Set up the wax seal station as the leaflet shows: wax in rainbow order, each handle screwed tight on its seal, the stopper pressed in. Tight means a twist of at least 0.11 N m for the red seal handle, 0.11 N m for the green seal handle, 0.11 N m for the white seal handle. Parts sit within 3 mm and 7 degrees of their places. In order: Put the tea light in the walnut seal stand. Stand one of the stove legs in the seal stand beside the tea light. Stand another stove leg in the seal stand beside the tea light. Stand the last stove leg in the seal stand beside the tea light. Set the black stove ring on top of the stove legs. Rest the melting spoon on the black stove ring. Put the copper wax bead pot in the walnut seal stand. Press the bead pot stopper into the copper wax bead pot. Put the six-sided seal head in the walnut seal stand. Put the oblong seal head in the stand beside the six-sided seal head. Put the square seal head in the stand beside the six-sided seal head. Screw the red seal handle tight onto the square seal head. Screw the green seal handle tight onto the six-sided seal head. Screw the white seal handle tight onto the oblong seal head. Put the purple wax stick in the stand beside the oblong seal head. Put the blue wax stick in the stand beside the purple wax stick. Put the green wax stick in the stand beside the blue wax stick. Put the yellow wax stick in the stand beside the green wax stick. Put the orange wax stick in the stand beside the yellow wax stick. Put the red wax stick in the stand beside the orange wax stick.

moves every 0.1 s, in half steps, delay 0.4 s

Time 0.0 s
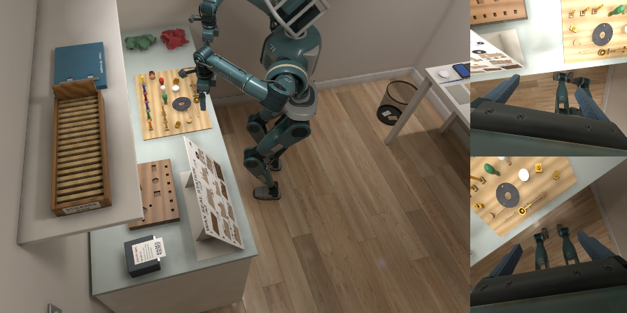C556 R478780595501600500511500599110e507735664 L477767501500600500510500599110e540720460

hold
E492500
E473501
E444501
E412502
E383502
E359503
E344503
E338504
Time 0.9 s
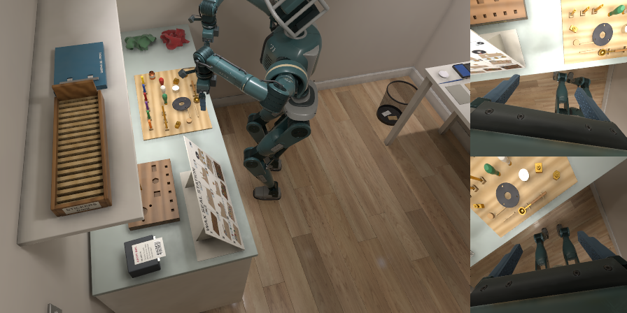C556 R478780595501600500511500599110e507735664 L477767501500600500510500599110e540720460

E341504
E354503
E375502
E403502
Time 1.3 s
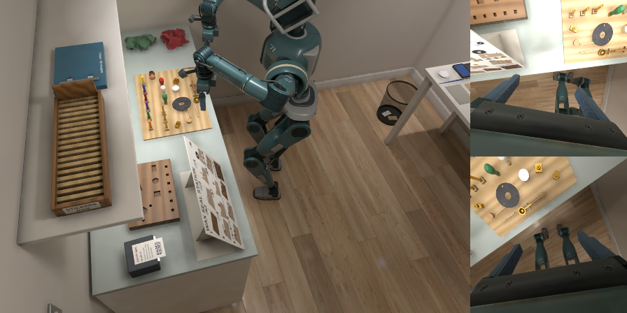C556 R478780595501600500511500599110e507735664 L477767501500600500510500599110e540720460

E437501
hold
hold
hold
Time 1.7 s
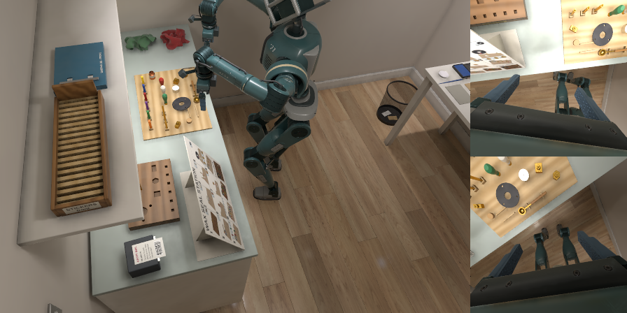C556 R478780595501600500511500599110e507735664 L477767501500600500510500599110e540720460

hold
hold
hold
hold
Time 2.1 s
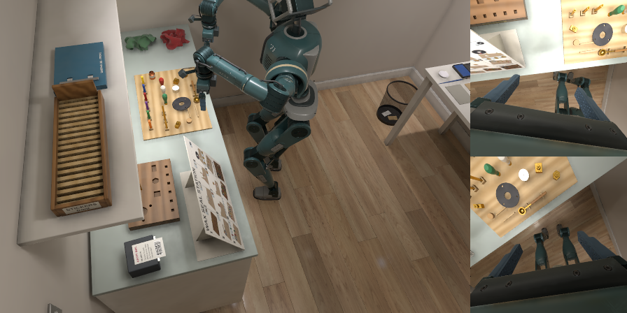C556 R478780595501600500511500599110e507735664 L477767501500600500510500599110e540720460

R500496500 L500496500
R500484500e500484500 L500484500e500484500
R500466500e500466500 L500466500e500466500
R500454500e500454500 L500452500e500454500
R500446500e501452498 L500446500e501452503
R500450500e501454498 L500452500e501454503
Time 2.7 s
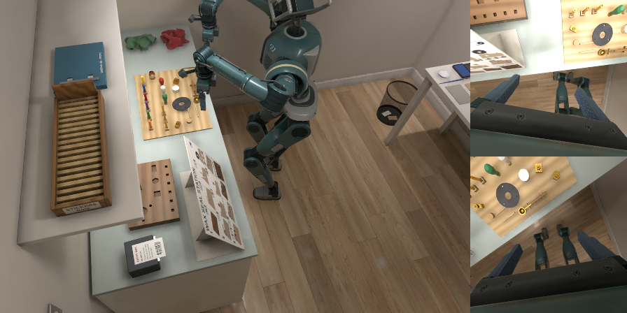C556 R478780595501600500511500599110e507734664 L477767501500600500510500599110e540720460

R500456500e500458500 L500456500e500458500
R500460500e500458500 L500458500e500458500
R500460500e500460500 L500460500e500458500
R500462500e500460500 L500462500e500460500
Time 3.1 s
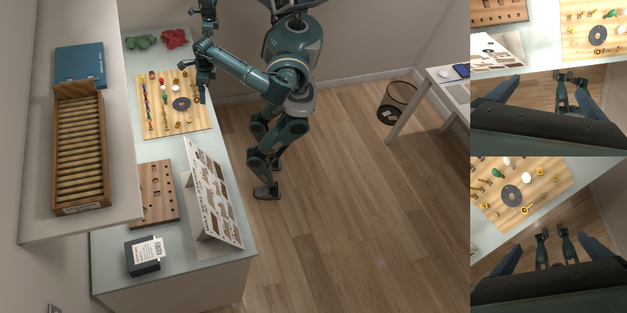C556 R478769595501600500511500599110e508726664 L477756501500600500510500599110e540711460

R500464500e500462500 L500464500e499462497
R500472500e499464502 L500472500e499464497
R500486500 L500486500e499478497
hold
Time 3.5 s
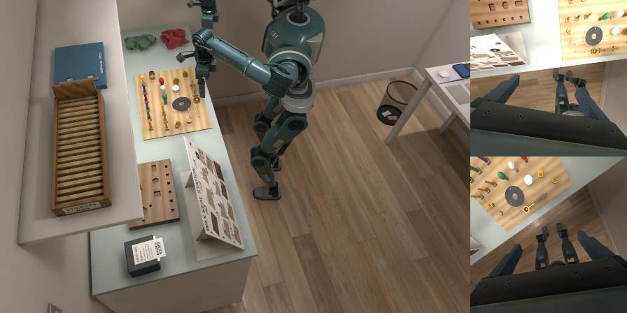C556 R478760595501600500511500599110e508717663 L477748501500600500510500599110e540702460

R500500500
hold
hold
hold
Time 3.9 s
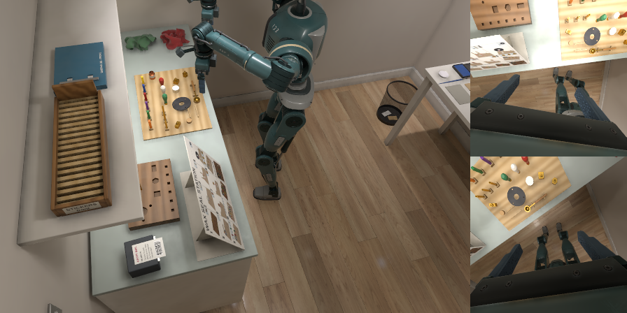C556 R478756595501600500511500599110e507710664 L477743501500600500510500599110e540695460

B500502503
B501507509
B502513516
B503518523
B503522529
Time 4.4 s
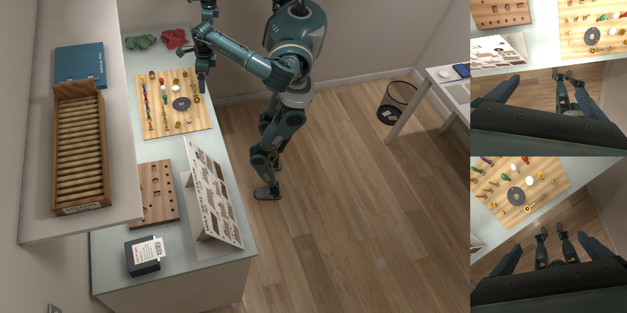C556 R478756595501600500511500599110e507710664 L477743501500600500510500599110e540696460

B503526535
B503530539
B504534543
B504536546
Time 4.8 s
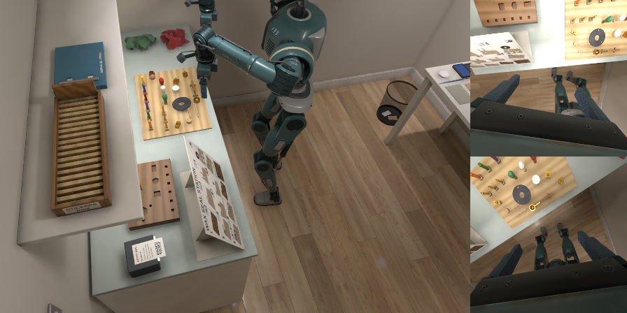C556 R476756586501600500507500600110e503710656 L479743492500600500506500600110e543696454

B504537549
B504537549
B504538549
B504537548
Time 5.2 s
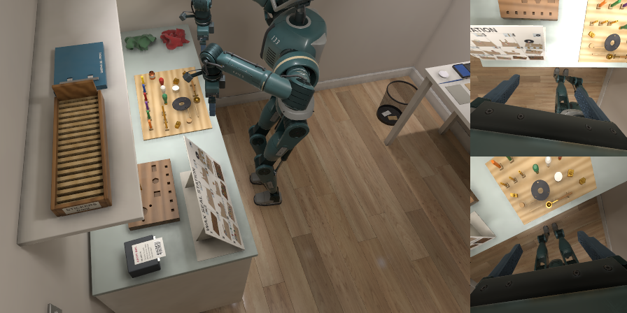C556 R473756562501600500496500600110e492710635 L487743469500600500495500600110e555696438

B504535546
B504532543
B504529539
B503526534
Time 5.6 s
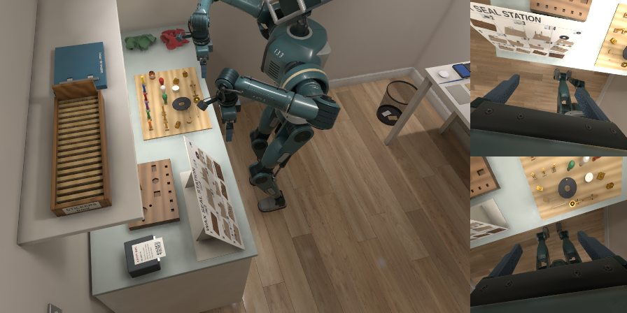C556 R474756531501600500481500598110e481710605 L500743441500600500480500598110e572696420

B503522528
B502517522
B502511515
B501506508
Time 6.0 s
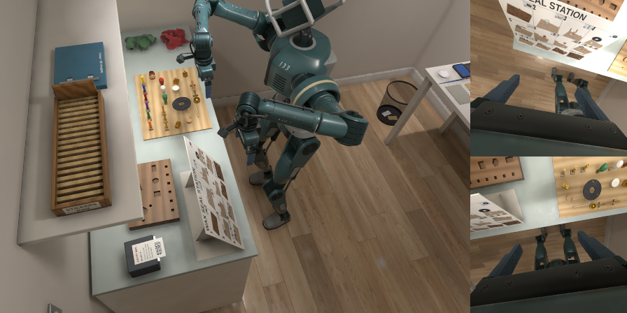C556 R478756503500600501469500595110e475710578 L515743418500600500468500595110e590696406

B501503505
B504505509
B509511518
B513518529
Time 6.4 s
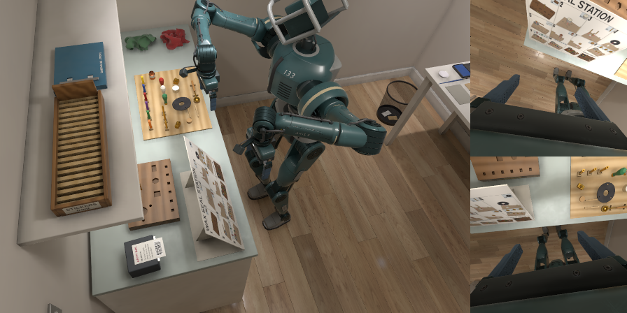C556 R481756489500600501462499593110e474710564 L525743406500600500461500592110e600696400

B517525539
B520529547
B522533553
B523536557
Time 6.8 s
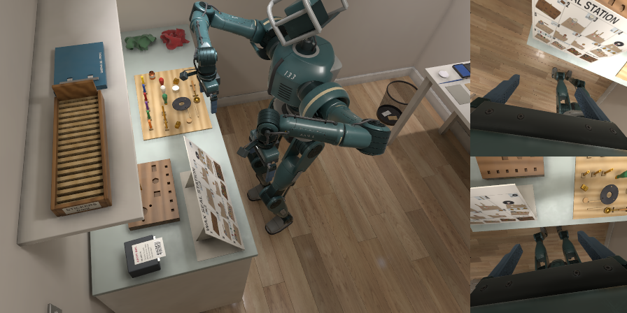C556 R482756484500600500460500591110e472710558 L528743403500600500459500591110e603696398

B525537559
B525538561
B525537560
B523535557
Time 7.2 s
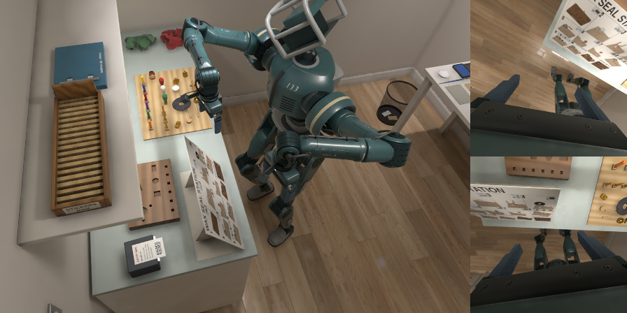C556 R485756457500600500448500585110e466710529 L541743382500600500447500585110e616696388

B522532552
B519529547
B516524539
B513518530
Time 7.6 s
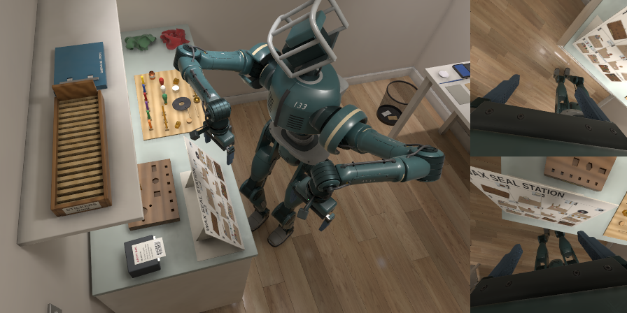C556 R495756422500600501434500575110e463710490 L564743358500600500433500574110e637696378

B509512520
B504506510
hold
hold
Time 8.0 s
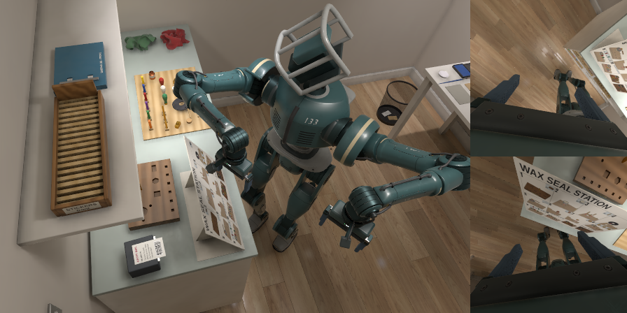C556 R508756396500600501424499565110e466710459 L584743343500600500423500564110e654696372

hold
hold
hold
hold
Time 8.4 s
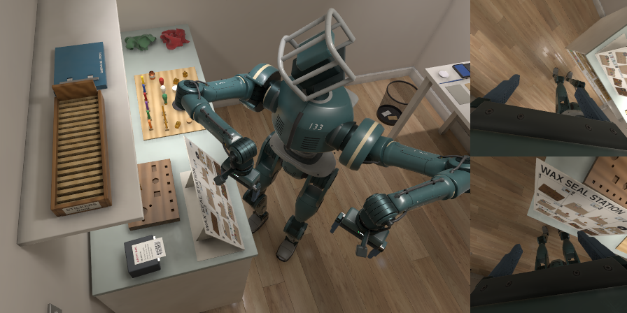C556 R512756389500600501421499562110e468710451 L590743339500600500421500561110e659696371

hold
hold
R495504515
R486510533
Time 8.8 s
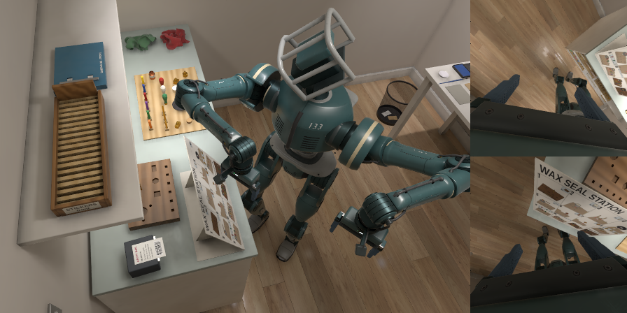C556 R511756390500600501421500562110e468710451 L590743340500600500421500561110e658696371

R476518558
R470522575
R464526586
R463528593
R461528595e464520597
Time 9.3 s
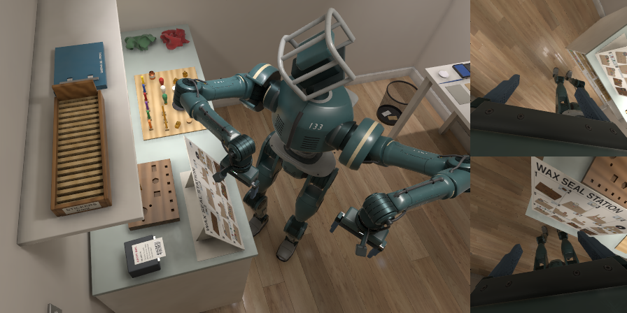C556 R510757393500600501421500562110e466710454 L590743339500600500421500561110e658696371

R461528595e471520601
R463528595
R463530595
R461528595500498502500
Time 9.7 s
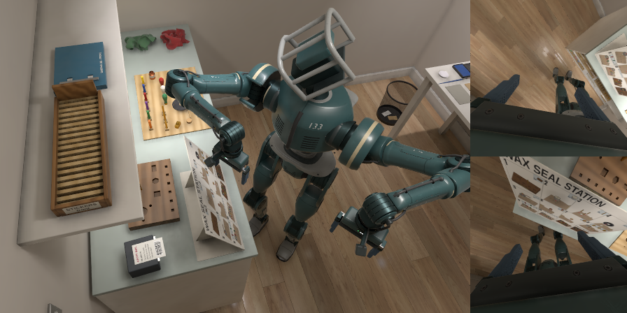C556 R503762410500600500421500562110e457715470 L590743340500600500421500561110e658696371

R461528595
R463528595
R463528593
R465524584
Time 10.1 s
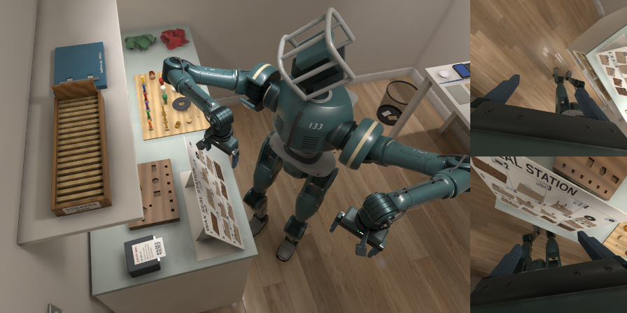C556 R495768431501600500421500562110e452721493 L590743340500600500421500561110e658695371

R471520573
R476516557
R482512542502500500500
R486508525
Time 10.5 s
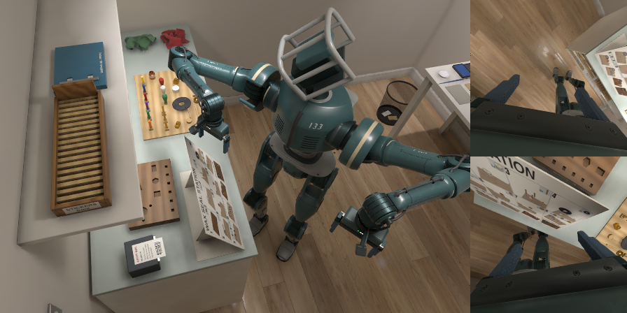C556 R487774451500600500421500561110e454729519 L590743340500600500421500561110e658695371

R490504514
R495502507
hold
hold
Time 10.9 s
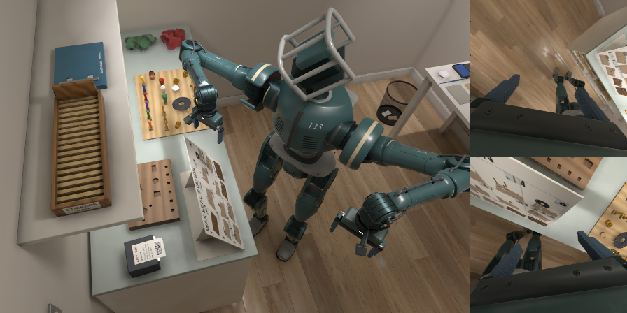C556 R481777463500600500421500561110e462735536 L590743340500600500421500561110e658695371

hold
hold
hold
R500504502
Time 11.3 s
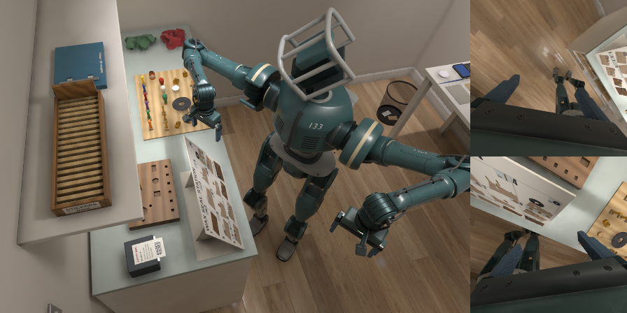C556 R480778465500600500421500561110e464736538 L590743340500600500421500561110e658695371

R497512507499500496500
R492524514497500493500
R488534523495500493500
R482540534495502495500
R478542547e561498562 Le498500500
R476542558498500500500e569484562
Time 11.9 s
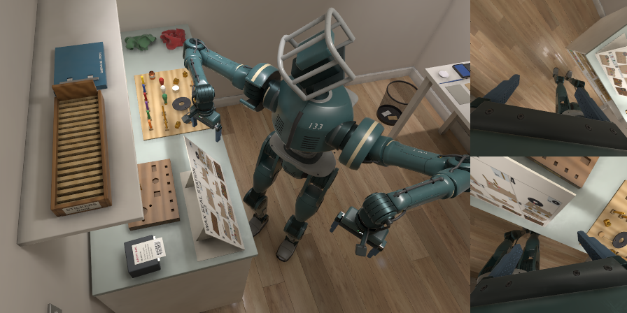C556 R480780466502600500421502561110e465737539 L590743340500600500421500561110e658695371

R476538564501500504500e572472555
R476528564503500507500e566468546
R479520559505498507500e555464532
R485512548505498507500e543472520
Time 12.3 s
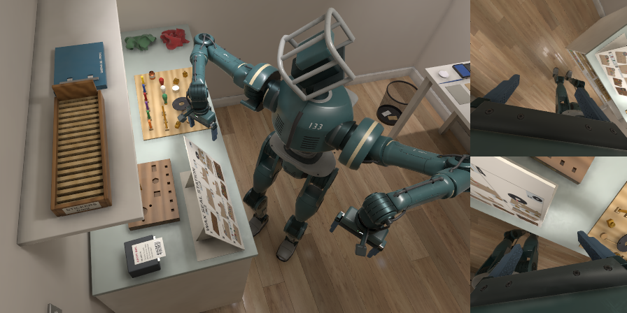C556 R476788474506600497421507561110e475739550 L590743340500600500421500561110e658695371

R491506528505498505500e522480510
R496502511
hold
hold
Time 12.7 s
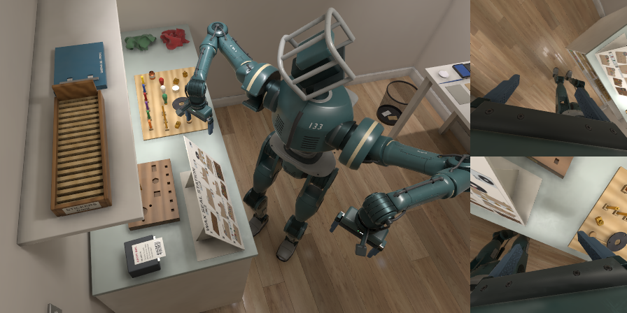C556 R471794487502600499421502561110e489732560 L590743340500600500421500561110e658695371

hold
R495504515
R486510533500500500460
R479516559500500500460
R472520577500500500460
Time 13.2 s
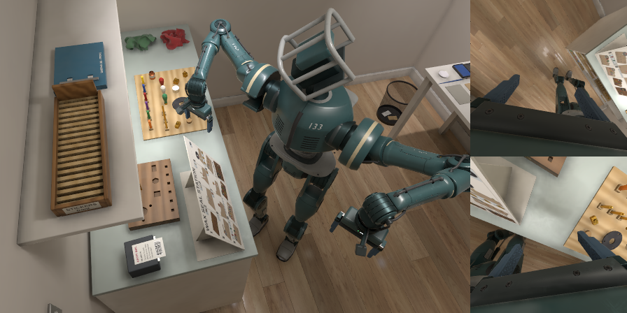C556 R470795490500600500420500560110e492729561 L590743340500600500421500561110e658696371

R466522590500500500460e570490523
R463522595500500500466e560496517
R462524597e549496511
R462526597e540494509
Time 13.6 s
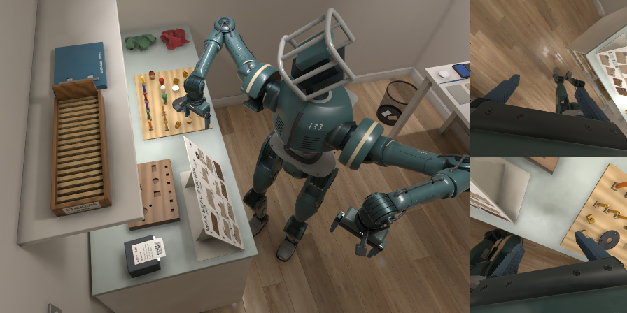C556 R468797496500600500420500560097e498728564 L590743340500600500421500561110e658696371

R464524597e532500506
R463524595e517506503
R463524593e509510502
R463524595e502510502
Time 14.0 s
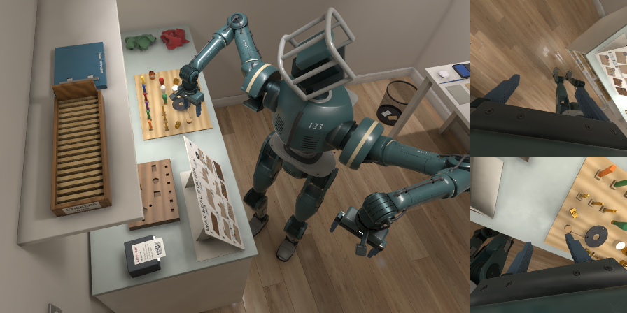C556 R460801516500600500420500560061e511726568 L590743340500600500421500561110e658695371

R464524597e496514501
R461524595e490516500
R461524595500498500500e484520499
R463524595
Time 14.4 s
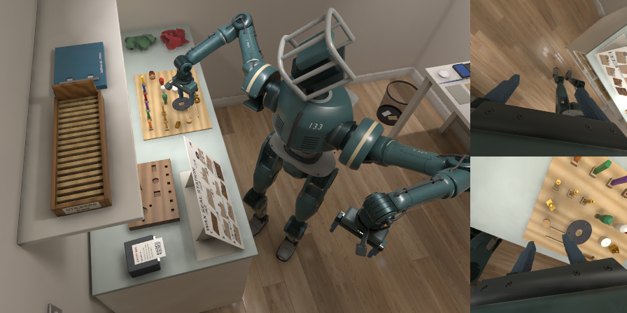C556 R452807536500600500420500560054e515727569 L590743340500600500421500561110e658695371

R463526595
R463526593
R468522586
R472520575
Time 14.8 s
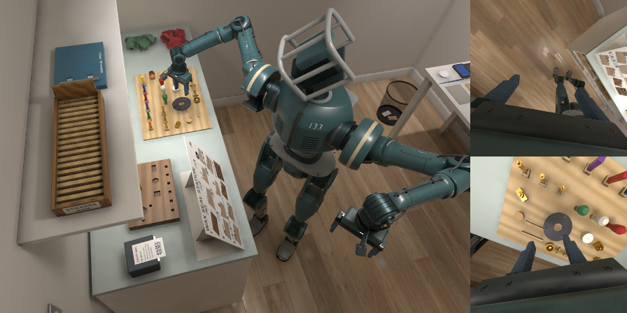C556 R444812556500600500420500560054e514730569 L590743340500600500421500561110e658696371

R476516557
R482512542500500500500
R489506527
R495504515
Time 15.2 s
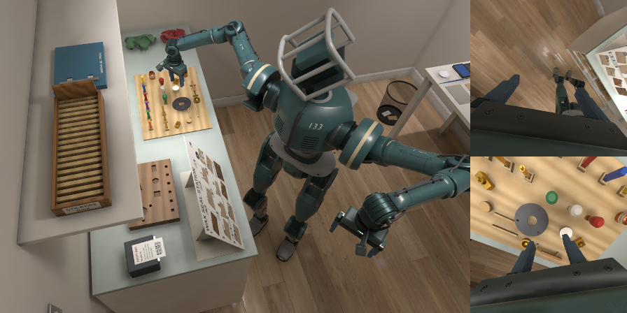C556 R436817576500600500420501559054e507736568 L590743340500600500421500561110e658696371

R498502509
hold
hold
hold
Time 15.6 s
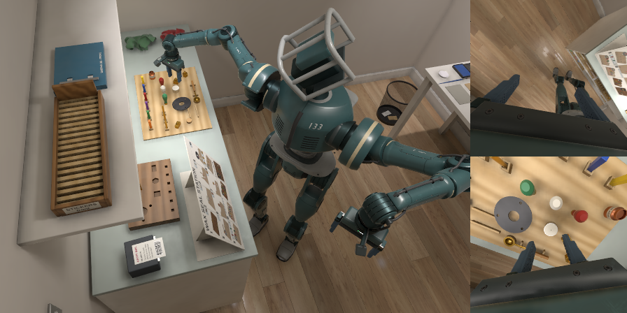C556 R432820586500600499420501559054e501740566 L590743340500600500421500561110e658696371

hold
R500518500
R498538498
R496560499
R496570499
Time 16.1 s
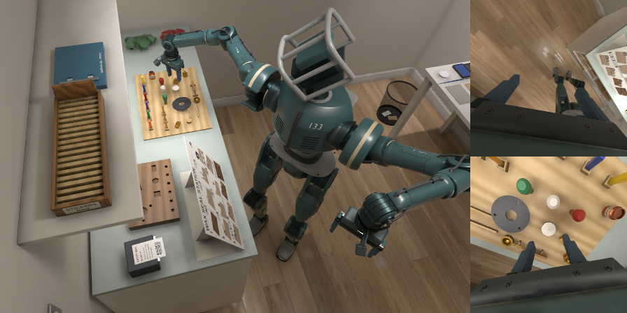C556 R432820587500600500420500559054e500740566 L590743340500600500421500561110e658695371

R500564498
R500550498
R500534500
R500520500
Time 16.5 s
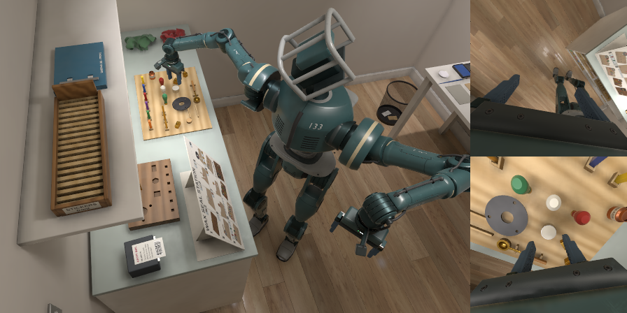C556 R432827587500600500420500559054e498744565 L590743340500600500421500561110e658695371

hold
R500502500502500500500
hold
R500500500500500500481
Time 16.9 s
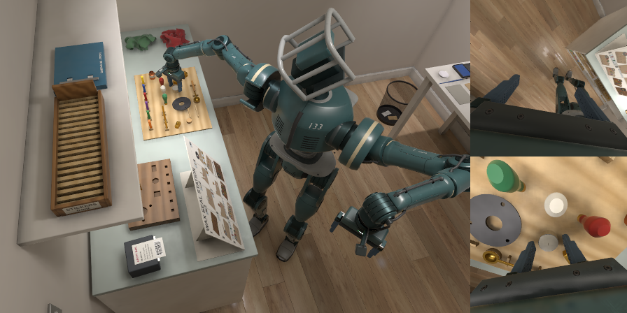C556 R431838587500600500419500559054e495750562 L590743340500600500421500561110e658695371

hold
hold
hold
hold
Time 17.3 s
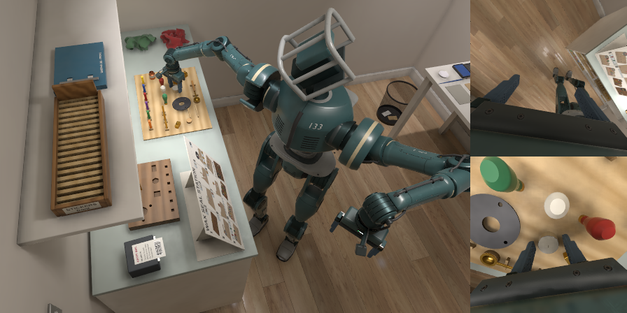C556 R431839587500600501420500559054e494751562 L590743340500600500421500561110e658695371

hold
R500482498
R499460496
R499440484500502500500
R497432466
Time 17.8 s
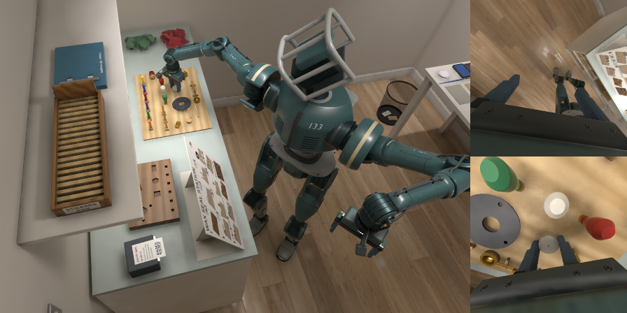C556 R431839587500600500420500559037e495751562 L590743340500600500421500561110e658695371

R491432443502504502500
R490438425500506500500
R489450410500508500500
R487460403500510500500
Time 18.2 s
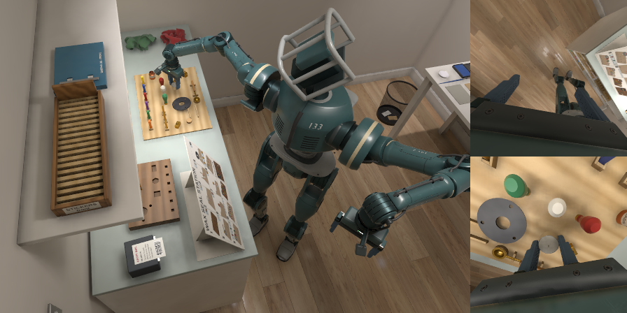C556 R431830584500600500420500560037e497746564 L590743340500600500421500561110e658695371

R486470397500510500500
R486476395498512500500e482494493
R486482395498512500500
R485484393500510500500
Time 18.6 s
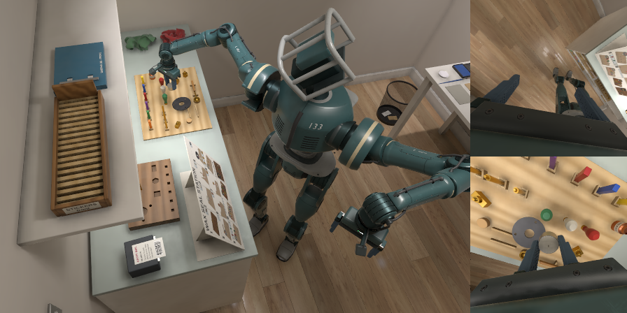C556 R429818567500600501423499564037e500737566 L590743340500600500421500561110e658695371

R485488391500510498500
R485492393498512498500
R486494395498512500500
R485492393500510500500e452510471
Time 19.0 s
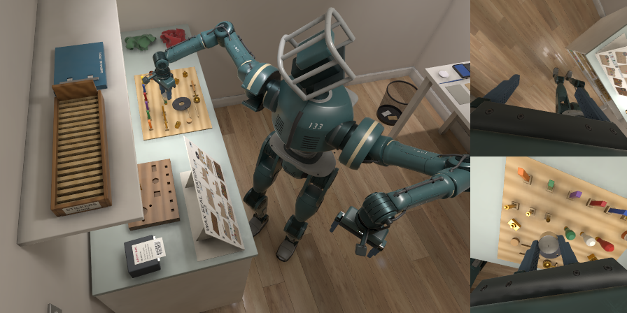C556 R426813545499600501429499570037e497734564 L590743340500600500421500561110e658695371

R487492392500510500500e449516467
R485492391498510500500
R485494393498512500500
R487494392500512500500
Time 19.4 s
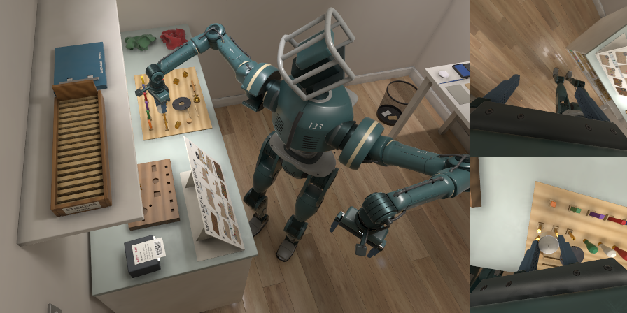C556 R423812522500600501434499575037e487734559 L590743340500600500421500561110e658695371

R487494392500510500500
R485494393498510500500
R485494393498510500500
R485492393500510500500
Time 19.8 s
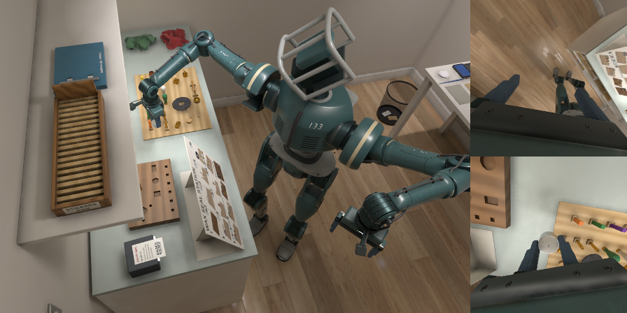C556 R421810499500600500441500580037e476736551 L590743340500600500421500561110e658695371

R485492393500510500500
R487494392498512500500
R487494392498512500500
R485494393500510500500
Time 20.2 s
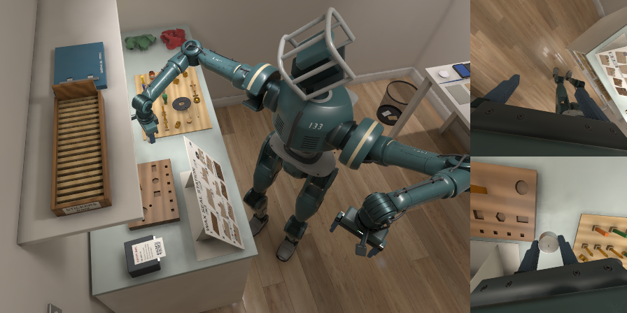C556 R418809476500600500447500585037e464738538 L590743340500600500421500561110e658695371

R485492391500508500500e473502403
R488492394500508500500e479498400
R488494405498506500500e486498409
R490496414498504500500
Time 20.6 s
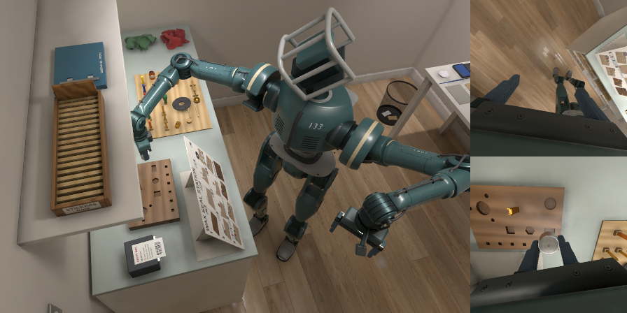C556 R415808453500600500454500589037e455740520 L590743340500600500421500561110e658695371

R491494432
R494496450
R496498470
R497500482
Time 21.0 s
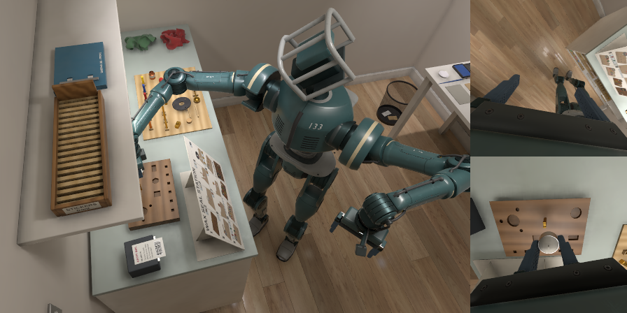C556 R412806432500600500459500591037e450741499 L590743340500600500421500561110e658695371

R498500492
hold
R500500500500502500500
hold
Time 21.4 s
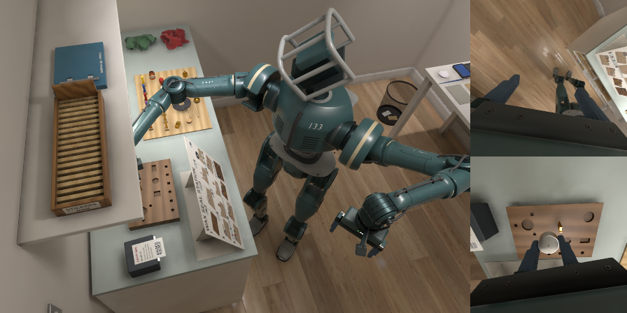C556 R412806422500600500459500591037e450741488 L590743340500600500421500561110e658695371

hold
hold
B505505500
B512513500
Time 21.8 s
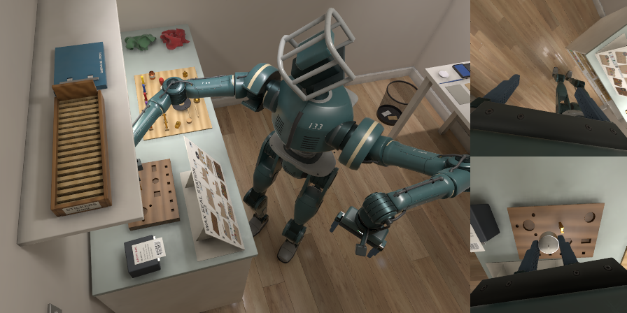C556 R411806422500600500460500592037e450741486 L590743340500600500421500561110e658695371

B519522500
R501500494 B523526500
B523525500
B517518499
B508509499
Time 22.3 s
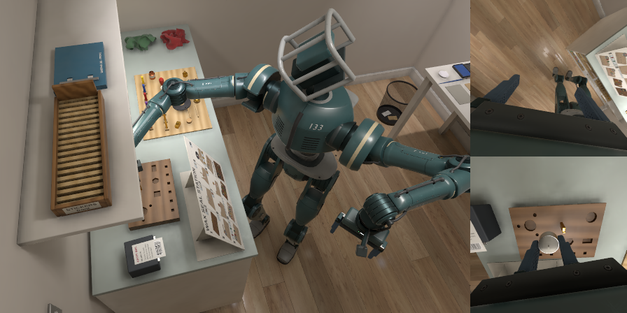C556 R412806419500600499460501592037e451741483 L590742338500600500421500561110e659695368

R499500504500500500500
hold
hold
R500500498
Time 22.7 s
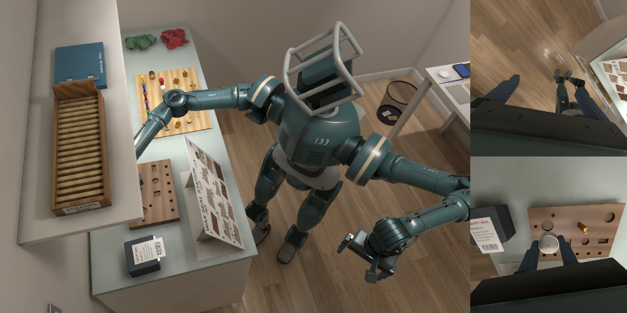C556 R414806405500600500460500592037e453741470 L593743323500600500421500561110e661695355

hold
hold
R500518500
R500540500
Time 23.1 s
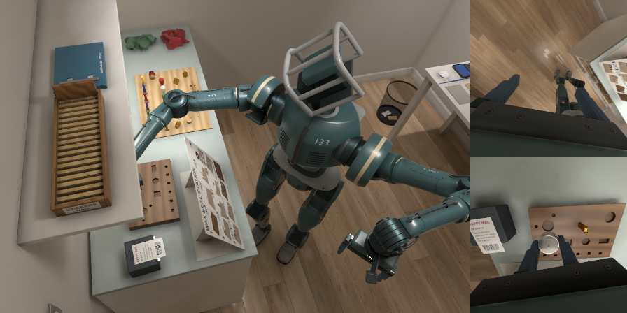C556 R414806406500600500460500592037e453741470 L593743323500600500421500561110e661695355

R500564502
R500574502
R502570502
R502554502
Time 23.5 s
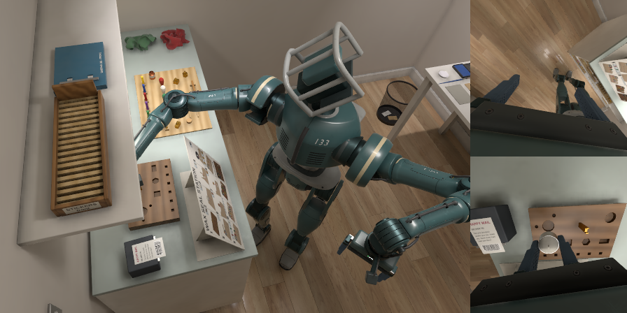C556 R414807405500600500460500592037e453742470 L593743323500600500421500561110e661695355

R500534500
R500520500
hold
hold
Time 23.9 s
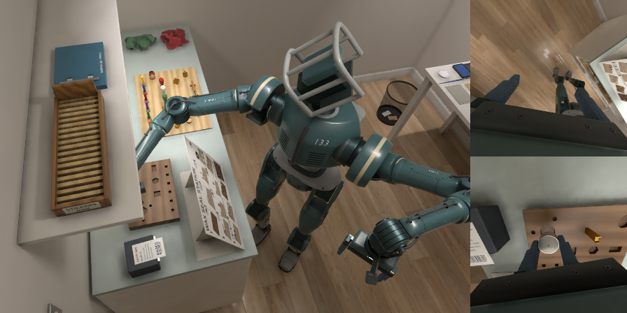C556 R414821406500600500460500592037e454748468 L593743323500600500421500561110e661695355

hold
hold
hold
hold
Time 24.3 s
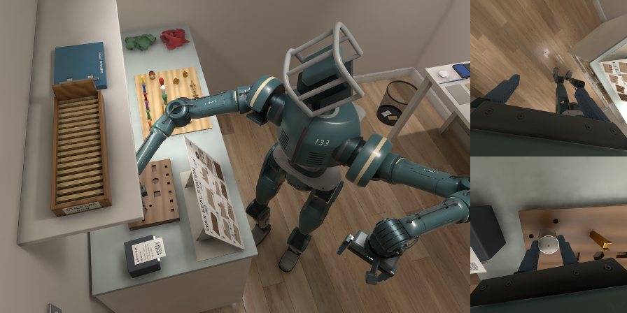C556 R415826406500600500460500592037e454751467 L593743323500600500421500561110e661695355

hold
R500504500
R502508500
R504510499
R504510497
R504512497
R502512500
R502512500
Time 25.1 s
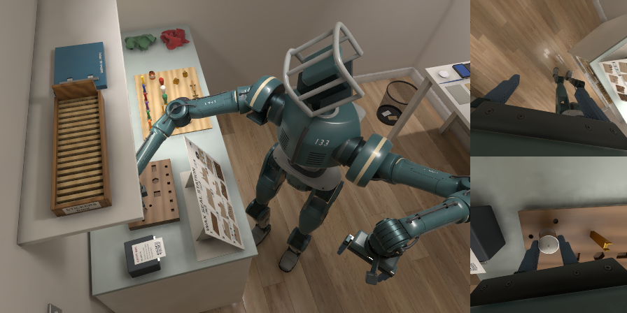C556 R415827406500600500460500592037e454751467 L593743323500600500421500561110e661695355

R504512499
R504510499
R502510500
R500510500
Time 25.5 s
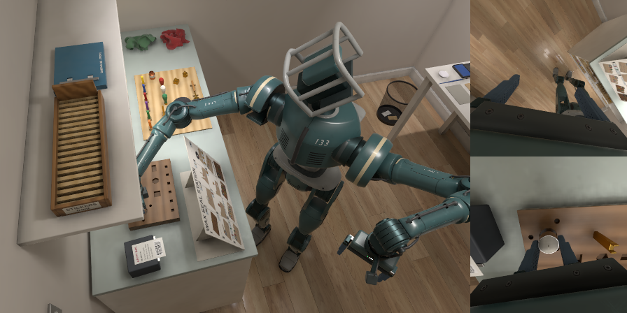C556 R415829405500600500460500592037e455752466 L593743323500600500421500561110e661695355

R500512500
R500510500
R500510500
R500510500
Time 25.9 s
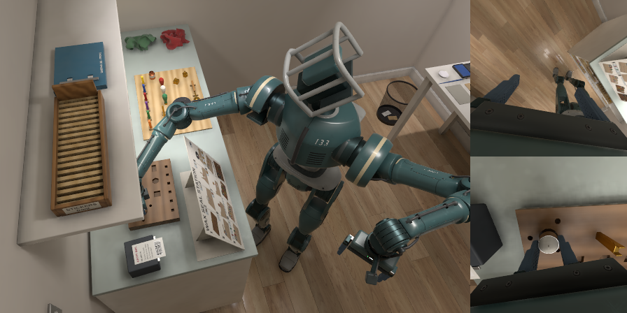C556 R416832405500600500460500592037e455753466 L593743323500600500421500561110e661695355

R500510500
R500510500
R500510500
R500508500
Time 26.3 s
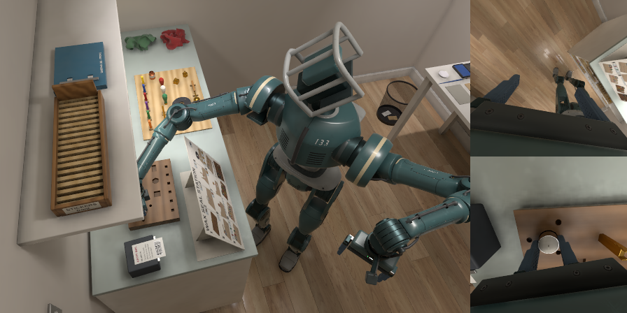C556 R416834405500600500460500592037e455754465 L593743323500600500421500561110e661695355

hold
hold
R500502500502500500511
Re501494496
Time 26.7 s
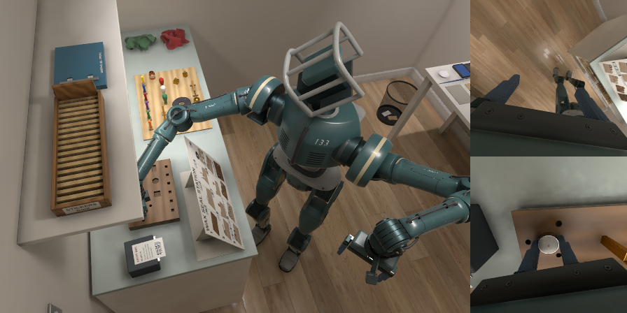C556 R416836405500600500460500592037e456755464 L593743323500600500421500561110e661695355

hold
hold
hold
hold
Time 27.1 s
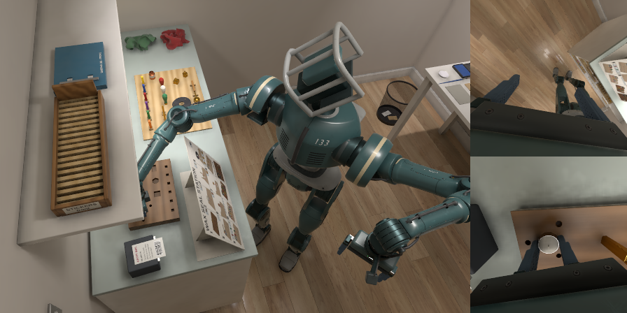C556 R416836406500600501460499592042e456755464 L593743323500600500421500561110e661695355

R502484498
R502464502500500500479
R501442516
R505434536
R505436558
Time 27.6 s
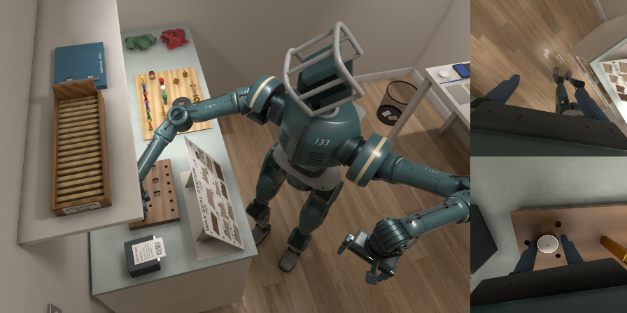C556 R416836406500600501460499592048e456755464 L593743323500600500421500561110e661695354

R507448578
R509464596500500500500
R511476608e513474608
R512486614e520478604
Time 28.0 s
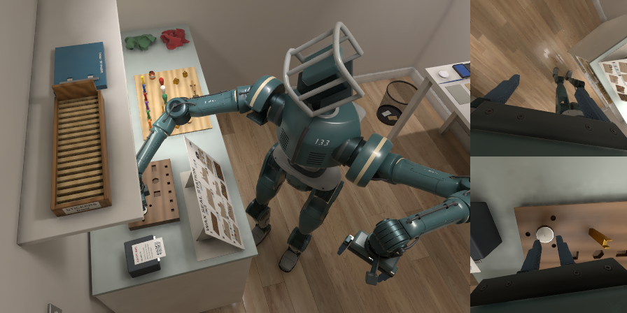C556 R416826409500600501460499592026e454749471 L593743323500600500421500561110e661695354

R512494614e527482599
R512500614
R512504614
R512508614
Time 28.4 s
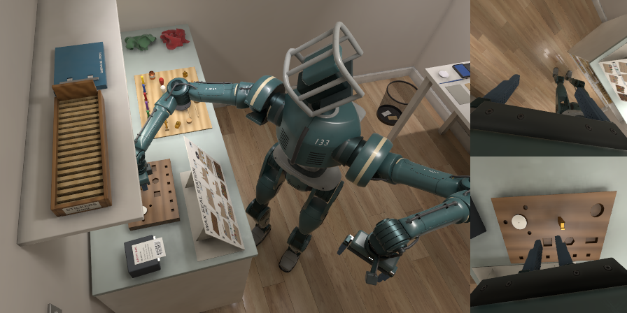C556 R418817428499600500460499592027e455744492 L593743323500600500421500561110e661695354

R510510614
R512512612
R512514612500500500500
R512514614
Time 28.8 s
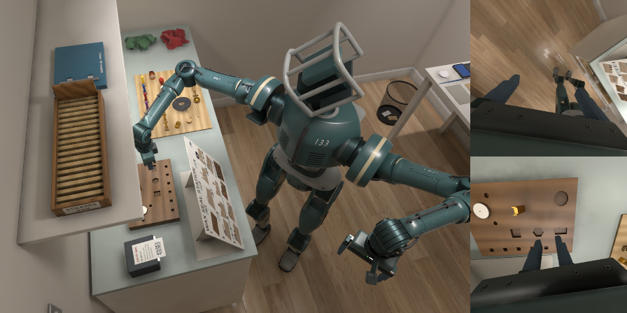C556 R420817452500600500460500592027e462740512 L593743323500600500421500561110e661696355

R510512614
R510510614e550490547
R512512612e548488539
R510512604e543488532
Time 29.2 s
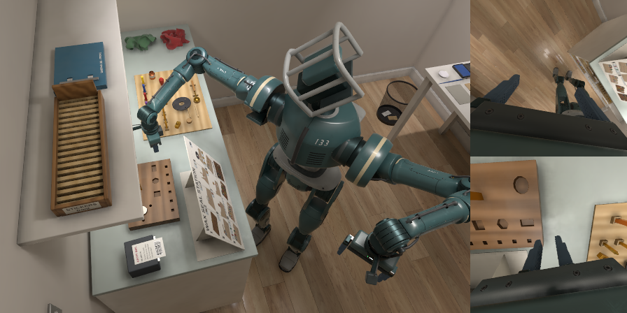C556 R423819476500600500460500592027e472737528 L593743323500600500421500561110e661696355

R508510594e536494526
R506508574e528496519
R507506556
R505504536
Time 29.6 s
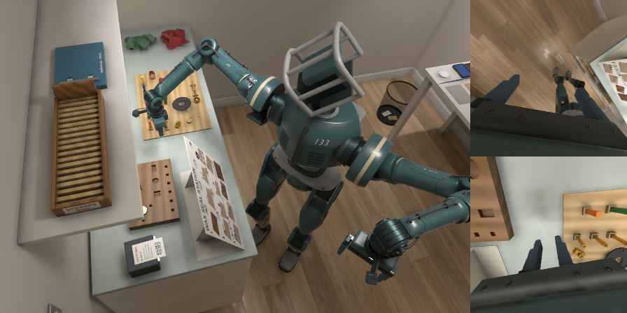C556 R425822500500600500460500592027e483734538 L593743323500600500421500561110e661695354

R502502520
R500502510
hold
R500500500
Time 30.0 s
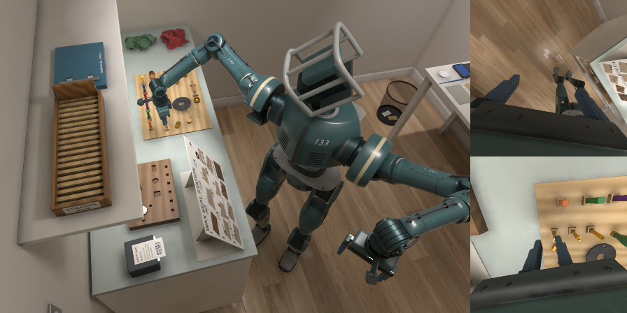C556 R427823517500600500460500592027e489732542 L593743323500600500421500561110e661696355

hold
hold
R502516500
R504534499
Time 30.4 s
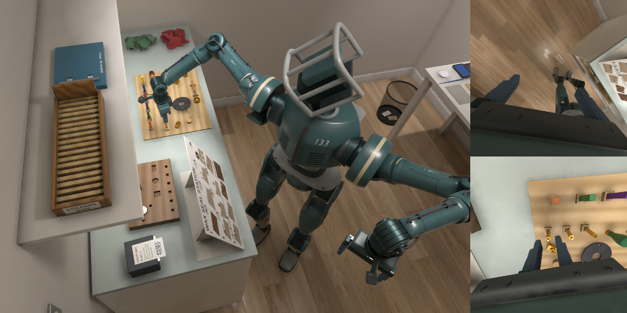C556 R427824520500600500460500592027e490732542 L593743323500600500421500561110e661696355

R502542500500500498500
R500540500
R500530500
R500518500
R500508500
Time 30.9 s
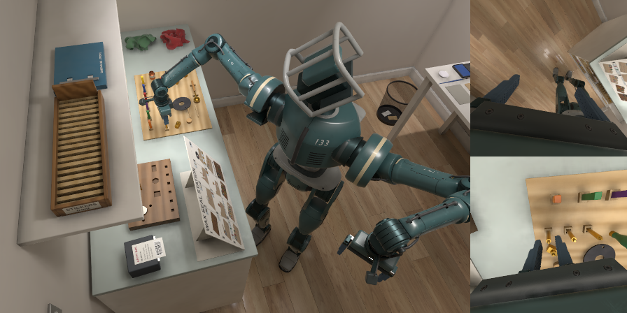C556 R427828520500600500460500592027e488733542 L593743323500600500421500561110e661696355

hold
hold
R500500500500500500480
hold
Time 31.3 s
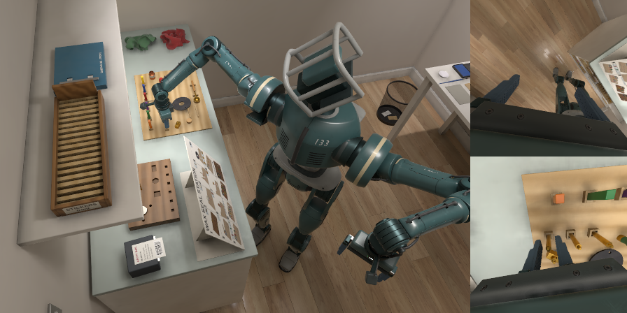C556 R427834520501600500460500592027e485734539 L593743323500600500421500561110e661696355

hold
hold
hold
hold
hold
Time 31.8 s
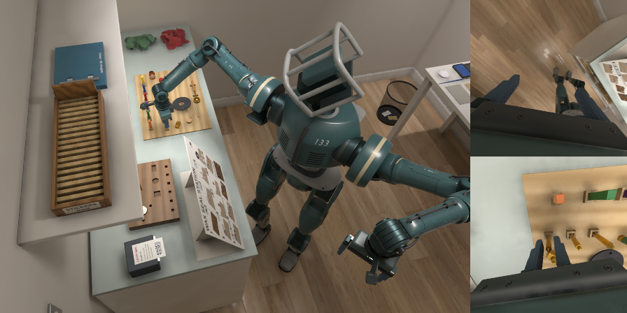C556 R427834520501600500460500592017e485734539 L593743323500600500421500561110e661696355

hold
R500484500
R500470500
R501460494
R500460482
R496466450
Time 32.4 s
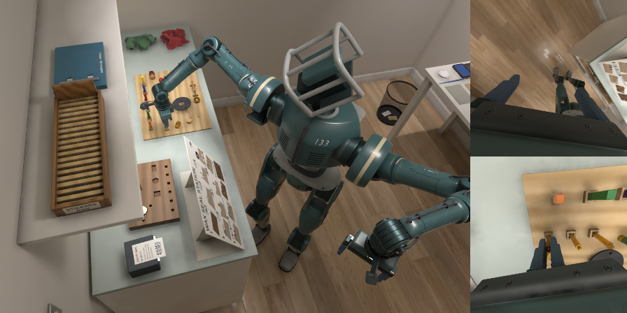C556 R427834520501600500460500592009e485734539 L593743323500600500421500561110e661696355

R493476422
R491484402
R492488394
R491490390
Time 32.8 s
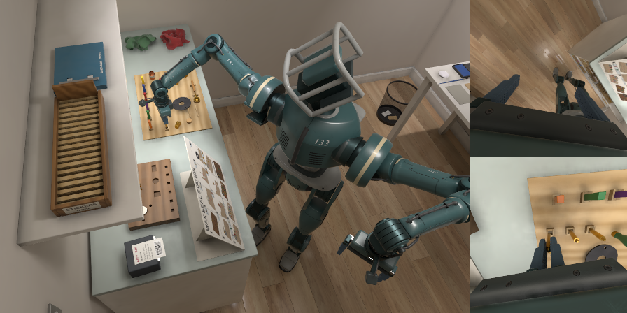C556 R427826518500600500460500592009e488732541 L593743323500600500421500561110e661696355

R491490390
R491490392
R493490389
R491490390
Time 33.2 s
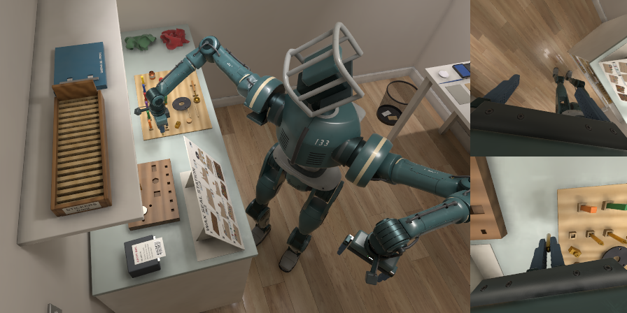C556 R426822499501600500460500592009e482733537 L593743323500600500421500561110e661696355

R491490390
R491490392
R491490392e456512429
R491490392
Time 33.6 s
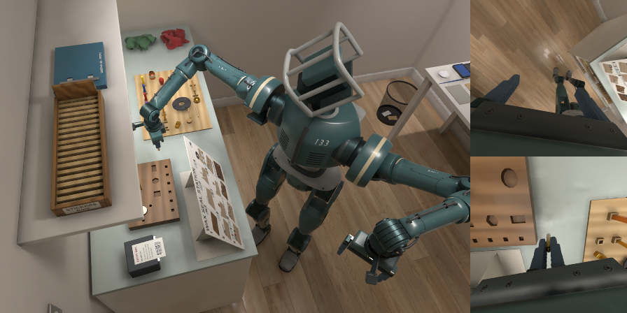C556 R424820476501600500460500592009e472737527 L593743323500600500421500561110e661696355

R491488392
R493490391
R493490389
R493490389
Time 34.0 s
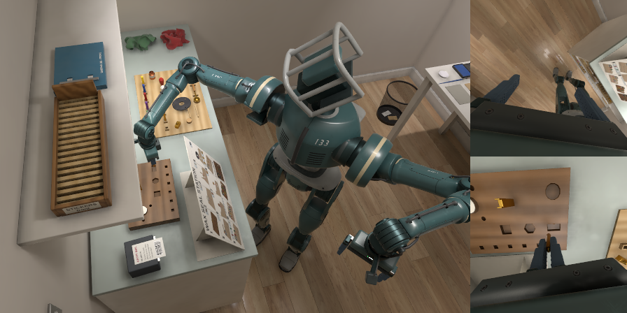C556 R422819452501600500460500592009e462741513 L593743323500600500421500561110e661695355

R491490390e484502397
R491494392
R492500396
R495514409
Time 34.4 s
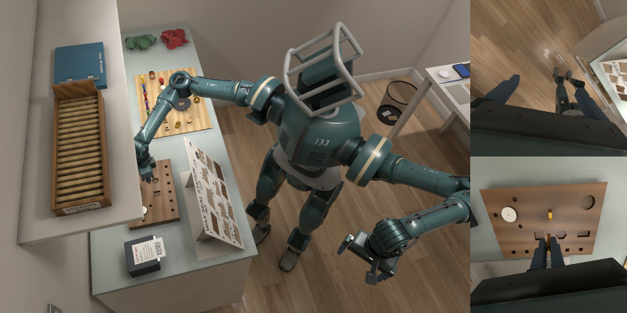C556 R421816429501600500460500592009e455743494 L593743323500600500421500561110e661695355

R494528428
R496540456
R496542480
R497532496
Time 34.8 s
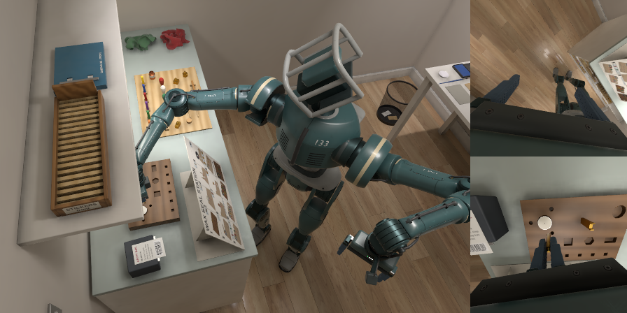C556 R419815406501600500460500592009e453745472 L593743323500600500421500561110e661696355

R500518500
R500508500
hold
hold
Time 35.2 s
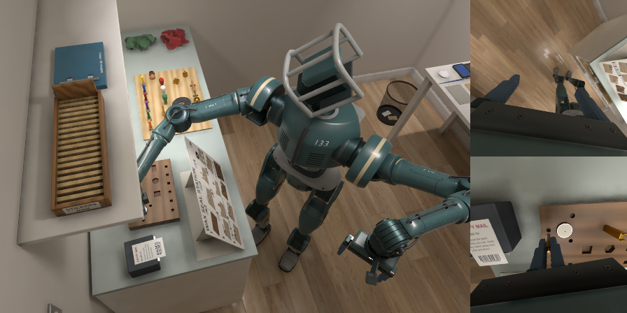C556 R418822395500600500460500592009e456749459 L593743323500600500421500561110e661696355

hold
hold
hold
hold
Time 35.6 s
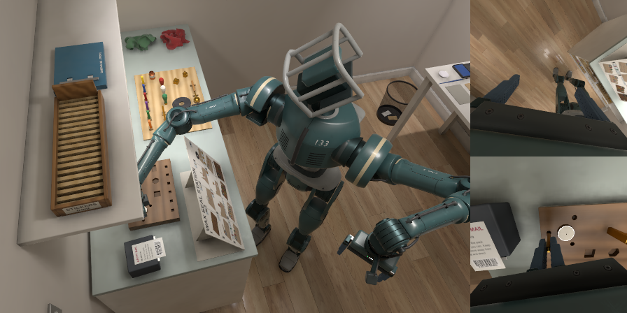C556 R418825395500600500460500592009e456751458 L593743323500600500421500561110e661696355

R500502500
R500504500
R500506502
R498506502
R498508500
R500510500
R502510500
R500510500
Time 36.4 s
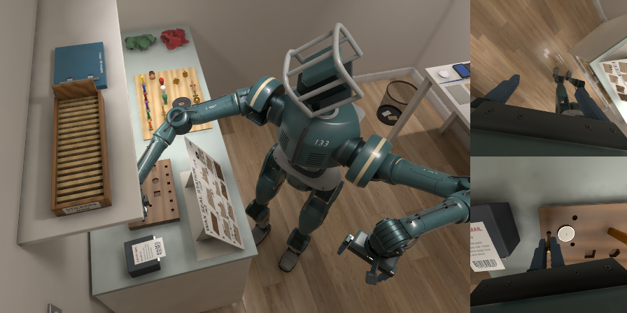C556 R418826395500600500460500592009e456751458 L593743323500600500421500561110e661696355

R500510500
R500510500
R500510500
R500508500
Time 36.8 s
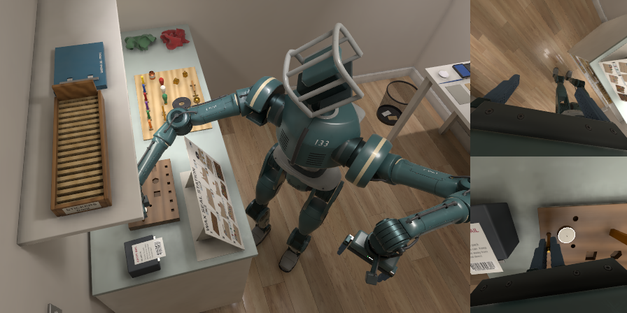C556 R418827396500600500460500592009e456752458 L593743323500600500421500561110e661696355

R500506500
hold
hold
hold
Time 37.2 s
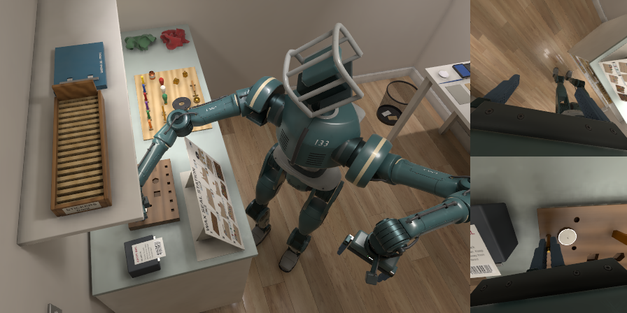C556 R418830396500600500460500592009e457753457 L593743323500600500421500561110e661696355

R500500500500500500511
hold
hold
hold
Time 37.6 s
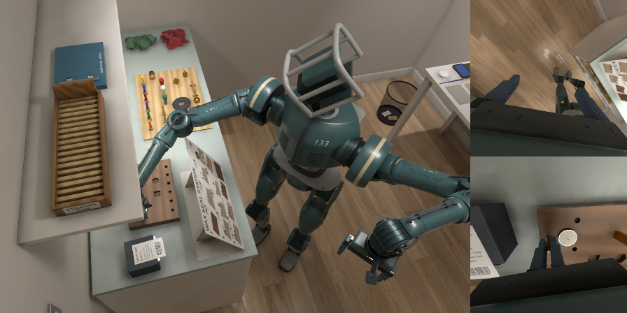C556 R418830396500600500460500592009e457754457 L593743323500600500421500561110e661696355

hold
hold
hold
hold
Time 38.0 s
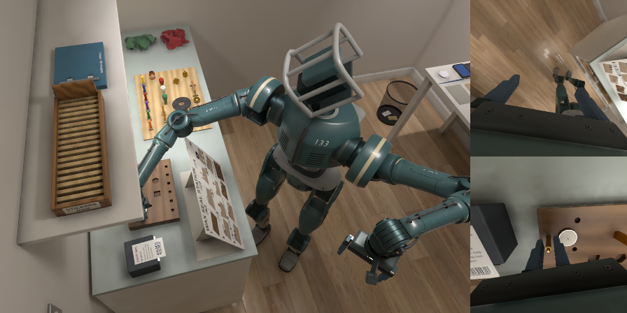C556 R418830396500600500460500592020e457754457 L593743323500600500421500561110e661696355

R500486500
R500470500
R500458500
R501456506500500500506e493472516
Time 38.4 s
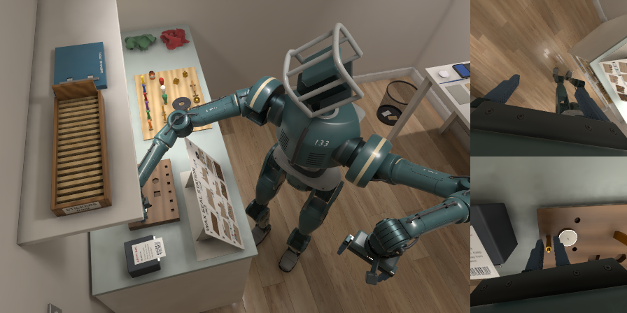C556 R418830396500600500460500592020e457754457 L593743323500600500421500561110e661696355

R503464524
R501474547
R503490577
R504496595
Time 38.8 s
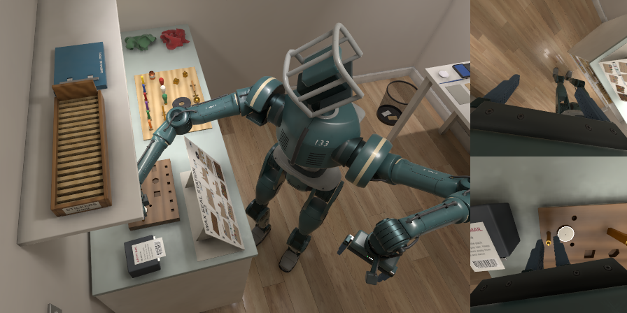C556 R418824396500600500460500592021e456751458 L593743323500600500421500561110e661696355

R505502607
R505502609500498500500
R505504609
R505504609
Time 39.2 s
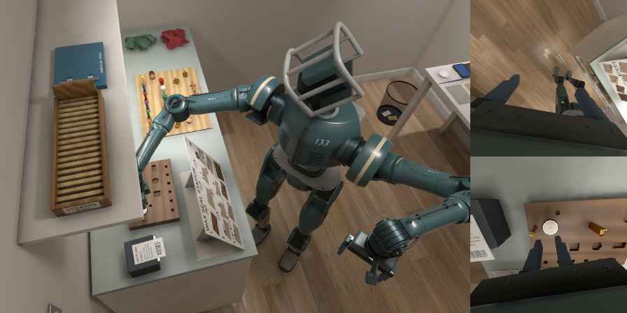C556 R418820408500600500460500592026e454747470 L593743323500600500421500561110e661695354

R505504609
R505504609
R505504609
R505504609
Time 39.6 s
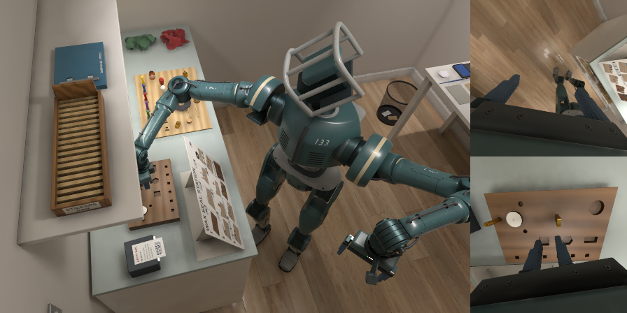C556 R419820431500600500459500591026e455745492 L593743323500600500421500561110e661695354

R505504609
R505504609
R505504609
R505504609e546484558
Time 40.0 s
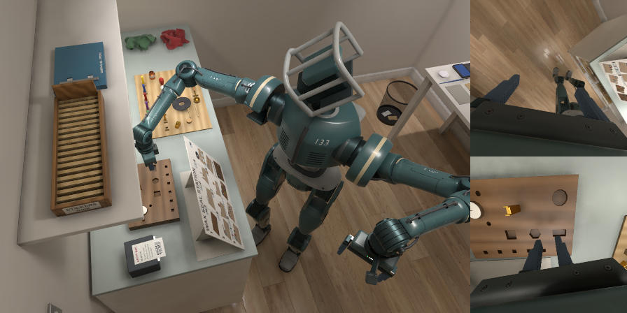C556 R420821454500600500459500591026e461742511 L593743323500600500421500561110e661695354

R507504609e545488552
R505504607e546486546
R505504607e542484539
R505504609e541486535
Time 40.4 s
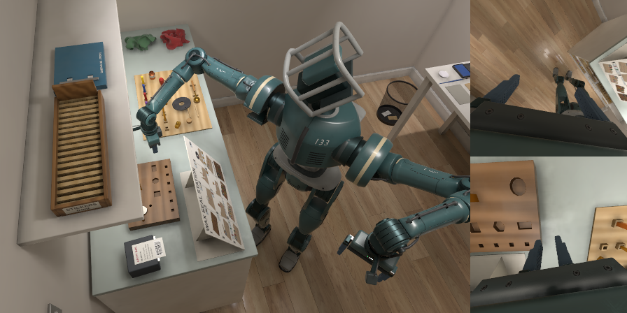C556 R421822477500600500459500591026e470737525 L593743323500600500421500561110e661695354

R505504611e539492531
R505504607
R505504597
R504502585
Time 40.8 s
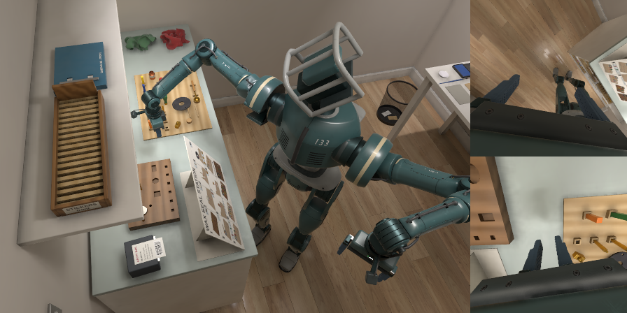C556 R422823500500600500459501591026e479734535 L593743323500600500421500561110e661695355

R503502569
R502502551
R502502532
R501500518
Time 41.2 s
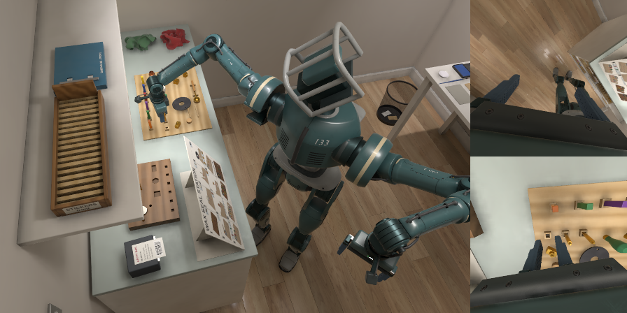C556 R423823522500600500459501591026e487733540 L593743323500600500421500561110e661695355

R500500508
hold
hold
hold
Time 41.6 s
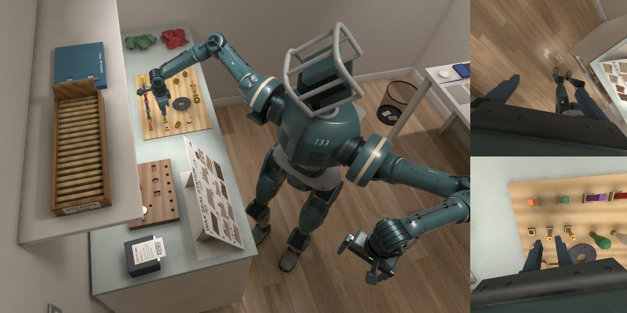C556 R424823532500600500459500591026e489732542 L593743323500600500421500561110e661696355

hold
R502516500
R504534497502500500500
R502544498
R500542498
R500530500
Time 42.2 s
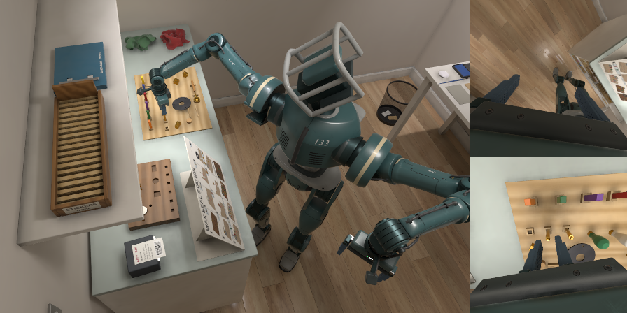C556 R424823532500600500459500591026e489732542 L593743323500600500421500561110e661696355

R500518500
hold
R500502500
hold
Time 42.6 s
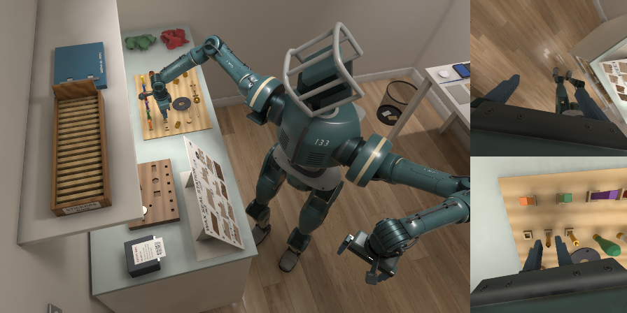C556 R424831532500600501459499591026e486734540 L593743323500600500421500561110e661696355

R500500500500500500480
hold
hold
hold
hold
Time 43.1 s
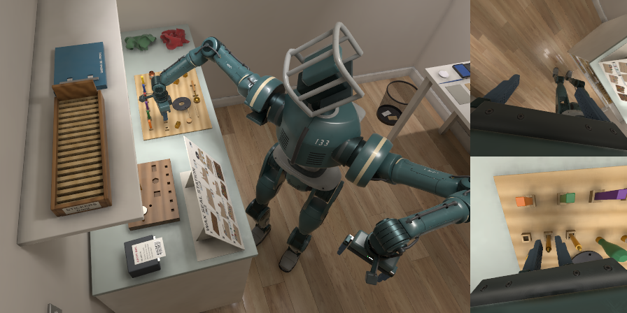C556 R424834532500600501459499591026e485735539 L593743323500600500421500561110e661696355

hold
hold
hold
R500486500
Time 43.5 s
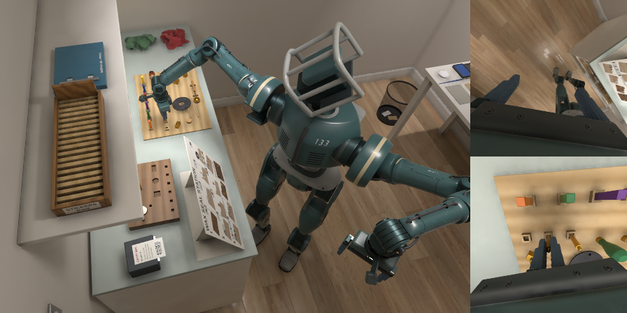C556 R424834532500600501459499591009e485735539 L593743323500600500421500561110e661696355

R500470500
R501458494
R499456484
R493462454500502500500
R488470427e491500494
R486474405500504500500e479504486
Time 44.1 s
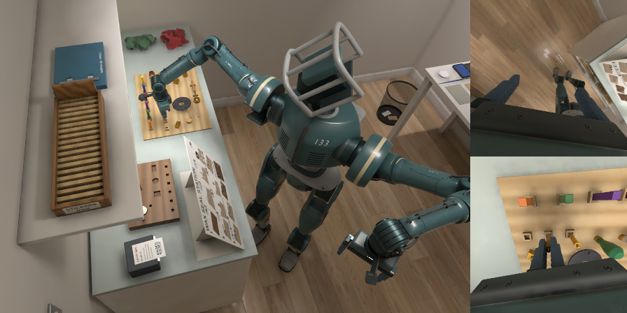C556 R424831532500600501459499591009e486734540 L593743323500600500421500561110e661695355

R484476397500506500500e470510479
R486480395500506500500
R484480395500506500500
R484480395500508500500
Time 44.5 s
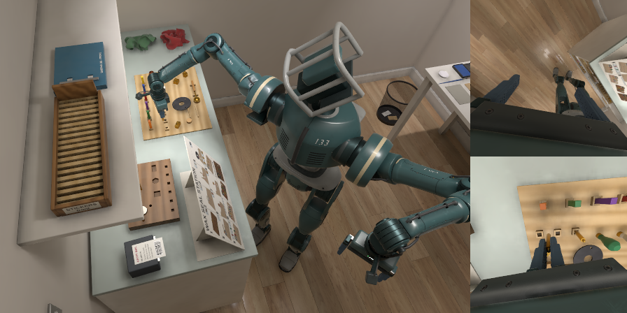C556 R423823523500600501460499592009e487732541 L593743323500600500421500561110e661695355

R484478395498508500500
R486478395498508500500
R486478395500506500500
R484480395500506500500
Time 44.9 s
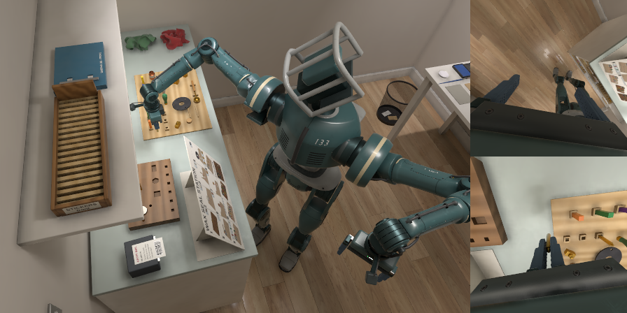C556 R420818501500600501464499593009e480734535 L593743323500600500421500561110e661695355

R484480397498508500500
R486480397498508500500
R486480395500506500500
R484482395500506500500
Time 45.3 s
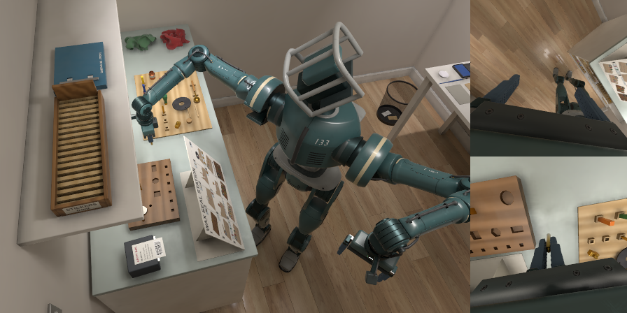C556 R417814479500600501469499595009e471737526 L593743323500600500421500561110e661695355

R484484395500506500500e464504419
R484488395498508500500
R483492393498508500500
R486504395500506500500
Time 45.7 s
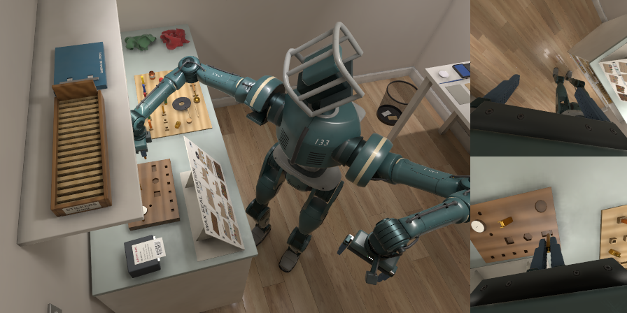C556 R413810456500600500474500597009e462740513 L593743323500600500421500561110e661695355

R486512397500506500500
R486522405500506500500
R488534419
R491548441498502502500
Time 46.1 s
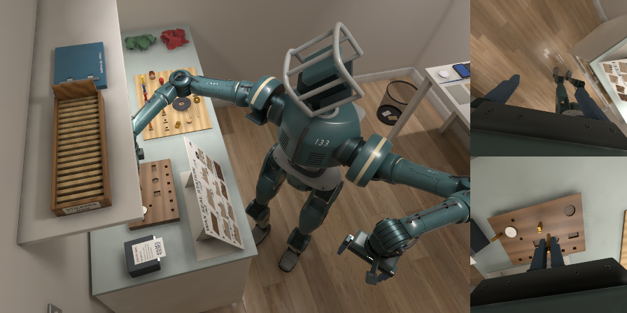C556 R410807434500600500480500598009e455742494 L593743323500600500421500561110e661696355

R494558458498502502500
R496554478
R498546490
R498532498
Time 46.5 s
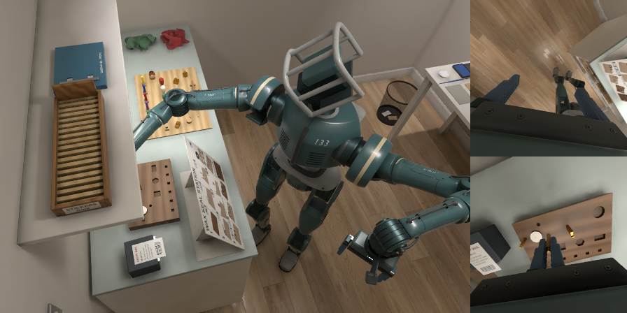C556 R407811414501600501483500599009e453745473 L593743323500600500421500561110e661696355

R500518500
R500508500
hold
hold
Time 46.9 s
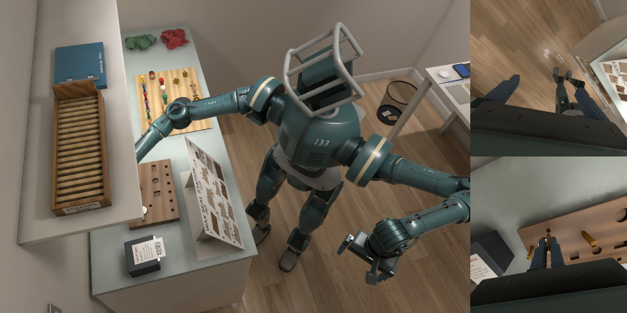C556 R406823408500600500484500599009e455751464 L593743323500600500421500561110e661696355

hold
hold
hold
hold
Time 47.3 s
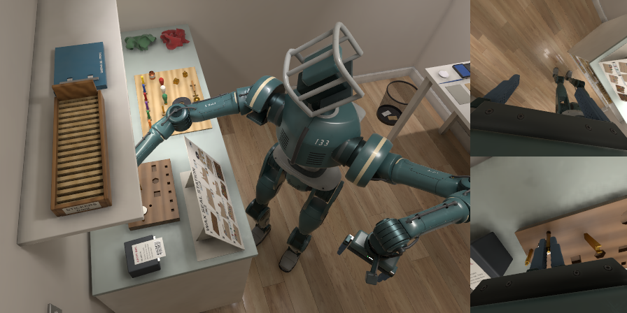C556 R406825408500600500484500599009e455752463 L593743323500600500421500561110e661696355

hold
R500502500
R498504500502502500500
R500506500
R500506500
R500508502
R500510500
R500510500
R500510500
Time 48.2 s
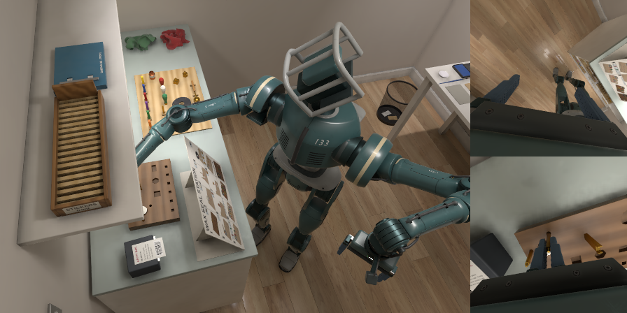C556 R406826408500600501485499599009e456753462 L593743323500600500421500561110e661696355

R500510500
R500512500
R500510500
R500506500
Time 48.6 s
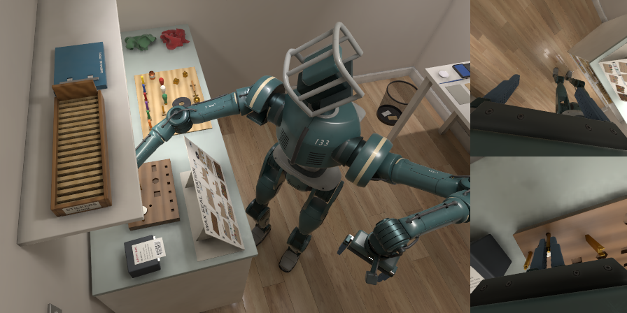C556 R406828408500600501485499599009e456754462 L593743323500600500421500561110e661696355

hold
hold
R500500502
hold
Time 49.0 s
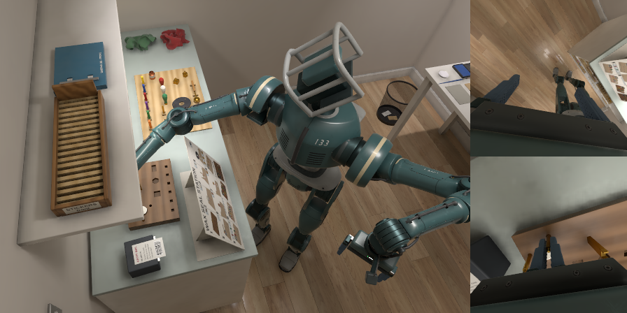C556 R406830408500600501485499599009e456755461 L593743323500600500421500561110e661696355

hold
hold
hold
hold
hold
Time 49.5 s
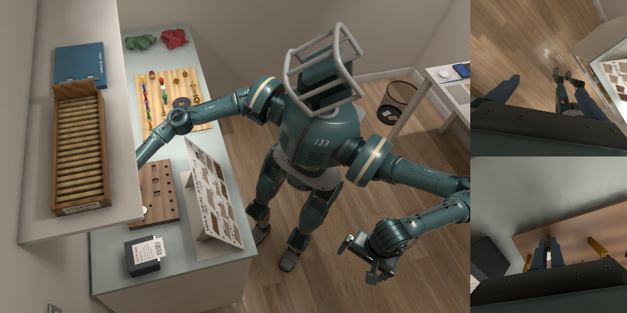C556 R406830408500600500485500599009e456755461 L593743323500600500421500561110e661696355

R501500504500500500511
hold
R500500502
hold
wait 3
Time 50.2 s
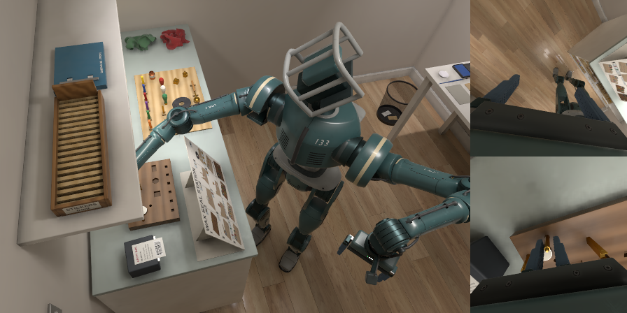C556 R406830409500600500485500599020e456755462 L593743323500600500421500561110e661696355

hold
hold
R500500498
hold
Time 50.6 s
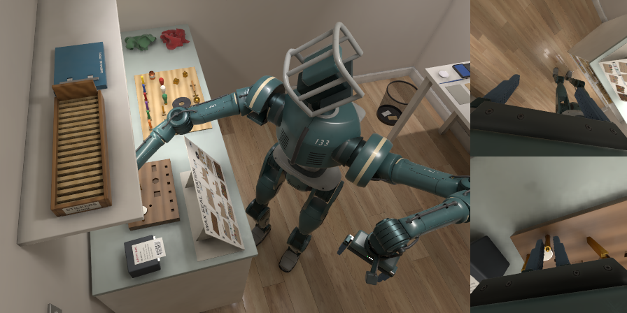C556 R406830409500600500485500599020e456755461 L593743323500600500421500561110e661696355

R500500498
hold
hold
hold
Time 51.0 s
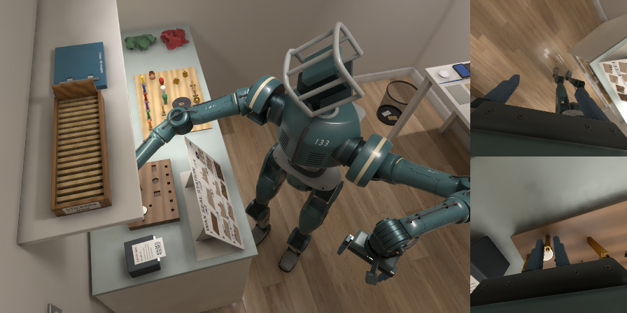C556 R406830408500600500485500599020e456755461 L593743323500600500421500561110e661696355

R500484500
R500470500e494478509
R500458502
R501458506500498500506
R503464524
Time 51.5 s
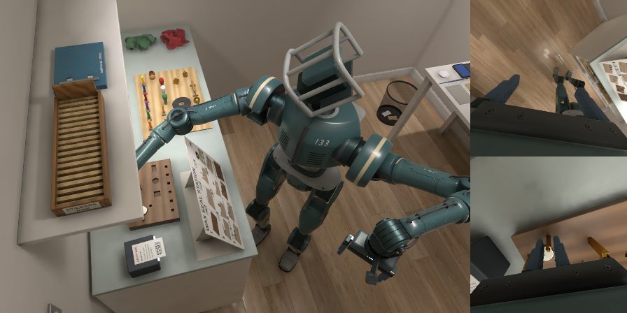C556 R406830408500600500485500599020e456755461 L593743323500600500421500561110e661696355

R505472548
R507484578
R511494598
R513500608
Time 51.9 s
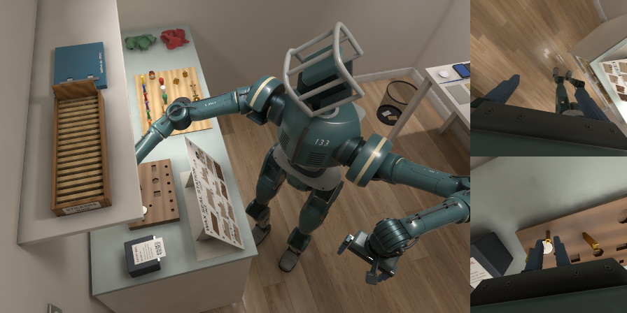C556 R406823409500600500485500599026e455750464 L593743323500600500421500561110e661695355

R513500610
R513500610
R511502610
R511502608
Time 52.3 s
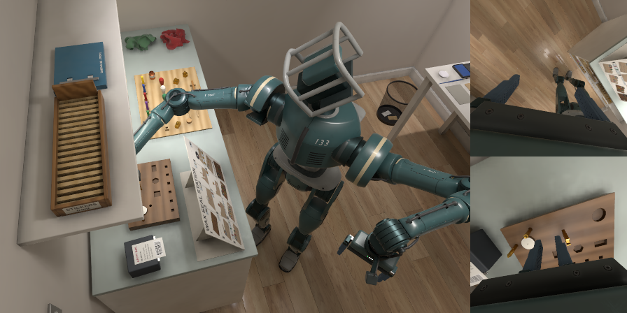C556 R408819423499600500484500599026e454747481 L593743323500600500421500561110e661695355

R511500608
R513500610
R513500610
R513502610
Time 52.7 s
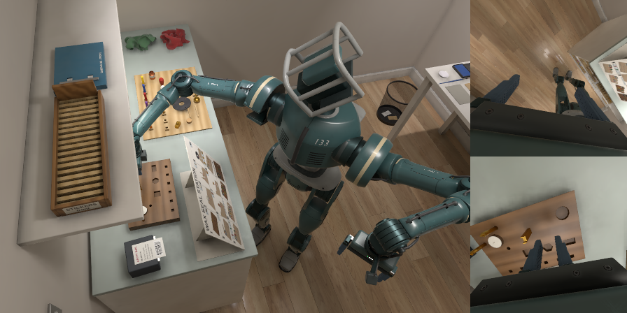C556 R410819447500600500484500599026e458745503 L593743323500600500421500561110e661695355

R511502610
R511500610e543480553
R513500610e542484551
R513500608
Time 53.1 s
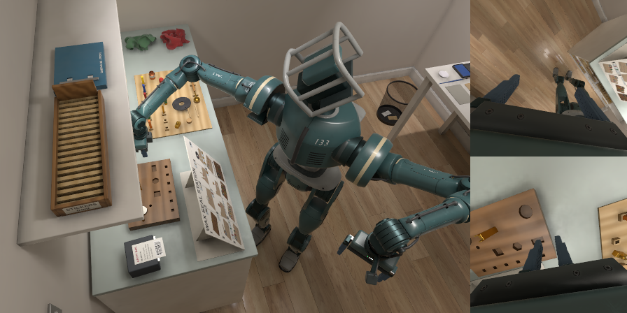C556 R413819470500600500484500599026e465740519 L593743323500600500421500561110e661695355

R511500608
R511502610
R511500610
R513502610
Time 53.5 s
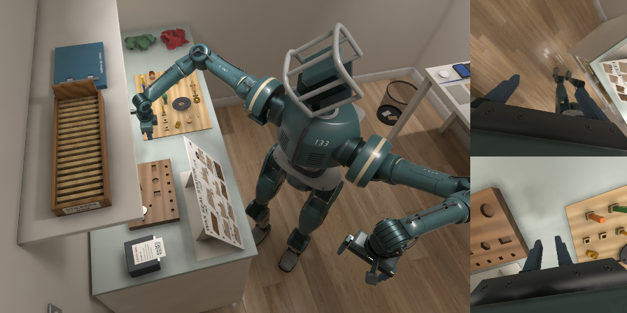C556 R415819493500600500484500599026e475735530 L593743323500600500421500561110e661696355

R513502608
R511502598
R511504586
R509510568
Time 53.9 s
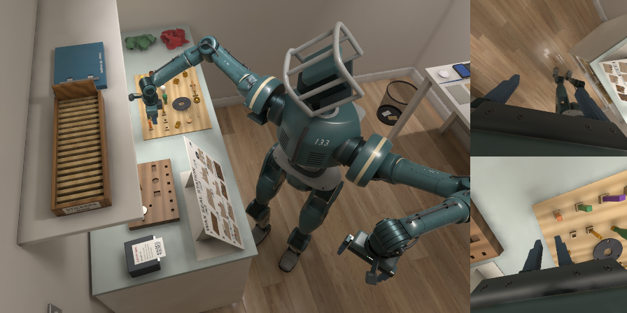C556 R417819516500600500484500599026e482732537 L593743323500600500421500561110e661695354

R505516548
R501516524
R500514510
R500508502
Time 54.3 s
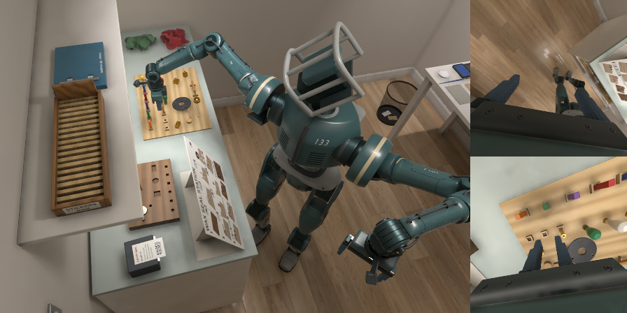C556 R420820537500600500484500599026e487730541 L593743323500600500421500561110e661695354

hold
hold
hold
hold
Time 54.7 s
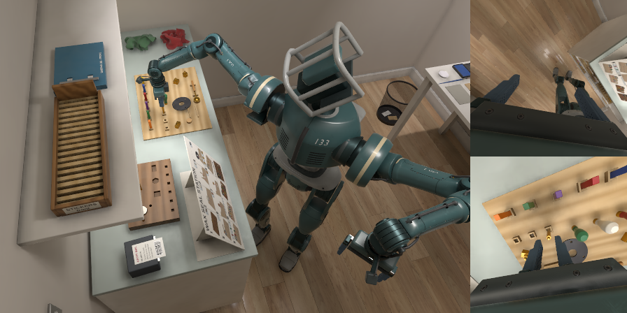C556 R420823544500600500484500599026e487732541 L593743323500600500421500561110e661695354

R502518500
R502536498
R500544498
R500542500
R500530500
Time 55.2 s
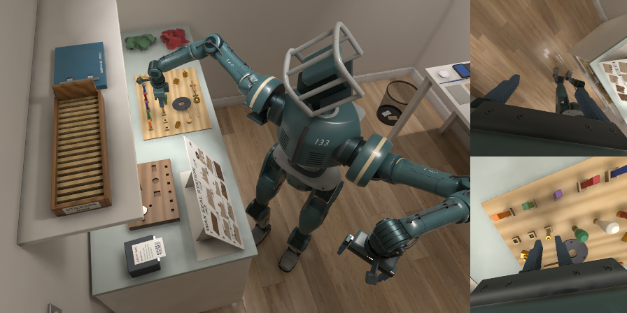C556 R421823544500600500484500599026e487732540 L593743323500600500421500561110e661695354

R500518500
R500508500
hold
R500500500500500498500
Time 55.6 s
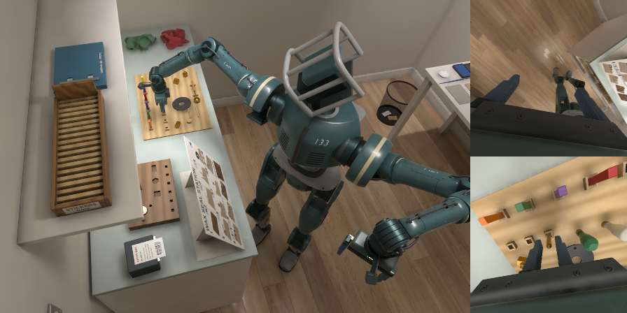C556 R421832544500600500484500599026e484734538 L593743323500600500421500561110e661695354

R500500500500500498481
R500500500
hold
hold
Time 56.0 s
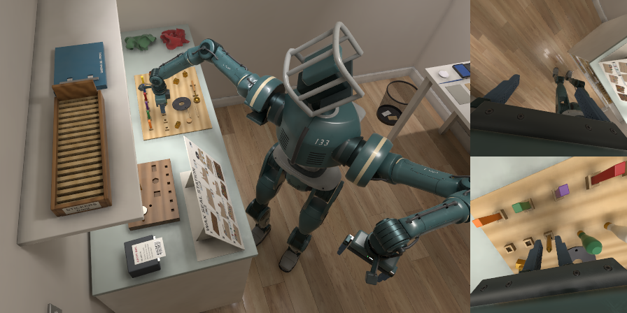C556 R421834544500600500484500599026e482735537 L593743323500600500421500561110e661695354

hold
hold
R500500500500500500497
hold
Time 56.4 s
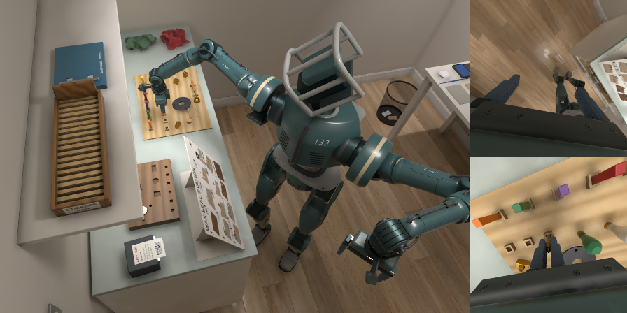C556 R421834544501600500484500599009e482736537 L593743323500600500421500561110e661695354

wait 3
R500484500
R500466498
R502458491
R502460477
R500470447e514488508
R500480414e502494502
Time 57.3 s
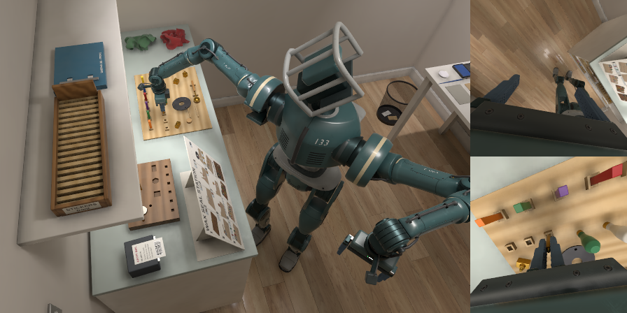C556 R421832544501600500484500599009e483735538 L593743323500600500421500561110e661695354

R500488396e497496496
R501492388
R500496386500500500500
R502496385
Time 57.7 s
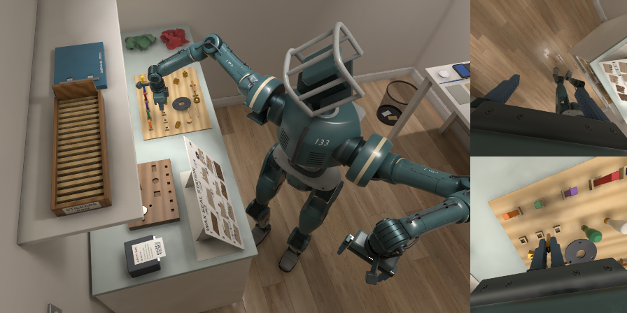C556 R421824536501600500484500599009e486732540 L593743323500600500421500561110e661695354

R502494385
R500494386
R500494384
R500494386
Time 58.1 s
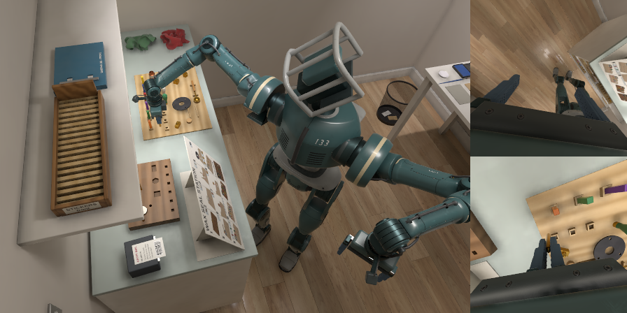C556 R421823512501600500484500599009e483732538 L593743323500600500421500561110e661695355

R502494385
R503496387
R502496385498500502500
R500494386
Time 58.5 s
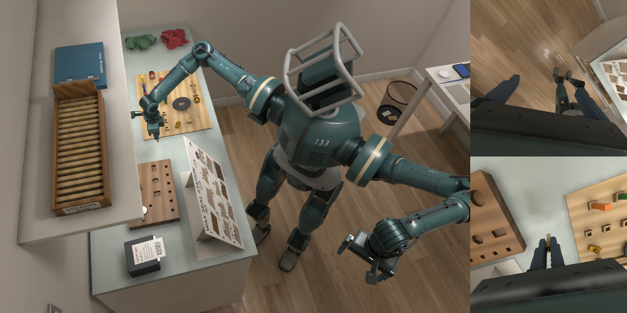C556 R422822488501600500484500599009e476734532 L593743323500600500421500561110e661695355

R500494386
R500494386
R502494385e461516416
R502494385
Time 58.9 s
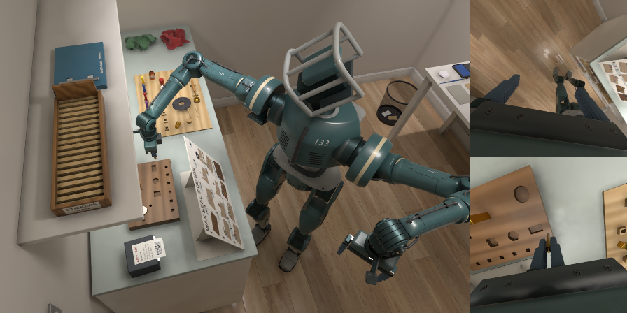C556 R422821464500600500484500599009e467739521 L593743323500600500421500561110e661695355

R501492388
R501496392
R501500402
R501508420
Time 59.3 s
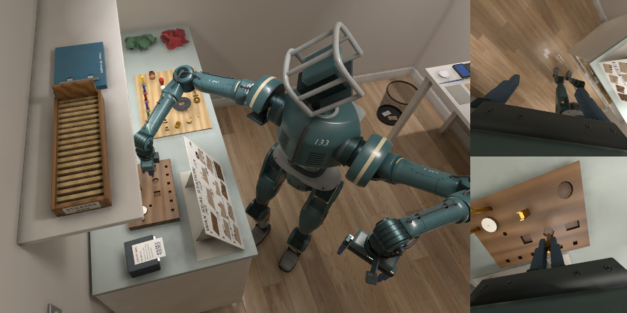C556 R423820439500600500484500599009e459744506 L593743323500600500421500561110e661695355

R500520447
R501528471
R500528490
R500518498
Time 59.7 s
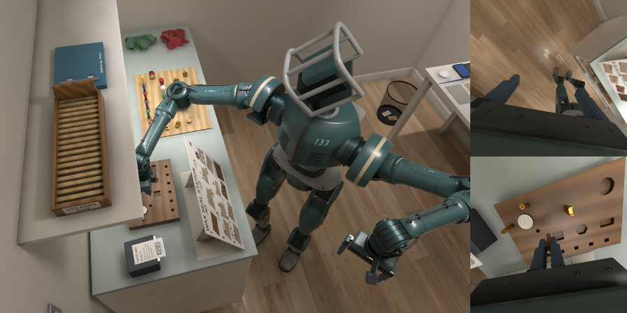C556 R423819417500600500484500599009e454747487 L593743323500600500421500561110e661695354

R500508502
R500502500
hold
hold
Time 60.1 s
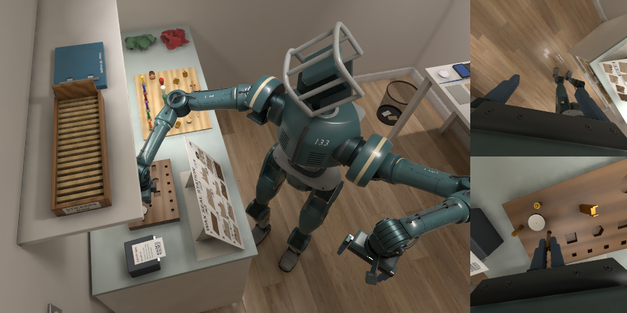C556 R423824412500600500484500599009e454750478 L593743323500600500421500561110e661695354

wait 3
R500502500
R500506502500502498500
R500508502
R500508502502500498500
R500508500
R500508500
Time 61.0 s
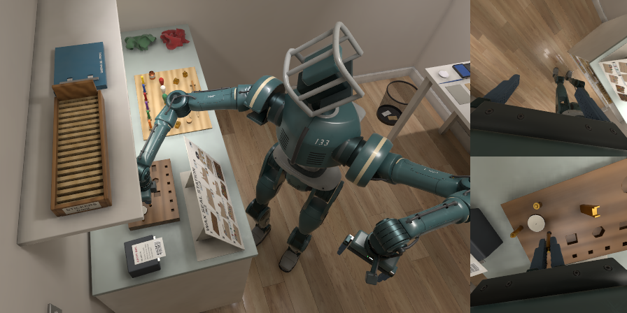C556 R423825412500600500484500599009e454750478 L593743323500600500421500561110e661695354

R500508500
R500510500
R500510500
R500510500
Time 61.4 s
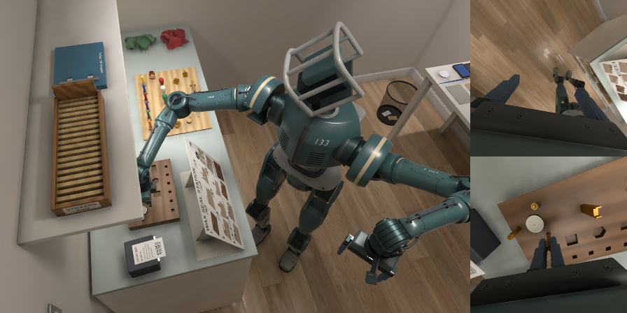C556 R423827412501600501485500599009e454751478 L593743323500600500421500561110e661695354

R500510500
R500510500e500496498
R500508500
R500502500
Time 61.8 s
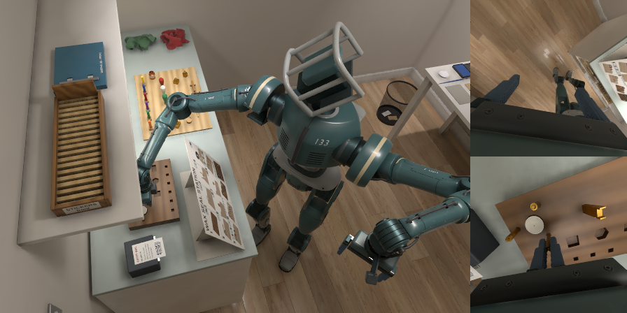C556 R423829412501600501485500599009e454752477 L593743323500600500421500561110e661695354

hold
hold
R500502500500500500511
hold
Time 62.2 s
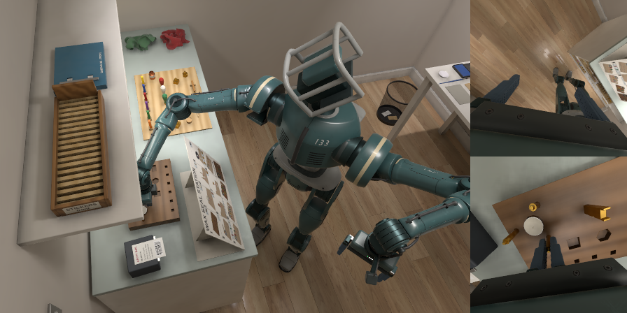C556 R423831412501600501485500599009e454752477 L593743323500600500421500561110e661696355

hold
hold
hold
hold
R500484500
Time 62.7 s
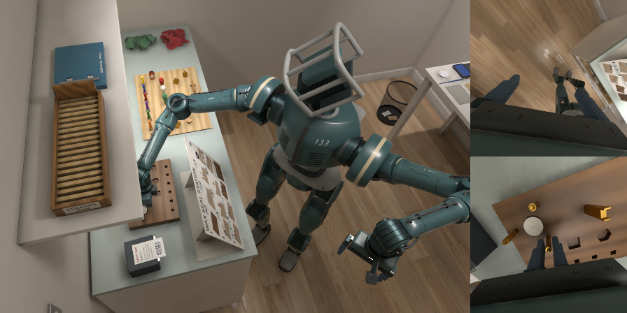C556 R423831412501600501485500599020e454752477 L593743323500600500421500561110e661696355

R500468500
R500458500
R500454502500500500540
R502444508500500500540
R503434516500500500540
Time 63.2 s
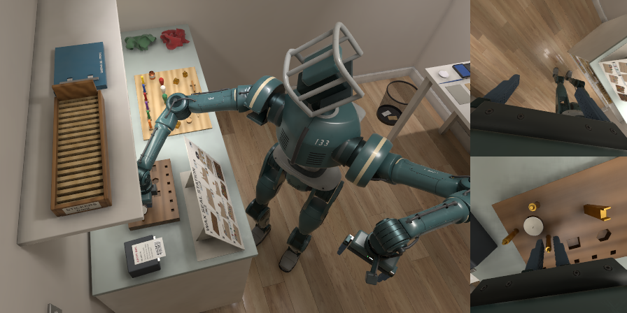C556 R423830412501600501485500599020e454752477 L593743323500600500421500561110e661696355

R504432530500500500540
R507440546500500500540
R508450562500500498540
R511460577500500498540
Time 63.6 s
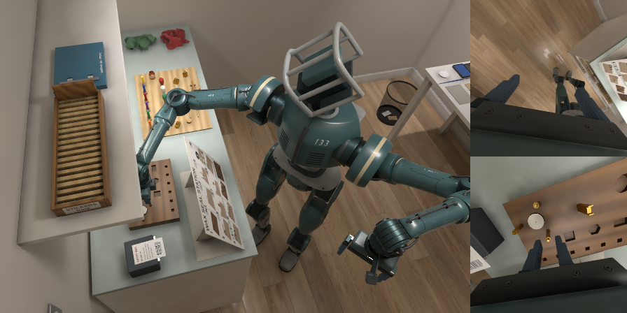C556 R423820413501600500485500599031e453748480 L593743323500600500421500561110e661696355

R512470591500500498540
R514480601498500498534
R514492605
R515500607499500496500
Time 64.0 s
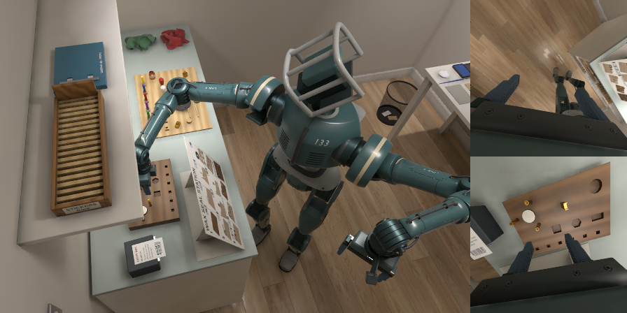C556 R424807422501600500485500599067e454743491 L593743323500600500421500561110e661696355

R513506608
R513510608
R515514607500500498500
R515518607e558486568
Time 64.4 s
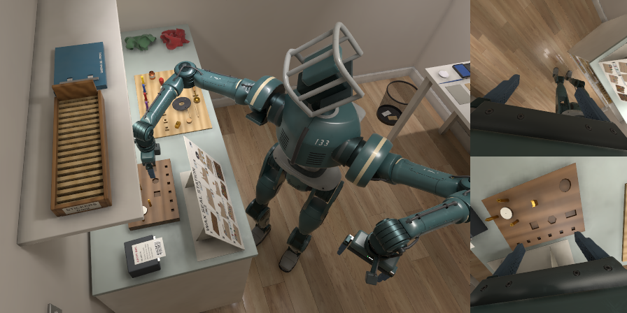C556 R427802442502600499485502599103e461740510 L593743323500600500421500561110e661696355

R514520605499500496500e559490560
R514522603
R512524606500500498500
R512524606498500498500
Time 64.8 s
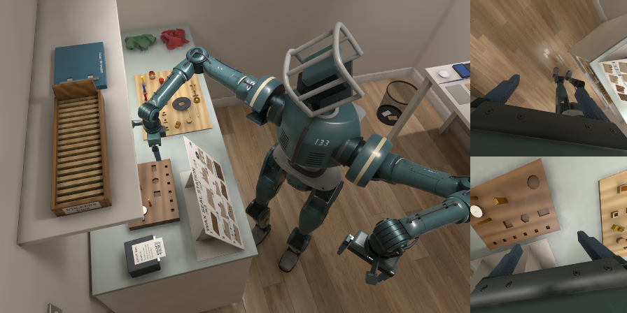C556 R430804465503600498485502599110e472736527 L593743323500600500421500561110e661696355

R514524605
R514526605500500498500e551494531
R514526605500500498500e546500526
R512526604500500498500
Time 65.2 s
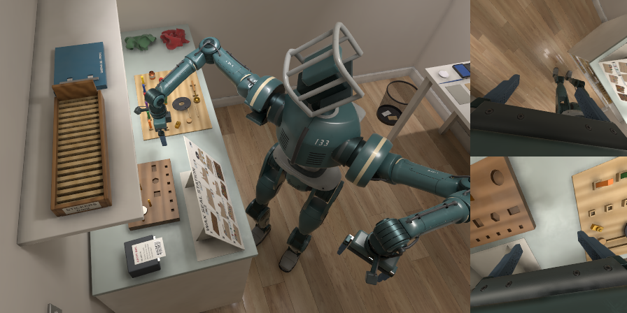C556 R433809488505600497485504599110e484733538 L593743323500600500421500561110e661696355

R514524605500500498500
R514524605500500498500
R514526605498500498500
R514526603498500498500
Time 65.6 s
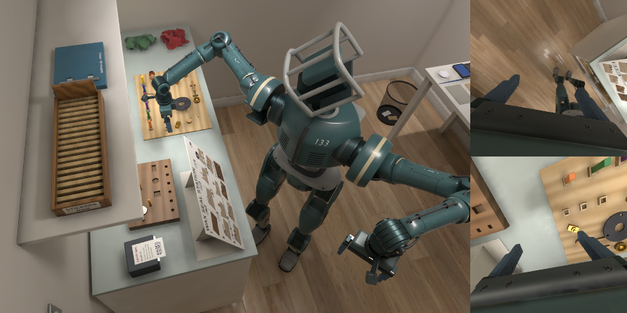C556 R435814510507600496485505599110e495732545 L593743323500600500421500561110e661695355

R514528603500500498500e514522508
R513532599500500498500
R511538588
R510542573
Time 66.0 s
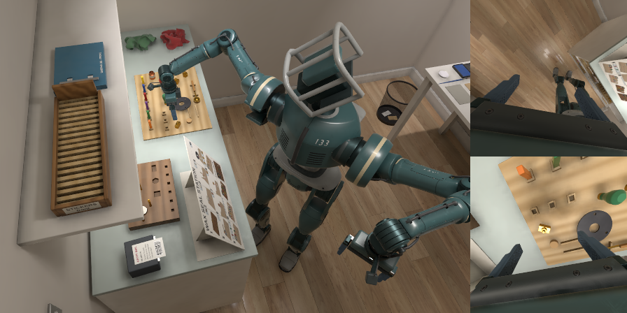C556 R438819532508600494485507599110e501732548 L593743323500600500421500561110e661696355

R506542550
R504540530
R501530514
R501518506
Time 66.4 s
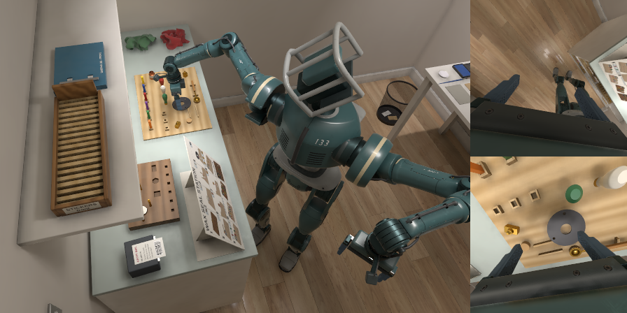C556 R441826553509599493485508599110e503737549 L593743323500600500421500561110e661696355

hold
R500502498
hold
R500500500500500498500
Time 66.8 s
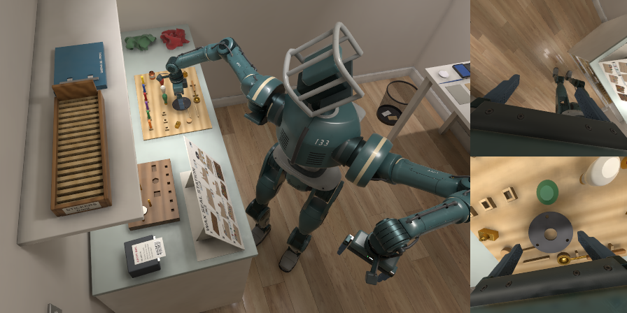C556 R442834561509599494485508599110e501742548 L593743323500600500421500561110e661696355

R500500500
hold
hold
R498510502
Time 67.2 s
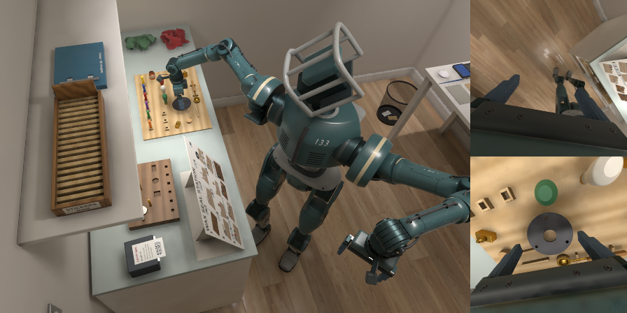C556 R442835561509599494485507599110e500742548 L593743323500600500421500561110e661696355

R498522502
R498526502
R498522502502500500500
R500516500
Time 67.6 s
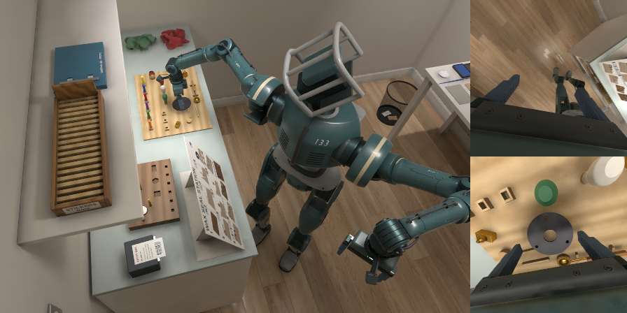C556 R442835561510599494485508599110e500743548 L593743323500600500421500561110e661696355

R500510500
R500506500
hold
hold
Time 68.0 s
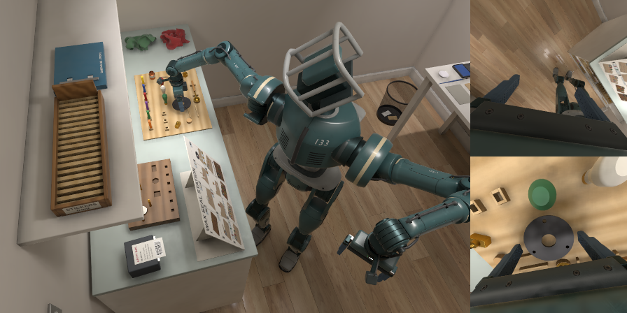C556 R441839562510599494485507599110e498746547 L593743323500600500421500561110e661696355

R500502500498500500480
hold
hold
hold
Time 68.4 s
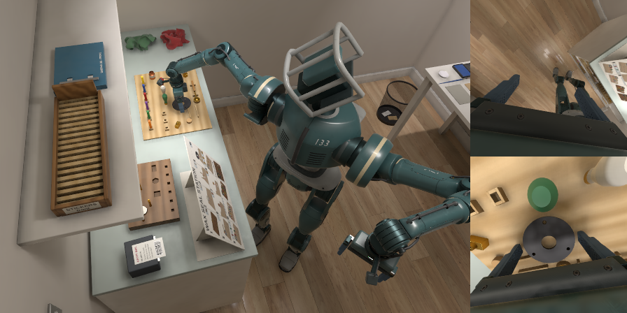C556 R442840561510599495485506599110e498746546 L593743323500600500421500561110e661695355

hold
hold
R500484498
R498464492
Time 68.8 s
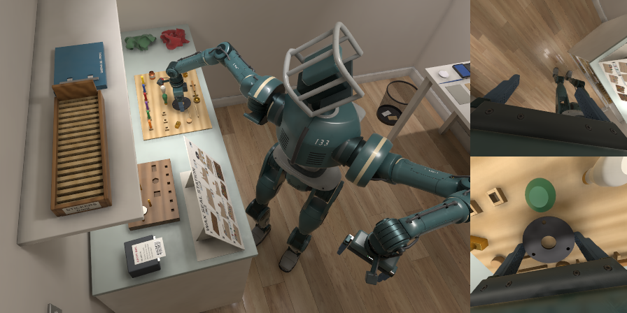C556 R441841562509599495485506599097e498746546 L593743323500600500421500561110e661696355

R495444474
R490436451502502500500
R487442425502504500500
R484456407502506500500
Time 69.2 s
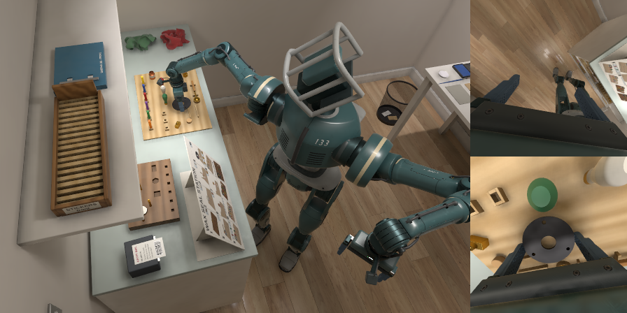C556 R441840561510599495485507599097e498746547 L593743323500600500421500561110e661696355

R482470398500508502500
R481478394500508502500
R481484394500508502500
R481490394500508502500e466500484
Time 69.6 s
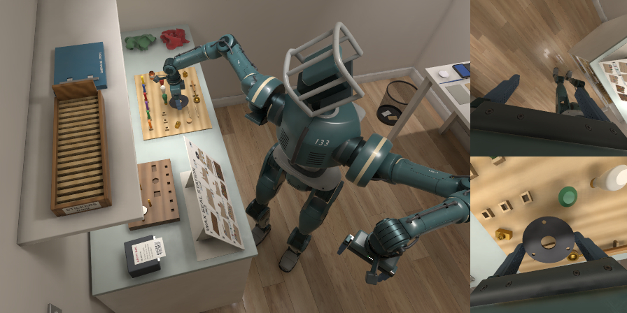C556 R440828552509599495486506599097e501737548 L593743323500600500421500561110e661695355

R481492392502508502500e462506481
R481492392502510502500e461508479
R481494394500510502500
R481494394500510502500
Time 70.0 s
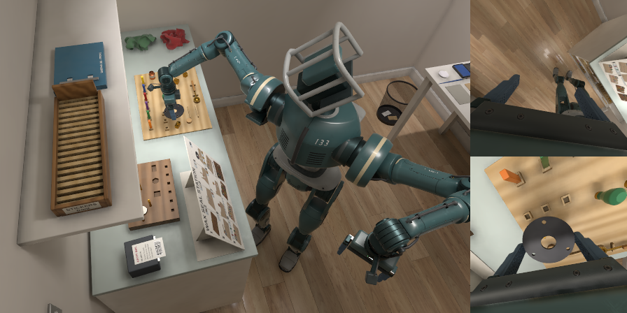C556 R436823530508600496492505600097e497733546 L593743323500600500421500561110e661695355

R481492394500508502500
R483494391500508502500
R481494394500510502500
R481494392500510502500
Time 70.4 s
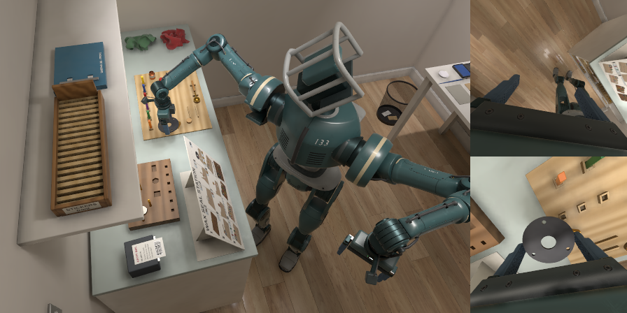C556 R432822507507600497499504600097e489734542 L593743323500600500421500561110e661696355

R481494394500508502500
R481492394500508502500
R481492394500508502500
R483494393500508502500
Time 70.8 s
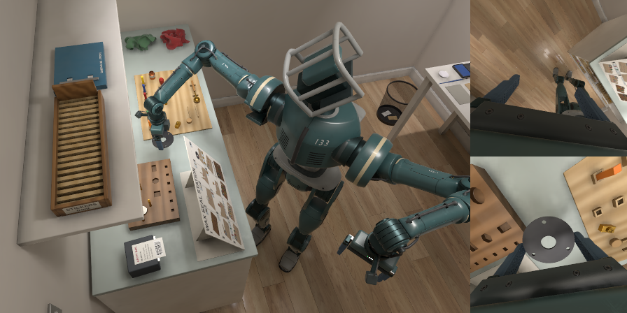C556 R429821484505600497505503600097e477736533 L593743323500600500421500561110e661696355

R481494392501510504500
R481492392503510504500e457506413
R481492392500508502500
R481492392500508502500
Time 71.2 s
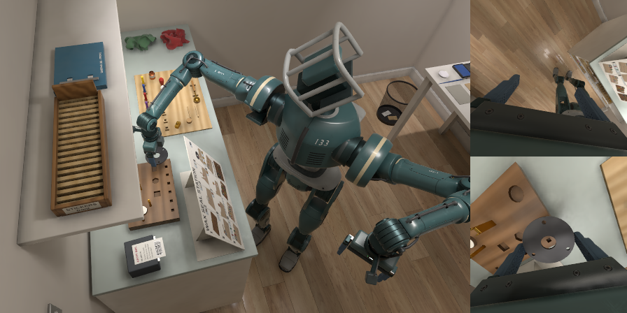C556 R425819461504600498511502599097e466739520 L593743323500600500421500561110e661695355

R483496393500508502500
R484494395500508502500
R486494405
R486496415500502502500
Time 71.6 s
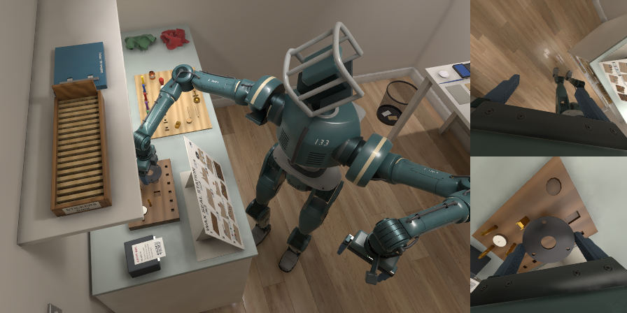C556 R421818438502600499518501598097e457741501 L593743323500600500421500561110e661695355

R489504435500502502500
R493512454
R495516476
R496512491
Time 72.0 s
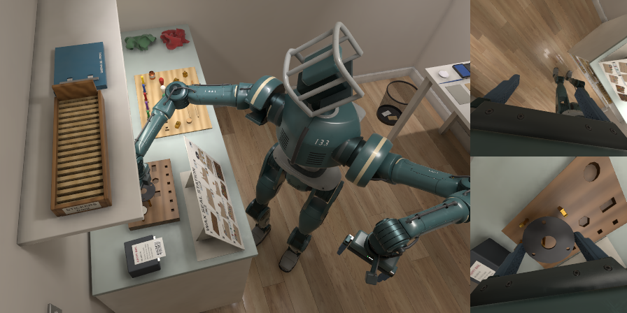C556 R418817416501600499523500597097e453744481 L593743323500600500421500561110e661695355

R498506498
R500502500
hold
hold
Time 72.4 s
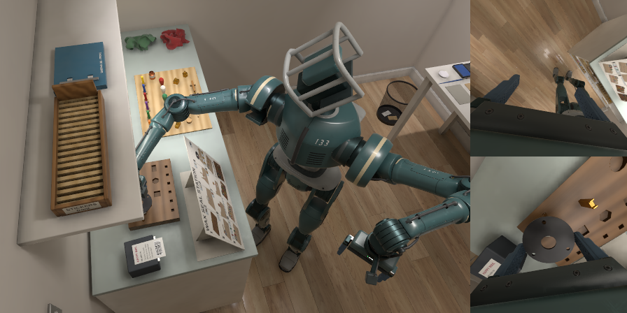C556 R416819405500600500524500597097e454746469 L593743323500600500421500561110e661695355

R500498500
hold
hold
R500500500
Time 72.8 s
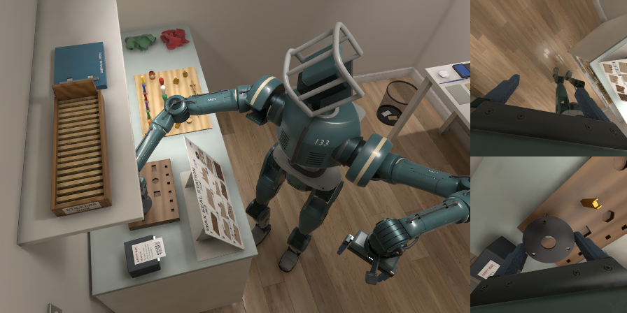C556 R416820405500600500524500597097e454747468 L593743323500600500421500561110e661695355

R500504500500502502500
R500508500502504502500
R500508500e501496494
R500508500
R500508498
R500510500
R500508500
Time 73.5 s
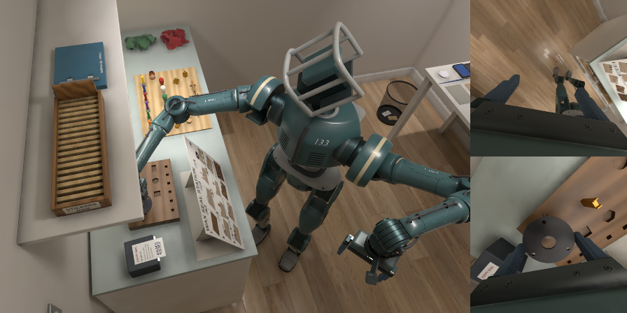C556 R416821405499600501526500597097e454747468 L593743323500600500421500561110e661695355

R500508500
R500508500
R500506500
hold
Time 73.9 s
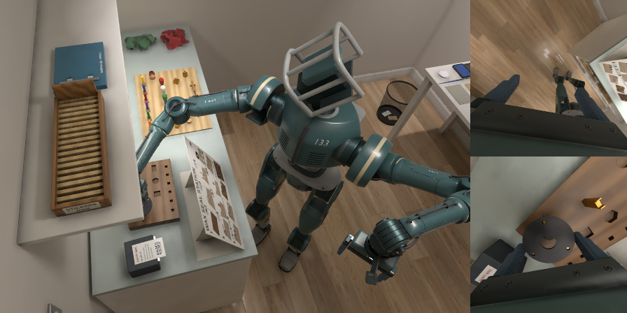C556 R416823405499600501526499597097e454747467 L593743323500600500421500561110e661695355

hold
hold
hold
R500502500500500500511
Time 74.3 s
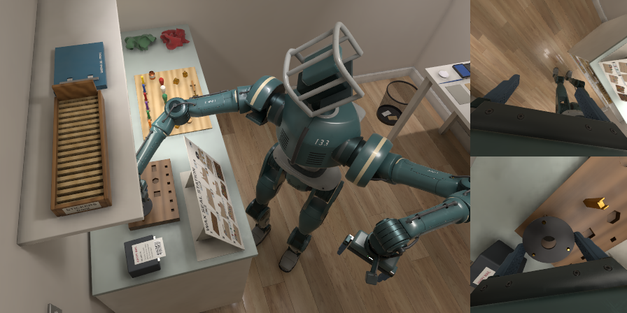C556 R416825405499600501526500597097e454748467 L593743323500600500421500561110e661695355

hold
hold
hold
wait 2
R501482504
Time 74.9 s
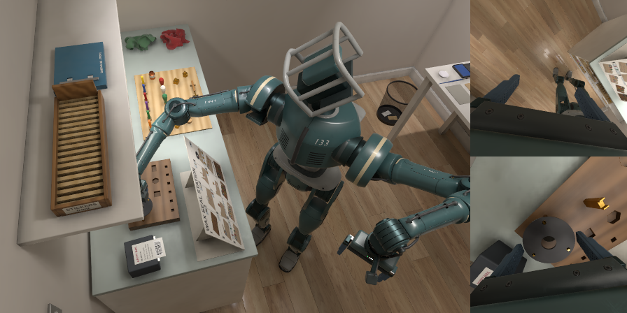C556 R416825405499600501526500597108e454748467 L593743323500600500421500561110e661695355

R502466510
R502456532500502500500
R505460558500506500500
R508472584500510500500
R511486600500512500500
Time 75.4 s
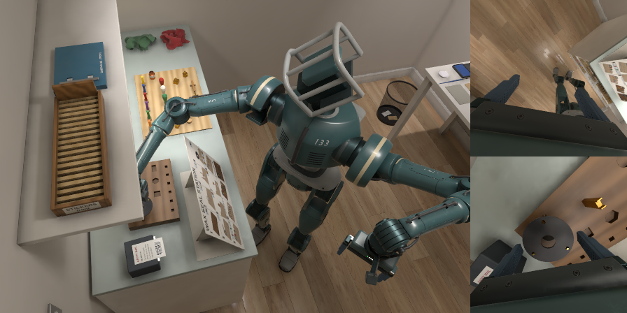C556 R416823406499600501526500597108e454747467 L593743323500600500421500561110e661695355

R511496608500516498500
R511500608500520498500
R511504610500520500500
R511504608500520500500
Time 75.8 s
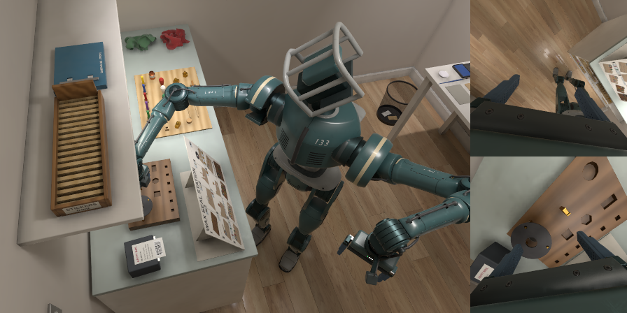C556 R417816419499600501530500595108e453743481 L593743323500600500421500561110e661695355

R511504608500520498500
R513504608500520498500
R512502606500520500500
R511502608500520500500
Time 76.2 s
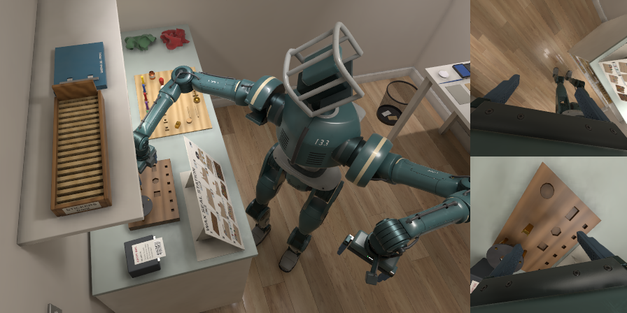C556 R419816442499600500543500590108e457742502 L593743323500600500421500561110e661695355

R511502610500520500500
R511504608502520500500e553494561 Le500500500
R511504608502520498500
R510504606500518498500
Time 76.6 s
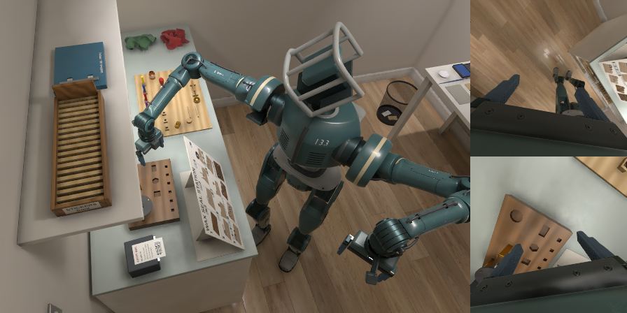C556 R422816465499600500556501583108e466739520 L593743323500600500421500561110e661695355

R513504610500520500500
R513502608500520500500
R511502608500520500500
R511504608500520500500e547496530
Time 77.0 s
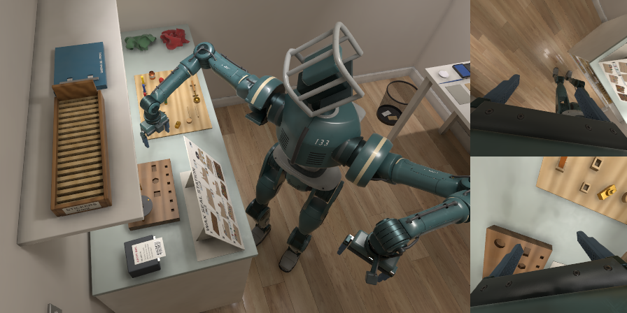C556 R424817488500600500568500573108e477737533 L593743323500600500421500561110e661695355

R511504608500520500500e544502526
R511504608500520500500
R513504608500518500500
R512502604500516500500
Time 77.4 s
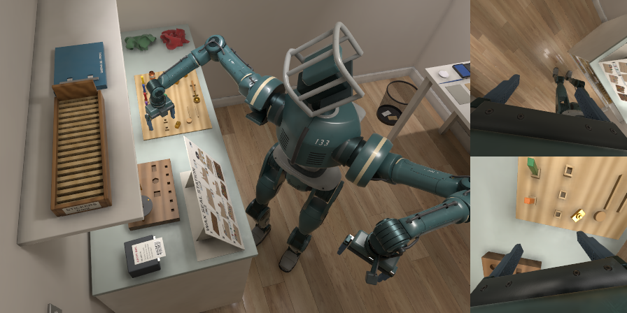C556 R426817511500600500578500563108e488734542 L593743323500600500421500561110e661695355

R511502596500514500500
R509502586502510500500
R507502568
R506502550500502500500
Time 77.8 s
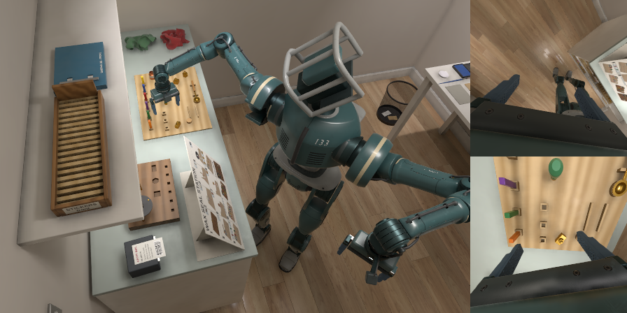C556 R429818534500600499586501551108e497734546 L593743323500600500421500561110e661695355

R502502532
R501502518
R502500508
R500500502
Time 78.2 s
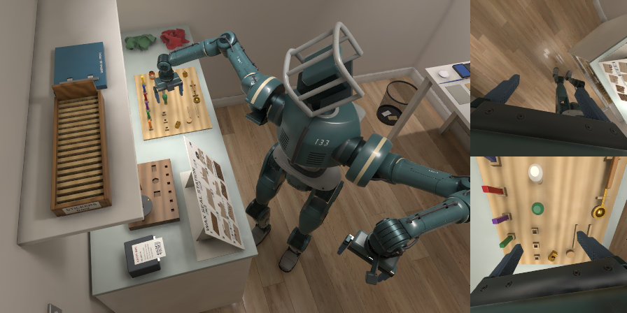C556 R430819551500600500589500546108e500735548 L593743323500600500421500561110e661695355

hold
hold
B500500495
B500500482
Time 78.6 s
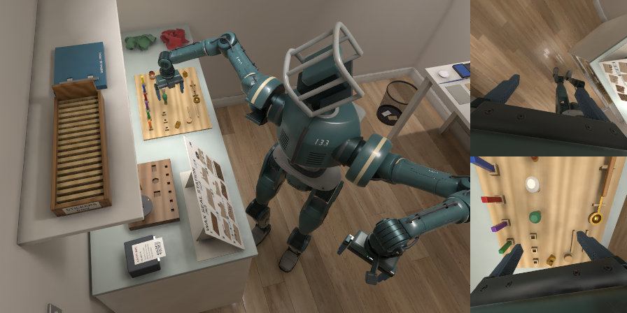C556 R431819554500600499589501546108e501735548 L593743323500600500421500561110e661695355

B500499463
B500499448
B500499442
B500500445
B500500456
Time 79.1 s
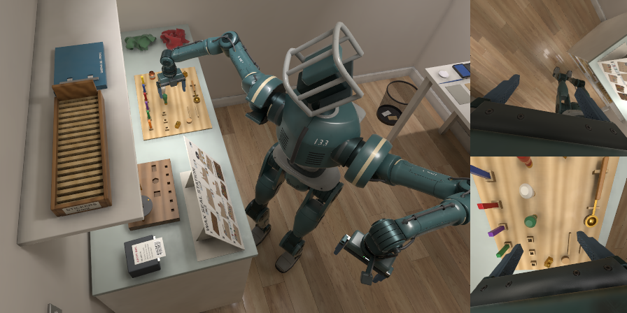C556 R434819559500600500590500543108e503735550 L588743323500600500423500564110e659695353

B500500473
hold
hold
hold
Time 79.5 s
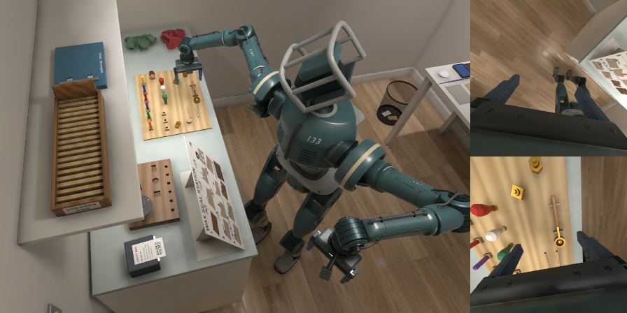C556 R453819582500600500596500528108e519735561 L567743324500600500434500575110e642695342

hold
hold
R498514501
R497530499500500500460
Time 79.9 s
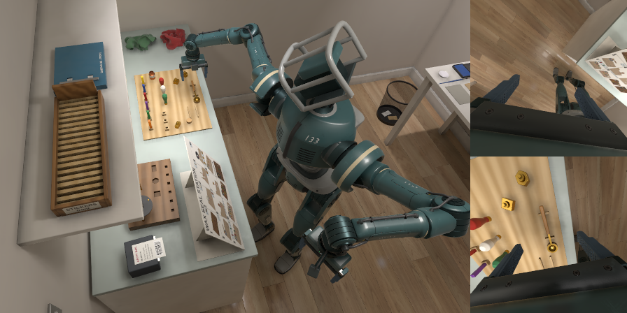C556 R457819586499600500597501525108e524735564 L564743324500600500436500577110e637695340

R496546500500500500460
R496556500500500500460
R497550499500500500460
R497538497500498500460
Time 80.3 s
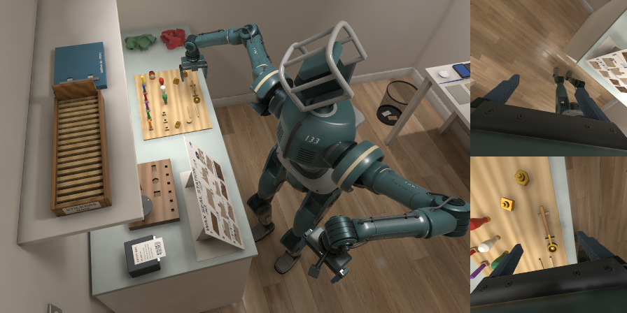C556 R457821586500600500597500525108e524736564 L564743324500600500436500577110e637695340

R497524499500500500460
R497514499500500500460
R500506500500500500465
hold
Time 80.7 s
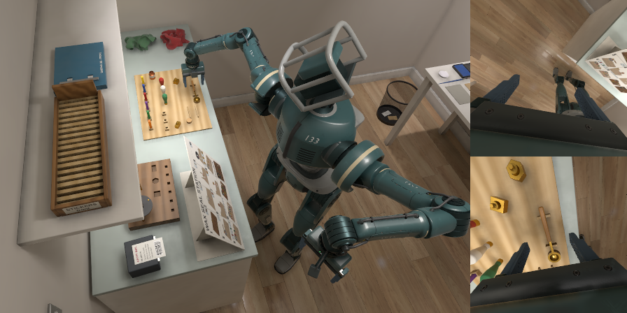C556 R456831586500600500597500525075e520740563 L564743324500600500436500577110e637695340

hold
hold
hold
R501512502502500499500
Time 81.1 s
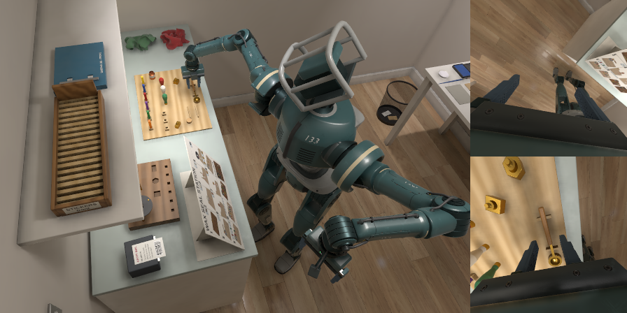C556 R456834586500600500597500525039e518742563 L564743324500600500436500577110e637695340

R501524502
R500528500
R499526498
R500520500
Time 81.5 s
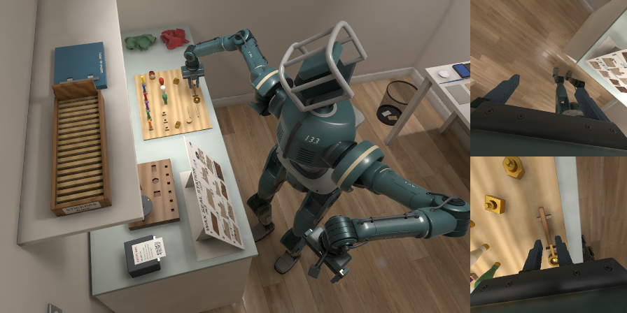C556 R456834586500600500597500525026e518741563 L564743324500600500436500577110e637695340

R500512500
hold
hold
R500500500500500500480
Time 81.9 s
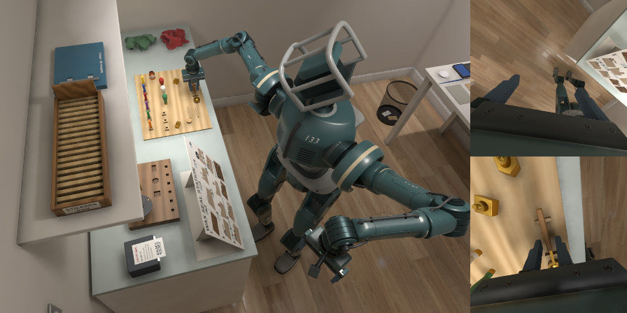C556 R456839586500600501597500525026e516744562 L564743324500600500436500577110e637695340

hold
hold
hold
hold
hold
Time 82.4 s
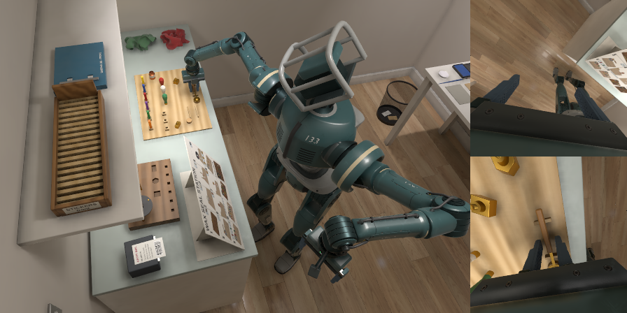C556 R456840586500600501597500525026e515744562 L564743324500600500436500577110e637695340

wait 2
R500484500
R499468498
R496460486
R493462470
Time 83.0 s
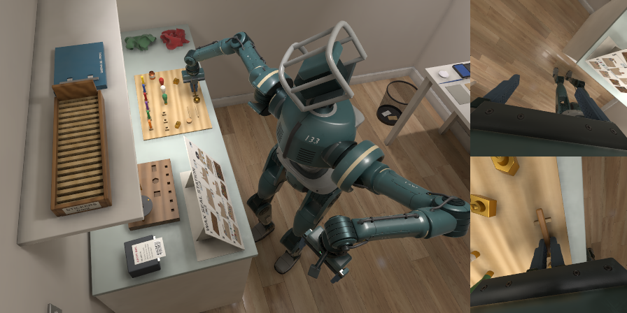C556 R456840586500600501597500525009e515745562 L564743324500600500436500577110e637695340

R483470442
R475480415
R471486399
R471488395e482492495
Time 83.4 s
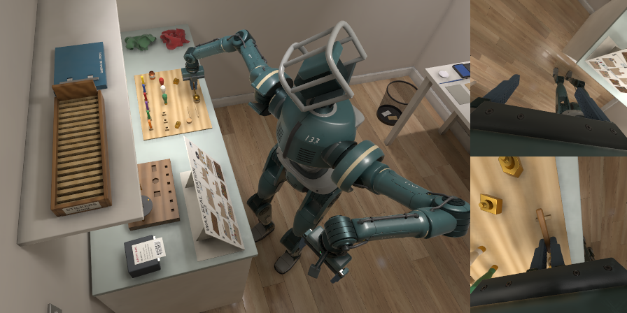C556 R456835585500600501597500525009e517742563 L564743324500600500436500577110e637695340

R470488393e474498492
R470488393e469500490
R470490393e461500487
R471490395500502500500e458504484
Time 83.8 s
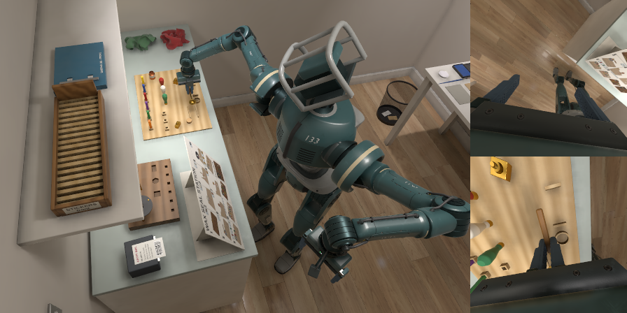C556 R451830569500600501597500525009e516737563 L564743324500600500436500577110e637695340

R468488394
R470490393
R470490393
R471490395
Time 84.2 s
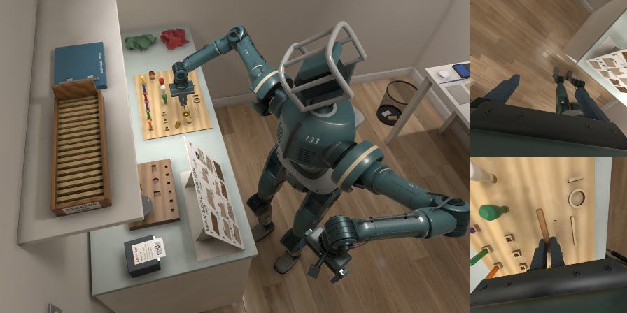C556 R445828546500600500597500525009e510736560 L564743324500600500436500577110e637696340

R471488395
R470488393
R470490393
R471490395
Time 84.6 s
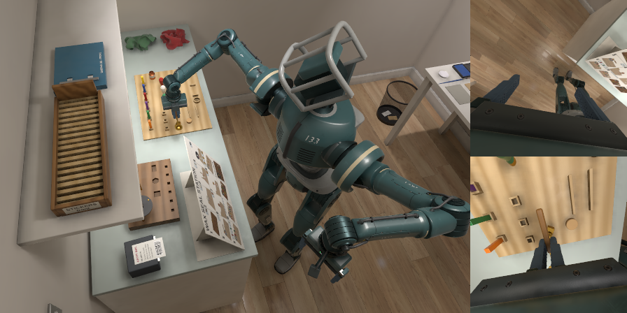C556 R439826523500600501597500525009e499737555 L564743324500600500436500577110e637696340

R471490395498502501500
R470488393
R470488393e441500426
R470488393
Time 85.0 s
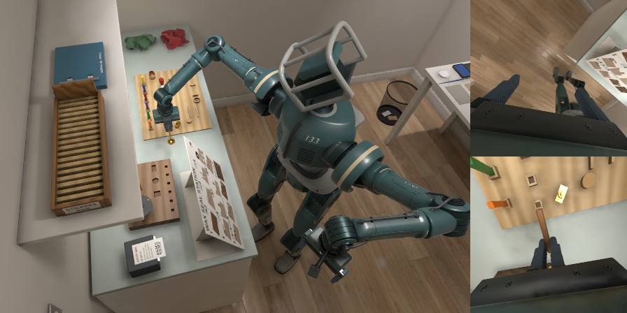C556 R433824501500600501597500525009e486739546 L564743324500600500436500577110e637696340

R468488394
R472490397
R471490395
R471490395
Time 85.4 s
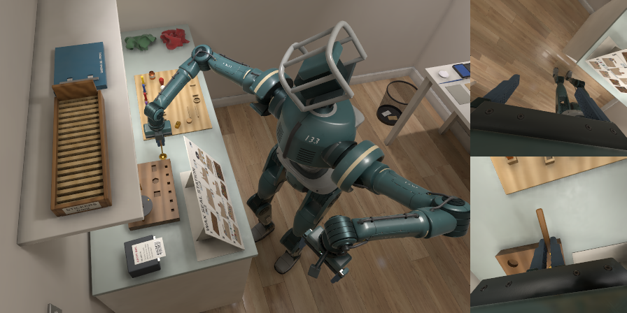C556 R427822478500600500597500524009e473741532 L564743324500600500436500577110e637696340

R470490393e474500398
R472490397
R472490403500500500500
R478496416
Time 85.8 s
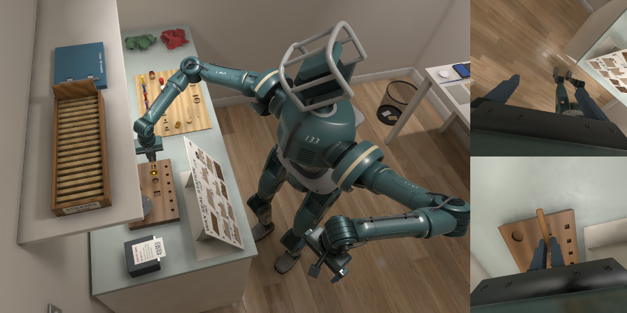C556 R421819456500600500597500524009e464741513 L564743324500600500436500577110e637695340

R482502434
R487510451498502501500
R493514475
R496514491
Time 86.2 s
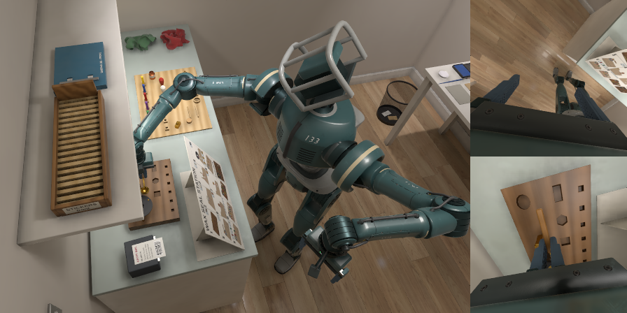C556 R415817434500600500597500524009e460742491 L564743324500600500436500577110e637695340

hold
hold
hold
hold
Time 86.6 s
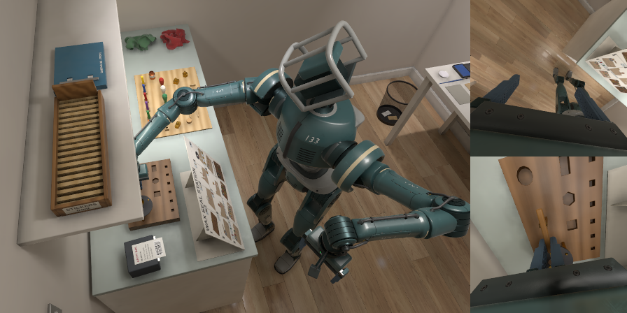C556 R412819423501600500597499523009e461745477 L564743324500600500436500577110e637695340

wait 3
R499502498
R497504499502498499500
R499506498
R500506500
R498508501
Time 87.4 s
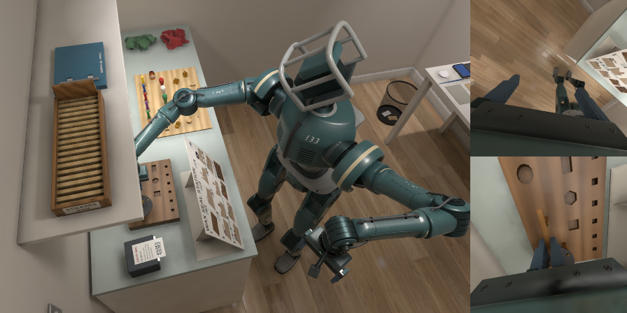C556 R412820422500600500597500523009e461746477 L564743324500600500436500577110e637695340

R498510501
R500510500
R500510500
R500510500
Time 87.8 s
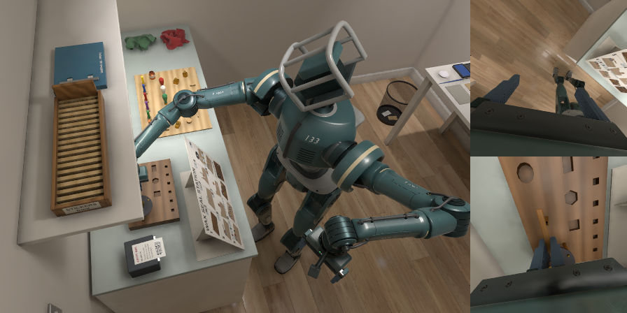C556 R411821422501600501597499524009e461747476 L564743324500600500436500577110e637695340

R500512500
R500514500
R498502501
R500500500500500500504
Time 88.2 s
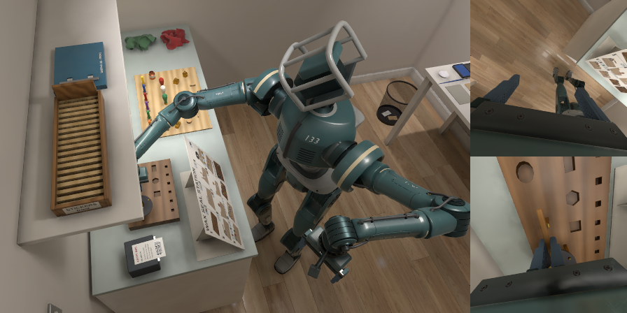C556 R411823422500600501597499524009e461748475 L564743324500600500436500577110e637695340

hold
hold
hold
hold
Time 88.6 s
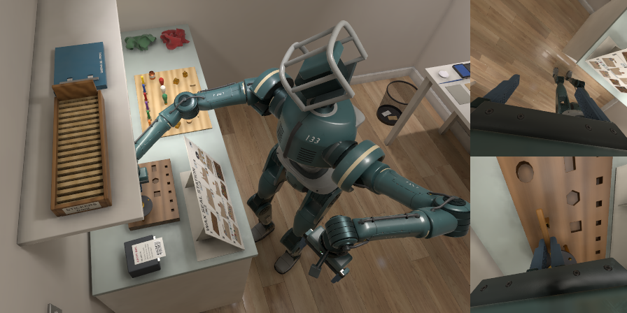C556 R411823422500600501597500524009e461748474 L564743324500600500436500577110e637695340

R500500500500500500510
hold
hold
hold
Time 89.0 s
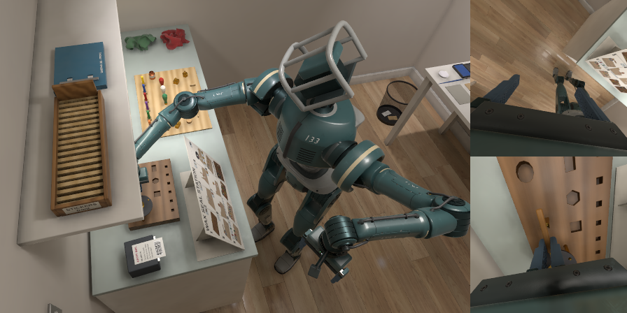C556 R411823422500600501597500523009e461748475 L564743324500600500436500577110e637695340

R500484500
R502468504
R504462518500498500500
R508468538500496500500
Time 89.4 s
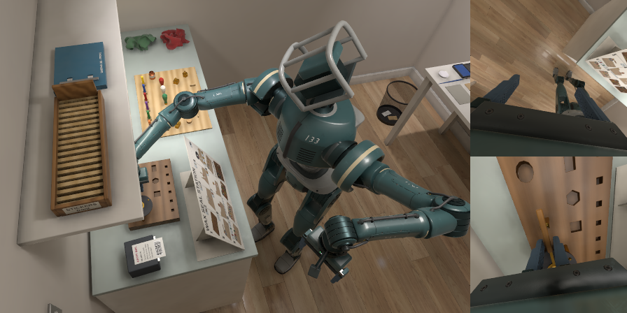C556 R411823422500600501597500523019e461748475 L564743324500600500436500577110e637695340

R513480569502486499500
R516490591501478497500
R518498595503470497500
R517500587503464497500e508488577
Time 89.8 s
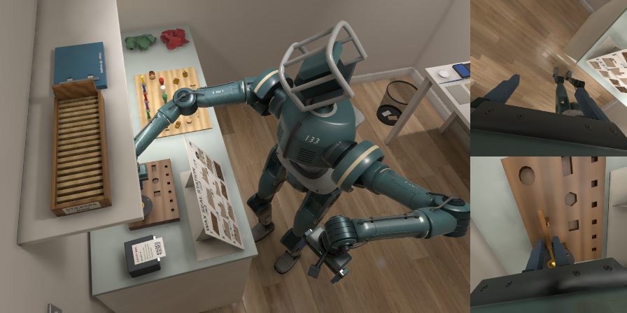C556 R412818424500600501597500524019e460745478 L564743324500600500436500577110e637695340

R516500580503462497500
R513498579503462497500
R515500579505462496500
R514500577503462497500
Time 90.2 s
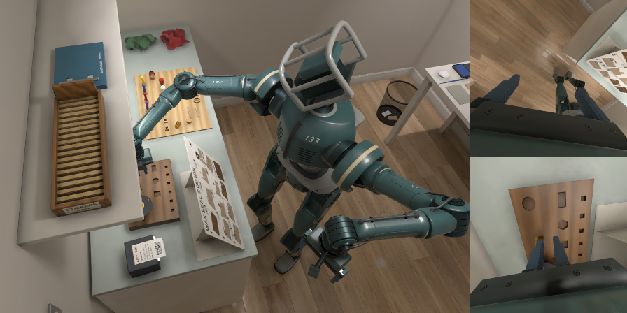C556 R415815441501600502593499538019e460742497 L564743324500600500436500577110e637695340

R514500577502462495500
R514500577502464495500
R514500577504464494500
R514500577504462494500
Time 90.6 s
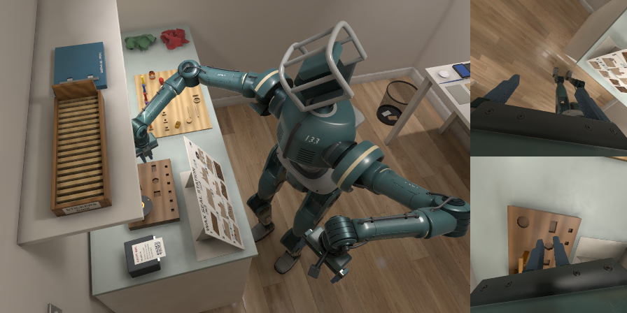C556 R418815458502600505578496562019e463741512 L564743324500600500436500577110e637696340

R515500574502462495500
R516500576502462495500
R515500579502462495500
R514500577501462493500
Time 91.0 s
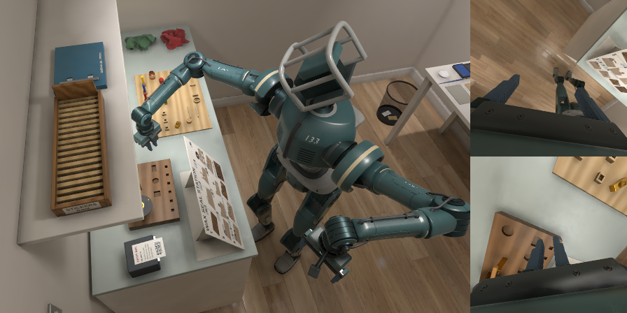C556 R421815474504600507558492581019e468740524 L564743324500600500436500577110e637696340

R514500577501462493500
R514498575501462493500
R514498577501462493500
R514500577501462493500
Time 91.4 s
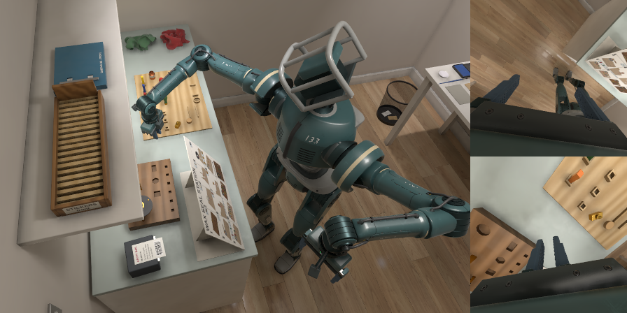C556 R424815490506599510533489594019e475740534 L564743324500600500436500577110e637696340

R514500577501462493500
R514500577501464493500
R514500577501464493500
R514500577500462491500
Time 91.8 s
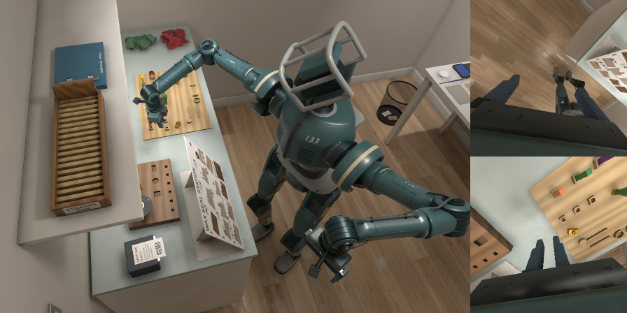C556 R427815506508599512505488599019e482739542 L564743324500600500436500577110e637696340

R514498577499462492500
R516498576499462492500
R516500576500462491500e529502520 Le499500498
R514500577500462491500e527504516
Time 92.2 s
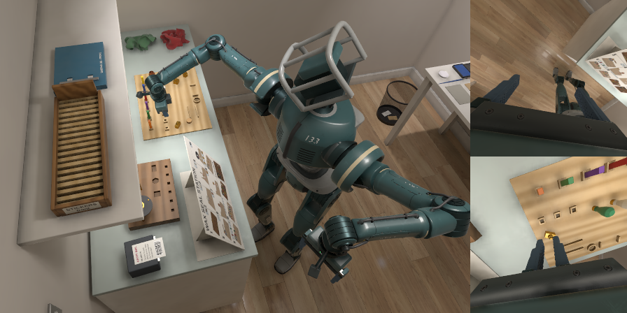C556 R430815523509598515478488597019e489738549 L564743324500600500436500577110e637696340

R514500577500464491500e524502515
R515500579500464489500
R516500580498462490500
R516500585498464490500
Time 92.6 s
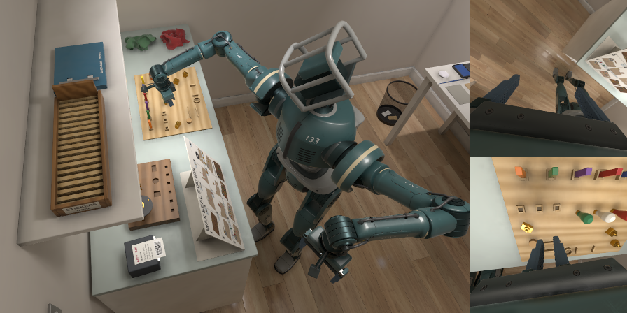C556 R433814539511598517451491587019e495738553 L564743324500600500436500577110e637696340

R517500589499470492500
R516498585499476494500
R515498572501484497500
R511500554502492499500
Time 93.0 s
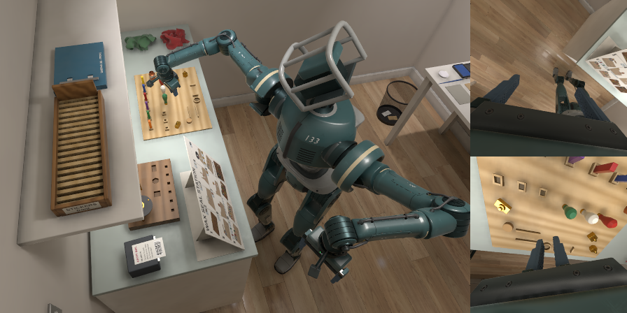C556 R436814556514597519429496571019e500738556 L564743324500600500436500577110e637696340

R506500534
R502500519
R501500508500500500500
hold
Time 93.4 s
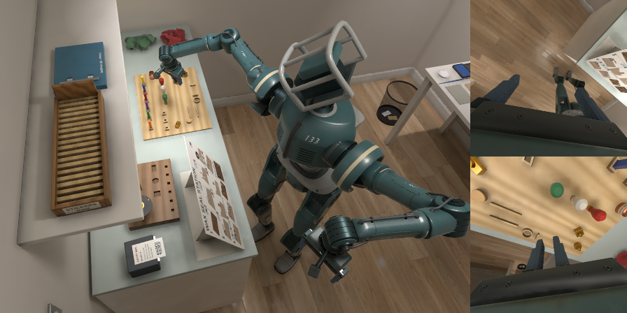C556 R439814573515597521418500557019e503737558 L564743324500600500436500577110e637696340

R500500500
hold
hold
B499498501
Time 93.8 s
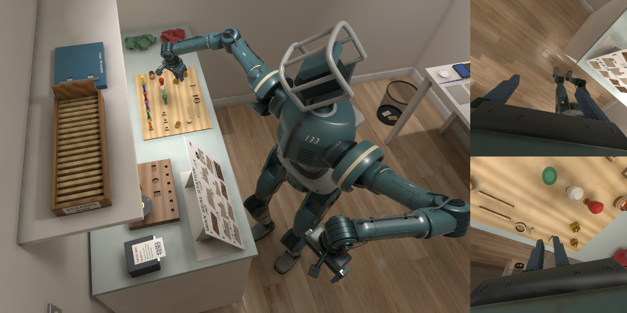C556 R440814578514597521417500556019e504737558 L564743324500600500436500577110e637696340

B496493504
B493488507
B490483509
B487478512
B484474514
B483470516
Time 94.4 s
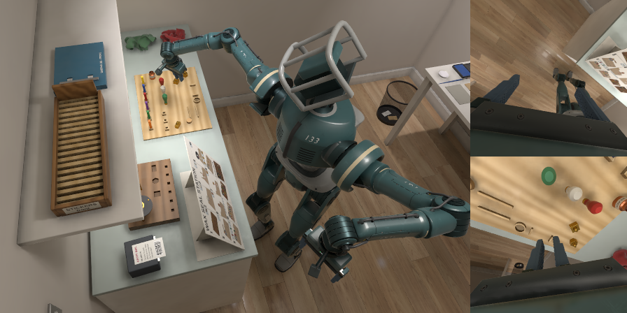C556 R439814579514597522417500556019e503737559 L564743325500600500436500577110e638696341

B481467518
B480465519
B479464520
B479462521
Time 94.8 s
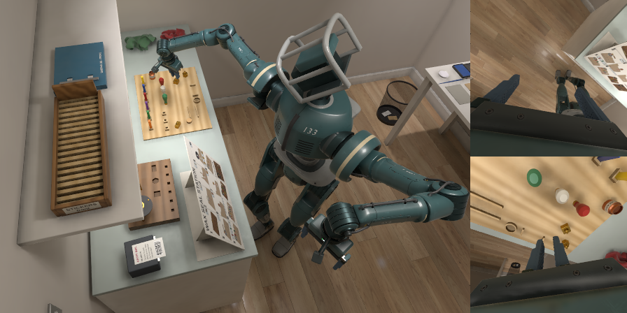C556 R434814584514597522415500553019e498737566 L567743335500600500434500575110e640696353

B478462521
B478462521
B478463521
B480464520
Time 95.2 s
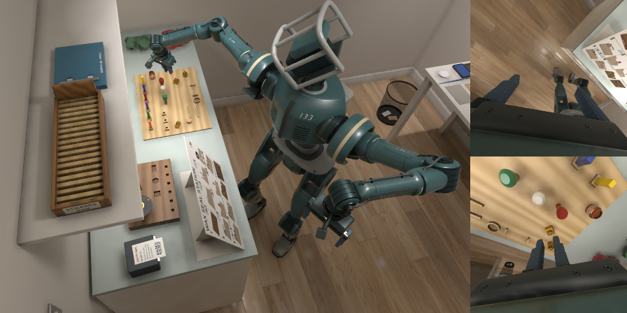C556 R424814592512597523412500548019e489737578 L570743351500600500430500571110e642696373

B481467518
B483470516
B484473515
B486477513
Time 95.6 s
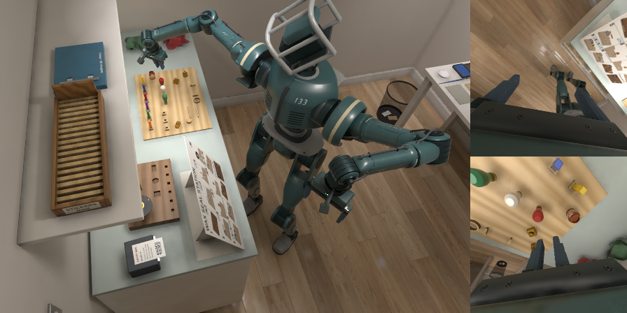C556 R412814601511597523410500543019e478737590 L574743369500600500425500566110e644696395

B489481510
B492486508
B495491505
hold
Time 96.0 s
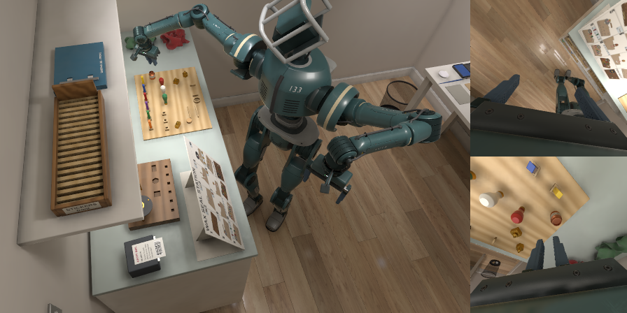C556 R402814607510597524408500538019e468737599 L575743383500600500422500563110e644696413

hold
hold
hold
hold
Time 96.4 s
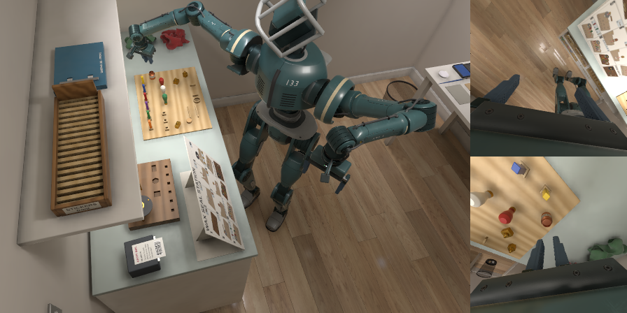C556 R397814610509597524407500536019e464737604 L575743390500600500420500561110e644696422

R500514502
R500530502500500500529
R500546502
R498554502
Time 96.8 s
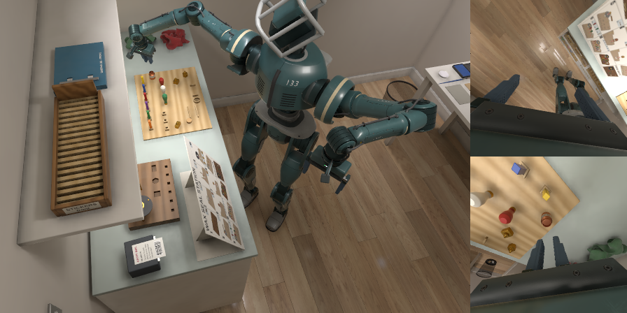C556 R397814609509597524407500536019e464737604 L576743390500600500420500561110e644696422

R498550502
R500538500
R500524502500502500500
R500514500
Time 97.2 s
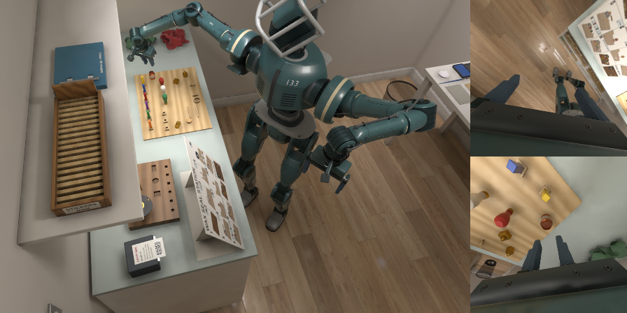C556 R397820610509597524407500536034e462737602 L576743390500600500420500561110e644696422

R500506500
hold
R500500500
hold
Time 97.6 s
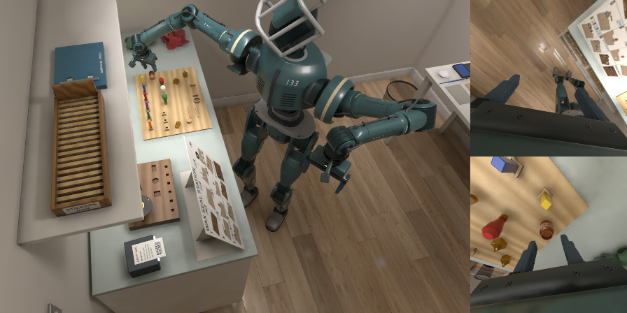C556 R397828610509597524407500536048e458738599 L576743390500600500420500561110e644696422

hold
R502514498
R504530497
R502538498
R500534500
R500524500
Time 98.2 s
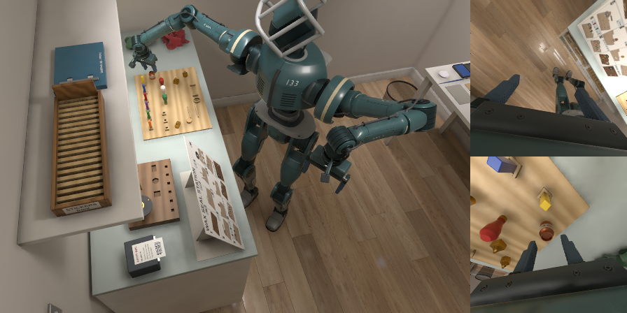C556 R397829610509597524407500537048e458739599 L576743390500600500420500561110e644696422

R500514500
R500506500
hold
hold
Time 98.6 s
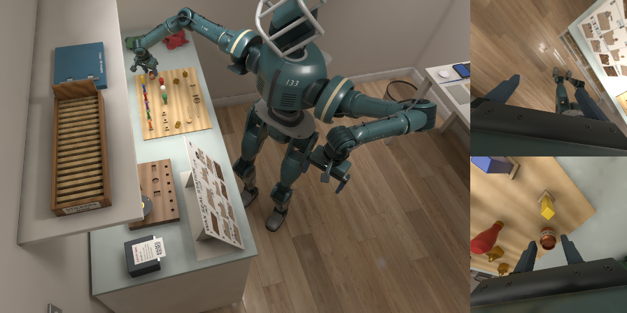C556 R398836610509597524407500537048e455740595 L576743390500600500420500561110e644696422

R500500500500498500479
hold
R500500500500500500500
hold
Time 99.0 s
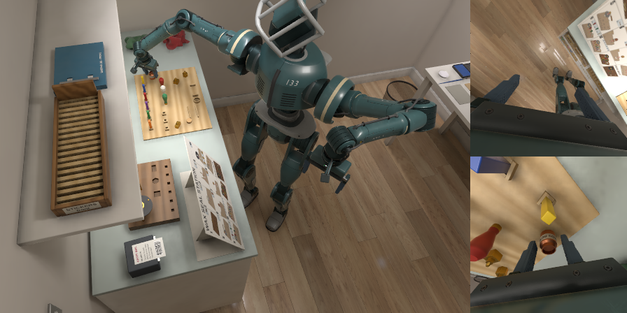C556 R398838610509597524407500537048e454740594 L576743390500600500420500561110e644696422

hold
hold
hold
hold
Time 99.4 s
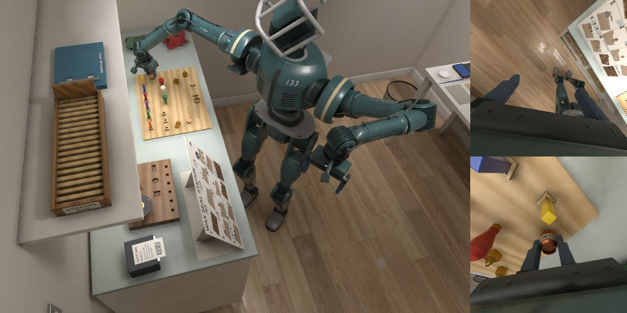C556 R398838610509597524407500536031e454740594 L576743390500600500420500561110e644696422

hold
hold
R502502500
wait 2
R500484498
R501464496500498500500
R501442486500496500500
R501430473500492500500
R500430455500486500500
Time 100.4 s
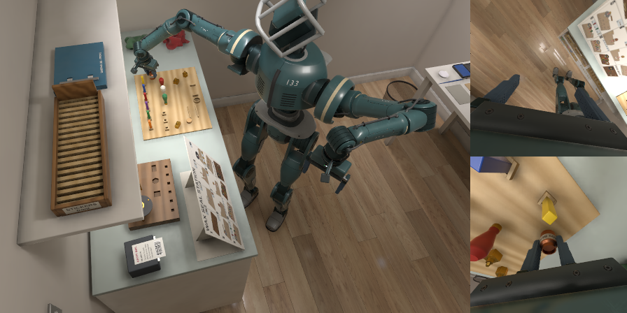C556 R398837610509597524407500536031e454740594 L576743390500600500420500561110e644696422

R499438441500478500500
R500452423500472500500
R500462413500468500500
R498474405500464500500
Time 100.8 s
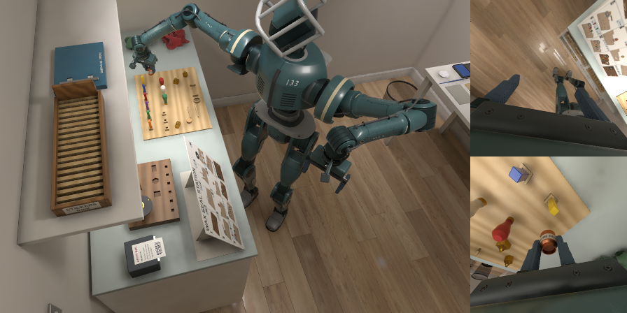C556 R398825606508597524405500532031e460738600 L576743390500600500420500561110e644696422

R499482400500462500500
R499490398500462500500
R499494396500462500500
R499500396500462500500
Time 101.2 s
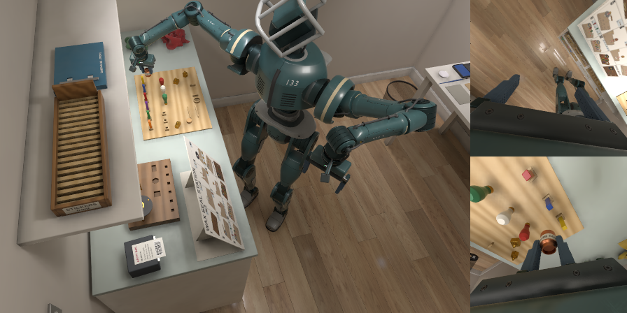C556 R398815589502597526401500511031e462736603 L576743390500600500420500561110e644696422

R499504396500462500500
R499506398500464500500
R501508398500464500500
R501510398500462500500
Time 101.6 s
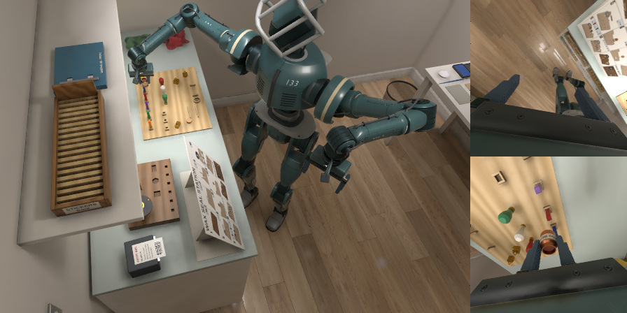C556 R398813567495597525401500483031e458736599 L576743390500600500420500561110e644696422

R499512398500462500500
R499512396498462500500
R499514396498462500500
R501516398500464500500e467508435
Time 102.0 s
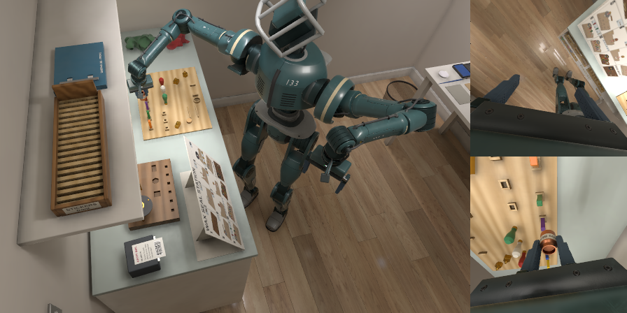C556 R398815545489597523410500457031e450738590 L576743390500600500420500561110e644696422

R501516398500464500500
R499512398500462500500
R499516398500462500500
R499516398500462500500
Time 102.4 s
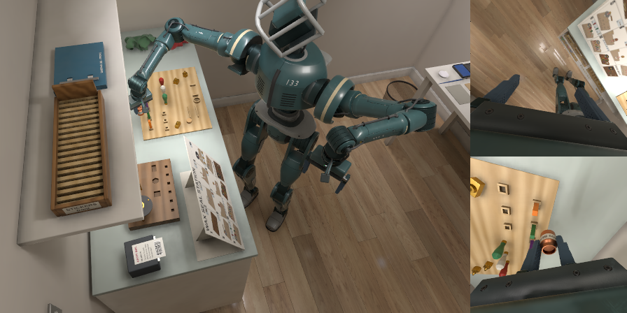C556 R398818524483597519425500433031e443741578 L576743390500600500420500561110e644696422

R501514396498462500500
R503514396498462500500
R503516398500464500500
R501516396500466502500e500514414
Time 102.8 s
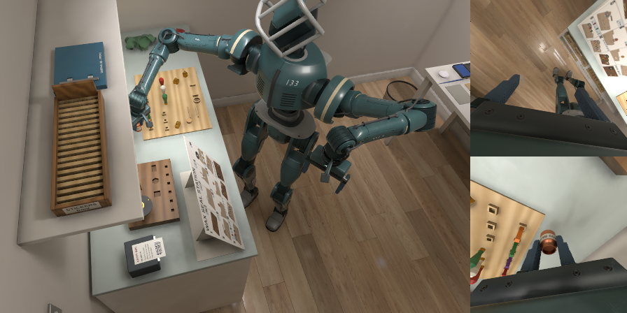C556 R398821502479597514446500416031e437743563 L576743390500600500420500561110e644696422

R500516394498468502500e503510408
R501514400498474500500
R501512410500482500500
R503510430500490500500
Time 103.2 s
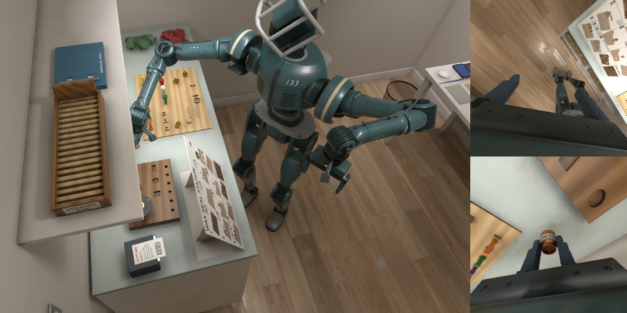C556 R399825480476597508471500404031e435747546 L576743390500600500420500561110e644696422

R503508449
R500504467498498500500
R500502480
hold
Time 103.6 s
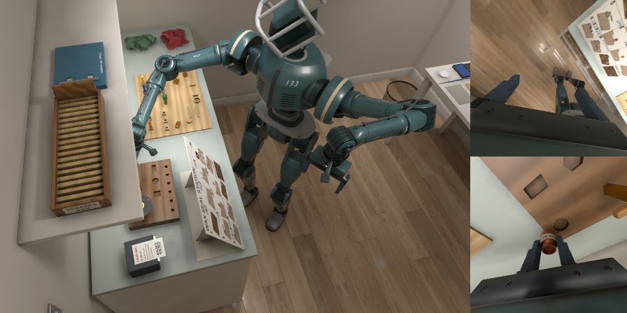C556 R399828460475597503488500401031e437750527 L576743390500600500420500561110e644696422

R500500498
hold
hold
hold
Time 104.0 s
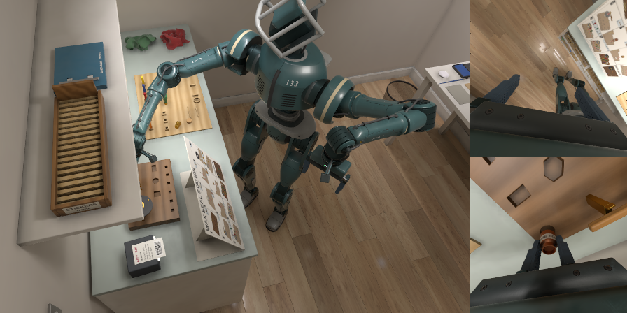C556 R399828453475597502489499401031e440752519 L576743390500600500420500561110e644696422

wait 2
R500502500502500500500
R500506502
R500508502
R500510502
R500510500
R502510500
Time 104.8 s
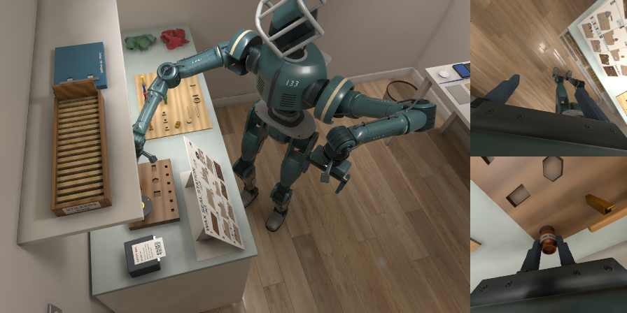C556 R399829453475597503489500401031e440752519 L576743390500600500420500561110e644696422

R500508500
R500510500
R500510500
R500510500
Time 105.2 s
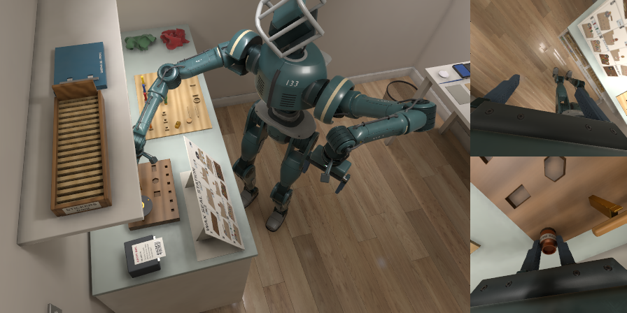C556 R399831454475597503489500401031e440753518 L576743390500600500420500561110e644696422

R500508500
R500510500
hold
R500504500
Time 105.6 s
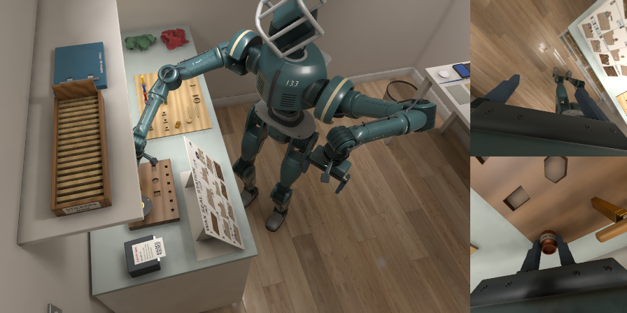C556 R399833454475597503489500401031e441754518 L576743390500600500420500561110e644696422

hold
hold
R500500500500500500511
hold
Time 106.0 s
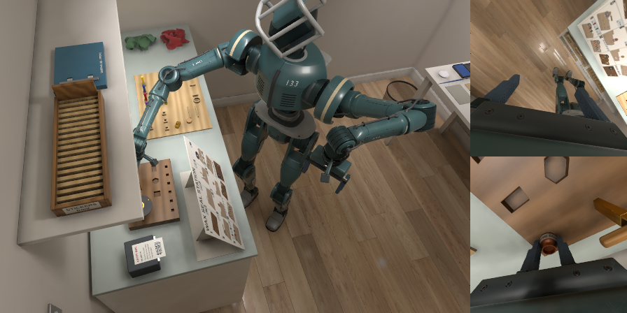C556 R399835453475597503489500401031e441755517 L576743390500600500420500561110e644696422

hold
hold
hold
hold
R500486500
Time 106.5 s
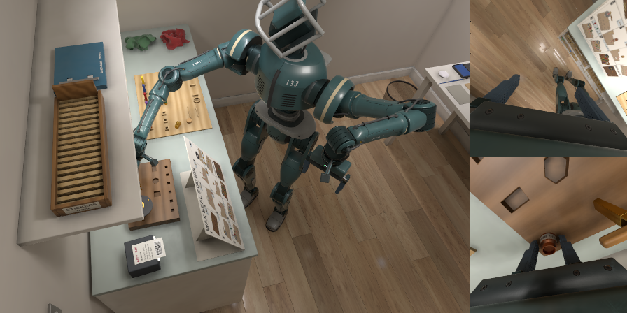C556 R399835453475597503489500401042e441755517 L576743390500600500420500561110e644696422

R500470500
R503460504
R506462509500502500503
R520470529500506500500
R534480553498510498500e478476569
R548490572495520497500e479478585
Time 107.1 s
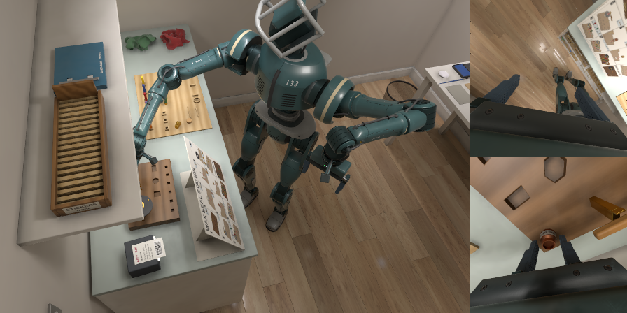C556 R399831454475597503489500401042e441754518 L576743390500600500420500561110e644696422

R556498581493530497500
R558502583493534495500
R559504585493536493500
R559504585495536493500
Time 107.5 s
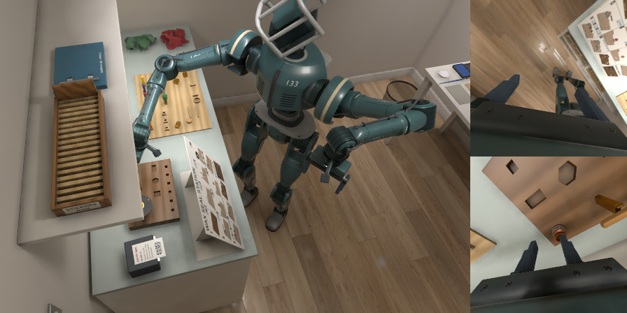C556 R404825461475597503484499401045e437749527 L576743390500600500420500561110e644696422

R559504585495536493500
R558504583495536493500
R559504585494536491500
R559504585494536491500
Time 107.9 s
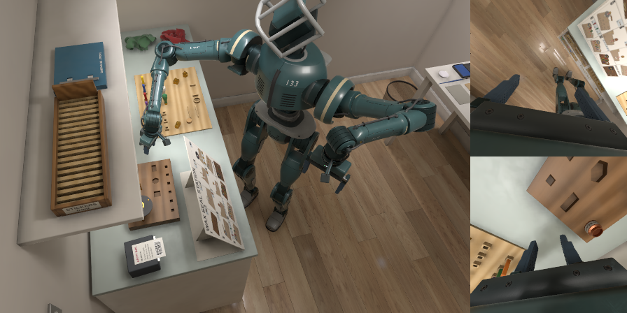C556 R417825479479598504460495409045e435747546 L576743390500600500420500561110e644696422

R558504583494536491500
R558502583494534491500
R558502583494534489500
R558506583494534489500
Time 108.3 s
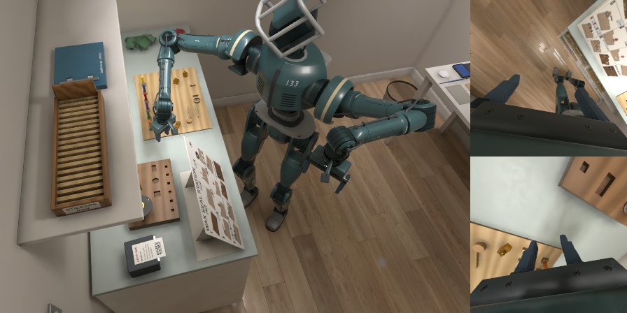C556 R429825497485599504437494423045e438746564 L576743390500600500420500561110e644696422

R558510581496534489500
R553518574498528490500
R544526563499520492500
R531532545499512494500
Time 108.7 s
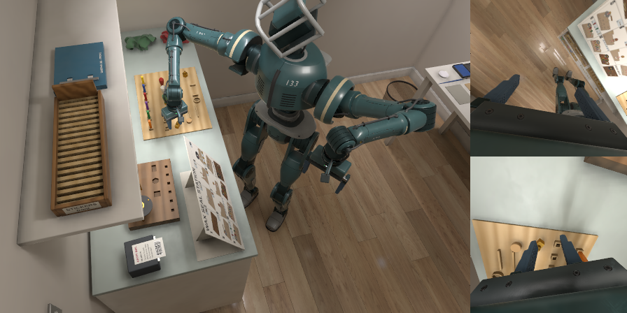C556 R441826514493600502419495442045e445742581 L576743390500600500420500561110e644696422

R519532527500508498500
R508526513
R503518504
hold
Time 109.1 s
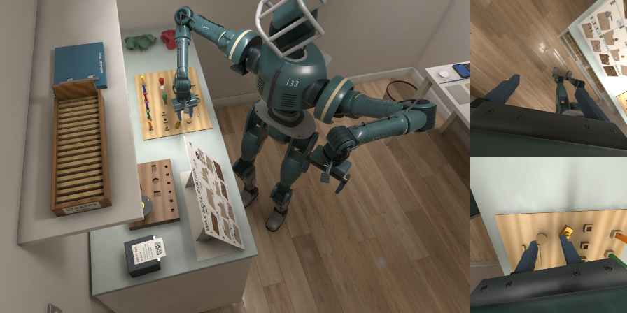C556 R452830529499600501409500458045e453737594 L576743390500600500420500561110e644696422

hold
R500500500
hold
hold
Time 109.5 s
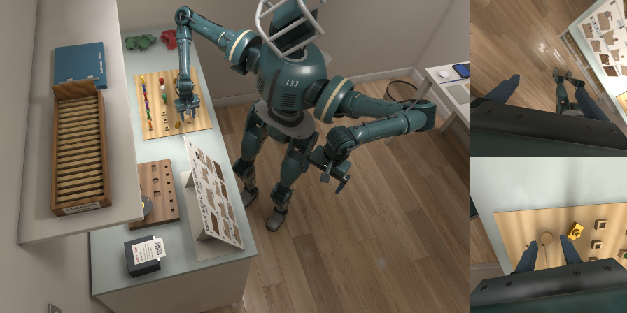C556 R454835532500600501408500460045e453737594 L576743390500600500420500561110e644696422

R502510502498500498500
R507520503
R505526503500500498500
R502524500
R500516500
R500510500
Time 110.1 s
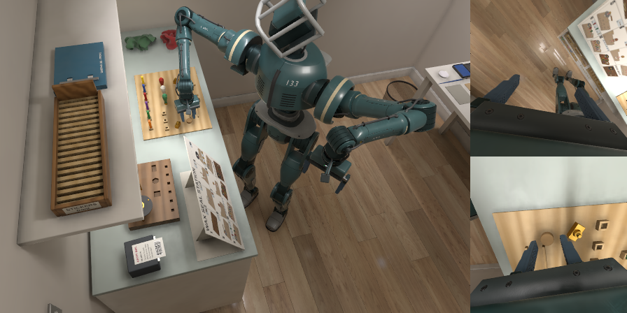C556 R454836532500600500408500460045e453737594 L576743390500600500420500561110e644696422

hold
hold
R500500500500500500470
hold
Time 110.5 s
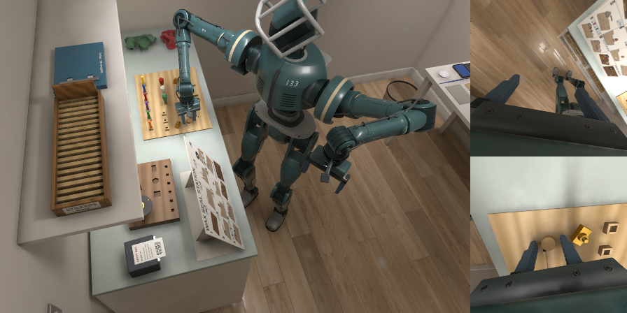C556 R455841532501600500408501460045e452739592 L576743390500600500420500561110e644696422

hold
hold
hold
hold
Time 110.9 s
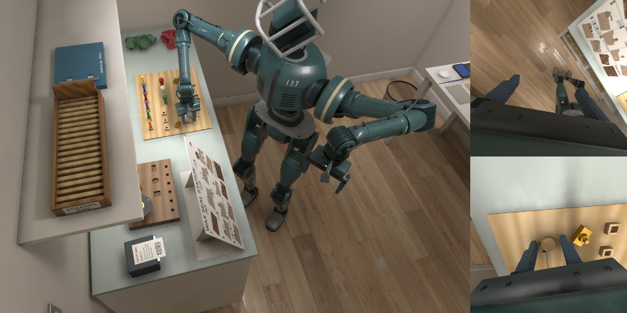C556 R455841532501600500408501460040e451739592 L576743390500600500420500561110e644696422

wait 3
R498480498
R494460491
R483444473500502500500
R466440451500504500500
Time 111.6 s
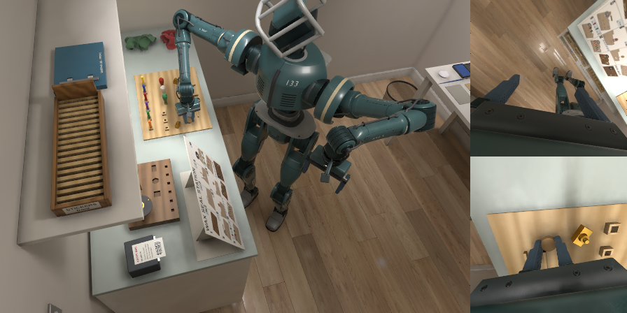C556 R455841532501600500408501460026e451739592 L576743390500600500420500561110e644696422

R452448430500506500500
R442460417500508500500
R438474410500510500500e452522430
R435482406500510500500e454516419
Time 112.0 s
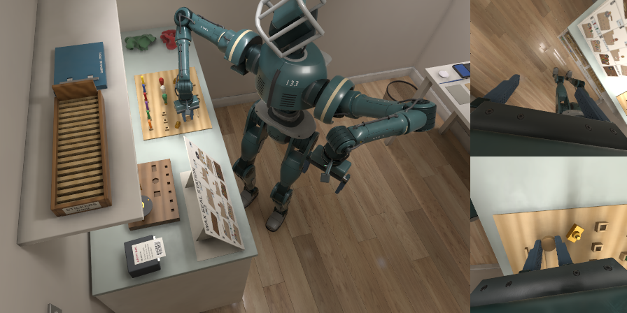C556 R453834530501600500408501461026e453737593 L576743390500600500420500561110e644696422

R433488405500510500500e457512412
R434494407500510500500
R434494407498510502500
R435496406498510502500
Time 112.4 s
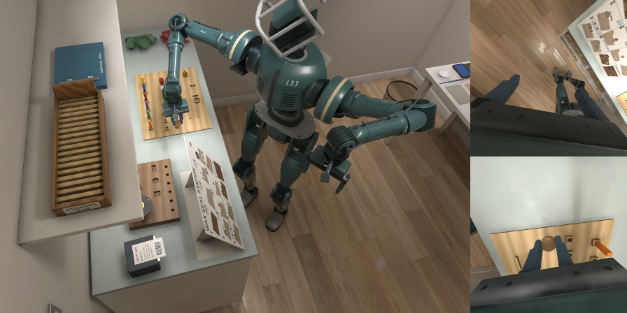C556 R442825513501600500406501466026e446741583 L576743390500600500420500561110e644696422

R435496406498510500500
R434496407500510500500
R434496407500510502500
R434496407500510502500e506508391
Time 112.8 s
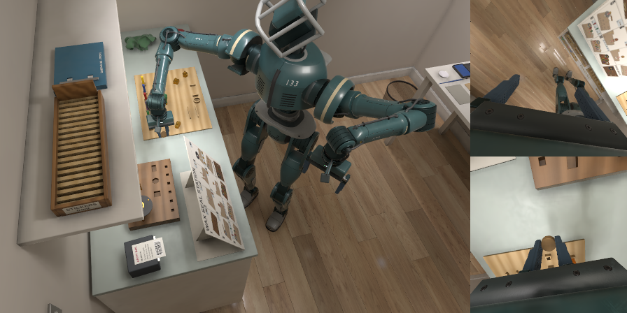C556 R427823493501600500404501473026e438744564 L576743390500600500420500561110e644696422

R439498414498508502500e512506390
R443500423498506502500
R454508440
R468514457500502502500
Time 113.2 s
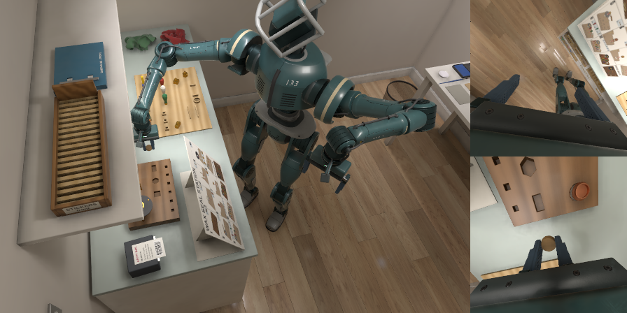C556 R414822473501600500402501480026e435748543 L576743390500600500420500561110e644696422

R481518477
R490516492
hold
R500504502
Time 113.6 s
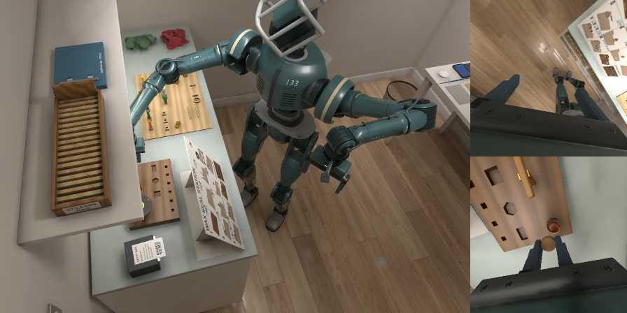C556 R402822456501600500401501484026e439750520 L576743390500600500420500561110e644695422

hold
hold
hold
hold
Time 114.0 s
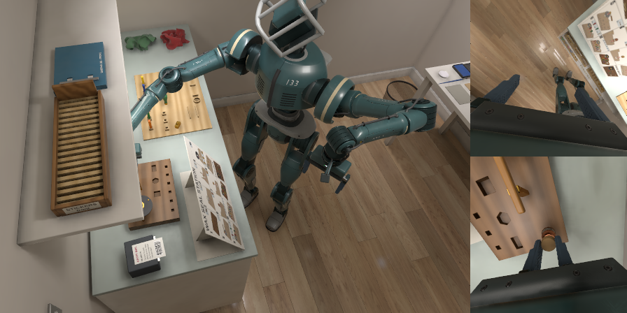C556 R400825453500600500401500485026e443752513 L576743390500600500420500561110e644696422

hold
R498502500
R498504500500500498500
R500506498
R500508498
R498508500
R500508500
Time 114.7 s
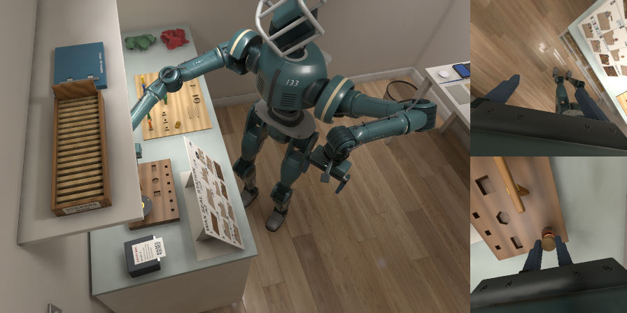C556 R400825453500600500401500485026e442752513 L576743390500600500420500561110e644696422

R500508500
R500510500
R500508500
hold
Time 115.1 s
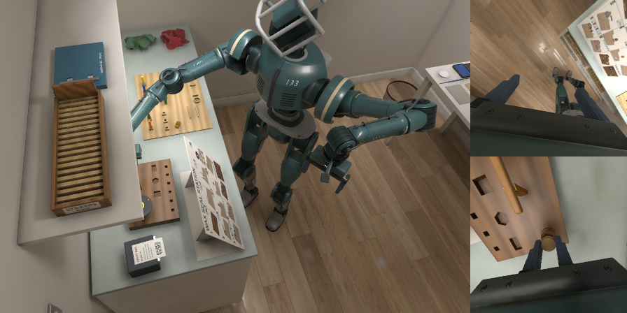C556 R400827453501600500401501485026e443753512 L576743390500600500420500561110e644696422

hold
hold
R500504500
R500508500
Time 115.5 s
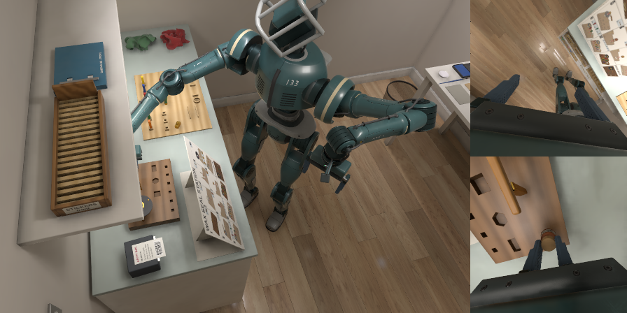C556 R400829453501600500401500484026e444754511 L576743390500600500420500561110e644696422

R500512500
R500518500
R500522500
R500526502502500500500
R500532502
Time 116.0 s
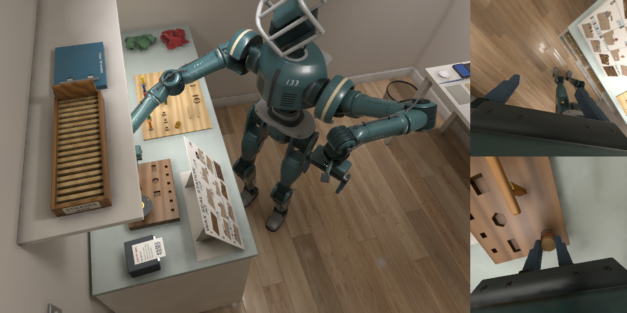C556 R400829453500600500401500485026e444754511 L576743390500600500420500561110e644695422

R500536502
R500540502
R498504498
hold
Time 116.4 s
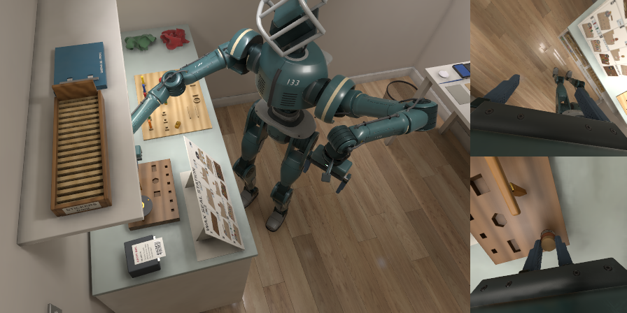C556 R399829453500600500401500485026e445755510 L576743391500600500420500561110e644695422

hold
hold
hold
hold
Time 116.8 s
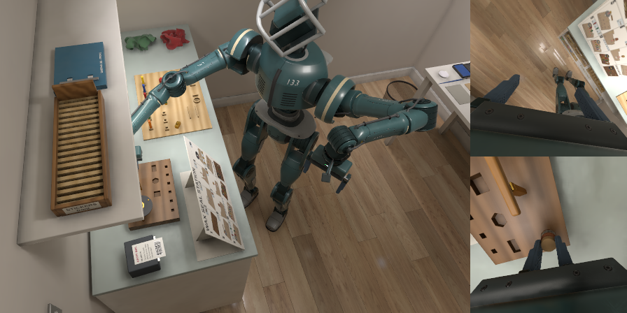C556 R400829453501600501401501485026e445755509 L576743390500600500420500561110e644696422

R498502500498500500512
hold
hold
hold
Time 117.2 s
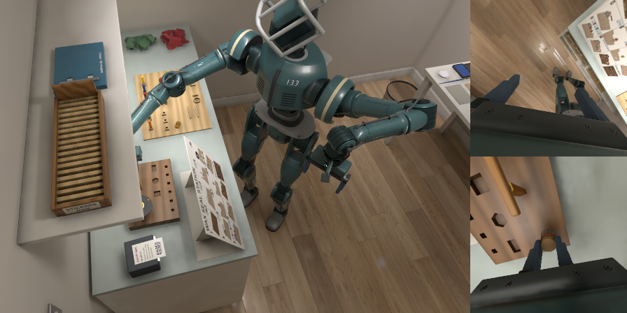C556 R400829453501600501401501485026e445755509 L576743390500600500420500561110e644696422

R502500500
hold
hold
hold
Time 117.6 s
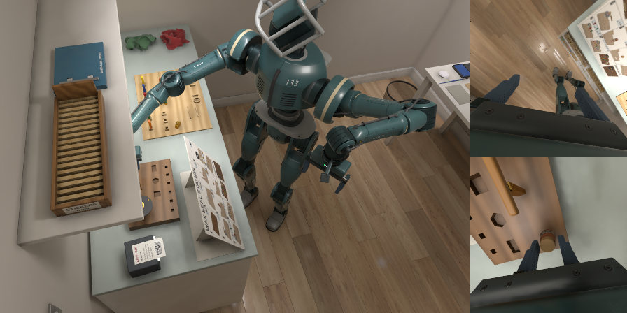C556 R399830453501600500401501485038e444755510 L575743390500600500420500561110e644696422

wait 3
R498498500
hold
R500500500
hold
R500498500
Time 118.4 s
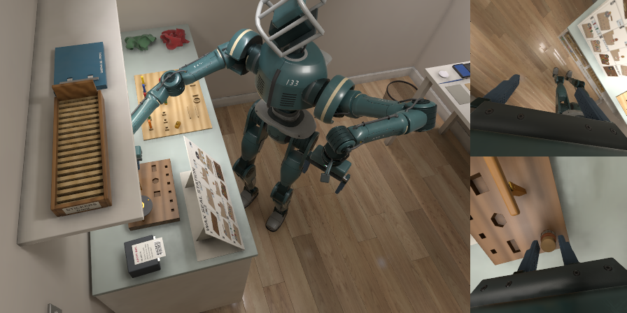C556 R400830453501600500401501485038e444755511 L576743390500600500420500561110e644696422

R500486500
R500472500
R503456495496498499500
R508446486491496498484
R515448471486494499500
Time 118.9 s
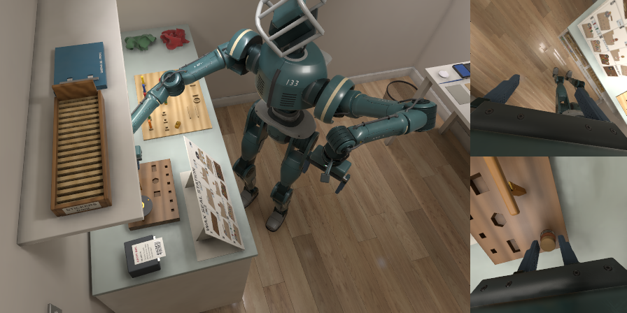C556 R399829453501600500401501485038e444755511 L576743390500600500420500561110e644696422

R522460455483494497500
R528478444483494497500
R530494441483494497500
R527506450486494499500
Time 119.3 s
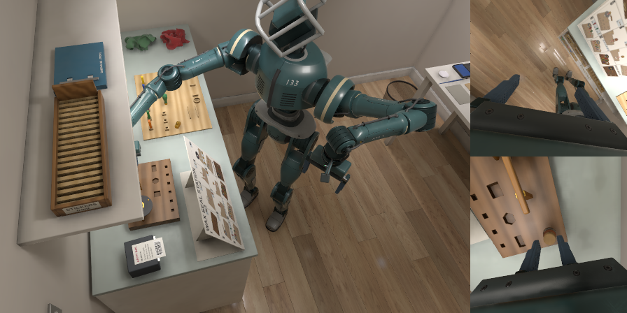C556 R400820451502600496401501483029e442751515 L576743390500600500420500561110e644696422

R518508464490496500500
R512506475
R508504486
hold
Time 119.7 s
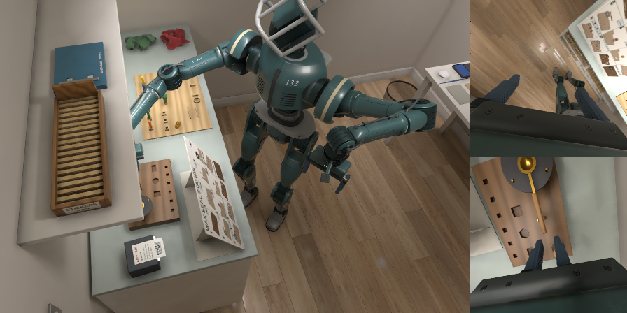C556 R406816440504599484402500478022e442750514 L576743390500600500420500561110e644696422

hold
R500500500
hold
hold
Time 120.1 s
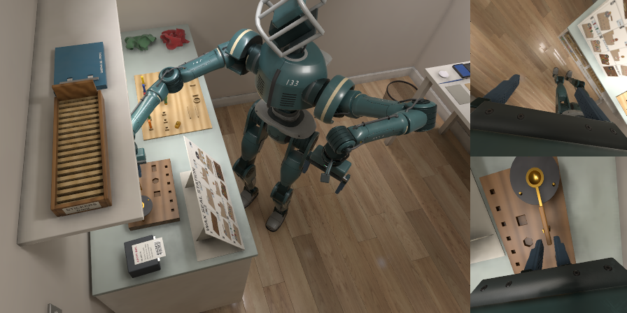C556 R409817436504598481403499477022e443751511 L576743390500600500420500561110e644695422

R500514500500500498500
R500526500e506508489
R500526500e504504489
R500514500500500500500
R500506500
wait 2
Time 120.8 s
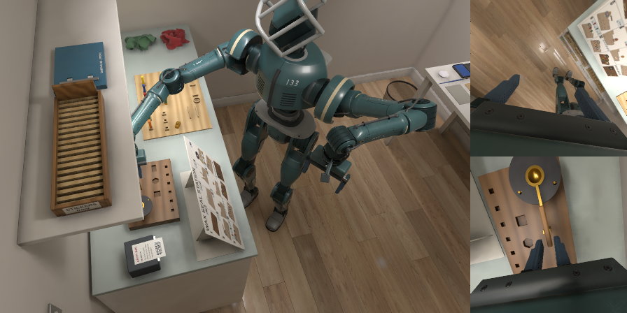C556 R409820436505598481403500477022e444752510 L576743390500600500420500561110e644695422

R500500500500500500486
hold
hold
hold
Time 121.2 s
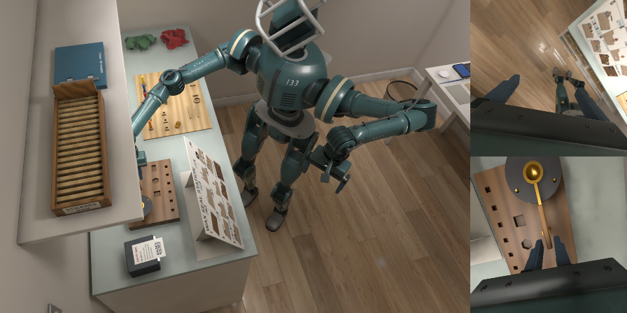C556 R409822435505598481403500477022e444753509 L576743390500600500420500561110e644695422

hold
hold
hold
hold
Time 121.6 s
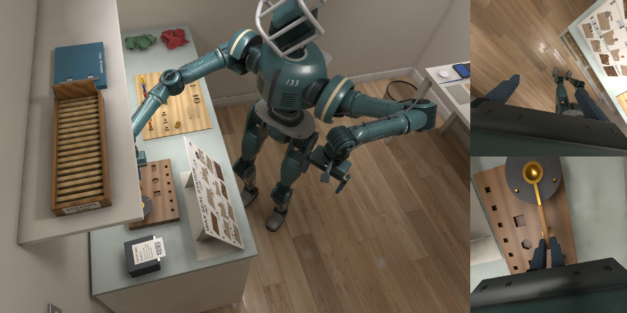C556 R409822435505598481403500477009e444753509 L576743390500600500420500561110e644695422

R502502500
R502504500496500499500
R500508502494498499500
R498508502494500499500
R500506500494500499500
R500506500495500497500
R500504500496500499500
R500502500
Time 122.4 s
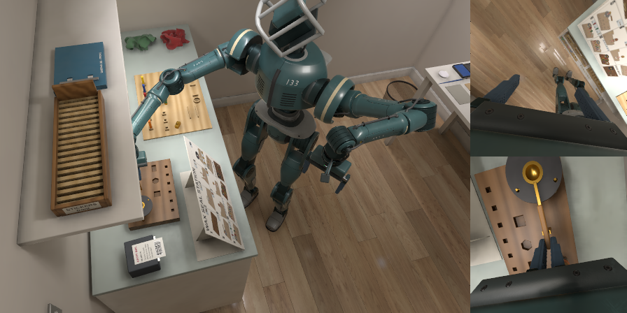C556 R409823436506597478403500477009e444753511 L576743390500600500420500561110e644695422

hold
hold
R500502500500500500511
hold
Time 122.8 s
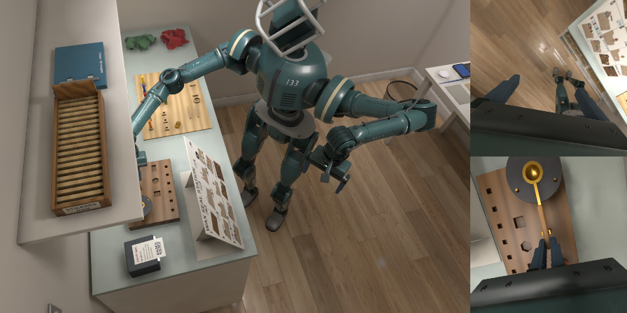C556 R409824436506596474403500477009e443754513 L576743390500600500420500561110e644695422

hold
hold
R500498500
hold
hold
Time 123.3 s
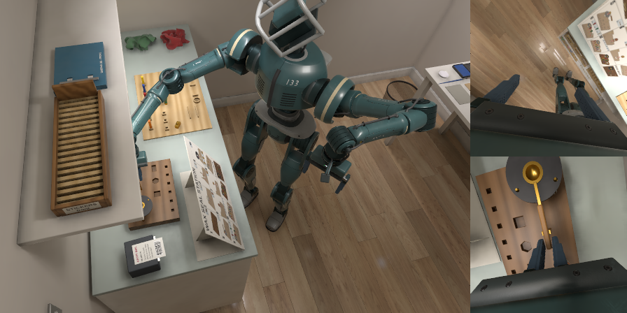C556 R409824436506596474403500477020e443755513 L576743390500600500420500561110e644695422

hold
R500484500
R500468502
R503456514
R506456531502500498522
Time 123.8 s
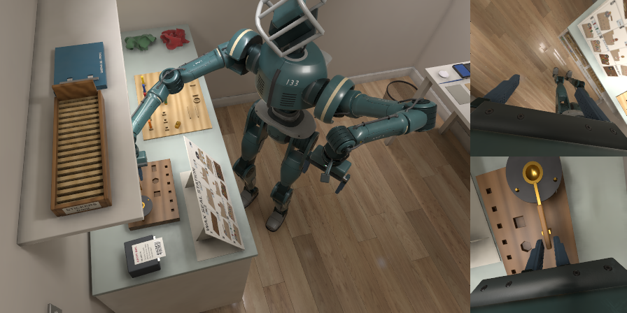C556 R409824436506596474403500477020e443755513 L576743390500600500420500561110e644695422

R512462561502504498500
R517476588502508500500
R520494606502510500500
R521504610504514497500e489486614
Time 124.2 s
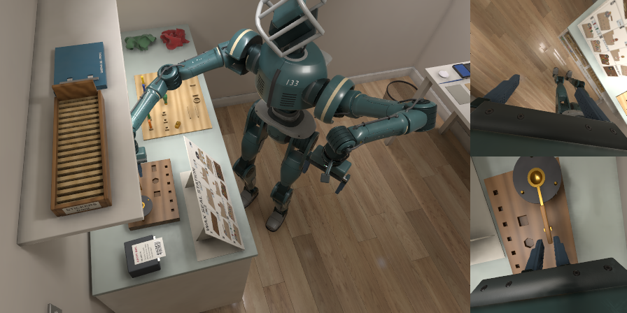C556 R409817438506596474403500477020e441752516 L576743390500600500420500561110e644695422

R521508610505516495500e498482606
R523510610505518495500
R523512610506518497500
R521512612506518497500
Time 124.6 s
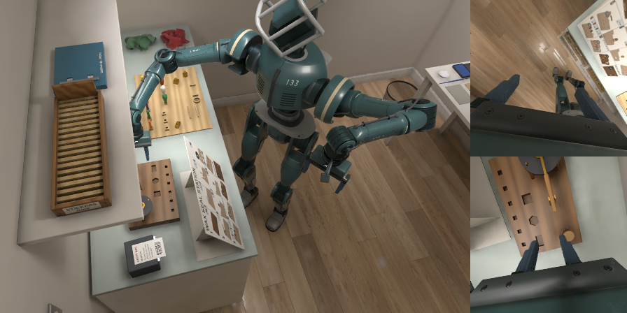C556 R413813456505597475401501483042e436749537 L576743390500600500420500561110e644695422

R521512610506516497500
R521512610506518497500
R521512610506518497500
R521510610506518497500
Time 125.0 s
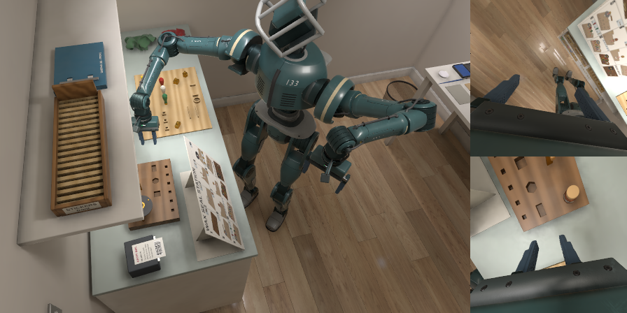C556 R417815480504597478400504496042e437746560 L576743390500600500420500561110e644696422

R521510610506518497500
R521510610506518497500
R521510610508516499500
R520510608508516499500
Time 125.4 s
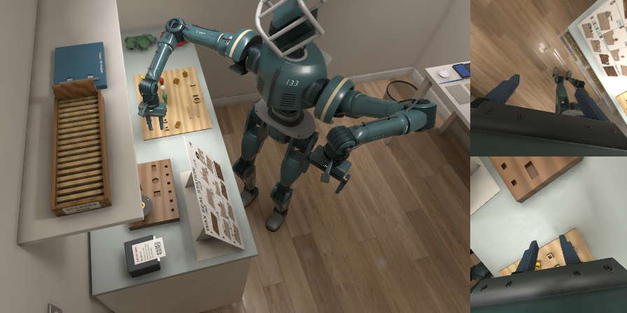C556 R421817503503598481401505510042e444742579 L576743390500600500420500561110e644696422

R521512610506518499500e559468556
R521510610506518499500e563470553
R521510610506518499500
R521510610506518499500
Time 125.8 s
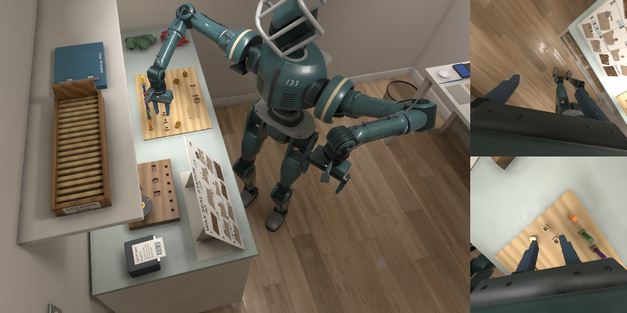C556 R426819526503599485403506522042e454735595 L576743390500600500420500561110e644696422

R521512610508518499500
R521510610508516499500
R521510612508516499500e558480526
R521510610506518499500e555484522
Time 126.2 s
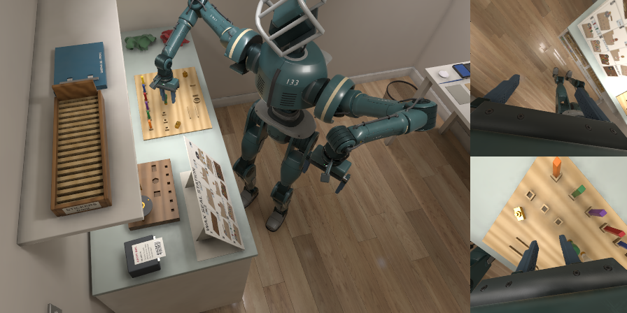C556 R430821550501599489407505536042e467728606 L576743390500600500420500561110e644695422

R520510608506518499500
R521510610508518500500
R521510610506516501500
R520510608506514501500
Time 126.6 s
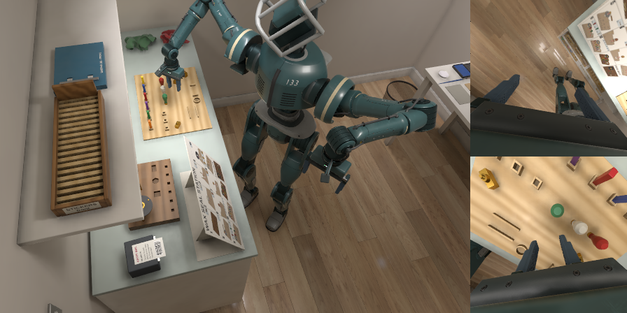C556 R435824573501600494412504547042e480722612 L576743390500600500420500561110e644695422

R519510600504510499500e537506511
R517512588504506499500e535512512
R515516566502504500500
R511520547
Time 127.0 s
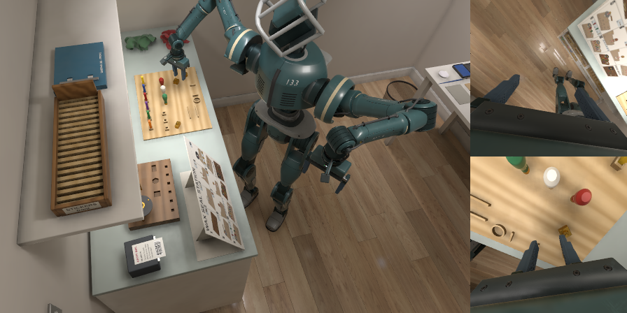C556 R439826597500600498419501558042e489718615 L576743390500600500420500561110e644695422

R505518526
R500514510
R498508502
hold
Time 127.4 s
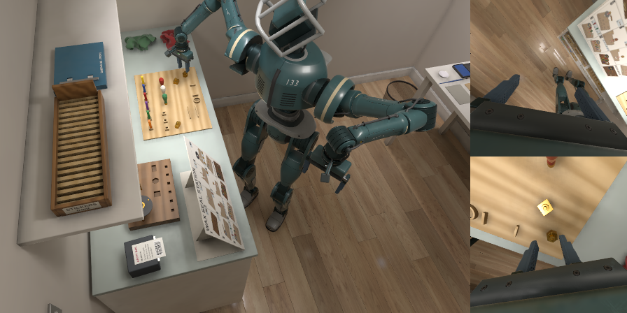C556 R442829614500600500421500562042e496720618 L576743390500600500420500561110e644695422

hold
hold
hold
R500514498500506500500
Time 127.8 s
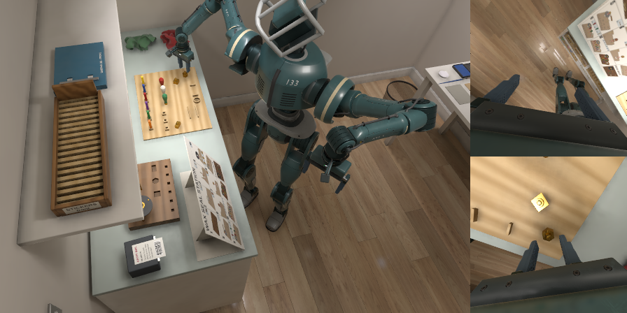C556 R442831616500600500421500562042e496723618 L576743390500600500420500561110e644695422

R499528496500510500500
R500536498500510500500
R500532500500506500500
R500524500
R500514498
R500506500
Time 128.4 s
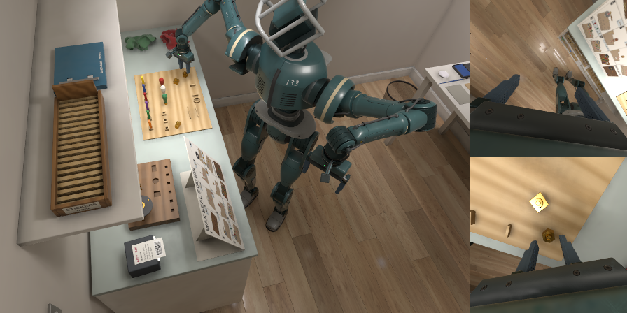C556 R442834616500600500424500564042e494724618 L576743390500600500420500561110e644695422

hold
hold
R500500500500500500475
hold
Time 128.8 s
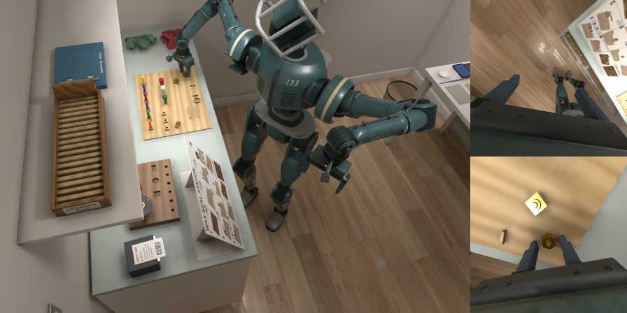C556 R442839616500600500425500566042e492727618 L576743390500600500420500561110e644695422

hold
hold
hold
hold
hold
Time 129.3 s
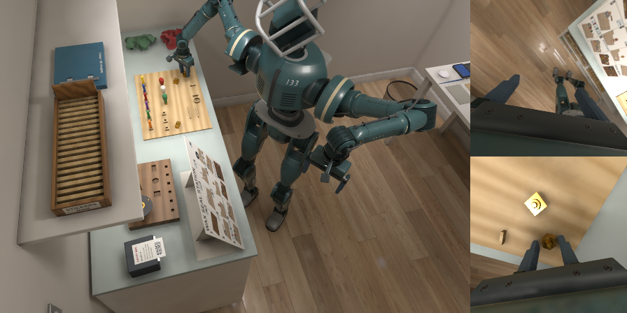C556 R442839616500600500425500566034e492727618 L576743390500600500420500561110e644695422

hold
R499482496
R500466488
R497456464
R494458434
R489468410
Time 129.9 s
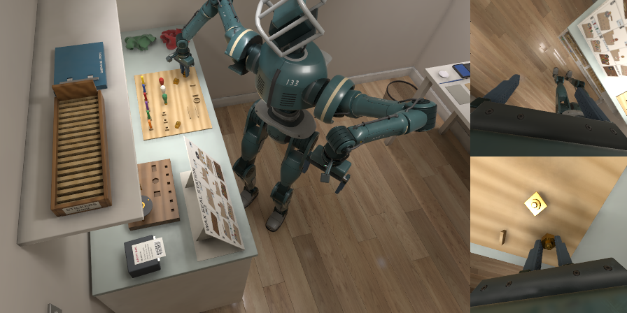C556 R442839616500600500425500566025e492727618 L576743390500600500420500561110e644695422

R487482397500502500500
R487492390e459500485
R487496390500502500500e457508486
R488498392e452518485
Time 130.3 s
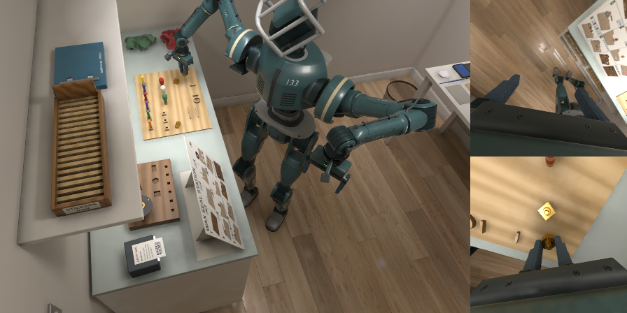C556 R442831608500600500425500567025e492721617 L576743390500600500420500561110e644695422

R488498392500502500500e448522481
R487498388e443528476
R487498390498502500500e442534472
R488498392
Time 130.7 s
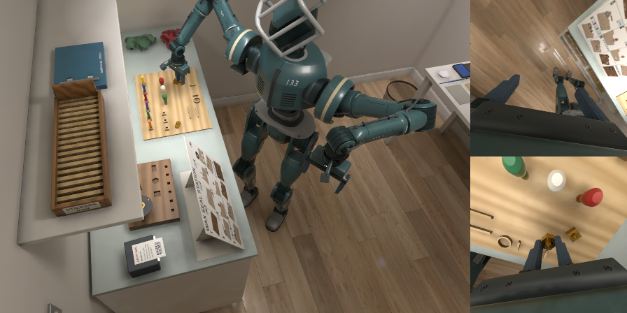C556 R439829586500600500426500567025e484719613 L576743390500600500420500561110e644696422

R487498390498502500500
R489498390500504500500
R487498390
R487498390
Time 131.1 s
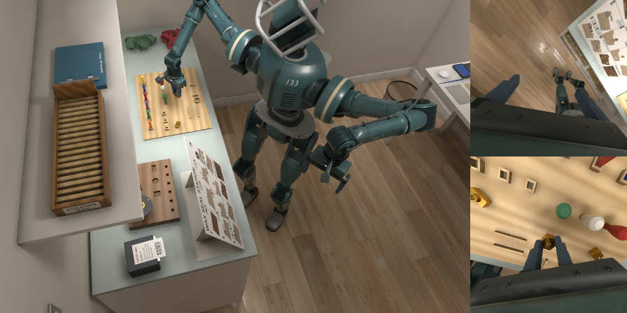C556 R437829563500600500427500568025e472725609 L576743390500600500420500561110e644696422

R488498392498502500500
R488498392
R490498392
R489498390500502500500
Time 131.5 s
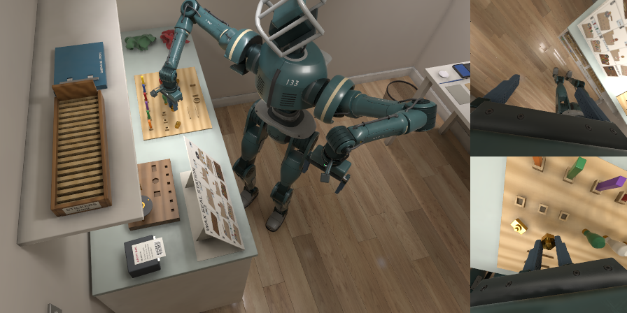C556 R435829539500600500428500569025e458733599 L576743390500600500420500561110e644695422

R487496390e456526407
R487496390e464526407
R487496390498502500500e472526404
R490500392e477522402
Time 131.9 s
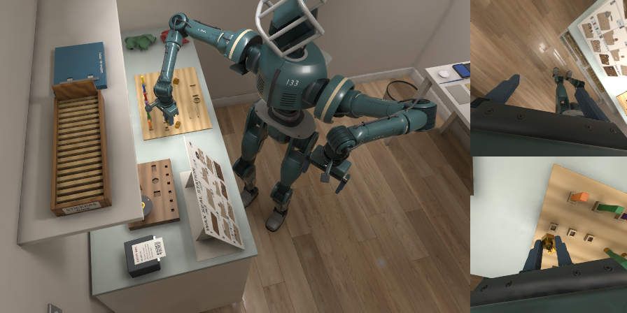C556 R432828516500600500429500570025e446741584 L576743390500600500420500561110e644695422

R488498392
R490498392500502500500
R489496390
R487498390
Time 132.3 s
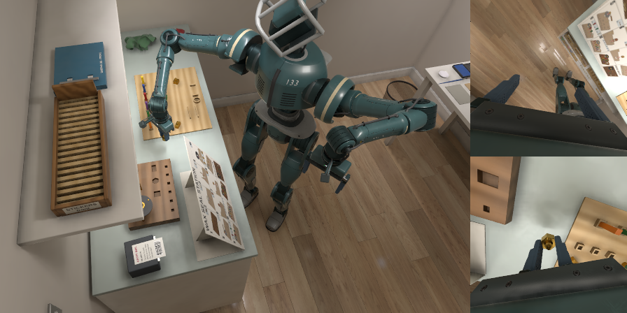C556 R430828493501600500430500571025e438747564 L576743390500600500420500561110e644695422

R488498394498502502500
R490500402
R492502414
R494508434500500500500
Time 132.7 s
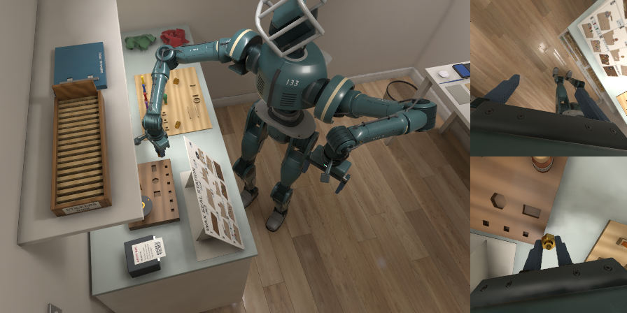C556 R427828470501600500431500572025e436751542 L576743390500600500420500561110e644695422

R493514454
R496516476
R496514491
hold
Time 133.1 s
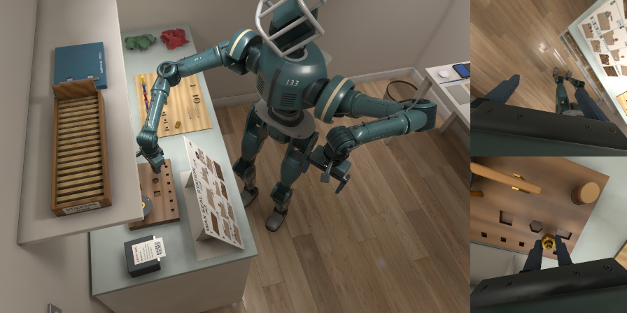C556 R425828449500600500431500573025e440754521 L576743390500600500420500561110e644695422

R500502500
hold
hold
hold
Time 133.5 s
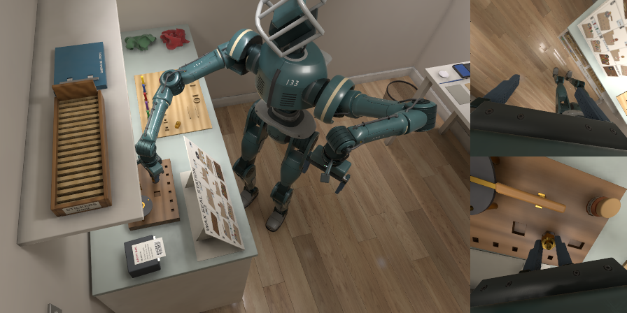C556 R425831442500600500431500573025e444756513 L576743390500600500420500561110e644695422

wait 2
R500500500
R500504502
R500506502
R500506500
R500506500
R502508500e501500496
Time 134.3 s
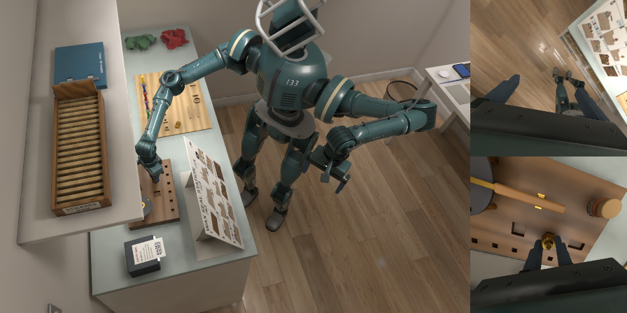C556 R425831442500600500431500573025e444757513 L576743390500600500420500561110e644695422

R500510500e501498494
R500510500
R500508500
R500508500
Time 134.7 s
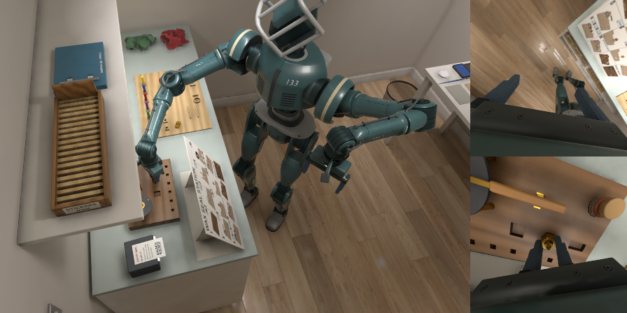C556 R425833442500600500431500573025e444757513 L576743390500600500420500561110e644695422

R500510500
R500510500
R500508500
hold
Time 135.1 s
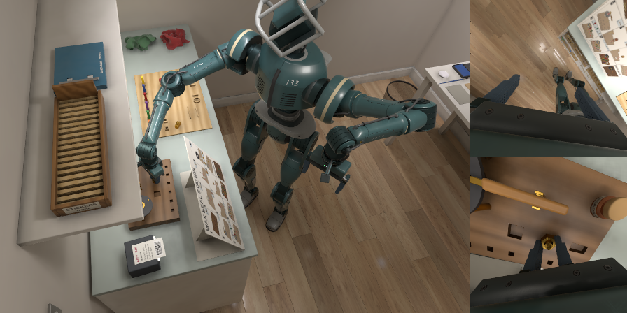C556 R425835442500600500431500573025e444757512 L576743390500600500420500561110e644695422

hold
hold
R500500500
hold
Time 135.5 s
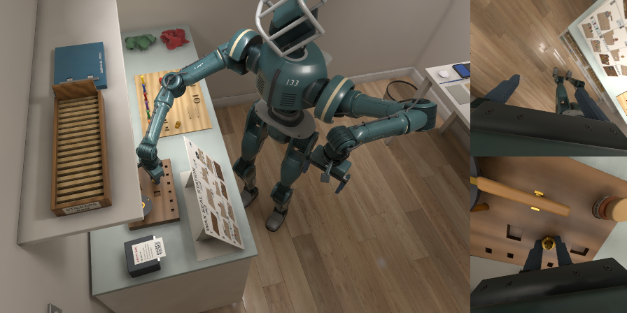C556 R425836442500600500431500573025e445758512 L576743390500600500420500561110e644695422

hold
hold
R500500500500500500511
hold
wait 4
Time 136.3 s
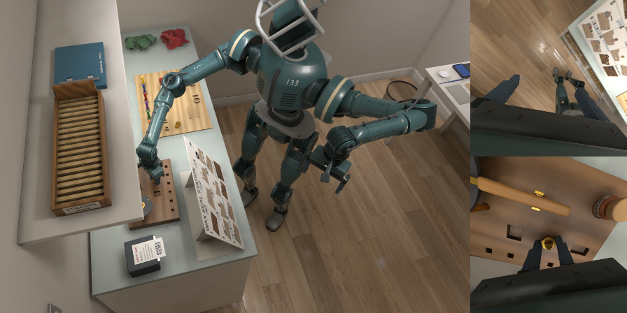C556 R425836442500600500431500573033e445758512 L576743390500600500420500561110e644695422

R500488500
R500474502
R501462508
R503462516500498500497
R508472543500496500500
R513486571500492500500
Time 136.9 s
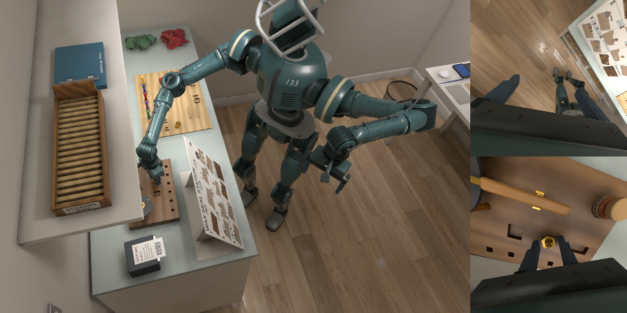C556 R425834442500600500431500573036e445758512 L576743390500600500420500561110e644695422

R518498594500486500500
R520504604502480498500e479486602
R522506608502478498500e485480605
R522506608500478500500
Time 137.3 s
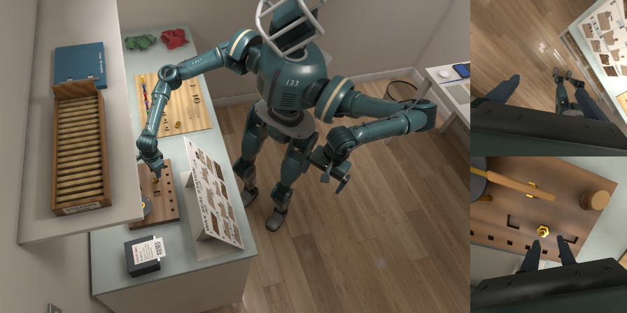C556 R426828449500600500430500571033e441754518 L576743390500600500420500561110e644695422

R522506608500478500500
R520506608502478500500
R520506608502478500500
R520508608502476500500
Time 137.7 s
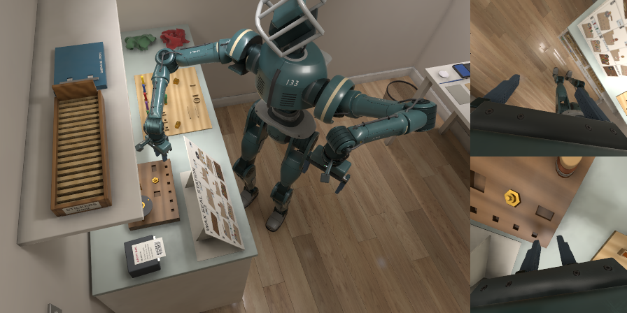C556 R430828471500600500421500561033e436752540 L576743390500600500420500561110e644696422

R520506608500476500500
R522506606500478500500
R521506600502482500500
R516506586502486500500
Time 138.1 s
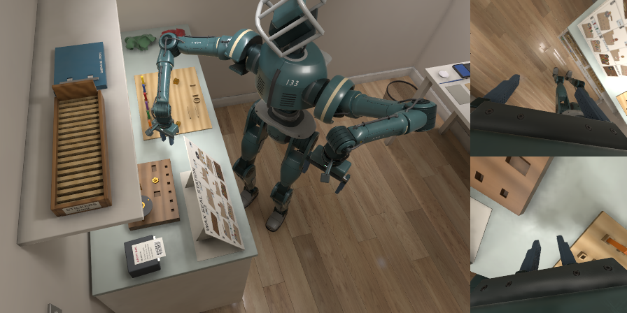C556 R434830494500600500412500547033e438748562 L576743390500600500420500561110e644696422

R513504569500492500500
R510502551500496498500
R506502533
R503502518
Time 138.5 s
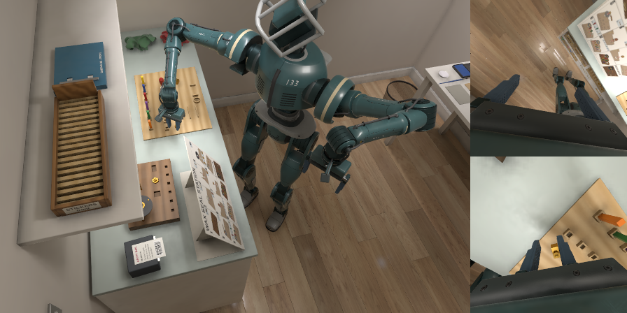C556 R439831515500600500406500533033e445743581 L576743390500600500420500561110e644696422

R501500508
R500500502
R500500500
hold
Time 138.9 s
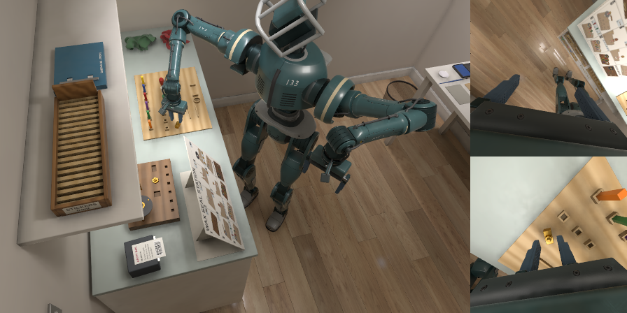C556 R441831525500600500405500531033e450739590 L576743390500600500420500561110e644696422

hold
R500514500500502500500
R500528500500504500500
R500536500502504500500
R500534498
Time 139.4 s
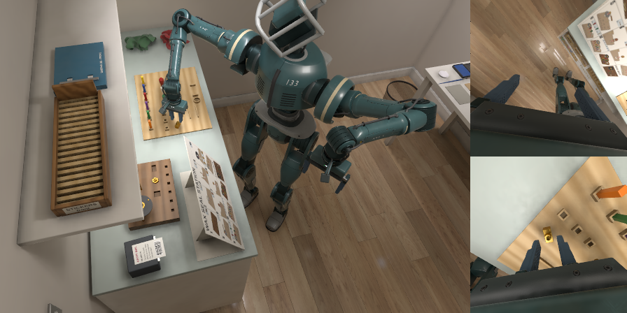C556 R441831526501600500405501531033e451738591 L576743390500600500420500561110e644696422

R500524500500502500500
R500514500
hold
hold
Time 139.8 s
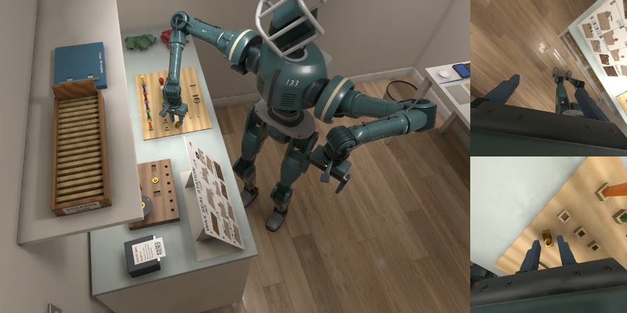C556 R441837526501600501405500533033e449740588 L576743390500600500420500561110e644696422

R500500500500500500476
hold
hold
hold
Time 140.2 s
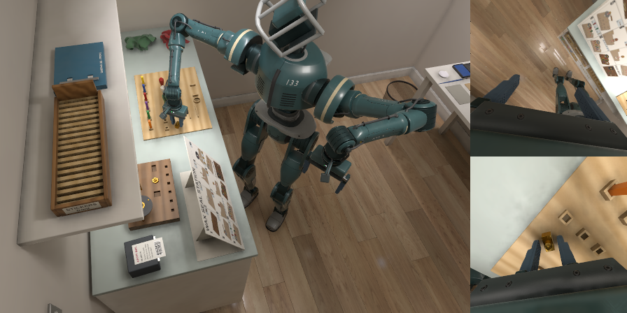C556 R441840526501600500406501533033e448741587 L576743390500600500420500561110e644696422

hold
hold
hold
hold
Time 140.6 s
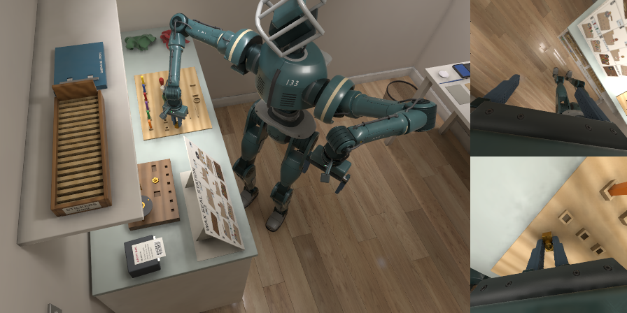C556 R441840526501600500406501533017e448741587 L576743390500600500420500561110e644696422

R499486494
R495472485500498500500
R488470458500492500500
R481474430500486500500
R473480409500478500500e463520434
R469484400500474500500e462522420
R468486396500472502500
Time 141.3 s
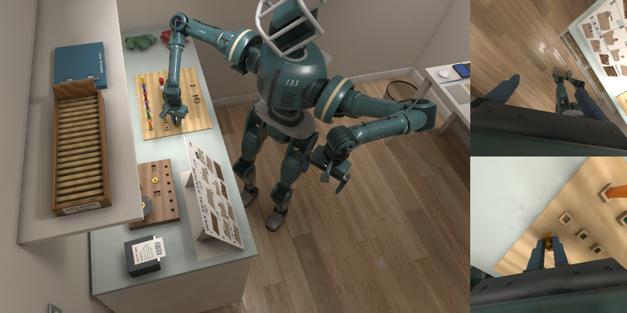C556 R440837524501600500406500533017e448741587 L576743390500600500420500561110e644696422

R472488395500472500500
R470486394498472500500
R468486396498472500500
R469486398498472502500
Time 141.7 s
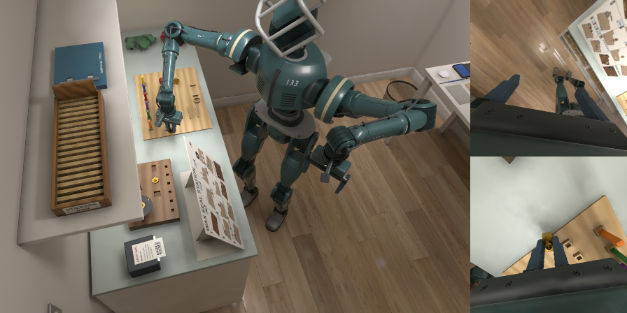C556 R435833507501600501402500519017e442745575 L576743390500600500420500561110e644695422

R471488400500472502500e494506401
R474490407500474500500
R476492417500480500500
R480502437498488500500
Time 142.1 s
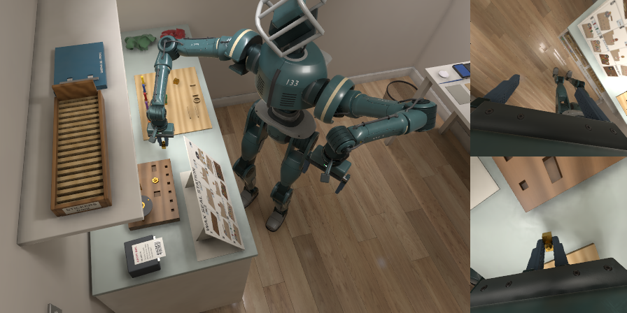C556 R429830485501600500400501498017e437749556 L576743390500600500420500561110e644695422

R485508454498494502500
R492514477
R496512491500498500500
hold
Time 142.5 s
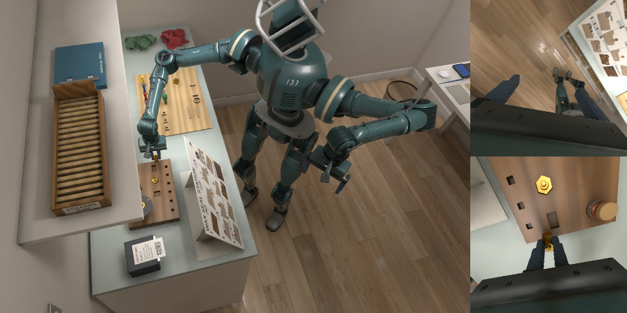C556 R423828465500600501402501480017e436751536 L576743390500600500420500561110e644695422

R500502500
hold
hold
hold
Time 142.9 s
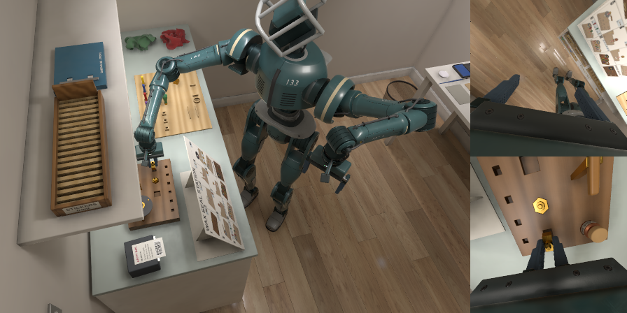C556 R421830458500600500403500477017e438753529 L576743390500600500420500561110e644695422

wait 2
R500502500
R500504500500502500500
R500506500
R500506500
R500508500
R500508500
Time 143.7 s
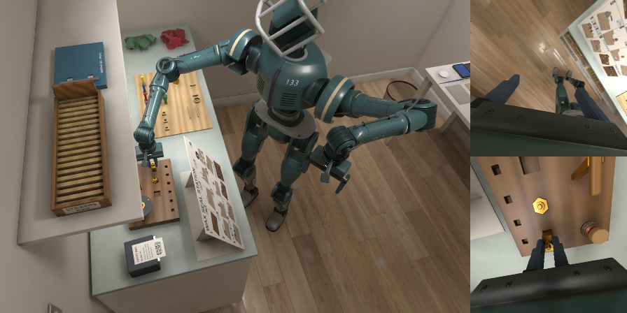C556 R421831458500600500403500477017e438753529 L576743390500600500420500561110e644695422

R502510500
R502510500
R500510500
R500508500
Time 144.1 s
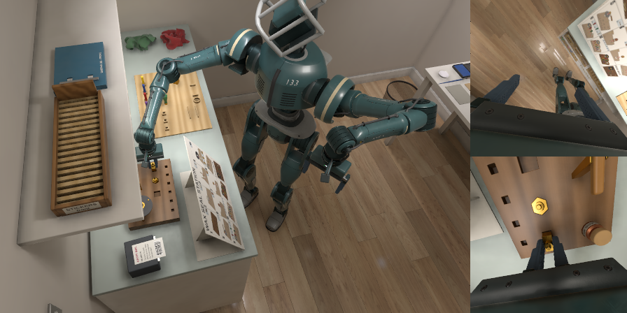C556 R421833458500600500403500477017e438754528 L576743390500600500420500561110e644695422

R500508500
R500510500
R500508500
hold
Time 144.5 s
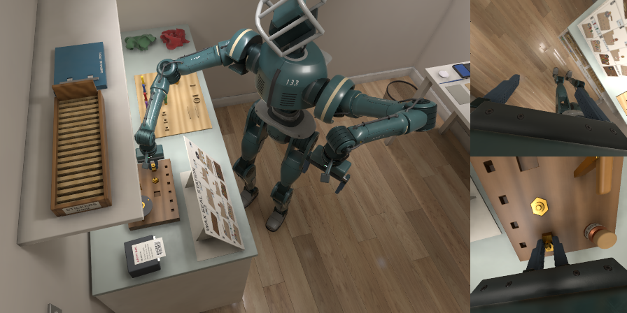C556 R421835458500600500403500477017e439755528 L576743390500600500420500561110e644695422

hold
R500500500
hold
hold
hold
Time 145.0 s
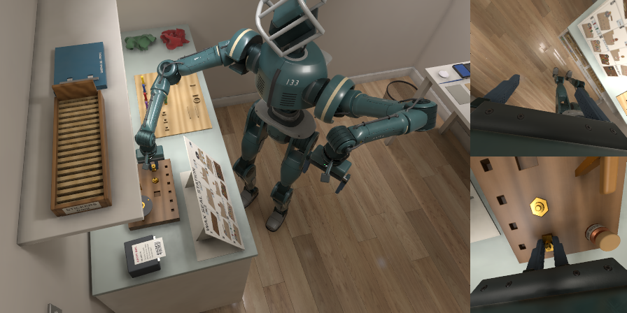C556 R421836458500600500403500477017e439756527 L576743390500600500420500561110e644695422

R500500500500500500511
hold
hold
hold
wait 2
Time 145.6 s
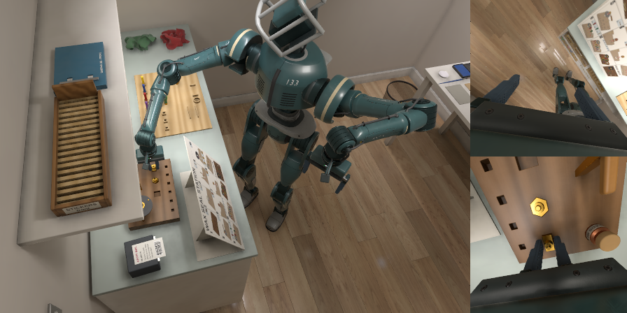C556 R421836458500600500403500477028e439756527 L576743390500600500420500561110e644695422

R500486500
R500472502
R499456506
R501450516500502500514
R502452544
R506462576500504500500
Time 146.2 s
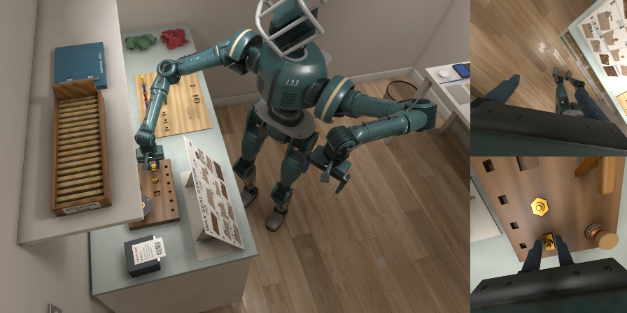C556 R421834458500600500403500477028e439756528 L576743390500600500420500561110e644695422

R508476598500508500500
R508488608500512500500
R509498612500512500500
R509500612500514500500
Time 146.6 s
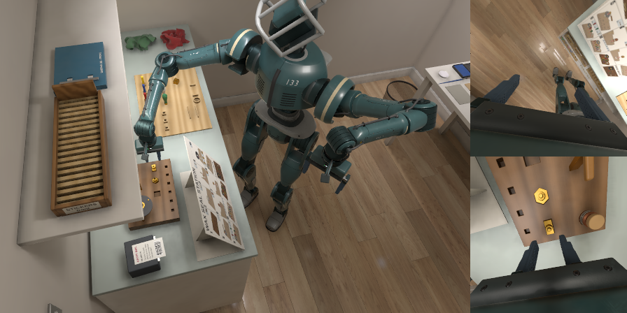C556 R421825465500600500402500478042e437751534 L576743390500600500420500561110e644695422

R509502614500514500500
R509502614502514500500
R509502612502514498500
R509502612500514498500
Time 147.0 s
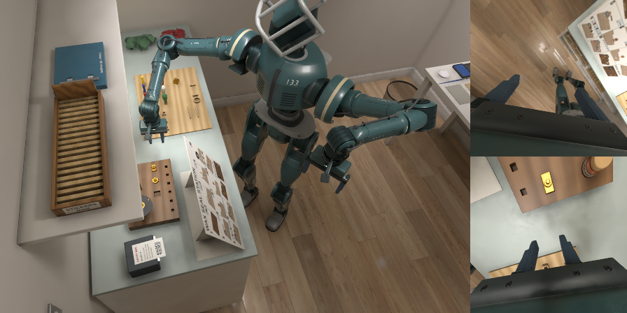C556 R423822488499600500401499486042e437747557 L576743390500600500420500561110e644695422

R507502613500514500500
R509502614502514500500
R509500614502514500500e559468576
R509500612500514500500
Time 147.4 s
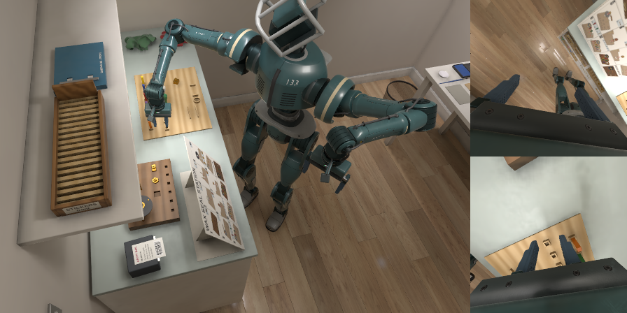C556 R425822512500600500400500497042e443742578 L576743390500600500420500561110e644695422

R509502610500512500500
R509502614500512500500
R509502612500514500500
R509500614500514498500e564474539
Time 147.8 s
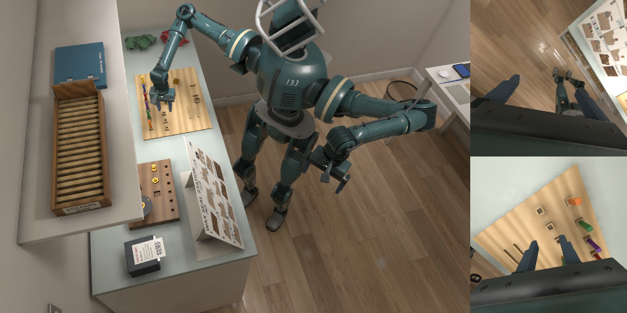C556 R427823536500600500400500508042e455735596 L576743390500600500420500561110e644695422

R509500612500514498500e564480535
R509502612500514500500e560482529
R509504612502514500500e553482523
R509506610502512500500e546488518
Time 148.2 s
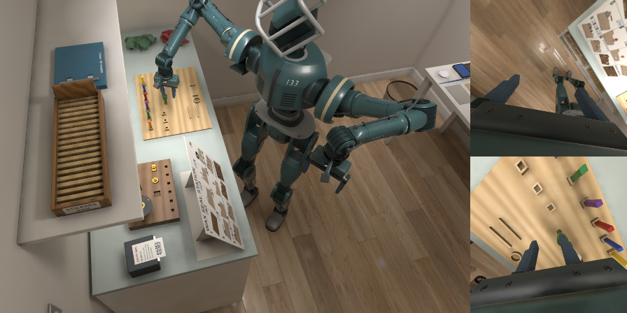C556 R429823560500600500402500517042e469727607 L576743390500600500420500561110e644696422

R507514602500510500500e539496515
R507524588500508500500e524504510
R506532564e507512505
R503534538
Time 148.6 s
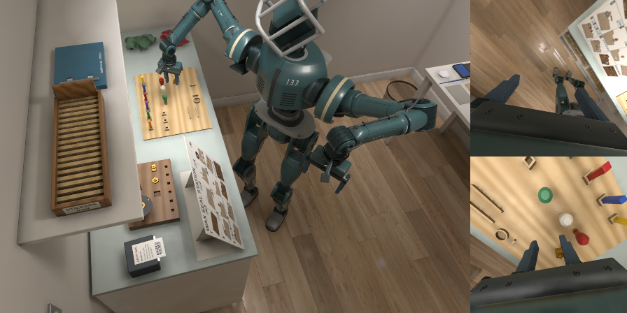C556 R430823584500600500404500527042e482723614 L576743390500600500420500561110e644695422

R501528518
R499518506
hold
hold
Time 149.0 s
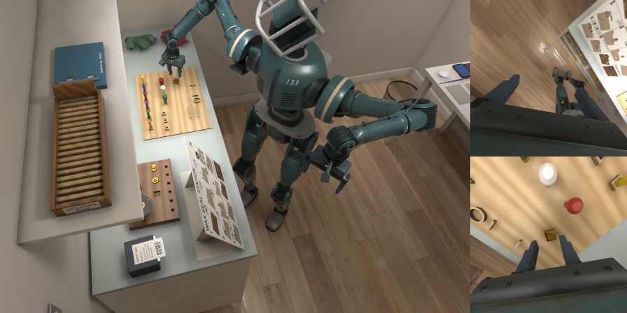C556 R432829601500600500405500532042e487724616 L576743390500600500420500561110e644695422

R500500500
hold
hold
R498514498500502500500
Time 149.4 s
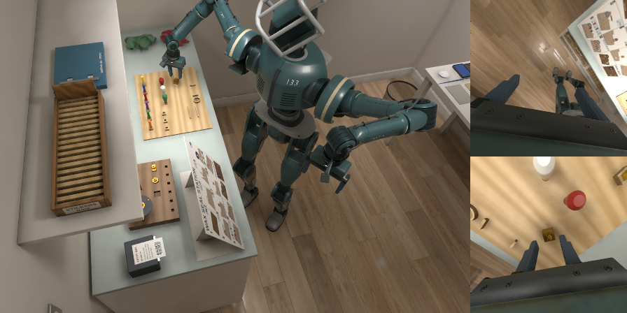C556 R432832602500600500405500532042e486726616 L576743390500600500420500561110e644695422

R498526498500504500500
R498532498
R500530500
R500522498
R500512498
hold
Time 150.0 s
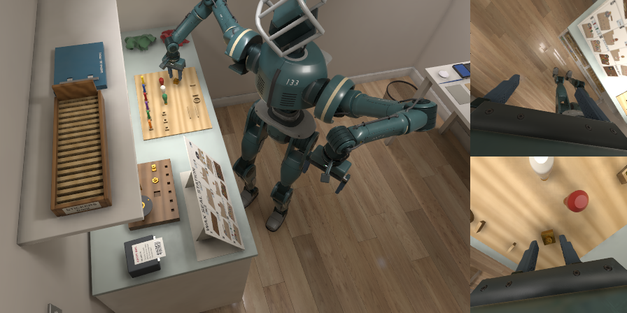C556 R431835602500600500406500533042e484727615 L576743390500600500420500561110e644695422

hold
R500500502500500500475
hold
hold
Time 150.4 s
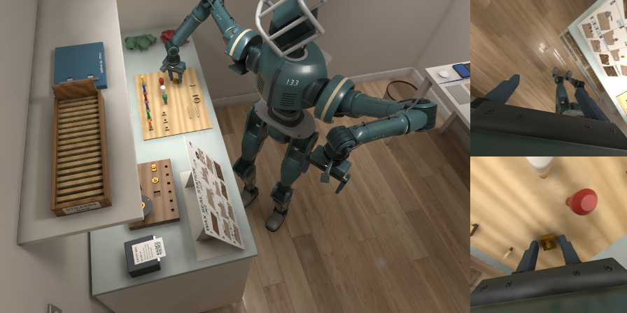C556 R431839602500600500406500533042e481729614 L576743390500600500420500561110e644695422

hold
hold
hold
hold
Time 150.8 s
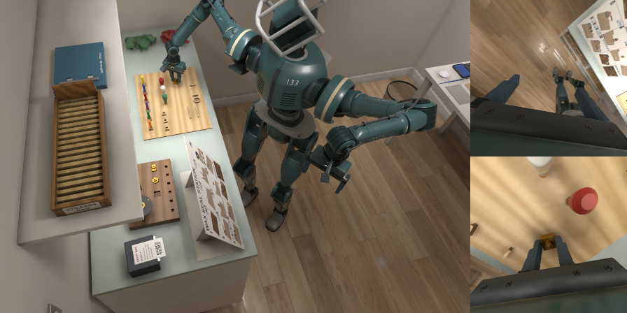C556 R431840602500600500406500533026e481729614 L576743390500600500420500561110e644695422

hold
R500482498
R499462492
R497446474
R493436452500498500500e517476503
R490440427500496500500e502484498
R487450411500494500500e486490492
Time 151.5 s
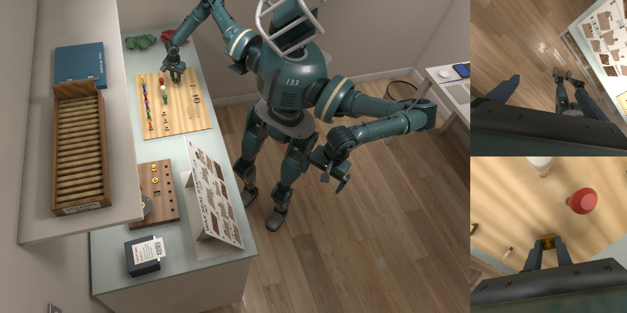C556 R431838602500600500406500533025e482728614 L575743390500600500420500561110e644695422

R485464399500492500500e469500488
R485472397500492500500
R484478393500490500500
R486482395500490500500
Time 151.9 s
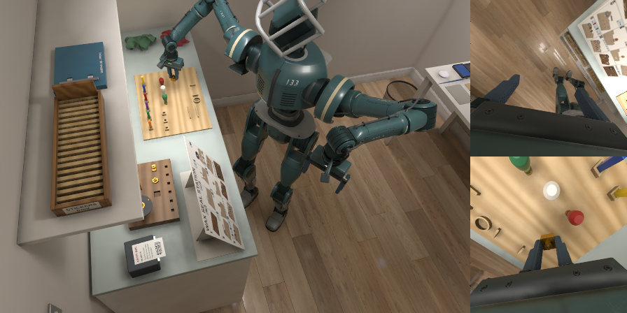C556 R430826592500600500405500532025e485724615 L576743390500600500420500561110e644695422

R484486393498492500500
R484486393498492500500
R484486393500492500500
R486486393500492500500
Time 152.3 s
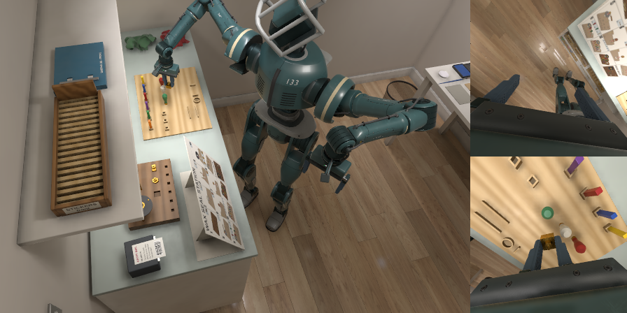C556 R427820571500600501403500526025e476724611 L576743390500600500420500561110e644695422

R486488395500492500500
R484486395498492500500
R484486393498492500500
R484486393498490500500
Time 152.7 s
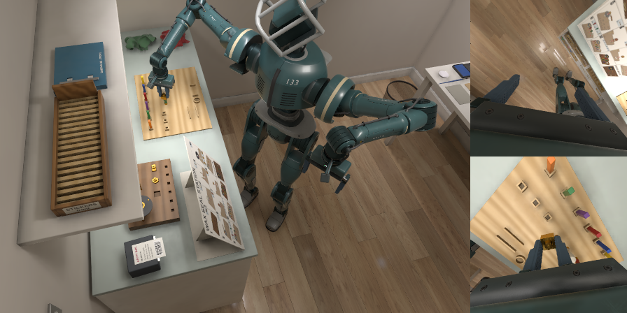C556 R424817548500600500402500520025e464729603 L576743390500600500420500561110e644695422

R484486393500490500500
R484486395500492500500
R486486393500492500500e456522409
R486486393498492500500
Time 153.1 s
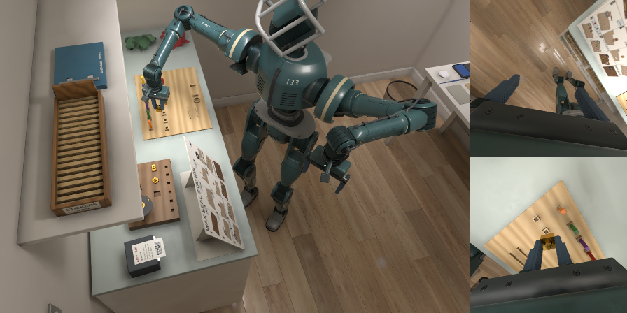C556 R421814525500600500401500514025e451736591 L576743390500600500420500561110e644695422

R484484393498492502500
R484486395500492500500
R484486395500492500500
R486486395500492500500
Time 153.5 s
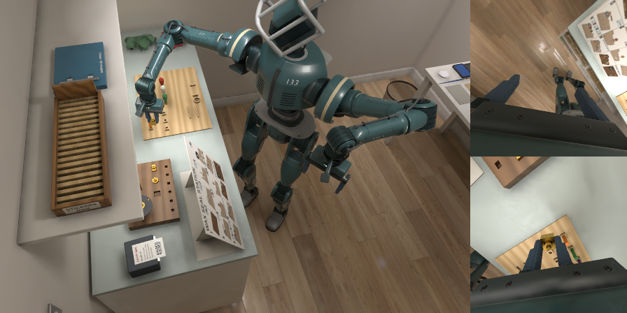C556 R418811503501600500400501508025e441742573 L576743390500600500420500561110e644695422

R488488405
R488490417498496502500
R490490435
R493492450e504490446
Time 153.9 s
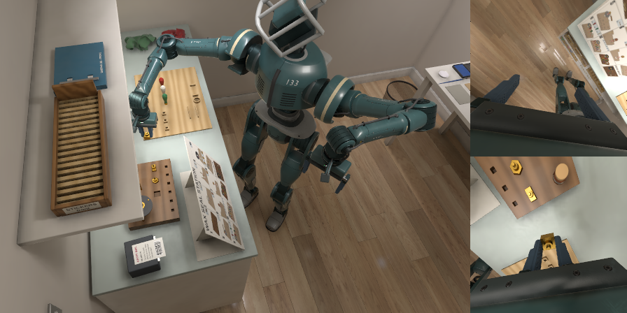C556 R414808480500600500400500502025e436745552 L576743390500600500420500561110e644695422

R496496468500500500500e505494464
R497496482e504500479
R499500494e500498490
R500500498e499498496
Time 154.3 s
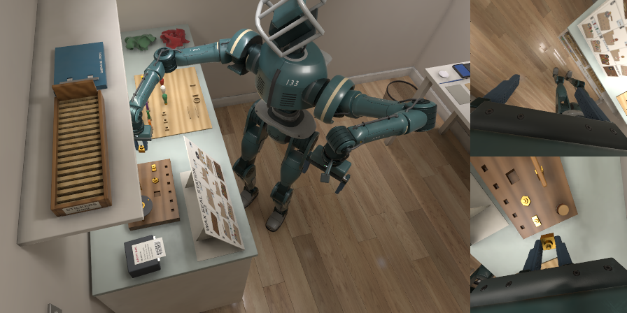C556 R412806462500600500400500498025e436746534 L576743390500600500420500561110e644695422

hold
hold
B500500501
B500500511
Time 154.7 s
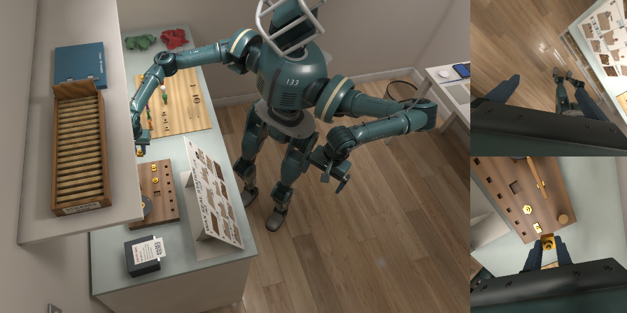C556 R411806457500600500400500498025e437745529 L576743390500600500420500561110e644695422

B500500528
B500499545
B499499555
B499500556
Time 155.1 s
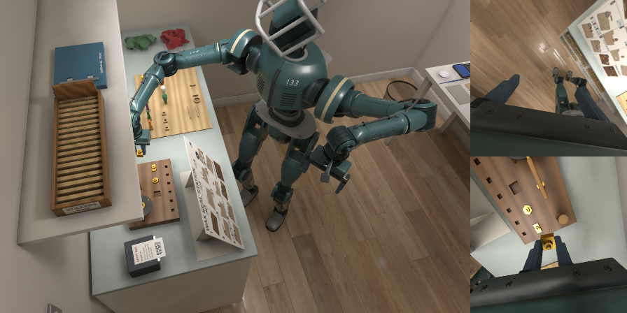C556 R411805457500600500400500498025e437745528 L576743390500600500420500561110e644695422

B499500548
B500500531
B500499512
hold
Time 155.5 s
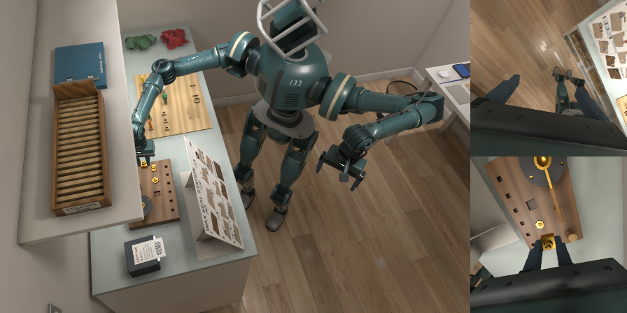C556 R419806440500600500401500487025e436745514 L590743393500600500414500551110e654695432

hold
hold
hold
hold
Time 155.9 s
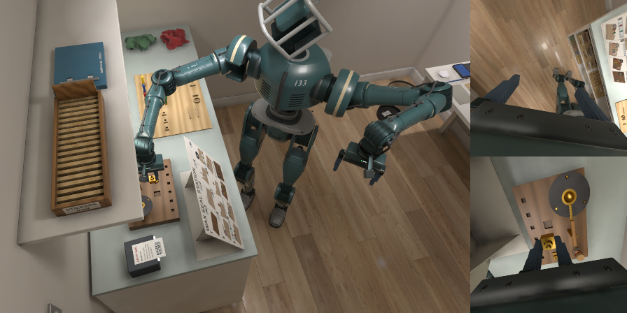C556 R428805426499600500403499477025e437745501 L603743396500600500409500542110e663695442

hold
R500514500
R502532500
R502558500
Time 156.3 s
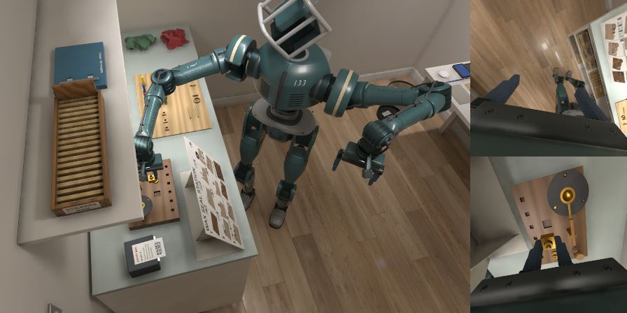C556 R427805427500600500403500477025e437745502 L602743396500600500410500543110e662695441

R502572498
R504576498
R504570498
R502556500
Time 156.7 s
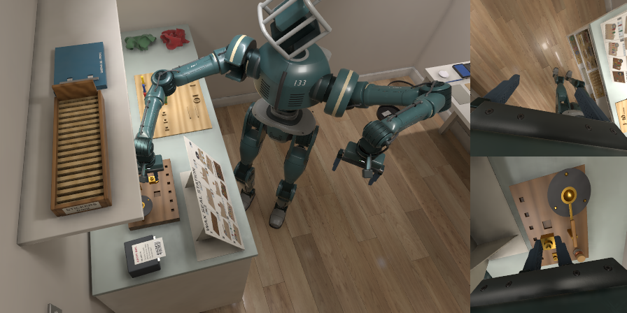C556 R428809427500600500403500477025e437747502 L602743396500600500410500543110e662695441

R502542500
R502526500
R502514500
R500504500
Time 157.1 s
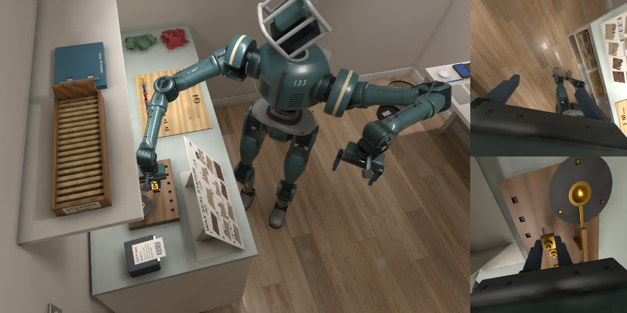C556 R428824426500600500403500477025e439754500 L602743396500600500410500543110e662695441

hold
hold
hold
hold
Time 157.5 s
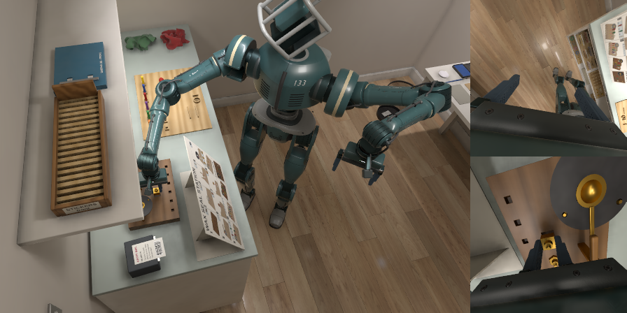C556 R429831426500600500403500477025e441757499 L602743396500600500410500543110e662695441

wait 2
R500502500
R500504500502498498500
R500508500
R500508500
R500508500
R500508500
R500510500
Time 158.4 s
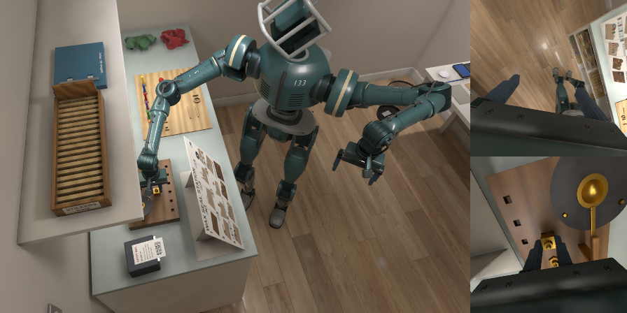C556 R429831426500600500403500477025e441757499 L602743396500600500410500543110e662695441

R500510500
R500508500
R500508500
R500508500
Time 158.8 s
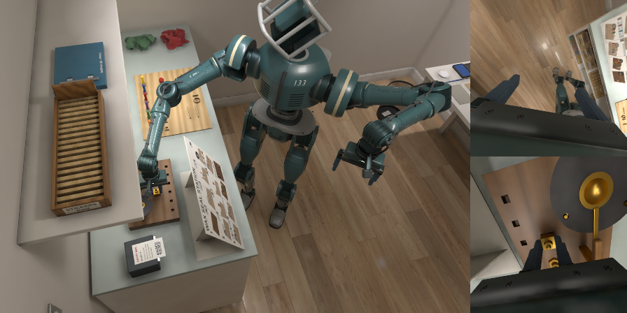C556 R429833426501600501403501476025e442758498 L602743396500600500410500543110e662695441

R500510500
hold
R500504500
hold
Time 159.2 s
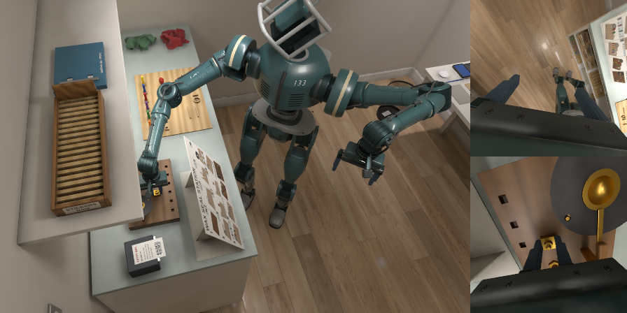C556 R429835426501600501403501476025e442759497 L602743396500600500410500543110e662695441

hold
R500500500
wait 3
R500500500500500500511
hold
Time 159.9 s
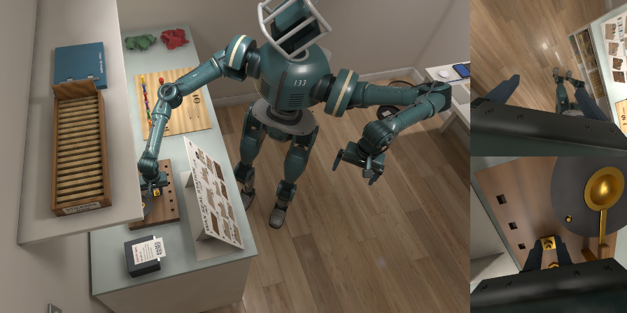C556 R429836426500600501403500476025e442759497 L602743396500600500410500543110e662695441

hold
hold
hold
hold
R500488500
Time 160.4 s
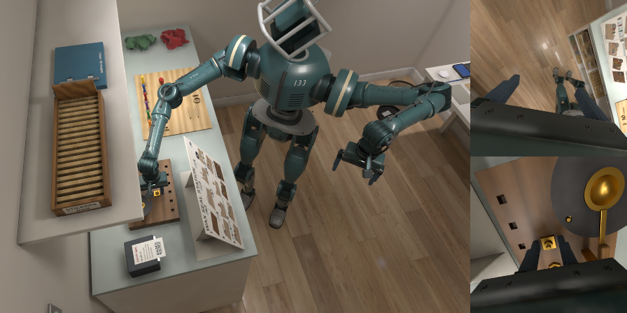C556 R429836426500600501403501476036e442759497 L602743396500600500409500543110e662695441

R500474502
R500462506
R500460516500500500506
R497468544
R492480574
R492490598
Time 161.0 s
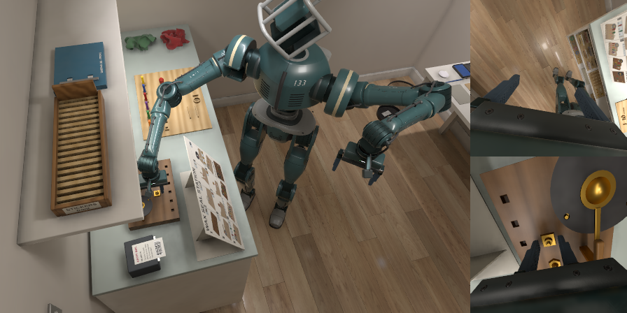C556 R429833427500600501403501476036e442758498 L602743396500600500410500543110e662695441

R491494608500500500500
R491494610500502500500
R491494610e485468602
R491496610500502500500
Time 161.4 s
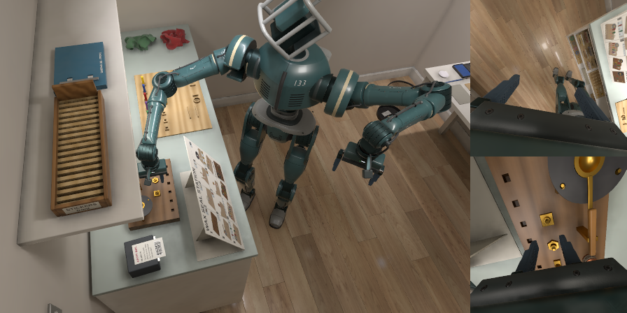C556 R427827438500600501403500476042e436755508 L602743396500600500410500543110e662695441

R489496610
R491496610
R491494610502502500500
R491496610
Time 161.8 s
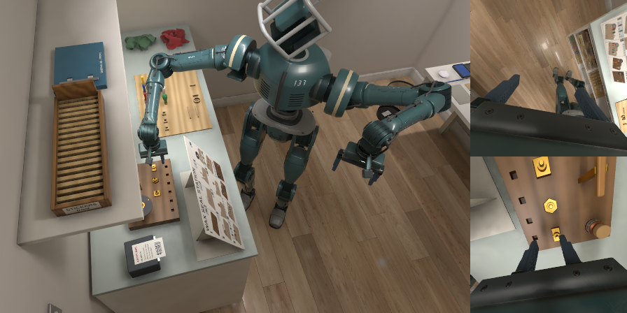C556 R425825461500600500403500477042e432750531 L602743396500600500409500543110e662695441

R491496610500502500500
R491494610
R489494610500502498500
R491496610
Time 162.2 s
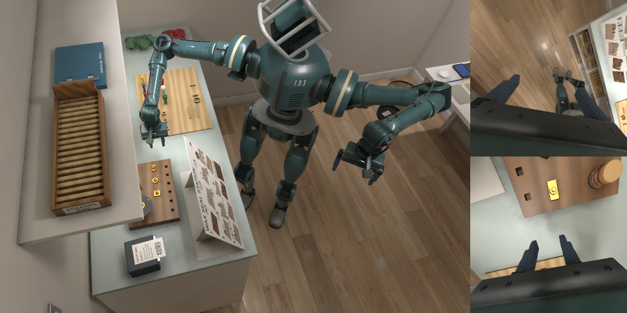C556 R423824485500600500402500479042e433743552 L602743396500600500409500543110e662696441

R491496610502502500500
R491494610
R491494608500502500500e551464555
R491496608e553470551
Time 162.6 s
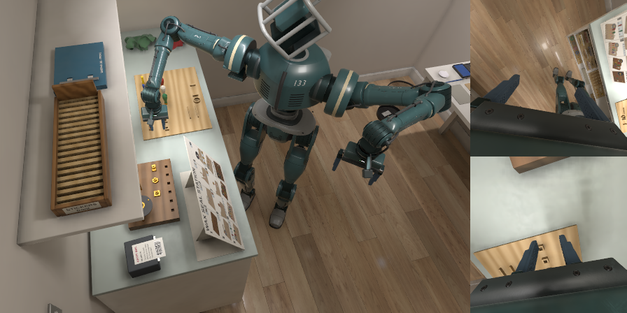C556 R421823508500600500402500480042e440734570 L602743396500600500409500543110e662695441

R489496610500502500500
R489496612
R491494612500502500500
R491496610500502500500
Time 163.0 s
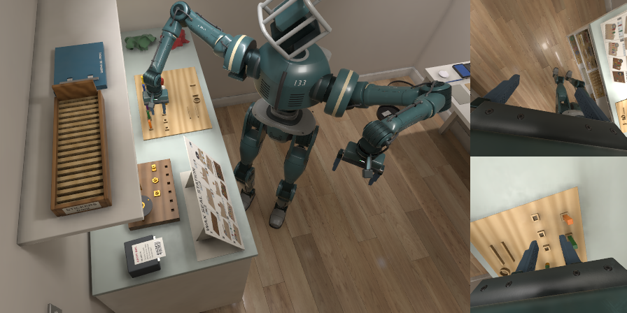C556 R419822531500600500402500482042e450725583 L602743396500600500410500543110e662695441

R491496608500502500500e543492529
R491496608e543498529
R491496608500502500500e537504525
R491496600e531508521
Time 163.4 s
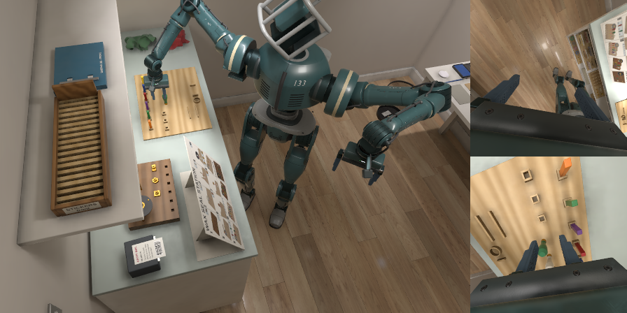C556 R417821555500600500401500483042e461718591 L602743396500600500410500543110e662696441

R494498588e524512517
R494506568e514512510
R497514548502502500500e504516506
R497516528
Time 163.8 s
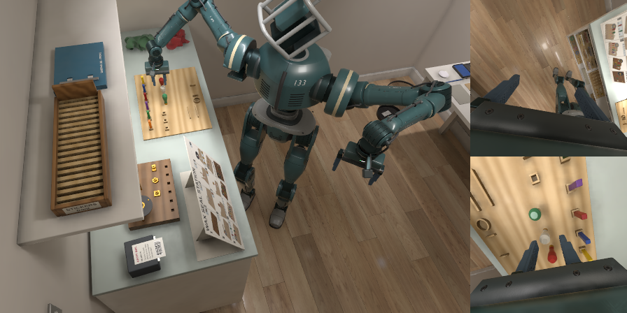C556 R415820578500600499401500484042e470718597 L602743396500600500410500543110e662695441

R498514512
hold
hold
R500500498
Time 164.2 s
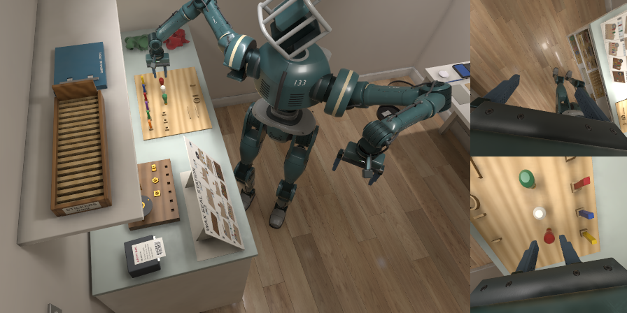C556 R414822591500600500401500485042e474721600 L602743396500600500410500543110e662695441

hold
hold
hold
R500514500500500498500
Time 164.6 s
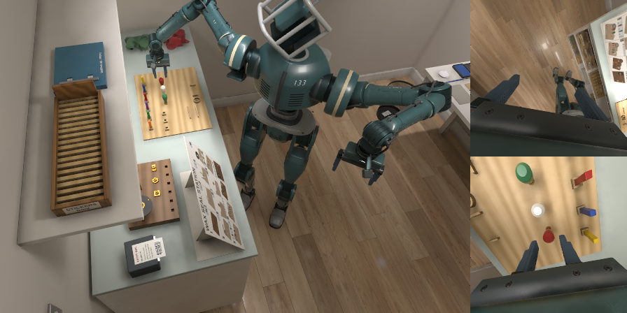C556 R414823591500600500401500485042e473722600 L602743396500600500409500543110e662695441

R500530500
R498538500
R500534500
R500524500
R500514500
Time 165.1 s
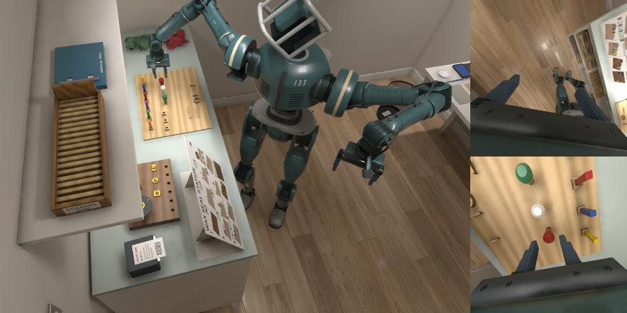C556 R414824591500600500401500485042e473722600 L602743396500600500410500543110e662695441

R500506500
hold
hold
R500500500500500500477
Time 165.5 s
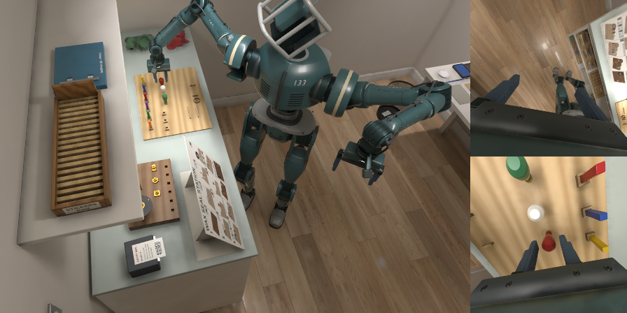C556 R414831591500600500401501485042e470726599 L602743396500600500410500543110e662695441

hold
hold
hold
hold
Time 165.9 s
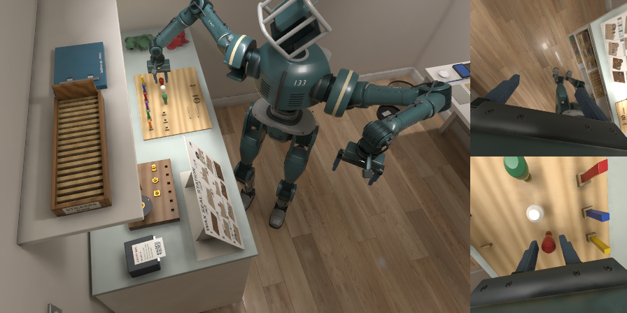C556 R414832591500600500401501485042e470727599 L602743396500600500410500543110e662695441

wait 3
R500484500
R500466500
R502446496
R502436488500498500500
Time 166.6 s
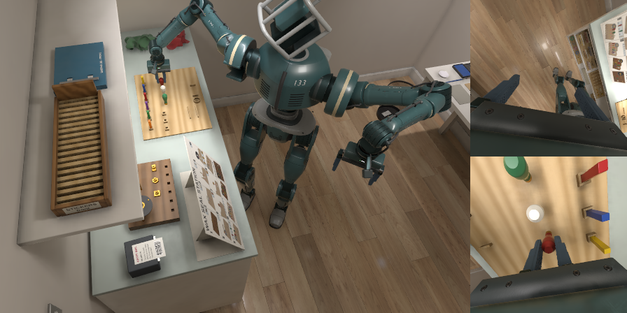C556 R414832591500600500401501485024e470727599 L602743396500600500410500543110e662695441

R503430472500496498500
R503430456500494498500
R506438438500492500500
R506446424500490500500
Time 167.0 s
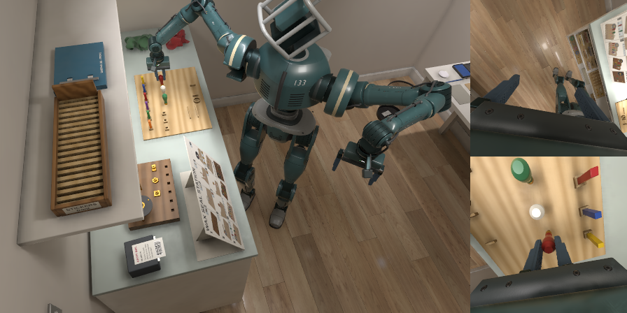C556 R414825591500600500401500485024e472723600 L602743396500600500409500543110e662695441

R506458410500486500500
R508468402498484500500
R509476396498484500500
R509482392500484500500
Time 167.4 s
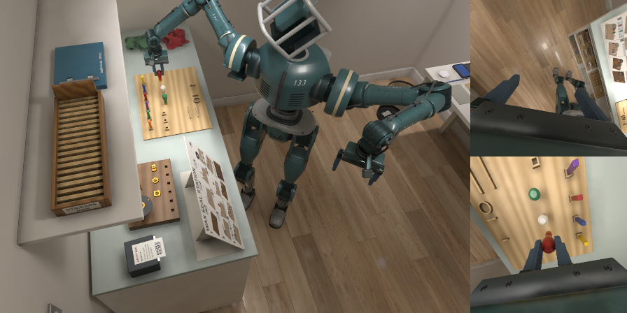C556 R415811582501600501402501481024e475715599 L602743396500600500410500543110e662695441

R509490392500484500500
R509494390500484500500
R509498390498484500500
R509500390498484500500e445532469
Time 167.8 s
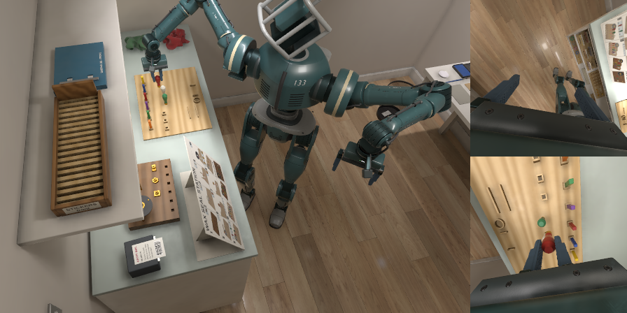C556 R416804562501600500404501470024e472711596 L602743396500600500410500543110e662695441

R509504392500484500500
R509506390500484500500
R511508392500484500500
R509508392498484500500
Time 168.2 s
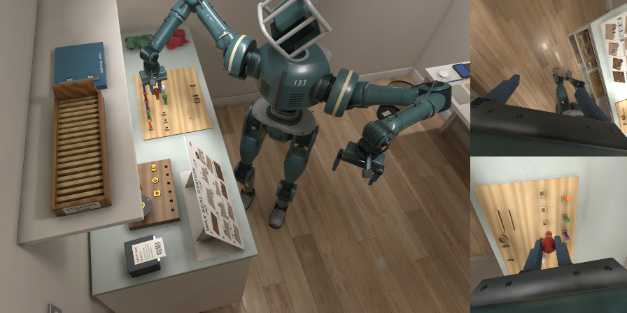C556 R418802539501600500409501459024e462712590 L602743396500600500410500543110e662695441

R509510392498484500500
R509510392500484500500
R509512392500484502500
R509512392500484502500
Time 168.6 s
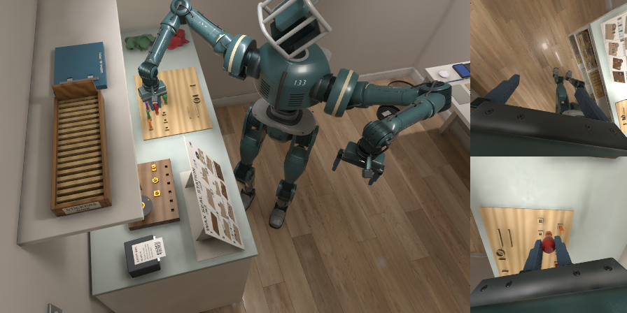C556 R421803516501600501414501449024e449721580 L602743396500600500410500543110e662695441

R509510392498484500500
R509510390498484500500
R509510390500484500500e483550400
R509510390500484500500e491544396
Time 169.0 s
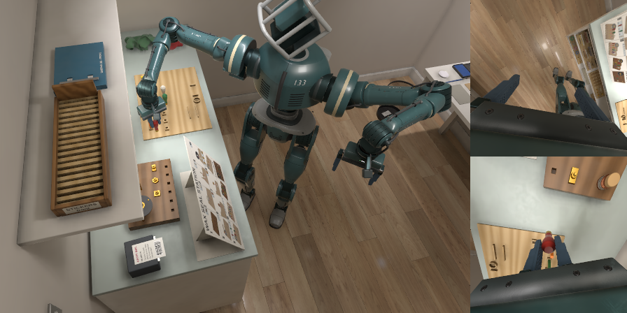C556 R423805493501600500421501439024e438735565 L602743396500600500410500543110e662695441

R509510390498484502500e499538396
R511512392500484500500
R509510392500486500500
R511512396500488500500
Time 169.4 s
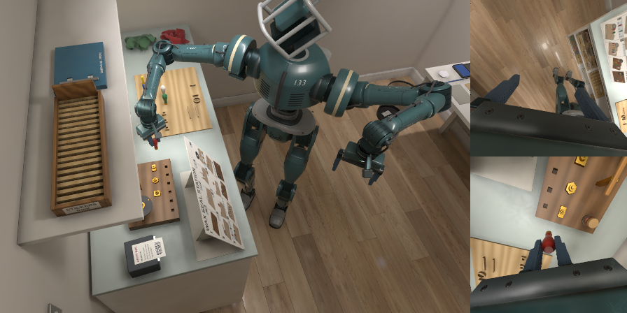C556 R425808470501600500429501430024e432748545 L602743396500600500410500543110e662695441

R508514404498492502500
R506514416498496502500
R506522438498498500500
R503528462
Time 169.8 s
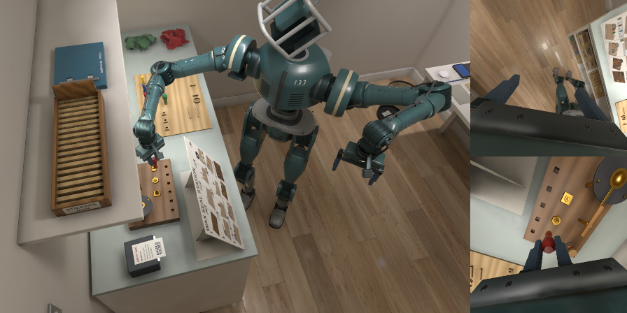C556 R427810446501600501437501422024e433755521 L602743396500600500410500543110e662695441

R500526482
R498516496
R500508500
hold
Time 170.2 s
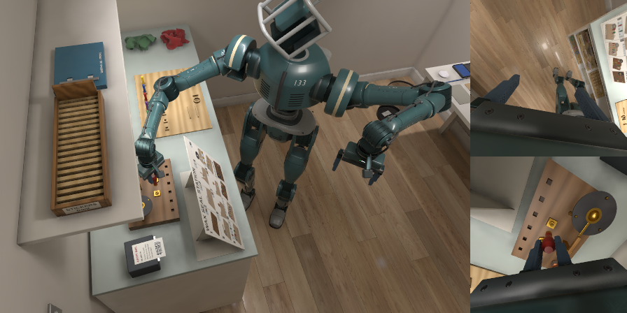C556 R429813429501600500441501419024e439758504 L602743396500600500410500543110e662695441

hold
hold
hold
hold
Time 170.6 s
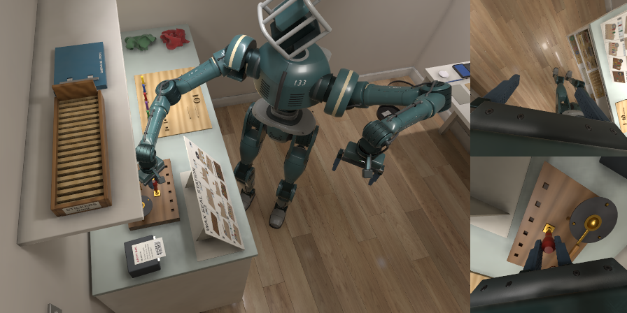C556 R429817426501600500441500419024e440759501 L602743396500600500410500543110e662695441

hold
Re496488500
Re492476500
R500500500e490466500
Re492468498
Re494470498
Re494464496
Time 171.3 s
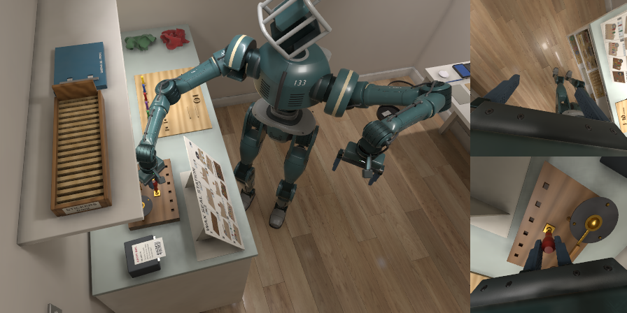C556 R429817427500600500441500419024e440758501 L602743396500600500410500543110e662695441

R502500498e496464494
Re498468494
hold
Re500486498
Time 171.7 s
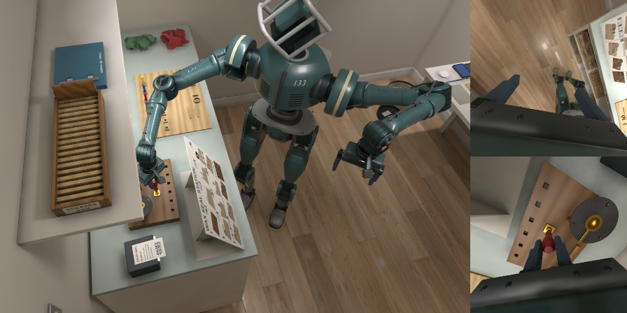C556 R429817427500600500441500419024e439752501 L602743396500600500410500543110e662695441

R500500500
hold
hold
hold
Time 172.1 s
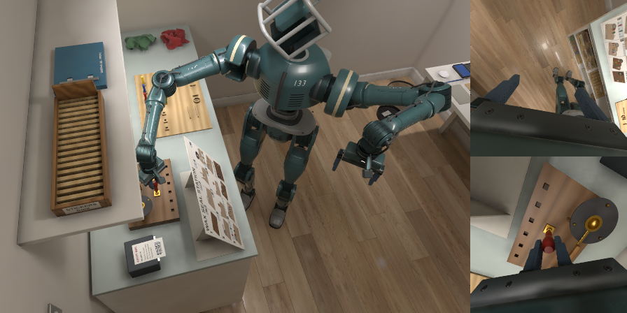C556 R429817426500600500441500420024e438746500 L602743396500600500410500543110e662696441

R500502500
R498506500
R498508500
R498508500
R498508500
R498510500
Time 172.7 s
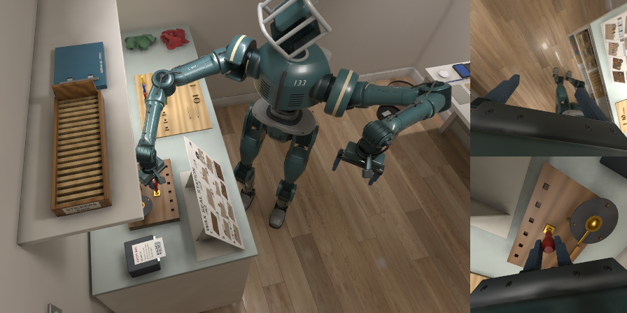C556 R429817426500600500441500420024e438745500 L602743396500600500410500543110e662695441

R500510500
R500510500
R500508500
hold
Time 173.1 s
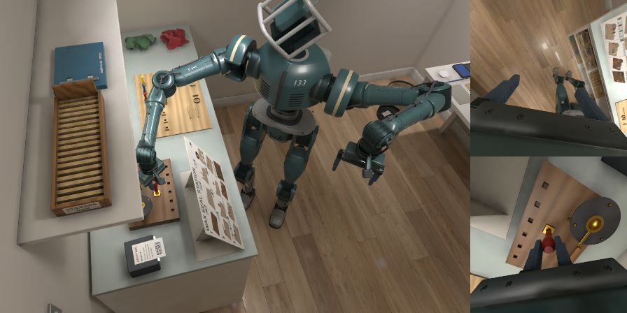C556 R428819426500600500441500420024e438746499 L602743396500600500410500543110e662695441

hold
hold
R500502500500516500500
R500502500500536500500
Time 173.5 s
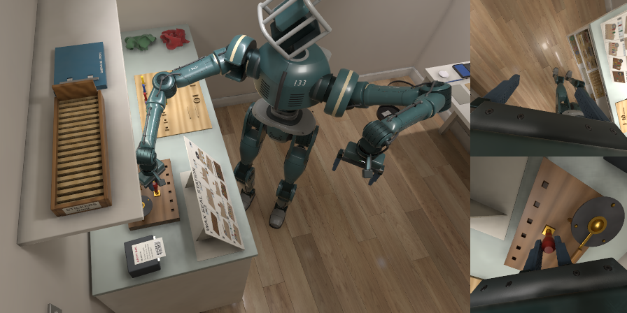C556 R428821426500600500441500420024e438747499 L602743396500600500410500543110e662695441

R500502500500566498500
R500502500500592498500
R500502500500604500500e500496500
R500502500500606500500
R500502500500606498500
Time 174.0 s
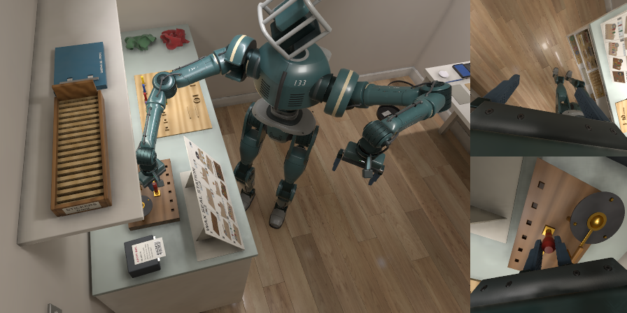C556 R428821426500600500431500427024e439747499 L602743396500600500410500543110e662695441

R500502500500606498500
R500502500500606498500e500498502
R502502500500606498500
R502502500500606498500
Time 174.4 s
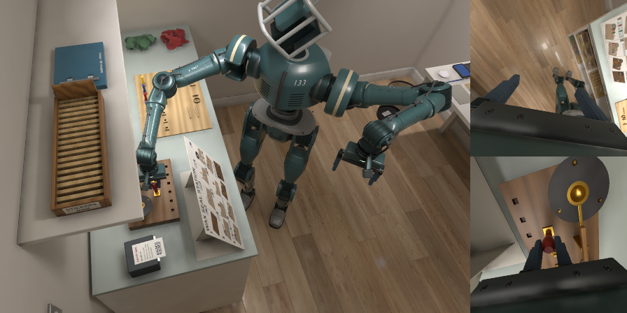C556 R428821426500600500401500490024e439747499 L602743396500600500410500543110e662695441

R502502500500606498500e500498502
R502502500500606498500
R502502500500606498500
R500502500500608498500
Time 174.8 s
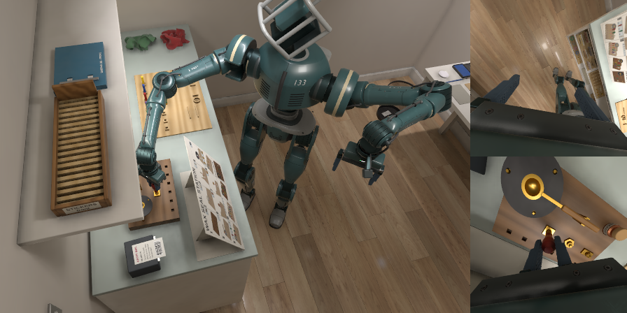C556 R428821426500600500421500562024e439747499 L602743396500600500410500543110e662695441

R500502500500606498500e500496502
R500502500500606500500
R500502500500606500500
R500502500500606500500
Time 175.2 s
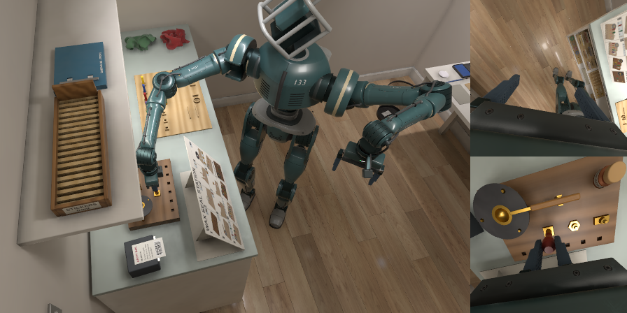C556 R428821426500600500487500599024e439747499 L602743396500600500409500543110e662695441

R500502500500600498500e500498502
R500502500500564498500
hold
R500500500500504500500
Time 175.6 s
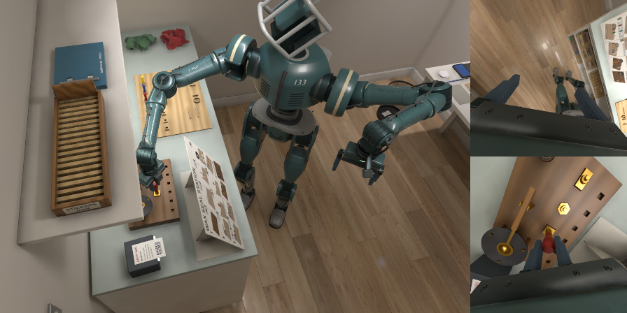C556 R428821426500600500560500580024e439747499 L602743396500600500409500543110e662695441

hold
hold
R500500500500500500510
hold
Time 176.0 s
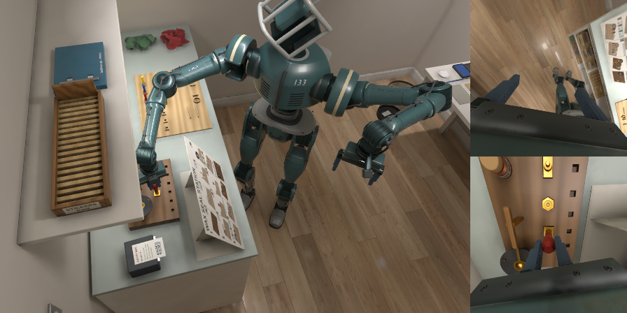C556 R428821426500600499590500543024e438746499 L602743396500600500410500543110e662695441

hold
hold
R500500500500496500500
R500500500500484500500
R500500500500464500500
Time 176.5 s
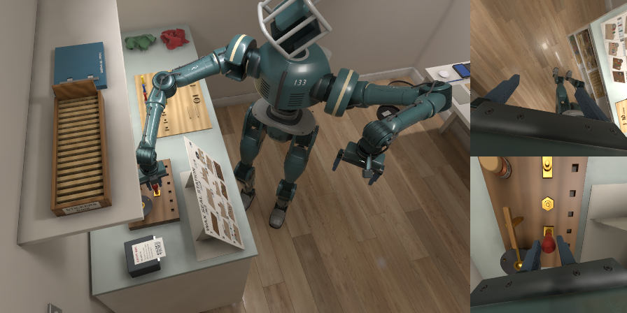C556 R428821426500600499590500543034e438746499 L602743396500600500409500543110e662695441

R500500500500434500500
R500498500500408500500
R500498498500396502500e500496498
R500500498500392502500
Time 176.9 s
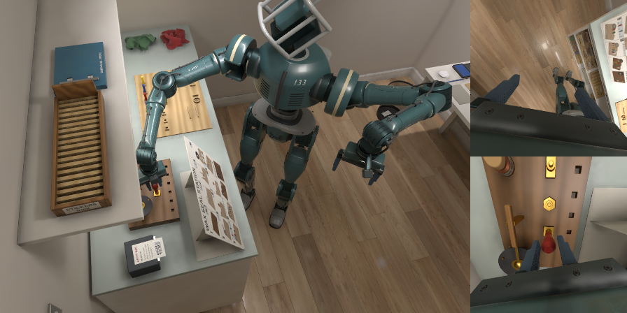C556 R428821426500600499586500550034e438746499 L602743396500600500409500543110e662695441

R500500500500392502500
R500500502500392500500
R500500500500394500500e500496498
R500500500500394500500
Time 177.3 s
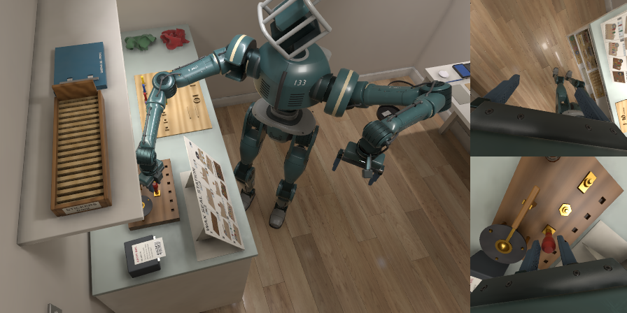C556 R428821426500600499537500593034e438747499 L602743396500600500410500543110e662695441

R500500500500392502500
R498500500500392502500
R500500500500392500500e502498502
R500500500500392500500
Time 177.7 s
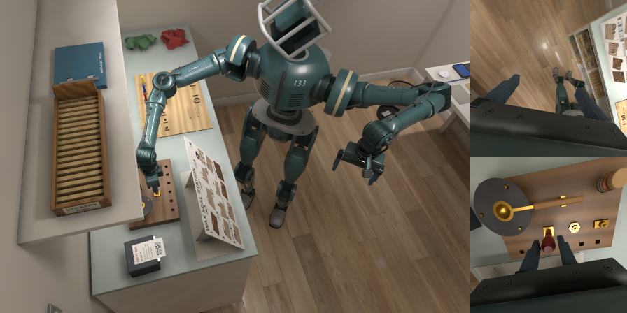C556 R428821426501600500461501592034e438747499 L602743396500600500410500543110e662696441

R500502500498392500500
R500502500500392500500e500498500
R500500500500394502500
R500498498500392502500
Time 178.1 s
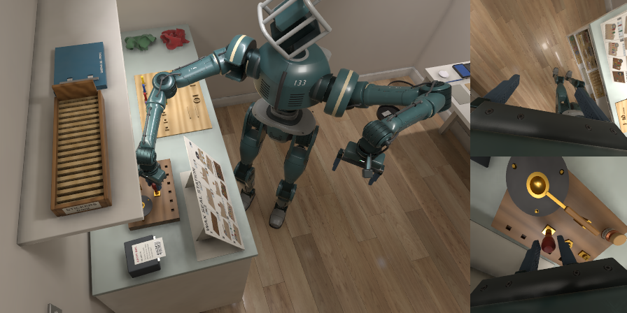C556 R428821426501600500407501538034e438747499 L602743396500600500410500543110e662695441

R500500500500392502500
R500500500500392500500e500496498
R500500500500392500500
R500498500498394500500
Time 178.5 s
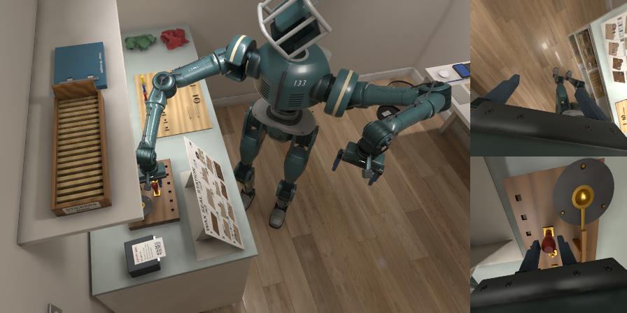C556 R428821426500600500408500461034e438747499 L602743396500600500410500543110e662696441

R500500500498394502500
R498500500500392502500
R500500500500392502500e500496496
R500502500500392500500
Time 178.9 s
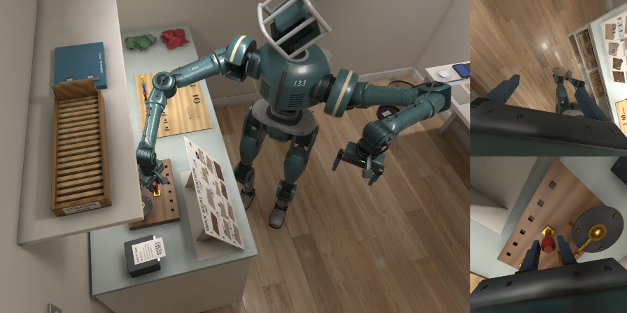C556 R428821426501600500462500407034e438747499 L602743396500600500410500543110e662696441

R500500500500394500500
R500500500500400500500
R500500500498436500500
R500500500500476500500
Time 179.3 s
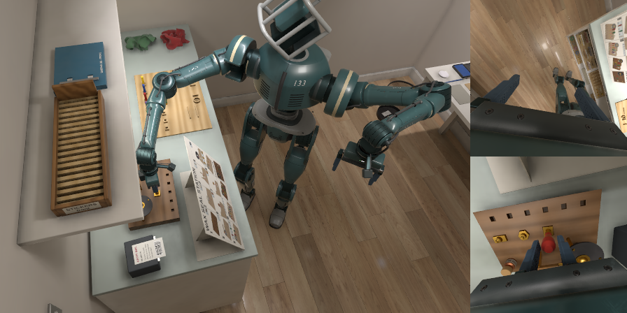C556 R428821426500600500539500408034e438747499 L602743396500600500410500543110e662696441

R500500500
R500500500500500500485
R500500500
hold
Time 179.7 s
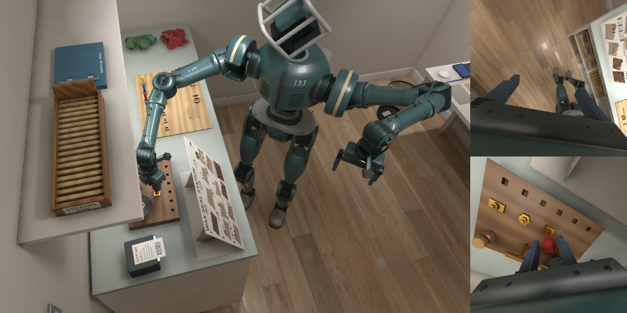C556 R428821426501600499582499443034e438748499 L602743396500600500410500543110e662696441

hold
R500500500500502500500
R500500500500516500500e500492500
R500500500500536500500
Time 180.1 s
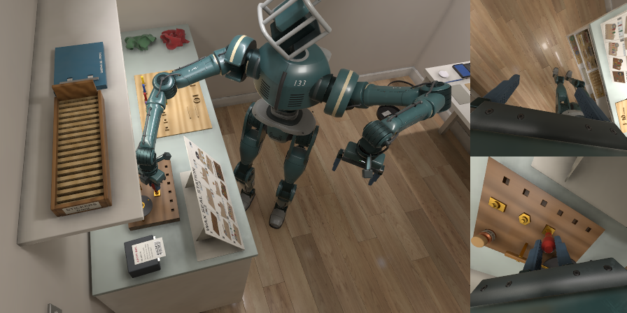C556 R428821426501600500583499444025e439748499 L602743396500600500410500543110e662696441

R500502500500566500500
R500502500500592500500
R500500500500606500500
R500500500500608498500e500496502
R500500500500608498500
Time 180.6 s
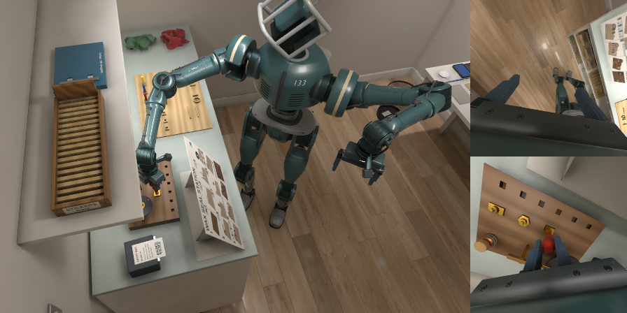C556 R428821426501600500575499434024e439747499 L602743396500600500410500543110e662695441

R500500500500608498500
R500500500500608500500
R500500500500606500500e498496496
R500500500500608498500
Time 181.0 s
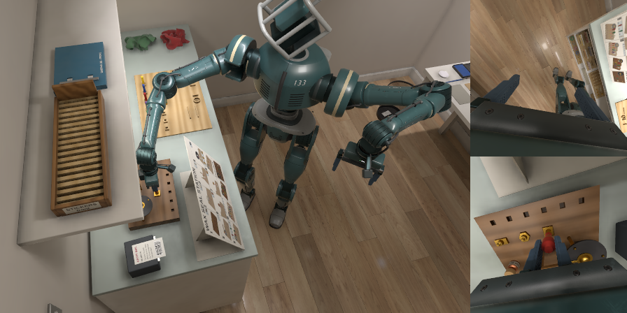C556 R428821426500600500513500401024e438747499 L602743396500600500410500543110e662695441

R500500500500608498500
R500500500500608498500
R500500500500608498500e500496496
R500500500500608498500
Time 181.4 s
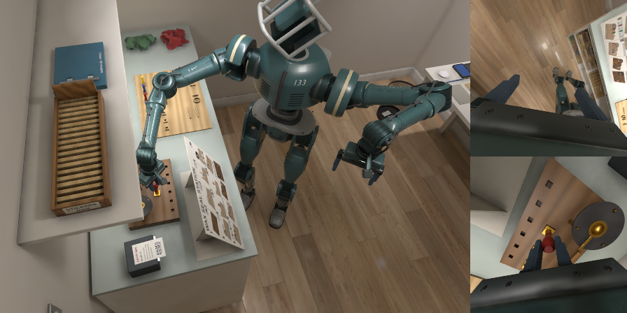C556 R428821426500600499440500420024e438747499 L602743396500600500409500543110e662695441

R500500500500608500500
R502500500500608500500
R500500500500608498500e500498498
R500500498500608498500
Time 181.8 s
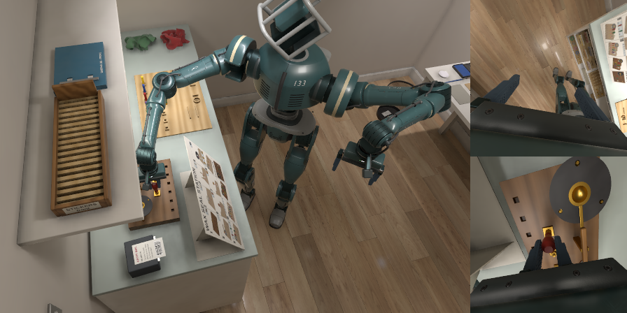C556 R428821427501600499401500487024e438747499 L602743396500600500410500543110e662696441

R500500498500608498500
R502500500500608498500
R500500500498608498500e498496502
R500500500498606498500
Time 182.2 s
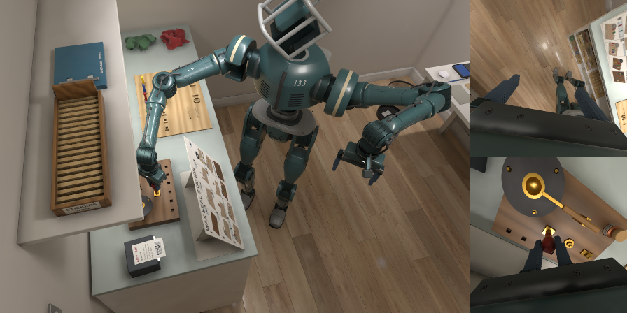C556 R428821427500600499420500560024e438747499 L602743396500600500410500543110e662695441

R500500498500606500500
R500500498500608500500
R500500498500608500500e500498500
R500500500498608498500
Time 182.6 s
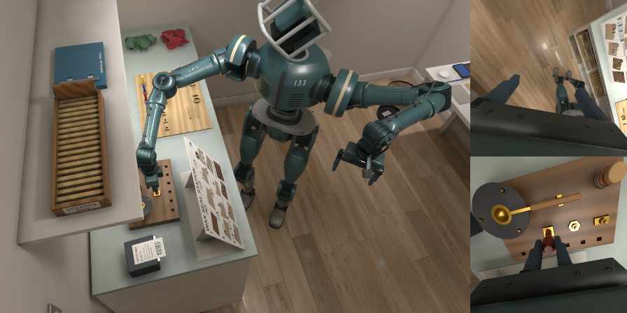C556 R428821427500600500486500599024e438747499 L602743396500600500410500543110e662695441

R500500500500600500500
R500500500500564500500
hold
R500498500500504500500
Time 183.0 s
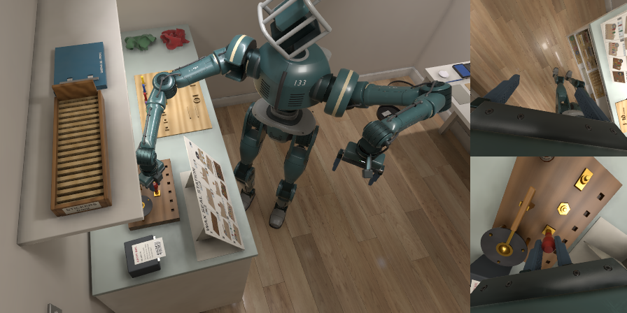C556 R428822426500600500560500580024e439747499 L602743396500600500409500543110e662695441

hold
R500498500500500500510
hold
hold
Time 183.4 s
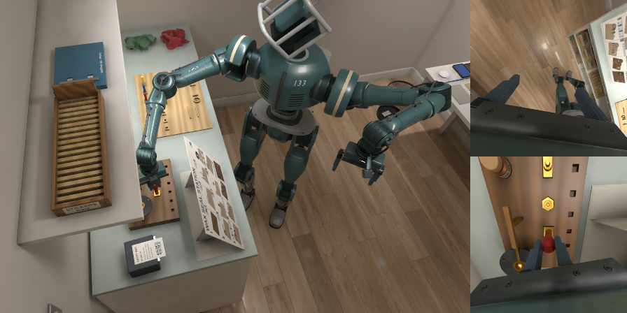C556 R428822426500600500590500543024e438747499 L602743396500600500410500543110e662695441

hold
R500502500500498500500
R500500500500484500500
R500500500500464500500
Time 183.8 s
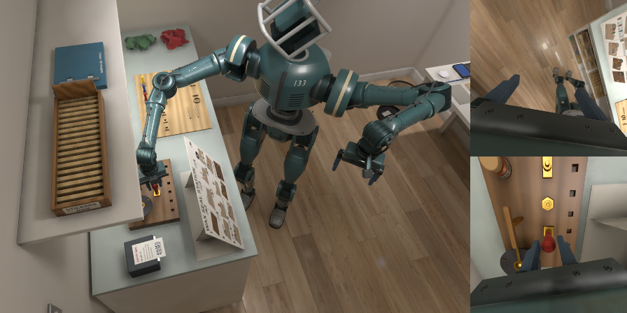C556 R428821426500600500590500543034e438747499 L602743396500600500410500543110e662695441

R500498500500434500500e500494500
R500500500500408500500
R500500500500394502500
R500502502500392502500
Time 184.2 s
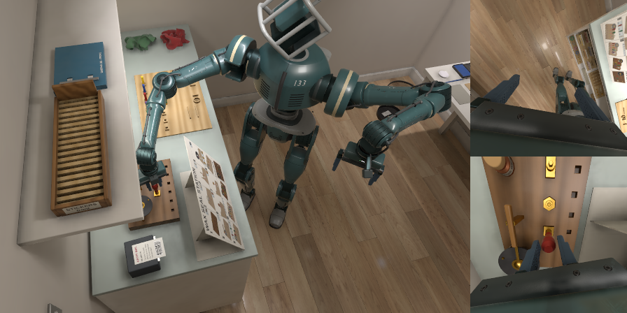C556 R428821426500600500586500550034e438747499 L602743396500600500410500543110e662695441

R500500500500394500500e500496498
R500500500500392500500
R500498498498392500500
R500500500500392500500
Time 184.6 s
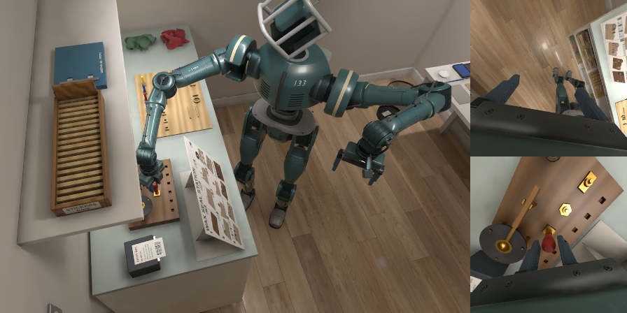C556 R428821426500600500537500593034e439747499 L602743396500600500410500543110e662696441

R498500502500394502500e500496500
R500500500500394502500
R500500500500394500500
R500502500500392500500
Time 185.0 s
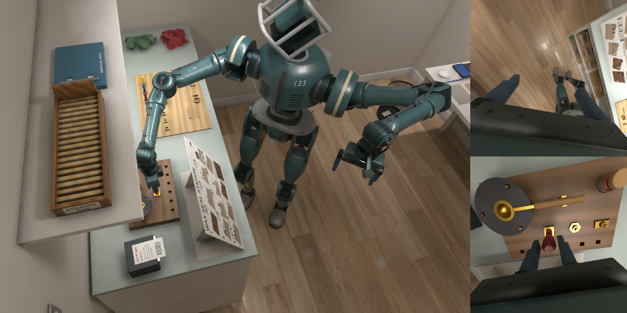C556 R428821426501600499461501592034e438747499 L602743396500600500410500543110e662696441

R500500500498392500500e498496498
R500500500498392502500
R500498500500392502500
R500500500500392502500
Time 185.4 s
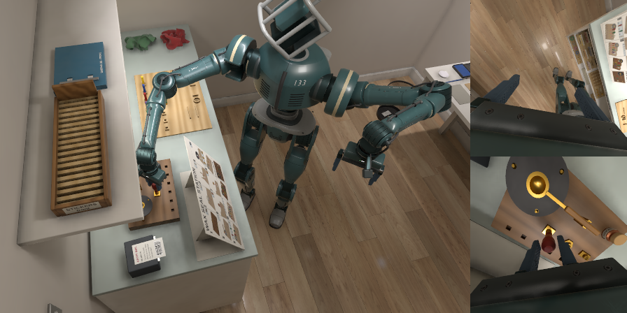C556 R428821426501600500408501538034e439747499 L602743396500600500409500543110e662695441

R500500500500394500500
R500500500500394500500e500496498
R500500500500392502500
R500500500498392502500
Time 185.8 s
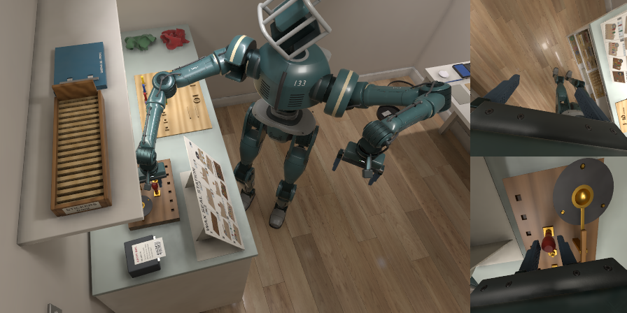C556 R428821426500600500408500461034e438747499 L602743396500600500410500543110e662696441

R500500500500392500500
R500500500500392500500e502500498
R500500498500392502500
R500500500498392502500
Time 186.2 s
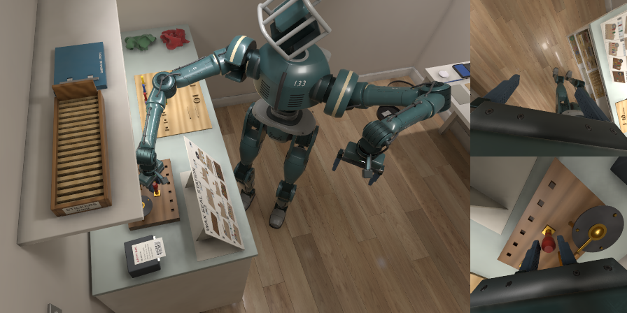C556 R428821426500600500462500408034e438747499 L602743396500600500410500543110e662696441

R500502500500394500500e500498498
R498500500500400500500
R500498500500436500500
hold
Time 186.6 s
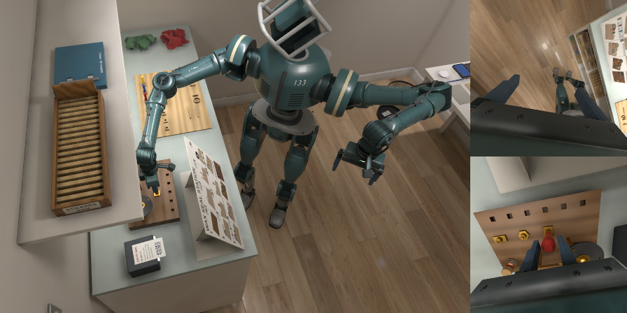C556 R428821426500600500538500408034e439747499 L602743396500600500410500543110e662695441

R500500500498496500500
R500500500498500500485
R500500500
hold
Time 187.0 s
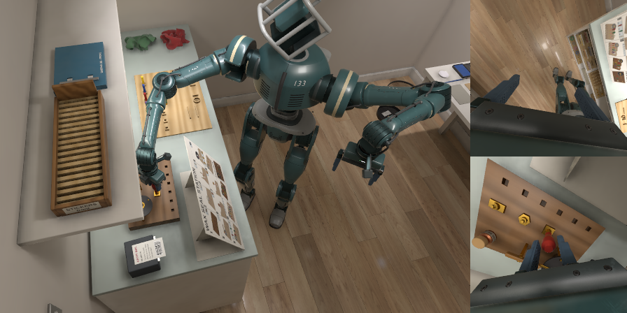C556 R428821426501600500582499443034e438747499 L602743396500600500410500543110e662696441

hold
R500500500500502500500
R500502500500516500500
R500502500500536500500
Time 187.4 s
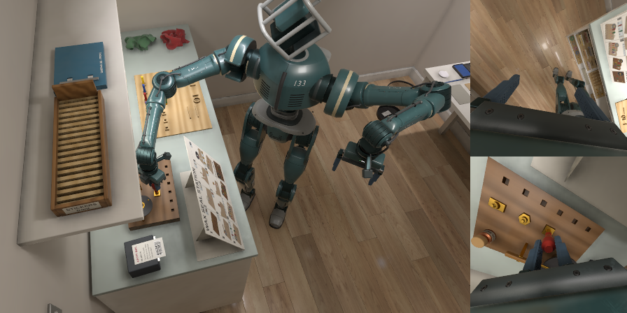C556 R428821426501600499582499443025e438747500 L602743396500600500410500543110e662696441

R500502500500566500500
R500502500502592498500e502496496
R500502500500606498500
R500502500500608500500
R500502500500608500500
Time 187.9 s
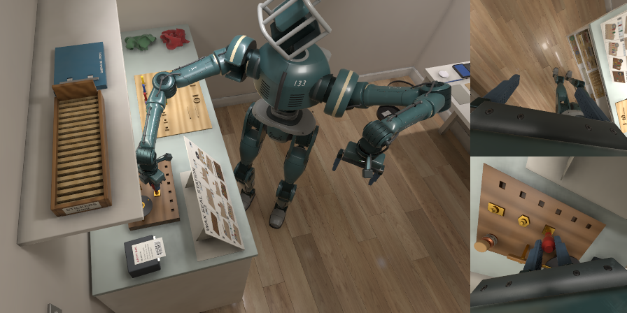C556 R428821426500600499575499434024e438747500 L602743396500600500410500543110e662696441

R500502500500608498500e500498498
R500502500500606498500
R500502500500606498500
R500502500500608498500
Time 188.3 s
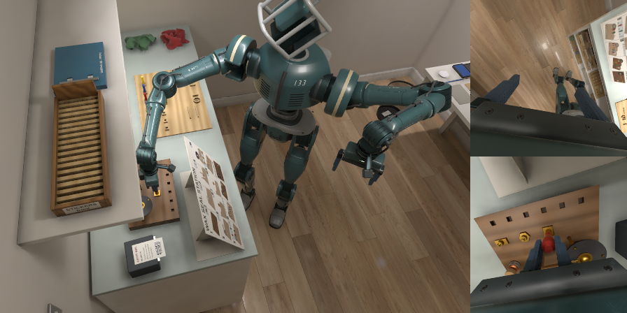C556 R428821426500600499513499401024e438747499 L602743396500600500409500543110e662695441

R500502500500608498500e500498498
R500502500500608498500
R500502500502608498500
R500502500502608498500
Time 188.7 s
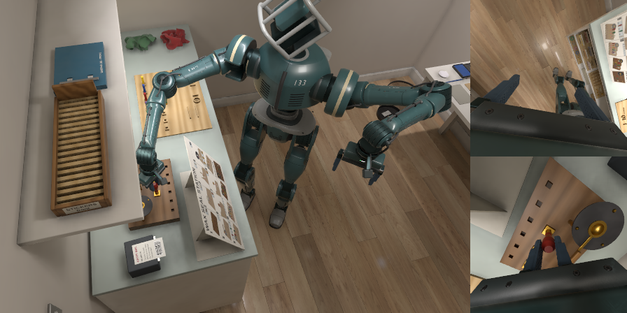C556 R428821426500600499439500420024e438747499 L602743396500600500409500543110e662695441

R500502500500608498500e500496500
R500500500500608498500
R500500500500608498500
R502500500500608498500
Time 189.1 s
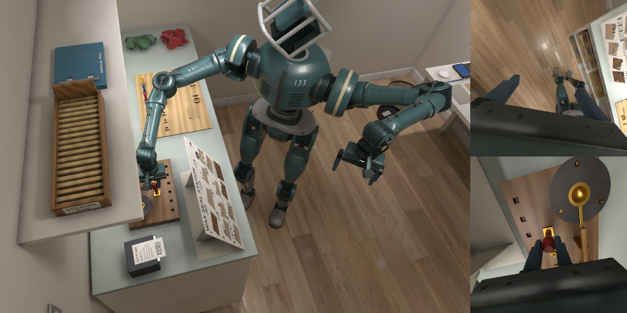C556 R428821426500600499401500487024e438747499 L602743396500600500409500543110e662695441

R502500500500608498500e500498502
R500500500500606498500
R500500498500606498500
R500500498500608500500e500498502
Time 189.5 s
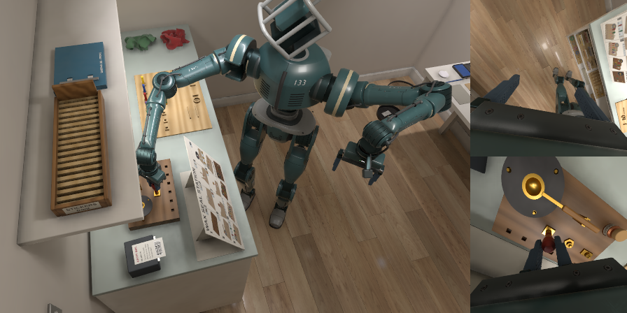C556 R428821426500600500421500561024e439747499 L602743396500600500410500543110e662695441

R500500498500608500500
R500500500498608500500
R500500500498608500500e498496502
R500500500498608498500
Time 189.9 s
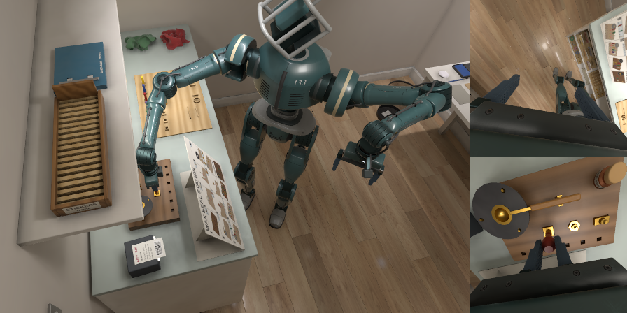C556 R428821427501600500486500599024e439747499 L602743396500600500409500543110e662695441

R500500498500600498500
R500500500500564500500
R500500500500524500500
hold
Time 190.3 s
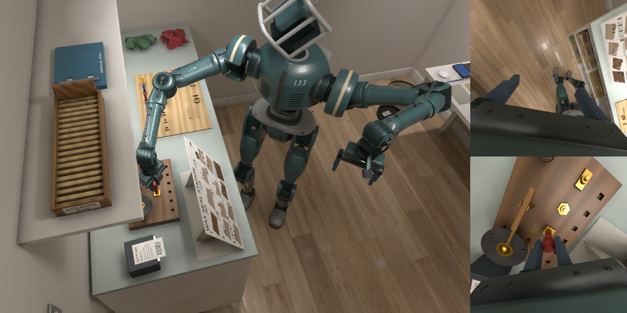C556 R428821427500600500560500580024e438747499 L602743396500600500410500543110e662695441

R500500500500500500500
hold
hold
R500500500500500500510
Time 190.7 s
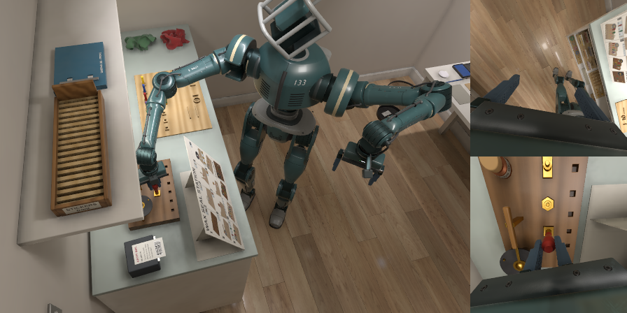C556 R428821426501600499590500543024e438747499 L602743396500600500409500543110e662695441

hold
hold
hold
R500500500500498500500
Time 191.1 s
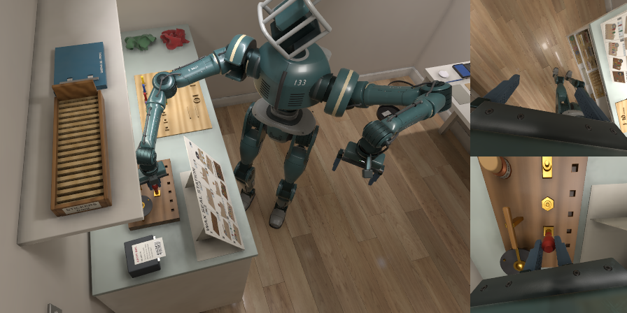C556 R428821426501600499590500543024e438747499 L602743396500600500410500543110e662695441

R500500500500484500500
R500498500500464500500
R500498500500434500500
R500500500500408502500e500494498
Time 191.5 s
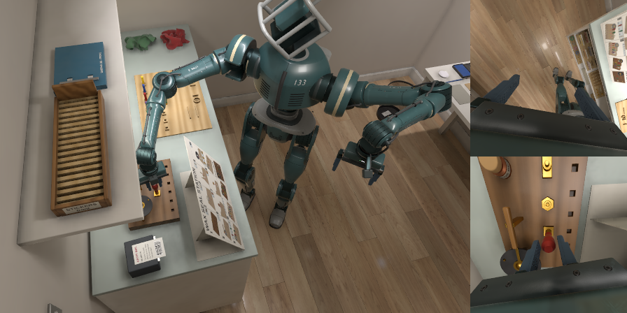C556 R428821426500600499590500543034e438747499 L602743396500600500410500543110e662695441

R500500500500394502500
R500500500500392500500
R500502500500392500500
R500500500500394500500e500498500
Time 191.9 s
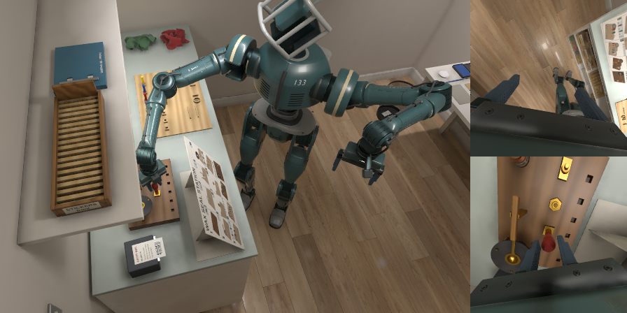C556 R428821426501600500570500571034e438747499 L602743396500600500410500543110e662695441

R500500500500394502500
R500498500498392502500
R500500500500392500500
R500500500500392500500e500496498
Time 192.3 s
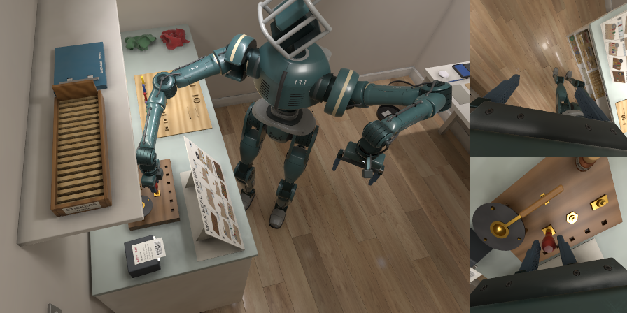C556 R428821426501600500499500600034e439747499 L602743396500600500409500543110e662695441

R500502500500392500500
R498500500500392502500
R500500500500394502500
R500500500500392500500e502496502
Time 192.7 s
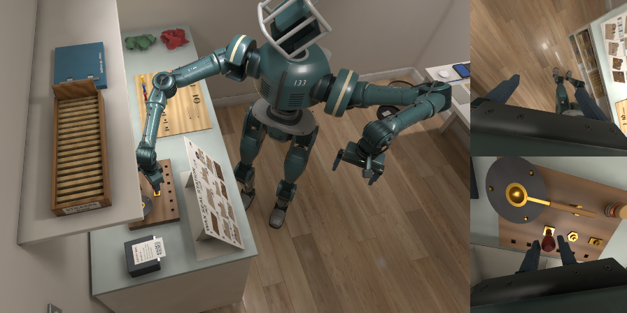C556 R428821426501600500429501571034e438747499 L602743396500600500410500543110e662695441

R500500500500392500500
R500500500498392502500
R500502500500392502500
R500500500500392502500e500498500
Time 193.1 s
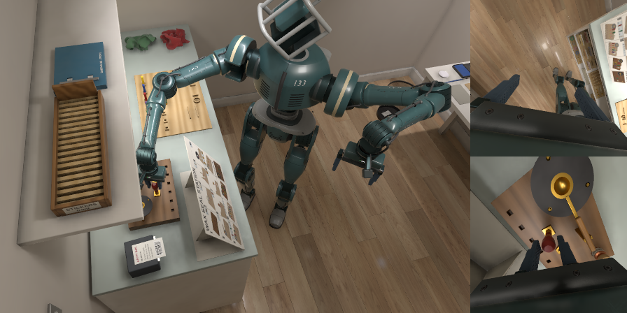C556 R428821426500600500400500500034e438747499 L602743396500600500410500543110e662696441

R500500500500394500500
R500498500500394500500
R500500500500392500500
R500500498498392502500e498496500
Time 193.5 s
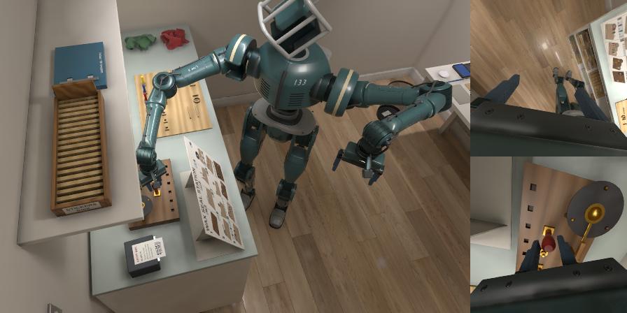C556 R428821426500600500430500429034e439747499 L602743396500600500409500543110e662695441

R500500500498394502500
R500498500500392502500
R500500502500392500500
R500502500500400500500e500496498
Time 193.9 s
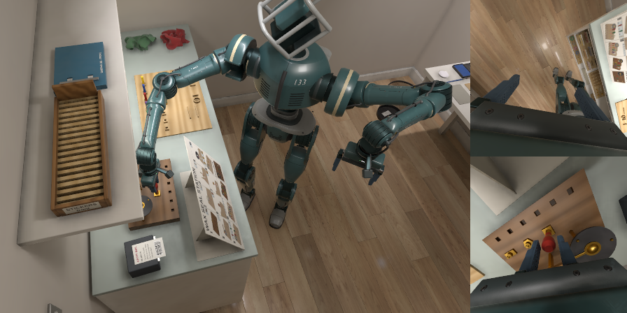C556 R428821426501600500500500400034e439747499 L602743396500600500409500543110e662695441

R498500500500436500500
hold
R500500500500496500500
R500500500500500500484
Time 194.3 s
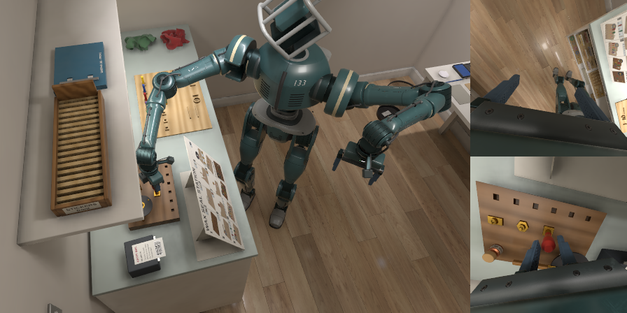C556 R428821427501600500570499429034e438747499 L602743396500600500410500543110e662695441

hold
R500500500
hold
R500500500500504500500
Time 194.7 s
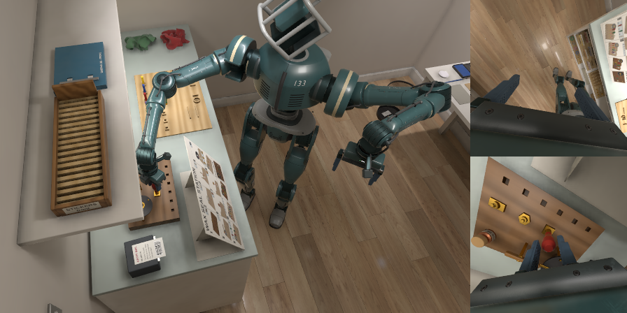C556 R428821426501600500583499444034e438747499 L602743396500600500410500543110e662696441

R500502500500516500500
R500502500500536500500
R500502500500570500500
R500502500500598500500
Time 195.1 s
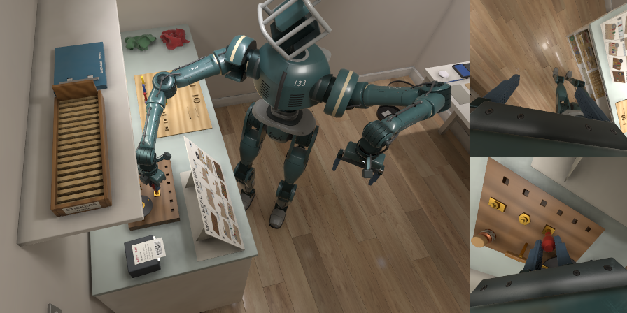C556 R428821426501600500582499443024e438747499 L602743396500600500410500543110e662696441

R500502500500610498500e500498500
R500502500500612498500
R500502500500614498500
R500502500500614498500
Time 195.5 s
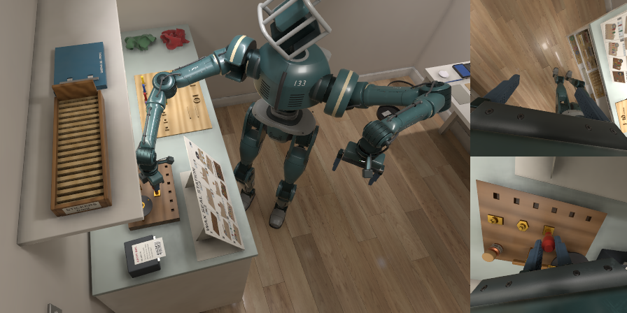C556 R428821426500600500556500417024e438747499 L602743396500600500410500543110e662696441

R500502500500614498500e500498502
R500502500500614498500
R500502500502614498500
R500502500502614498500e502498500
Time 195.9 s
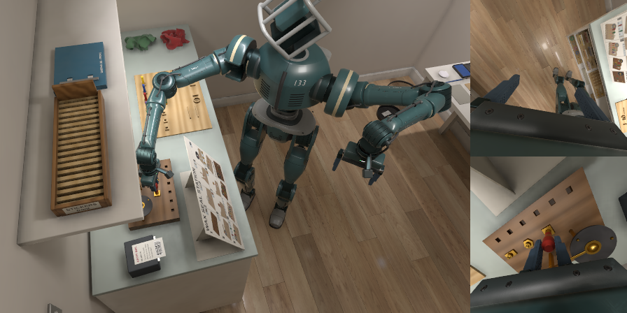C556 R428821426500600499478500402024e438747499 L602743396500600500409500543110e662695441

R500502500500614498500
R500502500500614498500
R500502500500614498500
R502502500502614498500e500494496
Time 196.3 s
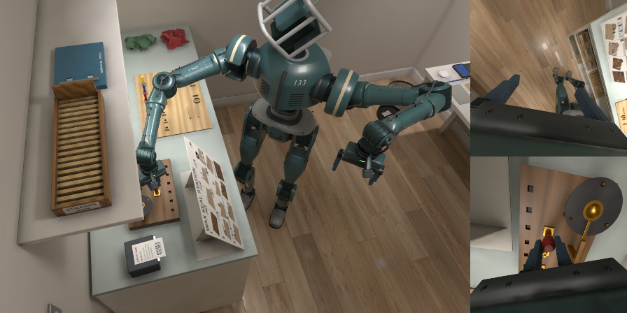C556 R428821426501600500413500450024e438747499 L602743396500600500409500543110e662695441

R502500500500614498500
R500500500500614498500
R500500500500614498500
R500500498500612498500
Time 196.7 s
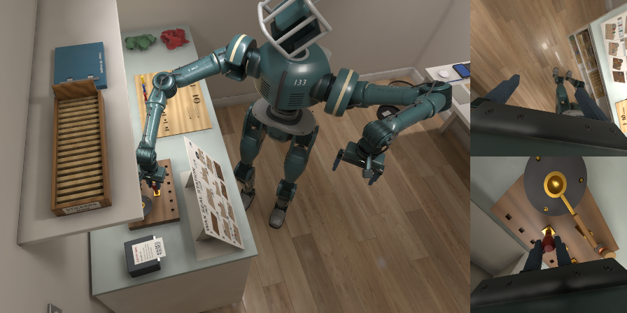C556 R428821426500600499405500530024e438747499 L602743396500600500409500543110e662695441

R500500498500612498500e502498500
R500500498500612498500
R500500500500598500500
R502500500498582500500
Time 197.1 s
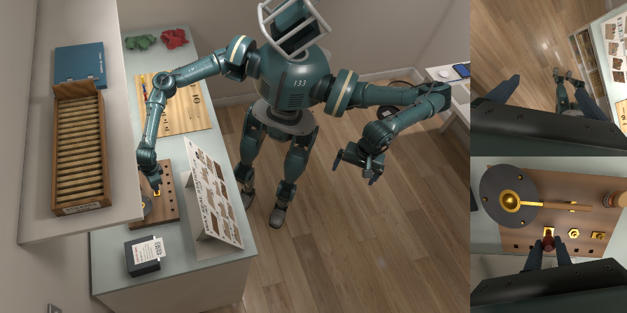C556 R428821427500600500458500591024e438747499 L602743396500600500410500543110e662696441

R500500500498574500500e496496500
R500500498500574498500
R500500500500574500500
R500500500500570500500
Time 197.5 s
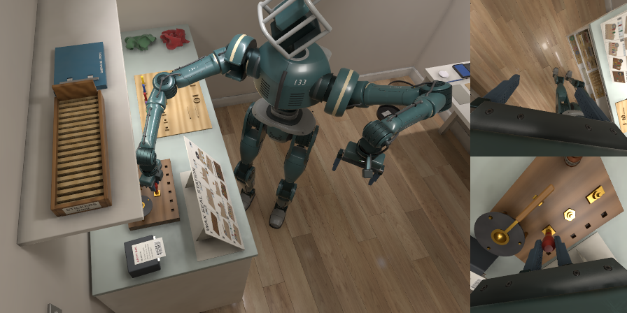C556 R428821427500600500530500595024e439747499 L602743396500600500409500543110e662695441

R498500500500546500500
hold
R500500500
hold
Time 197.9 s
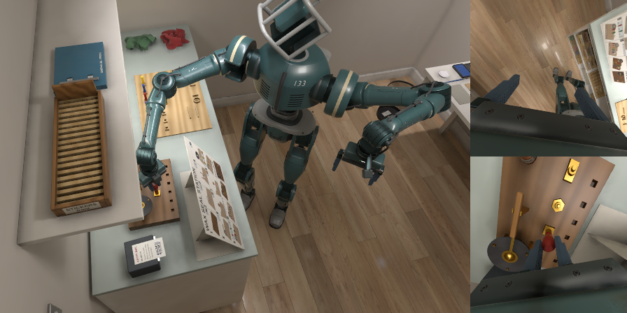C556 R428821426500600499574500567025e438747499 L602743396500600500410500543110e662696441

R500500500500502500512
hold
hold
hold
hold
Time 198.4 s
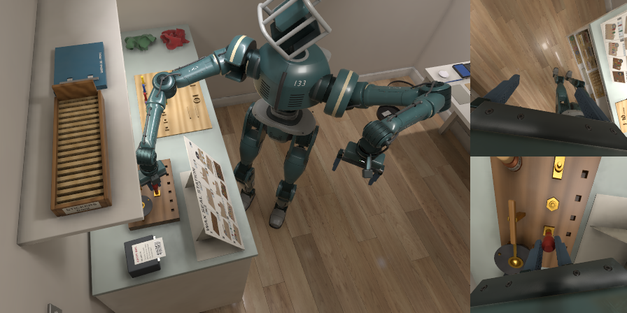C556 R428821426500600500582500557024e438747499 L602743396500600500410500543110e662696441

hold
R500484500
R500470500
R500460504
R500460512500498500506e492476518
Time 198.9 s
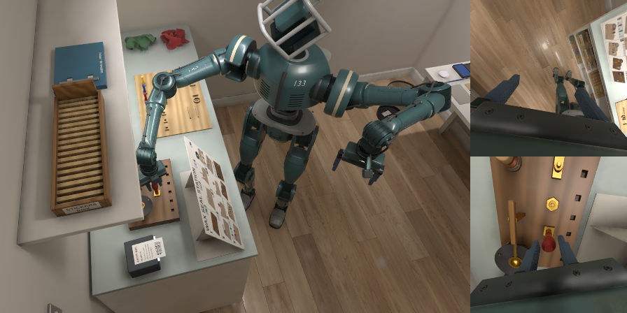C556 R428821426500600500583500556036e438747499 L602743396500600500410500543110e662696441

R499470534500494500500e483476540
R496484560500490500500
R496500584500480500500
R496504592500470500500
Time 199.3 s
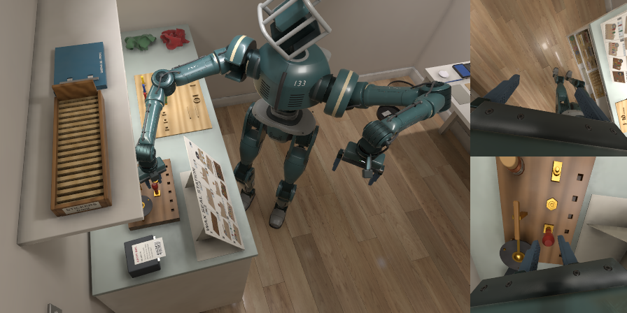C556 R428815427500600500583500556037e438745500 L602743396500600500410500543110e662696441

R496508590500466500500
R496508584500464500500
R496508580502462500500
R496508578502462500500
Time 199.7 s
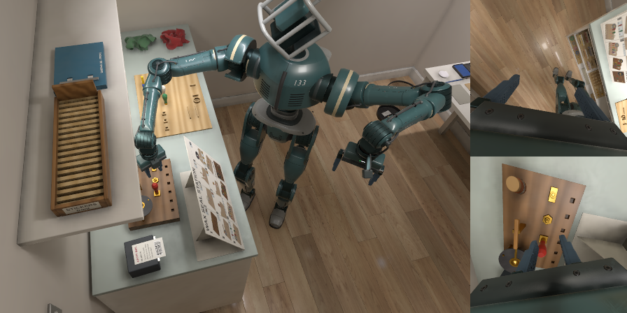C556 R428812441500600499576501565042e433741513 L602743396500600500410500543110e662695441

R496506578502464500500
R498506580500464500500
R496508580500462500500
R496508580502462500500
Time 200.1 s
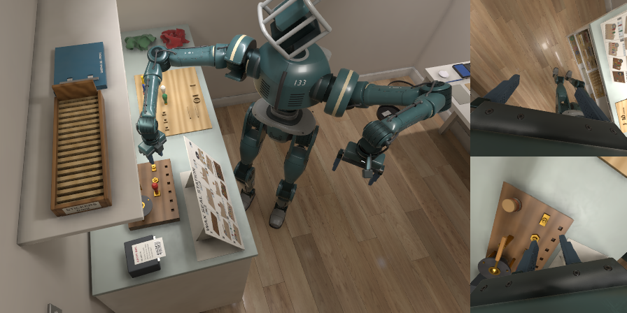C556 R427814458500600499556501583042e431741531 L602743396500600500410500543110e662695441

R496506578502464500500
R496506578502464500500
R496508578500462500500
R496508578500462500500
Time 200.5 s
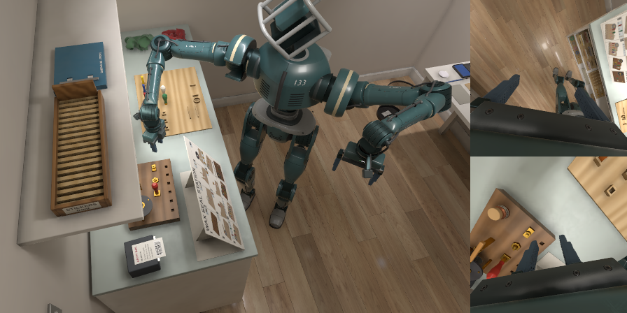C556 R426815475500600499531501595042e432740547 L602743396500600500410500543110e662695441

R496508580502464500500e530492563
R496508580502464500500e534496565 Le500504498
R496506578500462500500
R496506578500462500500
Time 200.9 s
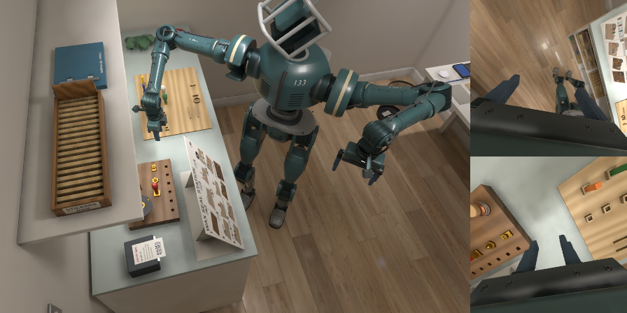C556 R425817492500600499504501600042e436738562 L602743396500600500410500543110e662695441

R498508580502462500500
R496506578502464500500
R496506578500462500500
R496506580500462500500e547488547
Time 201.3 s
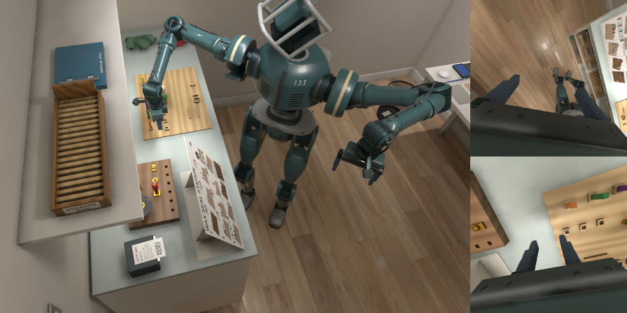C556 R424818509500600499477501597042e443737575 L602743396500600500409500543110e662696441

R496508580500462500500e549490545
R496508580502464500500e543488535
R496508580502462500500e543484533
R496506582500464500500e545486531
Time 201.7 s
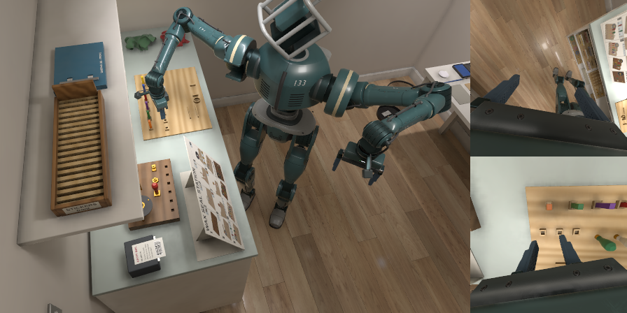C556 R423820525500600499451501587042e452733586 L602743396500600500410500543110e662696441

R496508584500470500500e547488531
R496508584502476500500e541492525
R496506570502484502500
R499504552500492500500
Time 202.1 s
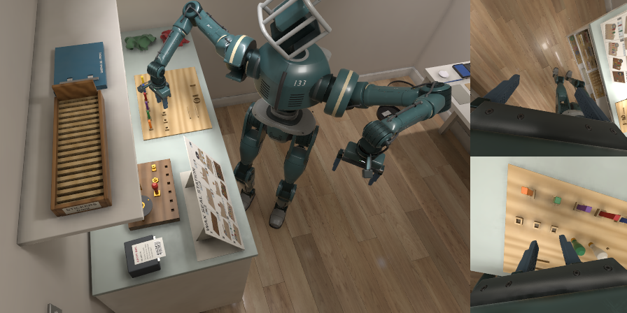C556 R422821542500600500430500571042e462731595 L602743396500600500410500543110e662696441

R499502532
R499502520
hold
hold
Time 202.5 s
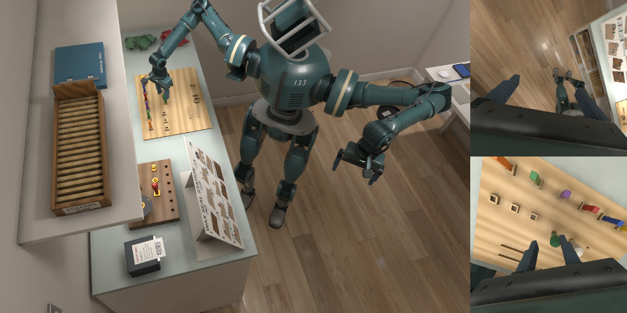C556 R422823559500600500420500560042e471729600 L602743396500600500410500543110e662696441

hold
hold
hold
R500514500
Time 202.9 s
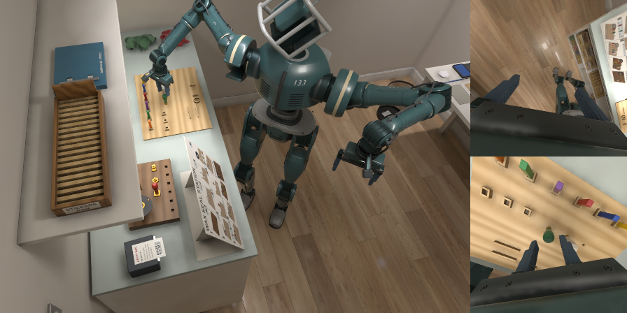C556 R421823562500600500420500559042e473728601 L602743396500600500410500543110e662696441

R500530500
R498538500
R498534500
R500526500
R502516500
R500506500
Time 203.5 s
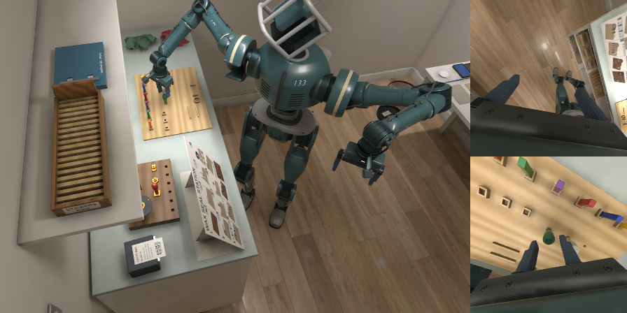C556 R421826562500600500420500559042e472729600 L602743396500600500410500543110e662696441

hold
hold
R500500500502500500477
hold
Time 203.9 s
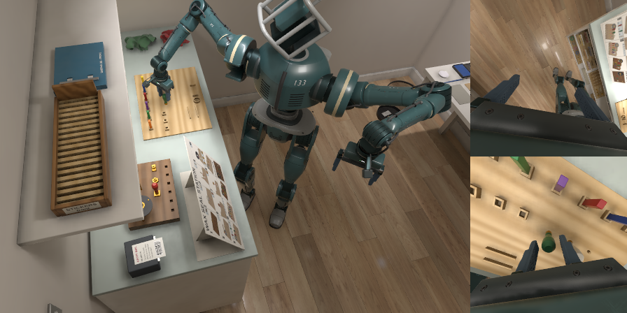C556 R421831562500600500420500559042e469731599 L602743396500600500410500543110e662696441

hold
hold
hold
hold
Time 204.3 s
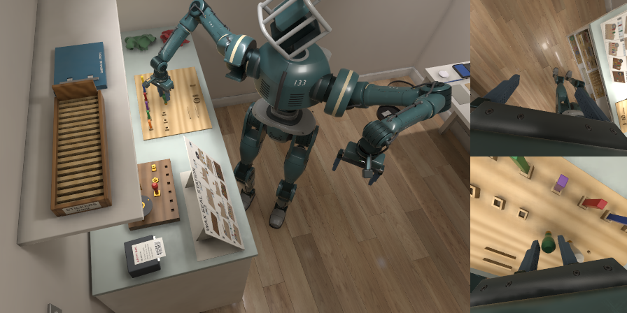C556 R421832562500600501420500559032e469731599 L602743396500600500410500543110e662696441

R500484500e508500504
R500470498e516496508
R500462482500498500500
R501464462500494500500
R502474432500484498500
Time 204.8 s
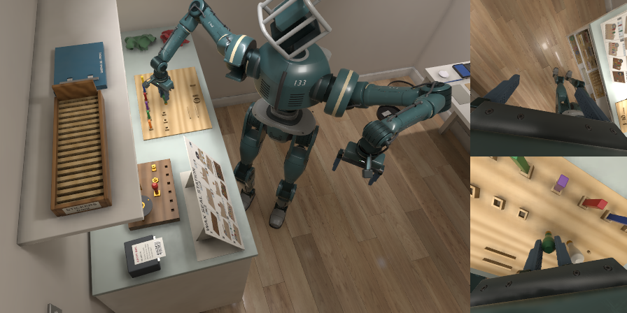C556 R421831562500600501420500559024e469731599 L602743396500600500410500543110e662696441

R502484412500476498500
R502488404500468500500e453514471
R502490408498464500500
R502492414498464500500
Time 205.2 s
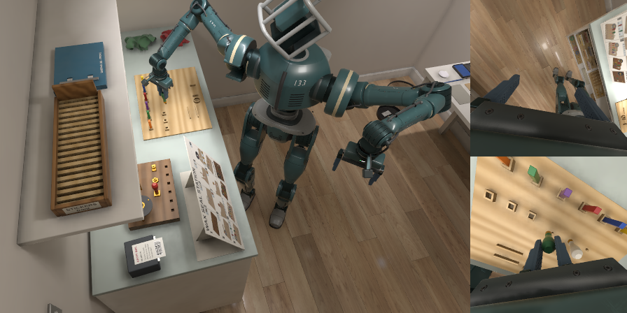C556 R421824557500600501418500557024e470729600 L602743396500600500410500543110e662696441

R502492414500462500500
R500490414500462500500
R500490414500464500500
R502492414500464500500
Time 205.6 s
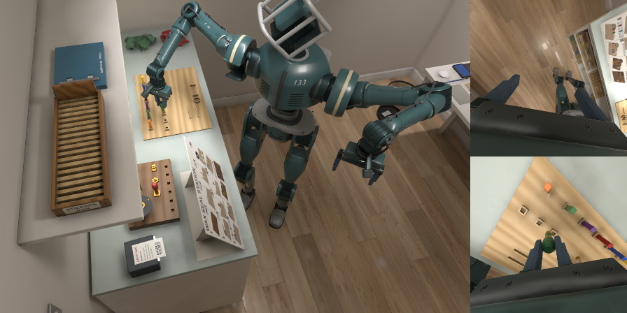C556 R422821537501600500407501536024e461731594 L602743396500600500410500543110e662695441

R502492414500462502500
R502490412498462500500
R502490414498464500500
R502490414500464500500
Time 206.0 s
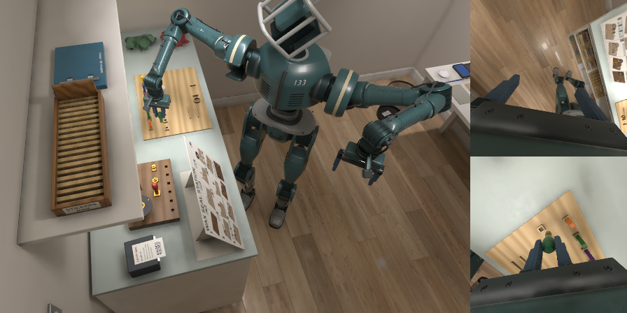C556 R423820519501600501400501509024e450733584 L602743396500600500410500543110e662696441

R502492414500462500500
R502492414500462500500
R502490414498464502500
R502490412498464502500
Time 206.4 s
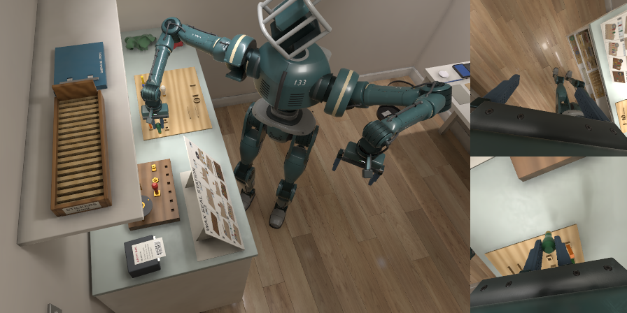C556 R423818501500600500402501482024e441736571 L602743396500600500410500543110e662696441

R500490412500462500500
R502490414500462500500e482504416
R502490414500464500500
R500490412498464500500
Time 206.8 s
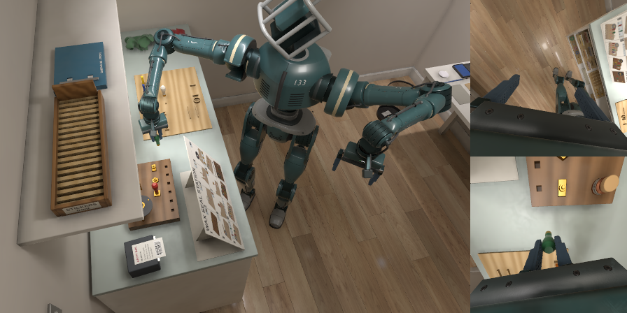C556 R424816482500600500410500456024e434739556 L602743396500600500410500543110e662696441

R502492412498464500500
R502494412500472502500
R504498418500480502500
R504510440500488500500
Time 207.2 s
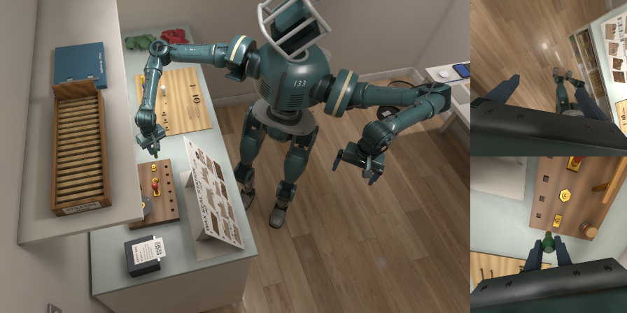C556 R424814464500600500426500433024e431740539 L602743396500600500410500543110e662696441

R501520462
R498520482
R498514494
R500508500
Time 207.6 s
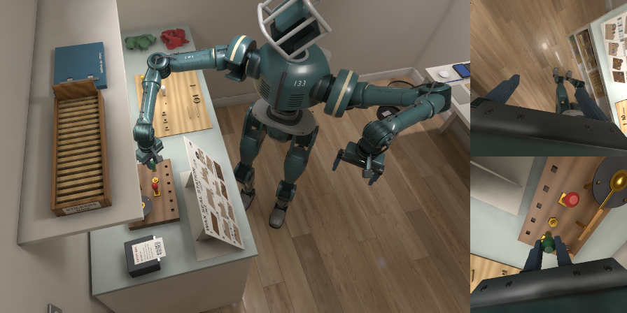C556 R425813446500600500440500420024e431742521 L602743396500600500410500543110e662696441

hold
hold
hold
hold
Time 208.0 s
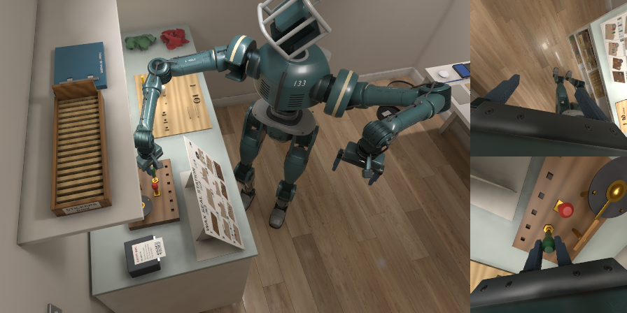C556 R425817442500600500441500419024e432744516 L602743396500600500410500543110e662696441

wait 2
R500502500
R500506500
R500510500
R500510498
R500508498
R498508500
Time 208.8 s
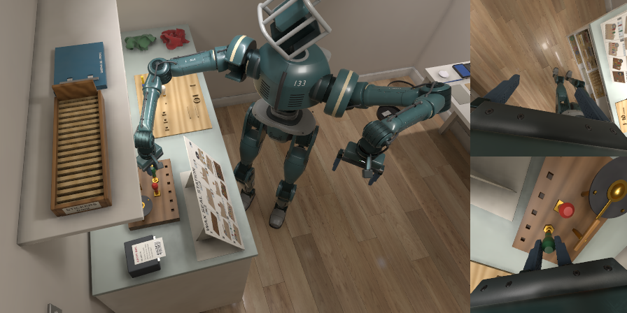C556 R425817442500600500441500420024e432744516 L602743396500600500410500543110e662696441

R498510500
R500512500
hold
hold
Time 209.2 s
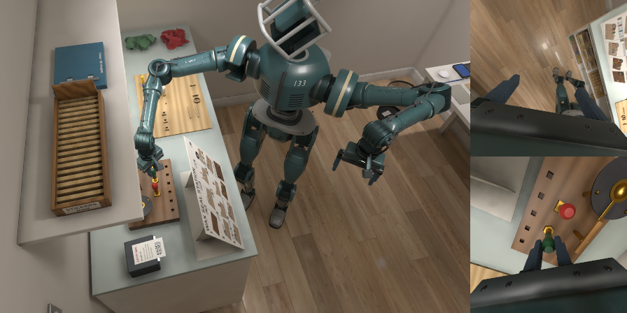C556 R425819442500600500441500419024e433745515 L602743396500600500410500543110e662696441

R500502500
hold
hold
R500502500500516498500
R500504500500536498500
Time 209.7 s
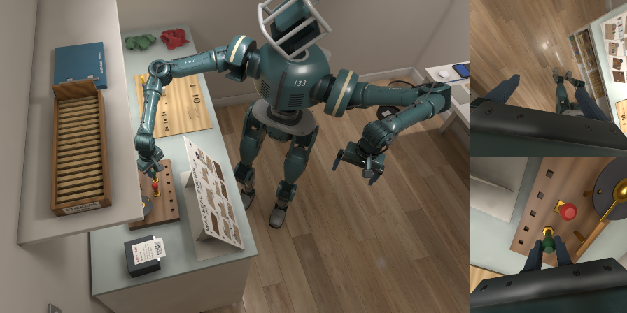C556 R425821442500600500441500419024e433746515 L602743396500600500410500543110e662696441

R500504502500566498500e500498500
R500504502500590500500
R500504500500602498500
R500504500500606498500
R500504500500608498500e500498498
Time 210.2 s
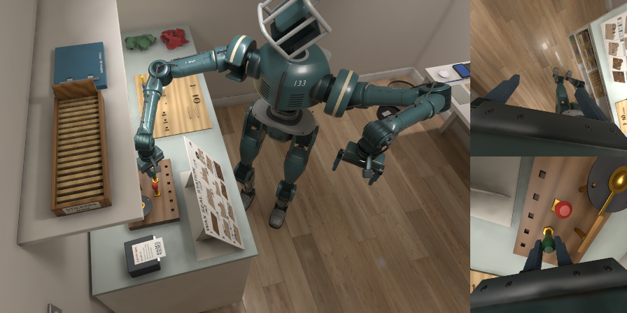C556 R425821442500600500427500431024e433746515 L602743396500600500410500543110e662696441

R502504502500606498500
R502504502500606498500
R502504500500606498500
R500504500500606498500e500498496
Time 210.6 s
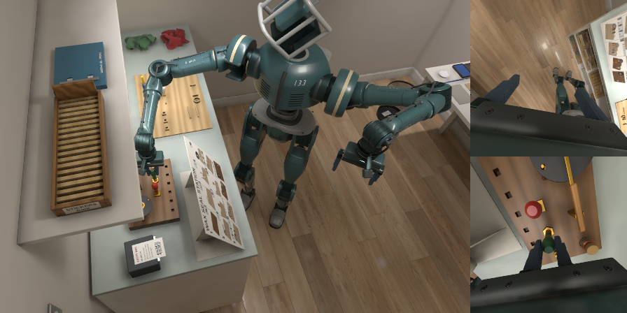C556 R425821442500600499400500498024e433746515 L602743396500600500410500543110e662696441

R502504500500606498500
R502502500500606498500
R502502500500606498500
R500502500498606498500
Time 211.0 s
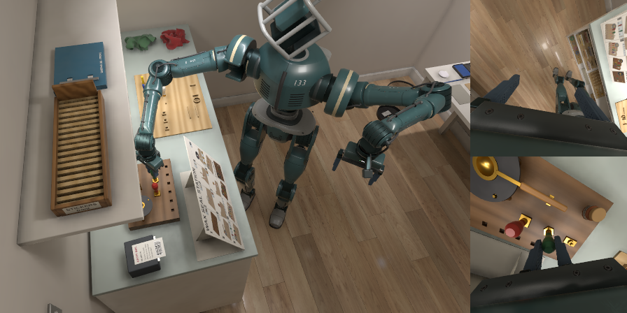C556 R424821442499600500427500568024e433746515 L602743396500600500410500543110e662696441

R500502500498606498500e500500502
R500502498500606498500
R502502498500606500500
R502502498500606500500e500500502
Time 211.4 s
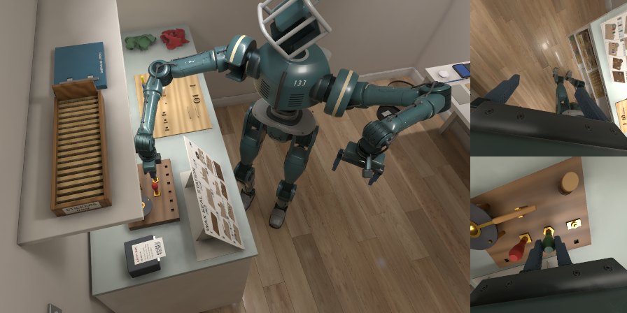C556 R425821442500600500494500600024e433746515 L602743396500600500410500543110e662696441

R500502498498598500500
R500502498498562500500
R500502498500524500500
hold
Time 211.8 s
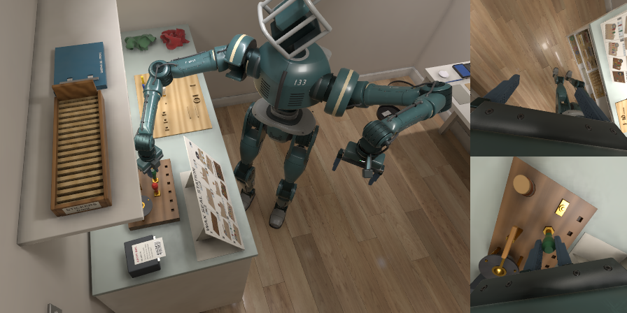C556 R425821443500600500566500575024e433746515 L602743396500600500410500543110e662695441

hold
R500502498498498500510
hold
R500502500
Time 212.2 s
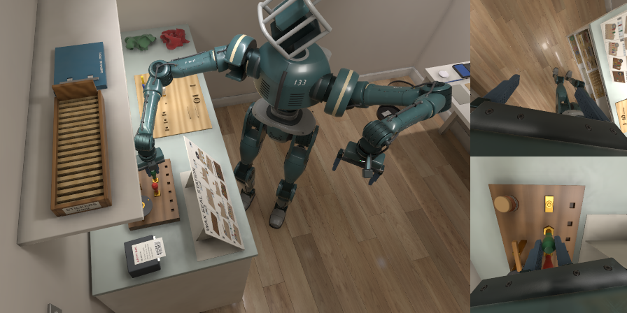C556 R425821442500600500589499546024e433746515 L602743396500600500410500543110e662696441

hold
R500500500500498500500
R500498500500484500500
R500498500500464500500
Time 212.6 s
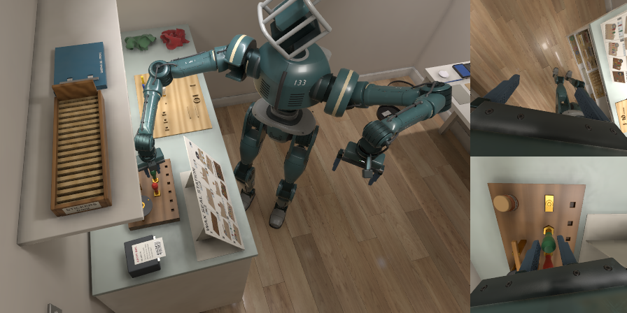C556 R425822442500600500589500546034e433747515 L602743396500600500409500543110e662696441

R500498500500434500500e500496500
R500500500500408500500
R500500500500396502500
R500500500500392502500e500498500
R500500500500392500500
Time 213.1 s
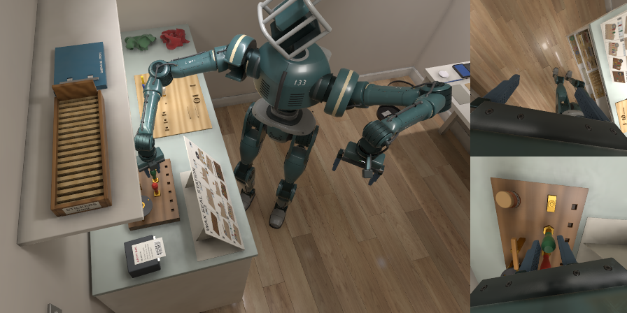C556 R425821442501600500582500557034e433747515 L602743396500600500410500543110e662696441

R500500500500392500500
R500500500500392500500e500498500
R500500500500392502500
R500500500500394502500
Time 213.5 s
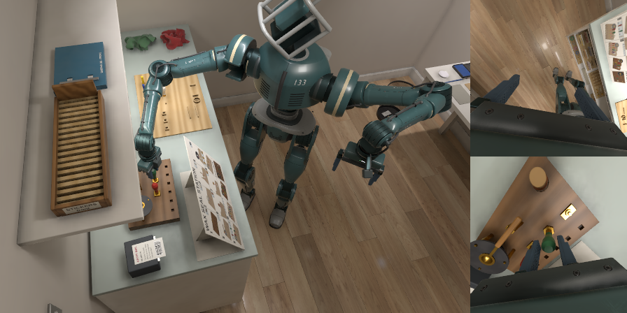C556 R425821442500600500525500597034e433746515 L602743396500600500410500543110e662695441

R500500500500394500500e500498500
R500500500500392500500
R500500500500392500500
R500500500500392500500e500498500
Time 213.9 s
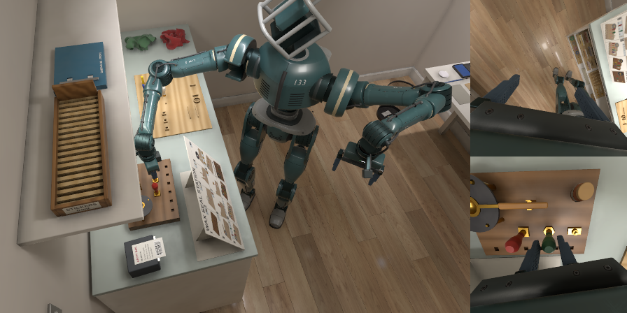C556 R425821442500600500449500586034e433746515 L602743396500600500409500543110e662696441

R498500500500394502500
R500500500500392502500
R502500500500392500500e500496500
R500500500500392500500
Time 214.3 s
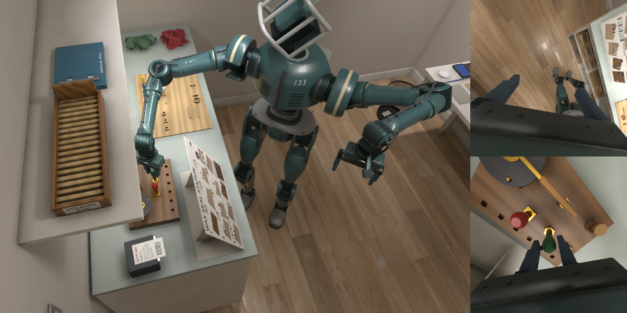C556 R425821442501600500403501525034e433746515 L602743396500600500410500543110e662696441

R500500500500394500500
R500500500500392500500
R500500500500392502500e500498502
R500500500498394502500
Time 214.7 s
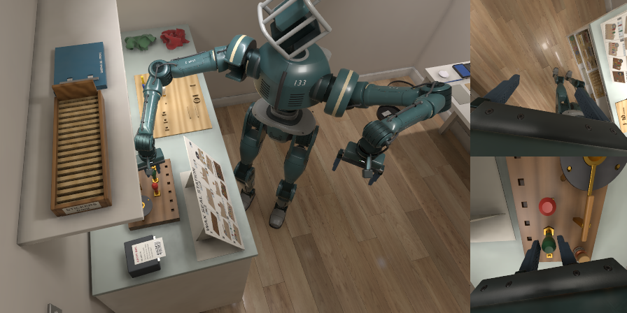C556 R425821442501600500414500450034e433746515 L602743396500600500410500543110e662696441

R500500500500392500500
R500500500500392500500e500498500
R500500500500392500500
R500500500500394500500
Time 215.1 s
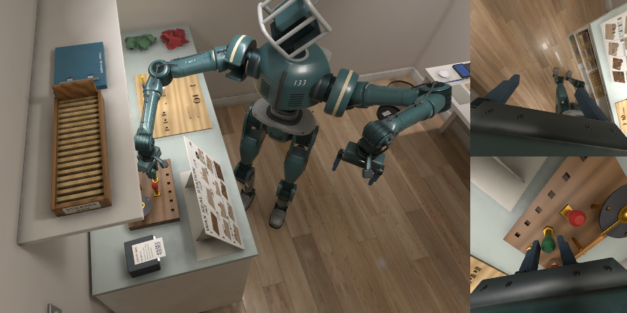C556 R425821442500600500474500403034e433746515 L602743396500600500410500543110e662696441

R500500500500400500500e500496498
R500500500500436500500
R500500498498476500500
hold
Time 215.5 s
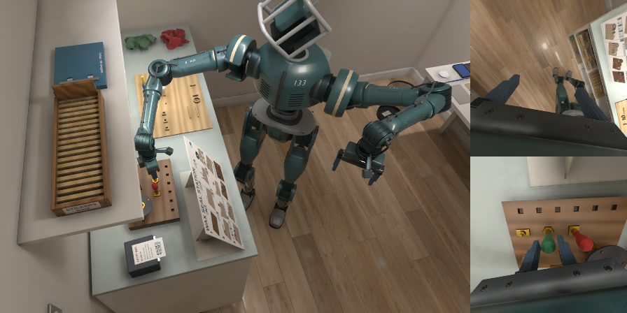C556 R425821442501600500550500413034e433745515 L602743396500600500410500543110e662696441

R500500500500500500485
hold
hold
hold
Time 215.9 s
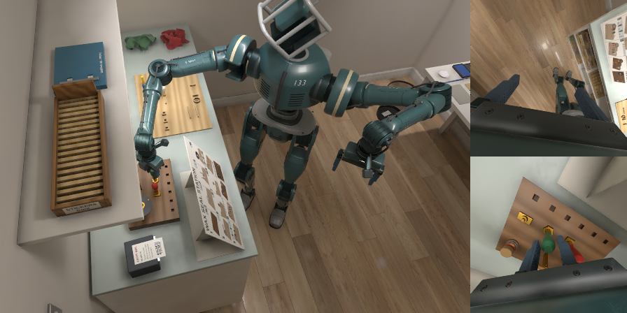C556 R425821442501600500584499446034e433745515 L602743396500600500410500543110e662696441

R500500500500504500500
R500502500500516500500
R500502500500536500500
R500502500500566500500
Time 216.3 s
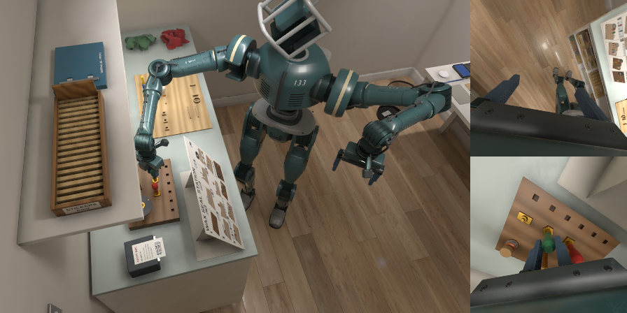C556 R425821442501600500584499446025e433745515 L602743396500600500410500543110e662696441

R500502500500592500500
R500502500500604500500e500500502
R500502500500608498500
R500502500500608498500
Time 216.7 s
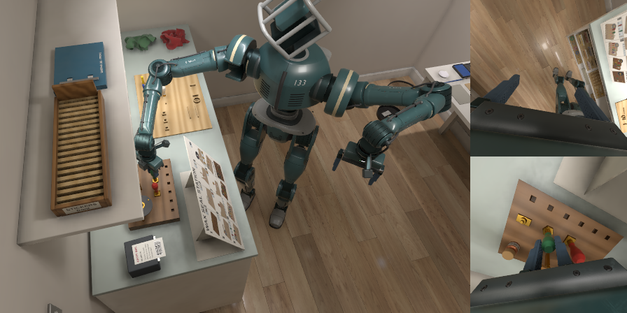C556 R425821442501600500577499436024e433745515 L602743396500600500410500543110e662696441

R500502500502608498500e500500496
R500502500502608498500
R500502500500608498500
R500502500500608500500e500494498
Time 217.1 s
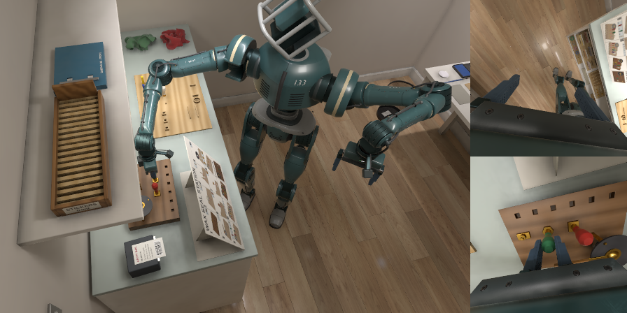C556 R425821442500600499516499401024e433746515 L602743396500600500410500543110e662696441

R500502500500608498500
R500502500500606498500
R502502500500606498500
R502500500500608498500
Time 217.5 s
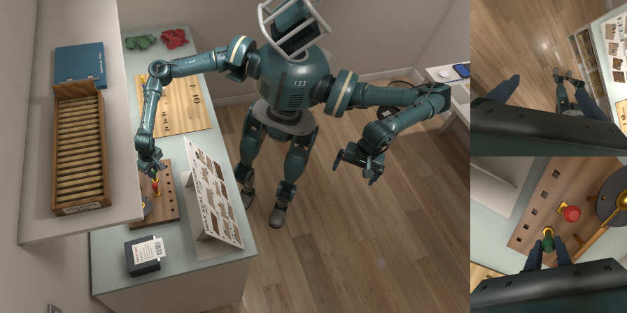C556 R425821442500600500441500419024e433746515 L602743396500600500410500543110e662696441

R502500500500608498500
R502500500500608498500e500496496
R502500500500608498500
R500500500500608496500
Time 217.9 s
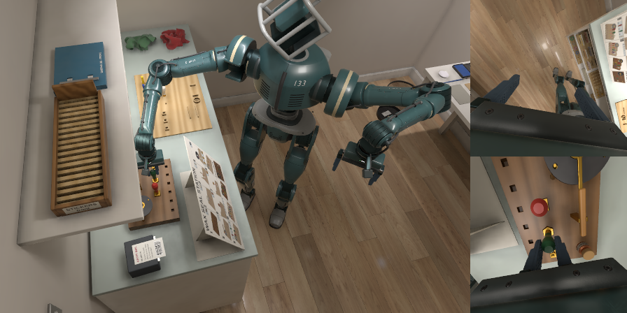C556 R424821442500600499401500483024e433746515 L602743396500600500410500543110e662696441

R500500498500608498500
R500500498500606498500e500496498
R502500498498606500500
R502500498498608500500
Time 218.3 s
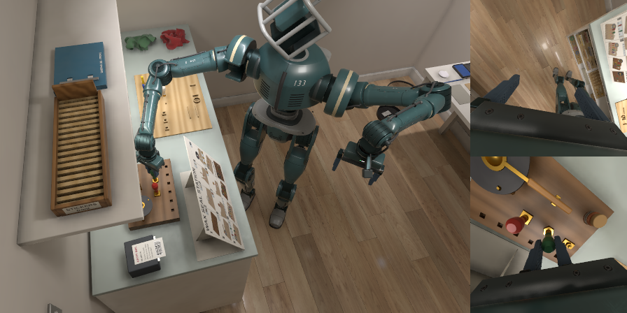C556 R425821443499600500419499558024e433745515 L602743396500600500410500543110e662696441

R500500498498608498500
R500500498498608498500
R500500498498608500500e500498502
R500500500500608500500
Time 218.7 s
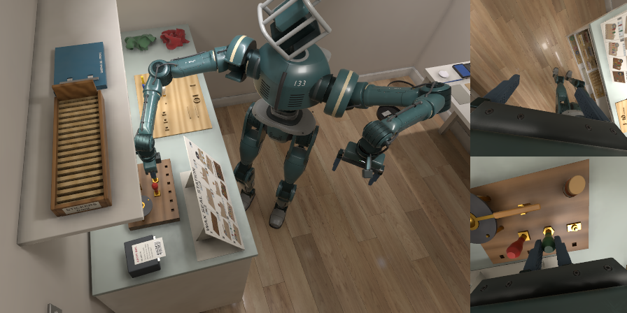C556 R425821443500600501483499599024e433745515 L602743396500600500409500543110e662696441

R500500500500600500500
R500500500500564500500
hold
R500500500500504500500
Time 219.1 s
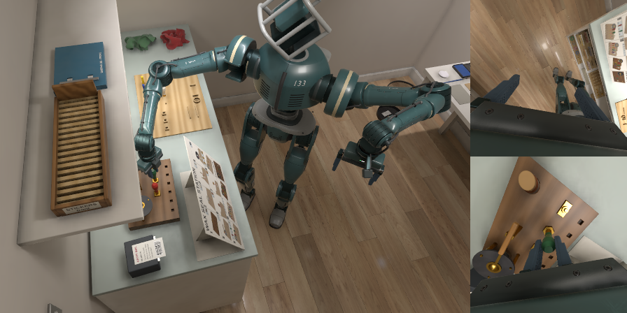C556 R425822442500600500558499582024e433746515 L602743396500600500410500543110e662696441

hold
hold
R500500500500500500510
hold
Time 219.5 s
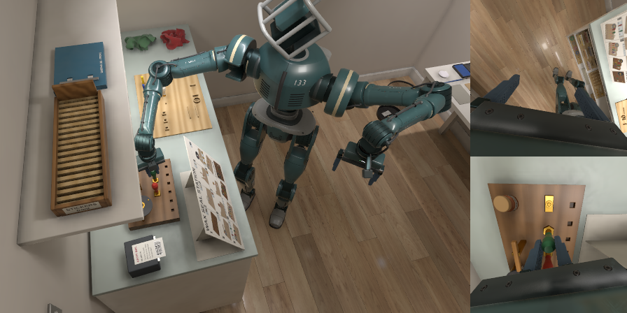C556 R425822442500600500589500546024e433746515 L602743396500600500409500543110e662696441

hold
hold
R500500500500496500500
R500498500500484500500
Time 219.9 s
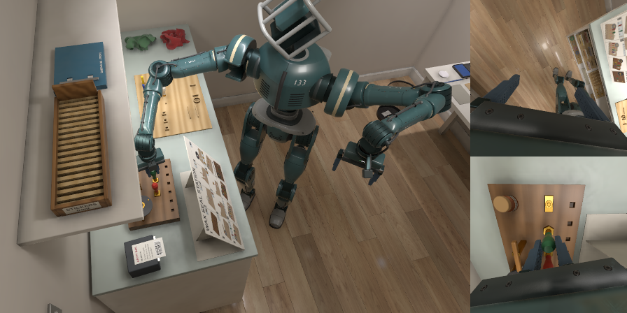C556 R425822442500600500589500545030e433746515 L602743396500600500409500543110e662696441

R500498500500464500500
R500500500500434500500e500496502
R500500500500408500500
R500500500498396500500
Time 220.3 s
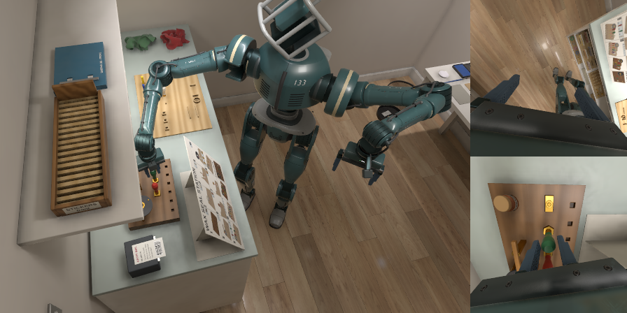C556 R425821442500600500588500548034e433746515 L602743396500600500410500543110e662696441

R500500500500392500500e500496500
R498500500500392502500
R500498500500392502500
R500500502500394500500
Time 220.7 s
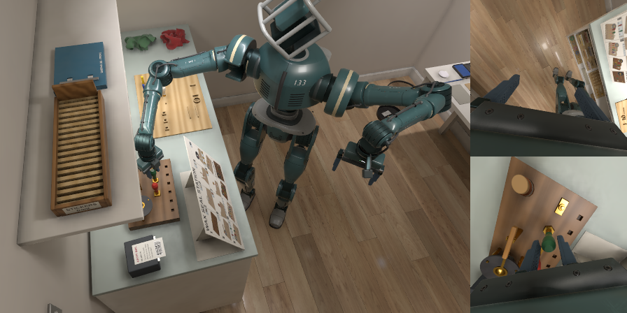C556 R425821442501600500552500585034e433746515 L602743396500600500410500543110e662696441

R500500500500394500500e500498500
R500502500500394500500
R500500498500392500500
R500500500500392500500e500496498
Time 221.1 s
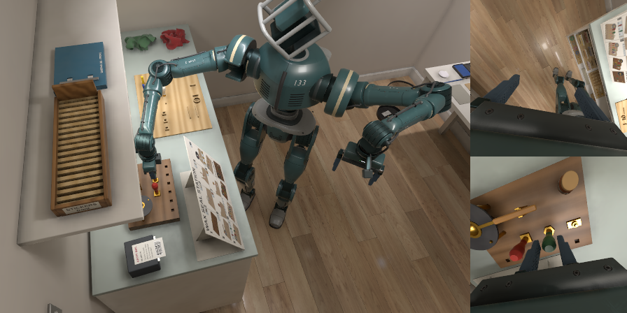C556 R425821442500600500476500597034e433746515 L602743396500600500410500543110e662696441

R500500500500392502500
R500500500500392502500
R500500500500392500500
R500500500500392500500
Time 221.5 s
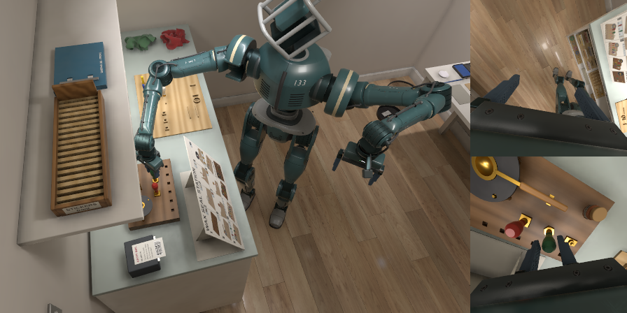C556 R425821442501600500415501553034e433746515 L602743396500600500410500543110e662696441

R500500500500392500500e500494500
R500500500500392500500
R500500500500394502500
R500500500498394502500
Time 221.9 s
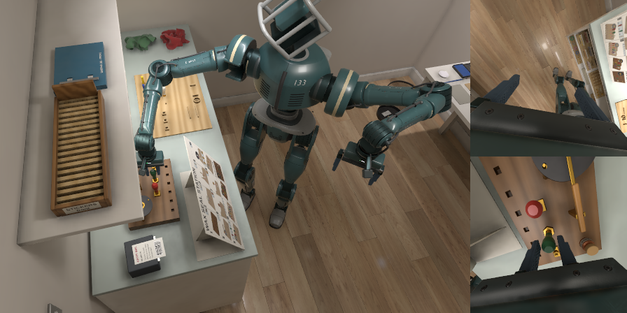C556 R425821442501600500403501477034e433746515 L602743396500600500410500543110e662696441

R500500500500392500500e500496500
R500500500500392500500
R500500498500392500500
R500500500500392500500
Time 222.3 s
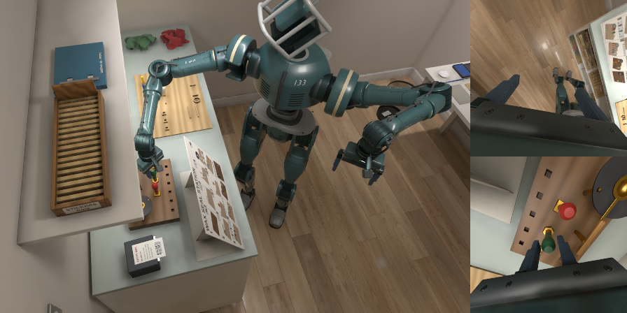C556 R425821442500600500447500415034e433746515 L602743396500600500410500543110e662696441

R500500500500392502500e500498502
R500500500498394502500
R500500500500400500500
R500500500500436500500
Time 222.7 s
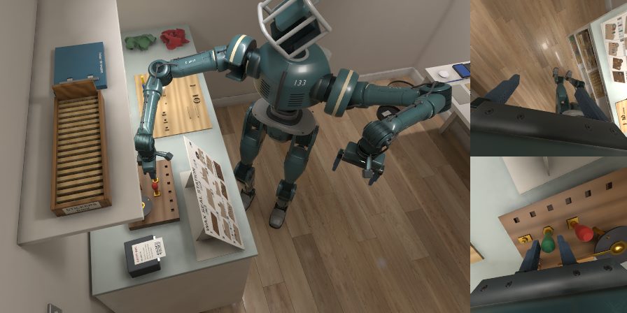C556 R425821442501600500522500402034e433746515 L602743396500600500410500543110e662696441

R500500500
R500500502500496500500
R500500500500500500485
R500500500
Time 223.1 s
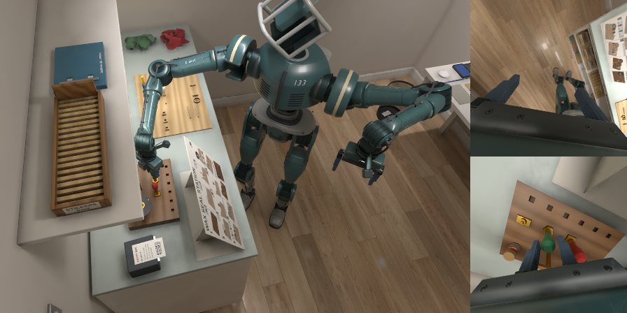C556 R425821442500600500582500442034e433746515 L602743396500600500410500543110e662696441

hold
hold
R500500500500504500500
R500502500500518500500
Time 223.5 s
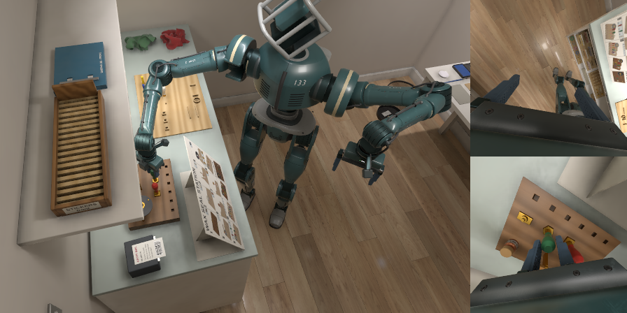C556 R425821442500600500584500446026e433746515 L602743396500600500410500543110e662696441

R500502500500536500500e500496500
R500502500500566500500
R500502500500592498500
R500502500500604498500e500498500
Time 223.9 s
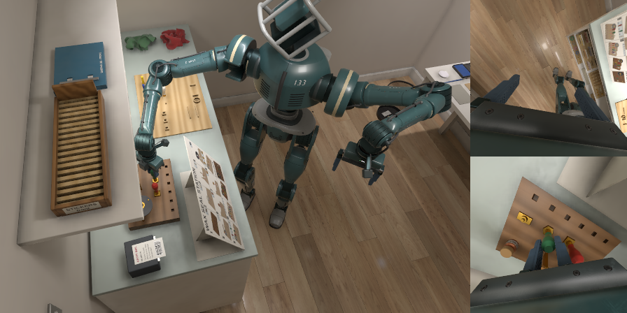C556 R425821442500600500583500444024e433746515 L602743396500600500410500543110e662696441

R500502500500606498500
R500502500502608498500
R502502500502608498500
R502502500500608500500e500500500
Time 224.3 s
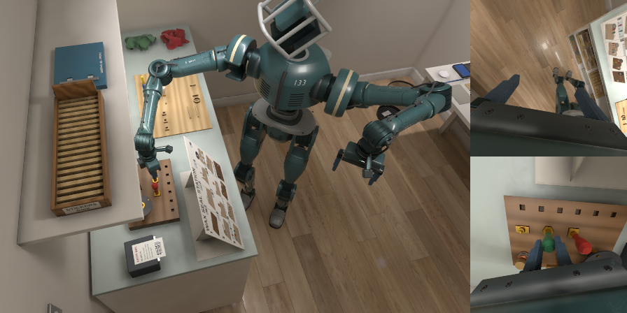C556 R425821442500600499543499410024e433746515 L602743396500600500410500543110e662696441

R502502500500608500500
R500502500500608498500
R500502500500608498500e500500498
R500500500500608498500
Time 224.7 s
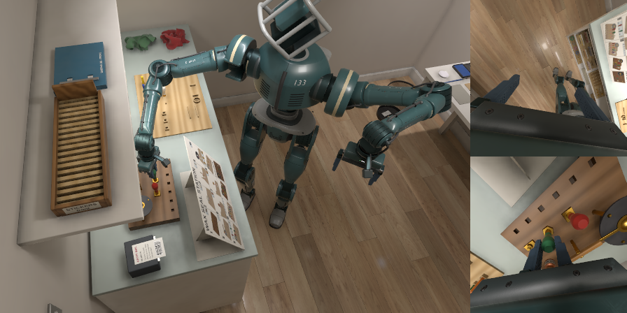C556 R425821442500600500467500405024e433746515 L602743396500600500410500543110e662696441

R500500500500608498500
R500500500500606498500e500500500
R500500500500608498500
R502500500500608498500
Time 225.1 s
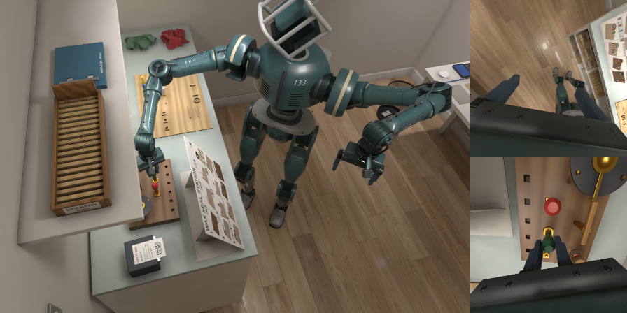C556 R425821442500600499410499456024e433746515 L602743396500600500409500543110e662696441

R502500500500608498500e500498498
R502500500500606498500
R502500498500608498500
R500500498500608498500
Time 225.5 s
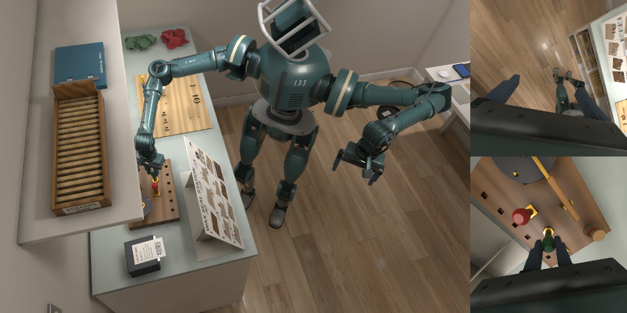C556 R424821442500600500406500533024e433746515 L602743396500600500410500543110e662696441

R500500498498608498500e500500502
R500500498498608500500
R500500498498608500500
R500500498498608500500e498494500
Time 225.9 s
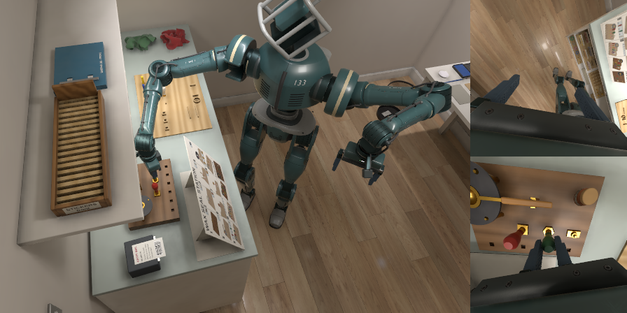C556 R425821442500600501456499590024e433746515 L602743396500600500410500543110e662696441

R500500498498606500500
R500500500498606500500
R500500500498600500500
R500500500500566500500
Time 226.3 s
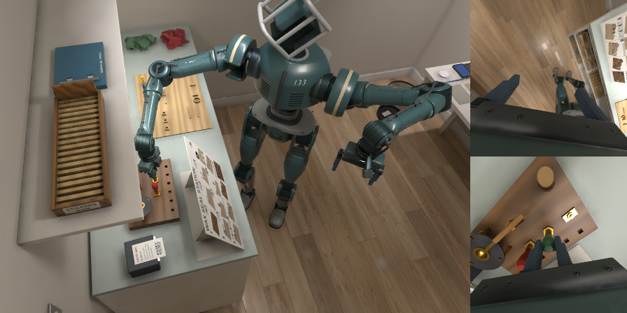C556 R425822442500600501532499595024e433747515 L602743396500600500409500543110e662696441

R500500500500526500500
hold
hold
R500500500500500500510
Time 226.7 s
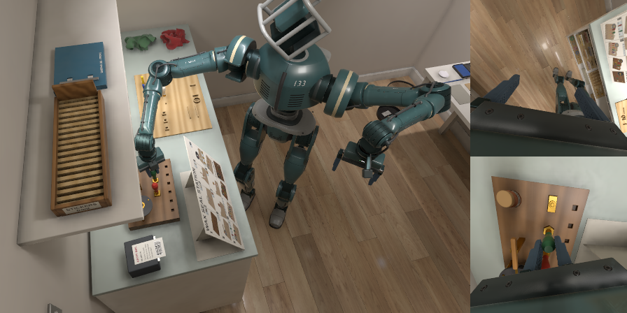C556 R425822442500600500587500549024e433746515 L602743396500600500410500543110e662696441

hold
hold
hold
R500500500500496500500
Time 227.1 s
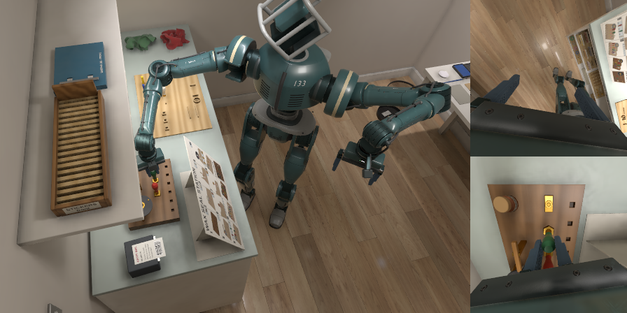C556 R425822442500600500589500545024e433746515 L602743396500600500410500543110e662696441

R500498500500482500500
R500498500500464500500
R498500500500434500500
R498500500500408500500e500492496
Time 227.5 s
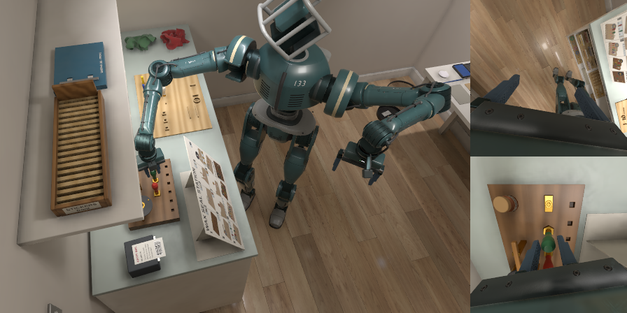C556 R425822442500600500589500545034e433746515 L602743396500600500410500543110e662696441

R500500500500396500500
R502500500500392500500
R502502500500392500500
R500500500500394500500
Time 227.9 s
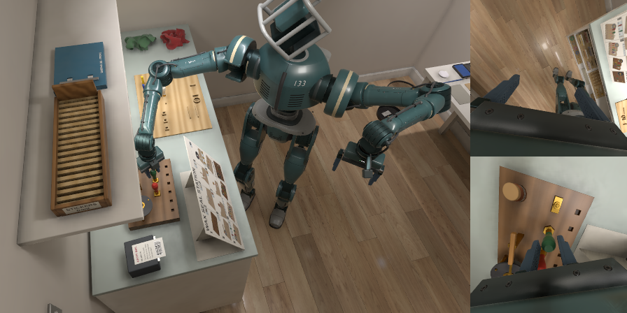C556 R425821442500600500568500574034e433747515 L602743396500600500410500543110e662696441

R500500500500392500500
R500500500500392502500e500494500
R500500500500392502500
R500498500500392500500
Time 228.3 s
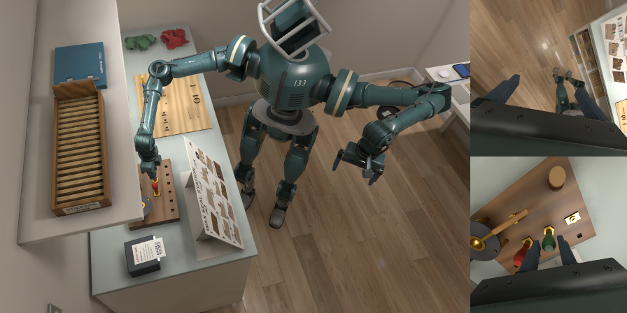C556 R425821442501600500497500600034e433746515 L602743396500600500409500543110e662696441

R500500500500392500500
R500500500500392500500e500496500
R500500500500392500500
R500500500500392500500
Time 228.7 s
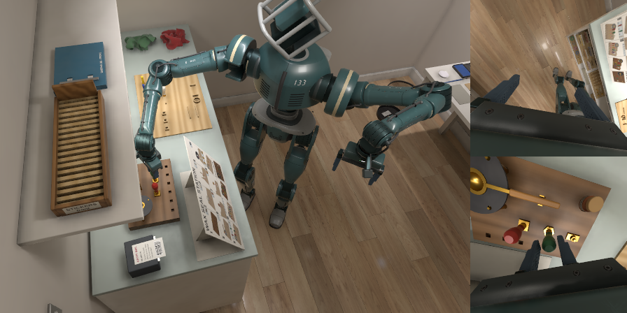C556 R425821442500600500427500568034e433746515 L602743396500600500410500543110e662696441

R500500500500394500500
R500500500500392502500e500498502
R500500500498392502500
R500500500500392500500
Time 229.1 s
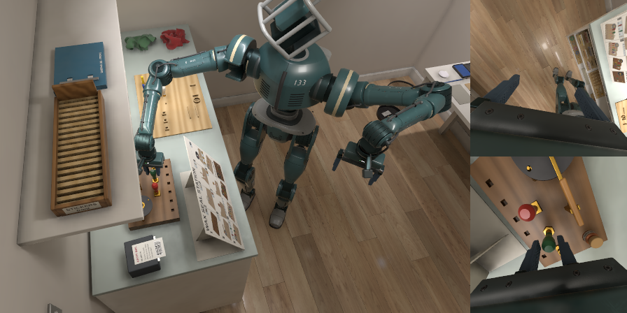C556 R425821442501600500400501497034e433745515 L602743396500600500410500543110e662696441

R498500500500394500500e500496500
R500500500500392500500
R500500500500392502500
R500500500500392502500
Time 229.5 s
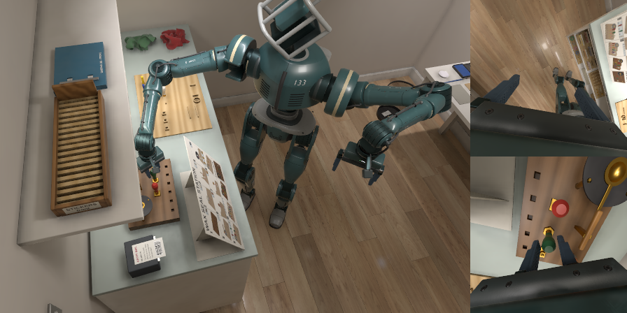C556 R425821442500600500432500427034e433746515 L602743396500600500410500543110e662696441

R500500500500394500500e500496500
R500500500500394500500
R500500500498392500500
R502500500500398500500
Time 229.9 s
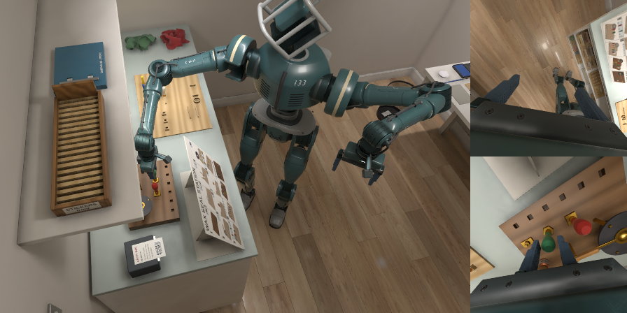C556 R425821442500600500503500400034e433746515 L602743396500600500410500543110e662696441

R500500500500436500500
R500500500500476500500
hold
R500500500500500500484
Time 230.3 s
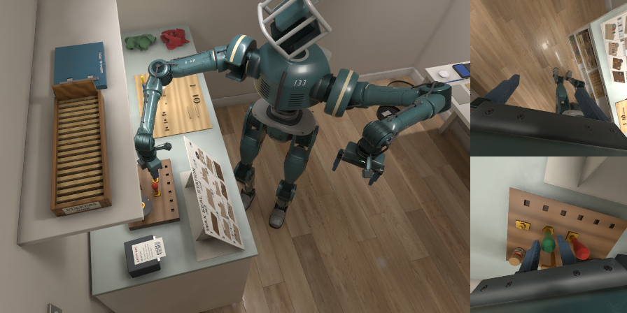C556 R425821442501600500573499431034e433746515 L602743396500600500410500543110e662696441

hold
hold
hold
R500500500500504500500
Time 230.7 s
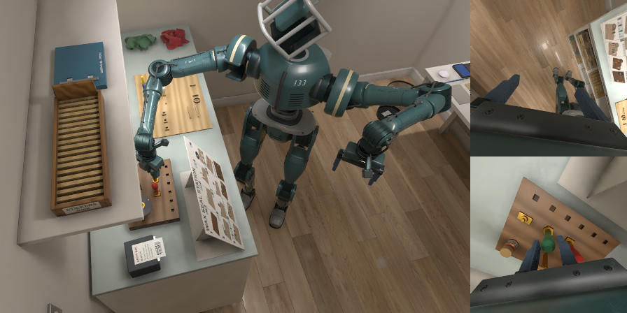C556 R425821442501600500584499446033e433746515 L602743396500600500410500543110e662696441

R500500500500516500500e500496500
R500502500500536500500
R500502500500570500500
R500502500500598500500e500498500
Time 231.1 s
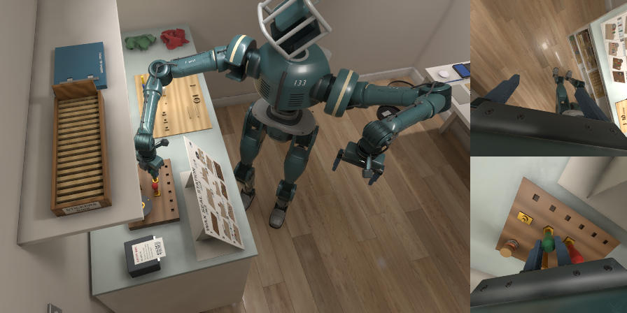C556 R425821442501600500584499446024e433746515 L602743396500600500410500543110e662696441

R500502500500610500500
R500502500500614498500
R500502500500616498500e500500500
R500502500500616498500
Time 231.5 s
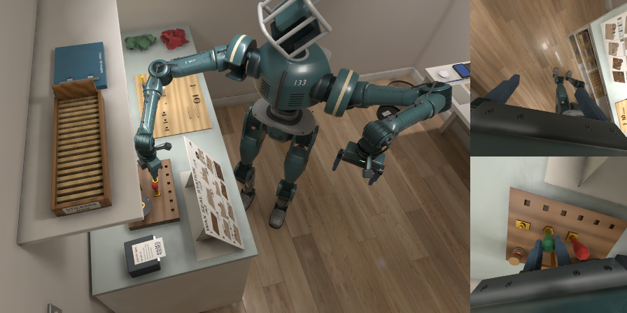C556 R425821442500600500559500419024e433746515 L602743396500600500410500543110e662696441

R500502500502614498500
R500502500502614498500
R500502500500614498500e500498500
R502502500500614498500
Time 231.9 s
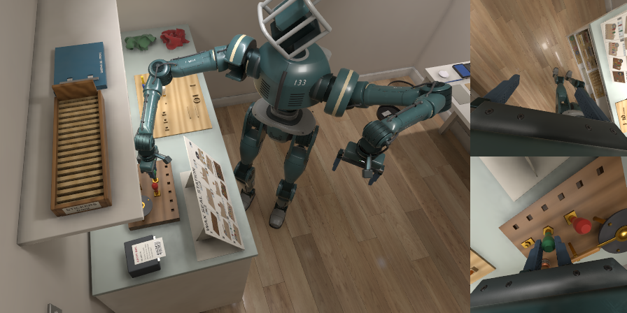C556 R425821442500600499480499402024e433745515 L602743396500600500409500543110e662696441

R502500500500616498500
R502500500500616498500e500500500
R502500500500614498500
R502500500500614498500
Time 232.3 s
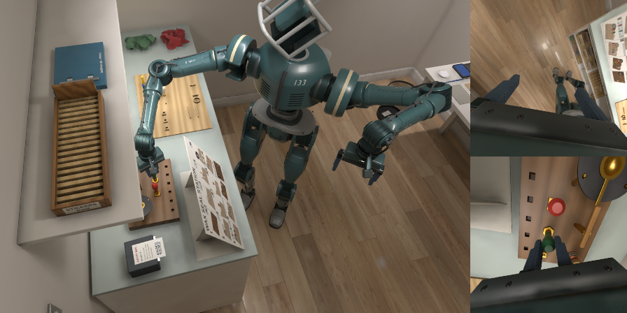C556 R424821442500600499415500448024e433746515 L602743396500600500410500543110e662696441

R502500498500614498500e500498496
R502500498500614496500
R502500498498616498500
R500500498498616498500
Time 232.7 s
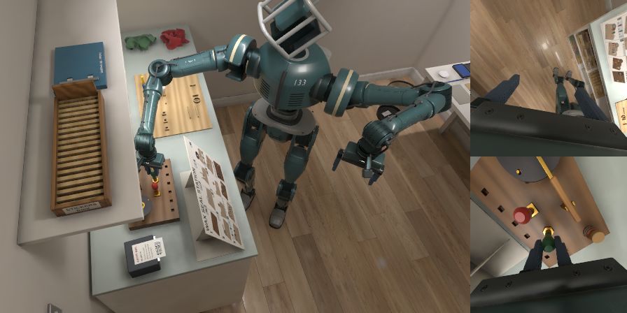C556 R424821442499600500404500529024e433746515 L602743396500600500410500543110e662695441

R500500498498614498500e500500504
R500500498498612498500
R500500498498598500500
R500500498498582500500
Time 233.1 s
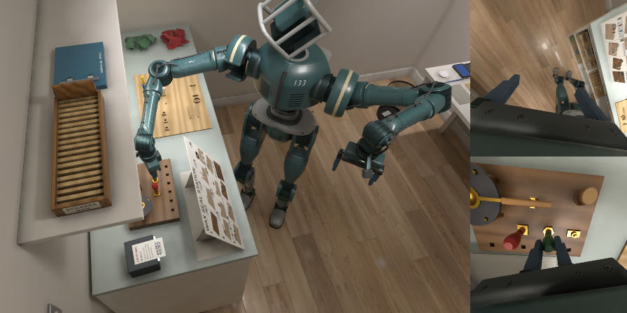C556 R425821443500600501457499590024e433746515 L602743396500600500410500543110e662696441

R500500498498574500500e500498504
R500500498498574500500
R500500498500574500500
R500500498500570500500
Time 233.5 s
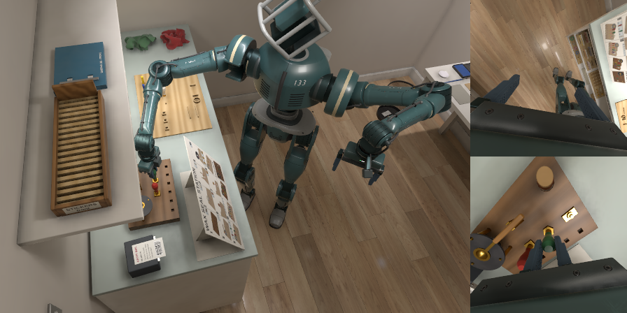C556 R425822443501600500531499595024e433746515 L602743396500600500410500543110e662696441

R498500500500544500500
R500500500500518500500
hold
hold
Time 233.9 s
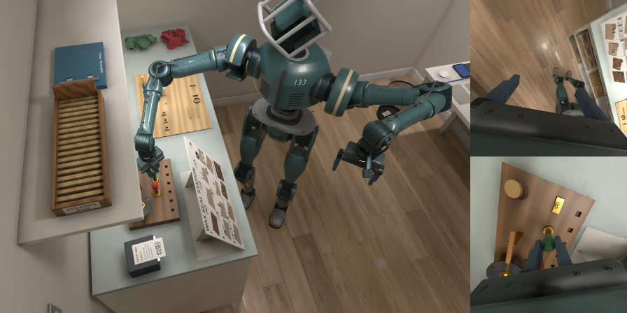C556 R425822442501600500574499567025e433747515 L602743396500600500409500543110e662695441

R500500500500502500512
hold
hold
hold
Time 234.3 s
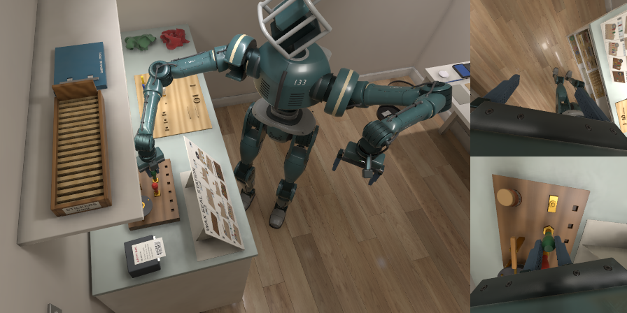C556 R425822442501600500582499557024e433747515 L602743396500600500409500543110e662695441

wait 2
R500484500e498488504
R500470502e496480506
R500460504
R500460512500498500506
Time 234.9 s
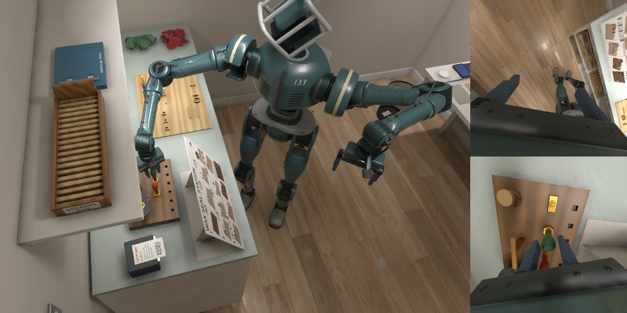C556 R425822442501600500583499556036e433747515 L602743396500600500410500543110e662695441

R499470534500494500500
R496484562500490500500
R494496582500480500500
R494504592500472500500
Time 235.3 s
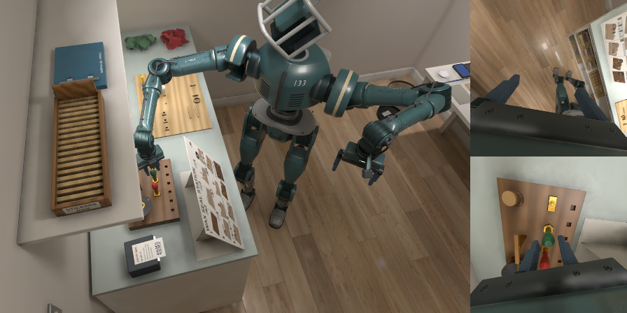C556 R425816443501600500583500556036e432744516 L602743396500600500410500543110e662696441

R496508590500466500500
R496508582500464500500
R496508578502462500500
R496508578502462500500
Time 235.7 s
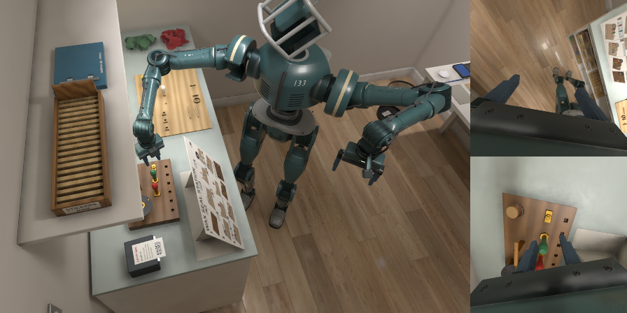C556 R424812454500600500578500563042e431742528 L602743396500600500410500543110e662696441

R496508578500462500500
R496508578500464500500
R498508578502464500500
R498508578502462500500
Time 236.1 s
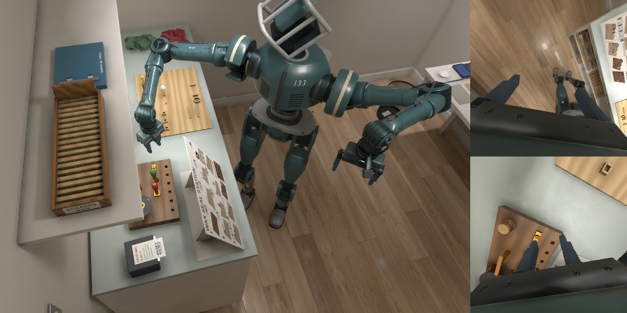C556 R423814472500600500559500581042e432741546 L602743396500600500410500543110e662696441

R496506576500462500500
R496506578500464500500
R496506578500464500500
R496508578502462500500e537492557 Le500498500
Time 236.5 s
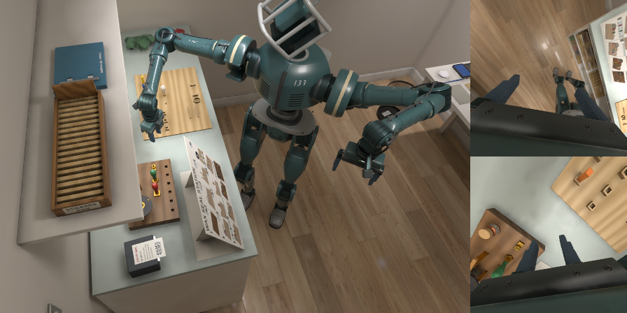C556 R422815489500600500535500594042e436739560 L602743396500600500410500543110e662696441

R496508578502462500500
R496508578500462500500
R496508580500462500500
R496506578500464500500
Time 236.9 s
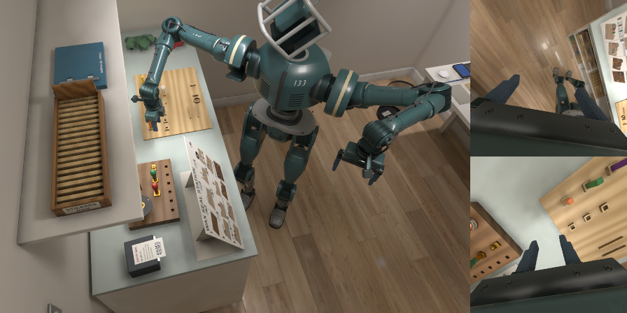C556 R421817505500600499508500600042e442735573 L602743396500600500410500543110e662696441

R496506578502464500500
R496508578502462500500e541488537
R496508578500462500500e543490535
R496506578500462500500e543490533
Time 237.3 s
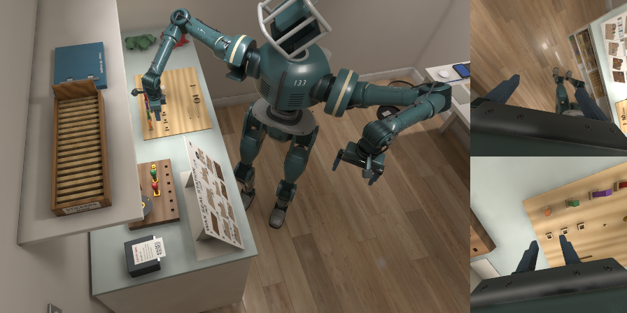C556 R420818522500600500480500598042e451733585 L602743396500600500410500543110e662696441

R496506578500462500500e543490531
R496506578500462500500
R496508580502462502500
R498508584502464500500
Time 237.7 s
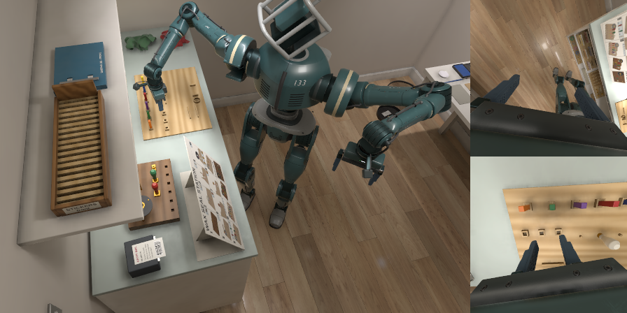C556 R420820538500600500455500589042e460730593 L602743396500600500409500543110e662696441

R496508584500470500500
R496508582500476500500
R496506568500484500500e528506515
R499504552500492500500
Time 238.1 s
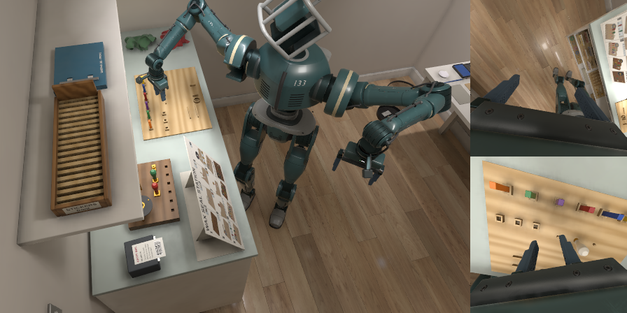C556 R419821555500600500432500573042e468728598 L602743396500600500410500543110e662696441

R499502532
R500502518
R500502508
hold
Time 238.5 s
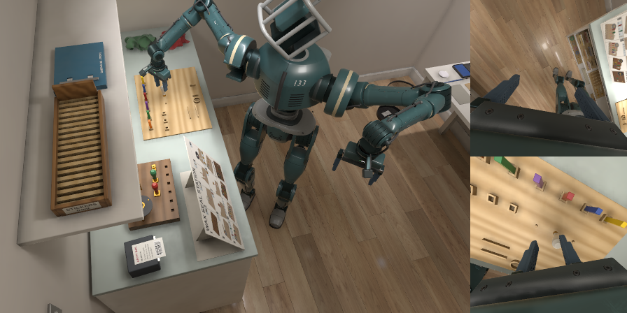C556 R418823572500600500420500560042e475727602 L602743396500600500410500543110e662696441

hold
hold
hold
R498514500
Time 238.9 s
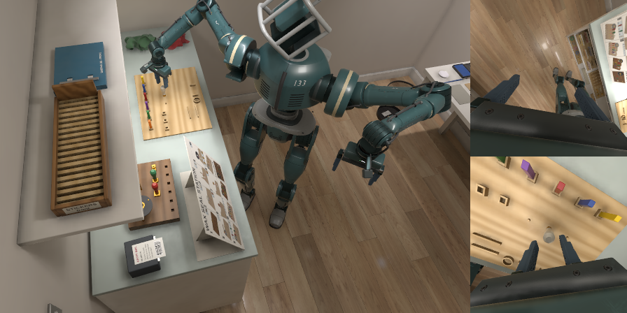C556 R418823577500600499420500559042e477728603 L602743396500600500410500543110e662696441

R498528500502500500500
R498536500
R500534498
R500526500
R500514500
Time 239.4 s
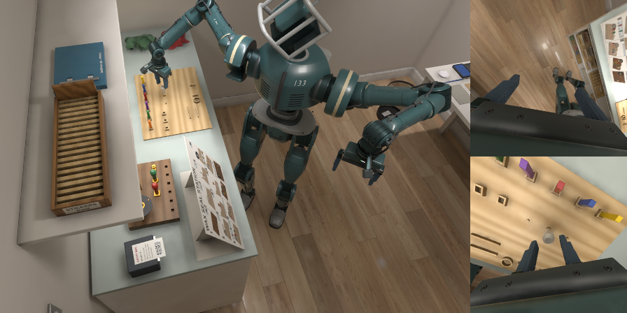C556 R417825577500600500420500559042e476728603 L602743396500600500410500543110e662696441

R500506500
hold
hold
R500500500500500500477
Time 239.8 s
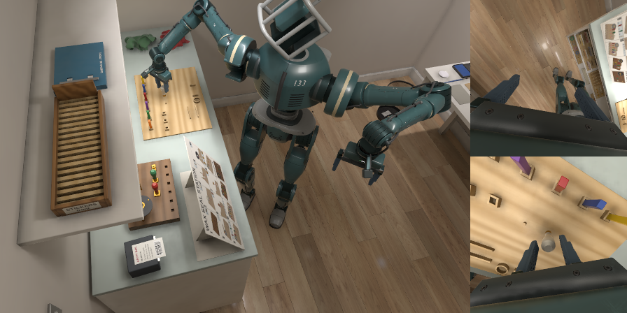C556 R417831577500600500420500560042e473731601 L602743396500600500410500543110e662696441

hold
hold
hold
hold
hold
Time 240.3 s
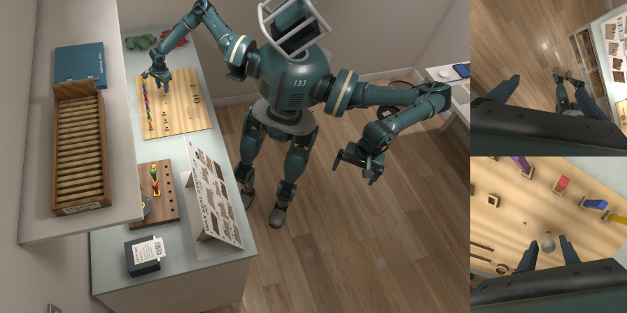C556 R417832577500600500420500559038e473731601 L602743396500600500410500543110e662696441

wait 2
R500484500
R500470498
R502462482500498500500
R501464462500494500500
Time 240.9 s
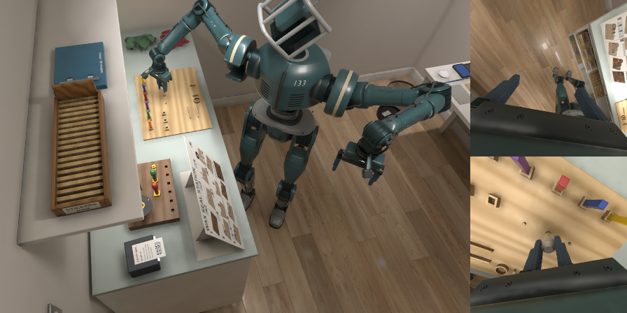C556 R417832577500600500420500559024e473731601 L602743396500600500410500543110e662696441

R502474434500484498500e484496492
R500482412500476500500e468504483
R500488406500468500500e464502481
R502490410500464500500e461504477
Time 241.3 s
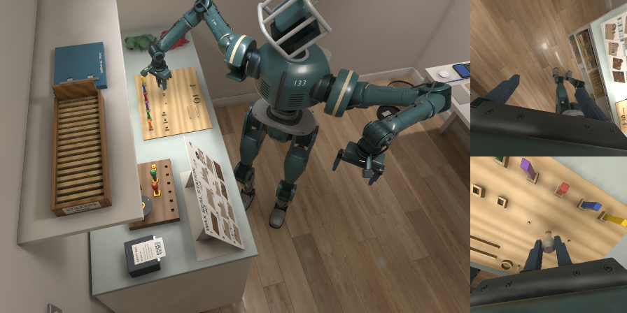C556 R418826574500600500419500559024e474729602 L602743396500600500410500543110e662696441

R502492414500464500500e459506475
R502492416500462500500e459510473
R502492416500462500500
R502492414498462500500
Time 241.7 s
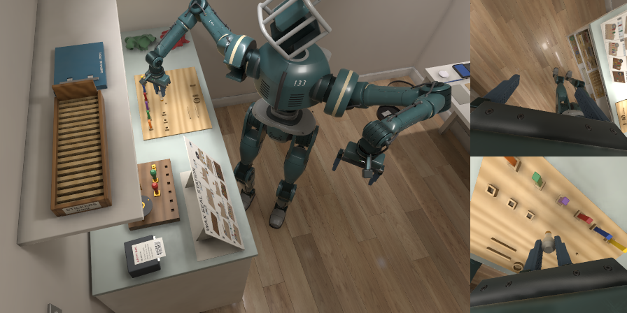C556 R418822557500600501409500542024e469728599 L602743396500600500410500543110e662696441

R502490414498464500500
R502490414500464500500
R502492416500462500500
R502492414500462500500
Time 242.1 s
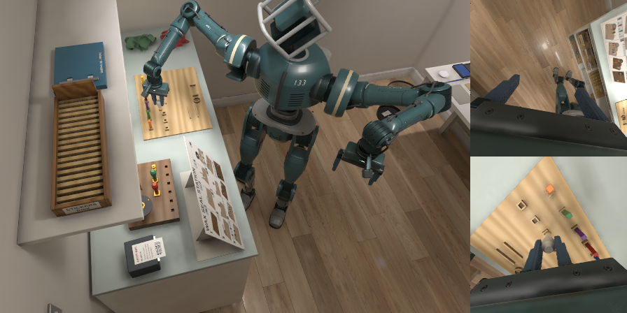C556 R418820539500600501401500516024e460730593 L602743396500600500409500543110e662696441

R502490414500464500500
R502490416500464500500
R502492416500464500500
R502492414498464500500
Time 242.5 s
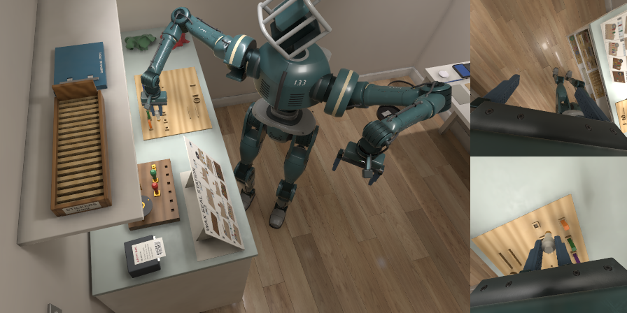C556 R419818521500600500401500488024e450732584 L602743396500600500410500543110e662696441

R502490414498462500500
R500490414500462502500
R502492416500464502500
R502492416500464500500
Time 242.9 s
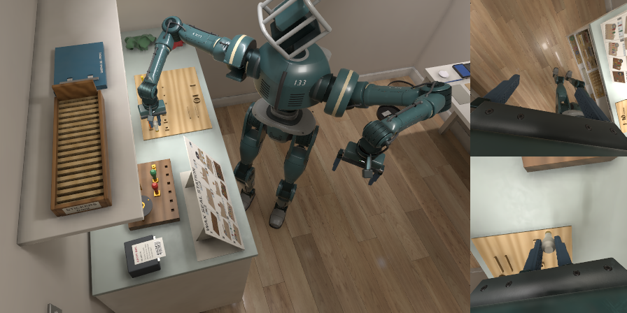C556 R420817502500600500407501462024e441735572 L602743396500600500410500543110e662696441

R502490414500464500500
R502490410498464500500e482508422
R502492412498470500500e486502418
R502496420500480500500
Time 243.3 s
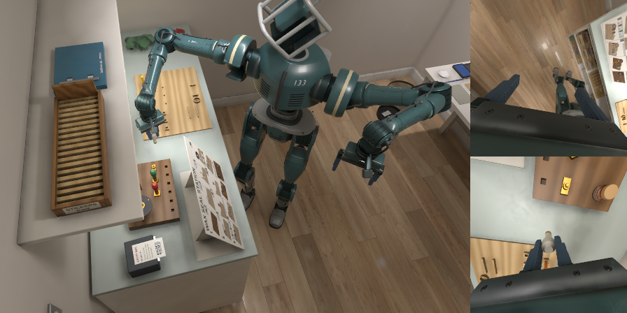C556 R420815484500600500421500438024e435739558 L602743396500600500410500543110e662696441

R502510440500488500500
R501520460
R500522482
R500516496
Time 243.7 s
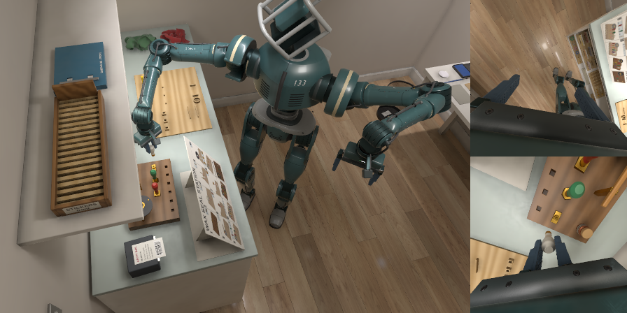C556 R421813466500600500438500422024e431741541 L602743396500600500410500543110e662696441

hold
hold
R500500500
hold
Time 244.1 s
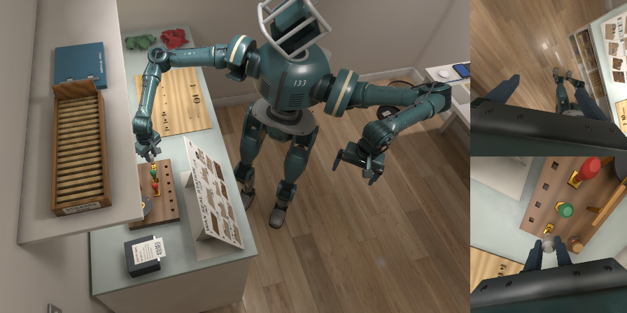C556 R421817458500600500441500419024e431743532 L602743396500600500410500543110e662696441

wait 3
R500502500
R500506498
R500508498502500500500
R500508498
R500508500
R500510500
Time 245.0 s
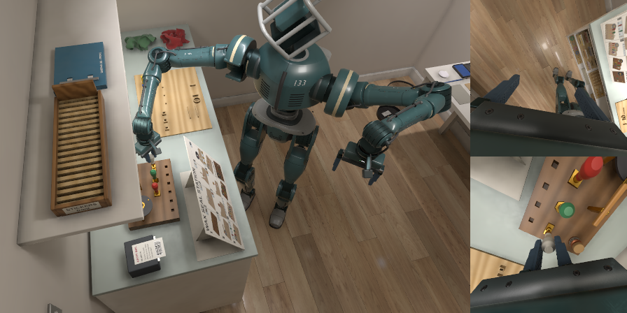C556 R421818459500600500441500419024e431743532 L602743396500600500410500543110e662696441

R500510500
R500510500
R500508500
hold
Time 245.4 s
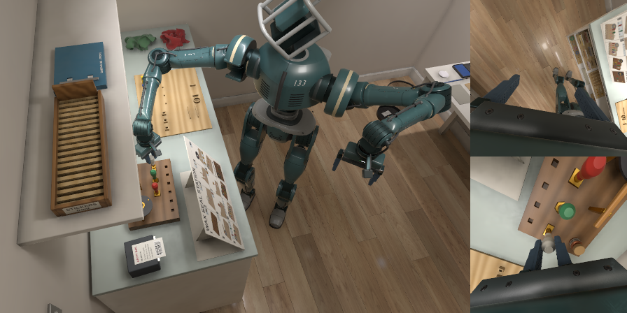C556 R421819458500600500441501419024e431744531 L602743396500600500410500543110e662696441

hold
R500502500500516500500
R500504500500536500500
R500504500500566500500
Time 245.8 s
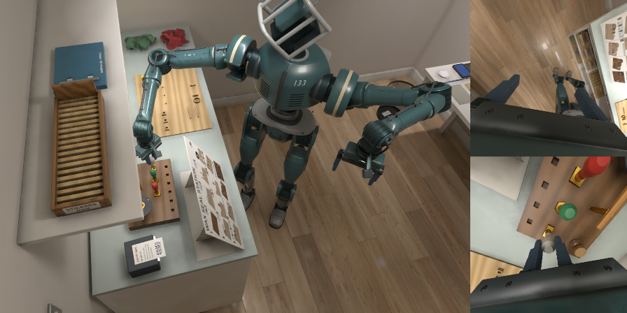C556 R421821458500600500441500419024e431744530 L602743396500600500410500543110e662696441

R500504500500592500500
R500504500500604498500e500496500
R500504500500606498500
R500504500500608500500
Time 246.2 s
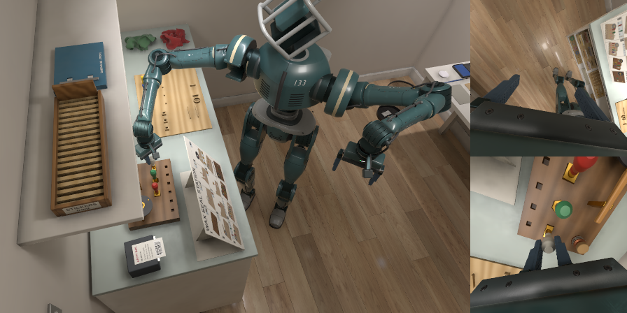C556 R421821458500600500428500431024e431745530 L602743396500600500410500543110e662696441

R502504500500608500500
R502502500498608500500
R502502500498608498500
R500502500498608498500e500500500
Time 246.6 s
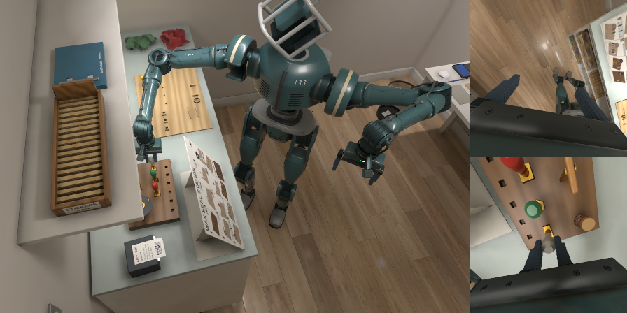C556 R421821458500600501400500498024e431744530 L602743396500600500410500543110e662696441

R502502498500606498500
R502502498500606498500
R502502498498606500500
R500502500498606500500e500498504
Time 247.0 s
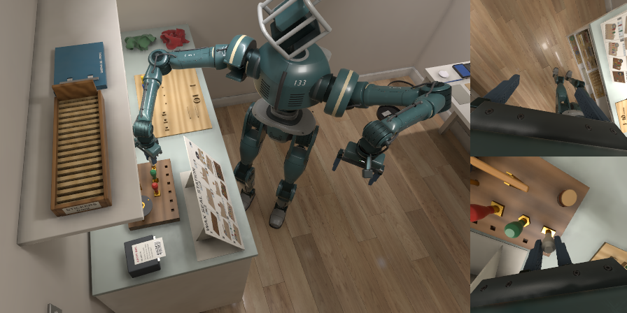C556 R421821458500600501428499569024e431745531 L602743396500600500410500543110e662696441

R500502500498606500500
R500502498498606500500
R500502498500606500500
R500502498498606500500e500500502
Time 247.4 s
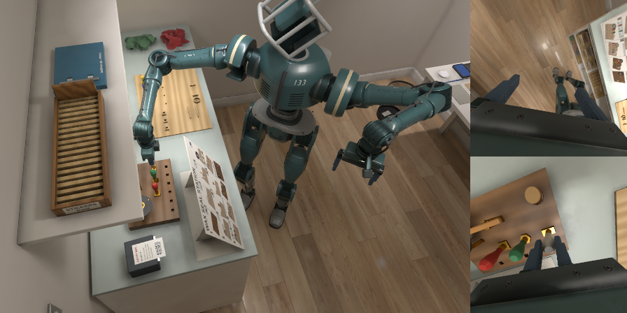C556 R421821458500600501496499600024e431746530 L602743396500600500410500543110e662696441

R500502498498600500500
R498502500498564500500
R498502500500524500500
hold
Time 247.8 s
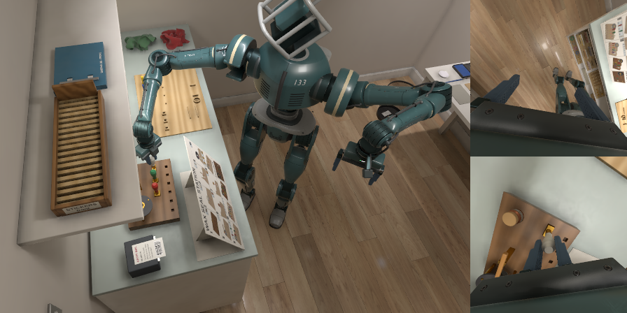C556 R421821458500600501567499574024e431746530 L602743396500600500410500543110e662695441

hold
R500502500500500502510
hold
hold
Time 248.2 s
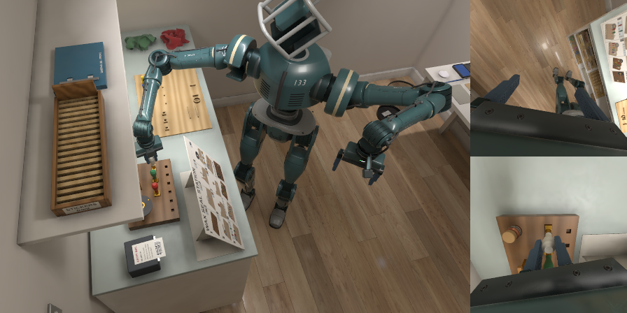C556 R421821458501600500590499544024e431746531 L602743396500600500409500543110e662696441

hold
R500500500500496500500
R500498500500482500500
R500498500500464500500
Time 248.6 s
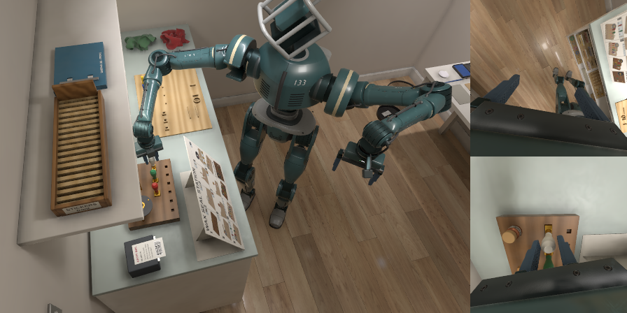C556 R421822458500600500590500543034e431746531 L602743396500600500410500543110e662696441

R500498500500434500500
R500500500500408500500e498494496
R500500500500396500500
R500500500500394500500
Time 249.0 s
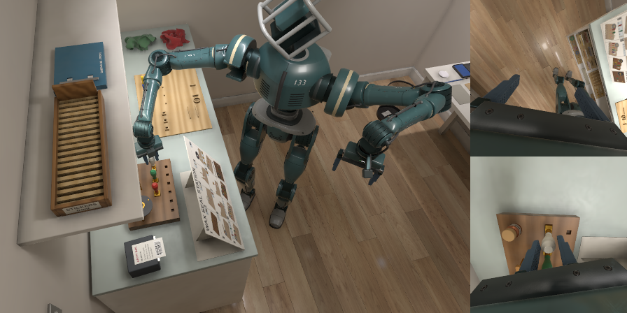C556 R421821458500600500586500551034e431746531 L602743396500600500410500543110e662696441

R500500500502392500500
R500500500502392500500
R500500500500392500500e500494500
R500500500500394500500
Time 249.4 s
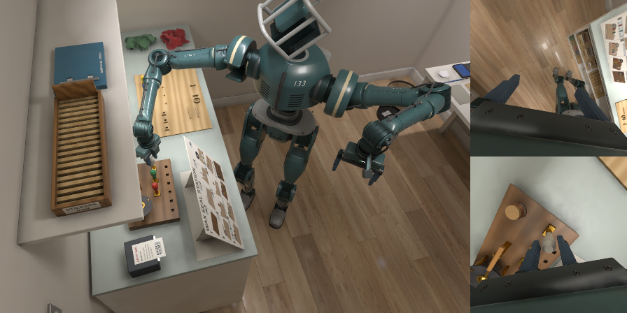C556 R421821458500600500537500593034e431745531 L602743396500600500410500543110e662696441

R500500500500394500500
R500502500500392500500
R498500500500392500500
R500500500502394500500
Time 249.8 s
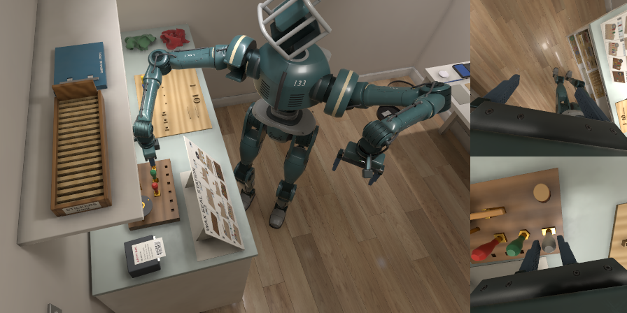C556 R421821458500600500460500592034e431745531 L602743396500600500410500543110e662696441

R500500500502394500500e500496498
R500500500500392500500
R500500500500392500500
R500500500500392500500
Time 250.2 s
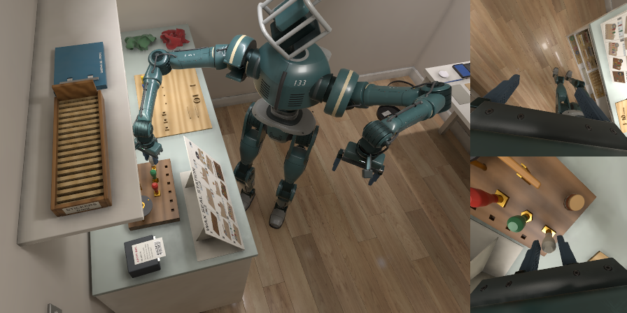C556 R421821458500600500407500537034e431745531 L602743396500600500410500543110e662696441

R500500500500392500500e500496500
R500500500500394500500
R500500500500392500500
R500500500500392500500
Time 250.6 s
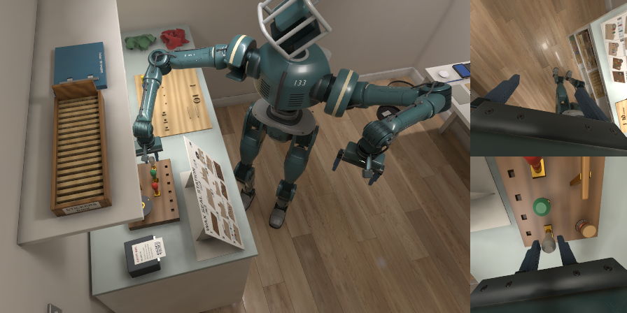C556 R421821458500600501408500461034e431745530 L602743396500600500410500543110e662696441

R500500500500392500500e498494496
R500500500500394500500
R500500498500394500500
R500500500500394500500
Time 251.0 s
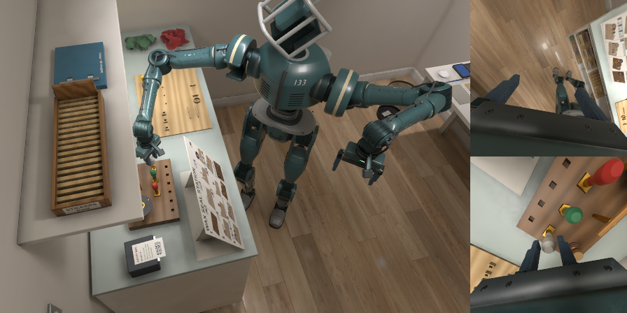C556 R421821458500600501462501407034e431745530 L602743396500600500409500543110e662695441

R500500500500392500500
R500500500500400500500
R500500500500436500500e500494498
R500500500500476500500
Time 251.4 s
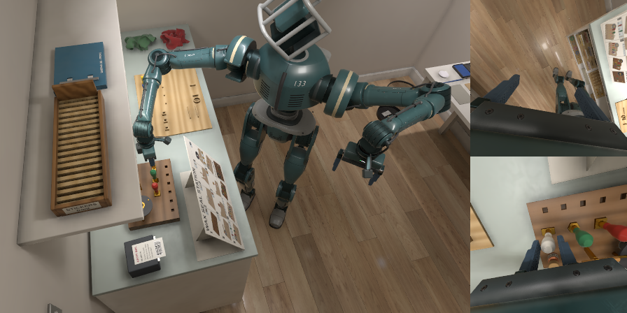C556 R421821458500600501538500408034e431744530 L602743396500600500410500543110e662696441

hold
R500502500500500500485
hold
hold
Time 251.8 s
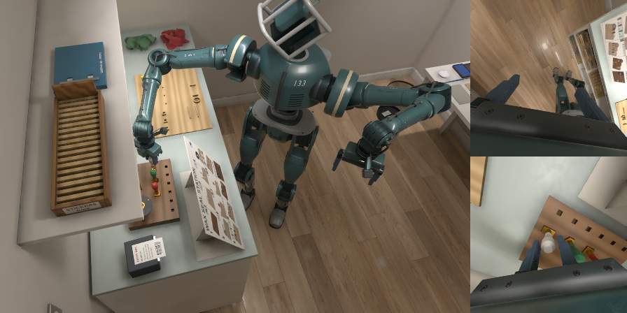C556 R421821458500600501582500443034e431744530 L602743396500600500410500543110e662696441

hold
R500500500500504500500
R500500500500516500500
R500500500500536500500
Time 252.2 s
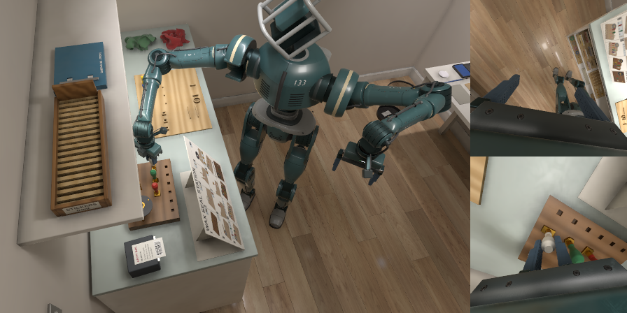C556 R421821458500600501583500444025e431744530 L602743396500600500410500543110e662696441

R500502500500566500500
R500502500500592500500
R500500500500604500500
R500500500500608500500e500498500
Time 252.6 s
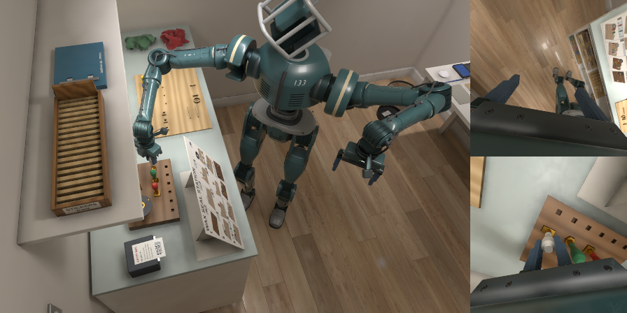C556 R421821458500600501578500437024e431744530 L602743396500600500410500543110e662696441

R500500500500608500500
R502500500500608500500
R502500500500608500500
R500500500500608500500e500498500
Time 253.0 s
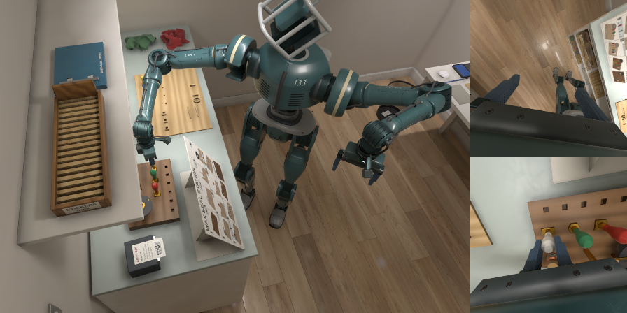C556 R421821458500600501523501403024e431745530 L602743396500600500410500543110e662696441

R500500500500606500500
R500500500500608500500
R500500500498608500500
R500500500498608500500e500500502
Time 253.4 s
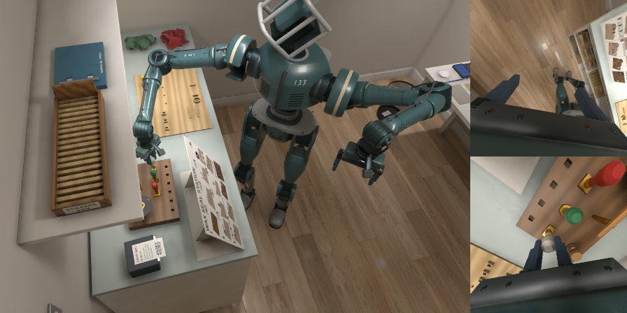C556 R421821458500600501447500415024e431745530 L602743396500600500410500543110e662696441

R500500500500608498500
R500500500500608498500
R502500500500606500500e500500502
R502500500500606500500
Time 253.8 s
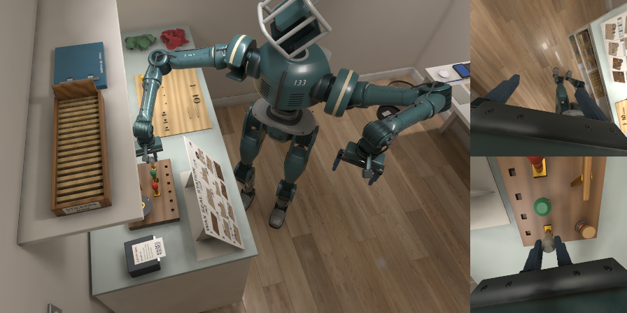C556 R421821458500600500403500477024e431745530 L602743396500600500410500543110e662696441

R502500500498608500500
R500500498498608500500e500496502
R500500498498608498500
R500500498500608498500
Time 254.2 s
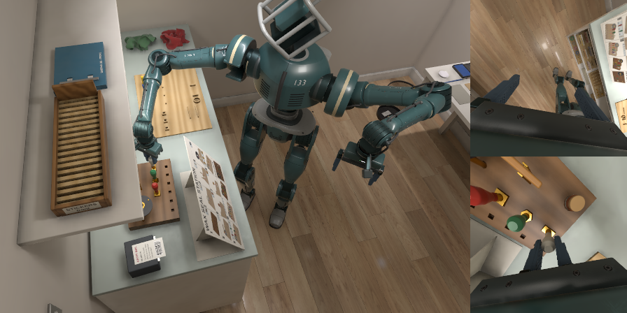C556 R421822458500600501415499552024e431745530 L602743396500600500409500543110e662696441

R500500498500608500500
R500500500498608500500
R500500500498608500500e500498504
R500498500498608500500
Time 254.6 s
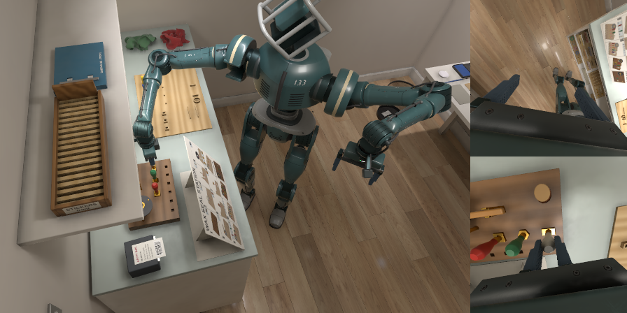C556 R421822458500600501477499597024e431745530 L602743396500600500410500543110e662696441

R500500498500608500500
R500500500500600502500
R500500500500564502500
hold
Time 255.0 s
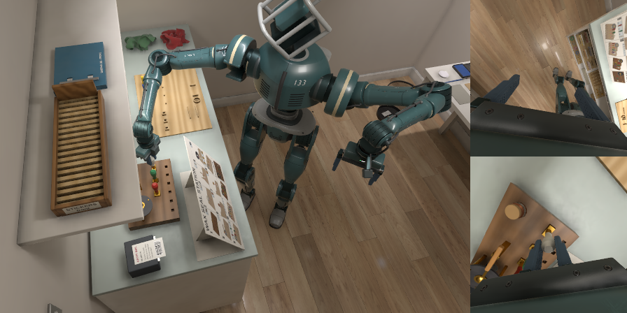C556 R421822458501600501552499585024e431746530 L602743396500600500410500543110e662696441

R500498500500504500500
hold
R500498500500500500510
hold
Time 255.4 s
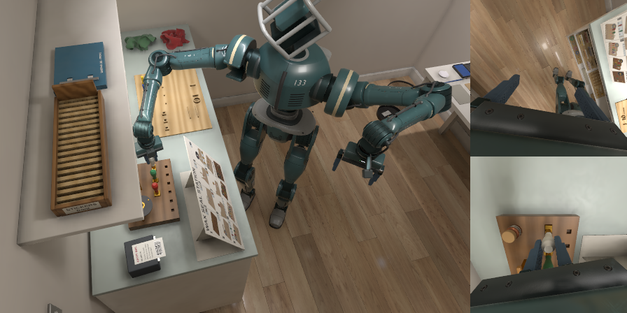C556 R421822458500600501590500543024e431746530 L602743396500600500409500543110e662696441

hold
hold
R500502500500498500500
R500500500500484500500
R500500500500464500500e498490496
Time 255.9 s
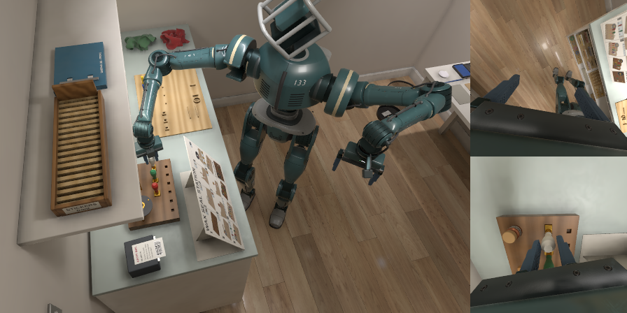C556 R421821458500600501590500543034e431746530 L602743396500600500410500543110e662696441

R500498500500434500500
R500498500500408500500
R500500500500394500500
R500500500500392500500
R500500500500392500500
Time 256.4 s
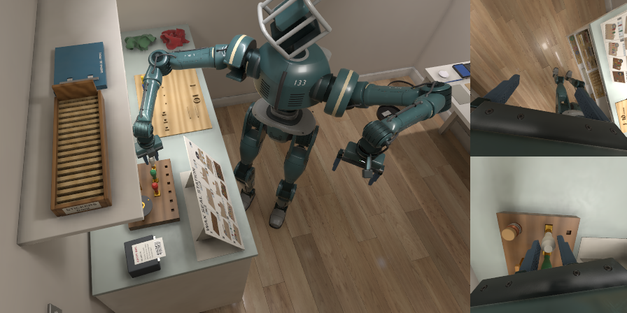C556 R421822458500600501584500554034e431745530 L602743396500600500409500543110e662696441

R500500500502394500500
R500500500502392500500e500494498
R500500500500392500500
R500500500500392500500
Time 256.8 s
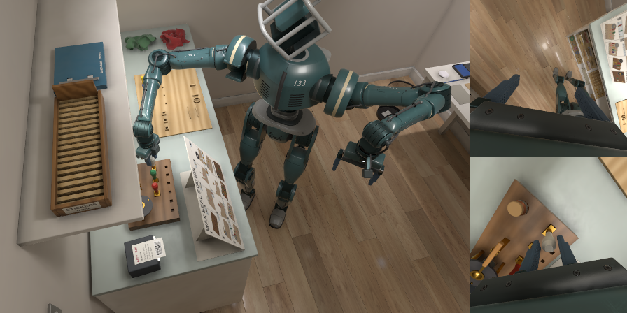C556 R421821458500600500528500596034e431745531 L602743396500600500410500543110e662696441

R500502502500394500500
R500500500500392500500
R500500500500392500500e500496500
R500500500500392500500
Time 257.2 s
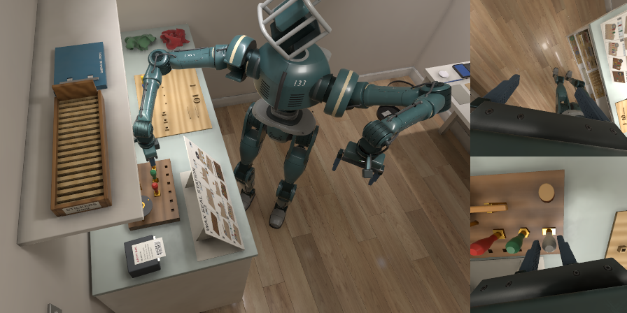C556 R421821458500600500452500588034e431745530 L602743396500600500410500543110e662696441

R500500498500394500500
R500500500502394500500
R500500500500392500500e500498500
R500500500500392500500
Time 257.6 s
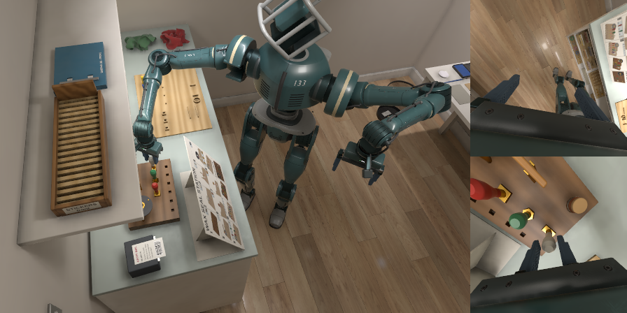C556 R421821458500600500404500528034e431745531 L602743396500600500410500543110e662696441

R500500500500392500500
R500500500500392500500e500498500
R498500500500392500500
R498500500500392500500
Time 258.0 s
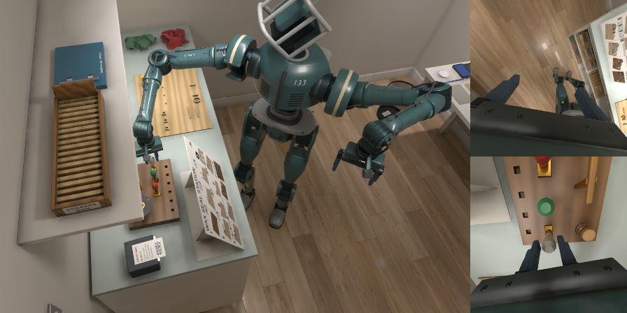C556 R421821458501600501412501453034e431745530 L602743396500600500409500543110e662696441

R500500500500392500500
R500500500500392500500e500494502
R500500500500392500500
R500500500500394500500
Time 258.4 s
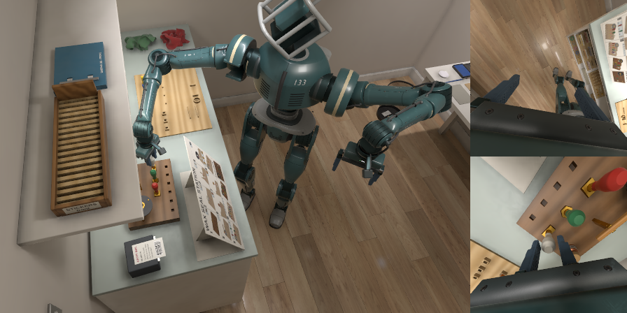C556 R421821458501600500471501404034e431745530 L602743396500600500410500543110e662695441

R500500500500400500500
R500500500500436500500
R500500500500476500500
hold
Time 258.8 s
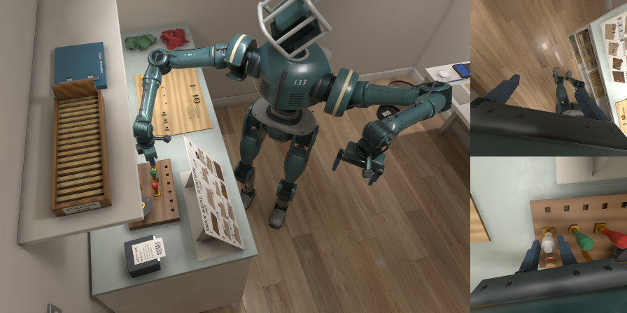C556 R421821458500600501548500412034e431744530 L602743396500600500410500543110e662695441

R500500500500500500485
hold
hold
hold
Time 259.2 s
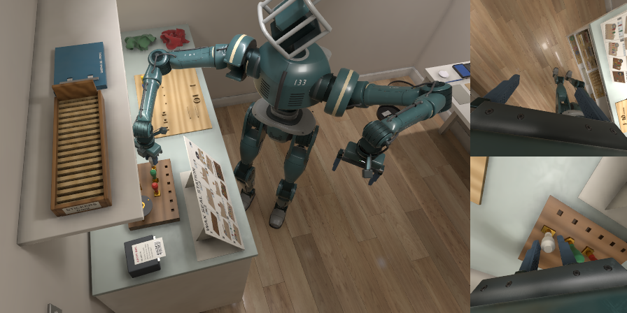C556 R421821458500600501583500444034e431745530 L602743396500600500410500543110e662695441

R500500500500504500500
R500500500500516500500
R500502500500536500500
R500502500500566500500e500494502
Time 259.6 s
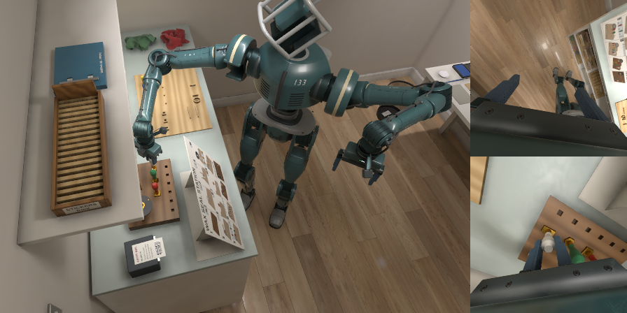C556 R421821458500600501583500444024e431745530 L602743396500600500410500543110e662695441

R500502500500592500500
R500502500500604500500
R500502500500608500500
R502502500500608500500
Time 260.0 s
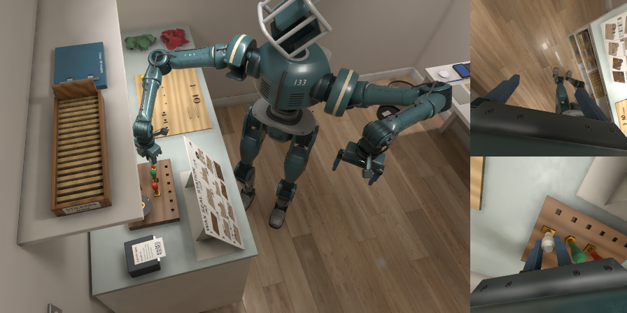C556 R421821458500600501575500434024e431745530 L602743396500600500410500543110e662695441

R502502500500608500500e500498500
R502502500500608500500
R500502500500606500500
R500502500500606498500
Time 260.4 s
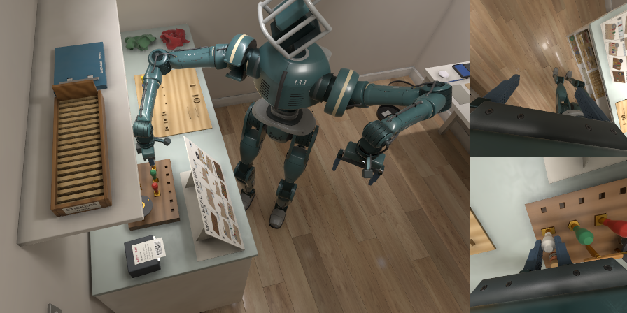C556 R421821458500600500513500401024e431745530 L602743396500600500410500543110e662695441

R500502500500608498500e500500500
R502500500500608500500
R502500500500608500500
R502500500500608498500e500500500
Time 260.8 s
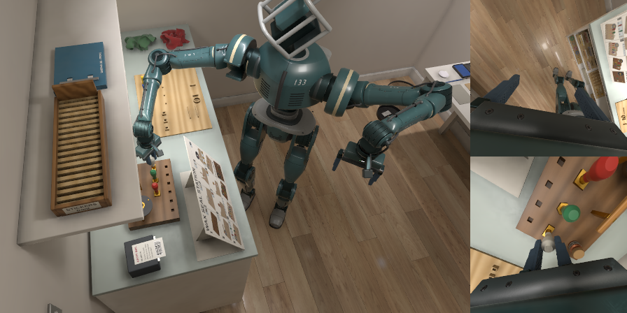C556 R421821458500600500440500420024e431745530 L602743396500600500410500543110e662695441

R500500500500608498500
R502500498500608500500
R502500498500606500500e500498500
R500500498498606500500
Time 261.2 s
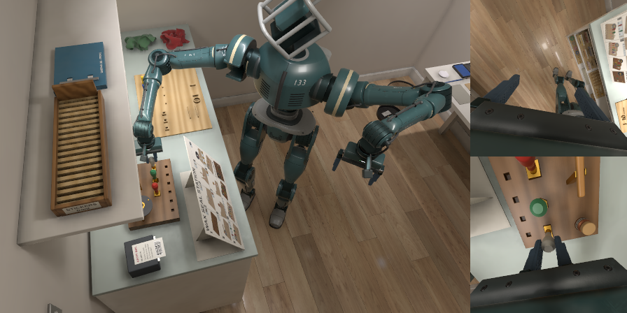C556 R421821458499600500401500486024e431745530 L602743396500600500410500543110e662695441

R500500500498608498500
R500500500498608500500
R500500500498608500500e500500502
R500500498498608500500
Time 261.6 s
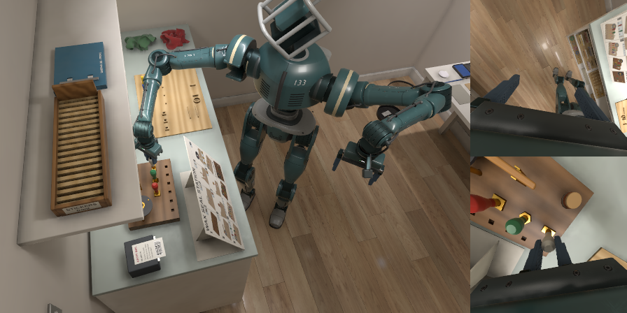C556 R421821458499600501420499560024e431745530 L602743396500600500410500543110e662696441

R500500498498608500500
R500500498500608500500e500498500
R500500500498608500500
R500500500498608500500
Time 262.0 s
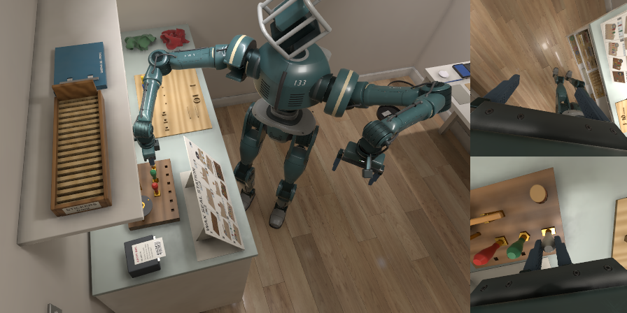C556 R421822458500600501486499599024e431746530 L602743396500600500410500543110e662696441

R500500500500600500500
R500500500500564500500
hold
R500498500500504500500
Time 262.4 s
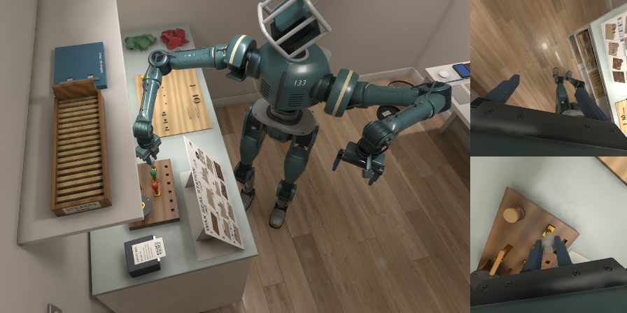C556 R421822458500600501560499580024e431746530 L602743396500600500409500543110e662696441

hold
hold
R500500500500500500510
hold
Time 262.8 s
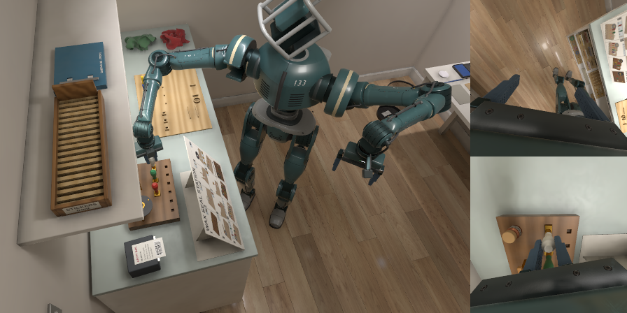C556 R421822458500600501590500544024e431746531 L602743396500600500410500543110e662696441

hold
hold
R500500500500498500500
R500500500500484500500
R500498500500464500500
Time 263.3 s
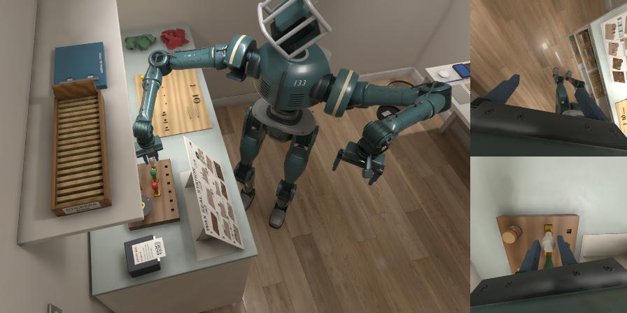C556 R421821458500600501590499543034e431746530 L602743396500600500410500543110e662696441

R500498500500434500500e500494502
R500500500500408500500
R500500500500394500500
R500502500500392500500
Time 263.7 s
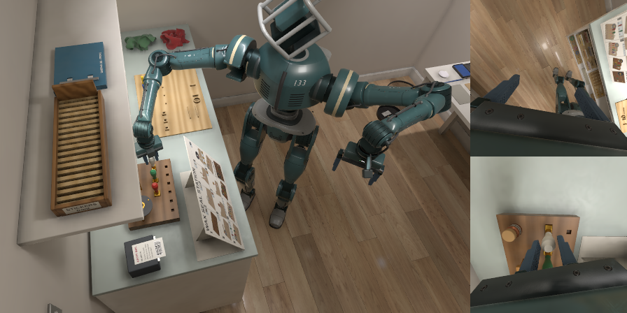C556 R421821458500600501586499550034e431746530 L602743396500600500410500543110e662696441

R500500500500392500500e498494496
R500500500500392500500
R500498500500394500500
R500498500500394500500
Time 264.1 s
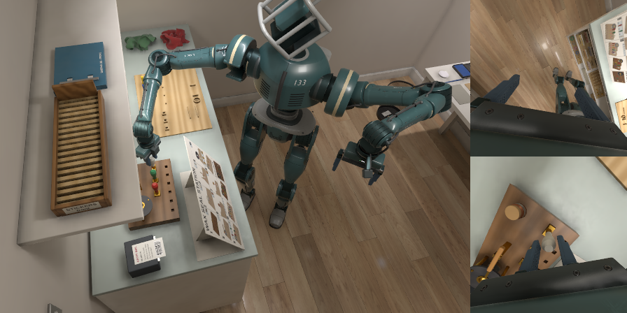C556 R421821458500600500537500593034e431746530 L602743396500600500409500543110e662695441

R500500500500392500500
R500502500502392500500e500496494
R500502500502392500500
R500500500500394500500
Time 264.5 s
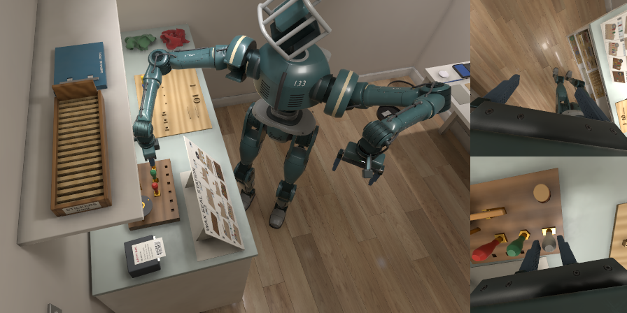C556 R421821458500600500461500592034e431745530 L602743396500600500410500543110e662696441

R500500502500394500500
R500500500500392500500
R500500500500392500500e500498500
R500500500500392500500
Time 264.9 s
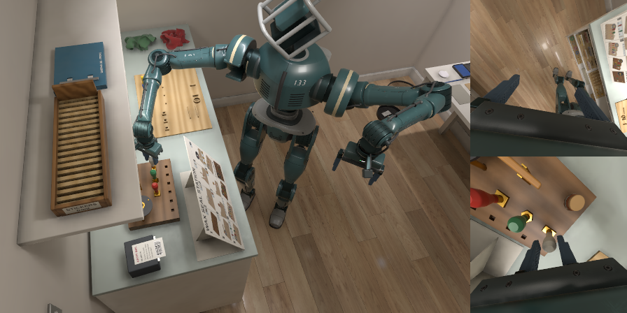C556 R421821458500600501407500537034e431745530 L602743396500600500410500543110e662696441

R500498500500392500500
R500500500500392500500e500498500
R500500500500392500500
R500500498500394500500
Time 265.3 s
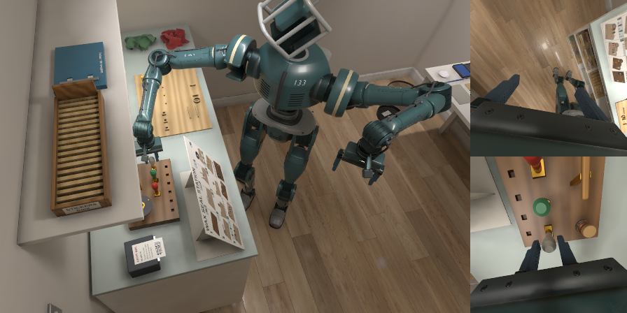C556 R421821458500600501408501461034e431745530 L602743396500600500410500543110e662696441

R500500500500392500500
R500500500500392500500e500496500
R500500500500392500500
R500500500500392500500
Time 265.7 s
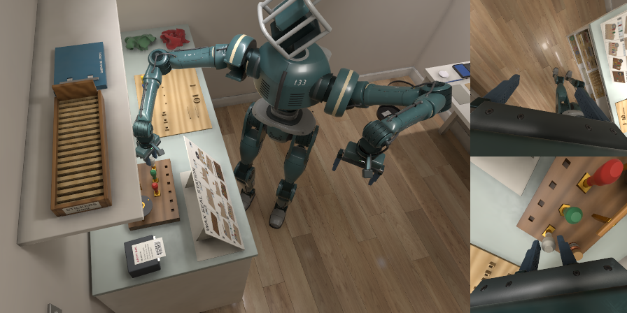C556 R421821458500600501462501407034e431745530 L602743396500600500410500543110e662695441

R500502500500394500500
R498500500500400500500e498492498
R498498500500436500500
R500498500
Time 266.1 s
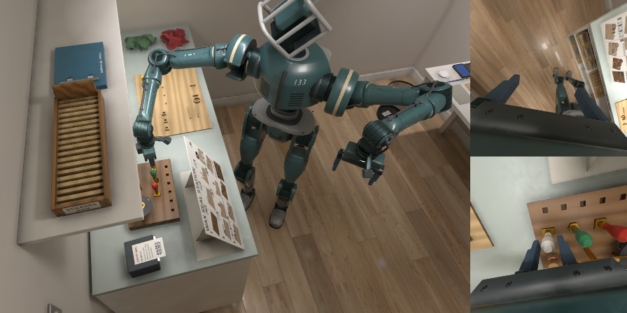C556 R421821458500600501539500408034e431745530 L602743396500600500410500543110e662695441

R502500500500496500500
R500502500500500500484
R500500500
hold
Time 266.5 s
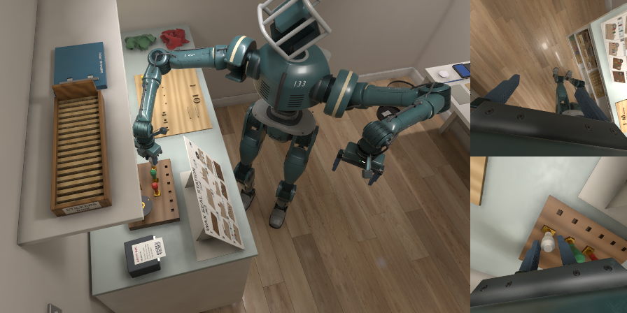C556 R421821458500600501583500444034e431744530 L602743396500600500410500543110e662696441

hold
R500500500500502500500
R500500500500516500500
R500502500500538500500
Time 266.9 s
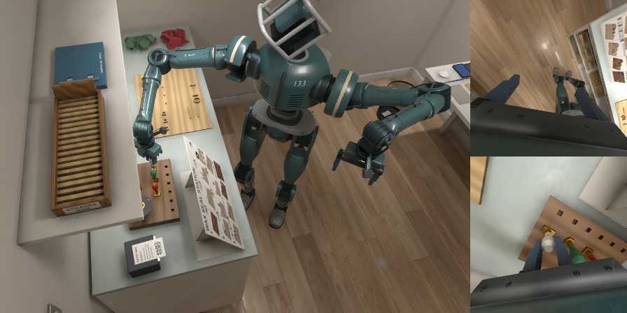C556 R421821458500600501583500444025e431744530 L602743396500600500410500543110e662696441

R500502500500570500500
R500502500500596500500
R500502500500610500500
R500502500500614500500
R502500500500614500500e500496498
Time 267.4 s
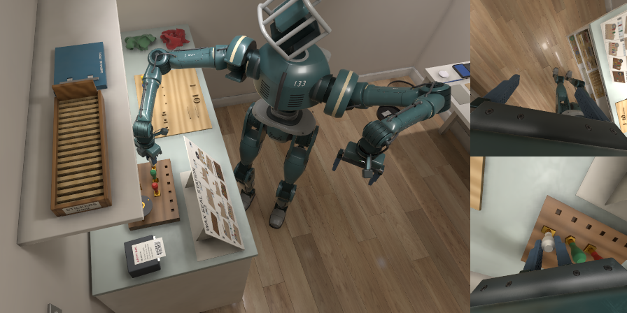C556 R421821458500600501575500434024e431744530 L602743396500600500410500543110e662696441

R502500500500614500500
R502500500500614500500
R500500500500614500500
R500500500500614500500
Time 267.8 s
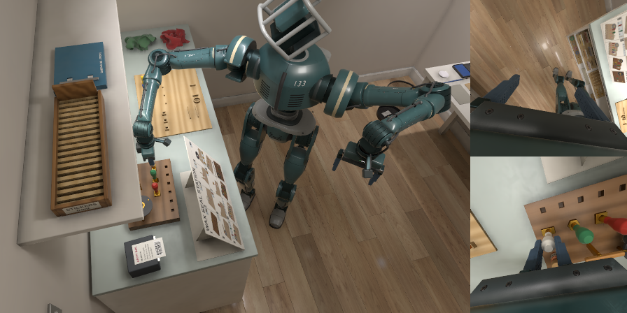C556 R421821458500600501509501400024e431745530 L602743396500600500410500543110e662696441

R500500500500614498500e500498500
R502500500498614500500
R502500500500614500500
R500500500500614498500
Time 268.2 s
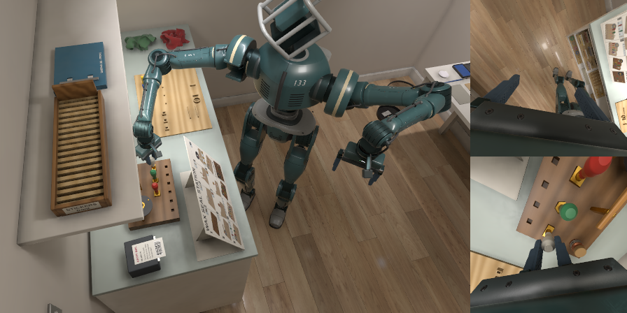C556 R421821458500600501433500426024e431745530 L602743396500600500409500543110e662696441

R500500500500614498500e500498498
R502500500498614500500
R502500500498614500500
R500500498498614500500
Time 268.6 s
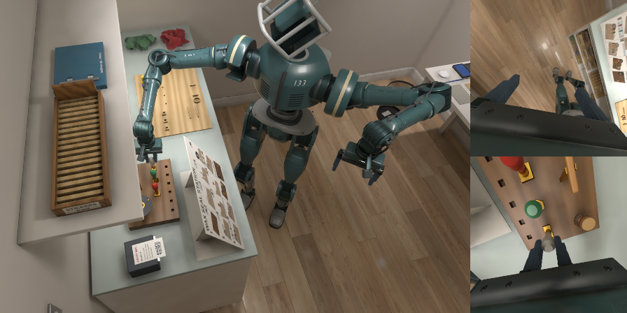C556 R421821458499600501400499499024e431745530 L602743396500600500410500543110e662696441

R500500498500614498500
R500500498500614498500e500496498
R500500500498612500500
R500500500498596500500
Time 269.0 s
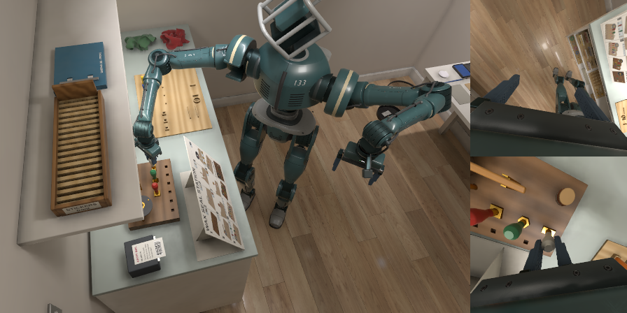C556 R421822459500600500432499573024e431745530 L602743396500600500410500543110e662696441

R500500498498582500500
R500500498500576500500
R500500498500574500500
R500500500498574500500
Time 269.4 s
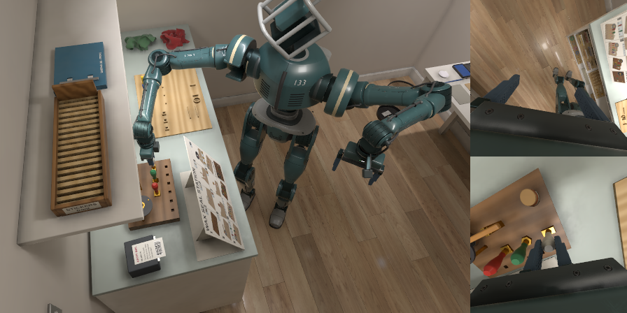C556 R421822458500600501507499600024e431745530 L602743396500600500410500543110e662696441

R500498500498570502500e498494500
R498498500500546500500
hold
R500498500500504500500
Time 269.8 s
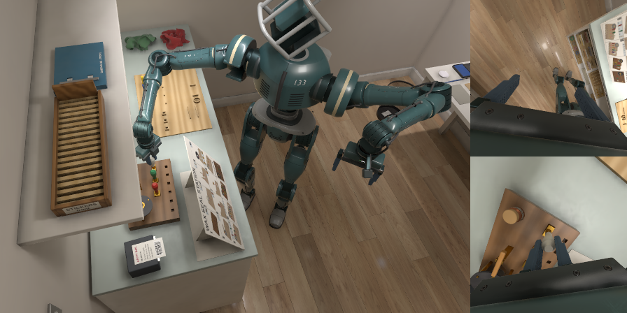C556 R421822458501600501560499580024e431746530 L602743396500600500410500543110e662696441

hold
R500498500500502500512
hold
hold
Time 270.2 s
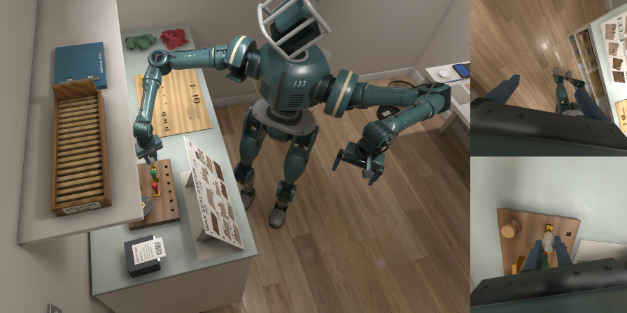C556 R421822458501600501582499557024e431745530 L602743396500600500410500543110e662696441

hold
hold
hold
R500486500
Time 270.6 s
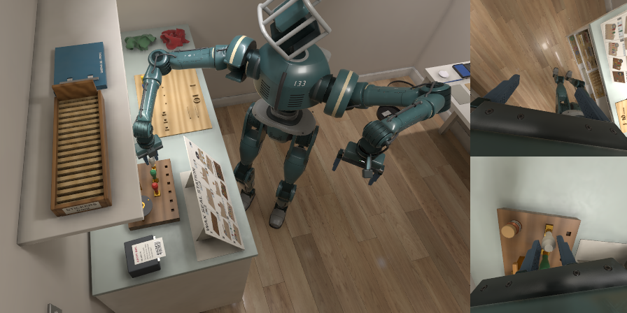C556 R421821458500600500583499556036e431745530 L602743396500600500410500543110e662696441

R500470502
R500460504
R500462512500498500491
R493474536500494500500
R486488564500486500500
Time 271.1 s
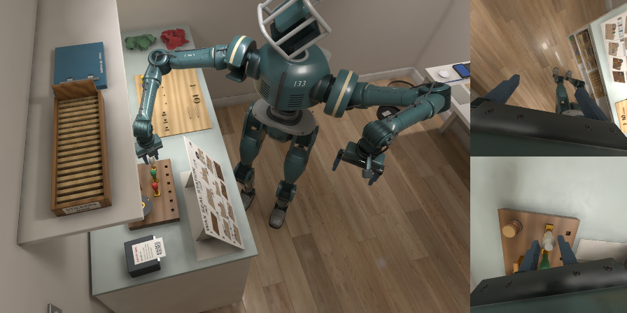C556 R421819458500600501583499556036e431745530 L602743396500600500410500543110e662696441

R482502584500476500500
R480510590500468500500
R480514592500464500500
R480514592502462500500
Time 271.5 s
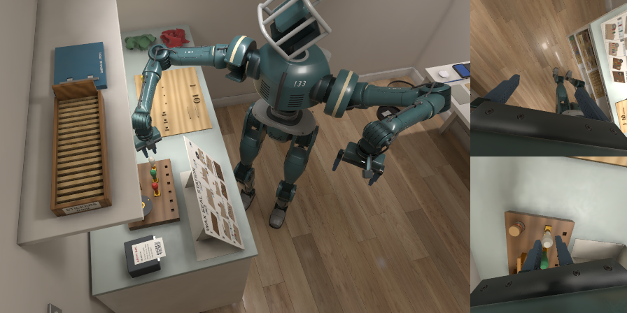C556 R420813463500600500581500559027e431743535 L602743396500600500410500543110e662696441

R480514592502462500500
R480514590500462500500
R480514592500462500500
R480512592500462500500
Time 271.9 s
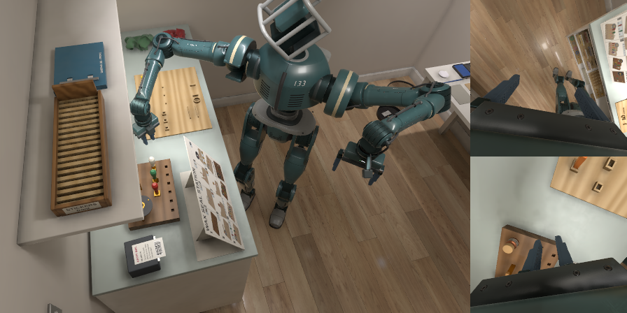C556 R415815482500600500565500576027e433741552 L602743396500600500410500543110e662696441

R480512592500462500500
R482514590500462500500
R480514590502462500500
R480512590502462500500
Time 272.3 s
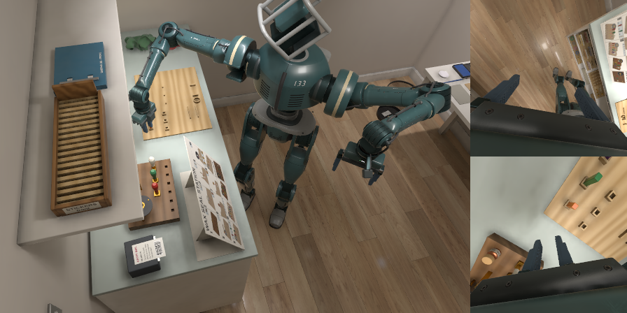C556 R411818502500600500542500591027e438738566 L602743396500600500410500543110e662696441

R480512592500462500500
R480514592500462502500
R482514588500466500500e527496533
R482512582500470500500e523500527
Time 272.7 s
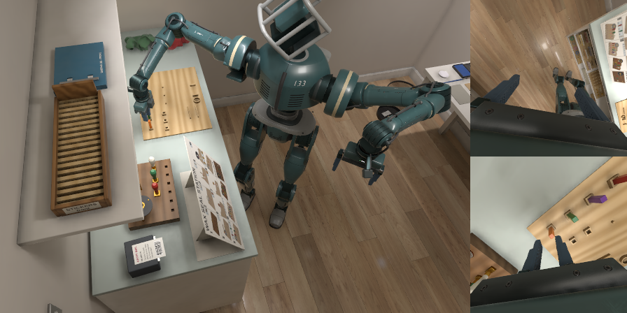C556 R407820521500600500515500599027e445734577 L602743396500600500410500543110e662696441

R484510568500480500500
R489508554502490500500
R493504534
R495502520
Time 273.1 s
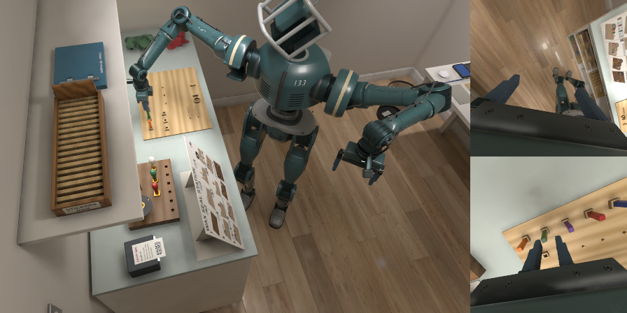C556 R403823540500600500490500599027e451731584 L602743396500600500410500543110e662696441

hold
hold
R500500500
hold
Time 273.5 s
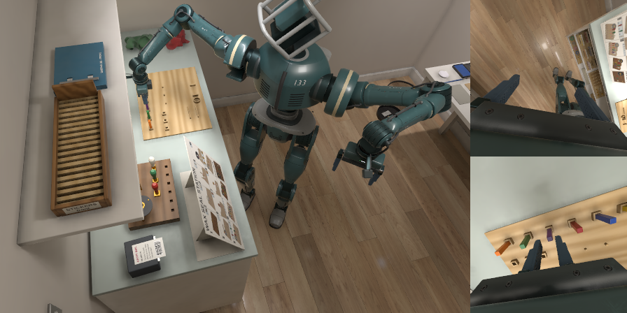C556 R400824550500600500483500598027e454731587 L602743396500600500410500543110e662696441

hold
R500516498500494500500
R500530496500490500500
R500538496500492498500
R502536498500496498500
R500526500
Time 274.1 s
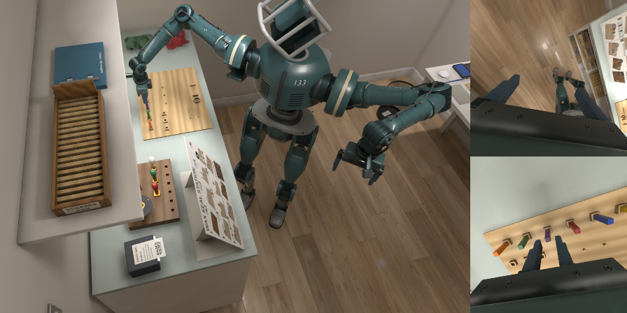C556 R400825550500600500482500598027e454731587 L602743396500600500410500543110e662696441

R500514502
R500506500
hold
hold
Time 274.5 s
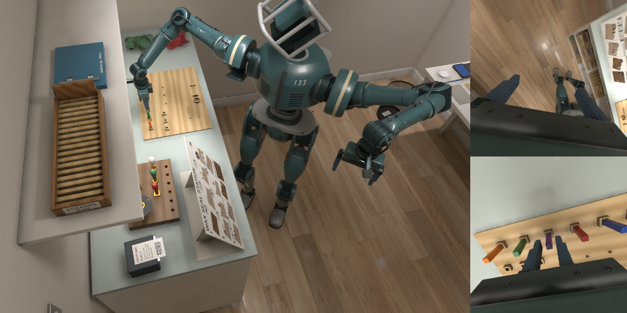C556 R400832550501600500477500597027e451732584 L602743396500600500410500543110e662696441

R500500500500500500481
hold
hold
hold
hold
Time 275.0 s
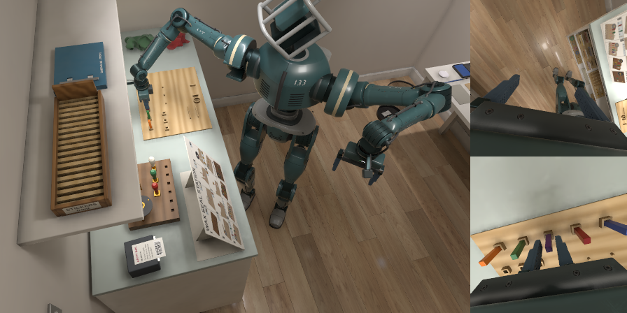C556 R400833550501600500477500597027e450733584 L602743396500600500410500543110e662696441

hold
hold
hold
R500484500
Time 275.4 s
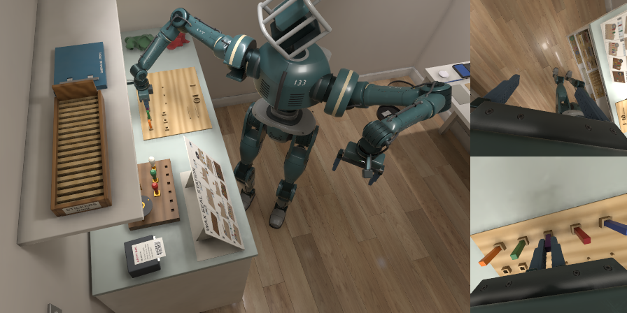C556 R400833550501600500477500597011e450733584 L602743396500600500410500543110e662696441

R500466500
R502450500500498500500
R502440498500494500500
R506428488500486500500e521490521
R511420474500478500500e523490521
R515426460500470500500e514496512
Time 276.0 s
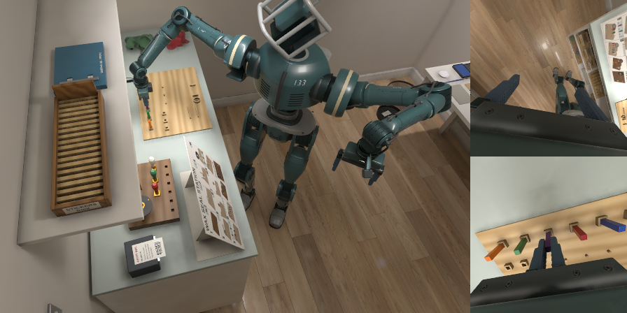C556 R400829550501600500477500597011e451732585 L602743396500600500410500543110e662696441

R519440452502466500500
R521456441500462500500
R526470433500462500500
R528480427500462500500
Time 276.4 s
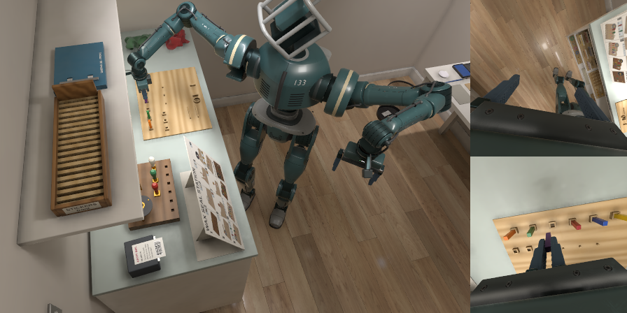C556 R402813546500600500466500594011e456729589 L602743396500600500409500543110e662696441

R528490425500462500500
R528498425500462500500
R526504425500464500500
R526510425500462500500
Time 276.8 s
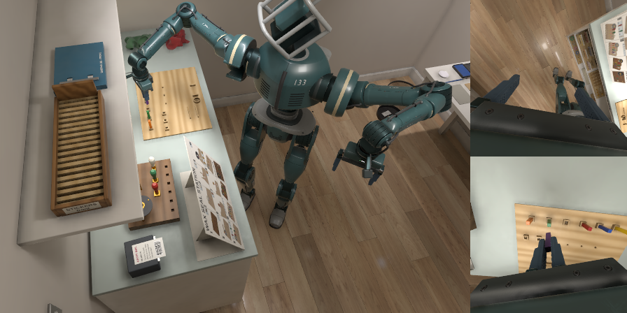C556 R407804533500600500441500581011e455729589 L602743396500600500409500543110e662695441

R528512425500462500500
R528514427500462500500
R528516427500464500500
R528518427498464500500
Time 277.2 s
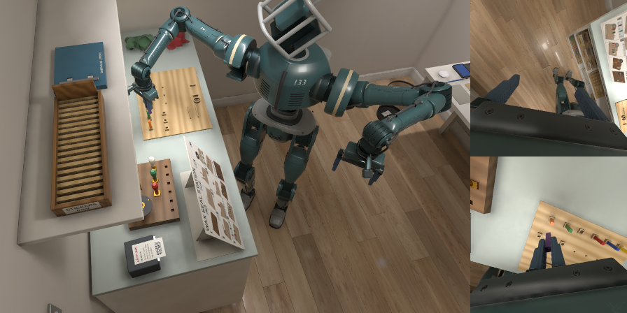C556 R413804517500600500421500562011e449730583 L602743396500600500410500543110e662695441

R528520427498462500500
R526518427500462500500
R526518427500462500500
R526518427500462500500
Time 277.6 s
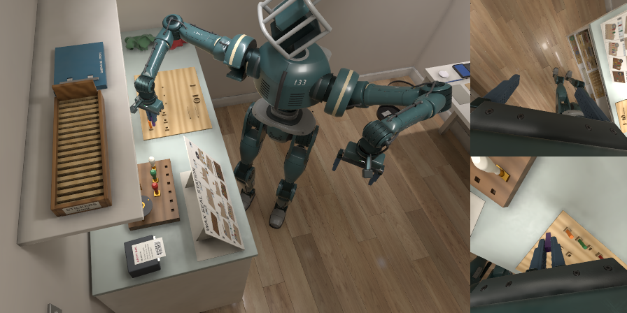C556 R419808501500600501408500538011e442733573 L602743396500600500410500543110e662695441

R528518425500462500500
R528518425500464500500
R528520423498466500500
R528524425498472500500
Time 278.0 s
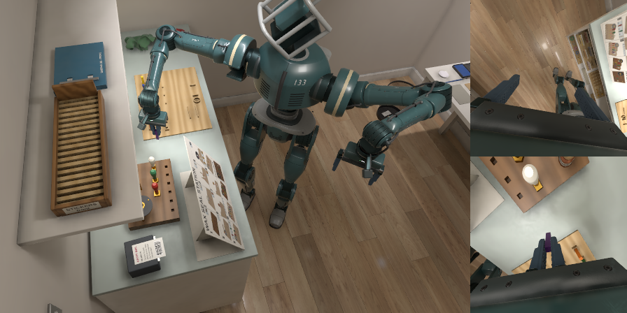C556 R425812486500600500401500511011e436738561 L602743396500600500410500543110e662695441

R526528431500478500500
R517534452500488500500
R509536474
R502530492e500506488
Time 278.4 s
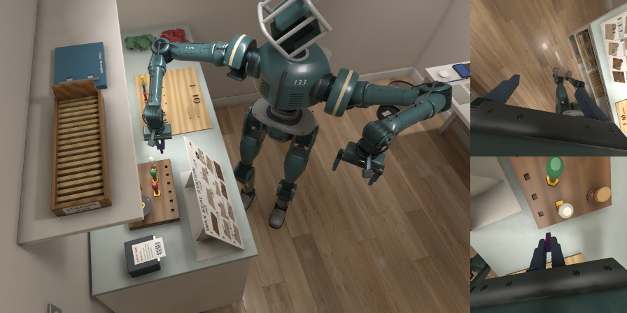C556 R431816470500600500401500484011e432743546 L602743396500600500410500543110e662695441

R500520498e498496492
Re500500498
hold
hold
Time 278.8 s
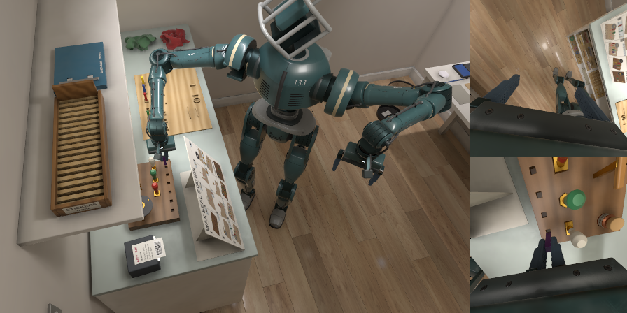C556 R434823461500600500403500477011e431748535 L602743396500600500410500543110e662695441

hold
hold
hold
hold
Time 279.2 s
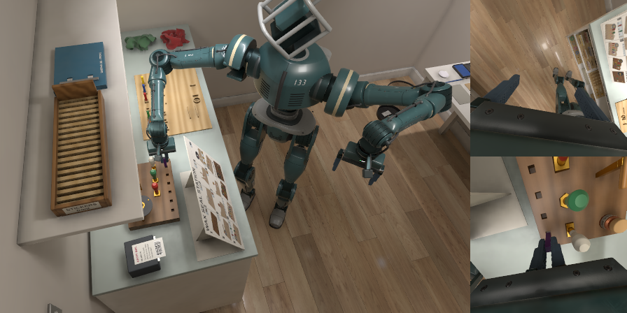C556 R434825461500600500403500477011e431748534 L602743396500600500410500543110e662695441

hold
R502500500e498486494
Re496476490
Re496472490
Re498478494
R500500500e498478490
Re498482492
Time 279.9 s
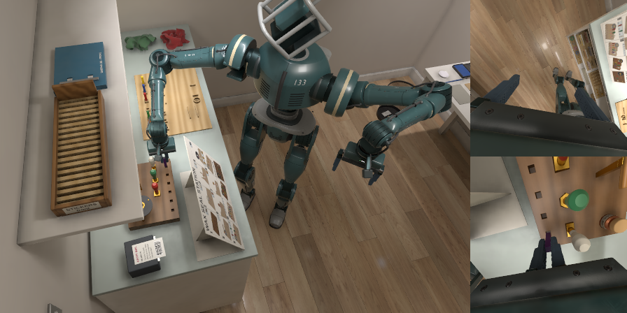C556 R434825461500600500403500477011e431747534 L602743396500600500410500543110e662695441

hold
hold
hold
hold
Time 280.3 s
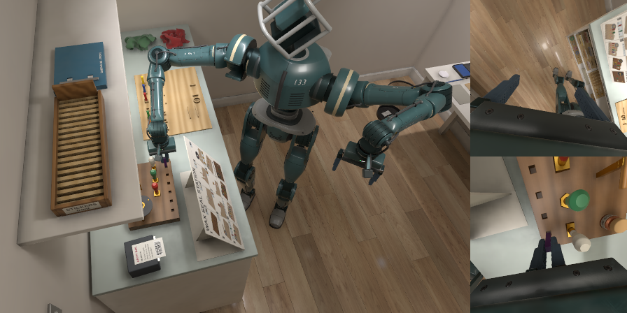C556 R434825461500600500403500477011e431742532 L602743396500600500410500543110e662695441

hold
R500502500
R500504502
R500506504502498498500
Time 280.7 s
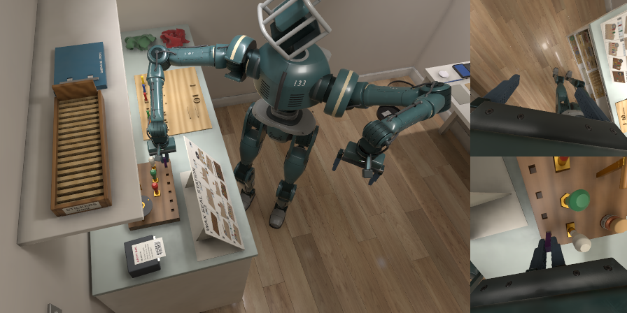C556 R434824461500600500403500477011e430741531 L602743396500600500410500543110e662696441

R498506504
R498508500
R500510500
R502510500
R500508500
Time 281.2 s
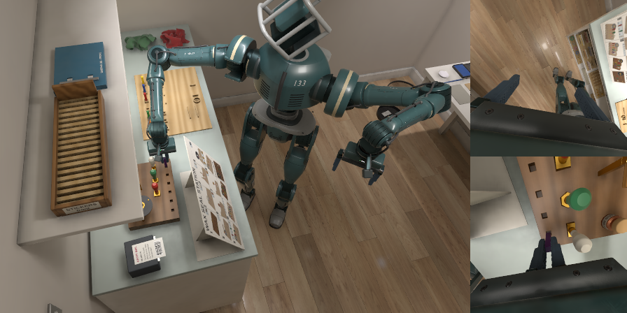C556 R434825462501600501403501476011e430741531 L602743396500600500410500543110e662696441

R500508498
R500510500
R500510500
R500510500
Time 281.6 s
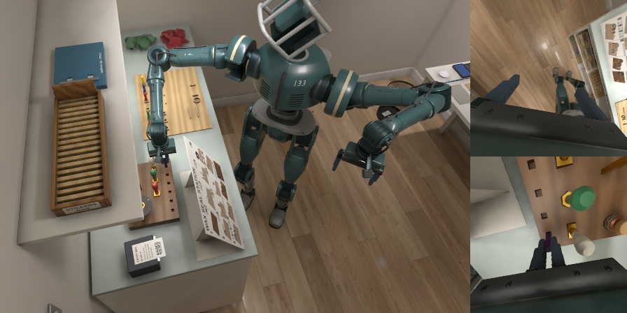C556 R434827462501600501403501476011e431742531 L602743396500600500410500543110e662696441

R500508500
hold
hold
R500500500500500500511
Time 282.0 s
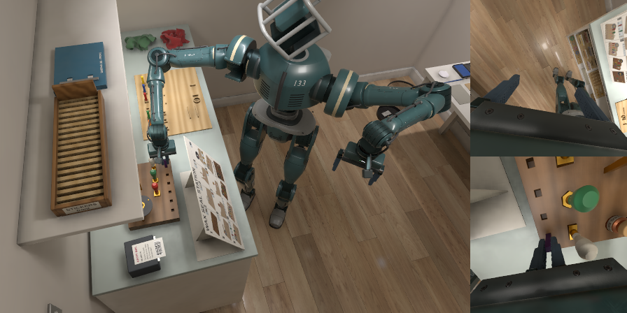C556 R434829461501600501403501476011e431742530 L602743396500600500410500543110e662696441

hold
hold
hold
hold
hold
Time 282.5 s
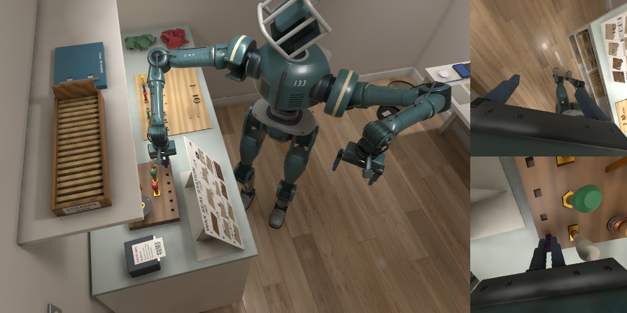C556 R434830461501600501403501476012e431743530 L602743396500600500410500543110e662696441

R500484500
R500468500
R500456504
R498454510500500500506
R489456530
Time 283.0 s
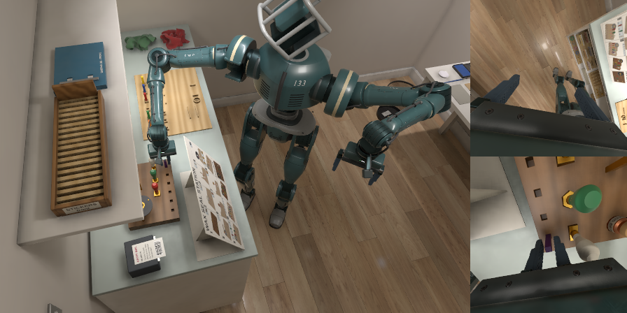C556 R434830462501600501403501476022e431743530 L602743396500600500410500543110e662696441

R481462556
R472474581
R468486595
R465498601
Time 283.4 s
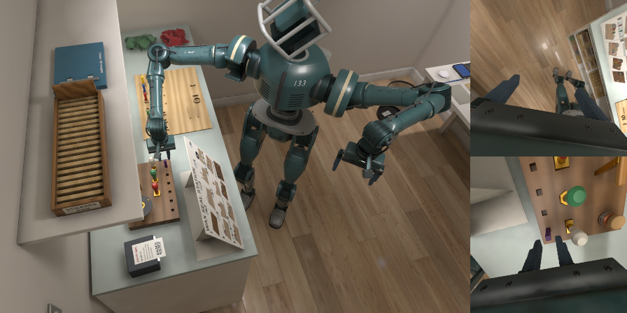C556 R434821463501600500403501476028e430740533 L602743396500600500410500543110e662696441

R463504603
R463506603
R465504603500498500500
R465506603
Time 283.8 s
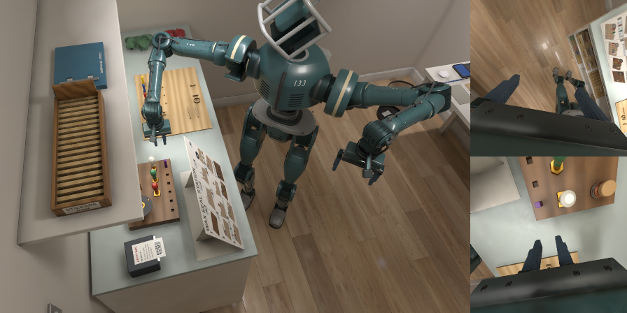C556 R427816480501600500403501476028e432739550 L602743396500600500410500543110e662696441

R465506603
R463506603e546502565 Le500500498
R463506603
R463506603500500502500
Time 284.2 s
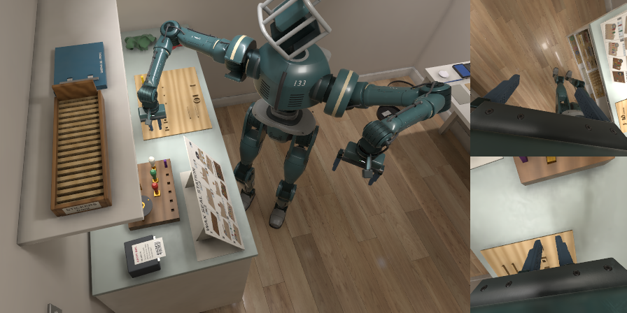C556 R420817502501600500403501475028e440738569 L602743396500600500410500543110e662696441

R465506603
R465504603
R465504601500498500500e535502529
R463506603e529506525
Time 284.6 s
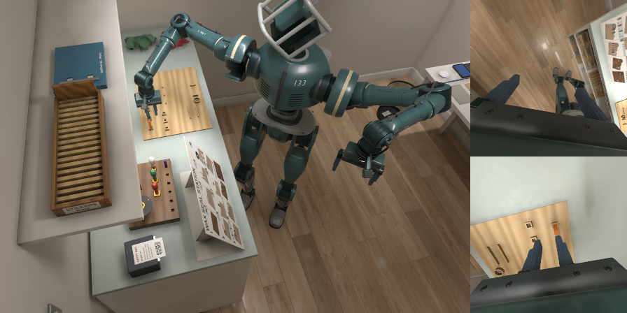C556 R412818524501600500403501475028e449738583 L602743396500600500410500543110e662696441

R465506601e525502521
R465506601e520504514
R465504601
R468506593
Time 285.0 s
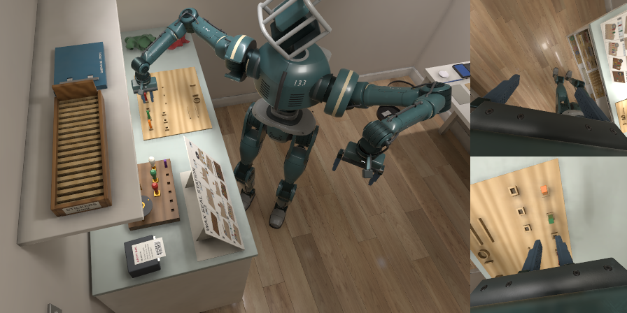C556 R404819546500600499403500474028e458737591 L602743396500600500410500543110e662696441

R472508581
R478514561
R485518542
R491518522
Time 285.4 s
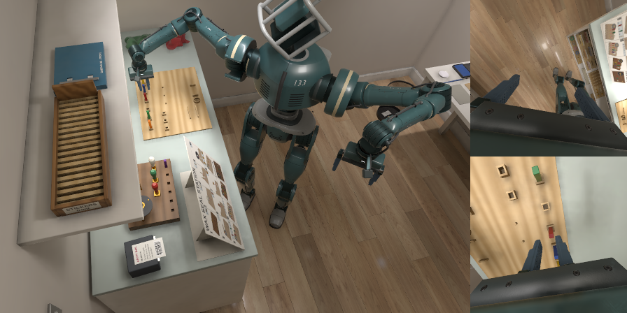C556 R397820567500600499403500475028e462739595 L602743396500600500410500543110e662696441

R496514510
hold
hold
hold
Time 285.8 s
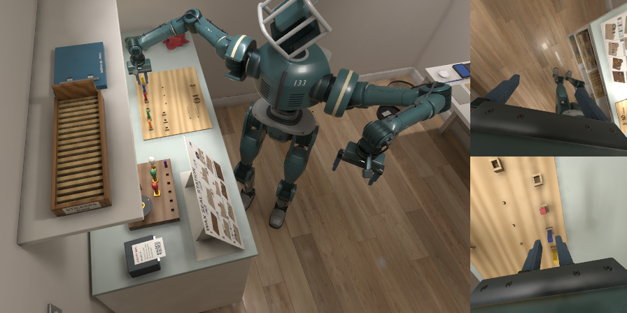C556 R393823579500600499403500474028e462740594 L602743396500600500410500543110e662696441

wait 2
R500516498
R498530498
R496538498
R498536500
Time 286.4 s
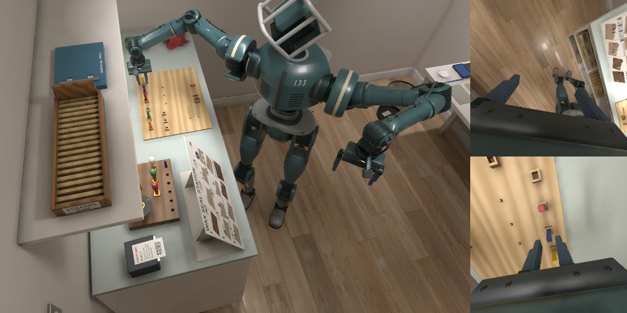C556 R392824580500600500403500474028e461741594 L602743396500600500410500543110e662696441

R500526498
R500514500
R500506500
hold
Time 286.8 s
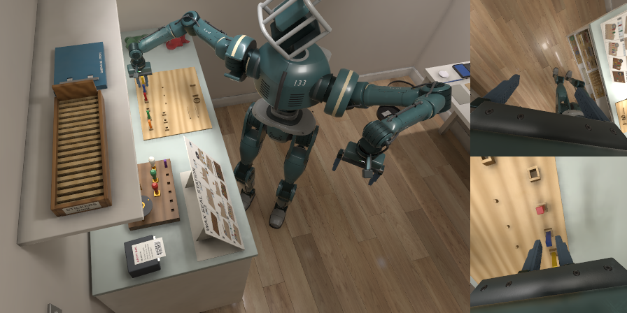C556 R392829580500600500403500474028e459742593 L602743396500600500410500543110e662696441

hold
R502500500500500500481
hold
hold
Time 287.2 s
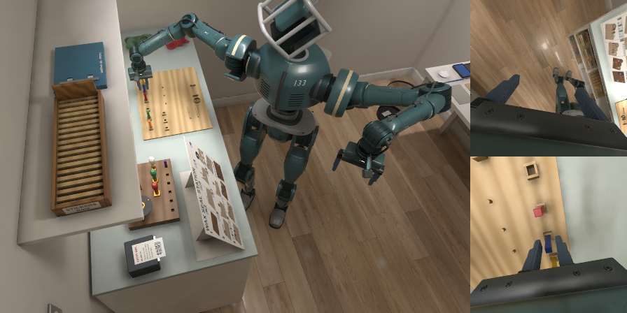C556 R392833580500600500403500474028e458744591 L602743396500600500410500543110e662696441

hold
hold
hold
R500500500500500500497
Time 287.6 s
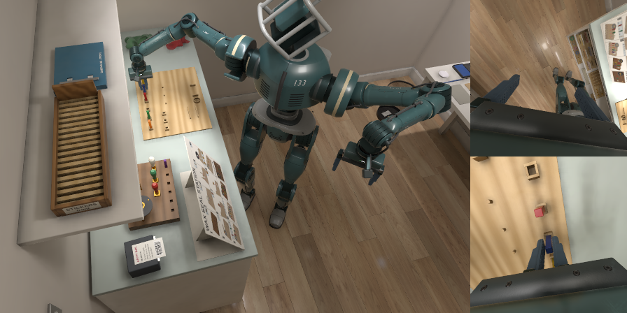C556 R392833580500600500403500474012e458744592 L602743396500600500410500543110e662696441

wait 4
R498484500
R500468500
R502452498
R502442494500498500500
R507434480500494500500e518480514
R513430462500490500500e518482514
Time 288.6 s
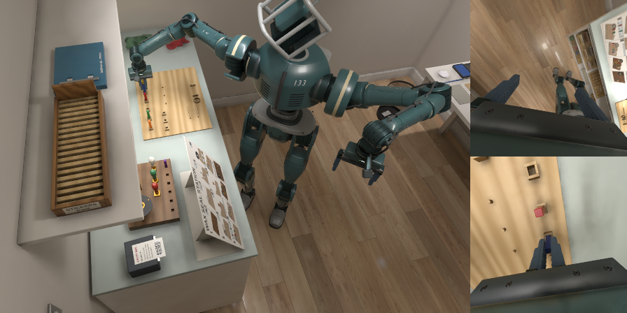C556 R392832580500600500403500474010e459743592 L602743396500600500410500543110e662696441

R520432440500482500500e514482512
R526438425500474500500e508484508
R530448413500470500500
R530458407500468500500
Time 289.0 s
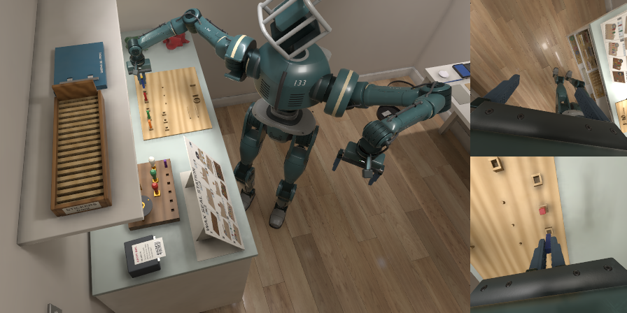C556 R393820578500600500404500473010e462739595 L602743396500600500410500543110e662696441

R532466403500466498500
R532470401500464498500
R535476399500464500500e473504479
R535480399500464500500
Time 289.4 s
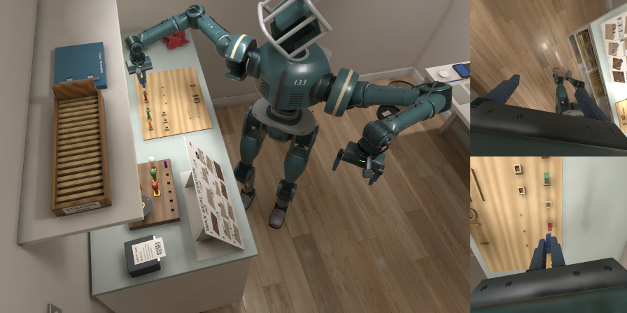C556 R398807563499600500410499457010e464736596 L602743396500600500410500543110e662695441

R535482397500464500500
R535486399500466500500
R535488397500466500500
R535488397500464500500
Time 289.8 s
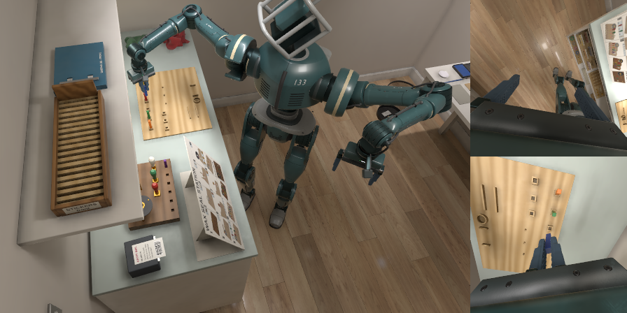C556 R405801542500600500424500435010e460734593 L602743396500600500409500543110e662695441

R535488397498464500500e451512441
R535490397498464498500
R535492397500466500500
R535496397500466500500
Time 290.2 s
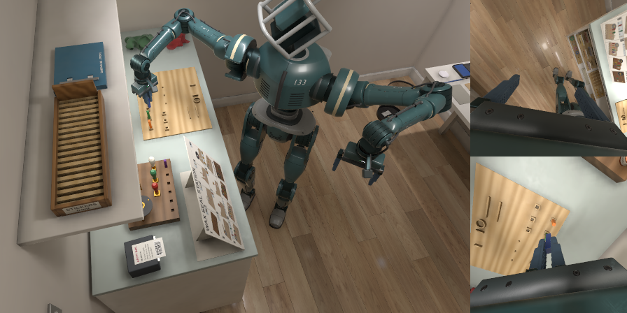C556 R413797520500600501443500418010e451735585 L602743396500600500410500543110e662695441

R535502397500464500500
R535506397500464500500
R535512397498466500500
R535520399498466500500
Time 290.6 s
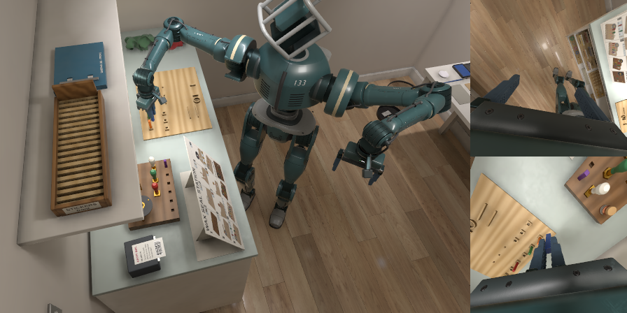C556 R420795498500600500466500406010e441736571 L602743396500600500410500543110e662696441

R532530405500466500500
R528540413500468500500
R524550427498474500500e496512424
R520560440498478500500
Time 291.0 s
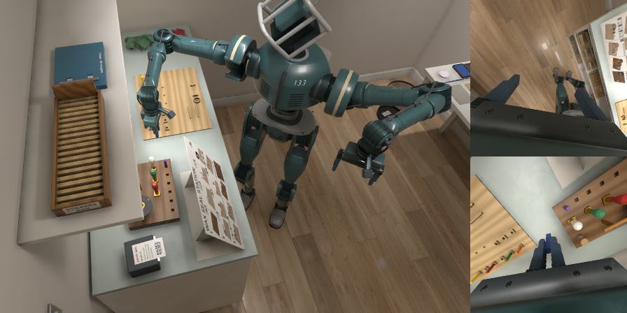C556 R428797476500600500492500400010e433738552 L602743396500600500410500543110e662696441

R513568456500484500500
R509572472500490500500
R504562486
R502550494
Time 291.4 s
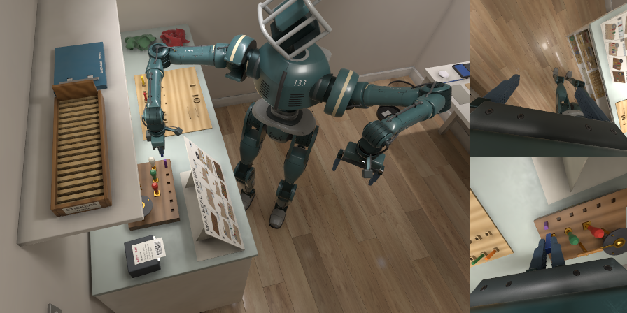C556 R434805458500600500515500401010e430741533 L602743396500600500410500543110e662696441

R500532498
R500518500
R500508500
hold
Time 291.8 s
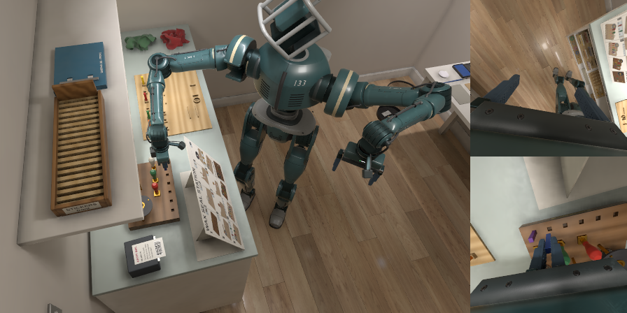C556 R437819451500600500523500403010e431746524 L602743396500600500410500543110e662696441

hold
hold
hold
hold
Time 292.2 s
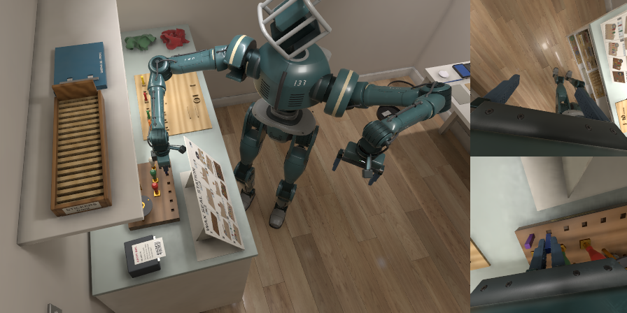C556 R437824451500600500523500403010e432748524 L602743396500600500410500543110e662696441

hold
R500502500
R500504500500498500500
R502508498
R502510498
R502510500
R500508500
R500510500
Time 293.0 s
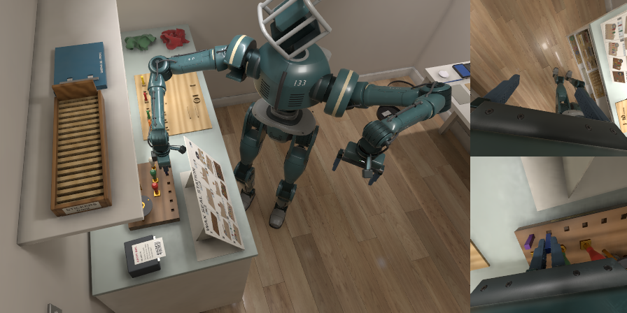C556 R437825451500600500523500403010e432748524 L602743396500600500410500543110e662696441

R500510500
R500510500
R500510500
R498512500
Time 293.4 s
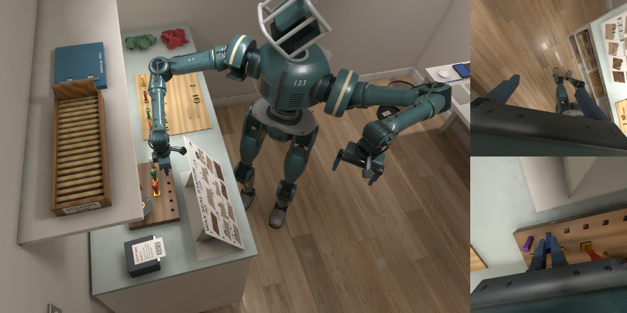C556 R437827451500600500524500403010e432749523 L602743396500600500410500543110e662696441

R498510500
R500508500
hold
hold
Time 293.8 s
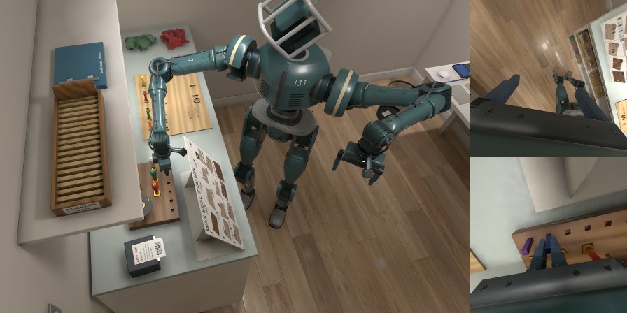C556 R437829451500600500524500403010e432749523 L602743396500600500410500543110e662696441

hold
R498500500500500500511
hold
R500500500
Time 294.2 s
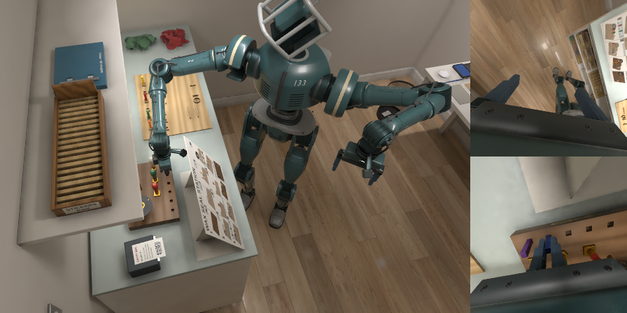C556 R437830451500600500524500403010e432750522 L602743396500600500410500543110e662696441

hold
hold
hold
hold
hold
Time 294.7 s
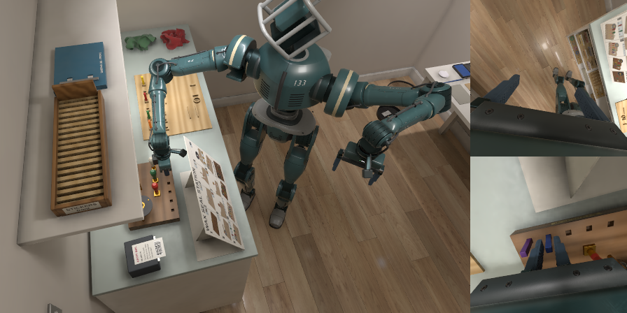C556 R437830451500600500523500403021e432750522 L602743396500600500410500543110e662696441

R500484500
R500468500
R500456500
R498450508502500500506e496476512
R489446526
R481448548500500500500
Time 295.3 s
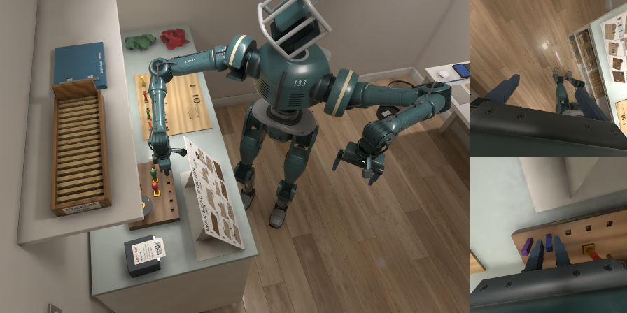C556 R437828451500600500524500403021e432750523 L602743396500600500410500543110e662696441

R472462573
R466478589
R461494601
R459504601
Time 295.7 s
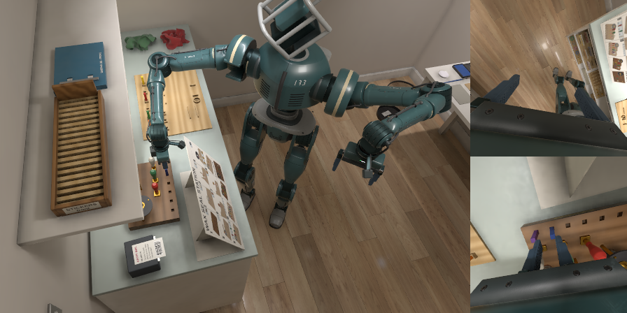C556 R436817454500600501524501403027e431745526 L602743396500600500410500543110e662696441

R459510601
R461514601
R461518601
R461520601
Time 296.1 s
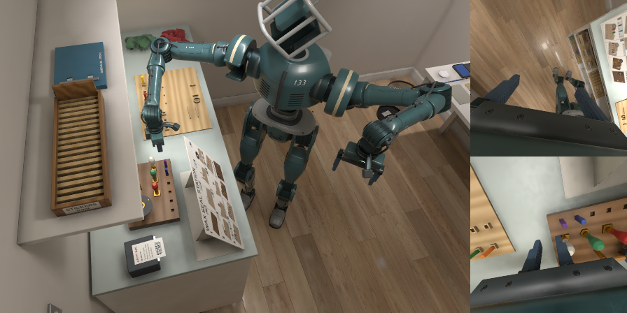C556 R428813473500600500524500403027e431741545 L602743396500600500410500543110e662696441

R459518601
R459518601e532488563
R461518601
R462518597
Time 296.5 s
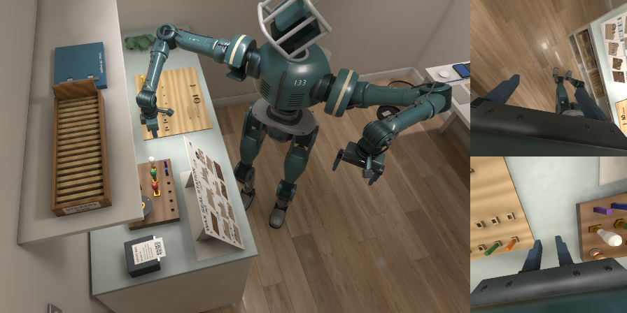C556 R420817495501600500524500403027e436738562 L602743396500600500410500543110e662696441

R464516591
R470514579
R476510563
R481508548
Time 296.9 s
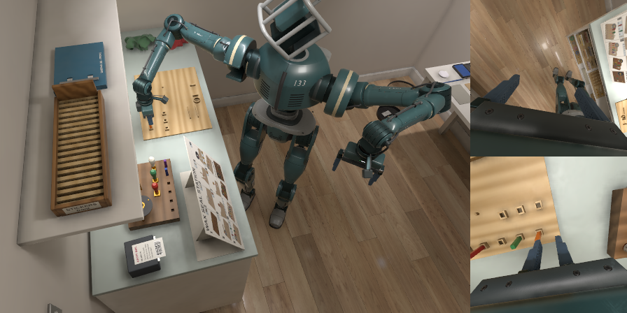C556 R411820516501600500524500403027e444735575 L602743396500600500410500543110e662696441

R487506530
R494504518
hold
hold
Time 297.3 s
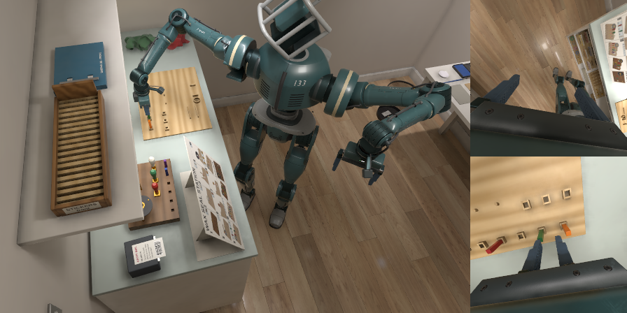C556 R405823532501600500523500403027e448732582 L602743396500600500410500543110e662696441

hold
hold
hold
Re502512504
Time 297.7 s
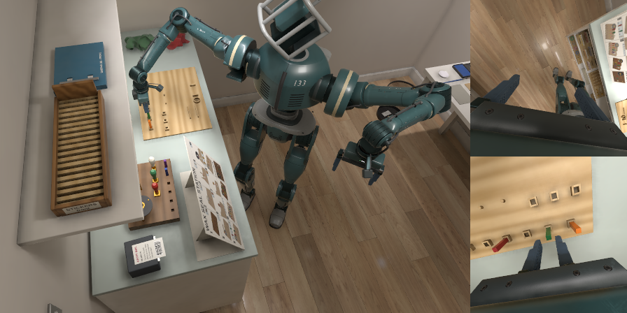C556 R404824535500600500523500403027e449732583 L602743396500600500410500543110e662696441

Re506516508
Re506524510
Re506526510
R500502500e508526508 Le500500500
Re510528508
hold
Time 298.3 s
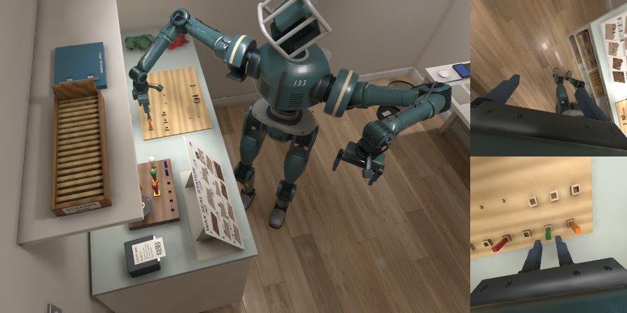C556 R404824535500600500524500403027e450733583 L602743396500600500410500543110e662696441

Re504514504
Le498498502
hold
hold
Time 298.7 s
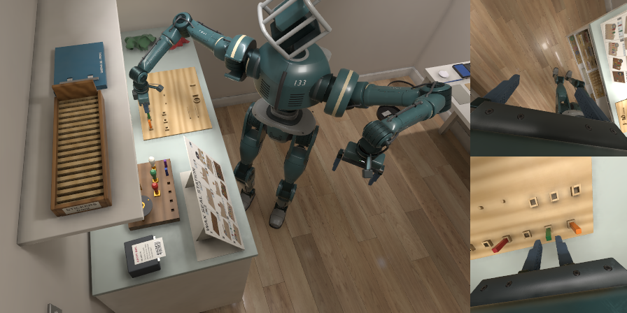C556 R404824535500600500524500403027e451739585 L602743396500600500410500543110e662696441

hold
R502514498500506500500e498506498
R502530498500510500500e494510492
R502538498500508500500e488502488
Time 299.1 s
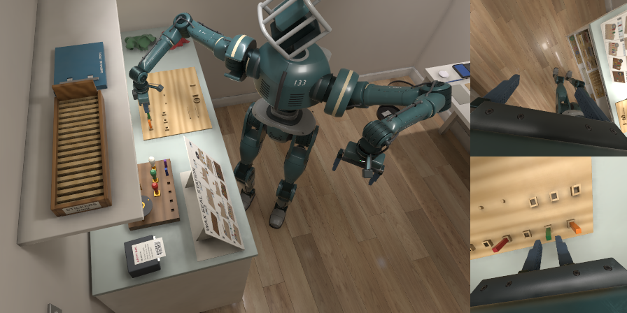C556 R404824535500600500524500403027e452740586 L602743396500600500410500543110e662695441

R500536498500504500500e486496486
R500528502e492504490
R500514500
R500506500
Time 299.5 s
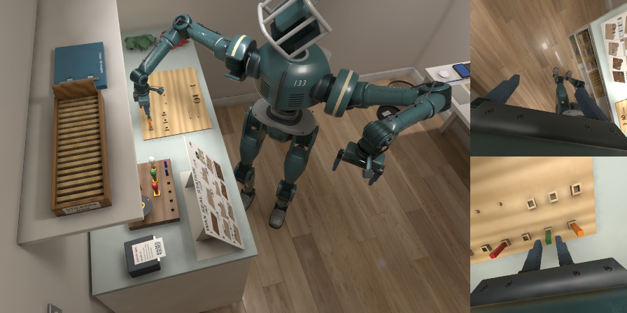C556 R404828535500600500519500402027e451741585 L602743396500600500410500543110e662696441

hold
hold
R500500500500500500481
hold
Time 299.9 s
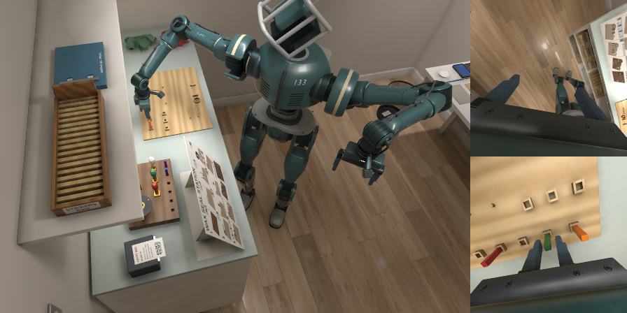C556 R404833535500600501518501402027e449741583 L602743396500600500410500543110e662695441

hold
hold
hold
hold
R500500500500500500497
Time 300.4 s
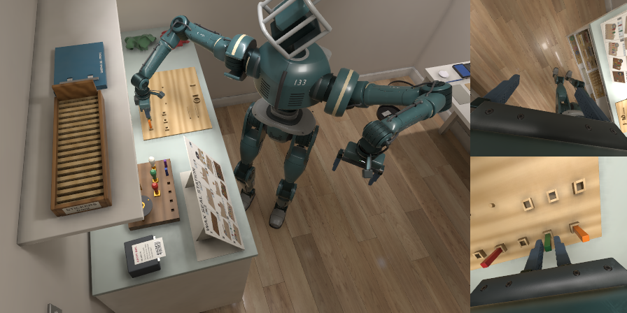C556 R404833535500600501518501402018e449741583 L602743396500600500409500543110e662695441

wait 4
R500484500
R500468500
R500452498
R502440496
R506426488
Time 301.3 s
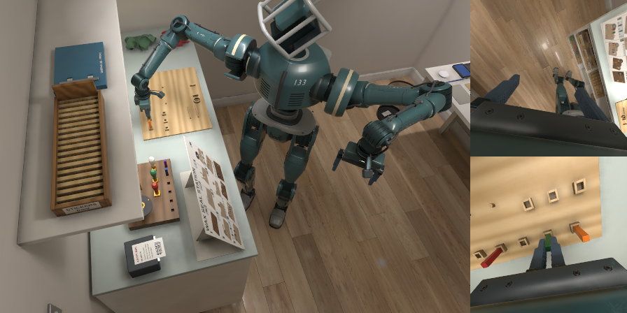C556 R404833535500600501518501402010e449741583 L602743396500600500410500543110e662695441

R511416476e510502510
R515418460e500506500
R519428444
R526440429500498500500
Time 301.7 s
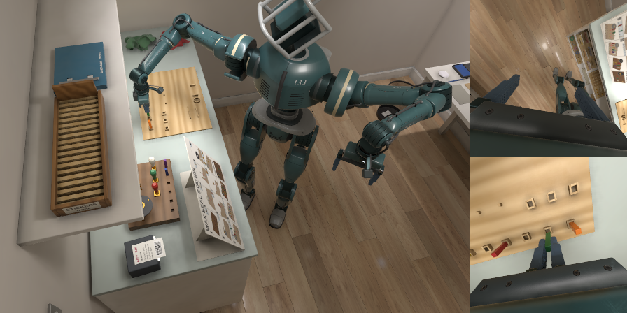C556 R404823534500600501518501402010e452740586 L602743396500600500409500543110e662695441

R530450417
R532462407
R534474403500498500500
R537484399
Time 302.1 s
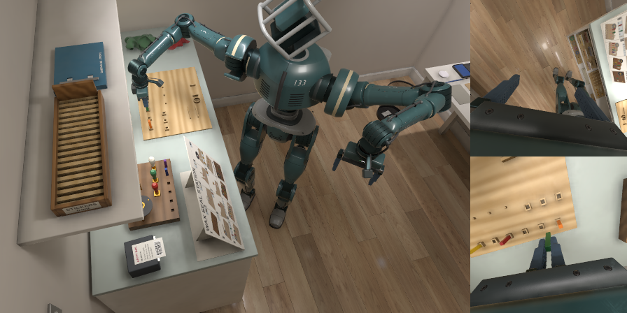C556 R407807526500600500518500402010e452741586 L602743396500600500410500543110e662695441

R539490397
R539496395
R537502397498498500500
R537506397
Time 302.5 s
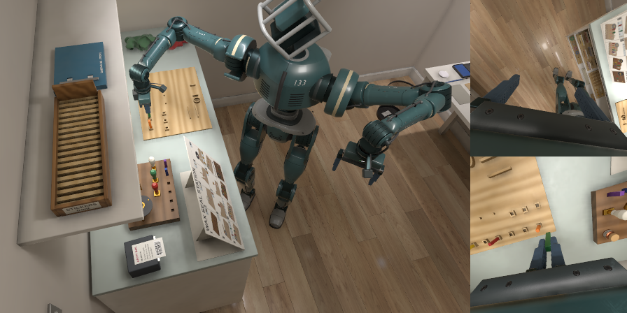C556 R414798507500600501519501402010e444739577 L602743396500600500410500543110e662695441

R537508397
R537512397500498500500e479492399
R537518399e487492398
R535526399498498500500e493498400
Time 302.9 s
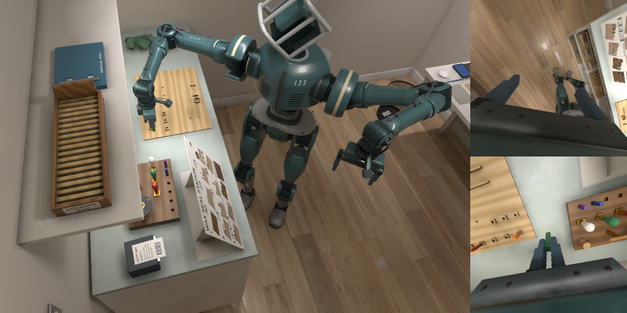C556 R422797486500600501520501402010e435737560 L602743396500600500410500543110e662695441

R534534403e498506404
R532544413e506512408
R528554423500498500500e510514416
R519564442
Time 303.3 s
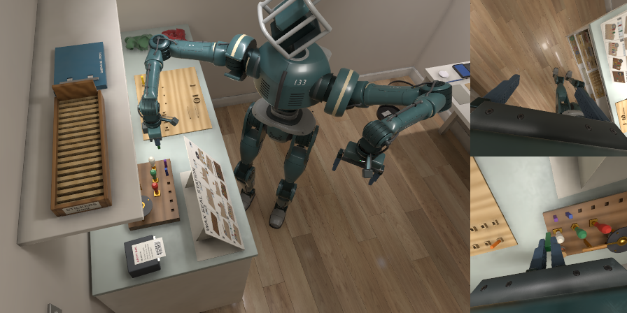C556 R430800464500600501521501402010e431736539 L602743396500600500410500543110e662695441

R513568460
R507562480498500500500
R502550492
R500532498
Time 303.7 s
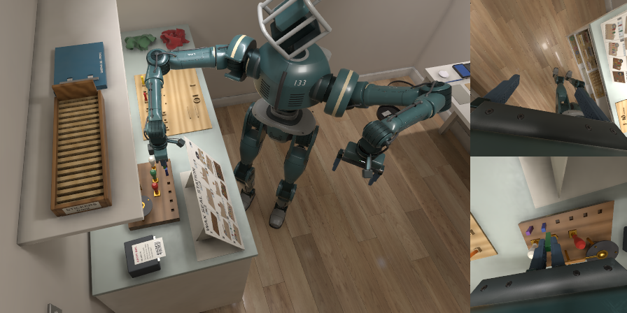C556 R437809445500600501522501403010e432738519 L602743396500600500409500543110e662696441

R500518500
R500508500
hold
hold
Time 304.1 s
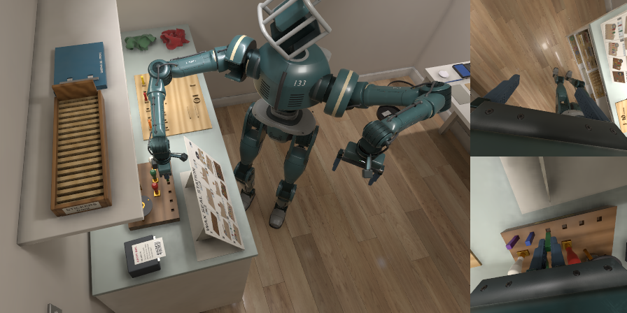C556 R439822440500600500523500403010e433743511 L602743396500600500410500543110e662696441

hold
hold
hold
hold
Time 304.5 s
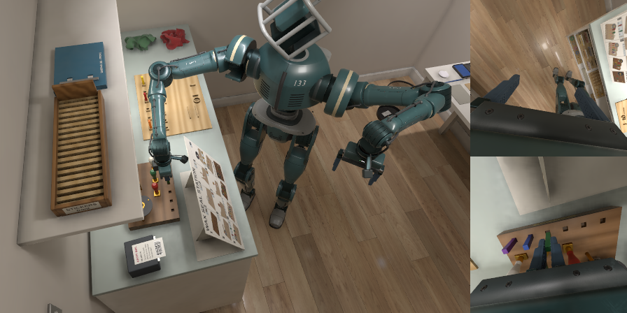C556 R439824440500600500523500403010e434744511 L602743396500600500410500543110e662696441

hold
R500502502
R500506502
R500508502
R500508500
R500508500
R500510500
R500510500
R500510500
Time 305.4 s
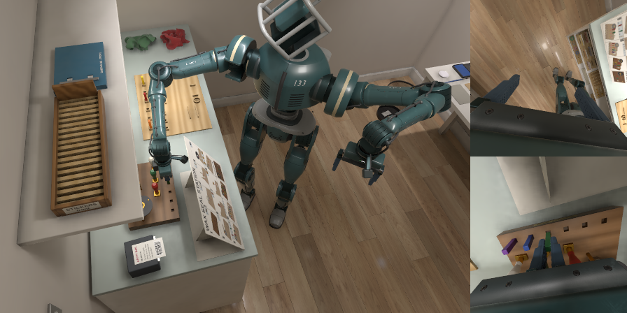C556 R439825440500600500523500403010e434745511 L602743396500600500410500543110e662696441

R500508500
R500510500
R500510500
R500508500
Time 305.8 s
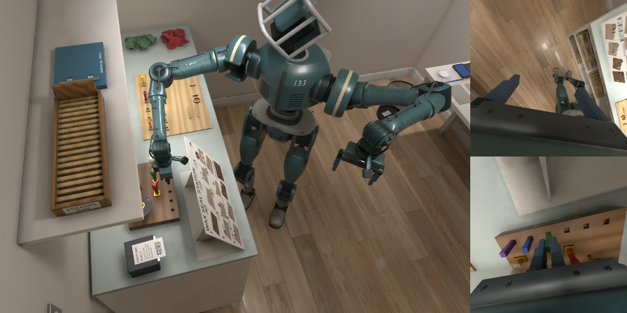C556 R439827440500600500523500403010e434745511 L602743396500600500410500543110e662696441

hold
hold
R500500500500500500511
hold
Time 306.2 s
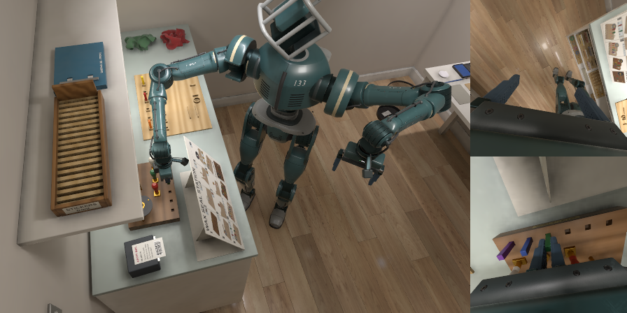C556 R439829440500600500523500403010e434746510 L602743396500600500410500543110e662696441

hold
hold
hold
hold
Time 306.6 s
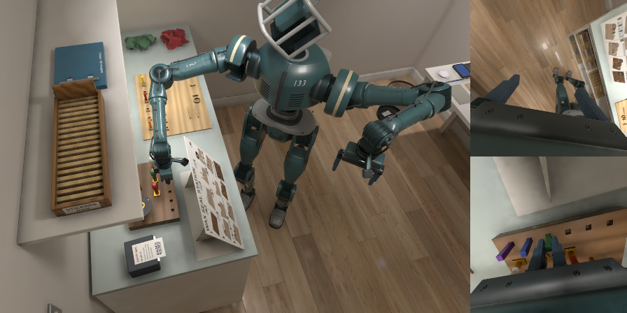C556 R439830440500600500523500403018e434747510 L602743396500600500410500543110e662696441

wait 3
R500486500
R500470500
R500456502e496478506
R498452510500500500506e494476514
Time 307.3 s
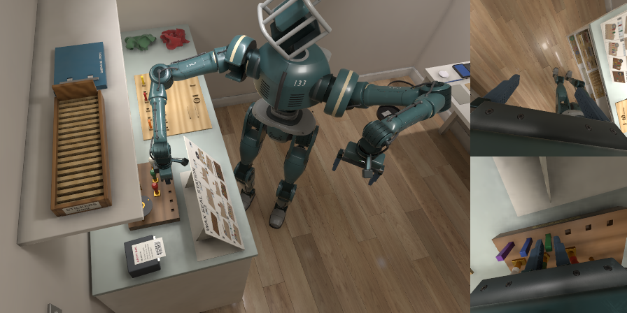C556 R439830440500600500523500403021e434747510 L602743396500600500410500543110e662696441

R489454532500502500500e489478536
R481462558500508500500e486482560
R474474581500514500500
R470490597500520500500
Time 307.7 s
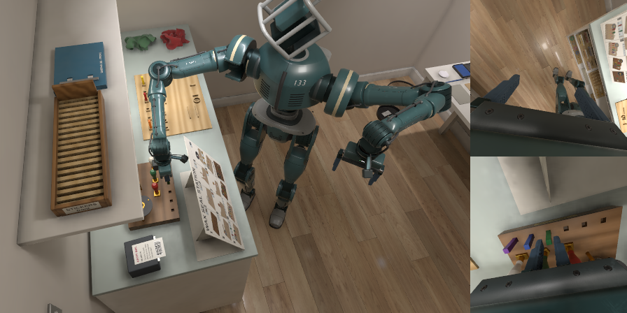C556 R439823440500600500523500403021e434744512 L602743396500600500410500543110e662695441

R467500603502526498500
R465504605502532500500
R465506605500534500500
R467508605500534500500
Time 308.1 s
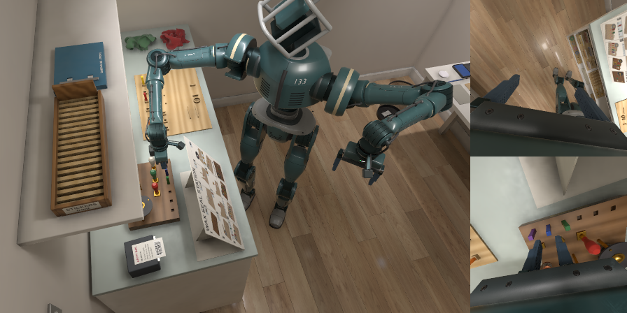C556 R435816454500600500516500401027e431740524 L602743396500600500410500543110e662694441

R467506605500534500500e524502597
R465506603500534500500
R465506603500532500500
R467506603502532500500e538492577
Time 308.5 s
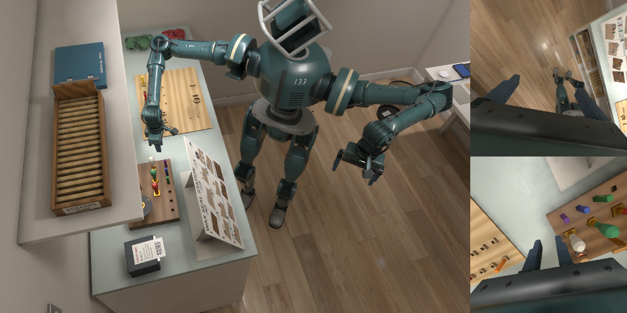C556 R427817476500600500493500400027e432739545 L602743396500600500409500543110e662695441

R467508605502534498500e540498573 Le500502498
R467506603500534498500e544500569
R465506603500534500500
R465508605502534500500
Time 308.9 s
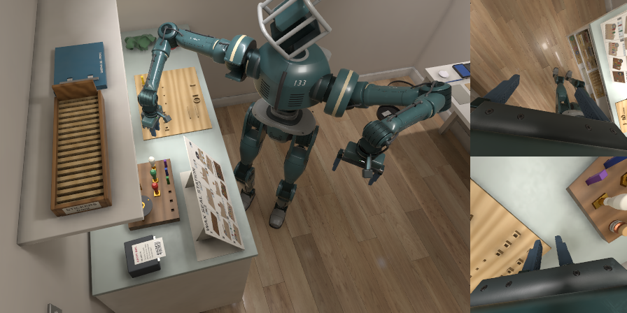C556 R420818498500600500469499405027e438738565 L602743396500600500410500543110e662695441

R467506603500532500500
R467506603500532500500
R467506603500534500500e537500539
R465506605500534500500e535504533
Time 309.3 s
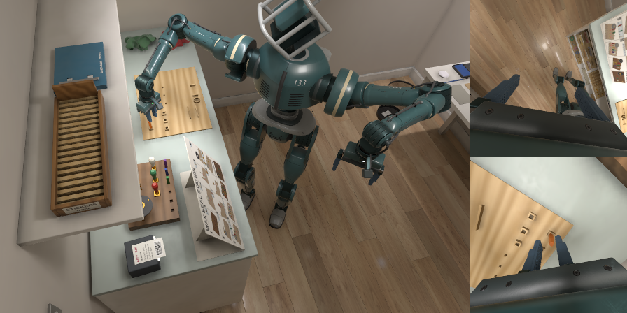C556 R413819520500600500446500416027e447737580 L602743396500600500410500543110e662696441

R465506605500534500500e531502527
R467506603502532500500e523502521
R467506603502532500500
R467508603500534500500
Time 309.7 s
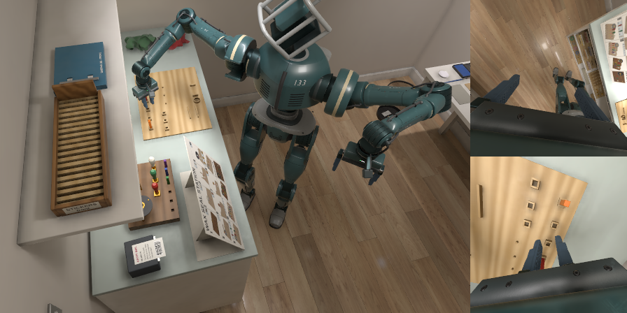C556 R405820542500600500427500432027e455736589 L602743396500600500410500543110e662696441

R467508603500532500500
R467506601500528500500
R470506593500520500500
R472506581500514502500
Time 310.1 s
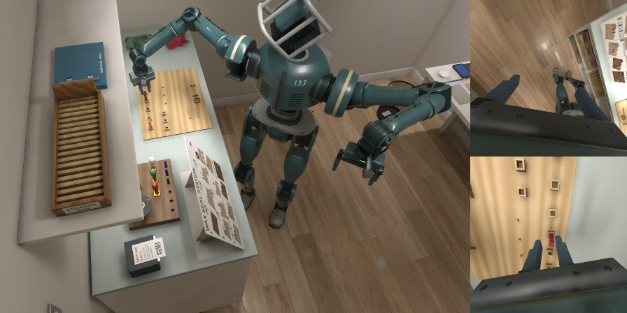C556 R398822564500600500413500451027e461737594 L602743396500600500410500543110e662696441

R478506565500508502500
R485504550502504500500
R491502532
R494500516
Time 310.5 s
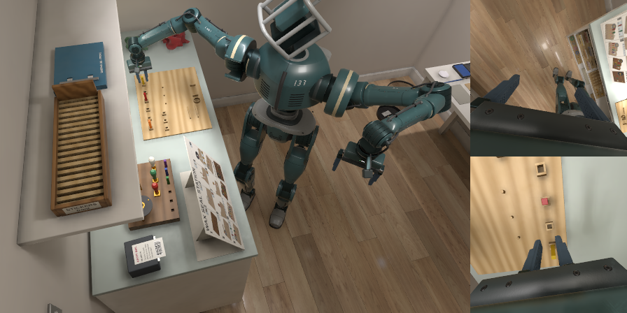C556 R391823585500600500405500468027e461739594 L602743396500600500410500543110e662696441

R498500508
hold
hold
hold
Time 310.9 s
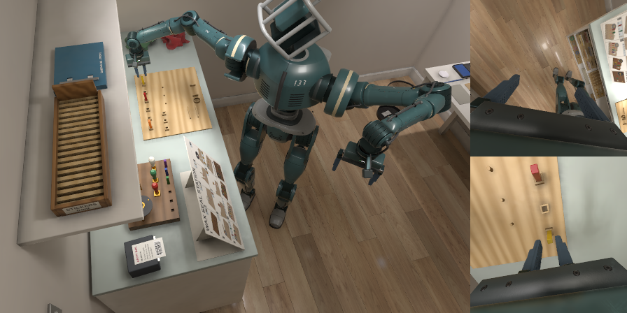C556 R388824594500600500404500471027e459741592 L602743396500600500410500543110e662696441

hold
R498516500498504500500
R496532502498508500500
R498540500500508500500
R500536500
R500526498500502500500
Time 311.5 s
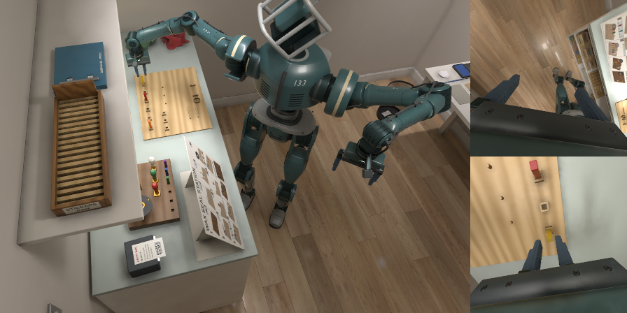C556 R388824595500600500404500471027e459741592 L602743396500600500410500543110e662696441

R500516500
R500508500
hold
hold
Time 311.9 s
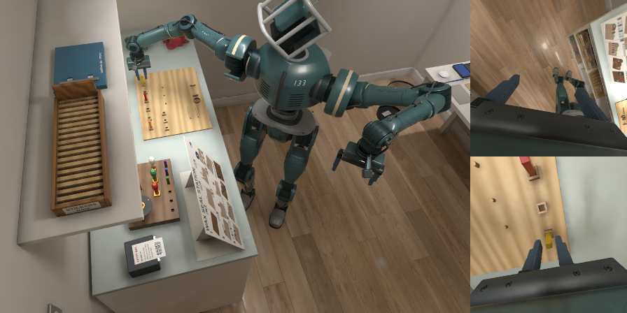C556 R388831595500600500403500475027e457745590 L602743396500600500410500543110e662696441

R500500500500500500481
hold
hold
hold
hold
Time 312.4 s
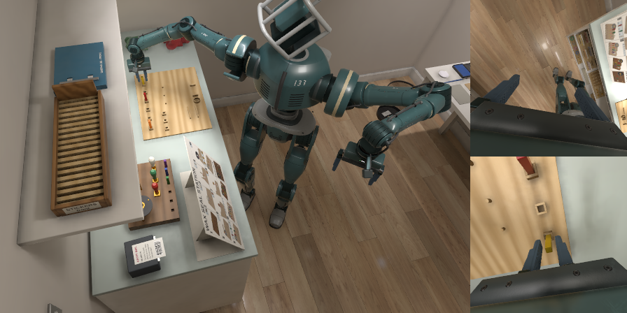C556 R388833595500600500403500476027e456746589 L602743396500600500410500543110e662696441

hold
hold
hold
R500484500
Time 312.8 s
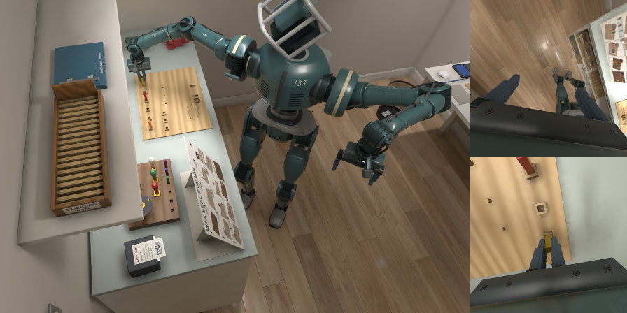C556 R388833595500600500403500476011e456746589 L602743396500600500410500543110e662696441

R500466500
R502448496
R504438488500498500500
R511432462500494500500
R520434438500490500500
R526442417500484500500
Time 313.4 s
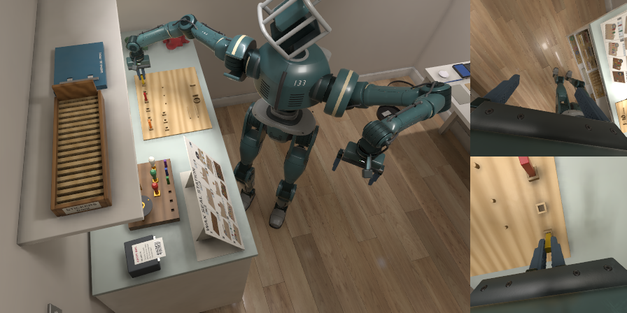C556 R388828595500600500403500476011e457745590 L602743396500600500410500543110e662696441

R530454405500478500500
R533466397500474500500e510486506
R533474395500472500500e500496500
R535480395500470500500
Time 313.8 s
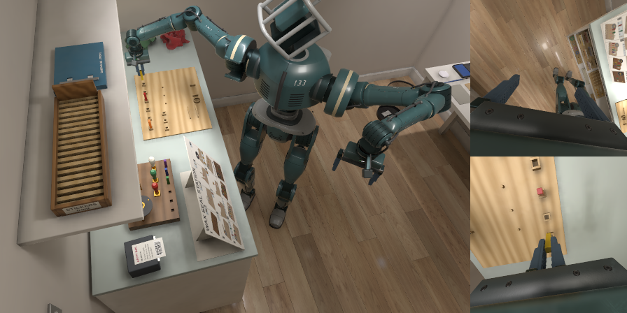C556 R391815585500600500404500471011e462737595 L602743396500600500410500543110e662696441

R535484393500468500500
R535486391500468500500
R533486393500470498500
R533484393498470498500
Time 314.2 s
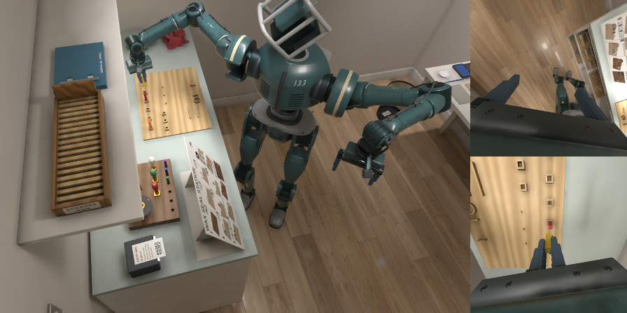C556 R398808563500600500412500453011e464733596 L602743396500600500410500543110e662696441

R533484391498470500500
R535486393500470500500e459512463
R535486393500468500500e455514455
R535484393500468500500e451516447
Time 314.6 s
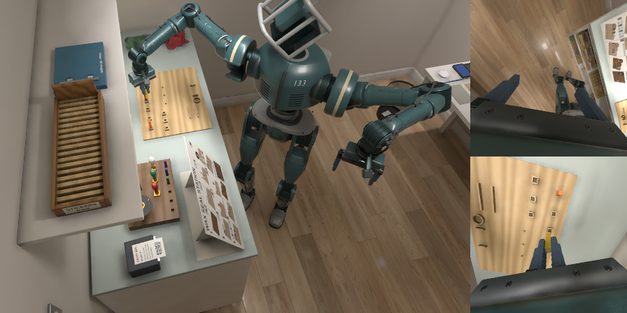C556 R405805541500600500425500434011e459732593 L602743396500600500410500543110e662696441

R535486393500470500500
R533486393498470500500
R535488393500470498500
R535488391500470500500
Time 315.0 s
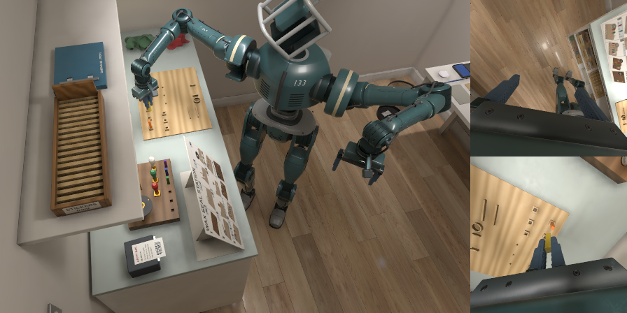C556 R413801518500600500442500419011e451734585 L602743396500600500409500543110e662696441

R533490393500470500500
R533492393498468500500
R535494391498468500500
R535498391500470500500
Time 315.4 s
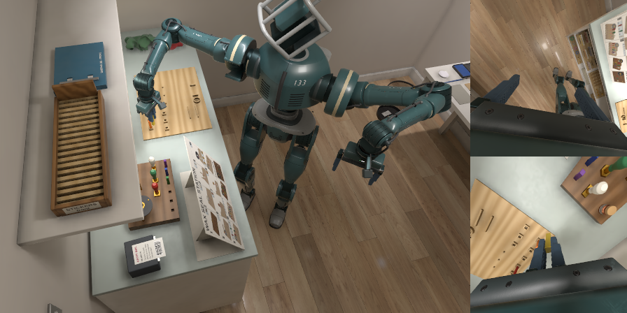C556 R420798495500600500461501408011e440736570 L602743396500600500409500543110e662696441

R535504393500470500500
R535510393500470500500
R533516395500470500500e501508394
R533526397498470500500e507504400
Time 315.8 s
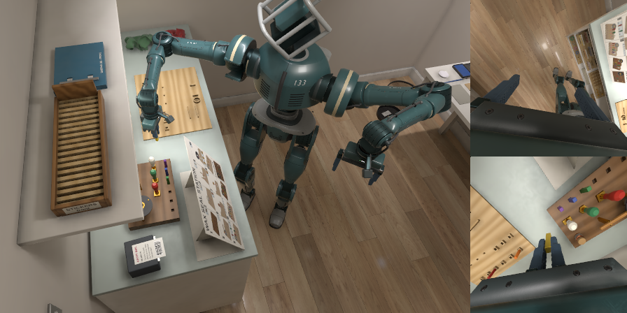C556 R428797472500600500484500401011e433738551 L602743396500600500410500543110e662696441

R530536403498472500500e514514402
R526544417500478500500e518522416
R522552431500484500500e520520432
R515566450498490502500
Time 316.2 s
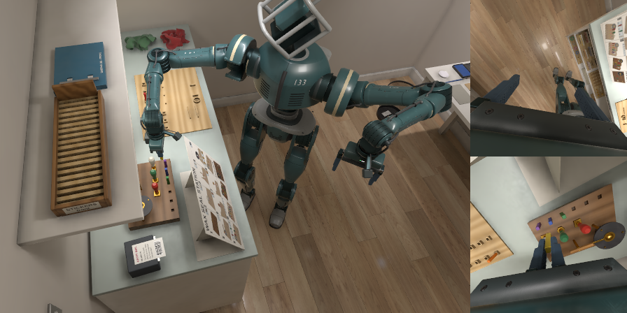C556 R435799450500600501506501400011e431741528 L602743396500600500410500543110e662695441

R509570466498494500500
R504564482
R502554492500498500500
R500536498
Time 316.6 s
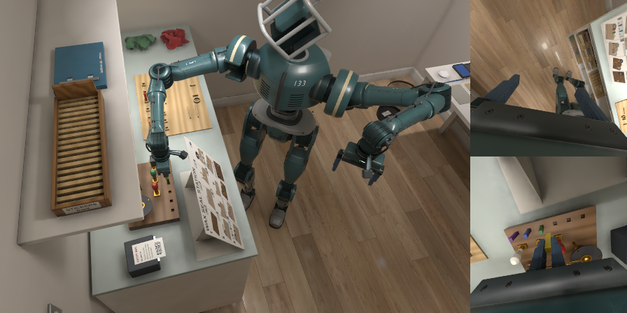C556 R441810433500600501521501402011e434745509 L602743396500600500410500543110e662696441

R500522500
hold
hold
hold
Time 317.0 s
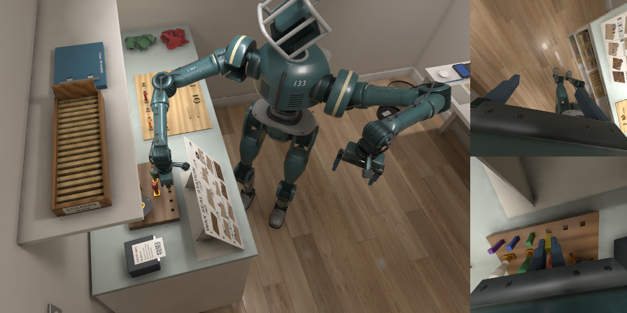C556 R442823429500600501523501403011e437750503 L602743396500600500410500543110e662696441

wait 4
R498502500
R498506500
R500508500498502500500
R500508500
R498508500
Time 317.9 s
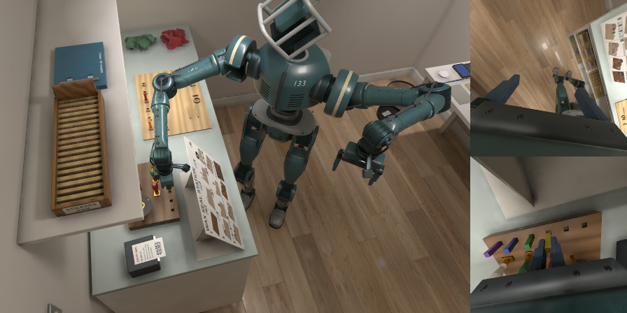C556 R442824429500600500523500403011e438752503 L602743396500600500410500543110e662696441

R500510500
R500510500
R500510500
R500510500
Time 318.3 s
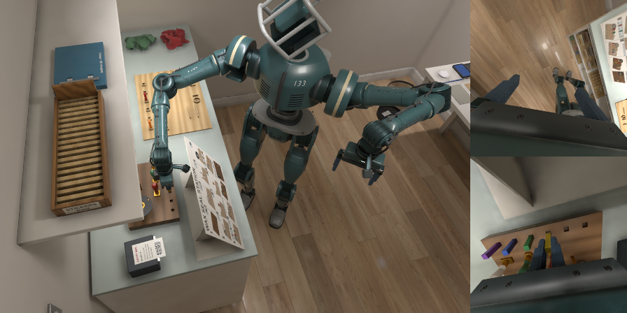C556 R442826429500600499522499403011e438752503 L602743396500600500410500543110e662696441

R500512500
R500516500
R500520500
R500522500
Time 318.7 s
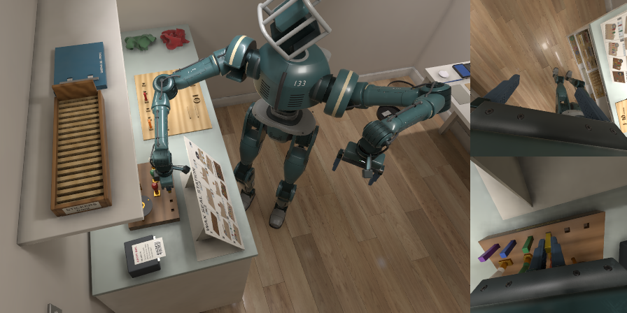C556 R442827429500600500522499403011e438753503 L602743396500600500410500543110e662696441

R498502500
hold
hold
hold
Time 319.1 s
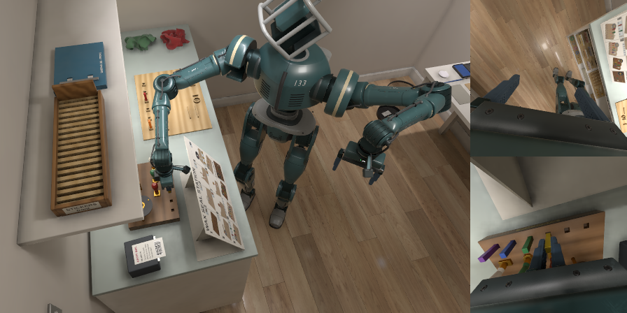C556 R442827429500600499522499403011e438753503 L602743396500600500410500543110e662696441

hold
hold
R500504502
R500508502
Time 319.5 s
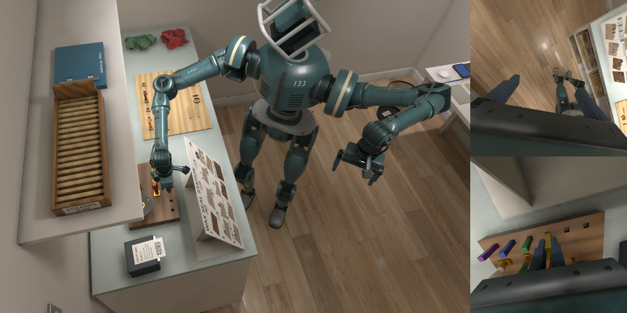C556 R441827429500600500522500403011e438753503 L602743396500600500409500543110e662696441

R500510500
R500514500
R500518500
R500522502
hold
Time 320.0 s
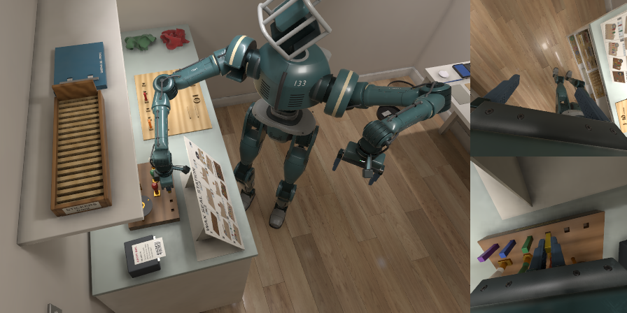C556 R441827429500600499522499403011e438753503 L602743396500600500410500543110e662696441

R498502498
R498502500
hold
hold
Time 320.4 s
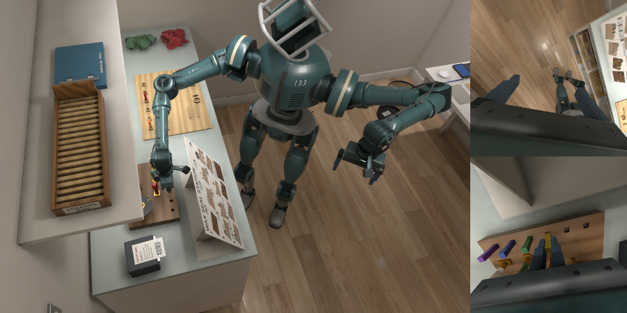C556 R442827429500600499522499403011e438754502 L602743396500600500410500543110e662696441

hold
hold
R502502502
R502500502
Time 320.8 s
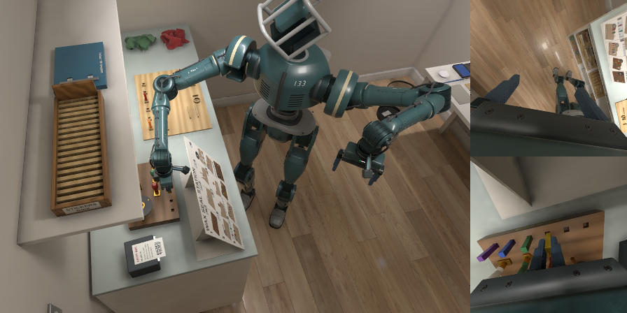C556 R441827429500600499522499403011e438754503 L602743396500600500409500543110e662696441

R502498502
R502498502
R504498502502498500500
R502502502
R502508500
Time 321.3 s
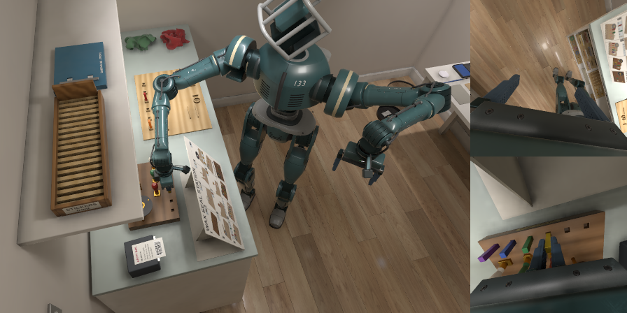C556 R442827429500600499523499403011e438753503 L602743396500600500410500543110e662696441

R500512500
R500516500
R500520500
R500524500
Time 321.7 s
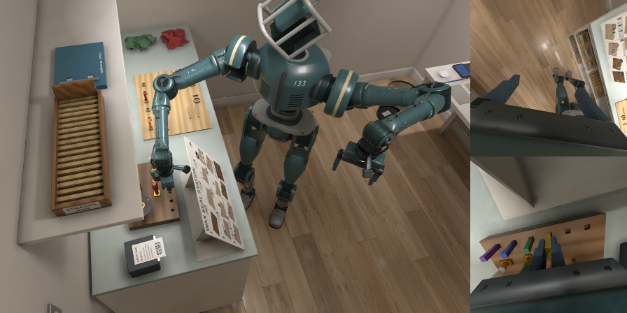C556 R442827430500600500523500403011e438753503 L602743396500600500410500543110e662696441

R498502498
R500502500
hold
hold
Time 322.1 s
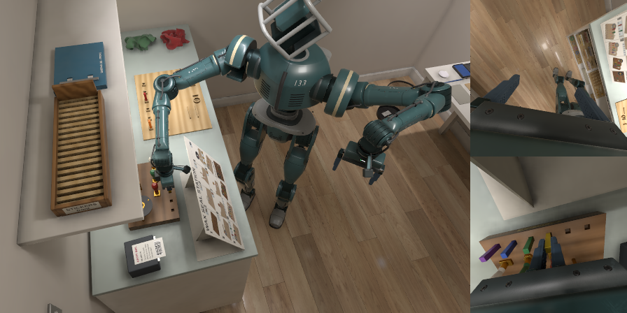C556 R442827430500600500523500403011e438754503 L602743396500600500410500543110e662696441

hold
hold
R500500502
R500502502
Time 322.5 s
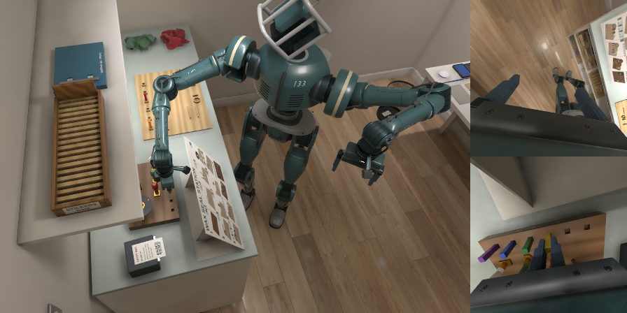C556 R442828429500600500523500403011e438754502 L602743396500600500409500543110e662696441

R500506502
R502510502
R502510502
R502510502
R500510502
hold
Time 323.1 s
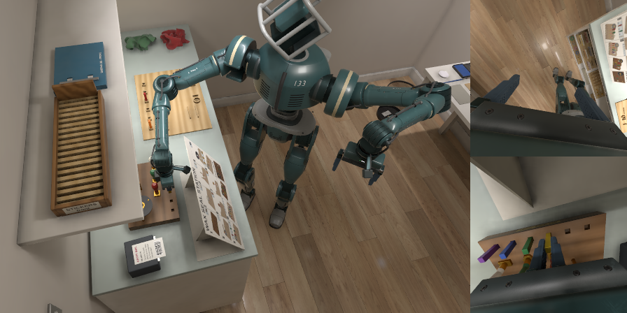C556 R442828429500600500523500403011e438754503 L602743396500600500410500543110e662696441

hold
hold
R502500502500500500511
hold
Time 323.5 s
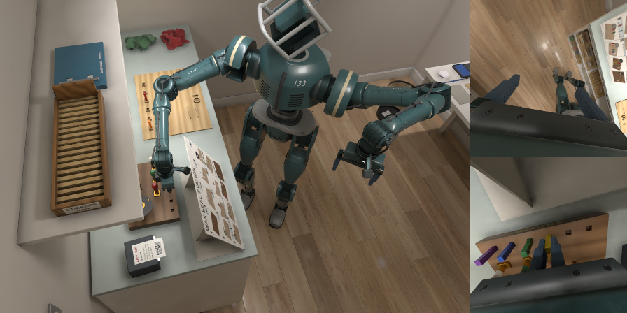C556 R442830429500600500523500403011e438755503 L602743396500600500410500543110e662696441

hold
hold
R500500498
hold
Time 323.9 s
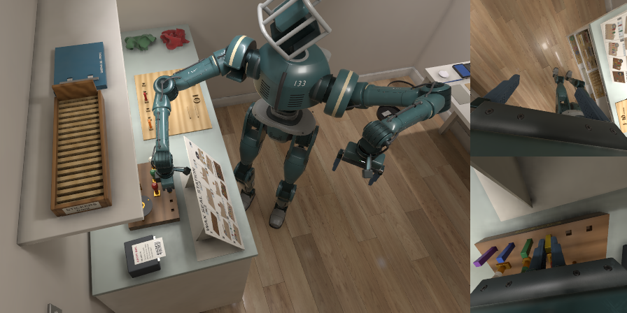C556 R442830430500600500523500403016e438755503 L602743396500600500410500543110e662696441

hold
hold
R500484500
R500468500
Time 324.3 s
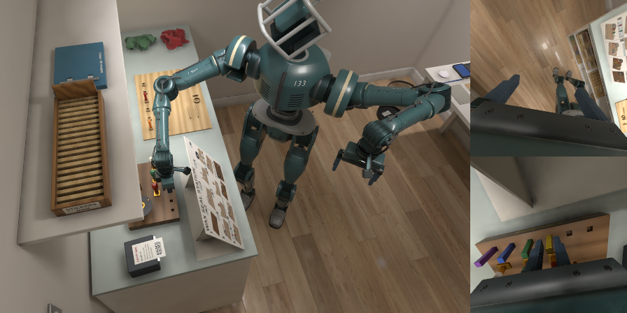C556 R442830430500600500523500403022e438755503 L602743396500600500410500543110e662696441

R498454502
R496450512500502498500
R487452536500510498500
R478458561502516500500
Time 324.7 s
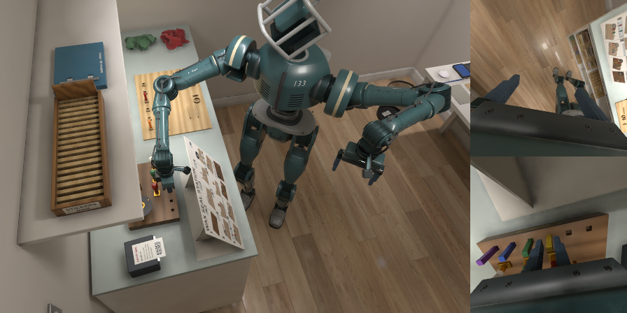C556 R442828430500600500523500403022e438755503 L602743396500600500410500543110e662696441

R472472579502526500500
R472484583500534500500
R472494585500538500500
R472498583500538500500
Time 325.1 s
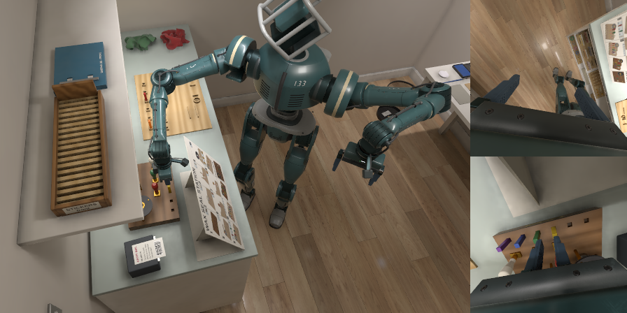C556 R440818435501600500519500402022e436751508 L602743396500600500410500543110e662696441

R472500583500538500500e496484580
R472500581500538500500e500482578
R472502583502538498500e504482576
R472502581502538498500e508484574
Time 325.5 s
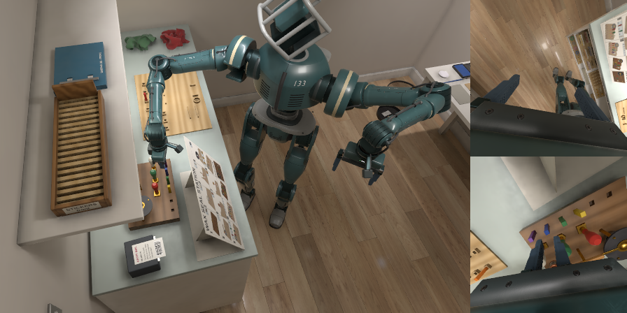C556 R434815452500600500494500400022e431747525 L602743396500600500410500543110e662696441

R472500581502538500500e512482572
R472500581500538500500
R472500581500538500500
R472500583500538500500
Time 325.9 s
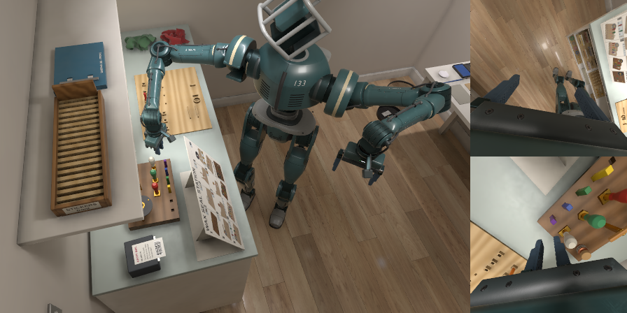C556 R428815470501600500467500406022e431744542 L602743396500600500409500543110e662696441

R472500583500538500500
R472500581500538500500
R472502581502538500500
R472500581502538500500
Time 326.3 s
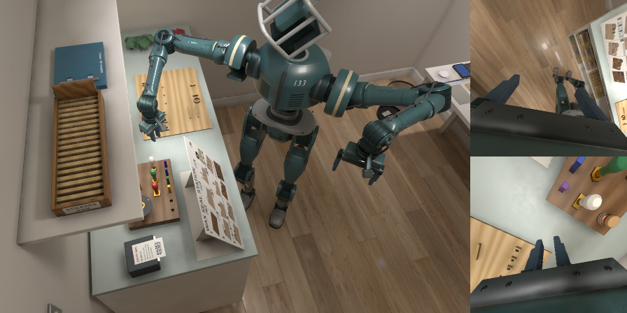C556 R422815487500600500442500419022e435740557 L602743396500600500410500543110e662696441

R472500581500538500500e531486549
R472500583500538500500e533486547
R472500583500538500500e531488541
R472500583500538500500
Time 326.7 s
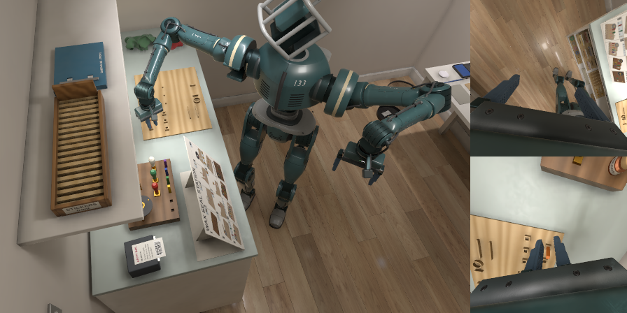C556 R416815504500600500421500438022e440735570 L602743396500600500410500543110e662696441

R470500581500534500500
R472504581500526500500
R476510567500516500500
R483516550500508500500
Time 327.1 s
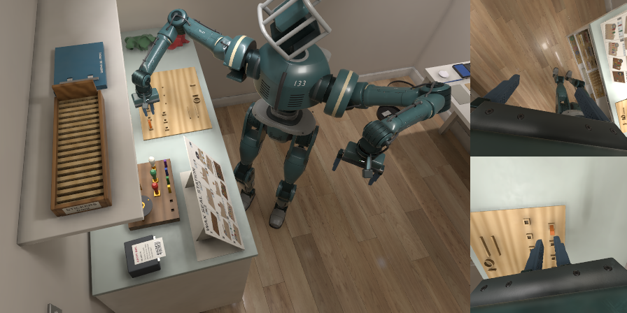C556 R410815522500600500407500463022e447732580 L602743396500600500410500543110e662696441

R491516526
R498514510
R498508502502500500500
hold
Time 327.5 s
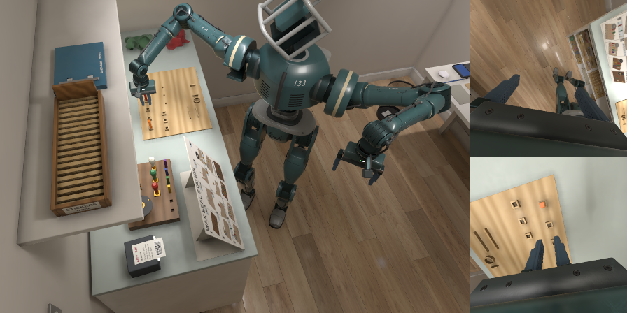C556 R404816537500600500402500479022e452729586 L602743396500600500410500543110e662696441

hold
hold
B503502500
B510509500
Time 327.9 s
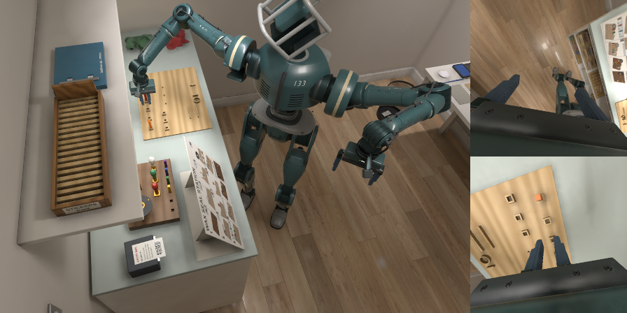C556 R403819540500600500402500480022e453729586 L602743396500600500410500543110e662696441

B520518501
B528524501
B531525501
B527522501
B518515501
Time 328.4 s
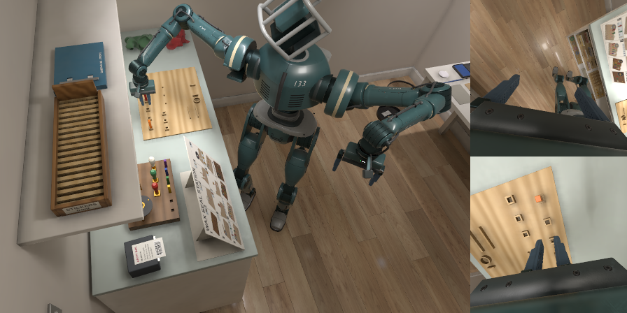C556 R404819538500600500402501480022e453729584 L602742395500600500410500543110e663696439

hold
hold
hold
hold
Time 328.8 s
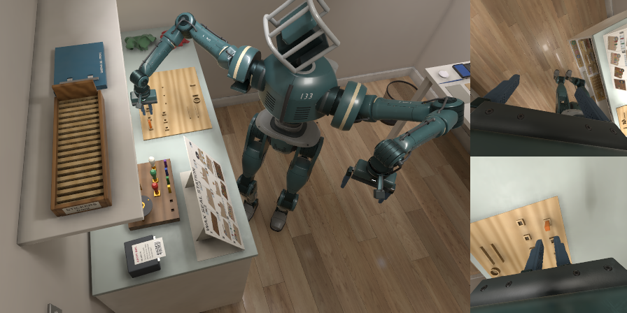C556 R408819522500600501402500480022e457729569 L607743378500600500409500542110e667696425

hold
hold
hold
R498510502
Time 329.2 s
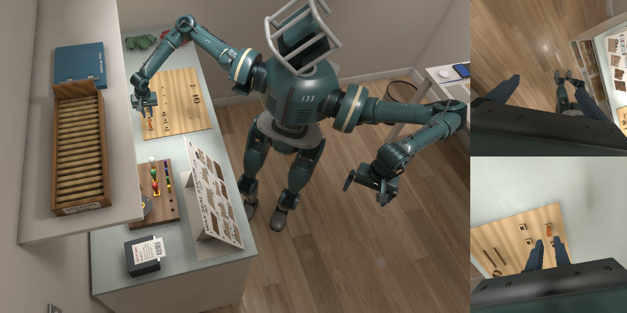C556 R408819520500600500402500479022e457729566 L607743377500600500409500542110e667696422

R498518500500500500506
R498522500
R496520500
R498514502498500500500
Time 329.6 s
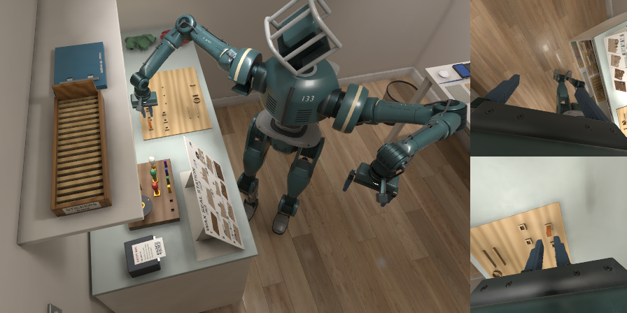C556 R408819520500600501402500479022e457729566 L607743377500600500409500542110e667696423

R500508500
hold
R500502500
hold
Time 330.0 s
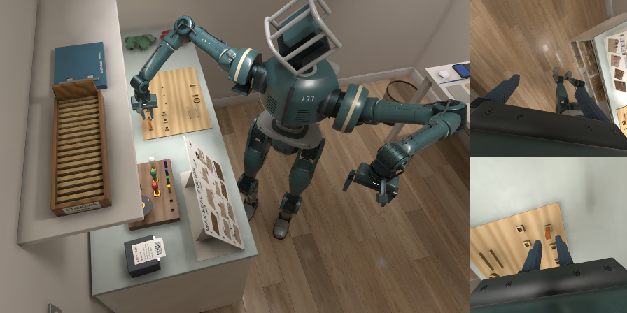C556 R408823520500600501402500479028e456730565 L607743377500600500409500542110e667696422

hold
hold
Re504504504
Re506516508
Re508528512
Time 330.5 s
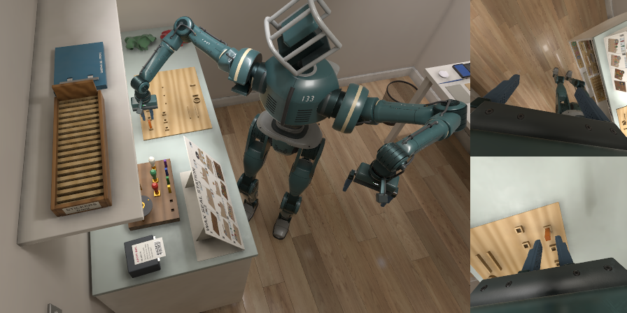C556 R408824520500600500402500479028e455730565 L607743377500600500409500542110e667696422

Re508532512
R500502500e508528510
R502502500500502500500e510530510 Le500504500
Re512532510
Re514538510
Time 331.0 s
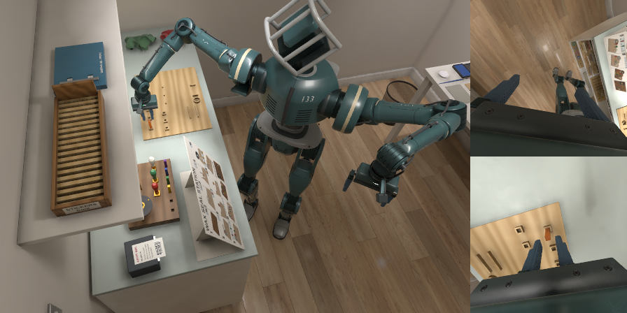C556 R408824520500600500402500479028e457733566 L607743377500600500409500542110e667696422

R500502500e512536508
Re508530504
hold
hold
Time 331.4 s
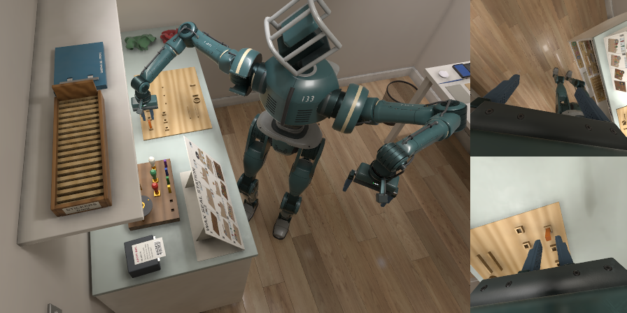C556 R408824520500600500402500480028e459740568 L607743377500600500409500542110e667696422

hold
R502516498
R502530496
R502538498502500500500
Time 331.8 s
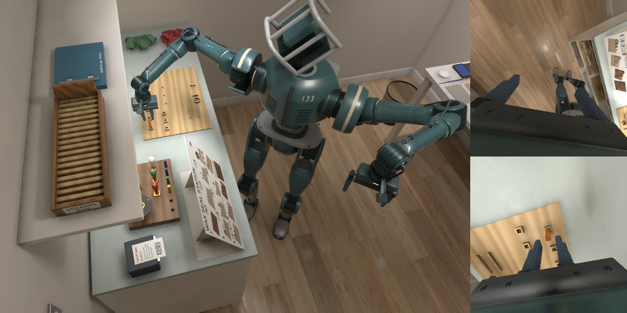C556 R408824520500600500402500480028e460746570 L607743377500600500409500542110e667696422

R500536498
R500528500
R500516500
hold
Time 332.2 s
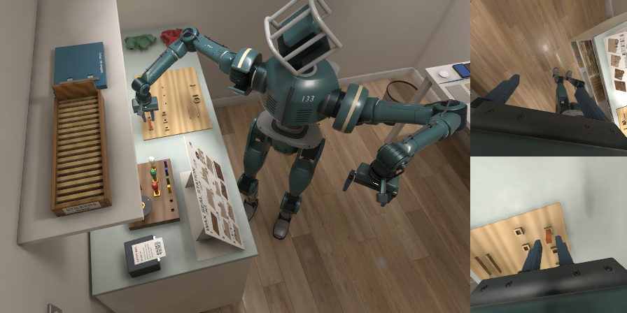C556 R408827520500600500402500480028e459746569 L608743377500600500409500542110e667696422

R500502500
R500500500500500500481
hold
hold
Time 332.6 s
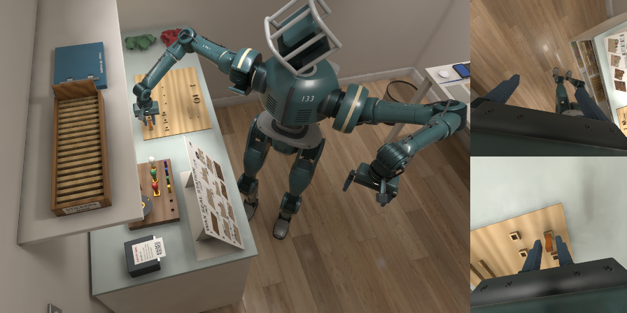C556 R408833520500600501402500480028e457745567 L607743377500600500409500542110e667696422

hold
hold
hold
R500500500500500500497
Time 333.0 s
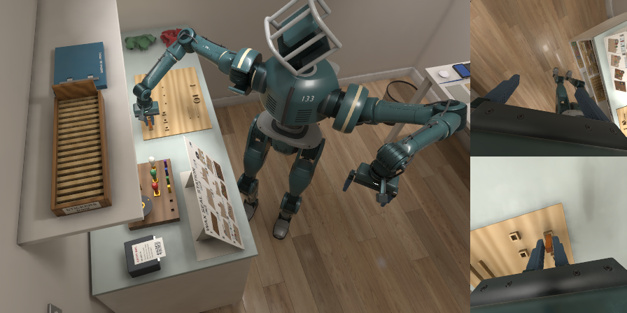C556 R408833520500600501402500480013e457745567 L607743377500600500409500542110e667696422

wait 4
R500486500
R500470498e512506510
R502458494
R507454480
R517456454
R526460427
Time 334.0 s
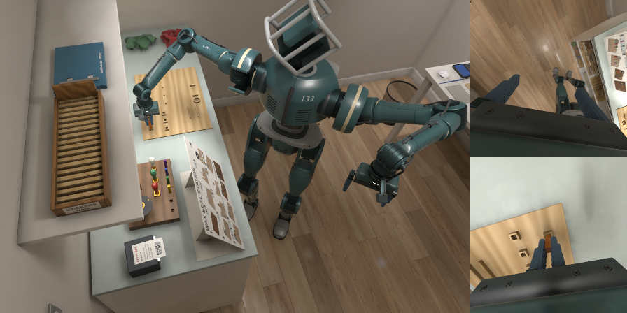C556 R408832520500600501402500480010e458745567 L607743377500600500409500542110e667696422

R531464411
R533466403
R535466401e463496457
R535466401
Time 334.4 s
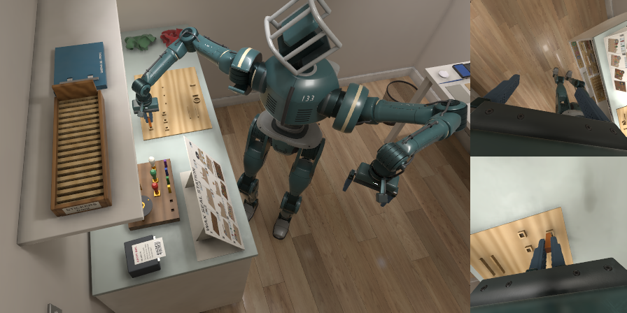C556 R410823515500600501402500480010e459745568 L607743377500600500409500542110e668696422

R535466401498498500500
R535466401
R533466403
R535466401500498498500
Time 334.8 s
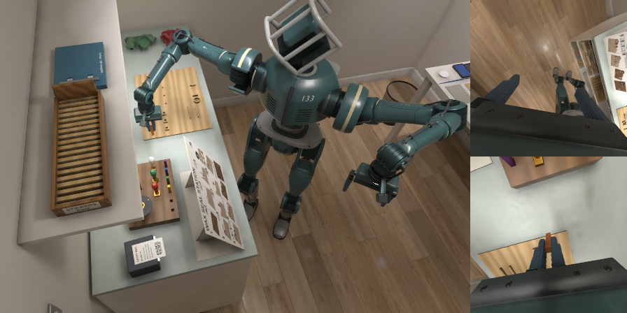C556 R417816495500600501402500480010e451743560 L607743377500600500409500542110e667696422

R535468401
R535470401
R535474399
R535480399498498500500e485470404
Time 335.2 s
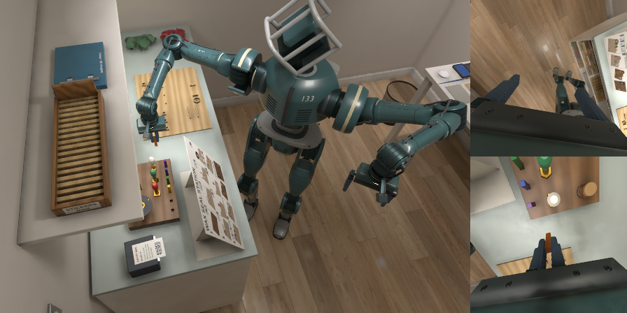C556 R424808475500600500402500479010e443740547 L607743377500600500409500542110e667696422

R537488399e491470400
R535494399e497480400
R533510405
R528526415
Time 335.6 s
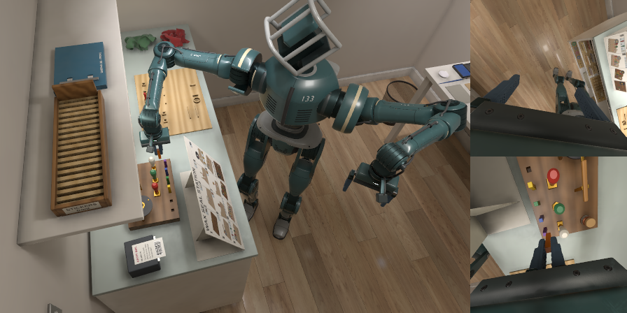C556 R432802454500600501402500478010e437735528 L607743377500600500409500542110e667696422

R524542429
R522554443500498500500
R513566460
R507570476
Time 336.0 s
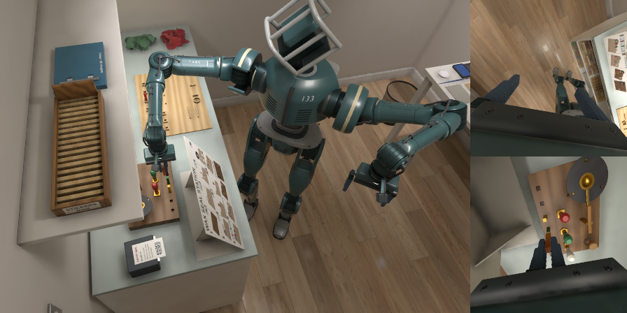C556 R439801432500600500403500478010e436730506 L607743377500600500409500542110e667696422

R502564488
R502550496e504516486
R500532500e502504494
R500518500e502504496
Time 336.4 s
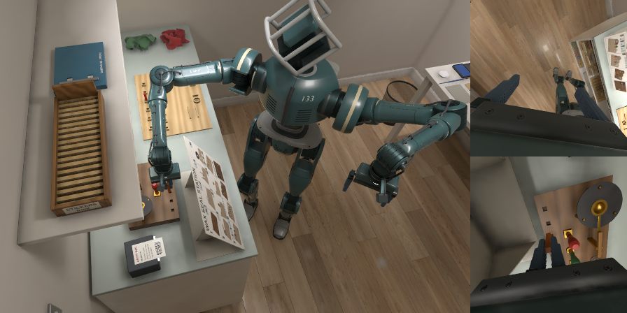C556 R444812420500600501403501477010e438734492 L608743377500600500409500542110e667696422

hold
hold
hold
hold
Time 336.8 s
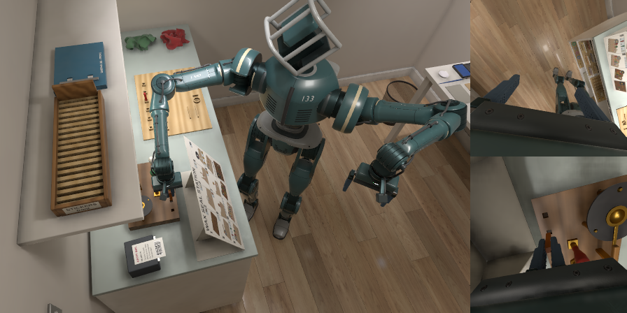C556 R444824418500600501403500477010e440738488 L607743377500600500409500542110e667696422

hold
hold
hold
R500502500
R498506500
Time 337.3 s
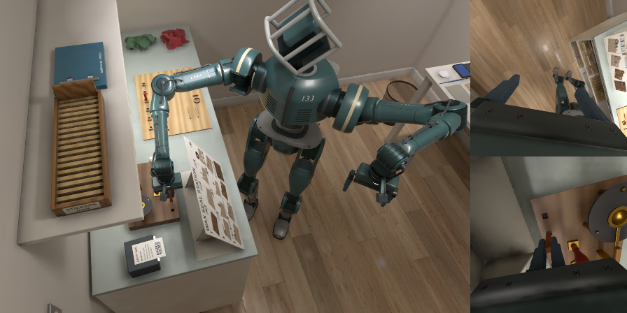C556 R444824418500600500403500477010e440739487 L607743377500600500409500542110e668696422

R498508502
R498508502498502500500
R498508502
R500508500
R500508500
R500510500
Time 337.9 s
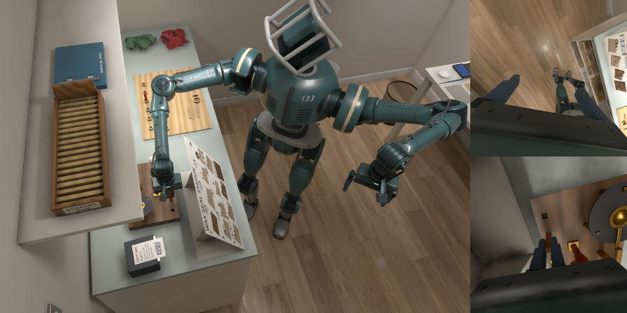C556 R444825418500600500403500477010e440739487 L607743377500600500409500542110e668696422

R500510500
R500510500
R500510500
R500510500
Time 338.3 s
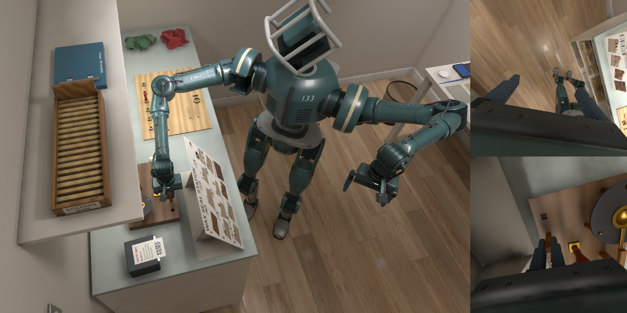C556 R444827419500600500403500478010e440740488 L607743377500600500409500542110e668696422

R500508498
hold
hold
hold
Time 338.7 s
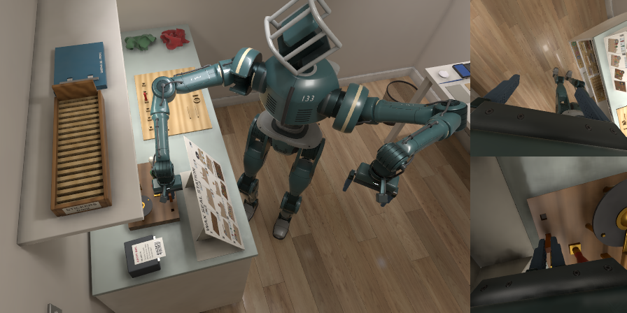C556 R444830419500600500403500478010e440741487 L607743377500600500409500542110e668696422

R500500500500500500511
hold
hold
hold
hold
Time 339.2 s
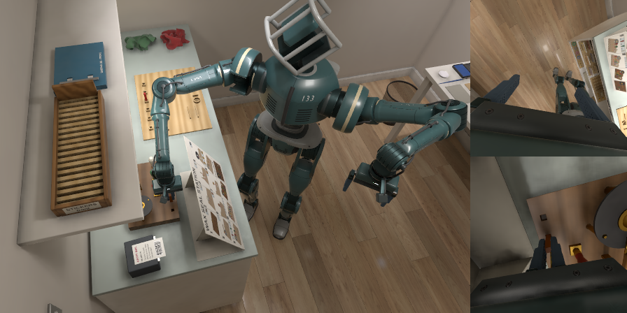C556 R444830419500600500403500478010e440742487 L607743377500600500409500542110e668696422

hold
hold
hold
hold
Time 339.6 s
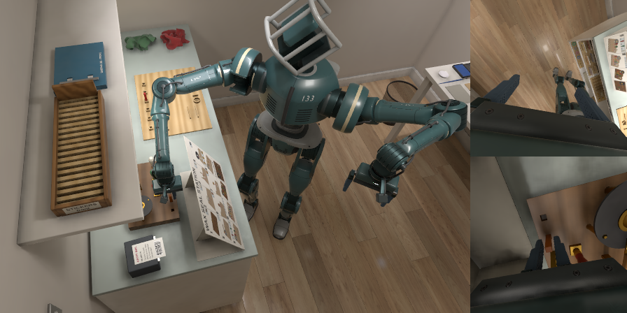C556 R444830419500600500403500478021e440742487 L607743377500600500409500542110e668696422

R500486500
R500468500
R500452502
R498448510500500500506
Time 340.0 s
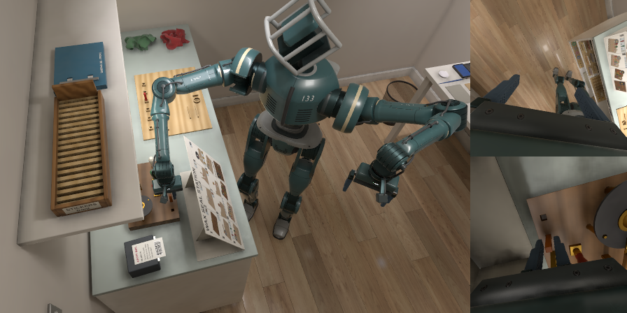C556 R444830419500600500403500478021e440742487 L607743377500600500409500542110e668696422

R491444530
R482446552e484470560 Le500500502
R474458577500498500500
R469472597
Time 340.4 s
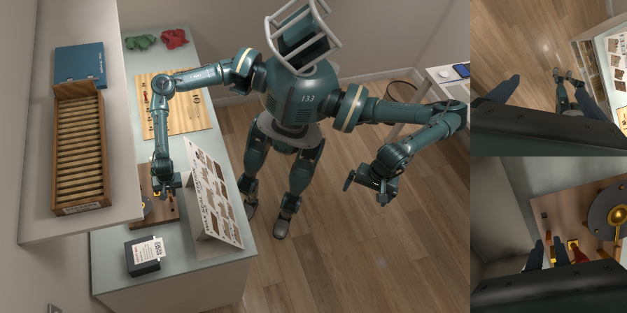C556 R444823419500600500403500478021e439739488 L607743377500600500409500542110e668696422

R467488605
R467498607
R465506607
R465510607502498500500
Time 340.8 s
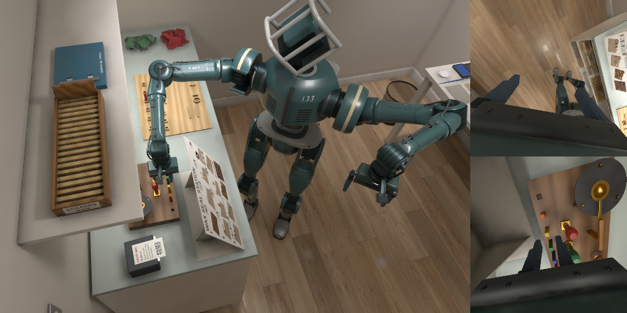C556 R440813431500600499403500477027e436734501 L608743377500600500409500542110e667696422

R465512607
R467512607
R467512607
R465512607e543520587
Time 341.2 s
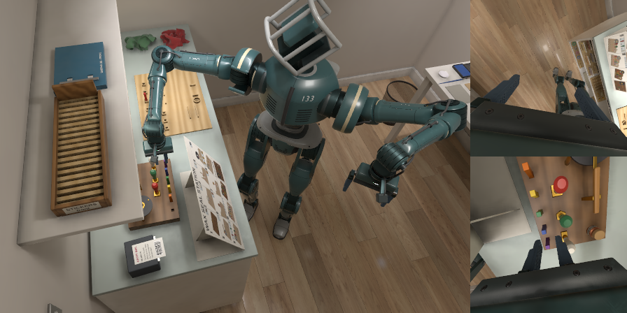C556 R432812454500600499403500477027e436736525 L607743377500600500409500542110e667696423

R465512605e546524579
R465512605500498500500e550522575
R465512607
R467512607
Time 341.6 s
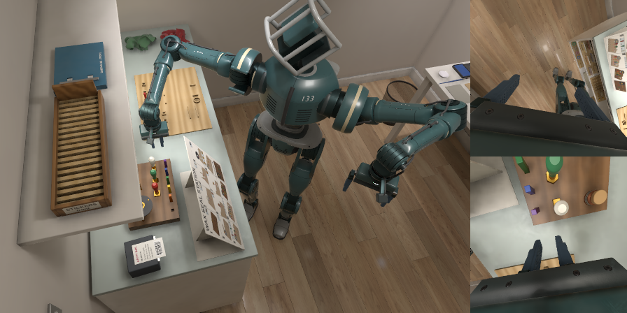C556 R425815477500600500403500476027e442739545 L607743377500600500409500542110e667696422

R467510607502500502500
R465510607
R465512605502498500500e541508537
R465512605
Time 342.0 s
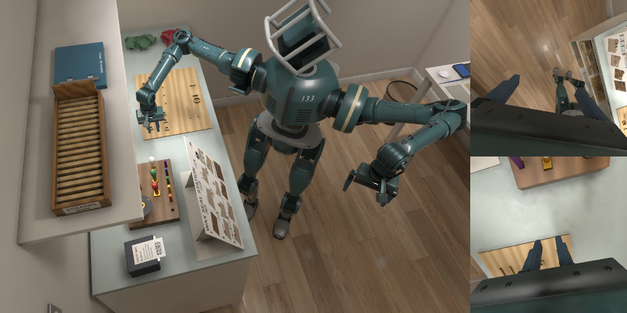C556 R417817499500600499403500475027e453744562 L607743377500600500409500542110e667696423

R467512605
R467512605
R465512607e522508515
R465512605500498500500
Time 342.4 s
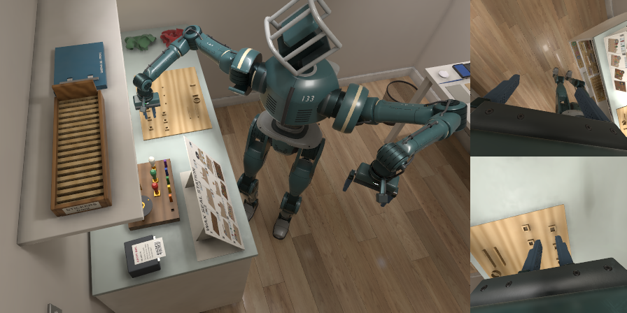C556 R410820522500600500403500474027e462745571 L608743377500600500409500542110e667696422

R469512597
R474510585
R478508567
R482506552
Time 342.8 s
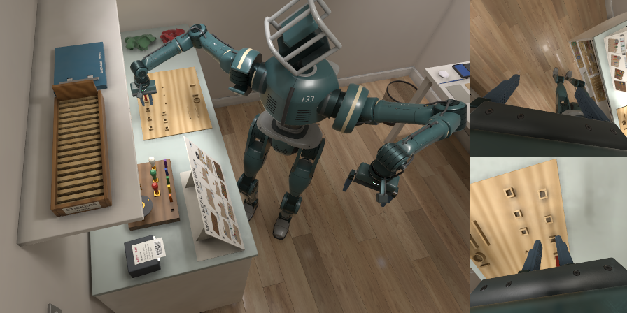C556 R402822544500600500403500474027e468746576 L608743377500600500409500542110e667696423

R489504534
R493502520
hold
hold
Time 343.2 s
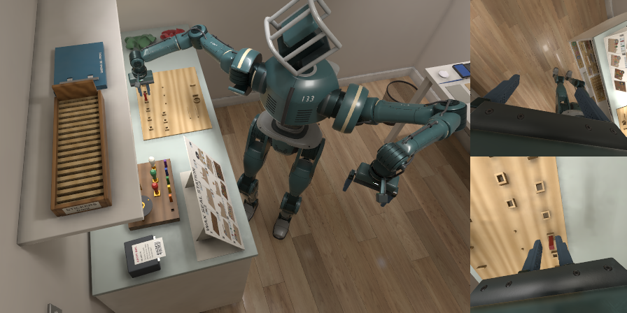C556 R397824561500600500404500473027e468747576 L607743377500600500409500542110e667696423

hold
hold
hold
R498514500500502500500
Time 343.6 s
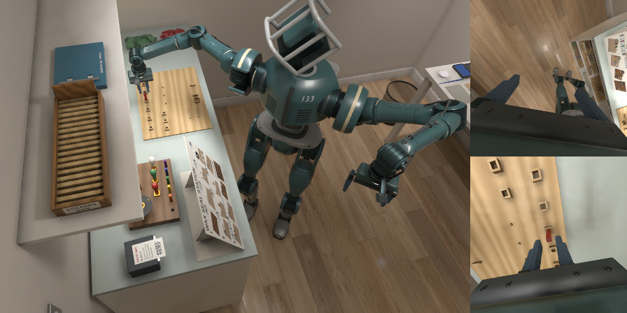C556 R396824565500600500404500473027e467747575 L607743377500600500409500542110e667696423

R498528498500506500500
R498536498
R500534500
R500526500498502500500
R500514500
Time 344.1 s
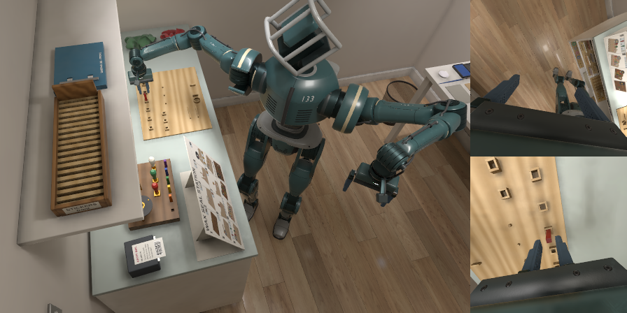C556 R396826565500600500403500474027e467748575 L608743377500600500409500542110e667696423

R500506500
R500502500
hold
R500500500500500500481
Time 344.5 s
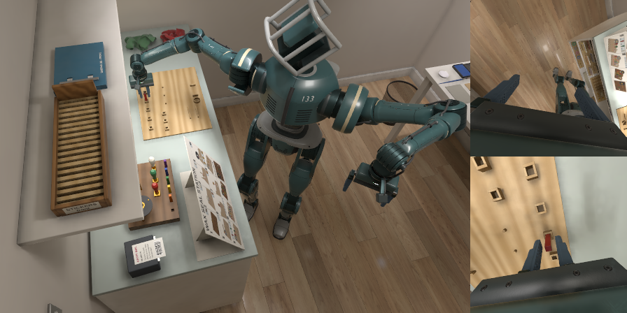C556 R395832565500600500403500477027e466750573 L607743377500600500409500542110e667696423

hold
hold
hold
hold
hold
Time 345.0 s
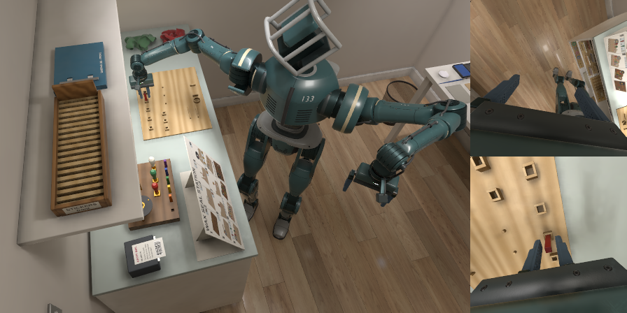C556 R395833565500600499403500477025e465751573 L607743377500600500409500542110e667696423

R500500500500500500497
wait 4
R500484500
R500466498
R502456492502500502500
R509456478
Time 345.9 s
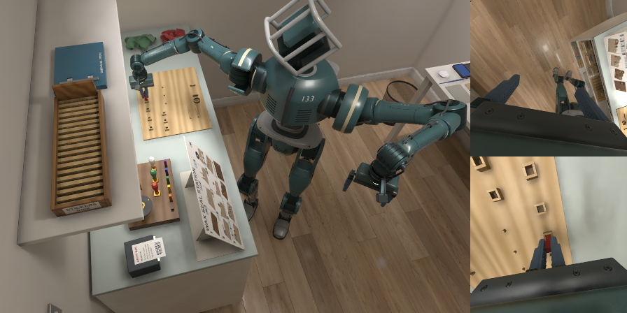C556 R395833565500600499403500476010e465751573 L607743377500600500409500542110e667696423

R518462448500500500500e516488512
R524468421e512492508
R531472403e506492504
R533476397e496492498
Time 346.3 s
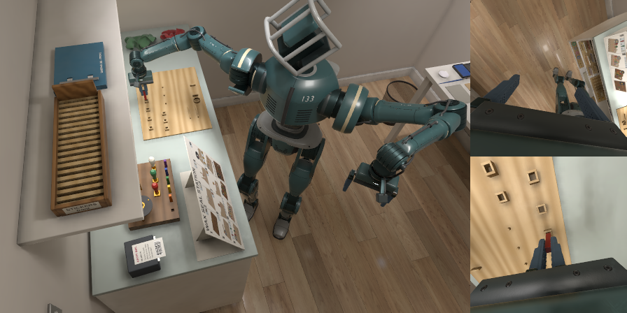C556 R396826563499600500403499477010e467748575 L607743377500600500409500542110e667696423

R533478395e486492492
R533476393500500500500e478494485
R533476393e475496481
R533476393e469496475
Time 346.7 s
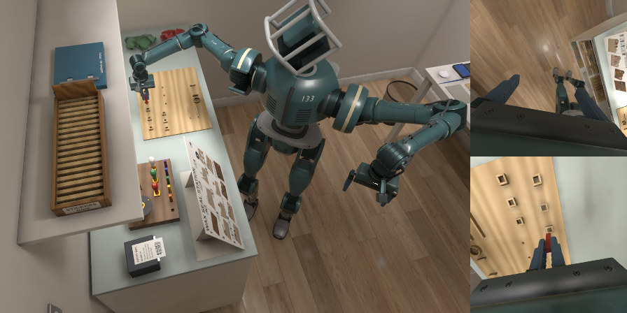C556 R402819546499600500403499476010e469746576 L607743377500600500409500542110e667696423

R533478393e465496471
R535478395
R533476395
R533476395
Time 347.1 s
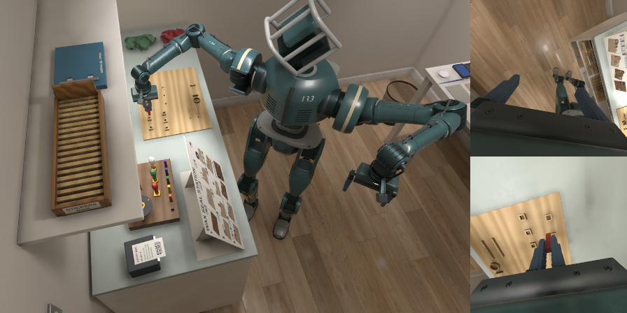C556 R409814524499600500403499477010e465744574 L607743377500600500409500542110e667696423

R533476395
R535476393
R535478393
R533480395
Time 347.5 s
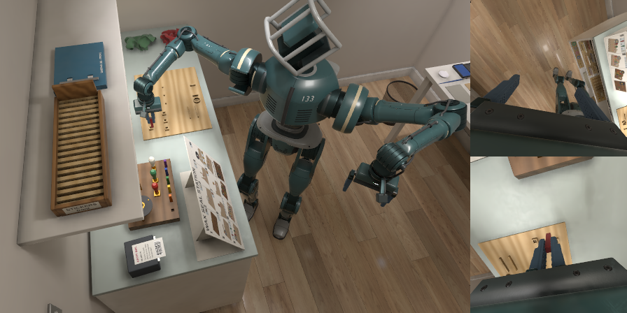C556 R416809501499600500403500477010e457743567 L607743377500600500409500542110e667696423

R533480393
R535480393
R535484393
R533486393e475480397
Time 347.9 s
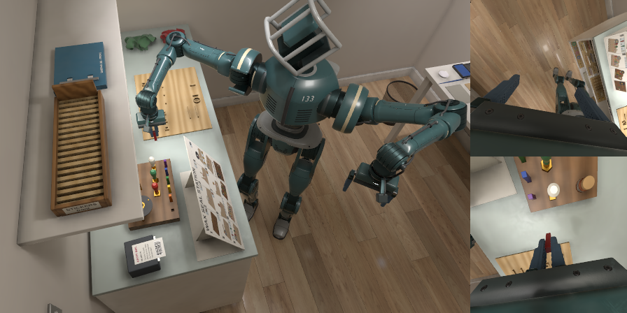C556 R424805479500600500403500477010e446740553 L607743377500600500409500542110e667696423

R533490391e481478395
R533494391e489480394
R535502393
R533508395
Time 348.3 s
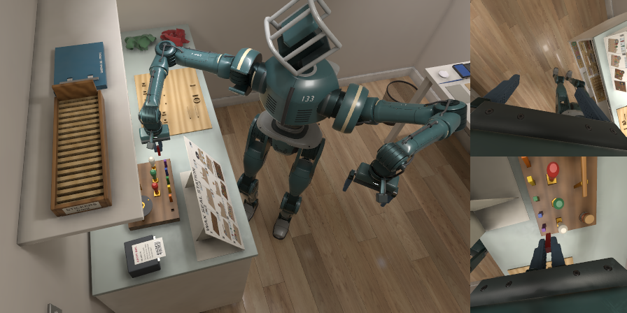C556 R431801456500600500403500477010e438737534 L607743377500600500409500542110e667696423

R533518399
R531528405
R526538419
R520548433
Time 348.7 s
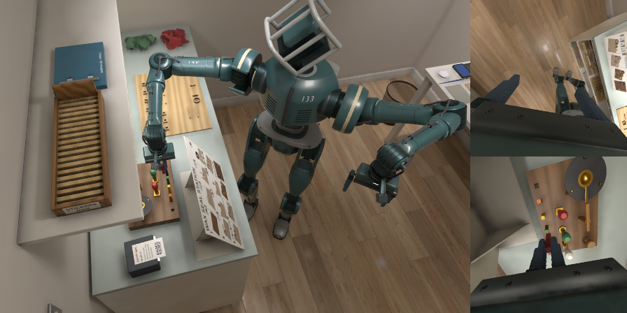C556 R438801433500600501403500477010e435733511 L607743377500600500409500542110e667696423

R513560450
R509568466e517526458
R507564482e513522472
R502554492
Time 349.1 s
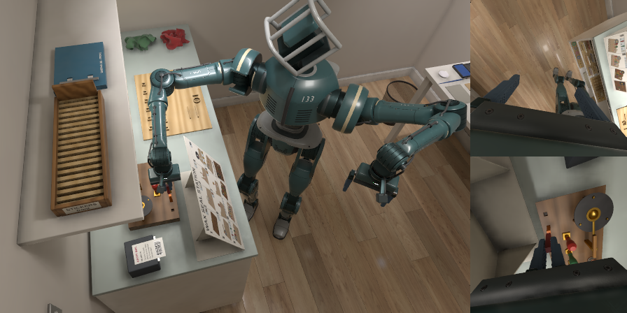C556 R445807415500600501403500477010e439735490 L607743377500600500409500542110e667696423

R500536498
R498520500
R500508500
hold
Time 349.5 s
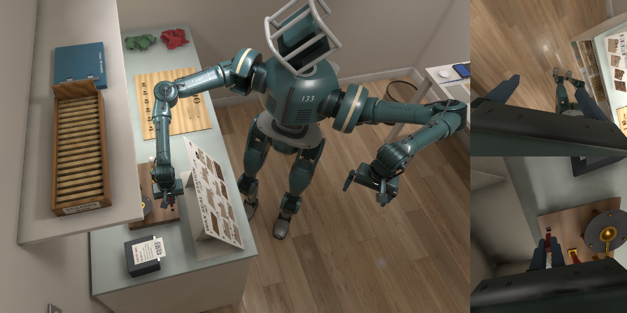C556 R447821408499600500403500477010e443740480 L607743377500600500409500542110e667696423

hold
hold
hold
hold
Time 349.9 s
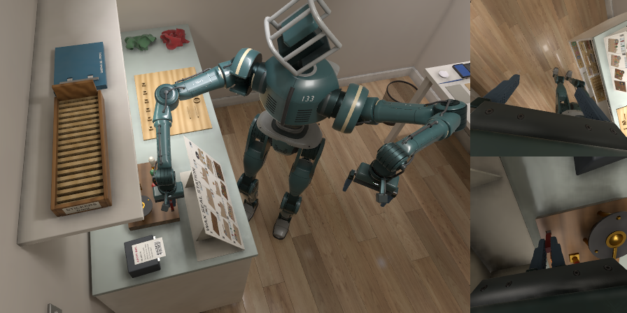C556 R447825408499600500403499477010e443743479 L607743377500600500409500542110e667696423

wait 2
R498502498500502498500
R498506498
hold
R500506500
R500508500
R500510500
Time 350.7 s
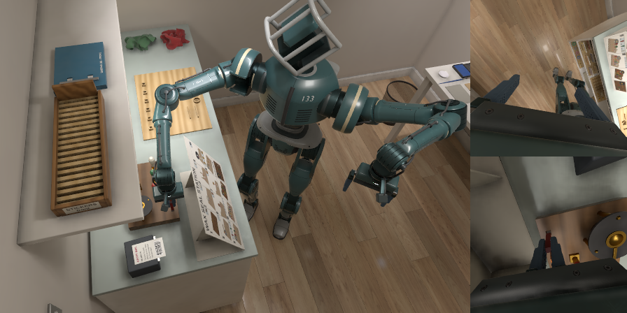C556 R446825408500600500403500477010e443743479 L607743377500600500409500542110e667696423

R500510498
R500510500
R500512500
R500512500
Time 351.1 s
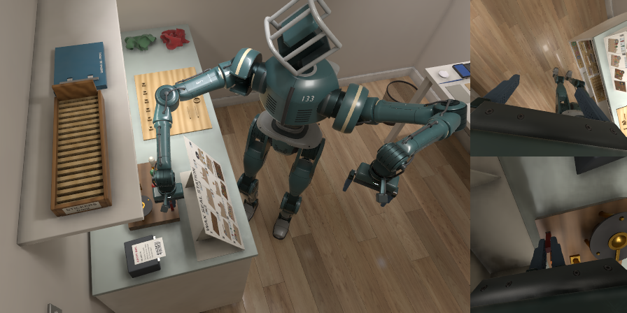C556 R446827408500600500403500477010e444744479 L607743377500600500409500542110e667696423

R500510500
R500506500
hold
hold
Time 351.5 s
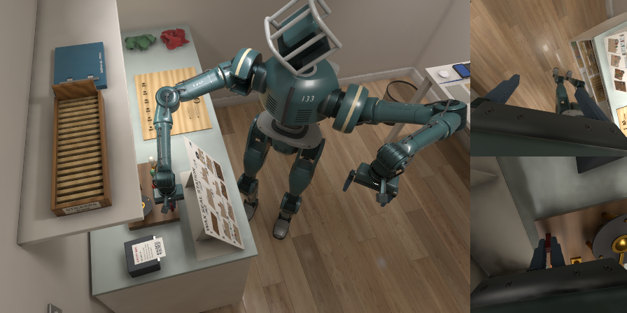C556 R447829408500600500403500477010e444745478 L607743377500600500409500542110e667696423

hold
R500500500500500500511
hold
hold
hold
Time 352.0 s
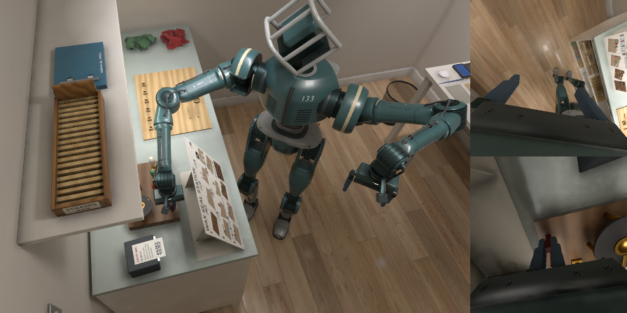C556 R447830408500600500403500477010e444746478 L607743377500600500409500542110e667696423

hold
hold
hold
hold
R500486500
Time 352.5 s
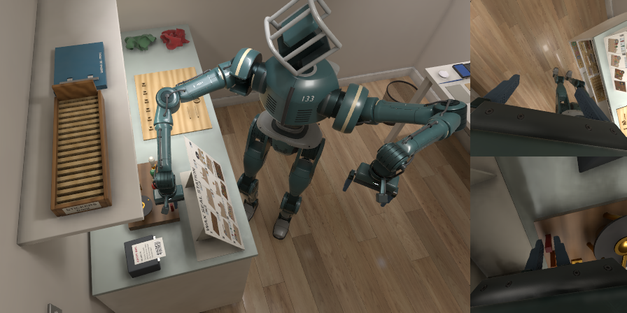C556 R447830408500600500403500477021e444746478 L607743377500600500409500542110e667696423

R500470500
R500460500
R500458500
R500456500
R500454500e496474504
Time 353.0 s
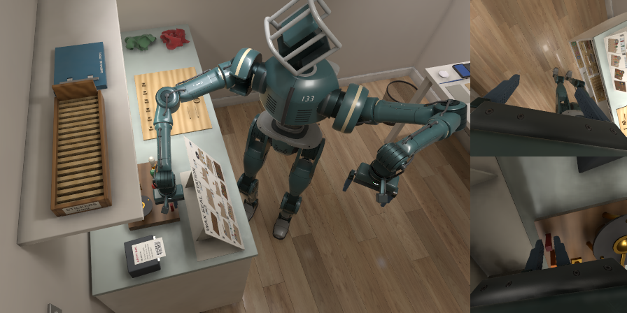C556 R447828408500600500403500477021e444746478 L607743377500600500409500542110e667696423

R500456502
R496456506500500500540
R487458526500500500540
R477460549500500500540
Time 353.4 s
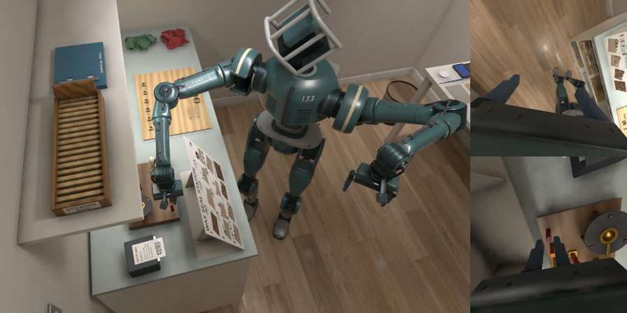C556 R447819408500600500403500477021e443742480 L607743377500600500409500542110e667696423

R466464571500500500540
R458468585500500500540
R455472593502500500540
R453472593502500500540e487490594
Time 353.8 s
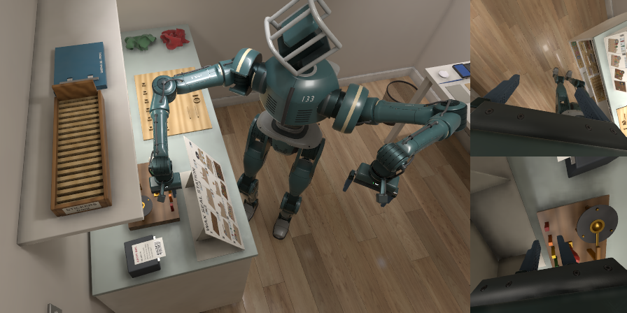C556 R445810411500600500403500477038e441737484 L608743377500600500409500542110e667696423

R453472593500500500540e493492592
R455474591e499498590
R462478585e504504580
R466478573
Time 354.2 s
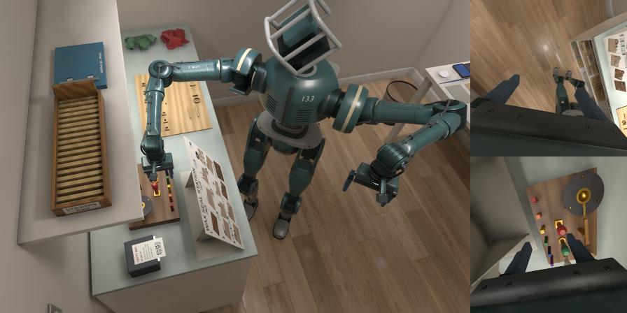C556 R436803429500600500403500477074e436735501 L607743377500600500409500542110e667696423

R470482557
R479488541
R487492528
R492496516
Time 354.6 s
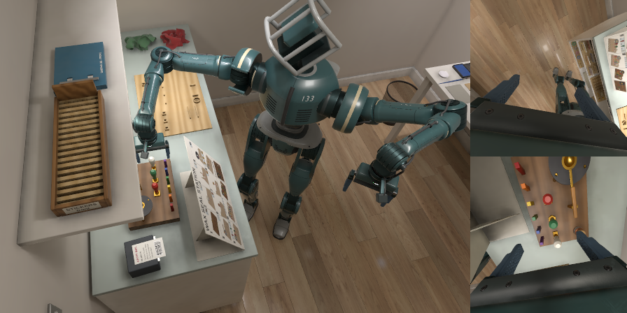C556 R427797448500600499403500477110e436734521 L607743377500600500409500542110e667696422

R496498506
hold
hold
hold
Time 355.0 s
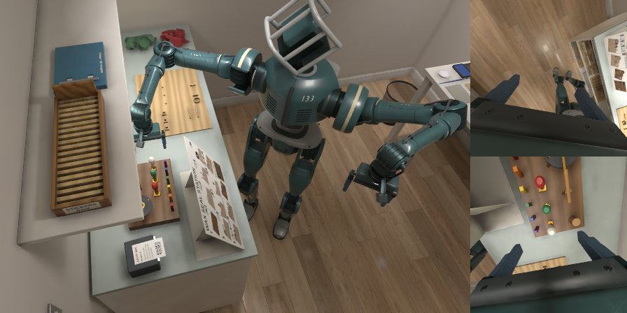C556 R423795456500600500403500477110e437735530 L607743377500600500409500542110e667696422

hold
hold
hold
hold
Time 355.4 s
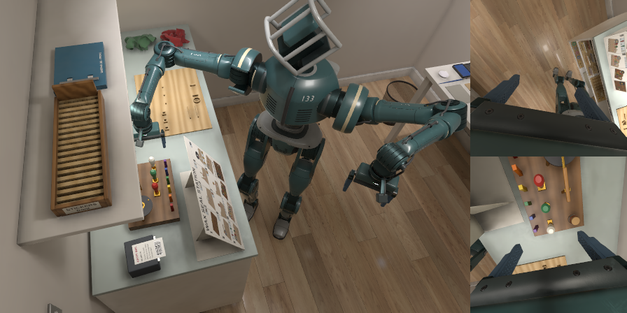C556 R422795456500600500403500477110e437735531 L607743377500600500409500542110e667696422

hold
hold
hold
hold
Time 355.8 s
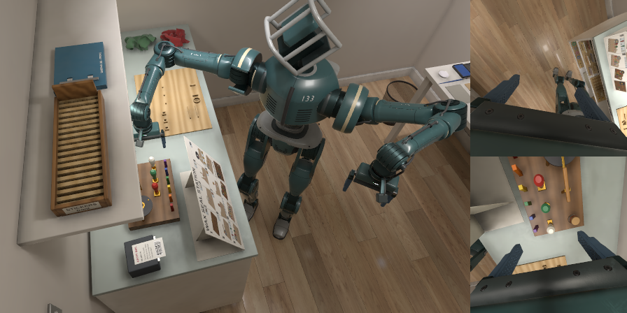C556 R422795456500600500403500477110e437735530 L607743377500600500409500542110e667696422

done
